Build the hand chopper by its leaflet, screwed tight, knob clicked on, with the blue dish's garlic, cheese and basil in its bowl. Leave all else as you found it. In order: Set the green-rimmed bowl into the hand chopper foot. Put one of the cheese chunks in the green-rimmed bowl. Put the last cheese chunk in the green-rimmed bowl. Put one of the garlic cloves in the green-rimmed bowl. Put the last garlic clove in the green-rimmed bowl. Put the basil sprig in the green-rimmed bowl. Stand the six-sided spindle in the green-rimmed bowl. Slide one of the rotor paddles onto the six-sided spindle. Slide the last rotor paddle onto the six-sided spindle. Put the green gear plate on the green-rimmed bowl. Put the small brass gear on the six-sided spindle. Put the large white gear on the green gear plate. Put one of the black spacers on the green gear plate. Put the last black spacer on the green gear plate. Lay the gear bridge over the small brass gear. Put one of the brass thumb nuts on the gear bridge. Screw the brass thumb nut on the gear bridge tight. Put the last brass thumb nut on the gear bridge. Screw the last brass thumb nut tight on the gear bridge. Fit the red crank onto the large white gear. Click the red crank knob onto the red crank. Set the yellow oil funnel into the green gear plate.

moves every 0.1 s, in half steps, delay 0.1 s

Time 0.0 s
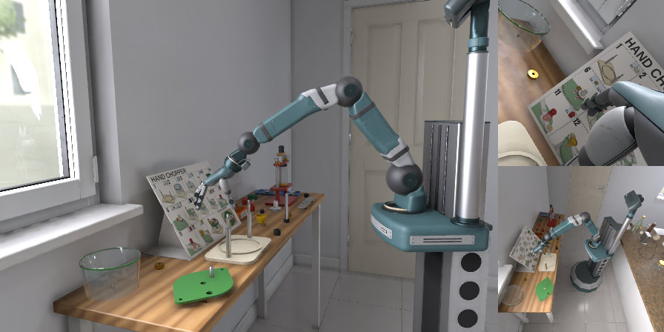C508 R470572563500600500400500501096t515488623i521606624m504606625e578481565

hold
R500494500
R500480500e500482500
R500462500e500464500
R500450500e500454500
R500450500e503454501
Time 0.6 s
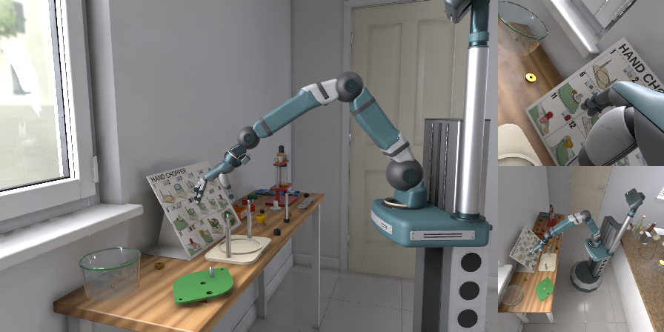C508 R470567563500600500400500501096t515488623i521606624m504606625e579477565

R500452500e502456499
R500462500e498460501
R500480500e496468500
hold
hold
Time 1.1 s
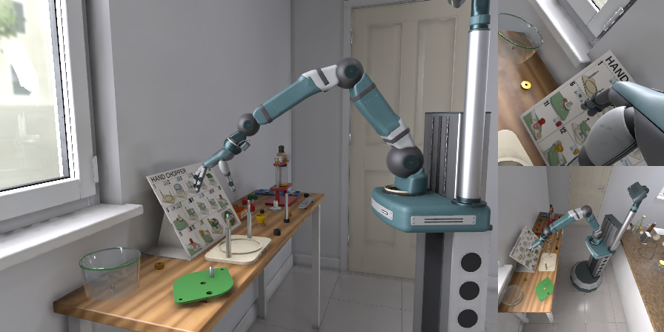C508 R470558563500600500400500501096t515488623i521606624m504606625e578466565

hold
hold
R500484500t500502501i500498501m500498500
R500472500t500512501i500488501m500488500
R500476500t500511501
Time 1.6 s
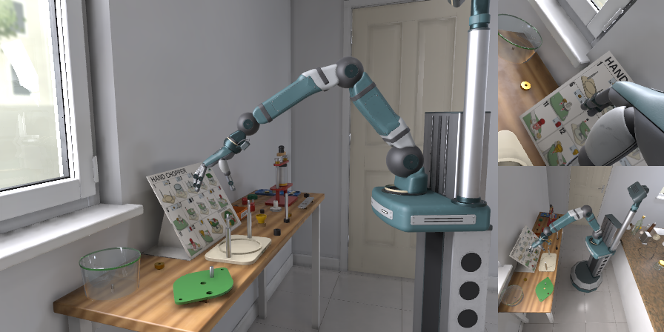C508 R470556563500600500400500501096t515489623i521604625m504605625e579466565

Rt500513500i500488500m500488500
Rt500511500i500490500m500488500
Rt500513500i500488500m500488500
Rt500514500i500488500m500488500
Rt500512500i500489500m500488500
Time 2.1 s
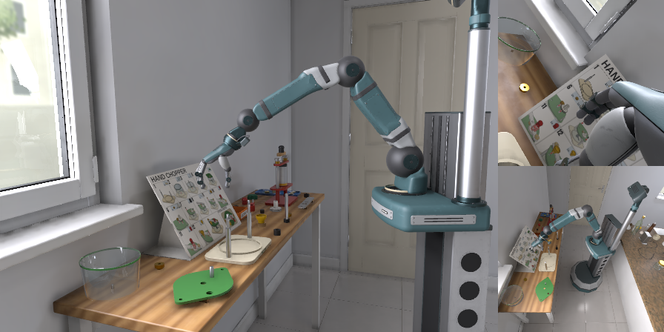C508 R470554563500600500400500501060t515509624i521584626m504585625e580465565

Rt500510500i500489500m500488500
Rt500503500i500496500m500498500
Rt500501500i500496500m500496500 B501500503
Rt500503500i500498500m500497500 B505500513
Rt500509499i500493499m500496499 B510500527
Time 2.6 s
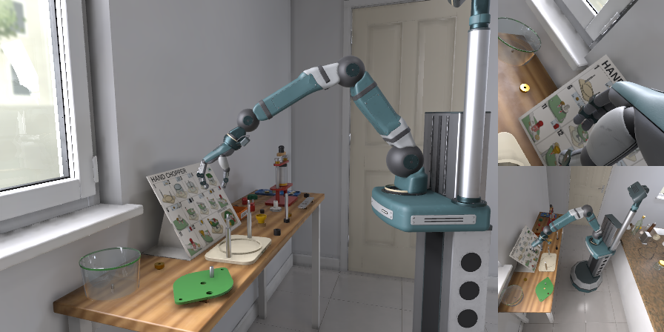C508 R470554562500600500400500501040t515519624i521573626m504574625e579465565

R499502498t502525494i499483496m500491498 B516501542
Rt500505499i500496499m500497499 B521501554
R501500497t500494501i500505501m500501501 B525501563
R499500498t499487503 B527502569
Rm500503501 B529502576
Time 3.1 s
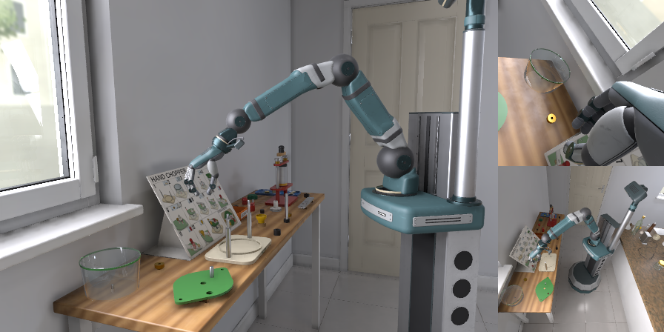C508 R463554531500600500401500483026t515527623i521567625m504569625e571465555

B530502577
B529502574
R500500500 B527502571
B525502564
B521501554
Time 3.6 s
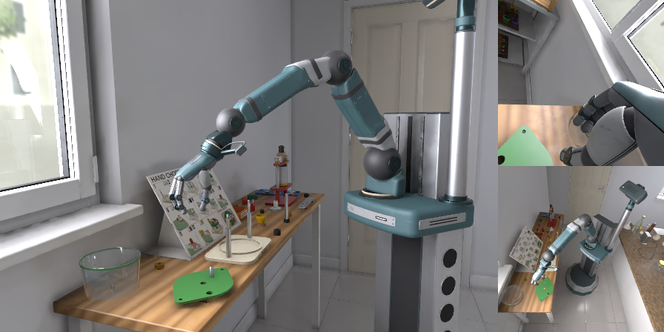C508 R464554482500600500410500457033t515522624i521571625m504571625e562465535

B517501543
R500498502 B511501530
B506501516
R500498502 B507501510
R500500504 B518501519
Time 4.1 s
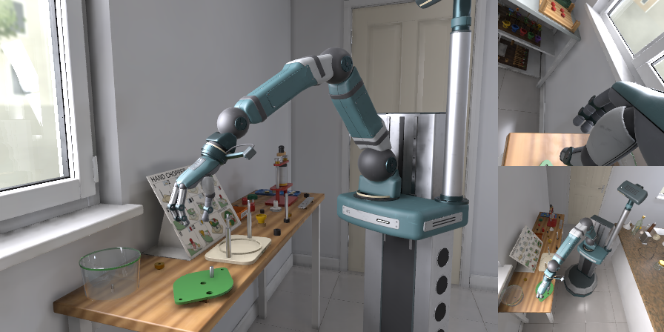C508 R468554461500600500415500447033t515522624i521571625m504571625e559465523

R498502498 B533501535
B546502548
R499502496 B553503555
B553503555
B545502546
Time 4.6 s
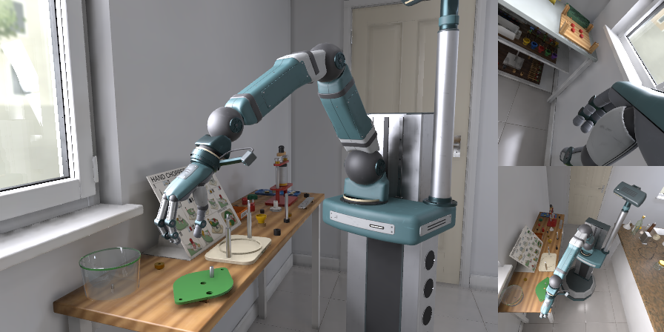C508 R468554428500600500425500434033t515522624i521571625m504571625e549465506

B532501532
B515501516
R501498504
hold
hold
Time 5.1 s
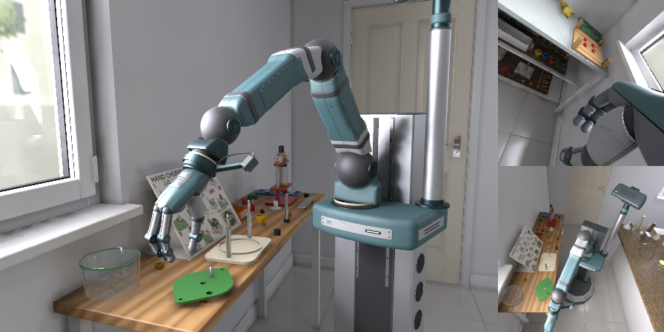C508 R469554411500600500430500428033t515522624i521571625m504571625e543465492

hold
R500500500
hold
hold
hold
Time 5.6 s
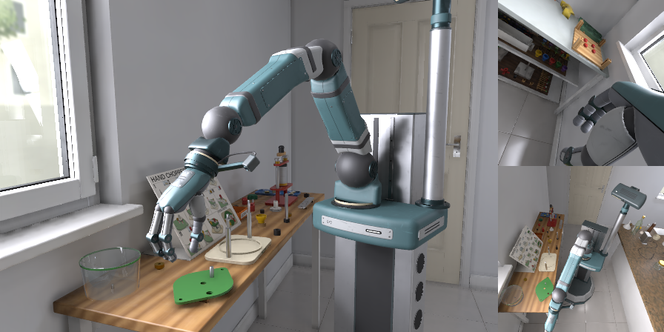C508 R470554411500600500430500428033t515522624i521571625m504571625e543465492

R484504516503500503500
R464508533504498506500
R447514548508498507500
R435518559510498508500
R428520567511496510500
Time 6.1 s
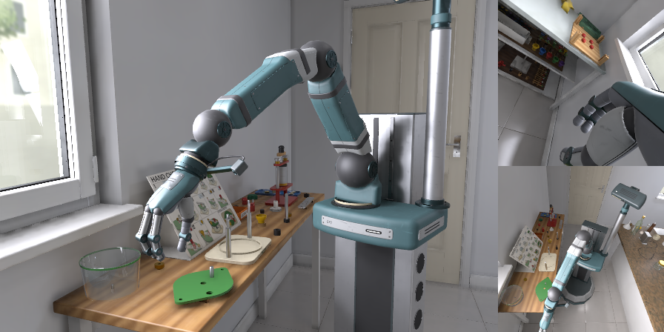C508 R462556418496600504431501427033t515522624i521571625m504571625e541466493

R425518570511496510500
R423518570514496509500
R423520570514496509500
R423520570514496509500
R425520570512496508500
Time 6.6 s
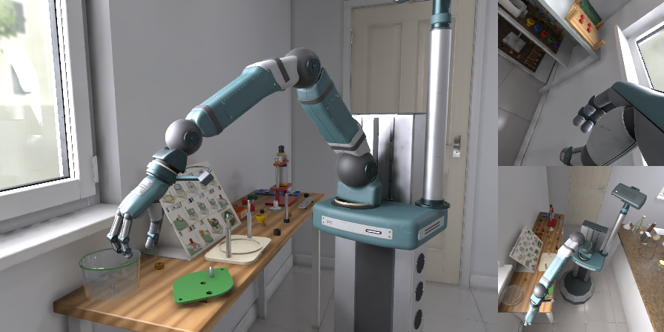C508 R442561436488598515434504425033t515522624i521571625m504571625e532469496

R425518570514494509500
R425520570514494509500
R425520570515494507500
R425520570513494506500
R425520570513494506500
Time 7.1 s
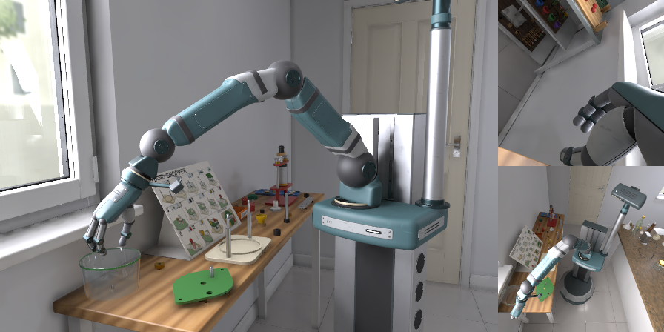C508 R422566454481594527437509423033t515522624i521571625m504571625e522476499

R425520570513494506500
R431526564513494506500
R440534556511494504500
R461540536508496502500
R484540518
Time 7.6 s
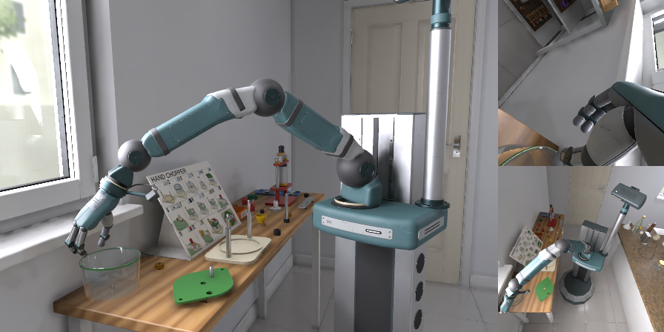C508 R404573470476590536441515421033t515522624i521571625m504571625e510487503

R496526505501498503500
hold
hold
hold
hold
R501498503503496505500
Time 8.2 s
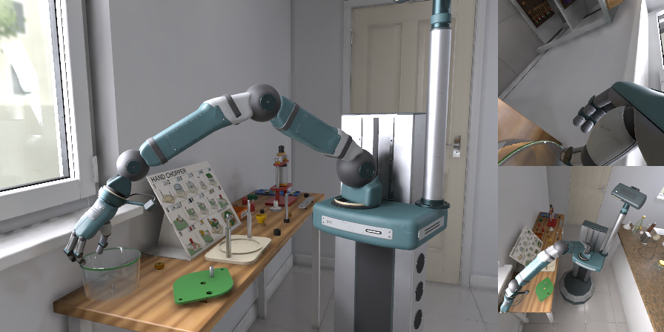C508 R403578472474589537441516421033t515522624i521571625m504571625e508490503

R502498507506490508500
R501498511508486513500
R499500515511482518500
R496500518513482519500
R493502517511484518500
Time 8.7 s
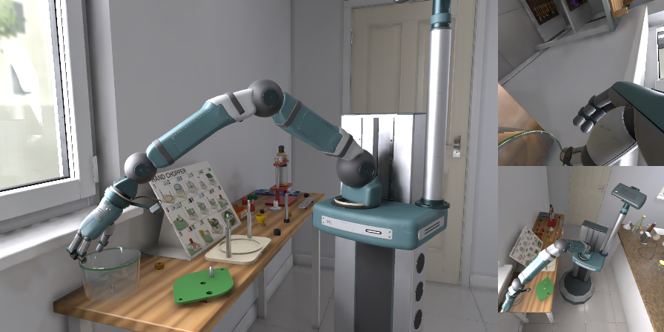C508 R403577474460583538449515415033t515522624i521571625m504571625e510487504

R492516512508488513500
R495526509506494508500
R497520503
R499508502
hold
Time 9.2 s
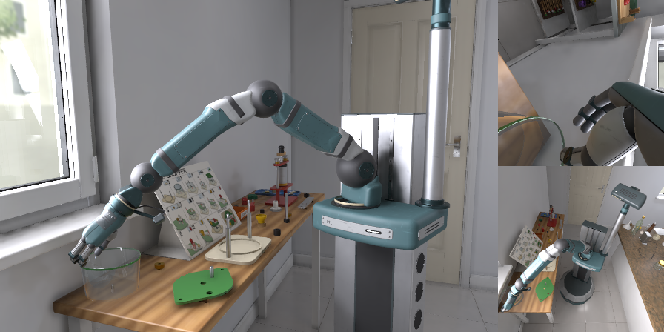C508 R401581476451577540454515413033t515522624i521571625m504571625e509487505

hold
R494514506t500505500i500495500m500495500
R488530511500502500500t501511498i500494499m500496499
R489548509t500504500i500496500m500496500
R494556504t501512497i500493498m500496499
R497550501t500497500i500501500m500501500
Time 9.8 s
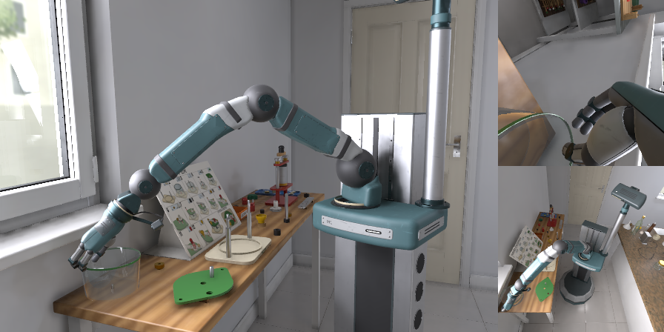C508 R399587478451578540453516413022t516530624i521566625m504567625e506491505

R500538500t499497500m500500501
R500522500i500503501m500501500
Rt500497501
Rt500499501
hold
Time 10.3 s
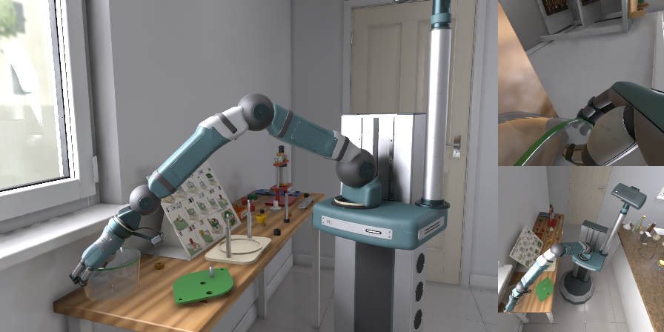C508 R399595478451577540453516413024t515527624i521566625m504567625e504496504

Rt500504500i500496500m500496500
Rt500505500
Rt500505500i500495500
Rt500504500i500495500m500496500
Rt500504500i500495500m500496500
Rt500504500i500495500m500496500
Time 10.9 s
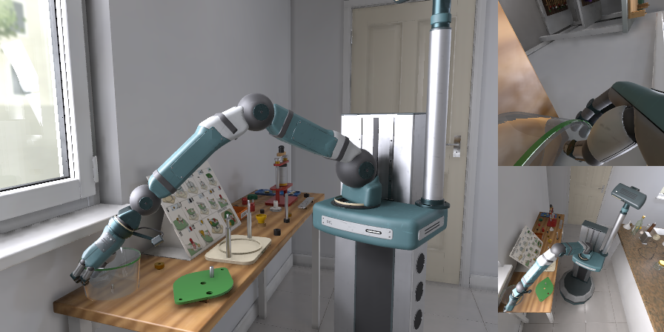C508 R399595478451577540453516413013t515533624i521560625m504561625e504496504

Rt500504500i500495500m500496500
Rt500504500i500495500m500496500
Rt500504500i500495500m500496500
Rt500504500i500500499m500496500
R502496501t500505500m500496500
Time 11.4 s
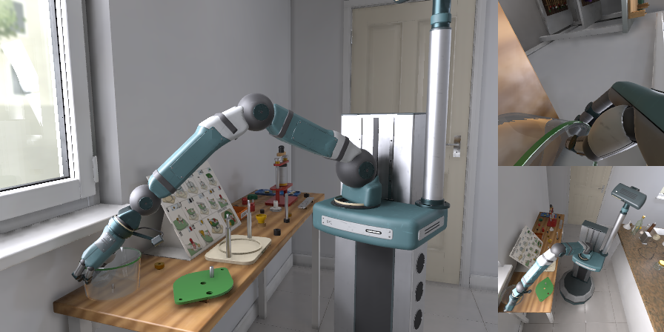C508 R399595478451577540453516413002t515538625i521554626m504555625e504496504

R508478496t499500500i500501500m500496501
R518460489500498500500t501516494i499487496m500496498
R547460471500494500500t504531483i498477490m501490493
R576472455500488500500t506543473i498470483m501486490
R590480449500486500500t506541474m501488492
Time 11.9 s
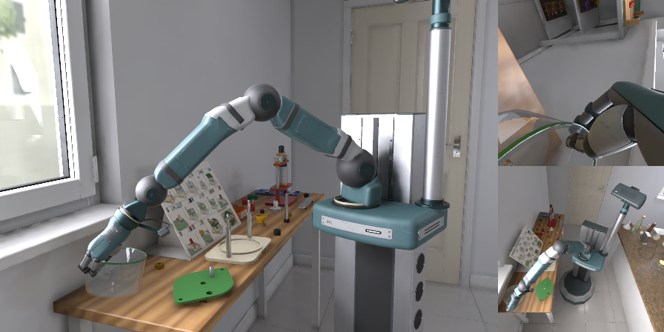C508 R406589474450577538456515412000t516541624i521553625m505552624e508490503

R593480446500486500500m500488493
R593482446501486498500i497470483
R593484446501484498500
R593482446501484498500
R593482446501484498500
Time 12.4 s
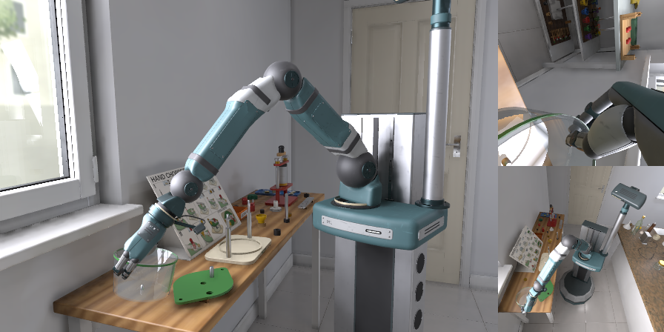C508 R430584460445577531468515406000t517541624i521553626m505551624e521476499

R594482444501482498500
R594484444500482500500
R594484444500480500500
R593482446501480498500
R594482444501480498500
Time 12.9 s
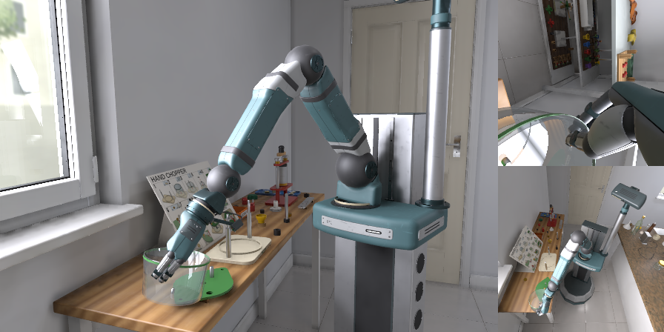C508 R454580445440577522484515402000t517541624i521553626m505551624e534468497

R594482444501478498500t503540475m500490494
R594484444501478498500
R596484445501478498500
R594482444500478500500
R594482444500476500500
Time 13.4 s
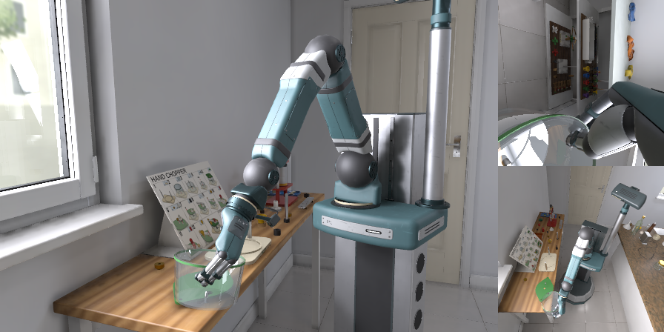C508 R479575430437577510503515401000t517541624i521553626m504551624e546462496

R594484442501476498500
R596484443501476498500
R596482445501476498500
R594482444500476500500
R592482444500476500500t503540475i497469482m501490495
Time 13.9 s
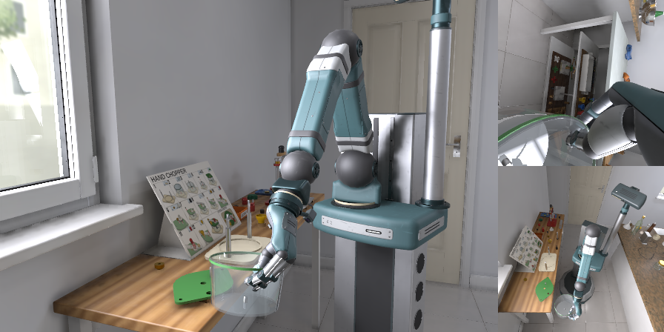C508 R503571416437577497524515404000t517541624i521553626m504551624e557459496

R589484447500478500500
R572486458501482498500
R552490470501488498500
R527494481500492500500
R511498493
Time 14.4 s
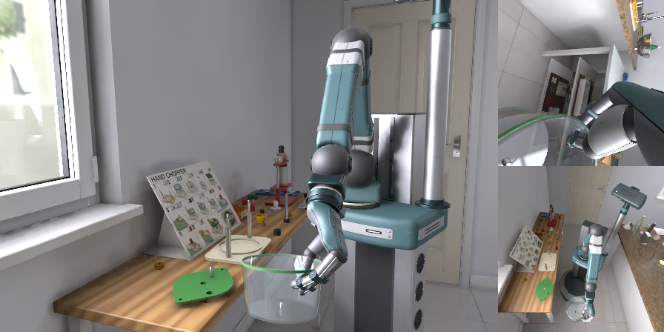C508 R521568405438577487539515409000t517541624i521553626m502550624e563458495

hold
hold
hold
hold
R497498501502500501500
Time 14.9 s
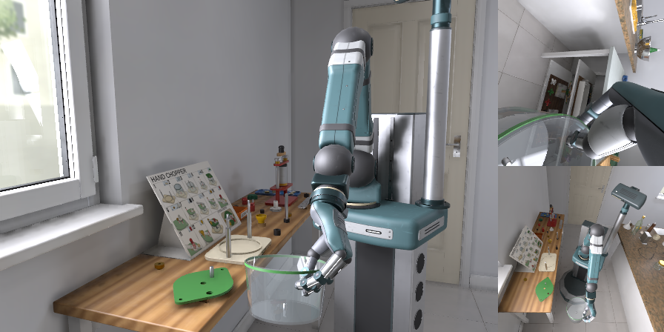C508 R522568404438577486539515409000t517541624i521553626m502550624e563458494

Rt502540475i497469481
hold
R497500501
hold
hold
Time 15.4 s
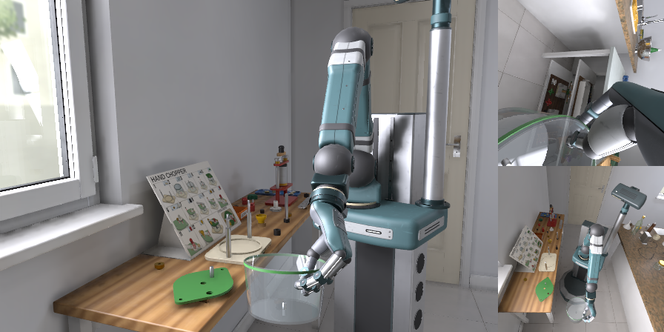C508 R522568404438577486539516409000t516541624i521553626m502550624e563458494

B500500503
B500500514
B500500530
B500500546
R502498501 B500500559
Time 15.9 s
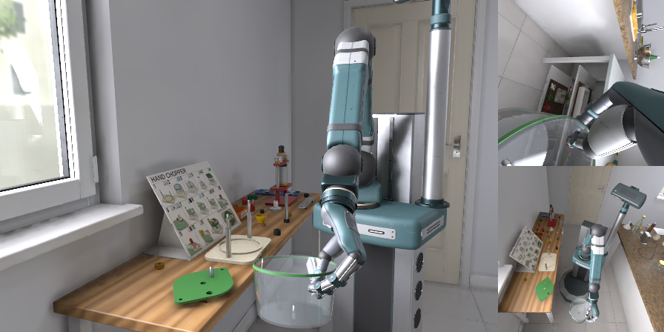C508 R529568401439577483544516412000t516541624i521553625m502550624e565458493

B499500567
Rt501540475i497468481 B499500572
B499500573
B500500571
B499500563
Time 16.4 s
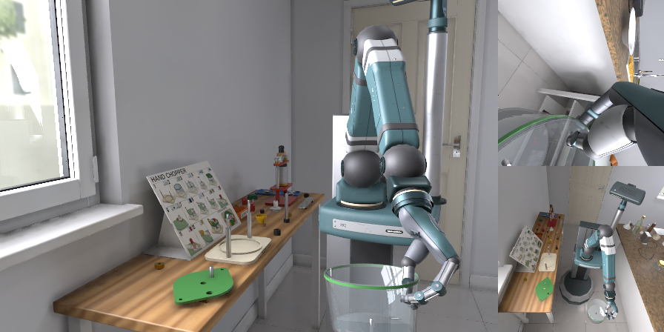C508 R565568391445577468565516426000t516541624i521553626m502551624e576458490

B499500553
B499500540
B499500525
R497500500
R496498501 B495500500
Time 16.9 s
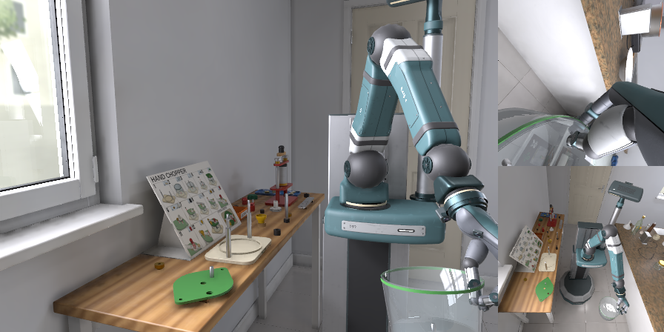C508 R587568390450577460576516436000t516541624i521553626m502551624e584458489

B488500499
R499498501 B479500501
B471500505
B464500507
Rt500540475i497468480m503490494 B458499507
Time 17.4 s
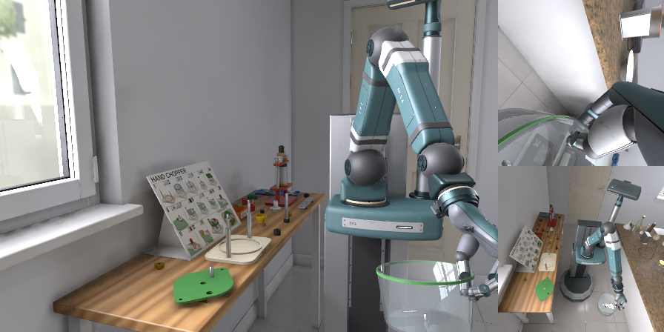C508 R588568399450577461575516435000t516541624i521553626m502551624e586458496

B452499507
B446499506
Rm501491495 B440499504
B436499504
B432499503
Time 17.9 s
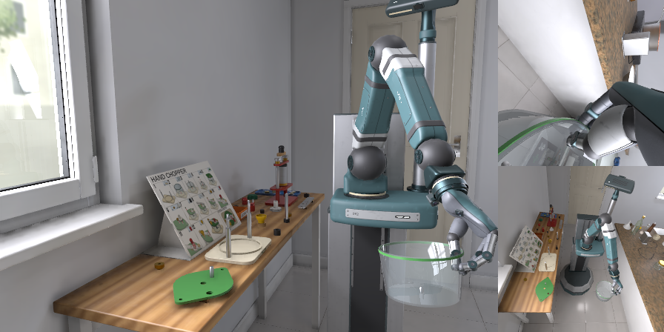C508 R597568425450577461575516436000t516541624i521553625m504551624e594458521

B430499502
B428499501
B426499501
B425499500
B426499499
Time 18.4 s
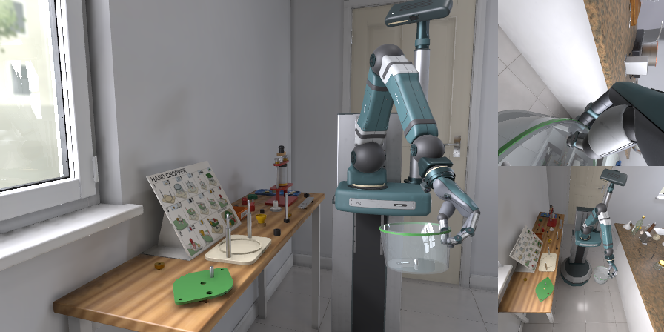C508 R610568461450577460575516436000t515541624i521553625m503551624e606458556

B428499499
B429499499
B432499498
B436499498
B441500498
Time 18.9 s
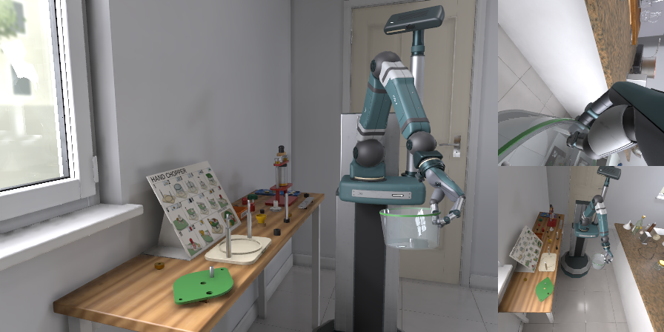C508 R622568497450577460576516436000t515541624i521553625m503551624e618458592

B446500497
B452500498
B458499500
B465499500
B472500499
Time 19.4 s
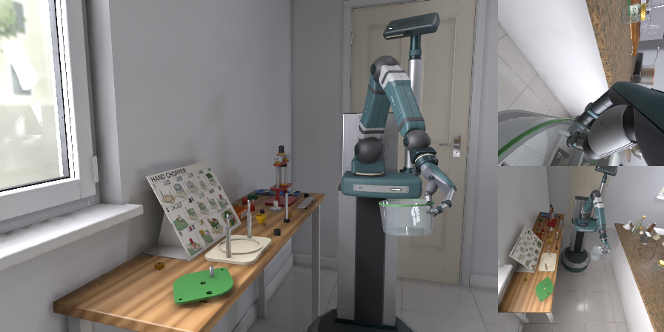C508 R630568521450577460576516436000t515541624i521553625m503551624e626458618

Ri497467479 B480500497
B488500499
hold
B499500497
B500500489
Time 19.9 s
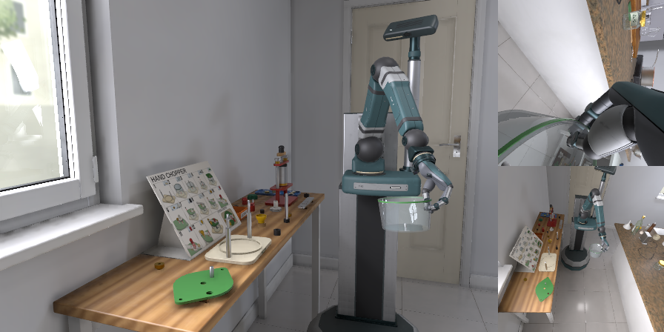C508 R631568528450577460575516436000t515541624i521553625m503551624e629458627

B500500479
R496498502 B500500469
B500500461
B500500453
B500500446
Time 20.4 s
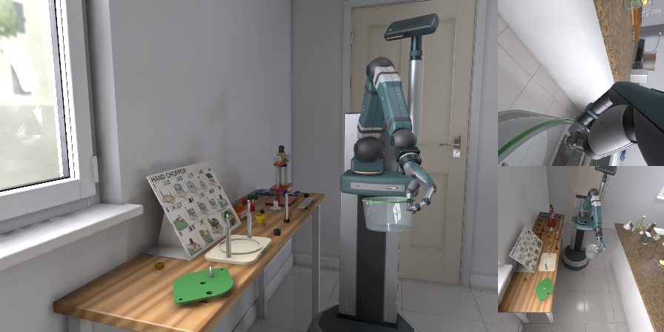C508 R616568529446577466568516428000t515541624i521553625m503551624e625458628

B500500439
R494500501 B500500433
B500500428
B500500424
B500500420
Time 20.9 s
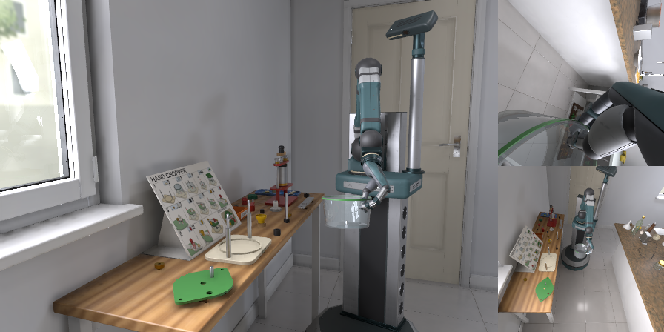C508 R581568537440577480549516414000t515541624i521553625m503551624e614458630

B500500417
R497498501500502500500 B500500415
Rt500539476m502491496 B500500414
B500500414
B500500416
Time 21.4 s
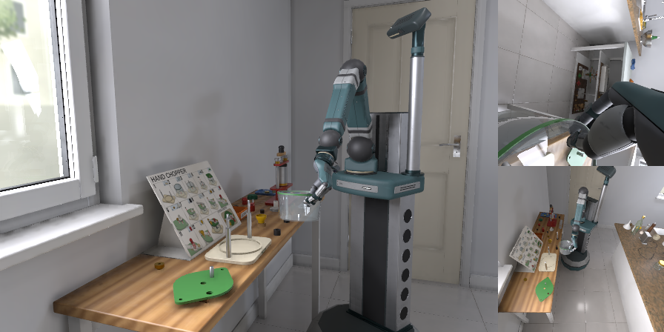C508 R542568558437577499520515403000t515541624i521552625m505552625e602458637

Rm500493497 B500500418
B500500421
B500500424
B500500429
B500500435
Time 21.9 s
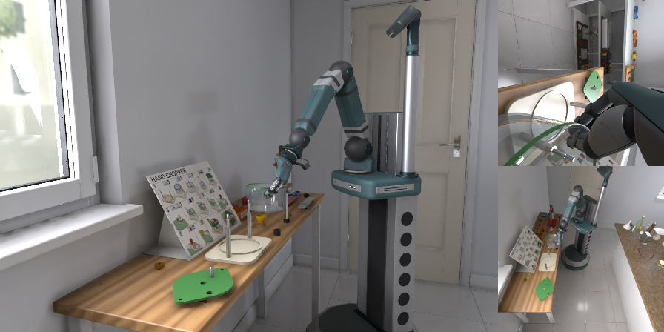C508 R512568589439577517492515402000t515541624i521552625m506552625e592458647

B500500441
R500498502502500500500 B500500447
B500500454
B500500463
Rm499492496 B500500472
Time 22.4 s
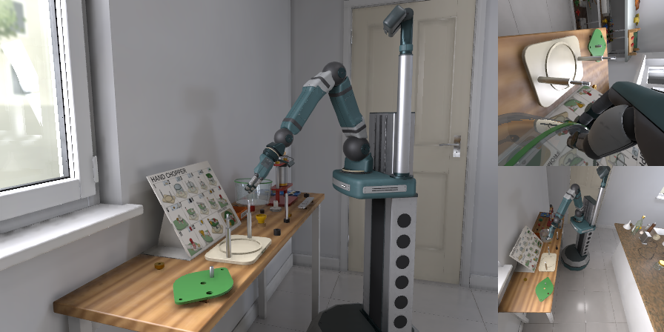C508 R498568614444578529473516405000t515541624i521552625m506552625e587458656

B500500480
R500498500 B500500488
Rt501539476m500491495
hold
hold
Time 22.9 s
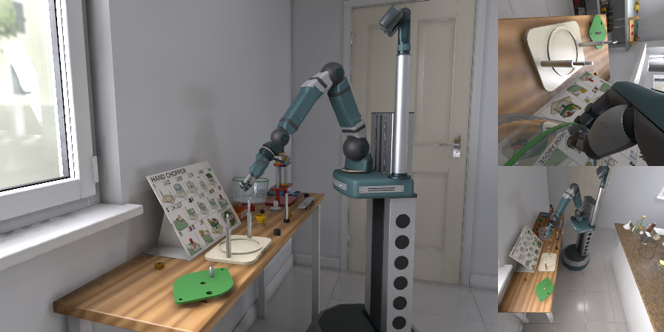C508 R495568620445578532468515407000t515541624i521552625m504552625e586458659

R500486476502494499500m501490495 B500500500
R499474450504490498500
R499462424505484498500
R496456409505482496500
R496452399505480496500
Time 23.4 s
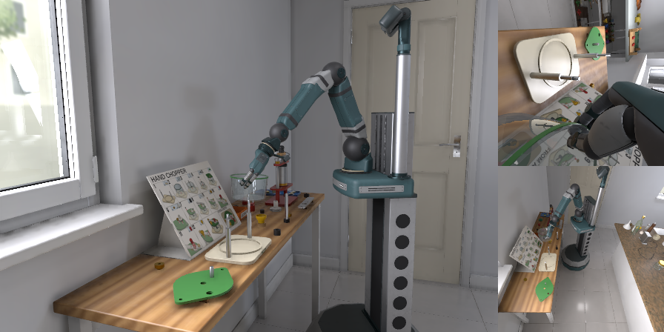C508 R494562609444578528477518404000t514540624i521552625m504552625e587458657

R499452395505480496500
R500458393505482498500
R499468391504482498500
R497482387504482498500
R499494386504484498500
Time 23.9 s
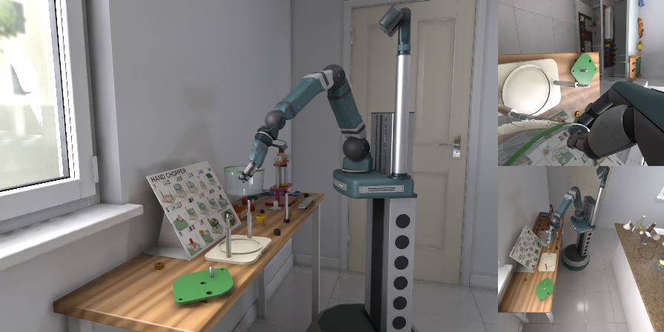C508 R493552580442579522494522403000t514540624i521552625m504552625e584462648

R499502386504484498500
R500510388502486499500t502540476
R499526391500488500500
R496546403496492502500
R489572432493496503500
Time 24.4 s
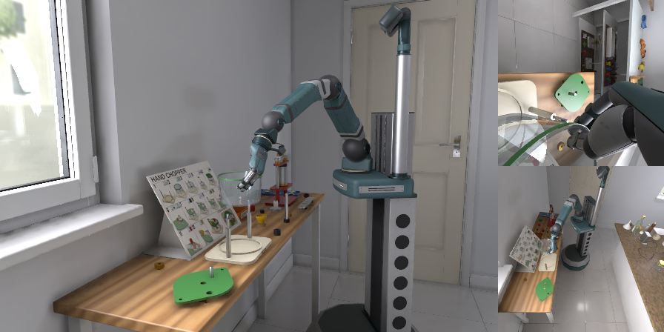C508 R493556551441579516506524403000t515540624i521552625m504552625e576473633

R482594464492502506500
R474604492490504507500
R471602509492506506500
R477584513494506505500
R487562510
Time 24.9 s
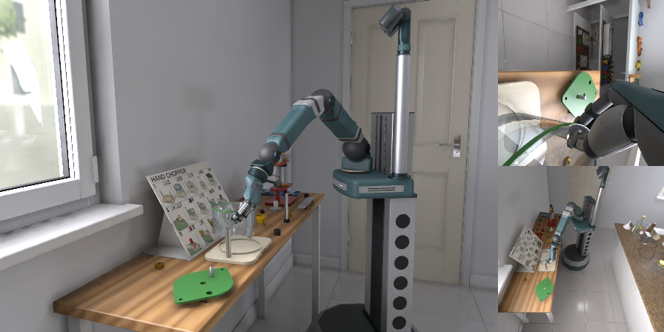C508 R487580544438578511503517401000t515540624i521552625m504552625e569487623

R495532504
Rt503540476m501493496
hold
R495508502
R495504502m500495498
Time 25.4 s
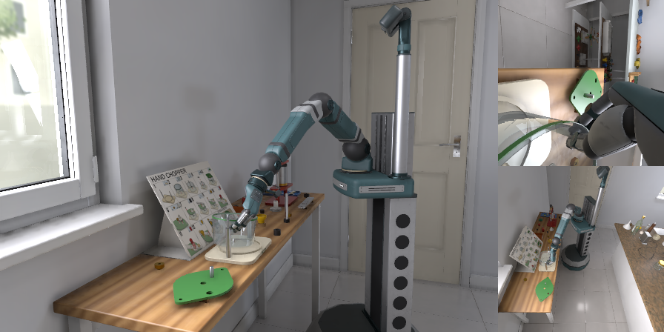C508 R487586545437577510503515401000t515540624i521551625m505550624e567490622

R504498505505500498500
R517494508508498494500
R526492508508496494500i497468479m500492496
R525490506507496497500
R513494505
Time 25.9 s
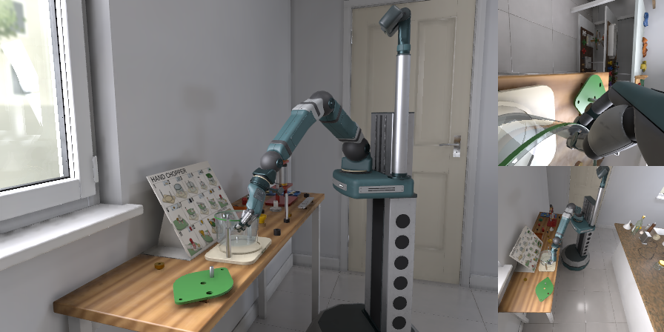C508 R491585546440579512505519402000t515540624i521551625m504552625e568489622

hold
R499498503502500499500
hold
hold
R501512502504498500500
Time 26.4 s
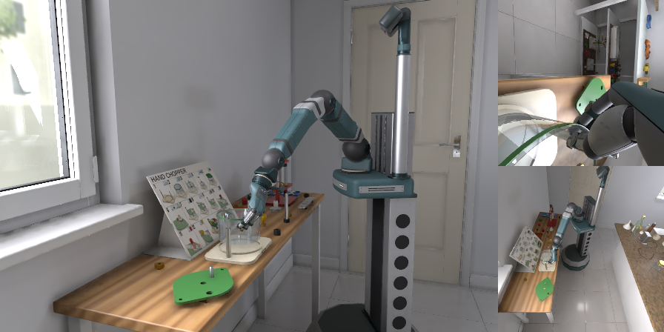C508 R492585546440579513506521402000t515540624i521551625m504551625e569488622

R503524501508496499500
R503526501506496499500
R499518503
R499510503
R499510503
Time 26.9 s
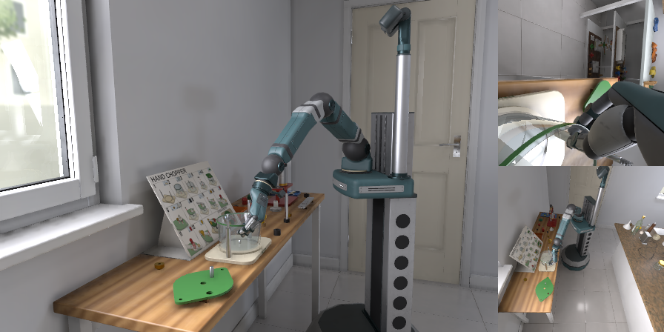C508 R492590546440579514509524403000t515540624i521551625m504551625e568490621

hold
hold
hold
hold
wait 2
R496498502
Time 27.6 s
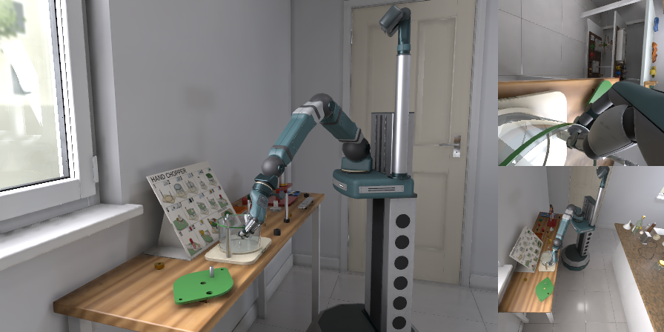C508 R493591546440579514509524403000t515540624i521551625m504552625e567491620

hold
hold
hold
R499500503500500500500t501522491i498482492m500496498
Rt499500500i500499500m500499500
Rt500498500i500502500m500502500
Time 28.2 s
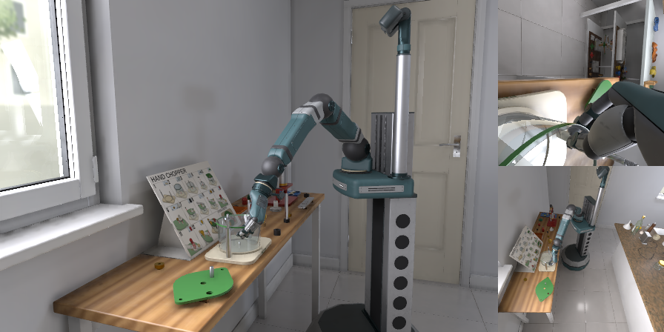C508 R492591546440579514508524403000t515540624i521552625m504552625e567491620

R499498503t500496500i500504500m500504500
Rt500493499i500509499m500510499
Rt500493499i500510499m500509500
Rt500496500i499507500
Rt500499500i500502500m500502501
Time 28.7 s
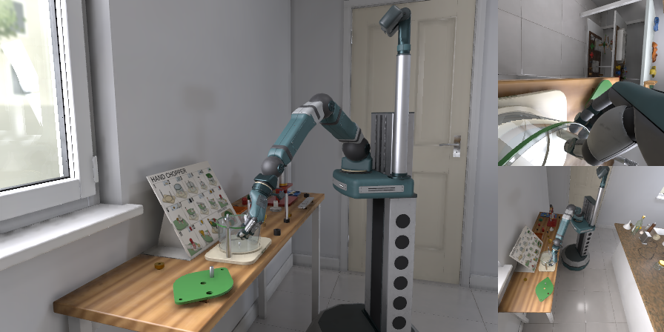C508 R492591546440579514508524403012t515532624i521559625m504560624e567491620

R500492500
R500476500i500499500
R500460500
R501450502
R501450502
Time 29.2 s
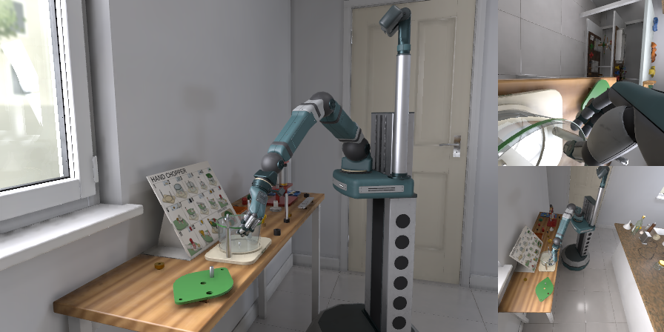C508 R492586546440579514508524403015t515531624i521562625m504562625e568489621

R498458501
R498472501
hold
hold
R500500500
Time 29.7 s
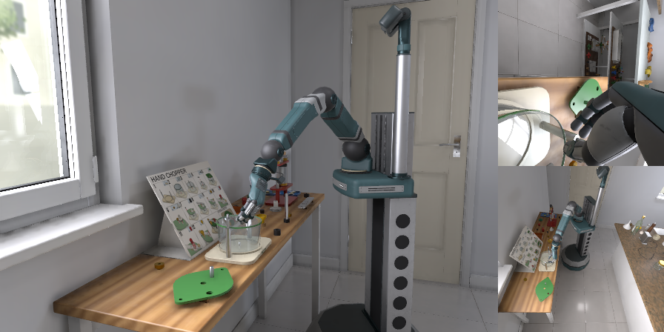C508 R492577546440579514508524403015t515531624i521562625m504562625e570485624

hold
hold
hold
R502500499
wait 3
Rt500499501i500502501m500499500
Rt499490502i499513503m500492494
Rt499475502i497528502m501482476
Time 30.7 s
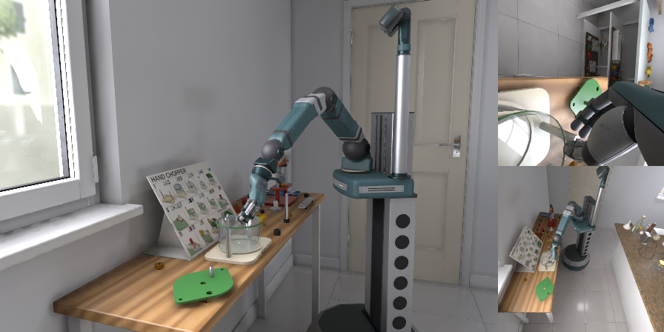C508 R492578546440579514509524403016t515531624i521562625m504562625e570485623

Rt500463500i496537499m502482460
Rt501466497i495531496m502490461
Rt501478496m501499473
hold
Rm500501494
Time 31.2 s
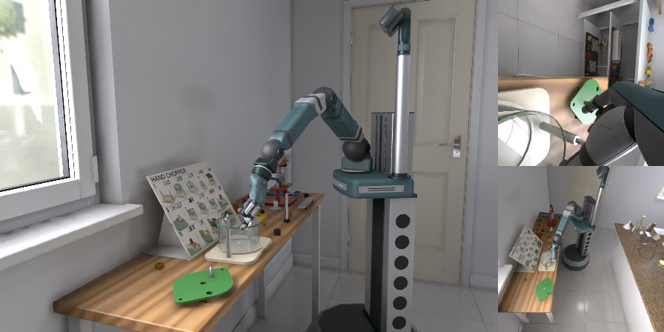C508 R492578546440579514509524403067t515491624i516603625m506543580e570485623

Rm500500498
hold
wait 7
B500500503
B500500512
R500500500 B500500526
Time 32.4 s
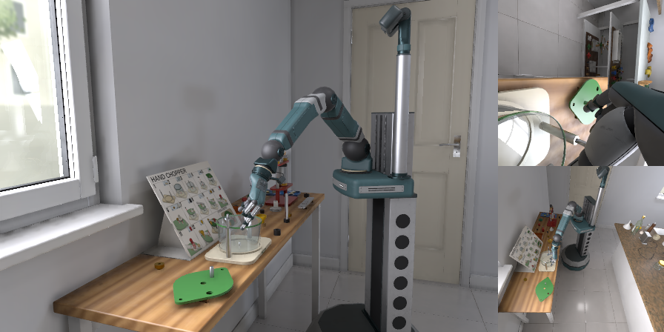C508 R492578546440579514509524403071t515488623i515605624m506543574e570485623

R502500499 B500500540
R503500497 B500500553
B500500562
B500500570
B500500575
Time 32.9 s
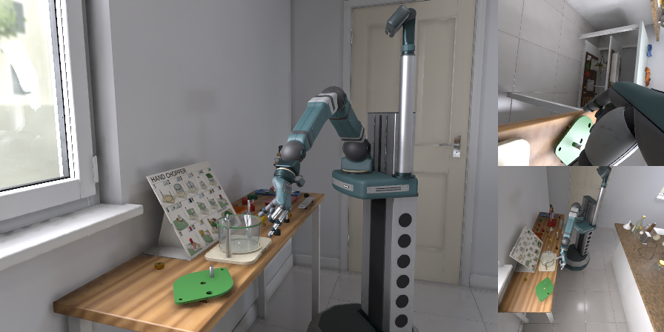C508 R514578526439579505524524406071t515488623i515605624m506543574e579485614

B500500578
R502500500 B500500577
B500500575
B500500569
B500500562
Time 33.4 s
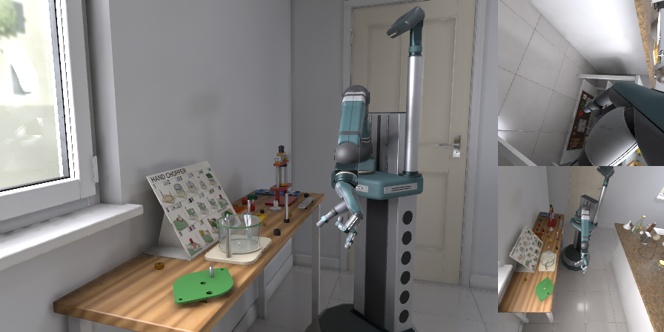C508 R560578499440579488548524416071t515488623i515605624m506543574e597485603

R500498502 B500500551
R498498502 B500500540
B500500526
R498500500 B500500513
R496500501 B496500504
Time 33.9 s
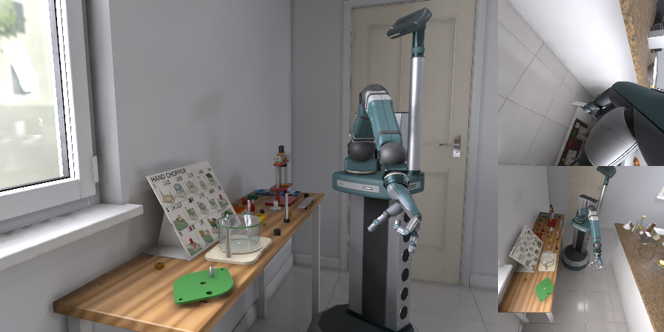C508 R591577490443579477562524425071t515488623i515605624m506543574e610485598

R498500502 B487500502
B476500503
B466500506
B456500509
B448499511
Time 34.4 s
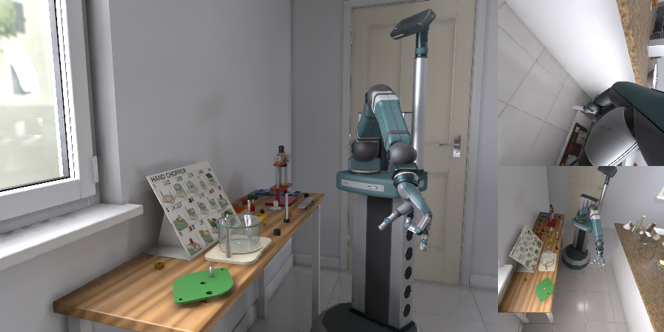C508 R600578495443579477563524426071t515488623i515605624m506543574e618485603

B441499512
B436499512
B432499512
B431499513
B431499513
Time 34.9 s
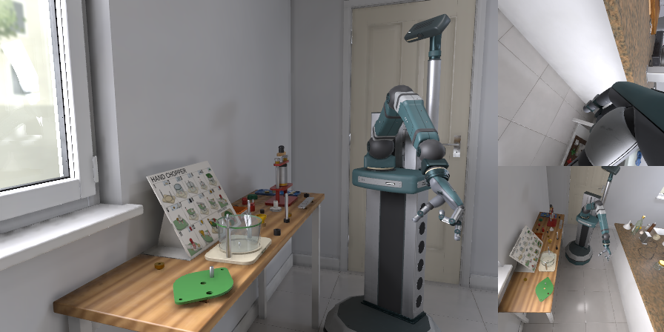C508 R632578514444579474567524429071t515488623i515605624m506543574e646485623

B433499513
B436499512
R500500500 B442499511
B449500509
B457500508
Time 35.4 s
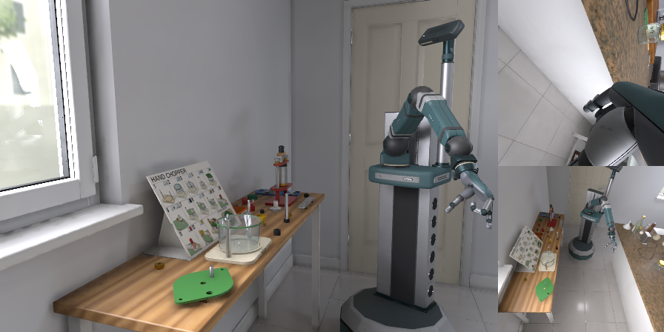C508 R666577536446579471570524432071t515488623i515605624m506543574e674485646

B467500507
B477500506
B488500502
hold
hold
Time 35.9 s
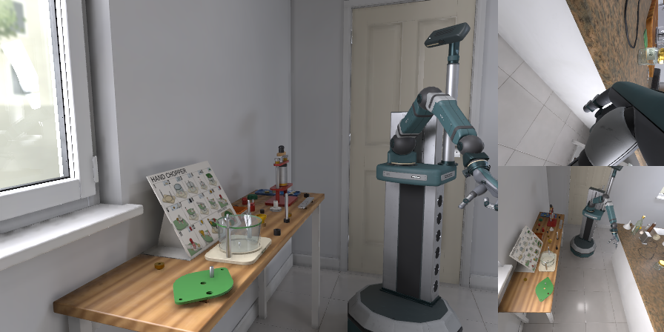C508 R681577547446579470571524434071t515488623i515605624m506543574e687485657

hold
hold
hold
hold
hold
hold
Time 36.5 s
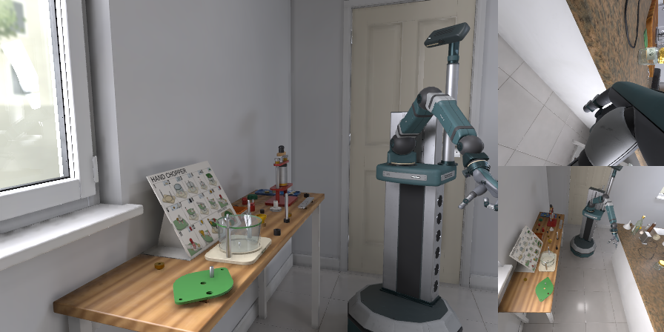C508 R681578547446579470571524434071t515488623i515605624m506543574e687485656

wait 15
R486498523501504498500t500515502i500491502
R474498548501510496500t500518502i500489502
R460496573502514494500i500487501
R451496587504516493500t500511500i500489500
R446496596504520493500t500511500i500490500
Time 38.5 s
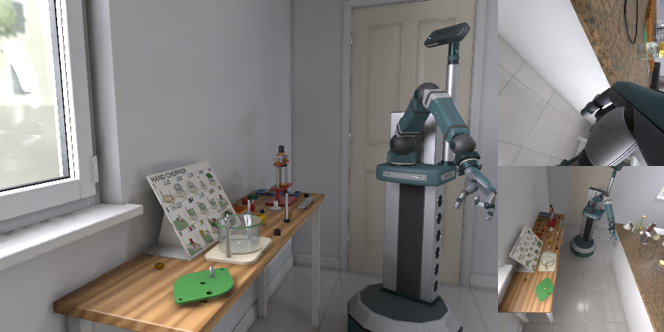C508 R676577556446580474568522430050t515503625i515594626m506543574e685479661

R444494597504522493500t500513500i500490500
R444494597504522493500t500511500i500490500
R442496597504522493500i500490500
R439496598504524493500t500501500i500495500
R439494598504524493500t500501500i500495500
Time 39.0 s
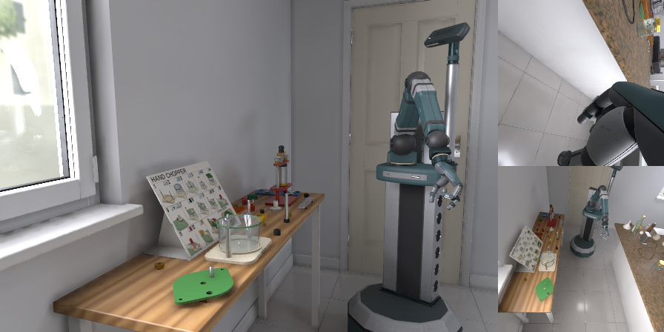C508 R663576581448584486555520419027t515518625i515578626m506543574e680467676

R442494597502526492500t500502499i500495499
R442496597502528492500t501511498i501487498m500500497
R439496598502528492500t500501500i500499500m500501500
R439494598504530493500m500500501
R438494596502532492500
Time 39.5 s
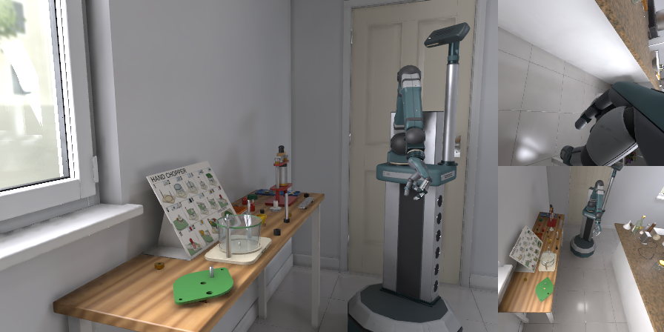C508 R648575607452588499536519408015t516525624i516568625m506543573e677459691

R438496596502532492500
R435496597502534492500
R435494599502536492500
R435494597500538494500
R436494595500538494500
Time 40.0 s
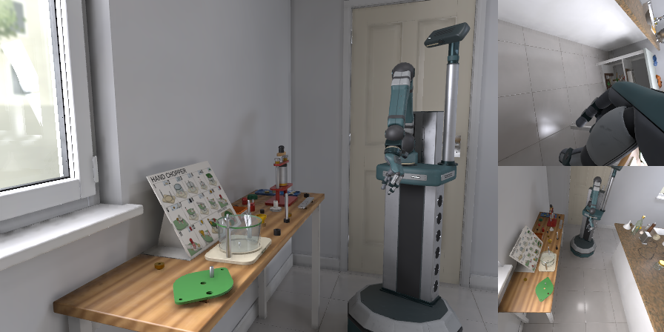C508 R634574633461591514508518402022t515521625i516573626m506543575e677454705

R438494594502538494500
R439496592502538494500
R442496590500538494500
R442496589499538496500
R444494589499538496500
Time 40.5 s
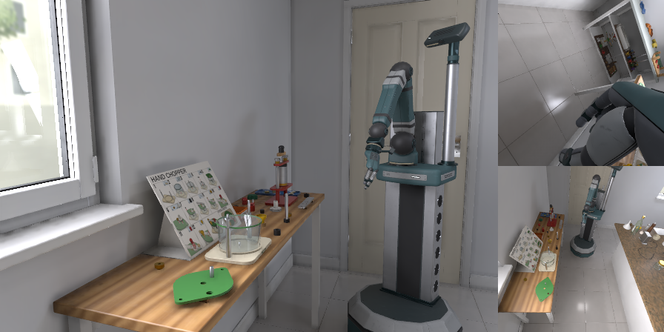C508 R621573657474593524476518405022t515521625i516573626m506543575e679452715

R446496590499538496500
R449498589499538496500
R449498589497538497500
R452498590496540499500
R454500592496538499500
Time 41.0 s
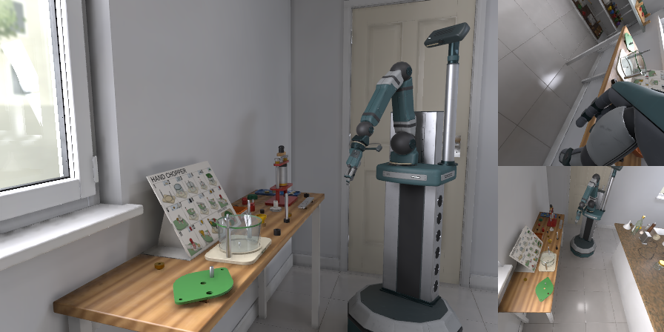C508 R609573678487595529446518418022t515521625i516573626m506543575e680452720

R456500591498538499500
R457500593496538501500
R459498594496538501500
R459498596496538501500
R458496598497538501500
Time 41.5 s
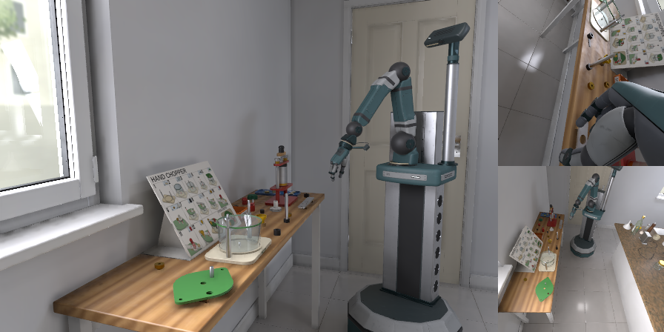C508 R600573700498596527421515441022t515521625i516573626m506543575e679452722

R459496600497538503500
R461494601497538503500
R458494604495538503500
R455494607497538503500
R456496610496538505500
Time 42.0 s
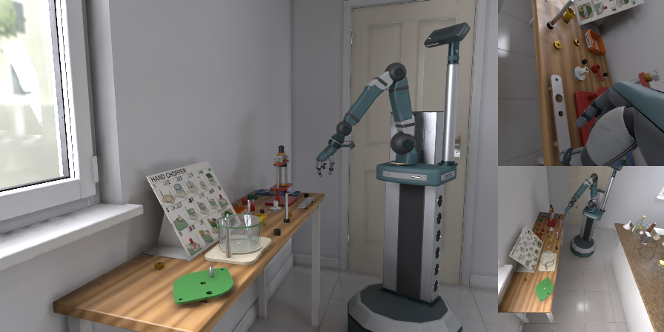C508 R590572724505597522405512471022t515521625i516573626m506543575e674452724

R454498611496536505500
R449502612497534503500
R442508609495532503500
R437512606495528503500
R432514600497524503500
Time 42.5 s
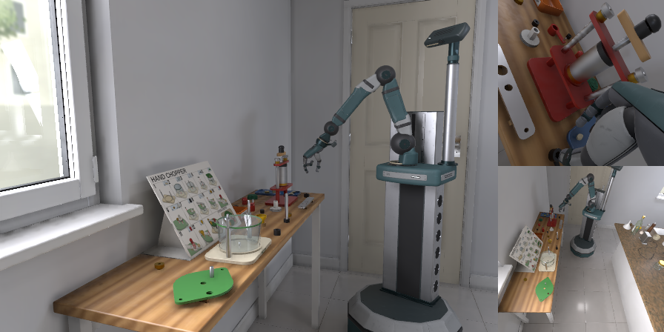C508 R578572750509598515400509502022t515521625i516573626m506543575e663455730

R429518597497522503500
R426520594497520501500
R423520591497518501500
R422520586497516503500
R422522586499514504500
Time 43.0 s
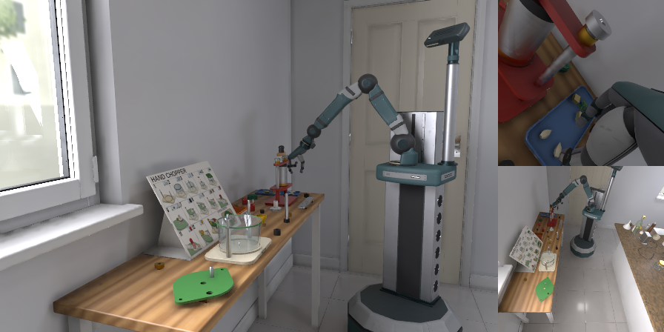C508 R560577774511599509403509521022t515521625i516573626m506543575e645464741

R419524583499514504500
R416526578497512503500
R412530566499510504500
R406536552498506506500
R405540520501502509500
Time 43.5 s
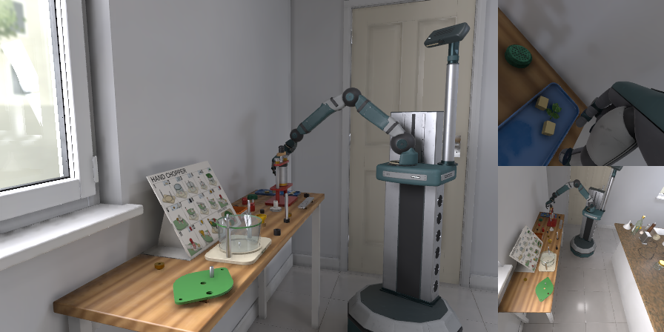C508 R539583794510599505406508533022t515521625i516573626m506543575e629481753

R410544492503496511500
R437544482503496511500
R463542484503496509500
R484528491
hold
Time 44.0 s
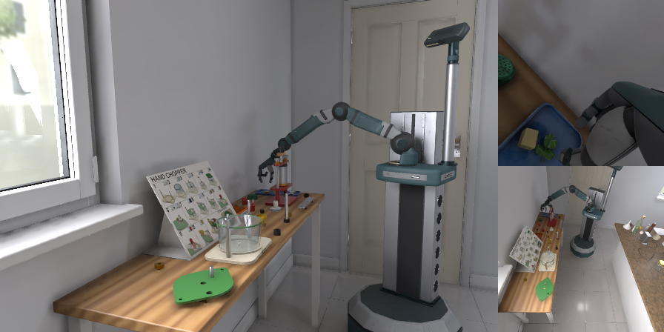C508 R520594794503600506405501532022t515521625i516573626m506543575e618497755

R499502497500500500500
hold
hold
R503502497506492500500
R508504494513486500500
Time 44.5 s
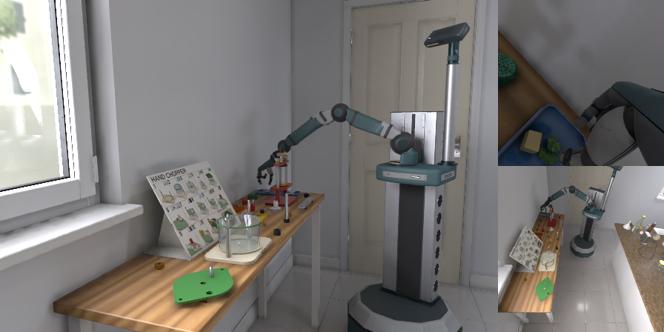C508 R520595794502600507405500531022t515521625i516573626m506543575e617498755

R515508492517478499500
R516510488521474498500
R516510484523472499500
R514510481524470497500
R512512476524470497500
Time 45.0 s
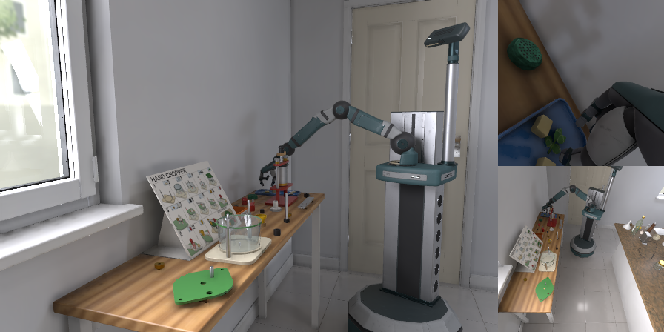C508 R523598792499597524400497509022t515521625i516573626m506543575e618495753

R509512471523470499500
R504516468521472498500
R498520466520474498500
R497532476511482497500
R500538487504492499500
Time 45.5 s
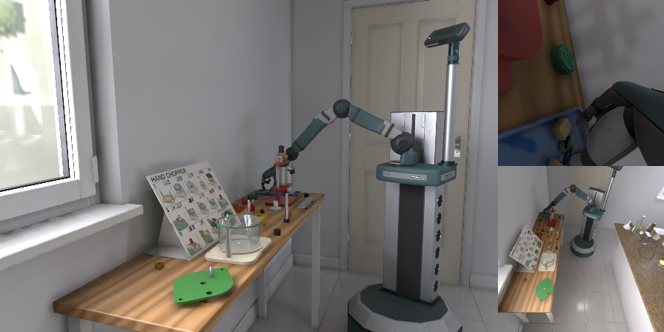C508 R524601785492590542401499483022t515521625i516573626m506543575e618493749

R500528494
hold
R500500500500500500500
R500498500
Rt500506500i500494500
hold
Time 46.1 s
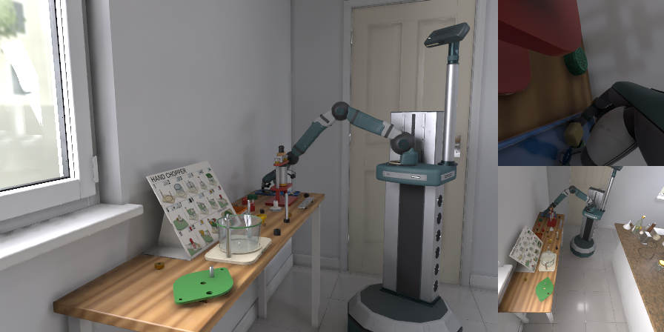C508 R524606784492590543402500482022t515521625i515573626m506543575e616496749

R500500500t500506500i500494500
Rt500505500i500494500
Rt500505500i500494500
Rt500505500i500494500
Rt500502499i500496499m500500499
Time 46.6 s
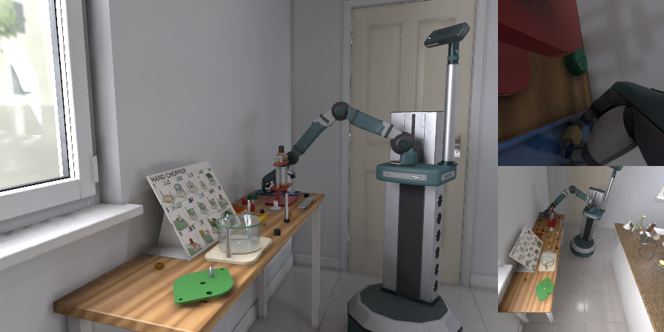C508 R524606784492590543402500482011t515528625i516565626m506543575e616496749

Rt500505498i500493498m500500497
R502496501i501494498
R504476499t500508498i501493498m500500497
R515454500497502501500m500500497
R548448501495510503500
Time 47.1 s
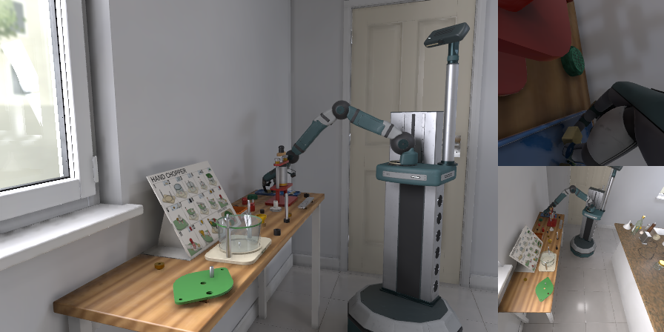C508 R525603784492590543402500482010t515528624i516563626m506544571e617495749

R582454499490516505500t501507499m500500497
R602462489489518507500
R607470475487516506500m500500497
R603474461488514505500
R598476450488512505500
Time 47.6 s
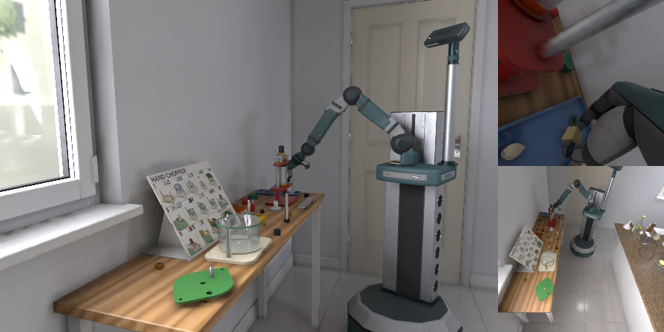C508 R547593780492593536400493495009t515529625i515563626m506544567e630477746

R587476433488506505500
R576478421491500503500
R564478411491496501500
R555476402491492501500
R544476396492486499500
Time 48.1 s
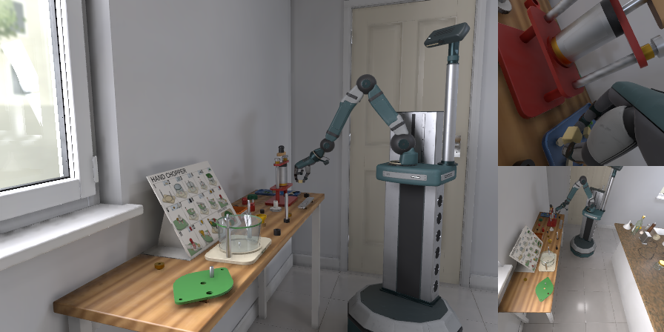C508 R568586760489596527401489498009t515529625i515563626m506544567e645464738

R537478392494482498500
R527482389494480498500
R521484387494480498500
R516486383492478498500
R513488380495476496500
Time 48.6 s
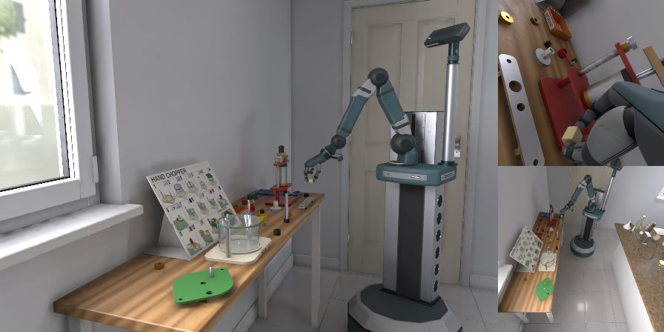C508 R576581733486597521402489482009t515529625i515563626m506544567e656457728

R511490380495474496500
R509490379495474496500
R509492379495476496500
R510492377495476496500
R510492377495476496500
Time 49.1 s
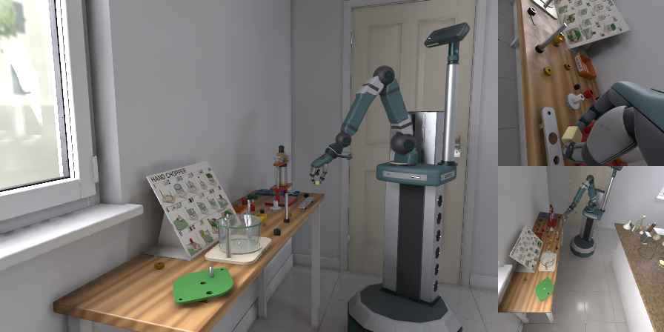C508 R579579703485598514408491462009t515529625i515563626m506544567e660456720

R510490377495476496500
R512492378495476496500
R512492376495476496500
R514492376496478494500
R514490378497478495500
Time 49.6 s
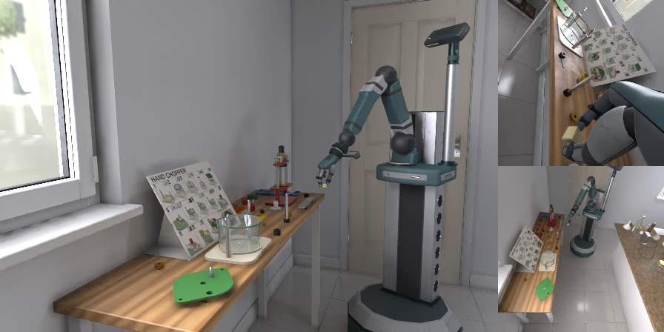C508 R581577674486599507418493444009t515529625i515563626m506544567e660457713

R514490378497480495500
R516492379496482494500
R516492377495482496500
R516492377497482497500
R518490380497484495500
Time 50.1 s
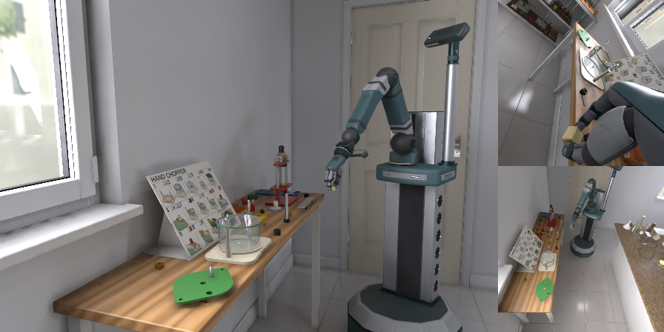C508 R585574644490599503428495431009t515529625i515563626m506544567e658460703

R517490382497486495500
R517490382497486495500
R517492382497486495500
R518492384497488495500
R518492384497490495500
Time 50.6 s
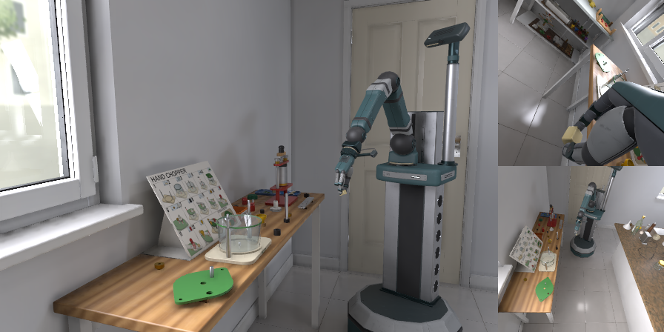C508 R588572613494600501437497422009t515529625i515563626m506544567e655466690

R518490384497490495500
R518490386499490496500
R517490388499492496500
R517492394497494495500
R513494414499494497500
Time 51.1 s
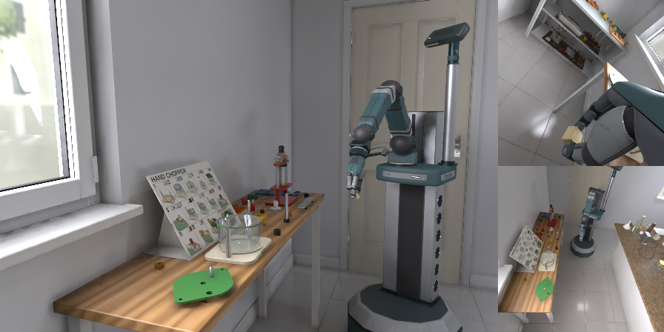C508 R593570584499600501444500417009t515529625i515563626m506544567e652476676

R509494440498496499500
R506496468498498499500
R504498489
hold
hold
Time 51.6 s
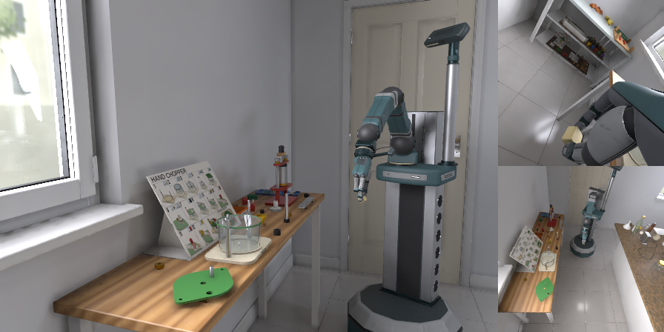C508 R594569573500600500446500416009t515529625i515563626m506544567e651483668

hold
B506500501
B517500502
B529500503
B540500504
B550500505
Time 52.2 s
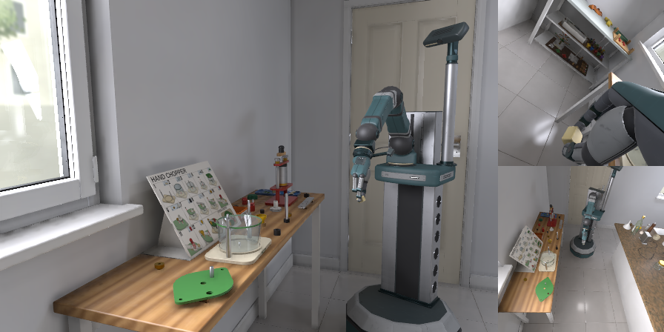C508 R591569568500600500446500416009t515529625i515563626m506544567e647483664

B557500506
B563500506
B567500507
B568501508
B567501508
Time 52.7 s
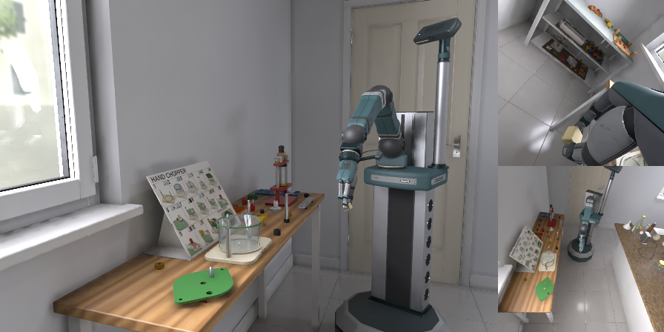C508 R573569544500600500448500415009t515529625i515563626m506544567e628483641

B564500506
B558500504
B551500506
B542500505
B531500503
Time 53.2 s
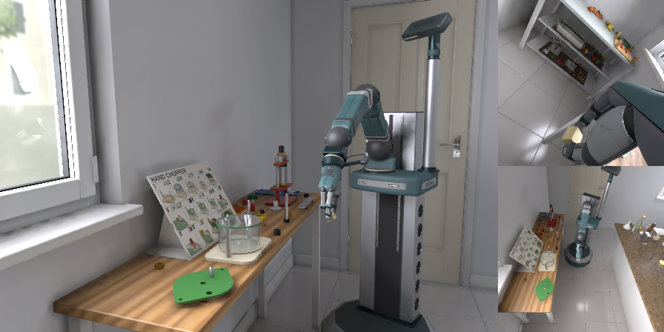C508 R555569518500600500450500413009t515529625i515563626m506544567e608483616

B519500502
B508500500
B501500491
B499500475
R497500503t502507499i500495499 B499500458
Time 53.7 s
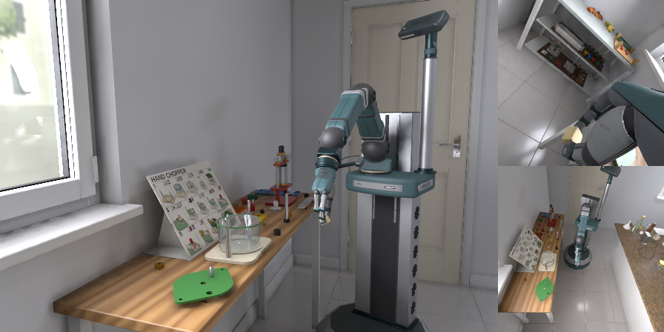C508 R550569511500600500450500413009t515529625i515563626m506544567e602483609

B500500444
R497500501 B500500435
B500500429
B500500427
B500500431
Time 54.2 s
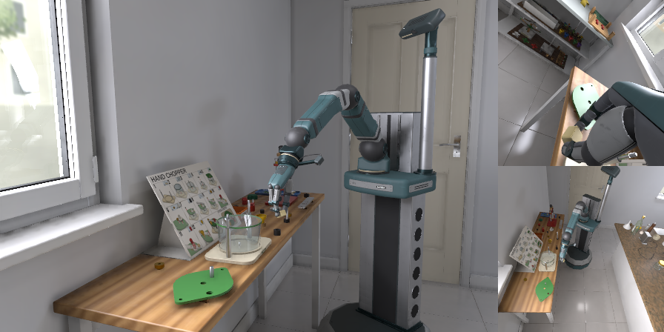C508 R518569534500600500434500425009t516529625i515564626m506544567e589483619

B500500439
Rt500507498i501493498 B500500451
B500500465
R502500500 B500500482
R502500498
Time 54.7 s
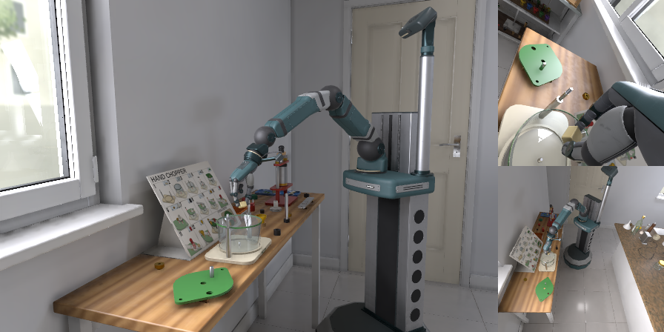C508 R491569563500600500420500440009t516529625i515563626m506544567e578483632

R502498498
hold
hold
R500502500
R496512498
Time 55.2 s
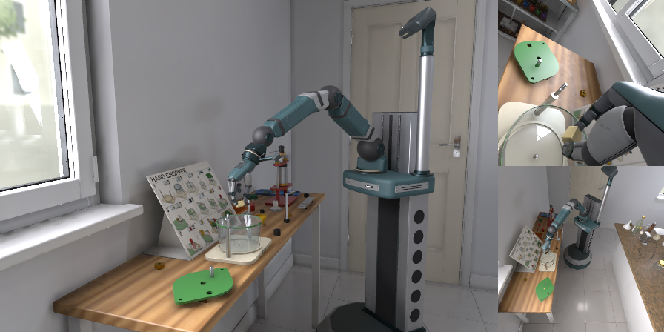C508 R490569564500600500419500441009t516529625i515563626m506544567e578483633

R494524498
R494530500
R498528502
R500516502
hold
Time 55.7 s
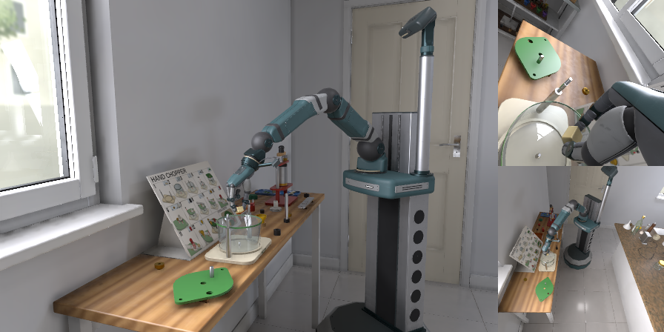C508 R489574564500600500419500441009t516529625i515563626m506544567e576486631

hold
R496500502504494502500t499507498
R492502504510486503500
R488504507516478505500
R488504509520474507500
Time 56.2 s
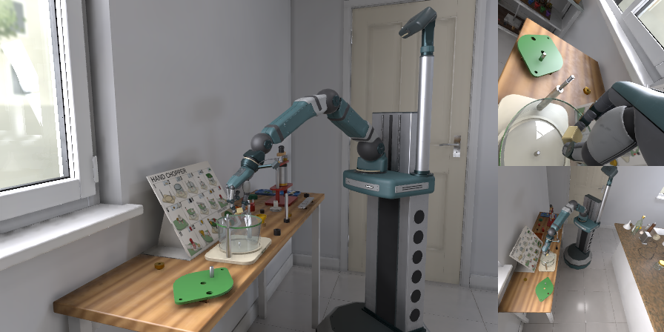C508 R489575564499600504422501437009t515529624i515563626m506544567e575487631

R486504509520472507500
R486504509520470507500
R484506509520470505500
R485504511520470505500
R487508511520470505500
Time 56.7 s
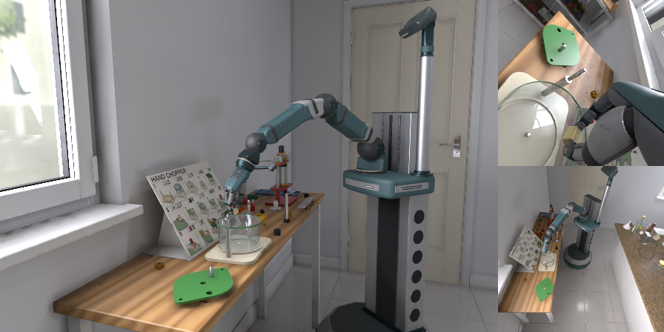C508 R485576567490597520440510421009t515529624i515563626m506544567e572491630

R489516511518470505500
R490550509514478503500
R492582504508488504500
R496594502504494502500
R500586500
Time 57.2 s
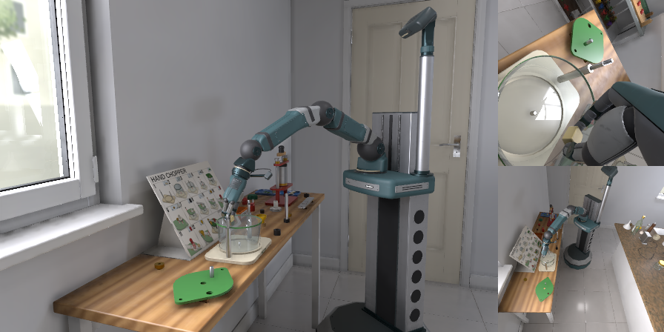C508 R481586570481593531458521412009t515529624i515563626m506544567e568499628

R502566500
R502546500
R500522500
hold
hold
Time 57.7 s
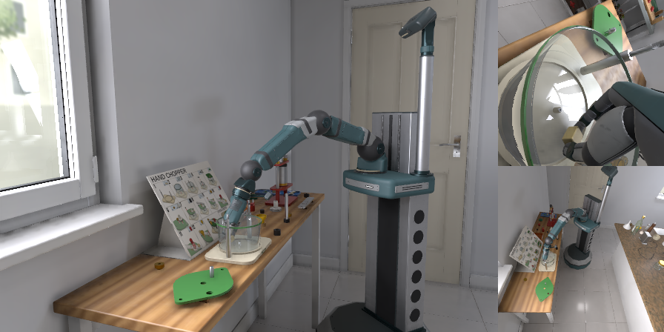C508 R481601570480593531459521411009t515529624i515563626m506544567e566507626

hold
Rt501503499i501497499
Rt499500500i500499500
Rt500498500i500502500
Rt500496500i500504500
Rt501493500i500508500m500500502
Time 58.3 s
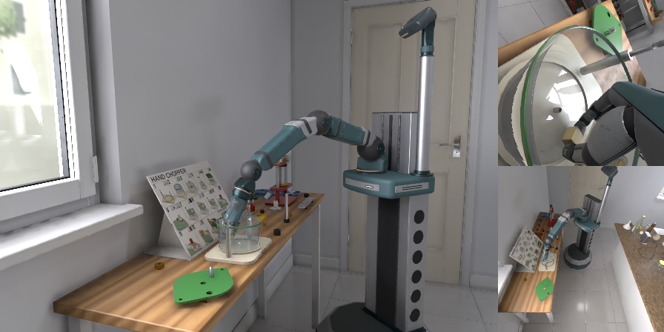C508 R481601570480593531459521411012t514527625i515565626m506544567e566507626

Rm500501503
Rt501498500i500504500m500501504
Rm500500505
R500486500t500501500i500499500m500500502
R500462500m500500502
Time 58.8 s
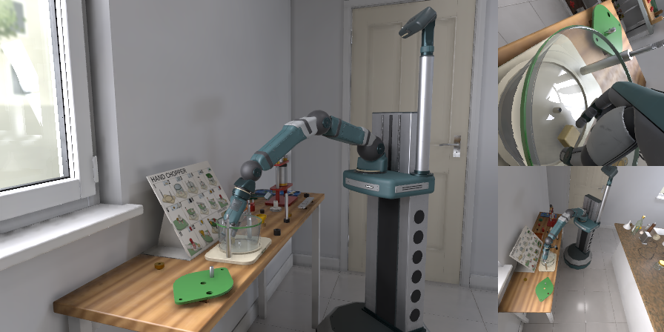C508 R481601570480593531459521411020t515523624i515572626m506544572e566507626

R500434500m500500502
R502410500
R496396506500502500500
R485392515498508498500
R474406536496516498500
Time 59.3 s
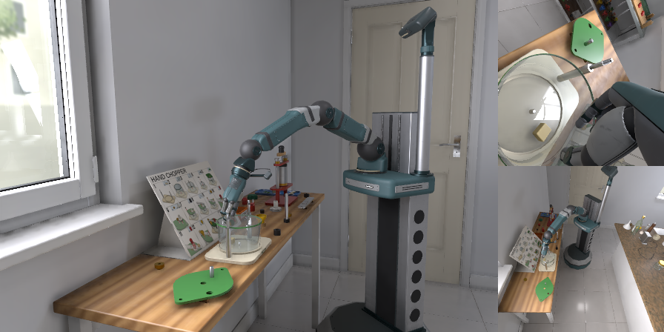C508 R481580571480593531458520412019t515523624i515571626m506544574e569498629

R468424564492524498500
R471442588490530499500
R480456603490532497500
R486466609492532496500
R490472611490532499500
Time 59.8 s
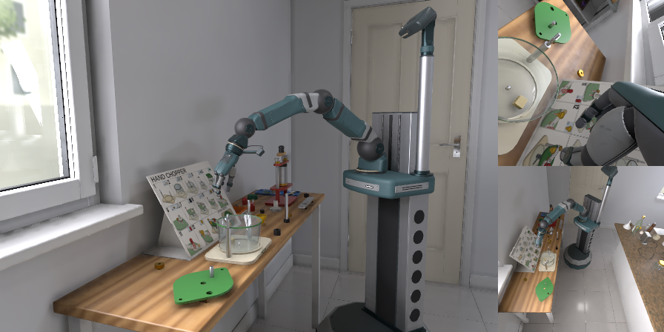C508 R475564590489596527438515423019t515523624i515571626m506544574e571486639

R492476613490534499500
R495478615492534498500
R497482616492532498500
R499484616492532498500
R503484616492532498500
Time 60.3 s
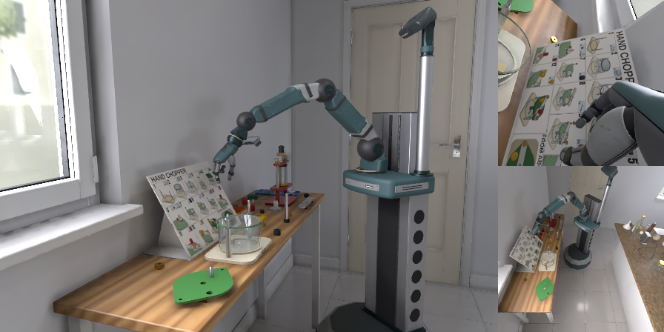C508 R474558619497598521418510444019t515523624i515571626m506544574e576475652

R505486616492532500500
R507490618492532500500
R507490618492534500500
R509492618492534500500
R511494618492532502500
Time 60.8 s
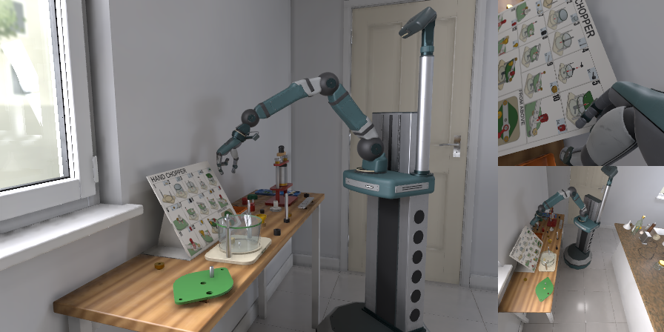C508 R476555648502599513405506470019t515523624i515571626m506544574e582468664

R515496617492532502500
R517496617492534502500
R519496617492534502500
R521498617492532502500
R523500617492532502500
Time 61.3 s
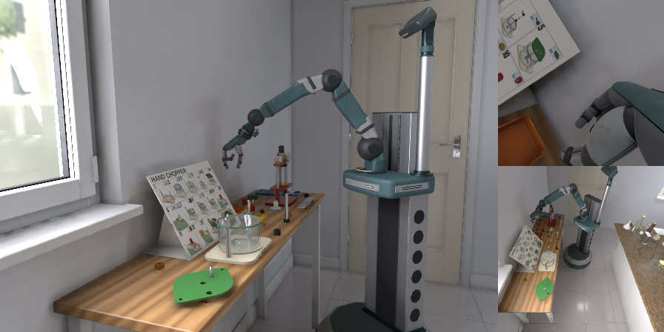C508 R480554677502600504400502500019t515523624i515571626m506544574e587464673

R527502617492534502500
R529502615492534502500
R531504614494532502500
R533504614494532504500
R537506614494534504500
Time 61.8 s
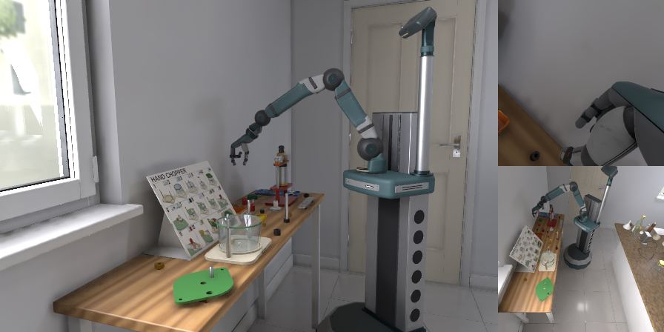C508 R487554706500600497405501530019t515523624i515571626m506544574e592462682

R538508612492534504500
R540508612494534506500
R542510612494534506500
R546510610494534506500
R548512607494534506500
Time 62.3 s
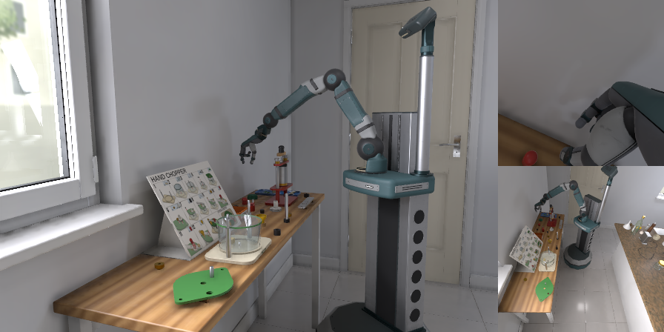C508 R497557734493599491419499558019t515523624i515571626m506544574e595462689

R550514605494534506500
R552516605494532506500
R554518605494532506500
R556520603494534508500
R558522599494534508500
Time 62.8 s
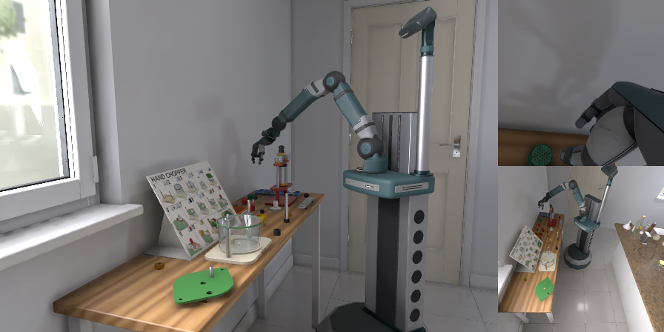C508 R509561760483598489440499580019t515523624i515571626m506544574e597463698

R562524597494534508500
R564528597497532510500
R567534590497532510500
R573540582495532510500
R572554566496530508500
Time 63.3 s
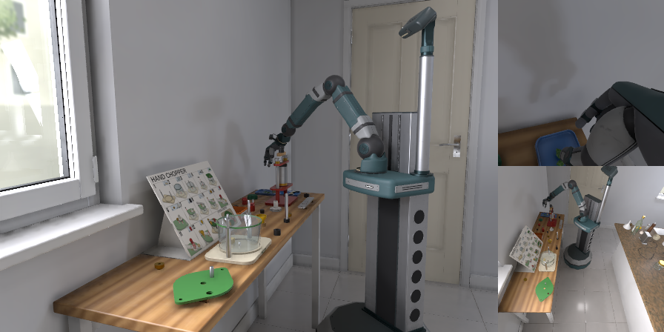C508 R524568784472595491467499594019t515523624i515571626m506544574e599467708

R567574544496524508500
R550590525498516506500
R527600510500508502500
R510592503
R504574502
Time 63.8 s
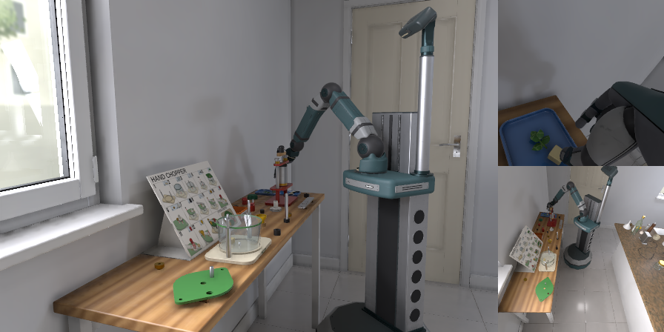C508 R536590792466594493482500598019t515523624i515571626m506544574e597474719

R502546500
hold
R500502500
hold
hold
R490518501500498500500t500499500i500501500
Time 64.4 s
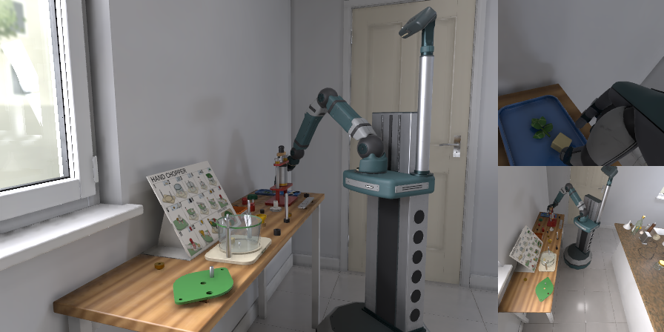C508 R536598793466594494482500598019t515523624i515571626m506544574e594480724

R482534499
R484542499
R494538500
R500522500
hold
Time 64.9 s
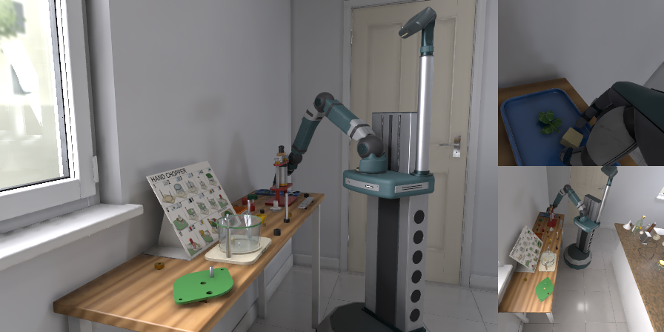C508 R534605792466594493481500598021t515522624i515572626m506544574e591486727

R500500500500500500500
hold
Rt500506500i500493500
hold
Ri500493499
Rt500505500i500492499
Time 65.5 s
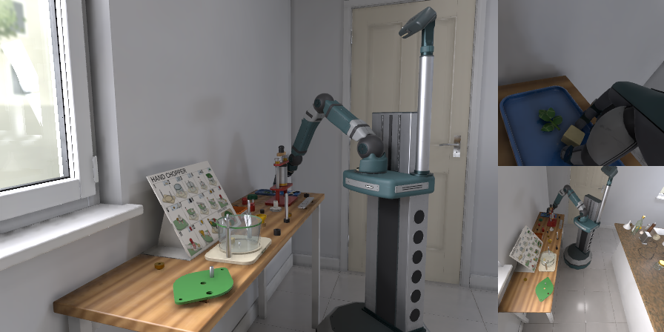C508 R534606793466594493481500598015t515526625i515567626m506544574e591486727

Rt500504500
Rt500504500
Rt500502499i500498499
Rt500505498i501496498m500500498
R500496500m500500497
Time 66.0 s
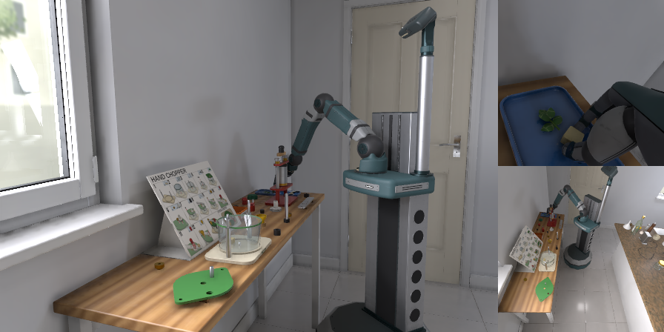C508 R534606793466594493481500598008t515529625i515562626m506544574e591486727

R500474500t500506499i501495499
R500446500m500500497
R500418498m500500497
R496400496m500500497
R479396491500494498500
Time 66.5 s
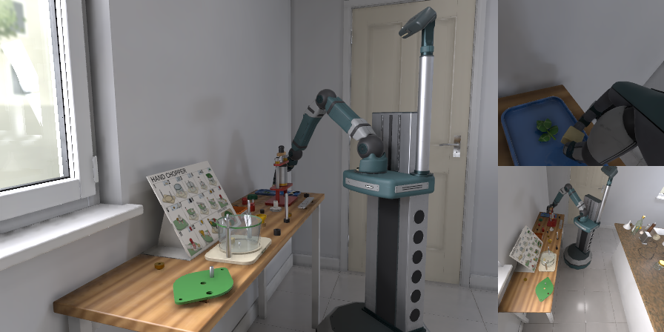C508 R534596793465594493481500598008t515530624i516562625m507544570e594480723

R459402480500488496500t501505499m500500497
R443422457498482492500
R436438434497476490500
R437452415500474492500
R441462407500474492500
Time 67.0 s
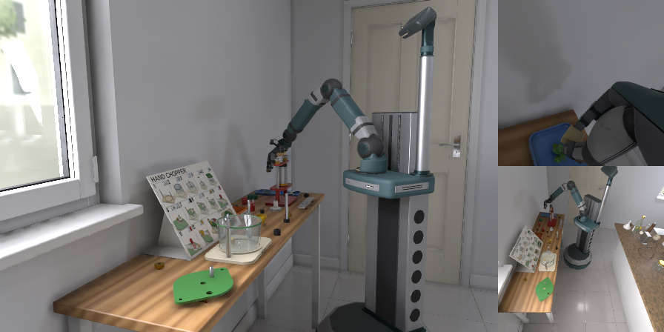C508 R524574784471595488469502595008t515530624i516562625m507544566e597470712

R444468401498474492500
R446472399497472490500
R448474397500472492500
R450476395500472492500
R454480392500472492500
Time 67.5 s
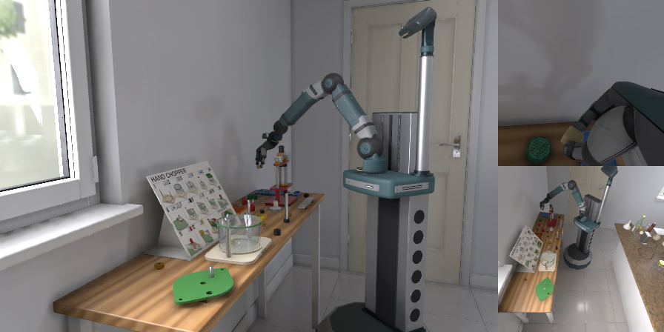C508 R510565759482597482447506585008t515530624i516562625m507544566e596465700

R454482390500472492500
R456484390500472494500
R458484388500472494500
R462486388500472494500
R463488386500470494500
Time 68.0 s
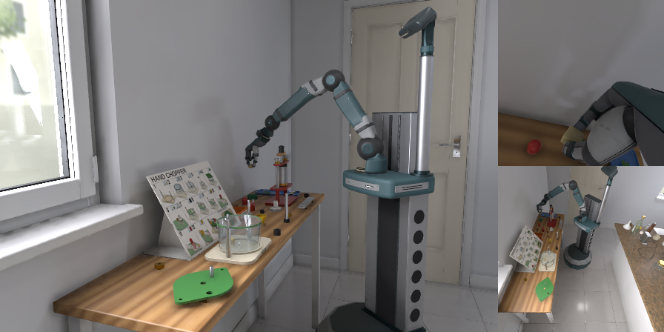C508 R500560732493598480428509568008t515530624i516562625m507544566e594462691

R465490386502470494500
R467490384502470494500
R471492383502472494500
R473494383502472494500
R475496383502472494500
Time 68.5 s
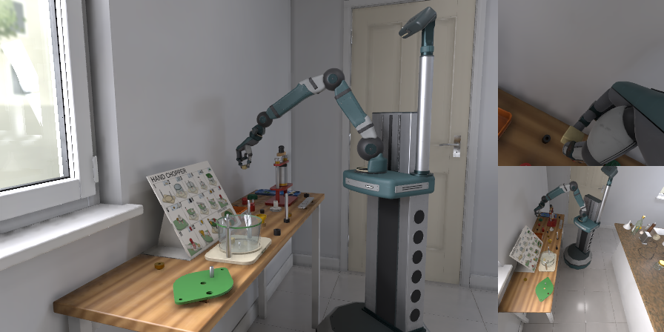C508 R492558703504598481413513547008t515530624i516562625m507544566e592462682

R477496381502470494500
R481496381502470494500
R483496379502472494500
R485498381502472494500
R487502381502472496500
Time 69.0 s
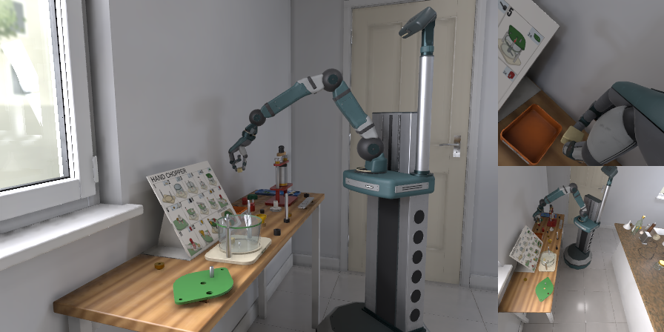C508 R487557673515598486404518523008t515530624i516562625m507544566e588463674

R491502380504470496500
R493502380504470496500
R495504380504472496500
R497506380504472494500
R501506380504472494500
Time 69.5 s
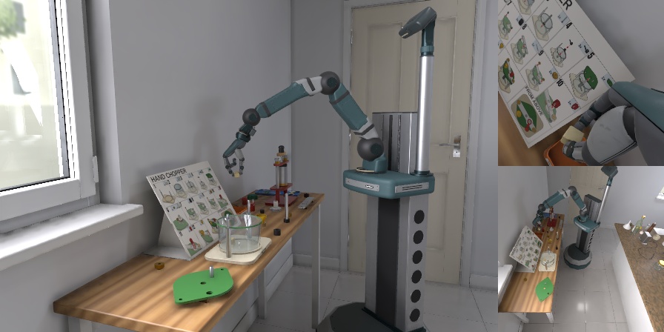C508 R485557643522597494402522497008t515530624i516562625m507544566e582467664

R503508380504472496500
R505510382504472496500
R507512381504472496500
R509516381504474496500
R511518381504474496500
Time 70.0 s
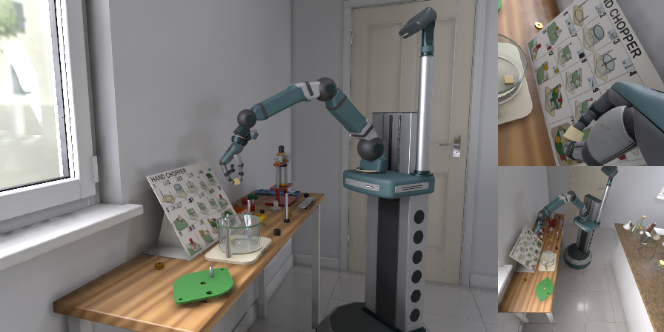C508 R485560613527596504408527473008t515530624i516562625m507544566e576475652

R513520383506472496500
R516522387506472496500
R520528387506474496500
R524534390506474496500
R534548402506474496500
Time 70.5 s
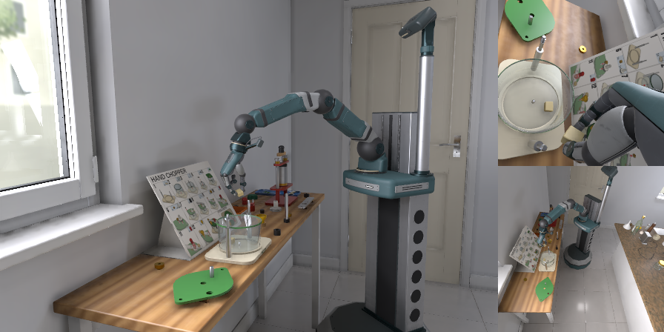C508 R489565584529594516418533453007t515530624i516562625m507544566e570488636

R541562419504476498500
R535584448502484498500
R521598475502492498500
R508602492
R504590496t502505499
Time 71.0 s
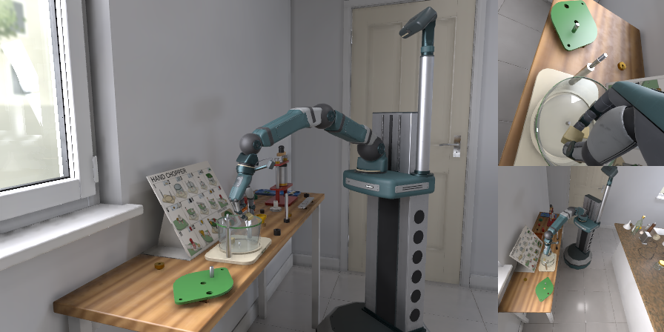C508 R497584567528592525429538441007t515530624i516562625m507544566e569502625

R502568500
R500548500
R500524500
R500508500
hold
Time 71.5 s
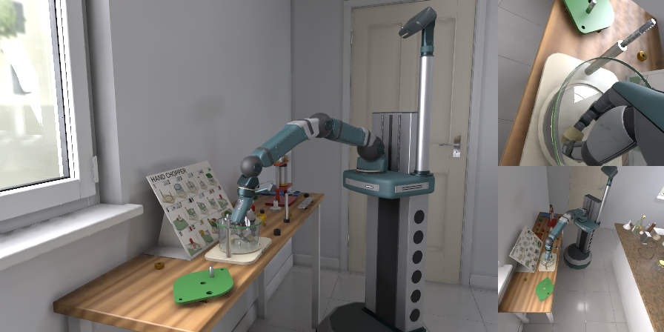C508 R497600567528592525429538441008t516530625i516562625m507544566e567509623

hold
Rt500503499i500497499
Rt499500500i500499500
Rt500498500i500502500
Rt500496500i500505500
Rt500494500i500507500m500500502
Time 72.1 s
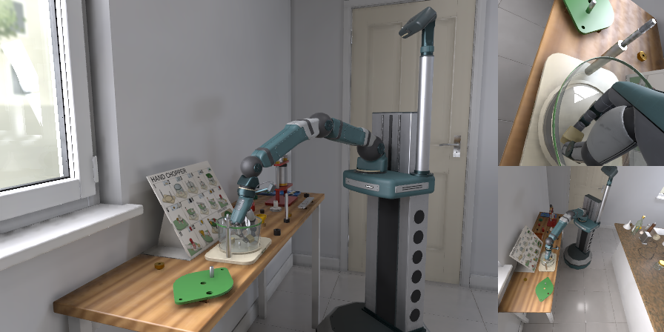C508 R497600567528593525429538441009t516529625i516562626m507544566e567509623

Ri500506500m500498504
Rt499498500
Rm500500506
R500486500
R500462500
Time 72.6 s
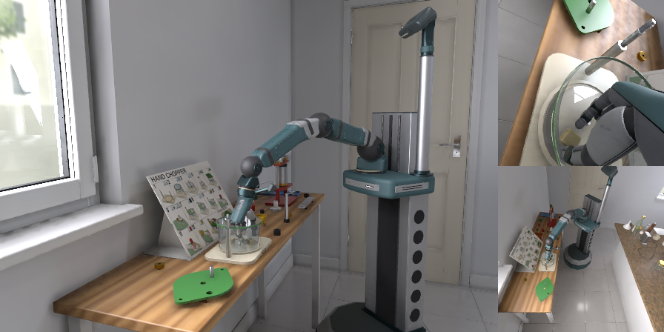C508 R497600567528593525429538441017t515524625i516569625m507542570e567509623

R500434502
R500410502
R500396506500502500500
R499392516498504502500
R500400536498508502500
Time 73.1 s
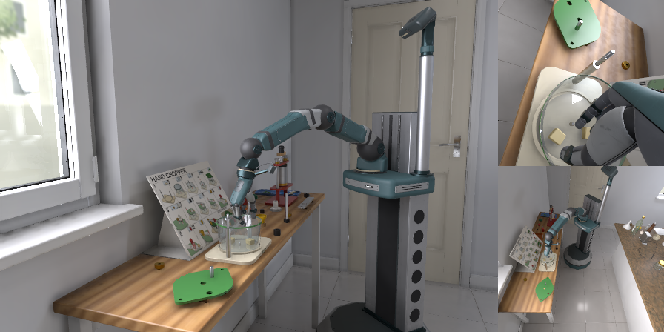C508 R497582567528593525428537441017t515524625i516570625m507544574e569500625

R502412562496514502500
R507426582496518502500
R511436594494518504500
R514444599494520504500
R514448603496522504500
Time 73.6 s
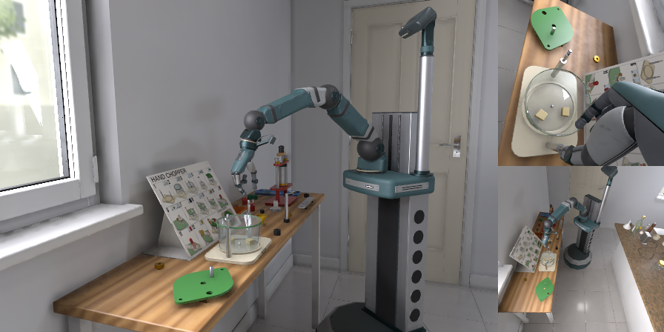C508 R498560583528595518420533449017t515524625i516570625m507544574e578480638

R516454603496522502500
R518456605496522504500
R518458607496522504500
R518460607496524504500
R518464609496526504500
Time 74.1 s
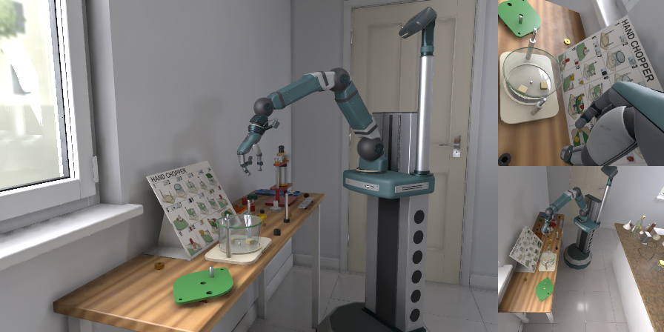C508 R503548609526596507410527465017t515524625i516570625m507544574e591463654

R518466609496526504500
R520468611496526504500
R520470611496528504500i499500500
R523470613496528504500
R523472613496528504500
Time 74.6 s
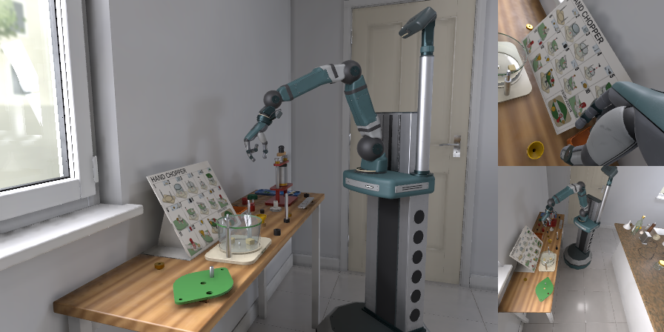C508 R508539637522598497403521487017t515524625i516570625m507544574e607455666

R525474613496530506500
R525476615496532506500
R527478617498532504500
R529480615498532504500
R529482615498532506500
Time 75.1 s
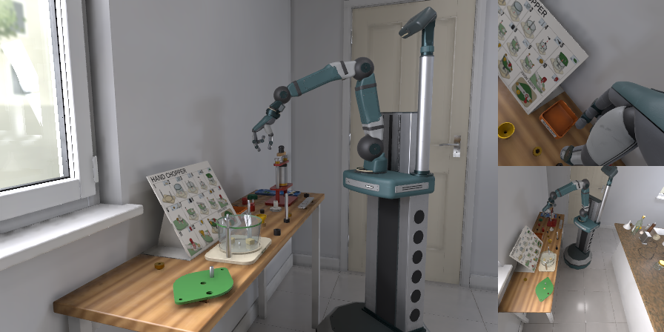C508 R515533665515598488402516514017t515524625i515570625m507544574e621452672

R531484616498534506500
R533484616498534506500
R535486616498534506500
R537488614500534506500
R539490614500534506500
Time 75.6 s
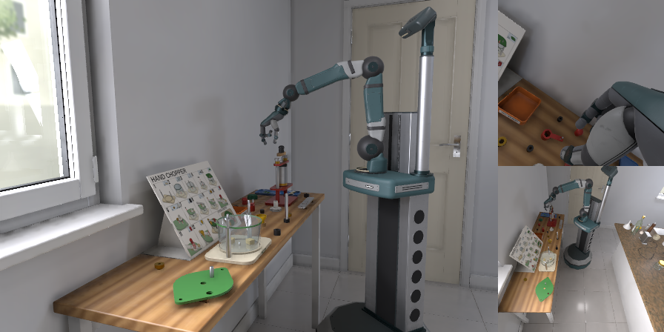C508 R523528692504598483410511543017t515524625i515570625m507544574e631451672

R541490616500536506500
R543492614500536506500
R545494614500536506500
R547494614502534508500
R549496613502534508500
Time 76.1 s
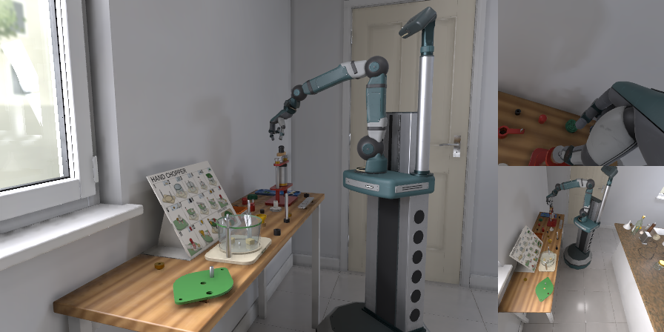C508 R533526720493598482428507569017t515524625i515570625m507544574e635451670

R550498611502534508500
R550502609502534508500
R552504609502534506500
R554508609502532508500
R556512607504532508500
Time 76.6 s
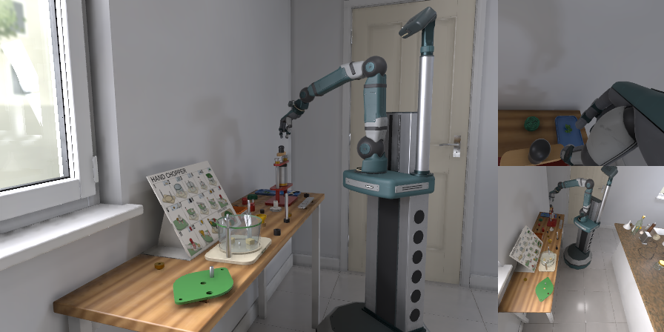C508 R545526747481597487452502588017t515524625i515570625m507544574e633451670

R558520603504530508500
R560534595504530508500
R553558577502524506500
R537584548502516504500
R519602525
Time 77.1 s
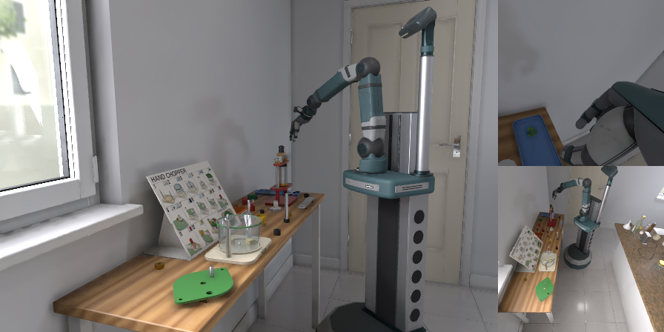C508 R558534770472596496477498597017t515524625i515570625m507544574e628452677

R511612511502502500500
R504614506
R502612502
R502612500
R502612500
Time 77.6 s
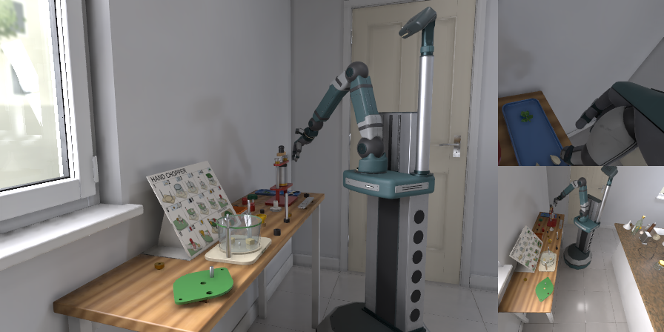C508 R560562774471596497480497598017t515524625i515570625m507544574e619455692

R500610500
R500608500
R500594500
R502572500
R502544500
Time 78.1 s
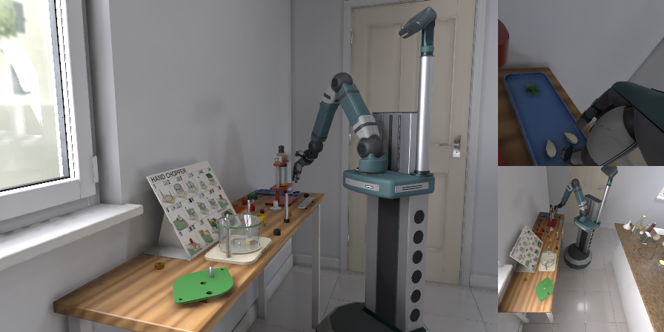C508 R560590774471596497480497598017t515524625i515570625m507544574e607465711

R502520500
R500504500
hold
hold
hold
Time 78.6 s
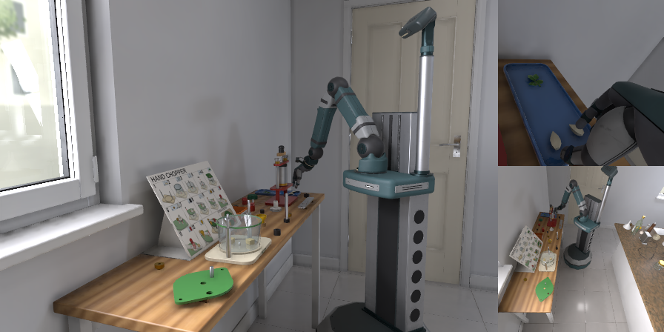C508 R560596774471596498480496598017t515524625i515570625m507544574e605468715

R498506500500504504500t500498500i500501500
R494512502499510510500
R490518503499514514500
R488522503497516518500
R488528503497516518500
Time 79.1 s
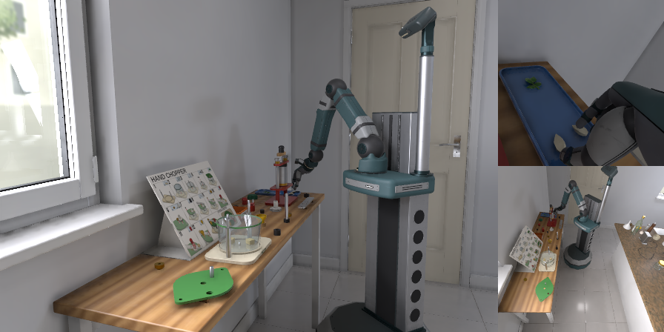C508 R559599774464593499487496599020t515522625i515571625m507544574e603470717

R488532503499514518500
R492534502
R498532500500504504500
R500520500
hold
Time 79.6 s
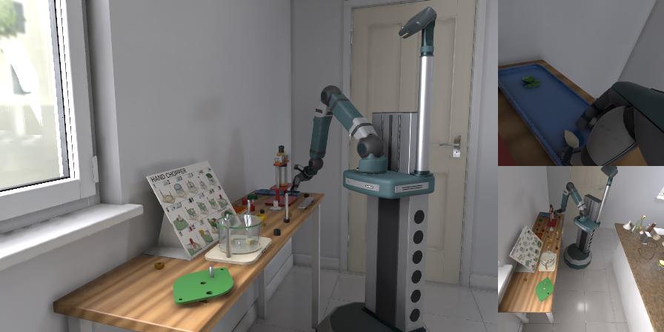C508 R556606775454589501496496600019t515523624i515571625m507544574e598477724

R500502500500500500500
hold
Rt499505500i500495500
Rt500505500
Rt500505500i500495500
Rt499505500i500494500
Rt499505500i500494500
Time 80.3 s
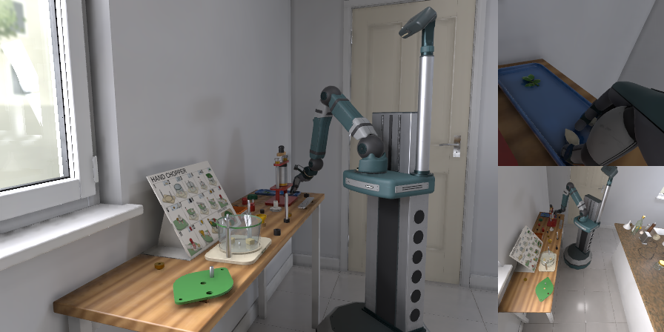C508 R556607774454589501496497600013t516526625i515566626m507544574e598478724

Rt499505500i501494500
Rt499505500i501494500
Rt499501500i500498500
Rt499505498i500495498
Rt499506498i501495498m500500497
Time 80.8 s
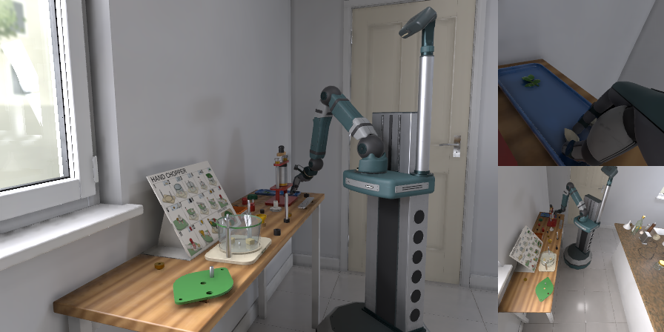C508 R556606774454589501496497600007t516530625i516560626m507544574e598478724

R500498500t499508498i501493498
R502476500m500500497
R502448500500498498500i501494499m500500497
R502420494496496494500t501505499i501495499m500500497
R499402488491494488500
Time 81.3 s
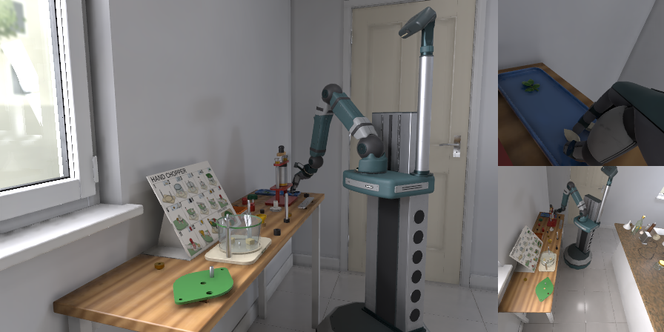C508 R556602775455589501496497600006t515531624i516560626m507544570e600474721

R481396487487488485500t502505499
R459400490485484483500
R434418494483478479500
R414436497483474479500
R401448488485472479500
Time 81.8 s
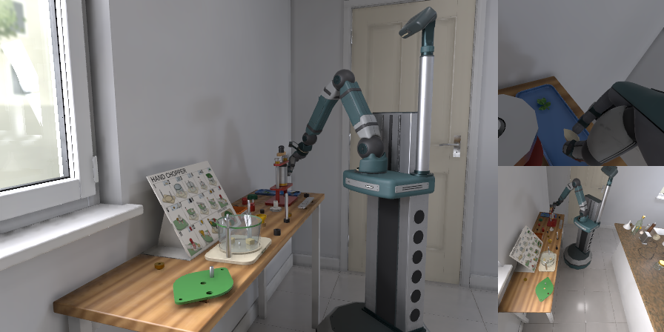C508 R550577772468594486484509598006t516531625i516560626m507544568e608461703

R402456472487470481500t501506499i501494498
R413460445489468483500i501493498m500500499
R426466424493468486500
R439472407495468488500t501507498
R448476397497468490500m500500499
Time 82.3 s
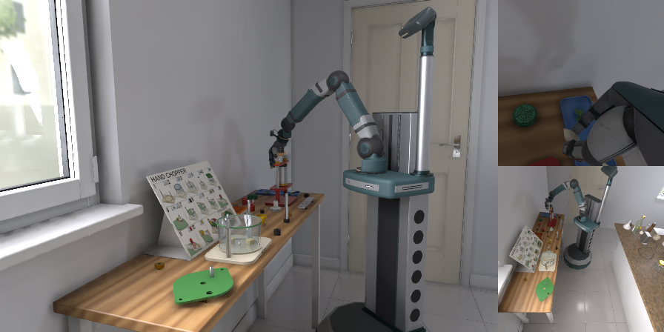C508 R528566762490595471461523589006t516531625i516560626m507544568e601462701

R452482393498468492500
R456486390500468494500
R460494388500468494500
R464498388502468496500
R465504386502468498500
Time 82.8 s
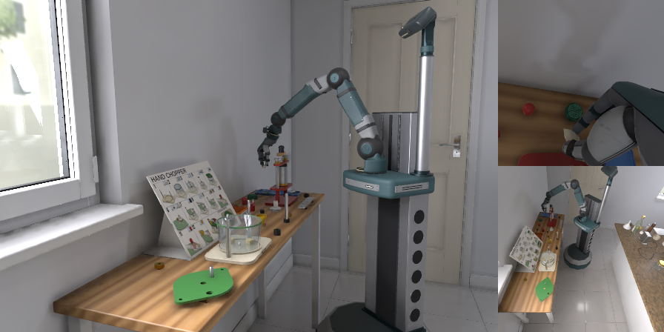C508 R517561735506595469438528574005t516531625i516560626m507544567e599460691

R469506384502468498500
R471508383502468500500
R471510385502468500500
R471510385502468500500
R473510383502466500500
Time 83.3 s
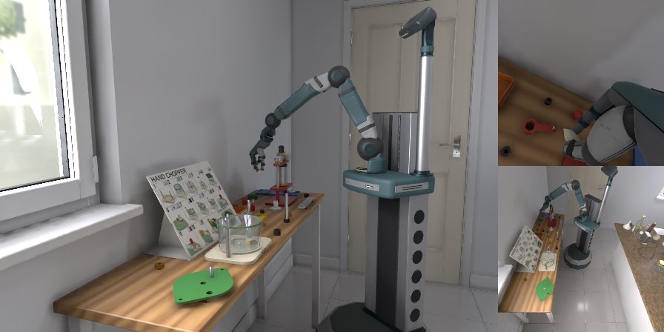C508 R510563706516595475420528553005t516531625i516560626m507544567e598459683

R475510383502466502500
R475510383502468502500
R475512383502468502500
R475512383502468502500
R475510381502468502500
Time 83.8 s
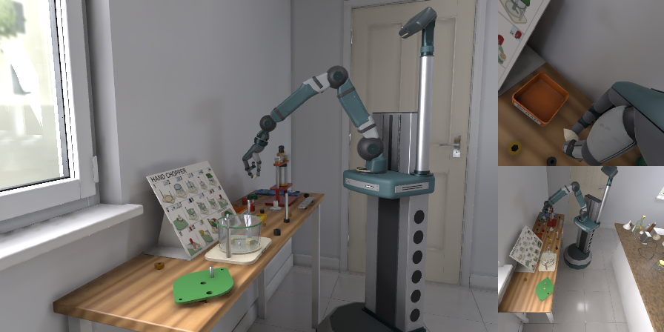C508 R503565678522596484407526527005t516531625i516560626m507544567e594460675

R475510383502470502500
R475510383502470502500
R475510383502470502500
R477510383502470502500
R477510385502472502500
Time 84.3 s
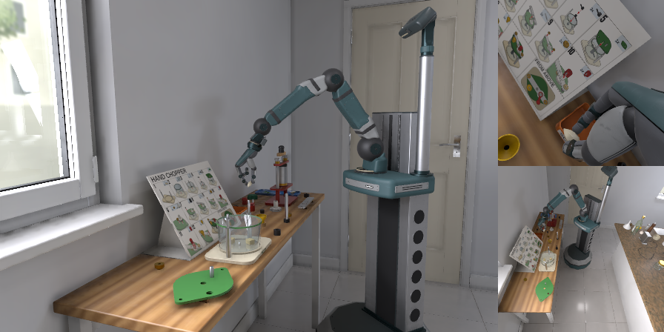C508 R497568649525597493403525501005t516531625i516560626m507544567e587464666

R477510385502474502500
R477510383502474502500
R477510385502474502500
R479510387502474504500
R479510387502476504500
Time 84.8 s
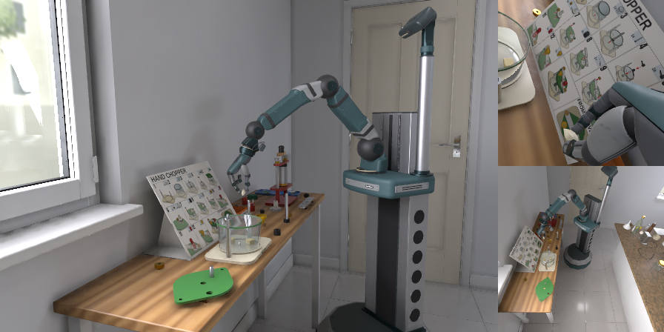C508 R491571619524597502406524477005t516531625i516560626m507544567e579472654

R481510385502476504500
R483512385502476504500
R489514386500478504500
R502522390500478504500
R514532397500478504500
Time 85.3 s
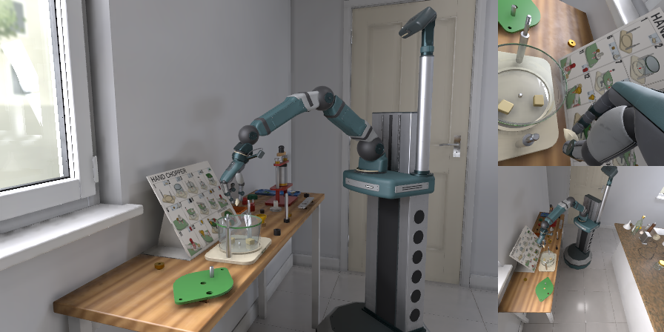C508 R486574590521597509413523457005t516531625i516560626m507544567e572484640

R518558423500484502500
R515580451500490502500
R509592475
R505586490498498502500t501505499i500495498
R502568498m500500501
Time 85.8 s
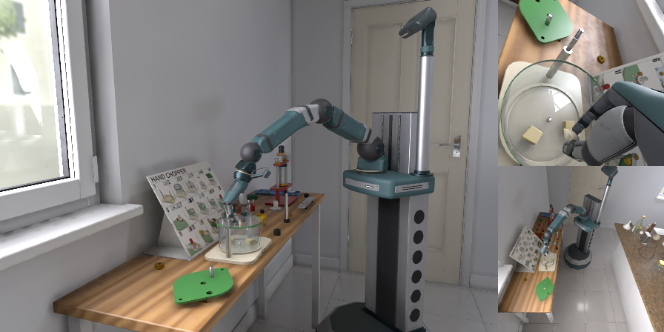C508 R489590573518598512419522446005t516531625i516560626m507544567e568497630

R500546500
R500524502
hold
hold
R500500500
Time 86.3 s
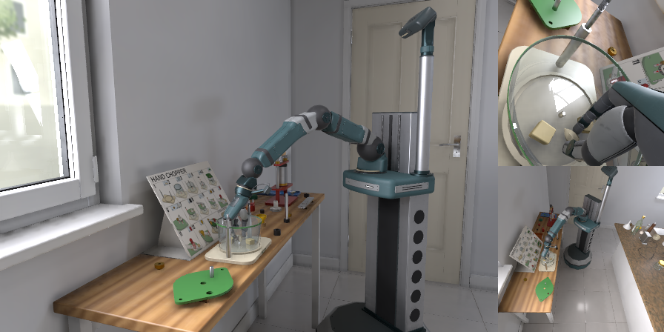C508 R489601573517598512419521446006t516531625i516560626m507544568e566502629

Rt501504499i501496499
Rt500501500i500499500
Rt500499500i500501500
Rt500497500i500503500
Rt500495500i500505500
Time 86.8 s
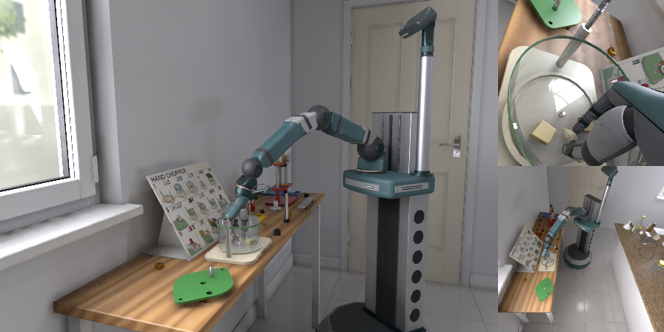C508 R489601573517598511419521446007t516530625i516561626m507544568e566502629

Rt500493500i500508500m500500502
Rt499496500
hold
Rt499501500m499500502
Rm499500502
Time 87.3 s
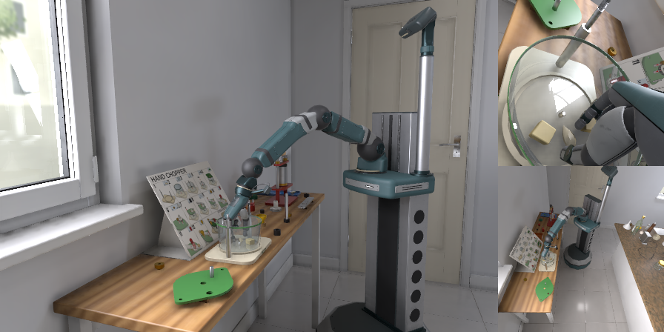C508 R489601573517598511419521446017t516524625i516569626m507544569e566502629

R500496500m500499504
R500474500
R500446500m500500502
R500416500m500501501
R500400504
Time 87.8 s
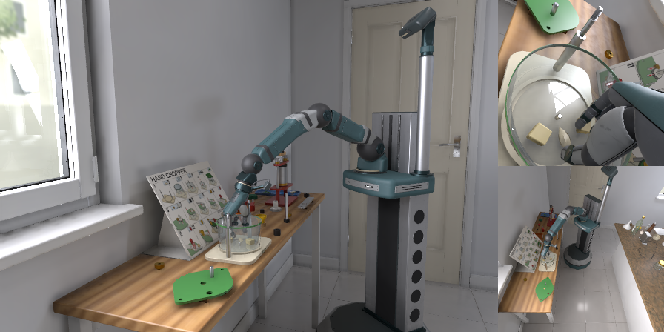C508 R489596573517598511419520446016t515525625i516569626m507543573e567499629

R501392514500502500500m500500501
R502394528500506500500
R503406552498510500500
R506420576498514500500
R513434591498516500500
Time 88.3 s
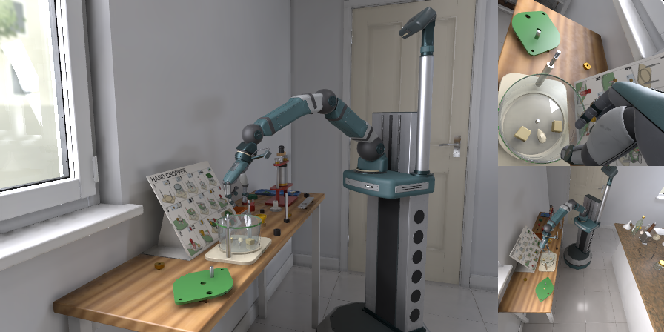C508 R489569578517598510416519449016t515525625i516569626m507543574e574485636

R518442599496518500500
R520450601496520502500
R520454605498520502500
R522456607498520500500
R522458607498520500500
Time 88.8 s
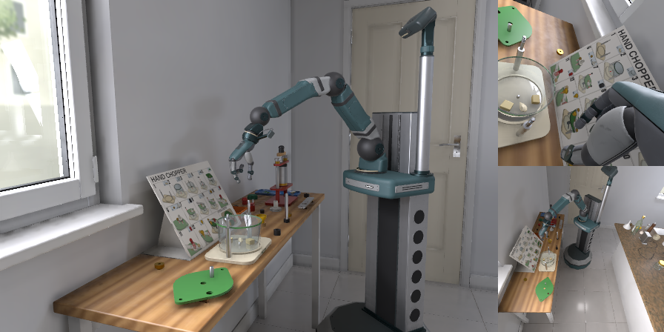C508 R494554603516599504409516463016t515525625i516569626m507543574e586468651

R522462609498522502500
R524464611498522502500
R524466611498524502500
R524468611498524502500
R524470611498524502500
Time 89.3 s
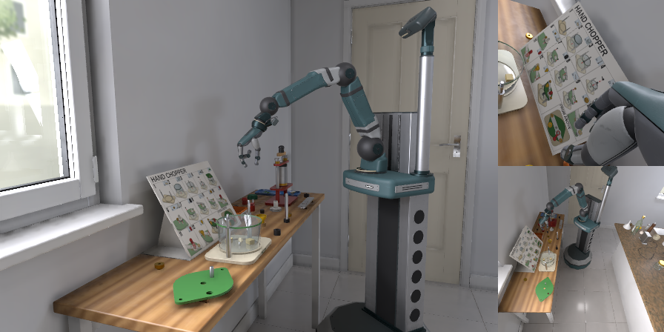C508 R501544631514599497403513482016t515525625i516569626m507543574e600458663

R527472613498526500500
R528474613498526500500
R529476615498528502500
R531478614498528502500
R531480616498528502500
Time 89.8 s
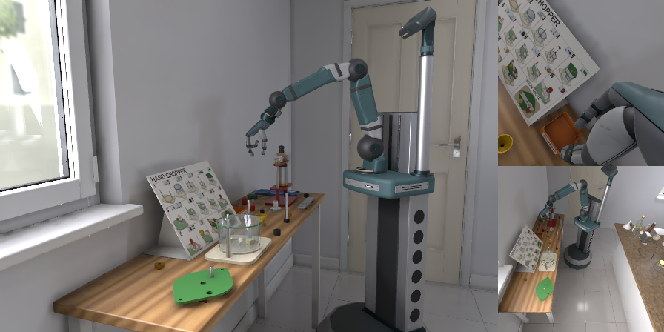C508 R508537658511599492401511505016t515525625i516569626m507543574e615453671

R533480616500530502500
R533482616498530502500
R537484616498532502500
R537484616500532502500
R539486616500532504500
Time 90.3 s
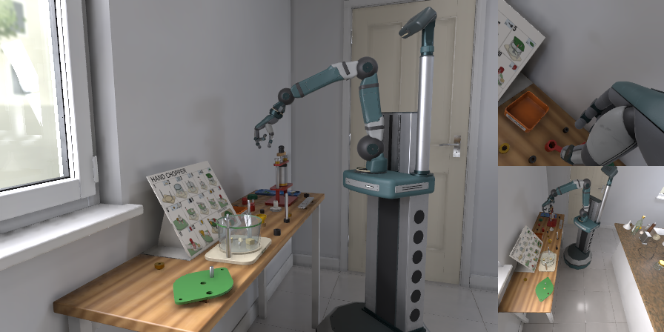C508 R516532686505599487406509532016t515525625i516569626m507543574e625452673

R541488616500532504500
R545490616500532502500
R545490616500532502500
R547492616500534504500
R549492615500534504500
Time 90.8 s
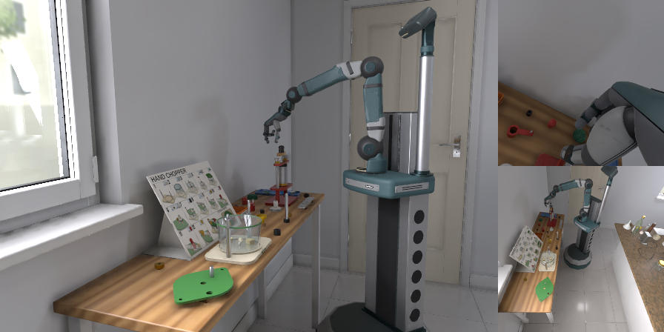C508 R527529714498599486418507557016t515525625i516569626m507543574e631451672

R551494613500532504500
R550498611502532504500
R552500611502532504500
R556500611500532504500
R558502611500530502500
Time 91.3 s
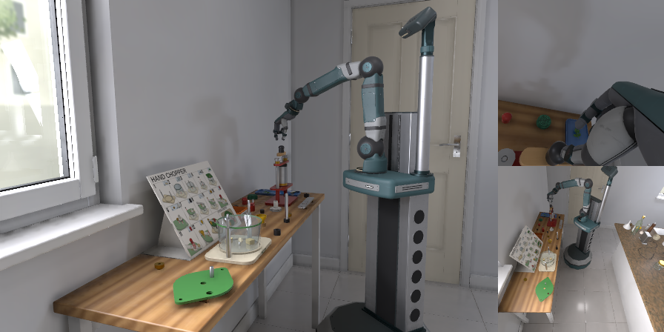C508 R539528741490599487439504579016t515525625i516569626m507543574e630451673

R558506611502530504500
R558510609502530504500
R560516605502528504500
R564526600502528504500
R563540591502526504500
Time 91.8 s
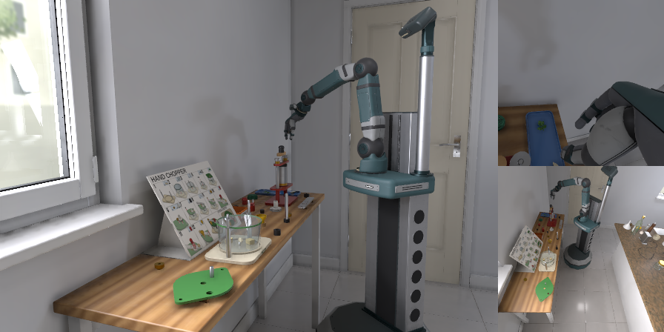C508 R553530768484598491462502592016t515525625i516569626m507543574e626452679

R550568565502518504500
R534594540502512502500
R519610521
R509614510
R504614504
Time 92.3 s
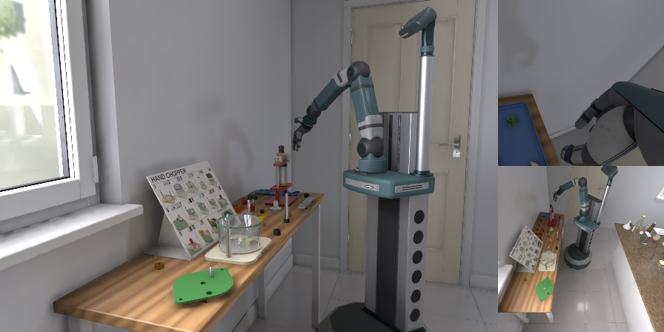C508 R563549782480598495476501597016t515525625i516569626m507543574e621454691

R502614502
R502614500
R500612500
R500610500
R500606500
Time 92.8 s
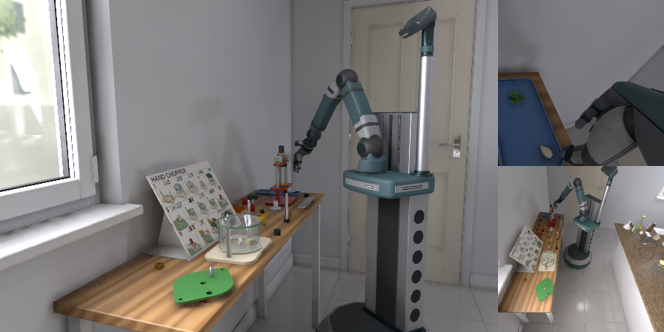C508 R563579782480598495476500597016t515525625i516569626m507543574e612461707

R502586500
R502560500
R502530500
R500510500
hold
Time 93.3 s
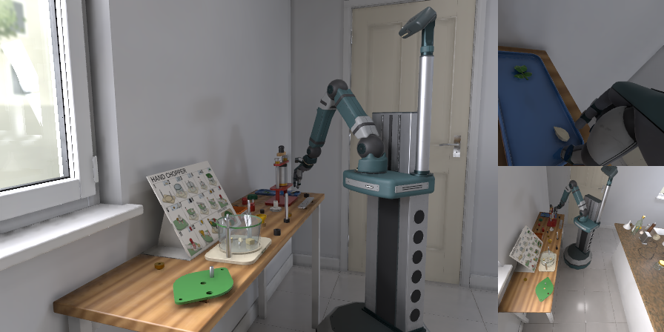C508 R563598782480598495476500597016t515525625i516569626m507543574e605471719

hold
R496506502500504504500
R492514504498508506500
R488524507499510510500
R488530507499510510500
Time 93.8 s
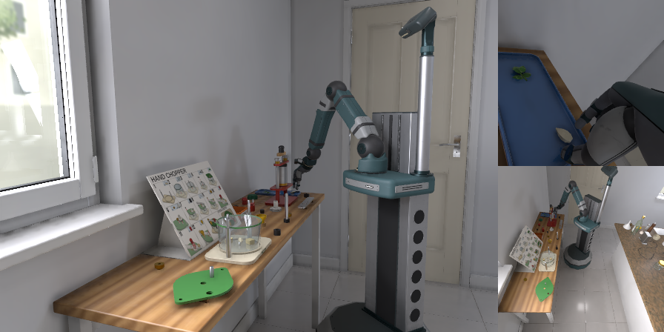C508 R562600783477597495480500598016t515525625i516569626m507543574e604472721

R492532504498508506500
R496528502
R500516500
hold
hold
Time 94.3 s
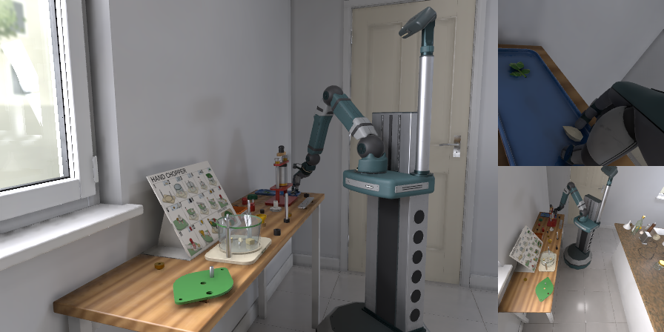C508 R560607784473596495484500599016t515525625i516569626m507543574e601477725

hold
Rt500506500i500494500
hold
Rt500507500i500494500
Rt500506499i500493499
Rt500506500i500494500
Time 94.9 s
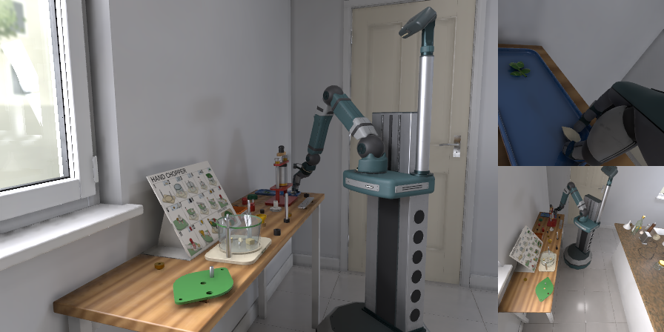C508 R560607784473596495484500599008t515531625i516563626m507543574e601477725

Rt500502500i500498500
Rt500505498i501496498m500500499
Rt500506498i501494498m500500497
R498498500t500508498i501492498
R500476496500500500500m500500497
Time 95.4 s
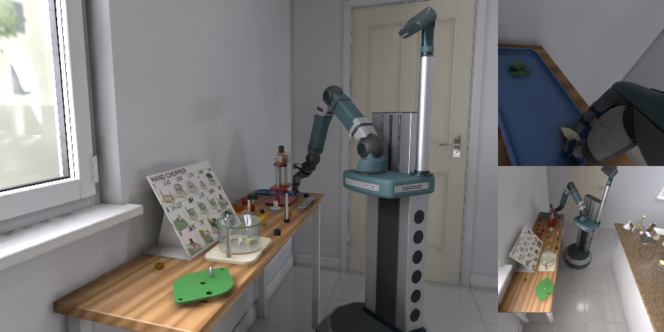C508 R560607784473596495484500599005t515533625i516561625m507544573e601477725

R501454488500498500500m500500497
R507448455496494496500m500500497
R510452423492490492500
R509458405489486491500t502507498m500500497
R504460398487484489500
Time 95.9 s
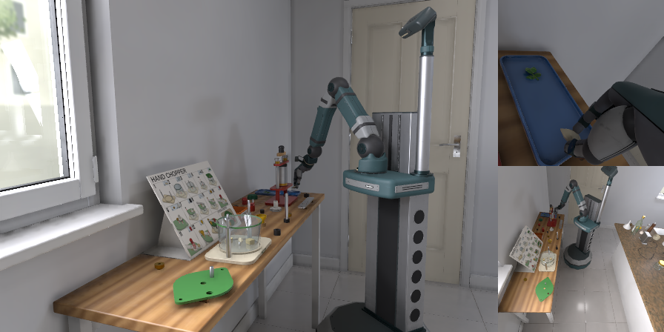C508 R562596772477597491479504598004t514533625i516561626m507544569e605468716

R498462396485482489500
R494462396487480489500
R490464394487476487500
R484464393487474487500
R482466393487472487500
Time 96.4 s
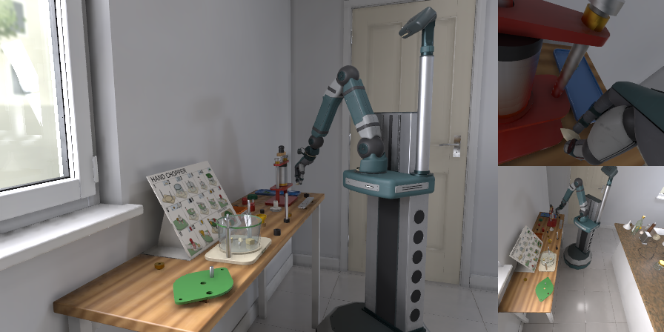C508 R562586745490597478463517591004t515533625i516561626m507544567e612457697

R480468391487470487500
R474470391489468487500
R468472394491466488500
R464476394493464490500
R460480394496462492500
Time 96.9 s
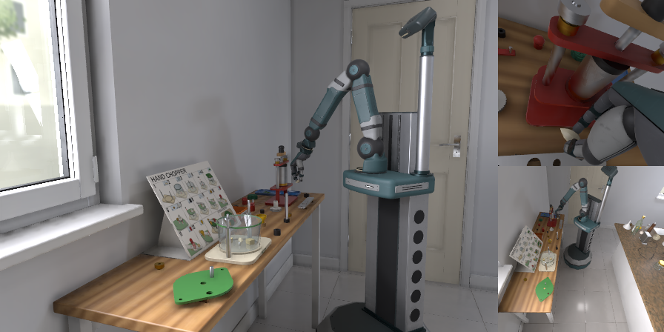C508 R558578719508595470442529576004t515533625i516561626m507544567e619453682

R460486394498462494500
R458488394498462496500
R458490394498462496500
R460490394498464496500
R460492392498462496500
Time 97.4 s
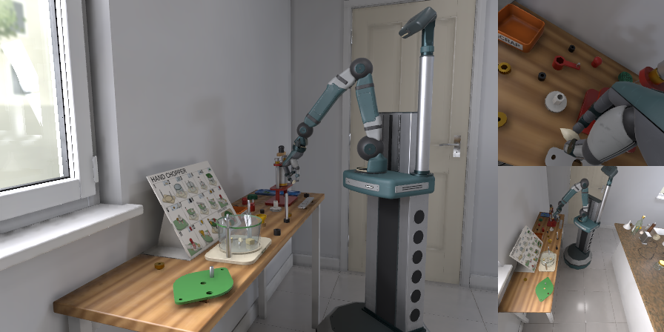C508 R549574694523594474421534551004t515533625i516561626m507544567e620452676

R460492392500462496500
R458492388500462496500
R457490386500464496500
R459490384500464496500
R461492382500464496500
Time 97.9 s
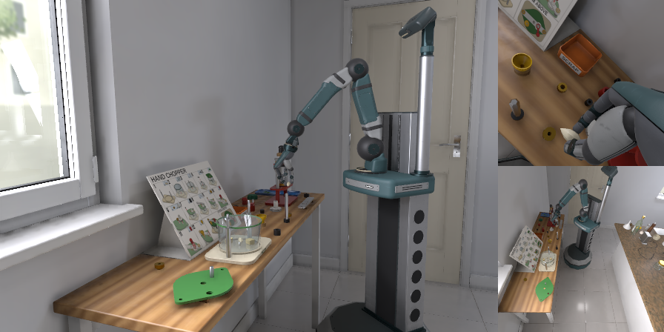C508 R540572668534592484410538523004t515533625i516561626m507544567e615453673

R459492382500466496500
R459492382500468498500
R461492382500468498500
R463492384502470496500
R463494384502472496500
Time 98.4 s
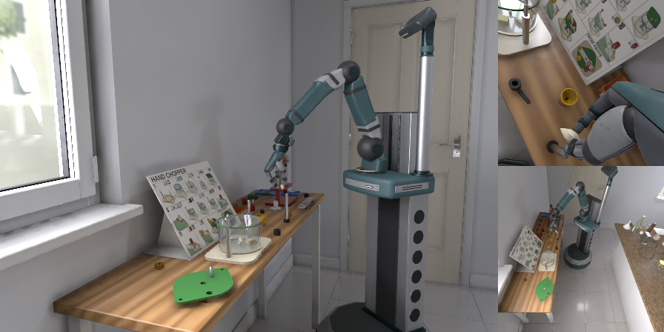C508 R530570640541591496409541495004t515533625i516561626m507544567e604456665

R461494384502474498500t503507498i501494498
R461494386502476498500
R463494386502478498500
R463494386502478496500
R462496390502480498500
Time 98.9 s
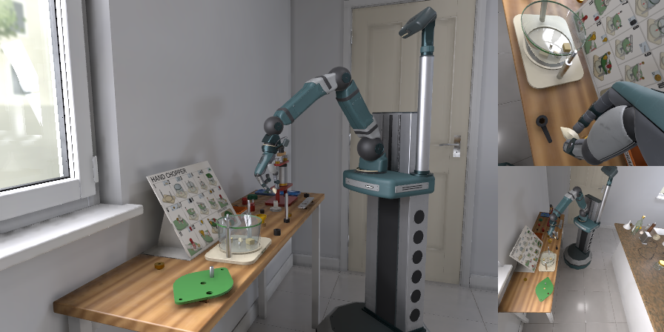C508 R520568611544590508414544476004t516533625i516561626m507544567e592463653

R458500392502482498500
R454504396502484496500
R446516403504488496500
R437528413504492496500
R430540428504496496500
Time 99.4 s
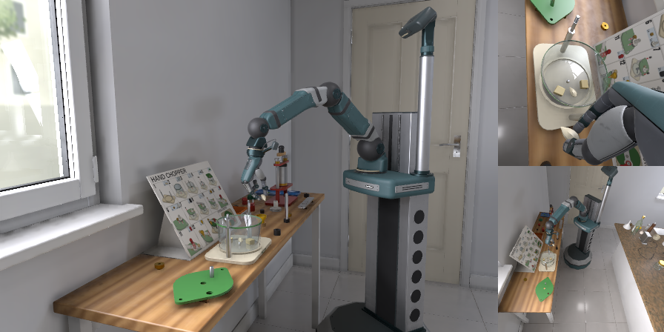C508 R508569585546587517420549465004t516533625i516561626m507544567e578480638

R430550440504500494500
R445570455
R462588472502500498500t500507498i501493498
R481590487500500500500
R492588496
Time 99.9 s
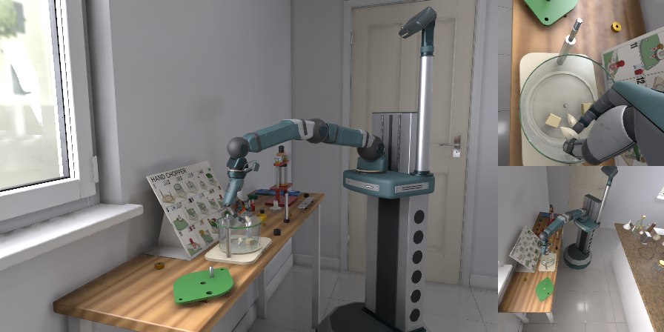C508 R494587573550584520423554465004t516533625i516561626m507544567e563515626

R498570498
R498552500
R498526500
hold
R500502500
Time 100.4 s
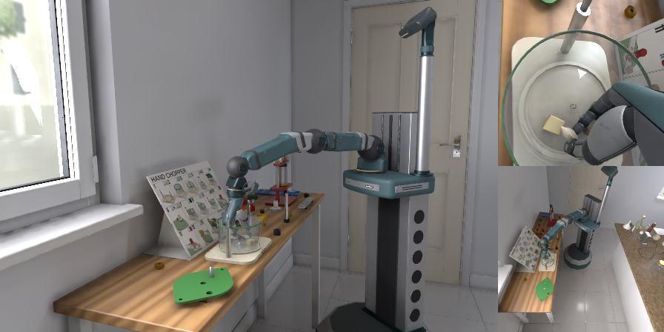C508 R494601573549585520423553465003t515533624i516559625m507544567e561525625

Rt501505499i500496499
hold
Rm500500501
hold
hold
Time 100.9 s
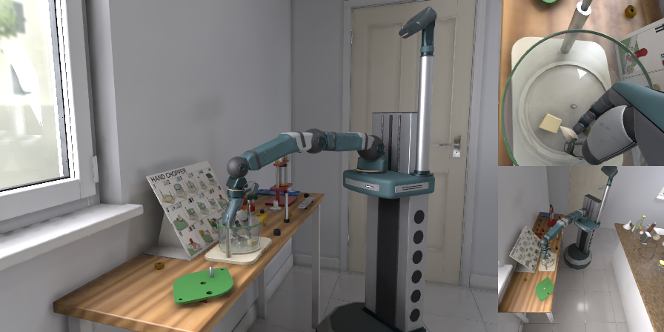C508 R494601573549585520423553465003t516533625i516560625m507544567e561524625

hold
Rt501504499i501497499
Rt500501500i500499500
Rt500499500i500501500
Rt500497500i499503500
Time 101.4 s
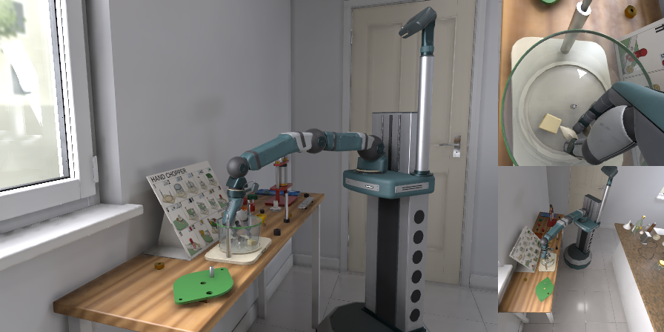C508 R494601573549585520422553465004t516533625i516561626m507544568e561524625

Rt500495500i500505500
Rt500493500i500507500m500500502
Rt500495500i500505500m500499503
Rm500499504
Rm500499503
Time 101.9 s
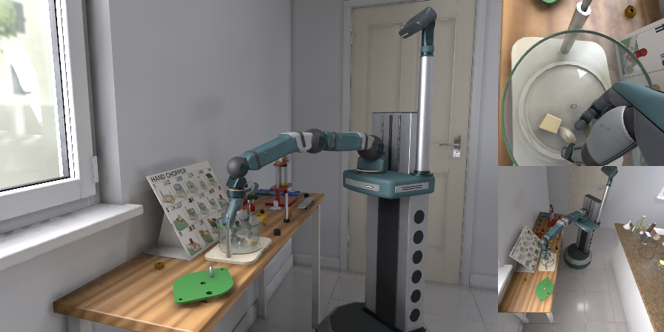C508 R494601573549585520422553465014t515526625i516567626m507543570e561524625

hold
R500496500m499500502
R500476500
R500450500m500501502
R500424500m500501501
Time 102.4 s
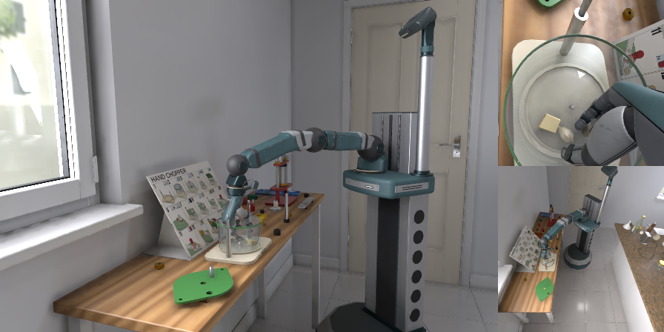C508 R493597573549585520422553465014t515526625i515568626m506542573e561523625

R500406500
R500396502
R498396508500502500500
R490410533496506504500
R483432561495510510500
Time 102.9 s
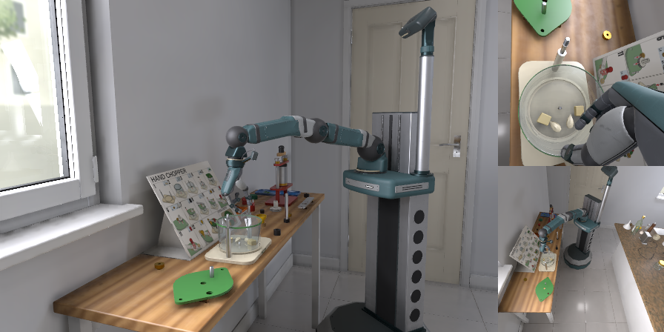C508 R493573574549585519422552466014t515526625i515568626m506543574e563514626

R489456589491514515500
R498480604491516515500
R504496610493516514500
R508502612493516514500
R512506611493518514500
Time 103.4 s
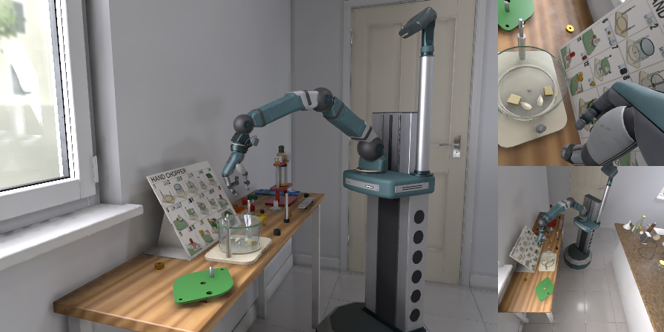C508 R491565598539592506412539474014t515526625i515568626m506543574e571485641

R516506611493518514500
R518510611495518514500
R520512611497518514500
R524514609497518512500
R526516609497518512500
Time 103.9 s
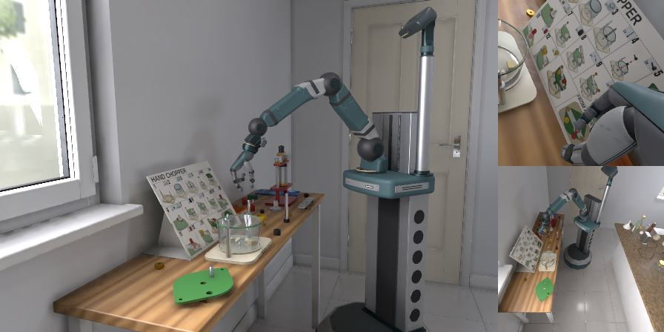C508 R495568626526597495404525488014t515526625i515568626m506543574e582468656

R528518607497520514500
R530520606497520514500
R534522606499520512500
R538524604499520512500
R542524602499520512500
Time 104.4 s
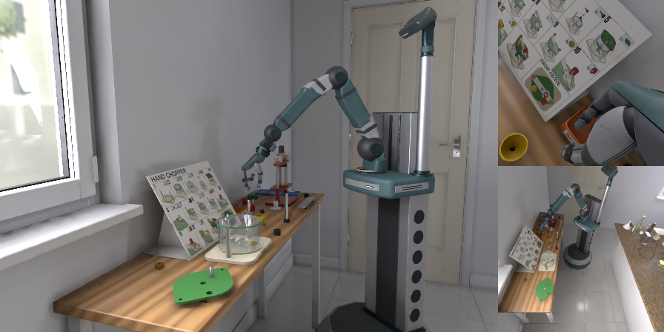C508 R503573652512599489401513505014t515526625i515568626m506543574e592461667

R546526600501520512500
R549530593501520512500
R551534583501520512500
R546530563500516508500
R536522542502510504500
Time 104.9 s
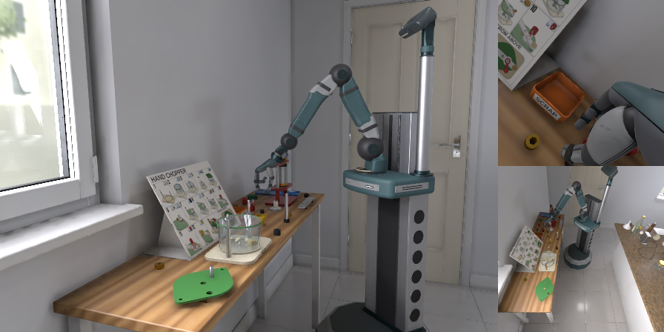C508 R515581674499599488403502523014t515526625i515568626m506543574e598458674

R519512523502504502500
hold
hold
R500500502500500500500
hold
hold
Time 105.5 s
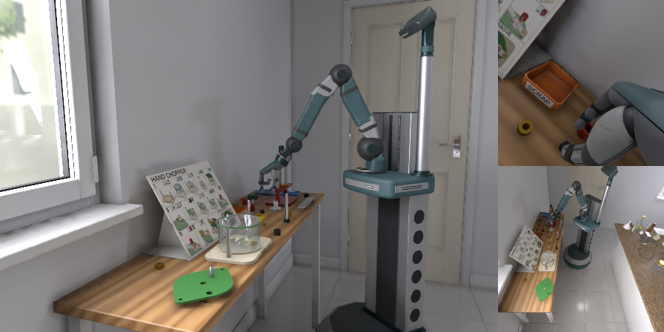C508 R519583679497599489403500526014t515526625i515568626m506543574e598458675

Rt499496501i499505501
Rt499485502i499518502
Rt499472501i499530500
Rt500467498i500531497
Rt501475496i501521496
hold
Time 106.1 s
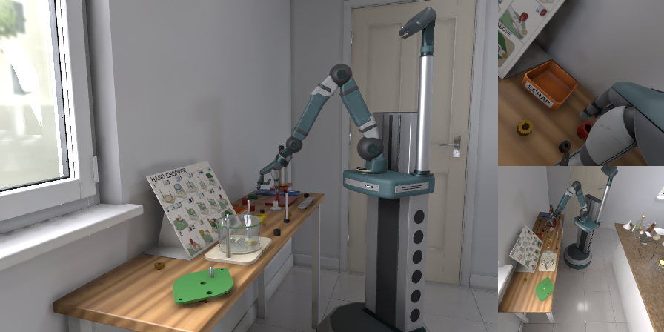C508 R519583679497599489403500526053t514501626i514596626m506543574e598458675

hold
hold
hold
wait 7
B499500500
B490500501
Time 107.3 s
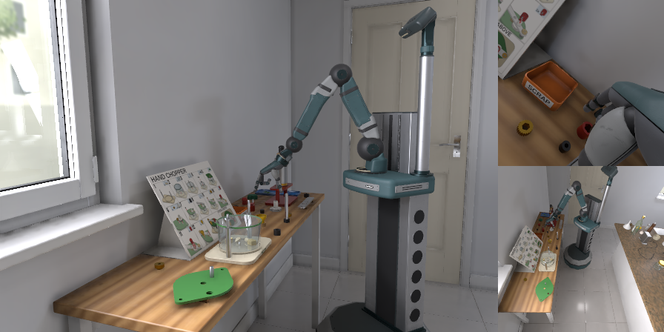C508 R519583679497599489403500526071t515488623i515605624m506543574e598458675

R500500500 B476500504
B461500507
B449500509
B443499510
B443499510
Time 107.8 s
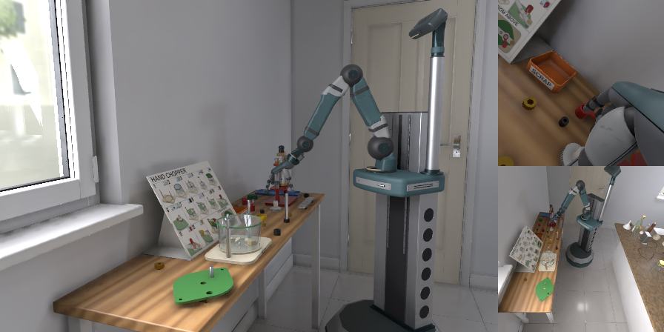C508 R535583684497599489403500524071t515488623i515605624m506543574e611458681

B448500508
B458500505
B472500505
B488500504
B498500510
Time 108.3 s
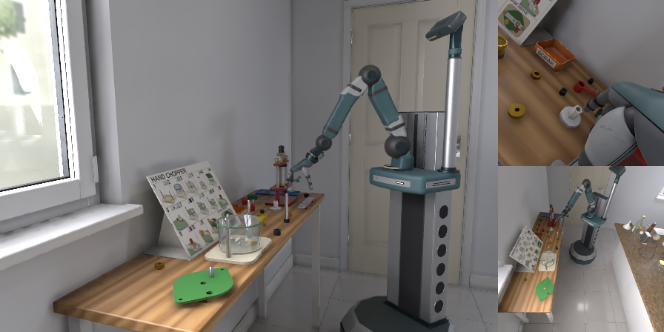C508 R555583690497599488402500522071t515488623i515605624m506543574e633458690

B501500525
B501500542
R502498498 B500500556
R500500498 B500500565
B500500568
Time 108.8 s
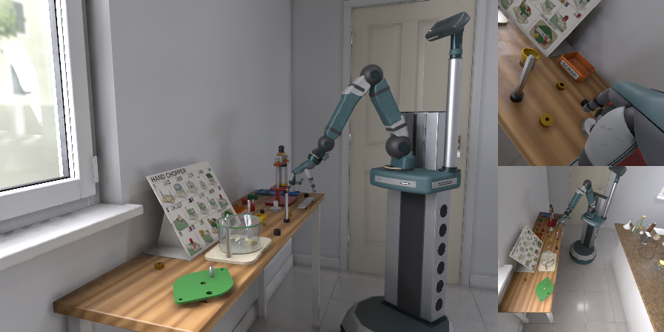C508 R556583673499599488400500509071t515488623i515605624m506543574e635458685

R502500500 B500500565
B500500556
B500500543
B500500526
R497500501
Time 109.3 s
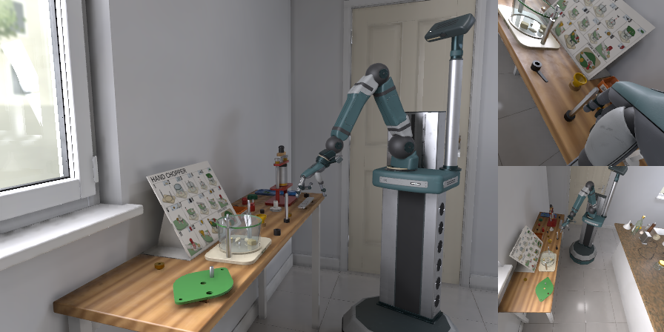C508 R563583649501599488401500488071t515488623i515605624m506543574e638458676

hold
R499500502
hold
hold
hold
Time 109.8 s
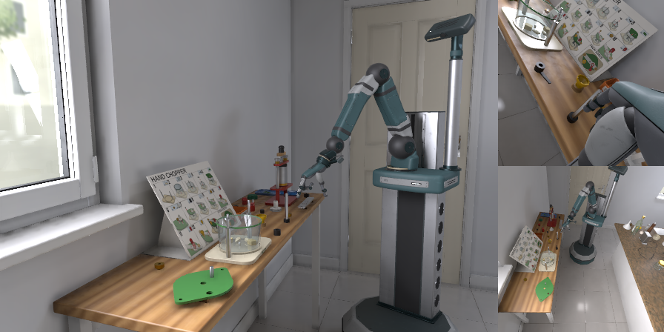C508 R563583648501599488401500488071t515488623i515605624m506543574e638458675

hold
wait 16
R502498526500508500500t500514502i500486502
R502496556499516497500t500517500i500483498
R503494584499524497500t500516497i500484496
R502494600499528497500t500511491i500488486
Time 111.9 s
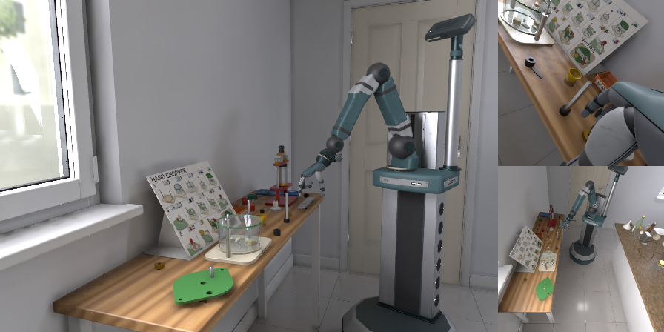C508 R564582655501599487400501495050t516501624i515590624m506543574e639457677

R502494611499532497500t500512484i500489485
R500494616499534497500t500510486i500496492
R502494619499534496500t500505491i501497494
R502494619499534496500t499501499i500499500
R504494620499534497500t500502500i501497498m500500497
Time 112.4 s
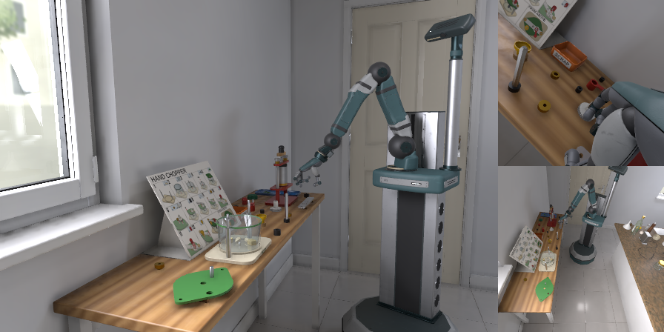C508 R564581683500599485403504524030t516516607i516579609m506543574e643456685

R504494620499534497500t500501499i499500500m500501500
R503494621499534497500t500503498i500498499m500500498
R503494621499534497500t500502499m500500497
R503494621499532497500t500499500i500500499m500500501
R501496621499532497500
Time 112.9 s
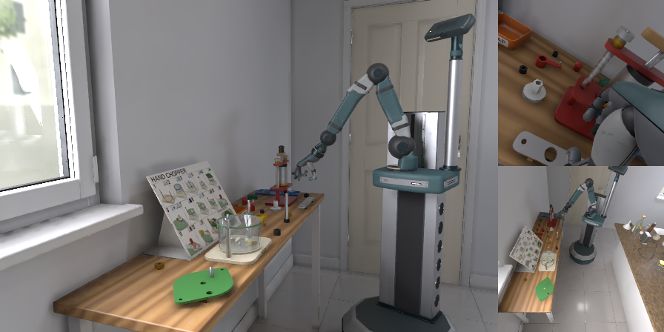C508 R564579712498598482415507552027t516518607i516576608m506544571e643456692

R498496622497530497500
R495496621497528497500
R488498621499526497500m500500501
R481498618499522497500
R473500616497520497500
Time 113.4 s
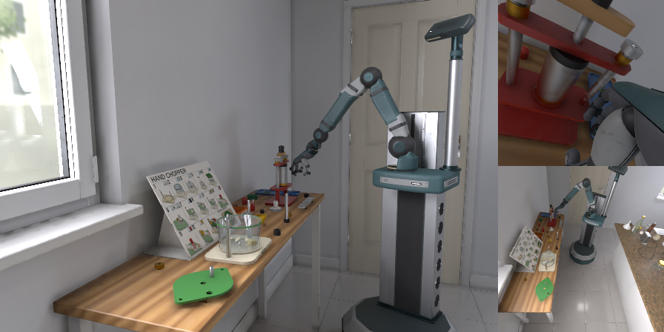C508 R562578741496598480431511571029t516516607i516577608m506544574e639459702

R468500612497518497500
R461500609499514497500
R456500605499510497500
R451504601498508495500
R446510598499506497500
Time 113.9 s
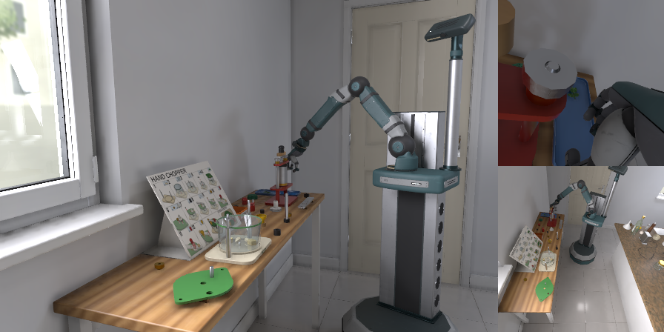C508 R552578769497597478441516579029t516516607i516577608m506544574e630468715

R439520591
R436530582504500501500
R432550563509494505500
R432566544514488507500
R437578525520484511500
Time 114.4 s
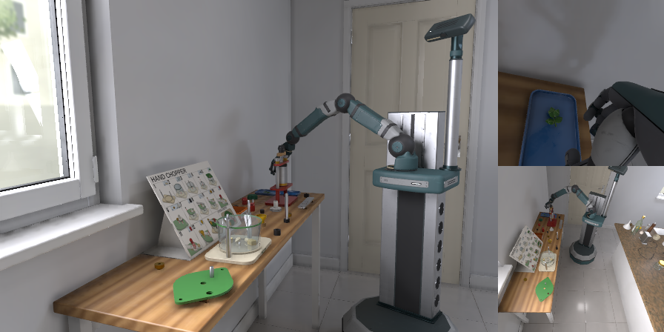C508 R535587790497598480441514579029t516516607i516577608m506544574e617487729

R443582512521484513500
R461572504516488510500
R479556499509494505500
R492530497
hold
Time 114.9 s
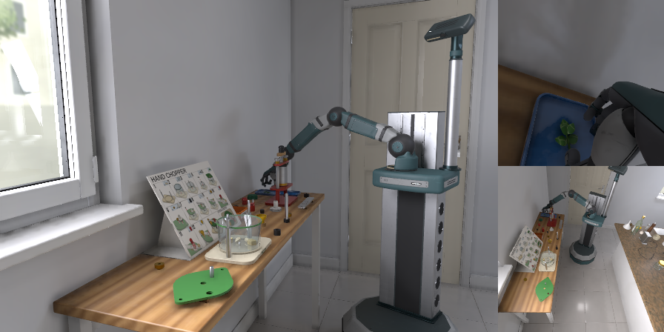C508 R525605793492599491433501574029t516516607i516577608m506544574e609503733

hold
R500500500
R498502499502498501500
R492510499503494497500t500502500i500497499m500500499
R487518500504490495500t500499500i500499500m500499500
R489530501504490495500t500503500i500496499m500500499
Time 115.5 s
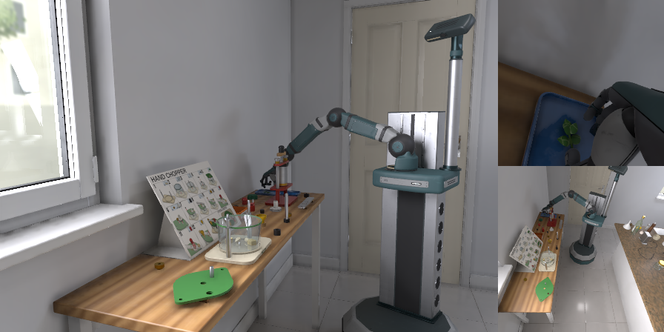C508 R524606793492599493431500572029t516516607i516577607m506544574e608505733

R494534500t500500499i500501500m500500501
R498524499t500501499
hold
hold
hold
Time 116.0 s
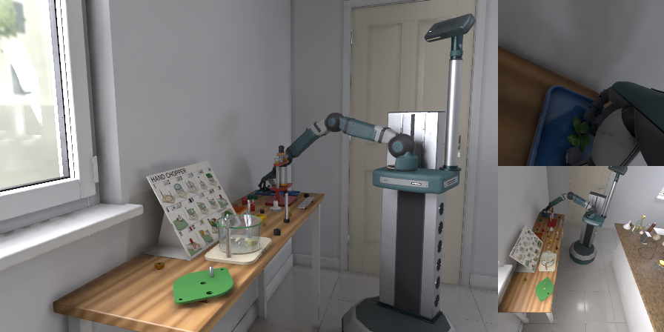C508 R522611793495600494428500569027t516518606i516576607m506544575e606510734

Rt501504500i501494500
Rt501511500i501489501
Rt501509501i500494501m500500499
Rt500501500i500500499m500500498
Ri500502499m500500497
Rt500499499i500500499m500500497
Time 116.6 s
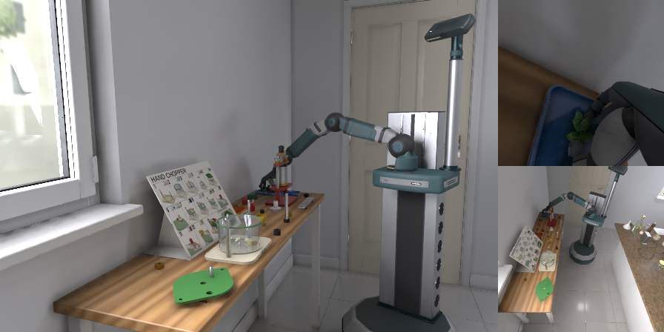C508 R522611793495600494428500569016t517526607i517569608m506544574e606510734

Rm500500497
Rm500500497
Rt500501500i500499500m500500497
Ri500498500
R500494500
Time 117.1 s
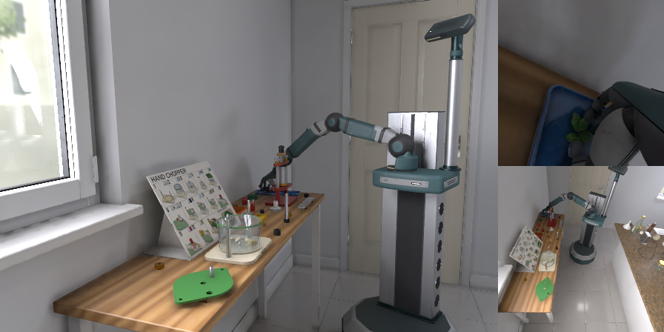C508 R522612793495600494428500569017t517524606i517570607m506544569e606510734

R500486500t500502500
R500474500
R500466500i500499500
R498460499
R498460499
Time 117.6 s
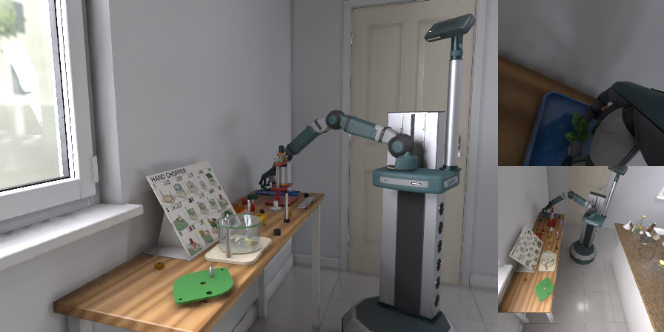C508 R522606793495600494428500569016t517525606i517569607m506544568e607507733

R500474500i500498500
hold
Rt500502500
hold
R500494500
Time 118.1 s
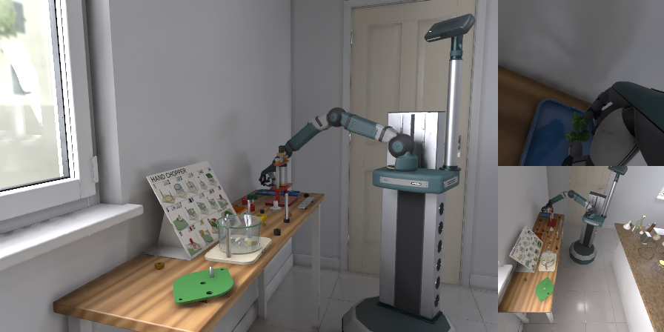C508 R522602793495600494428500569015t516525606i517568607m506544568e608504733

R500472500t501503499
R500446500i500498500
R501416498
R497398497
R484394486500496500500
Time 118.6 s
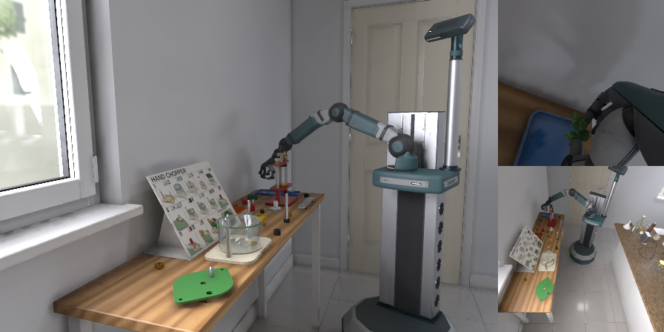C508 R522589793494600494428500569015t517526606i517568608m506544568e610498731

R468404470501492498500
R458422443501488498500
R458440420500484500500
R463456403502482501500
R470466395500482500500
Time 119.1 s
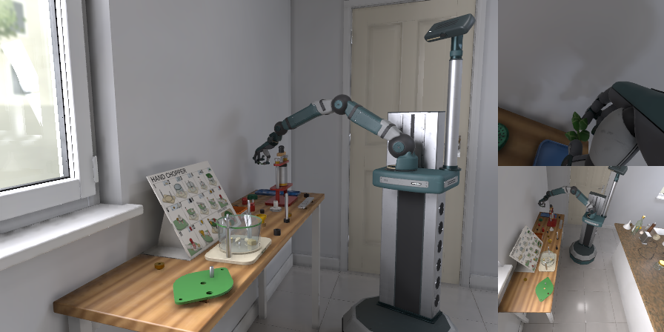C508 R514568780495600494421500562014t517526606i517567608m506544568e611488723

R476472390501482498500
R477476389501482498500
R480478385500480500500
R483480384500480500500
R486484385501480498500
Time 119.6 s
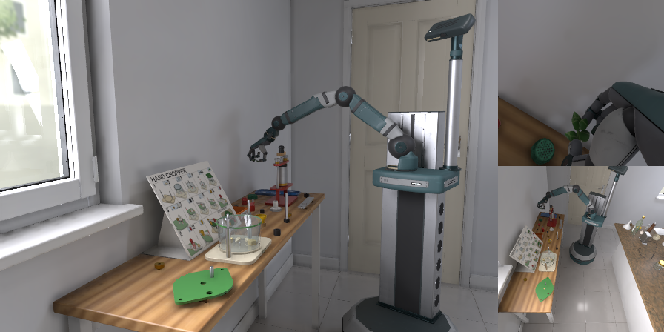C508 R508561751497600495412500548014t517526606i517567608m506544568e613479711

R487486384501480498500
R489488384500480500500
R491488383500480500500
R496490382500480500500
R498492383500480500500
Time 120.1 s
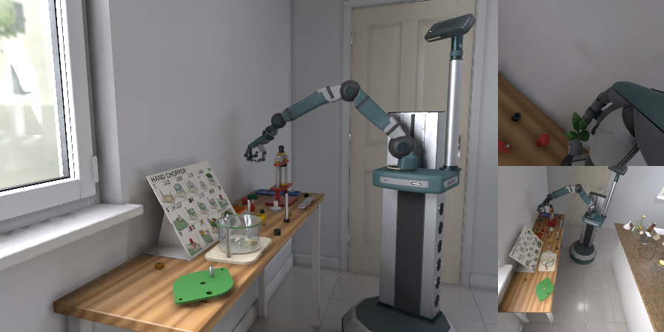C508 R506557722498600496405500531014t517526606i517567608m506544568e615474699

R498494381500480500500
R500496382501480498500
R504498383501480498500
R507498382500478500500
R509498381500478500500
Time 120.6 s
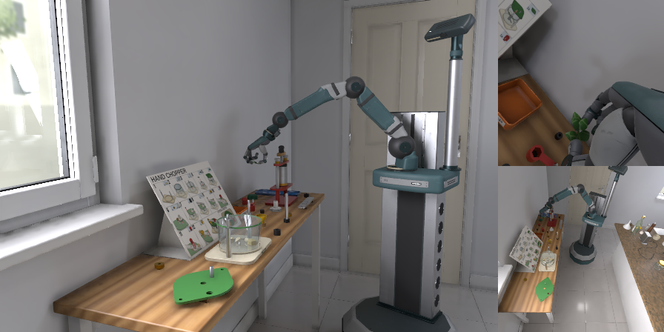C508 R506556692500600496401500512014t517526606i517567608m506544568e617470689

R511502381500478500500
R513504382500480500500
R515504382500480500500
R519504384500478500500
R521506383500478500500
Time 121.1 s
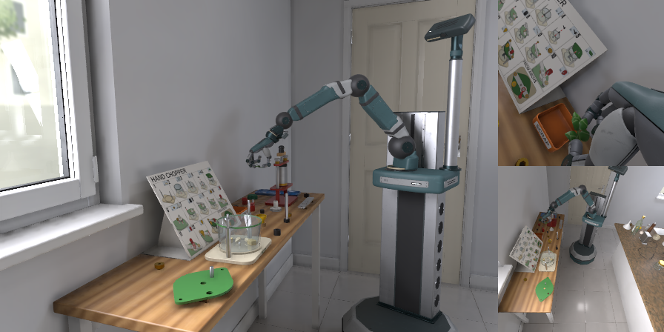C508 R509557662500600497400500493014t517526606i517567608m506544568e618469679

R523508383500478500500
R524510386500478500500
R528510387500478500500
R531512386500480500500
R532514386500480500500
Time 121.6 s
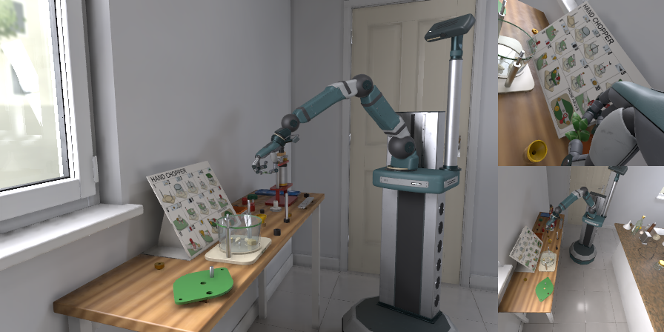C508 R516559633500600498404500473014t517526606i517567608m506544568e619470670

R534516387500478500500
R538518388500478500500
R542520390500480500500
R543522392500480500500
R546526395500480500500
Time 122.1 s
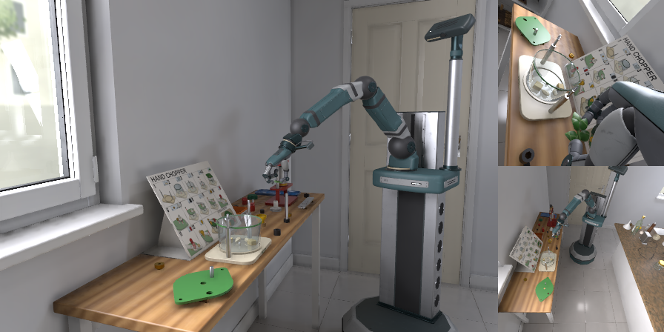C508 R525564605501600499410500456014t517526606i517567608m506544568e619473659

R549530399500480500500
R553534402500480500500
R558542412499480502500
R561548426499482502500
R555544449500486500500
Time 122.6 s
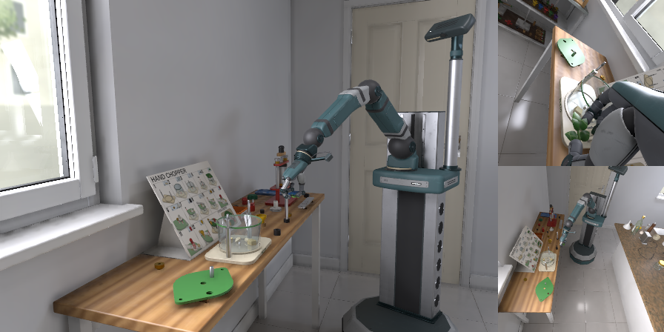C508 R538573580500600500420500440014t517526606i517567608m506544568e620477648

R542534470500492500500
R525520488500496500500
hold
hold
hold
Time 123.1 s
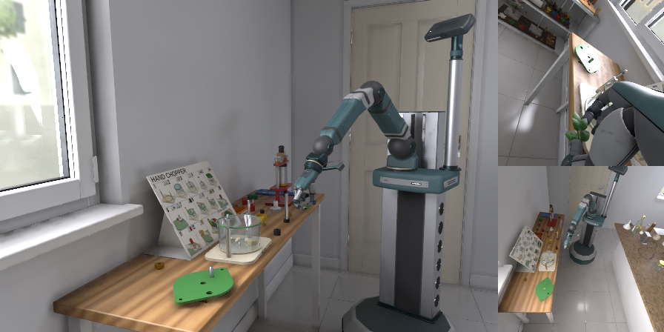C508 R546579575500600500423500436014t517526606i517567608m506544568e622479644

B500500501
B500500508
B500500522
R501500498 B500500539
R503500497 B500500553
B500500563
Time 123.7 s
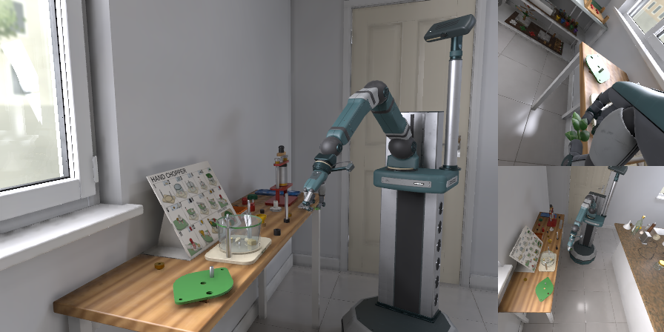C508 R555579565500600500429500430014t517526606i517567608m506544568e625479641

B500500570
R500500500 B500500573
B500500572
B500500567
R500498500500500500500 B500500559
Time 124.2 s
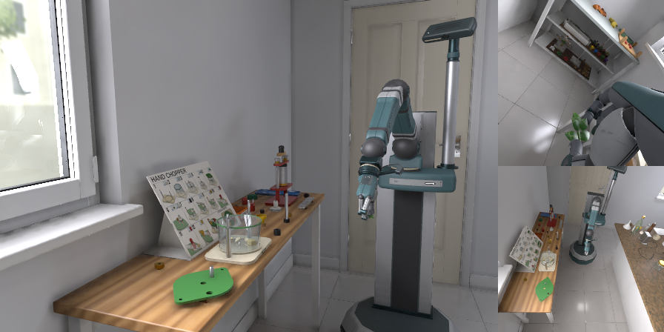C508 R593579537500600500449500414014t517526606i517567608m506544568e640479629

B500500548
R500500500 B500500534
R499500501 B500500518
B503500505
R497500500 B512500499
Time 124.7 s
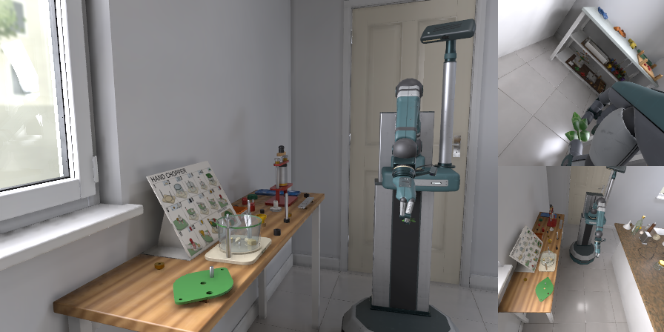C508 R614579527500600500461500408014t517526606i517567608m506544568e651479623

B525500498
R499504496 B537500499
B547500499
B556500499
B562500499
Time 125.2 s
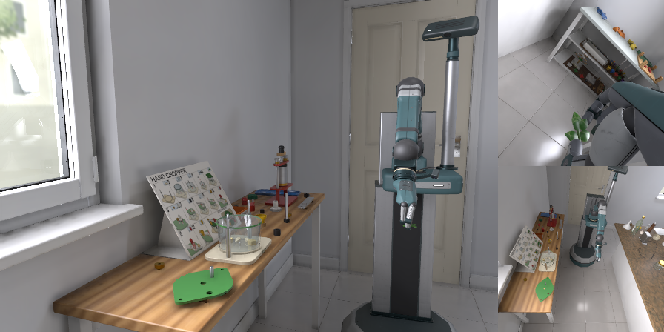C508 R609579511500600500460500408014t517526606i517567608m506544568e647479610

B566500500
B567500500
B566500499
B562500499
B556500499
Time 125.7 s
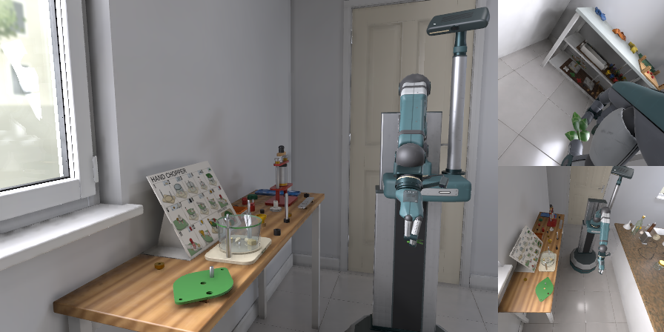C508 R598579478500600500460500408014t517526606i517567608m506544568e637479577

B547500500
B537500500
B526500500
B514500500
B504500497
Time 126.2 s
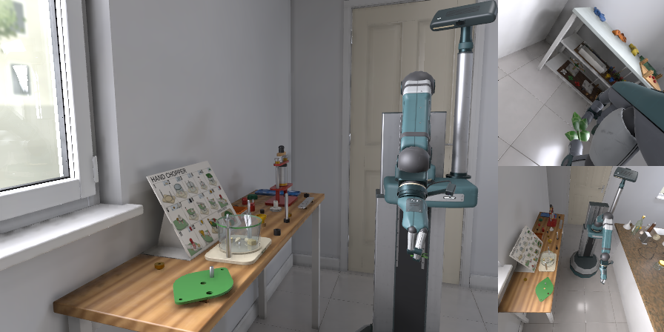C508 R592580458500600500460500408014t517526606i517567608m506544568e630479555

B500500489
B499500477
R497502500 B500500465
B500500455
R499498501 B500500446
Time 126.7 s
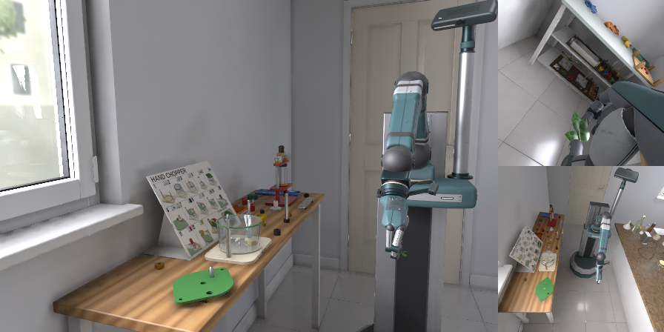C508 R579579464500600500453500412014t517526606i517567608m506544568e626479556

B500500437
R497500500 B500500430
B500500425
R499500502 B500500421
B500500418
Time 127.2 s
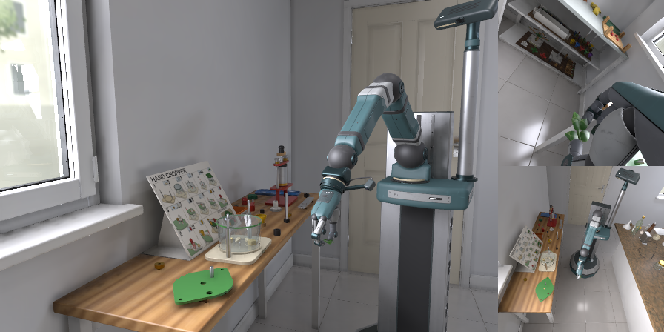C508 R542579488500600500433500426014t517526606i517567608m506544568e610479566

B500500418
B500500420
B500500422
B500500426
B500500432
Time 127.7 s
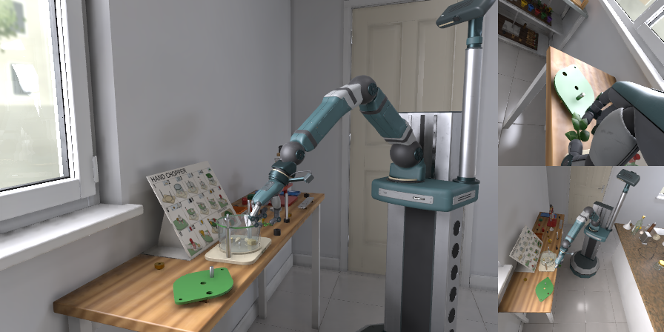C508 R507579528500600500414500448014t517526606i517567608m506544568e595479583

B500500440
R500500500500500500500 B500500449
R500500500 B500500459
B500500470
R502500498 B500500481
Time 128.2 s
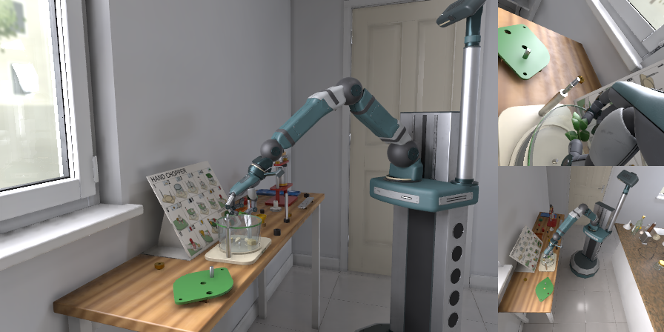C508 R491579559500600500406500466014t517526606i517567608m506544568e587479597

B500500492
hold
R500498500
hold
R500500500
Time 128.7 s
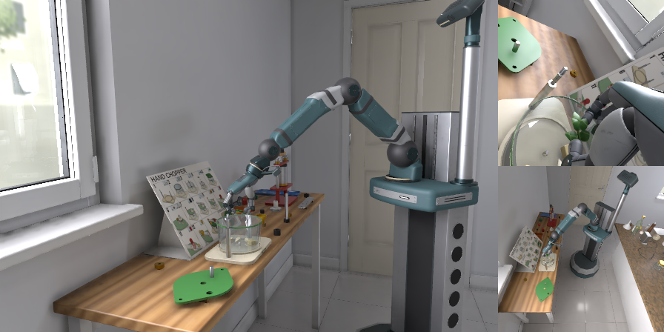C508 R490579563500600500405500468014t517526606i517567608m506544568e586479599

hold
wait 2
R500500496496506500500
R502500492490512498500
R501502488486518497500
R501502484482522497500
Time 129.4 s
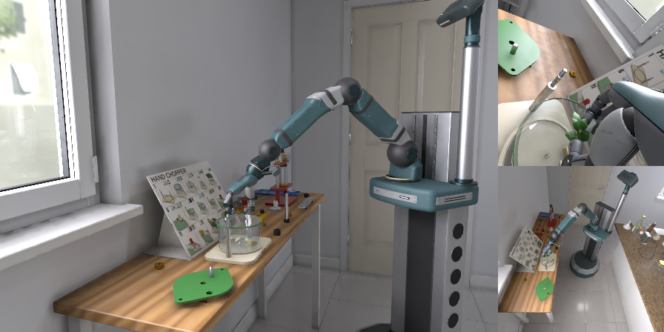C508 R490579562501600497404500472014t517526606i517567608m506544568e586479599

R501502482480524497500
R503504482478526497500
R503514482478524497500
R503530484480522497500
R502558490488514499500
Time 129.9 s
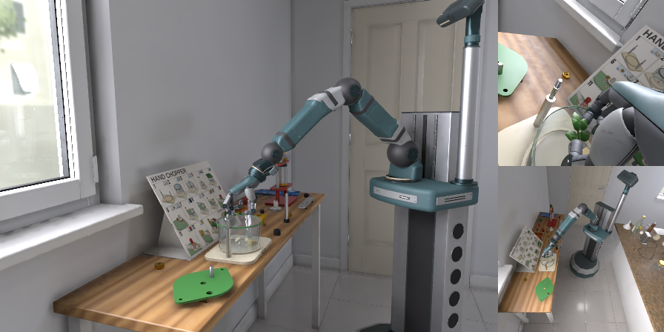C508 R491581557501598478400499493014t517526606i517567608m506544568e586479598

R500582496494506500500
R498586500
R500572500
R500552500
R500538500
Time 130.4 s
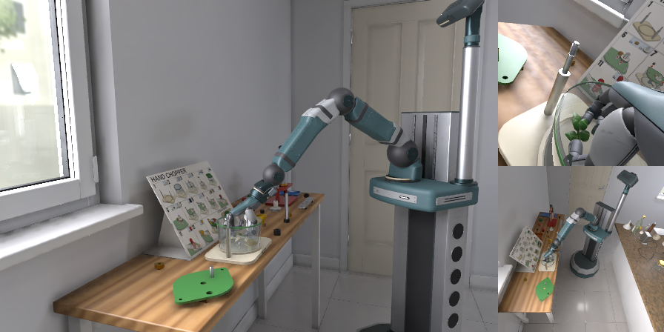C508 R491599555500596473400500500014t517526606i517567608m506544568e580489595

R500520502
hold
hold
R500500500
Rt499501500
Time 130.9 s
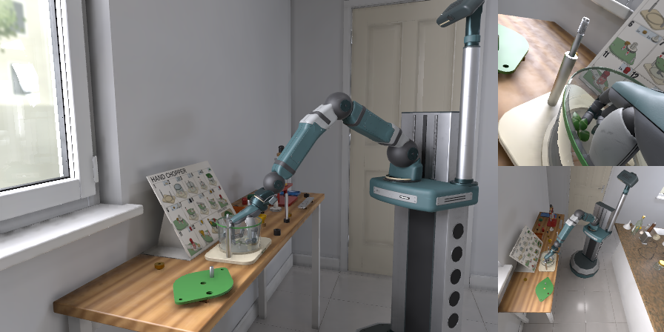C508 R491604555500596473400500500014t517526606i517567608m506544568e578492594

Rt500501500i500499500
Rt500499500i500501500
Rt500496501i500504500
Rt500495501
hold
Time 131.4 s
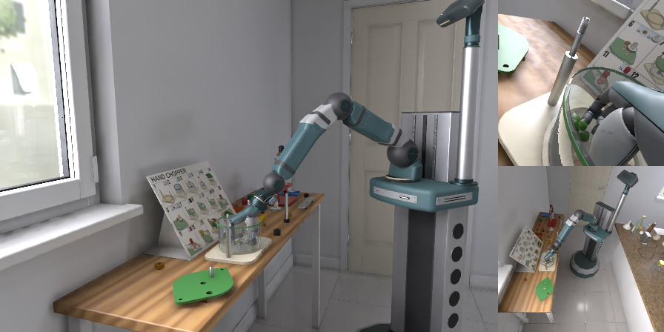C508 R491604555500596473400500500015t517525607i517568608m506544568e578492594

Rt500498499
hold
R500496500
R500480500t500499499
R500462500
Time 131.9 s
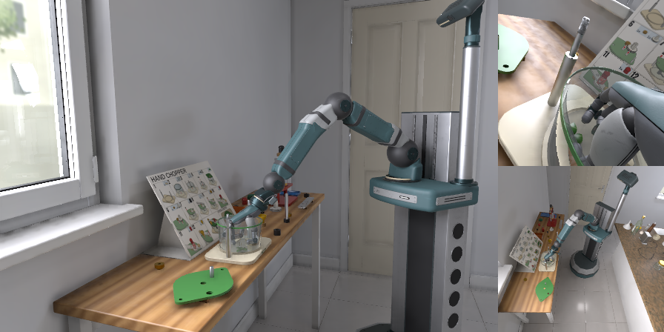C508 R491604555500596473400500500020t516522606i517571608m506544568e578492594

R502444502t500499500
R500432502t500500501i499501500m500500503
R500426500m500500504
R500430500m500500505
R500444500
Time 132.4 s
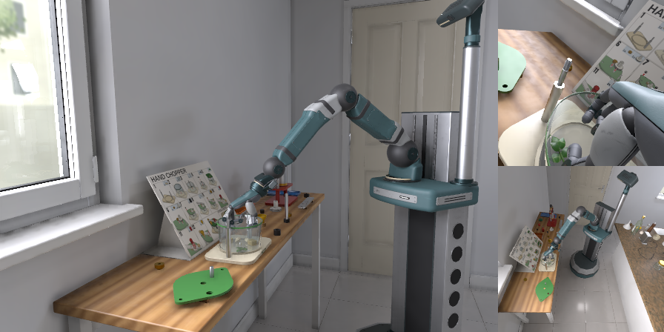C508 R491589555500596472400499500021t517522606i517572608m506543571e583483597

R500458500m500500502
R500476500
hold
hold
hold
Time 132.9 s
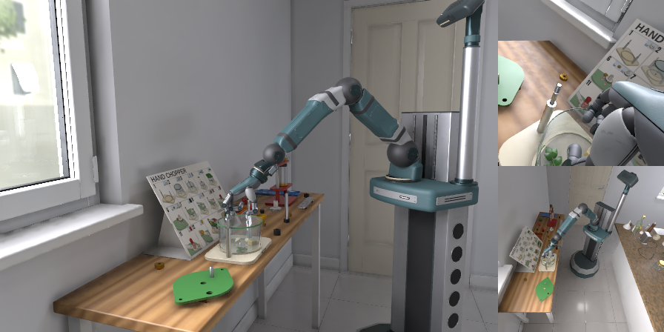C508 R491580555500596473400500500021t517522607i517572608m506543574e587479598

Rt500499501i499501502
Rt501495508i499508510
Rt502483516i498520517
Rt500473516i499527514
Rt500473509i500521507
Rt498481501i501512500
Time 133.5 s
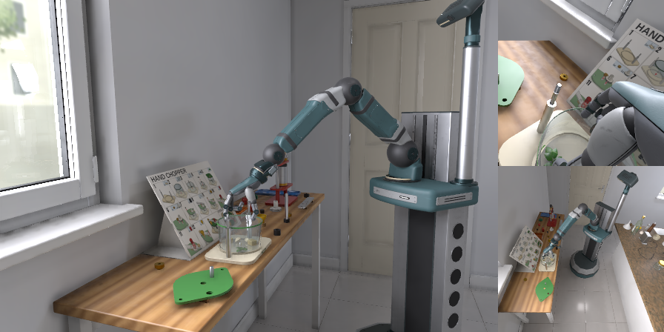C508 R491580555500596473400500500054t518501624i514597625m506543574e587479598

Rt498491498i501505498
hold
hold
hold
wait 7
R495484518500504500500t500509501i500497500
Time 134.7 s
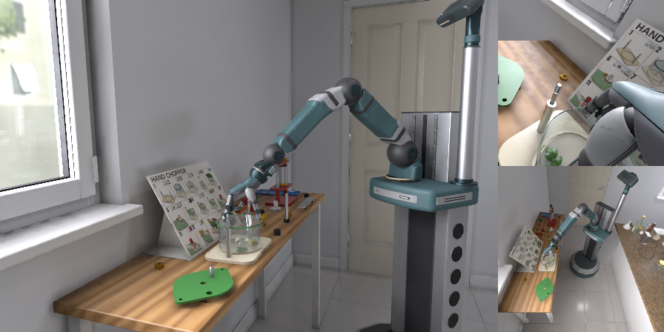C508 R491580555500596473400500500070t516488623i515601625m506543574e587479598

R492466540500508500500t500518501i500489500
R501456568500510500500t500517501
R512456588500514500500t500514501
R522460599500516500500t500514500i500492499
R528466603500516498500t500513500i500488500
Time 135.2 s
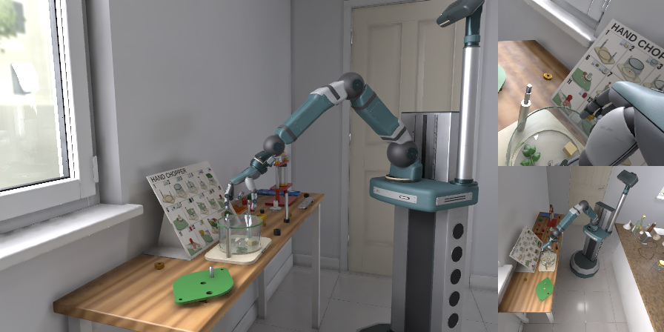C508 R491572568498596472400499507046t516505624i516590625m506543574e591473604

R533472605500516498500t500511500i500488500
R537476605500518498500t500510500i500488500
R541478604500518500500t500508500i500488500
R543482604502518500500t500501500i500495500
R547486604502518498500t501516496i502482496m500500498
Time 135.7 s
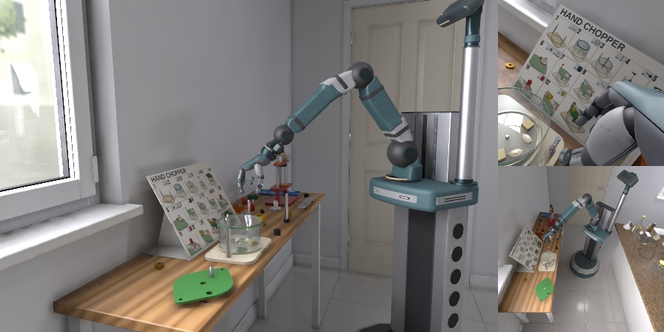C508 R500565594493596473403500523021t515522624i516573625m506543574e603463614

R548490602500520498500t500503499i500495499m500500501
R552492600500520500500t501518495i502481494m500500498
R556494600502520500500t499494502i498505502m500500501
R560498597502520498500t500506499i500494499m500500499
R564500597500522498500t499491502i498511503m500500502
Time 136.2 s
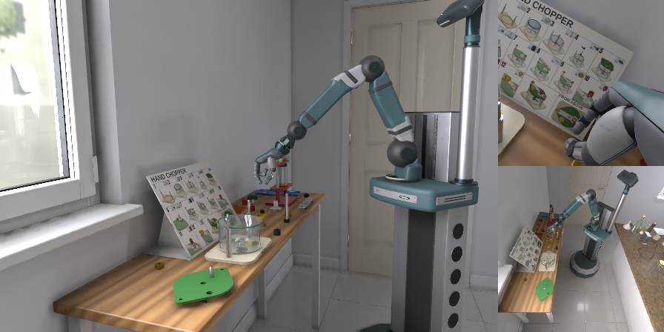C508 R513562620488596474408500540000t516535622i517557622m506543573e615457621

R568504593500522500500m500500501
R572508587502522500500t499493502
R573520577502520498500t500497501
R571534563500518498500
R548544540500512500500
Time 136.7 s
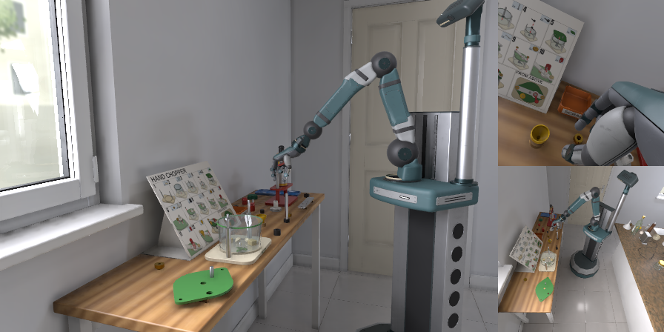C508 R531564642484596477418500557014t515526624i515567625m506543574e627454624

R523546521
R506532510
R502512504500500498500
hold
hold
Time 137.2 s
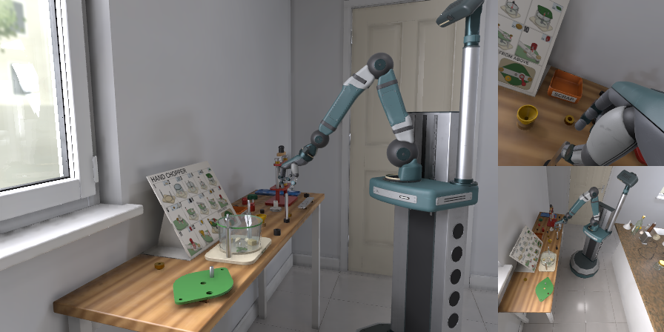C508 R537572647483596478421500561014t515526624i515567625m506543574e624454626

R498522500t500501500
R498548498t501506499i501496499m500500499
R498572498t500501500i500501500m500500501
R500582500t500505499i500496499m500500499
R502572500t500508498i501492498m500500497
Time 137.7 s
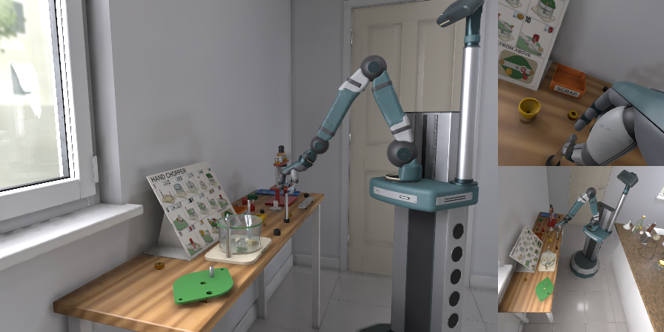C508 R537581647483596478421500561010t516529624i516565625m506543574e616457629

R502554500t501512497i502489497
R500528500t500496501i500503501m500500501
Rt500492502i499507502
Rt499490502i498508502
Rt500496501i499503501
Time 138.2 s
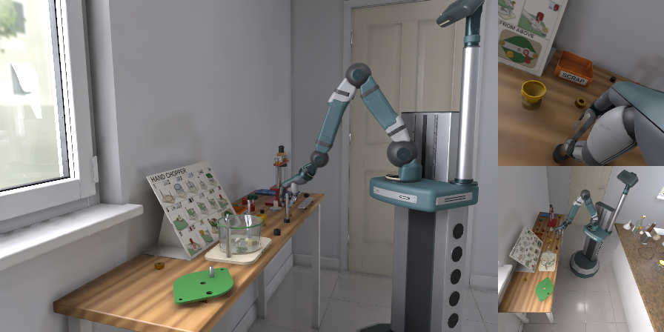C508 R537593647483596478421500561007t516531624i516564625m506543573e605463632

Rt500499500
R500500500
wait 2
Rt500504500i500496500
Rt500505500i500494500
hold
Rt500504500i501494500
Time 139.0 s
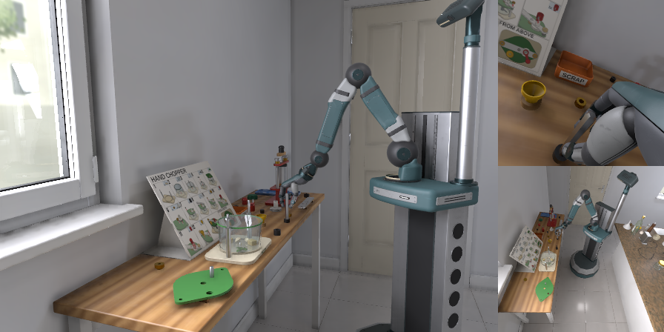C508 R537593647483596478421500561009t515530624i515564626m506543574e605463632

Rt500504500i501494500
Rt500504500i501494500
Rt499504500
Rt500503499i501496498
Rt500507498i501492497m500500498
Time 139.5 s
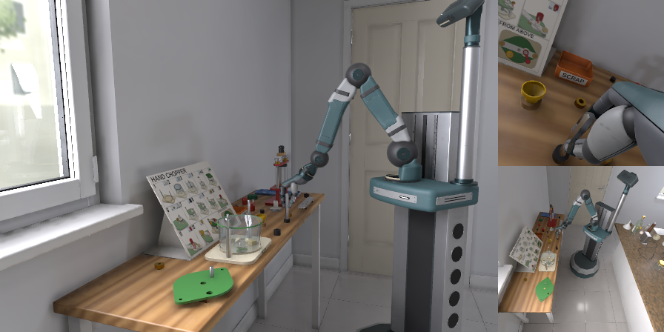C508 R537592647483596478421500561002t515534625i516558626m506543574e605463632

Rt501510496i501489495m500500497
R500498500i501490496m500500497
R502480498t501511497i502489497m500500497
R506456494500498500500m500500497
R521440473500494500500m500500497
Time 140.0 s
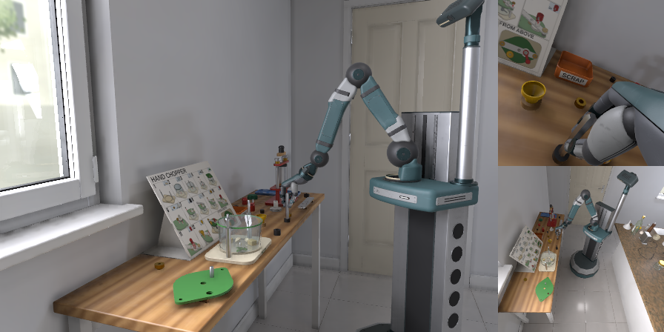C508 R537591647483596478421500561001t515534624i516557625m506544571e607462632

R534436446500488500500
R521440425500482500500m500500497
R496442410500476500500
R482448403500474500500
R480450397498472500500m500500497
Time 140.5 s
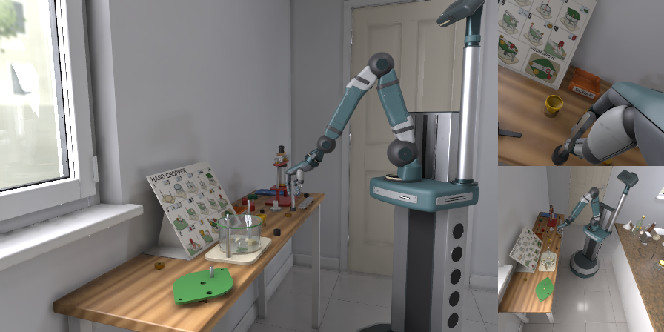C508 R542576633486596477414500551001t515535624i516557626m507544567e625454623

R477454395498472500500
R469456395498474500500
R452464400498476500500t502510497m500501498
R436472405498478500500
R424480409498480500500
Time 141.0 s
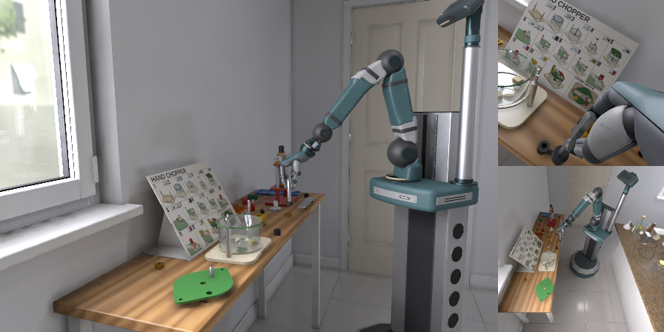C508 R534564608492596474405500530001t515535624i516557626m507544564e630453619

R420482413498484500500
R416486418498486500500
R414490420500486500500
R415496422500488502500
R413498424498490502500
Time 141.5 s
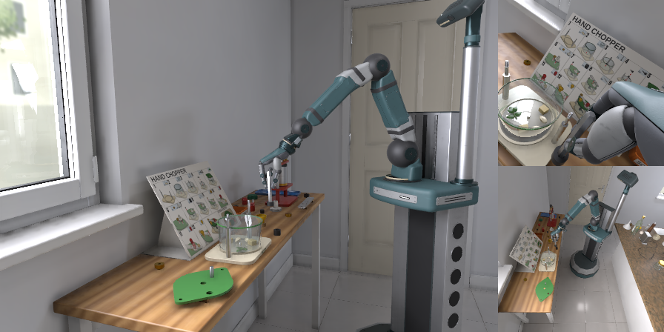C508 R514560587497596473401501515001t516535624i516557626m507545563e614458613

R413502426498492502500
R411506428500492502500
R415522438500494502500
R424542449500496502500
R448570466
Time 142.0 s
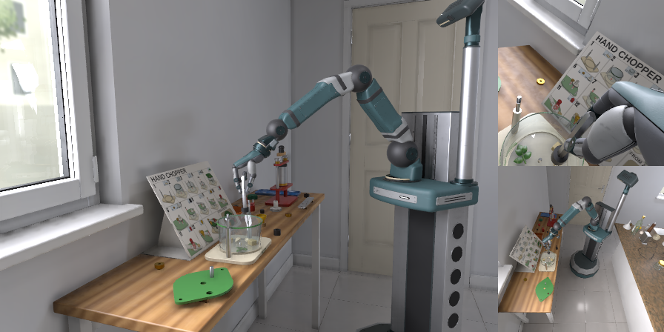C508 R492561569498596473400500507001t516535624i516557626m507545563e596469605

R477592485
R494586496500500502500
R500566500
R500538500
R500516502
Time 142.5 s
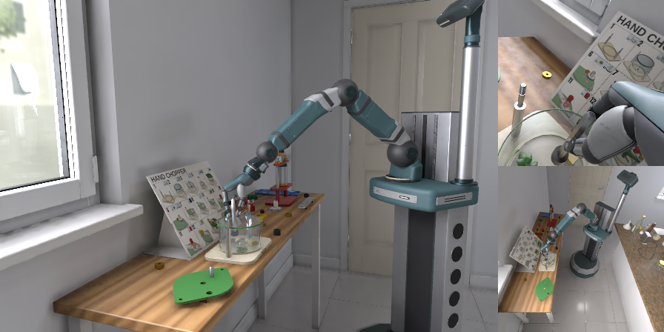C508 R485580564498596473400500506001t516535624i516557626m507545563e584480601

R500502502
hold
hold
R512502499500500500500
R528506501
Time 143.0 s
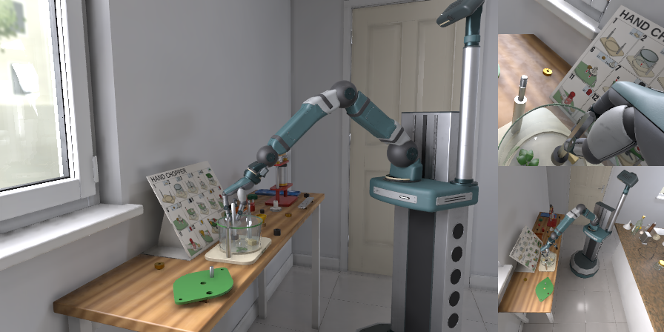C508 R485582564498596473400500506001t516535624i516557626m507545563e584481601

R526510501
R514514501
R502514500
R500512500
R500508500
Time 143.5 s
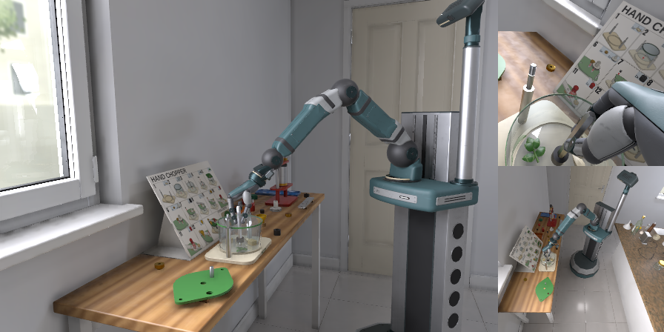C508 R489585564498596472400500506001t516535624i516557626m507545563e585480601

hold
R500500500500500500500
hold
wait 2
R500506500
R500512500
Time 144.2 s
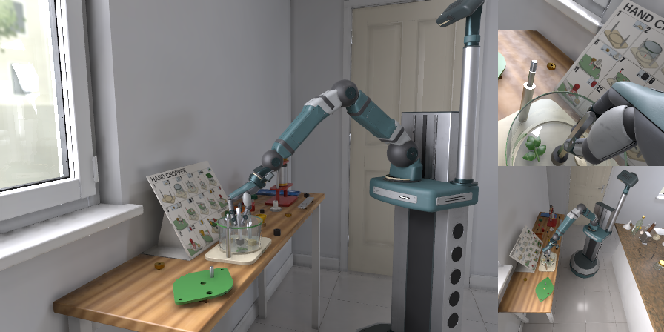C508 R489586564498596472400500506001t516535624i516557626m507545563e584481601

R500510500
hold
hold
R500500500t501508497i501492497
Rt500503499i500497499
Rt500499500i500501500
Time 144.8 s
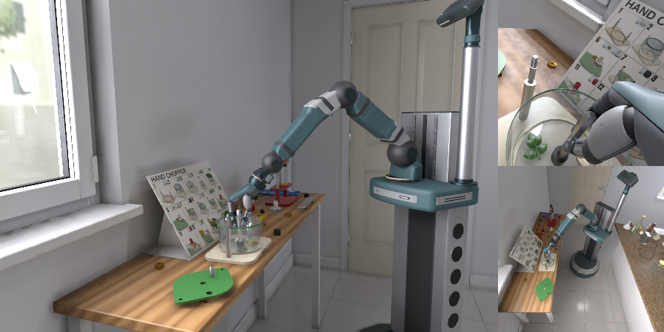C508 R489588564498596472400500506001t516534624i516557626m507545563e583482600

Rt500497500i500503500
Rt500495500i500505500
Rt500491500i499511499m500499505
Rt500494500i499508500m500499504
Rt499498500i499505500m500499508
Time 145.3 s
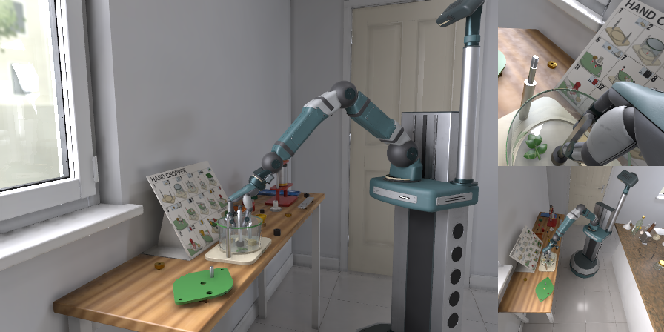C508 R489588564498596472400500506012t516527624i516564626m507544565e583482600

R500496500m500500505
R500474500i500499500
R500448500t500501500m500500502
R502418502m500500502
R504404504500502498500
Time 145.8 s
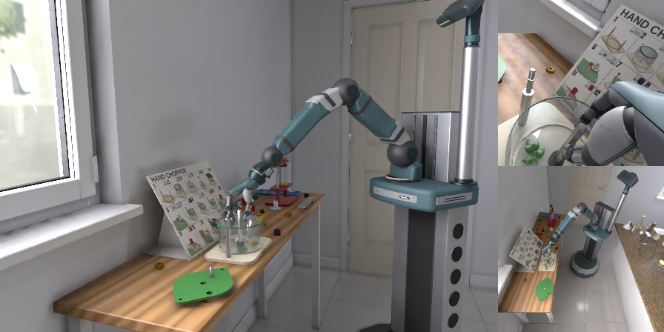C508 R489581564498596472400500506013t515527624i515567626m507544571e586479601

R519418513494512490500m499500502
R531444523489522484500m499500502
R535472528487526481500
R535490527487528479500m500500501
R531500525487530479500
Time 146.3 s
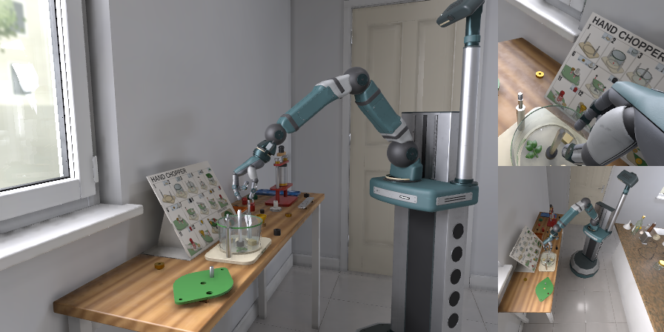C508 R496565569504594465403512521013t515527624i515567626m506543574e595469605

R527502527489530478500
R525502527489530478500
R527502525489532478500
R527504523491532480500
R525504523491532480500
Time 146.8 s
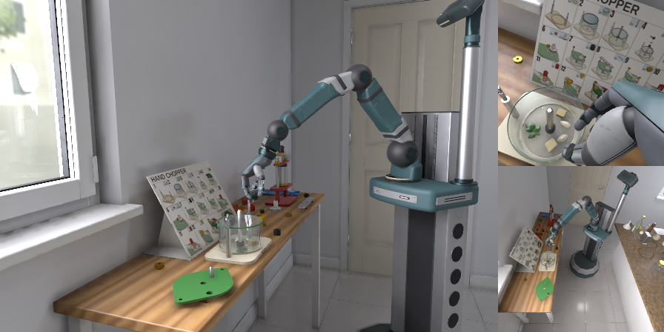C508 R503565575509588453417533545012t515527624i515567626m506543574e599467608

R523506525491532480500
R521506525493532480500
R523506523493532482500
R523506521493532482500
R521506521495532482500
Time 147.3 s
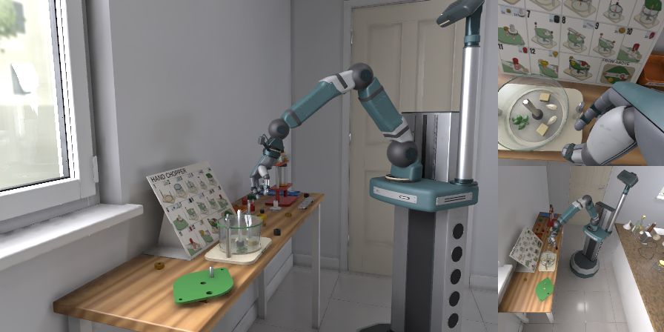C508 R510567580508583444440549563012t515527624i515567626m506543574e600465609

R521508523495534480500
R521508521497534480500
R521508521497534482500
R519508521497534482500
R519510519499534482500
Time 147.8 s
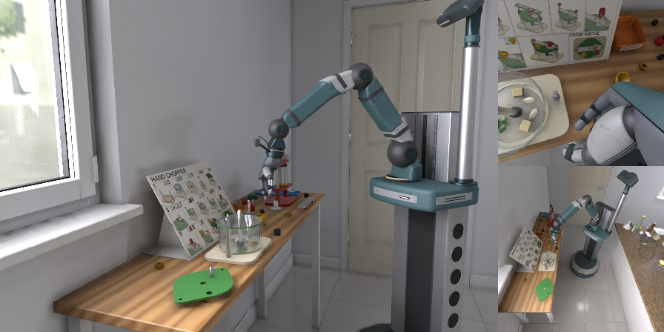C508 R515568586503580440471559576012t515527624i515567626m506543574e600465611

R519510519499534482500
R519510519501534484500
R517512519501534484500
R517512517503534482500
R515512517503534482500
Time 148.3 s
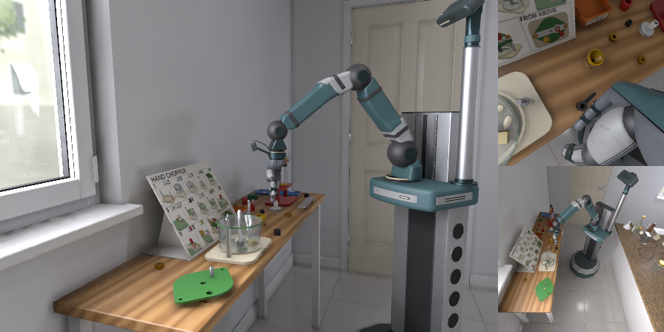C508 R520571591496580440505560580012t515527624i515567626m506543574e599466611

R515512517505534484500
R515514515505534484500
R515514515507534484500
R513514515507534484500
R513514515507532484500
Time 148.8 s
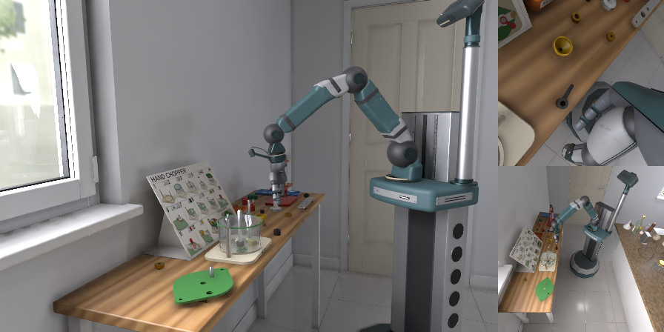C508 R523575595491584446538553576012t515527624i515567626m506543574e596468612

R511514516509532484500
R511516516511534483500
R509516514511534483500
R509518514511532483500
R507518514513532485500
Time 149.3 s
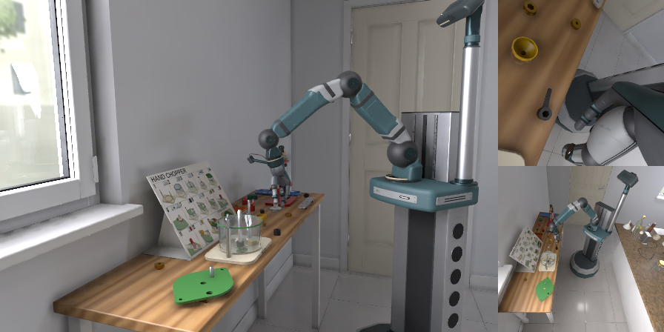C508 R526579600488590457567539564012t515527624i515567626m506543574e591472612

R507518516513532485500
R505518514515532483500
R503522514515532483500
R501524514517530485500
R499526514517530485500
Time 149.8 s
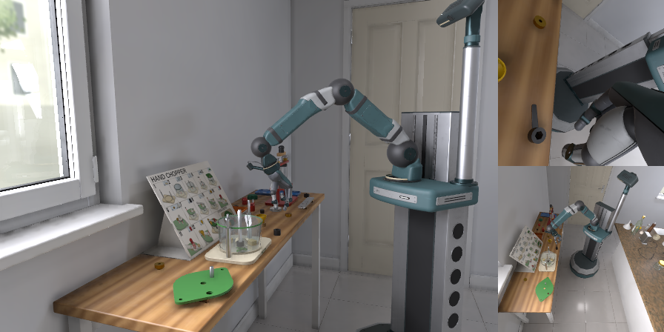C508 R527585605491596473587520545012t515527624i515567626m506543574e584479612

R493534512517528485500
R488546511517526487500
R490552506512518491500
R494548504506508496500
R498530502
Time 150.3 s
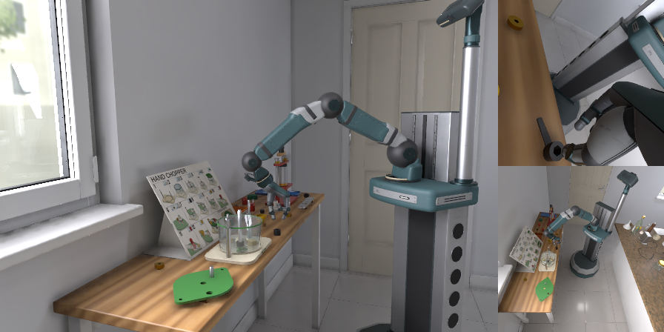C508 R526595608498599488596505527012t515527624i515567626m506543574e574491611

hold
hold
hold
R498504496t500493500i500507500
R496510492
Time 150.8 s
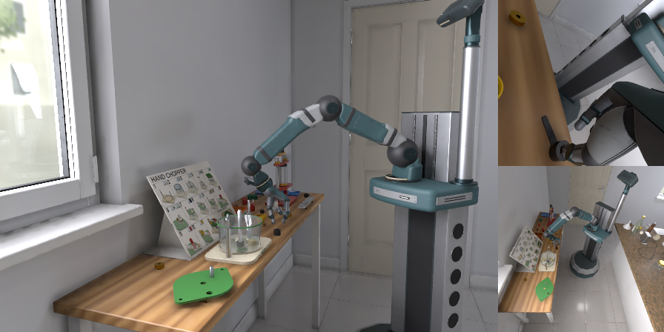C508 R525598608498599488596505527013t515527624i515567626m506543574e573493611

R494512490500498500500
R494512490
R494512490500498500500
R496516492500498500500
R498522494
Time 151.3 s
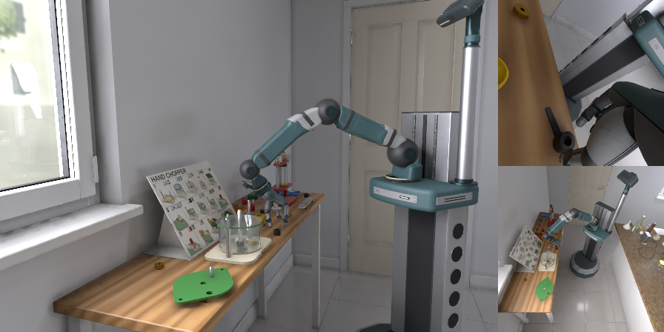C508 R524601605498599488596505528023t515521624i516573626m506543574e571496610

R498526498
R500520500
hold
hold
hold
Rt500506500i499494500
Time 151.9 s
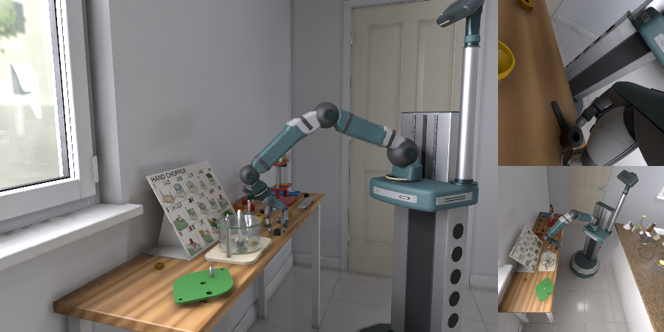C508 R524606605498599488596505529023t515521624i515574626m506543574e570499609

hold
Ri500493500
Rt500505500i500493500
Rt500504500i500493500
Rt500504500i500493500
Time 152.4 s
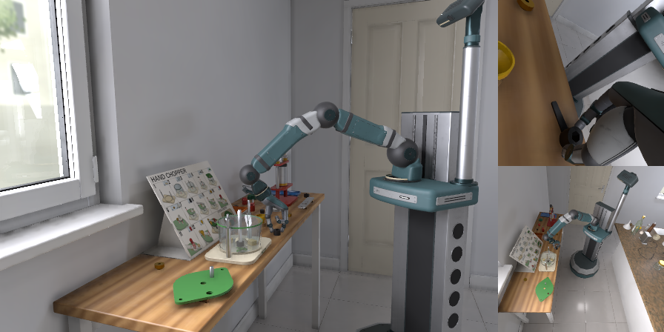C508 R524606605498599488596505529012t515527624i515565626m506543574e570499609

Rt500502500i500496499
Rt500504499i501495498m500500498
R500500500498498500500m500500497
R498502502496494498500
R498502502492488496500m500500497
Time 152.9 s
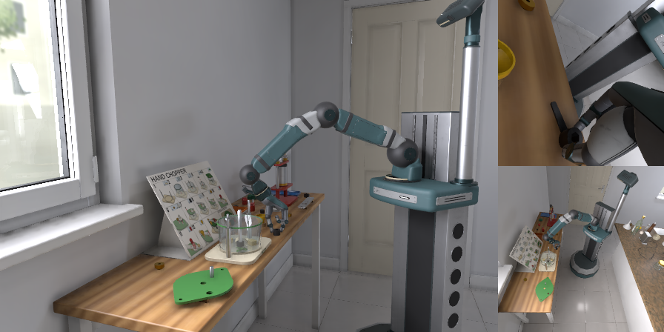C508 R524606605498599487595505530011t515527625i515563626m506544572e570499609

R498502502486482495500
R498502502482476493500
R498502504480474491500t501504499m500500498
R498502504480474491500
R496504504479476489500
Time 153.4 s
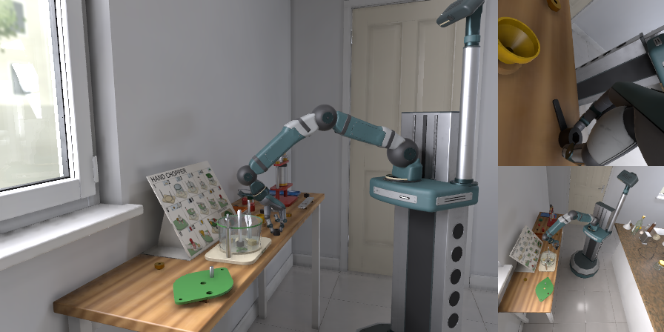C508 R524606605508596474589505546011t515527625i515563626m506544569e568502611

R496504502479476487500
R496504502479476487500
R496504502481480487500
R496502502485484489500
R498502502490488490500
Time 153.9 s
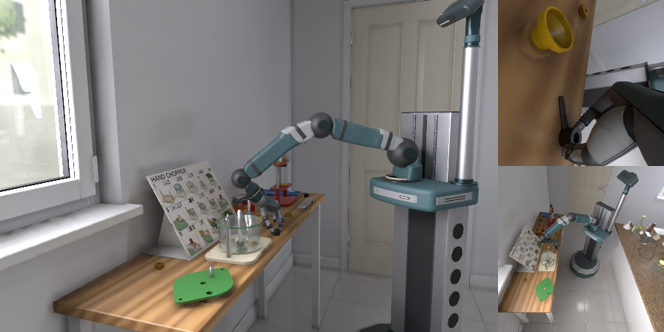C508 R523606605526588461578505562011t515527624i515563625m506544568e565509612

hold
R500502500498498498500
hold
hold
Rt500506499i500495499
R500496500t501511497i501490497m500500499
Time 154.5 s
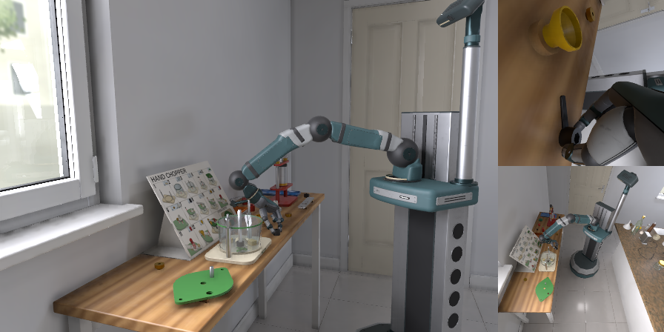C508 R523606605530586458576505565011t515527624i515563625m506544568e564512613

R500476500t501517495i502485495m500500498
R500450498498498502500m500500497
R504434494494492504500i502484495m500500497
R509432486488486507500m500500497
R511452479484478509500m500501498
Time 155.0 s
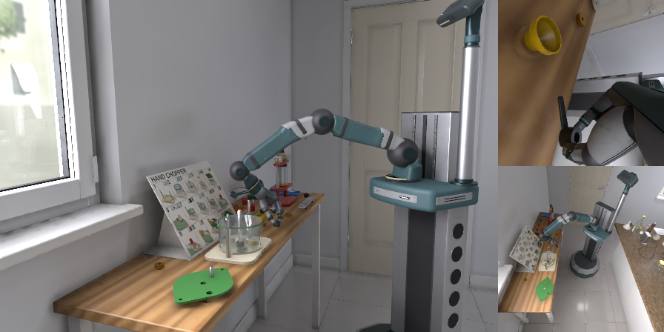C508 R524596605530585457573509568009t515529624i515563625m506544565e567506613

R515474475480474511500
R515488473479472513500
R515490473479470513500
R515490473481470513500
R515490473481470513500
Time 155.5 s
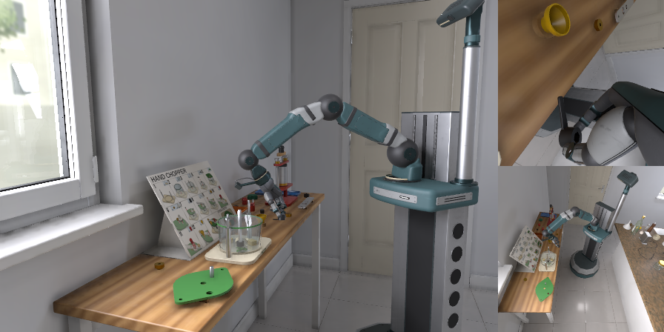C508 R528590597533580450553529580010t515529624i515562625m506545564e573492610

R513488473481468513500
R513488473482468511500
R513490471482468511500
R513490473483468513500
R513490473485468513500
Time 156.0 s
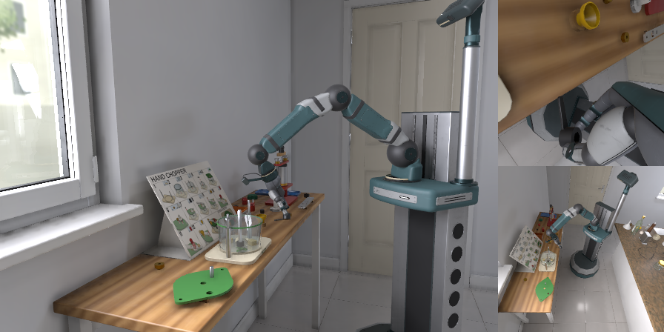C508 R531587590539575447524547585010t515529624i515562625m506545564e580484607

R515488473485468513500
R513490473484468511500
R513490473486466511500
R513490473486466511500
R513488473487466513500
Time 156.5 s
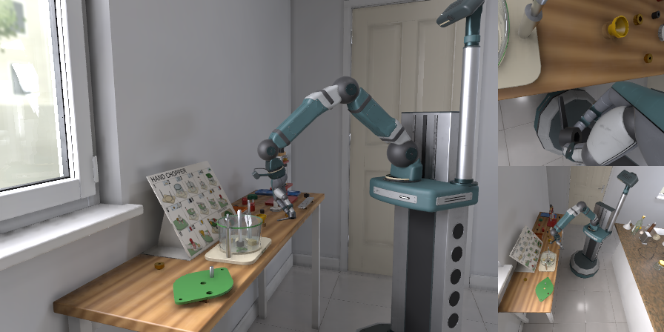C508 R535584583547573450493559580010t515529624i515562625m506545564e586477605

R513488473489466513500
R513488475488466511500
R513490475488466511500
R513490473489466513500
R513490473491466512500
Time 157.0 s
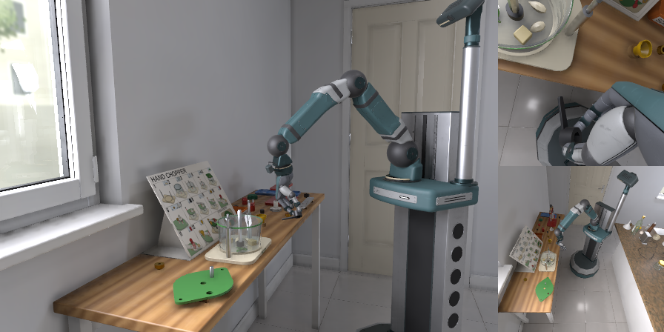C508 R539581576554573458463565566010t515529624i515562625m506545564e592472603

R513488473490466510500
R513490473490466510500
R513488473491464512500
R513490473493464512500
R513488473493464512500
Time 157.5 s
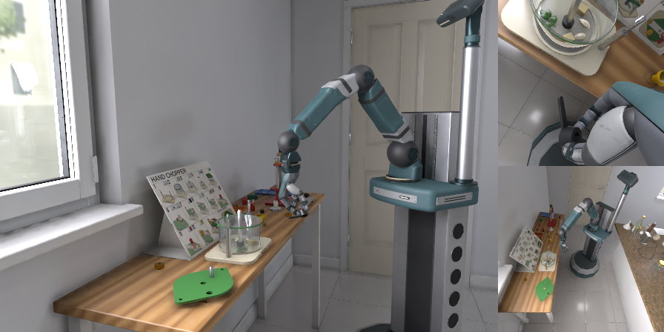C508 R543578569558576471438564545010t515529624i515562625m506545564e599468601

R513490473492466510500
R513488475494468510500
R509494484496480506500
hold
hold
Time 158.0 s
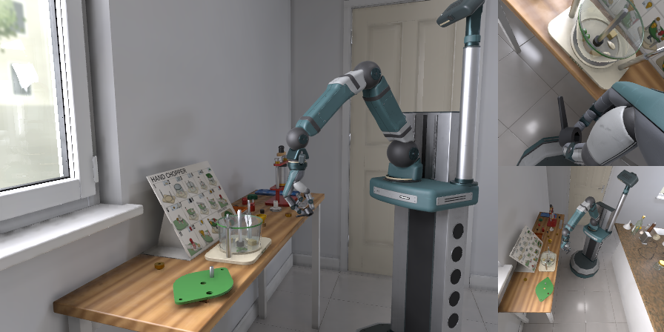C508 R546577564557580482424560524010t515529624i515562625m506545564e604465600

R500500500500500500500
R502498498498496502500
R505494488498484506500
R511492479496472510500
R515490473497466512500
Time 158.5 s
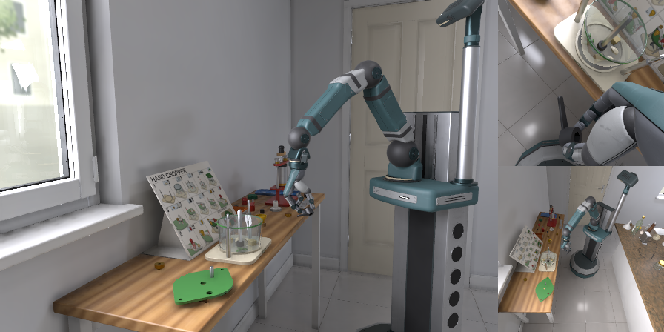C508 R546576562556581485421558518010t515529624i515562625m506545564e605465600

R515488471495464512500
R515488471497464512500
R515490473497464512500
R517488473497466514500
R517488471497466514500
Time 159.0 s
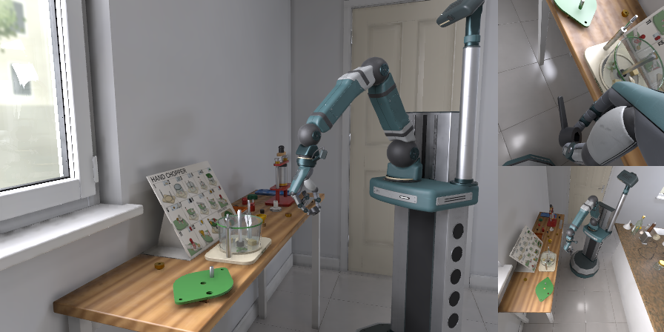C508 R550573556549587499413549488010t515529624i515562625m506545564e610462599

R517488471497464514500
R517490471497464514500
R517490471497466514500
R517488471497466514500
R519490473499466514500
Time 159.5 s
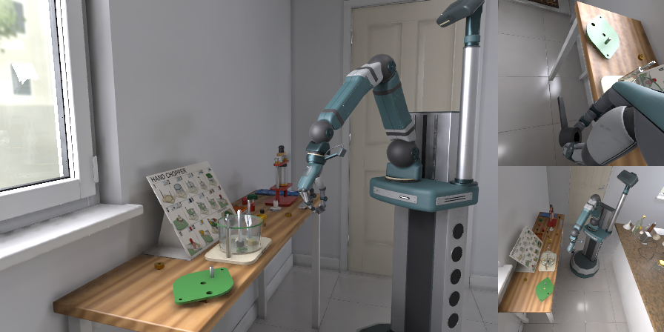C508 R553571549535593511416536460010t515529624i515562625m506545564e616459599

R519490473499466516500
R519490471499466516500
R519490473499466516500
R519490473499466516500
R519490473499466518500
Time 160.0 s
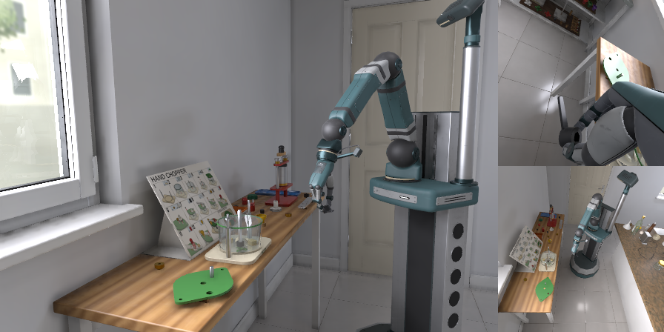C508 R557568542516597518428524435010t515529624i515562625m506545564e621458599

R519490471499466518500
R519490473501466518500
R519490473501466518500
R519490473501468518500
R521490473499468518500
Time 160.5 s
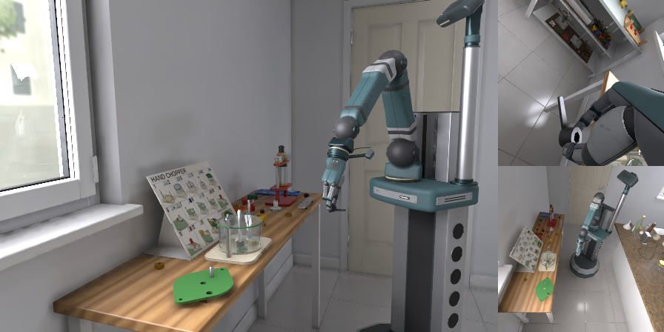C508 R561566536494598520449514415010t515529624i515562625m506545564e626456600

R521490473499468520500
R519490475501468520500
R519492475501468520500
R519490473501468522500
R521490473499468522500
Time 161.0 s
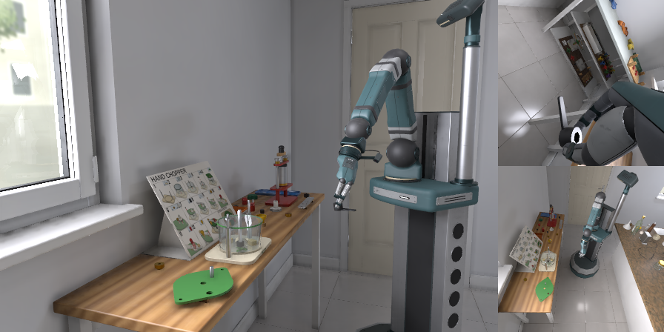C508 R565563529470594516474508404010t515529624i515562625m506545564e629455601

R521492475499470522500
R519492477501472520500
R515494481501478518500
R511494485501484514500
hold
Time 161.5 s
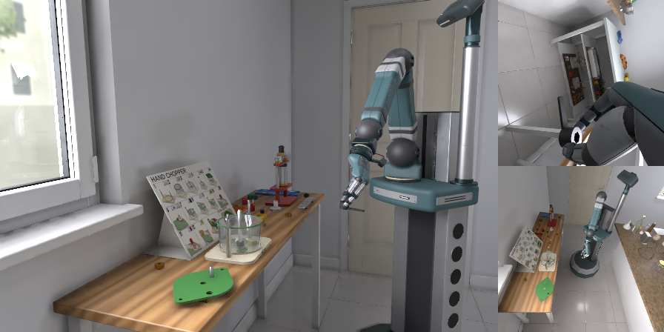C508 R568561523451587506496505400010t515529624i515562625m506545564e632454602

R502500498500498502500
hold
hold
R500500500500500500500 B500500499
B500500490
B500500474
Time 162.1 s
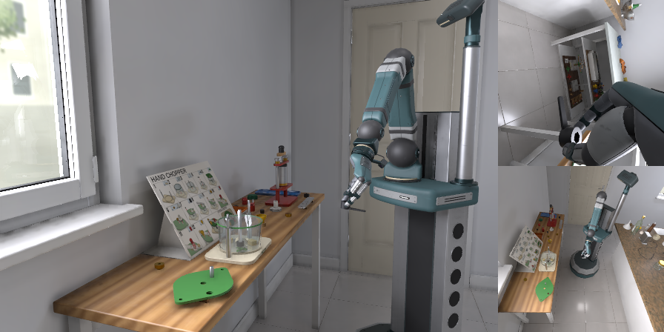C508 R569560522449586505499505400010t515529624i515562625m506545564e632454602

B500500456
R498500502 B500500443
B500500435
B500500433
B500500437
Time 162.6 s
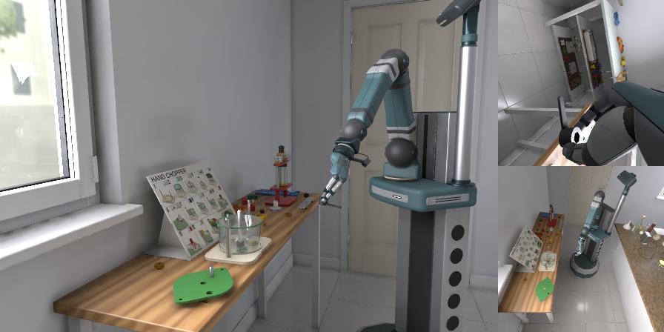C508 R553561538450586514483505402010t515529624i515562625m506545564e629454606

B500500447
B500500462
B500500481
B505500494
R501498497 B517500497
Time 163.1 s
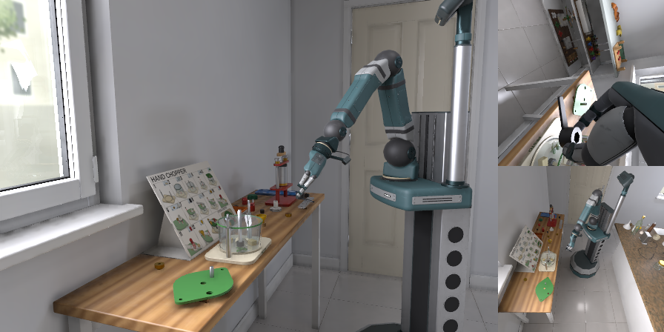C508 R540561557453586522466505406010t515529624i515562625m506545564e626454612

R497500499 B532500493
Rt502516495i502485495m500500499 B545500488
B555499485
B560499483
B560499484
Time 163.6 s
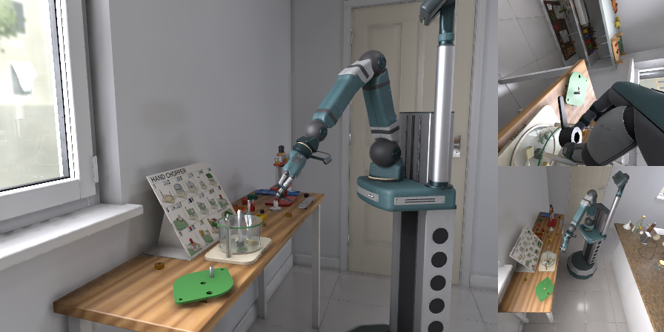C508 R521560559454586523464505407010t515529624i515563625m506545563e608454611

B555499487
B546499488
B533500492
B519500496
R504498500
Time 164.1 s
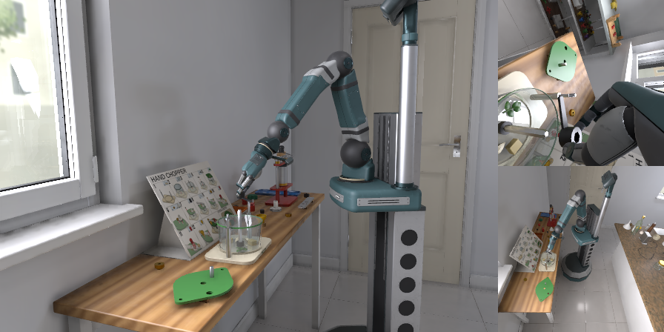C508 R490561563455586525459505409009t515529624i515563625m506545563e581454611

hold
hold
hold
hold
R502514499
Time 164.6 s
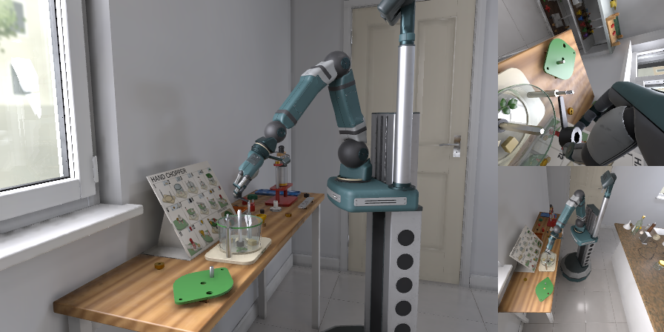C508 R489560564455586525459505409009t515529624i515563625m506545563e580454611

R501526497
R499532498
R499526498
R502516499
hold
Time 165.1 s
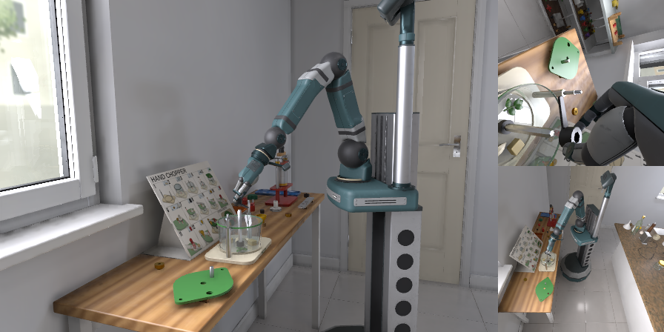C508 R489566563455586525459505409009t515529624i515563625m506545563e576456609

hold
hold
R501504502496506497500
R503510501492510493500
R503514501494512492500
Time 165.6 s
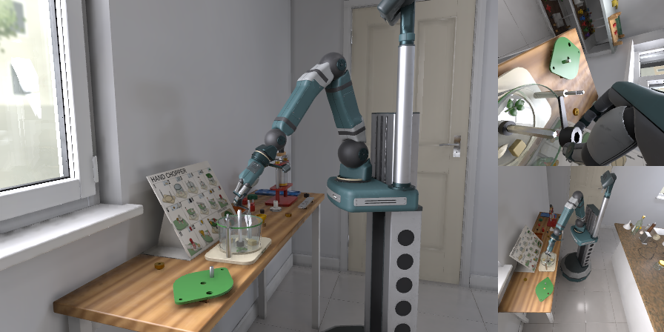C508 R489567563456586525458505409009t515529624i515563625m506545563e575456608

R503514501495508494500
R503514501496506497500
R500516500
R500516500
R500514500
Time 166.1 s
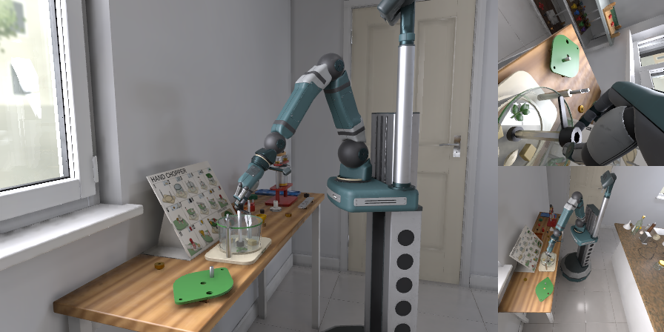C508 R490571563462589524452503412009t515529624i515563625m506545563e573457607

hold
hold
R500500500
hold
R500504500
R500520500
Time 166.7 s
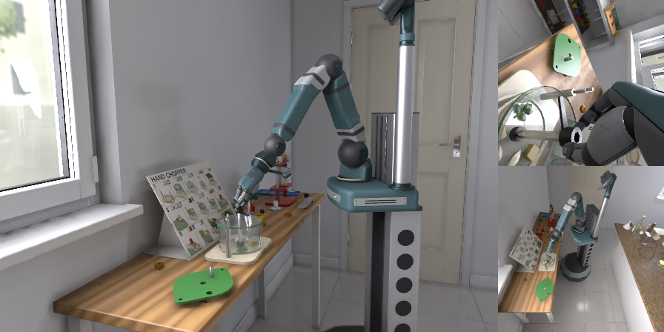C508 R490573563462589524452503412009t515529624i515563625m506545563e572457607

R500542500
R500562500
R500572500
R501576502
R501572502500500500500
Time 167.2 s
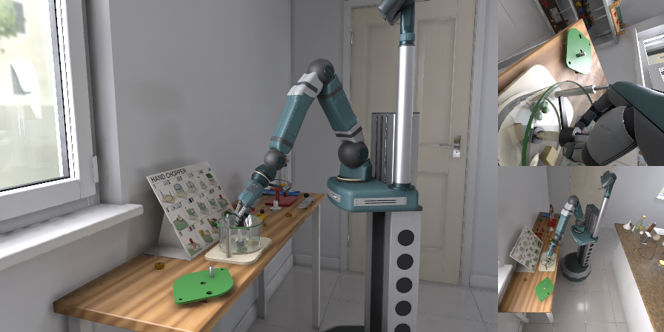C508 R490587563462589524452503412010t514529624i515562625m506545562e563462602

R502560499
R502542499
R502522499
hold
hold
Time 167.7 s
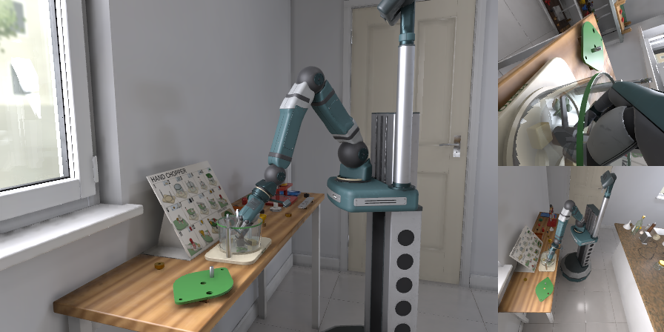C508 R490598563462589524452503412010t515529624i515562625m506545562e554469596

hold
Rt501508498i501492498
Rt501500500i500500501
Rt500498500i500502500
Rt500496500i500504500
Rt500491500i500510499m500500502
Rt500491500i500510499m500497505
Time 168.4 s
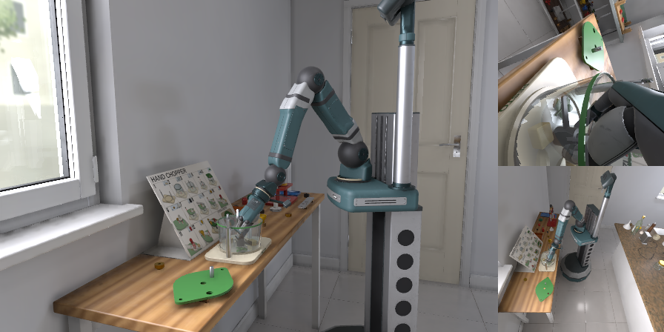C508 R490598563462589524452503412013t515526624i515565626m506545562e554469596

Rt500496500i500506499m500499509
Ri500502500m500499509
R500486500
R500462500
R500434500m500501502
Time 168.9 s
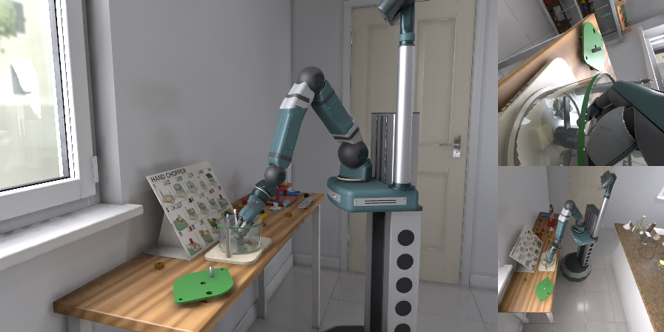C508 R490598563462589524452503412023t515520624i515574625m506543572e554469597

R500410500
R501396502
R502390504
R514400520500502500500
R535422545500506500500
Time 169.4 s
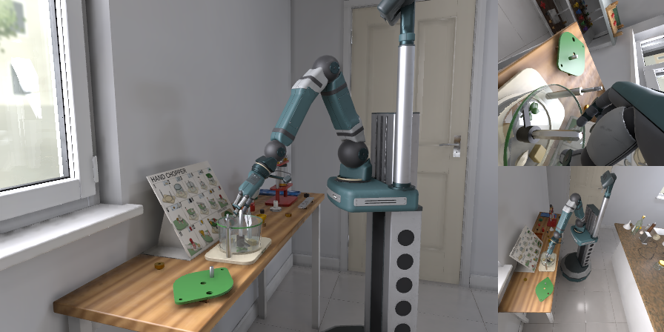C508 R491575564462589524452503412024t515520624i515574625m506544574e571458606

R551442568500510500500
R551452582500514500500
R531456592500518500500
R503458597499524498500
R478458600499528498500
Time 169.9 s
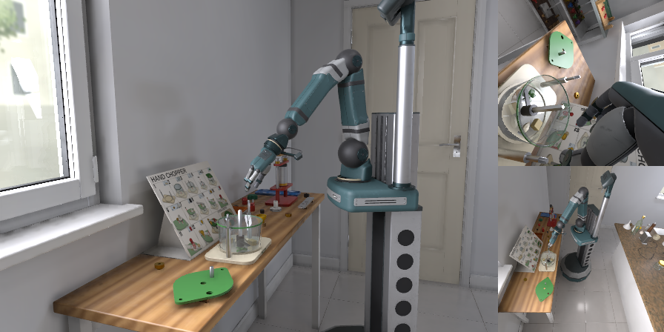C508 R501558580464589527444502417024t515520624i515574625m506544574e594452620

R465460602500530500500
R463464607500530500500
R467466610500532500500
R475468612500532500500
R480470614501532502500
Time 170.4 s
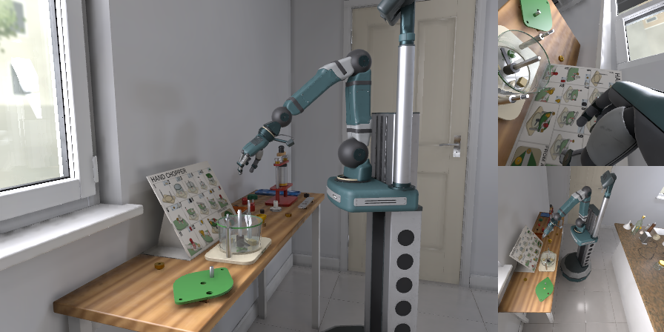C508 R495548606472590534424501435024t515520624i515574625m506544574e602451623

R488472617501532502500
R493476617501532502500
R500478618500532500500
R507480619500532500500
R516482619501532502500
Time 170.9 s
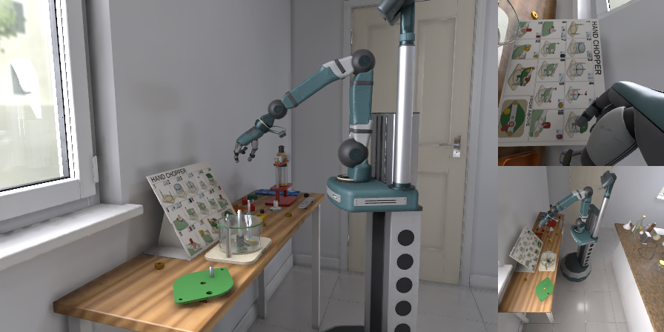C508 R493541634482590539409500458024t515520624i515574625m506544574e605452621

R524484617501532502500
R529486615501532502500
R536488614500532500500
R542490613500532500500
R550492611501532502500
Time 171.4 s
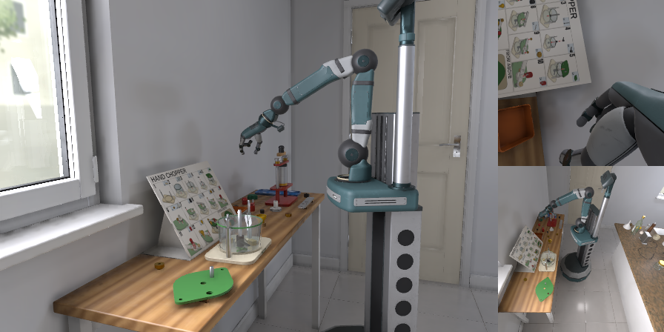C508 R500537662493591542401499485024t515520624i515574625m506544574e607452619

R556496606501532502500
R562498603501532502500
R569500600501532502500
R574500597501532502500
R581502592500532500500
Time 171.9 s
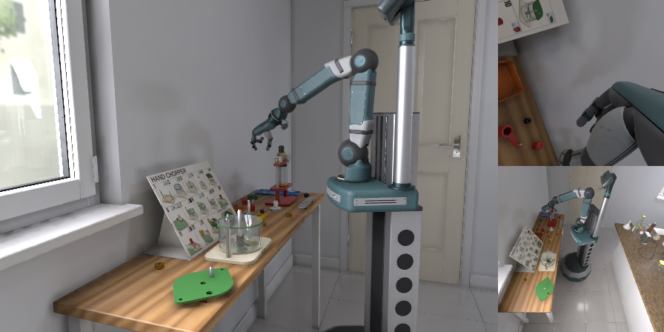C508 R514536687504591542401498514024t515520624i515574625m506544574e607452616

R584506586500532500500
R590510579501532502500
R594510574501532502500
R600512569501532502500
R602516564500532500500
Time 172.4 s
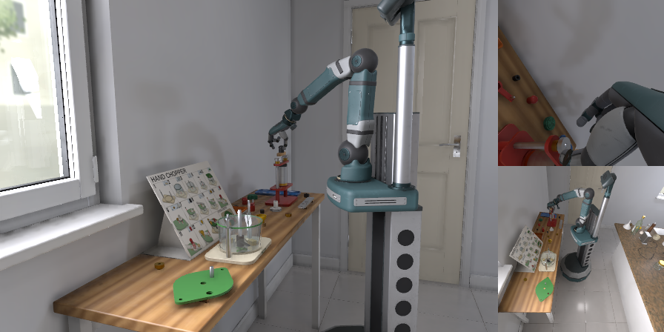C508 R535537706514591539409496541024t515520624i515574625m506544574e605452614

R599520565500532500500
R593522572503532501500
R580522586503528501500
R563522598502524499500
R552522606500520500500
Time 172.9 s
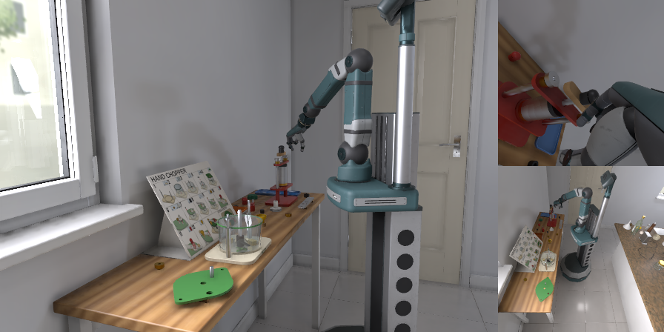C508 R558541723523591534424495564024t515520624i515574625m506544574e601451618

R545524610500518500500
R540526610502516499500
R534528610503514501500
R527536605503512501500
R521552594502508499500
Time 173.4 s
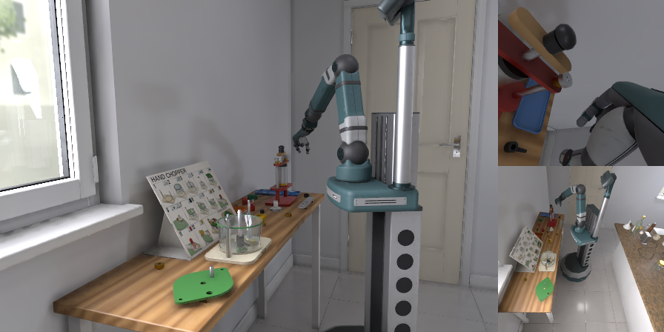C508 R569547750528591530435495575024t515520624i515574625m506544574e594454642

R517574567502506499500
R509596536
R503610512
R501614502
R500612500
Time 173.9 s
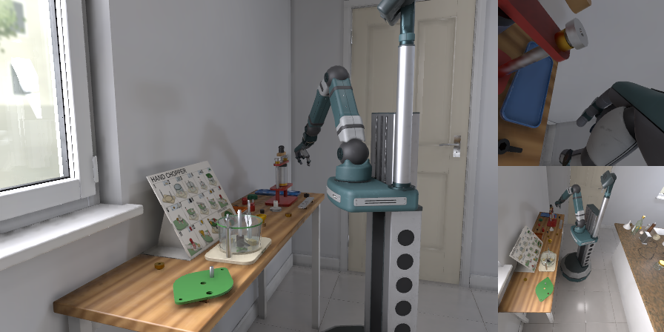C508 R572567765529591529438495578024t515520624i515574625m506544574e591462663

R500610500
R500594500
R500572500
R499544498
R499520498
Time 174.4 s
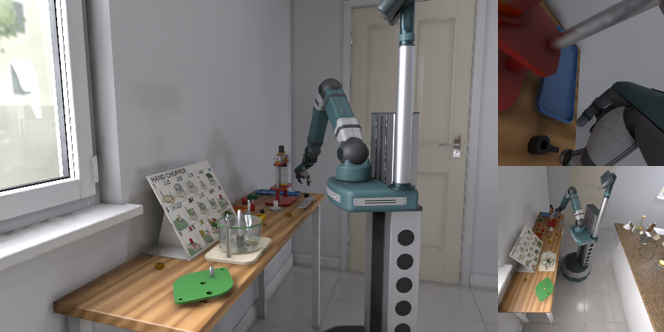C508 R572593765529591529438495578024t515520624i515574625m506544574e588473678

hold
hold
R503508501496504502500
R506520499491506504500
R510530497488508503500
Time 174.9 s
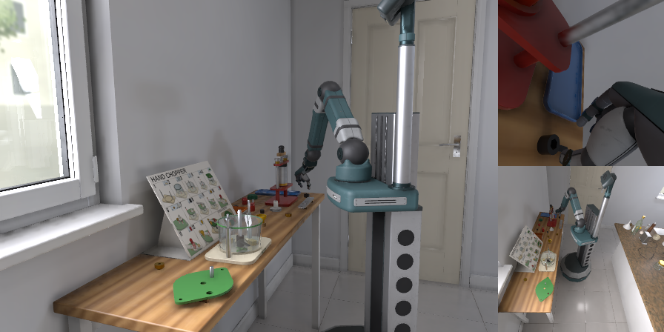C508 R572597765529592527439495579024t515520624i515574625m506544574e587475680

R510536497487510504500
R506536499
R503532501
R500518500
R500506500
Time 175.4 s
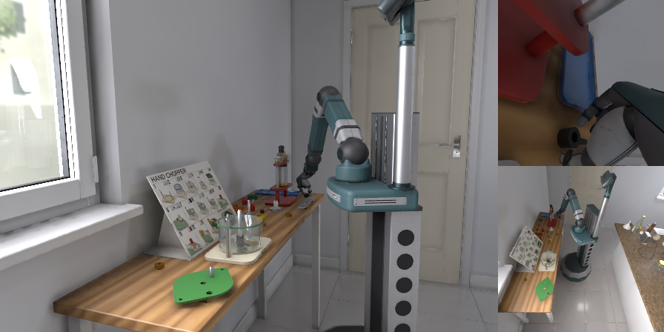C508 R574605764528594519444500583024t515520624i515574625m506544574e587480685

hold
R500500500
Rt500504500i500495500
hold
Rt500504500i500495500
Rt500503500i500495500
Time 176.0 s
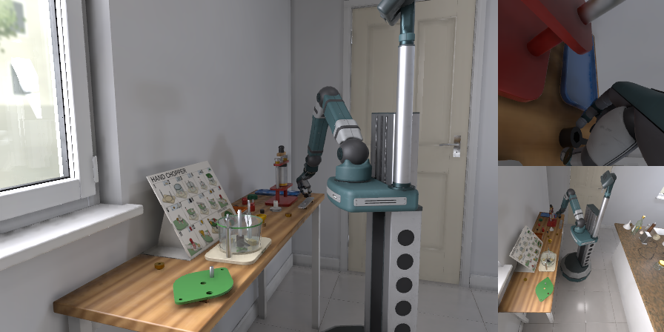C508 R574606764528594519444500583019t515523624i515570625m506544574e587481685

Rt500503500i500495500
Rt500503500i500495500
Rt500503500i500495500
Rt500503500i500495500
Rt500499500i500499500
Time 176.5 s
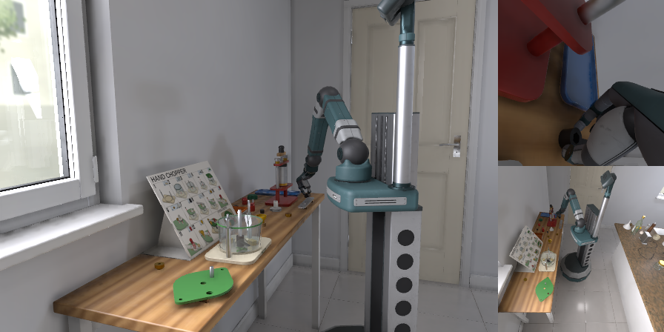C508 R574606764528594519444500583012t515527624i515564626m507544574e587481685

Rt501503500i501496499m500500499
R500500500498502501500m500500497
R500500500495506504500t500506499i500496499
R503502501494514510500i500496499m500500497
R504502503492522515500t500505499m500500497
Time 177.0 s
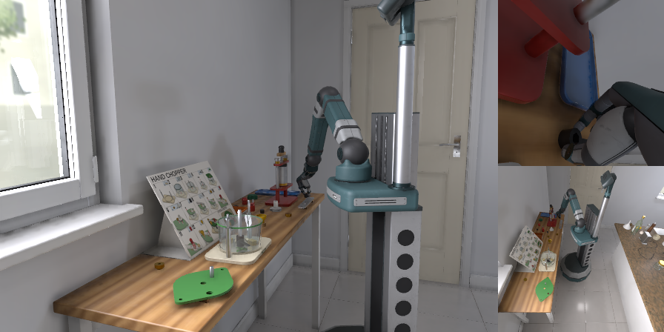C508 R574606764526595516446500584011t515527624i515563626m507544572e587481685

R504500503491526518500i501495499m500500497
R504500503492528520500
R504500503492530520500
R504502503493530521500
R503502501494530521500
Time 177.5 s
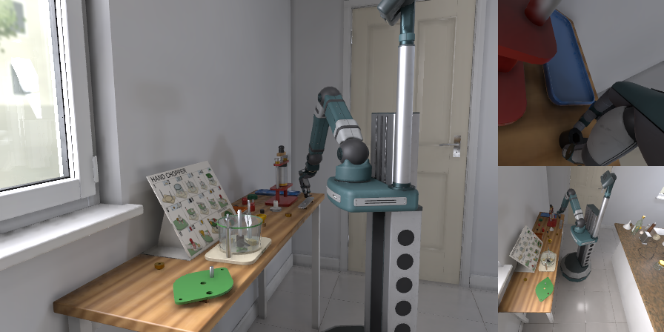C508 R574606764512599504468500595011t514527624i516563626m507544569e589481686

R504502500494530521500
R504502500495532522500
R504502500497532521500
R504502500500530522500
R504502500502530521500
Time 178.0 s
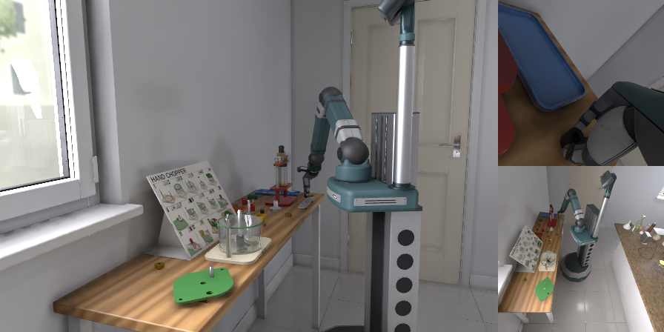C508 R575606764493600500496500600011t514527624i516563626m507544569e590481686

R506502499502530521500
R505502497502530523500
R505504497502530523500t502504499
R504504498505528524500
R504504498507528523500
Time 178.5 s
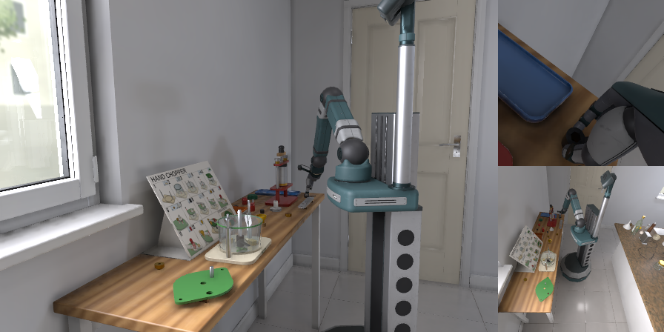C508 R575606764473596506524500597011t515527624i516562626m507544569e591481686

R503504496509526522500
R505502496509524522500
R503502496507520519500
R502502499507514514500
R502502499
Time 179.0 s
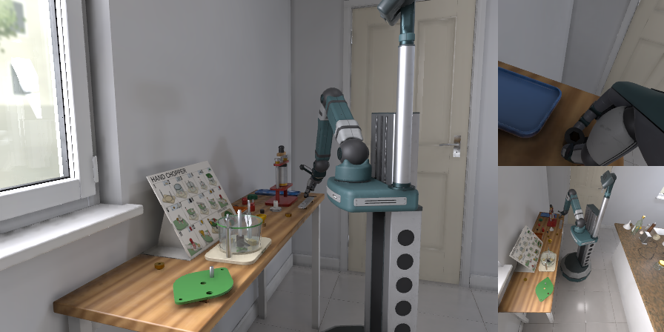C508 R575606764458588520544500590011t516527624i516562626m507544569e592482687

R502502499501502502500
hold
hold
Rt500509498i500492498
R500496500t501515496i502487496m500500498
R500476500t501517495i502485495m500500497
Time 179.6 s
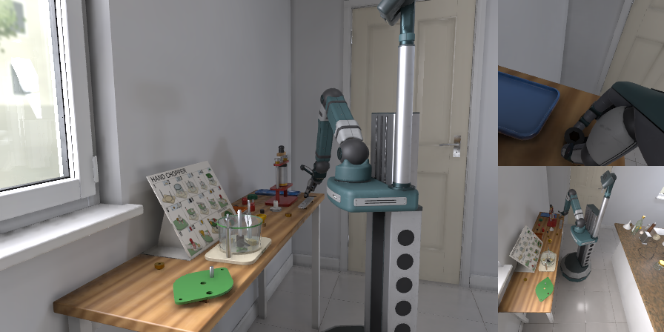C508 R575606764457587522545500589011t516527624i515562626m507544569e592483688

R500448500
R499420498i502484495m500500497
R499400498t501516496m500500497
R498390501
R498386501
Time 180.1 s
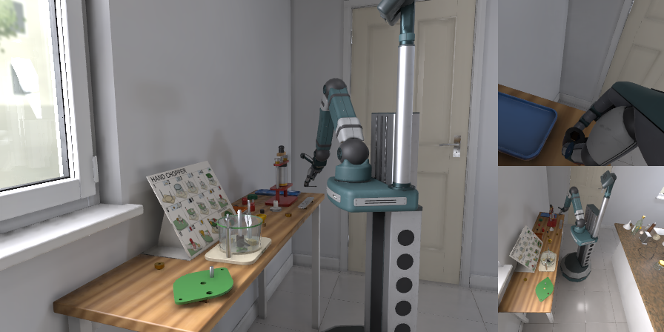C508 R575588764456587522545500589010t516528624i515562626m507544564e593473678

R499388498
R496392493
R488408466500496500500
R476428436500494500500
R465446415500490500500
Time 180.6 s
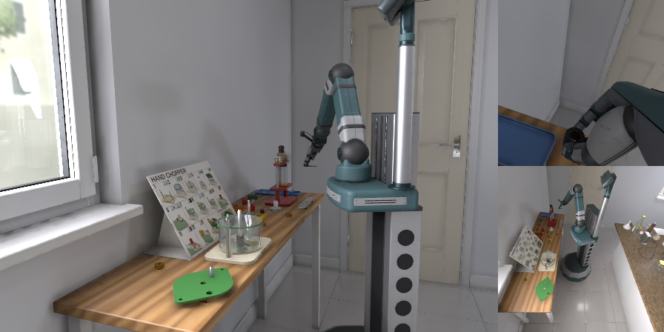C508 R574562759456587522544500590010t516528624i515562626m507544563e595459658

R458460405500488500500
R451468404500486500500
R443472406498484501500
R439474407498482501500
R439476407498480501500
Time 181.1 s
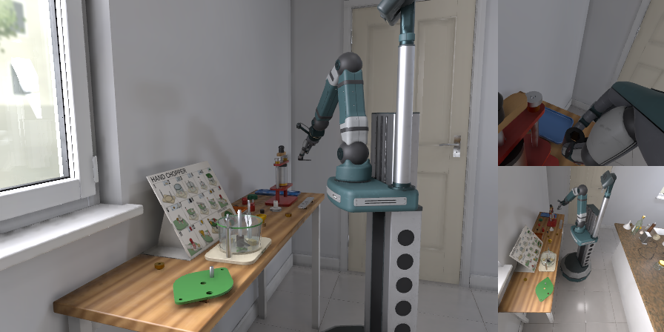C508 R563552735454587516533500594010t516528624i515562626m507544563e596452633

R436474409500476500500
R428474413500474500500
R417476425498472501500
R405478437498470501500
R398478441498468501500
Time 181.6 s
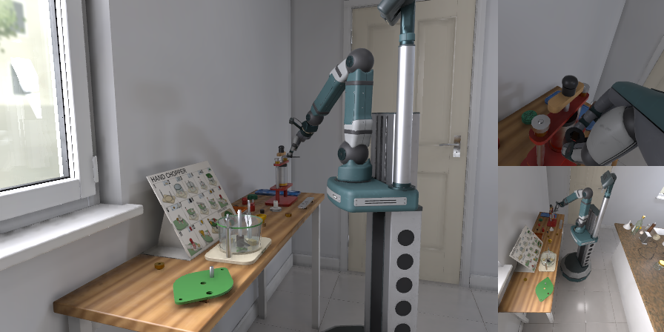C508 R546545713452587506512499599010t516528624i515562626m507544563e602452615

R399480438498468501500
R402482432498468501500t500516495i503484494m500501499
R407484428498470501500
R410486420499470503500
R413488413499468503500
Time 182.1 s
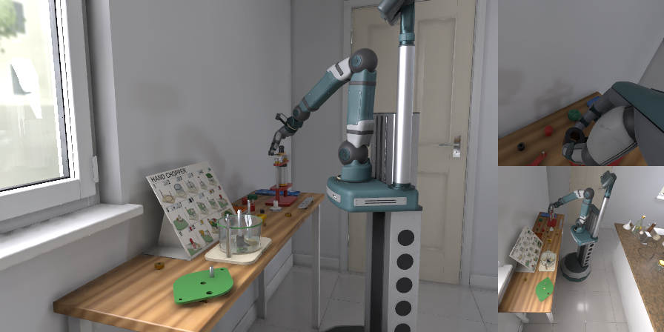C508 R522540696452588493485500599010t515528624i516562626m507545562e605452614

R419492408500468500500
R427494404500468500500
R432496402498468501500
R437498397498470501500
R443502392499470503500
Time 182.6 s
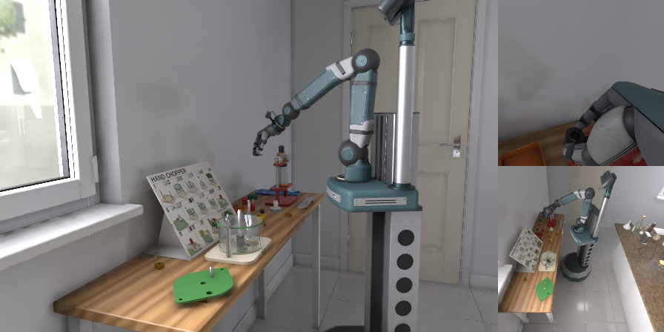C508 R505538673456588480458500591010t515528624i516562625m507545562e608452616

R451504390499468503500
R458506387498468501500
R464508384498468501500
R472510383498468501500
R478512382498468501500
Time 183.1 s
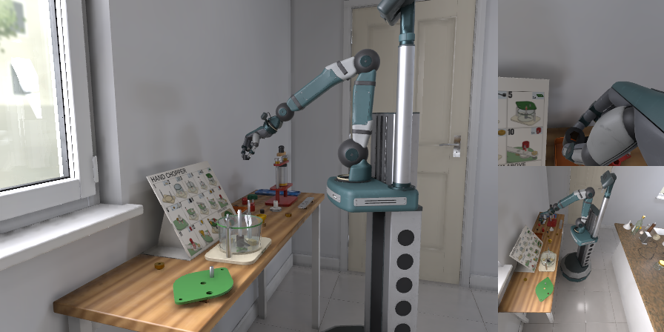C508 R495540645463587469435500576010t515528624i516562625m507545562e609452619

R487516382498468501500
R491518382498468501500
R500520382498470501500
R506522381497470499500
R515526384497470499500
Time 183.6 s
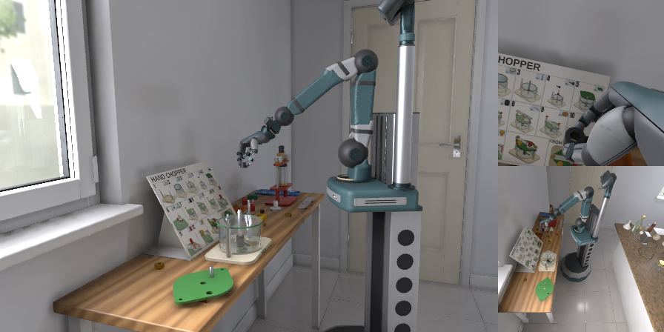C508 R494544616472587460417500556010t515528624i516562625m507545562e608452622

R520528386500468500500
R523532387500468500500
R516536387498470501500
R493538390498474501500
R469542395497476499500
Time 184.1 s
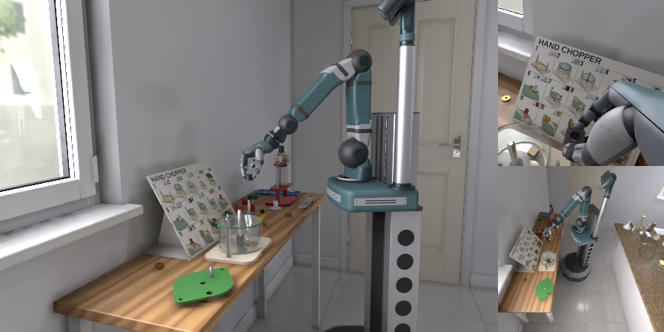C508 R498552589484588454405500533010t515528624i516562625m507545562e603451623

R454548402497482499500
R452554416498486501500
R467554447498490501500
R485550474
R497532490
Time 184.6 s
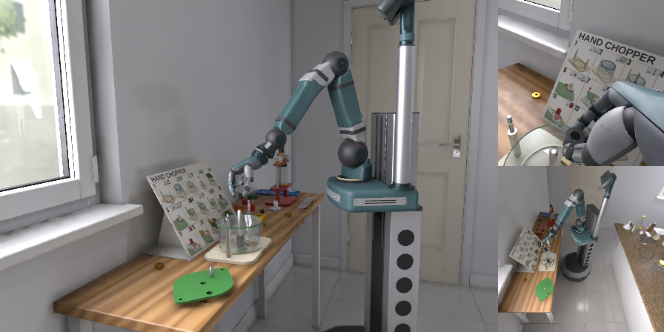C508 R489564570491588453402500520010t515528624i516562625m507545562e579454614

hold
hold
hold
R500506482500496500500
R504510467500492500500
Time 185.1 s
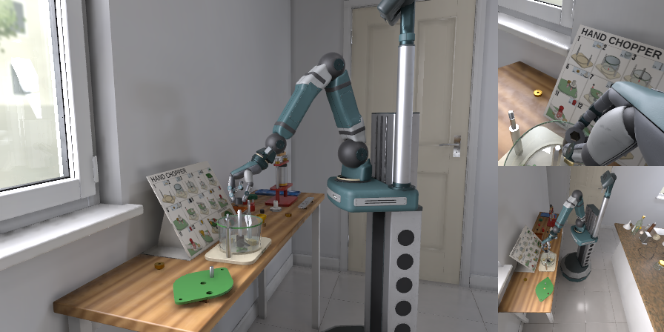C508 R489567569491587452402500520010t515528624i516562625m507545562e575455613

R502516472
R503520488t502516496
R501518497500498500500
R499516498
R499512498
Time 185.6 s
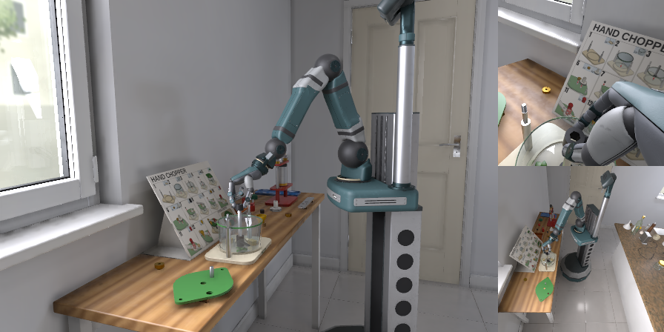C508 R490572564492587452401500516010t515528624i516562625m507545562e571457610

R500512500
R501508502
hold
hold
R500524500
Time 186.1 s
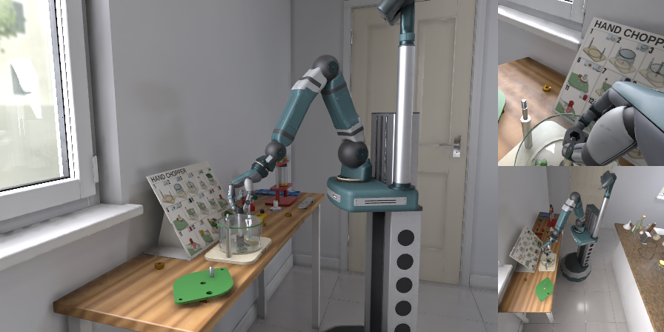C508 R490574564492587452401500516010t515528624i516562625m507545562e569458609

R500550500
R500572500
R500580500
R500570500
R498550501
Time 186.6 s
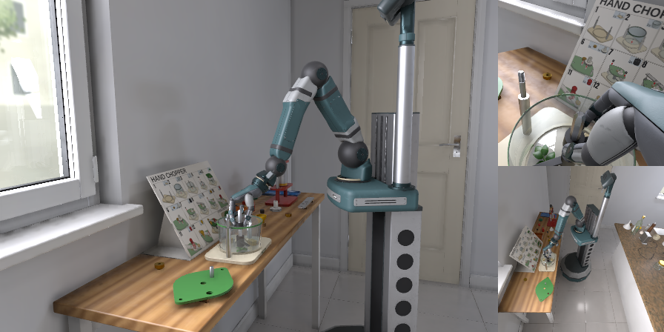C508 R490589564493587452401500516010t515528624i516562625m507545562e558464604

R501526502
hold
hold
hold
Rt501513497i501488497
Rt500504499i500496499
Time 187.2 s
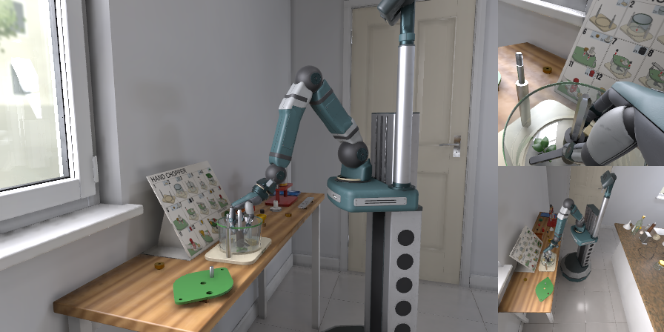C508 R490594564492587452401500516010t516528624i516561625m507545562e553468602

Rt500499500i500501500
Rt500497500i501503500
Rt500495500i500505500
Rt500491500i500511500m500499505
Rt500494500m500498507
Rt500497500i500506500m500498508
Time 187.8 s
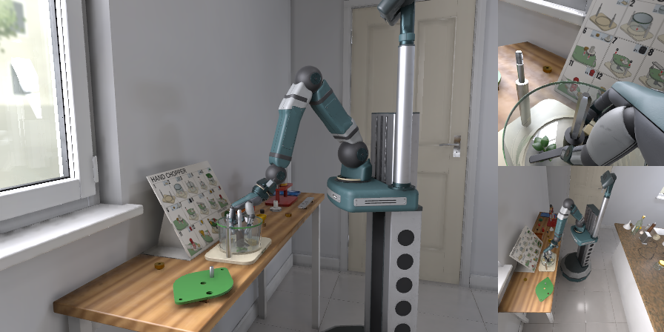C508 R490594564493587452401500516018t516523624i516568626m507545563e553468602

Rm499500506
Rm499500505
R500496500
R500474500m500500502
R500446500
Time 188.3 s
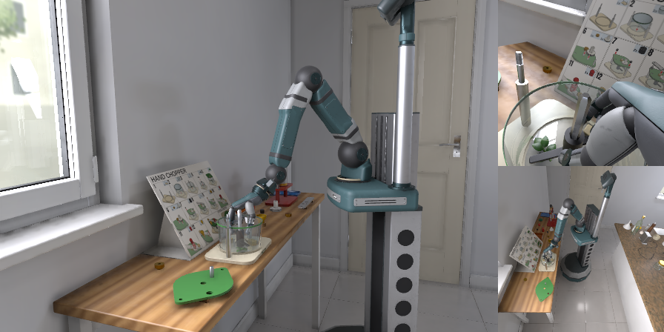C508 R490594564492587452401500516024t516520624i516574626m506543573e553468602

R500416500i499499500
R497398499
R488396488496504495500
R477408476493508490500
R466440459489514481500
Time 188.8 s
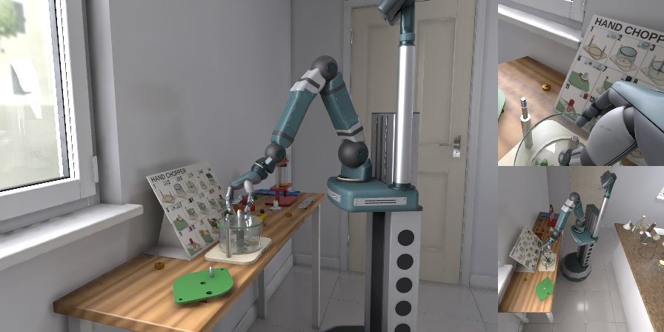C508 R489572563493587451401501517024t516520624i515573626m506543574e569458609

R461472448484520477500
R461492443483522475500
R467498445483524475500
R472498447483526475500
R477502449486526476500
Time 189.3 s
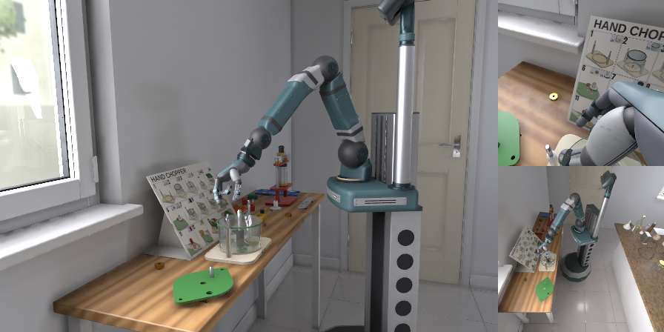C508 R480564550500580441408524532024t516520624i515573626m506543574e567459606

R478504451488526475500
R480504450488526475500
R481506452489528477500
R483508451490528476500
R485508452492530475500
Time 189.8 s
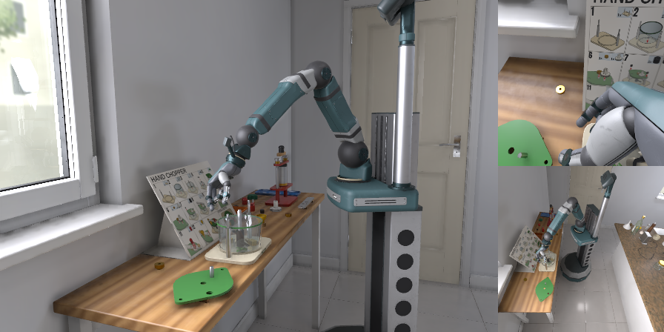C508 R474565537502573431427547548024t516520624i515573626m506543574e559465598

R488508452493530477500
R491510453494530478500
R491512455496532478500
R492514457497532479500
R492516457498532479500
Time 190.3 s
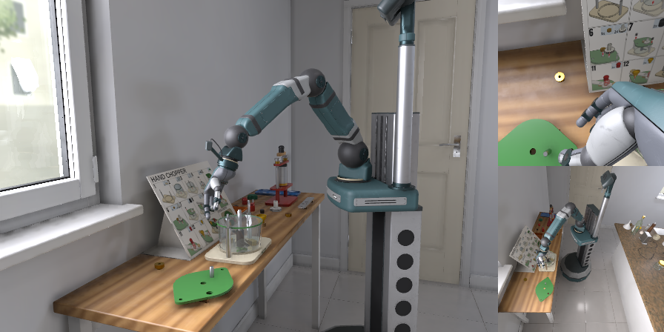C508 R471567524497569427454564562024t516520624i515573626m506543574e553472590

R495516458499532480500
R498516459499532480500
R500518460502534481500
R501520462502534481500
R502522463505534482500
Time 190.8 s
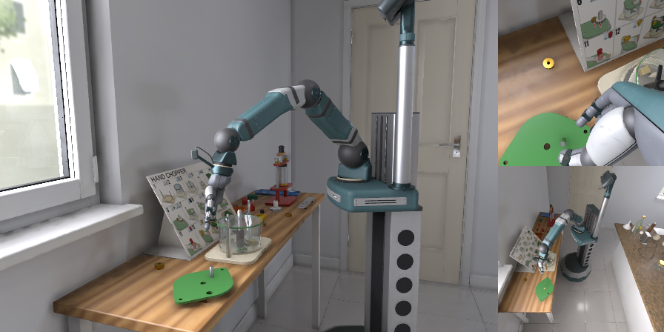C508 R469571513488570430487569571024t516520624i515573626m506543574e547482581

R503522465506534484500
R507524468506534486500
R510528471506534486500
R515540477507534488500
R516550483508532489500
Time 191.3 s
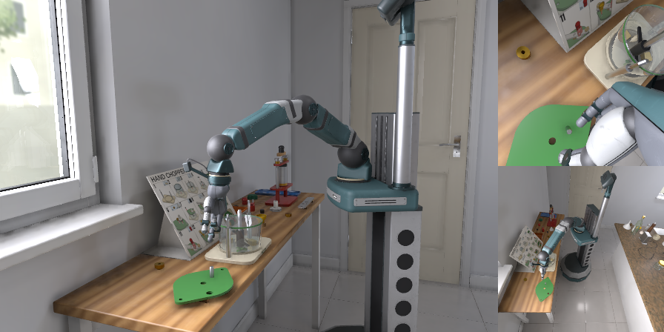C508 R470578505478576439520565573024t516520624i515573626m506543574e543496572

R514554491505520493500
R507550496503508496500
R503532501
hold
hold
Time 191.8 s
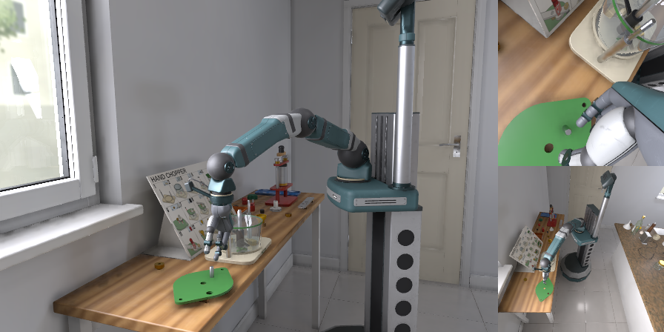C508 R473590503473580446535560572024t516520624i515573626m506543574e541505567

hold
R500504500t499505500i500493500
R500508500
R500508500
R500508500t500501500i500497499
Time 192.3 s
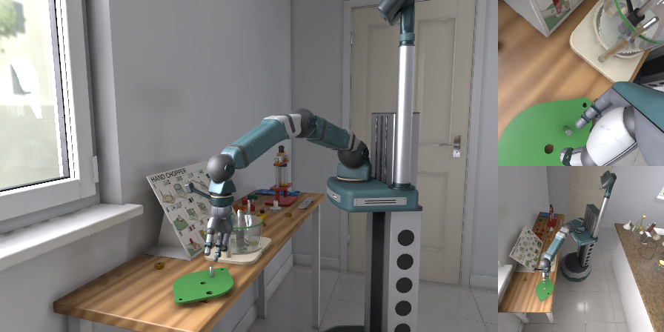C508 R473591503474580446535560572018t515523624i515569626m506543574e541505567

R497508499t501505499i501494498
R497508499t500503500i500500499
R500506500500502500500t500502500i500501500
R500508500
R500514500
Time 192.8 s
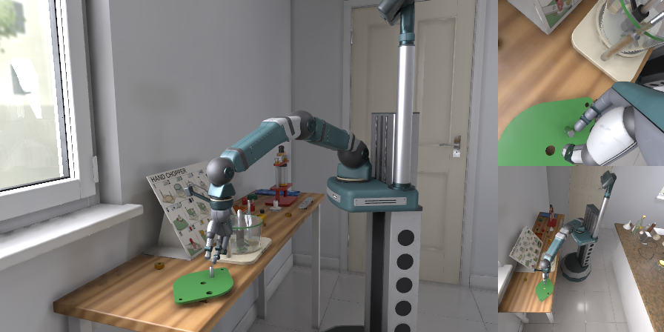C508 R472593503473580446536560572012t515527624i515565625m506543574e541507567

R499522498
R500532500
R500536500
R501526502
hold
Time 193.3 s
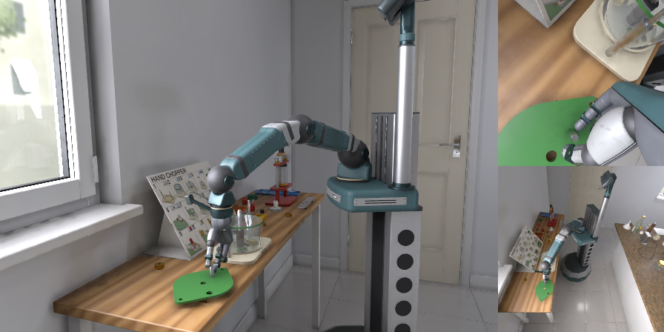C508 R472600503473580446536560572013t515527624i515566625m506543574e540510566

hold
Ri499502501
Rt500504500i500498501
Ri500497500
Rt500505500i500495500
Rt500502500i500495500
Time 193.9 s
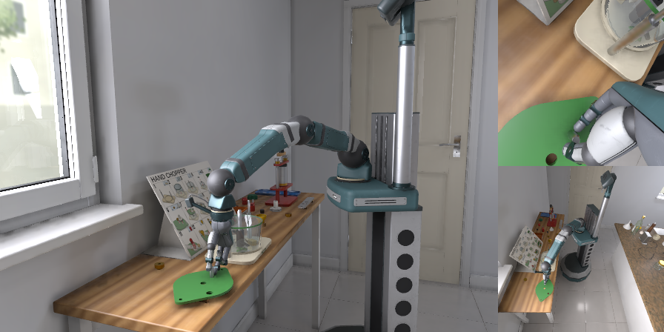C508 R472601503473580446536560571009t515529624i516564625m506543574e540511566

R500500500t500499500i500496500
Rt500503499i500498499
Rt501507498i501496498m500500497
hold
Rt500507499i500496499m500500497
Ri500495499m500500497
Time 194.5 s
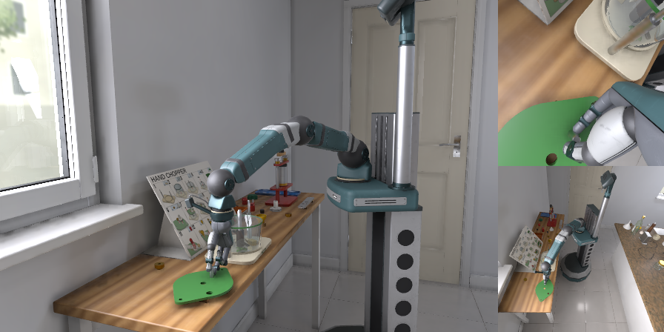C508 R472601503473580446536560572006t515531624i516561625m506544572e540511566

Rm500500497
Rm500500497
hold
R500498500m500500497
R500488500
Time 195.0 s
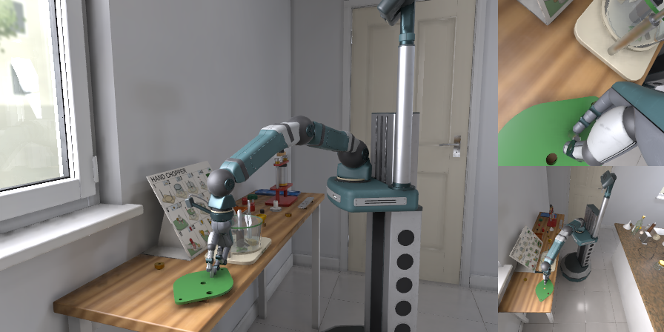C508 R472601503473580446536560572006t515531625i515561625m506544568e540511566

R500478500
R500472500
R500476500
R500484500
hold
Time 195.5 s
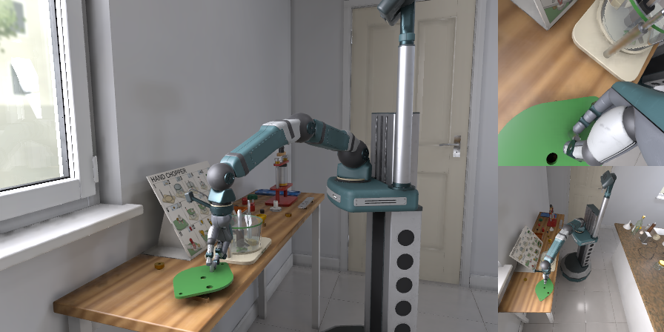C508 R472597503473580446536560572006t515532625i515561625m506544566e540509566

hold
hold
R498490501
R499478503
R502466504
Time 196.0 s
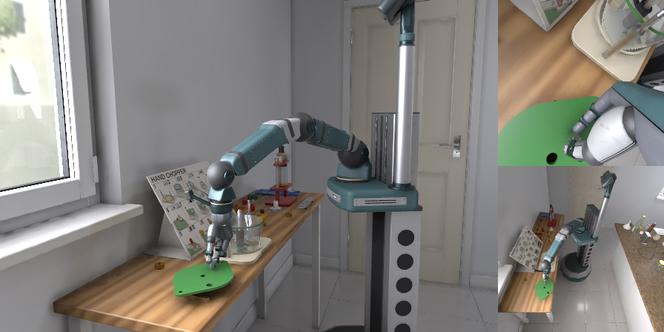C508 R472595503473580446536560572006t515531625i515561625m506544566e541508567

R504458507
R505448511500498500500
R510440520
R514432533500496500500
R519428544498496501500
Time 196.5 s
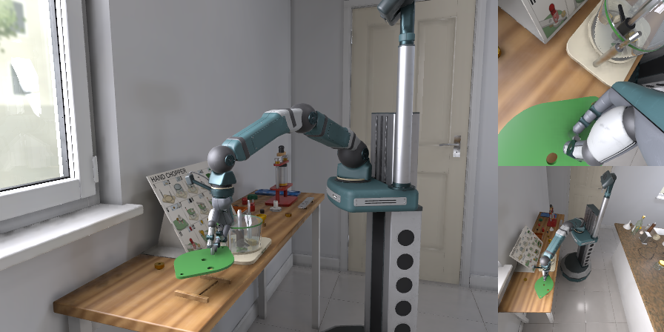C508 R473584505474580446535560572006t515532625i515561625m506544566e543500569

R525426555500494500500
R529424564500494500500
R532426574500494500500
R536432578500494500500
R539440584500492500500
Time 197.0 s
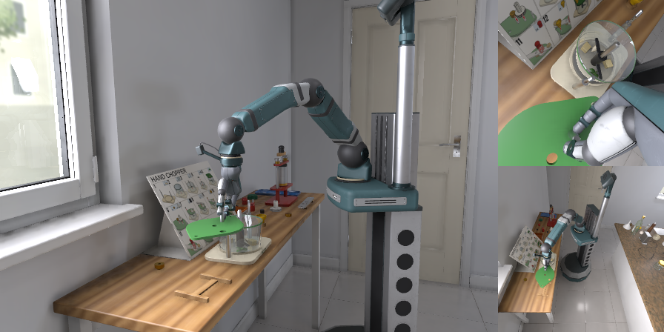C508 R480565520476579444531561573006t515532625i515561625m506544566e552478582

R539448588502492499500
R540458592502494499500
R541468593500496500500
R542482595500496500500
R544494594500496500500
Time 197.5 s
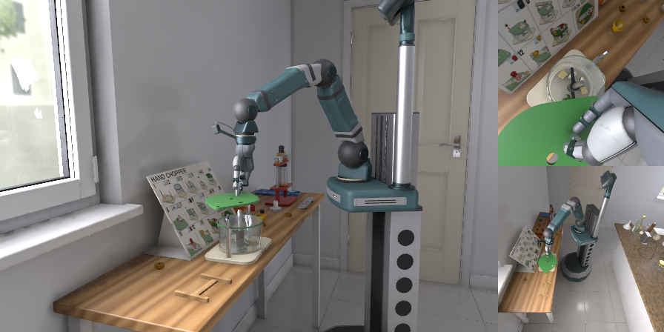C508 R491552543478579443527561574006t515532625i515561625m506544566e566462598

R540508587502496499500
R535518576
R526528563
R522532549
R516534537500500500500
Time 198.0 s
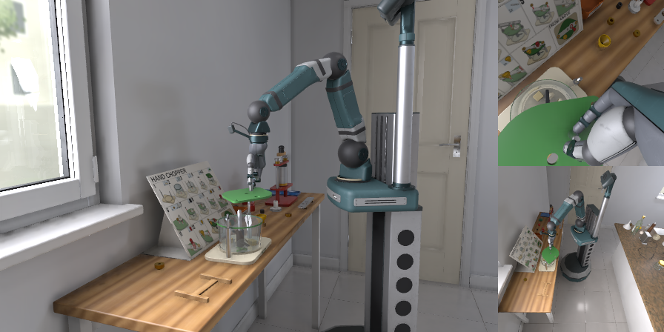C508 R500555564480579442525561575006t515532625i515561625m506544566e577455610

R512530525
R509524518
R505518511
R503510505
hold
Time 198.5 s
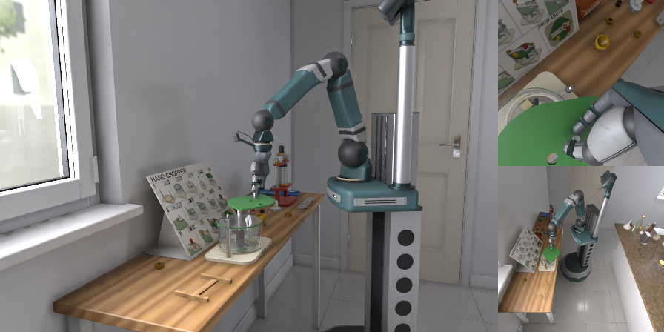C508 R504562571480579442524561575006t515532625i515561625m506544566e577455611

hold
hold
R493500504
R483500506
R472502511
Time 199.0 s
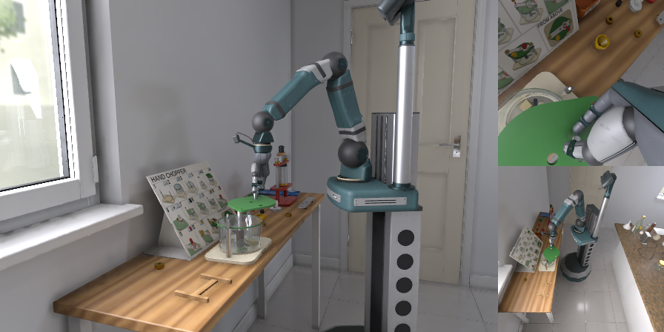C508 R503563571480579442525561575006t515532625i515561625m506544566e577455611

R467502514
R466502512
R468502511
R476506510
R486508507
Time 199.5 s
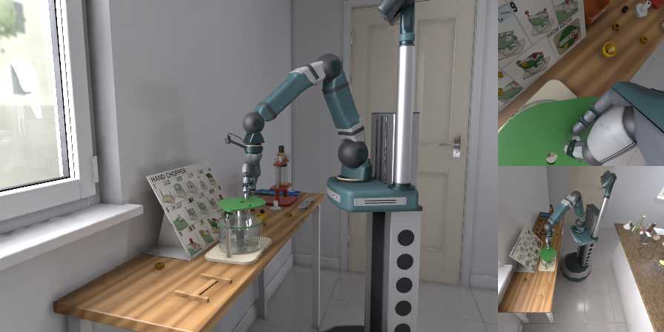C508 R495563574480579443525561575006t515532625i515561625m506544566e571457610

R495506503
hold
hold
hold
R501500502
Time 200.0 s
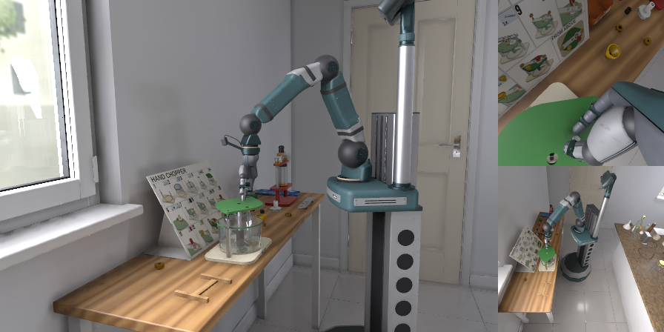C508 R493565575480579443525561575006t515532625i515561625m506544566e569458610

R501504502
R501508502
R500510500
R500512500
R502514499
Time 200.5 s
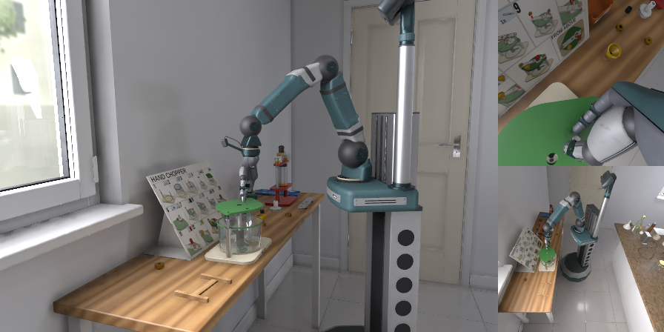C508 R493566575480579443525561575006t515532625i515561625m506544566e569458610

R501514502
R500512500i501494498
hold
R500502500
hold
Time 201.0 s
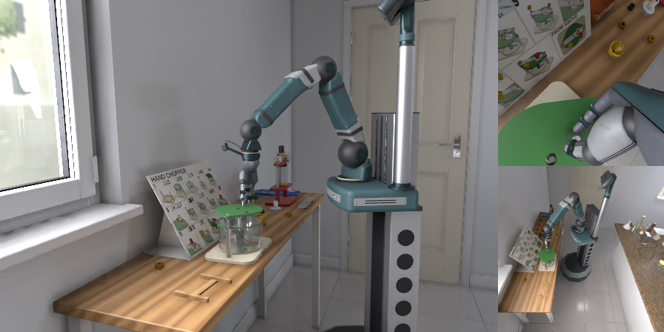C508 R493569575480579443525561575005t515532624i516560625m506544566e567459609

hold
R502500499500506500500
R502500499498514501500
R502500499498518501500
R503502501500518500500
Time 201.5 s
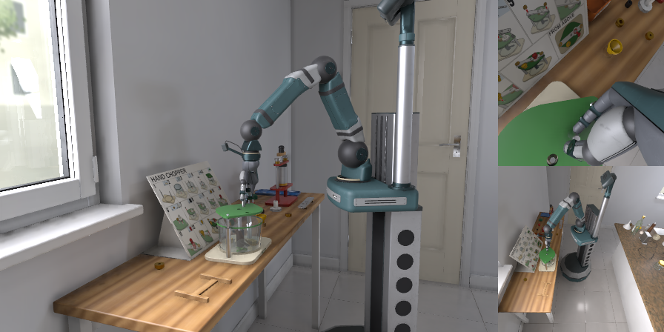C508 R493570575477579443528561574005t515532624i516560625m506544566e567458609

R503502501500518500500
R504502498500518500500t501506498
R504500498500518500500
R502502499500518500500
R502502499500520500500
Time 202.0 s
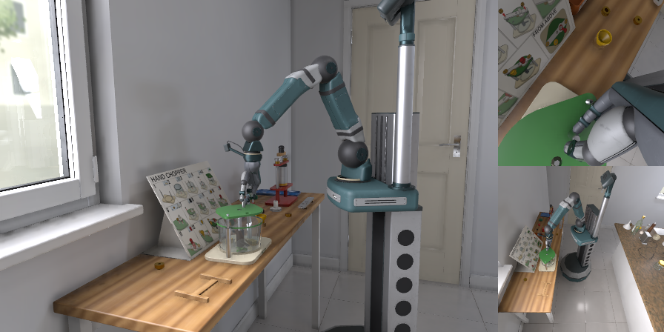C508 R494570575468579448540561568005t514532624i516560625m506544566e568458609

R502502499500520500500
R502502499500518500500
R502502499500518500500t503506499i500495499
R502510499500514500500
R502520499500508500500
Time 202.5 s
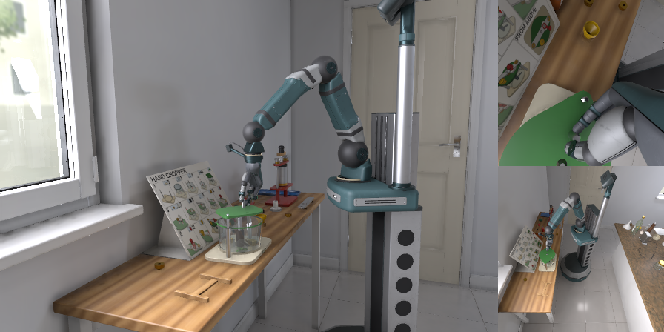C508 R494571575460579454551561560004t514532624i516560625m506544566e567459608

R502526499500504500500
R500526500
R500518500
hold
hold
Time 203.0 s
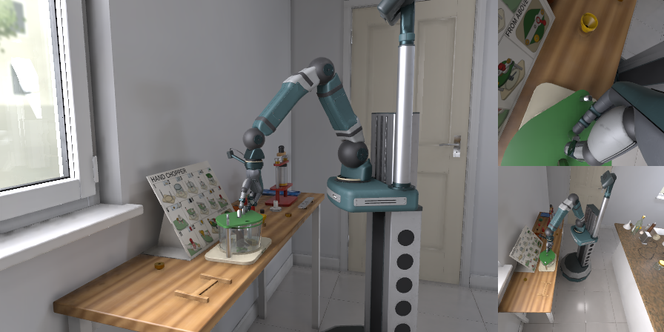C508 R494577575458579455554561558005t514531625i516560625m506544566e564460606

Rt505507498
Rt503505499i500497500
Rt501502500i500499500
Rt500499500i500501500
Rt500497500i500503500
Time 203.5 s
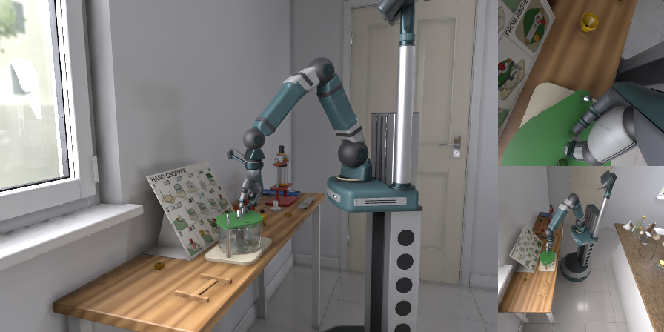C508 R494577575458579455554561558006t514531625i516560626m506544566e564460606

Rt500495500i500505500
Rt501495500i499507500m500499503
Rt501498500m500500505
hold
Ri500501500m500501504
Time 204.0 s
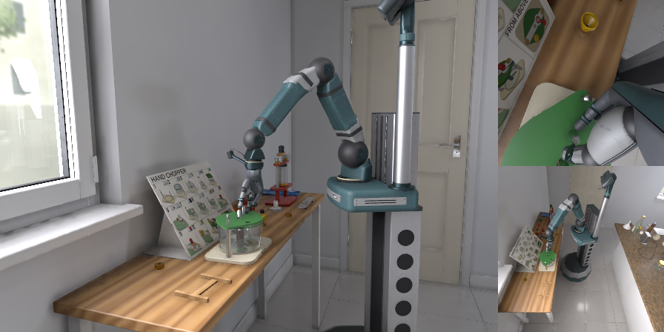C508 R494577575458579455554561558014t514525625i515566625m506543569e564460606

Rm500500502
R500496500i500501500m500500502
R500480500m500500502
R500458500m500500502
R501438502m500500502
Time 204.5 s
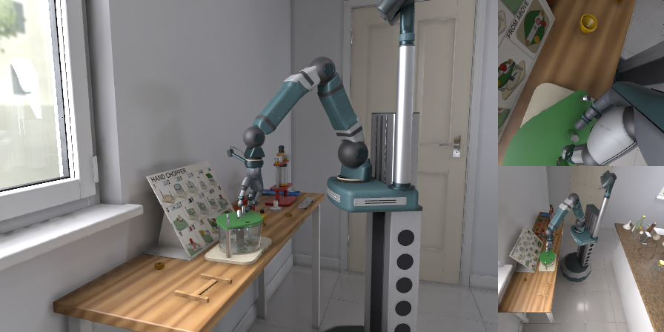C508 R494574575458579455554561558014t514526625i515568625m507543573e565460607

R500426500
R500434500i500499500
R500452500
R498474501
hold
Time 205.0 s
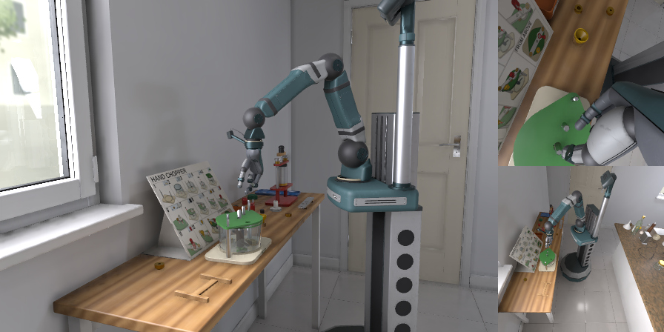C508 R494559575458579455554561558014t514526625i515567625m507543574e573456610

hold
hold
B496500501
B486500503
B471500506
B457500509
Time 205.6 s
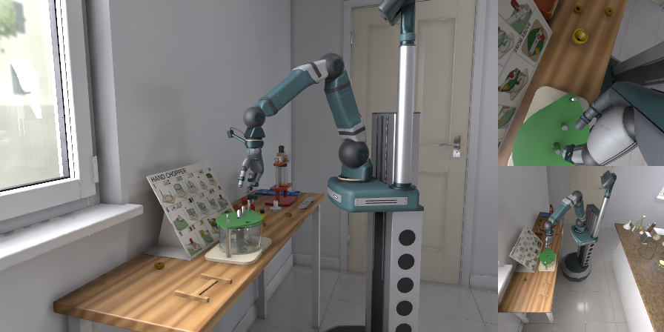C508 R495559575458579455554561558014t514526625i515567625m507543574e576456611

B447499512
B441499514
R502500499 B440499513
B444499510
B451499509
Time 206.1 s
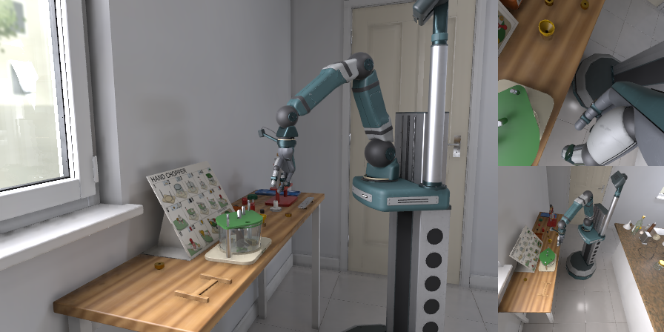C508 R525558571460579454551561560014t514526625i515567625m507543574e604456610

B462500507
B477500504
B491500504
B499500512
B501500528
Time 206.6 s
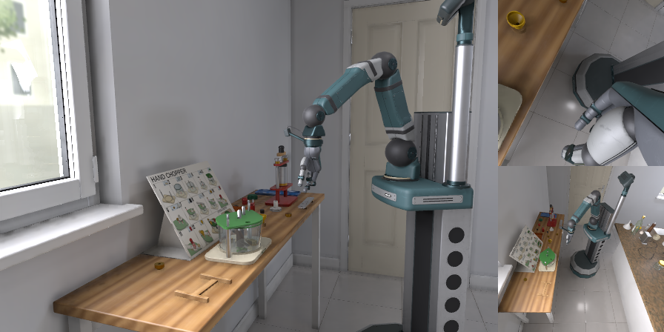C508 R544558570461579453549562561014t514526625i515567625m507543574e621456611

R502498499 B501500545
R503498497 B500500558
B500500565
B500500567
B500500563
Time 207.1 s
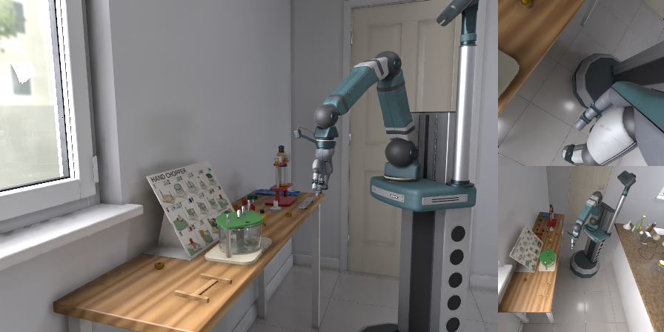C508 R554558551469579447539561569014t514526625i515567625m507543574e623456604

B500500553
B500500538
B500500520
R498500502
hold
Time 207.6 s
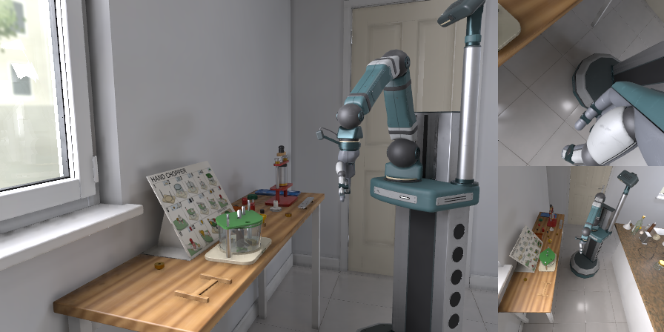C508 R568558534479579443527561574014t514526625i515567625m507543574e627456599

R498500502
hold
hold
R498500504i500501500
R491506525496496502500t501493499i500507500
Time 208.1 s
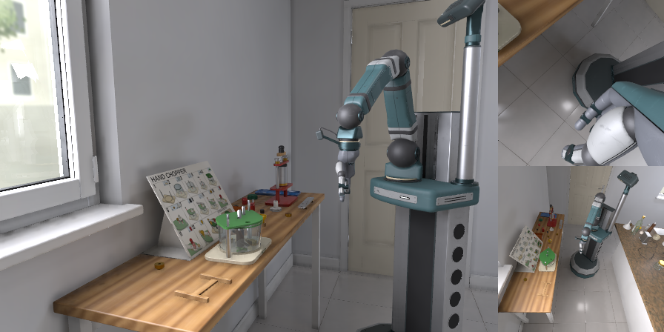C508 R568558535478579443527561574014t514526625i515567625m507543574e627456599

R483514549494494506500
R472520574493492510500
R465524590491490515500t500498500
R461528600493488516500
R458528604495490518500
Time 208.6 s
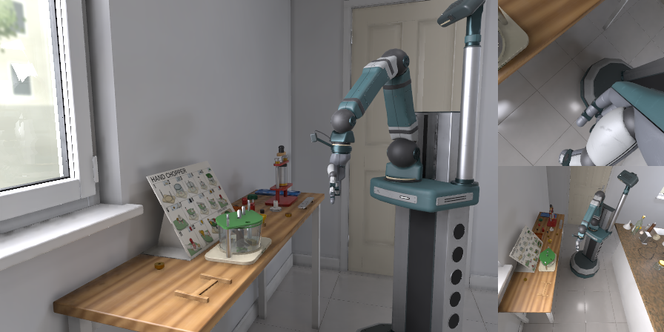C508 R562562548477574437518567572024t515519624i515574625m507543574e630454606

R453528601497490518500
R447528599499492520500
R445528601501492520500
R450528605503492522500
R454526607507492522500
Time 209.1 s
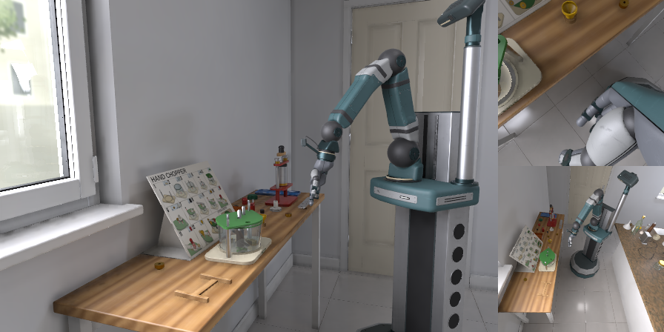C508 R550569573470568433499570572024t515519624i515574625m507543574e629453612

R460526608509494522500
R468528612511494521500
R472528614513494521500
R472526612517492521500
R468526610519492519500
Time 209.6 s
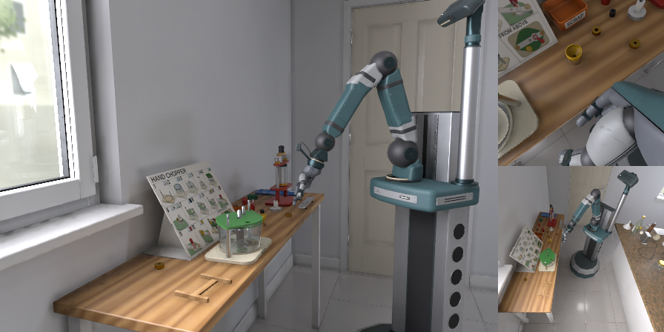C508 R541576599462567436482562576024t515520624i515574625m507543574e623455616

R464528610521492519500
R460528610523492517500
R460526608525490517500
R462526606527490515500
R462526606529490514500
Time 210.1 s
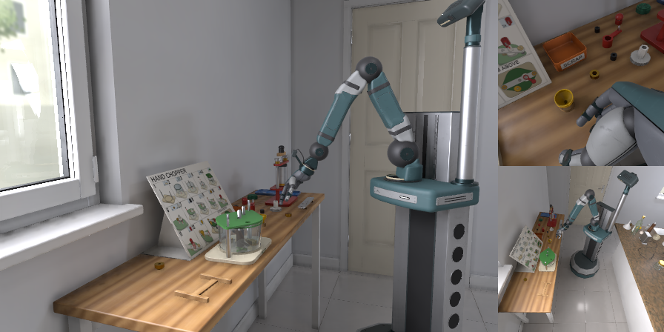C508 R531583626456572446466542584024t515520624i515574625m507543574e611459624

R460526606531488512500
R460526606533488510500
R462528604533488510500
R463532598533488508500
R467538586530490506500
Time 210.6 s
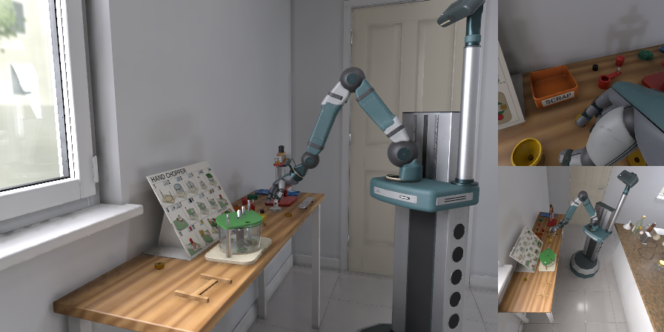C508 R521590653454580462454515587024t515520624i515574625m507543574e599467635

R479544557520494503500
R492546529510498501500
R499530510
R500512504
hold
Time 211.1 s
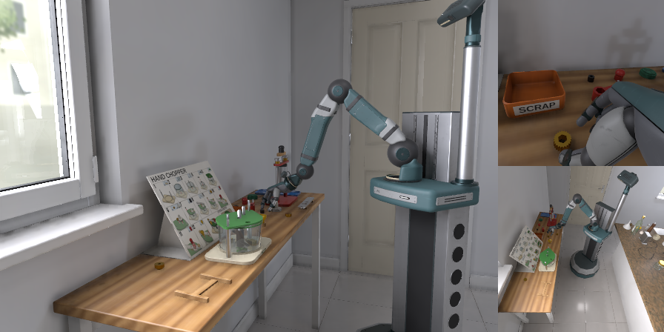C508 R516600665453584472449500586024t515520624i515574625m507543574e590477643

hold
R494502498502496496500t500501500
R488504497506490492500t500505499i500495499m500500499
R482508495509486487500t500501500i500499500m499500500
R480510495511482485500t500505500i500495500m500500499
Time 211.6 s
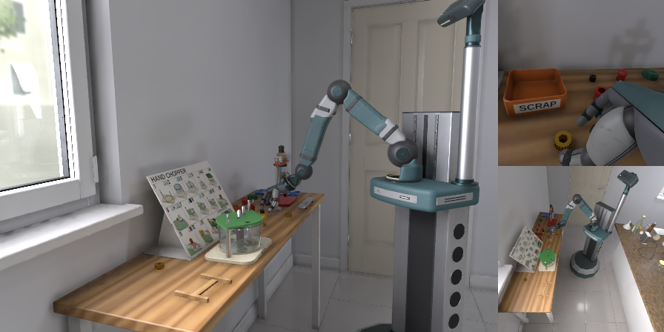C508 R515601665456586472446500584023t515521624i515573625m507543574e590477643

R478512495511480485500t500499501i500501501m500500501
R480514495509482487500i500501500
R486522495506488492500
R494526498504494496500
R500520500
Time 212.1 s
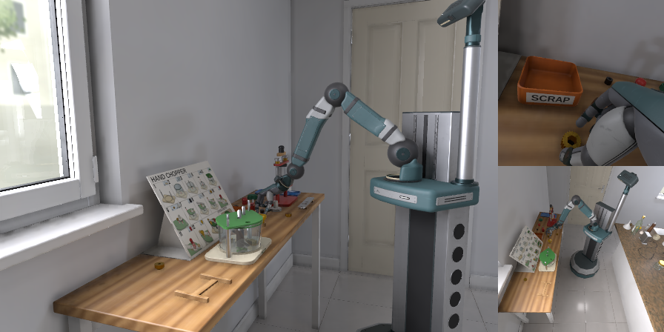C508 R511605664471592474434500575021t515522625i515573625m506543574e587480643

hold
hold
hold
Rt500506500i500496500
hold
Rt500506499i500496500
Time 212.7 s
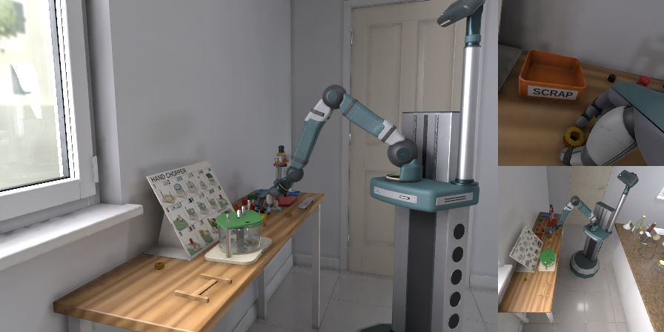C508 R511607664471592475434500575020t515522625i515572625m506543575e585482643

Rt500506499i500496500
Rt500505500i500496500
Rt500503500i500496500
Rt500503500i500496500
Rt500501499i500498499m500500499
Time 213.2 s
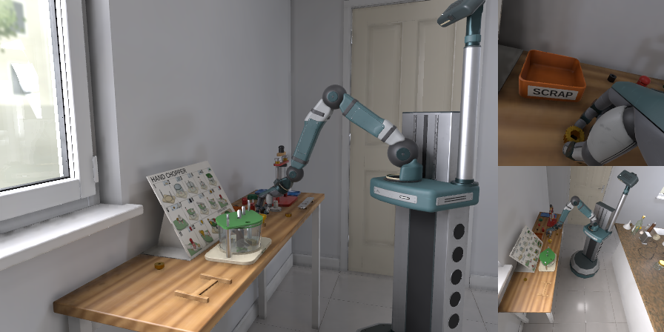C508 R511607664471592475434500575010t515530624i515567625m506543575e585482643

Rt500502499i500497499m500500497
R498502498504494496500t500504499i500496499
R498502498508488492500m500500497
R498500498511482487500m500500497
R498500498513478487500m500500497
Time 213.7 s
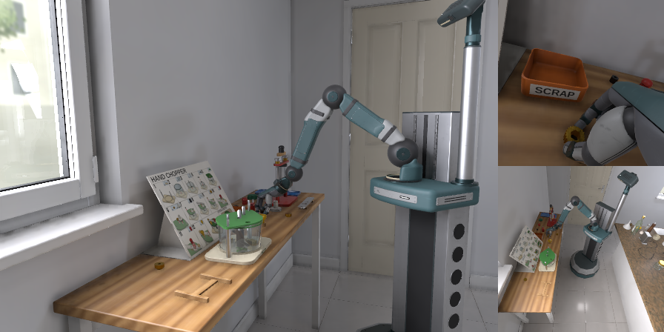C508 R510608664475594476431500572009t515531624i515565625m507543572e585482643

R496502498515476487500
R496502498515476487500
R498502498511480489500
R498502498510486493500
hold
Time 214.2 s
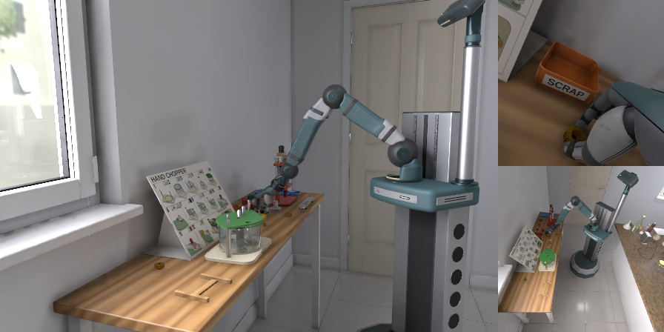C508 R510608664490598485418500557008t515531624i515565625m507543569e585482642

hold
R500502500500500500500
hold
Rt500505499i501495499
Rt500510498i501491498m500500498
R500498498t501513496i502487496m500500497
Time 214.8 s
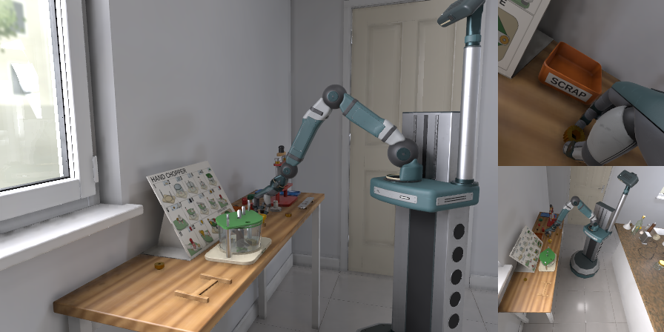C508 R510608664491599487416500554008t515531624i515565625m507543569e585482642

R498478496500500500500
R490458493500498500500m500500497
R471448474500492500500
R449450449500488500500i502488497m500501498
R442456429500484500500
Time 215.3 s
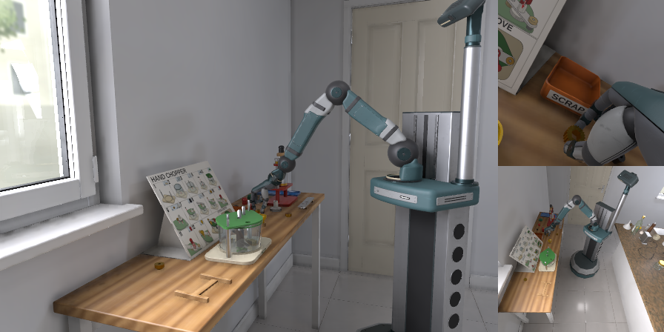C508 R506600660492599486414500551007t515532624i515564625m507544565e587478640

R445460417500482500500
R451462411500482500500
R455462406500482500500
R461464404500482500500
R465464404500482500500
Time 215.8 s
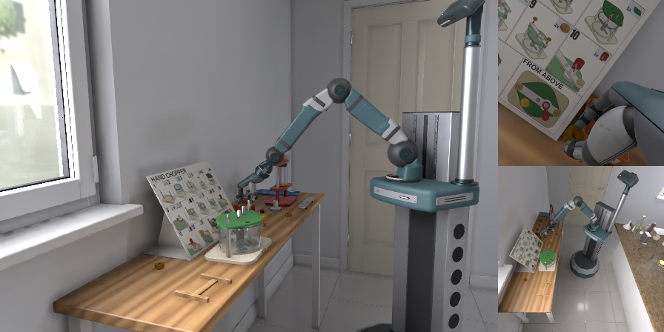C508 R493589638495599485407500536008t515532624i516565625m507544564e587477630

R469464402500482502500
R470464399500482502500
R476464399498482500500
R478462399498484500500
R482462399498484500500
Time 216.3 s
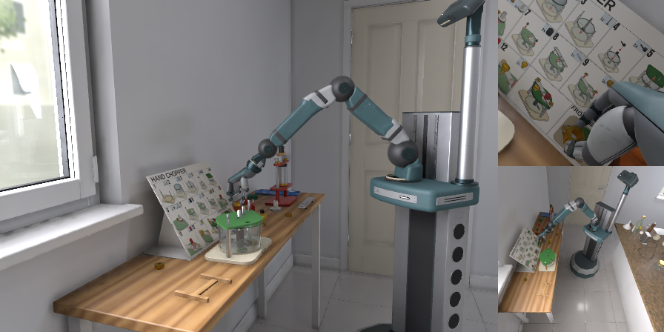C508 R486580613497599485402500520008t515532624i516565625m507544564e587476620

R484462397500482500500
R490462396500482500500
R494462398500482500500
R498460398500484500500
R502460400498484500500
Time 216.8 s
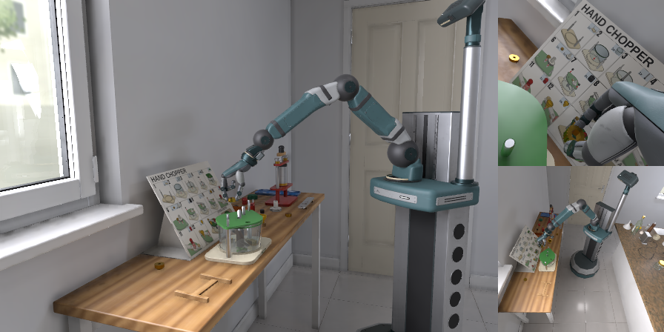C508 R483570587500599484400500505007t515532624i516565625m507544564e588475611

R515466405498484500500
R523478415500486500500
R519504443500490500500
R510528471
R505526490
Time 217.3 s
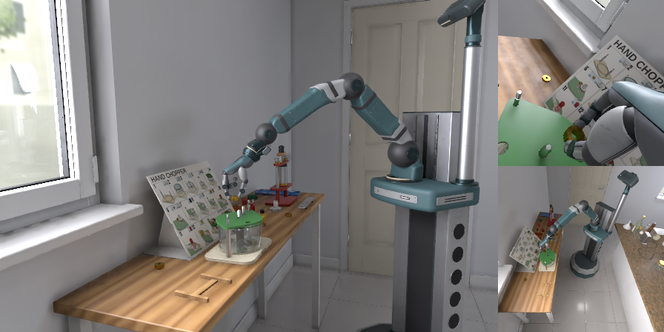C508 R486566568501599484400500493007t515532624i516565625m507544564e590474603

hold
R502500500
hold
R502502500500500500500
R513504489500498500500
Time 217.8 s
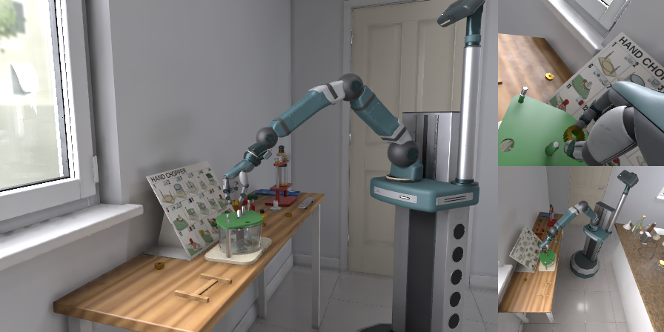C508 R487568567502599484400500493007t515532624i516565625m507544564e589475603

R523510481500496500500
R517516483500496500500
R508520492
R502518498
R502514500
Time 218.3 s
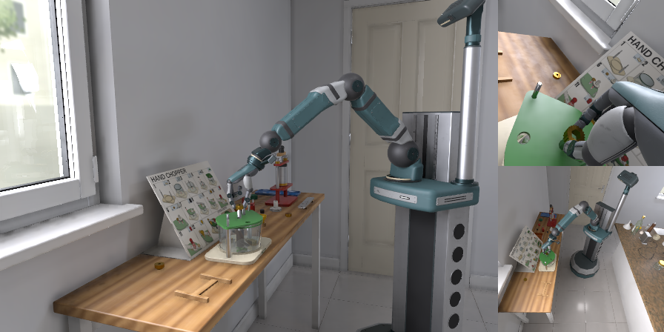C508 R490572564502599484400501491007t515532624i516565625m507544564e590475601

R502512500
R500512500
hold
R500502500
hold
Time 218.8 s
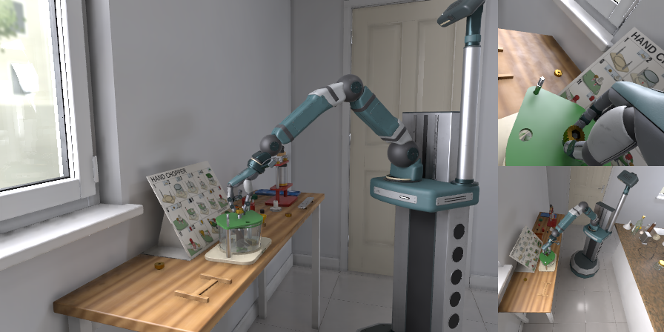C508 R490575564502599484400500491007t515532624i516565625m507544564e589476601

hold
R500512500
R500522500
R500524500
R500520500
hold
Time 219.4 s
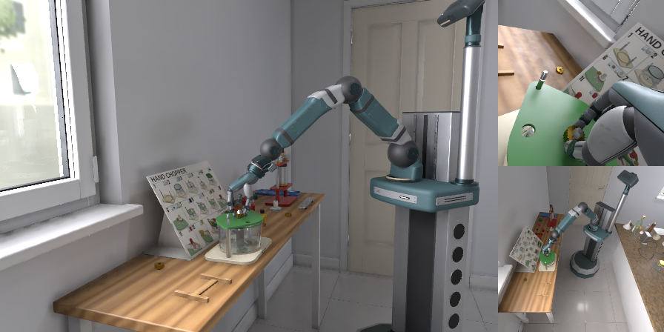C508 R490579564502599484400501491007t515532624i516565625m507544564e588477601

R500504500
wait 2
Rt502509498i501490498m500500499
Rt500503499i500497499
Rt500499500i500501500m500500501
Rt500497500i500503500m500500501
Rt500495500i500505500
Rt500490500i500509500m500499504
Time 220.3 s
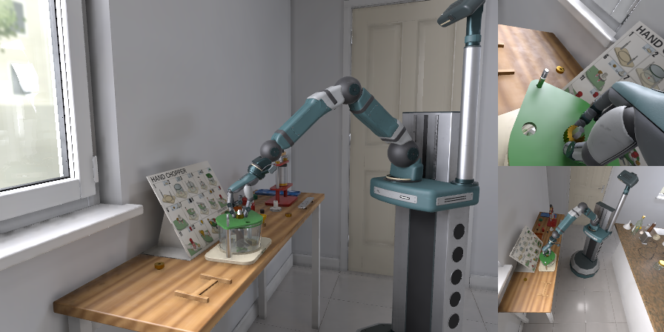C508 R490579564502599484400500491011t515530624i516567625m507544564e587478600

Rt500489500i500509500m500499507
Rt500489500i499508500m500499507
R500498500t500492500i499506500m500500506
R500478502
R503456510t500503500i500499500m499500503
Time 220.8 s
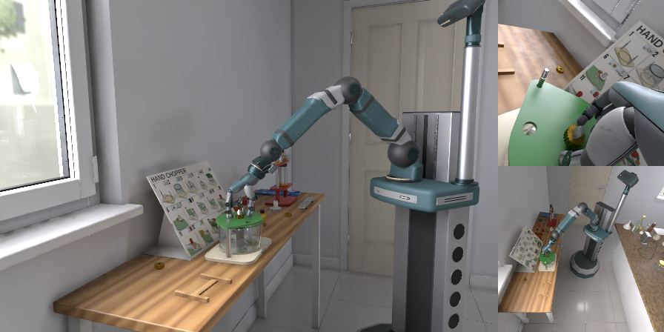C508 R490579564502599484400501491028t515517624i515577625m507543572e587478601

R512446537502504502500t501511499i501491499m499500500
R522450569502508502500t500504500i500496500m500500501
R525466591502510500500t500502500i500498500
R528482601504512500500t500505500i500494500m500500498
R530492605504512500500t500500501i500498500m500501500
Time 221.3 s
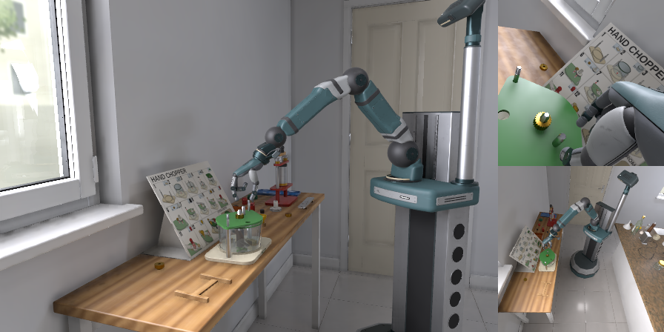C508 R495568579500599485400499497021t515522624i515573625m506543574e595470607

R532494606504514500500t500505499i501493499m500500498
R530496609504514500500t500496500i500503500m500500502
R530498609504516498500
R530500609504516498500
R530500609504516500500
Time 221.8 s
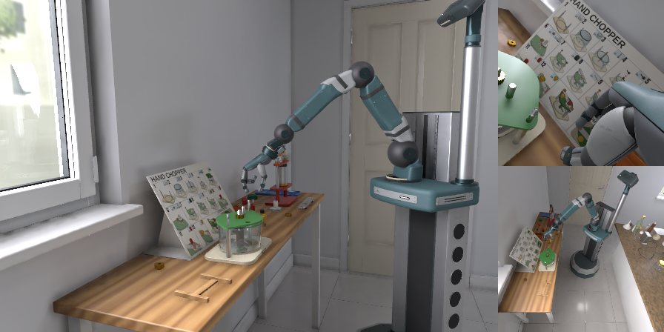C508 R503567606498599488400500510020t516522624i516571625m506543574e603463616

R530502609504516500500
R530506609504516498500
R530506609504516498500
R530508611504518498500
R530510611504518500500
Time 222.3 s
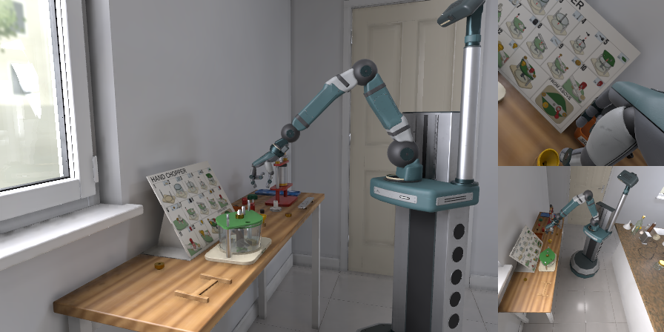C508 R511568633498600492403500525021t515521624i516572625m506543574e608460624

R532512608504518500500
R532512608504518498500
R530512609504518498500
R530516609504518498500
R532518608504518498500
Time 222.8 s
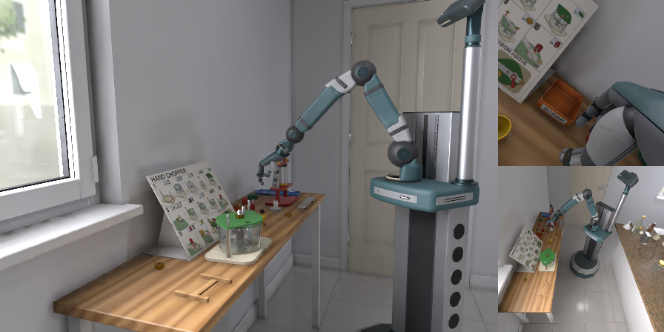C508 R518571661498600495409500541021t515521624i516572625m506543574e610460631

R532520608504518498500
R532520608504516498500
R532524606504516498500
R532528604504516498500
R529538597504514498500
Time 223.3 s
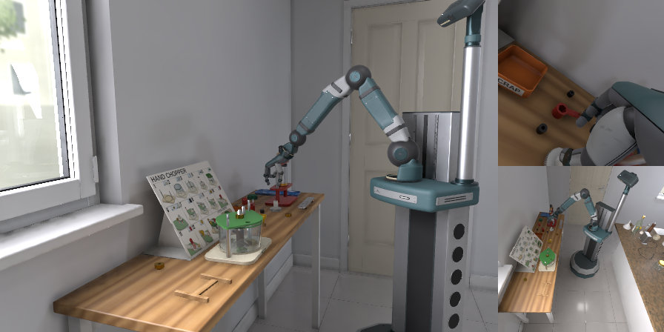C508 R526577688499600498416500554021t515521624i516572625m506543574e608464641

R527548583504512500500
R517552553502508500500
R509546526
R502528508
R502510502
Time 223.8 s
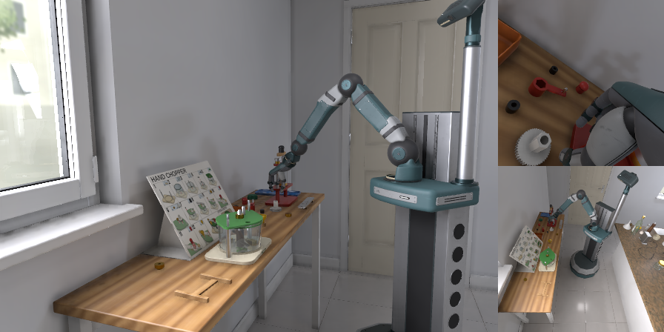C508 R530589702500600500420500561021t515521624i516572625m506543574e603470651

hold
hold
R497512488500498500500i500501500
R493526478500496500500t500504500i500497500m500500499
R490540470500494500500t500502500i500498500m500501500
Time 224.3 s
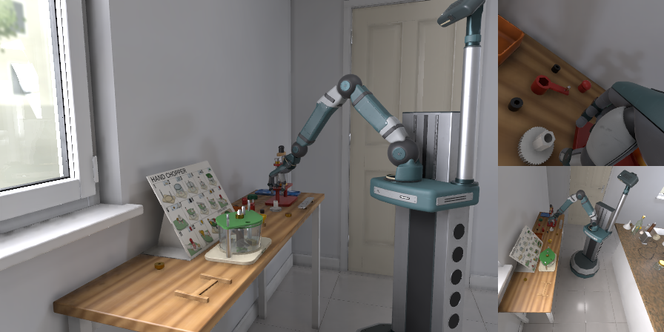C508 R530591701500600500420500560022t515521624i516573625m506543574e602471652

R490546470500494500500t500504500i500497500m500500499
R495544480t500499500i500501500m500500501
R498534492t500503500i500496500m500500499
R500520498t500499500i500501500m500500501
Rt500504500i500496500m500500499
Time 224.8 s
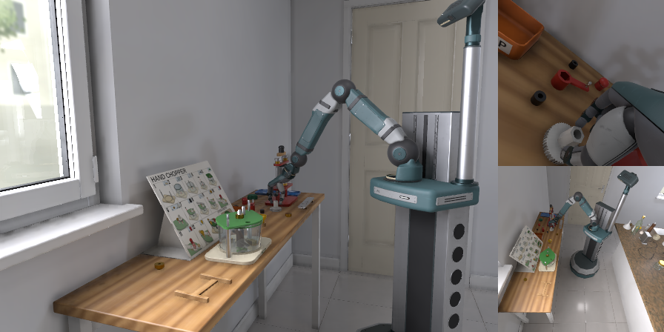C508 R529601696500600500418500557017t516524624i516569625m506544574e597476653

Rt499498500i499502500m500500501
hold
Rt500503500i500496500
Rt500504500i500496500
Ri500496500
Rt500503500i500496500
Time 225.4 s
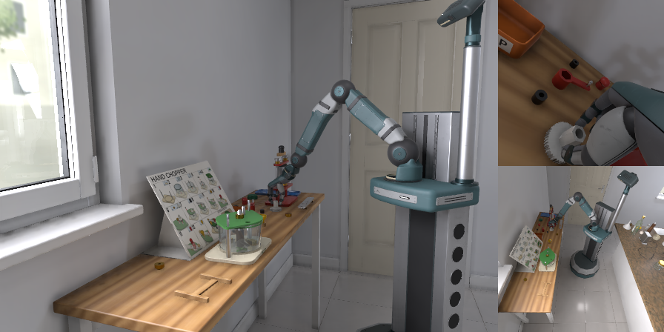C508 R529601696500600500418500557014t515526624i515567625m506543574e596477654

Rt500503500i500496500
Ri500496500
Rt500499500i500499500
Rt500504499i501495498m500500499
Rt501509498i502490497m500500497
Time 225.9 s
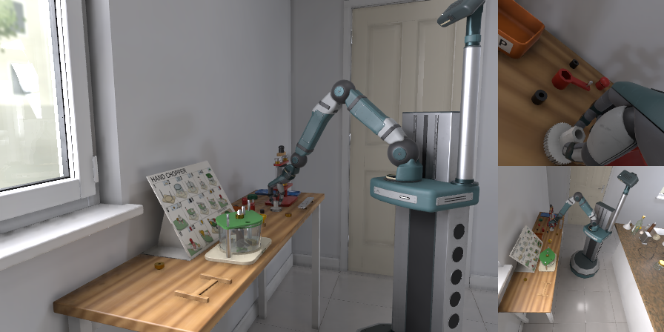C508 R529601696500600500418500557010t515529624i515564626m506543574e596477654

Rt501512497i502488497
R500496500t501512497i501490497m500500497
R500476496t500512497i501489497m500500497
R501454486500498500500m500500497
R503448454500492500500m500500497
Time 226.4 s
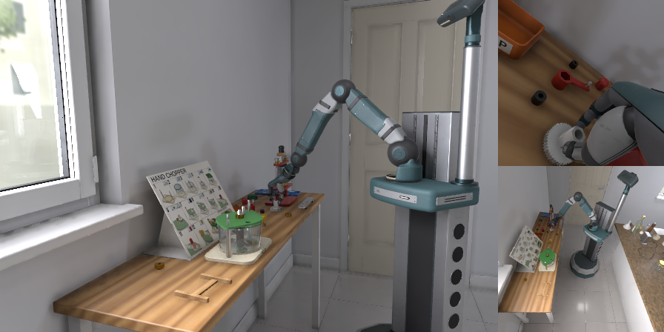C508 R529599696500600500418500557007t516530624i516562625m506544571e597475653

R506454424500486500500m500500497
R501460404500482500500
R494464396500480500500m500500497
R488466394500478500500
R484466393498478500500m500500497
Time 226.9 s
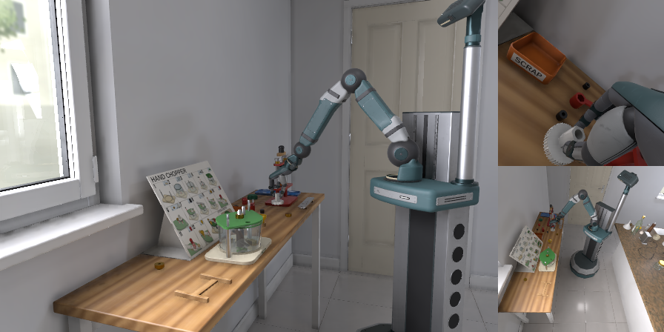C508 R529588677500600501411500547007t516531624i515562625m507544567e604466641

R480464393498478498500
R478464393498478500500
R474464395500476500500t500512497m500501499
R472462395500476500500
R468462394498476500500
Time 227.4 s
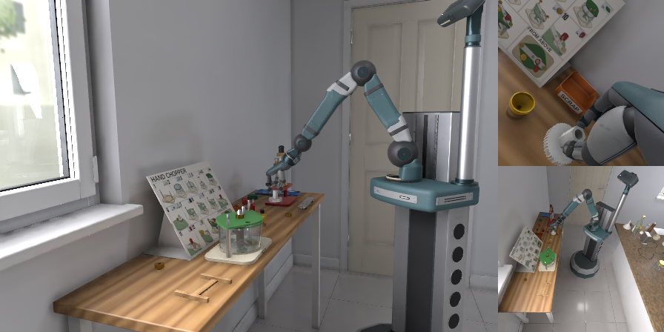C508 R525579651500600501404500527007t516531624i515562625m507544564e610460630

R466462396498478500500
R462464396498478500500
R460464396500478500500
R458464398500478500500
R458464400500480500500
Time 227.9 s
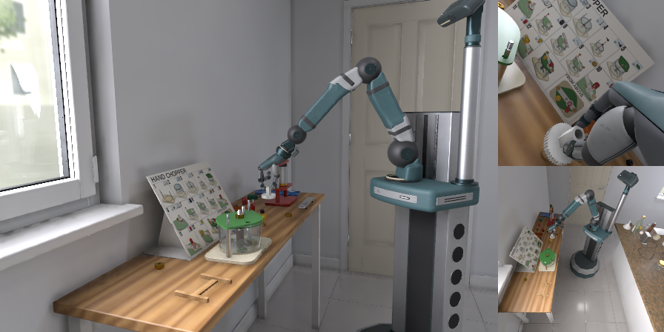C508 R516569625500600500400500507007t516531624i515562625m507545563e612459622

R456464400498480500500
R454466400498482500500
R453468402500482500500
R451466403500482500500
R451468405498484502500
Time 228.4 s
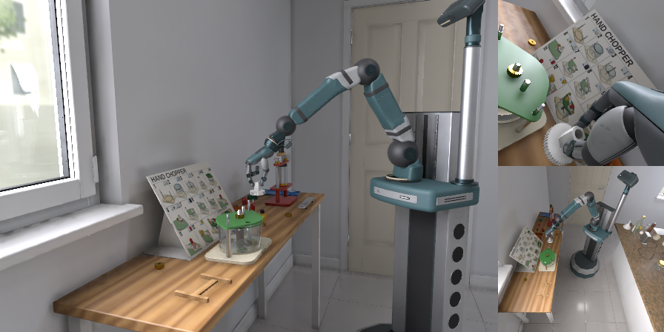C508 R504560600501600500401501489007t516531624i515562625m507545563e607461615

R449470407498486502500
R445478411500486500500
R447490419500488500500
R463514446
R485532475498498502500
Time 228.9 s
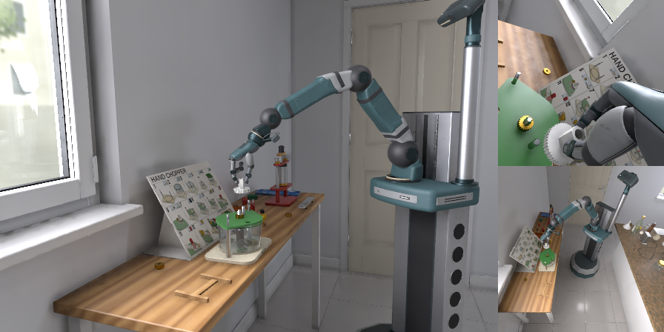C508 R490554577501600501403501476007t516531624i515562625m507545563e597468607

R496526492
R500510498
hold
hold
R518506501500498500500
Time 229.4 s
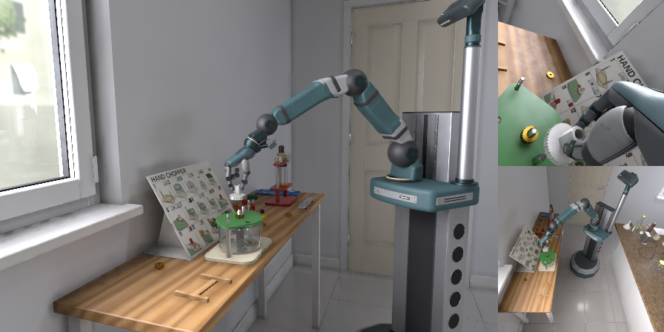C508 R488558574500600500403500475007t516531624i515562625m507545563e594471605

R534514500
R528524500
R512532499
R500532500
R500522500
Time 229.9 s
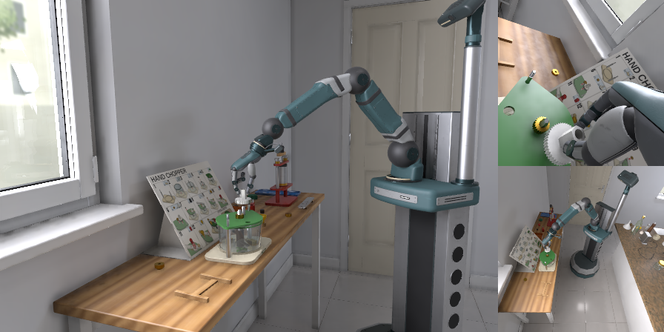C508 R493563574500600500403500474007t516531624i515562625m507545563e595469605

R502512500
R502510500
R500508500
hold
hold
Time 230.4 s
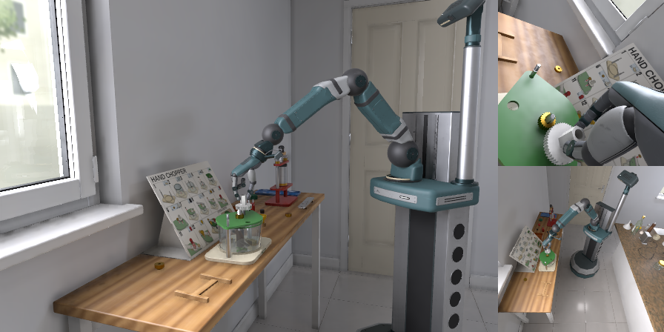C508 R493567574500600500403500474007t516531624i515562625m507545563e594471605

hold
R500512500
R500524500
R500530500
R500524500
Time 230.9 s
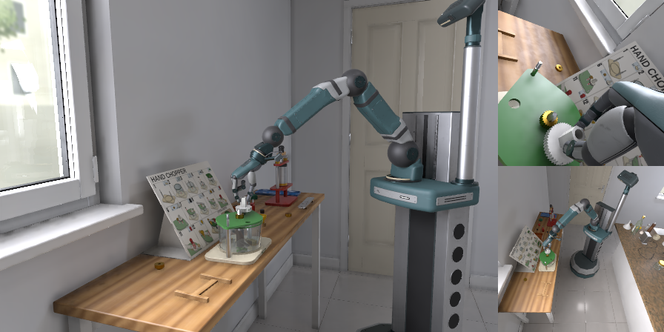C508 R493569574500600500403500474007t516531624i515562625m507545563e593472605

R500512500
R500504500
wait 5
R502502500
hold
hold
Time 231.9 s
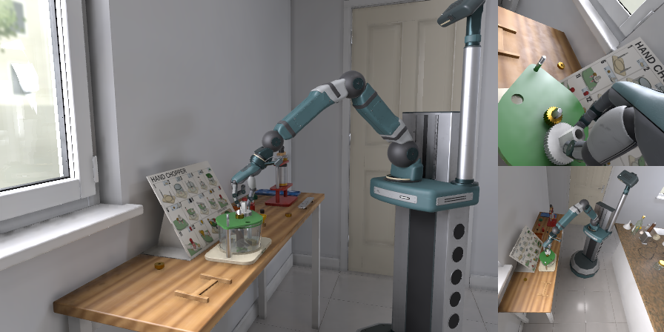C508 R493573574500600500403500474007t516531624i515562625m507545563e592473604

hold
Rt499506498i501494498
Rt501500500i500499500
Rt500498500i500502500
Rt500496500i500504500
Rt500493500i500507500m500500502
Rt499493500i500507500m500499505
Rt500496500i500504500m500498508
Rm500499507
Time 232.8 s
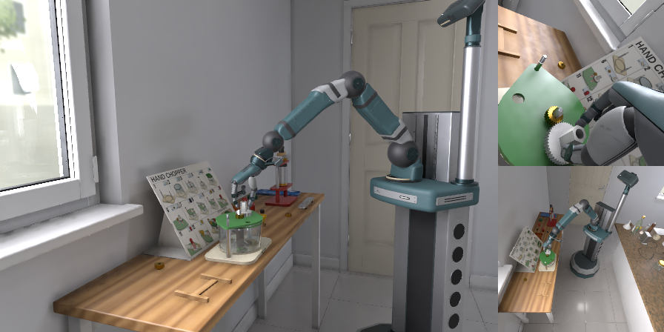C508 R493573574500600500403500474017t516524624i515570625m507544565e592473604

R500486500m499500506
R500464502
R503456520498506500500
R511466553496514500500m500500501
R517488583494522500500
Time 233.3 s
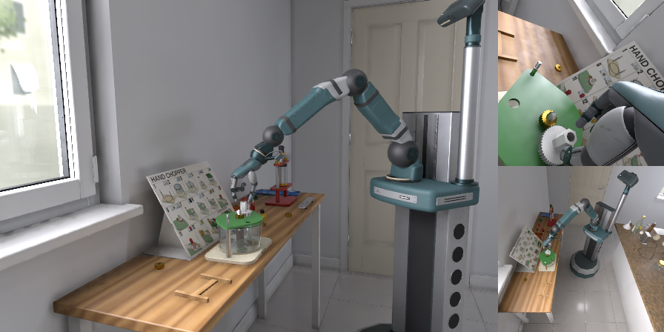C508 R493567575500600499403500475019t516523624i515571625m506543573e594470605

R519508597492528500500
R520522603490530501500
R520526607492532500500
R522526609492532500500
R522526607492532500500
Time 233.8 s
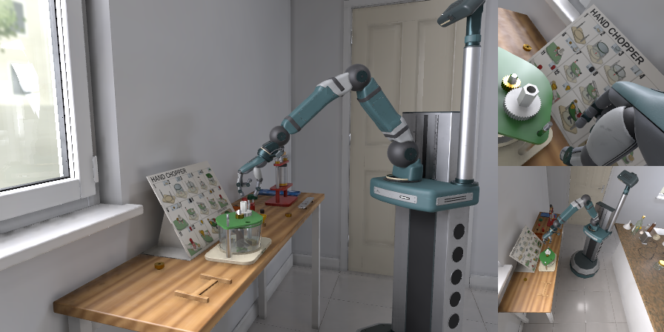C508 R498569599498600492400498500019t516523624i515571625m506543574e599466614

R522526607492532500500
R522526609492532502500
R522526609492532502500
R522526609492532502500
R524526609492532502500
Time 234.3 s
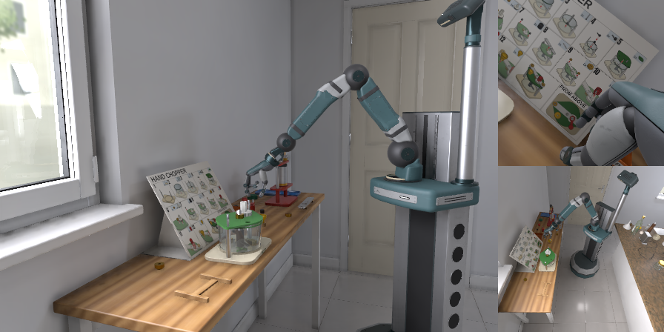C508 R504576626493599485404498529019t516523624i515571625m506543574e600465623

R524526609492532504500
R524526609492532504500
R524528609492532504500
R524528609492532504500
R524526609492532504500
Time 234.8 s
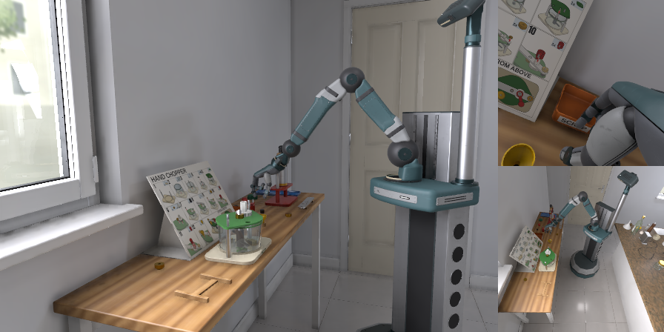C508 R509583653485597481417498556019t516523624i515571625m506543574e599467633

R526526607492532504500
R526526607494532506500
R526530603494530506500
R523536597494528506500
R518542575496522504500
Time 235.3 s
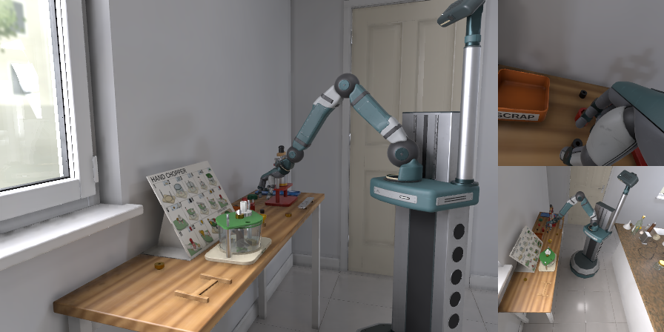C508 R515590679475595480437500577019t516523624i515571625m506543574e597472645

R512546543
R505536518500504500500
R502520506
R502504502
hold
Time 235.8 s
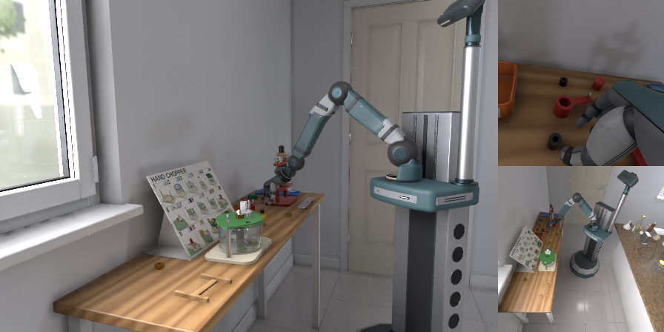C508 R517599690471594480445500584019t516523624i515571625m506543574e593478652

hold
hold
R483514489500496500500
R471528478500494500500t500504499i500496499
R473540479500494500500t499500500i499500500
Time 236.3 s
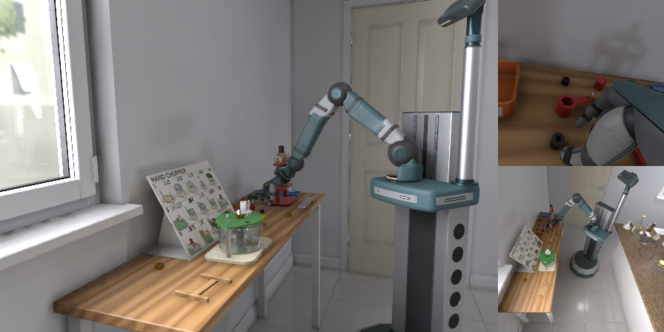C508 R515601688471594480444500583019t516523624i515571625m506543574e592479652

R485540489t500504499i500496499
R494524496t500508499i501492499m500500497
R498508498t501512498i502488498
Rt500497501i500502501m500500501
Ri499507501
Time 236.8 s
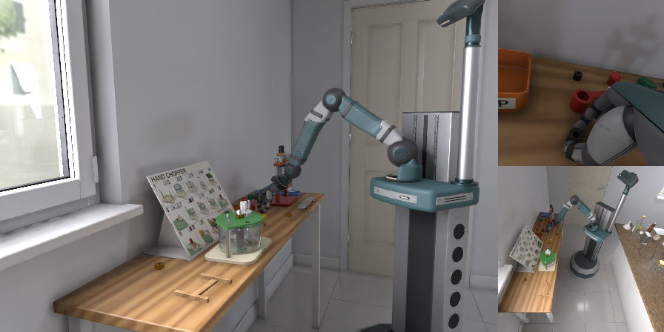C508 R512607686472594479442500581006t516531623i516563624m506543571e587485652

Rt499491501i498508501
Rt499502501i499497501
Rt500505500i500496500
Rt500506500i500494500
Rt500506500i500493500
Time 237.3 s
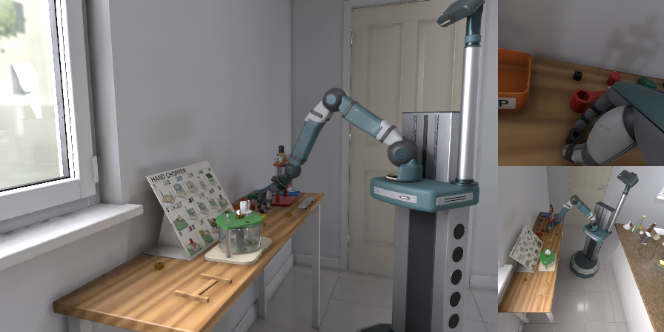C508 R512607686472594479442500581011t515528625i515566626m506543574e587485652

Ri500494500
Rt500504500i501493500
Rt500502499i501496499
Rt500507498i501493498m500500498
Rt501511496i502489496m500500497
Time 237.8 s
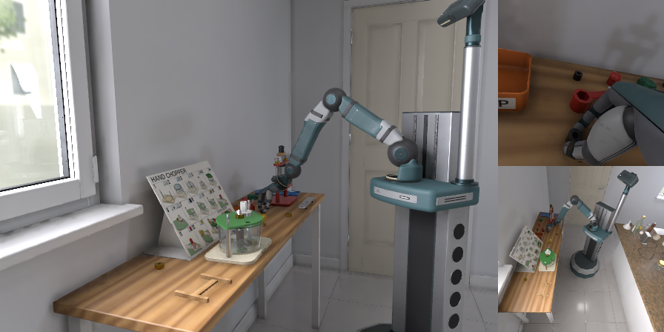C508 R512607686472594479442500581007t515530625i516561626m506543574e587484652

hold
R500496498t501512497i502489497m500500497
R500476496m500500497
R497454488500498500500m500500497
R494444460500492500500i501488496m500500497
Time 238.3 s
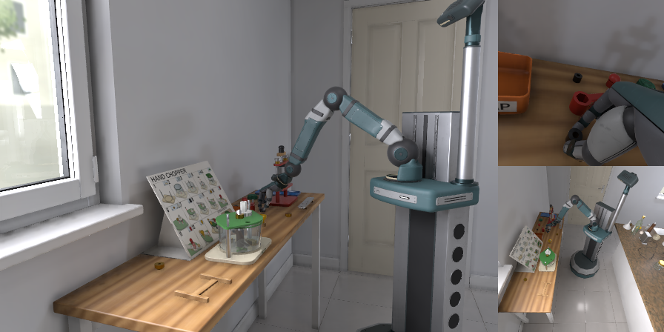C508 R512604685472594479442500581005t515532624i516561626m506543569e588483652

R488446429500486500500
R485450409500482500500m500500497
R483454403500482500500
R483456401500480500500m500500497
R482456399500480500500
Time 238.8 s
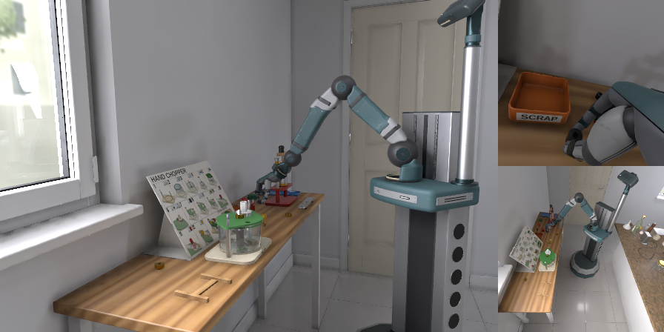C508 R509591666474594476431500573005t515532625i515560626m506544566e594473641

R482456397500480500500
R482458397498480500500m500501498
R482458397498480500500
R482456395500480500500
R482456395500480500500
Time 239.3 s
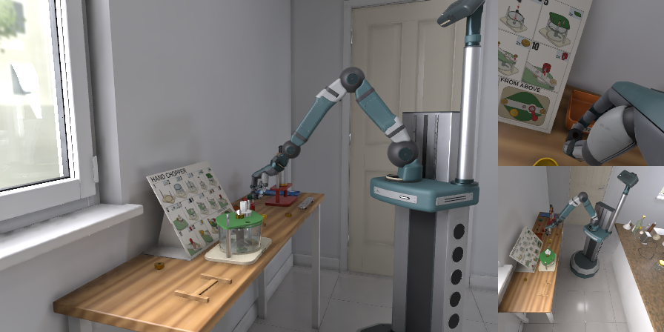C508 R505580640479594472419500559006t515532625i515560626m506544563e599467630

R482458397500480500500
R482456397500480500500
R482456395500480500500
R482456395498480500500
R482460397498480498500
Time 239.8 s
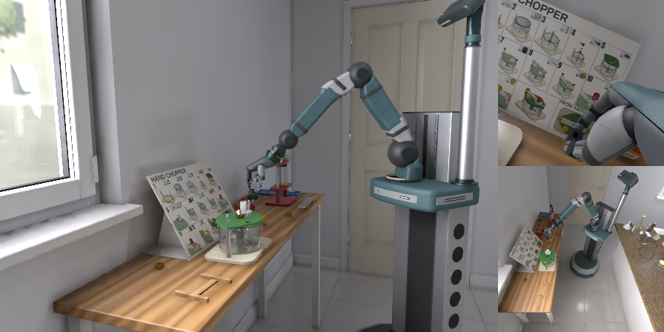C508 R501568614485594469410500543006t515532625i515560626m506545563e603463620

R484464399500482500500
R485474407500482500500
R490502434
R496528466498496500500
R499528488
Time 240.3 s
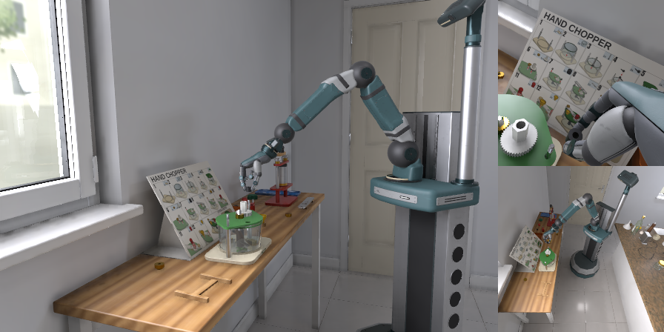C508 R498564593490594467405500530006t515532625i515560626m506545563e603463614

hold
hold
hold
R499508484500496500500
R500514468500494500500
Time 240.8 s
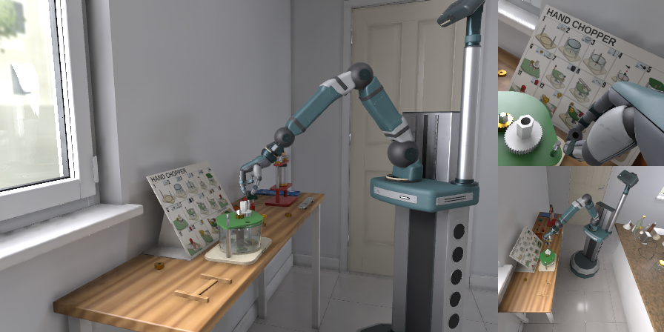C508 R498566592489594466405500530006t515532625i515560626m506545563e601464613

R501516474500494500500
R499516490
R500516500
R500514500
R500508500
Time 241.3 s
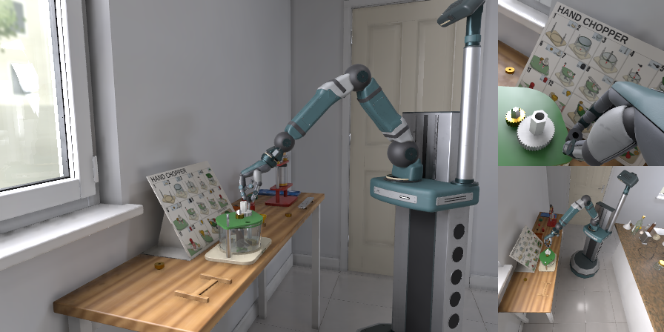C508 R498571587491594466404500527006t515532625i515560626m506545563e599466611

hold
hold
hold
R500518500
R500536500
R500540500
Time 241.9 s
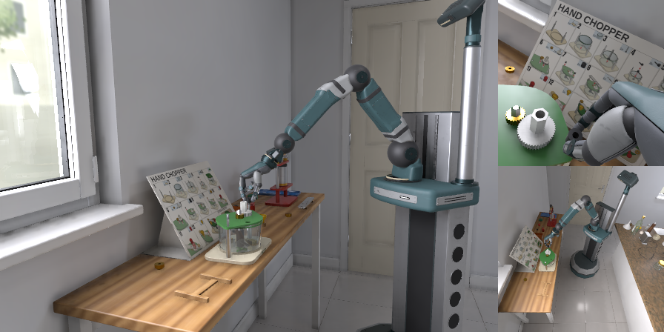C508 R498572587490594466404500527006t515532625i515560626m506545563e597467611

R500534500
R502518500
R502508500500500500500
hold
hold
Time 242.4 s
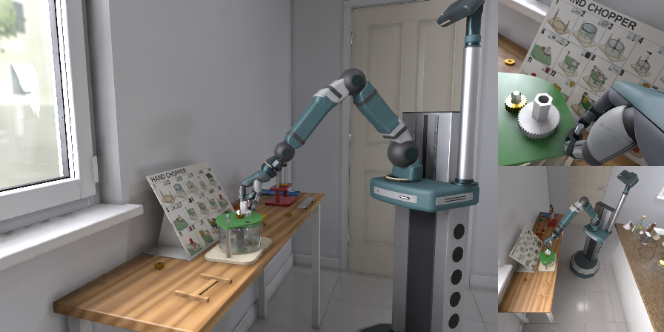C508 R498579587490594466404500527006t515532625i515560626m506545563e594470611

Rt501506498i501494498
R500500500t500499500i500499500
Rt500498500i500502500
Rt500496500i500504500
Rt500491500i500510499m500500502
Rm500497504
Rt500496500i500506500m500499507
Ri500501500m500500506
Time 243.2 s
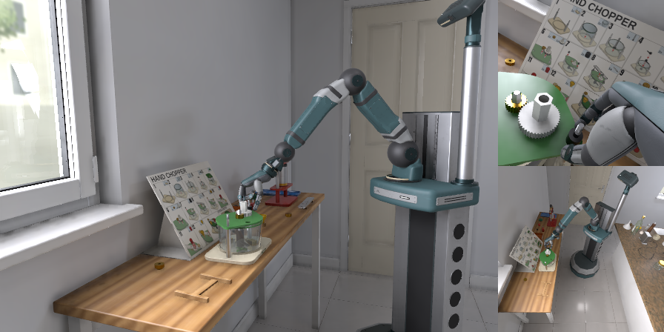C508 R498579587491594466404500527018t515524625i515569625m506544564e594470611

R500488502m500500506
R502464504m500500505
R509456524500504500500m500500502
R521470557500510500500m500501502
R527492587502514500500
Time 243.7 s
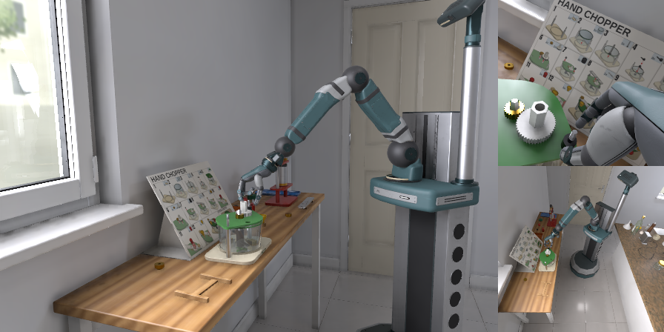C508 R499574589490594466404500528018t515523625i515571625m506543573e598467612

R524508601502516500500
R516518605502518498500
R510522608502518498500
R506522612502518498500
R504522612502520498500
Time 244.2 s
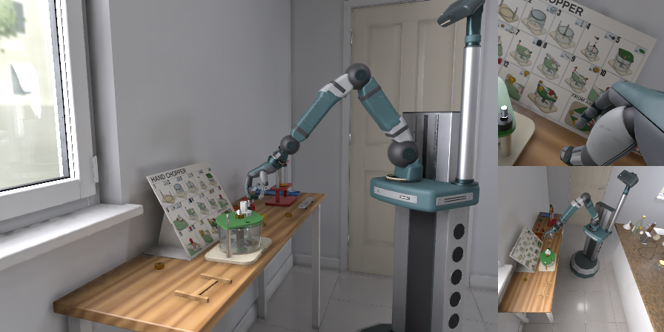C508 R503575614486594469409500542019t515523625i515571625m507544574e601464620

R500520612502518500500
R496520612504518500500
R492520613504518498500
R488520611502518498500
R486522609502518500500
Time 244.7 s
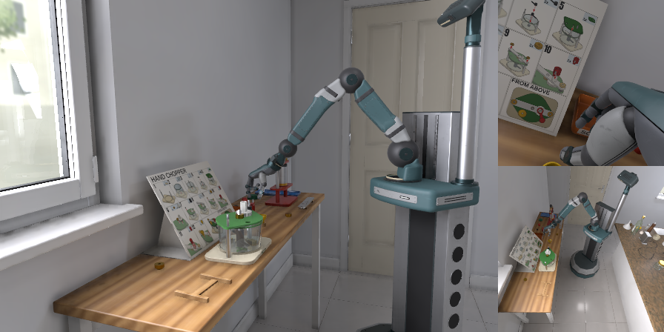C508 R503581642482595474418500557019t515523625i515571625m507544574e597468630

R484520609502516500500
R482520609504514500500
R480520609502514498500
R476518609502514498500
R474518608502512500500
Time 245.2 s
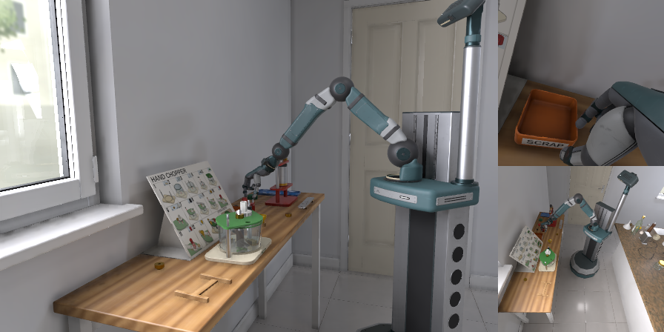C508 R498586670480596478427500568019t515523625i515571625m507544574e591476641

R474518606502512500500
R472516606502512500500
R468520602502510500500
R463526596502508500500
R470534572502506500500
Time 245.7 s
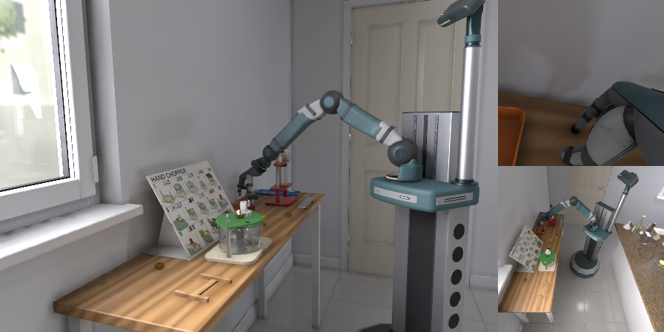C508 R490591697479596481435501576019t515523625i515571625m507544574e584489653

R484542539
R497536514
R500518504
hold
hold
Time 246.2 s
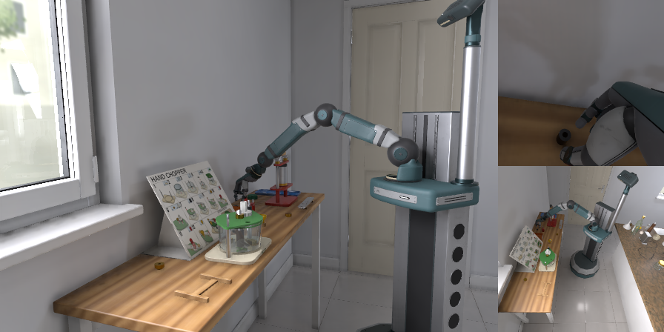C508 R485599707479596483437500577019t515523625i515571625m507544574e580500659

hold
R486514501
R474530501
R478540501500498500500
R490538501
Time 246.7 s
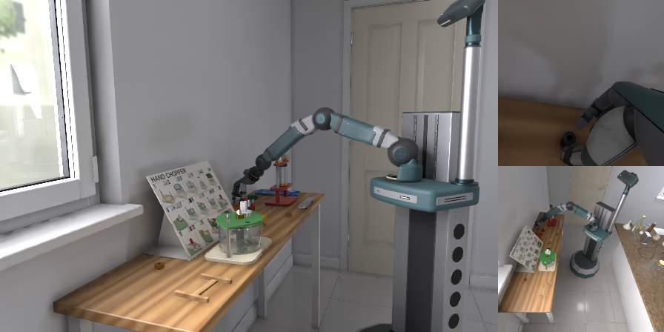C508 R482603707479596482436500577019t515523625i515571625m507544574e578504659

R498522500
R500508500
hold
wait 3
R500500500t500505500i500495500
hold
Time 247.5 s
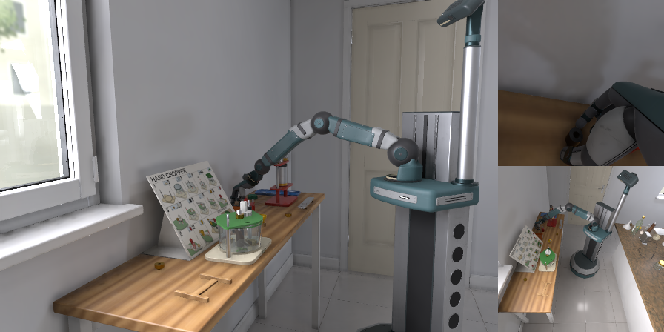C508 R482607707479596483436500577019t515523625i515571625m507544574e577508660

Rt500505500i500495500
Rt500505500i500495500
Rt500504500i500495500
Rt499504500i500495500
Rt499505500i500495500
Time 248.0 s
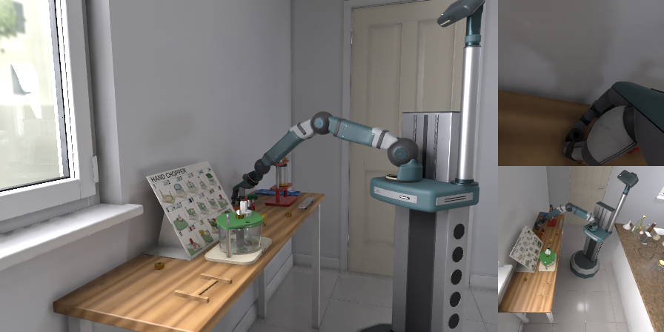C508 R482607707479596483436500577008t516530625i515563626m507544574e577508660

Rt500503499i500497499
Rt501506498i501494498m500500498
Rt502510496i502490496m500500497
R500488498
R502464494t501511497i501490497m500500497
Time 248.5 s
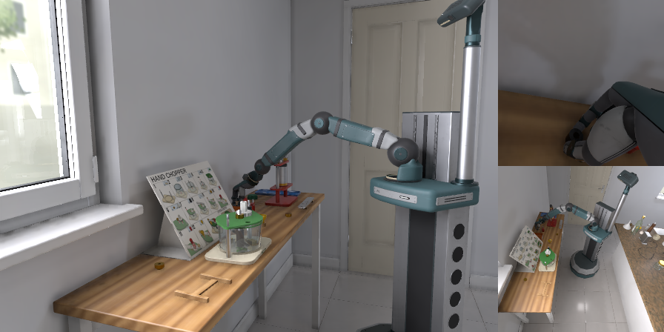C508 R482607707479596483436500577005t515532624i516561625m507544572e577508660

R509446475500498500500m500500497
R517440447500494500500m500500497
R524444421500490500500m500500497
R523452407500488500500
R520458399500488498500m500500497
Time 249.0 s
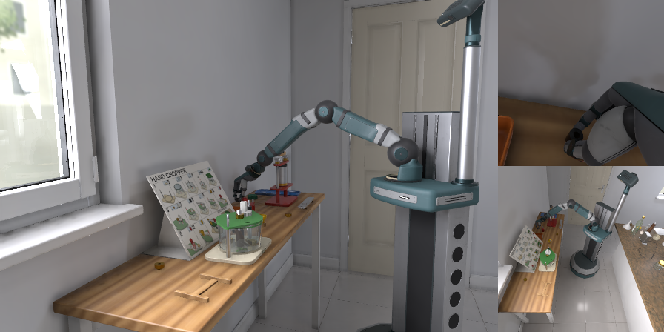C508 R485595698479596482433499574005t515532624i515561625m507544568e581494654

R516462395498486498500
R514464395500486498500m500500497
R512464395500484500500
R510464393500484500500
R510464393500484498500t502510497m500501498
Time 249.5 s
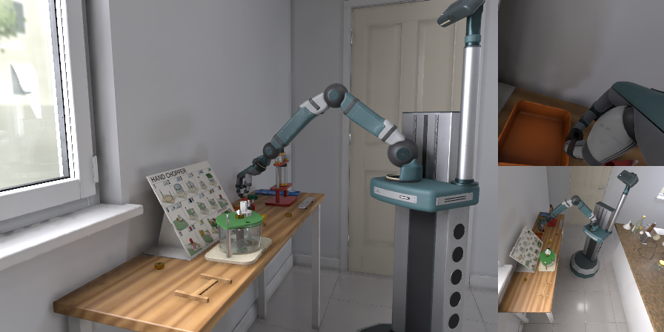C508 R490585672482596480424499565005t515532624i515561625m507544564e587480642

R508466391500482498500
R508468391500482498500
R506468392498482500500
R504468392498482500500
R502468392500480500500
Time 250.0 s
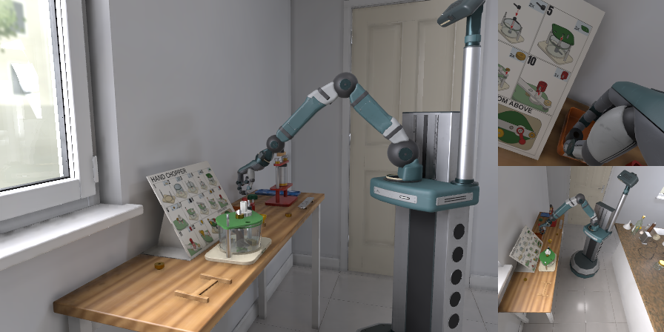C508 R492576644485596477415500552005t516533624i515561625m507545562e593471630

R500470390500480498500
R498472390498480498500
R496472390498480500500
R496474388500480500500
R494474388500480500500
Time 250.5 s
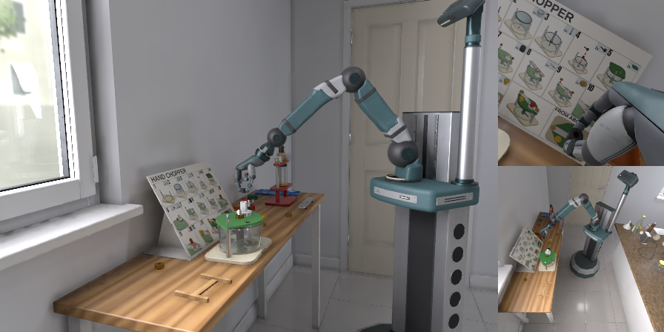C508 R493568617490596475407500537005t516533624i515561625m507545562e597467621

R492478388498480500500
R490478388498482500500
R490480388500482500500
R488480388500480500500
R486484387500482500500
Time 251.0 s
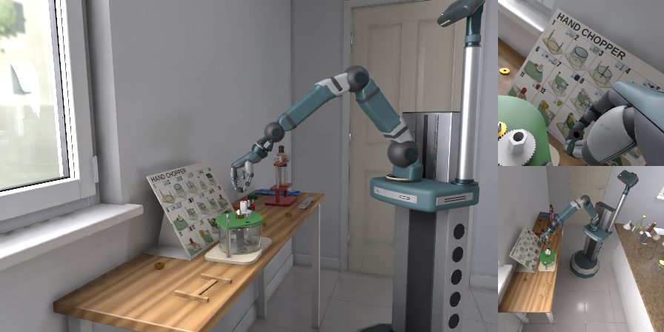C508 R490562588495596473402500520005t516533624i515561625m507545562e597467612

R484486389498482500500
R482488389498484500500
R480490389500484500500
R478498393500484500500
R474512399500486502500
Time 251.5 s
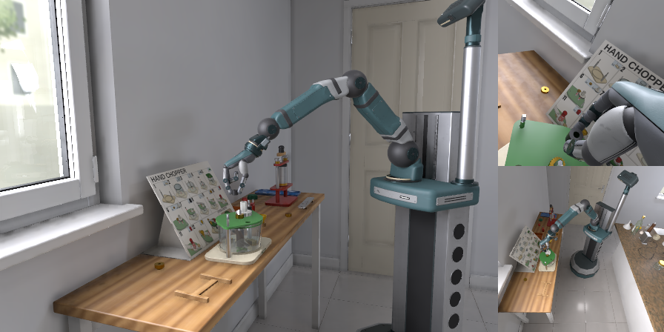C508 R486559560500596473400501504005t516533624i515561625m507545562e592473602

R478526423498490502500
R488540457
R495536484
R500518496
hold
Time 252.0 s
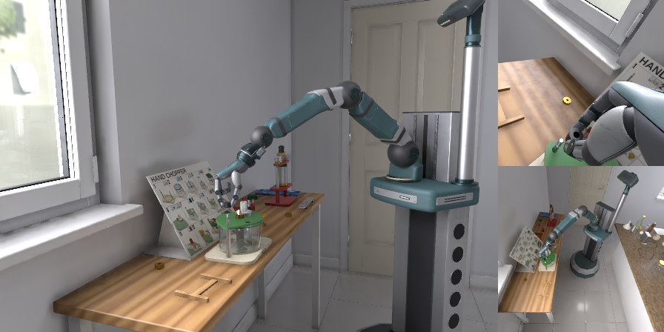C508 R481565544501596473400500496005t516533624i515561625m507545562e585482594

hold
hold
R499508490500498500500
R501516482500496500500
R501518484
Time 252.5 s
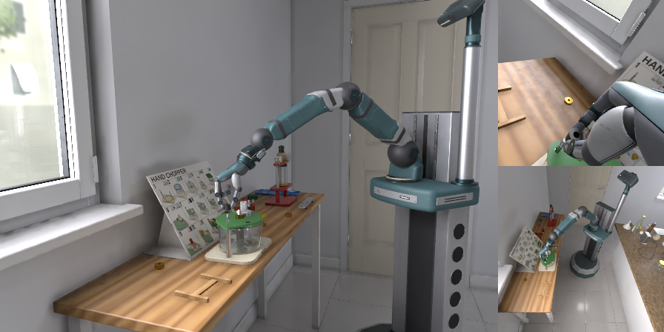C508 R482567542501596473400500495005t516533624i515561625m507545562e585483594

R500514494
R500514500
R500512502
R500508500
hold
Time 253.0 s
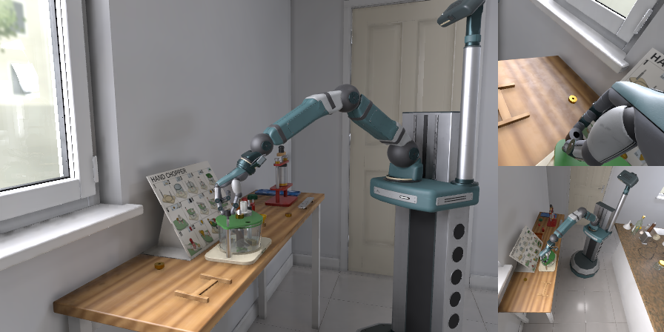C508 R482571541501596473400500495005t516533624i515561625m507545562e584485592

hold
hold
R500518500
R500534502
R500540500t500509498i502489497
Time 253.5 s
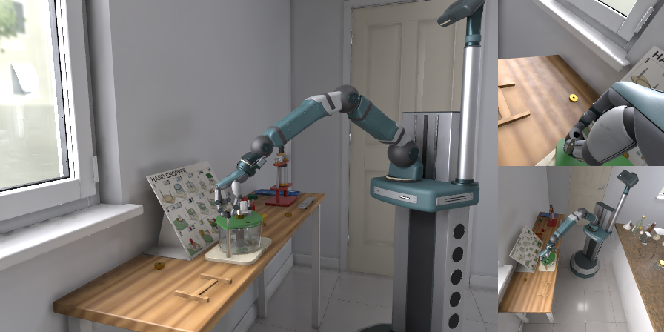C508 R482573541501596473400500495005t516533624i515561625m507545562e583486592

R500536500
R500520500
hold
hold
hold
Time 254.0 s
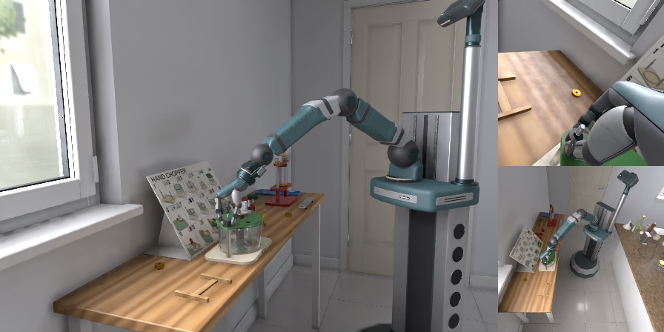C508 R481579541501596473400500495006t515532624i516561625m507545562e581489591

Rt501508498i501492498
R502500500t500503499i500497499
Rt500499500i500501500
Rt500496500i500503500
Rt500495500i500505500
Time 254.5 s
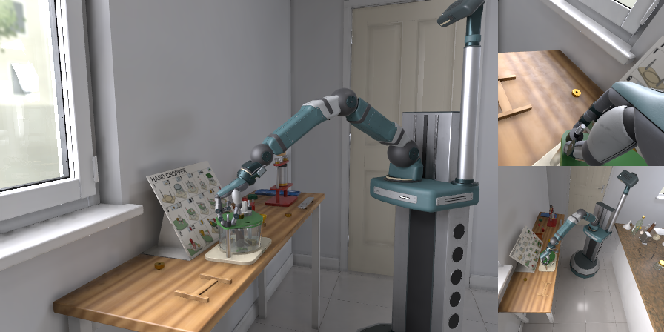C508 R482579541501596473400500495007t515531624i516563626m507545562e581488591

Rt501492500i500508500m500499505
Rt500494500m500499506
Rt500497500i499503500m499500507
Rm499500506
Rm500500505
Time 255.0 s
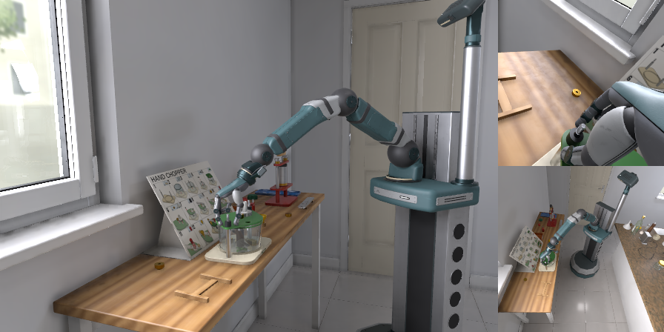C508 R482579541501596473400500495018t515524624i515570626m506544569e581488591

R500496500m500500502
R500476500m500500502
R500450504m500500502
R507426516502500502500
R516420533
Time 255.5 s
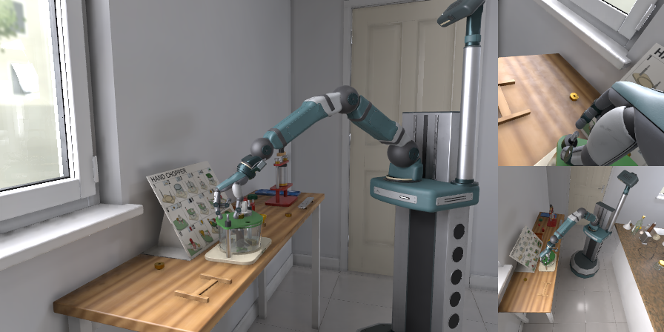C508 R482572542501596473400500495018t515524624i515570626m506544573e583486592

R529442560506498504500
R541472584510498503500
R545492598510498503500
R548498600512500503500
R548500600512500503500
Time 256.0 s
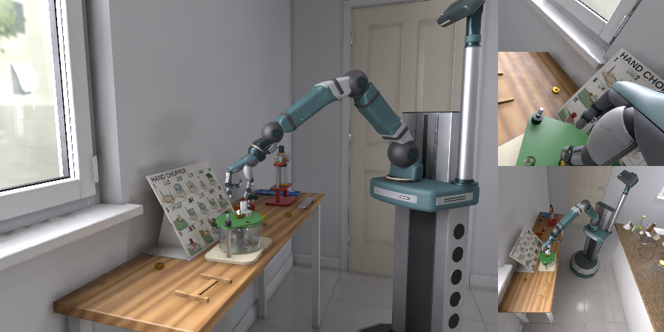C508 R491562561498598479400496493018t515524624i515570626m506544574e593472601

R546502600512500503500
R546504600512500503500
R546506602512502503500
R546506602512504503500
R546506602512504501500
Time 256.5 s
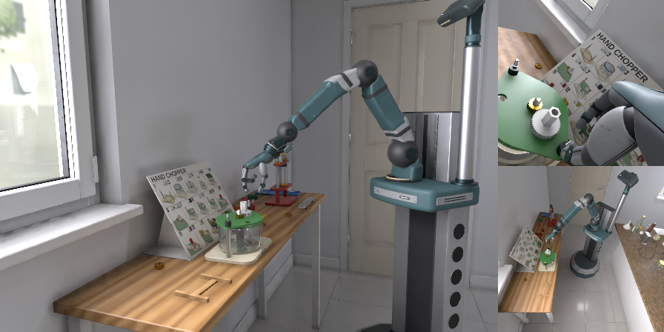C508 R503563587494599489400493494018t515524624i515570626m506544574e605463611

R546508602512504501500
R548508602512504501500
R548510602512506501500
R546510604512506499500
R544512604514508499500
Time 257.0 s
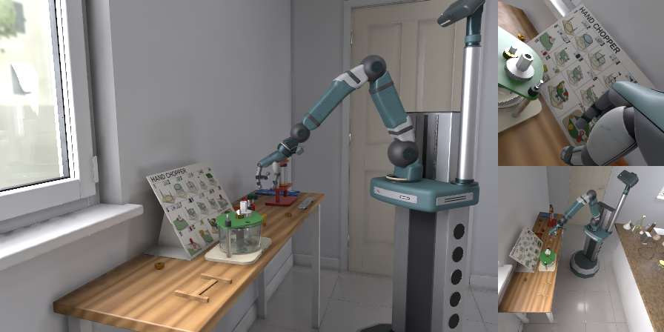C508 R516565613491600500400491498018t515524624i515570626m506544574e614458618

R546512604514508499500
R548512602512510499500
R546512604512510499500
R546516604514510499500
R546516604514510497500
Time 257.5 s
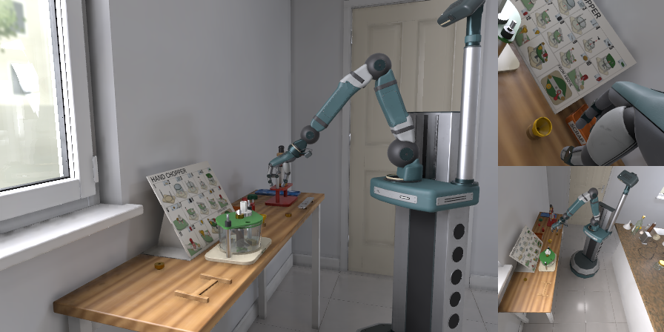C508 R528568639492599512400491505018t515524624i515570626m506544574e621455623

R546516604514512497500
R546516604512512497500
R546518604512512497500
R546518604512512495500
R546520606514512495500
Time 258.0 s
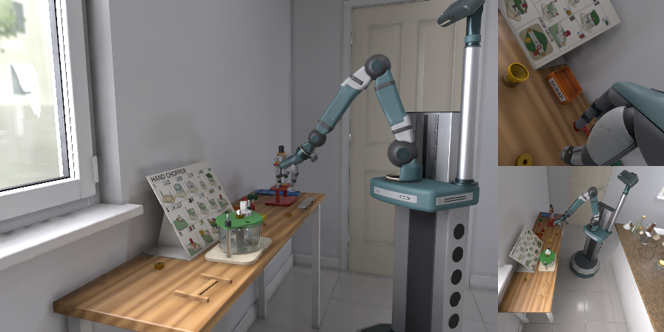C508 R539573665496597523401493514018t515524624i515570626m506544574e623455629

R548522606512512495500
R548522606512512493500
R548522604512512493500
R546524604512512493500
R546526604512512493500
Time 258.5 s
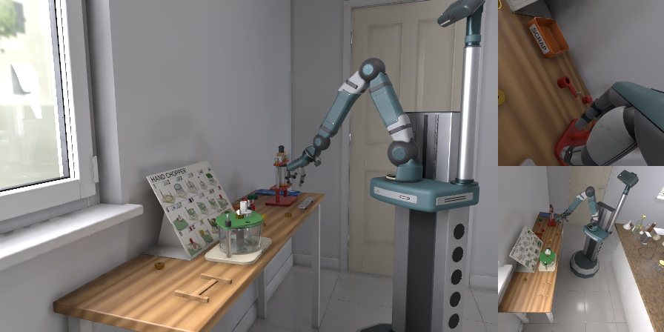C508 R551578691504594533403496524018t515524624i515570626m506544574e620457637

R546528604512510493500
R546530600512510493500
R543538594510508493500
R539548582508508494500
R525552553506504496500
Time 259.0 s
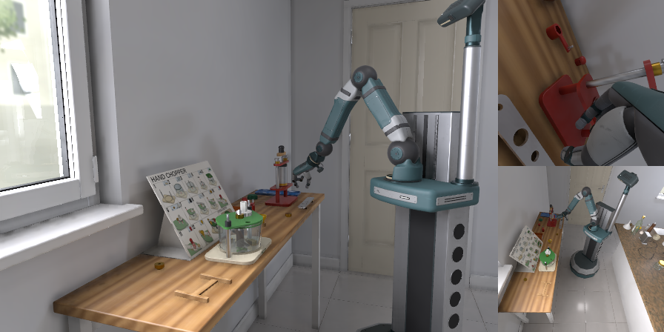C508 R563587716513590541405499533018t515524624i515570626m506544574e617463651

R511548525
R504530508
R502512502500500500500
hold
hold
R504508498t500495500i500505500
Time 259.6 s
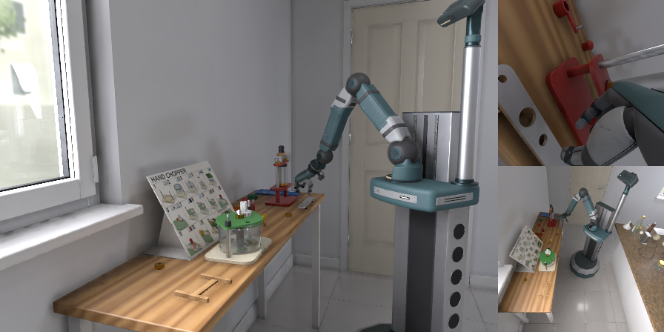C508 R565595721515589542406500534018t515524624i515570626m506544574e613469659

R508518494498502500500t500492500i500508500
R510524491
R508524492498502500500
R508522492
R508524494498502500500
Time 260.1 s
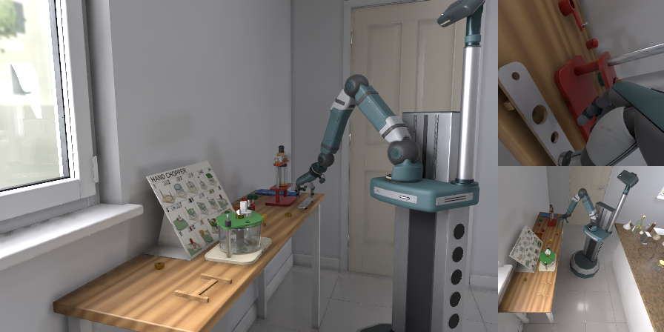C508 R567599719515590541406500535029t515517624i515578626m506544574e612471661

R506530496
R502532498
R500522500
hold
hold
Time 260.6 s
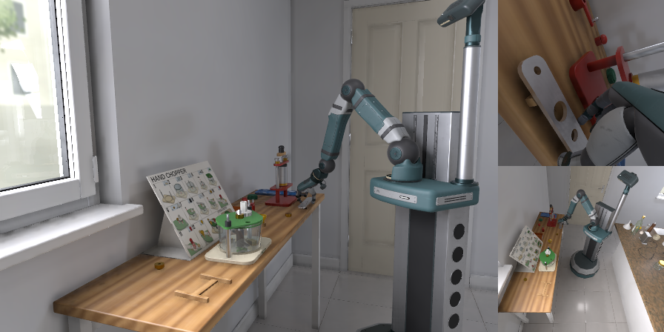C508 R568606718516590540407501536030t515516624i515578626m506544574e609475665

hold
hold
Rt500506500i500494500
hold
Rt500506500i500494500
Rt500505500i500493500
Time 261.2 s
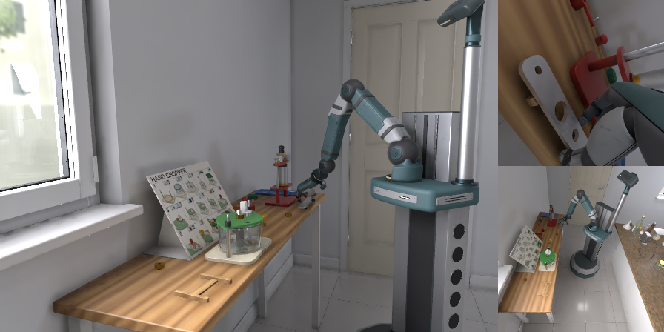C508 R568606718516590540407501536022t515521624i515573626m506544574e609475665

Rt500504500i500493500
Rt500501500i500498500
Rt501506499i501492498m500500499
Rt501513497i502486496m500500497
R500496500t502519495i503480494
R500474500500502502500i503482495m500500497
R502452500498504502500t501520495i502481495m500500497
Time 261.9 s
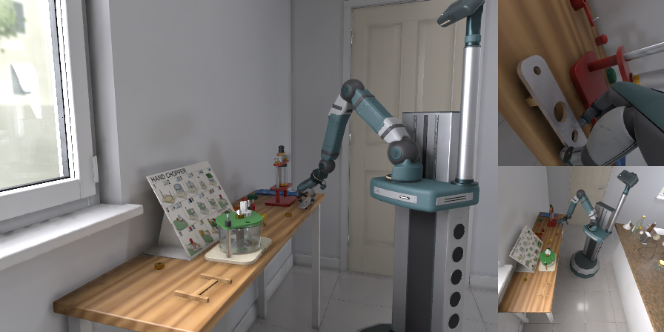C508 R568606718516590540407501536018t515523624i515569625m507544572e609475665

R508448500488512503500m500500497
R510456501480520505500m500500497
R512468503476526505500
R514478503476528505500m500500497
R514484503476530505500
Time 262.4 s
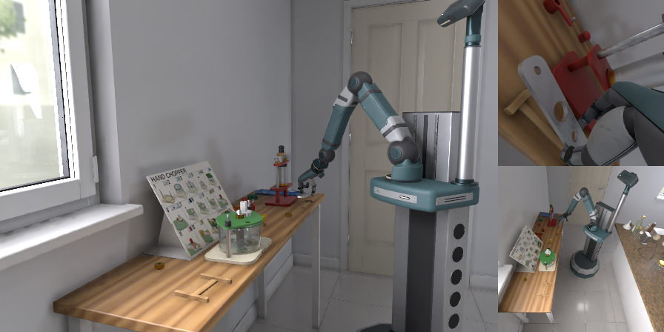C508 R570595718517595527412502548018t515524624i514569626m507544568e615468658

R514486503476530505500
R514486503478530505500m500500497
R514486503478532505500
R514486503478532505500
R514486503478532503500
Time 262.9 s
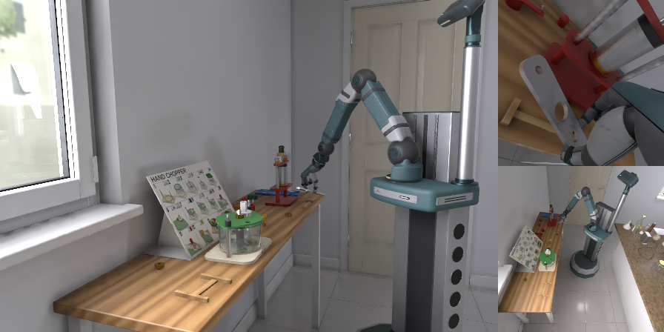C508 R573592718516599502428510569018t515524624i514569626m507544564e619465657

R514486503480532503500
R516486503480532503500
R516486501480532501500
R516486501480532501500
R516488501482532501500
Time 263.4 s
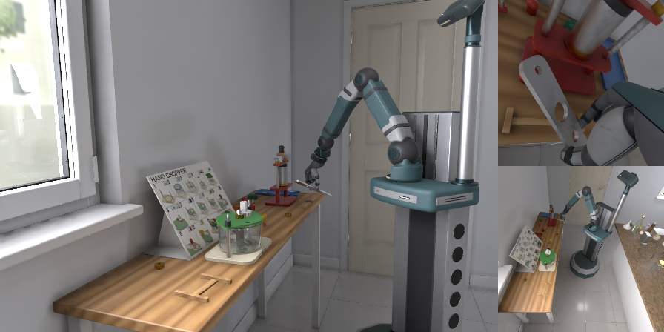C508 R577588717510597479450523584018t515524624i514569626m507544563e621464657

R516488503482532501500
R516488503482534499500
R516488501482534499500
R516488501484534499500
R516486501484534499500
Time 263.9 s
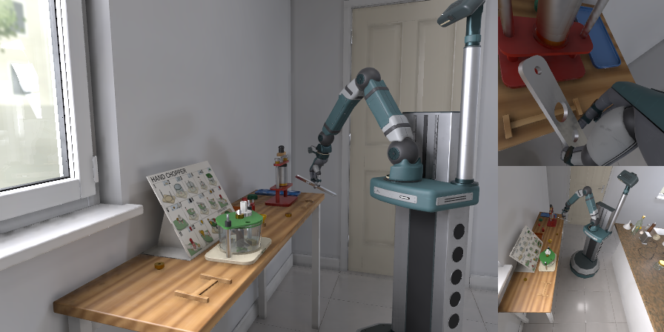C508 R580585717500592461477538590018t515524624i514569626m507544563e623464658

R516486501484534497500
R516488499484534497500
R516488499486534497500
R516488501486534497500
R516488499486534495500
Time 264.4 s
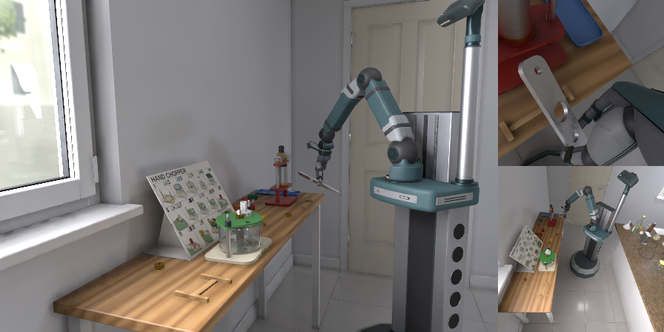C508 R584582716488586450506551586017t515524624i514569626m507544563e625464658

R516488499486534495500
R516486499486534493500
R518486499486534493500
R516488499486534493500
R516488497487534491500
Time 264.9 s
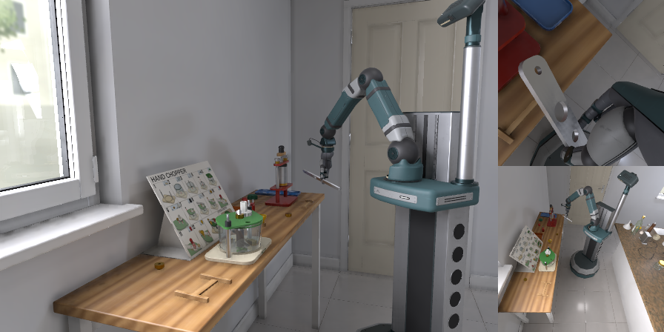C508 R588578716475580445534560572017t515524624i514569626m507544563e626464660

R514488497487534491500
R514486497487534491500
R516486497487534489500
R516486497487534489500
R514486497487534489500
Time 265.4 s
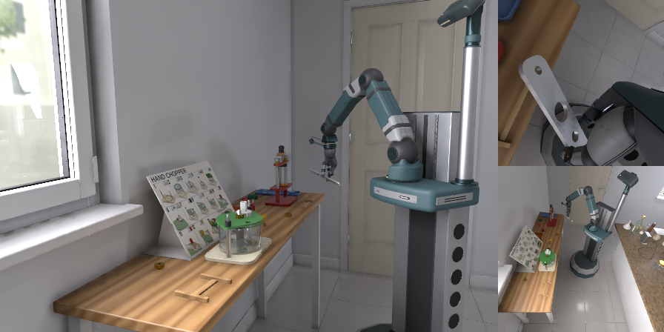C508 R591575715464576446558564550017t515524624i514569626m507544563e627465661

R514486495487534487500
R514486495489534487500
R514486497489532487500
R514486497489532485500
R514486497489532483500
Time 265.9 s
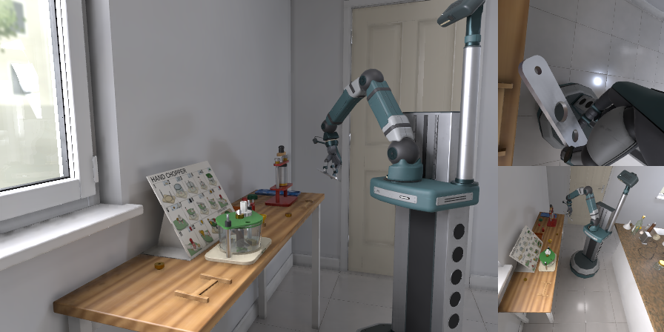C508 R595571715456575451577560522017t515524624i514569626m507544563e627465662

R514486495489532483500
R514484495489532483500
R514484495489532481500
R514486497491530480500
R514486497491530480500
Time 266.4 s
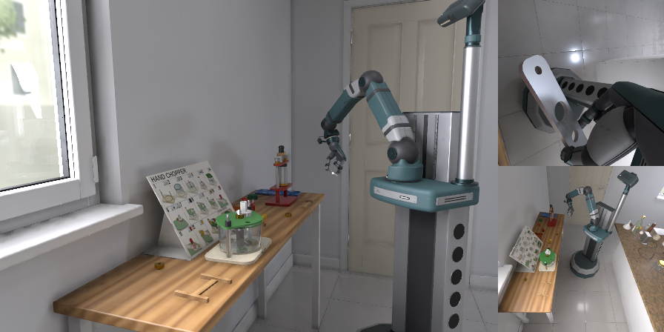C508 R599567714454578457588547492017t515524624i514569626m507544563e627467664

R514484495491530478500
R512484497491530478500
R512486497491528476500
R512484497491528476500
R514484497493528476500
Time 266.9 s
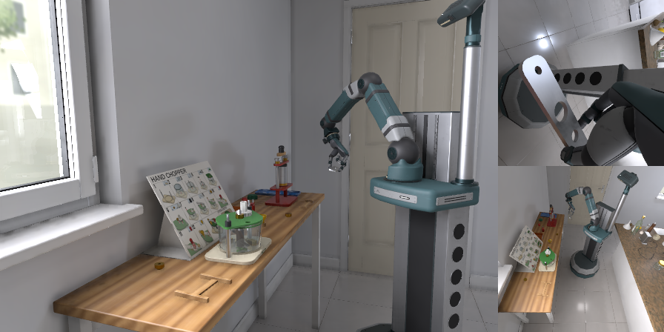C508 R602564713459583463589528464017t515524624i514569626m507544563e627469667

R512484497493526474500
R512486497491526474500
R510486497493524474500
R512486497493524474500
R510488497495518478500
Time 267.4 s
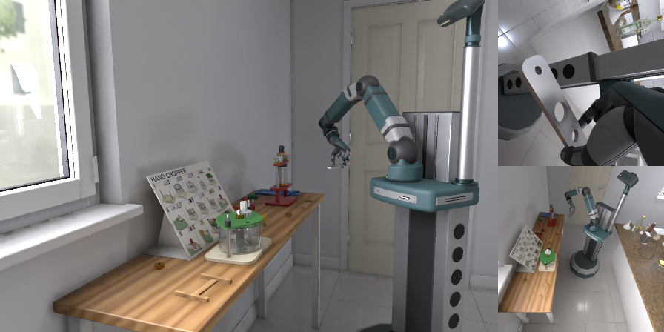C508 R606560713470589466581505442017t515524624i514569626m507544563e626471670

R508492498497512484500
R504496498498506492500
Rt500519495i503480494m500501500
hold
hold
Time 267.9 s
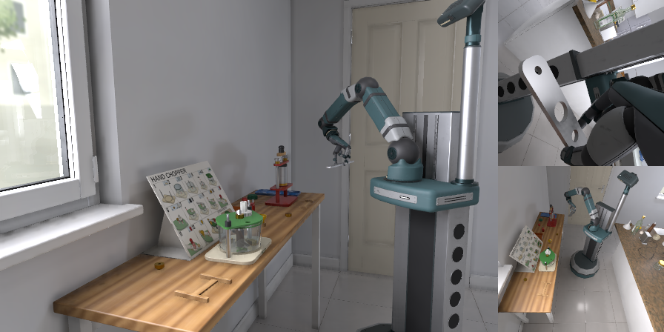C508 R608558712477591465575494434018t515524624i514569626m507544563e626473672

R500498500 B502500503
B506500510
B513500521
R496500498 B521501533
B528501544
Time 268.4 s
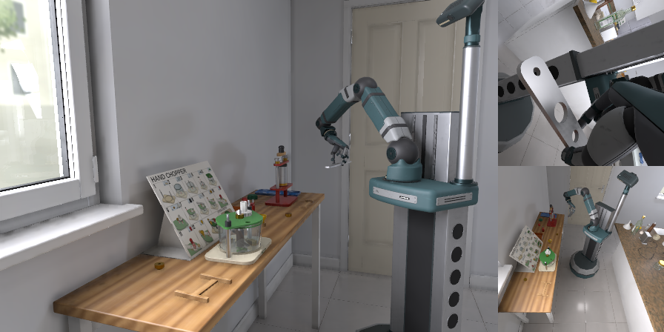C508 R604558710477591465576494436018t514524624i514569626m507545563e622473670

B534502552
B539502560
B543503567
B547503572
R498498498 B550504577
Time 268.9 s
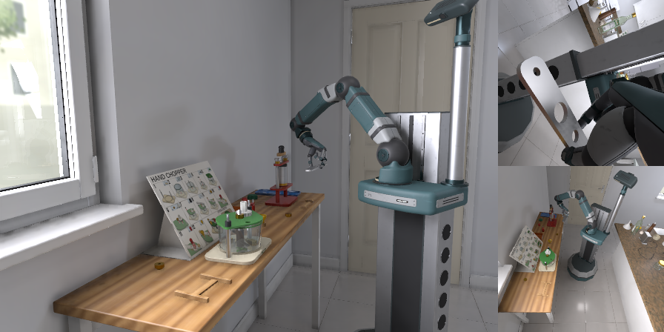C508 R572558688485591461588494452018t514524624i514569626m507545563e598473652

B552504580
B553504582
B552504579
B550504578
B548504574
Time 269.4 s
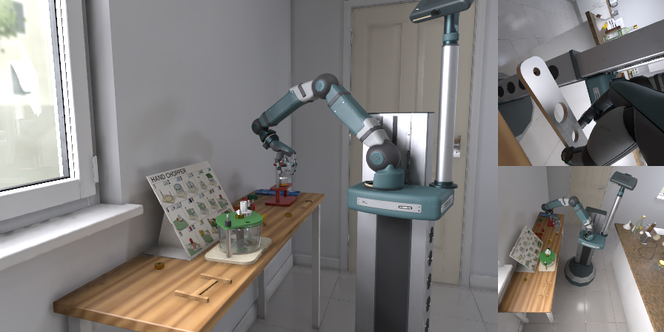C508 R534558644497591458598494480018t514524624i514569626m507545563e570473618

B546503569
B541503561
B536502554
R503500503 B529502545
B523501535
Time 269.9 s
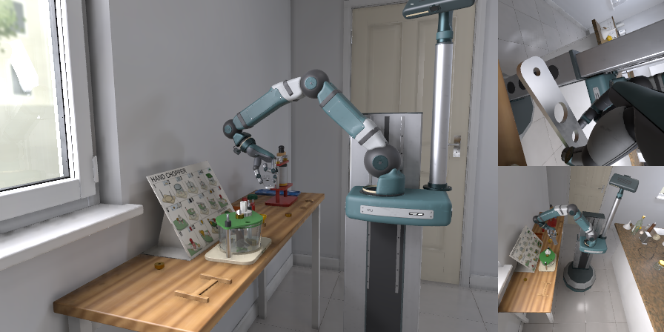C508 R514558601508591459600494505018t514524624i514569626m507545563e555473584

Rt502519495i503481495 B516501526
R501498504 B509501515
R501498504 B505501504
B510501493
B521500483
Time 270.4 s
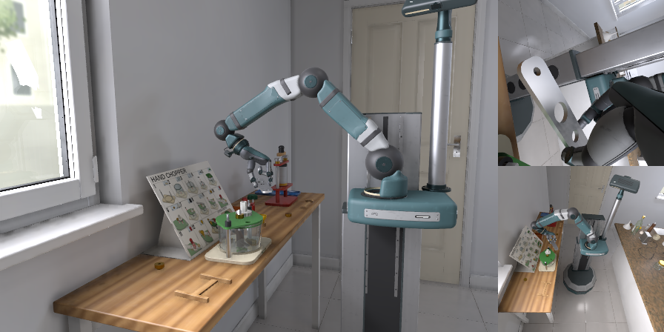C508 R510558586511591460599494512018t514524624i514569626m507545563e552473572

R499500496 B533500470
R499500499 B544499459
B553498451
B560497444
B564496440
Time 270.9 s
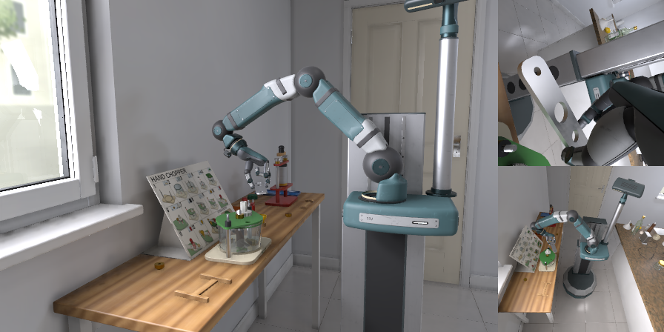C508 R507558579506591458600494502018t514524624i514569626m507545563e547473561

B567496438
B568496439
B566496442
B562496445
B555496451
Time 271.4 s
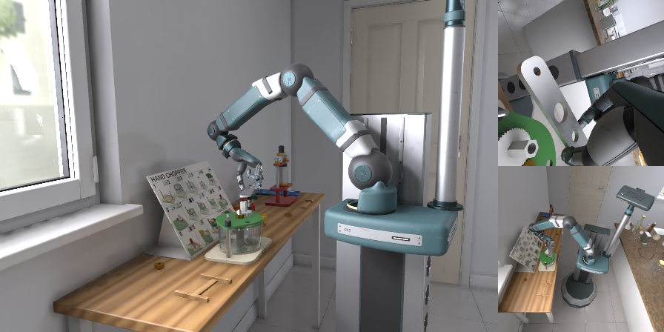C508 R498558568497591458598494481018t514524624i514569626m507545563e534473542

B547497459
B538498469
B527498480
Rt503519495 B515499489
R502500501
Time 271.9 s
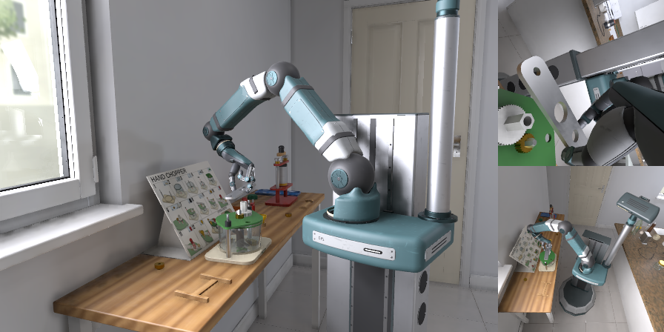C508 R491558562492591459594494467018t514524624i514569626m507545563e524473532

hold
hold
hold
R504514501499500502500 B500500500
R508526503501500504500
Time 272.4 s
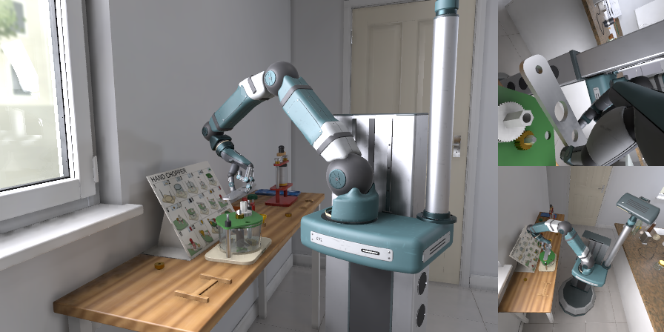C508 R491558562492591459594494467018t515524624i514569626m507545563e523473531

R509530503501500504500
R508526503501500504500
R506516500
hold
hold
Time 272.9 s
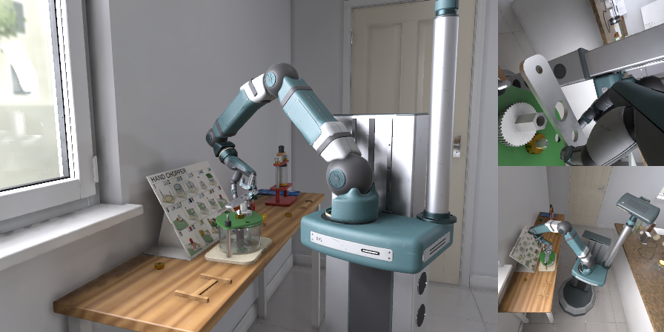C508 R493565562489591459594497467018t515524624i514569626m507545563e523473532

hold
hold
hold
R485506506500498500500
R475514510499496502500
R480520508499496502500
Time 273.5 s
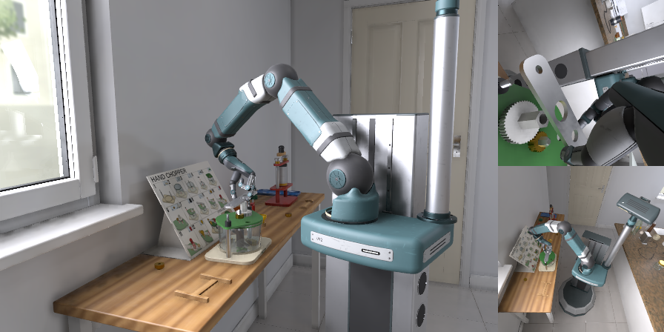C508 R491565563489591459595497468018t515524624i514569626m507545563e522474532

R493520502t500519495
R501516498
R500514500
hold
hold
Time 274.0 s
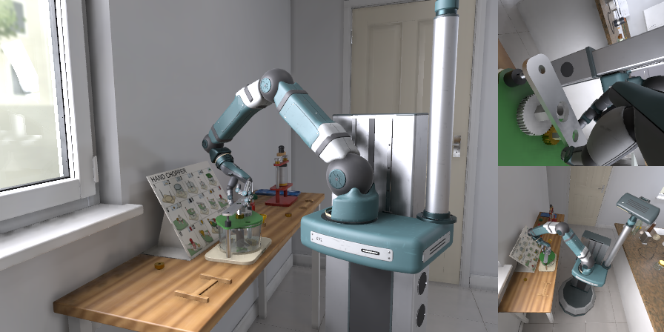C508 R489570564489590459595498469018t515524624i514569626m507545563e520477534

hold
hold
R498496499492502487500
R497494501485506476500
R497504503489504482500
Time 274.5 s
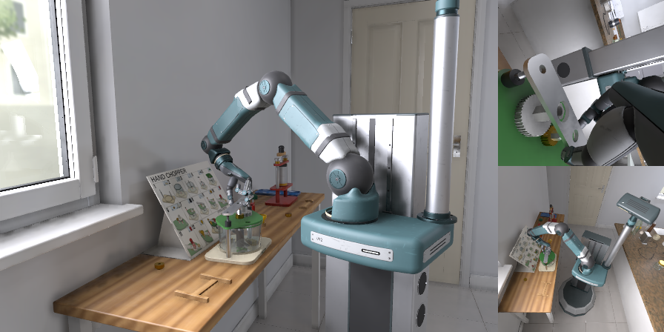C508 R489569563494589456594491468018t514524624i514569626m507545563e519479535

R499512502
R503514499498500499500
R502514501
R499516502
R500514500
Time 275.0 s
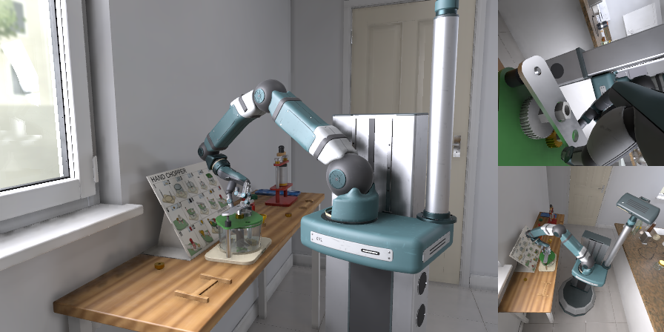C508 R489573564498588452593484468018t514524624i514569626m507545563e515484539

R501508498
hold
hold
hold
R500508500
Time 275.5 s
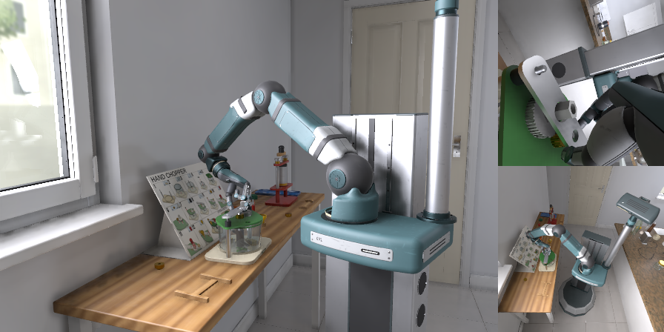C508 R489574564498588452593485468018t514524624i514569626m507545563e515485539

R500518500
R500514500
hold
hold
hold
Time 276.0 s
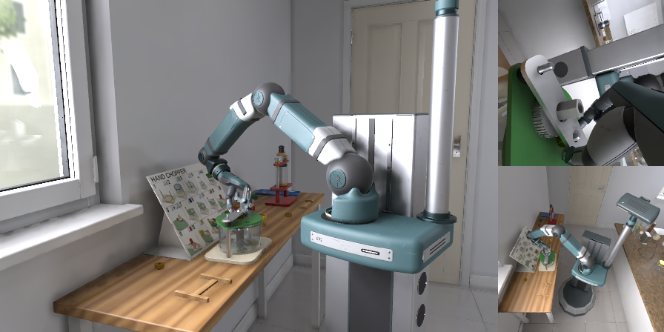C508 R489577564498588452593485468018t514524624i514569626m507545563e514486540

R500502500t502514496i503485496
Rt501505499i501495499
Rt500499500i500501500
Rt500497500i499503500
Rt500495500i500505500
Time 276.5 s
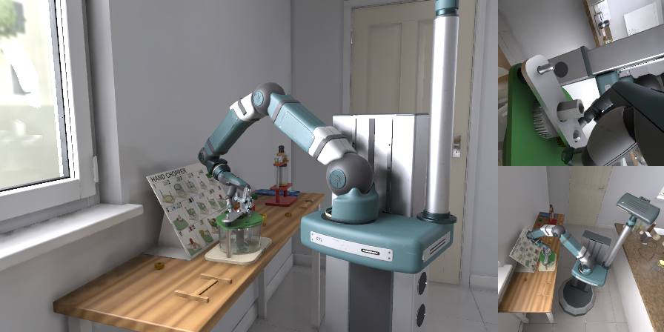C508 R489577564498588452593485468020t514523624i515571626m507545563e514486540

Rt501491500i500509499m500499505
Rt501494500i501507499m500498507
Rt501497500i500503500m500498508
R500496500m500500506
R500482500i500499500m500501504
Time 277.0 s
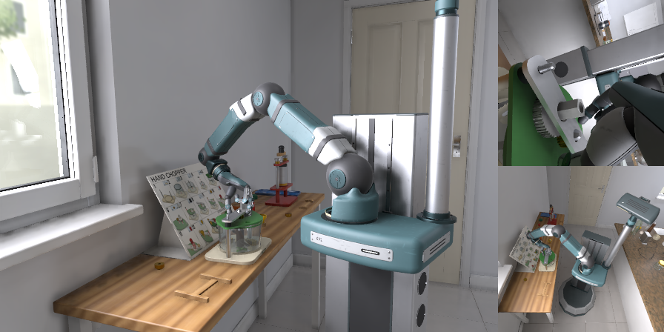C508 R489577564498588452593485468030t514515624i515579625m507543570e514486540

R500464500
R501446498m500500502
R501440498
R500446500
R500460500
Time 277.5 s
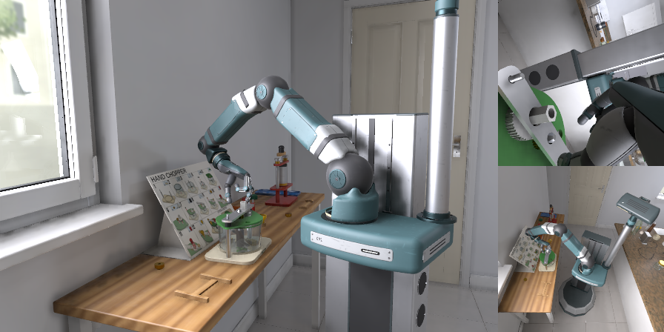C508 R489565564498588453593485468030t515515624i515578625m507543574e517482537

R500478500
R500492500
hold
hold
B499500501
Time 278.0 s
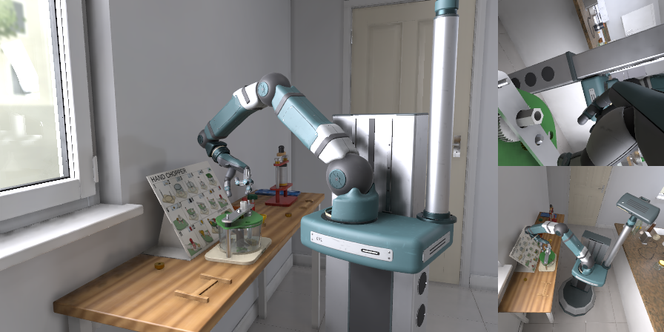C508 R489561564498588452593485468030t515515624i515578625m507543574e518480536

B494500508
B483500521
R500500500 B470499537
R502500501500500500500 B459498551
B450497562
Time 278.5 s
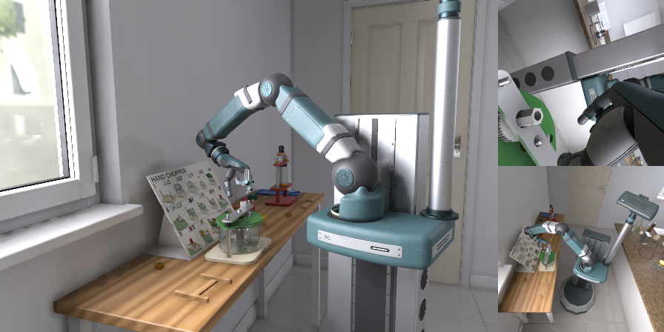C508 R490561563502588453596485475030t515515624i515578625m507543574e520480538

R500500500 B444497569
B441496573
B441496574
B443496571
B448497563
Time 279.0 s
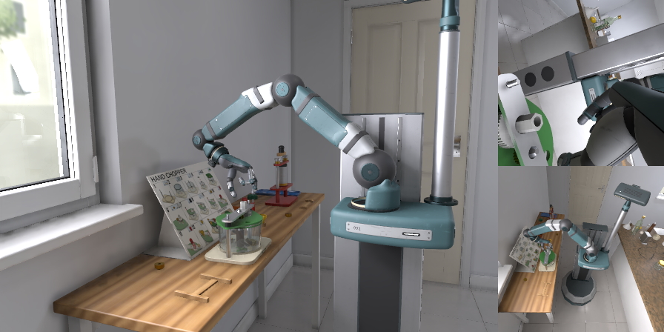C508 R494561564514588455599484500030t515515624i515578625m507543574e530480547

B457498553
B467498541
B479499527
R499500499 B490499510
B492499493
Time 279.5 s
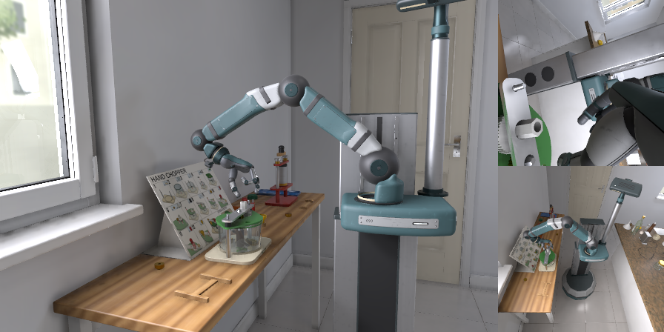C508 R497561566521588457598485516030t515515624i515578625m507543574e535480555

B484500479
R501500504 B471500463
B460501448
R503500506 B451502435
B444503427
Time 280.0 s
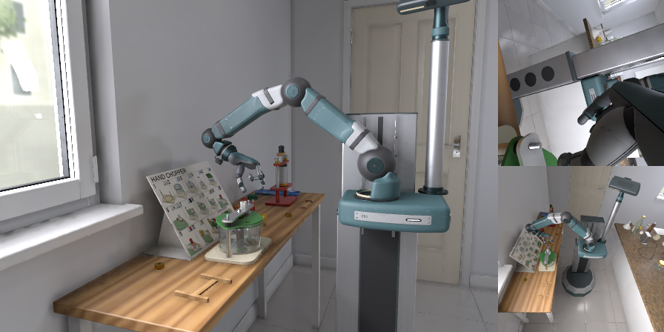C508 R503561590516588455599484504030t515515624i515578625m507543574e539480571

B441504423
B441504423
R502500501 B444504426
B449504434
B457503443
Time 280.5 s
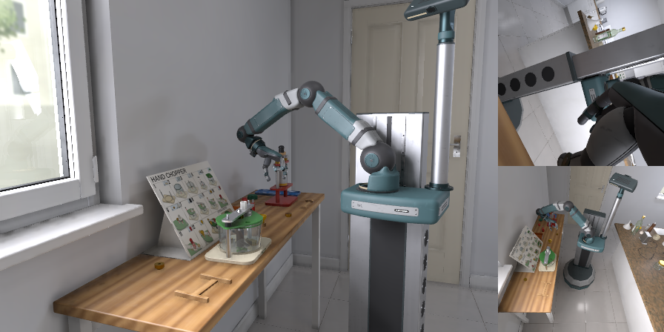C508 R528561642503588452596485478030t515515624i515578625m507543574e557480614

R499498497 B467502458
B478501474
R496500494 B490501489
hold
hold
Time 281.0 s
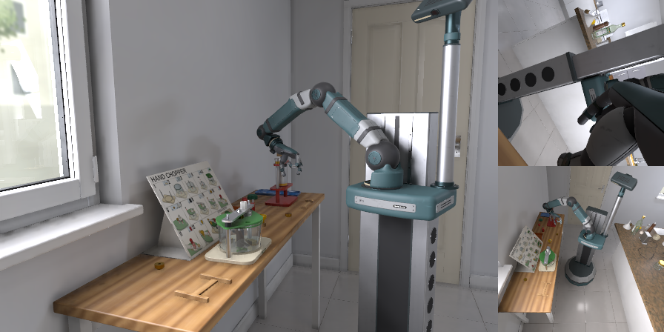C508 R543561662498588452593485468030t515515624i515578625m507543574e572480634

hold
hold
R502504501499496508500 B500500500
R502508501498492516500t501506500i501494500m500500499
R503510503500488525500t500501500i500499500m499500500
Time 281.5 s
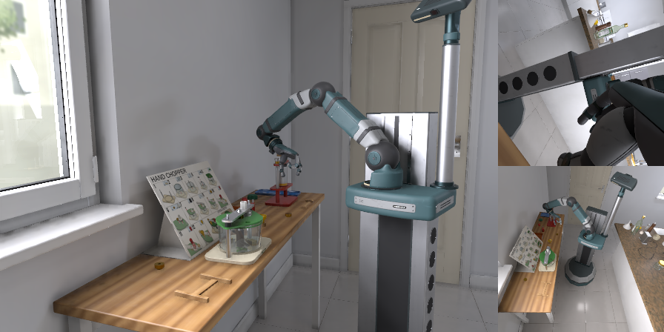C508 R543562661496588452595488470030t515516624i515578625m507543574e572480633

R502512505500484530500t501508499i501492499m500500499
R502514505499480532500t500499500i500502500m500500501
R503514503500480530500
R503514503502478530500
R501514503502478530500
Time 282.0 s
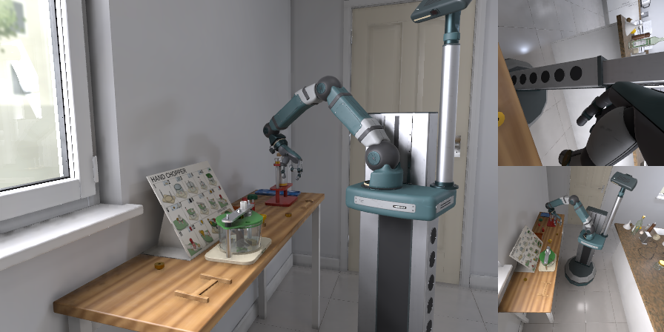C508 R543565662481584450598513485026t515519624i515576625m506543575e576474631

R501514504505476529500
R501516504505476527500
R501514504505476527500
R501514503506474525500
R501514503506474525500
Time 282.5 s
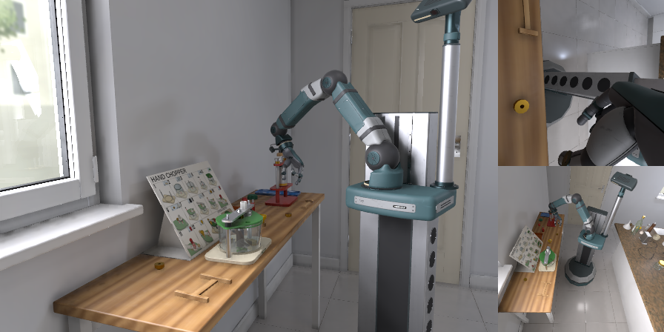C508 R543569664471580447592539507027t515518624i515576625m506543575e581469628

R501516504508474526500
R501514504508472524500
R501514503509472522500
R499514504510472520500
R499514504512472521500
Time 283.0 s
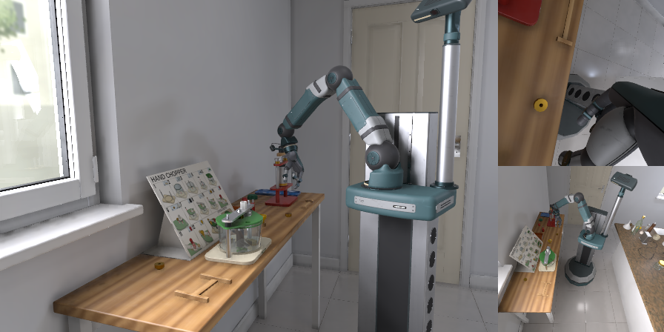C508 R543573664468576444576556532027t515518624i515577625m506543575e586466624

R499514504512470519500
R501514503512470519500
R499514504513470517500
R499514504515470518500
R499514502516470516500
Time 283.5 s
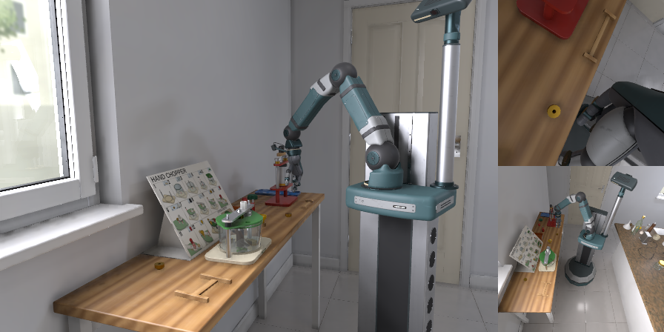C508 R543577666470577444554562557027t515518624i515577625m506543575e589463622

R499512502514470514500
R499512502514468514500
R499514504517468512500
R499514502517470512500
R499512502518470510500
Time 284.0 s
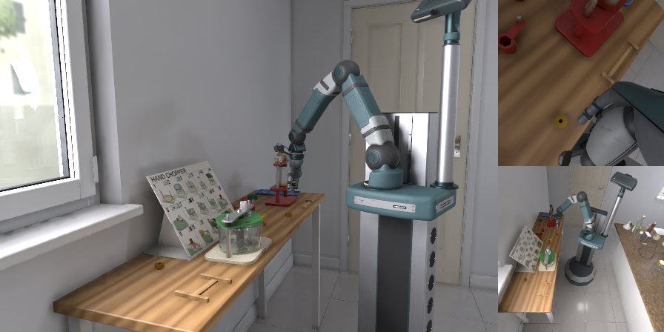C508 R543581666476582447526558577027t515518624i515577625m506543575e591461619

R499512502519470511500
R499512502520468509500
R499512502519468507500
R499512502519470507500
R499512502521470507500
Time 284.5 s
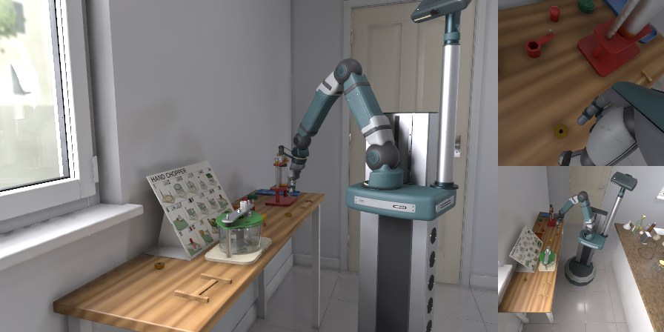C508 R543584667483588456498544590027t515518624i515577625m506543575e592460618

R500512500521470505500
R500512500522470504500
R497512501524472504500
R497512501524472504500
R500514500525472502500
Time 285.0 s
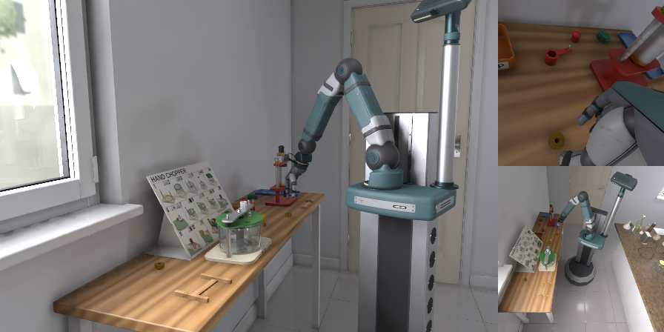C508 R543588668489595471472525593027t515518624i515577625m506543575e592460617

R500514500523472500500
R498514499523472500500
R498520499525474500500
R500528500523476500500
R501538498515484499500
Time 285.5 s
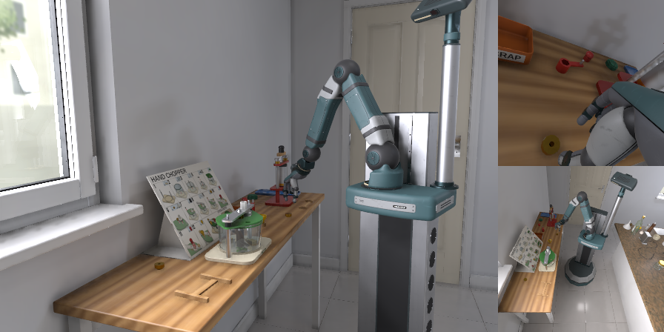C508 R543593669494599491449505586027t515518624i515577625m506543575e591461618

R500542500509492499500
R500530500
R500512500
hold
hold
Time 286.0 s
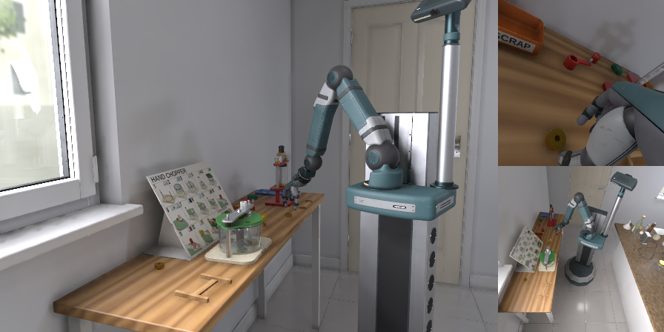C508 R543599669495600496444500583027t515518624i515577625m506543575e586465624

R491514490500498500500t500503500i500498500m500500499
R483530483500494500500t501509499i501492499m500500497
R486540486t500504500i500497500m500500499
R491536495500498500500t500498500i500501500m500500501
R498522499
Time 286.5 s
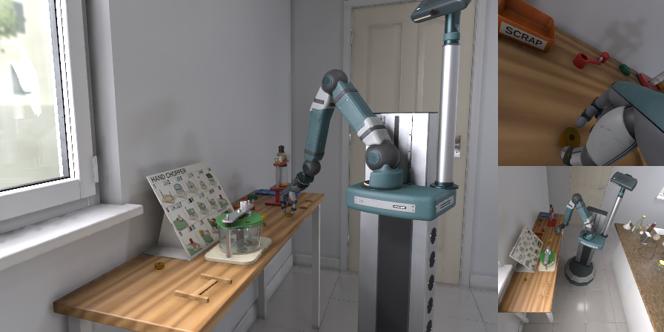C508 R541606667495600496442500581019t516523624i516572625m506543573e582469627

hold
hold
hold
Rt500505500i500496500
hold
hold
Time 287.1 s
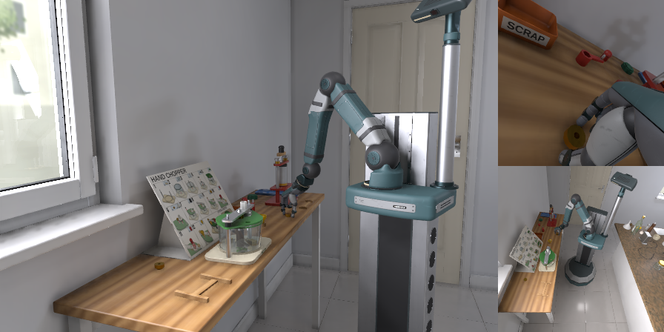C508 R541607667495600496442500581023t515521624i516573625m506543575e580471629

Rt500503500i500496500
Rt500503500
Ri500496500
Rt500503500i500496500
Rt500503500
Rt500499500i499500500
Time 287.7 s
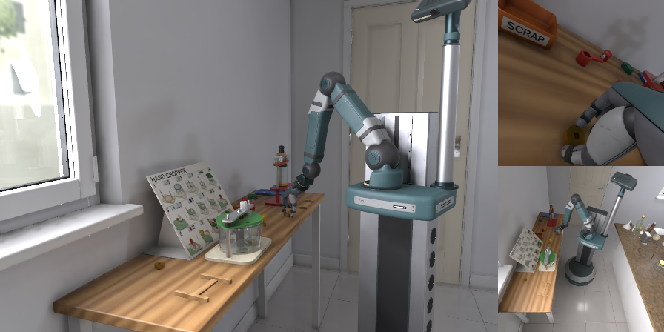C508 R541607667495600496442500581015t515526624i516568625m506543575e580471629

Rt500504499i500496499m500500499
Rt501509498i501491498m500500497
Rt501513497i502488497
R499496497m500500497
R497478497t501513497i501489497m500500497
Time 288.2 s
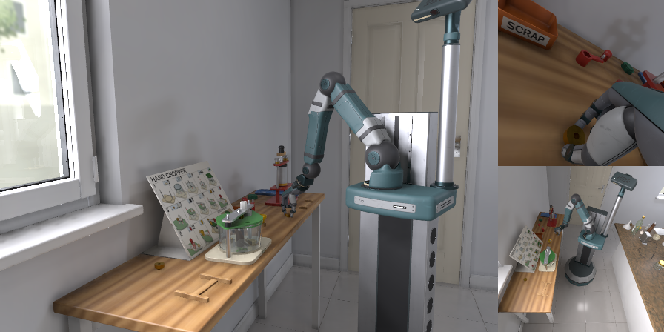C508 R541607667495600496442500581012t515527624i516566625m507543572e580471629

R495456490500496500500t501512497m500500497
R484444467500490500500i501488497m500500497
R469442443500484500500m500500497
R453446428500478500500
R446450424500476500500m500500497
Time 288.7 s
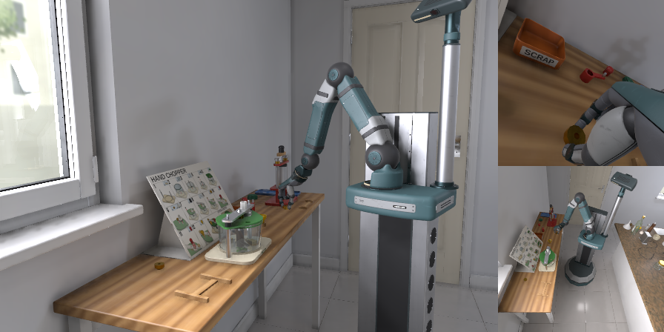C508 R536595659495600496435500576012t515528624i515566625m507544567e585463619

R440454424500474500500
R436454422500474500500m500500497
R439456419498474499500
R443454414498474499500
R451454411499474502500m500501499
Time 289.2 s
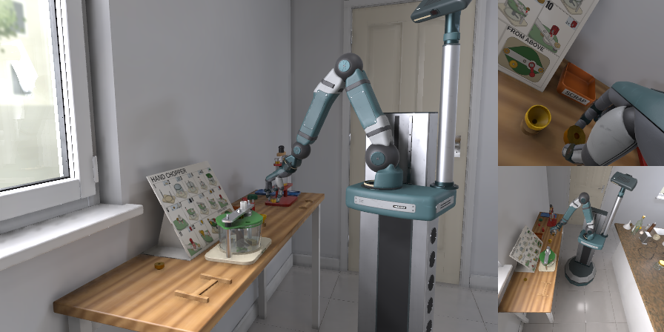C508 R522583639497600495419500559012t515528624i515566625m507544564e589457604

R457454406499474502500
R464454405498474499500
R466454403498474499500
R466454403499474502500
R464454405499474502500
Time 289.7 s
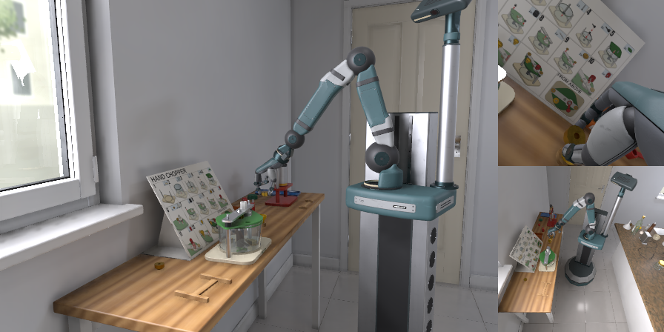C508 R512571616498600494408500538013t515528624i515566625m507545563e597454594

R457452406498476499500
R454454408498476499500
R453462409498478499500
R457474417500480500500
R471502443499486502500
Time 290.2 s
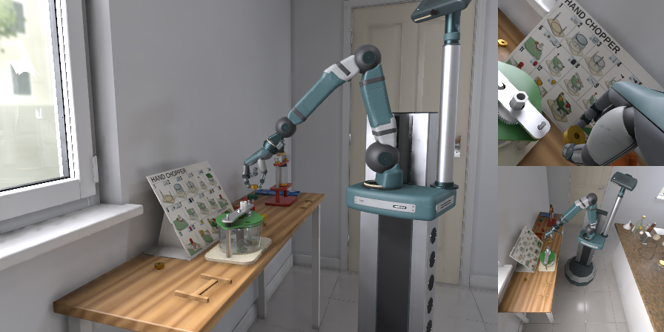C508 R502560594499600494402500518013t515528624i515566625m507545563e600453589

R485526469
R494524487
hold
R501500498500500500500
hold
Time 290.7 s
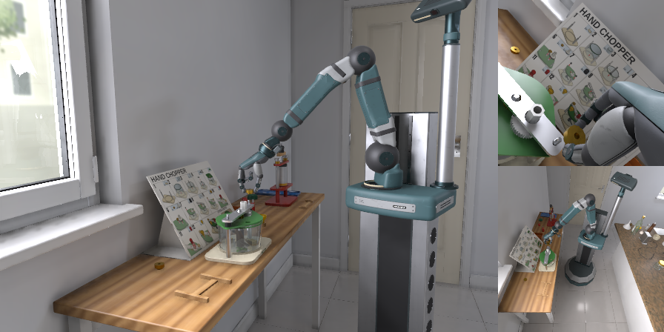C508 R499564589499600493401500514013t515528624i515566625m507545563e595454589

R499502497
R494514492500498500500
R492526487500496500500
R495530490
R498522495
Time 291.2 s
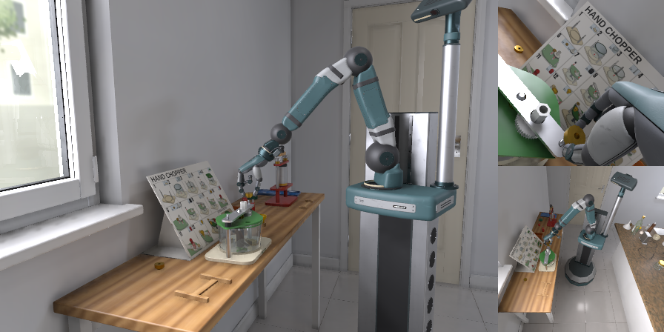C508 R498567587499600494401500512013t515528624i515566625m507545563e592455588

R501516498
R500512500
R500508500
hold
hold
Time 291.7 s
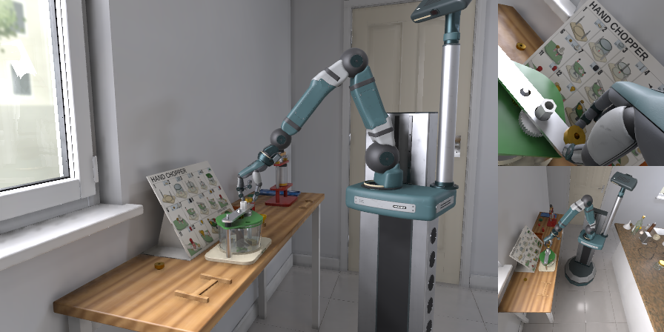C508 R498571587499600493401500512013t515528624i515566625m507545563e589456588

R500506500
R500512500
hold
hold
hold
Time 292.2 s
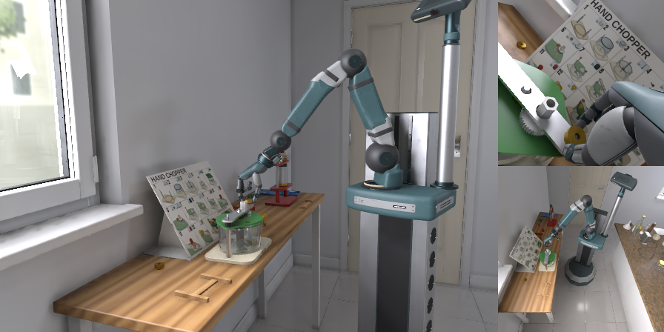C508 R498572587499600493401500512012t515528624i515566625m507545563e588456588

hold
Rt501506499i501494499
Rt500501500i500500501
Rt500498500i500502500
Rt500496500i500504500
R500502500t500492500i500507499m500499503
Rt500492500i500507499m500500506
Rt501495500i500505500m500498507
Rm500500506
R501500498503496499500m499500505
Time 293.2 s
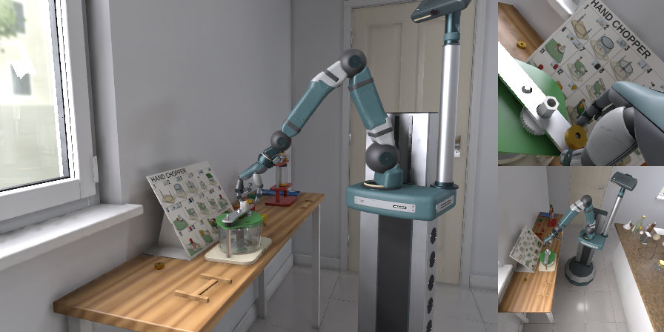C508 R498572587499600493401500512025t514519624i515575625m507544568e588456588

R504500499506492500500m499501504
R507502498509488499500
R507502498509488499500
R503502497506490500500
hold
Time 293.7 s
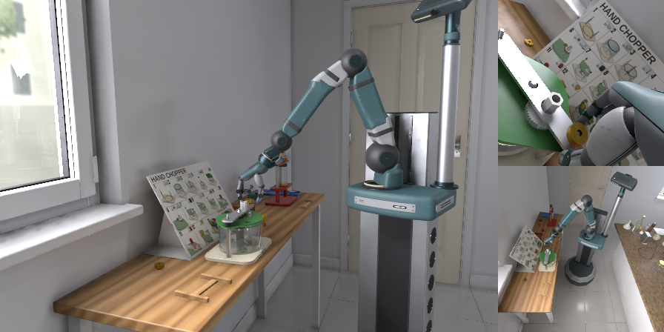C508 R499573587500600499400500504026t515519624i515576625m506544574e588456588

hold
hold
R512496515500504500500
R522494527500506500500
R531496526500506500500i500499500
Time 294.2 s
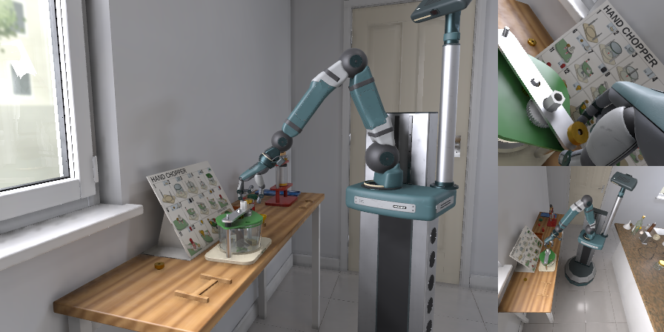C508 R500573587500600500400500503026t515519624i515576625m506544574e589456588

R535500516500504500500
R537502502i500495499
R536500489501498498500i501493499
R528500474501494498500
R514500465500490500500i502494500
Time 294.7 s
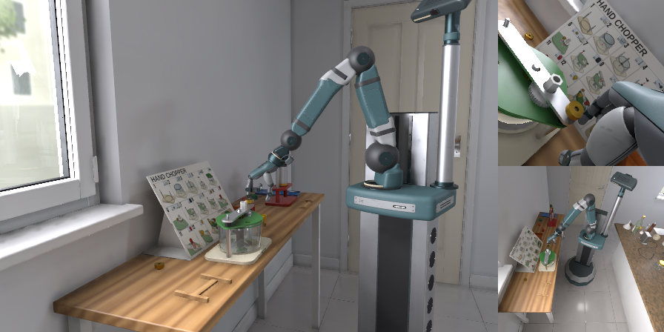C508 R508572590500600500400500506027t515519624i514578625m506544574e595454589

R496502463500490500500
R480502466501492498500
R470502477501494498500i500501500
R463500489500498500500i500504501
R465500504500502500500i499506501
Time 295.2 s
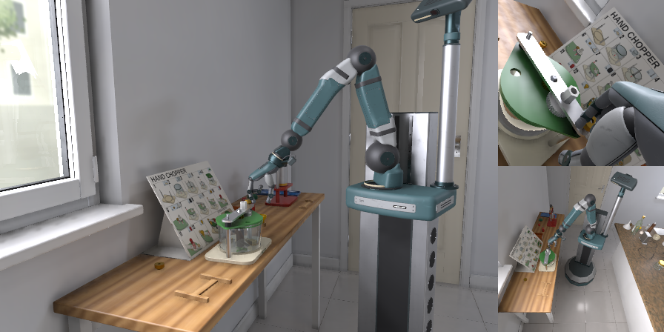C508 R507572583500600500400500499023t515519624i516569625m506544574e594454587

R472500520500506500500i499507501
R483500530500508500500i498507500
R496500537500508500500i498505500
R510500537499508502500i497501500
R523500531499508502500i498498500
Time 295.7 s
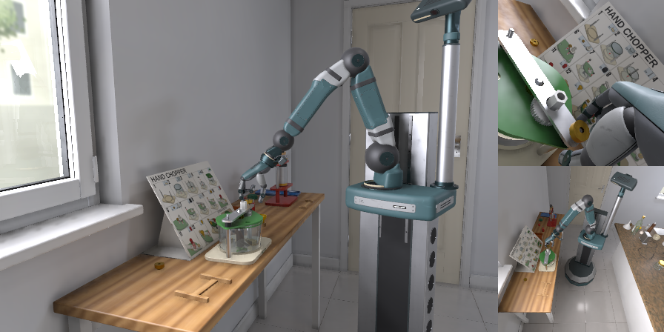C508 R501572587501600500400501503028t515519624i516580626m506544574e590455588

R533500520500506500500i499495500
R537500504i500494500
R534500489500496500500i501493500
R526500475500494500500
R512502466501490498500i502493499
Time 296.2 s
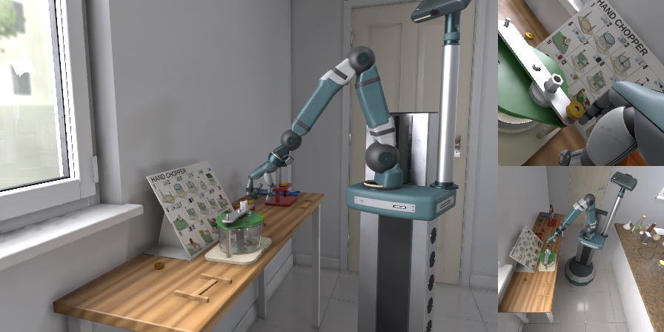C508 R508572590500600500400500506027t515519624i513579626m506544574e595454589

R496502463501490498500
R480502467500492500500
R471502475500494500500i501502500
R463500489i500504501
R465500504500502500500i500506501
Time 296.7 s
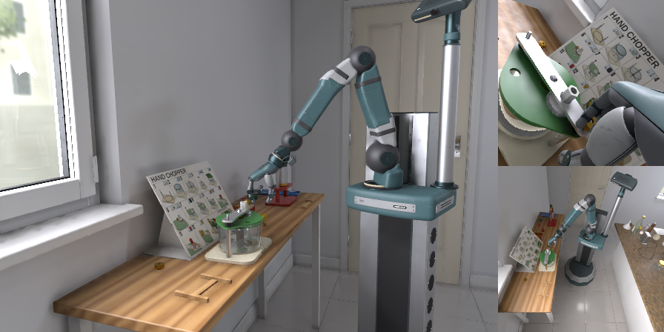C508 R507572583500600500400500499023t515519624i516569624m506544574e594454587

R472500520500506500500i499507501
R481502529500508500500i498507501
R496502537500508500500i498506501
R509500539500510500500i498501500
R523500531500508500500i498498500
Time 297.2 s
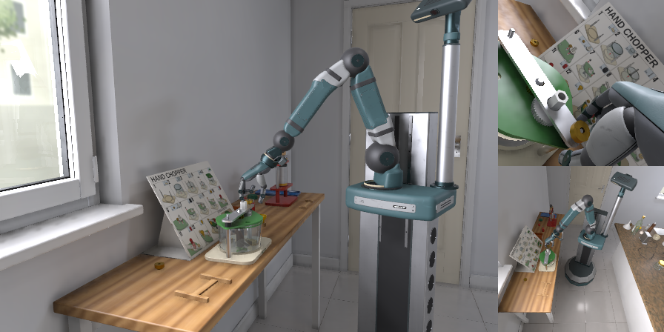C508 R501573587500600500400500503028t515519624i516579626m506544574e590455588

R531500519i498496499
R537500504i499494499
R535500491500498500500i501494499
R528500476500494500500i502492500
R514500465500490500500
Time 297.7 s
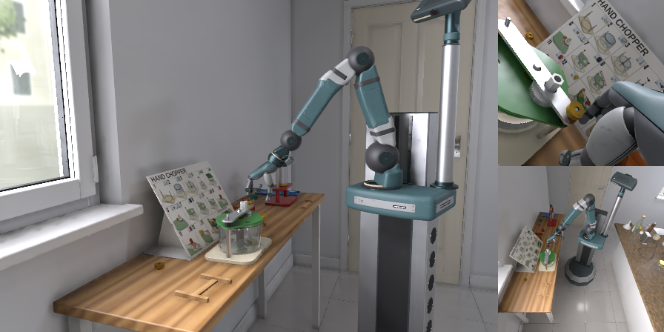C508 R508573590500600500400500506028t515519624i513580625m506544574e595454589

R496502463500490500500i502495500
R480502466501492498500i501499500
R469502479501494498500
R463500489i500503500
R465500504500502500500i499506501
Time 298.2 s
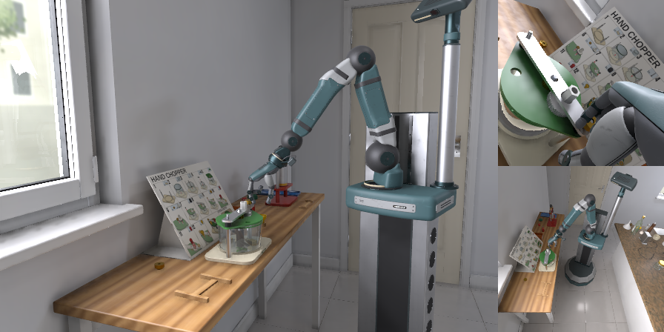C508 R507573583500600500400500499022t515519624i516568625m506544574e594454587

R470500519500506500500i499508501
R483500530500508500500i498509501
R495500538500510500500i497508501
R509500539500510500500
R523500531500508500500i498498500
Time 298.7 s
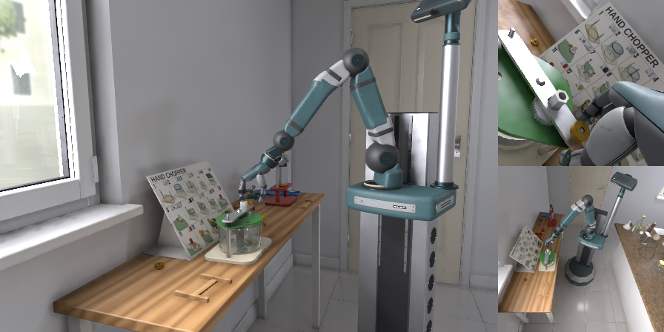C508 R501573587500600500400500503028t515519624i516580626m506544574e590455588

R532500518i499496499
R537502504i500495499
R533500490500498500500i501494499
R526500475500494500500i502494500
R512500466500490500500i502494500
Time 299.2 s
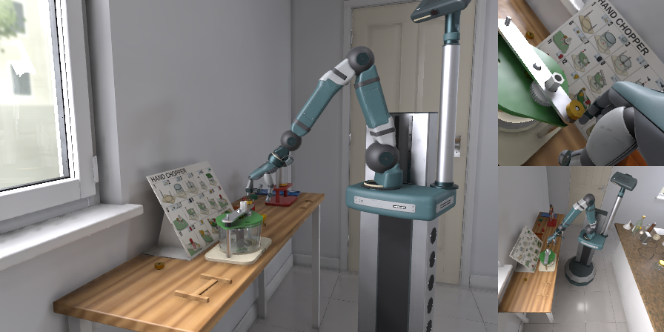C508 R508573590500600500400500506028t515519624i513579625m506544574e595454589

R496500463500490500500i502496500
R480502466500492500500
R469502474500494500500
R463502491i500503501
R465502504500502500500i499505501
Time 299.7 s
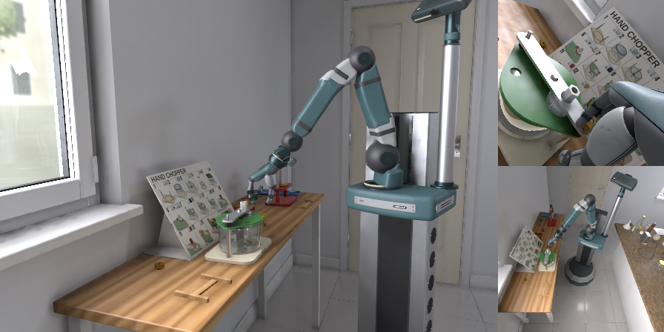C508 R507573583500600500400500499023t515519624i516570625m506544574e594454587

R472500520500504500500i499507501
R482500528500506500500i498508501
R491500525500506500500
R498500516i498502500
Ri498499499
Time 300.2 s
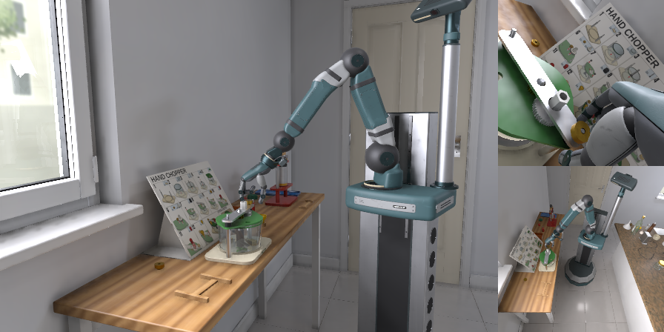C508 R501573586500600500400500502027t515519624i516579626m506544574e589455588

R501500503
R501500504i499496499
R505500517500504500500
R512500527500508500500i500495500
R520500528500508500500i500494500
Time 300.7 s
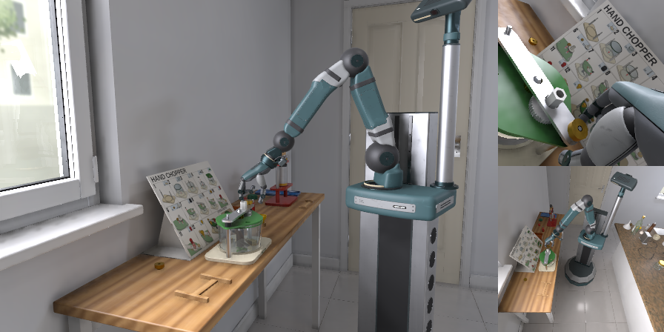C508 R501573587500600500400500503028t515519624i514580625m506544574e589455588

R529500521i500493500
R534500506i501493500
R534500493
R527500482500496500500
R518502472501492498500
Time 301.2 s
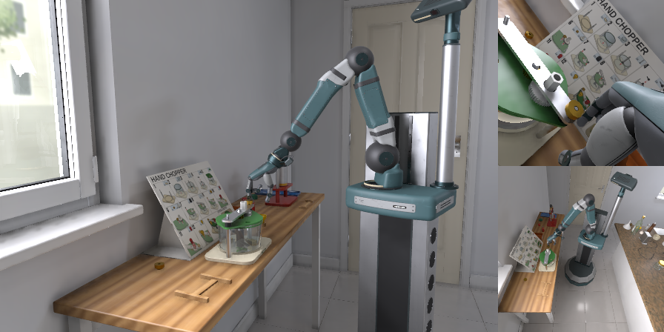C508 R508573591500600500400500507025t515519624i515574625m506544574e595454589

R503500467501490498500i501500500
R490500467500492500500i500502500
R476500472500494500500i500504500
R468500482500496500500i499504500
R463500496i499506500
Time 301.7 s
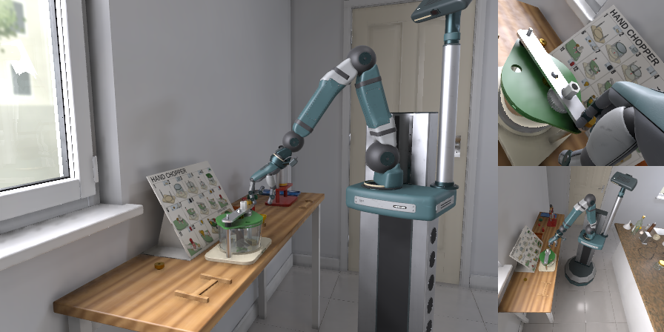C508 R508573584500600500400500500023t515519624i516571625m506544574e594454588

R463502508500502500500i499508500
R471500522500506500500i499508501
R482500534500508500500i498509501
R497500539500510500500
R508500537500510500500i498501500
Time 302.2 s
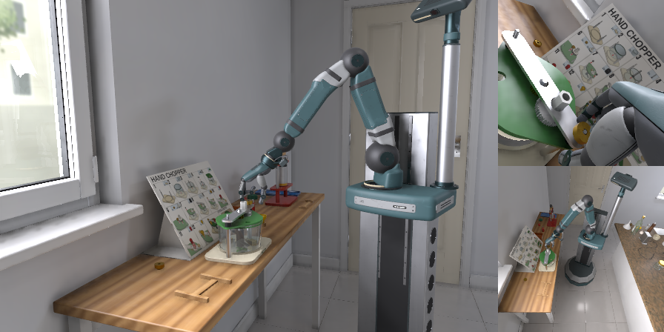C508 R501573586500600500400500501027t515519624i516579626m506544574e589455588

R520500528500508500500i499499500
R529500521500506500500i499497500
R535500508i500496500
R535500495500498500500i501496500
R530500481500494500500
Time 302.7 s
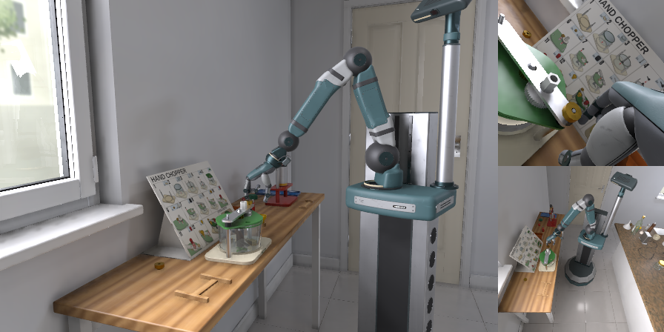C508 R506573592500600500400500507027t515519624i514579626m506544574e593454589

R521500469500492500500
R502500463500490500500i501498500
R487500464500490500500
R472502471500492500500
R464502481i500502500
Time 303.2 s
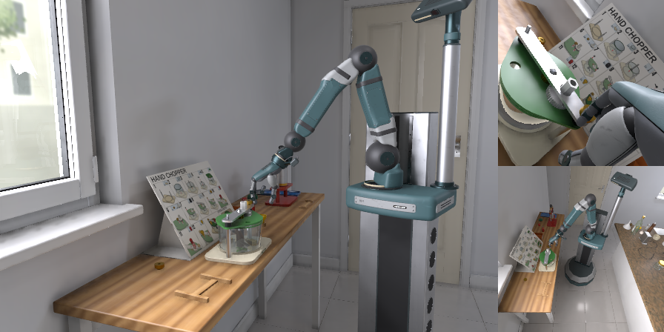C508 R510573585500600500400500500025t515519624i516573625m506544574e596454588

R461500495
R465500509500504500500i499505500
R472500524500506500500
R482500532500508500500i498505500
R497500539500510500500i498503500
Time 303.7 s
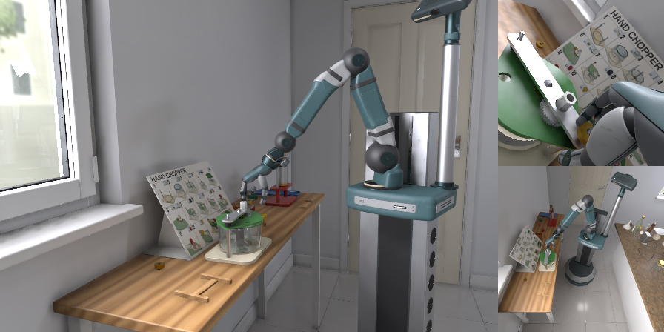C508 R501573584500600500400500500026t515519624i516575625m506544574e589455588

R509500539500510500500i498500500
R523500531500508500500i499498500
R531500521500506500500
R536500506500502500500i501497500
R536500494500498500500
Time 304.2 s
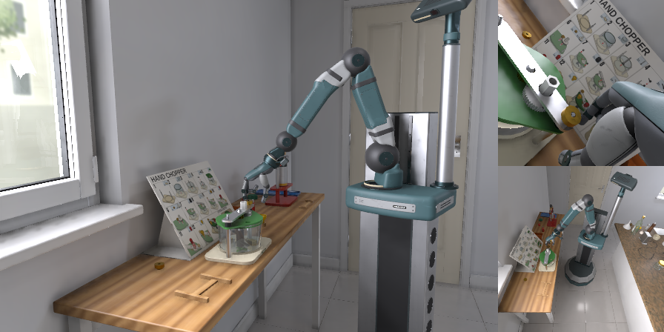C508 R504574592500600500400500507027t515519624i514578625m506544574e591455589

R531500479500494500500
R519500469500492500500
R502500463500490500500
R487500464501490498500
R474500472501492498500
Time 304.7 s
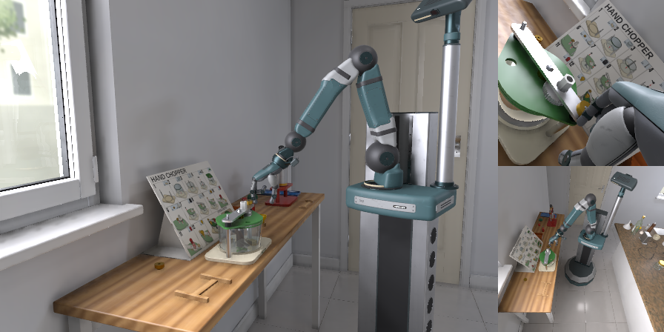C508 R511573586499600500400499502025t515519624i515574625m506544574e596453588

R465502479
R460502494i500504500
R461502509500502500500i499505500
R471500524500506500500i499506500
R481500529499508502500
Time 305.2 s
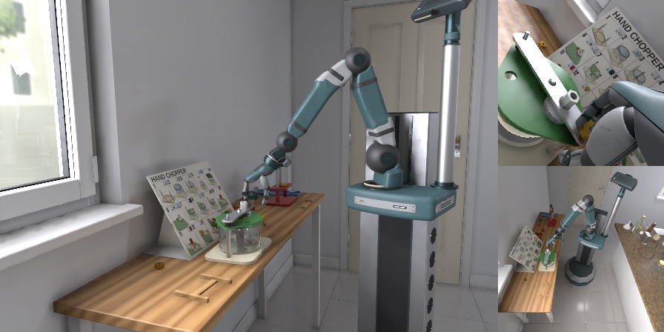C508 R503574583500600500400500499024t515519624i517572625m506544574e590455587

R491500525i498503500
R498500512500504500500
Ri499499500
Ri500497500
hold
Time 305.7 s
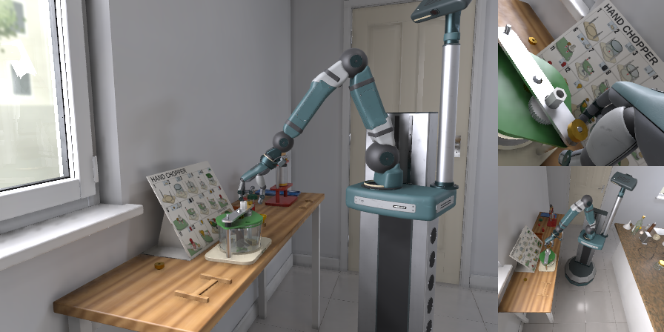C508 R500574587500600500400500503027t515519624i514578625m506544574e588456588

hold
R491498501498504499500t500503500i501497500
R485498501496506501500t501511499i502489499m501500498
R487500500502498501500t501520496i502481496m501500497
R494500498508488501500t501520495i502480495m500500497
R499500496515478501500t499491501i499506501m500500502
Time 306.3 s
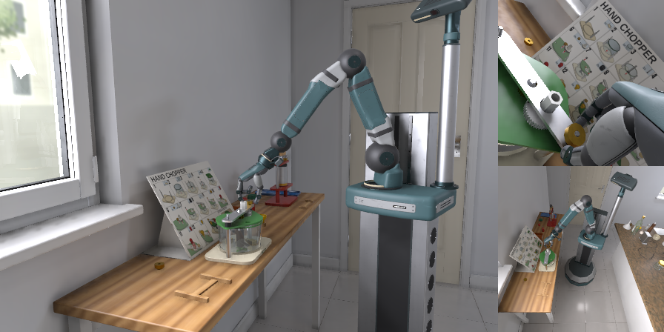C508 R498574587500600499400500504013t516528623i516568624m506544572e587456588

R501498496519472500500t499488502i499509502m500500502
R501498496523468502500t499487502i499510502m500500502
R501500496522468504500t500494501i500504501m500500501
R502502494521468505500t500499500i500499500
R502502494521470505500t500502499
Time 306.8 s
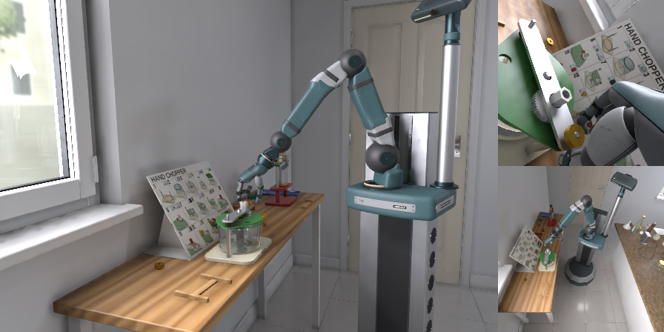C508 R498573587497599516402500479028t515517625i515576626m506544573e587456588

R504500495521470507500t500502500
R503500497520472509500
R503500497516478508500
R501500498513484507500
hold
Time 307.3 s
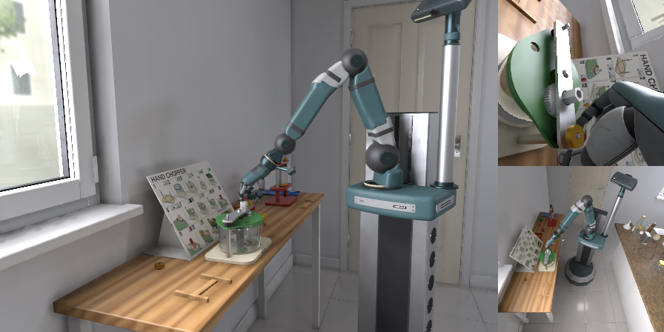C508 R498573586484594532410500456025t515519625i515575626m506544574e588456587

R500500500502498501500
hold
hold
Rt500506500i500493500
hold
Ri500493500
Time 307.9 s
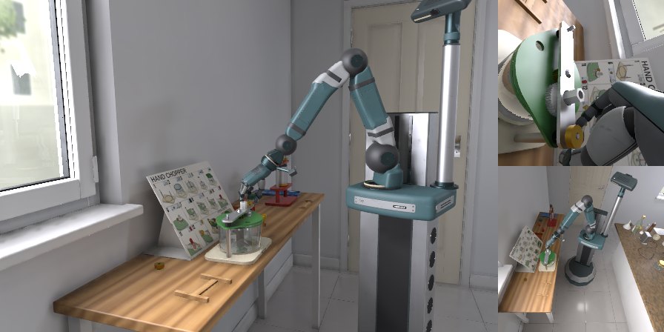C508 R498573586482592534412500453021t515522625i515572626m506544574e588456587

Rt500506500i500493500
Rt500505500i500498500
Rt500505499
R502502501t500508498i501488497
Rt502524491i504471489m500500498
Rt505538482i508457478m500500497
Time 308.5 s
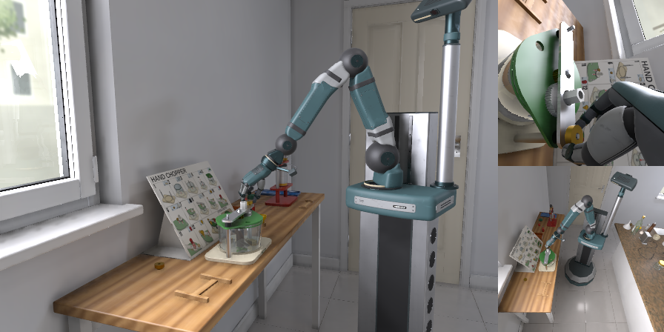C508 R498573586482592534412500453013t515528625i515568626m506544574e588456587

Rt506542478i510455474m500500497
R500498500498502499500i510456475m500500497
R500498500493508495500m500500497
R499498502487516493500m500500497
R497498503484522492500m500500497
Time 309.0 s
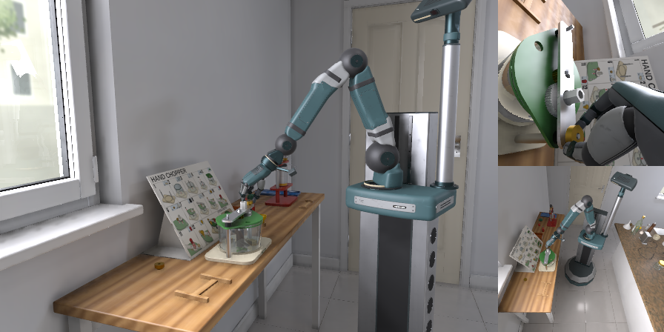C508 R498574586484593532411500455010t515530624i515566626m507544570e588456587

R497498503479526493500
R497498503479528493500m500500497
R499498504479530493500
R499498504479530495500m500500497
R499498504480530497500
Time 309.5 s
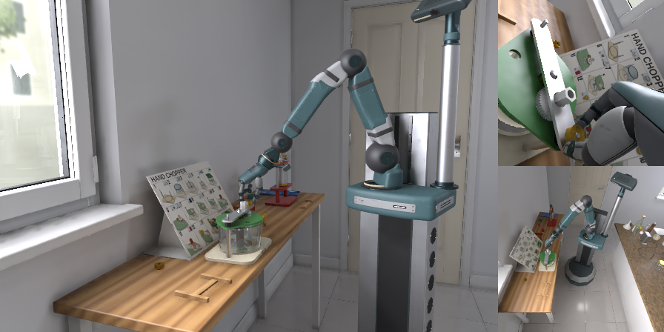C508 R498573587496598518403500476010t515530624i515566626m507544566e587456588

R499500504480530497500
R501500504479530499500m500501499
R501500504481530500500
R501500504481528500500
R501500504480528502500
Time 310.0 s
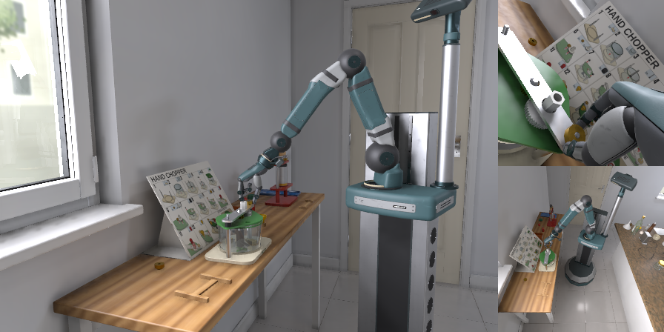C508 R498573587500600499400500503010t515530624i515566626m507545563e587456588

R501500504480530503500
R502500505479530505500
R502500505479530505500
R503500503479528505500
R503500503478528507500
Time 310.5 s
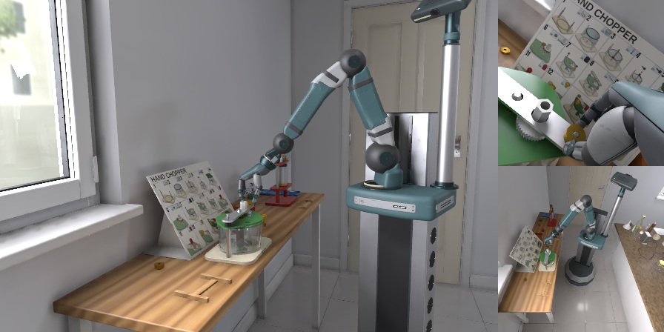C508 R498574587494598482404500530010t515530624i515566626m507545563e587456589

R503500503480526510500
R503500503482522509500
R503500503487518506500
R503500503490510503500
hold
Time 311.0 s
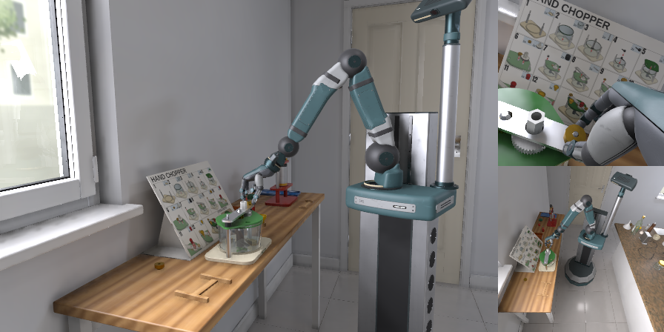C508 R498574587482593468413500549010t515530624i515566626m507545563e588456589

hold
R502500501500500500500t503532487i507464484
Rt501511497i502487497
Rt500499500i500501500
Rt500497500i500503500
Rt500496500i500505500
R500500500t500489499i500510499m500499505
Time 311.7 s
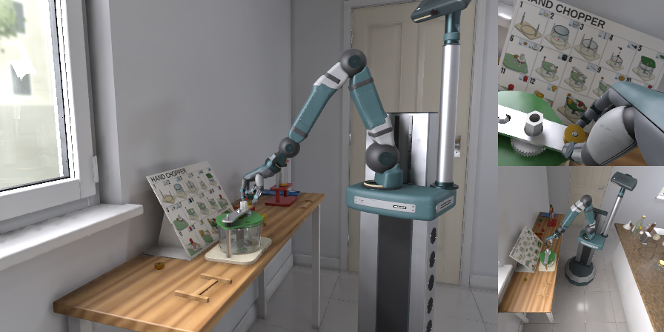C508 R498574587480592467414500551014t516528624i515568626m507545563e588456589

Rt500491500m500498507
Rt499494500i500503499m500498508
Ri500499500m499500506
R498498499505494498500m499501504
R498498499510488495500t500501500
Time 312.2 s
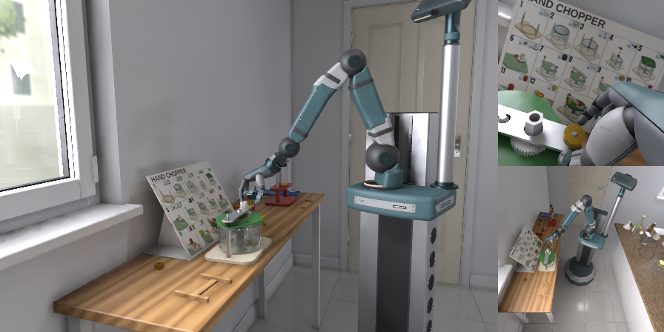C508 R498574587481592467414500551026t515518624i515576625m507543571e588456589

R497498497515482493500i500499500m500500502
R497498497518476491500
R497500497520474492500
R497500497520472492500
R499500496522470493500
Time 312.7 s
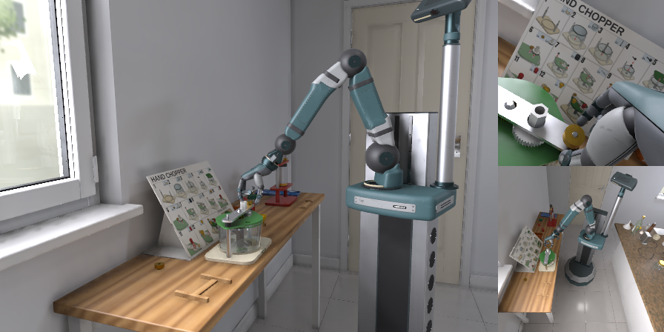C508 R498573587491597478406500535025t515519624i515575625m506543574e588456589

R498498495521470495500
R498498495520472497500
R499500496520472497500
R499500496520470498500
R499500496520470498500
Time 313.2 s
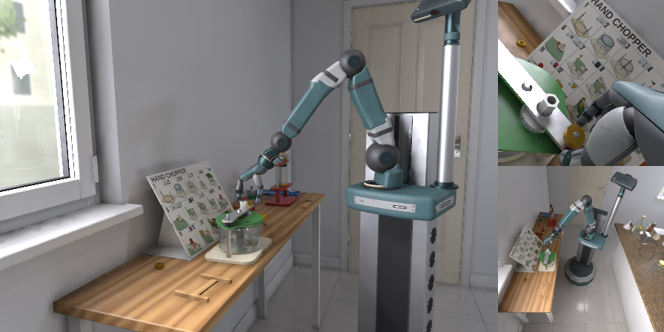C508 R498573587500600496400500509025t515519624i515575625m506543574e587456589

R499500496521470501500
R502500494520470503500
R502500494520472503500
R501500496520472503500
R501500496520472505500
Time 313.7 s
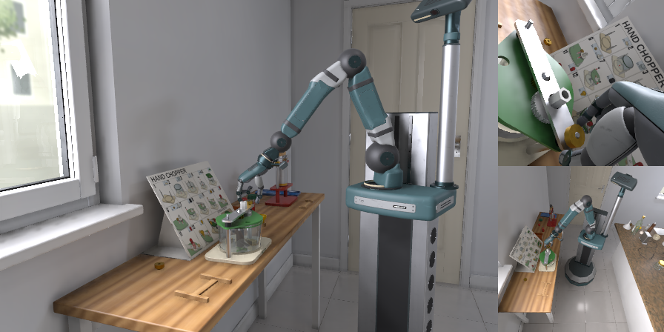C508 R498573587497599514402500482025t515519624i515575625m506543574e587456588

R501500496521472507500
R504500495521474507500
R504502495519476507500
R503502497514480507500
R501500498511486506500
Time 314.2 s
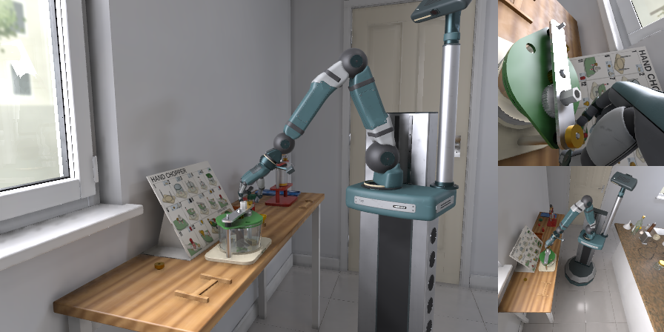C508 R498573586486594530409500458025t515519624i515575625m506543574e588456587

R500500500506492502500
R500500500
R500500500500500500500
hold
Rt500504500i500495500
hold
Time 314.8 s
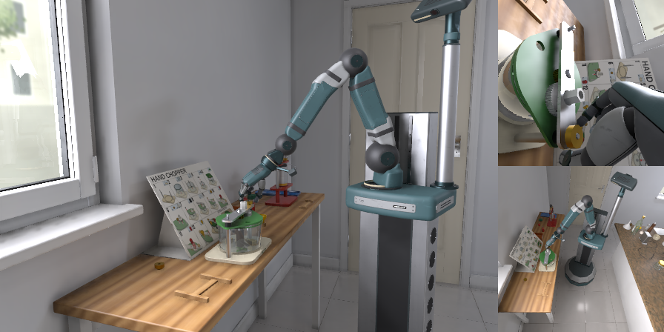C508 R498573586482592534412500452025t515519624i515575625m506543574e588456587

R501502498t500504500i500495500
R500502500494506498500t500504500i500495500
R499500502489512494500i500495500
R497498503486520493500t500503500i500495500
R497498503481524493500t500504500i500499500
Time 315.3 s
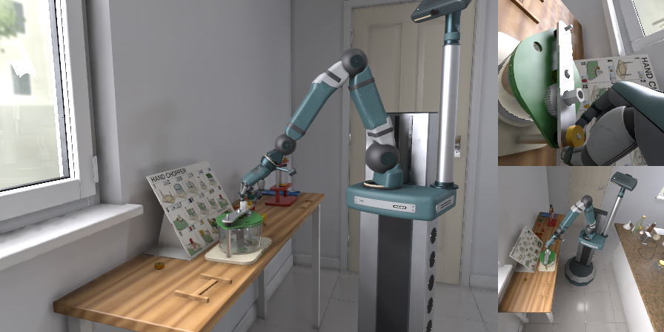C508 R498574586485594531410500456016t515524624i515569626m506543574e588456587

R499498504479528493500
R499500504479528493500t500504500
R499500504480528495500t500504500
R498500506480528497500t501500500i500497499
R498500506480530497500t502516495i502481494m500500498
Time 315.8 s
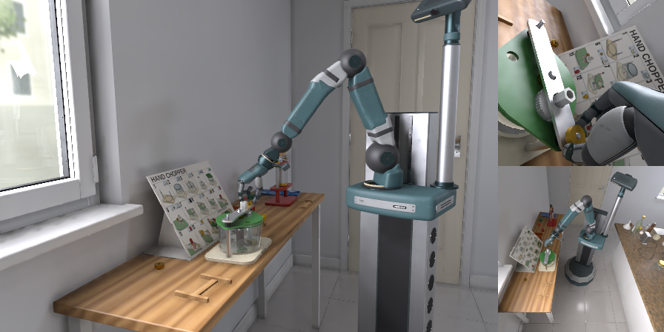C508 R498574586496599516402500479013t514528624i515569626m506543574e587456588

R499500504480530497500t505532487i506466486m500500497
R501500504479530499500t506543478i508458478m500500497
R502498507481530500500t507542478m500500497
R502498505480530502500t507542478m500500497
R502500505480530503500i508459478m500500497
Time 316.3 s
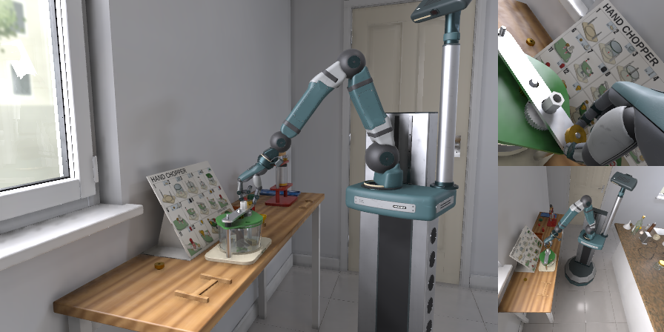C508 R498574587500600498400500506009t514530624i515566625m506543571e587456588

R502500507480530503500m500500497
R502500507480528503500
R502500505479528505500m500500497
R504500506480528508500
R504500506480528508500m500500497
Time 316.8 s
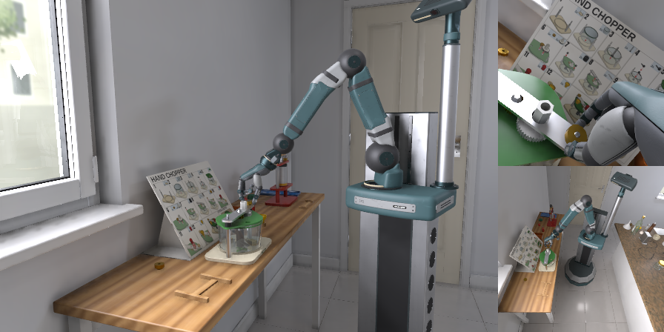C508 R498574587493598480405500532009t513531624i516566625m506544567e587456589

R504500506480526508500
R504500506485520507500
R503500503489514507500t509541479m500501498
R503500503494508504500
hold
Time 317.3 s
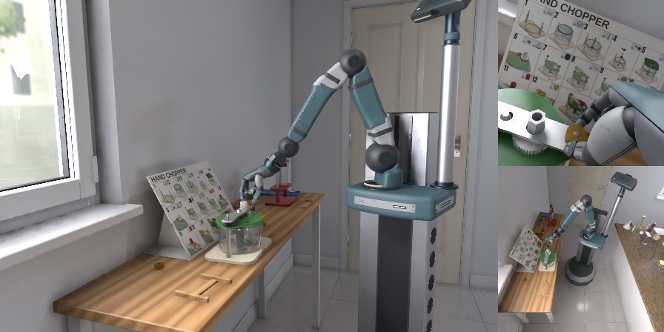C508 R498574587482593468413500550009t514531624i516566625m506544564e588456589

hold
hold
Rt503523492i503477492
Rt499500500i500499500
Rt500498500i500502500
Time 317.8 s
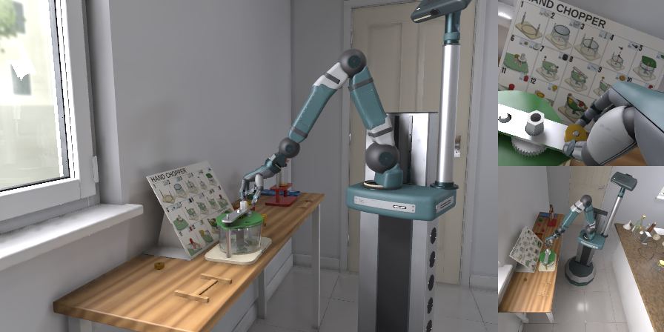C508 R498574587480592467414500551010t516530624i515566625m506545563e588456589

Rt500496500i501504500
Rt500489500i500509500m500499503
Rt500489500i500510500m500499506
Rt500493500i500505500
Rt500498500i500499500m500500506
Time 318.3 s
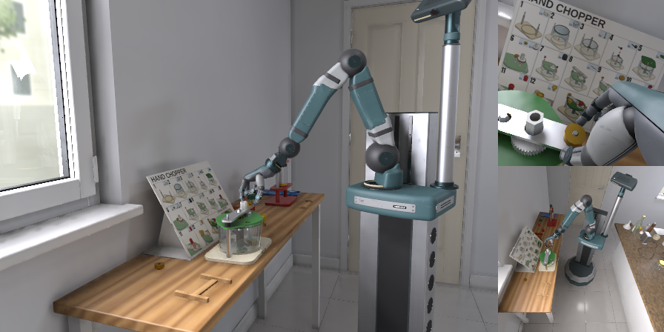C508 R498574587480592467414500551024t515521624i516575625m506544565e588456589

R498500499503496499500t500501500m500500506
R498500499508492496500m500500505
R499498497513484494500
R497498497518478491500
R497498497520474490500m500500501
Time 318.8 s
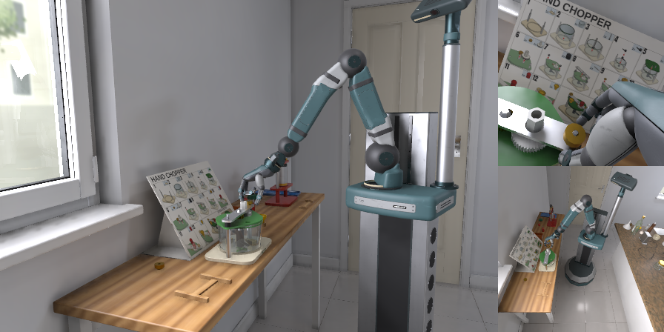C508 R498574587485594471411500546025t515519624i516575625m506543573e588456589

R497498497520474492500
R498498495519472494500
R498500495521472495500
R497500497521470495500
R499500497520470497500
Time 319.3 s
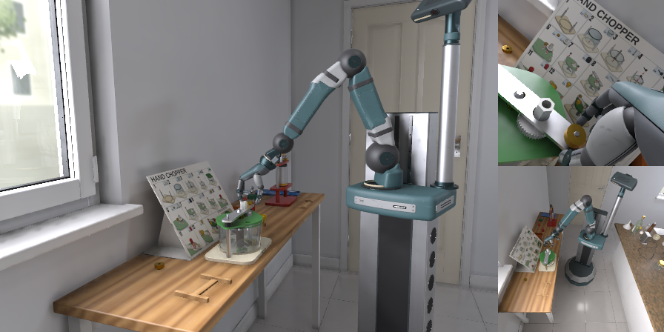C508 R498574587497599486403500522025t515519624i516575625m506543574e587456589

R499500496520472498500
R500498494520472498500
R500500494520470498500
R501500496521470501500
R501500496520470503500
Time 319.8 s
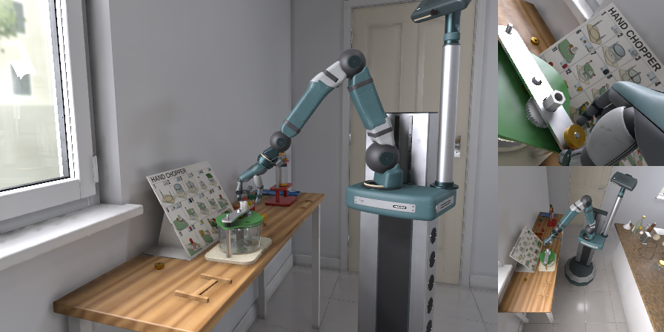C508 R498573587500600505400500496025t515519624i516575625m506543574e587456588

R501500496520472503500
R501500496520472505500
R502502494521472505500
R502502494521472507500
R502500494521474507500
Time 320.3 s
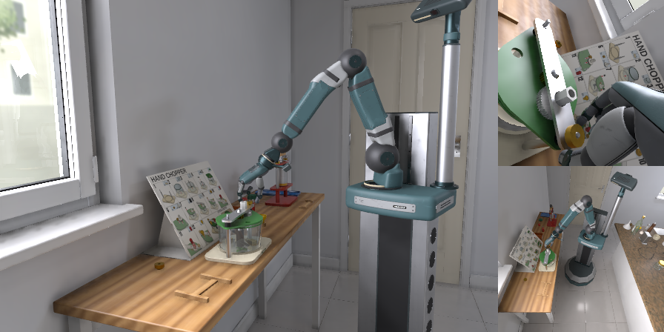C508 R498574587493597523405500469025t515519624i516575625m506543574e587456587

R503500497516478508500
R503500499513484507500
R501500498509490505500
hold
R500500500
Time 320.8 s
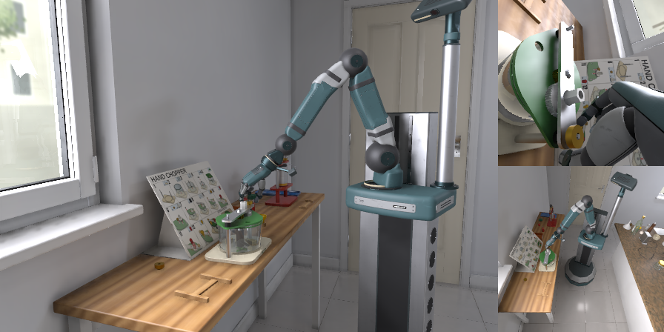C508 R498574586482592533412500453025t515519624i516575625m506543574e588456587

hold
hold
Rt500505500i500495500
hold
Ri500495500
Rt500504500i500495500
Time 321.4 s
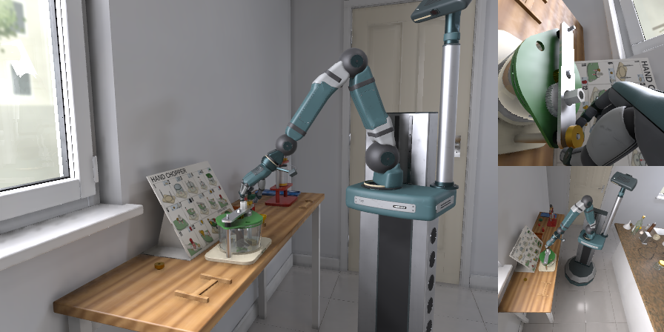C508 R498574586481592534412500453019t515523624i516571625m506543574e588456587

Rt500504500i500495500
Ri500495500
Rt500504500i499500500
Rt500504500
Rt500501500i500497499
Rt501516495i503479494m500500498
Rt503531487i506464485m500500497
Rt505542479i509456476m500500497
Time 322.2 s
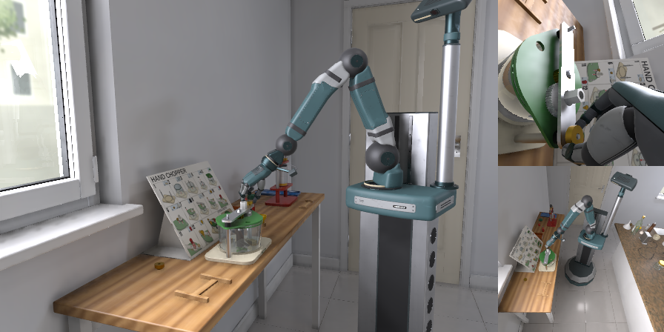C508 R498574586481592534412500453012t515528624i515567626m506543574e588456587

R502500501499502497500t505541479i508458476m500500497
R500500500493508495500t505541479i509457476m500500497
R499500502487516493500i509457476m500500497
R499498504484522492500m500500497
R499498504481526493500
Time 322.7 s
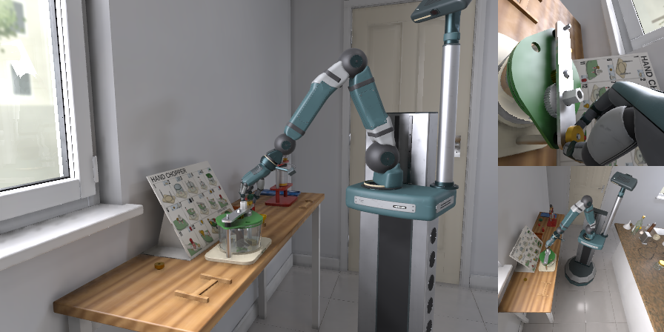C508 R498574586486594530409500458009t515530624i515565625m507544569e588456587

R498498506479528493500m500500497
R498498506479530493500
R498500506479530495500m500500497
R500500506480530497500
R499500508480530497500
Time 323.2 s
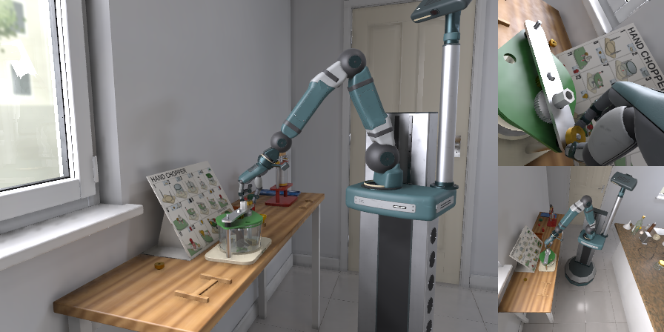C508 R498574586497599514402500482009t512530624i515565625m507544565e587456588

R499500508480530497500t511541479m500501498
R501500509479530499500
R501500509481530500500
R502500507480530502500
R504500508480530503500
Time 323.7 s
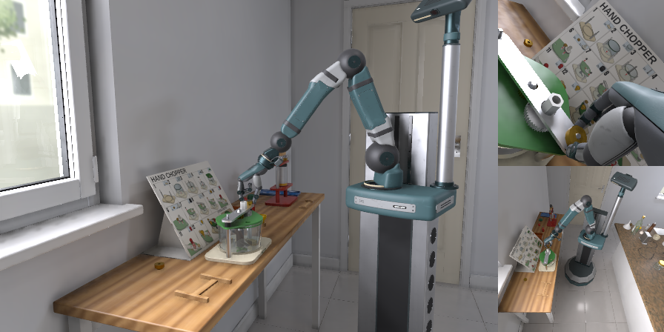C508 R498574586499600496400500508009t510530624i516565625m507545563e587456588

R504500508480530503500t513541478
R504502508480530503500
R506502508479530505500
R506502508478530507500
R506502508480528508500t515540479i508458477
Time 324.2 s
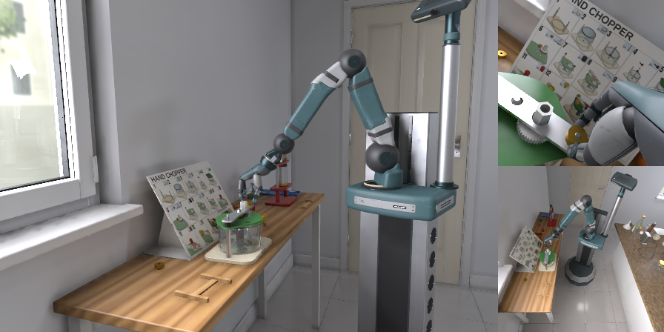C508 R498574586492597478406500534009t510531623i516566625m507545562e587456589

R506502508482524509500
R506502506487518508500
R504502506492512506500
hold
Rt515540478
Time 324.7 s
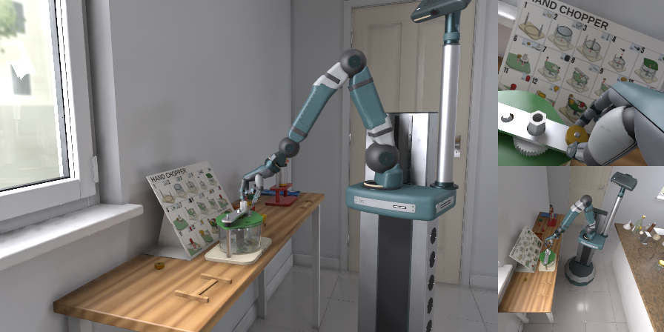C508 R498574587481592467413500550009t510531623i516566625m507545562e588456589

hold
hold
Rt509522492i503476491
Rt499500500i500499500
Rt499498500i500502500
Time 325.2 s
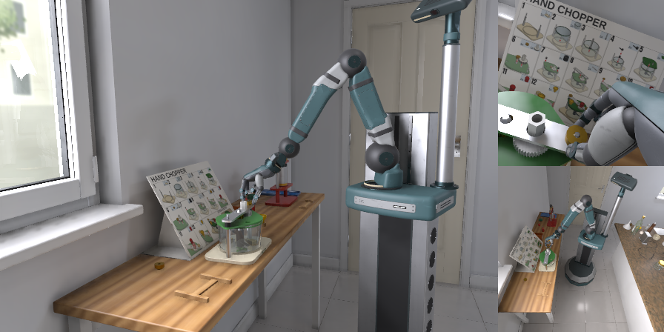C508 R498574587480592467414500551010t511530623i516566626m507545562e588456589

Rt500496500i500504500
Rt502488500i500509500m500499503
Rt503489500i499510499m500499506
Rt503493501i499506500
Rt503498501i499500500m500500506
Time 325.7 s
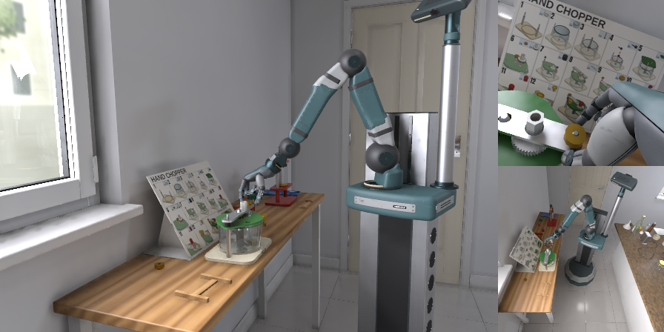C508 R498574587480592467414500551026t512519624i516576625m507543566e588456589

R500500500503496499500t502501501i500497500m500500506
R498498499508492496500
R496498499513484492500m500500503
R497498497516478491500
R498500495520474492500
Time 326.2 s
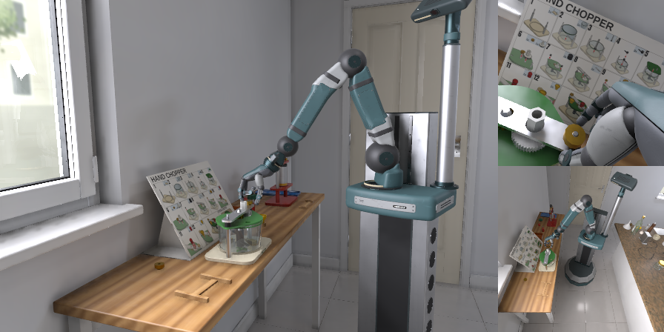C508 R498574587486595472410500544024t515519625i515575625m507543573e588456589

R497498497520472492500m500500501
R497498497520472492500
R499500496521472495500
R499500496520472497500
R499500496520472497500
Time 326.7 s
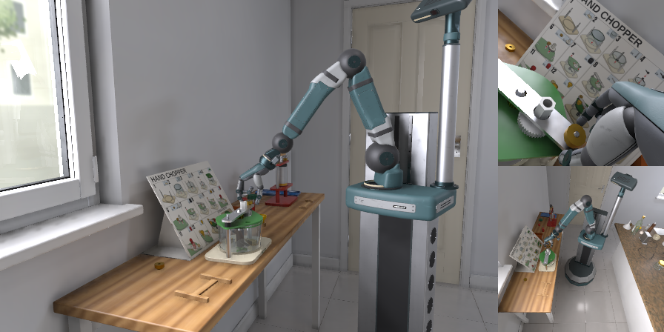C508 R498574587497599488402500520024t515519625i515574625m507543574e587456589

R499500496520470497500
R499500496520470498500
R499498496519470500500
R499500496521470501500
R501500496520470503500
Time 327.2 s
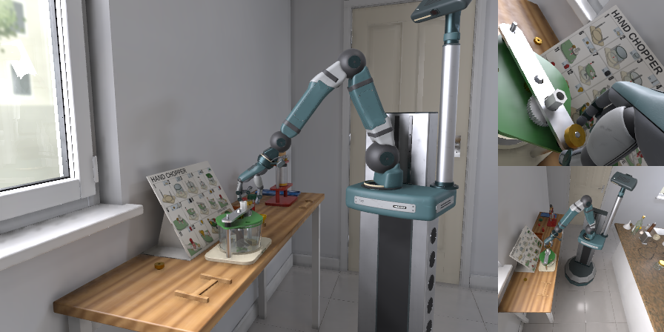C508 R498573587499600507400500493024t515519625i515574625m507543574e587456588

R501500496520472503500
R502500494520472505500
R502502494520472505500
R501502496521472507500
R503500497521474507500
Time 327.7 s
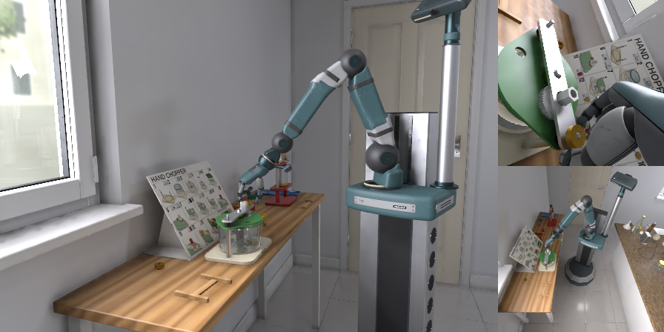C508 R498574587492597524406500467024t515519625i515574625m507543574e587456587

R503500497516478508500
R503500497513484507500
R501500498509490503500
R500500500504494501500
hold
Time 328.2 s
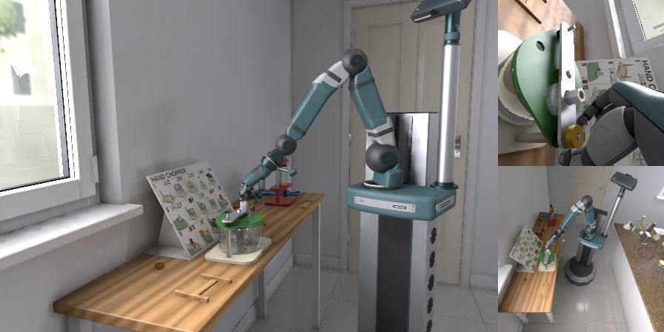C508 R498574586482592534412500452024t515519625i515574625m507543574e588456587

hold
R501500498t501506500i500495500
R501500498498502499500
R500500500494506498500
R497500501491512495500t500505500i500495500
R497500503486518493500t500505500i500495500
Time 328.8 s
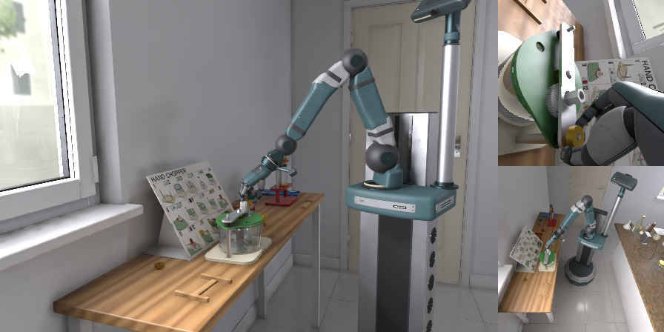C508 R498574586483593533411500454017t515524625i516570625m507543574e588456587

R497498503482524491500t500505500i500495500
R499498504479528493500t500501500i500499500
R498500506479528495500t502517495i502483495m500500498
R498500506479528495500t504533486i505468486m500500497
R498500506480530495500t506540480i507461480m500500497
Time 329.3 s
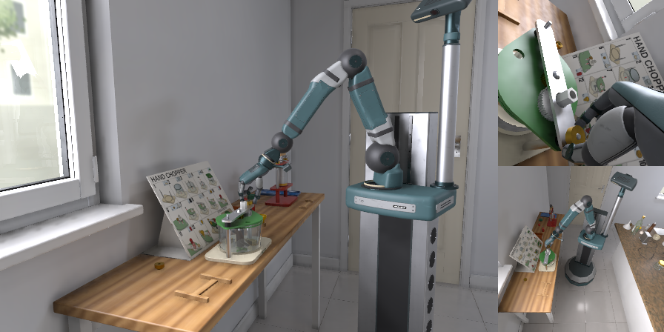C508 R498574586494598519404500474012t515528625i516567626m507543574e587456587

R498498506480530497500t507542478i507459478m500500497
R499498508479530499500m500500497
R499498510479530499500t504539480i507460478m500500497
R500500511481530500500m500500497
R500500513480530502500
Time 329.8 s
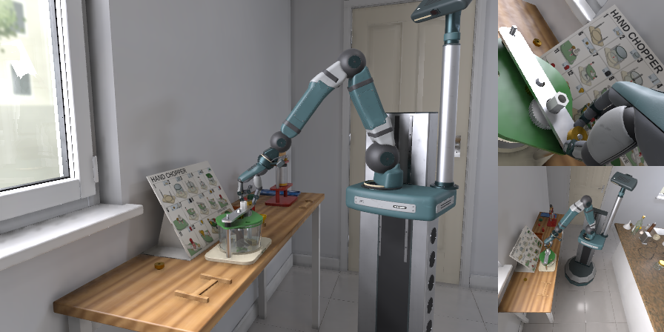C508 R498574586500600501400500500007t516532624i517565625m507543569e587456588

R502500513480530503500t506539479m500500497
R501500515480530503500
R503500516479532505500t509539479m500500497
R503500516479532505500
R505500517478530507500
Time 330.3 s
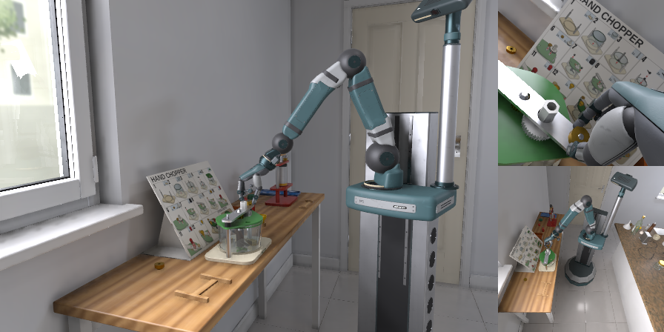C508 R498574585495598483403500526007t510532623i518564625m507544565e587456589

R505500517480528508500t513539479m500501498
R507500517480528508500
R507500517484522509500t511538480
R507500517489516507500
R505500517494510504500
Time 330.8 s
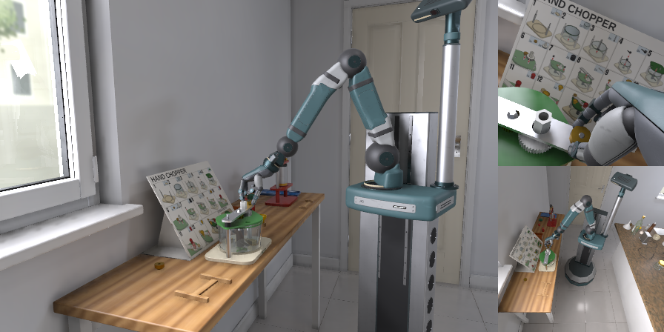C508 R498574585483594469412500547007t509533623i518564625m507545563e587456589

R505500517497506501500
hold
hold
Rt506521493i501479492
Rt501500500i500499500
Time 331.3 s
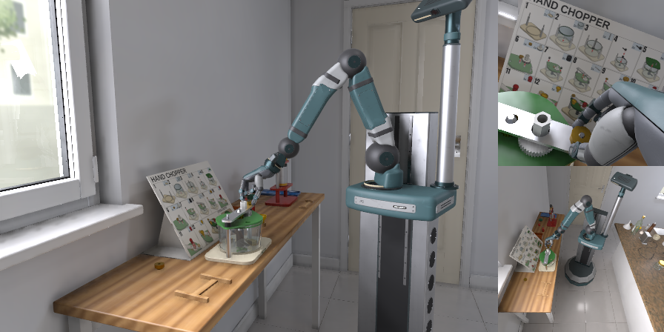C508 R498574585481592467413500550006t508533623i519564625m507545563e587456589

Rt500498500i500502500
Rt499496500i499504500
Rt501489500i499508500m500499503
Rt504488501i498510500m500499506
R500500500t505491501i497507500
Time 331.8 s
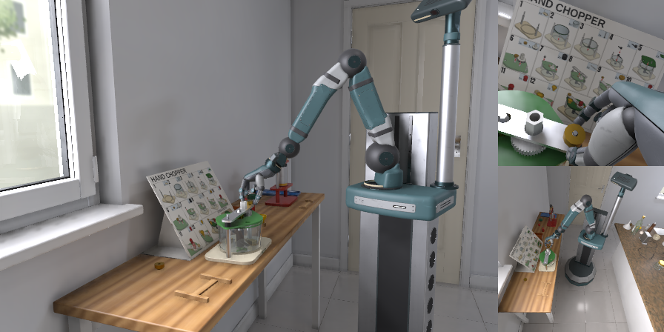C508 R498574587481592467414500551018t509524623i519572626m507544564e588456589

Rt504497501i497501500m500500506
R501498498503496499500t503500500m499500506
R499498497508490496500t502501500
R498498499513484494500m500500503
R497500501518480491500
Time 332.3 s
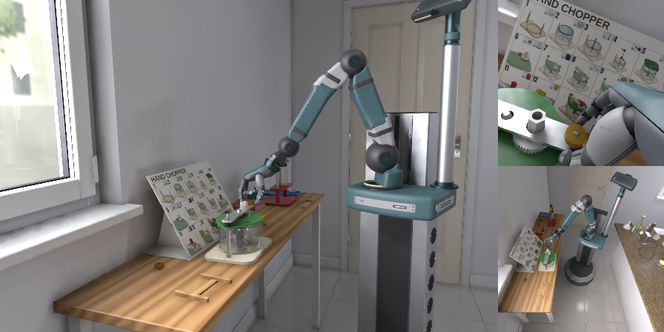C508 R498574587484594470412500547025t515519624i516575626m506543573e588456589

R496500499520476492500m500500501
R497498497520472492500
R498498495520472492500
R498498495521472495500
R498500495521470495500
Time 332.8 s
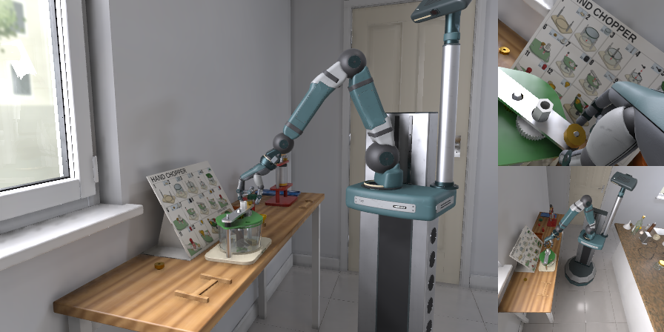C508 R498574587496599484403500525025t515519624i516575626m506543574e587456589

R499500496520470497500
R499500496520472498500
R499500496520472498500
R499500496522470499500
R499500496521470501500
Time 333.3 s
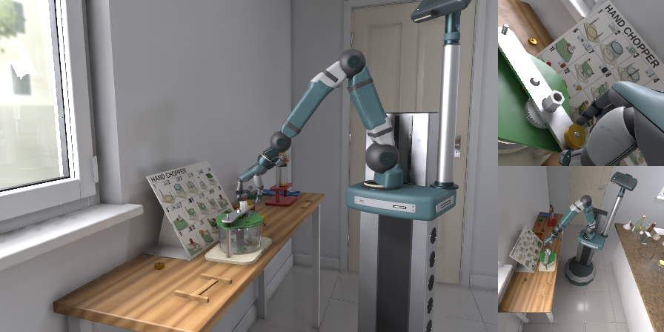C508 R498574587500600503400500499025t515519624i516575626m506543574e587456588

R502500494520472503500
R502500494520472503500
R501500496520472505500
R501500496521472505500
R503502497521472507500
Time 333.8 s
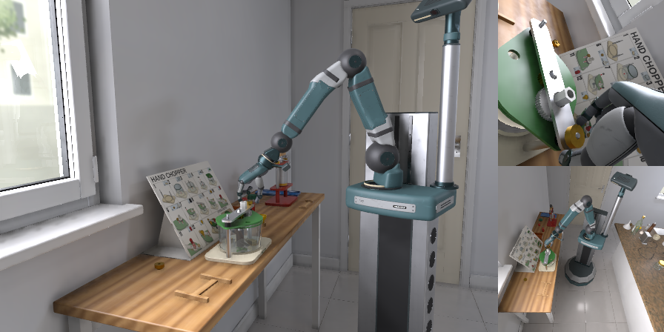C508 R498574587494598521404500472025t515519624i516575626m506543574e587456588

R504502495521474507500
R503502497517478506500
R501500496513482507500
R501500498509490505500
R502500501504496501500
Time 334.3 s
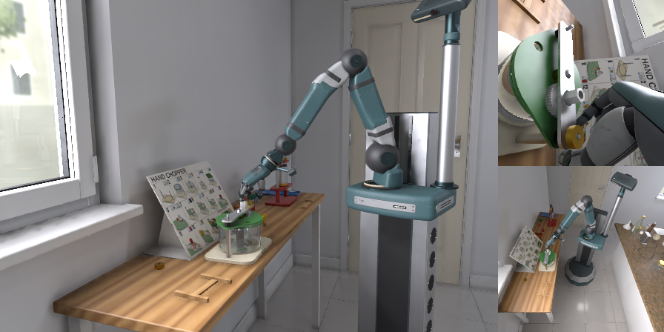C508 R498574586482593533412500453025t515519624i516575626m506543574e588456587

R500500500
R500500500500500500500
hold
Rt500504500i499493499
R499498497
R499498497498502499500t500504500i500498499
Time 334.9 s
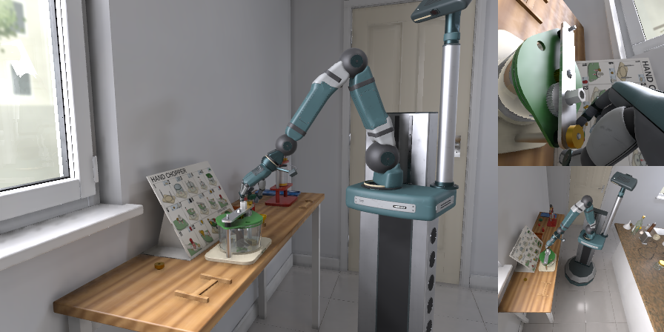C508 R498574586482592534412500452022t515521624i515572626m506543574e588456587

R498498499492508497500t500503500i500502500
R497500503487516493500t500503500
R497500503482522491500t500503500
R497498503479526493500t500504500
R499498504479528493500
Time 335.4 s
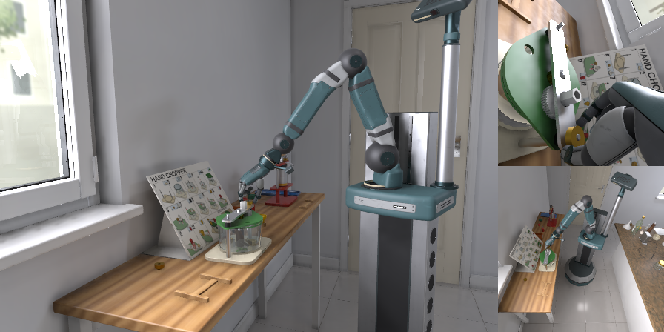C508 R498574586490596526407500464017t515525624i515572625m506543574e587456587

R499500504479528493500t500503500
R499500504480528495500i500496499
R498500506480530497500t501516496i502482496m500500498
R498498506479530499500t504531487i505468488m500500497
R499500504479530499500t506541479i507461481m500500497
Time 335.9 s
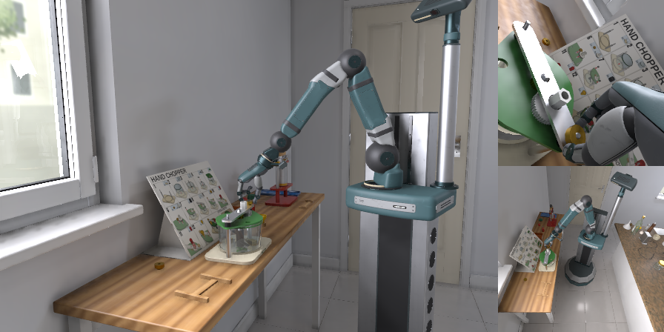C508 R498574586499600509401500490011t514529624i516567624m506543573e587456588

R501500504481528500500m500500497
R499498504480528502500t508541479i502463481m500500497
R500498506480530502500t511540479m500500497
R501498509480530503500t514540479m500500497
R501500509480530503500m500500497
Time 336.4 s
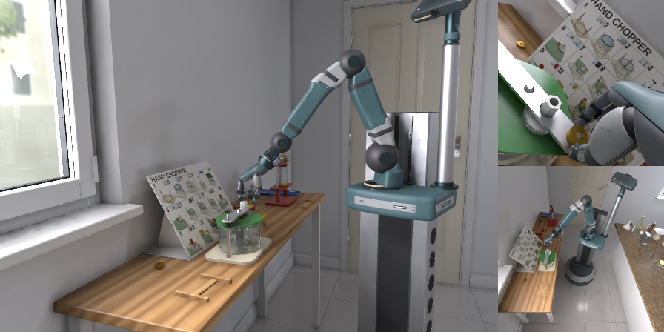C508 R498574586498600490401500516008t507531623i518566624m506543568e587456588

R501500509479530505500
R502500511478530507500t518540479m500500497
R502500511480530508500
R505500515480528510500
R505500515482524509500t511539480m500501498
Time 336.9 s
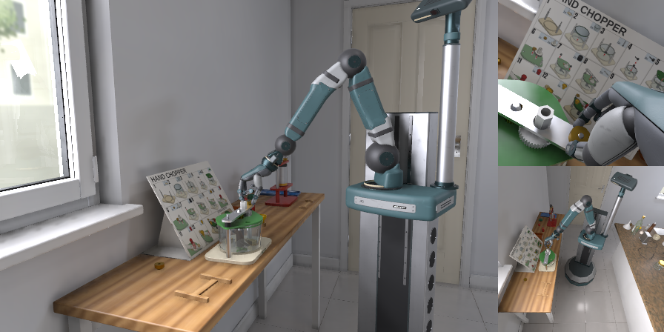C508 R498574585488596473408500540007t513532623i518565624m506543564e587456589

R505498515487520506500
R505498515490514505500
Rt513538479i504463480m500501500
R504498514
hold
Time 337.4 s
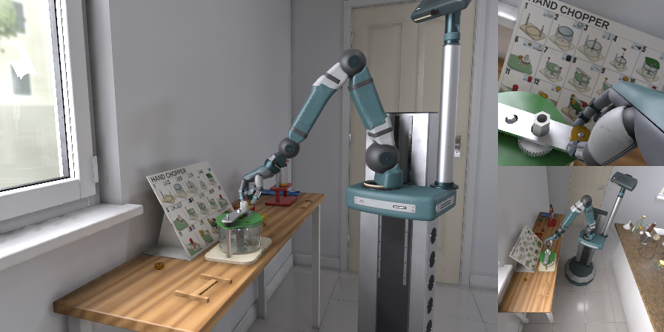C508 R498574585481592467414500550007t512533623i519565625m506545563e588456589

hold
Rt507521492i501480492
Rt499500500i500499500
Rt499498500i500502500
Rt499497500i499504500
Rt500490500i498508500m500499503
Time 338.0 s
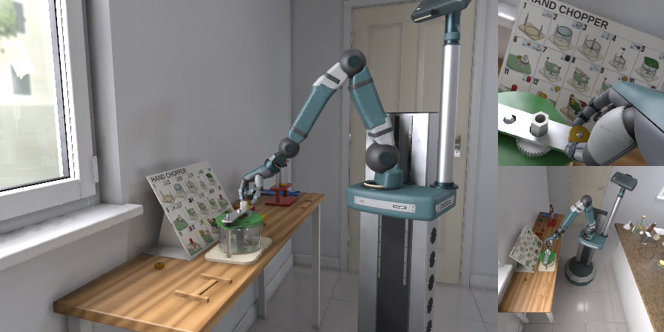C508 R498574586480592467414500551011t513530623i519567625m506545563e588456589

Rt502488500i498510500m500499507
Ri497507501m500498508
R500500500t502496501i498500500m500499507
Rt501500501m500500505
R500500500499502502500i499497500
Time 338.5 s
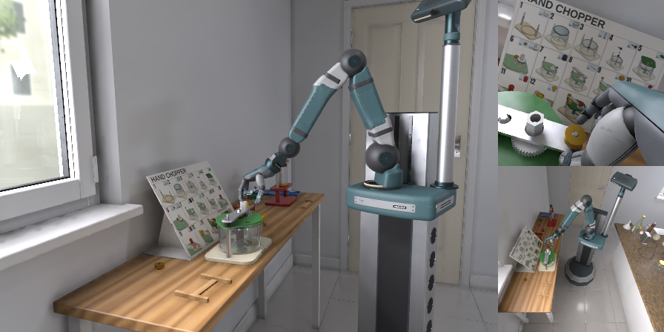C508 R498574587480592467414500551027t514518624i516577626m506543571e588456589

R500500500503496499500
R498500499513486494500
R496498499520476490500
R497498497523472489500
R498498495523470489500
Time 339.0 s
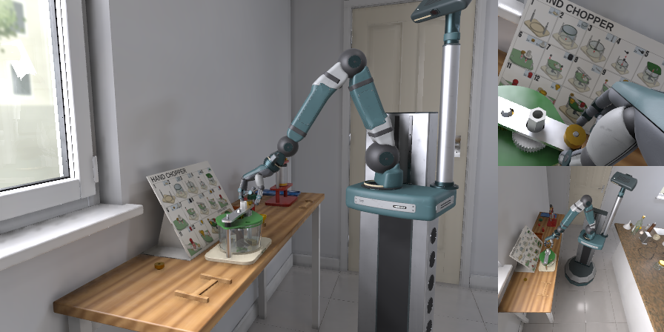C508 R498574587486595472410499543025t515519624i515574626m506543574e588456589

R498498495522470491500
R498500495521470495500m500500501
R498500495522470497500
R499500496522468497500
R499500496522468497500
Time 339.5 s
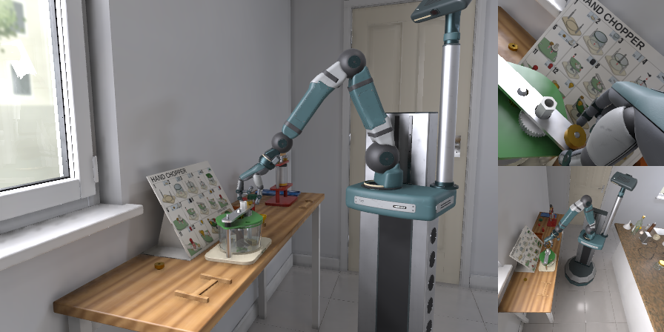C508 R498574587498599490401500517025t515519624i515574626m506543574e587456589

R499500496522468499500
R499500496522468499500
R501500496521470501500
R501500496522470504500
R501500496522468504500
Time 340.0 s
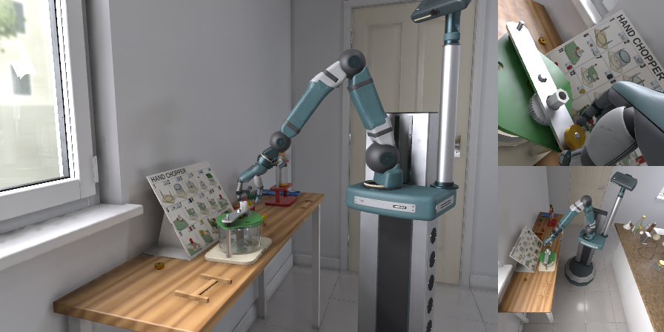C508 R498574587499599510401500488025t515519624i515574626m506543574e587456588

R501500496521470505500
R503500497521470507500
R503500497521472507500
R503502497519476507500
R501502496514482507500
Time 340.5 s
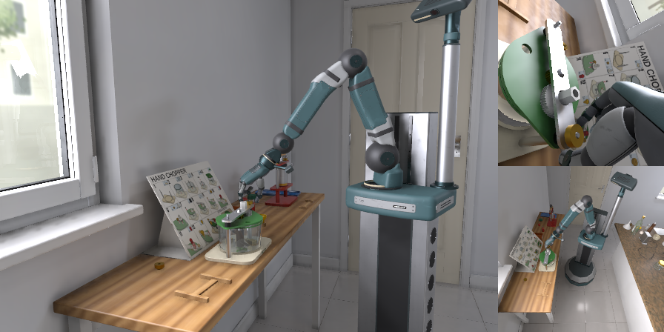C508 R498573587488595528408500461025t515519624i515574626m506543574e588456587

R501500498509488505500
hold
R500500500502498501500
R500500500
hold
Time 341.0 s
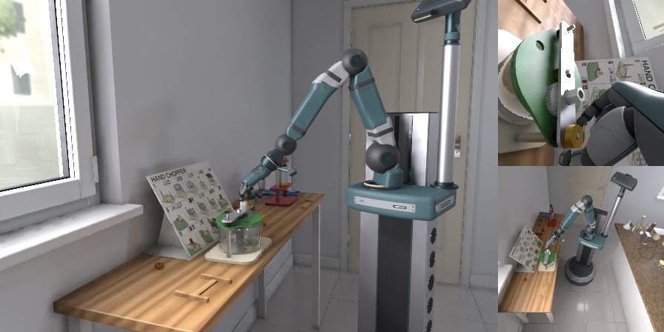C508 R498573587482592534412500452025t515519624i515574626m506543574e588456587

Rt500505500i500494500
hold
R500500500496504499500t500505500i500494500
R500500500492510497500t500505500i500494500
R497500501487516493500t500504500i500493500
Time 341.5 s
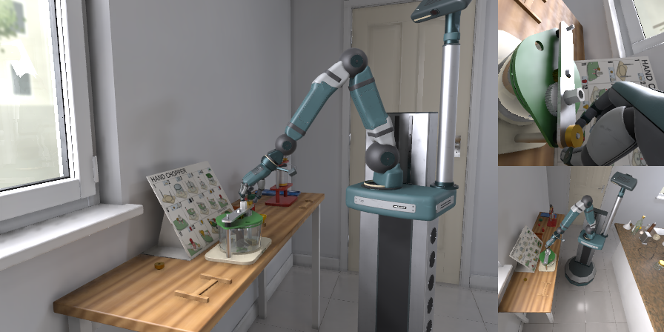C508 R498573586483593533411500454017t515523624i515569626m506543574e588456587

R497498503484522492500t500504500i500499500
R498498506481526493500t500505500
R499500504479528493500t500505500i500500499
R499500504479528493500t501507498i502487497m500500499
R499498504480528495500t503523491i505470489m500500497
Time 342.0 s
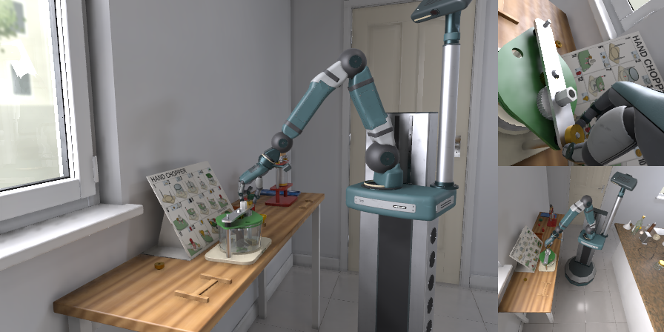C508 R498574587495598519403500474012t514528625i515568626m506544575e587456587

R498498506480530497500t506538482i508457479
R501500504480530497500t507542478i505456474m500500497
R502500501479528499500m500500497
R502498507481530500500t510541478i505457475m500500497
R500498511478530501500t514541479m500500497
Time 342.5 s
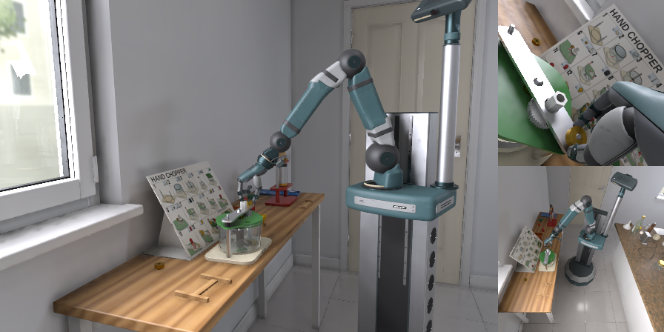C508 R498574586500600501400500500008t508530623i518564625m506544570e587456588

R501498509480530502500m500500497
R502498511480530503500t517541479i507458476m500500497
R504500514480530503500
R504500514479530505500t520540479m500500497
R506500513478530507500
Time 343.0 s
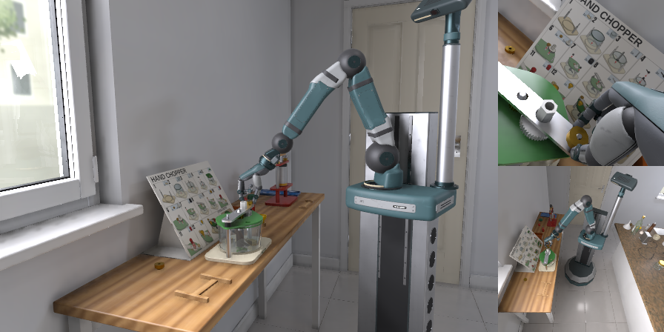C508 R498574586496599483403500526007t504532622i518564625m506544566e587456589

R505500515478530507500t523540479m500501498
R505500515480528510500
R505500515482526509500t524539479m500501499
R505500515487520508500
R506500513492514506500t525539479
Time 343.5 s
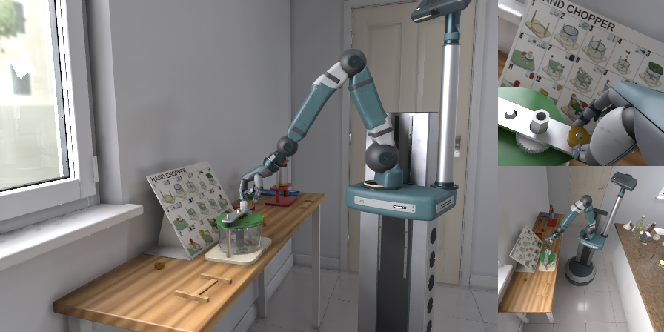C508 R498573586484594469412500547007t504533622i518565626m506545563e588456589

R504500512
hold
Rt525539478i508457475
hold
Rt515521493i502474490
Rt500501500i501500500
Rt500498500i500502500
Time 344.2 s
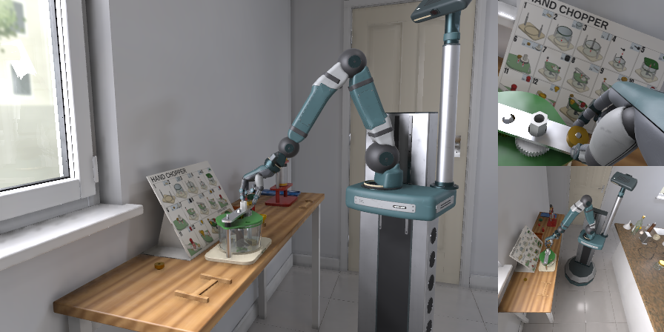C508 R498574586481593467413500550008t505532622i519565626m506545563e588456589

Rt500496500i499504500
Rt503489500i499509499m500499503
Rt507487501i498510499m500499506
Rt507491502i497506499
R500500500500500500500t506496502i497500500m500500506
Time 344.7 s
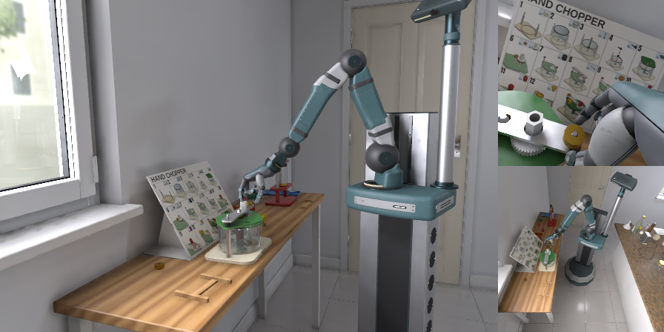C508 R498573588480592467414500551024t510520623i517576626m506544567e588456589

R500500500499502502500t504500501m500500505
R500500500497504501500m500500505
R500500500503498499500
R498500499513486494500
R497498497520476490500
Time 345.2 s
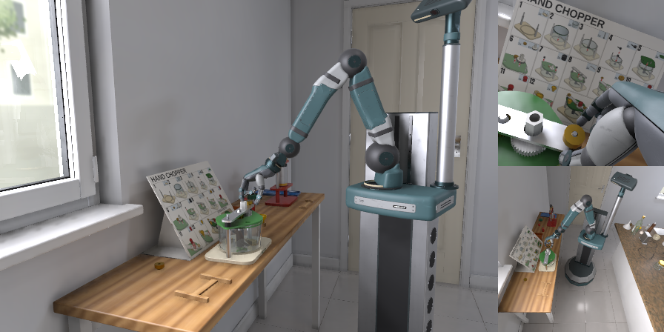C508 R498574588481593468414500550025t515519624i515575626m506544574e588456589

R497498497523472489500
R497498497522470491500
R498498495522470491500
R498500495522468493500
R498500495523468495500
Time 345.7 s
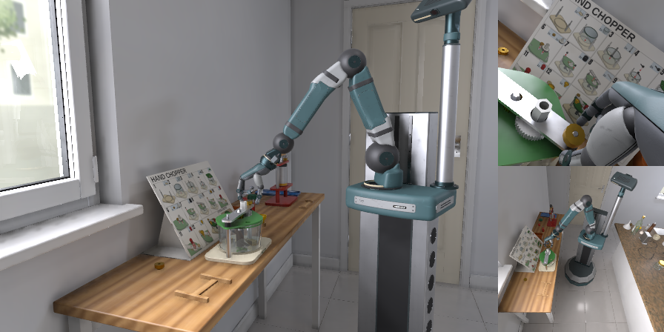C508 R498573587496599484403500526025t515519624i515575626m506544574e588456589

R499500496522468497500
R499498496522468497500
R499498496522470499500
R499500496521470501500
R500502494521468501500
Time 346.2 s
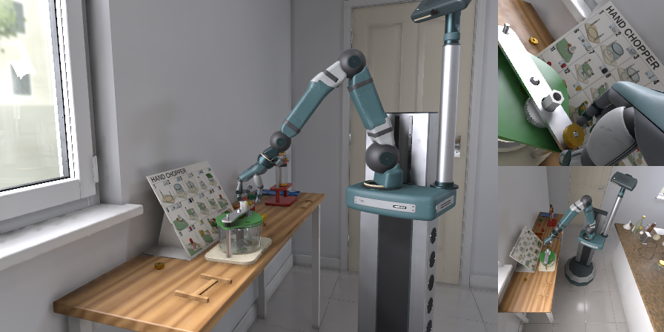C508 R498573587500600504400500497025t515519624i515575626m506544574e587456588

R502502494523468502500
R501500496522468504500
R501500496521470505500
R501500496521470507500
R504500495522472510500
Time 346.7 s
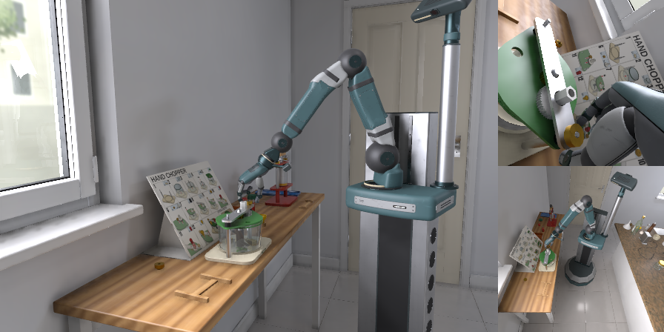C508 R498573587493597523405500469025t515519624i515575626m506544574e587456588

R503502497518476509500
R503502497515482505500
R501500498509488503500
hold
hold
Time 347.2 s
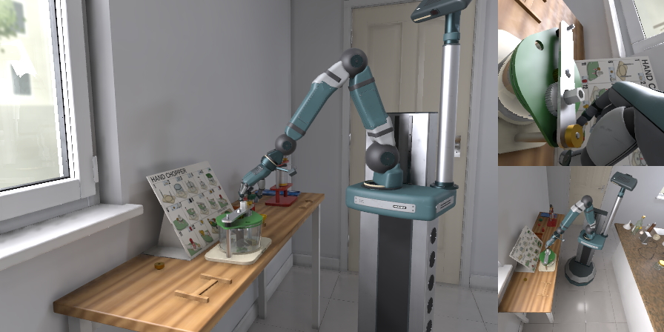C508 R498573587482592534412500453025t515519624i515575626m506544574e588456587

R500500500500500500500
hold
Rt500504500i500493499
hold
R500500500498504499500t500504500i500494500
R499500502492508497500t500504500i500496500
R499500502487516493500t500504500i500501500
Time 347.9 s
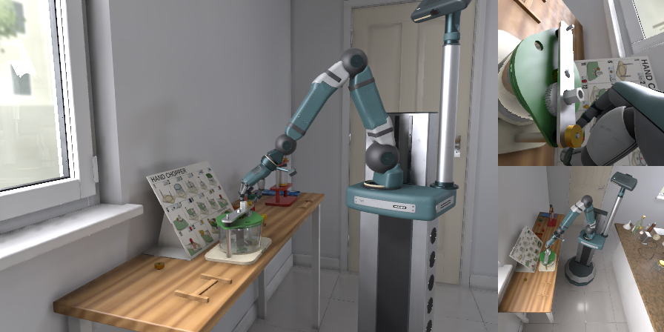C508 R498573587483593533411500454019t515523624i515570625m506544574e588456587

R499500504484522492500t500504500
R497498503481526493500t500504500
R497498503479528493500t500504500
R499500504479528495500t500501500
R498500506480528495500t502515496i502484496m500500499
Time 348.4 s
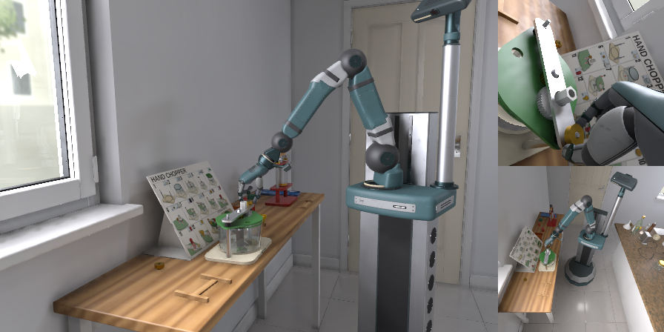C508 R498573587495598519403500474015t515528624i515571625m506544574e587456588

R498498506480530497500t504531488i505469489m500500497
R499498504480530497500t506541479i507459480
R499498504479530499500m500500497
R500500500481528500500t505541479m500500497
R501498504480528502500t507540479m500500497
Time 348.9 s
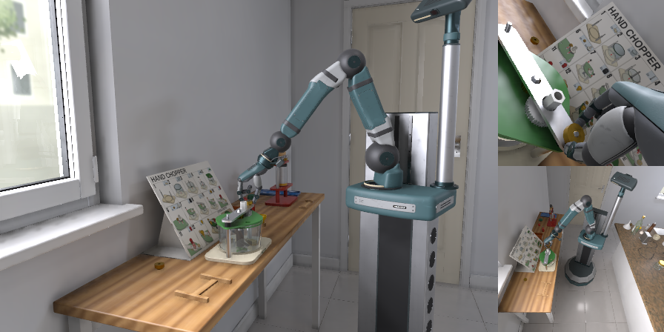C508 R498574587500600501400500501009t513531624i517566625m506544571e587456588

R500498506480530502500m500500497
R500500506480530503500t511540479m500500497
R502500507479530505500
R503500510479530505500t515540479m500500497
R503500510478530507500
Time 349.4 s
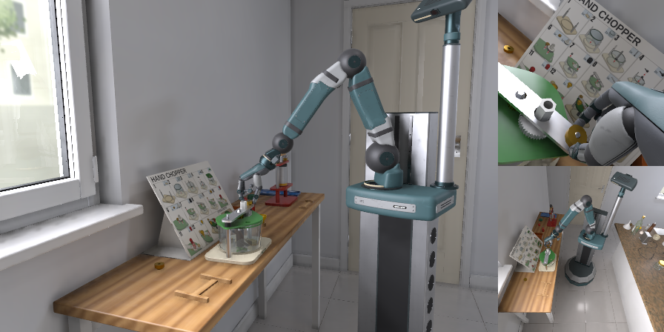C508 R498574587495598483404500527007t507532623i517566625m506544566e587456589

R503500510480528508500t517539479m500500497
R503500510480528510500
R503500510482524509500t520538479m500501498
R503500510487518508500
R503500510492512506500
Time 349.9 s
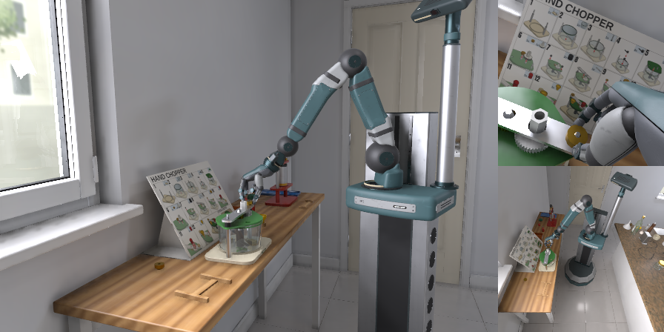C508 R498573587484594469412500548006t504534622i518566625m506544563e588456589

Rt523537480i505461479
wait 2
Rt514520493i501478492
Rt500501500i501500500
Rt500498500i501502500
Rt500496500i500504500
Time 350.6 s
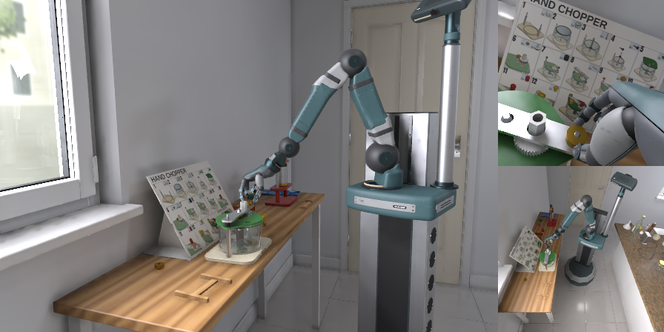C508 R498573587481592467414500551008t503533621i519568626m506545563e588456589

Rt504487501i499509500m500499503
Rt508485502i498510500m500499507
Rt509489502i497506500m500498508
Ri497499500m500499507
R498488499t504500501m500500505
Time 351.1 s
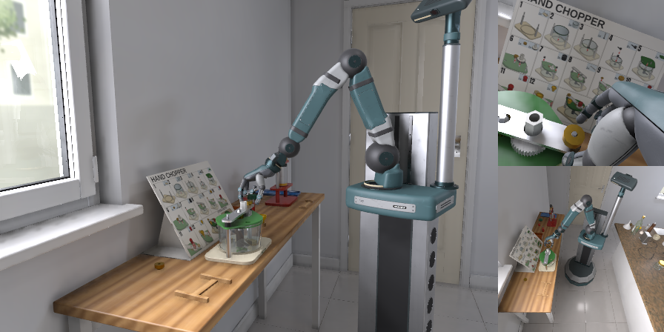C508 R498573588480592467414500551027t512519623i517578625m506543570e588456589

R495464496500498500500
R480450478503490497500m500501502
R454452450506480494500t501500500
R430468427511472493500
R421488417512468496500
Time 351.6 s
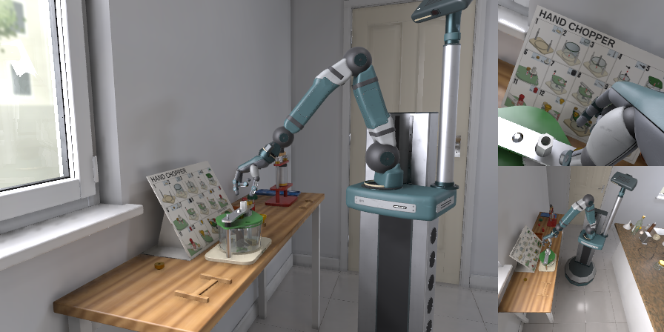C508 R492564581486594469409501543025t514519624i515575626m506544574e591455588

R422508415511468498500
R422526415511468498500
R422538415511470500500
R423542418510472501500
R424544420512472502500
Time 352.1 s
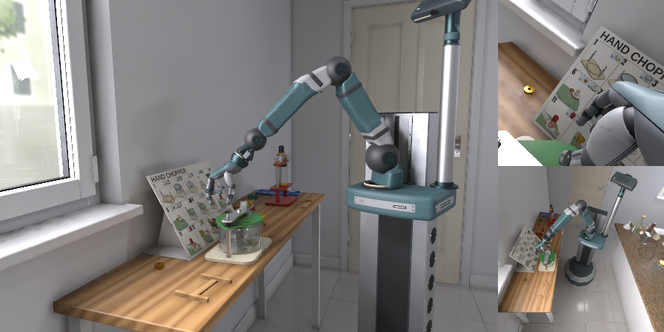C508 R472569560497597477401500516025t515519624i515575626m506544574e573463582

R426546421512472502500
R423548422512474502500
R422548426509476503500
R419552434509480503500
R414554444508484503500
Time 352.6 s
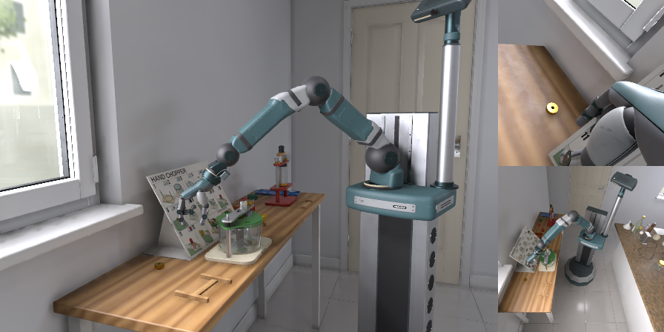C508 R452581541500599487400499492025t515519624i515575626m506544574e554479573

R409558457508488501500
R408558468506490500500
R425558478504494501500
R455554489501496503500
R479540495
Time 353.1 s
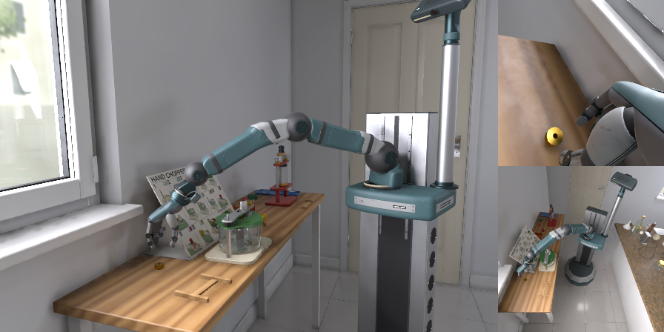C508 R431595532502600493402501483025t515519624i515575626m506544574e538508566

R492520499
R497506501499500502500
hold
hold
hold
R502516488500498500500
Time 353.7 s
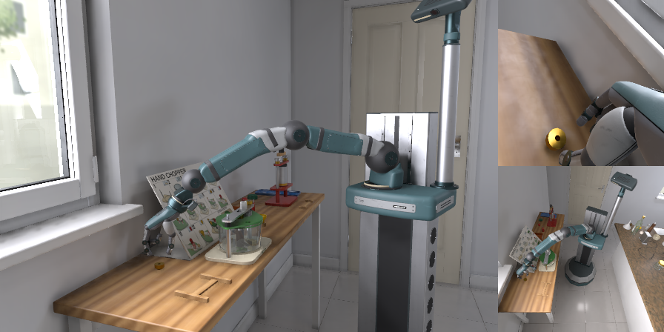C508 R429599532501600493402500482025t515519624i515575626m506544574e536515566

R505532479
R504542482500498500500
R501536492
R501524498
R501508498
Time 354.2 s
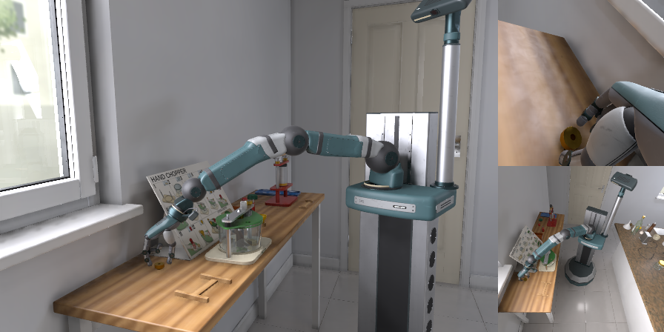C508 R430606529501600493402500481025t515519624i515575626m506544574e535520564

hold
hold
Rt501504500i500495500
hold
Rt501504500i500495500
Rt500504500i500494500
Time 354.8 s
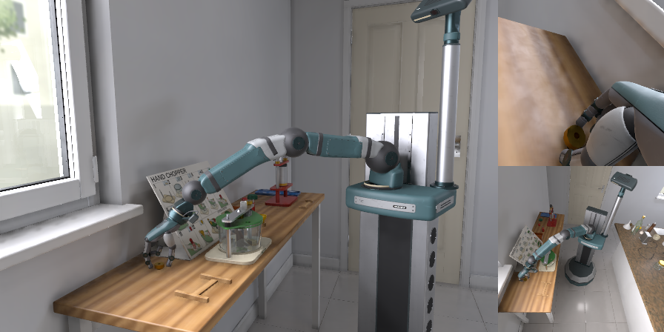C508 R430607529501600493402500481021t515521624i515572626m506544574e535520564

Ri500494500
Rt500503500i500494500
Rt500504500i500494500
Ri500499499
Ri500495498
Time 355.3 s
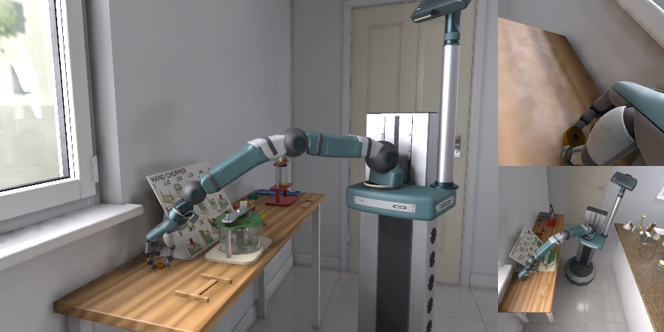C508 R430607529501600493402500481015t515525624i515565626m506544574e535520564

Rt500508498i501490497m500500497
R500496500t501512497i502486496
R498474499m500500497
R500446500t501514497m500500497
R510420501m500500497
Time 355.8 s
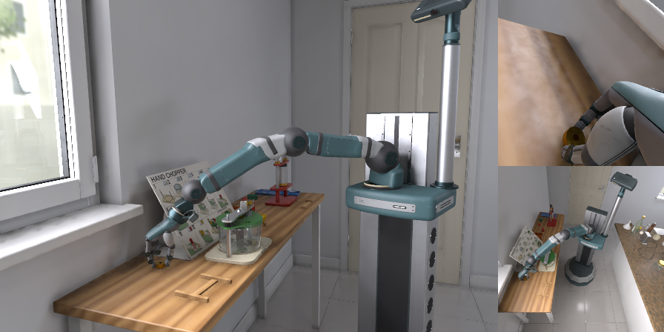C508 R430606529501600493402500481013t515526624i516563625m506544571e535519564

R527404503500498500500m500500497
R550402509
R569410516i502487496m500500497
R580420520
R584428521
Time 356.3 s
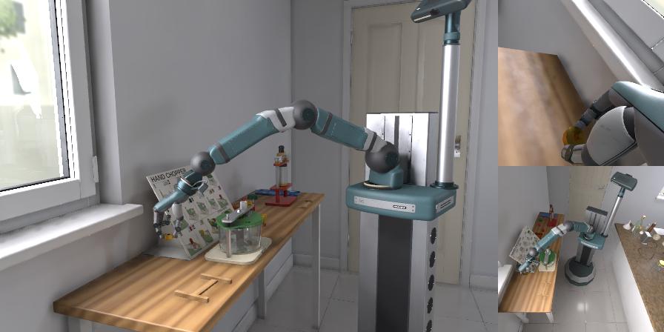C508 R439583531500600493402499480013t515526624i516563625m507544567e544495566

R589432523m500500497
R593436526
R594440527
R596446527
R598456528
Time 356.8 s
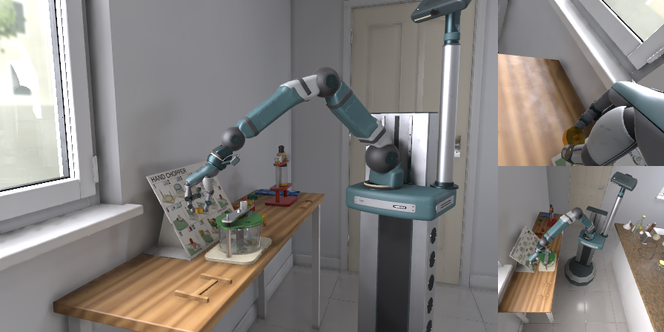C508 R462565537500600493402499480013t515526624i516563625m507544563e563471572

R593470526
R564502518
R531530509
R508532503
hold
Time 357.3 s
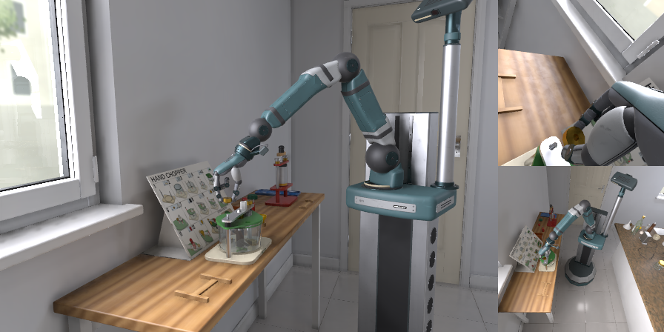C508 R481562542500600493402499480013t515526624i516563625m507544563e578461576

R502500501
hold
R499502497
R498514493501498498500
R498526487
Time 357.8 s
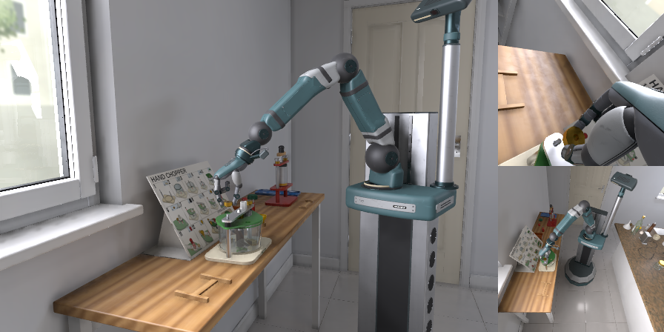C508 R481564542501600493402500480013t515526624i516563625m507544563e577461576

R500528489500498500500
R499522496
R500514500
R500512500
hold
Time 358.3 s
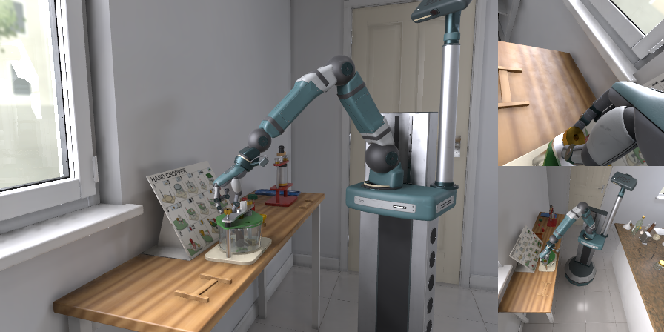C508 R481570541502600494402500479013t515526624i516563625m507544563e574463575

R502504501
hold
hold
R500504500
R500510500
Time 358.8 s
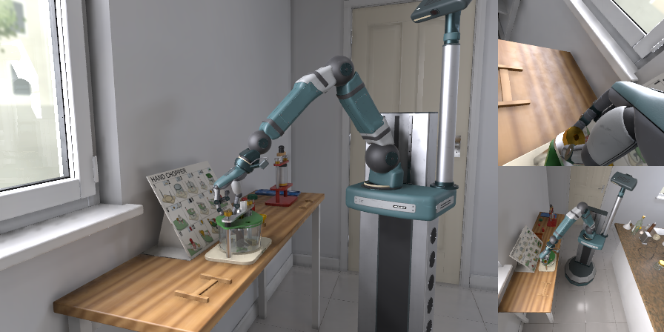C508 R481571541502600494402500479013t515526624i516563625m507544563e573463574

hold
Rt502513497i501488497m500501499
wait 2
Rt502510497i502490497
Rt501503499i501497499
Rt500499500i500501500
Rt500497500i500503500
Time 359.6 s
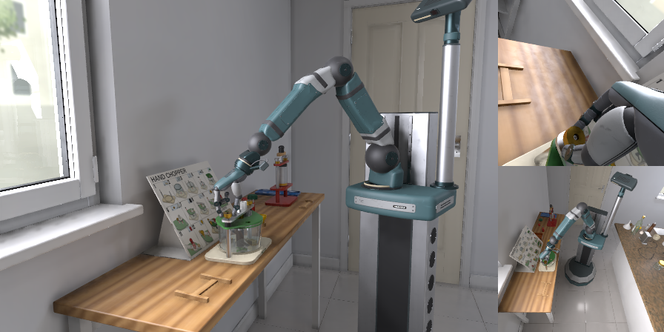C508 R481572541502600494402500479015t515525624i515566626m507545562e573464574

R500500500t500495500i500505500
Rt500490500i500511500m500499505
Rt500494500i500509500m500499506
Rt500497500i500505500m500501507
Rm500500506
Rm500500505
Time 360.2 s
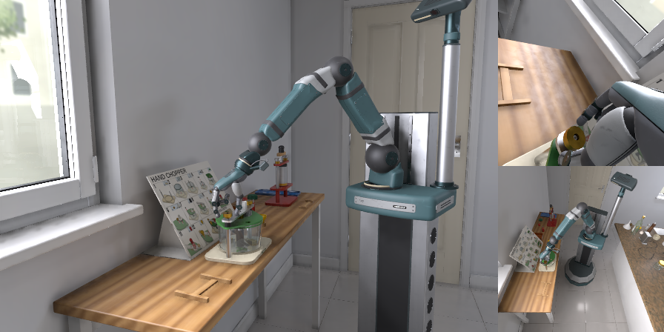C508 R481572541502600494402500479027t515518624i515576626m507545569e573464574

Rm500499504
R504500501504494501500
R508500501508488503500
R510500501509486503500
R508502501508488503500
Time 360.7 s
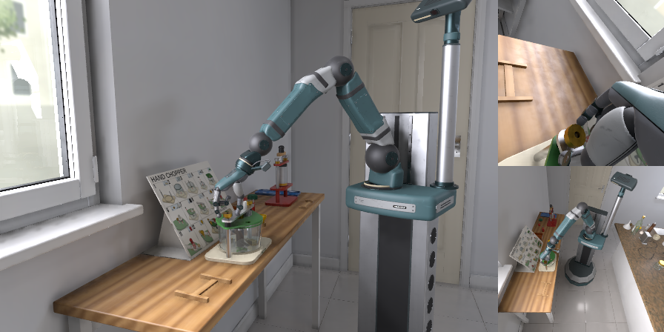C508 R482572541501600497404500473027t515518624i515575626m507544574e573464574

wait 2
R502500501
hold
R501500503
R505500515500502500500
R512500527500504500500
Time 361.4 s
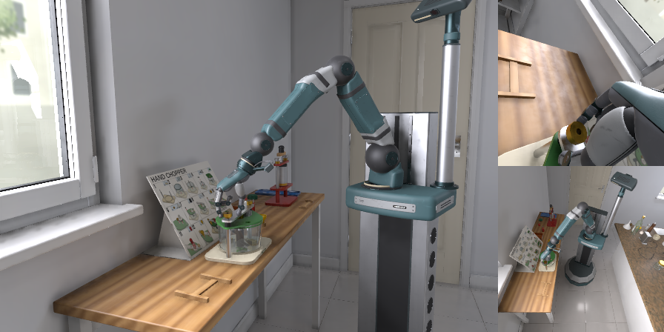C508 R483572541500600500405500470027t515518624i515575626m507544574e574463574

R518500532500504500500
R526500528500504500500
R535500514i500495499
R538500501501498498500i500494499
R533500484501494498500i501493499
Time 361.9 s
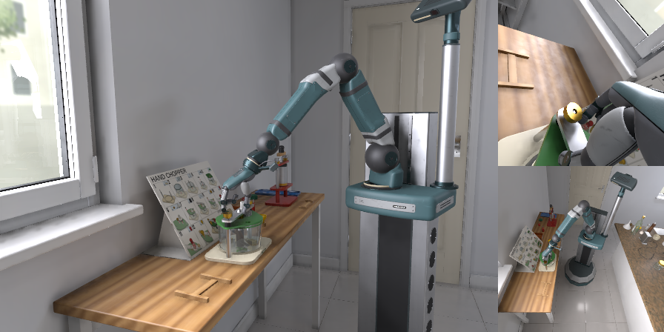C508 R488573547500600500404499473029t515518624i514579626m507544574e578461577

R525500471500492500500i501494499
R509502461500490500500
R493502459i501500500
R478502467501494498500i501502501
R469500479500498500500i500505501
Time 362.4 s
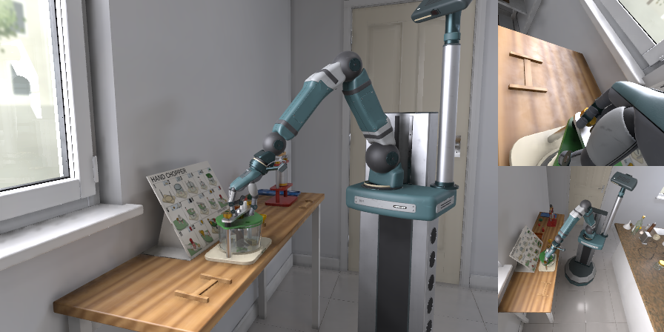C508 R493573541500600500405500467023t515518624i515569624m507544574e580460575

R466500494i500507502
R465500509500504500500i499509502
R473500522500506500500i499509501
R482502534500508500500i498507500
R497500539500508500500i498502500
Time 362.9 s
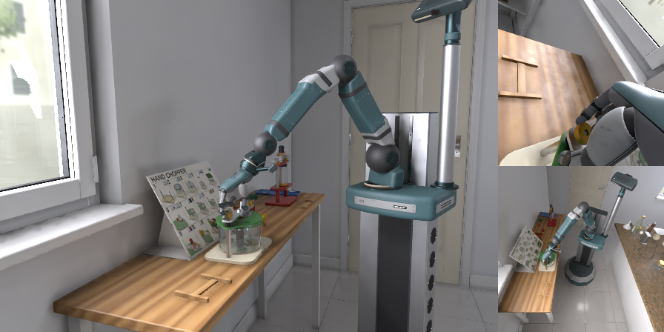C508 R485573540500600500405500468027t515518624i517577626m507544574e575463574

R510500537500508500500
R524498528i499496500
R533500516i499495499
R536500500500498500500i500494499
R533500484500494500500i501493499
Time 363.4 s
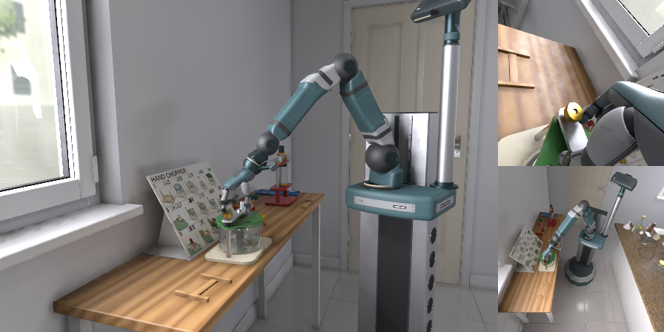C508 R488573547500600500404500473029t515518624i513581626m507544574e578461577

R523500470500492500500i502494500
R509500461500492500500i502497500
R492502461500492500500
R478502467i501502501
R467502480i500504501
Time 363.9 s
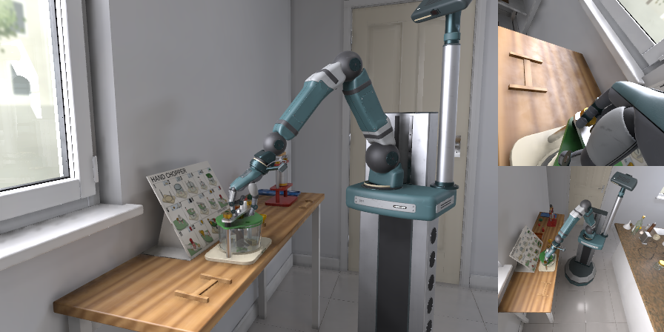C508 R493573541500600500405500467024t515518624i516571625m507544574e580460575

R464500494i499506501
R467500510500504500500i499507500
R473500522500506500500i498508500
R483500536500508500500i498506500
R494500540500508500500
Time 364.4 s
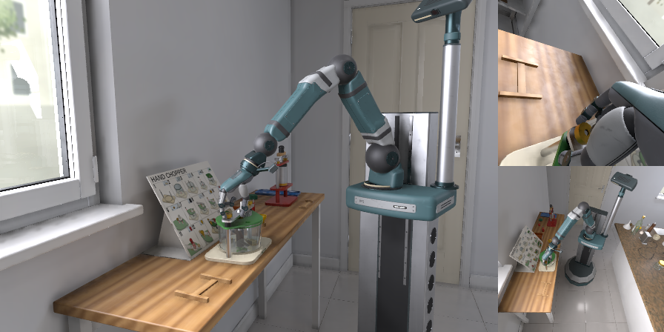C508 R485573540500600500405500468027t515518624i516577625m507544574e575463574

R511500536500506500500
R524500528500504500500i499496500
R531500513i499496500
R536502500500498500500i500493500
R533500484500494500500i501494500
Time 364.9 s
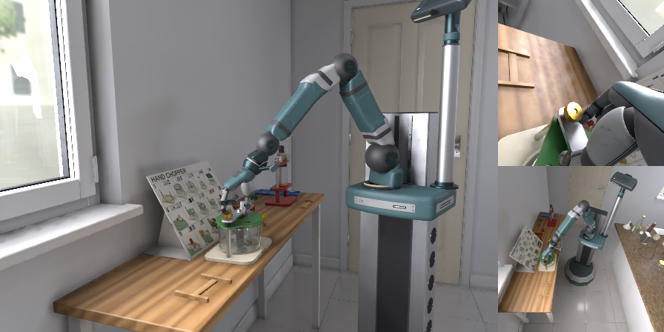C508 R488573547500600500404500473028t515518624i514579625m507544574e578461577

R525500471501492498500i502494500
R509500461501492498500i502497500
R492502461500492500500
R477502469i501502500
R467502478i500504500
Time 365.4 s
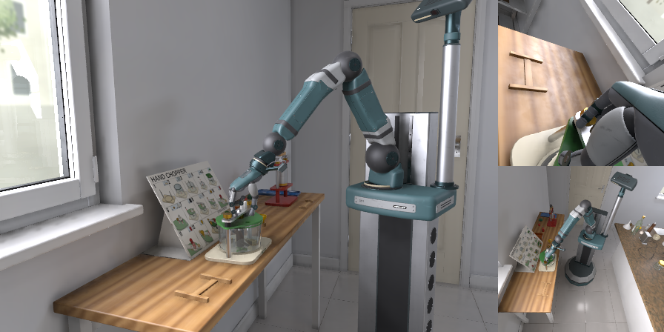C508 R493573541500600500405500467024t515518624i515570625m507544574e580460575

R464502494500502500500i499506500
R465502509500504500500i499508501
R473500522500506500500i498509501
R481500536500508500500
R496500541500508500500i498502500
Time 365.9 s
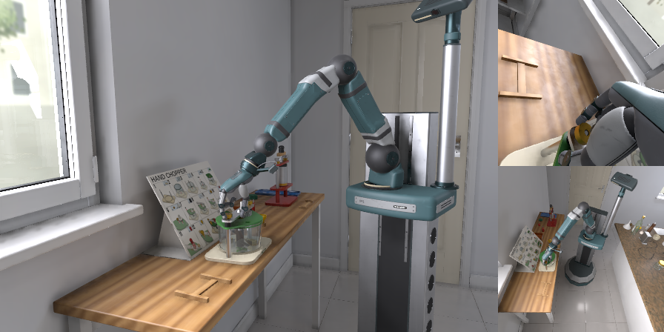C508 R485573540500600500405500468027t515518624i516577626m507544574e575463574

R510500537500506500500
R523500525i499497500
R531500513i500496500
R536500500500498500500i500495500
R534500487500496500500i501494499
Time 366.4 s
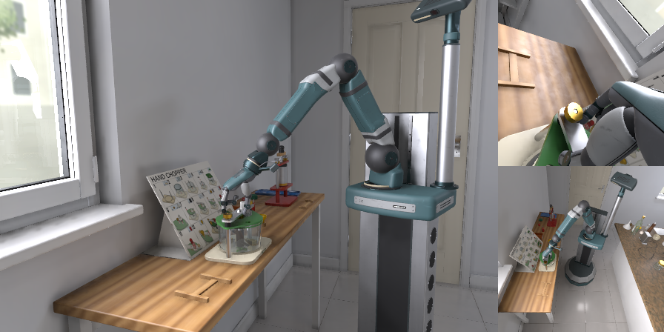C508 R488573547500600500404500472029t515518624i513581626m507544574e578461577

R523502470501492498500i502493499
R508502460501490498500
R490502461i502499500
R478502467500494500500i501503501
R469502479500498500500i501505501
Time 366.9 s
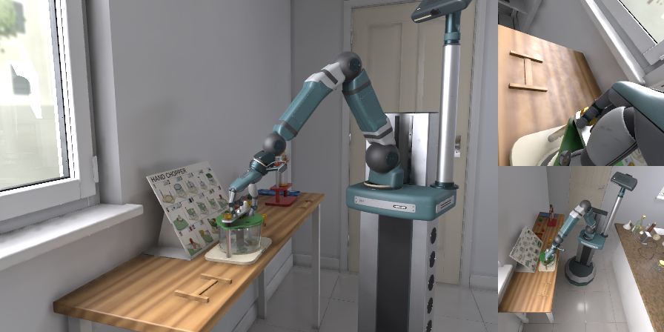C508 R493573541500600500405500468024t515518624i515570624m507544574e579460575

R465502492i500507501
R465500509500504500500i499508501
R472500520500506500500i498509501
R482500521i498507501
R491500514i498502500
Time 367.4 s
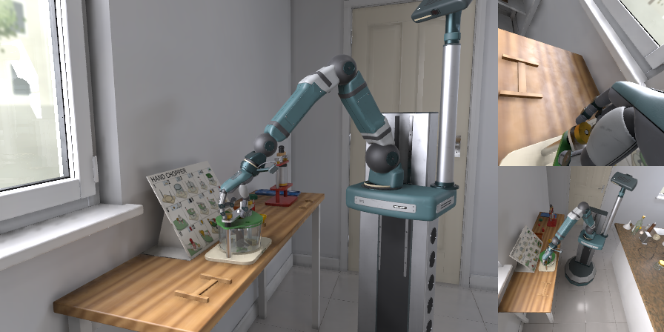C508 R485573540500600500405500468027t515518624i517577626m507544574e575463574

Ri498499500
R500500500i498497500
R499500502i499496500
R500498513500504500500i500496500
R500498525500506500500i501495500
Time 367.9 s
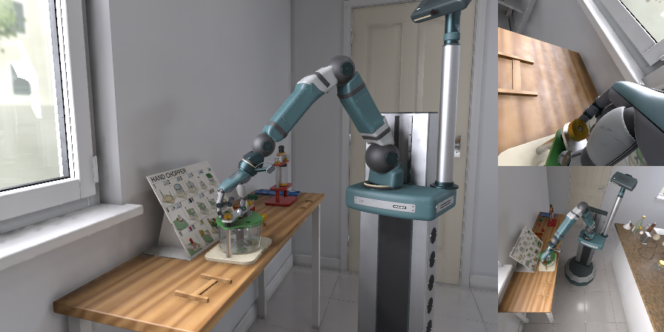C508 R484573542500600500405500469028t515518624i514579626m507544574e574463574

R509498529
R520500526500504500500i501494499
R531500515500502500500
R535500504500498500500i501495499
R533500490500496500500
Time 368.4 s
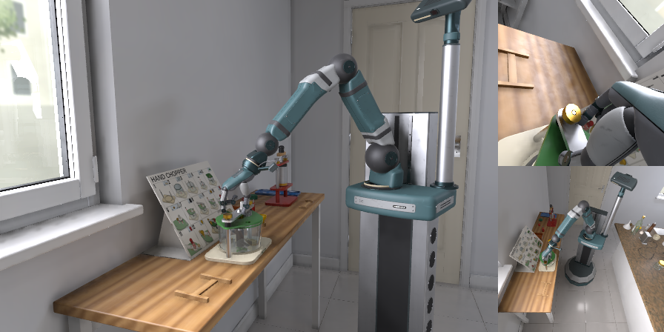C508 R488573547500600500404500473027t515518624i514577625m507544574e577461577

R527500478500494500500i501496500
R516500465500492500500i501498500
R503502461500492500500i501500500
R487502464501494498500i501502500
R476500472501496498500i500504500
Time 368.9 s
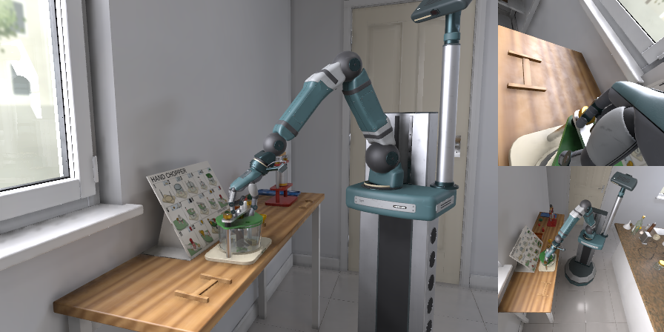C508 R493573542500600500405500468024t515518624i515571625m507544574e580460576

R469500485i500505501
R465500496499502502500
R468500512499504502500i499506501
R474500525500506500500i498505500
R484500533500508500500i498504500
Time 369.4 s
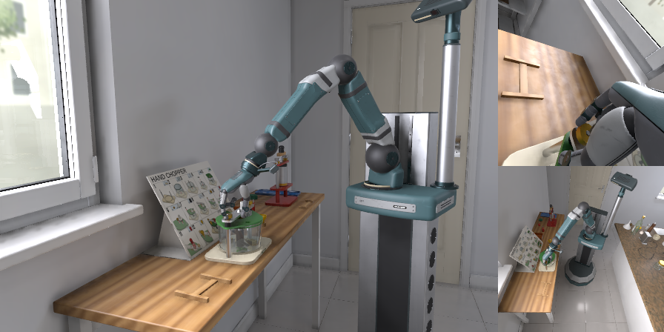C508 R486573539500600500406500467026t515518624i516574626m507544574e575463574

R496500537500508500500
R509500535500506500500i499499500
R522500529500504500500i500498500
R532500518i500497500
R536500506500498500500i501497500
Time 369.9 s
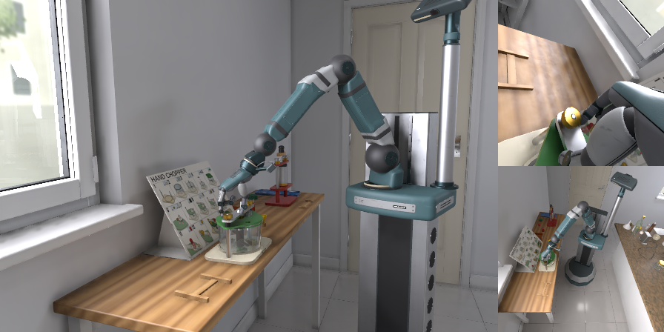C508 R486573547500600500404500473028t515518624i514578626m507544574e576462576

R535500491500496500500
R529500476500494500500i501497500
R516500465500492500500
R502502458500492500500i501499500
R486502461501492498500i501501500
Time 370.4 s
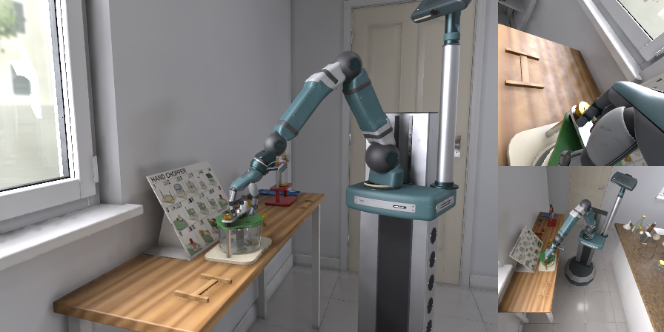C508 R494573544499600500405499469025t515518624i515573625m507544574e580460576

R475500470
R465500484i500502500
R463500497500502500500
R468500512500506500500i499502500
R475500523499506502500
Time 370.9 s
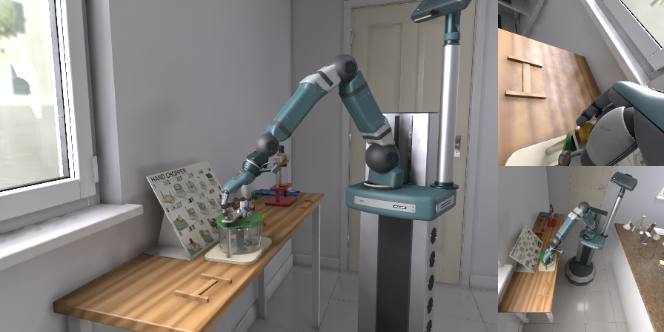C508 R487573538501600500406501466026t515518624i516574625m507544574e575463573

R486500533499508502500
R497500539500508500500
R511500536500506500500
R524500529500504500500i500497500
R534500518
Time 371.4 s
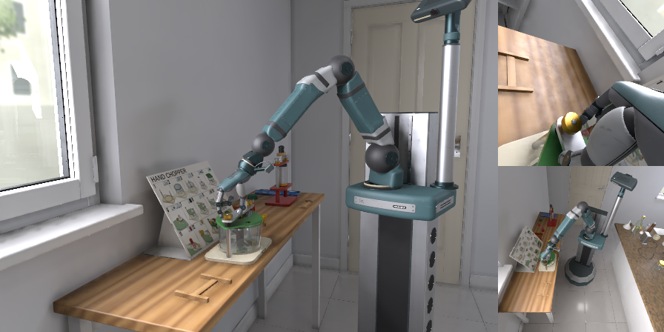C508 R484573545500600500404500472027t515518624i515577625m507544574e575463576

R538500507500498500500
R536500489500496500500i500498500
R529500476500492500500
R514500465500492500500i501499500
R501500460501492498500
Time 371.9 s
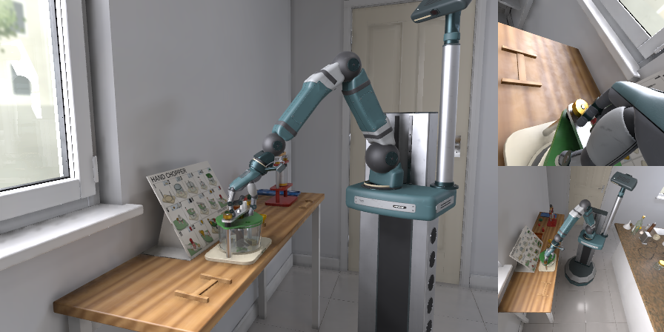C508 R493573546500600500404500470026t515518624i514574625m507544574e580460577

R485502463501494498500
R473500469500496500500i500503500
R465502484
R463500497500502500500
R468500512500504500500
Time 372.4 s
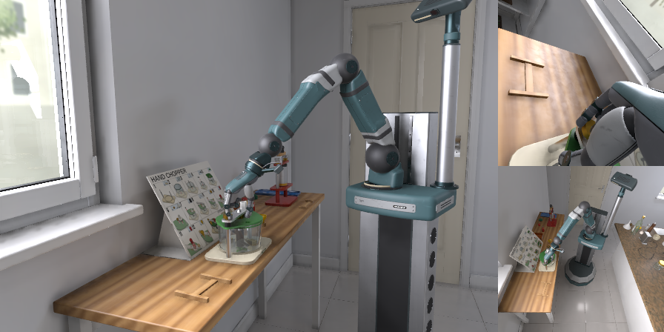C508 R489573538500600500406500466026t515518624i516574625m507544574e576462574

R476498521499506502500i499502500
R487500519
R495500509500502500500
Ri500499500
hold
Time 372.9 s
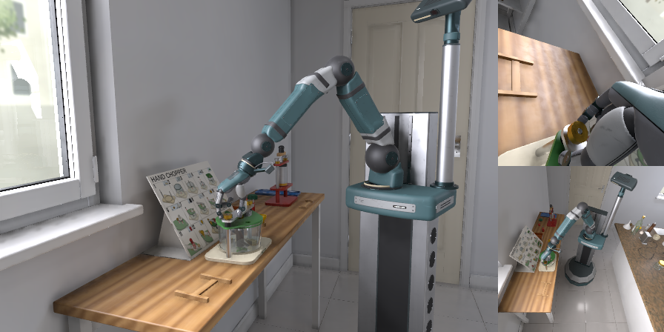C508 R484573541500600500405500469027t515518624i515577625m507544574e574463574

hold
Ri500498500
R501500509500502500500
R502500524500504500500
R508500532500506500500
R518500532500506500500i500497500
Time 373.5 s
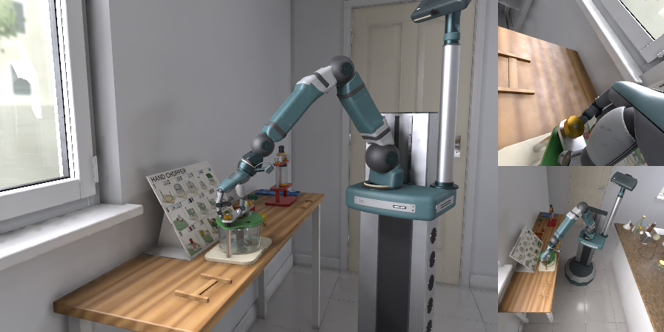C508 R484573544500600500404500471027t515518624i515577626m507544574e574463575

R530500523i501497500
R537498511500500500500i501497500
R535500497500496500500
R531500483500494500500
R523500470500492500500
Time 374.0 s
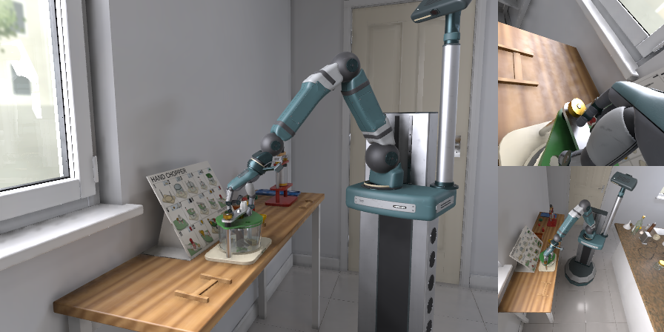C508 R492574547500600500404500472025t515518624i515573625m507544574e579460577

R509500463500492500500i500501500
R494500462501492498500i499503500
R480500466
R468500476
R463500491i500502500
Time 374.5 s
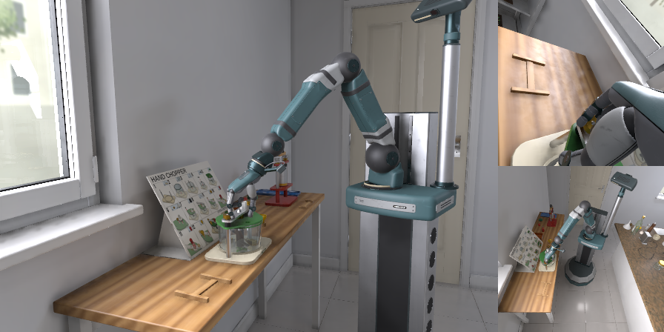C508 R491573539500600500406501466025t515518624i515573625m507544574e579461574

R464500506499504502500
R469500521499506502500
R479500531500508500500i499503500
R489500537500508500500i499502500
R504500537500508500500i499500500
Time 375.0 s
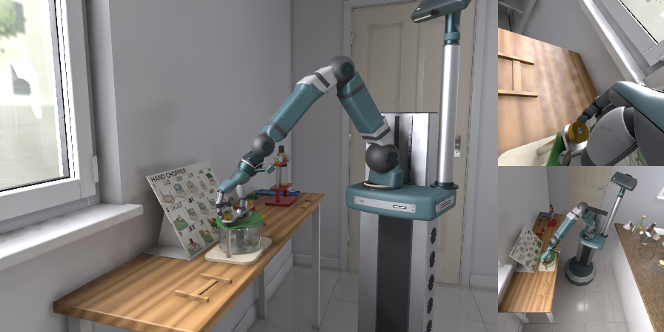C508 R484573542500600500405500470028t515518624i515578625m507544574e574463574

R517500536i499498500
R529500525i500497500
R536500513
R537500498500498500500
R534500482500494500500i501498500
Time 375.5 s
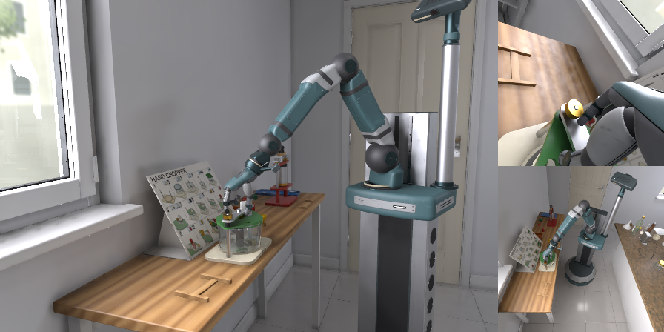C508 R490574548500600500404500472027t515518624i514576625m507544574e578461577

R523500472500492500500
R507500462500492500500
R492500461501494498500
R478500465500494500500i500502500
R468502476500498500500i500503500
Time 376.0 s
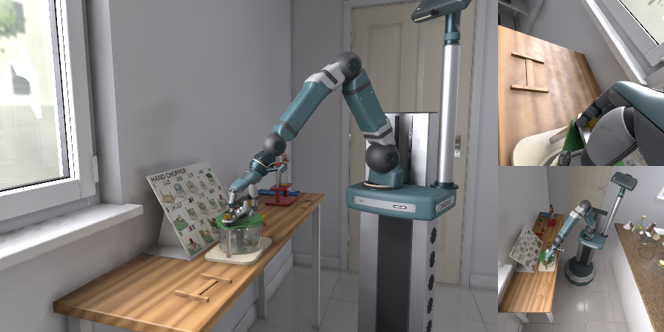C508 R493573540500600500406500467025t515518624i515573625m507544574e580460575

R463502489
R465500504500504500500i499504500
R472500520500506500500
R481498523500506500500
R491500514
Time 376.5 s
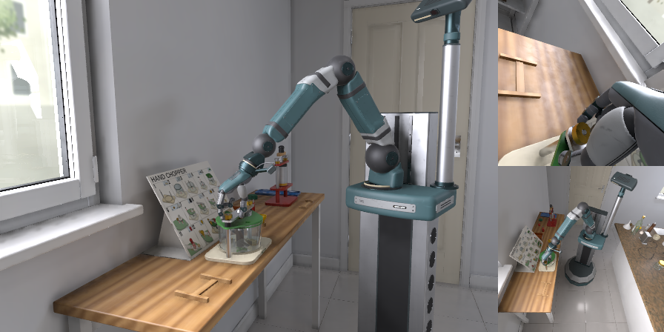C508 R484574540500600500405500469028t515518624i515578625m507544574e574463574

Ri500498500
hold
Ri500498500
hold
R501500503i500498500
R501498515500502500500
R501498528500506500500i501497500
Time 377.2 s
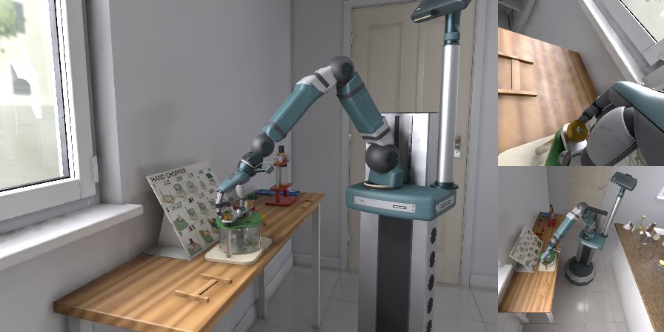C508 R484574541500600500405500469027t515518624i515577625m507544574e574463574

R510498531500506500500
R524500528500504500500i501496500
R533500516
R539500505500498500500i500496500
R534500489500496500500
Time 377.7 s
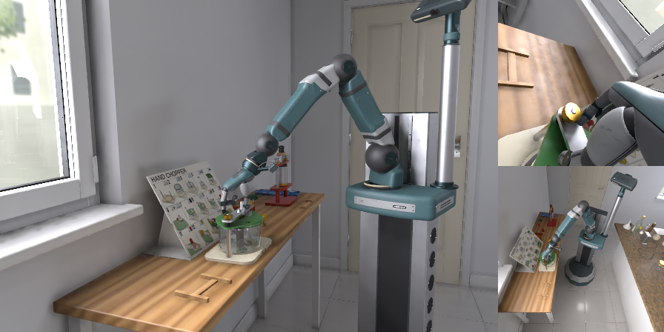C508 R488574548500600500404500473026t515518624i515575626m507544574e577461577

R529500476500494500500
R514500467500492500500i500501500
R501500462500492500500
R485502465501494498500i500502500
R475500470500496500500i500504500
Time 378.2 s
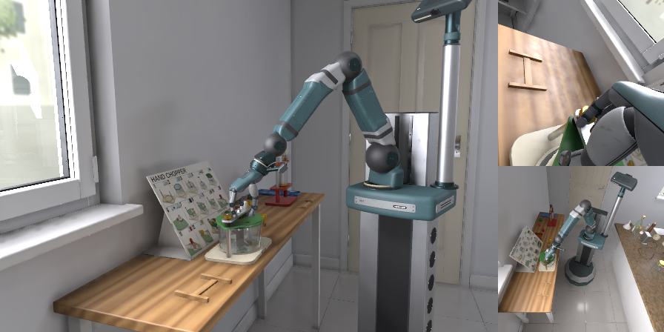C508 R493573542500600500405500468024t515518624i515571625m507544574e580460576

R467500484i500505500
R463500497500502500500
R466500513500506500500i499505500
R474500525500506500500
R486500533500508500500
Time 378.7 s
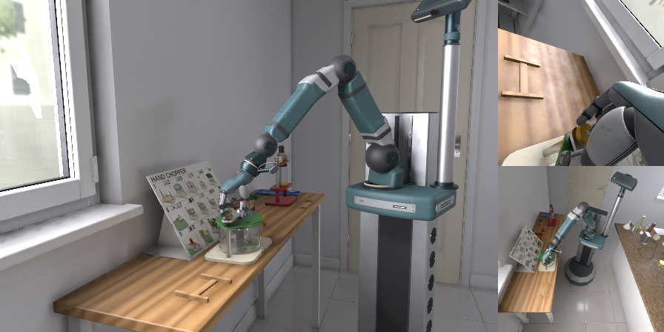C508 R485573539500600500405500467027t515518624i516577625m507544574e575463574

R497500533500508500500
R510500533500506500500i500498500
R522500529500504500500i500497500
R532500518
R537500504500498500500
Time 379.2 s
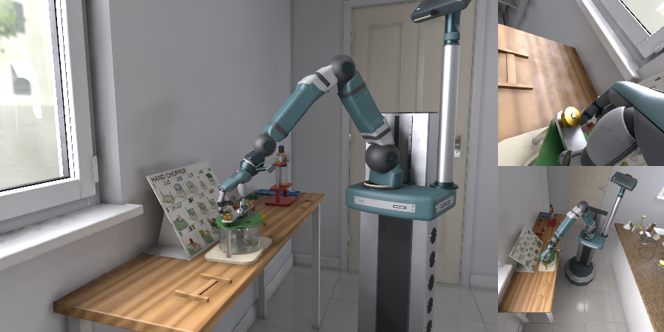C508 R486574547500600500404500473027t515518624i515577625m507544574e576462576

R536500489500496500500i501498500
R529500476500494500500i501498500
R516500465500492500500
R502500458500490500500
R485502463
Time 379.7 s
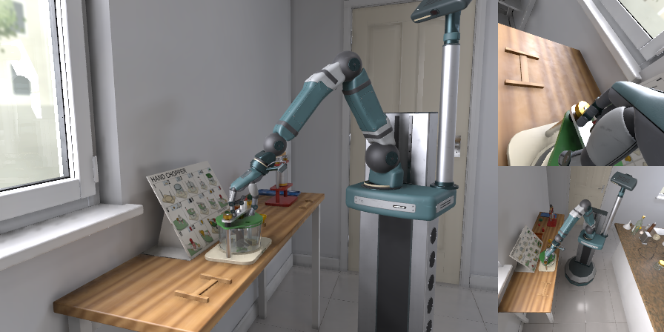C508 R493573544500600500405499470026t515518624i515574625m507544574e580460576

R472500471500496500500
R465500484i500503501
R463500496500502500500i499507501
R468502512500504500500
R475500523500506500500i499505500
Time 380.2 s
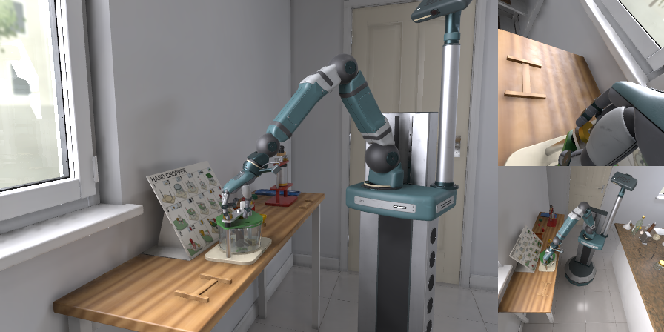C508 R487574538500600500406500467025t515518624i516573626m507544574e575463573

R484500520
Ri499500500
Ri499498500
Ri500498500
hold
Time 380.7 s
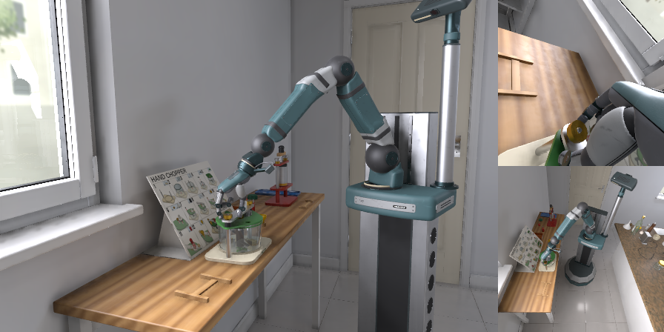C508 R484574541500600500405500469027t515518624i515577626m507544574e574463574

hold
Ri500498500
R502500507500502500500
R501498522500504500500
R506498530500506500500i500497499
R518500532500506500500
R530500523
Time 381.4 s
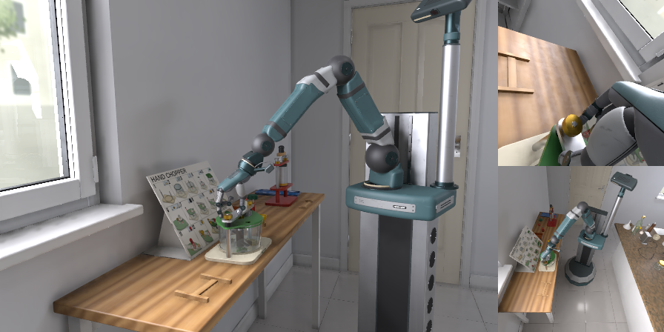C508 R484573545500600500404500472027t515518624i515577626m507544574e574463576

R537500511i501497500
R535500496500496500500i501498500
R532500482500494500500
R521500471501492498500
R509500463501492498500i500501500
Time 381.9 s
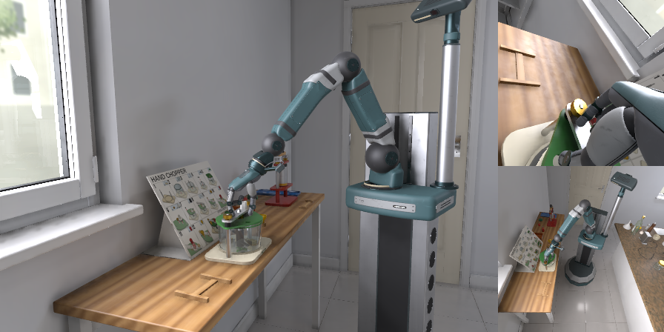C508 R492573546500600500404499471025t515518624i515573625m507544574e580460577

R494502464500492500500i500502500
R480500467
R469500479
R465500492i499504501
R465500504500504500500
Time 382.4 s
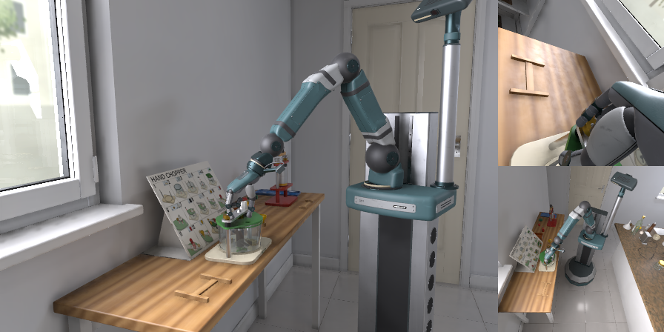C508 R490573539500600500406500466025t515518624i516573625m507544574e577462574

R473500518500506500500i499503501
R479500531500508500500i498506501
R485500541500508500500i497506500
R499500546500508500500i497503500
R516500538500506500500i498499500
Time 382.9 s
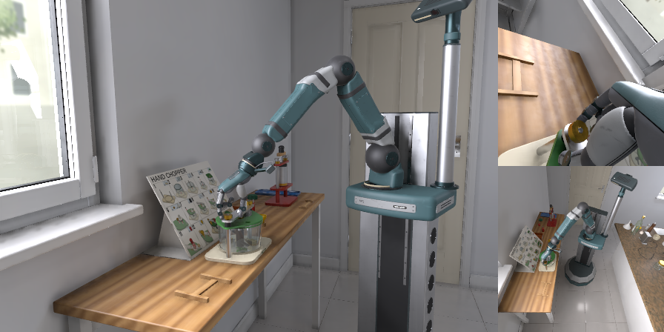C508 R484574542500600500405500470028t515518624i515579626m507544574e574463575

R528500523i500498500
R534500512i501497499
R535500497500498500500
R533500484500494500500i501497500
R523500470500492500500i501498500
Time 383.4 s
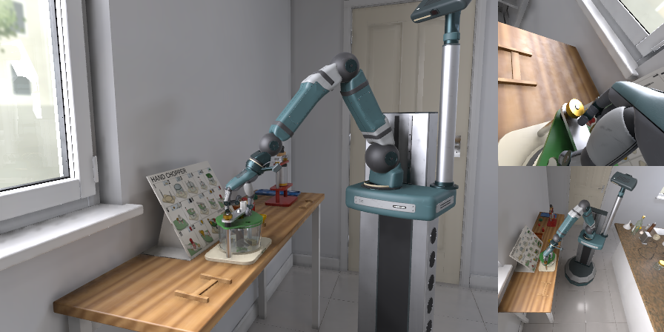C508 R491573548500600500404500472027t515518624i514576625m507544574e579460577

R509502461500492500500
R492502461500492500500i501500500
R480502466i501503501
R470500477
R463500491
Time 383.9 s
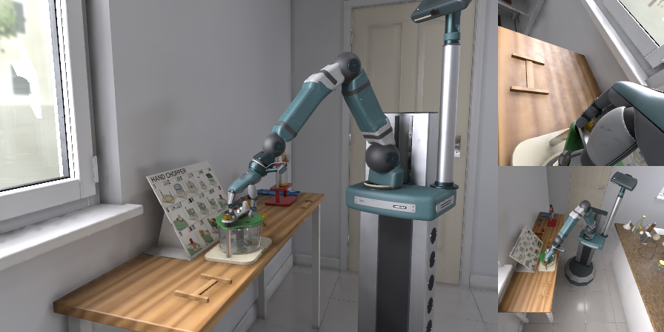C508 R492573540499600500406499466025t515518624i516572625m507544574e578461574

R466500505500502500500i499501500
R473500518500506500500
R480500521
R490500516i498500499
R497498508500502500500
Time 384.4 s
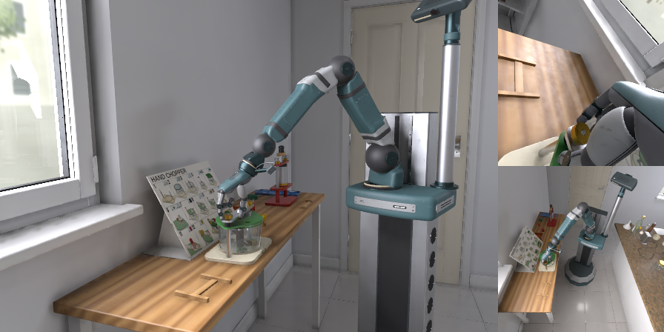C508 R484574540500600500405500469027t515518624i515577626m507544574e574463574

hold
Ri500498500
hold
hold
Ri501497500
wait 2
R501500515500502500500i500497500
R502500530500506500500i500496500
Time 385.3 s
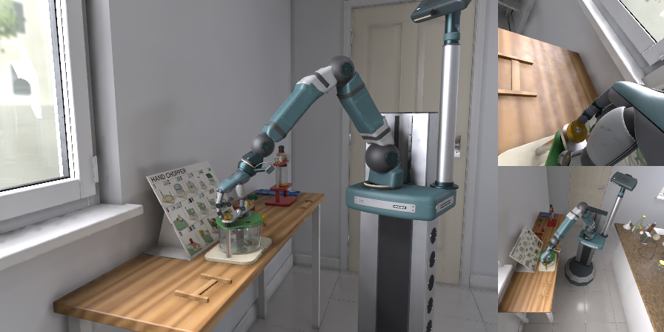C508 R484573541500600500405500469027t515518624i515577625m507544574e574463574

R513500536500506500500
R524500529500504500500
R533500516
R537500504500498500500
R535500491500496500500
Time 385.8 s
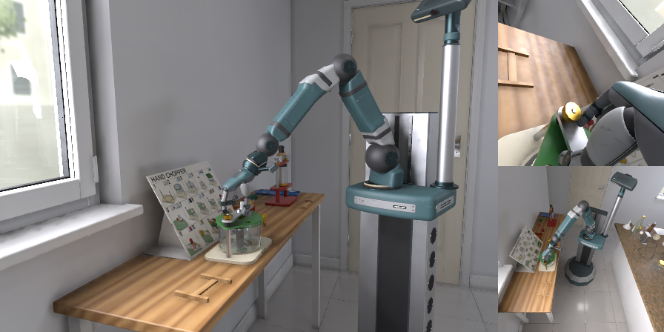C508 R488574548500600500404500473026t515518624i515574626m507544574e577461577

R529500476500494500500i501500500
R514498467500492500500i500502500
R500500464501492498500
R485500465501494498500
R475502470500496500500i499503500
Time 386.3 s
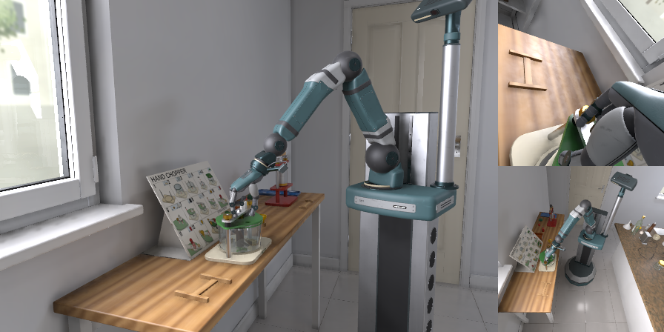C508 R493573542500600500405500468025t515518624i515573625m507544574e580460576

R465500484
R463500497500502500500i499505500
R466500513500506500500
R472500524500508500500i498509501
R478498526i497512501
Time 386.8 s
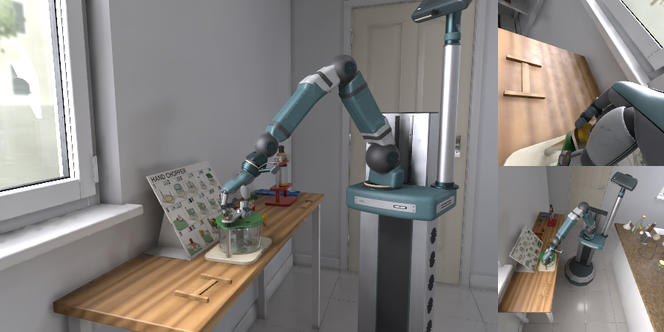C508 R487574538500600501406501467023t515518624i517568624m507544574e575463573

R486500523i497511501
Ri496509500
Ri496507500
R495498513
R493486513499500502500
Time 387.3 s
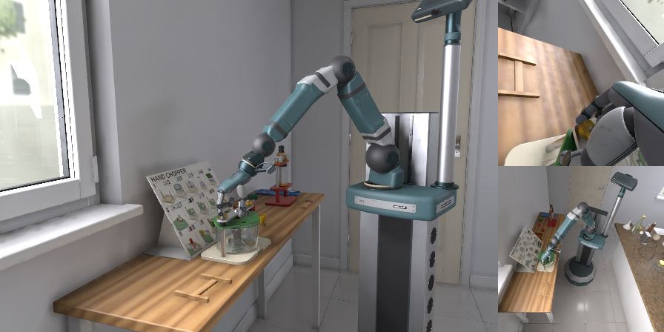C508 R485573540500600501405500468027t515518624i517576626m507544574e574463574

R492474512503496503500i495505500
R487474512508488507500
R486486514514480509500i495500499
R489498507518476510500i500496500
R489502500519474513500i502495500
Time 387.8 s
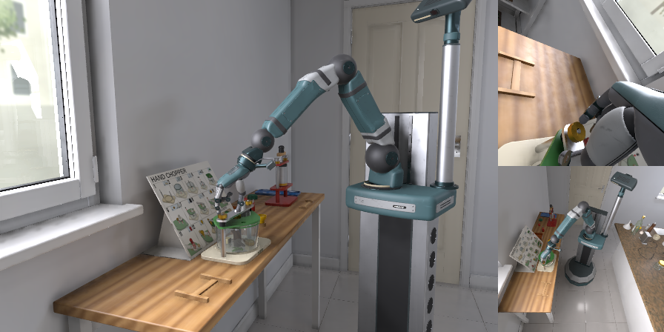C508 R483569542496600506408499460029t515518624i513581626m507544574e575462575

R489502500519472513500i502495500
R491502501519474513500
R491502501519474511500
R490500503519476511500
R490502503516478510500
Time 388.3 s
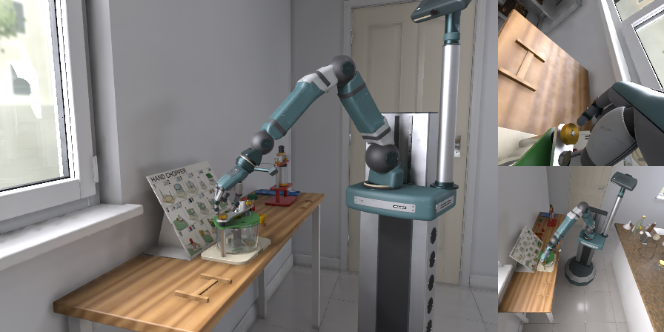C508 R479570543482596520421498439027t515518624i515576625m507544574e574463574

R493504502514482509500
R496516501
R497526501504496501500
R499520502
hold
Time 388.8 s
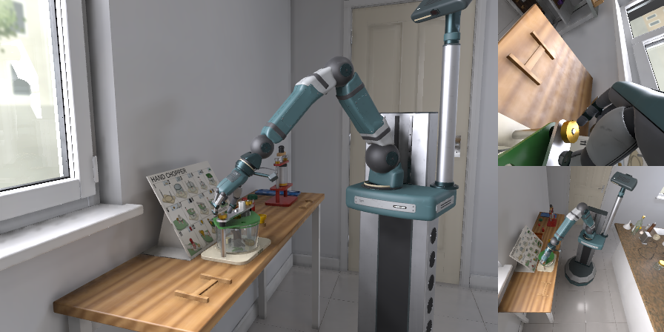C508 R477573543473592527430500429027t515518624i515576625m507544574e572464573

hold
hold
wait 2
Rt500504500i500495500
hold
R498500499495506496500t500504500i500495500
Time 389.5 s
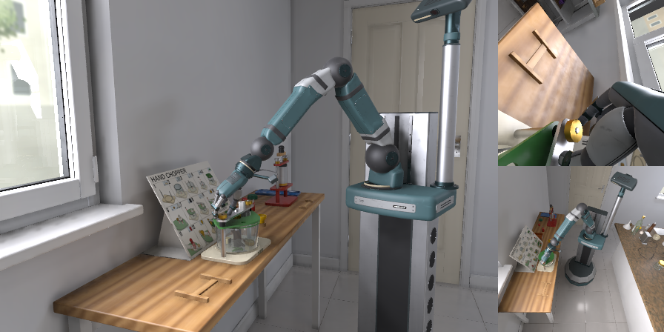C508 R478574543473592527430500429026t515518624i515575625m507544574e572465573

R498500499492512493500t500504500i500494500
R497498501487518489500t500504500
R497498503485524488500t500504500i500499500
R497498503483528488500t500504500
R497500503481528487500t500504500
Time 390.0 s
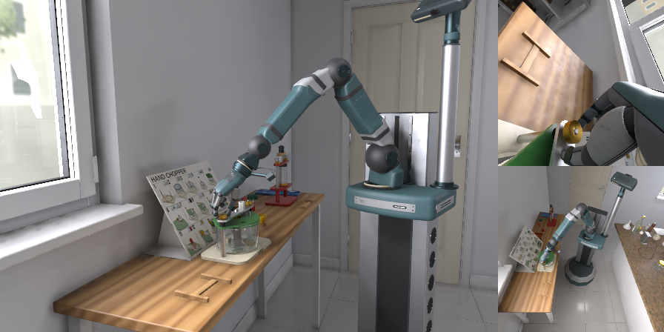C508 R477574543482596522422500438017t515525624i515569626m507544574e571465573

R497498503482528490500t500504500
R496498505482528490500t500504500
R498498506482528491500t500504500
R499500504482530491500t501506498i501491498
R499500504481530493500t502519493i503478493m500500498
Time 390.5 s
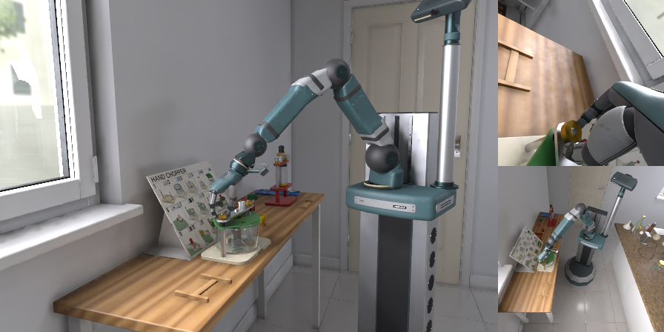C508 R477573544496600508408500460012t515529625i515570626m507544574e570466574

R499500504480528495500t502521492i503476492m500500497
R499500504480528495500t503521492i503479493m500500497
R499498502480528497500t504525490i504477491m500500497
R499498502480530497500t506529488i505473489m500500497
R499498504479528499500t507533485i506470486m500500497
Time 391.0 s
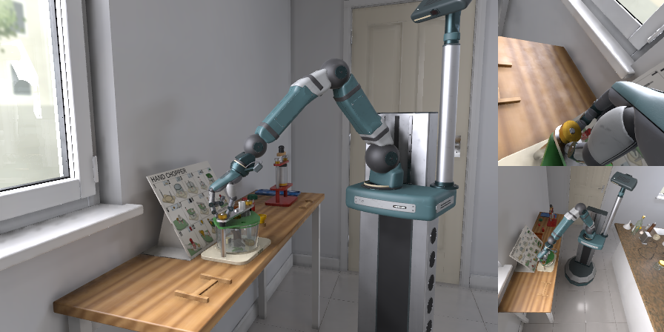C508 R477574544501600490401500486007t513532623i515564624m507544570e570466575

R499498502478528501500t508536482i506467483m500500497
R501500503478528501500t509540479i507465481m500500497
R502500501478526503500m500500497
R500500500480524503500t511537480i507463479m500500497
R507500498482520502500t508518490i506468481
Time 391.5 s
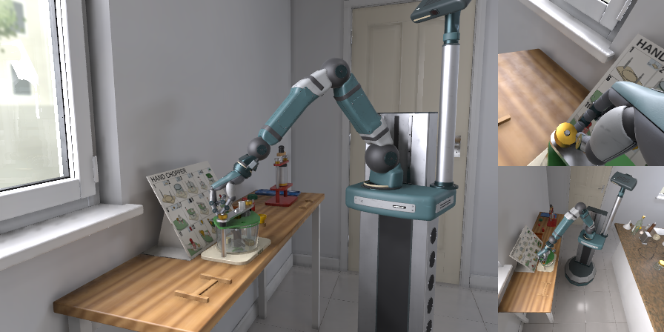C508 R476574545497596471401500511000t512553615i517556622m507544566e571465576

R508498501487514502500m500501498
Rt504487509i498510503m499499510
Rt504488509
Rt504490507
Rt505494503i500494499
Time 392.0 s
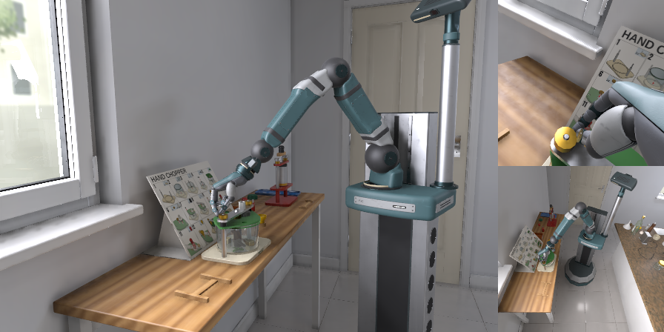C508 R477573545492592463403500522000t510553619i516562625m506543570e571464577

Rt507511494i504474490m500500499
R501500498500500500500t509524484i508461480m500500497
Rt510527481i509461477
Rt510527481m500500497
Ri508465478m500500497
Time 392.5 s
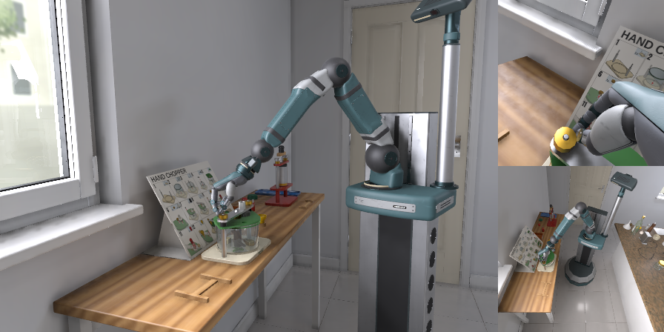C508 R477573545492592462403500523000t510554619i516556624m506544571e571464577

Rt511526482i508467479
Rt510522485i507471483m500500497
Rt505485505i499508503m500499500
Rt505486504i500506503m500498504
Rt505489503i501504502m500498503
Rt506506497i504485494m500500501
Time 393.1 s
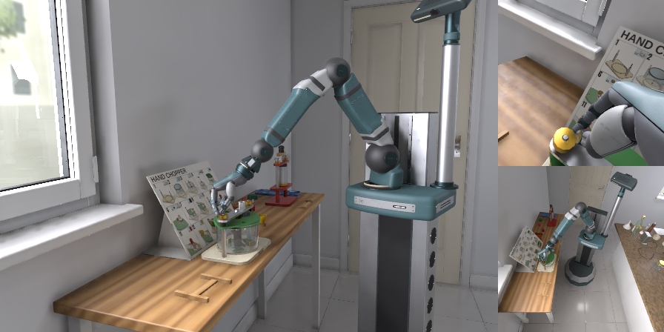C508 R476573545491592462403500523000t510550619i516559625m506544570e571464577

Rt507521488i506469483m500500497
Rt509529481i507464475
R503498497t508527483i504466477m500500497
R504482499t509514492i505476486m500500499
R507466498t506487504i500500499m500500502
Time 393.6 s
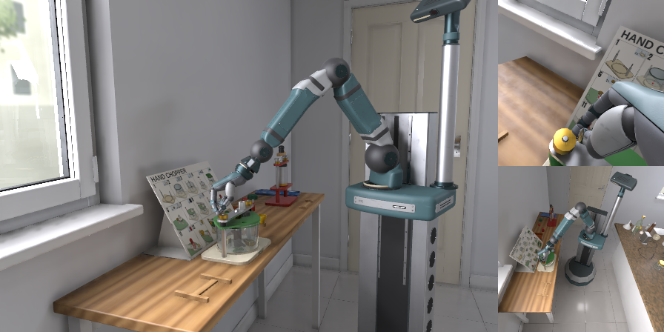C508 R476573545491592462403500523000t509555616i517553623m506544569e571465577

R507470498t503466507i498520503m500500502
R503488499t503466507i497527505m500500502
Rt505471506m500500502
Rt504487502
hold
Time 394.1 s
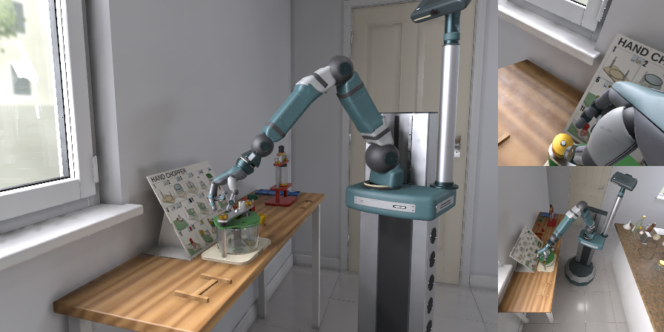C508 R477569545492592462403500523020t512523624i515572625m506545572e574463577

Rm500500501
Rm500499501
R504508495497502501500
R506518489492506504500m500499501
R507524487490508503500m500500501
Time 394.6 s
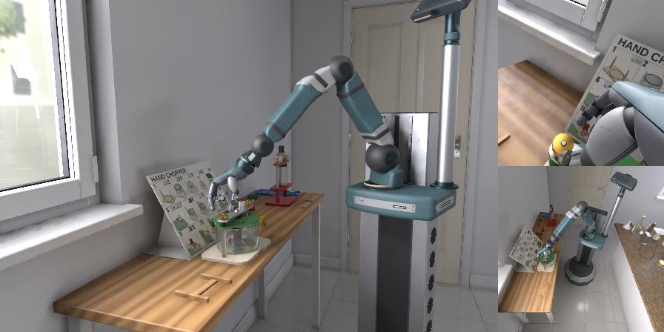C508 R477569544491592462403500523026t515518625i515575625m506544574e574463577

R506524489490506503500
R505516493
R501506496497502501500
hold
hold
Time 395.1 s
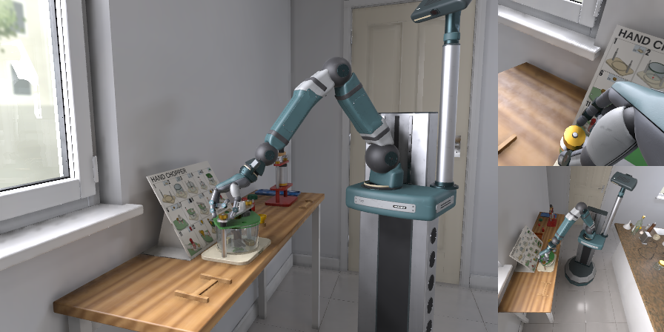C508 R478574542487589457404500527026t515518625i515575625m506544574e572464576

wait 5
Rt500501500i500499500
hold
R499500497503498499500
R499500497510492497500t500501500
R499500497516484497500
R497498497520478497500
R497498497523474495500
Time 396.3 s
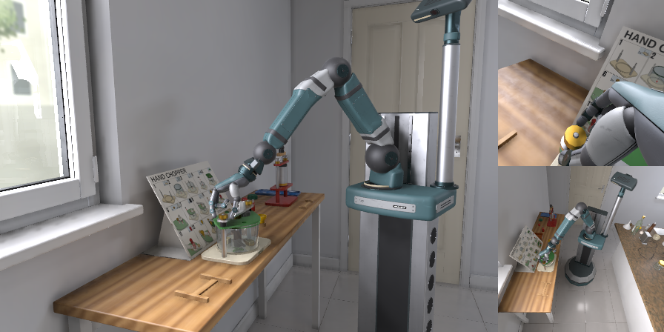C508 R478574542491592461402500521025t515519625i515574625m506544574e571464576

R498498495525472496500
R499498496524470498500
R499498496523470500500
R499498496523470502500
R499500496522468504500
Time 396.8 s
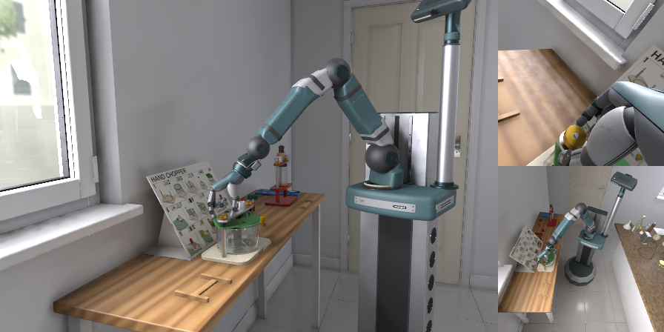C508 R478574542501598481400500496025t515519625i515574625m506544574e570465575

R500498494522468504500
R500498494521470505500
R501500496521470505500
R501500496521470507500
R501500496520470509500
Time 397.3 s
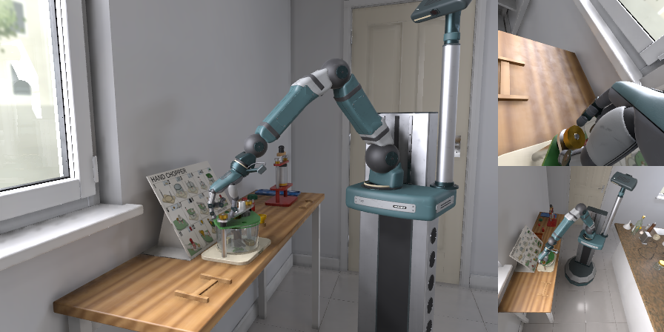C508 R478574541499600502405500468025t515519625i515574625m506544574e570466574

R502500494520468509500
R504500495519468511500
R503502497519470511500
R503502497519472513500
R505502498518472515500
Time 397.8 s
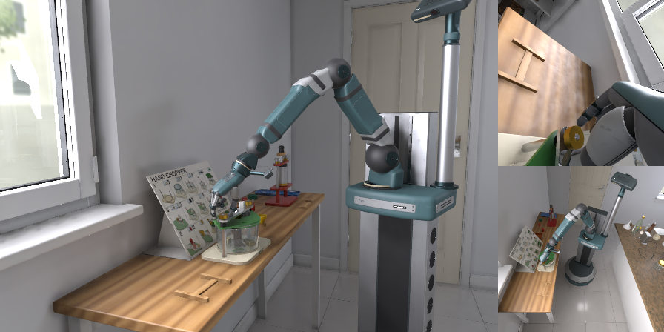C508 R478574541487597518418500443025t515519625i515574625m506544574e571465573

R505500498516474514500
R503500499513480511500
R501500498508488507500
hold
hold
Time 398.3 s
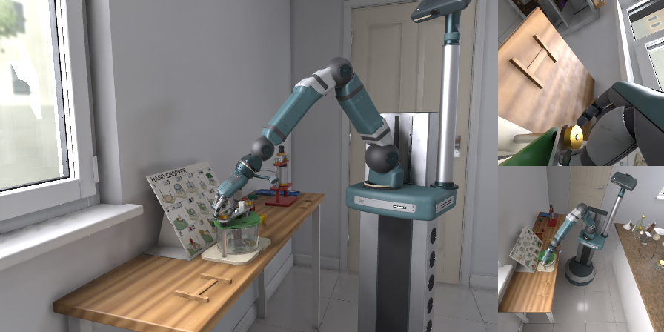C508 R478574541472592526431500427025t515519625i515574625m506544574e572465572

R502502501t500505500i500496500
R503502503i500495500
R501500503495506496500t500505500
R499500502492512493500t500505500i500495500
R497500501487518489500t500505500i500495500
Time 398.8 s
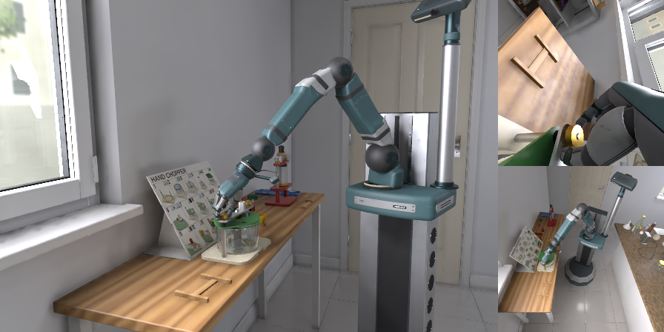C508 R478574541473593526430500428019t515523625i515570625m506544574e572465572

R495498502486524486500t500505500i500495500
R495500502484526486500t501505500i500501500
R497500503481528487500t501509498i501491498m500500499
R497500503481530489500t504526491i504475491m500500497
R497500503482528490500t506539481i507461480
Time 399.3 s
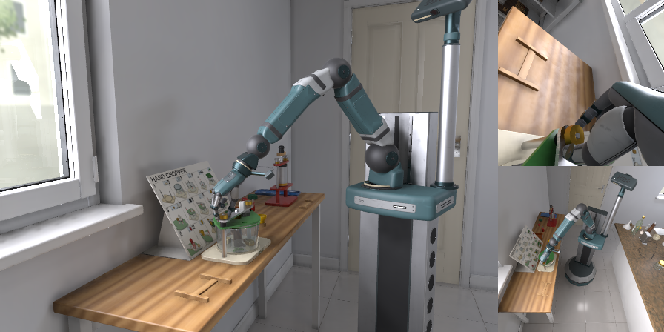C508 R478574541489598517417500445013t514528625i515568626m506544574e571465573

R497498503482528491500t507542478i507459477m500500497
R499498504481528493500t507542478i507459477m500500497
R499498504481530493500i507460478m500500497
R498498506481530493500m500500497
R498498506480530495500t512541478m500500497
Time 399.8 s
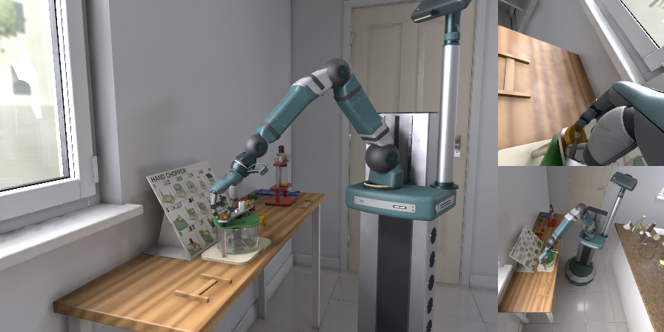C508 R478574541499600501405500468009t510530624i516565625m506544569e570466574

R500500506480530497500
R499500508480530497500t515541478m500500497
R499500508480528497500
R499500508479528499500t517540479m500500497
R500500511477530500500
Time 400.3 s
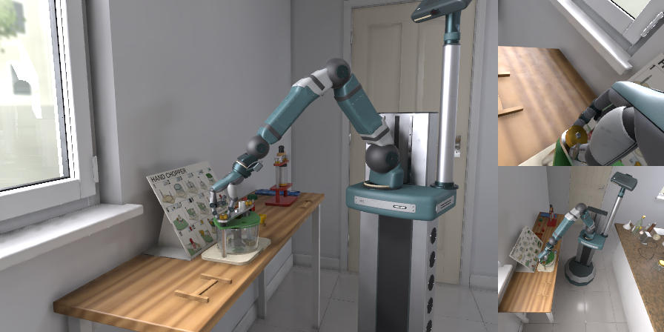C508 R478574541501599483400500494007t506532623i517565625m506544565e571465574

R500500511477528500500t521539479m500501498
R500500511478526503500
R500502511482520502500
R501502509487514502500t523539480i506459478
R499502508493510502500
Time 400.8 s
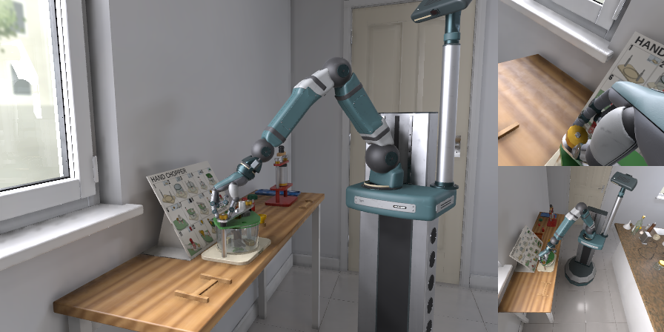C508 R478574541494594465401500516006t504534622i518566625m506545563e571464575

Rt525538479
hold
R499502508499502502500
Rt526538479
Rt517530487i504465483
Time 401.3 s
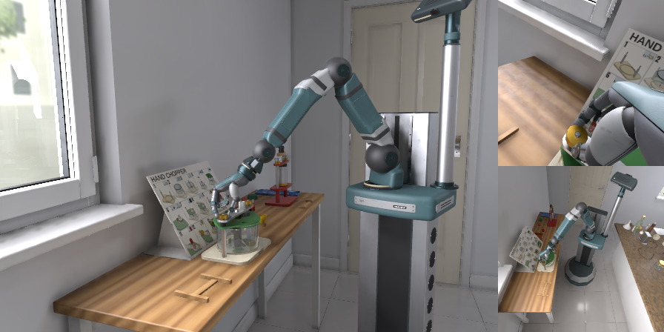C508 R478573541493593463402500519007t505534622i518566626m506545563e572464575

Rt507511498i500488497
Rt499499500i500501500
Rt499497500i500503500
Rt500496500i501505500
Rt505486501i499510500m500499505
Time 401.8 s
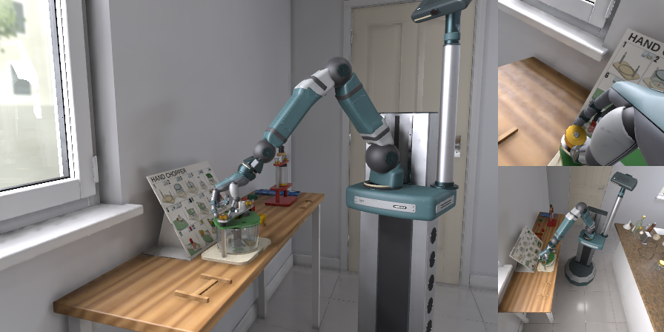C508 R478573542492592463402500520011t505531622i518570626m506545563e572464576

Rt508485501i498509499m500499506
Rt510485502i497502500m500500507
R500500500502498501500t506496501m500500506
R498500499507492498500t502501501i499497500m500500505
R499500497513486498500t500504500
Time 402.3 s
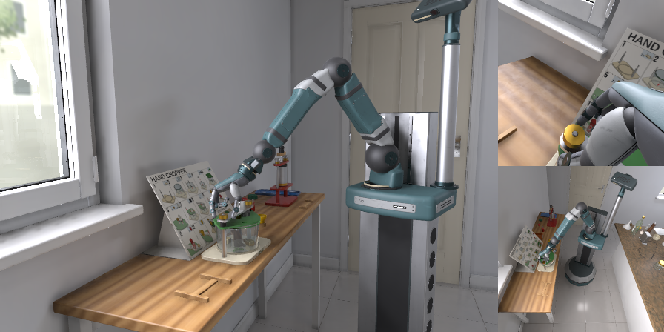C508 R478574542492593463402500519029t515516624i515575626m506544571e572464576

R497498497518480498500m500500502
R498498495522474497500
R499498496524470498500m500500501
R499498496523470500500
R499498496523470502500
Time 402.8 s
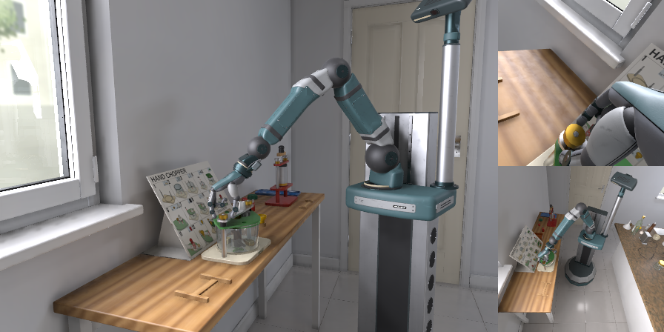C508 R478574542500598480400500498025t515519624i515575625m506544574e571465575

R500500494522468504500
R500500494522468504500
R499500496521468505500
R501500496521468507500
R501500496521468507500
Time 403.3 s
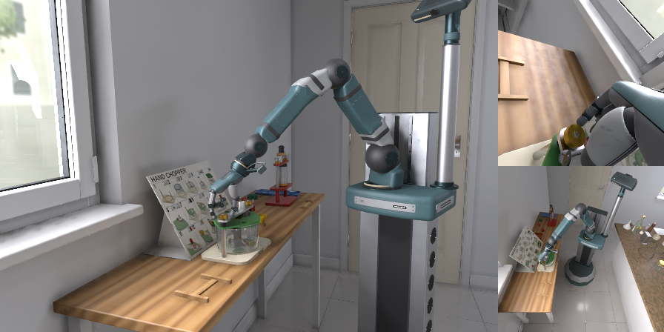C508 R478574542499600501405500469025t515519624i515575625m506544574e570466574

R501500496520468509500
R503500497520468509500
R503500497519470511500
R503500497519470513500
R503500497518470515500
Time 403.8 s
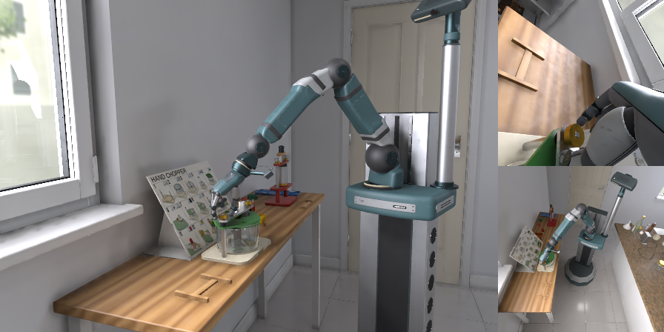C508 R478574541488598518418500443025t515519624i515575625m506544574e571465573

R504500499518472515500
R504502499515478512500
R503502499511484510500
hold
hold
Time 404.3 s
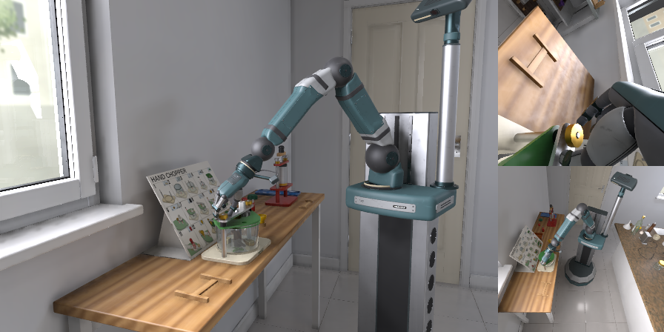C508 R478574541472592527431500428025t515519624i515575625m506544574e572465572

R500500500500500500500
hold
Rt500504501i500495500
R502500501
Rt500504500i500495500
R499498502495506496500t500505500i500494500
R497498501493512491500t500505500i500494500
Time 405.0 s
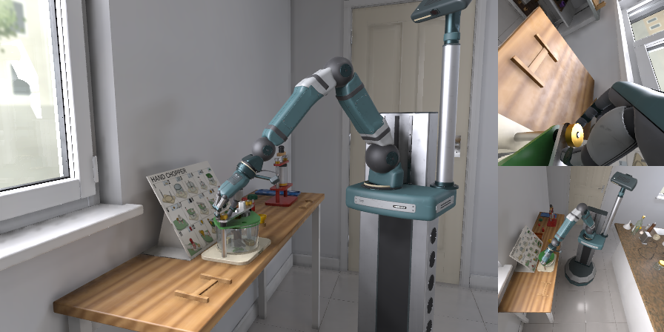C508 R478574541472592526431500428019t515523625i515571626m506544574e572465573

R497498503488518487500t500504500i500499500
R497500503486524486500t500505500
R497500503483528488500t500505500
R497498503481528487500t500501499i500496499
R497498503482528490500t502514495i502482495m500500498
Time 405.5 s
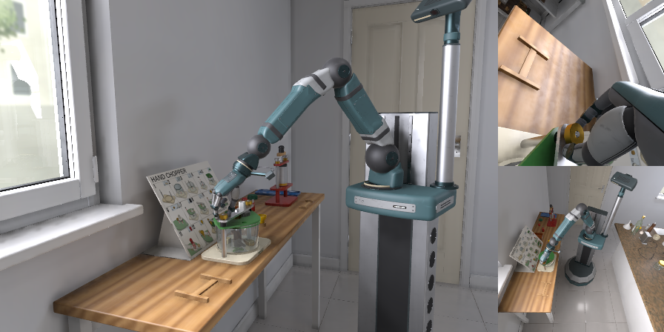C508 R478574542487597518418500443013t514528625i515570626m506544574e571465573

R497500503482528490500t504528489i505469488m500500497
R499500504482528491500t506539481i507461481m500500497
R499498504482530491500t508540480i506460479m500500497
R502498501481530493500t509540479i502459477m500500497
R501498503480528495500t513539480i506460478m500500497
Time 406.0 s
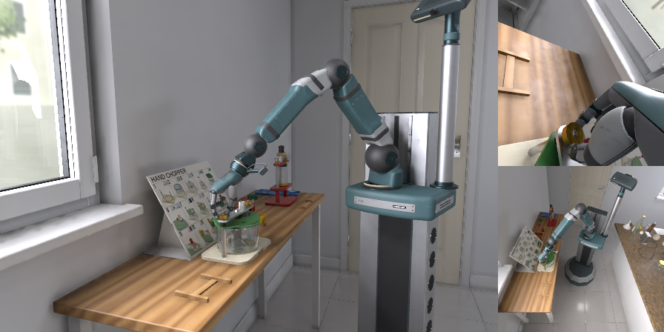C508 R478574542499600503406500467007t509532623i517565625m506544570e570466574

R502498505480528495500m500500497
R503498503480530495500m500500497
R503498503478530496500
R502498505480530497500t520537480m500500497
R504500506479528499500
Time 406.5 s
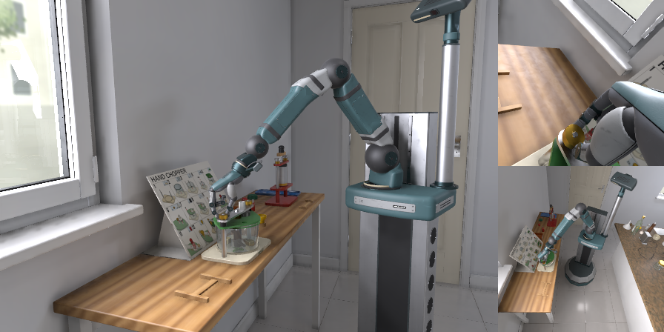C508 R478574542501599484400500492004t503535621i517564625m506544566e570465575

R504500506478528501500
R504500506478528501500t524536481i507461479m500501498
R504500506478526501500t517534483i506461478
R504500506482520502500
R504502506487514502500
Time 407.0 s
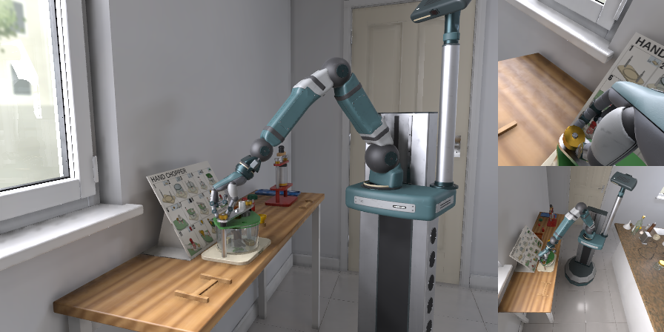C508 R478574542495594466401500515000t499539619i517564625m506545563e571465575

R506500506493508502500t520528486
hold
hold
hold
Rt519524489
R508498503500500500500t516515495i503472486m500499502
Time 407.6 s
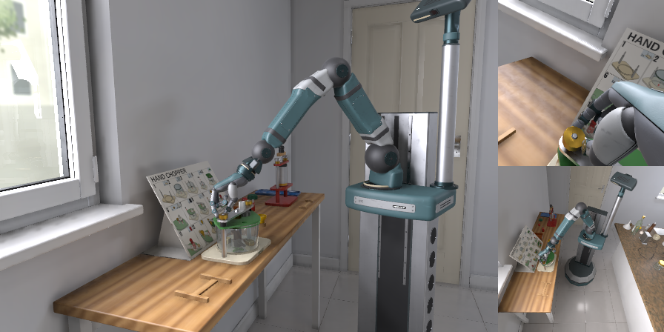C508 R477574542492592463402500520000t498544617i518563625m506545563e571464576

Rt508483507i500500499m500497505
Rt504467511i497523506m500499507
Rt505468509i497524505m500500506
R503502499t505470507m500500504
Rt507470506m500500502
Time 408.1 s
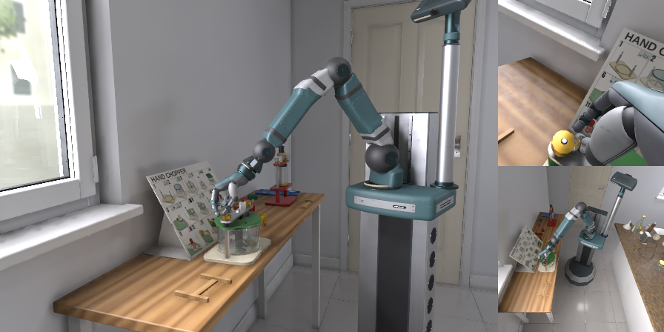C508 R478573543492592462402500521000t509542619i516567625m506544569e572464576

Rt510467505m500500504
Rt511463505
Rt513461504m500500503
Rt510467501
Rt509475499
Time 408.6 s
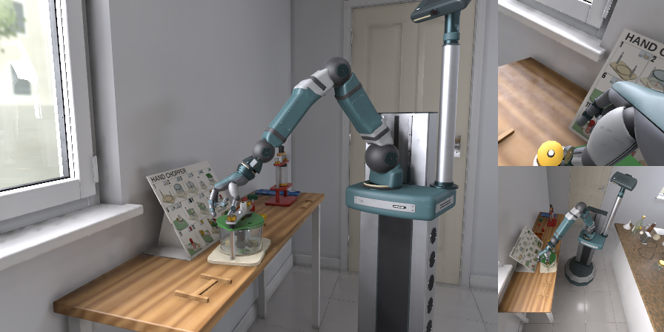C508 R478573543492592462402500521023t515521624i515575625m506543574e572464576

Rt507480499
R505500498500500500500t507485499
R504500499t506489499
R503500497510490497500t506491499
R504500495518480496500t504493500
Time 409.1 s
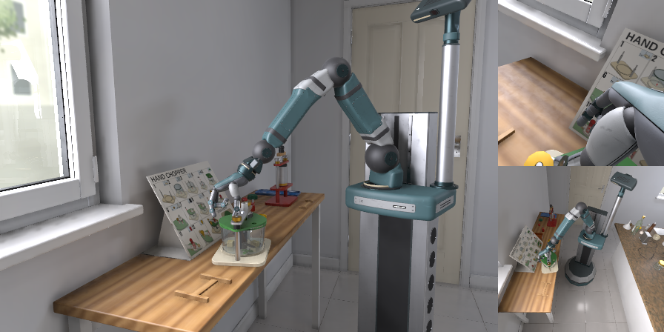C508 R478574543492592462402499521034t519509625i515575625m506543574e572464576

R502498494524474498500t502495500
R502498494524470498500t499497500
R500498494526470499500t498500500
R499500496523470500500t495509500
R499500497523470502500t495511500
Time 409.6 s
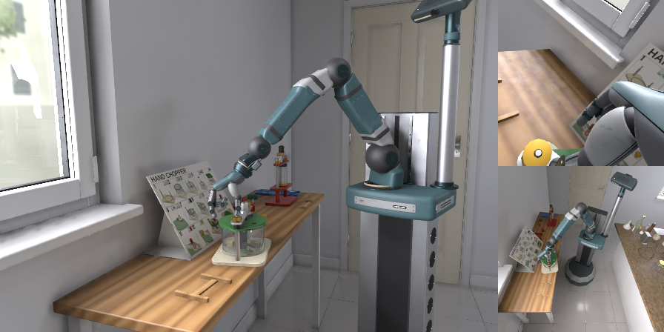C508 R478574542500598480400500498037t520507624i515575625m506543574e571465575

R499500496522468504500t496511500
R499498496521468505500
R500498494521468505500
R502500494521470507500
R502500494521470507500
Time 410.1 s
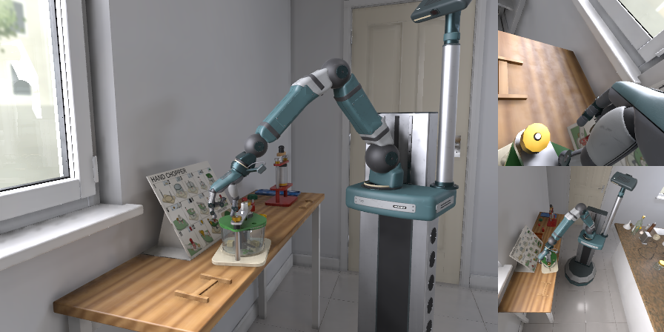C508 R478573542500600501405500470025t515519625i515575625m506543574e570465574

R504500495520470509500
R504500495520470509500
R504502495519470511500
R503502497519470513500
R503500497518472515500
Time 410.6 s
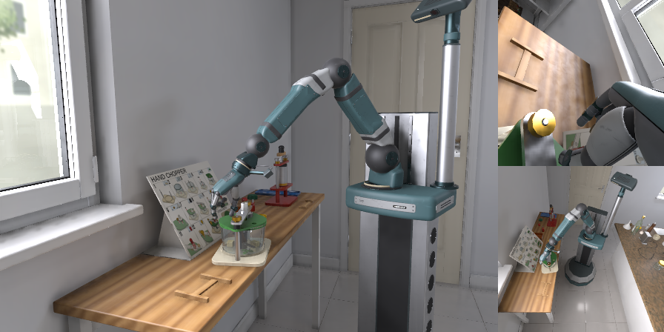C508 R478574542489598517417500445025t515519625i515575625m506543574e571465573

R503500497516474514500
R503502497513478511500
R503502499510484508500
R501500498504492506500
hold
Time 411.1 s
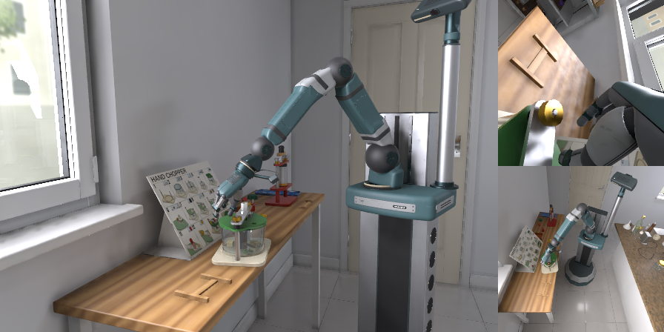C508 R478574541473593526430500428025t515519625i515575625m506543574e572465572

R500500500500500500500
hold
Rt500505500i500496501
hold
Rt500505500i500495500
R500500500495506496500t500505500i500493500
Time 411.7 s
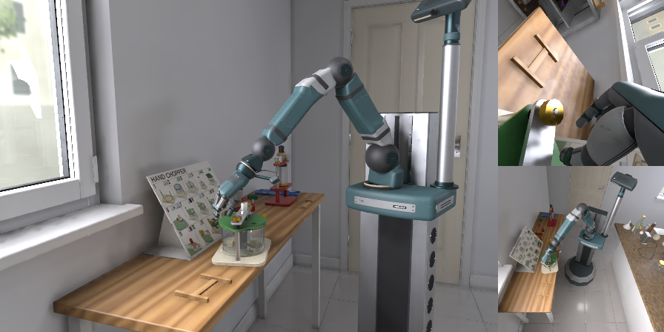C508 R478574541472592527431500427019t515523625i515572626m506543574e572465572

R499500502492512493500t500505500i500493500
R497500503487518489500t500505500i500494500
R495498502486524486500t500505500i501493500
R495498502484526486500t500505500i501493500
R497498503481528487500t500505500i501493500
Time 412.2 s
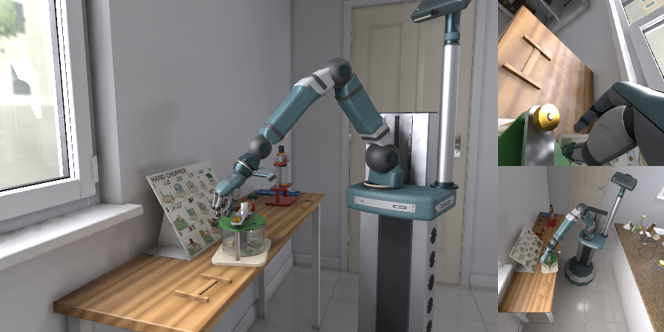C508 R478574541484596521421500439008t515530625i516562626m507543574e571465573

R497498503481528489500t500505500i501493500
R499498504482528490500t500505500i501493500
R499500504482528491500t500506499i501493499
R499500504482530491500t500506500i500495499
R499500504481530493500t500505500
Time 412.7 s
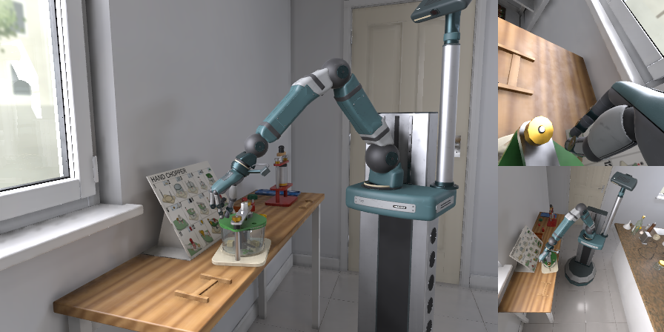C508 R478574542497600507408500461000t515537624i517552626m506543574e570465573

R499500504481530493500t500505500
R499500504480528495500t500506498i501494498
R499500504480528497500t502519492i504480492m500500498
R501500504480528497500t501513495i502486495m500500497
R501500504480528497500t501504499i501495499m500500497
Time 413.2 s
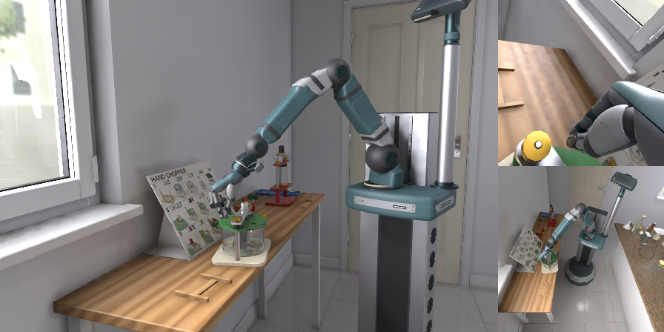C508 R478574542501599488401500487000t515541624i517550625m506543573e570465574

R501500504479528499500t500502499i500499499m500500497
R502502505478528501500t500502499i501500500m500500497
R502500505478528503500t500502499m500500499
R501502504478524503500i500501500m500500502
R501502504482520502500t501504499i500500499
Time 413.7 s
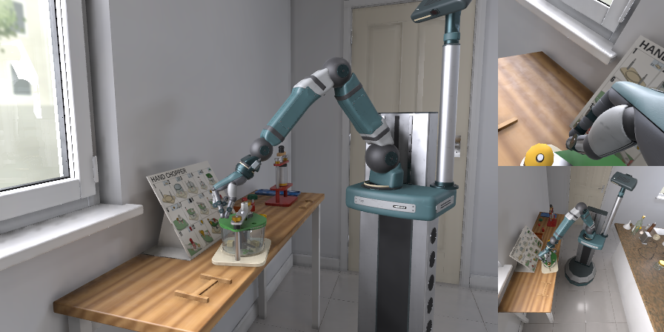C508 R478574542496595469401499512000t515538625i518550625m507543569e571465575

R501502503489514500500
R501500503494506500500t500504499i500501500
R500500500497502501500m500500501
Rt500503499
R500500500
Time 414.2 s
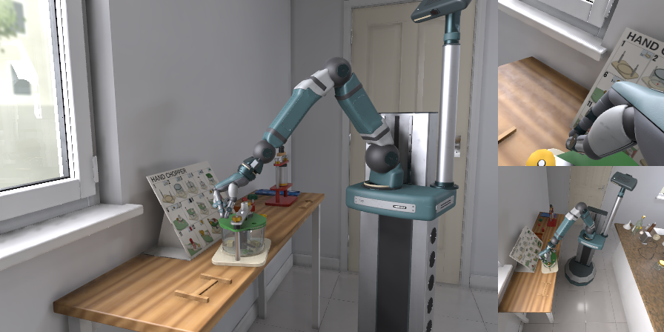C508 R478574542492592462402500520000t515538625i517549625m506543572e572464576

hold
hold
Rt500504499
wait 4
Ri500502500
Rt500503498
hold
hold
R500498500t500505499i500500499m500500499
R500486500t501502499i500503500
R500474500t500491500i498514502m500500501
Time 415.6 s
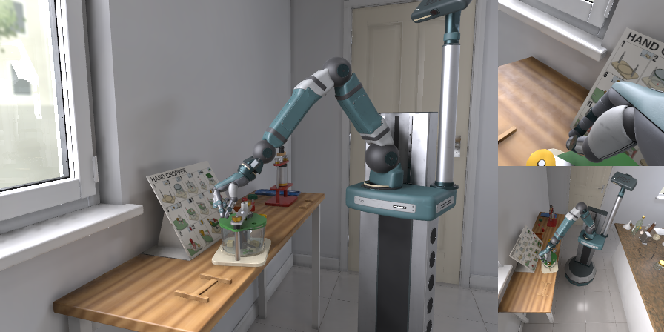C508 R478573542492592463402500520000t514538624i518549625m506543572e572464576

R503472499504496501500t500481500i498527502m500500502
R503478497506492502500t500479500i498529501
R504488495510488501500t500485500i499521499
R504496495512486502500t500494500i499508498
R505500493511484504500
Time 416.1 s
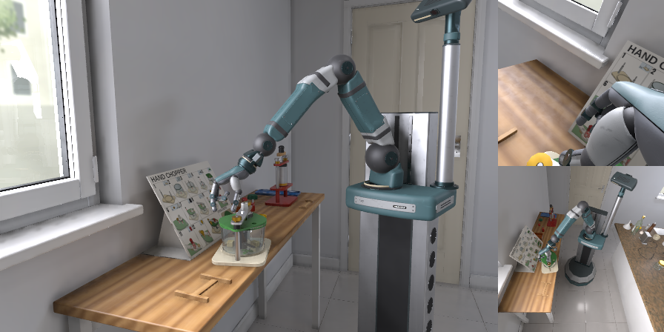C508 R479568542493594467401498514028t515517624i515578627m506543574e575462576

R505500493511484504500i500498499
R506500494513484505500
R506500494514484503500
R507500492512484502500t500501500i500499500
R507500492511484504500
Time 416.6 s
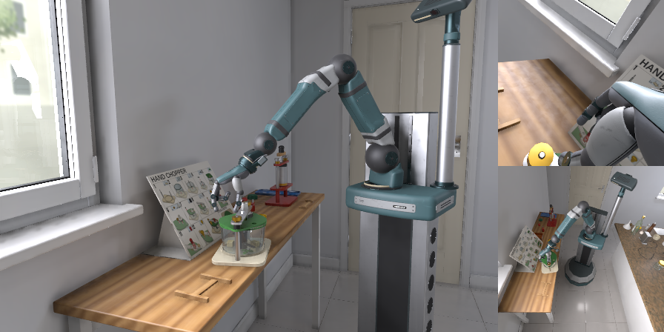C508 R480568541494597477400494499028t515517624i515576625m506543574e576462576

R506498494513484505500
R506498494513484505500
R506500494511484504500
R506502494511484504500
R506500494512484502500
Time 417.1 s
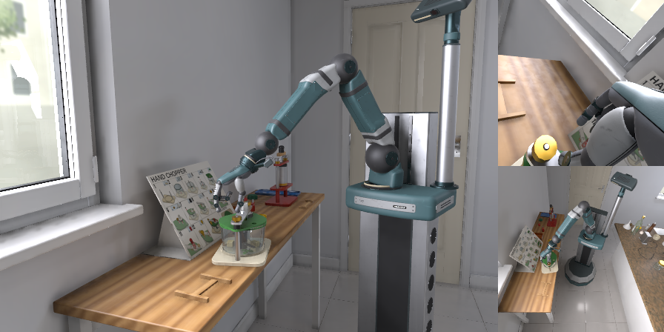C508 R482568539493599487402491483027t515518624i515576625m506543574e577462575

R507500492514484503500
R507500492513482505500
R506500494511484504500
R506500494511484504500
R506500494511484504500
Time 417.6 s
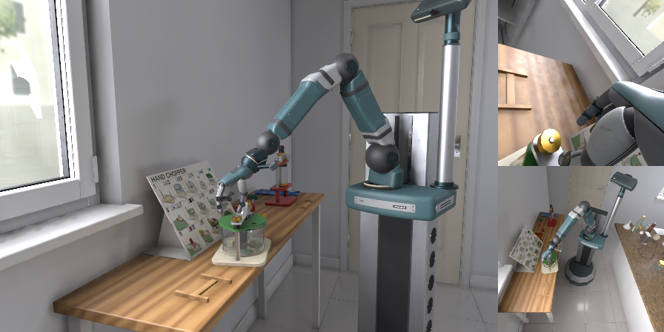C508 R484568538491600497406491468027t515518624i515576625m506543574e577461575

R506500494511484504500
R506500494511484504500
R506500494511484504500
R506500494513484505500
R506500494513482505500
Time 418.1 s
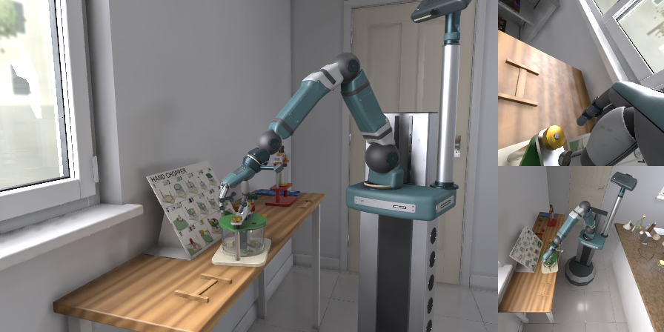C508 R485569537487599506412491453027t515518624i515576625m506543574e578461574

R506500494511484504500
R508500494511484504500
R508500494511484504500
R506502494511484506500
R506502494511484506500
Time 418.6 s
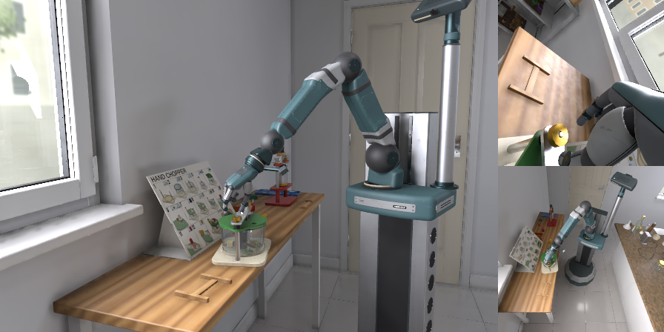C508 R487568536481597515421494439027t515518624i515576625m506543574e579461573

R506502494511484504500
R508500494511484504500
R508500494513482505500
R508502494513484505500
R506506494511486504500
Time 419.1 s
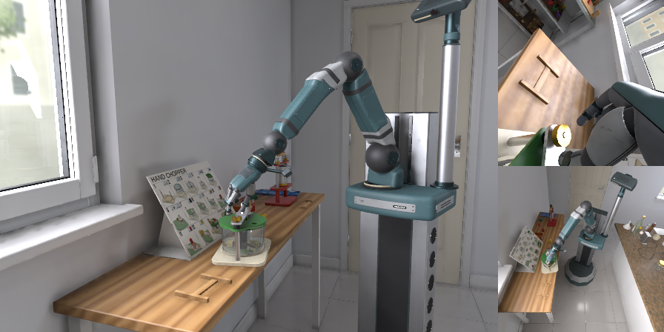C508 R488569535474594522431498427027t515518624i515576625m506543574e580460573

R506512496509488503500
R503522497506492502500
R501528498
R501520498
hold
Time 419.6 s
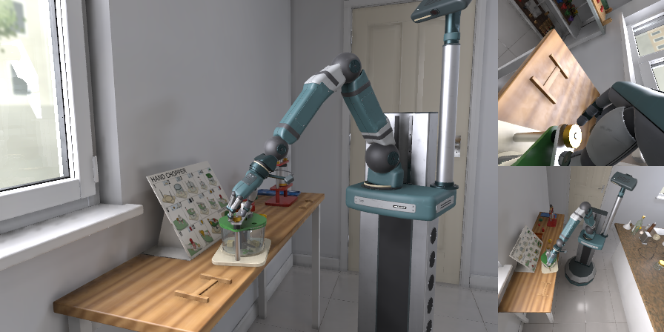C508 R489573534470592525437500422027t515518624i515576625m506543574e578462571

hold
hold
Rt501505500i500495500
R499500502
R497500501497506497500t500504500i500495500
R497498501492512493500t500504500i500495500
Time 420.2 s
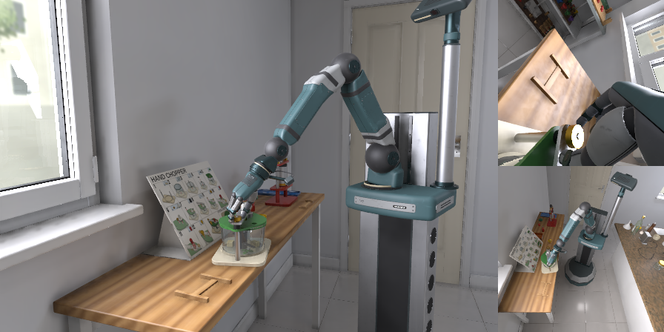C508 R489574534470592525437500422022t515521624i515572625m507543574e578462571

R497498501489520488500i500495500
R497498503486524485500t500504500i500495500
R497500503484526486500t500504500i500499500
R497500503484528486500t500504500
R497500503483528488500t500504500
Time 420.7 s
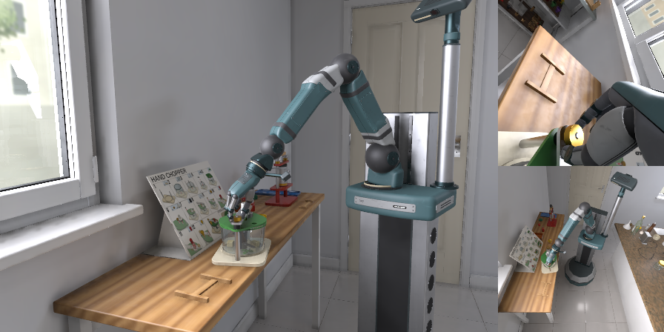C508 R489574534484597518424500435015t515526624i515568626m507543574e577462571

R497498503483528488500t500504500
R497498503482530490500t501507498i501490497
R497498503482530491500t503524492i504474491m500500498
R497500503482530491500t505538482i507461481m500500497
R499500504481528493500t506542478i507459478m500500497
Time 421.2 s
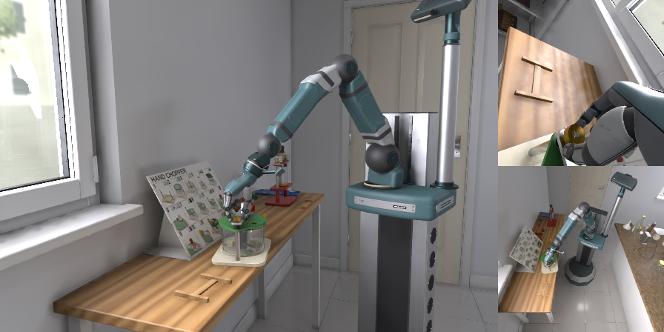C508 R489574534498600505410500457011t514529624i516566625m507543573e576463572

R500500506481528493500t508542478m500500497
R500498506480530495500m500500497
R497500508479530495500m500500497
R499500508480530497500t512541479m500500497
R499500508479528499500
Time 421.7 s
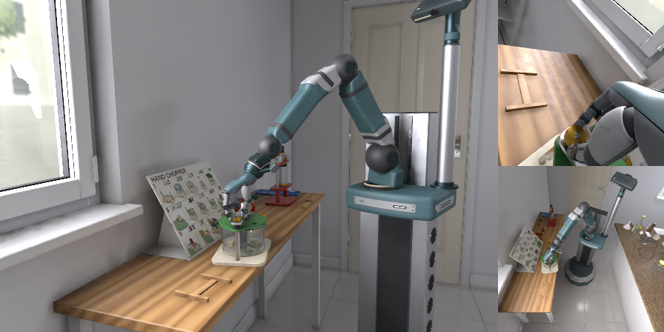C508 R489574534502599487402500482008t509531623i517565625m507544568e576462573

R499500508477528498500t515540479m500500497
R500500511477528498500
R500502511478526501500t519540479i506460478m500500497
R500502511482520502500
R499502510487514502500
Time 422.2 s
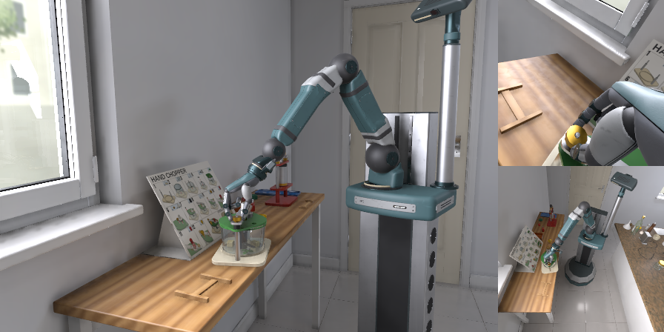C508 R489574534498595468400500506007t505533622i518565625m507544565e577462574

R499502508493510502500t521538479m500501499
hold
Rt523538479
hold
Rt517530488i503465484
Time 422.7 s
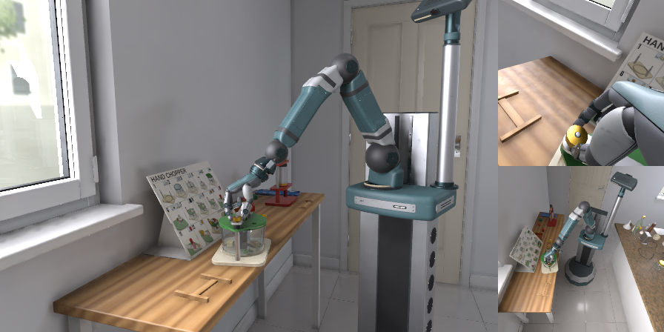C508 R489574534495593462401500512007t505533621i518566626m507544563e577462574

Rt507511498i500488497
Rt500499500i500501500
Rt500497500i500503500
Rt500496500i500505500
R498502506500500500500t505487501i498510499m500499505
Rt508487502i497509499m500498507
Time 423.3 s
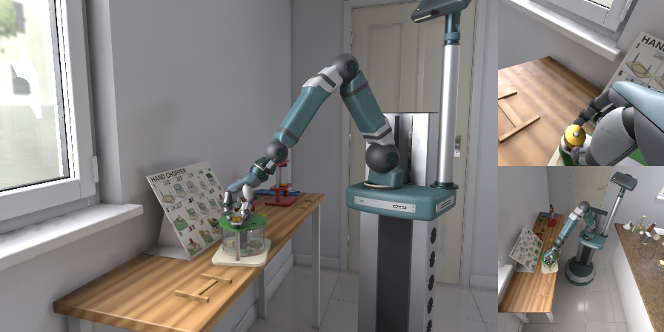C508 R489574535495592462401500513012t505530622i518570626m507545563e577462574

Rt508491502i497503500m500498508
R499496502t506497501m500500506
R499474502500500500500m500501505
R501452509500502500500
R505444540502506501500
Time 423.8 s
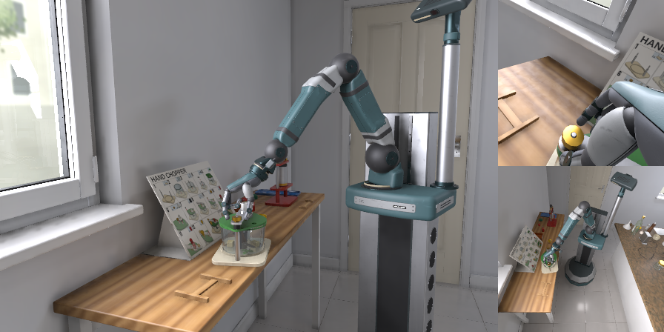C508 R489572535495593462401500513026t514518624i515575626m507543572e578461575

R506454574504510499500t501500500
R506472598504516499500
R506490608504518499500
R509500613504518499500
R508504617507520498500
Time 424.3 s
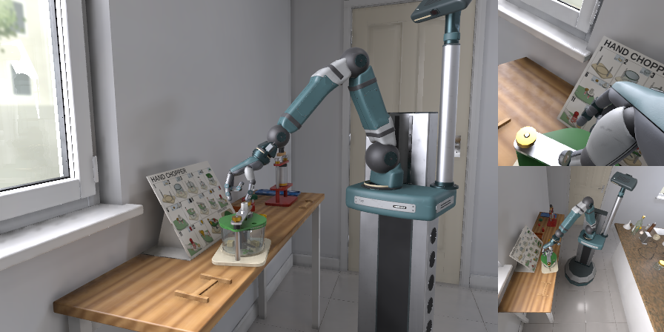C508 R490562554491593465403499524026t515518624i515575626m507543574e588456582

R507506619505520498500
R507508619505520498500
R508510617505520498500
R507510619504520499500
R506512621504522499500
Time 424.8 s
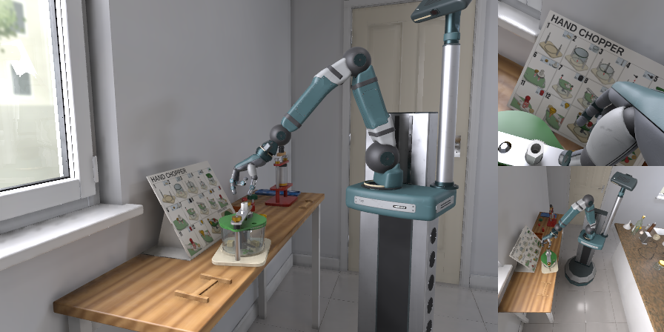C508 R492564583487595471409499541026t515518624i515575626m507543574e591455588

R507514619505522498500
R507516619505520498500
R509516620505520498500
R509518620505520498500
R509518620505520498500
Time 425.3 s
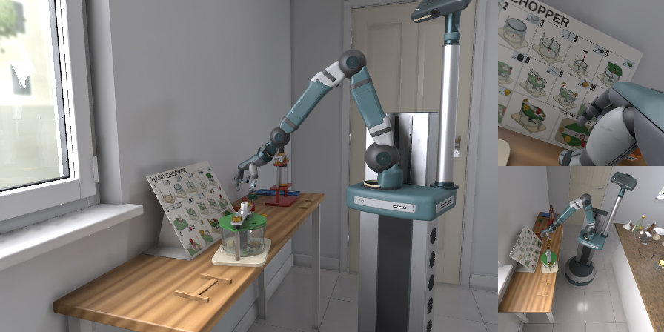C508 R494567613483596478418499557026t515518624i515575626m507544574e589456595

R509520620505518498500
R507522619505518498500
R508524617503518497500
R509524618504516495500
R510526616506516496500
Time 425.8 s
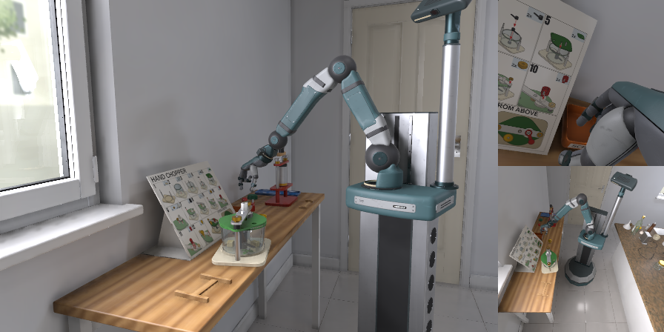C508 R495572642483597484429499570026t515518624i515575626m507544574e582460605

R510526616503516497500
R510528616503514497500
R510530616503514497500
R509532613503512497500
R510536611503510497500
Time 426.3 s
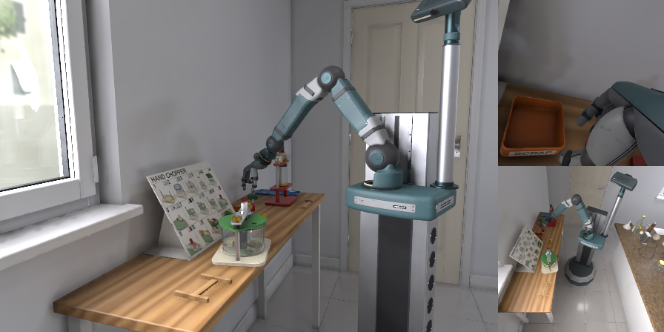C508 R497579671485598488439500579026t515518624i515575626m507544574e576467618

R508544603503510497500
R507552587503508499500
R507556558503506499500
R505552527
R502530507
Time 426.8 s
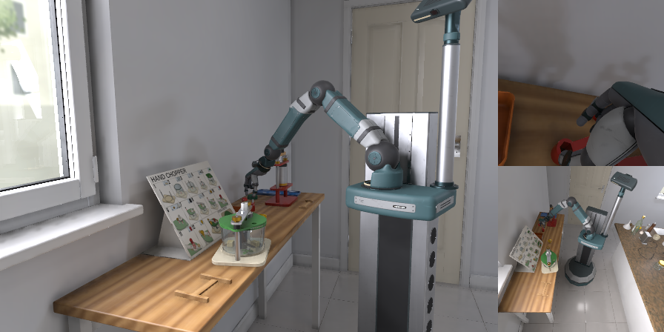C508 R499591695487599491445500584026t515518624i515575626m507544574e570479632

R502512501
hold
hold
R503516503499506504500t500498500i500502499
R507536505495512507500
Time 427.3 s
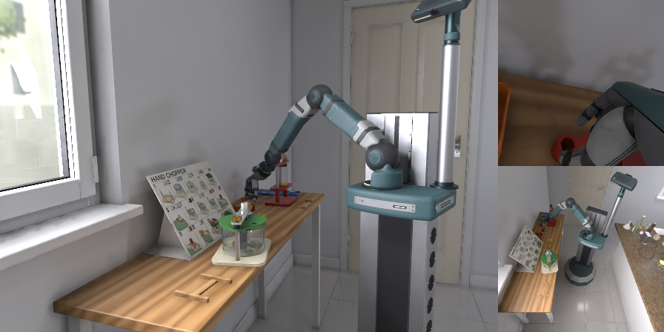C508 R499596696486599491446500584026t515518624i515575626m507544574e569482634

R505548504496510505500i500502500
R502546501
R500530500
hold
R502500501
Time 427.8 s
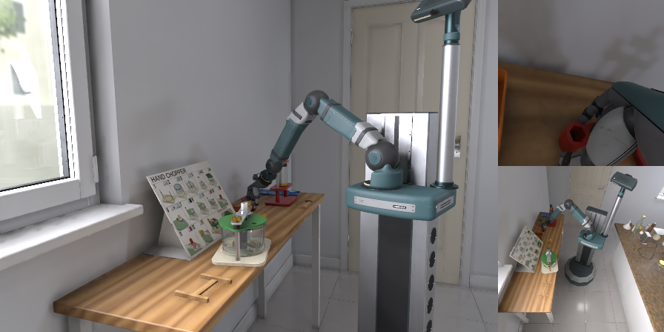C508 R500605696483598490450500587028t515517624i515577626m507544574e566488637

hold
Rt500505501i500494500
hold
Rt500505500i500494500
Rt500505500i500494500
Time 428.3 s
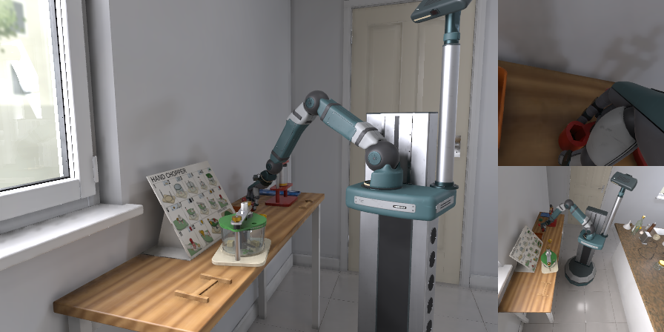C508 R500606696483598490450500587023t515520625i515573626m507544574e566488637

Rt500505500i500494500
Ri500494500
Rt500502499i500496499
Rt500504499i500495499m500500498
Rt500507498i500493498m500500497
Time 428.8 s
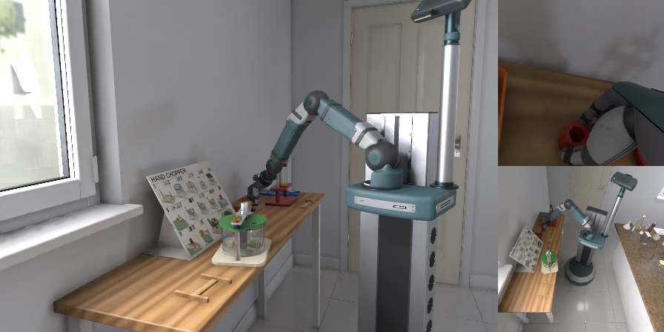C508 R500605696483598490450500587018t515523625i515568626m507544574e566488637

R498500499501494496500t500507499m500500497
R496502499505486491500i501494499m500500497
R496502499509478486500
R496500499512472483500
R497502497514470484500m500500498
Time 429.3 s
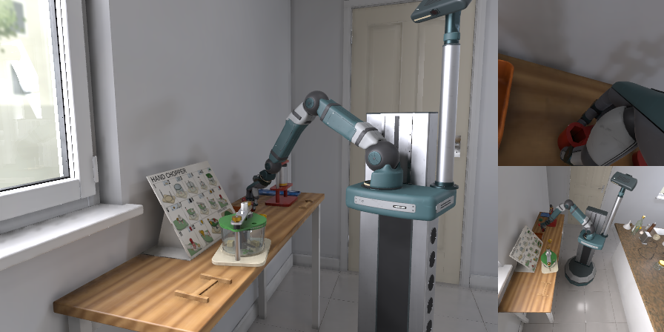C508 R500606696489599493443500582017t515524625i515568626m507544570e566488637

R497502497514470484500
R497502497516468484500
R497502497516468484500
R498502495517470487500
R498502495517472489500
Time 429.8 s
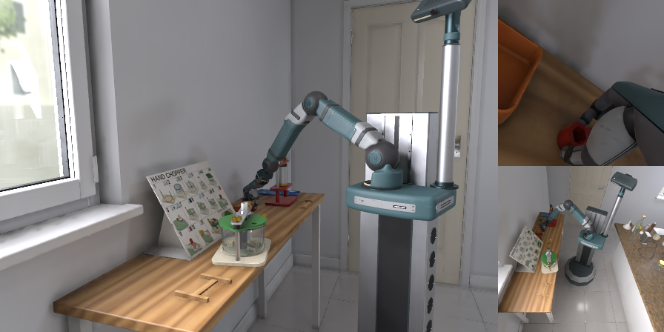C508 R500606696504600506422500563016t515524625i515567626m507544568e565488637

R499502497514478490500
R499502497511484493500
hold
hold
R500502500500500500500
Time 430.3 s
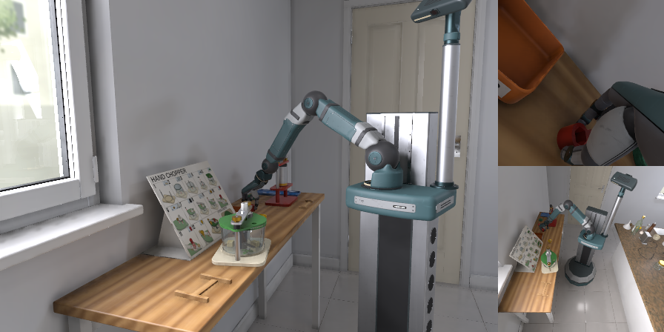C508 R499606696509598518412500548016t515524624i515567626m507544568e564488636

hold
Rt500507499i501493499
Rt500513497i502487497
R500496500t501519495i503481494m500500498
R500476500t501520495i503480494m500500497
R499452497
R498430480500496500500m500500497
R498422457500494500500m500501498
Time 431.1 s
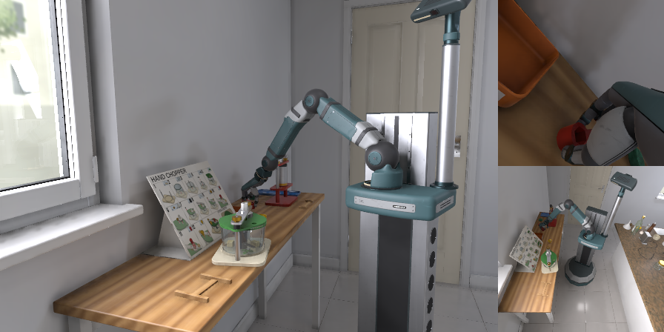C508 R499601696509598518412499548014t515526624i515566626m507544566e566485634

R495436428500490500500
R495456407500486500500
R492466396499484497500
R491468393499482497500
R491468393500482500500
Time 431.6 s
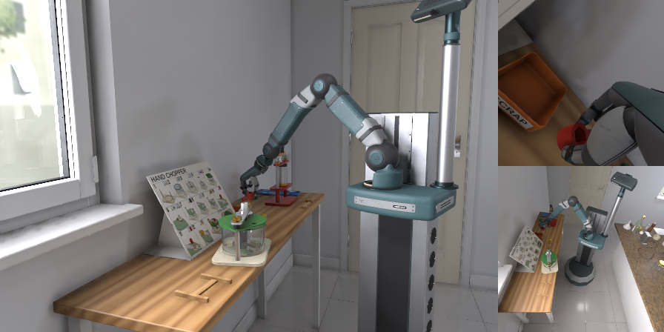C508 R498586677507598519408499538015t515526624i515566626m507545564e572472621

R491468393500482500500
R491466393498480499500
R490466390498480499500
R490468390498480499500
R490468390498478499500
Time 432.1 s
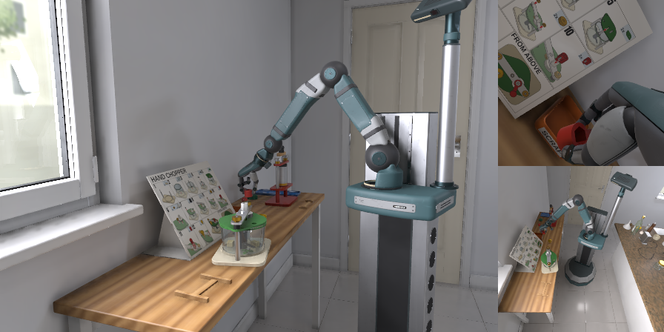C508 R496578650504598520402500522015t515526624i515566626m507545564e578463607

R492468391500478500500
R492468389500476500500
R490468389498476499500
R489468388498476499500
R490468390498476499500
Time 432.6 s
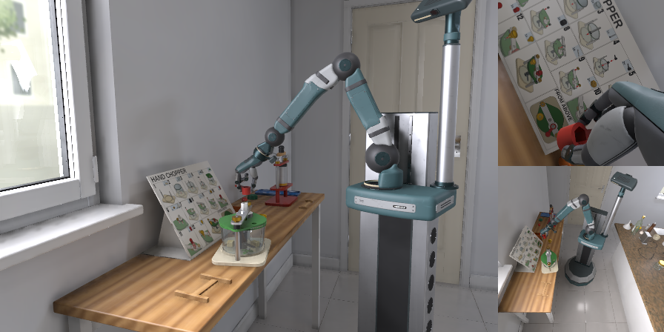C508 R494569622500598521400500501015t515526624i515566626m507545564e585457596

R492468389498476499500
R490468389498476499500
R490468389500476500500
R490466389500474500500
R493468387500476500500t502519495m500501499
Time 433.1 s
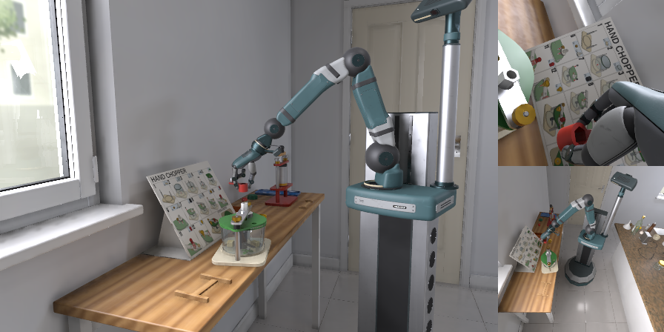C508 R492561595496598520402500480015t515526624i515566626m507545564e592455589

R490474389498476499500
R492484397498478499500
R493510430500486500500
R496530463499492502500
R499528485
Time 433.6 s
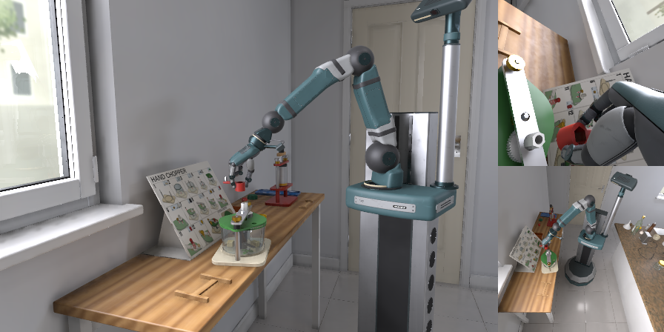C508 R490556571492598519408500461015t515526624i515566626m507546563e592455585

hold
hold
hold
R501504496502496494500
R504510495506492489500
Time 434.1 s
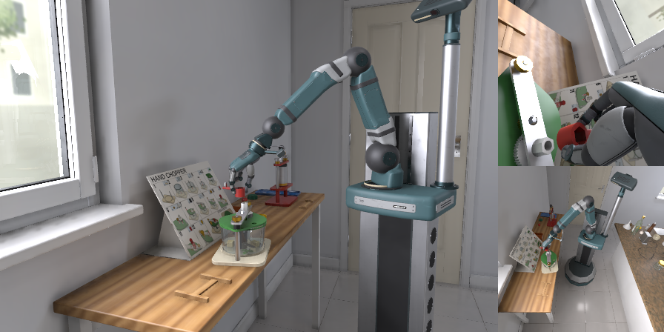C508 R490560569491598519408500460015t515526624i515566626m507546563e590455584

R506516494509486486500
R507518492512484485500
R507516492509486486500
R505516493506490489500
R501514496
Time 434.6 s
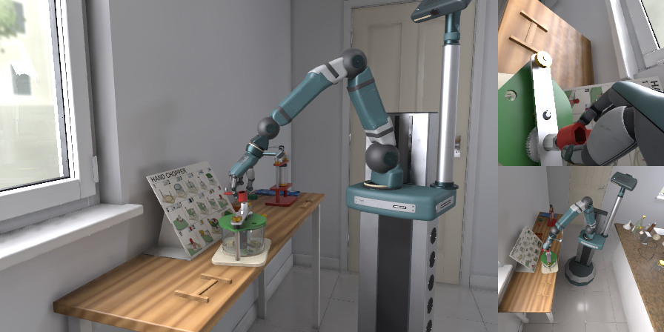C508 R492564567500597526414513451015t515526624i515566626m507546563e586457583

R501512498501498498500
R502508501
R502504501
R501502503
R503504503
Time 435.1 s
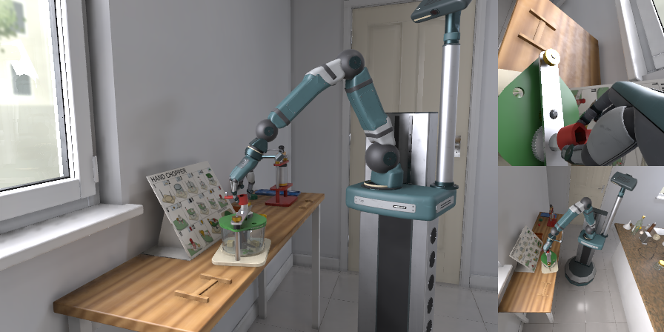C508 R493566567502596528415516449015t515526624i515566626m507546563e584458582

R504504506
R504504506500502500500
R505506504496506505500
R505508504493508508500
R505508504492510512500
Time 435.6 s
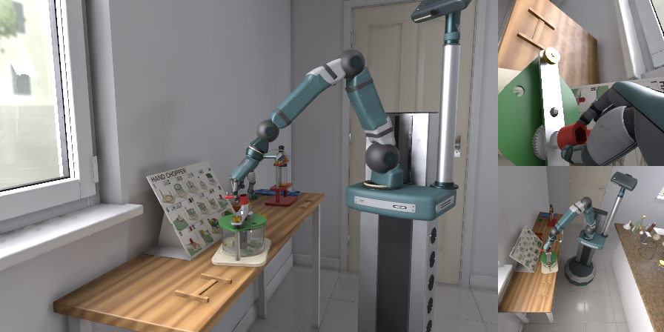C508 R493566568501596527414514451015t515526624i515566626m507546563e585457583

R503510503492512512500
R503512503490512511500
R503512503490510511500
R504512501494506506500
Rt505519495
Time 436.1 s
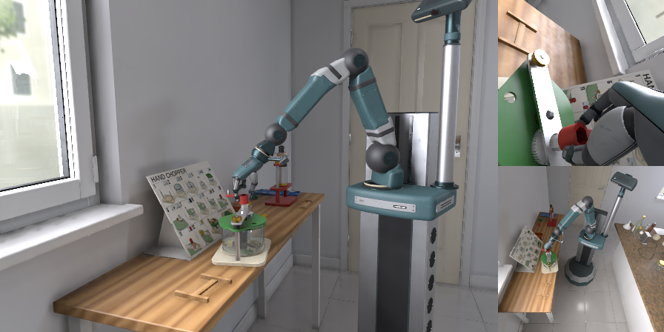C508 R494566568492598519409501458015t513526624i515566626m507546563e588456583

hold
hold
R501494503
R499478502
R494468500
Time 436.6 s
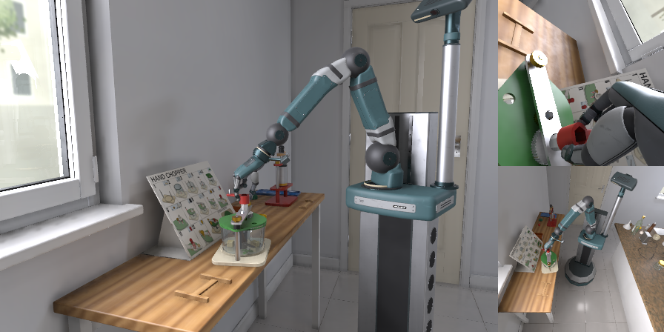C508 R494565568492598519409500459015t516526625i515566626m507546563e589456583

R492468499
R492480499
R496492501500500500500
Rt500519495
hold
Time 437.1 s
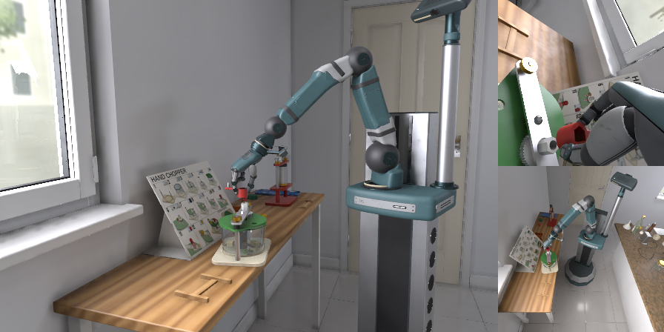C508 R492560568492598519409500460015t517526625i515566626m507546563e591455584

R500502500
R498506499503496497500
R499510497507490492500
R499514496513486488500
R499516496514482486500
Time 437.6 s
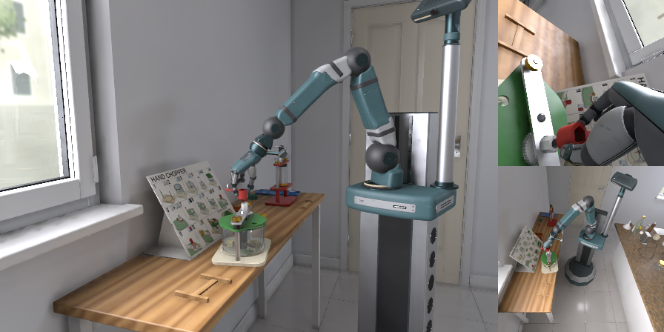C508 R492562568495597522411505456015t517526625i515566626m507546563e590455584

R501516498511484487500
R501514498507490492500
R501514498504494495500t499519494
R500512500
R500508500
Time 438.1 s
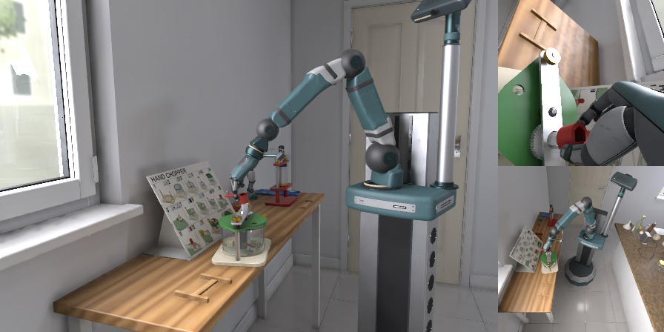C508 R493566568500596529416516447015t516526624i515566626m507546563e585457582

R500506500
R502504501
R503502503
R504504506500502500500
R504504506499502502500
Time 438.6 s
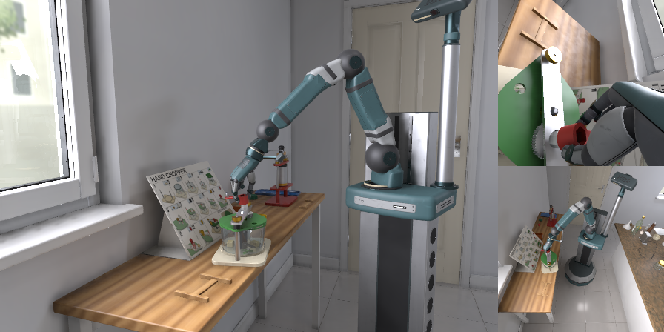C508 R493566568500596529416516448015t515526624i515566626m507546563e584457582

R505504504496506505500
R503502503493510508500
R503504503490514509500
R501504504490514511500
R502502505489514513500
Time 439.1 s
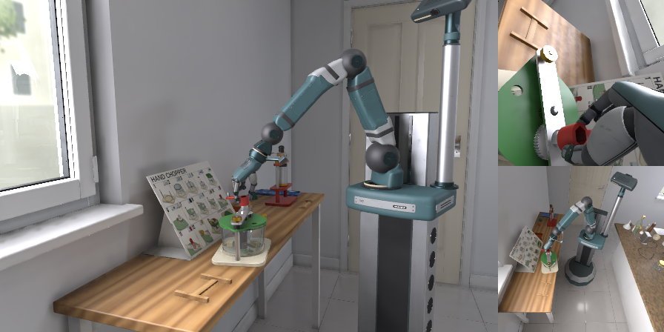C508 R494568568497597524412508454015t515526624i515566626m507546563e586457583

R503502503490512511500
R501500503494508506500
R499500502
hold
hold
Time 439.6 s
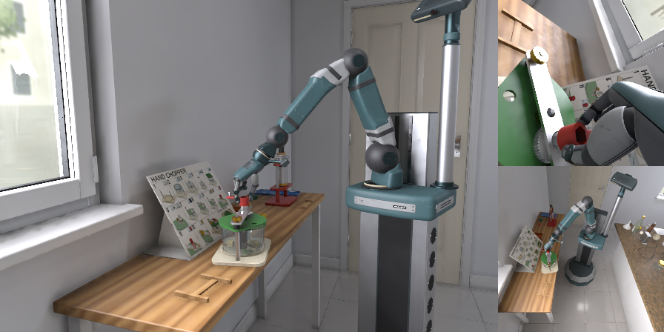C508 R494568569492598518408500460015t515526624i515566626m507546563e587456583

R500516500
R499530502
R499526502
hold
hold
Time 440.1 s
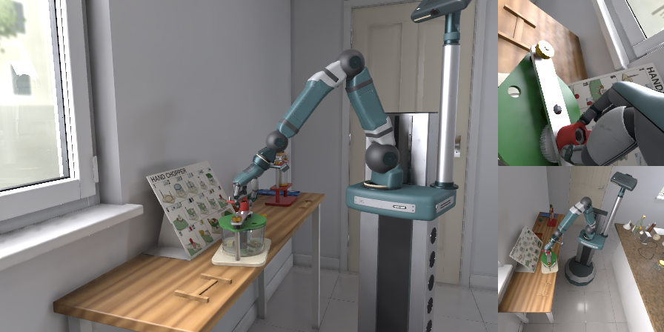C508 R494572569492598519408500460015t515526624i515566626m507546563e585457583

hold
Rt501514497i502485496
Rt500505499i500495499
Rt500499500i500501500
Rt500497500i500503500
Rt500495500i501505500
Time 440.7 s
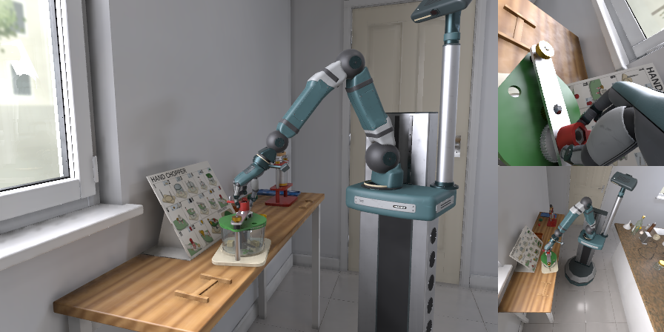C508 R494572569492598519408500460016t516525624i515567626m507546563e584457583

Rt499490500i500511499m500499505
R500500500t500493500i500509499m500498507
Rt500496500i500505500m499498507
Rm499499507
Ri500499500
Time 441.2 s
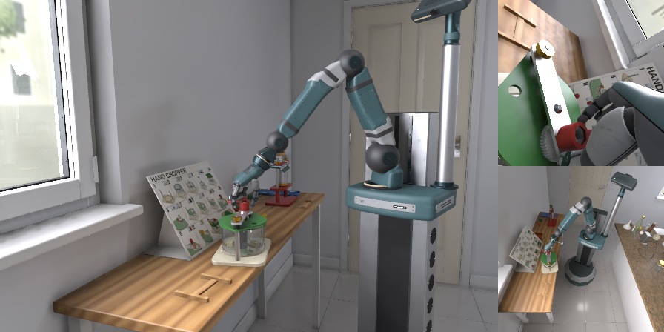C508 R494572569492598519408500460029t515516624i515578625m507544569e584457583

R500496500
R500474500
R502454507500502500500m500500501
R513454534500510500500
R526468566498518499500
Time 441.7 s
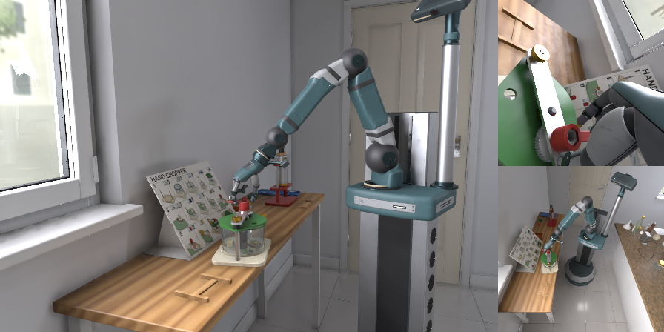C508 R494567569492598519408500461029t515516624i516577625m506543574e588456584

R527490592496526499500
R522508605496530499500
R516518612496532499500
R513518615496534501500
R512518617497534501500
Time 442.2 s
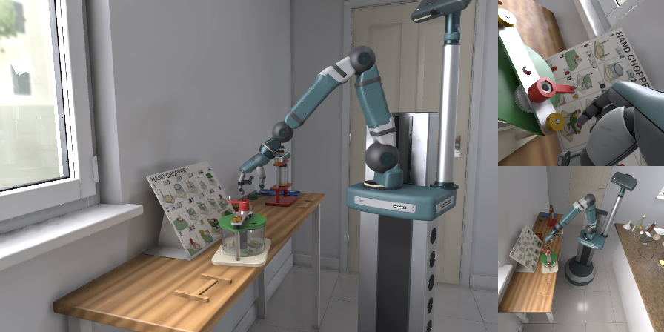C508 R500565591497599517402500483029t515516624i516577625m506543574e595454588

R509520618497534501500
R505522618496534499500
R502520620496532499500
R501520619497532501500
R501520619497530501500
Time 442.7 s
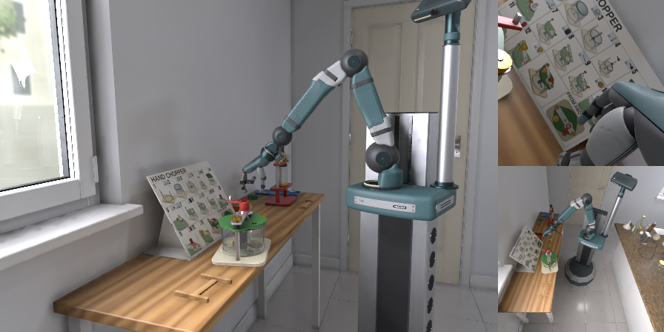C508 R502570620501599512401500513029t515516624i516577625m506543574e590456595

R496518619497530501500
R494518619497528501500
R494520619497528503500
R493520616497526503500
R491518617497524501500
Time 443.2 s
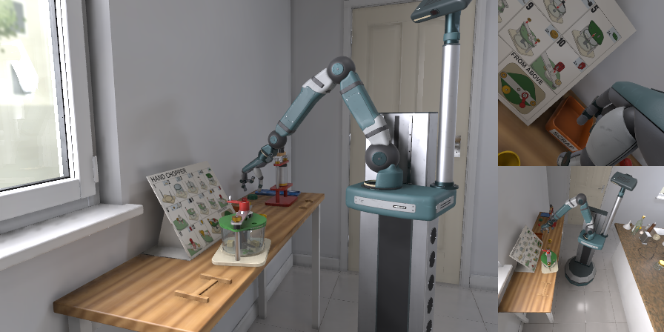C508 R500575649503600508408500539029t515516624i516577625m506543574e582460606

R489518617497522501500
R489518615499522504500
R489518615499522504500
R487518614499520504500
R485518616497518501500
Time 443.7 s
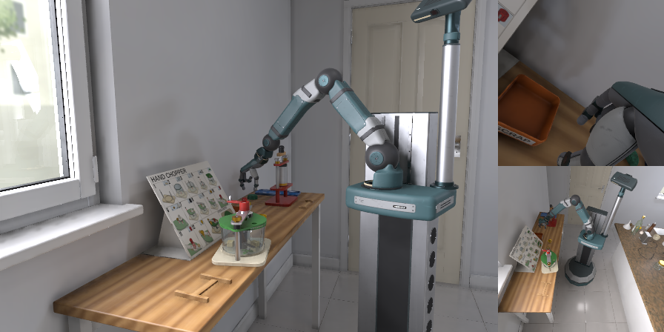C508 R497580678503600504418500557029t515516624i516577625m506543574e574470620

R486516614497518501500
R486516614499518504500
R484516611499516504500
R482518610499516504500
R478522605499514504500
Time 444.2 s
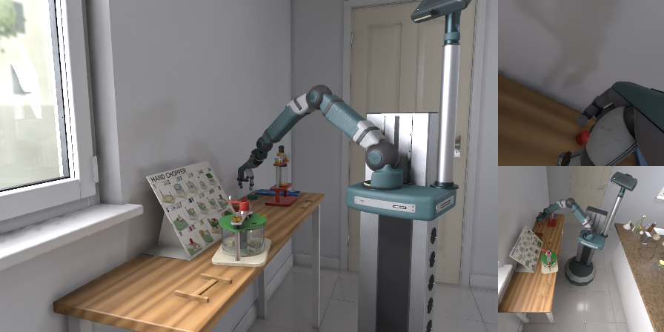C508 R493584707502600501428500569029t515516624i516577625m506543574e568484636

R478528594499510502500
R484538562501506503500
R494544530
R499530508
R499510502
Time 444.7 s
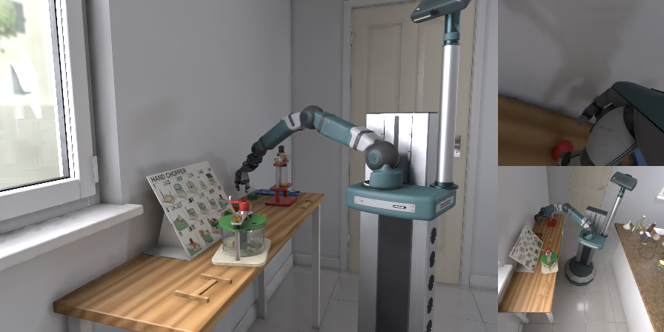C508 R489592726500600500434500575029t515516624i516577625m506543574e564503646

R500500500500500500500
hold
hold
R509518512500502500500
R516538521500504500500t500505500i500495500m500500499
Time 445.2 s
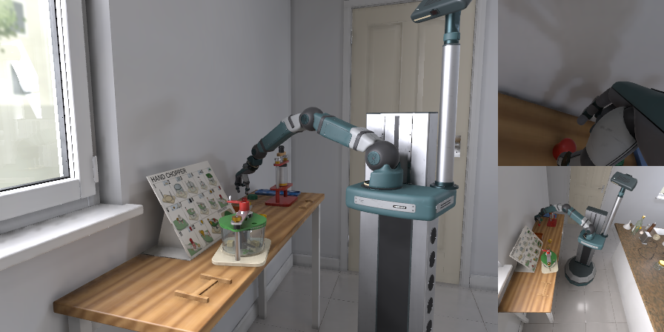C508 R489594726500600500434500575029t515516624i516577625m506543574e563504647

R513548517t500503500i500498500m500501500
R506544506t500507499i500494499m500500499
R502526501t499500500i500501500m500500501
R500510500t500499500
hold
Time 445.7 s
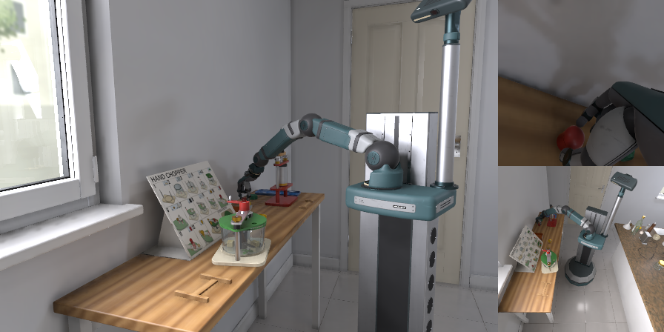C508 R491603729500600500435500576022t515521624i516573625m506543574e563510650

hold
Rt500505500i500496500
Rt500505500
hold
Rt500504500i500496500
Rt500503500i500496500
Rt500503500
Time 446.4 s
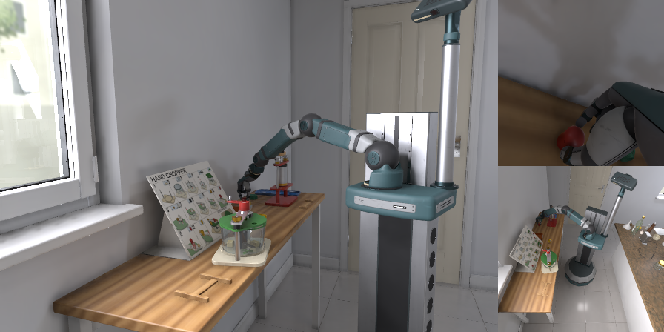C508 R491603729500600500435500576018t515524624i516571625m506543575e563510650

Rt499504500i499496500
Rt500505499i500495499m500500499
Rt501510497i501489497m500500497
Rt502512497i502487497
R500496500t501514497i501487497m500500497
R501476496t501514497i501487497m500500497
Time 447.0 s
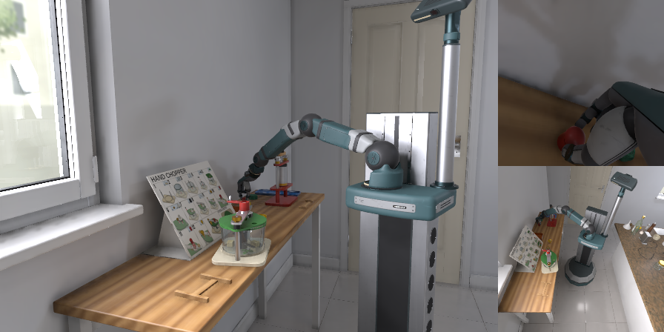C508 R491603729500600500435500576013t515527624i516567625m506543572e563510650

R500454487m500500497
R497444454500496500500t501514496i502486496m500500497
R496450422500492500500i502485496m500500497
R493458404500488500500t501515496m500500497
R492464396500486500500t501516495i502483495m500500497
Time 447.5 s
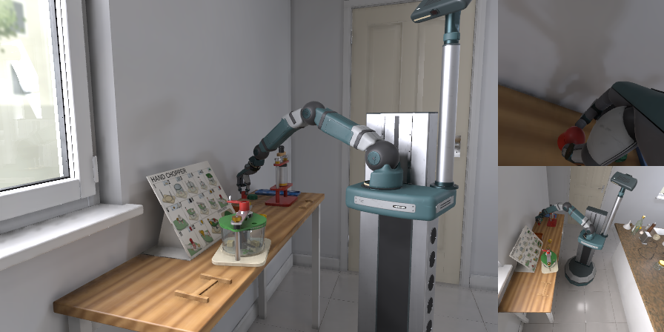C508 R490592718499600500433499574013t515527624i515567625m506543567e564498644

R491466393498486499500t501518495i503482495m500500497
R491466393498486499500
R491466393498486499500m500501498
R491466393498486499500
R491466393498484499500
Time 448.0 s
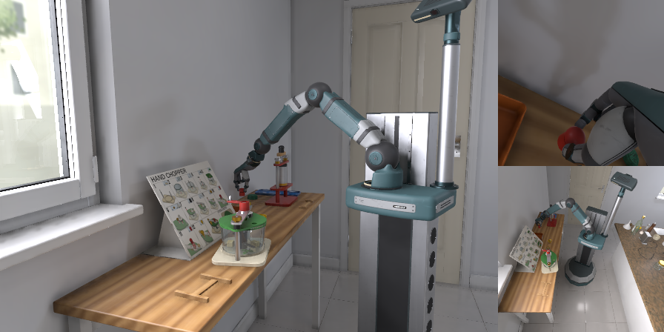C508 R489583691499600501424499565013t515528624i515567625m506544564e567480630

R491466393498484499500
R490466395498484499500
R489466392498482499500
R489466392500482500500
R489466392498482499500
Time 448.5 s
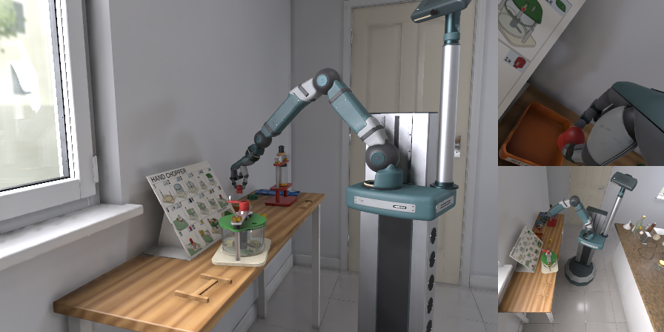C508 R487574663500600501415499553013t515528624i515567625m506544563e572469616

R491466393498482499500
R492466391498480499500
R492466391500480500500
R490466390498480499500
R489466392498478499500
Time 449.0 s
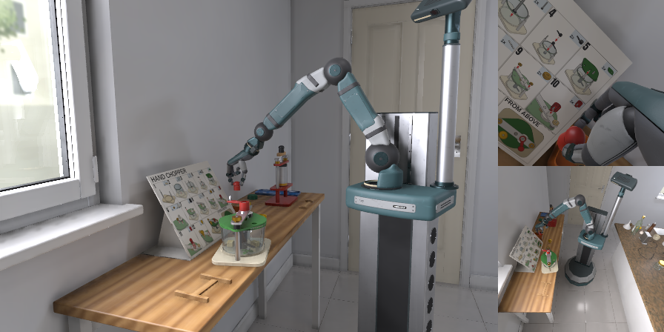C508 R485565636499600501407499537013t515528624i515567625m506544563e579461603

R490466390498478499500
R490466390500478500500
R492466391498478499500
R492466391498478499500
R490466390498478499500
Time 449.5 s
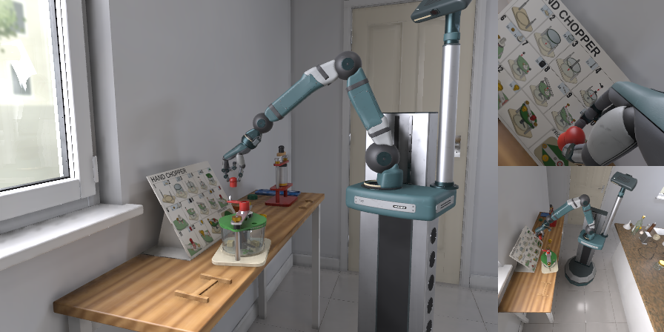C508 R483556609500600500402500518013t515528624i515567625m506544563e585457594

R490466389500478500500
R492468389500478500500
R492472391500478500500
R493482400500480500500
R495508430498486499500
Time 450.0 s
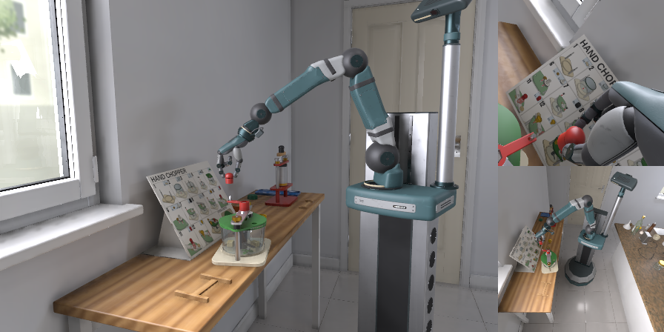C508 R481548582500600501400500498013t515528624i515567625m506544563e588456588

R497530465
R500528487
hold
hold
hold
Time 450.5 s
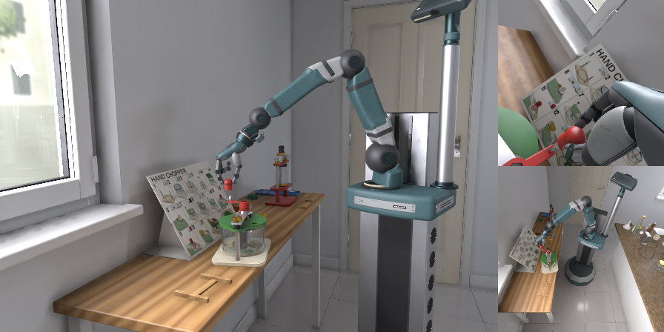C508 R481553575500600500400500494013t515528624i515567625m506544563e586457586

R505516498
R510530497500498500500
R510530497
R504520499
R502516501
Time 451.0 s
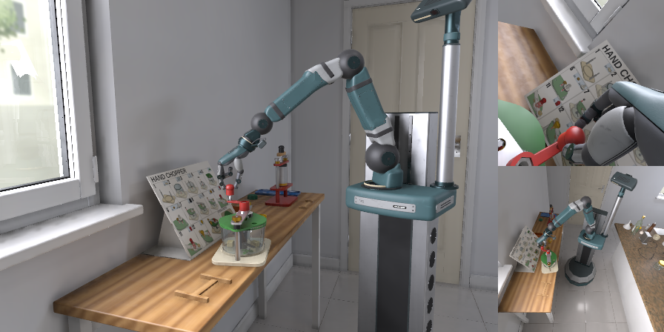C508 R482558574500600500400500493013t515528624i515567625m506544563e585457585

R500514500
Rt503517495
R500502500
hold
hold
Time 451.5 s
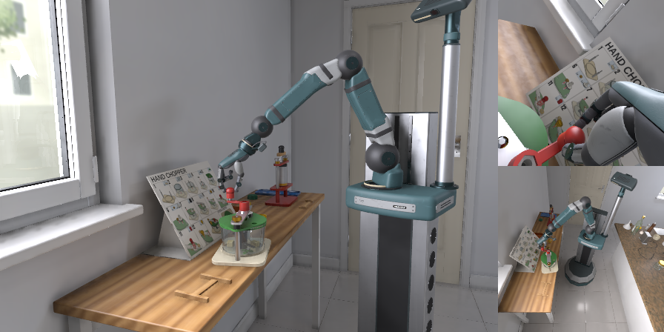C508 R482560574500600500400500493013t516527624i516567625m506544563e583458585

hold
hold
R499506502497504501500
R501512504493508502500
R499514504492510497500
R497512503494510494500
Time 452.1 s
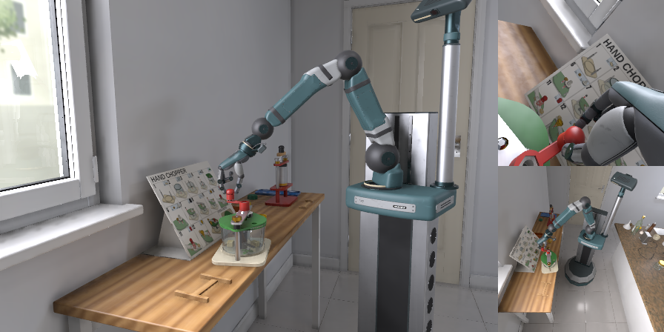C508 R482561575500600497400500497013t516527624i516567625m506544563e583458585

R495510502496508492500
R495508502496506492500
R497506501
hold
R502504501
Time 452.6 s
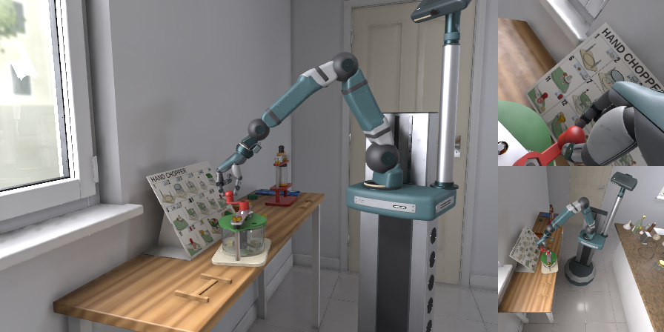C508 R481563575505600494400505502013t516528624i515567625m506544563e580459585

hold
Rt501522493i503478492
R500504500501500498500t503535485i505466484m500500501
R500506500t505541479i508459478
R500508500499502496500t505543479i507459478m500501500
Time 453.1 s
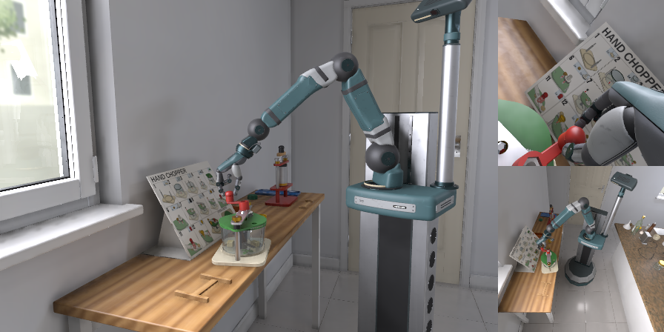C508 R481563575505600494400506502012t515528624i517567625m506544564e580459585

R497510501498504495500t506542479
R497514501498506493500
R497520503496506492500i507458478m500500499
R497524501498504493500
R499528502498504495500
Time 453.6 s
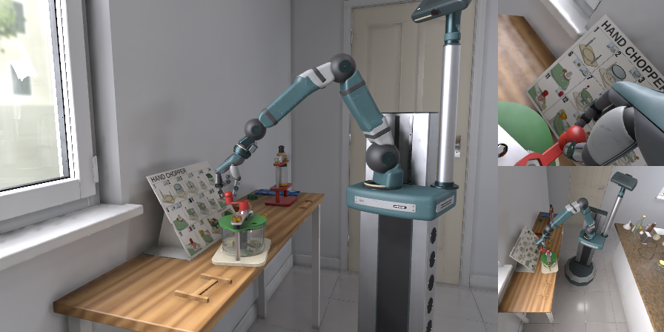C508 R480564575510599492401510506012t514529624i516567625m506545563e577460586

R499532502499502496500
R500534500
hold
R502532501
R502532501
hold
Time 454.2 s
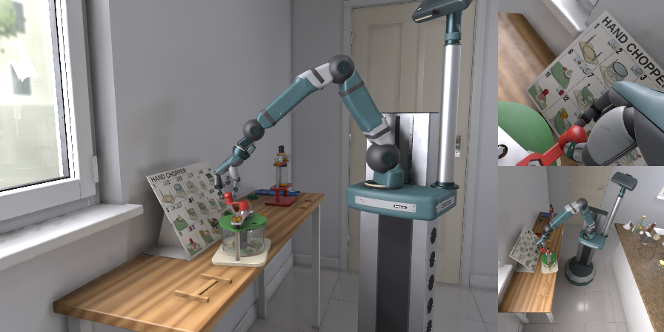C508 R480565575511599491401512507011t514529623i516567625m506545563e576461585

hold
R502536501
R502538501
R502538501
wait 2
R504522499501498498500
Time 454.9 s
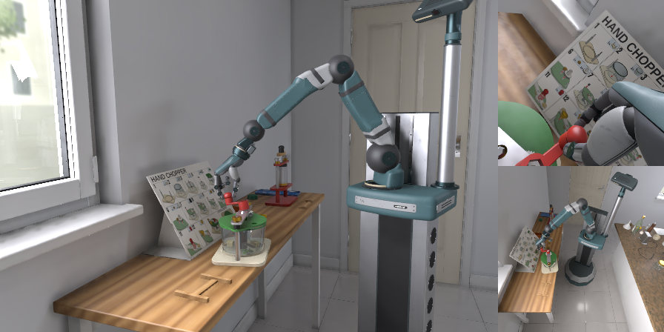C508 R480565575511599491401511507011t515529624i516566625m506545563e576461585

R506506500501496503500
R510492497505490510500
R515482495509484518500
R512478496507488515500
R505480498
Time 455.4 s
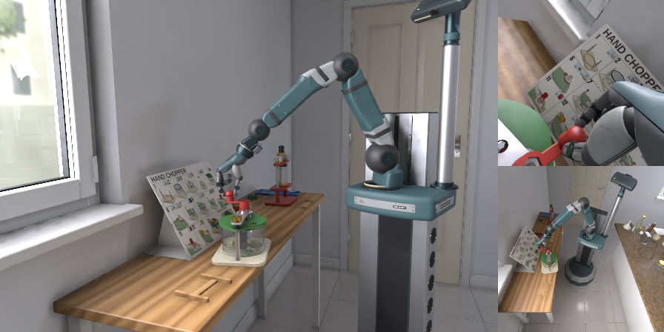C508 R482563575503600496400503500012t516529624i516566625m506545563e580459585

R501490498
hold
hold
hold
hold
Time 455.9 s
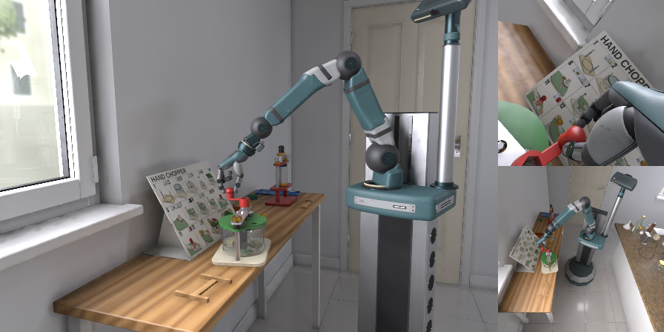C508 R482561575501600496400501499012t516529624i516566625m506545563e583458586

R501506498502498501500
R503510499
R500512500500500500500
R500510500499502497500
R500506500499502497500
hold
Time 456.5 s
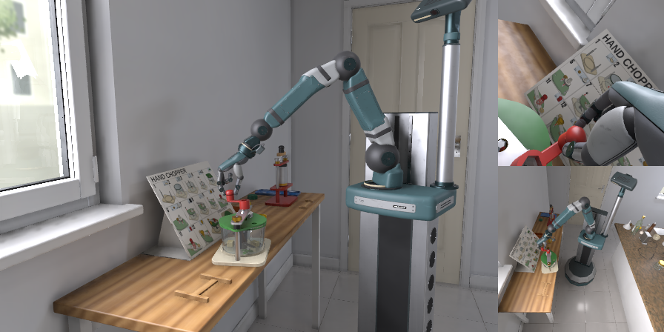C508 R482563575501600496400501499012t516529624i516566625m506545563e581458585

hold
Rt501523492i503477492
Rt500499500i500499500
Rt500498500i500502500
Rt501496500i501504500
Rt500490500i500509500m500499503
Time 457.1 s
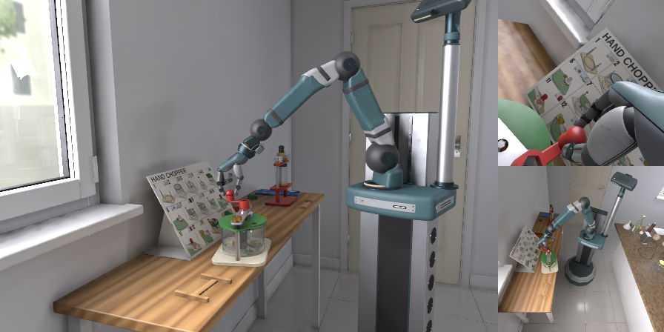C508 R482563575502600496400502499015t515527624i515568625m506545562e581458585

Rt500489500i500510500m500499506
Rt500493500i500505500
Rt500498500i500499500m500500506
R500486500t500501500i500498500m500500506
R500460500
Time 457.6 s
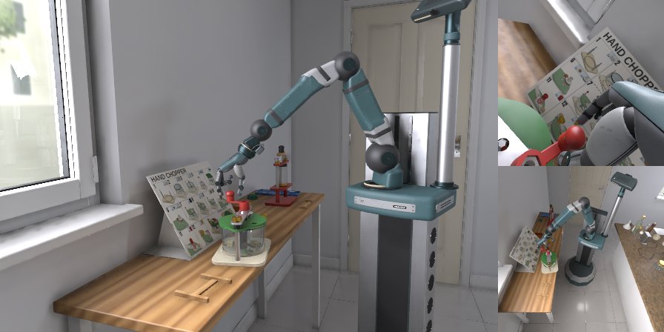C508 R482563575502600496400502499028t515517624i515577625m506544569e581459585

R504440508502498501500m500500503
R512432521506496502500
R523460544513492507500
R533508569520486509500m500500501
R539546583526484511500
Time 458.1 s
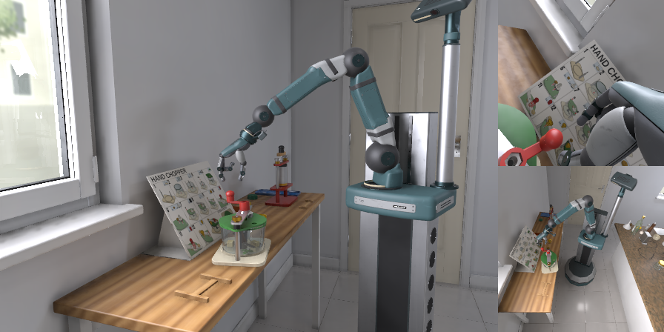C508 R484551580499600500400499496027t516518624i515576625m506544574e590455587

R541558589528484510500
R543560589530486511500
R543560589531486509500
R543560589532488507500
R542560591534488506500
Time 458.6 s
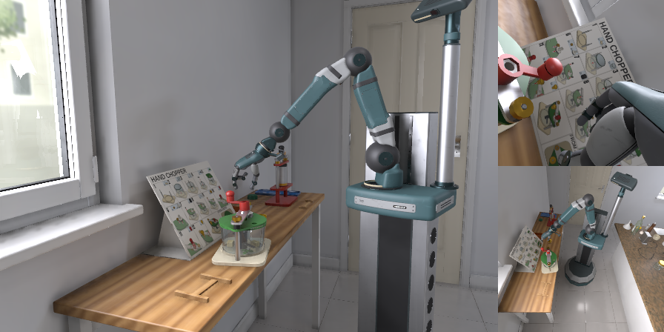C508 R494564602488596524402493481027t516518624i515576625m506544574e592455590

R542560591534490506500
R542560591535492504500
R541562589534492501500
R538566583534494501500
R531564564525496500500
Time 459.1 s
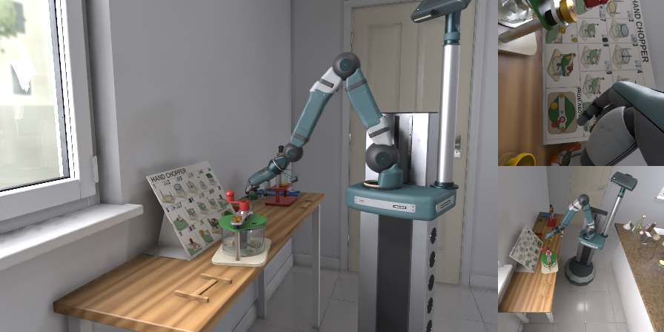C508 R505580626481584551404496471027t516518624i515576625m506544574e583458598

R517560536515498499500
R507544515
R502520505
hold
hold
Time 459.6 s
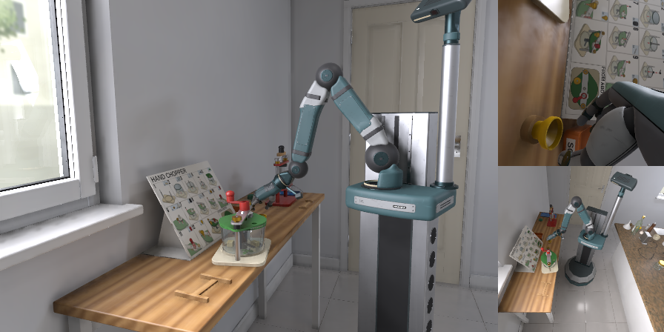C508 R509592635480577560405500468027t516518624i515576625m506544574e572465605

R500500500
R501504498t500494500i500506500
R503510497
R504516495
R504520495
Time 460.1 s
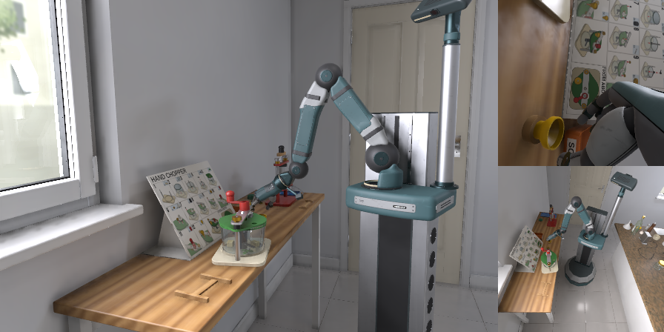C508 R509593634480577560405500468032t515514624i515580625m506544574e571466605

R503524497500500500500
R503530497
R503528499
hold
R500502500
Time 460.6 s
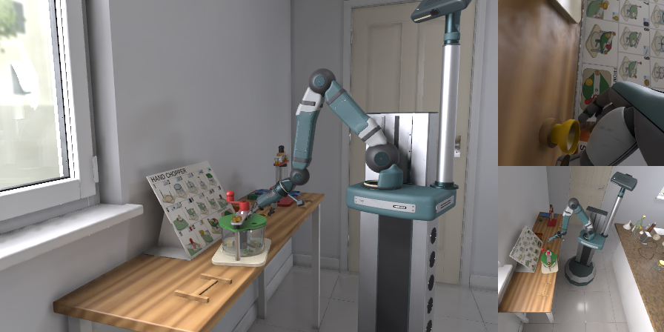C508 R510600634480578560405500468035t515512624i515581625m506544574e565470607

hold
hold
Rt500506500i500495500
hold
Ri500495500
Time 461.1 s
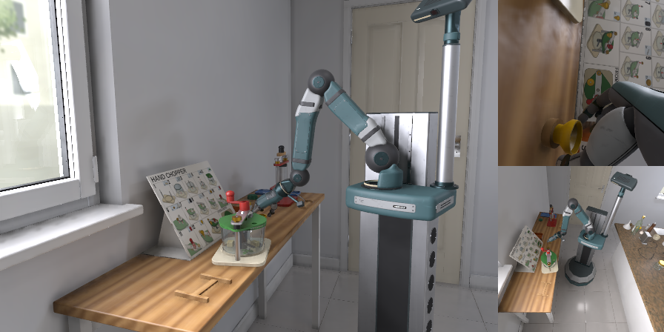C508 R510600634480577560405500468032t515514624i515579625m506544574e565471607

Rt500504500i500495500
Rt500503500i500496500
Rt500503500i500496500
Rt499500500i500499500
Rt500504500i500496500m500500499
Rt500508499i500492499m500500497
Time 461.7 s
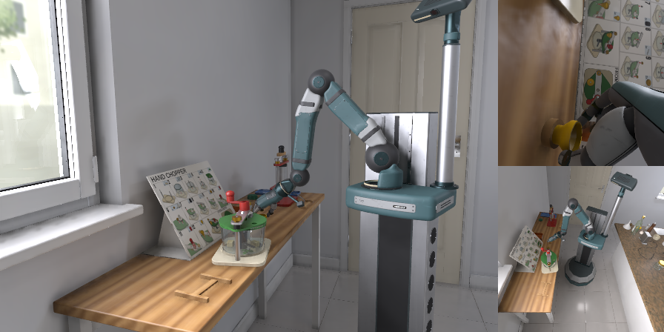C508 R510600634480577560405500468026t515518624i515574625m506544574e565471607

Rt501510498i501490498
R500488500m500500497
R500466500t500511498i501489498m500500497
R501438498m500500497
R500414494500498500500m500500497
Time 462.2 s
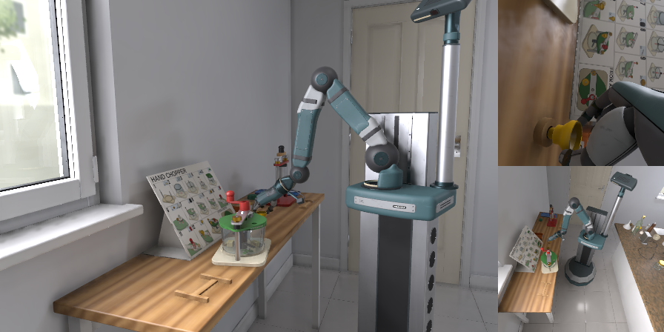C508 R510595634480577560405500468023t515520624i515573625m506544570e568468606

R499406478500494500500
R498414453500488500500m500500497
R495428428500482500500
R492440414500478500500
R493448406500476500500m500500497
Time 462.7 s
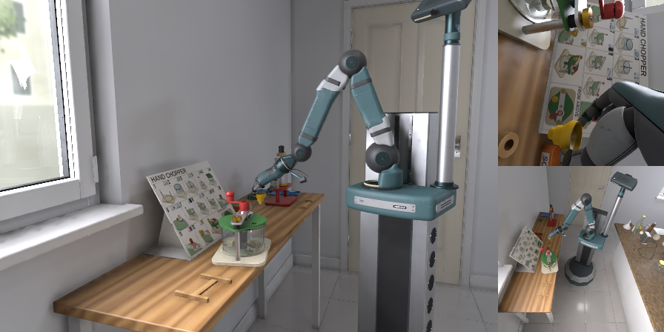C508 R509574622474577558409500459023t515520624i515573625m506544566e590456595

R494454402498476499500
R493458400498474499500
R492460397500474500500
R490464397500472500500
R490466395498472499500
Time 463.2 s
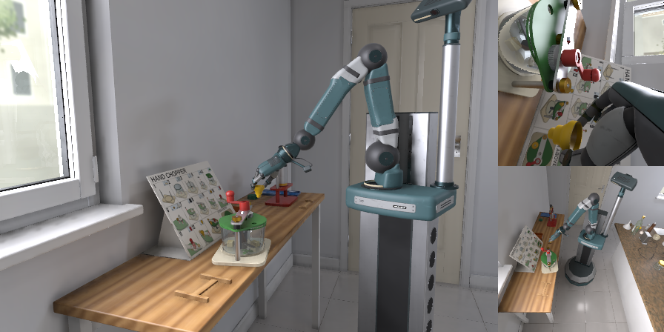C508 R507562598461577551421500439023t515520624i515573625m506544563e605452588

R491470393498474499500
R492474391498472499500
R490476389499472502500
R490480389497472501500
R491490387498474499500
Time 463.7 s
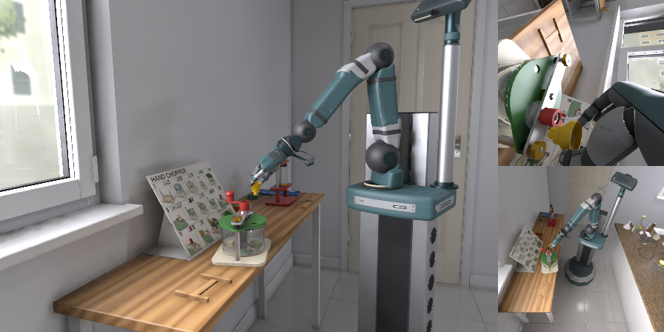C508 R504554571450577540438500422023t515520624i515573625m506544563e610452587

R491498387498474499500
R492520402498478499500
R495554430500486500500
R498572459500492500500
R501566479
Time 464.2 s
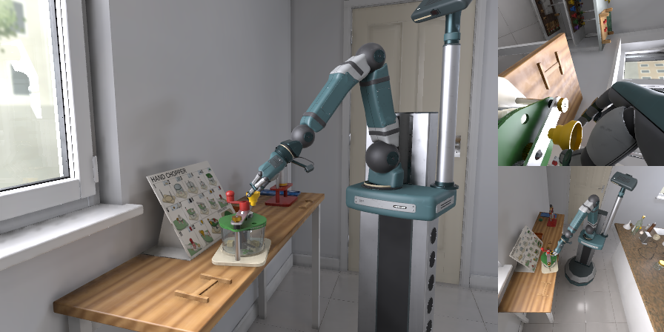C508 R502560548445577531452501412023t515520624i515573625m506544563e601453582

R503542491
R503520497
R501504498499500502500
hold
R500500500500500500500
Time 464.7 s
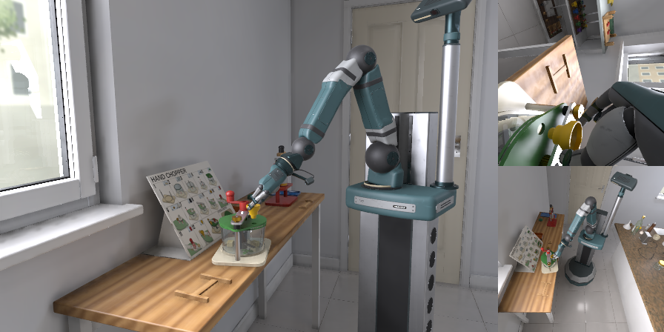C508 R502568547444577530453500412023t515520624i515573625m506544563e593455578

R499506497
R499518496
R500522494500498500500
R501520496
R501514498
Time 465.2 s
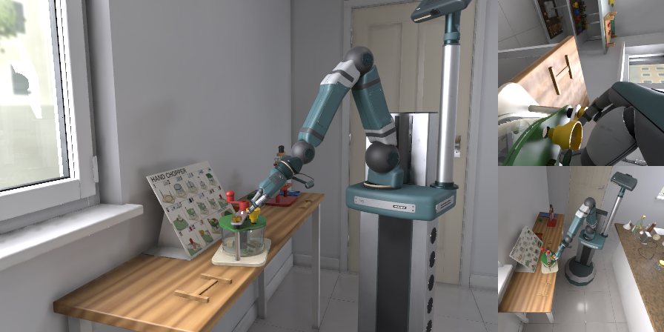C508 R502571546444577529454500411023t515520624i515573625m506544563e590456577

R500512500
R500514500
R500516500
R500516500t504511499m500501499
hold
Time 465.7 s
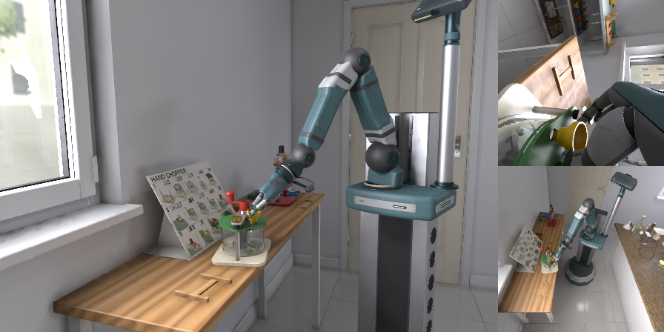C508 R502574546443577529454500411023t514520624i515573625m506544563e587457576

hold
hold
Rt500510498i502490498
hold
R500492500
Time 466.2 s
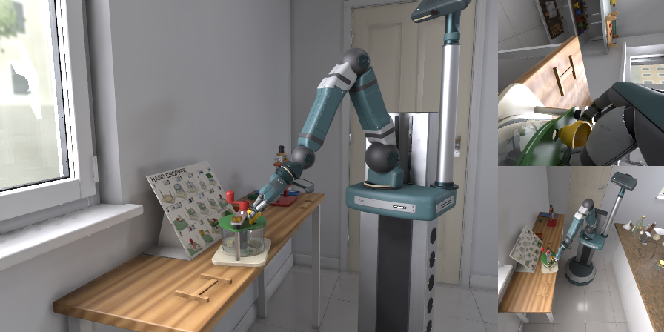C508 R503575546444577529454500411021t516522624i515571625m506545562e586457576

R499478502
R500466500
R500466500
R500476500
R500488500
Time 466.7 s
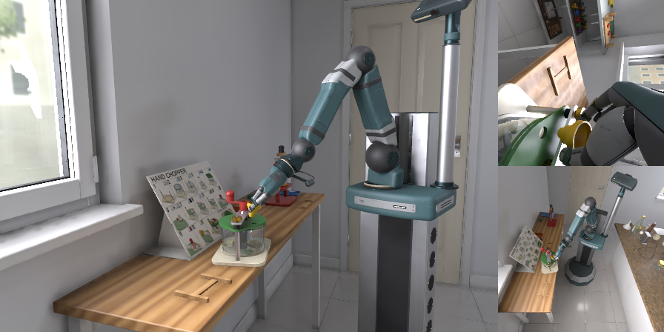C508 R503569546444577529454500411021t516522624i516571625m506545562e591455578

hold
hold
hold
R500500500499498508500
R498502499498496516500
R498504499498494525500
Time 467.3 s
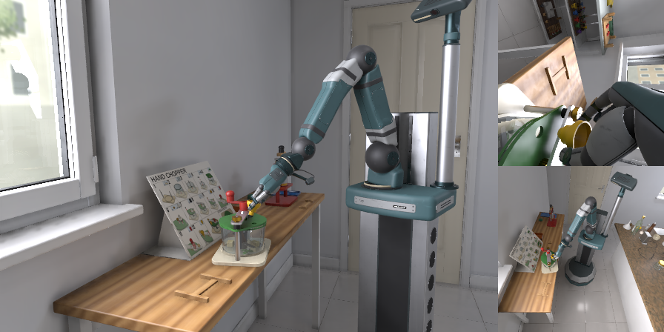C508 R502568546442576529454499411021t516522624i516571625m506545562e592455578

R498504499498494531500
R498502499499494534500
R498502499499494534500
R498504499499496527500
R500504500500498519500
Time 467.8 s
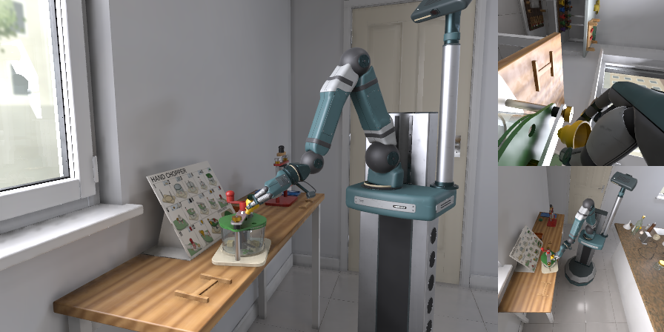C508 R501567545423559524461486409021t516522624i516571625m506545562e586458575

hold
hold
hold
R499500502500502494500
R499498502501502485500
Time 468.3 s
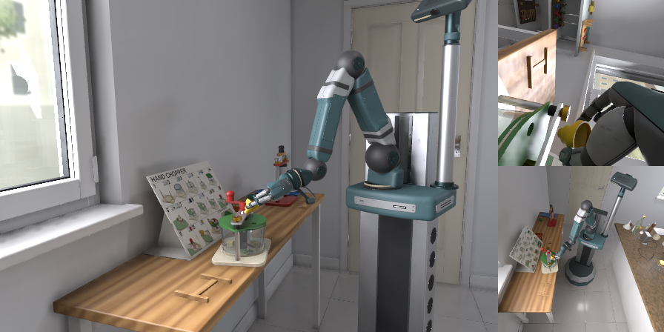C508 R501568545418552523464483408021t516522624i516571625m506545562e582459573

R502496501504502478500
R502498501506504472500
R500498500504504472500
R499498502504506472500
R501500503504506472500
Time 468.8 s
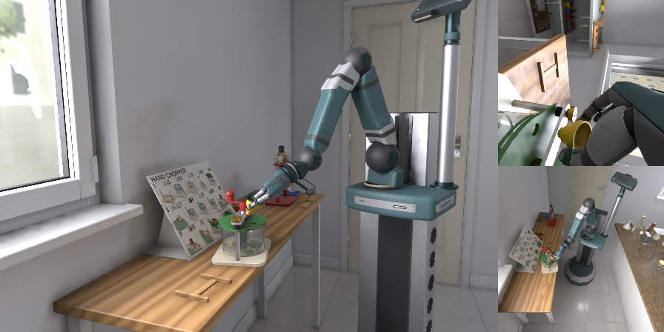C508 R501568546430566526459493409021t516522624i516571625m506545562e589456577

R502502501504506472500
R500508500506506470500
R500510500506506470500
R500510500506506472500
R502510501505506474500
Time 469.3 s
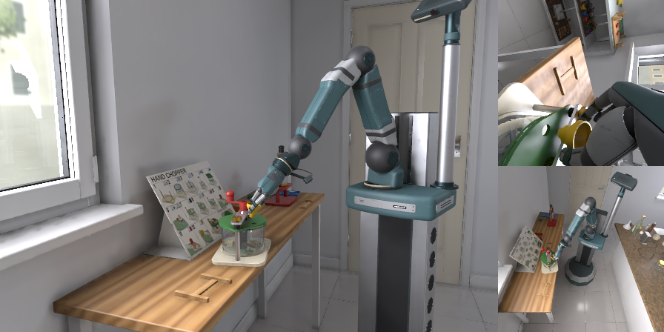C508 R502570546451581533454508411021t516522624i516571625m506545562e591455578

R500508500504506478500
R500506500504504482500
hold
hold
hold
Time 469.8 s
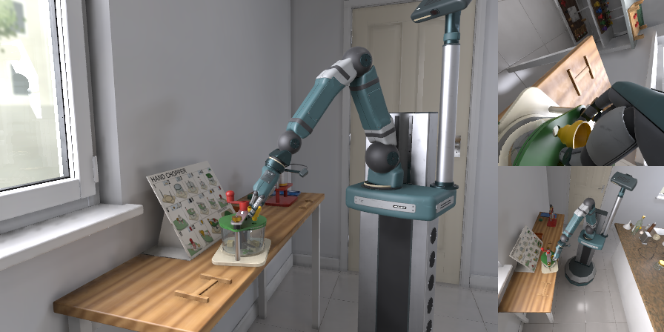C508 R503572547467587537453519414021t516522624i516571625m506545562e589456577

R500510500
R500518500
R501518498
R501512498
R500506500
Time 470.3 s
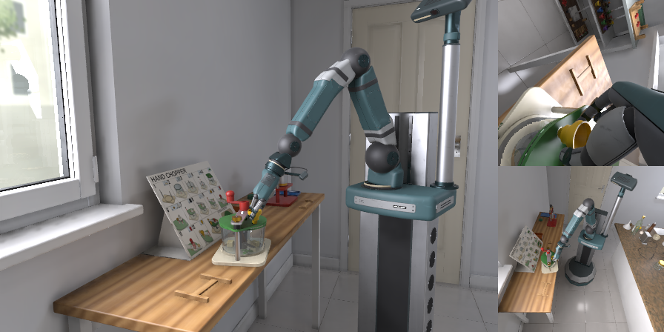C508 R503575546467587537453519414021t516522624i516571625m506545562e587457576

hold
hold
hold
R500508500
R500514500
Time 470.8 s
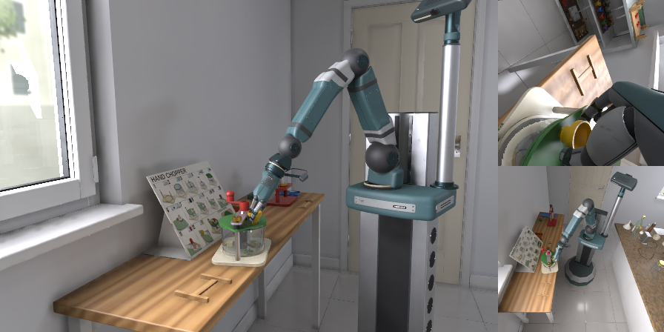C508 R503575546467587537453519414021t516522624i516571625m506545562e586457576

R500512500
hold
hold
Rt501508499i500492499
Rt500503500i500497500
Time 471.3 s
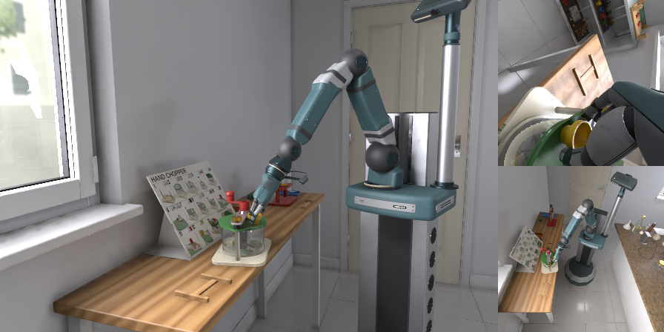C508 R503577547467587537453519414021t516522624i516571625m506545562e585458575

Rt500499500i500501500
Rt500497500i501503500
Rt500495500i500505500
Rt500489500i500511500m500499505
Rt500491500m500498507
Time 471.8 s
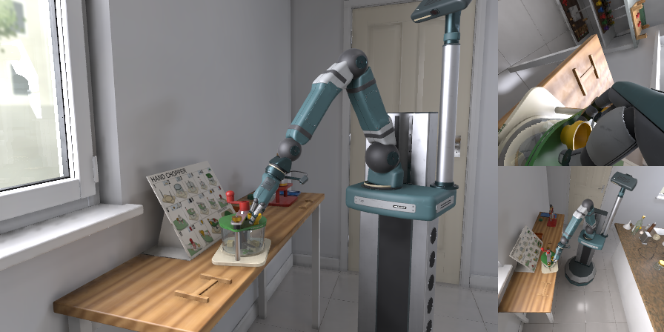C508 R503578547467587537453519414026t516519624i516574625m506545562e585458575

Ri500506500m500499509
Rt500498500
Rm500500505
R500496500m500500503
R500478500
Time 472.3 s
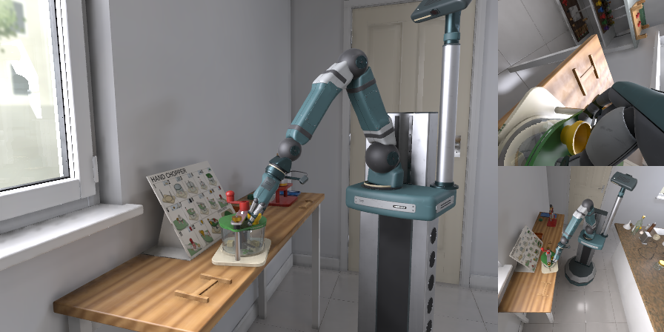C508 R503577546467587537453519414038t515510624i516583625m506543572e585458575

R504456501i499500500
R515434505
R532424511
R557432520
R577448529
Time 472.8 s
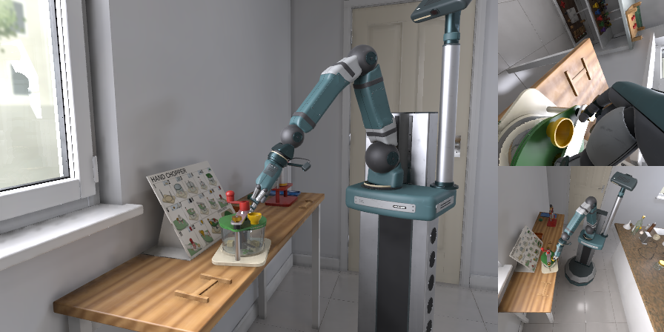C508 R506565547466587537454519413038t516510625i515583625m506543574e596454580

R584458532
R580464530501500498500
R563472524
R545480518
R524490511
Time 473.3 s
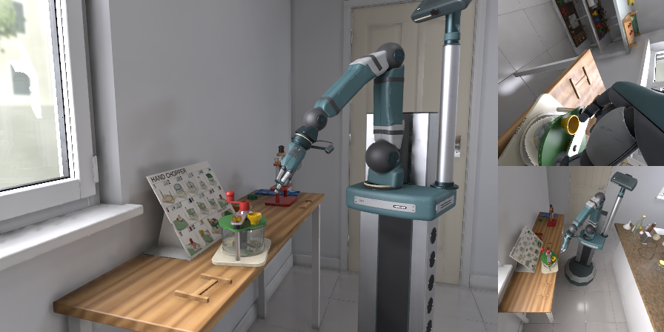C508 R526554554466587536454519413038t516510625i515583625m506543574e621452590

hold
hold
hold
Rt499494500i500506500
Rt499482500i500518500
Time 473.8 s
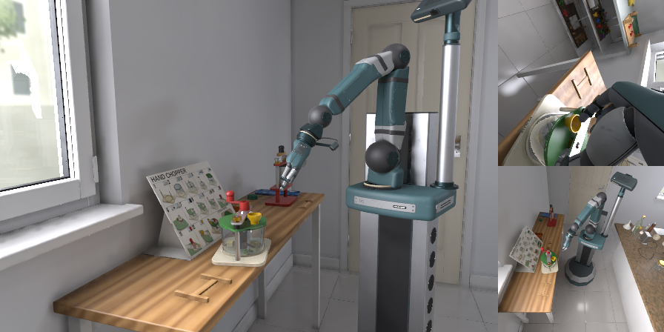C508 R529553556467587537454519413038t516510625i515583625m506543574e625452592

Rt500479499i501520499
Ri501515498
hold
Rt500497499
hold
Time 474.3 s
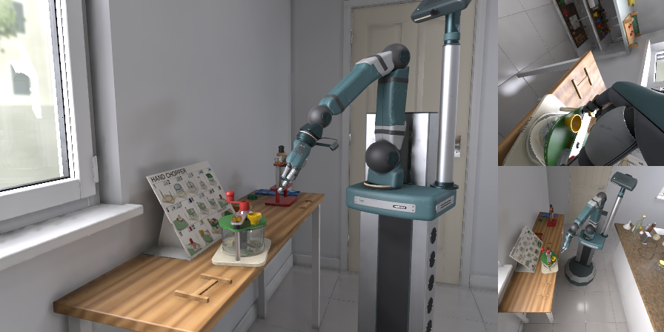C508 R529553556467587537454519413069t515489623i515604624m506543574e625452592

hold
hold
hold
hold
hold
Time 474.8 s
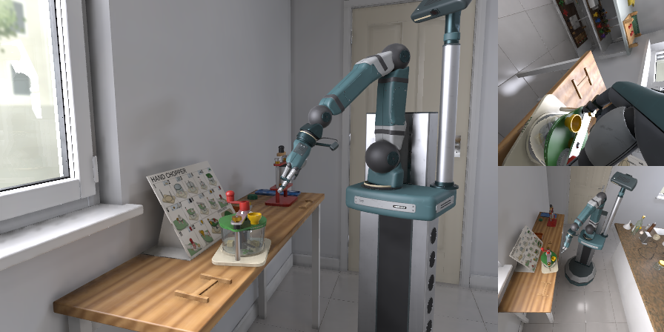C508 R529553556467587537454519413071t515488623i515604624m506543574e625452592

hold
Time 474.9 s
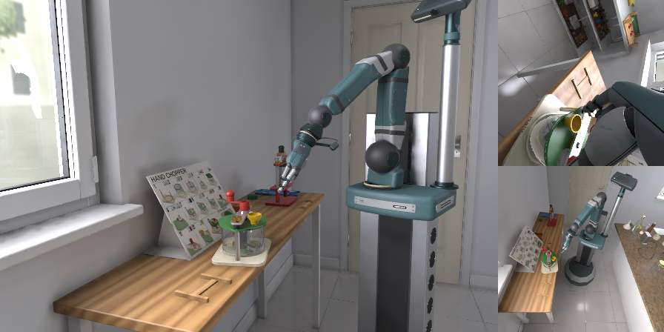C508 R529553556467587537454519413071t515488623i515604624m506543574e625452592

hold
hold
hold
hold
hold
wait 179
done
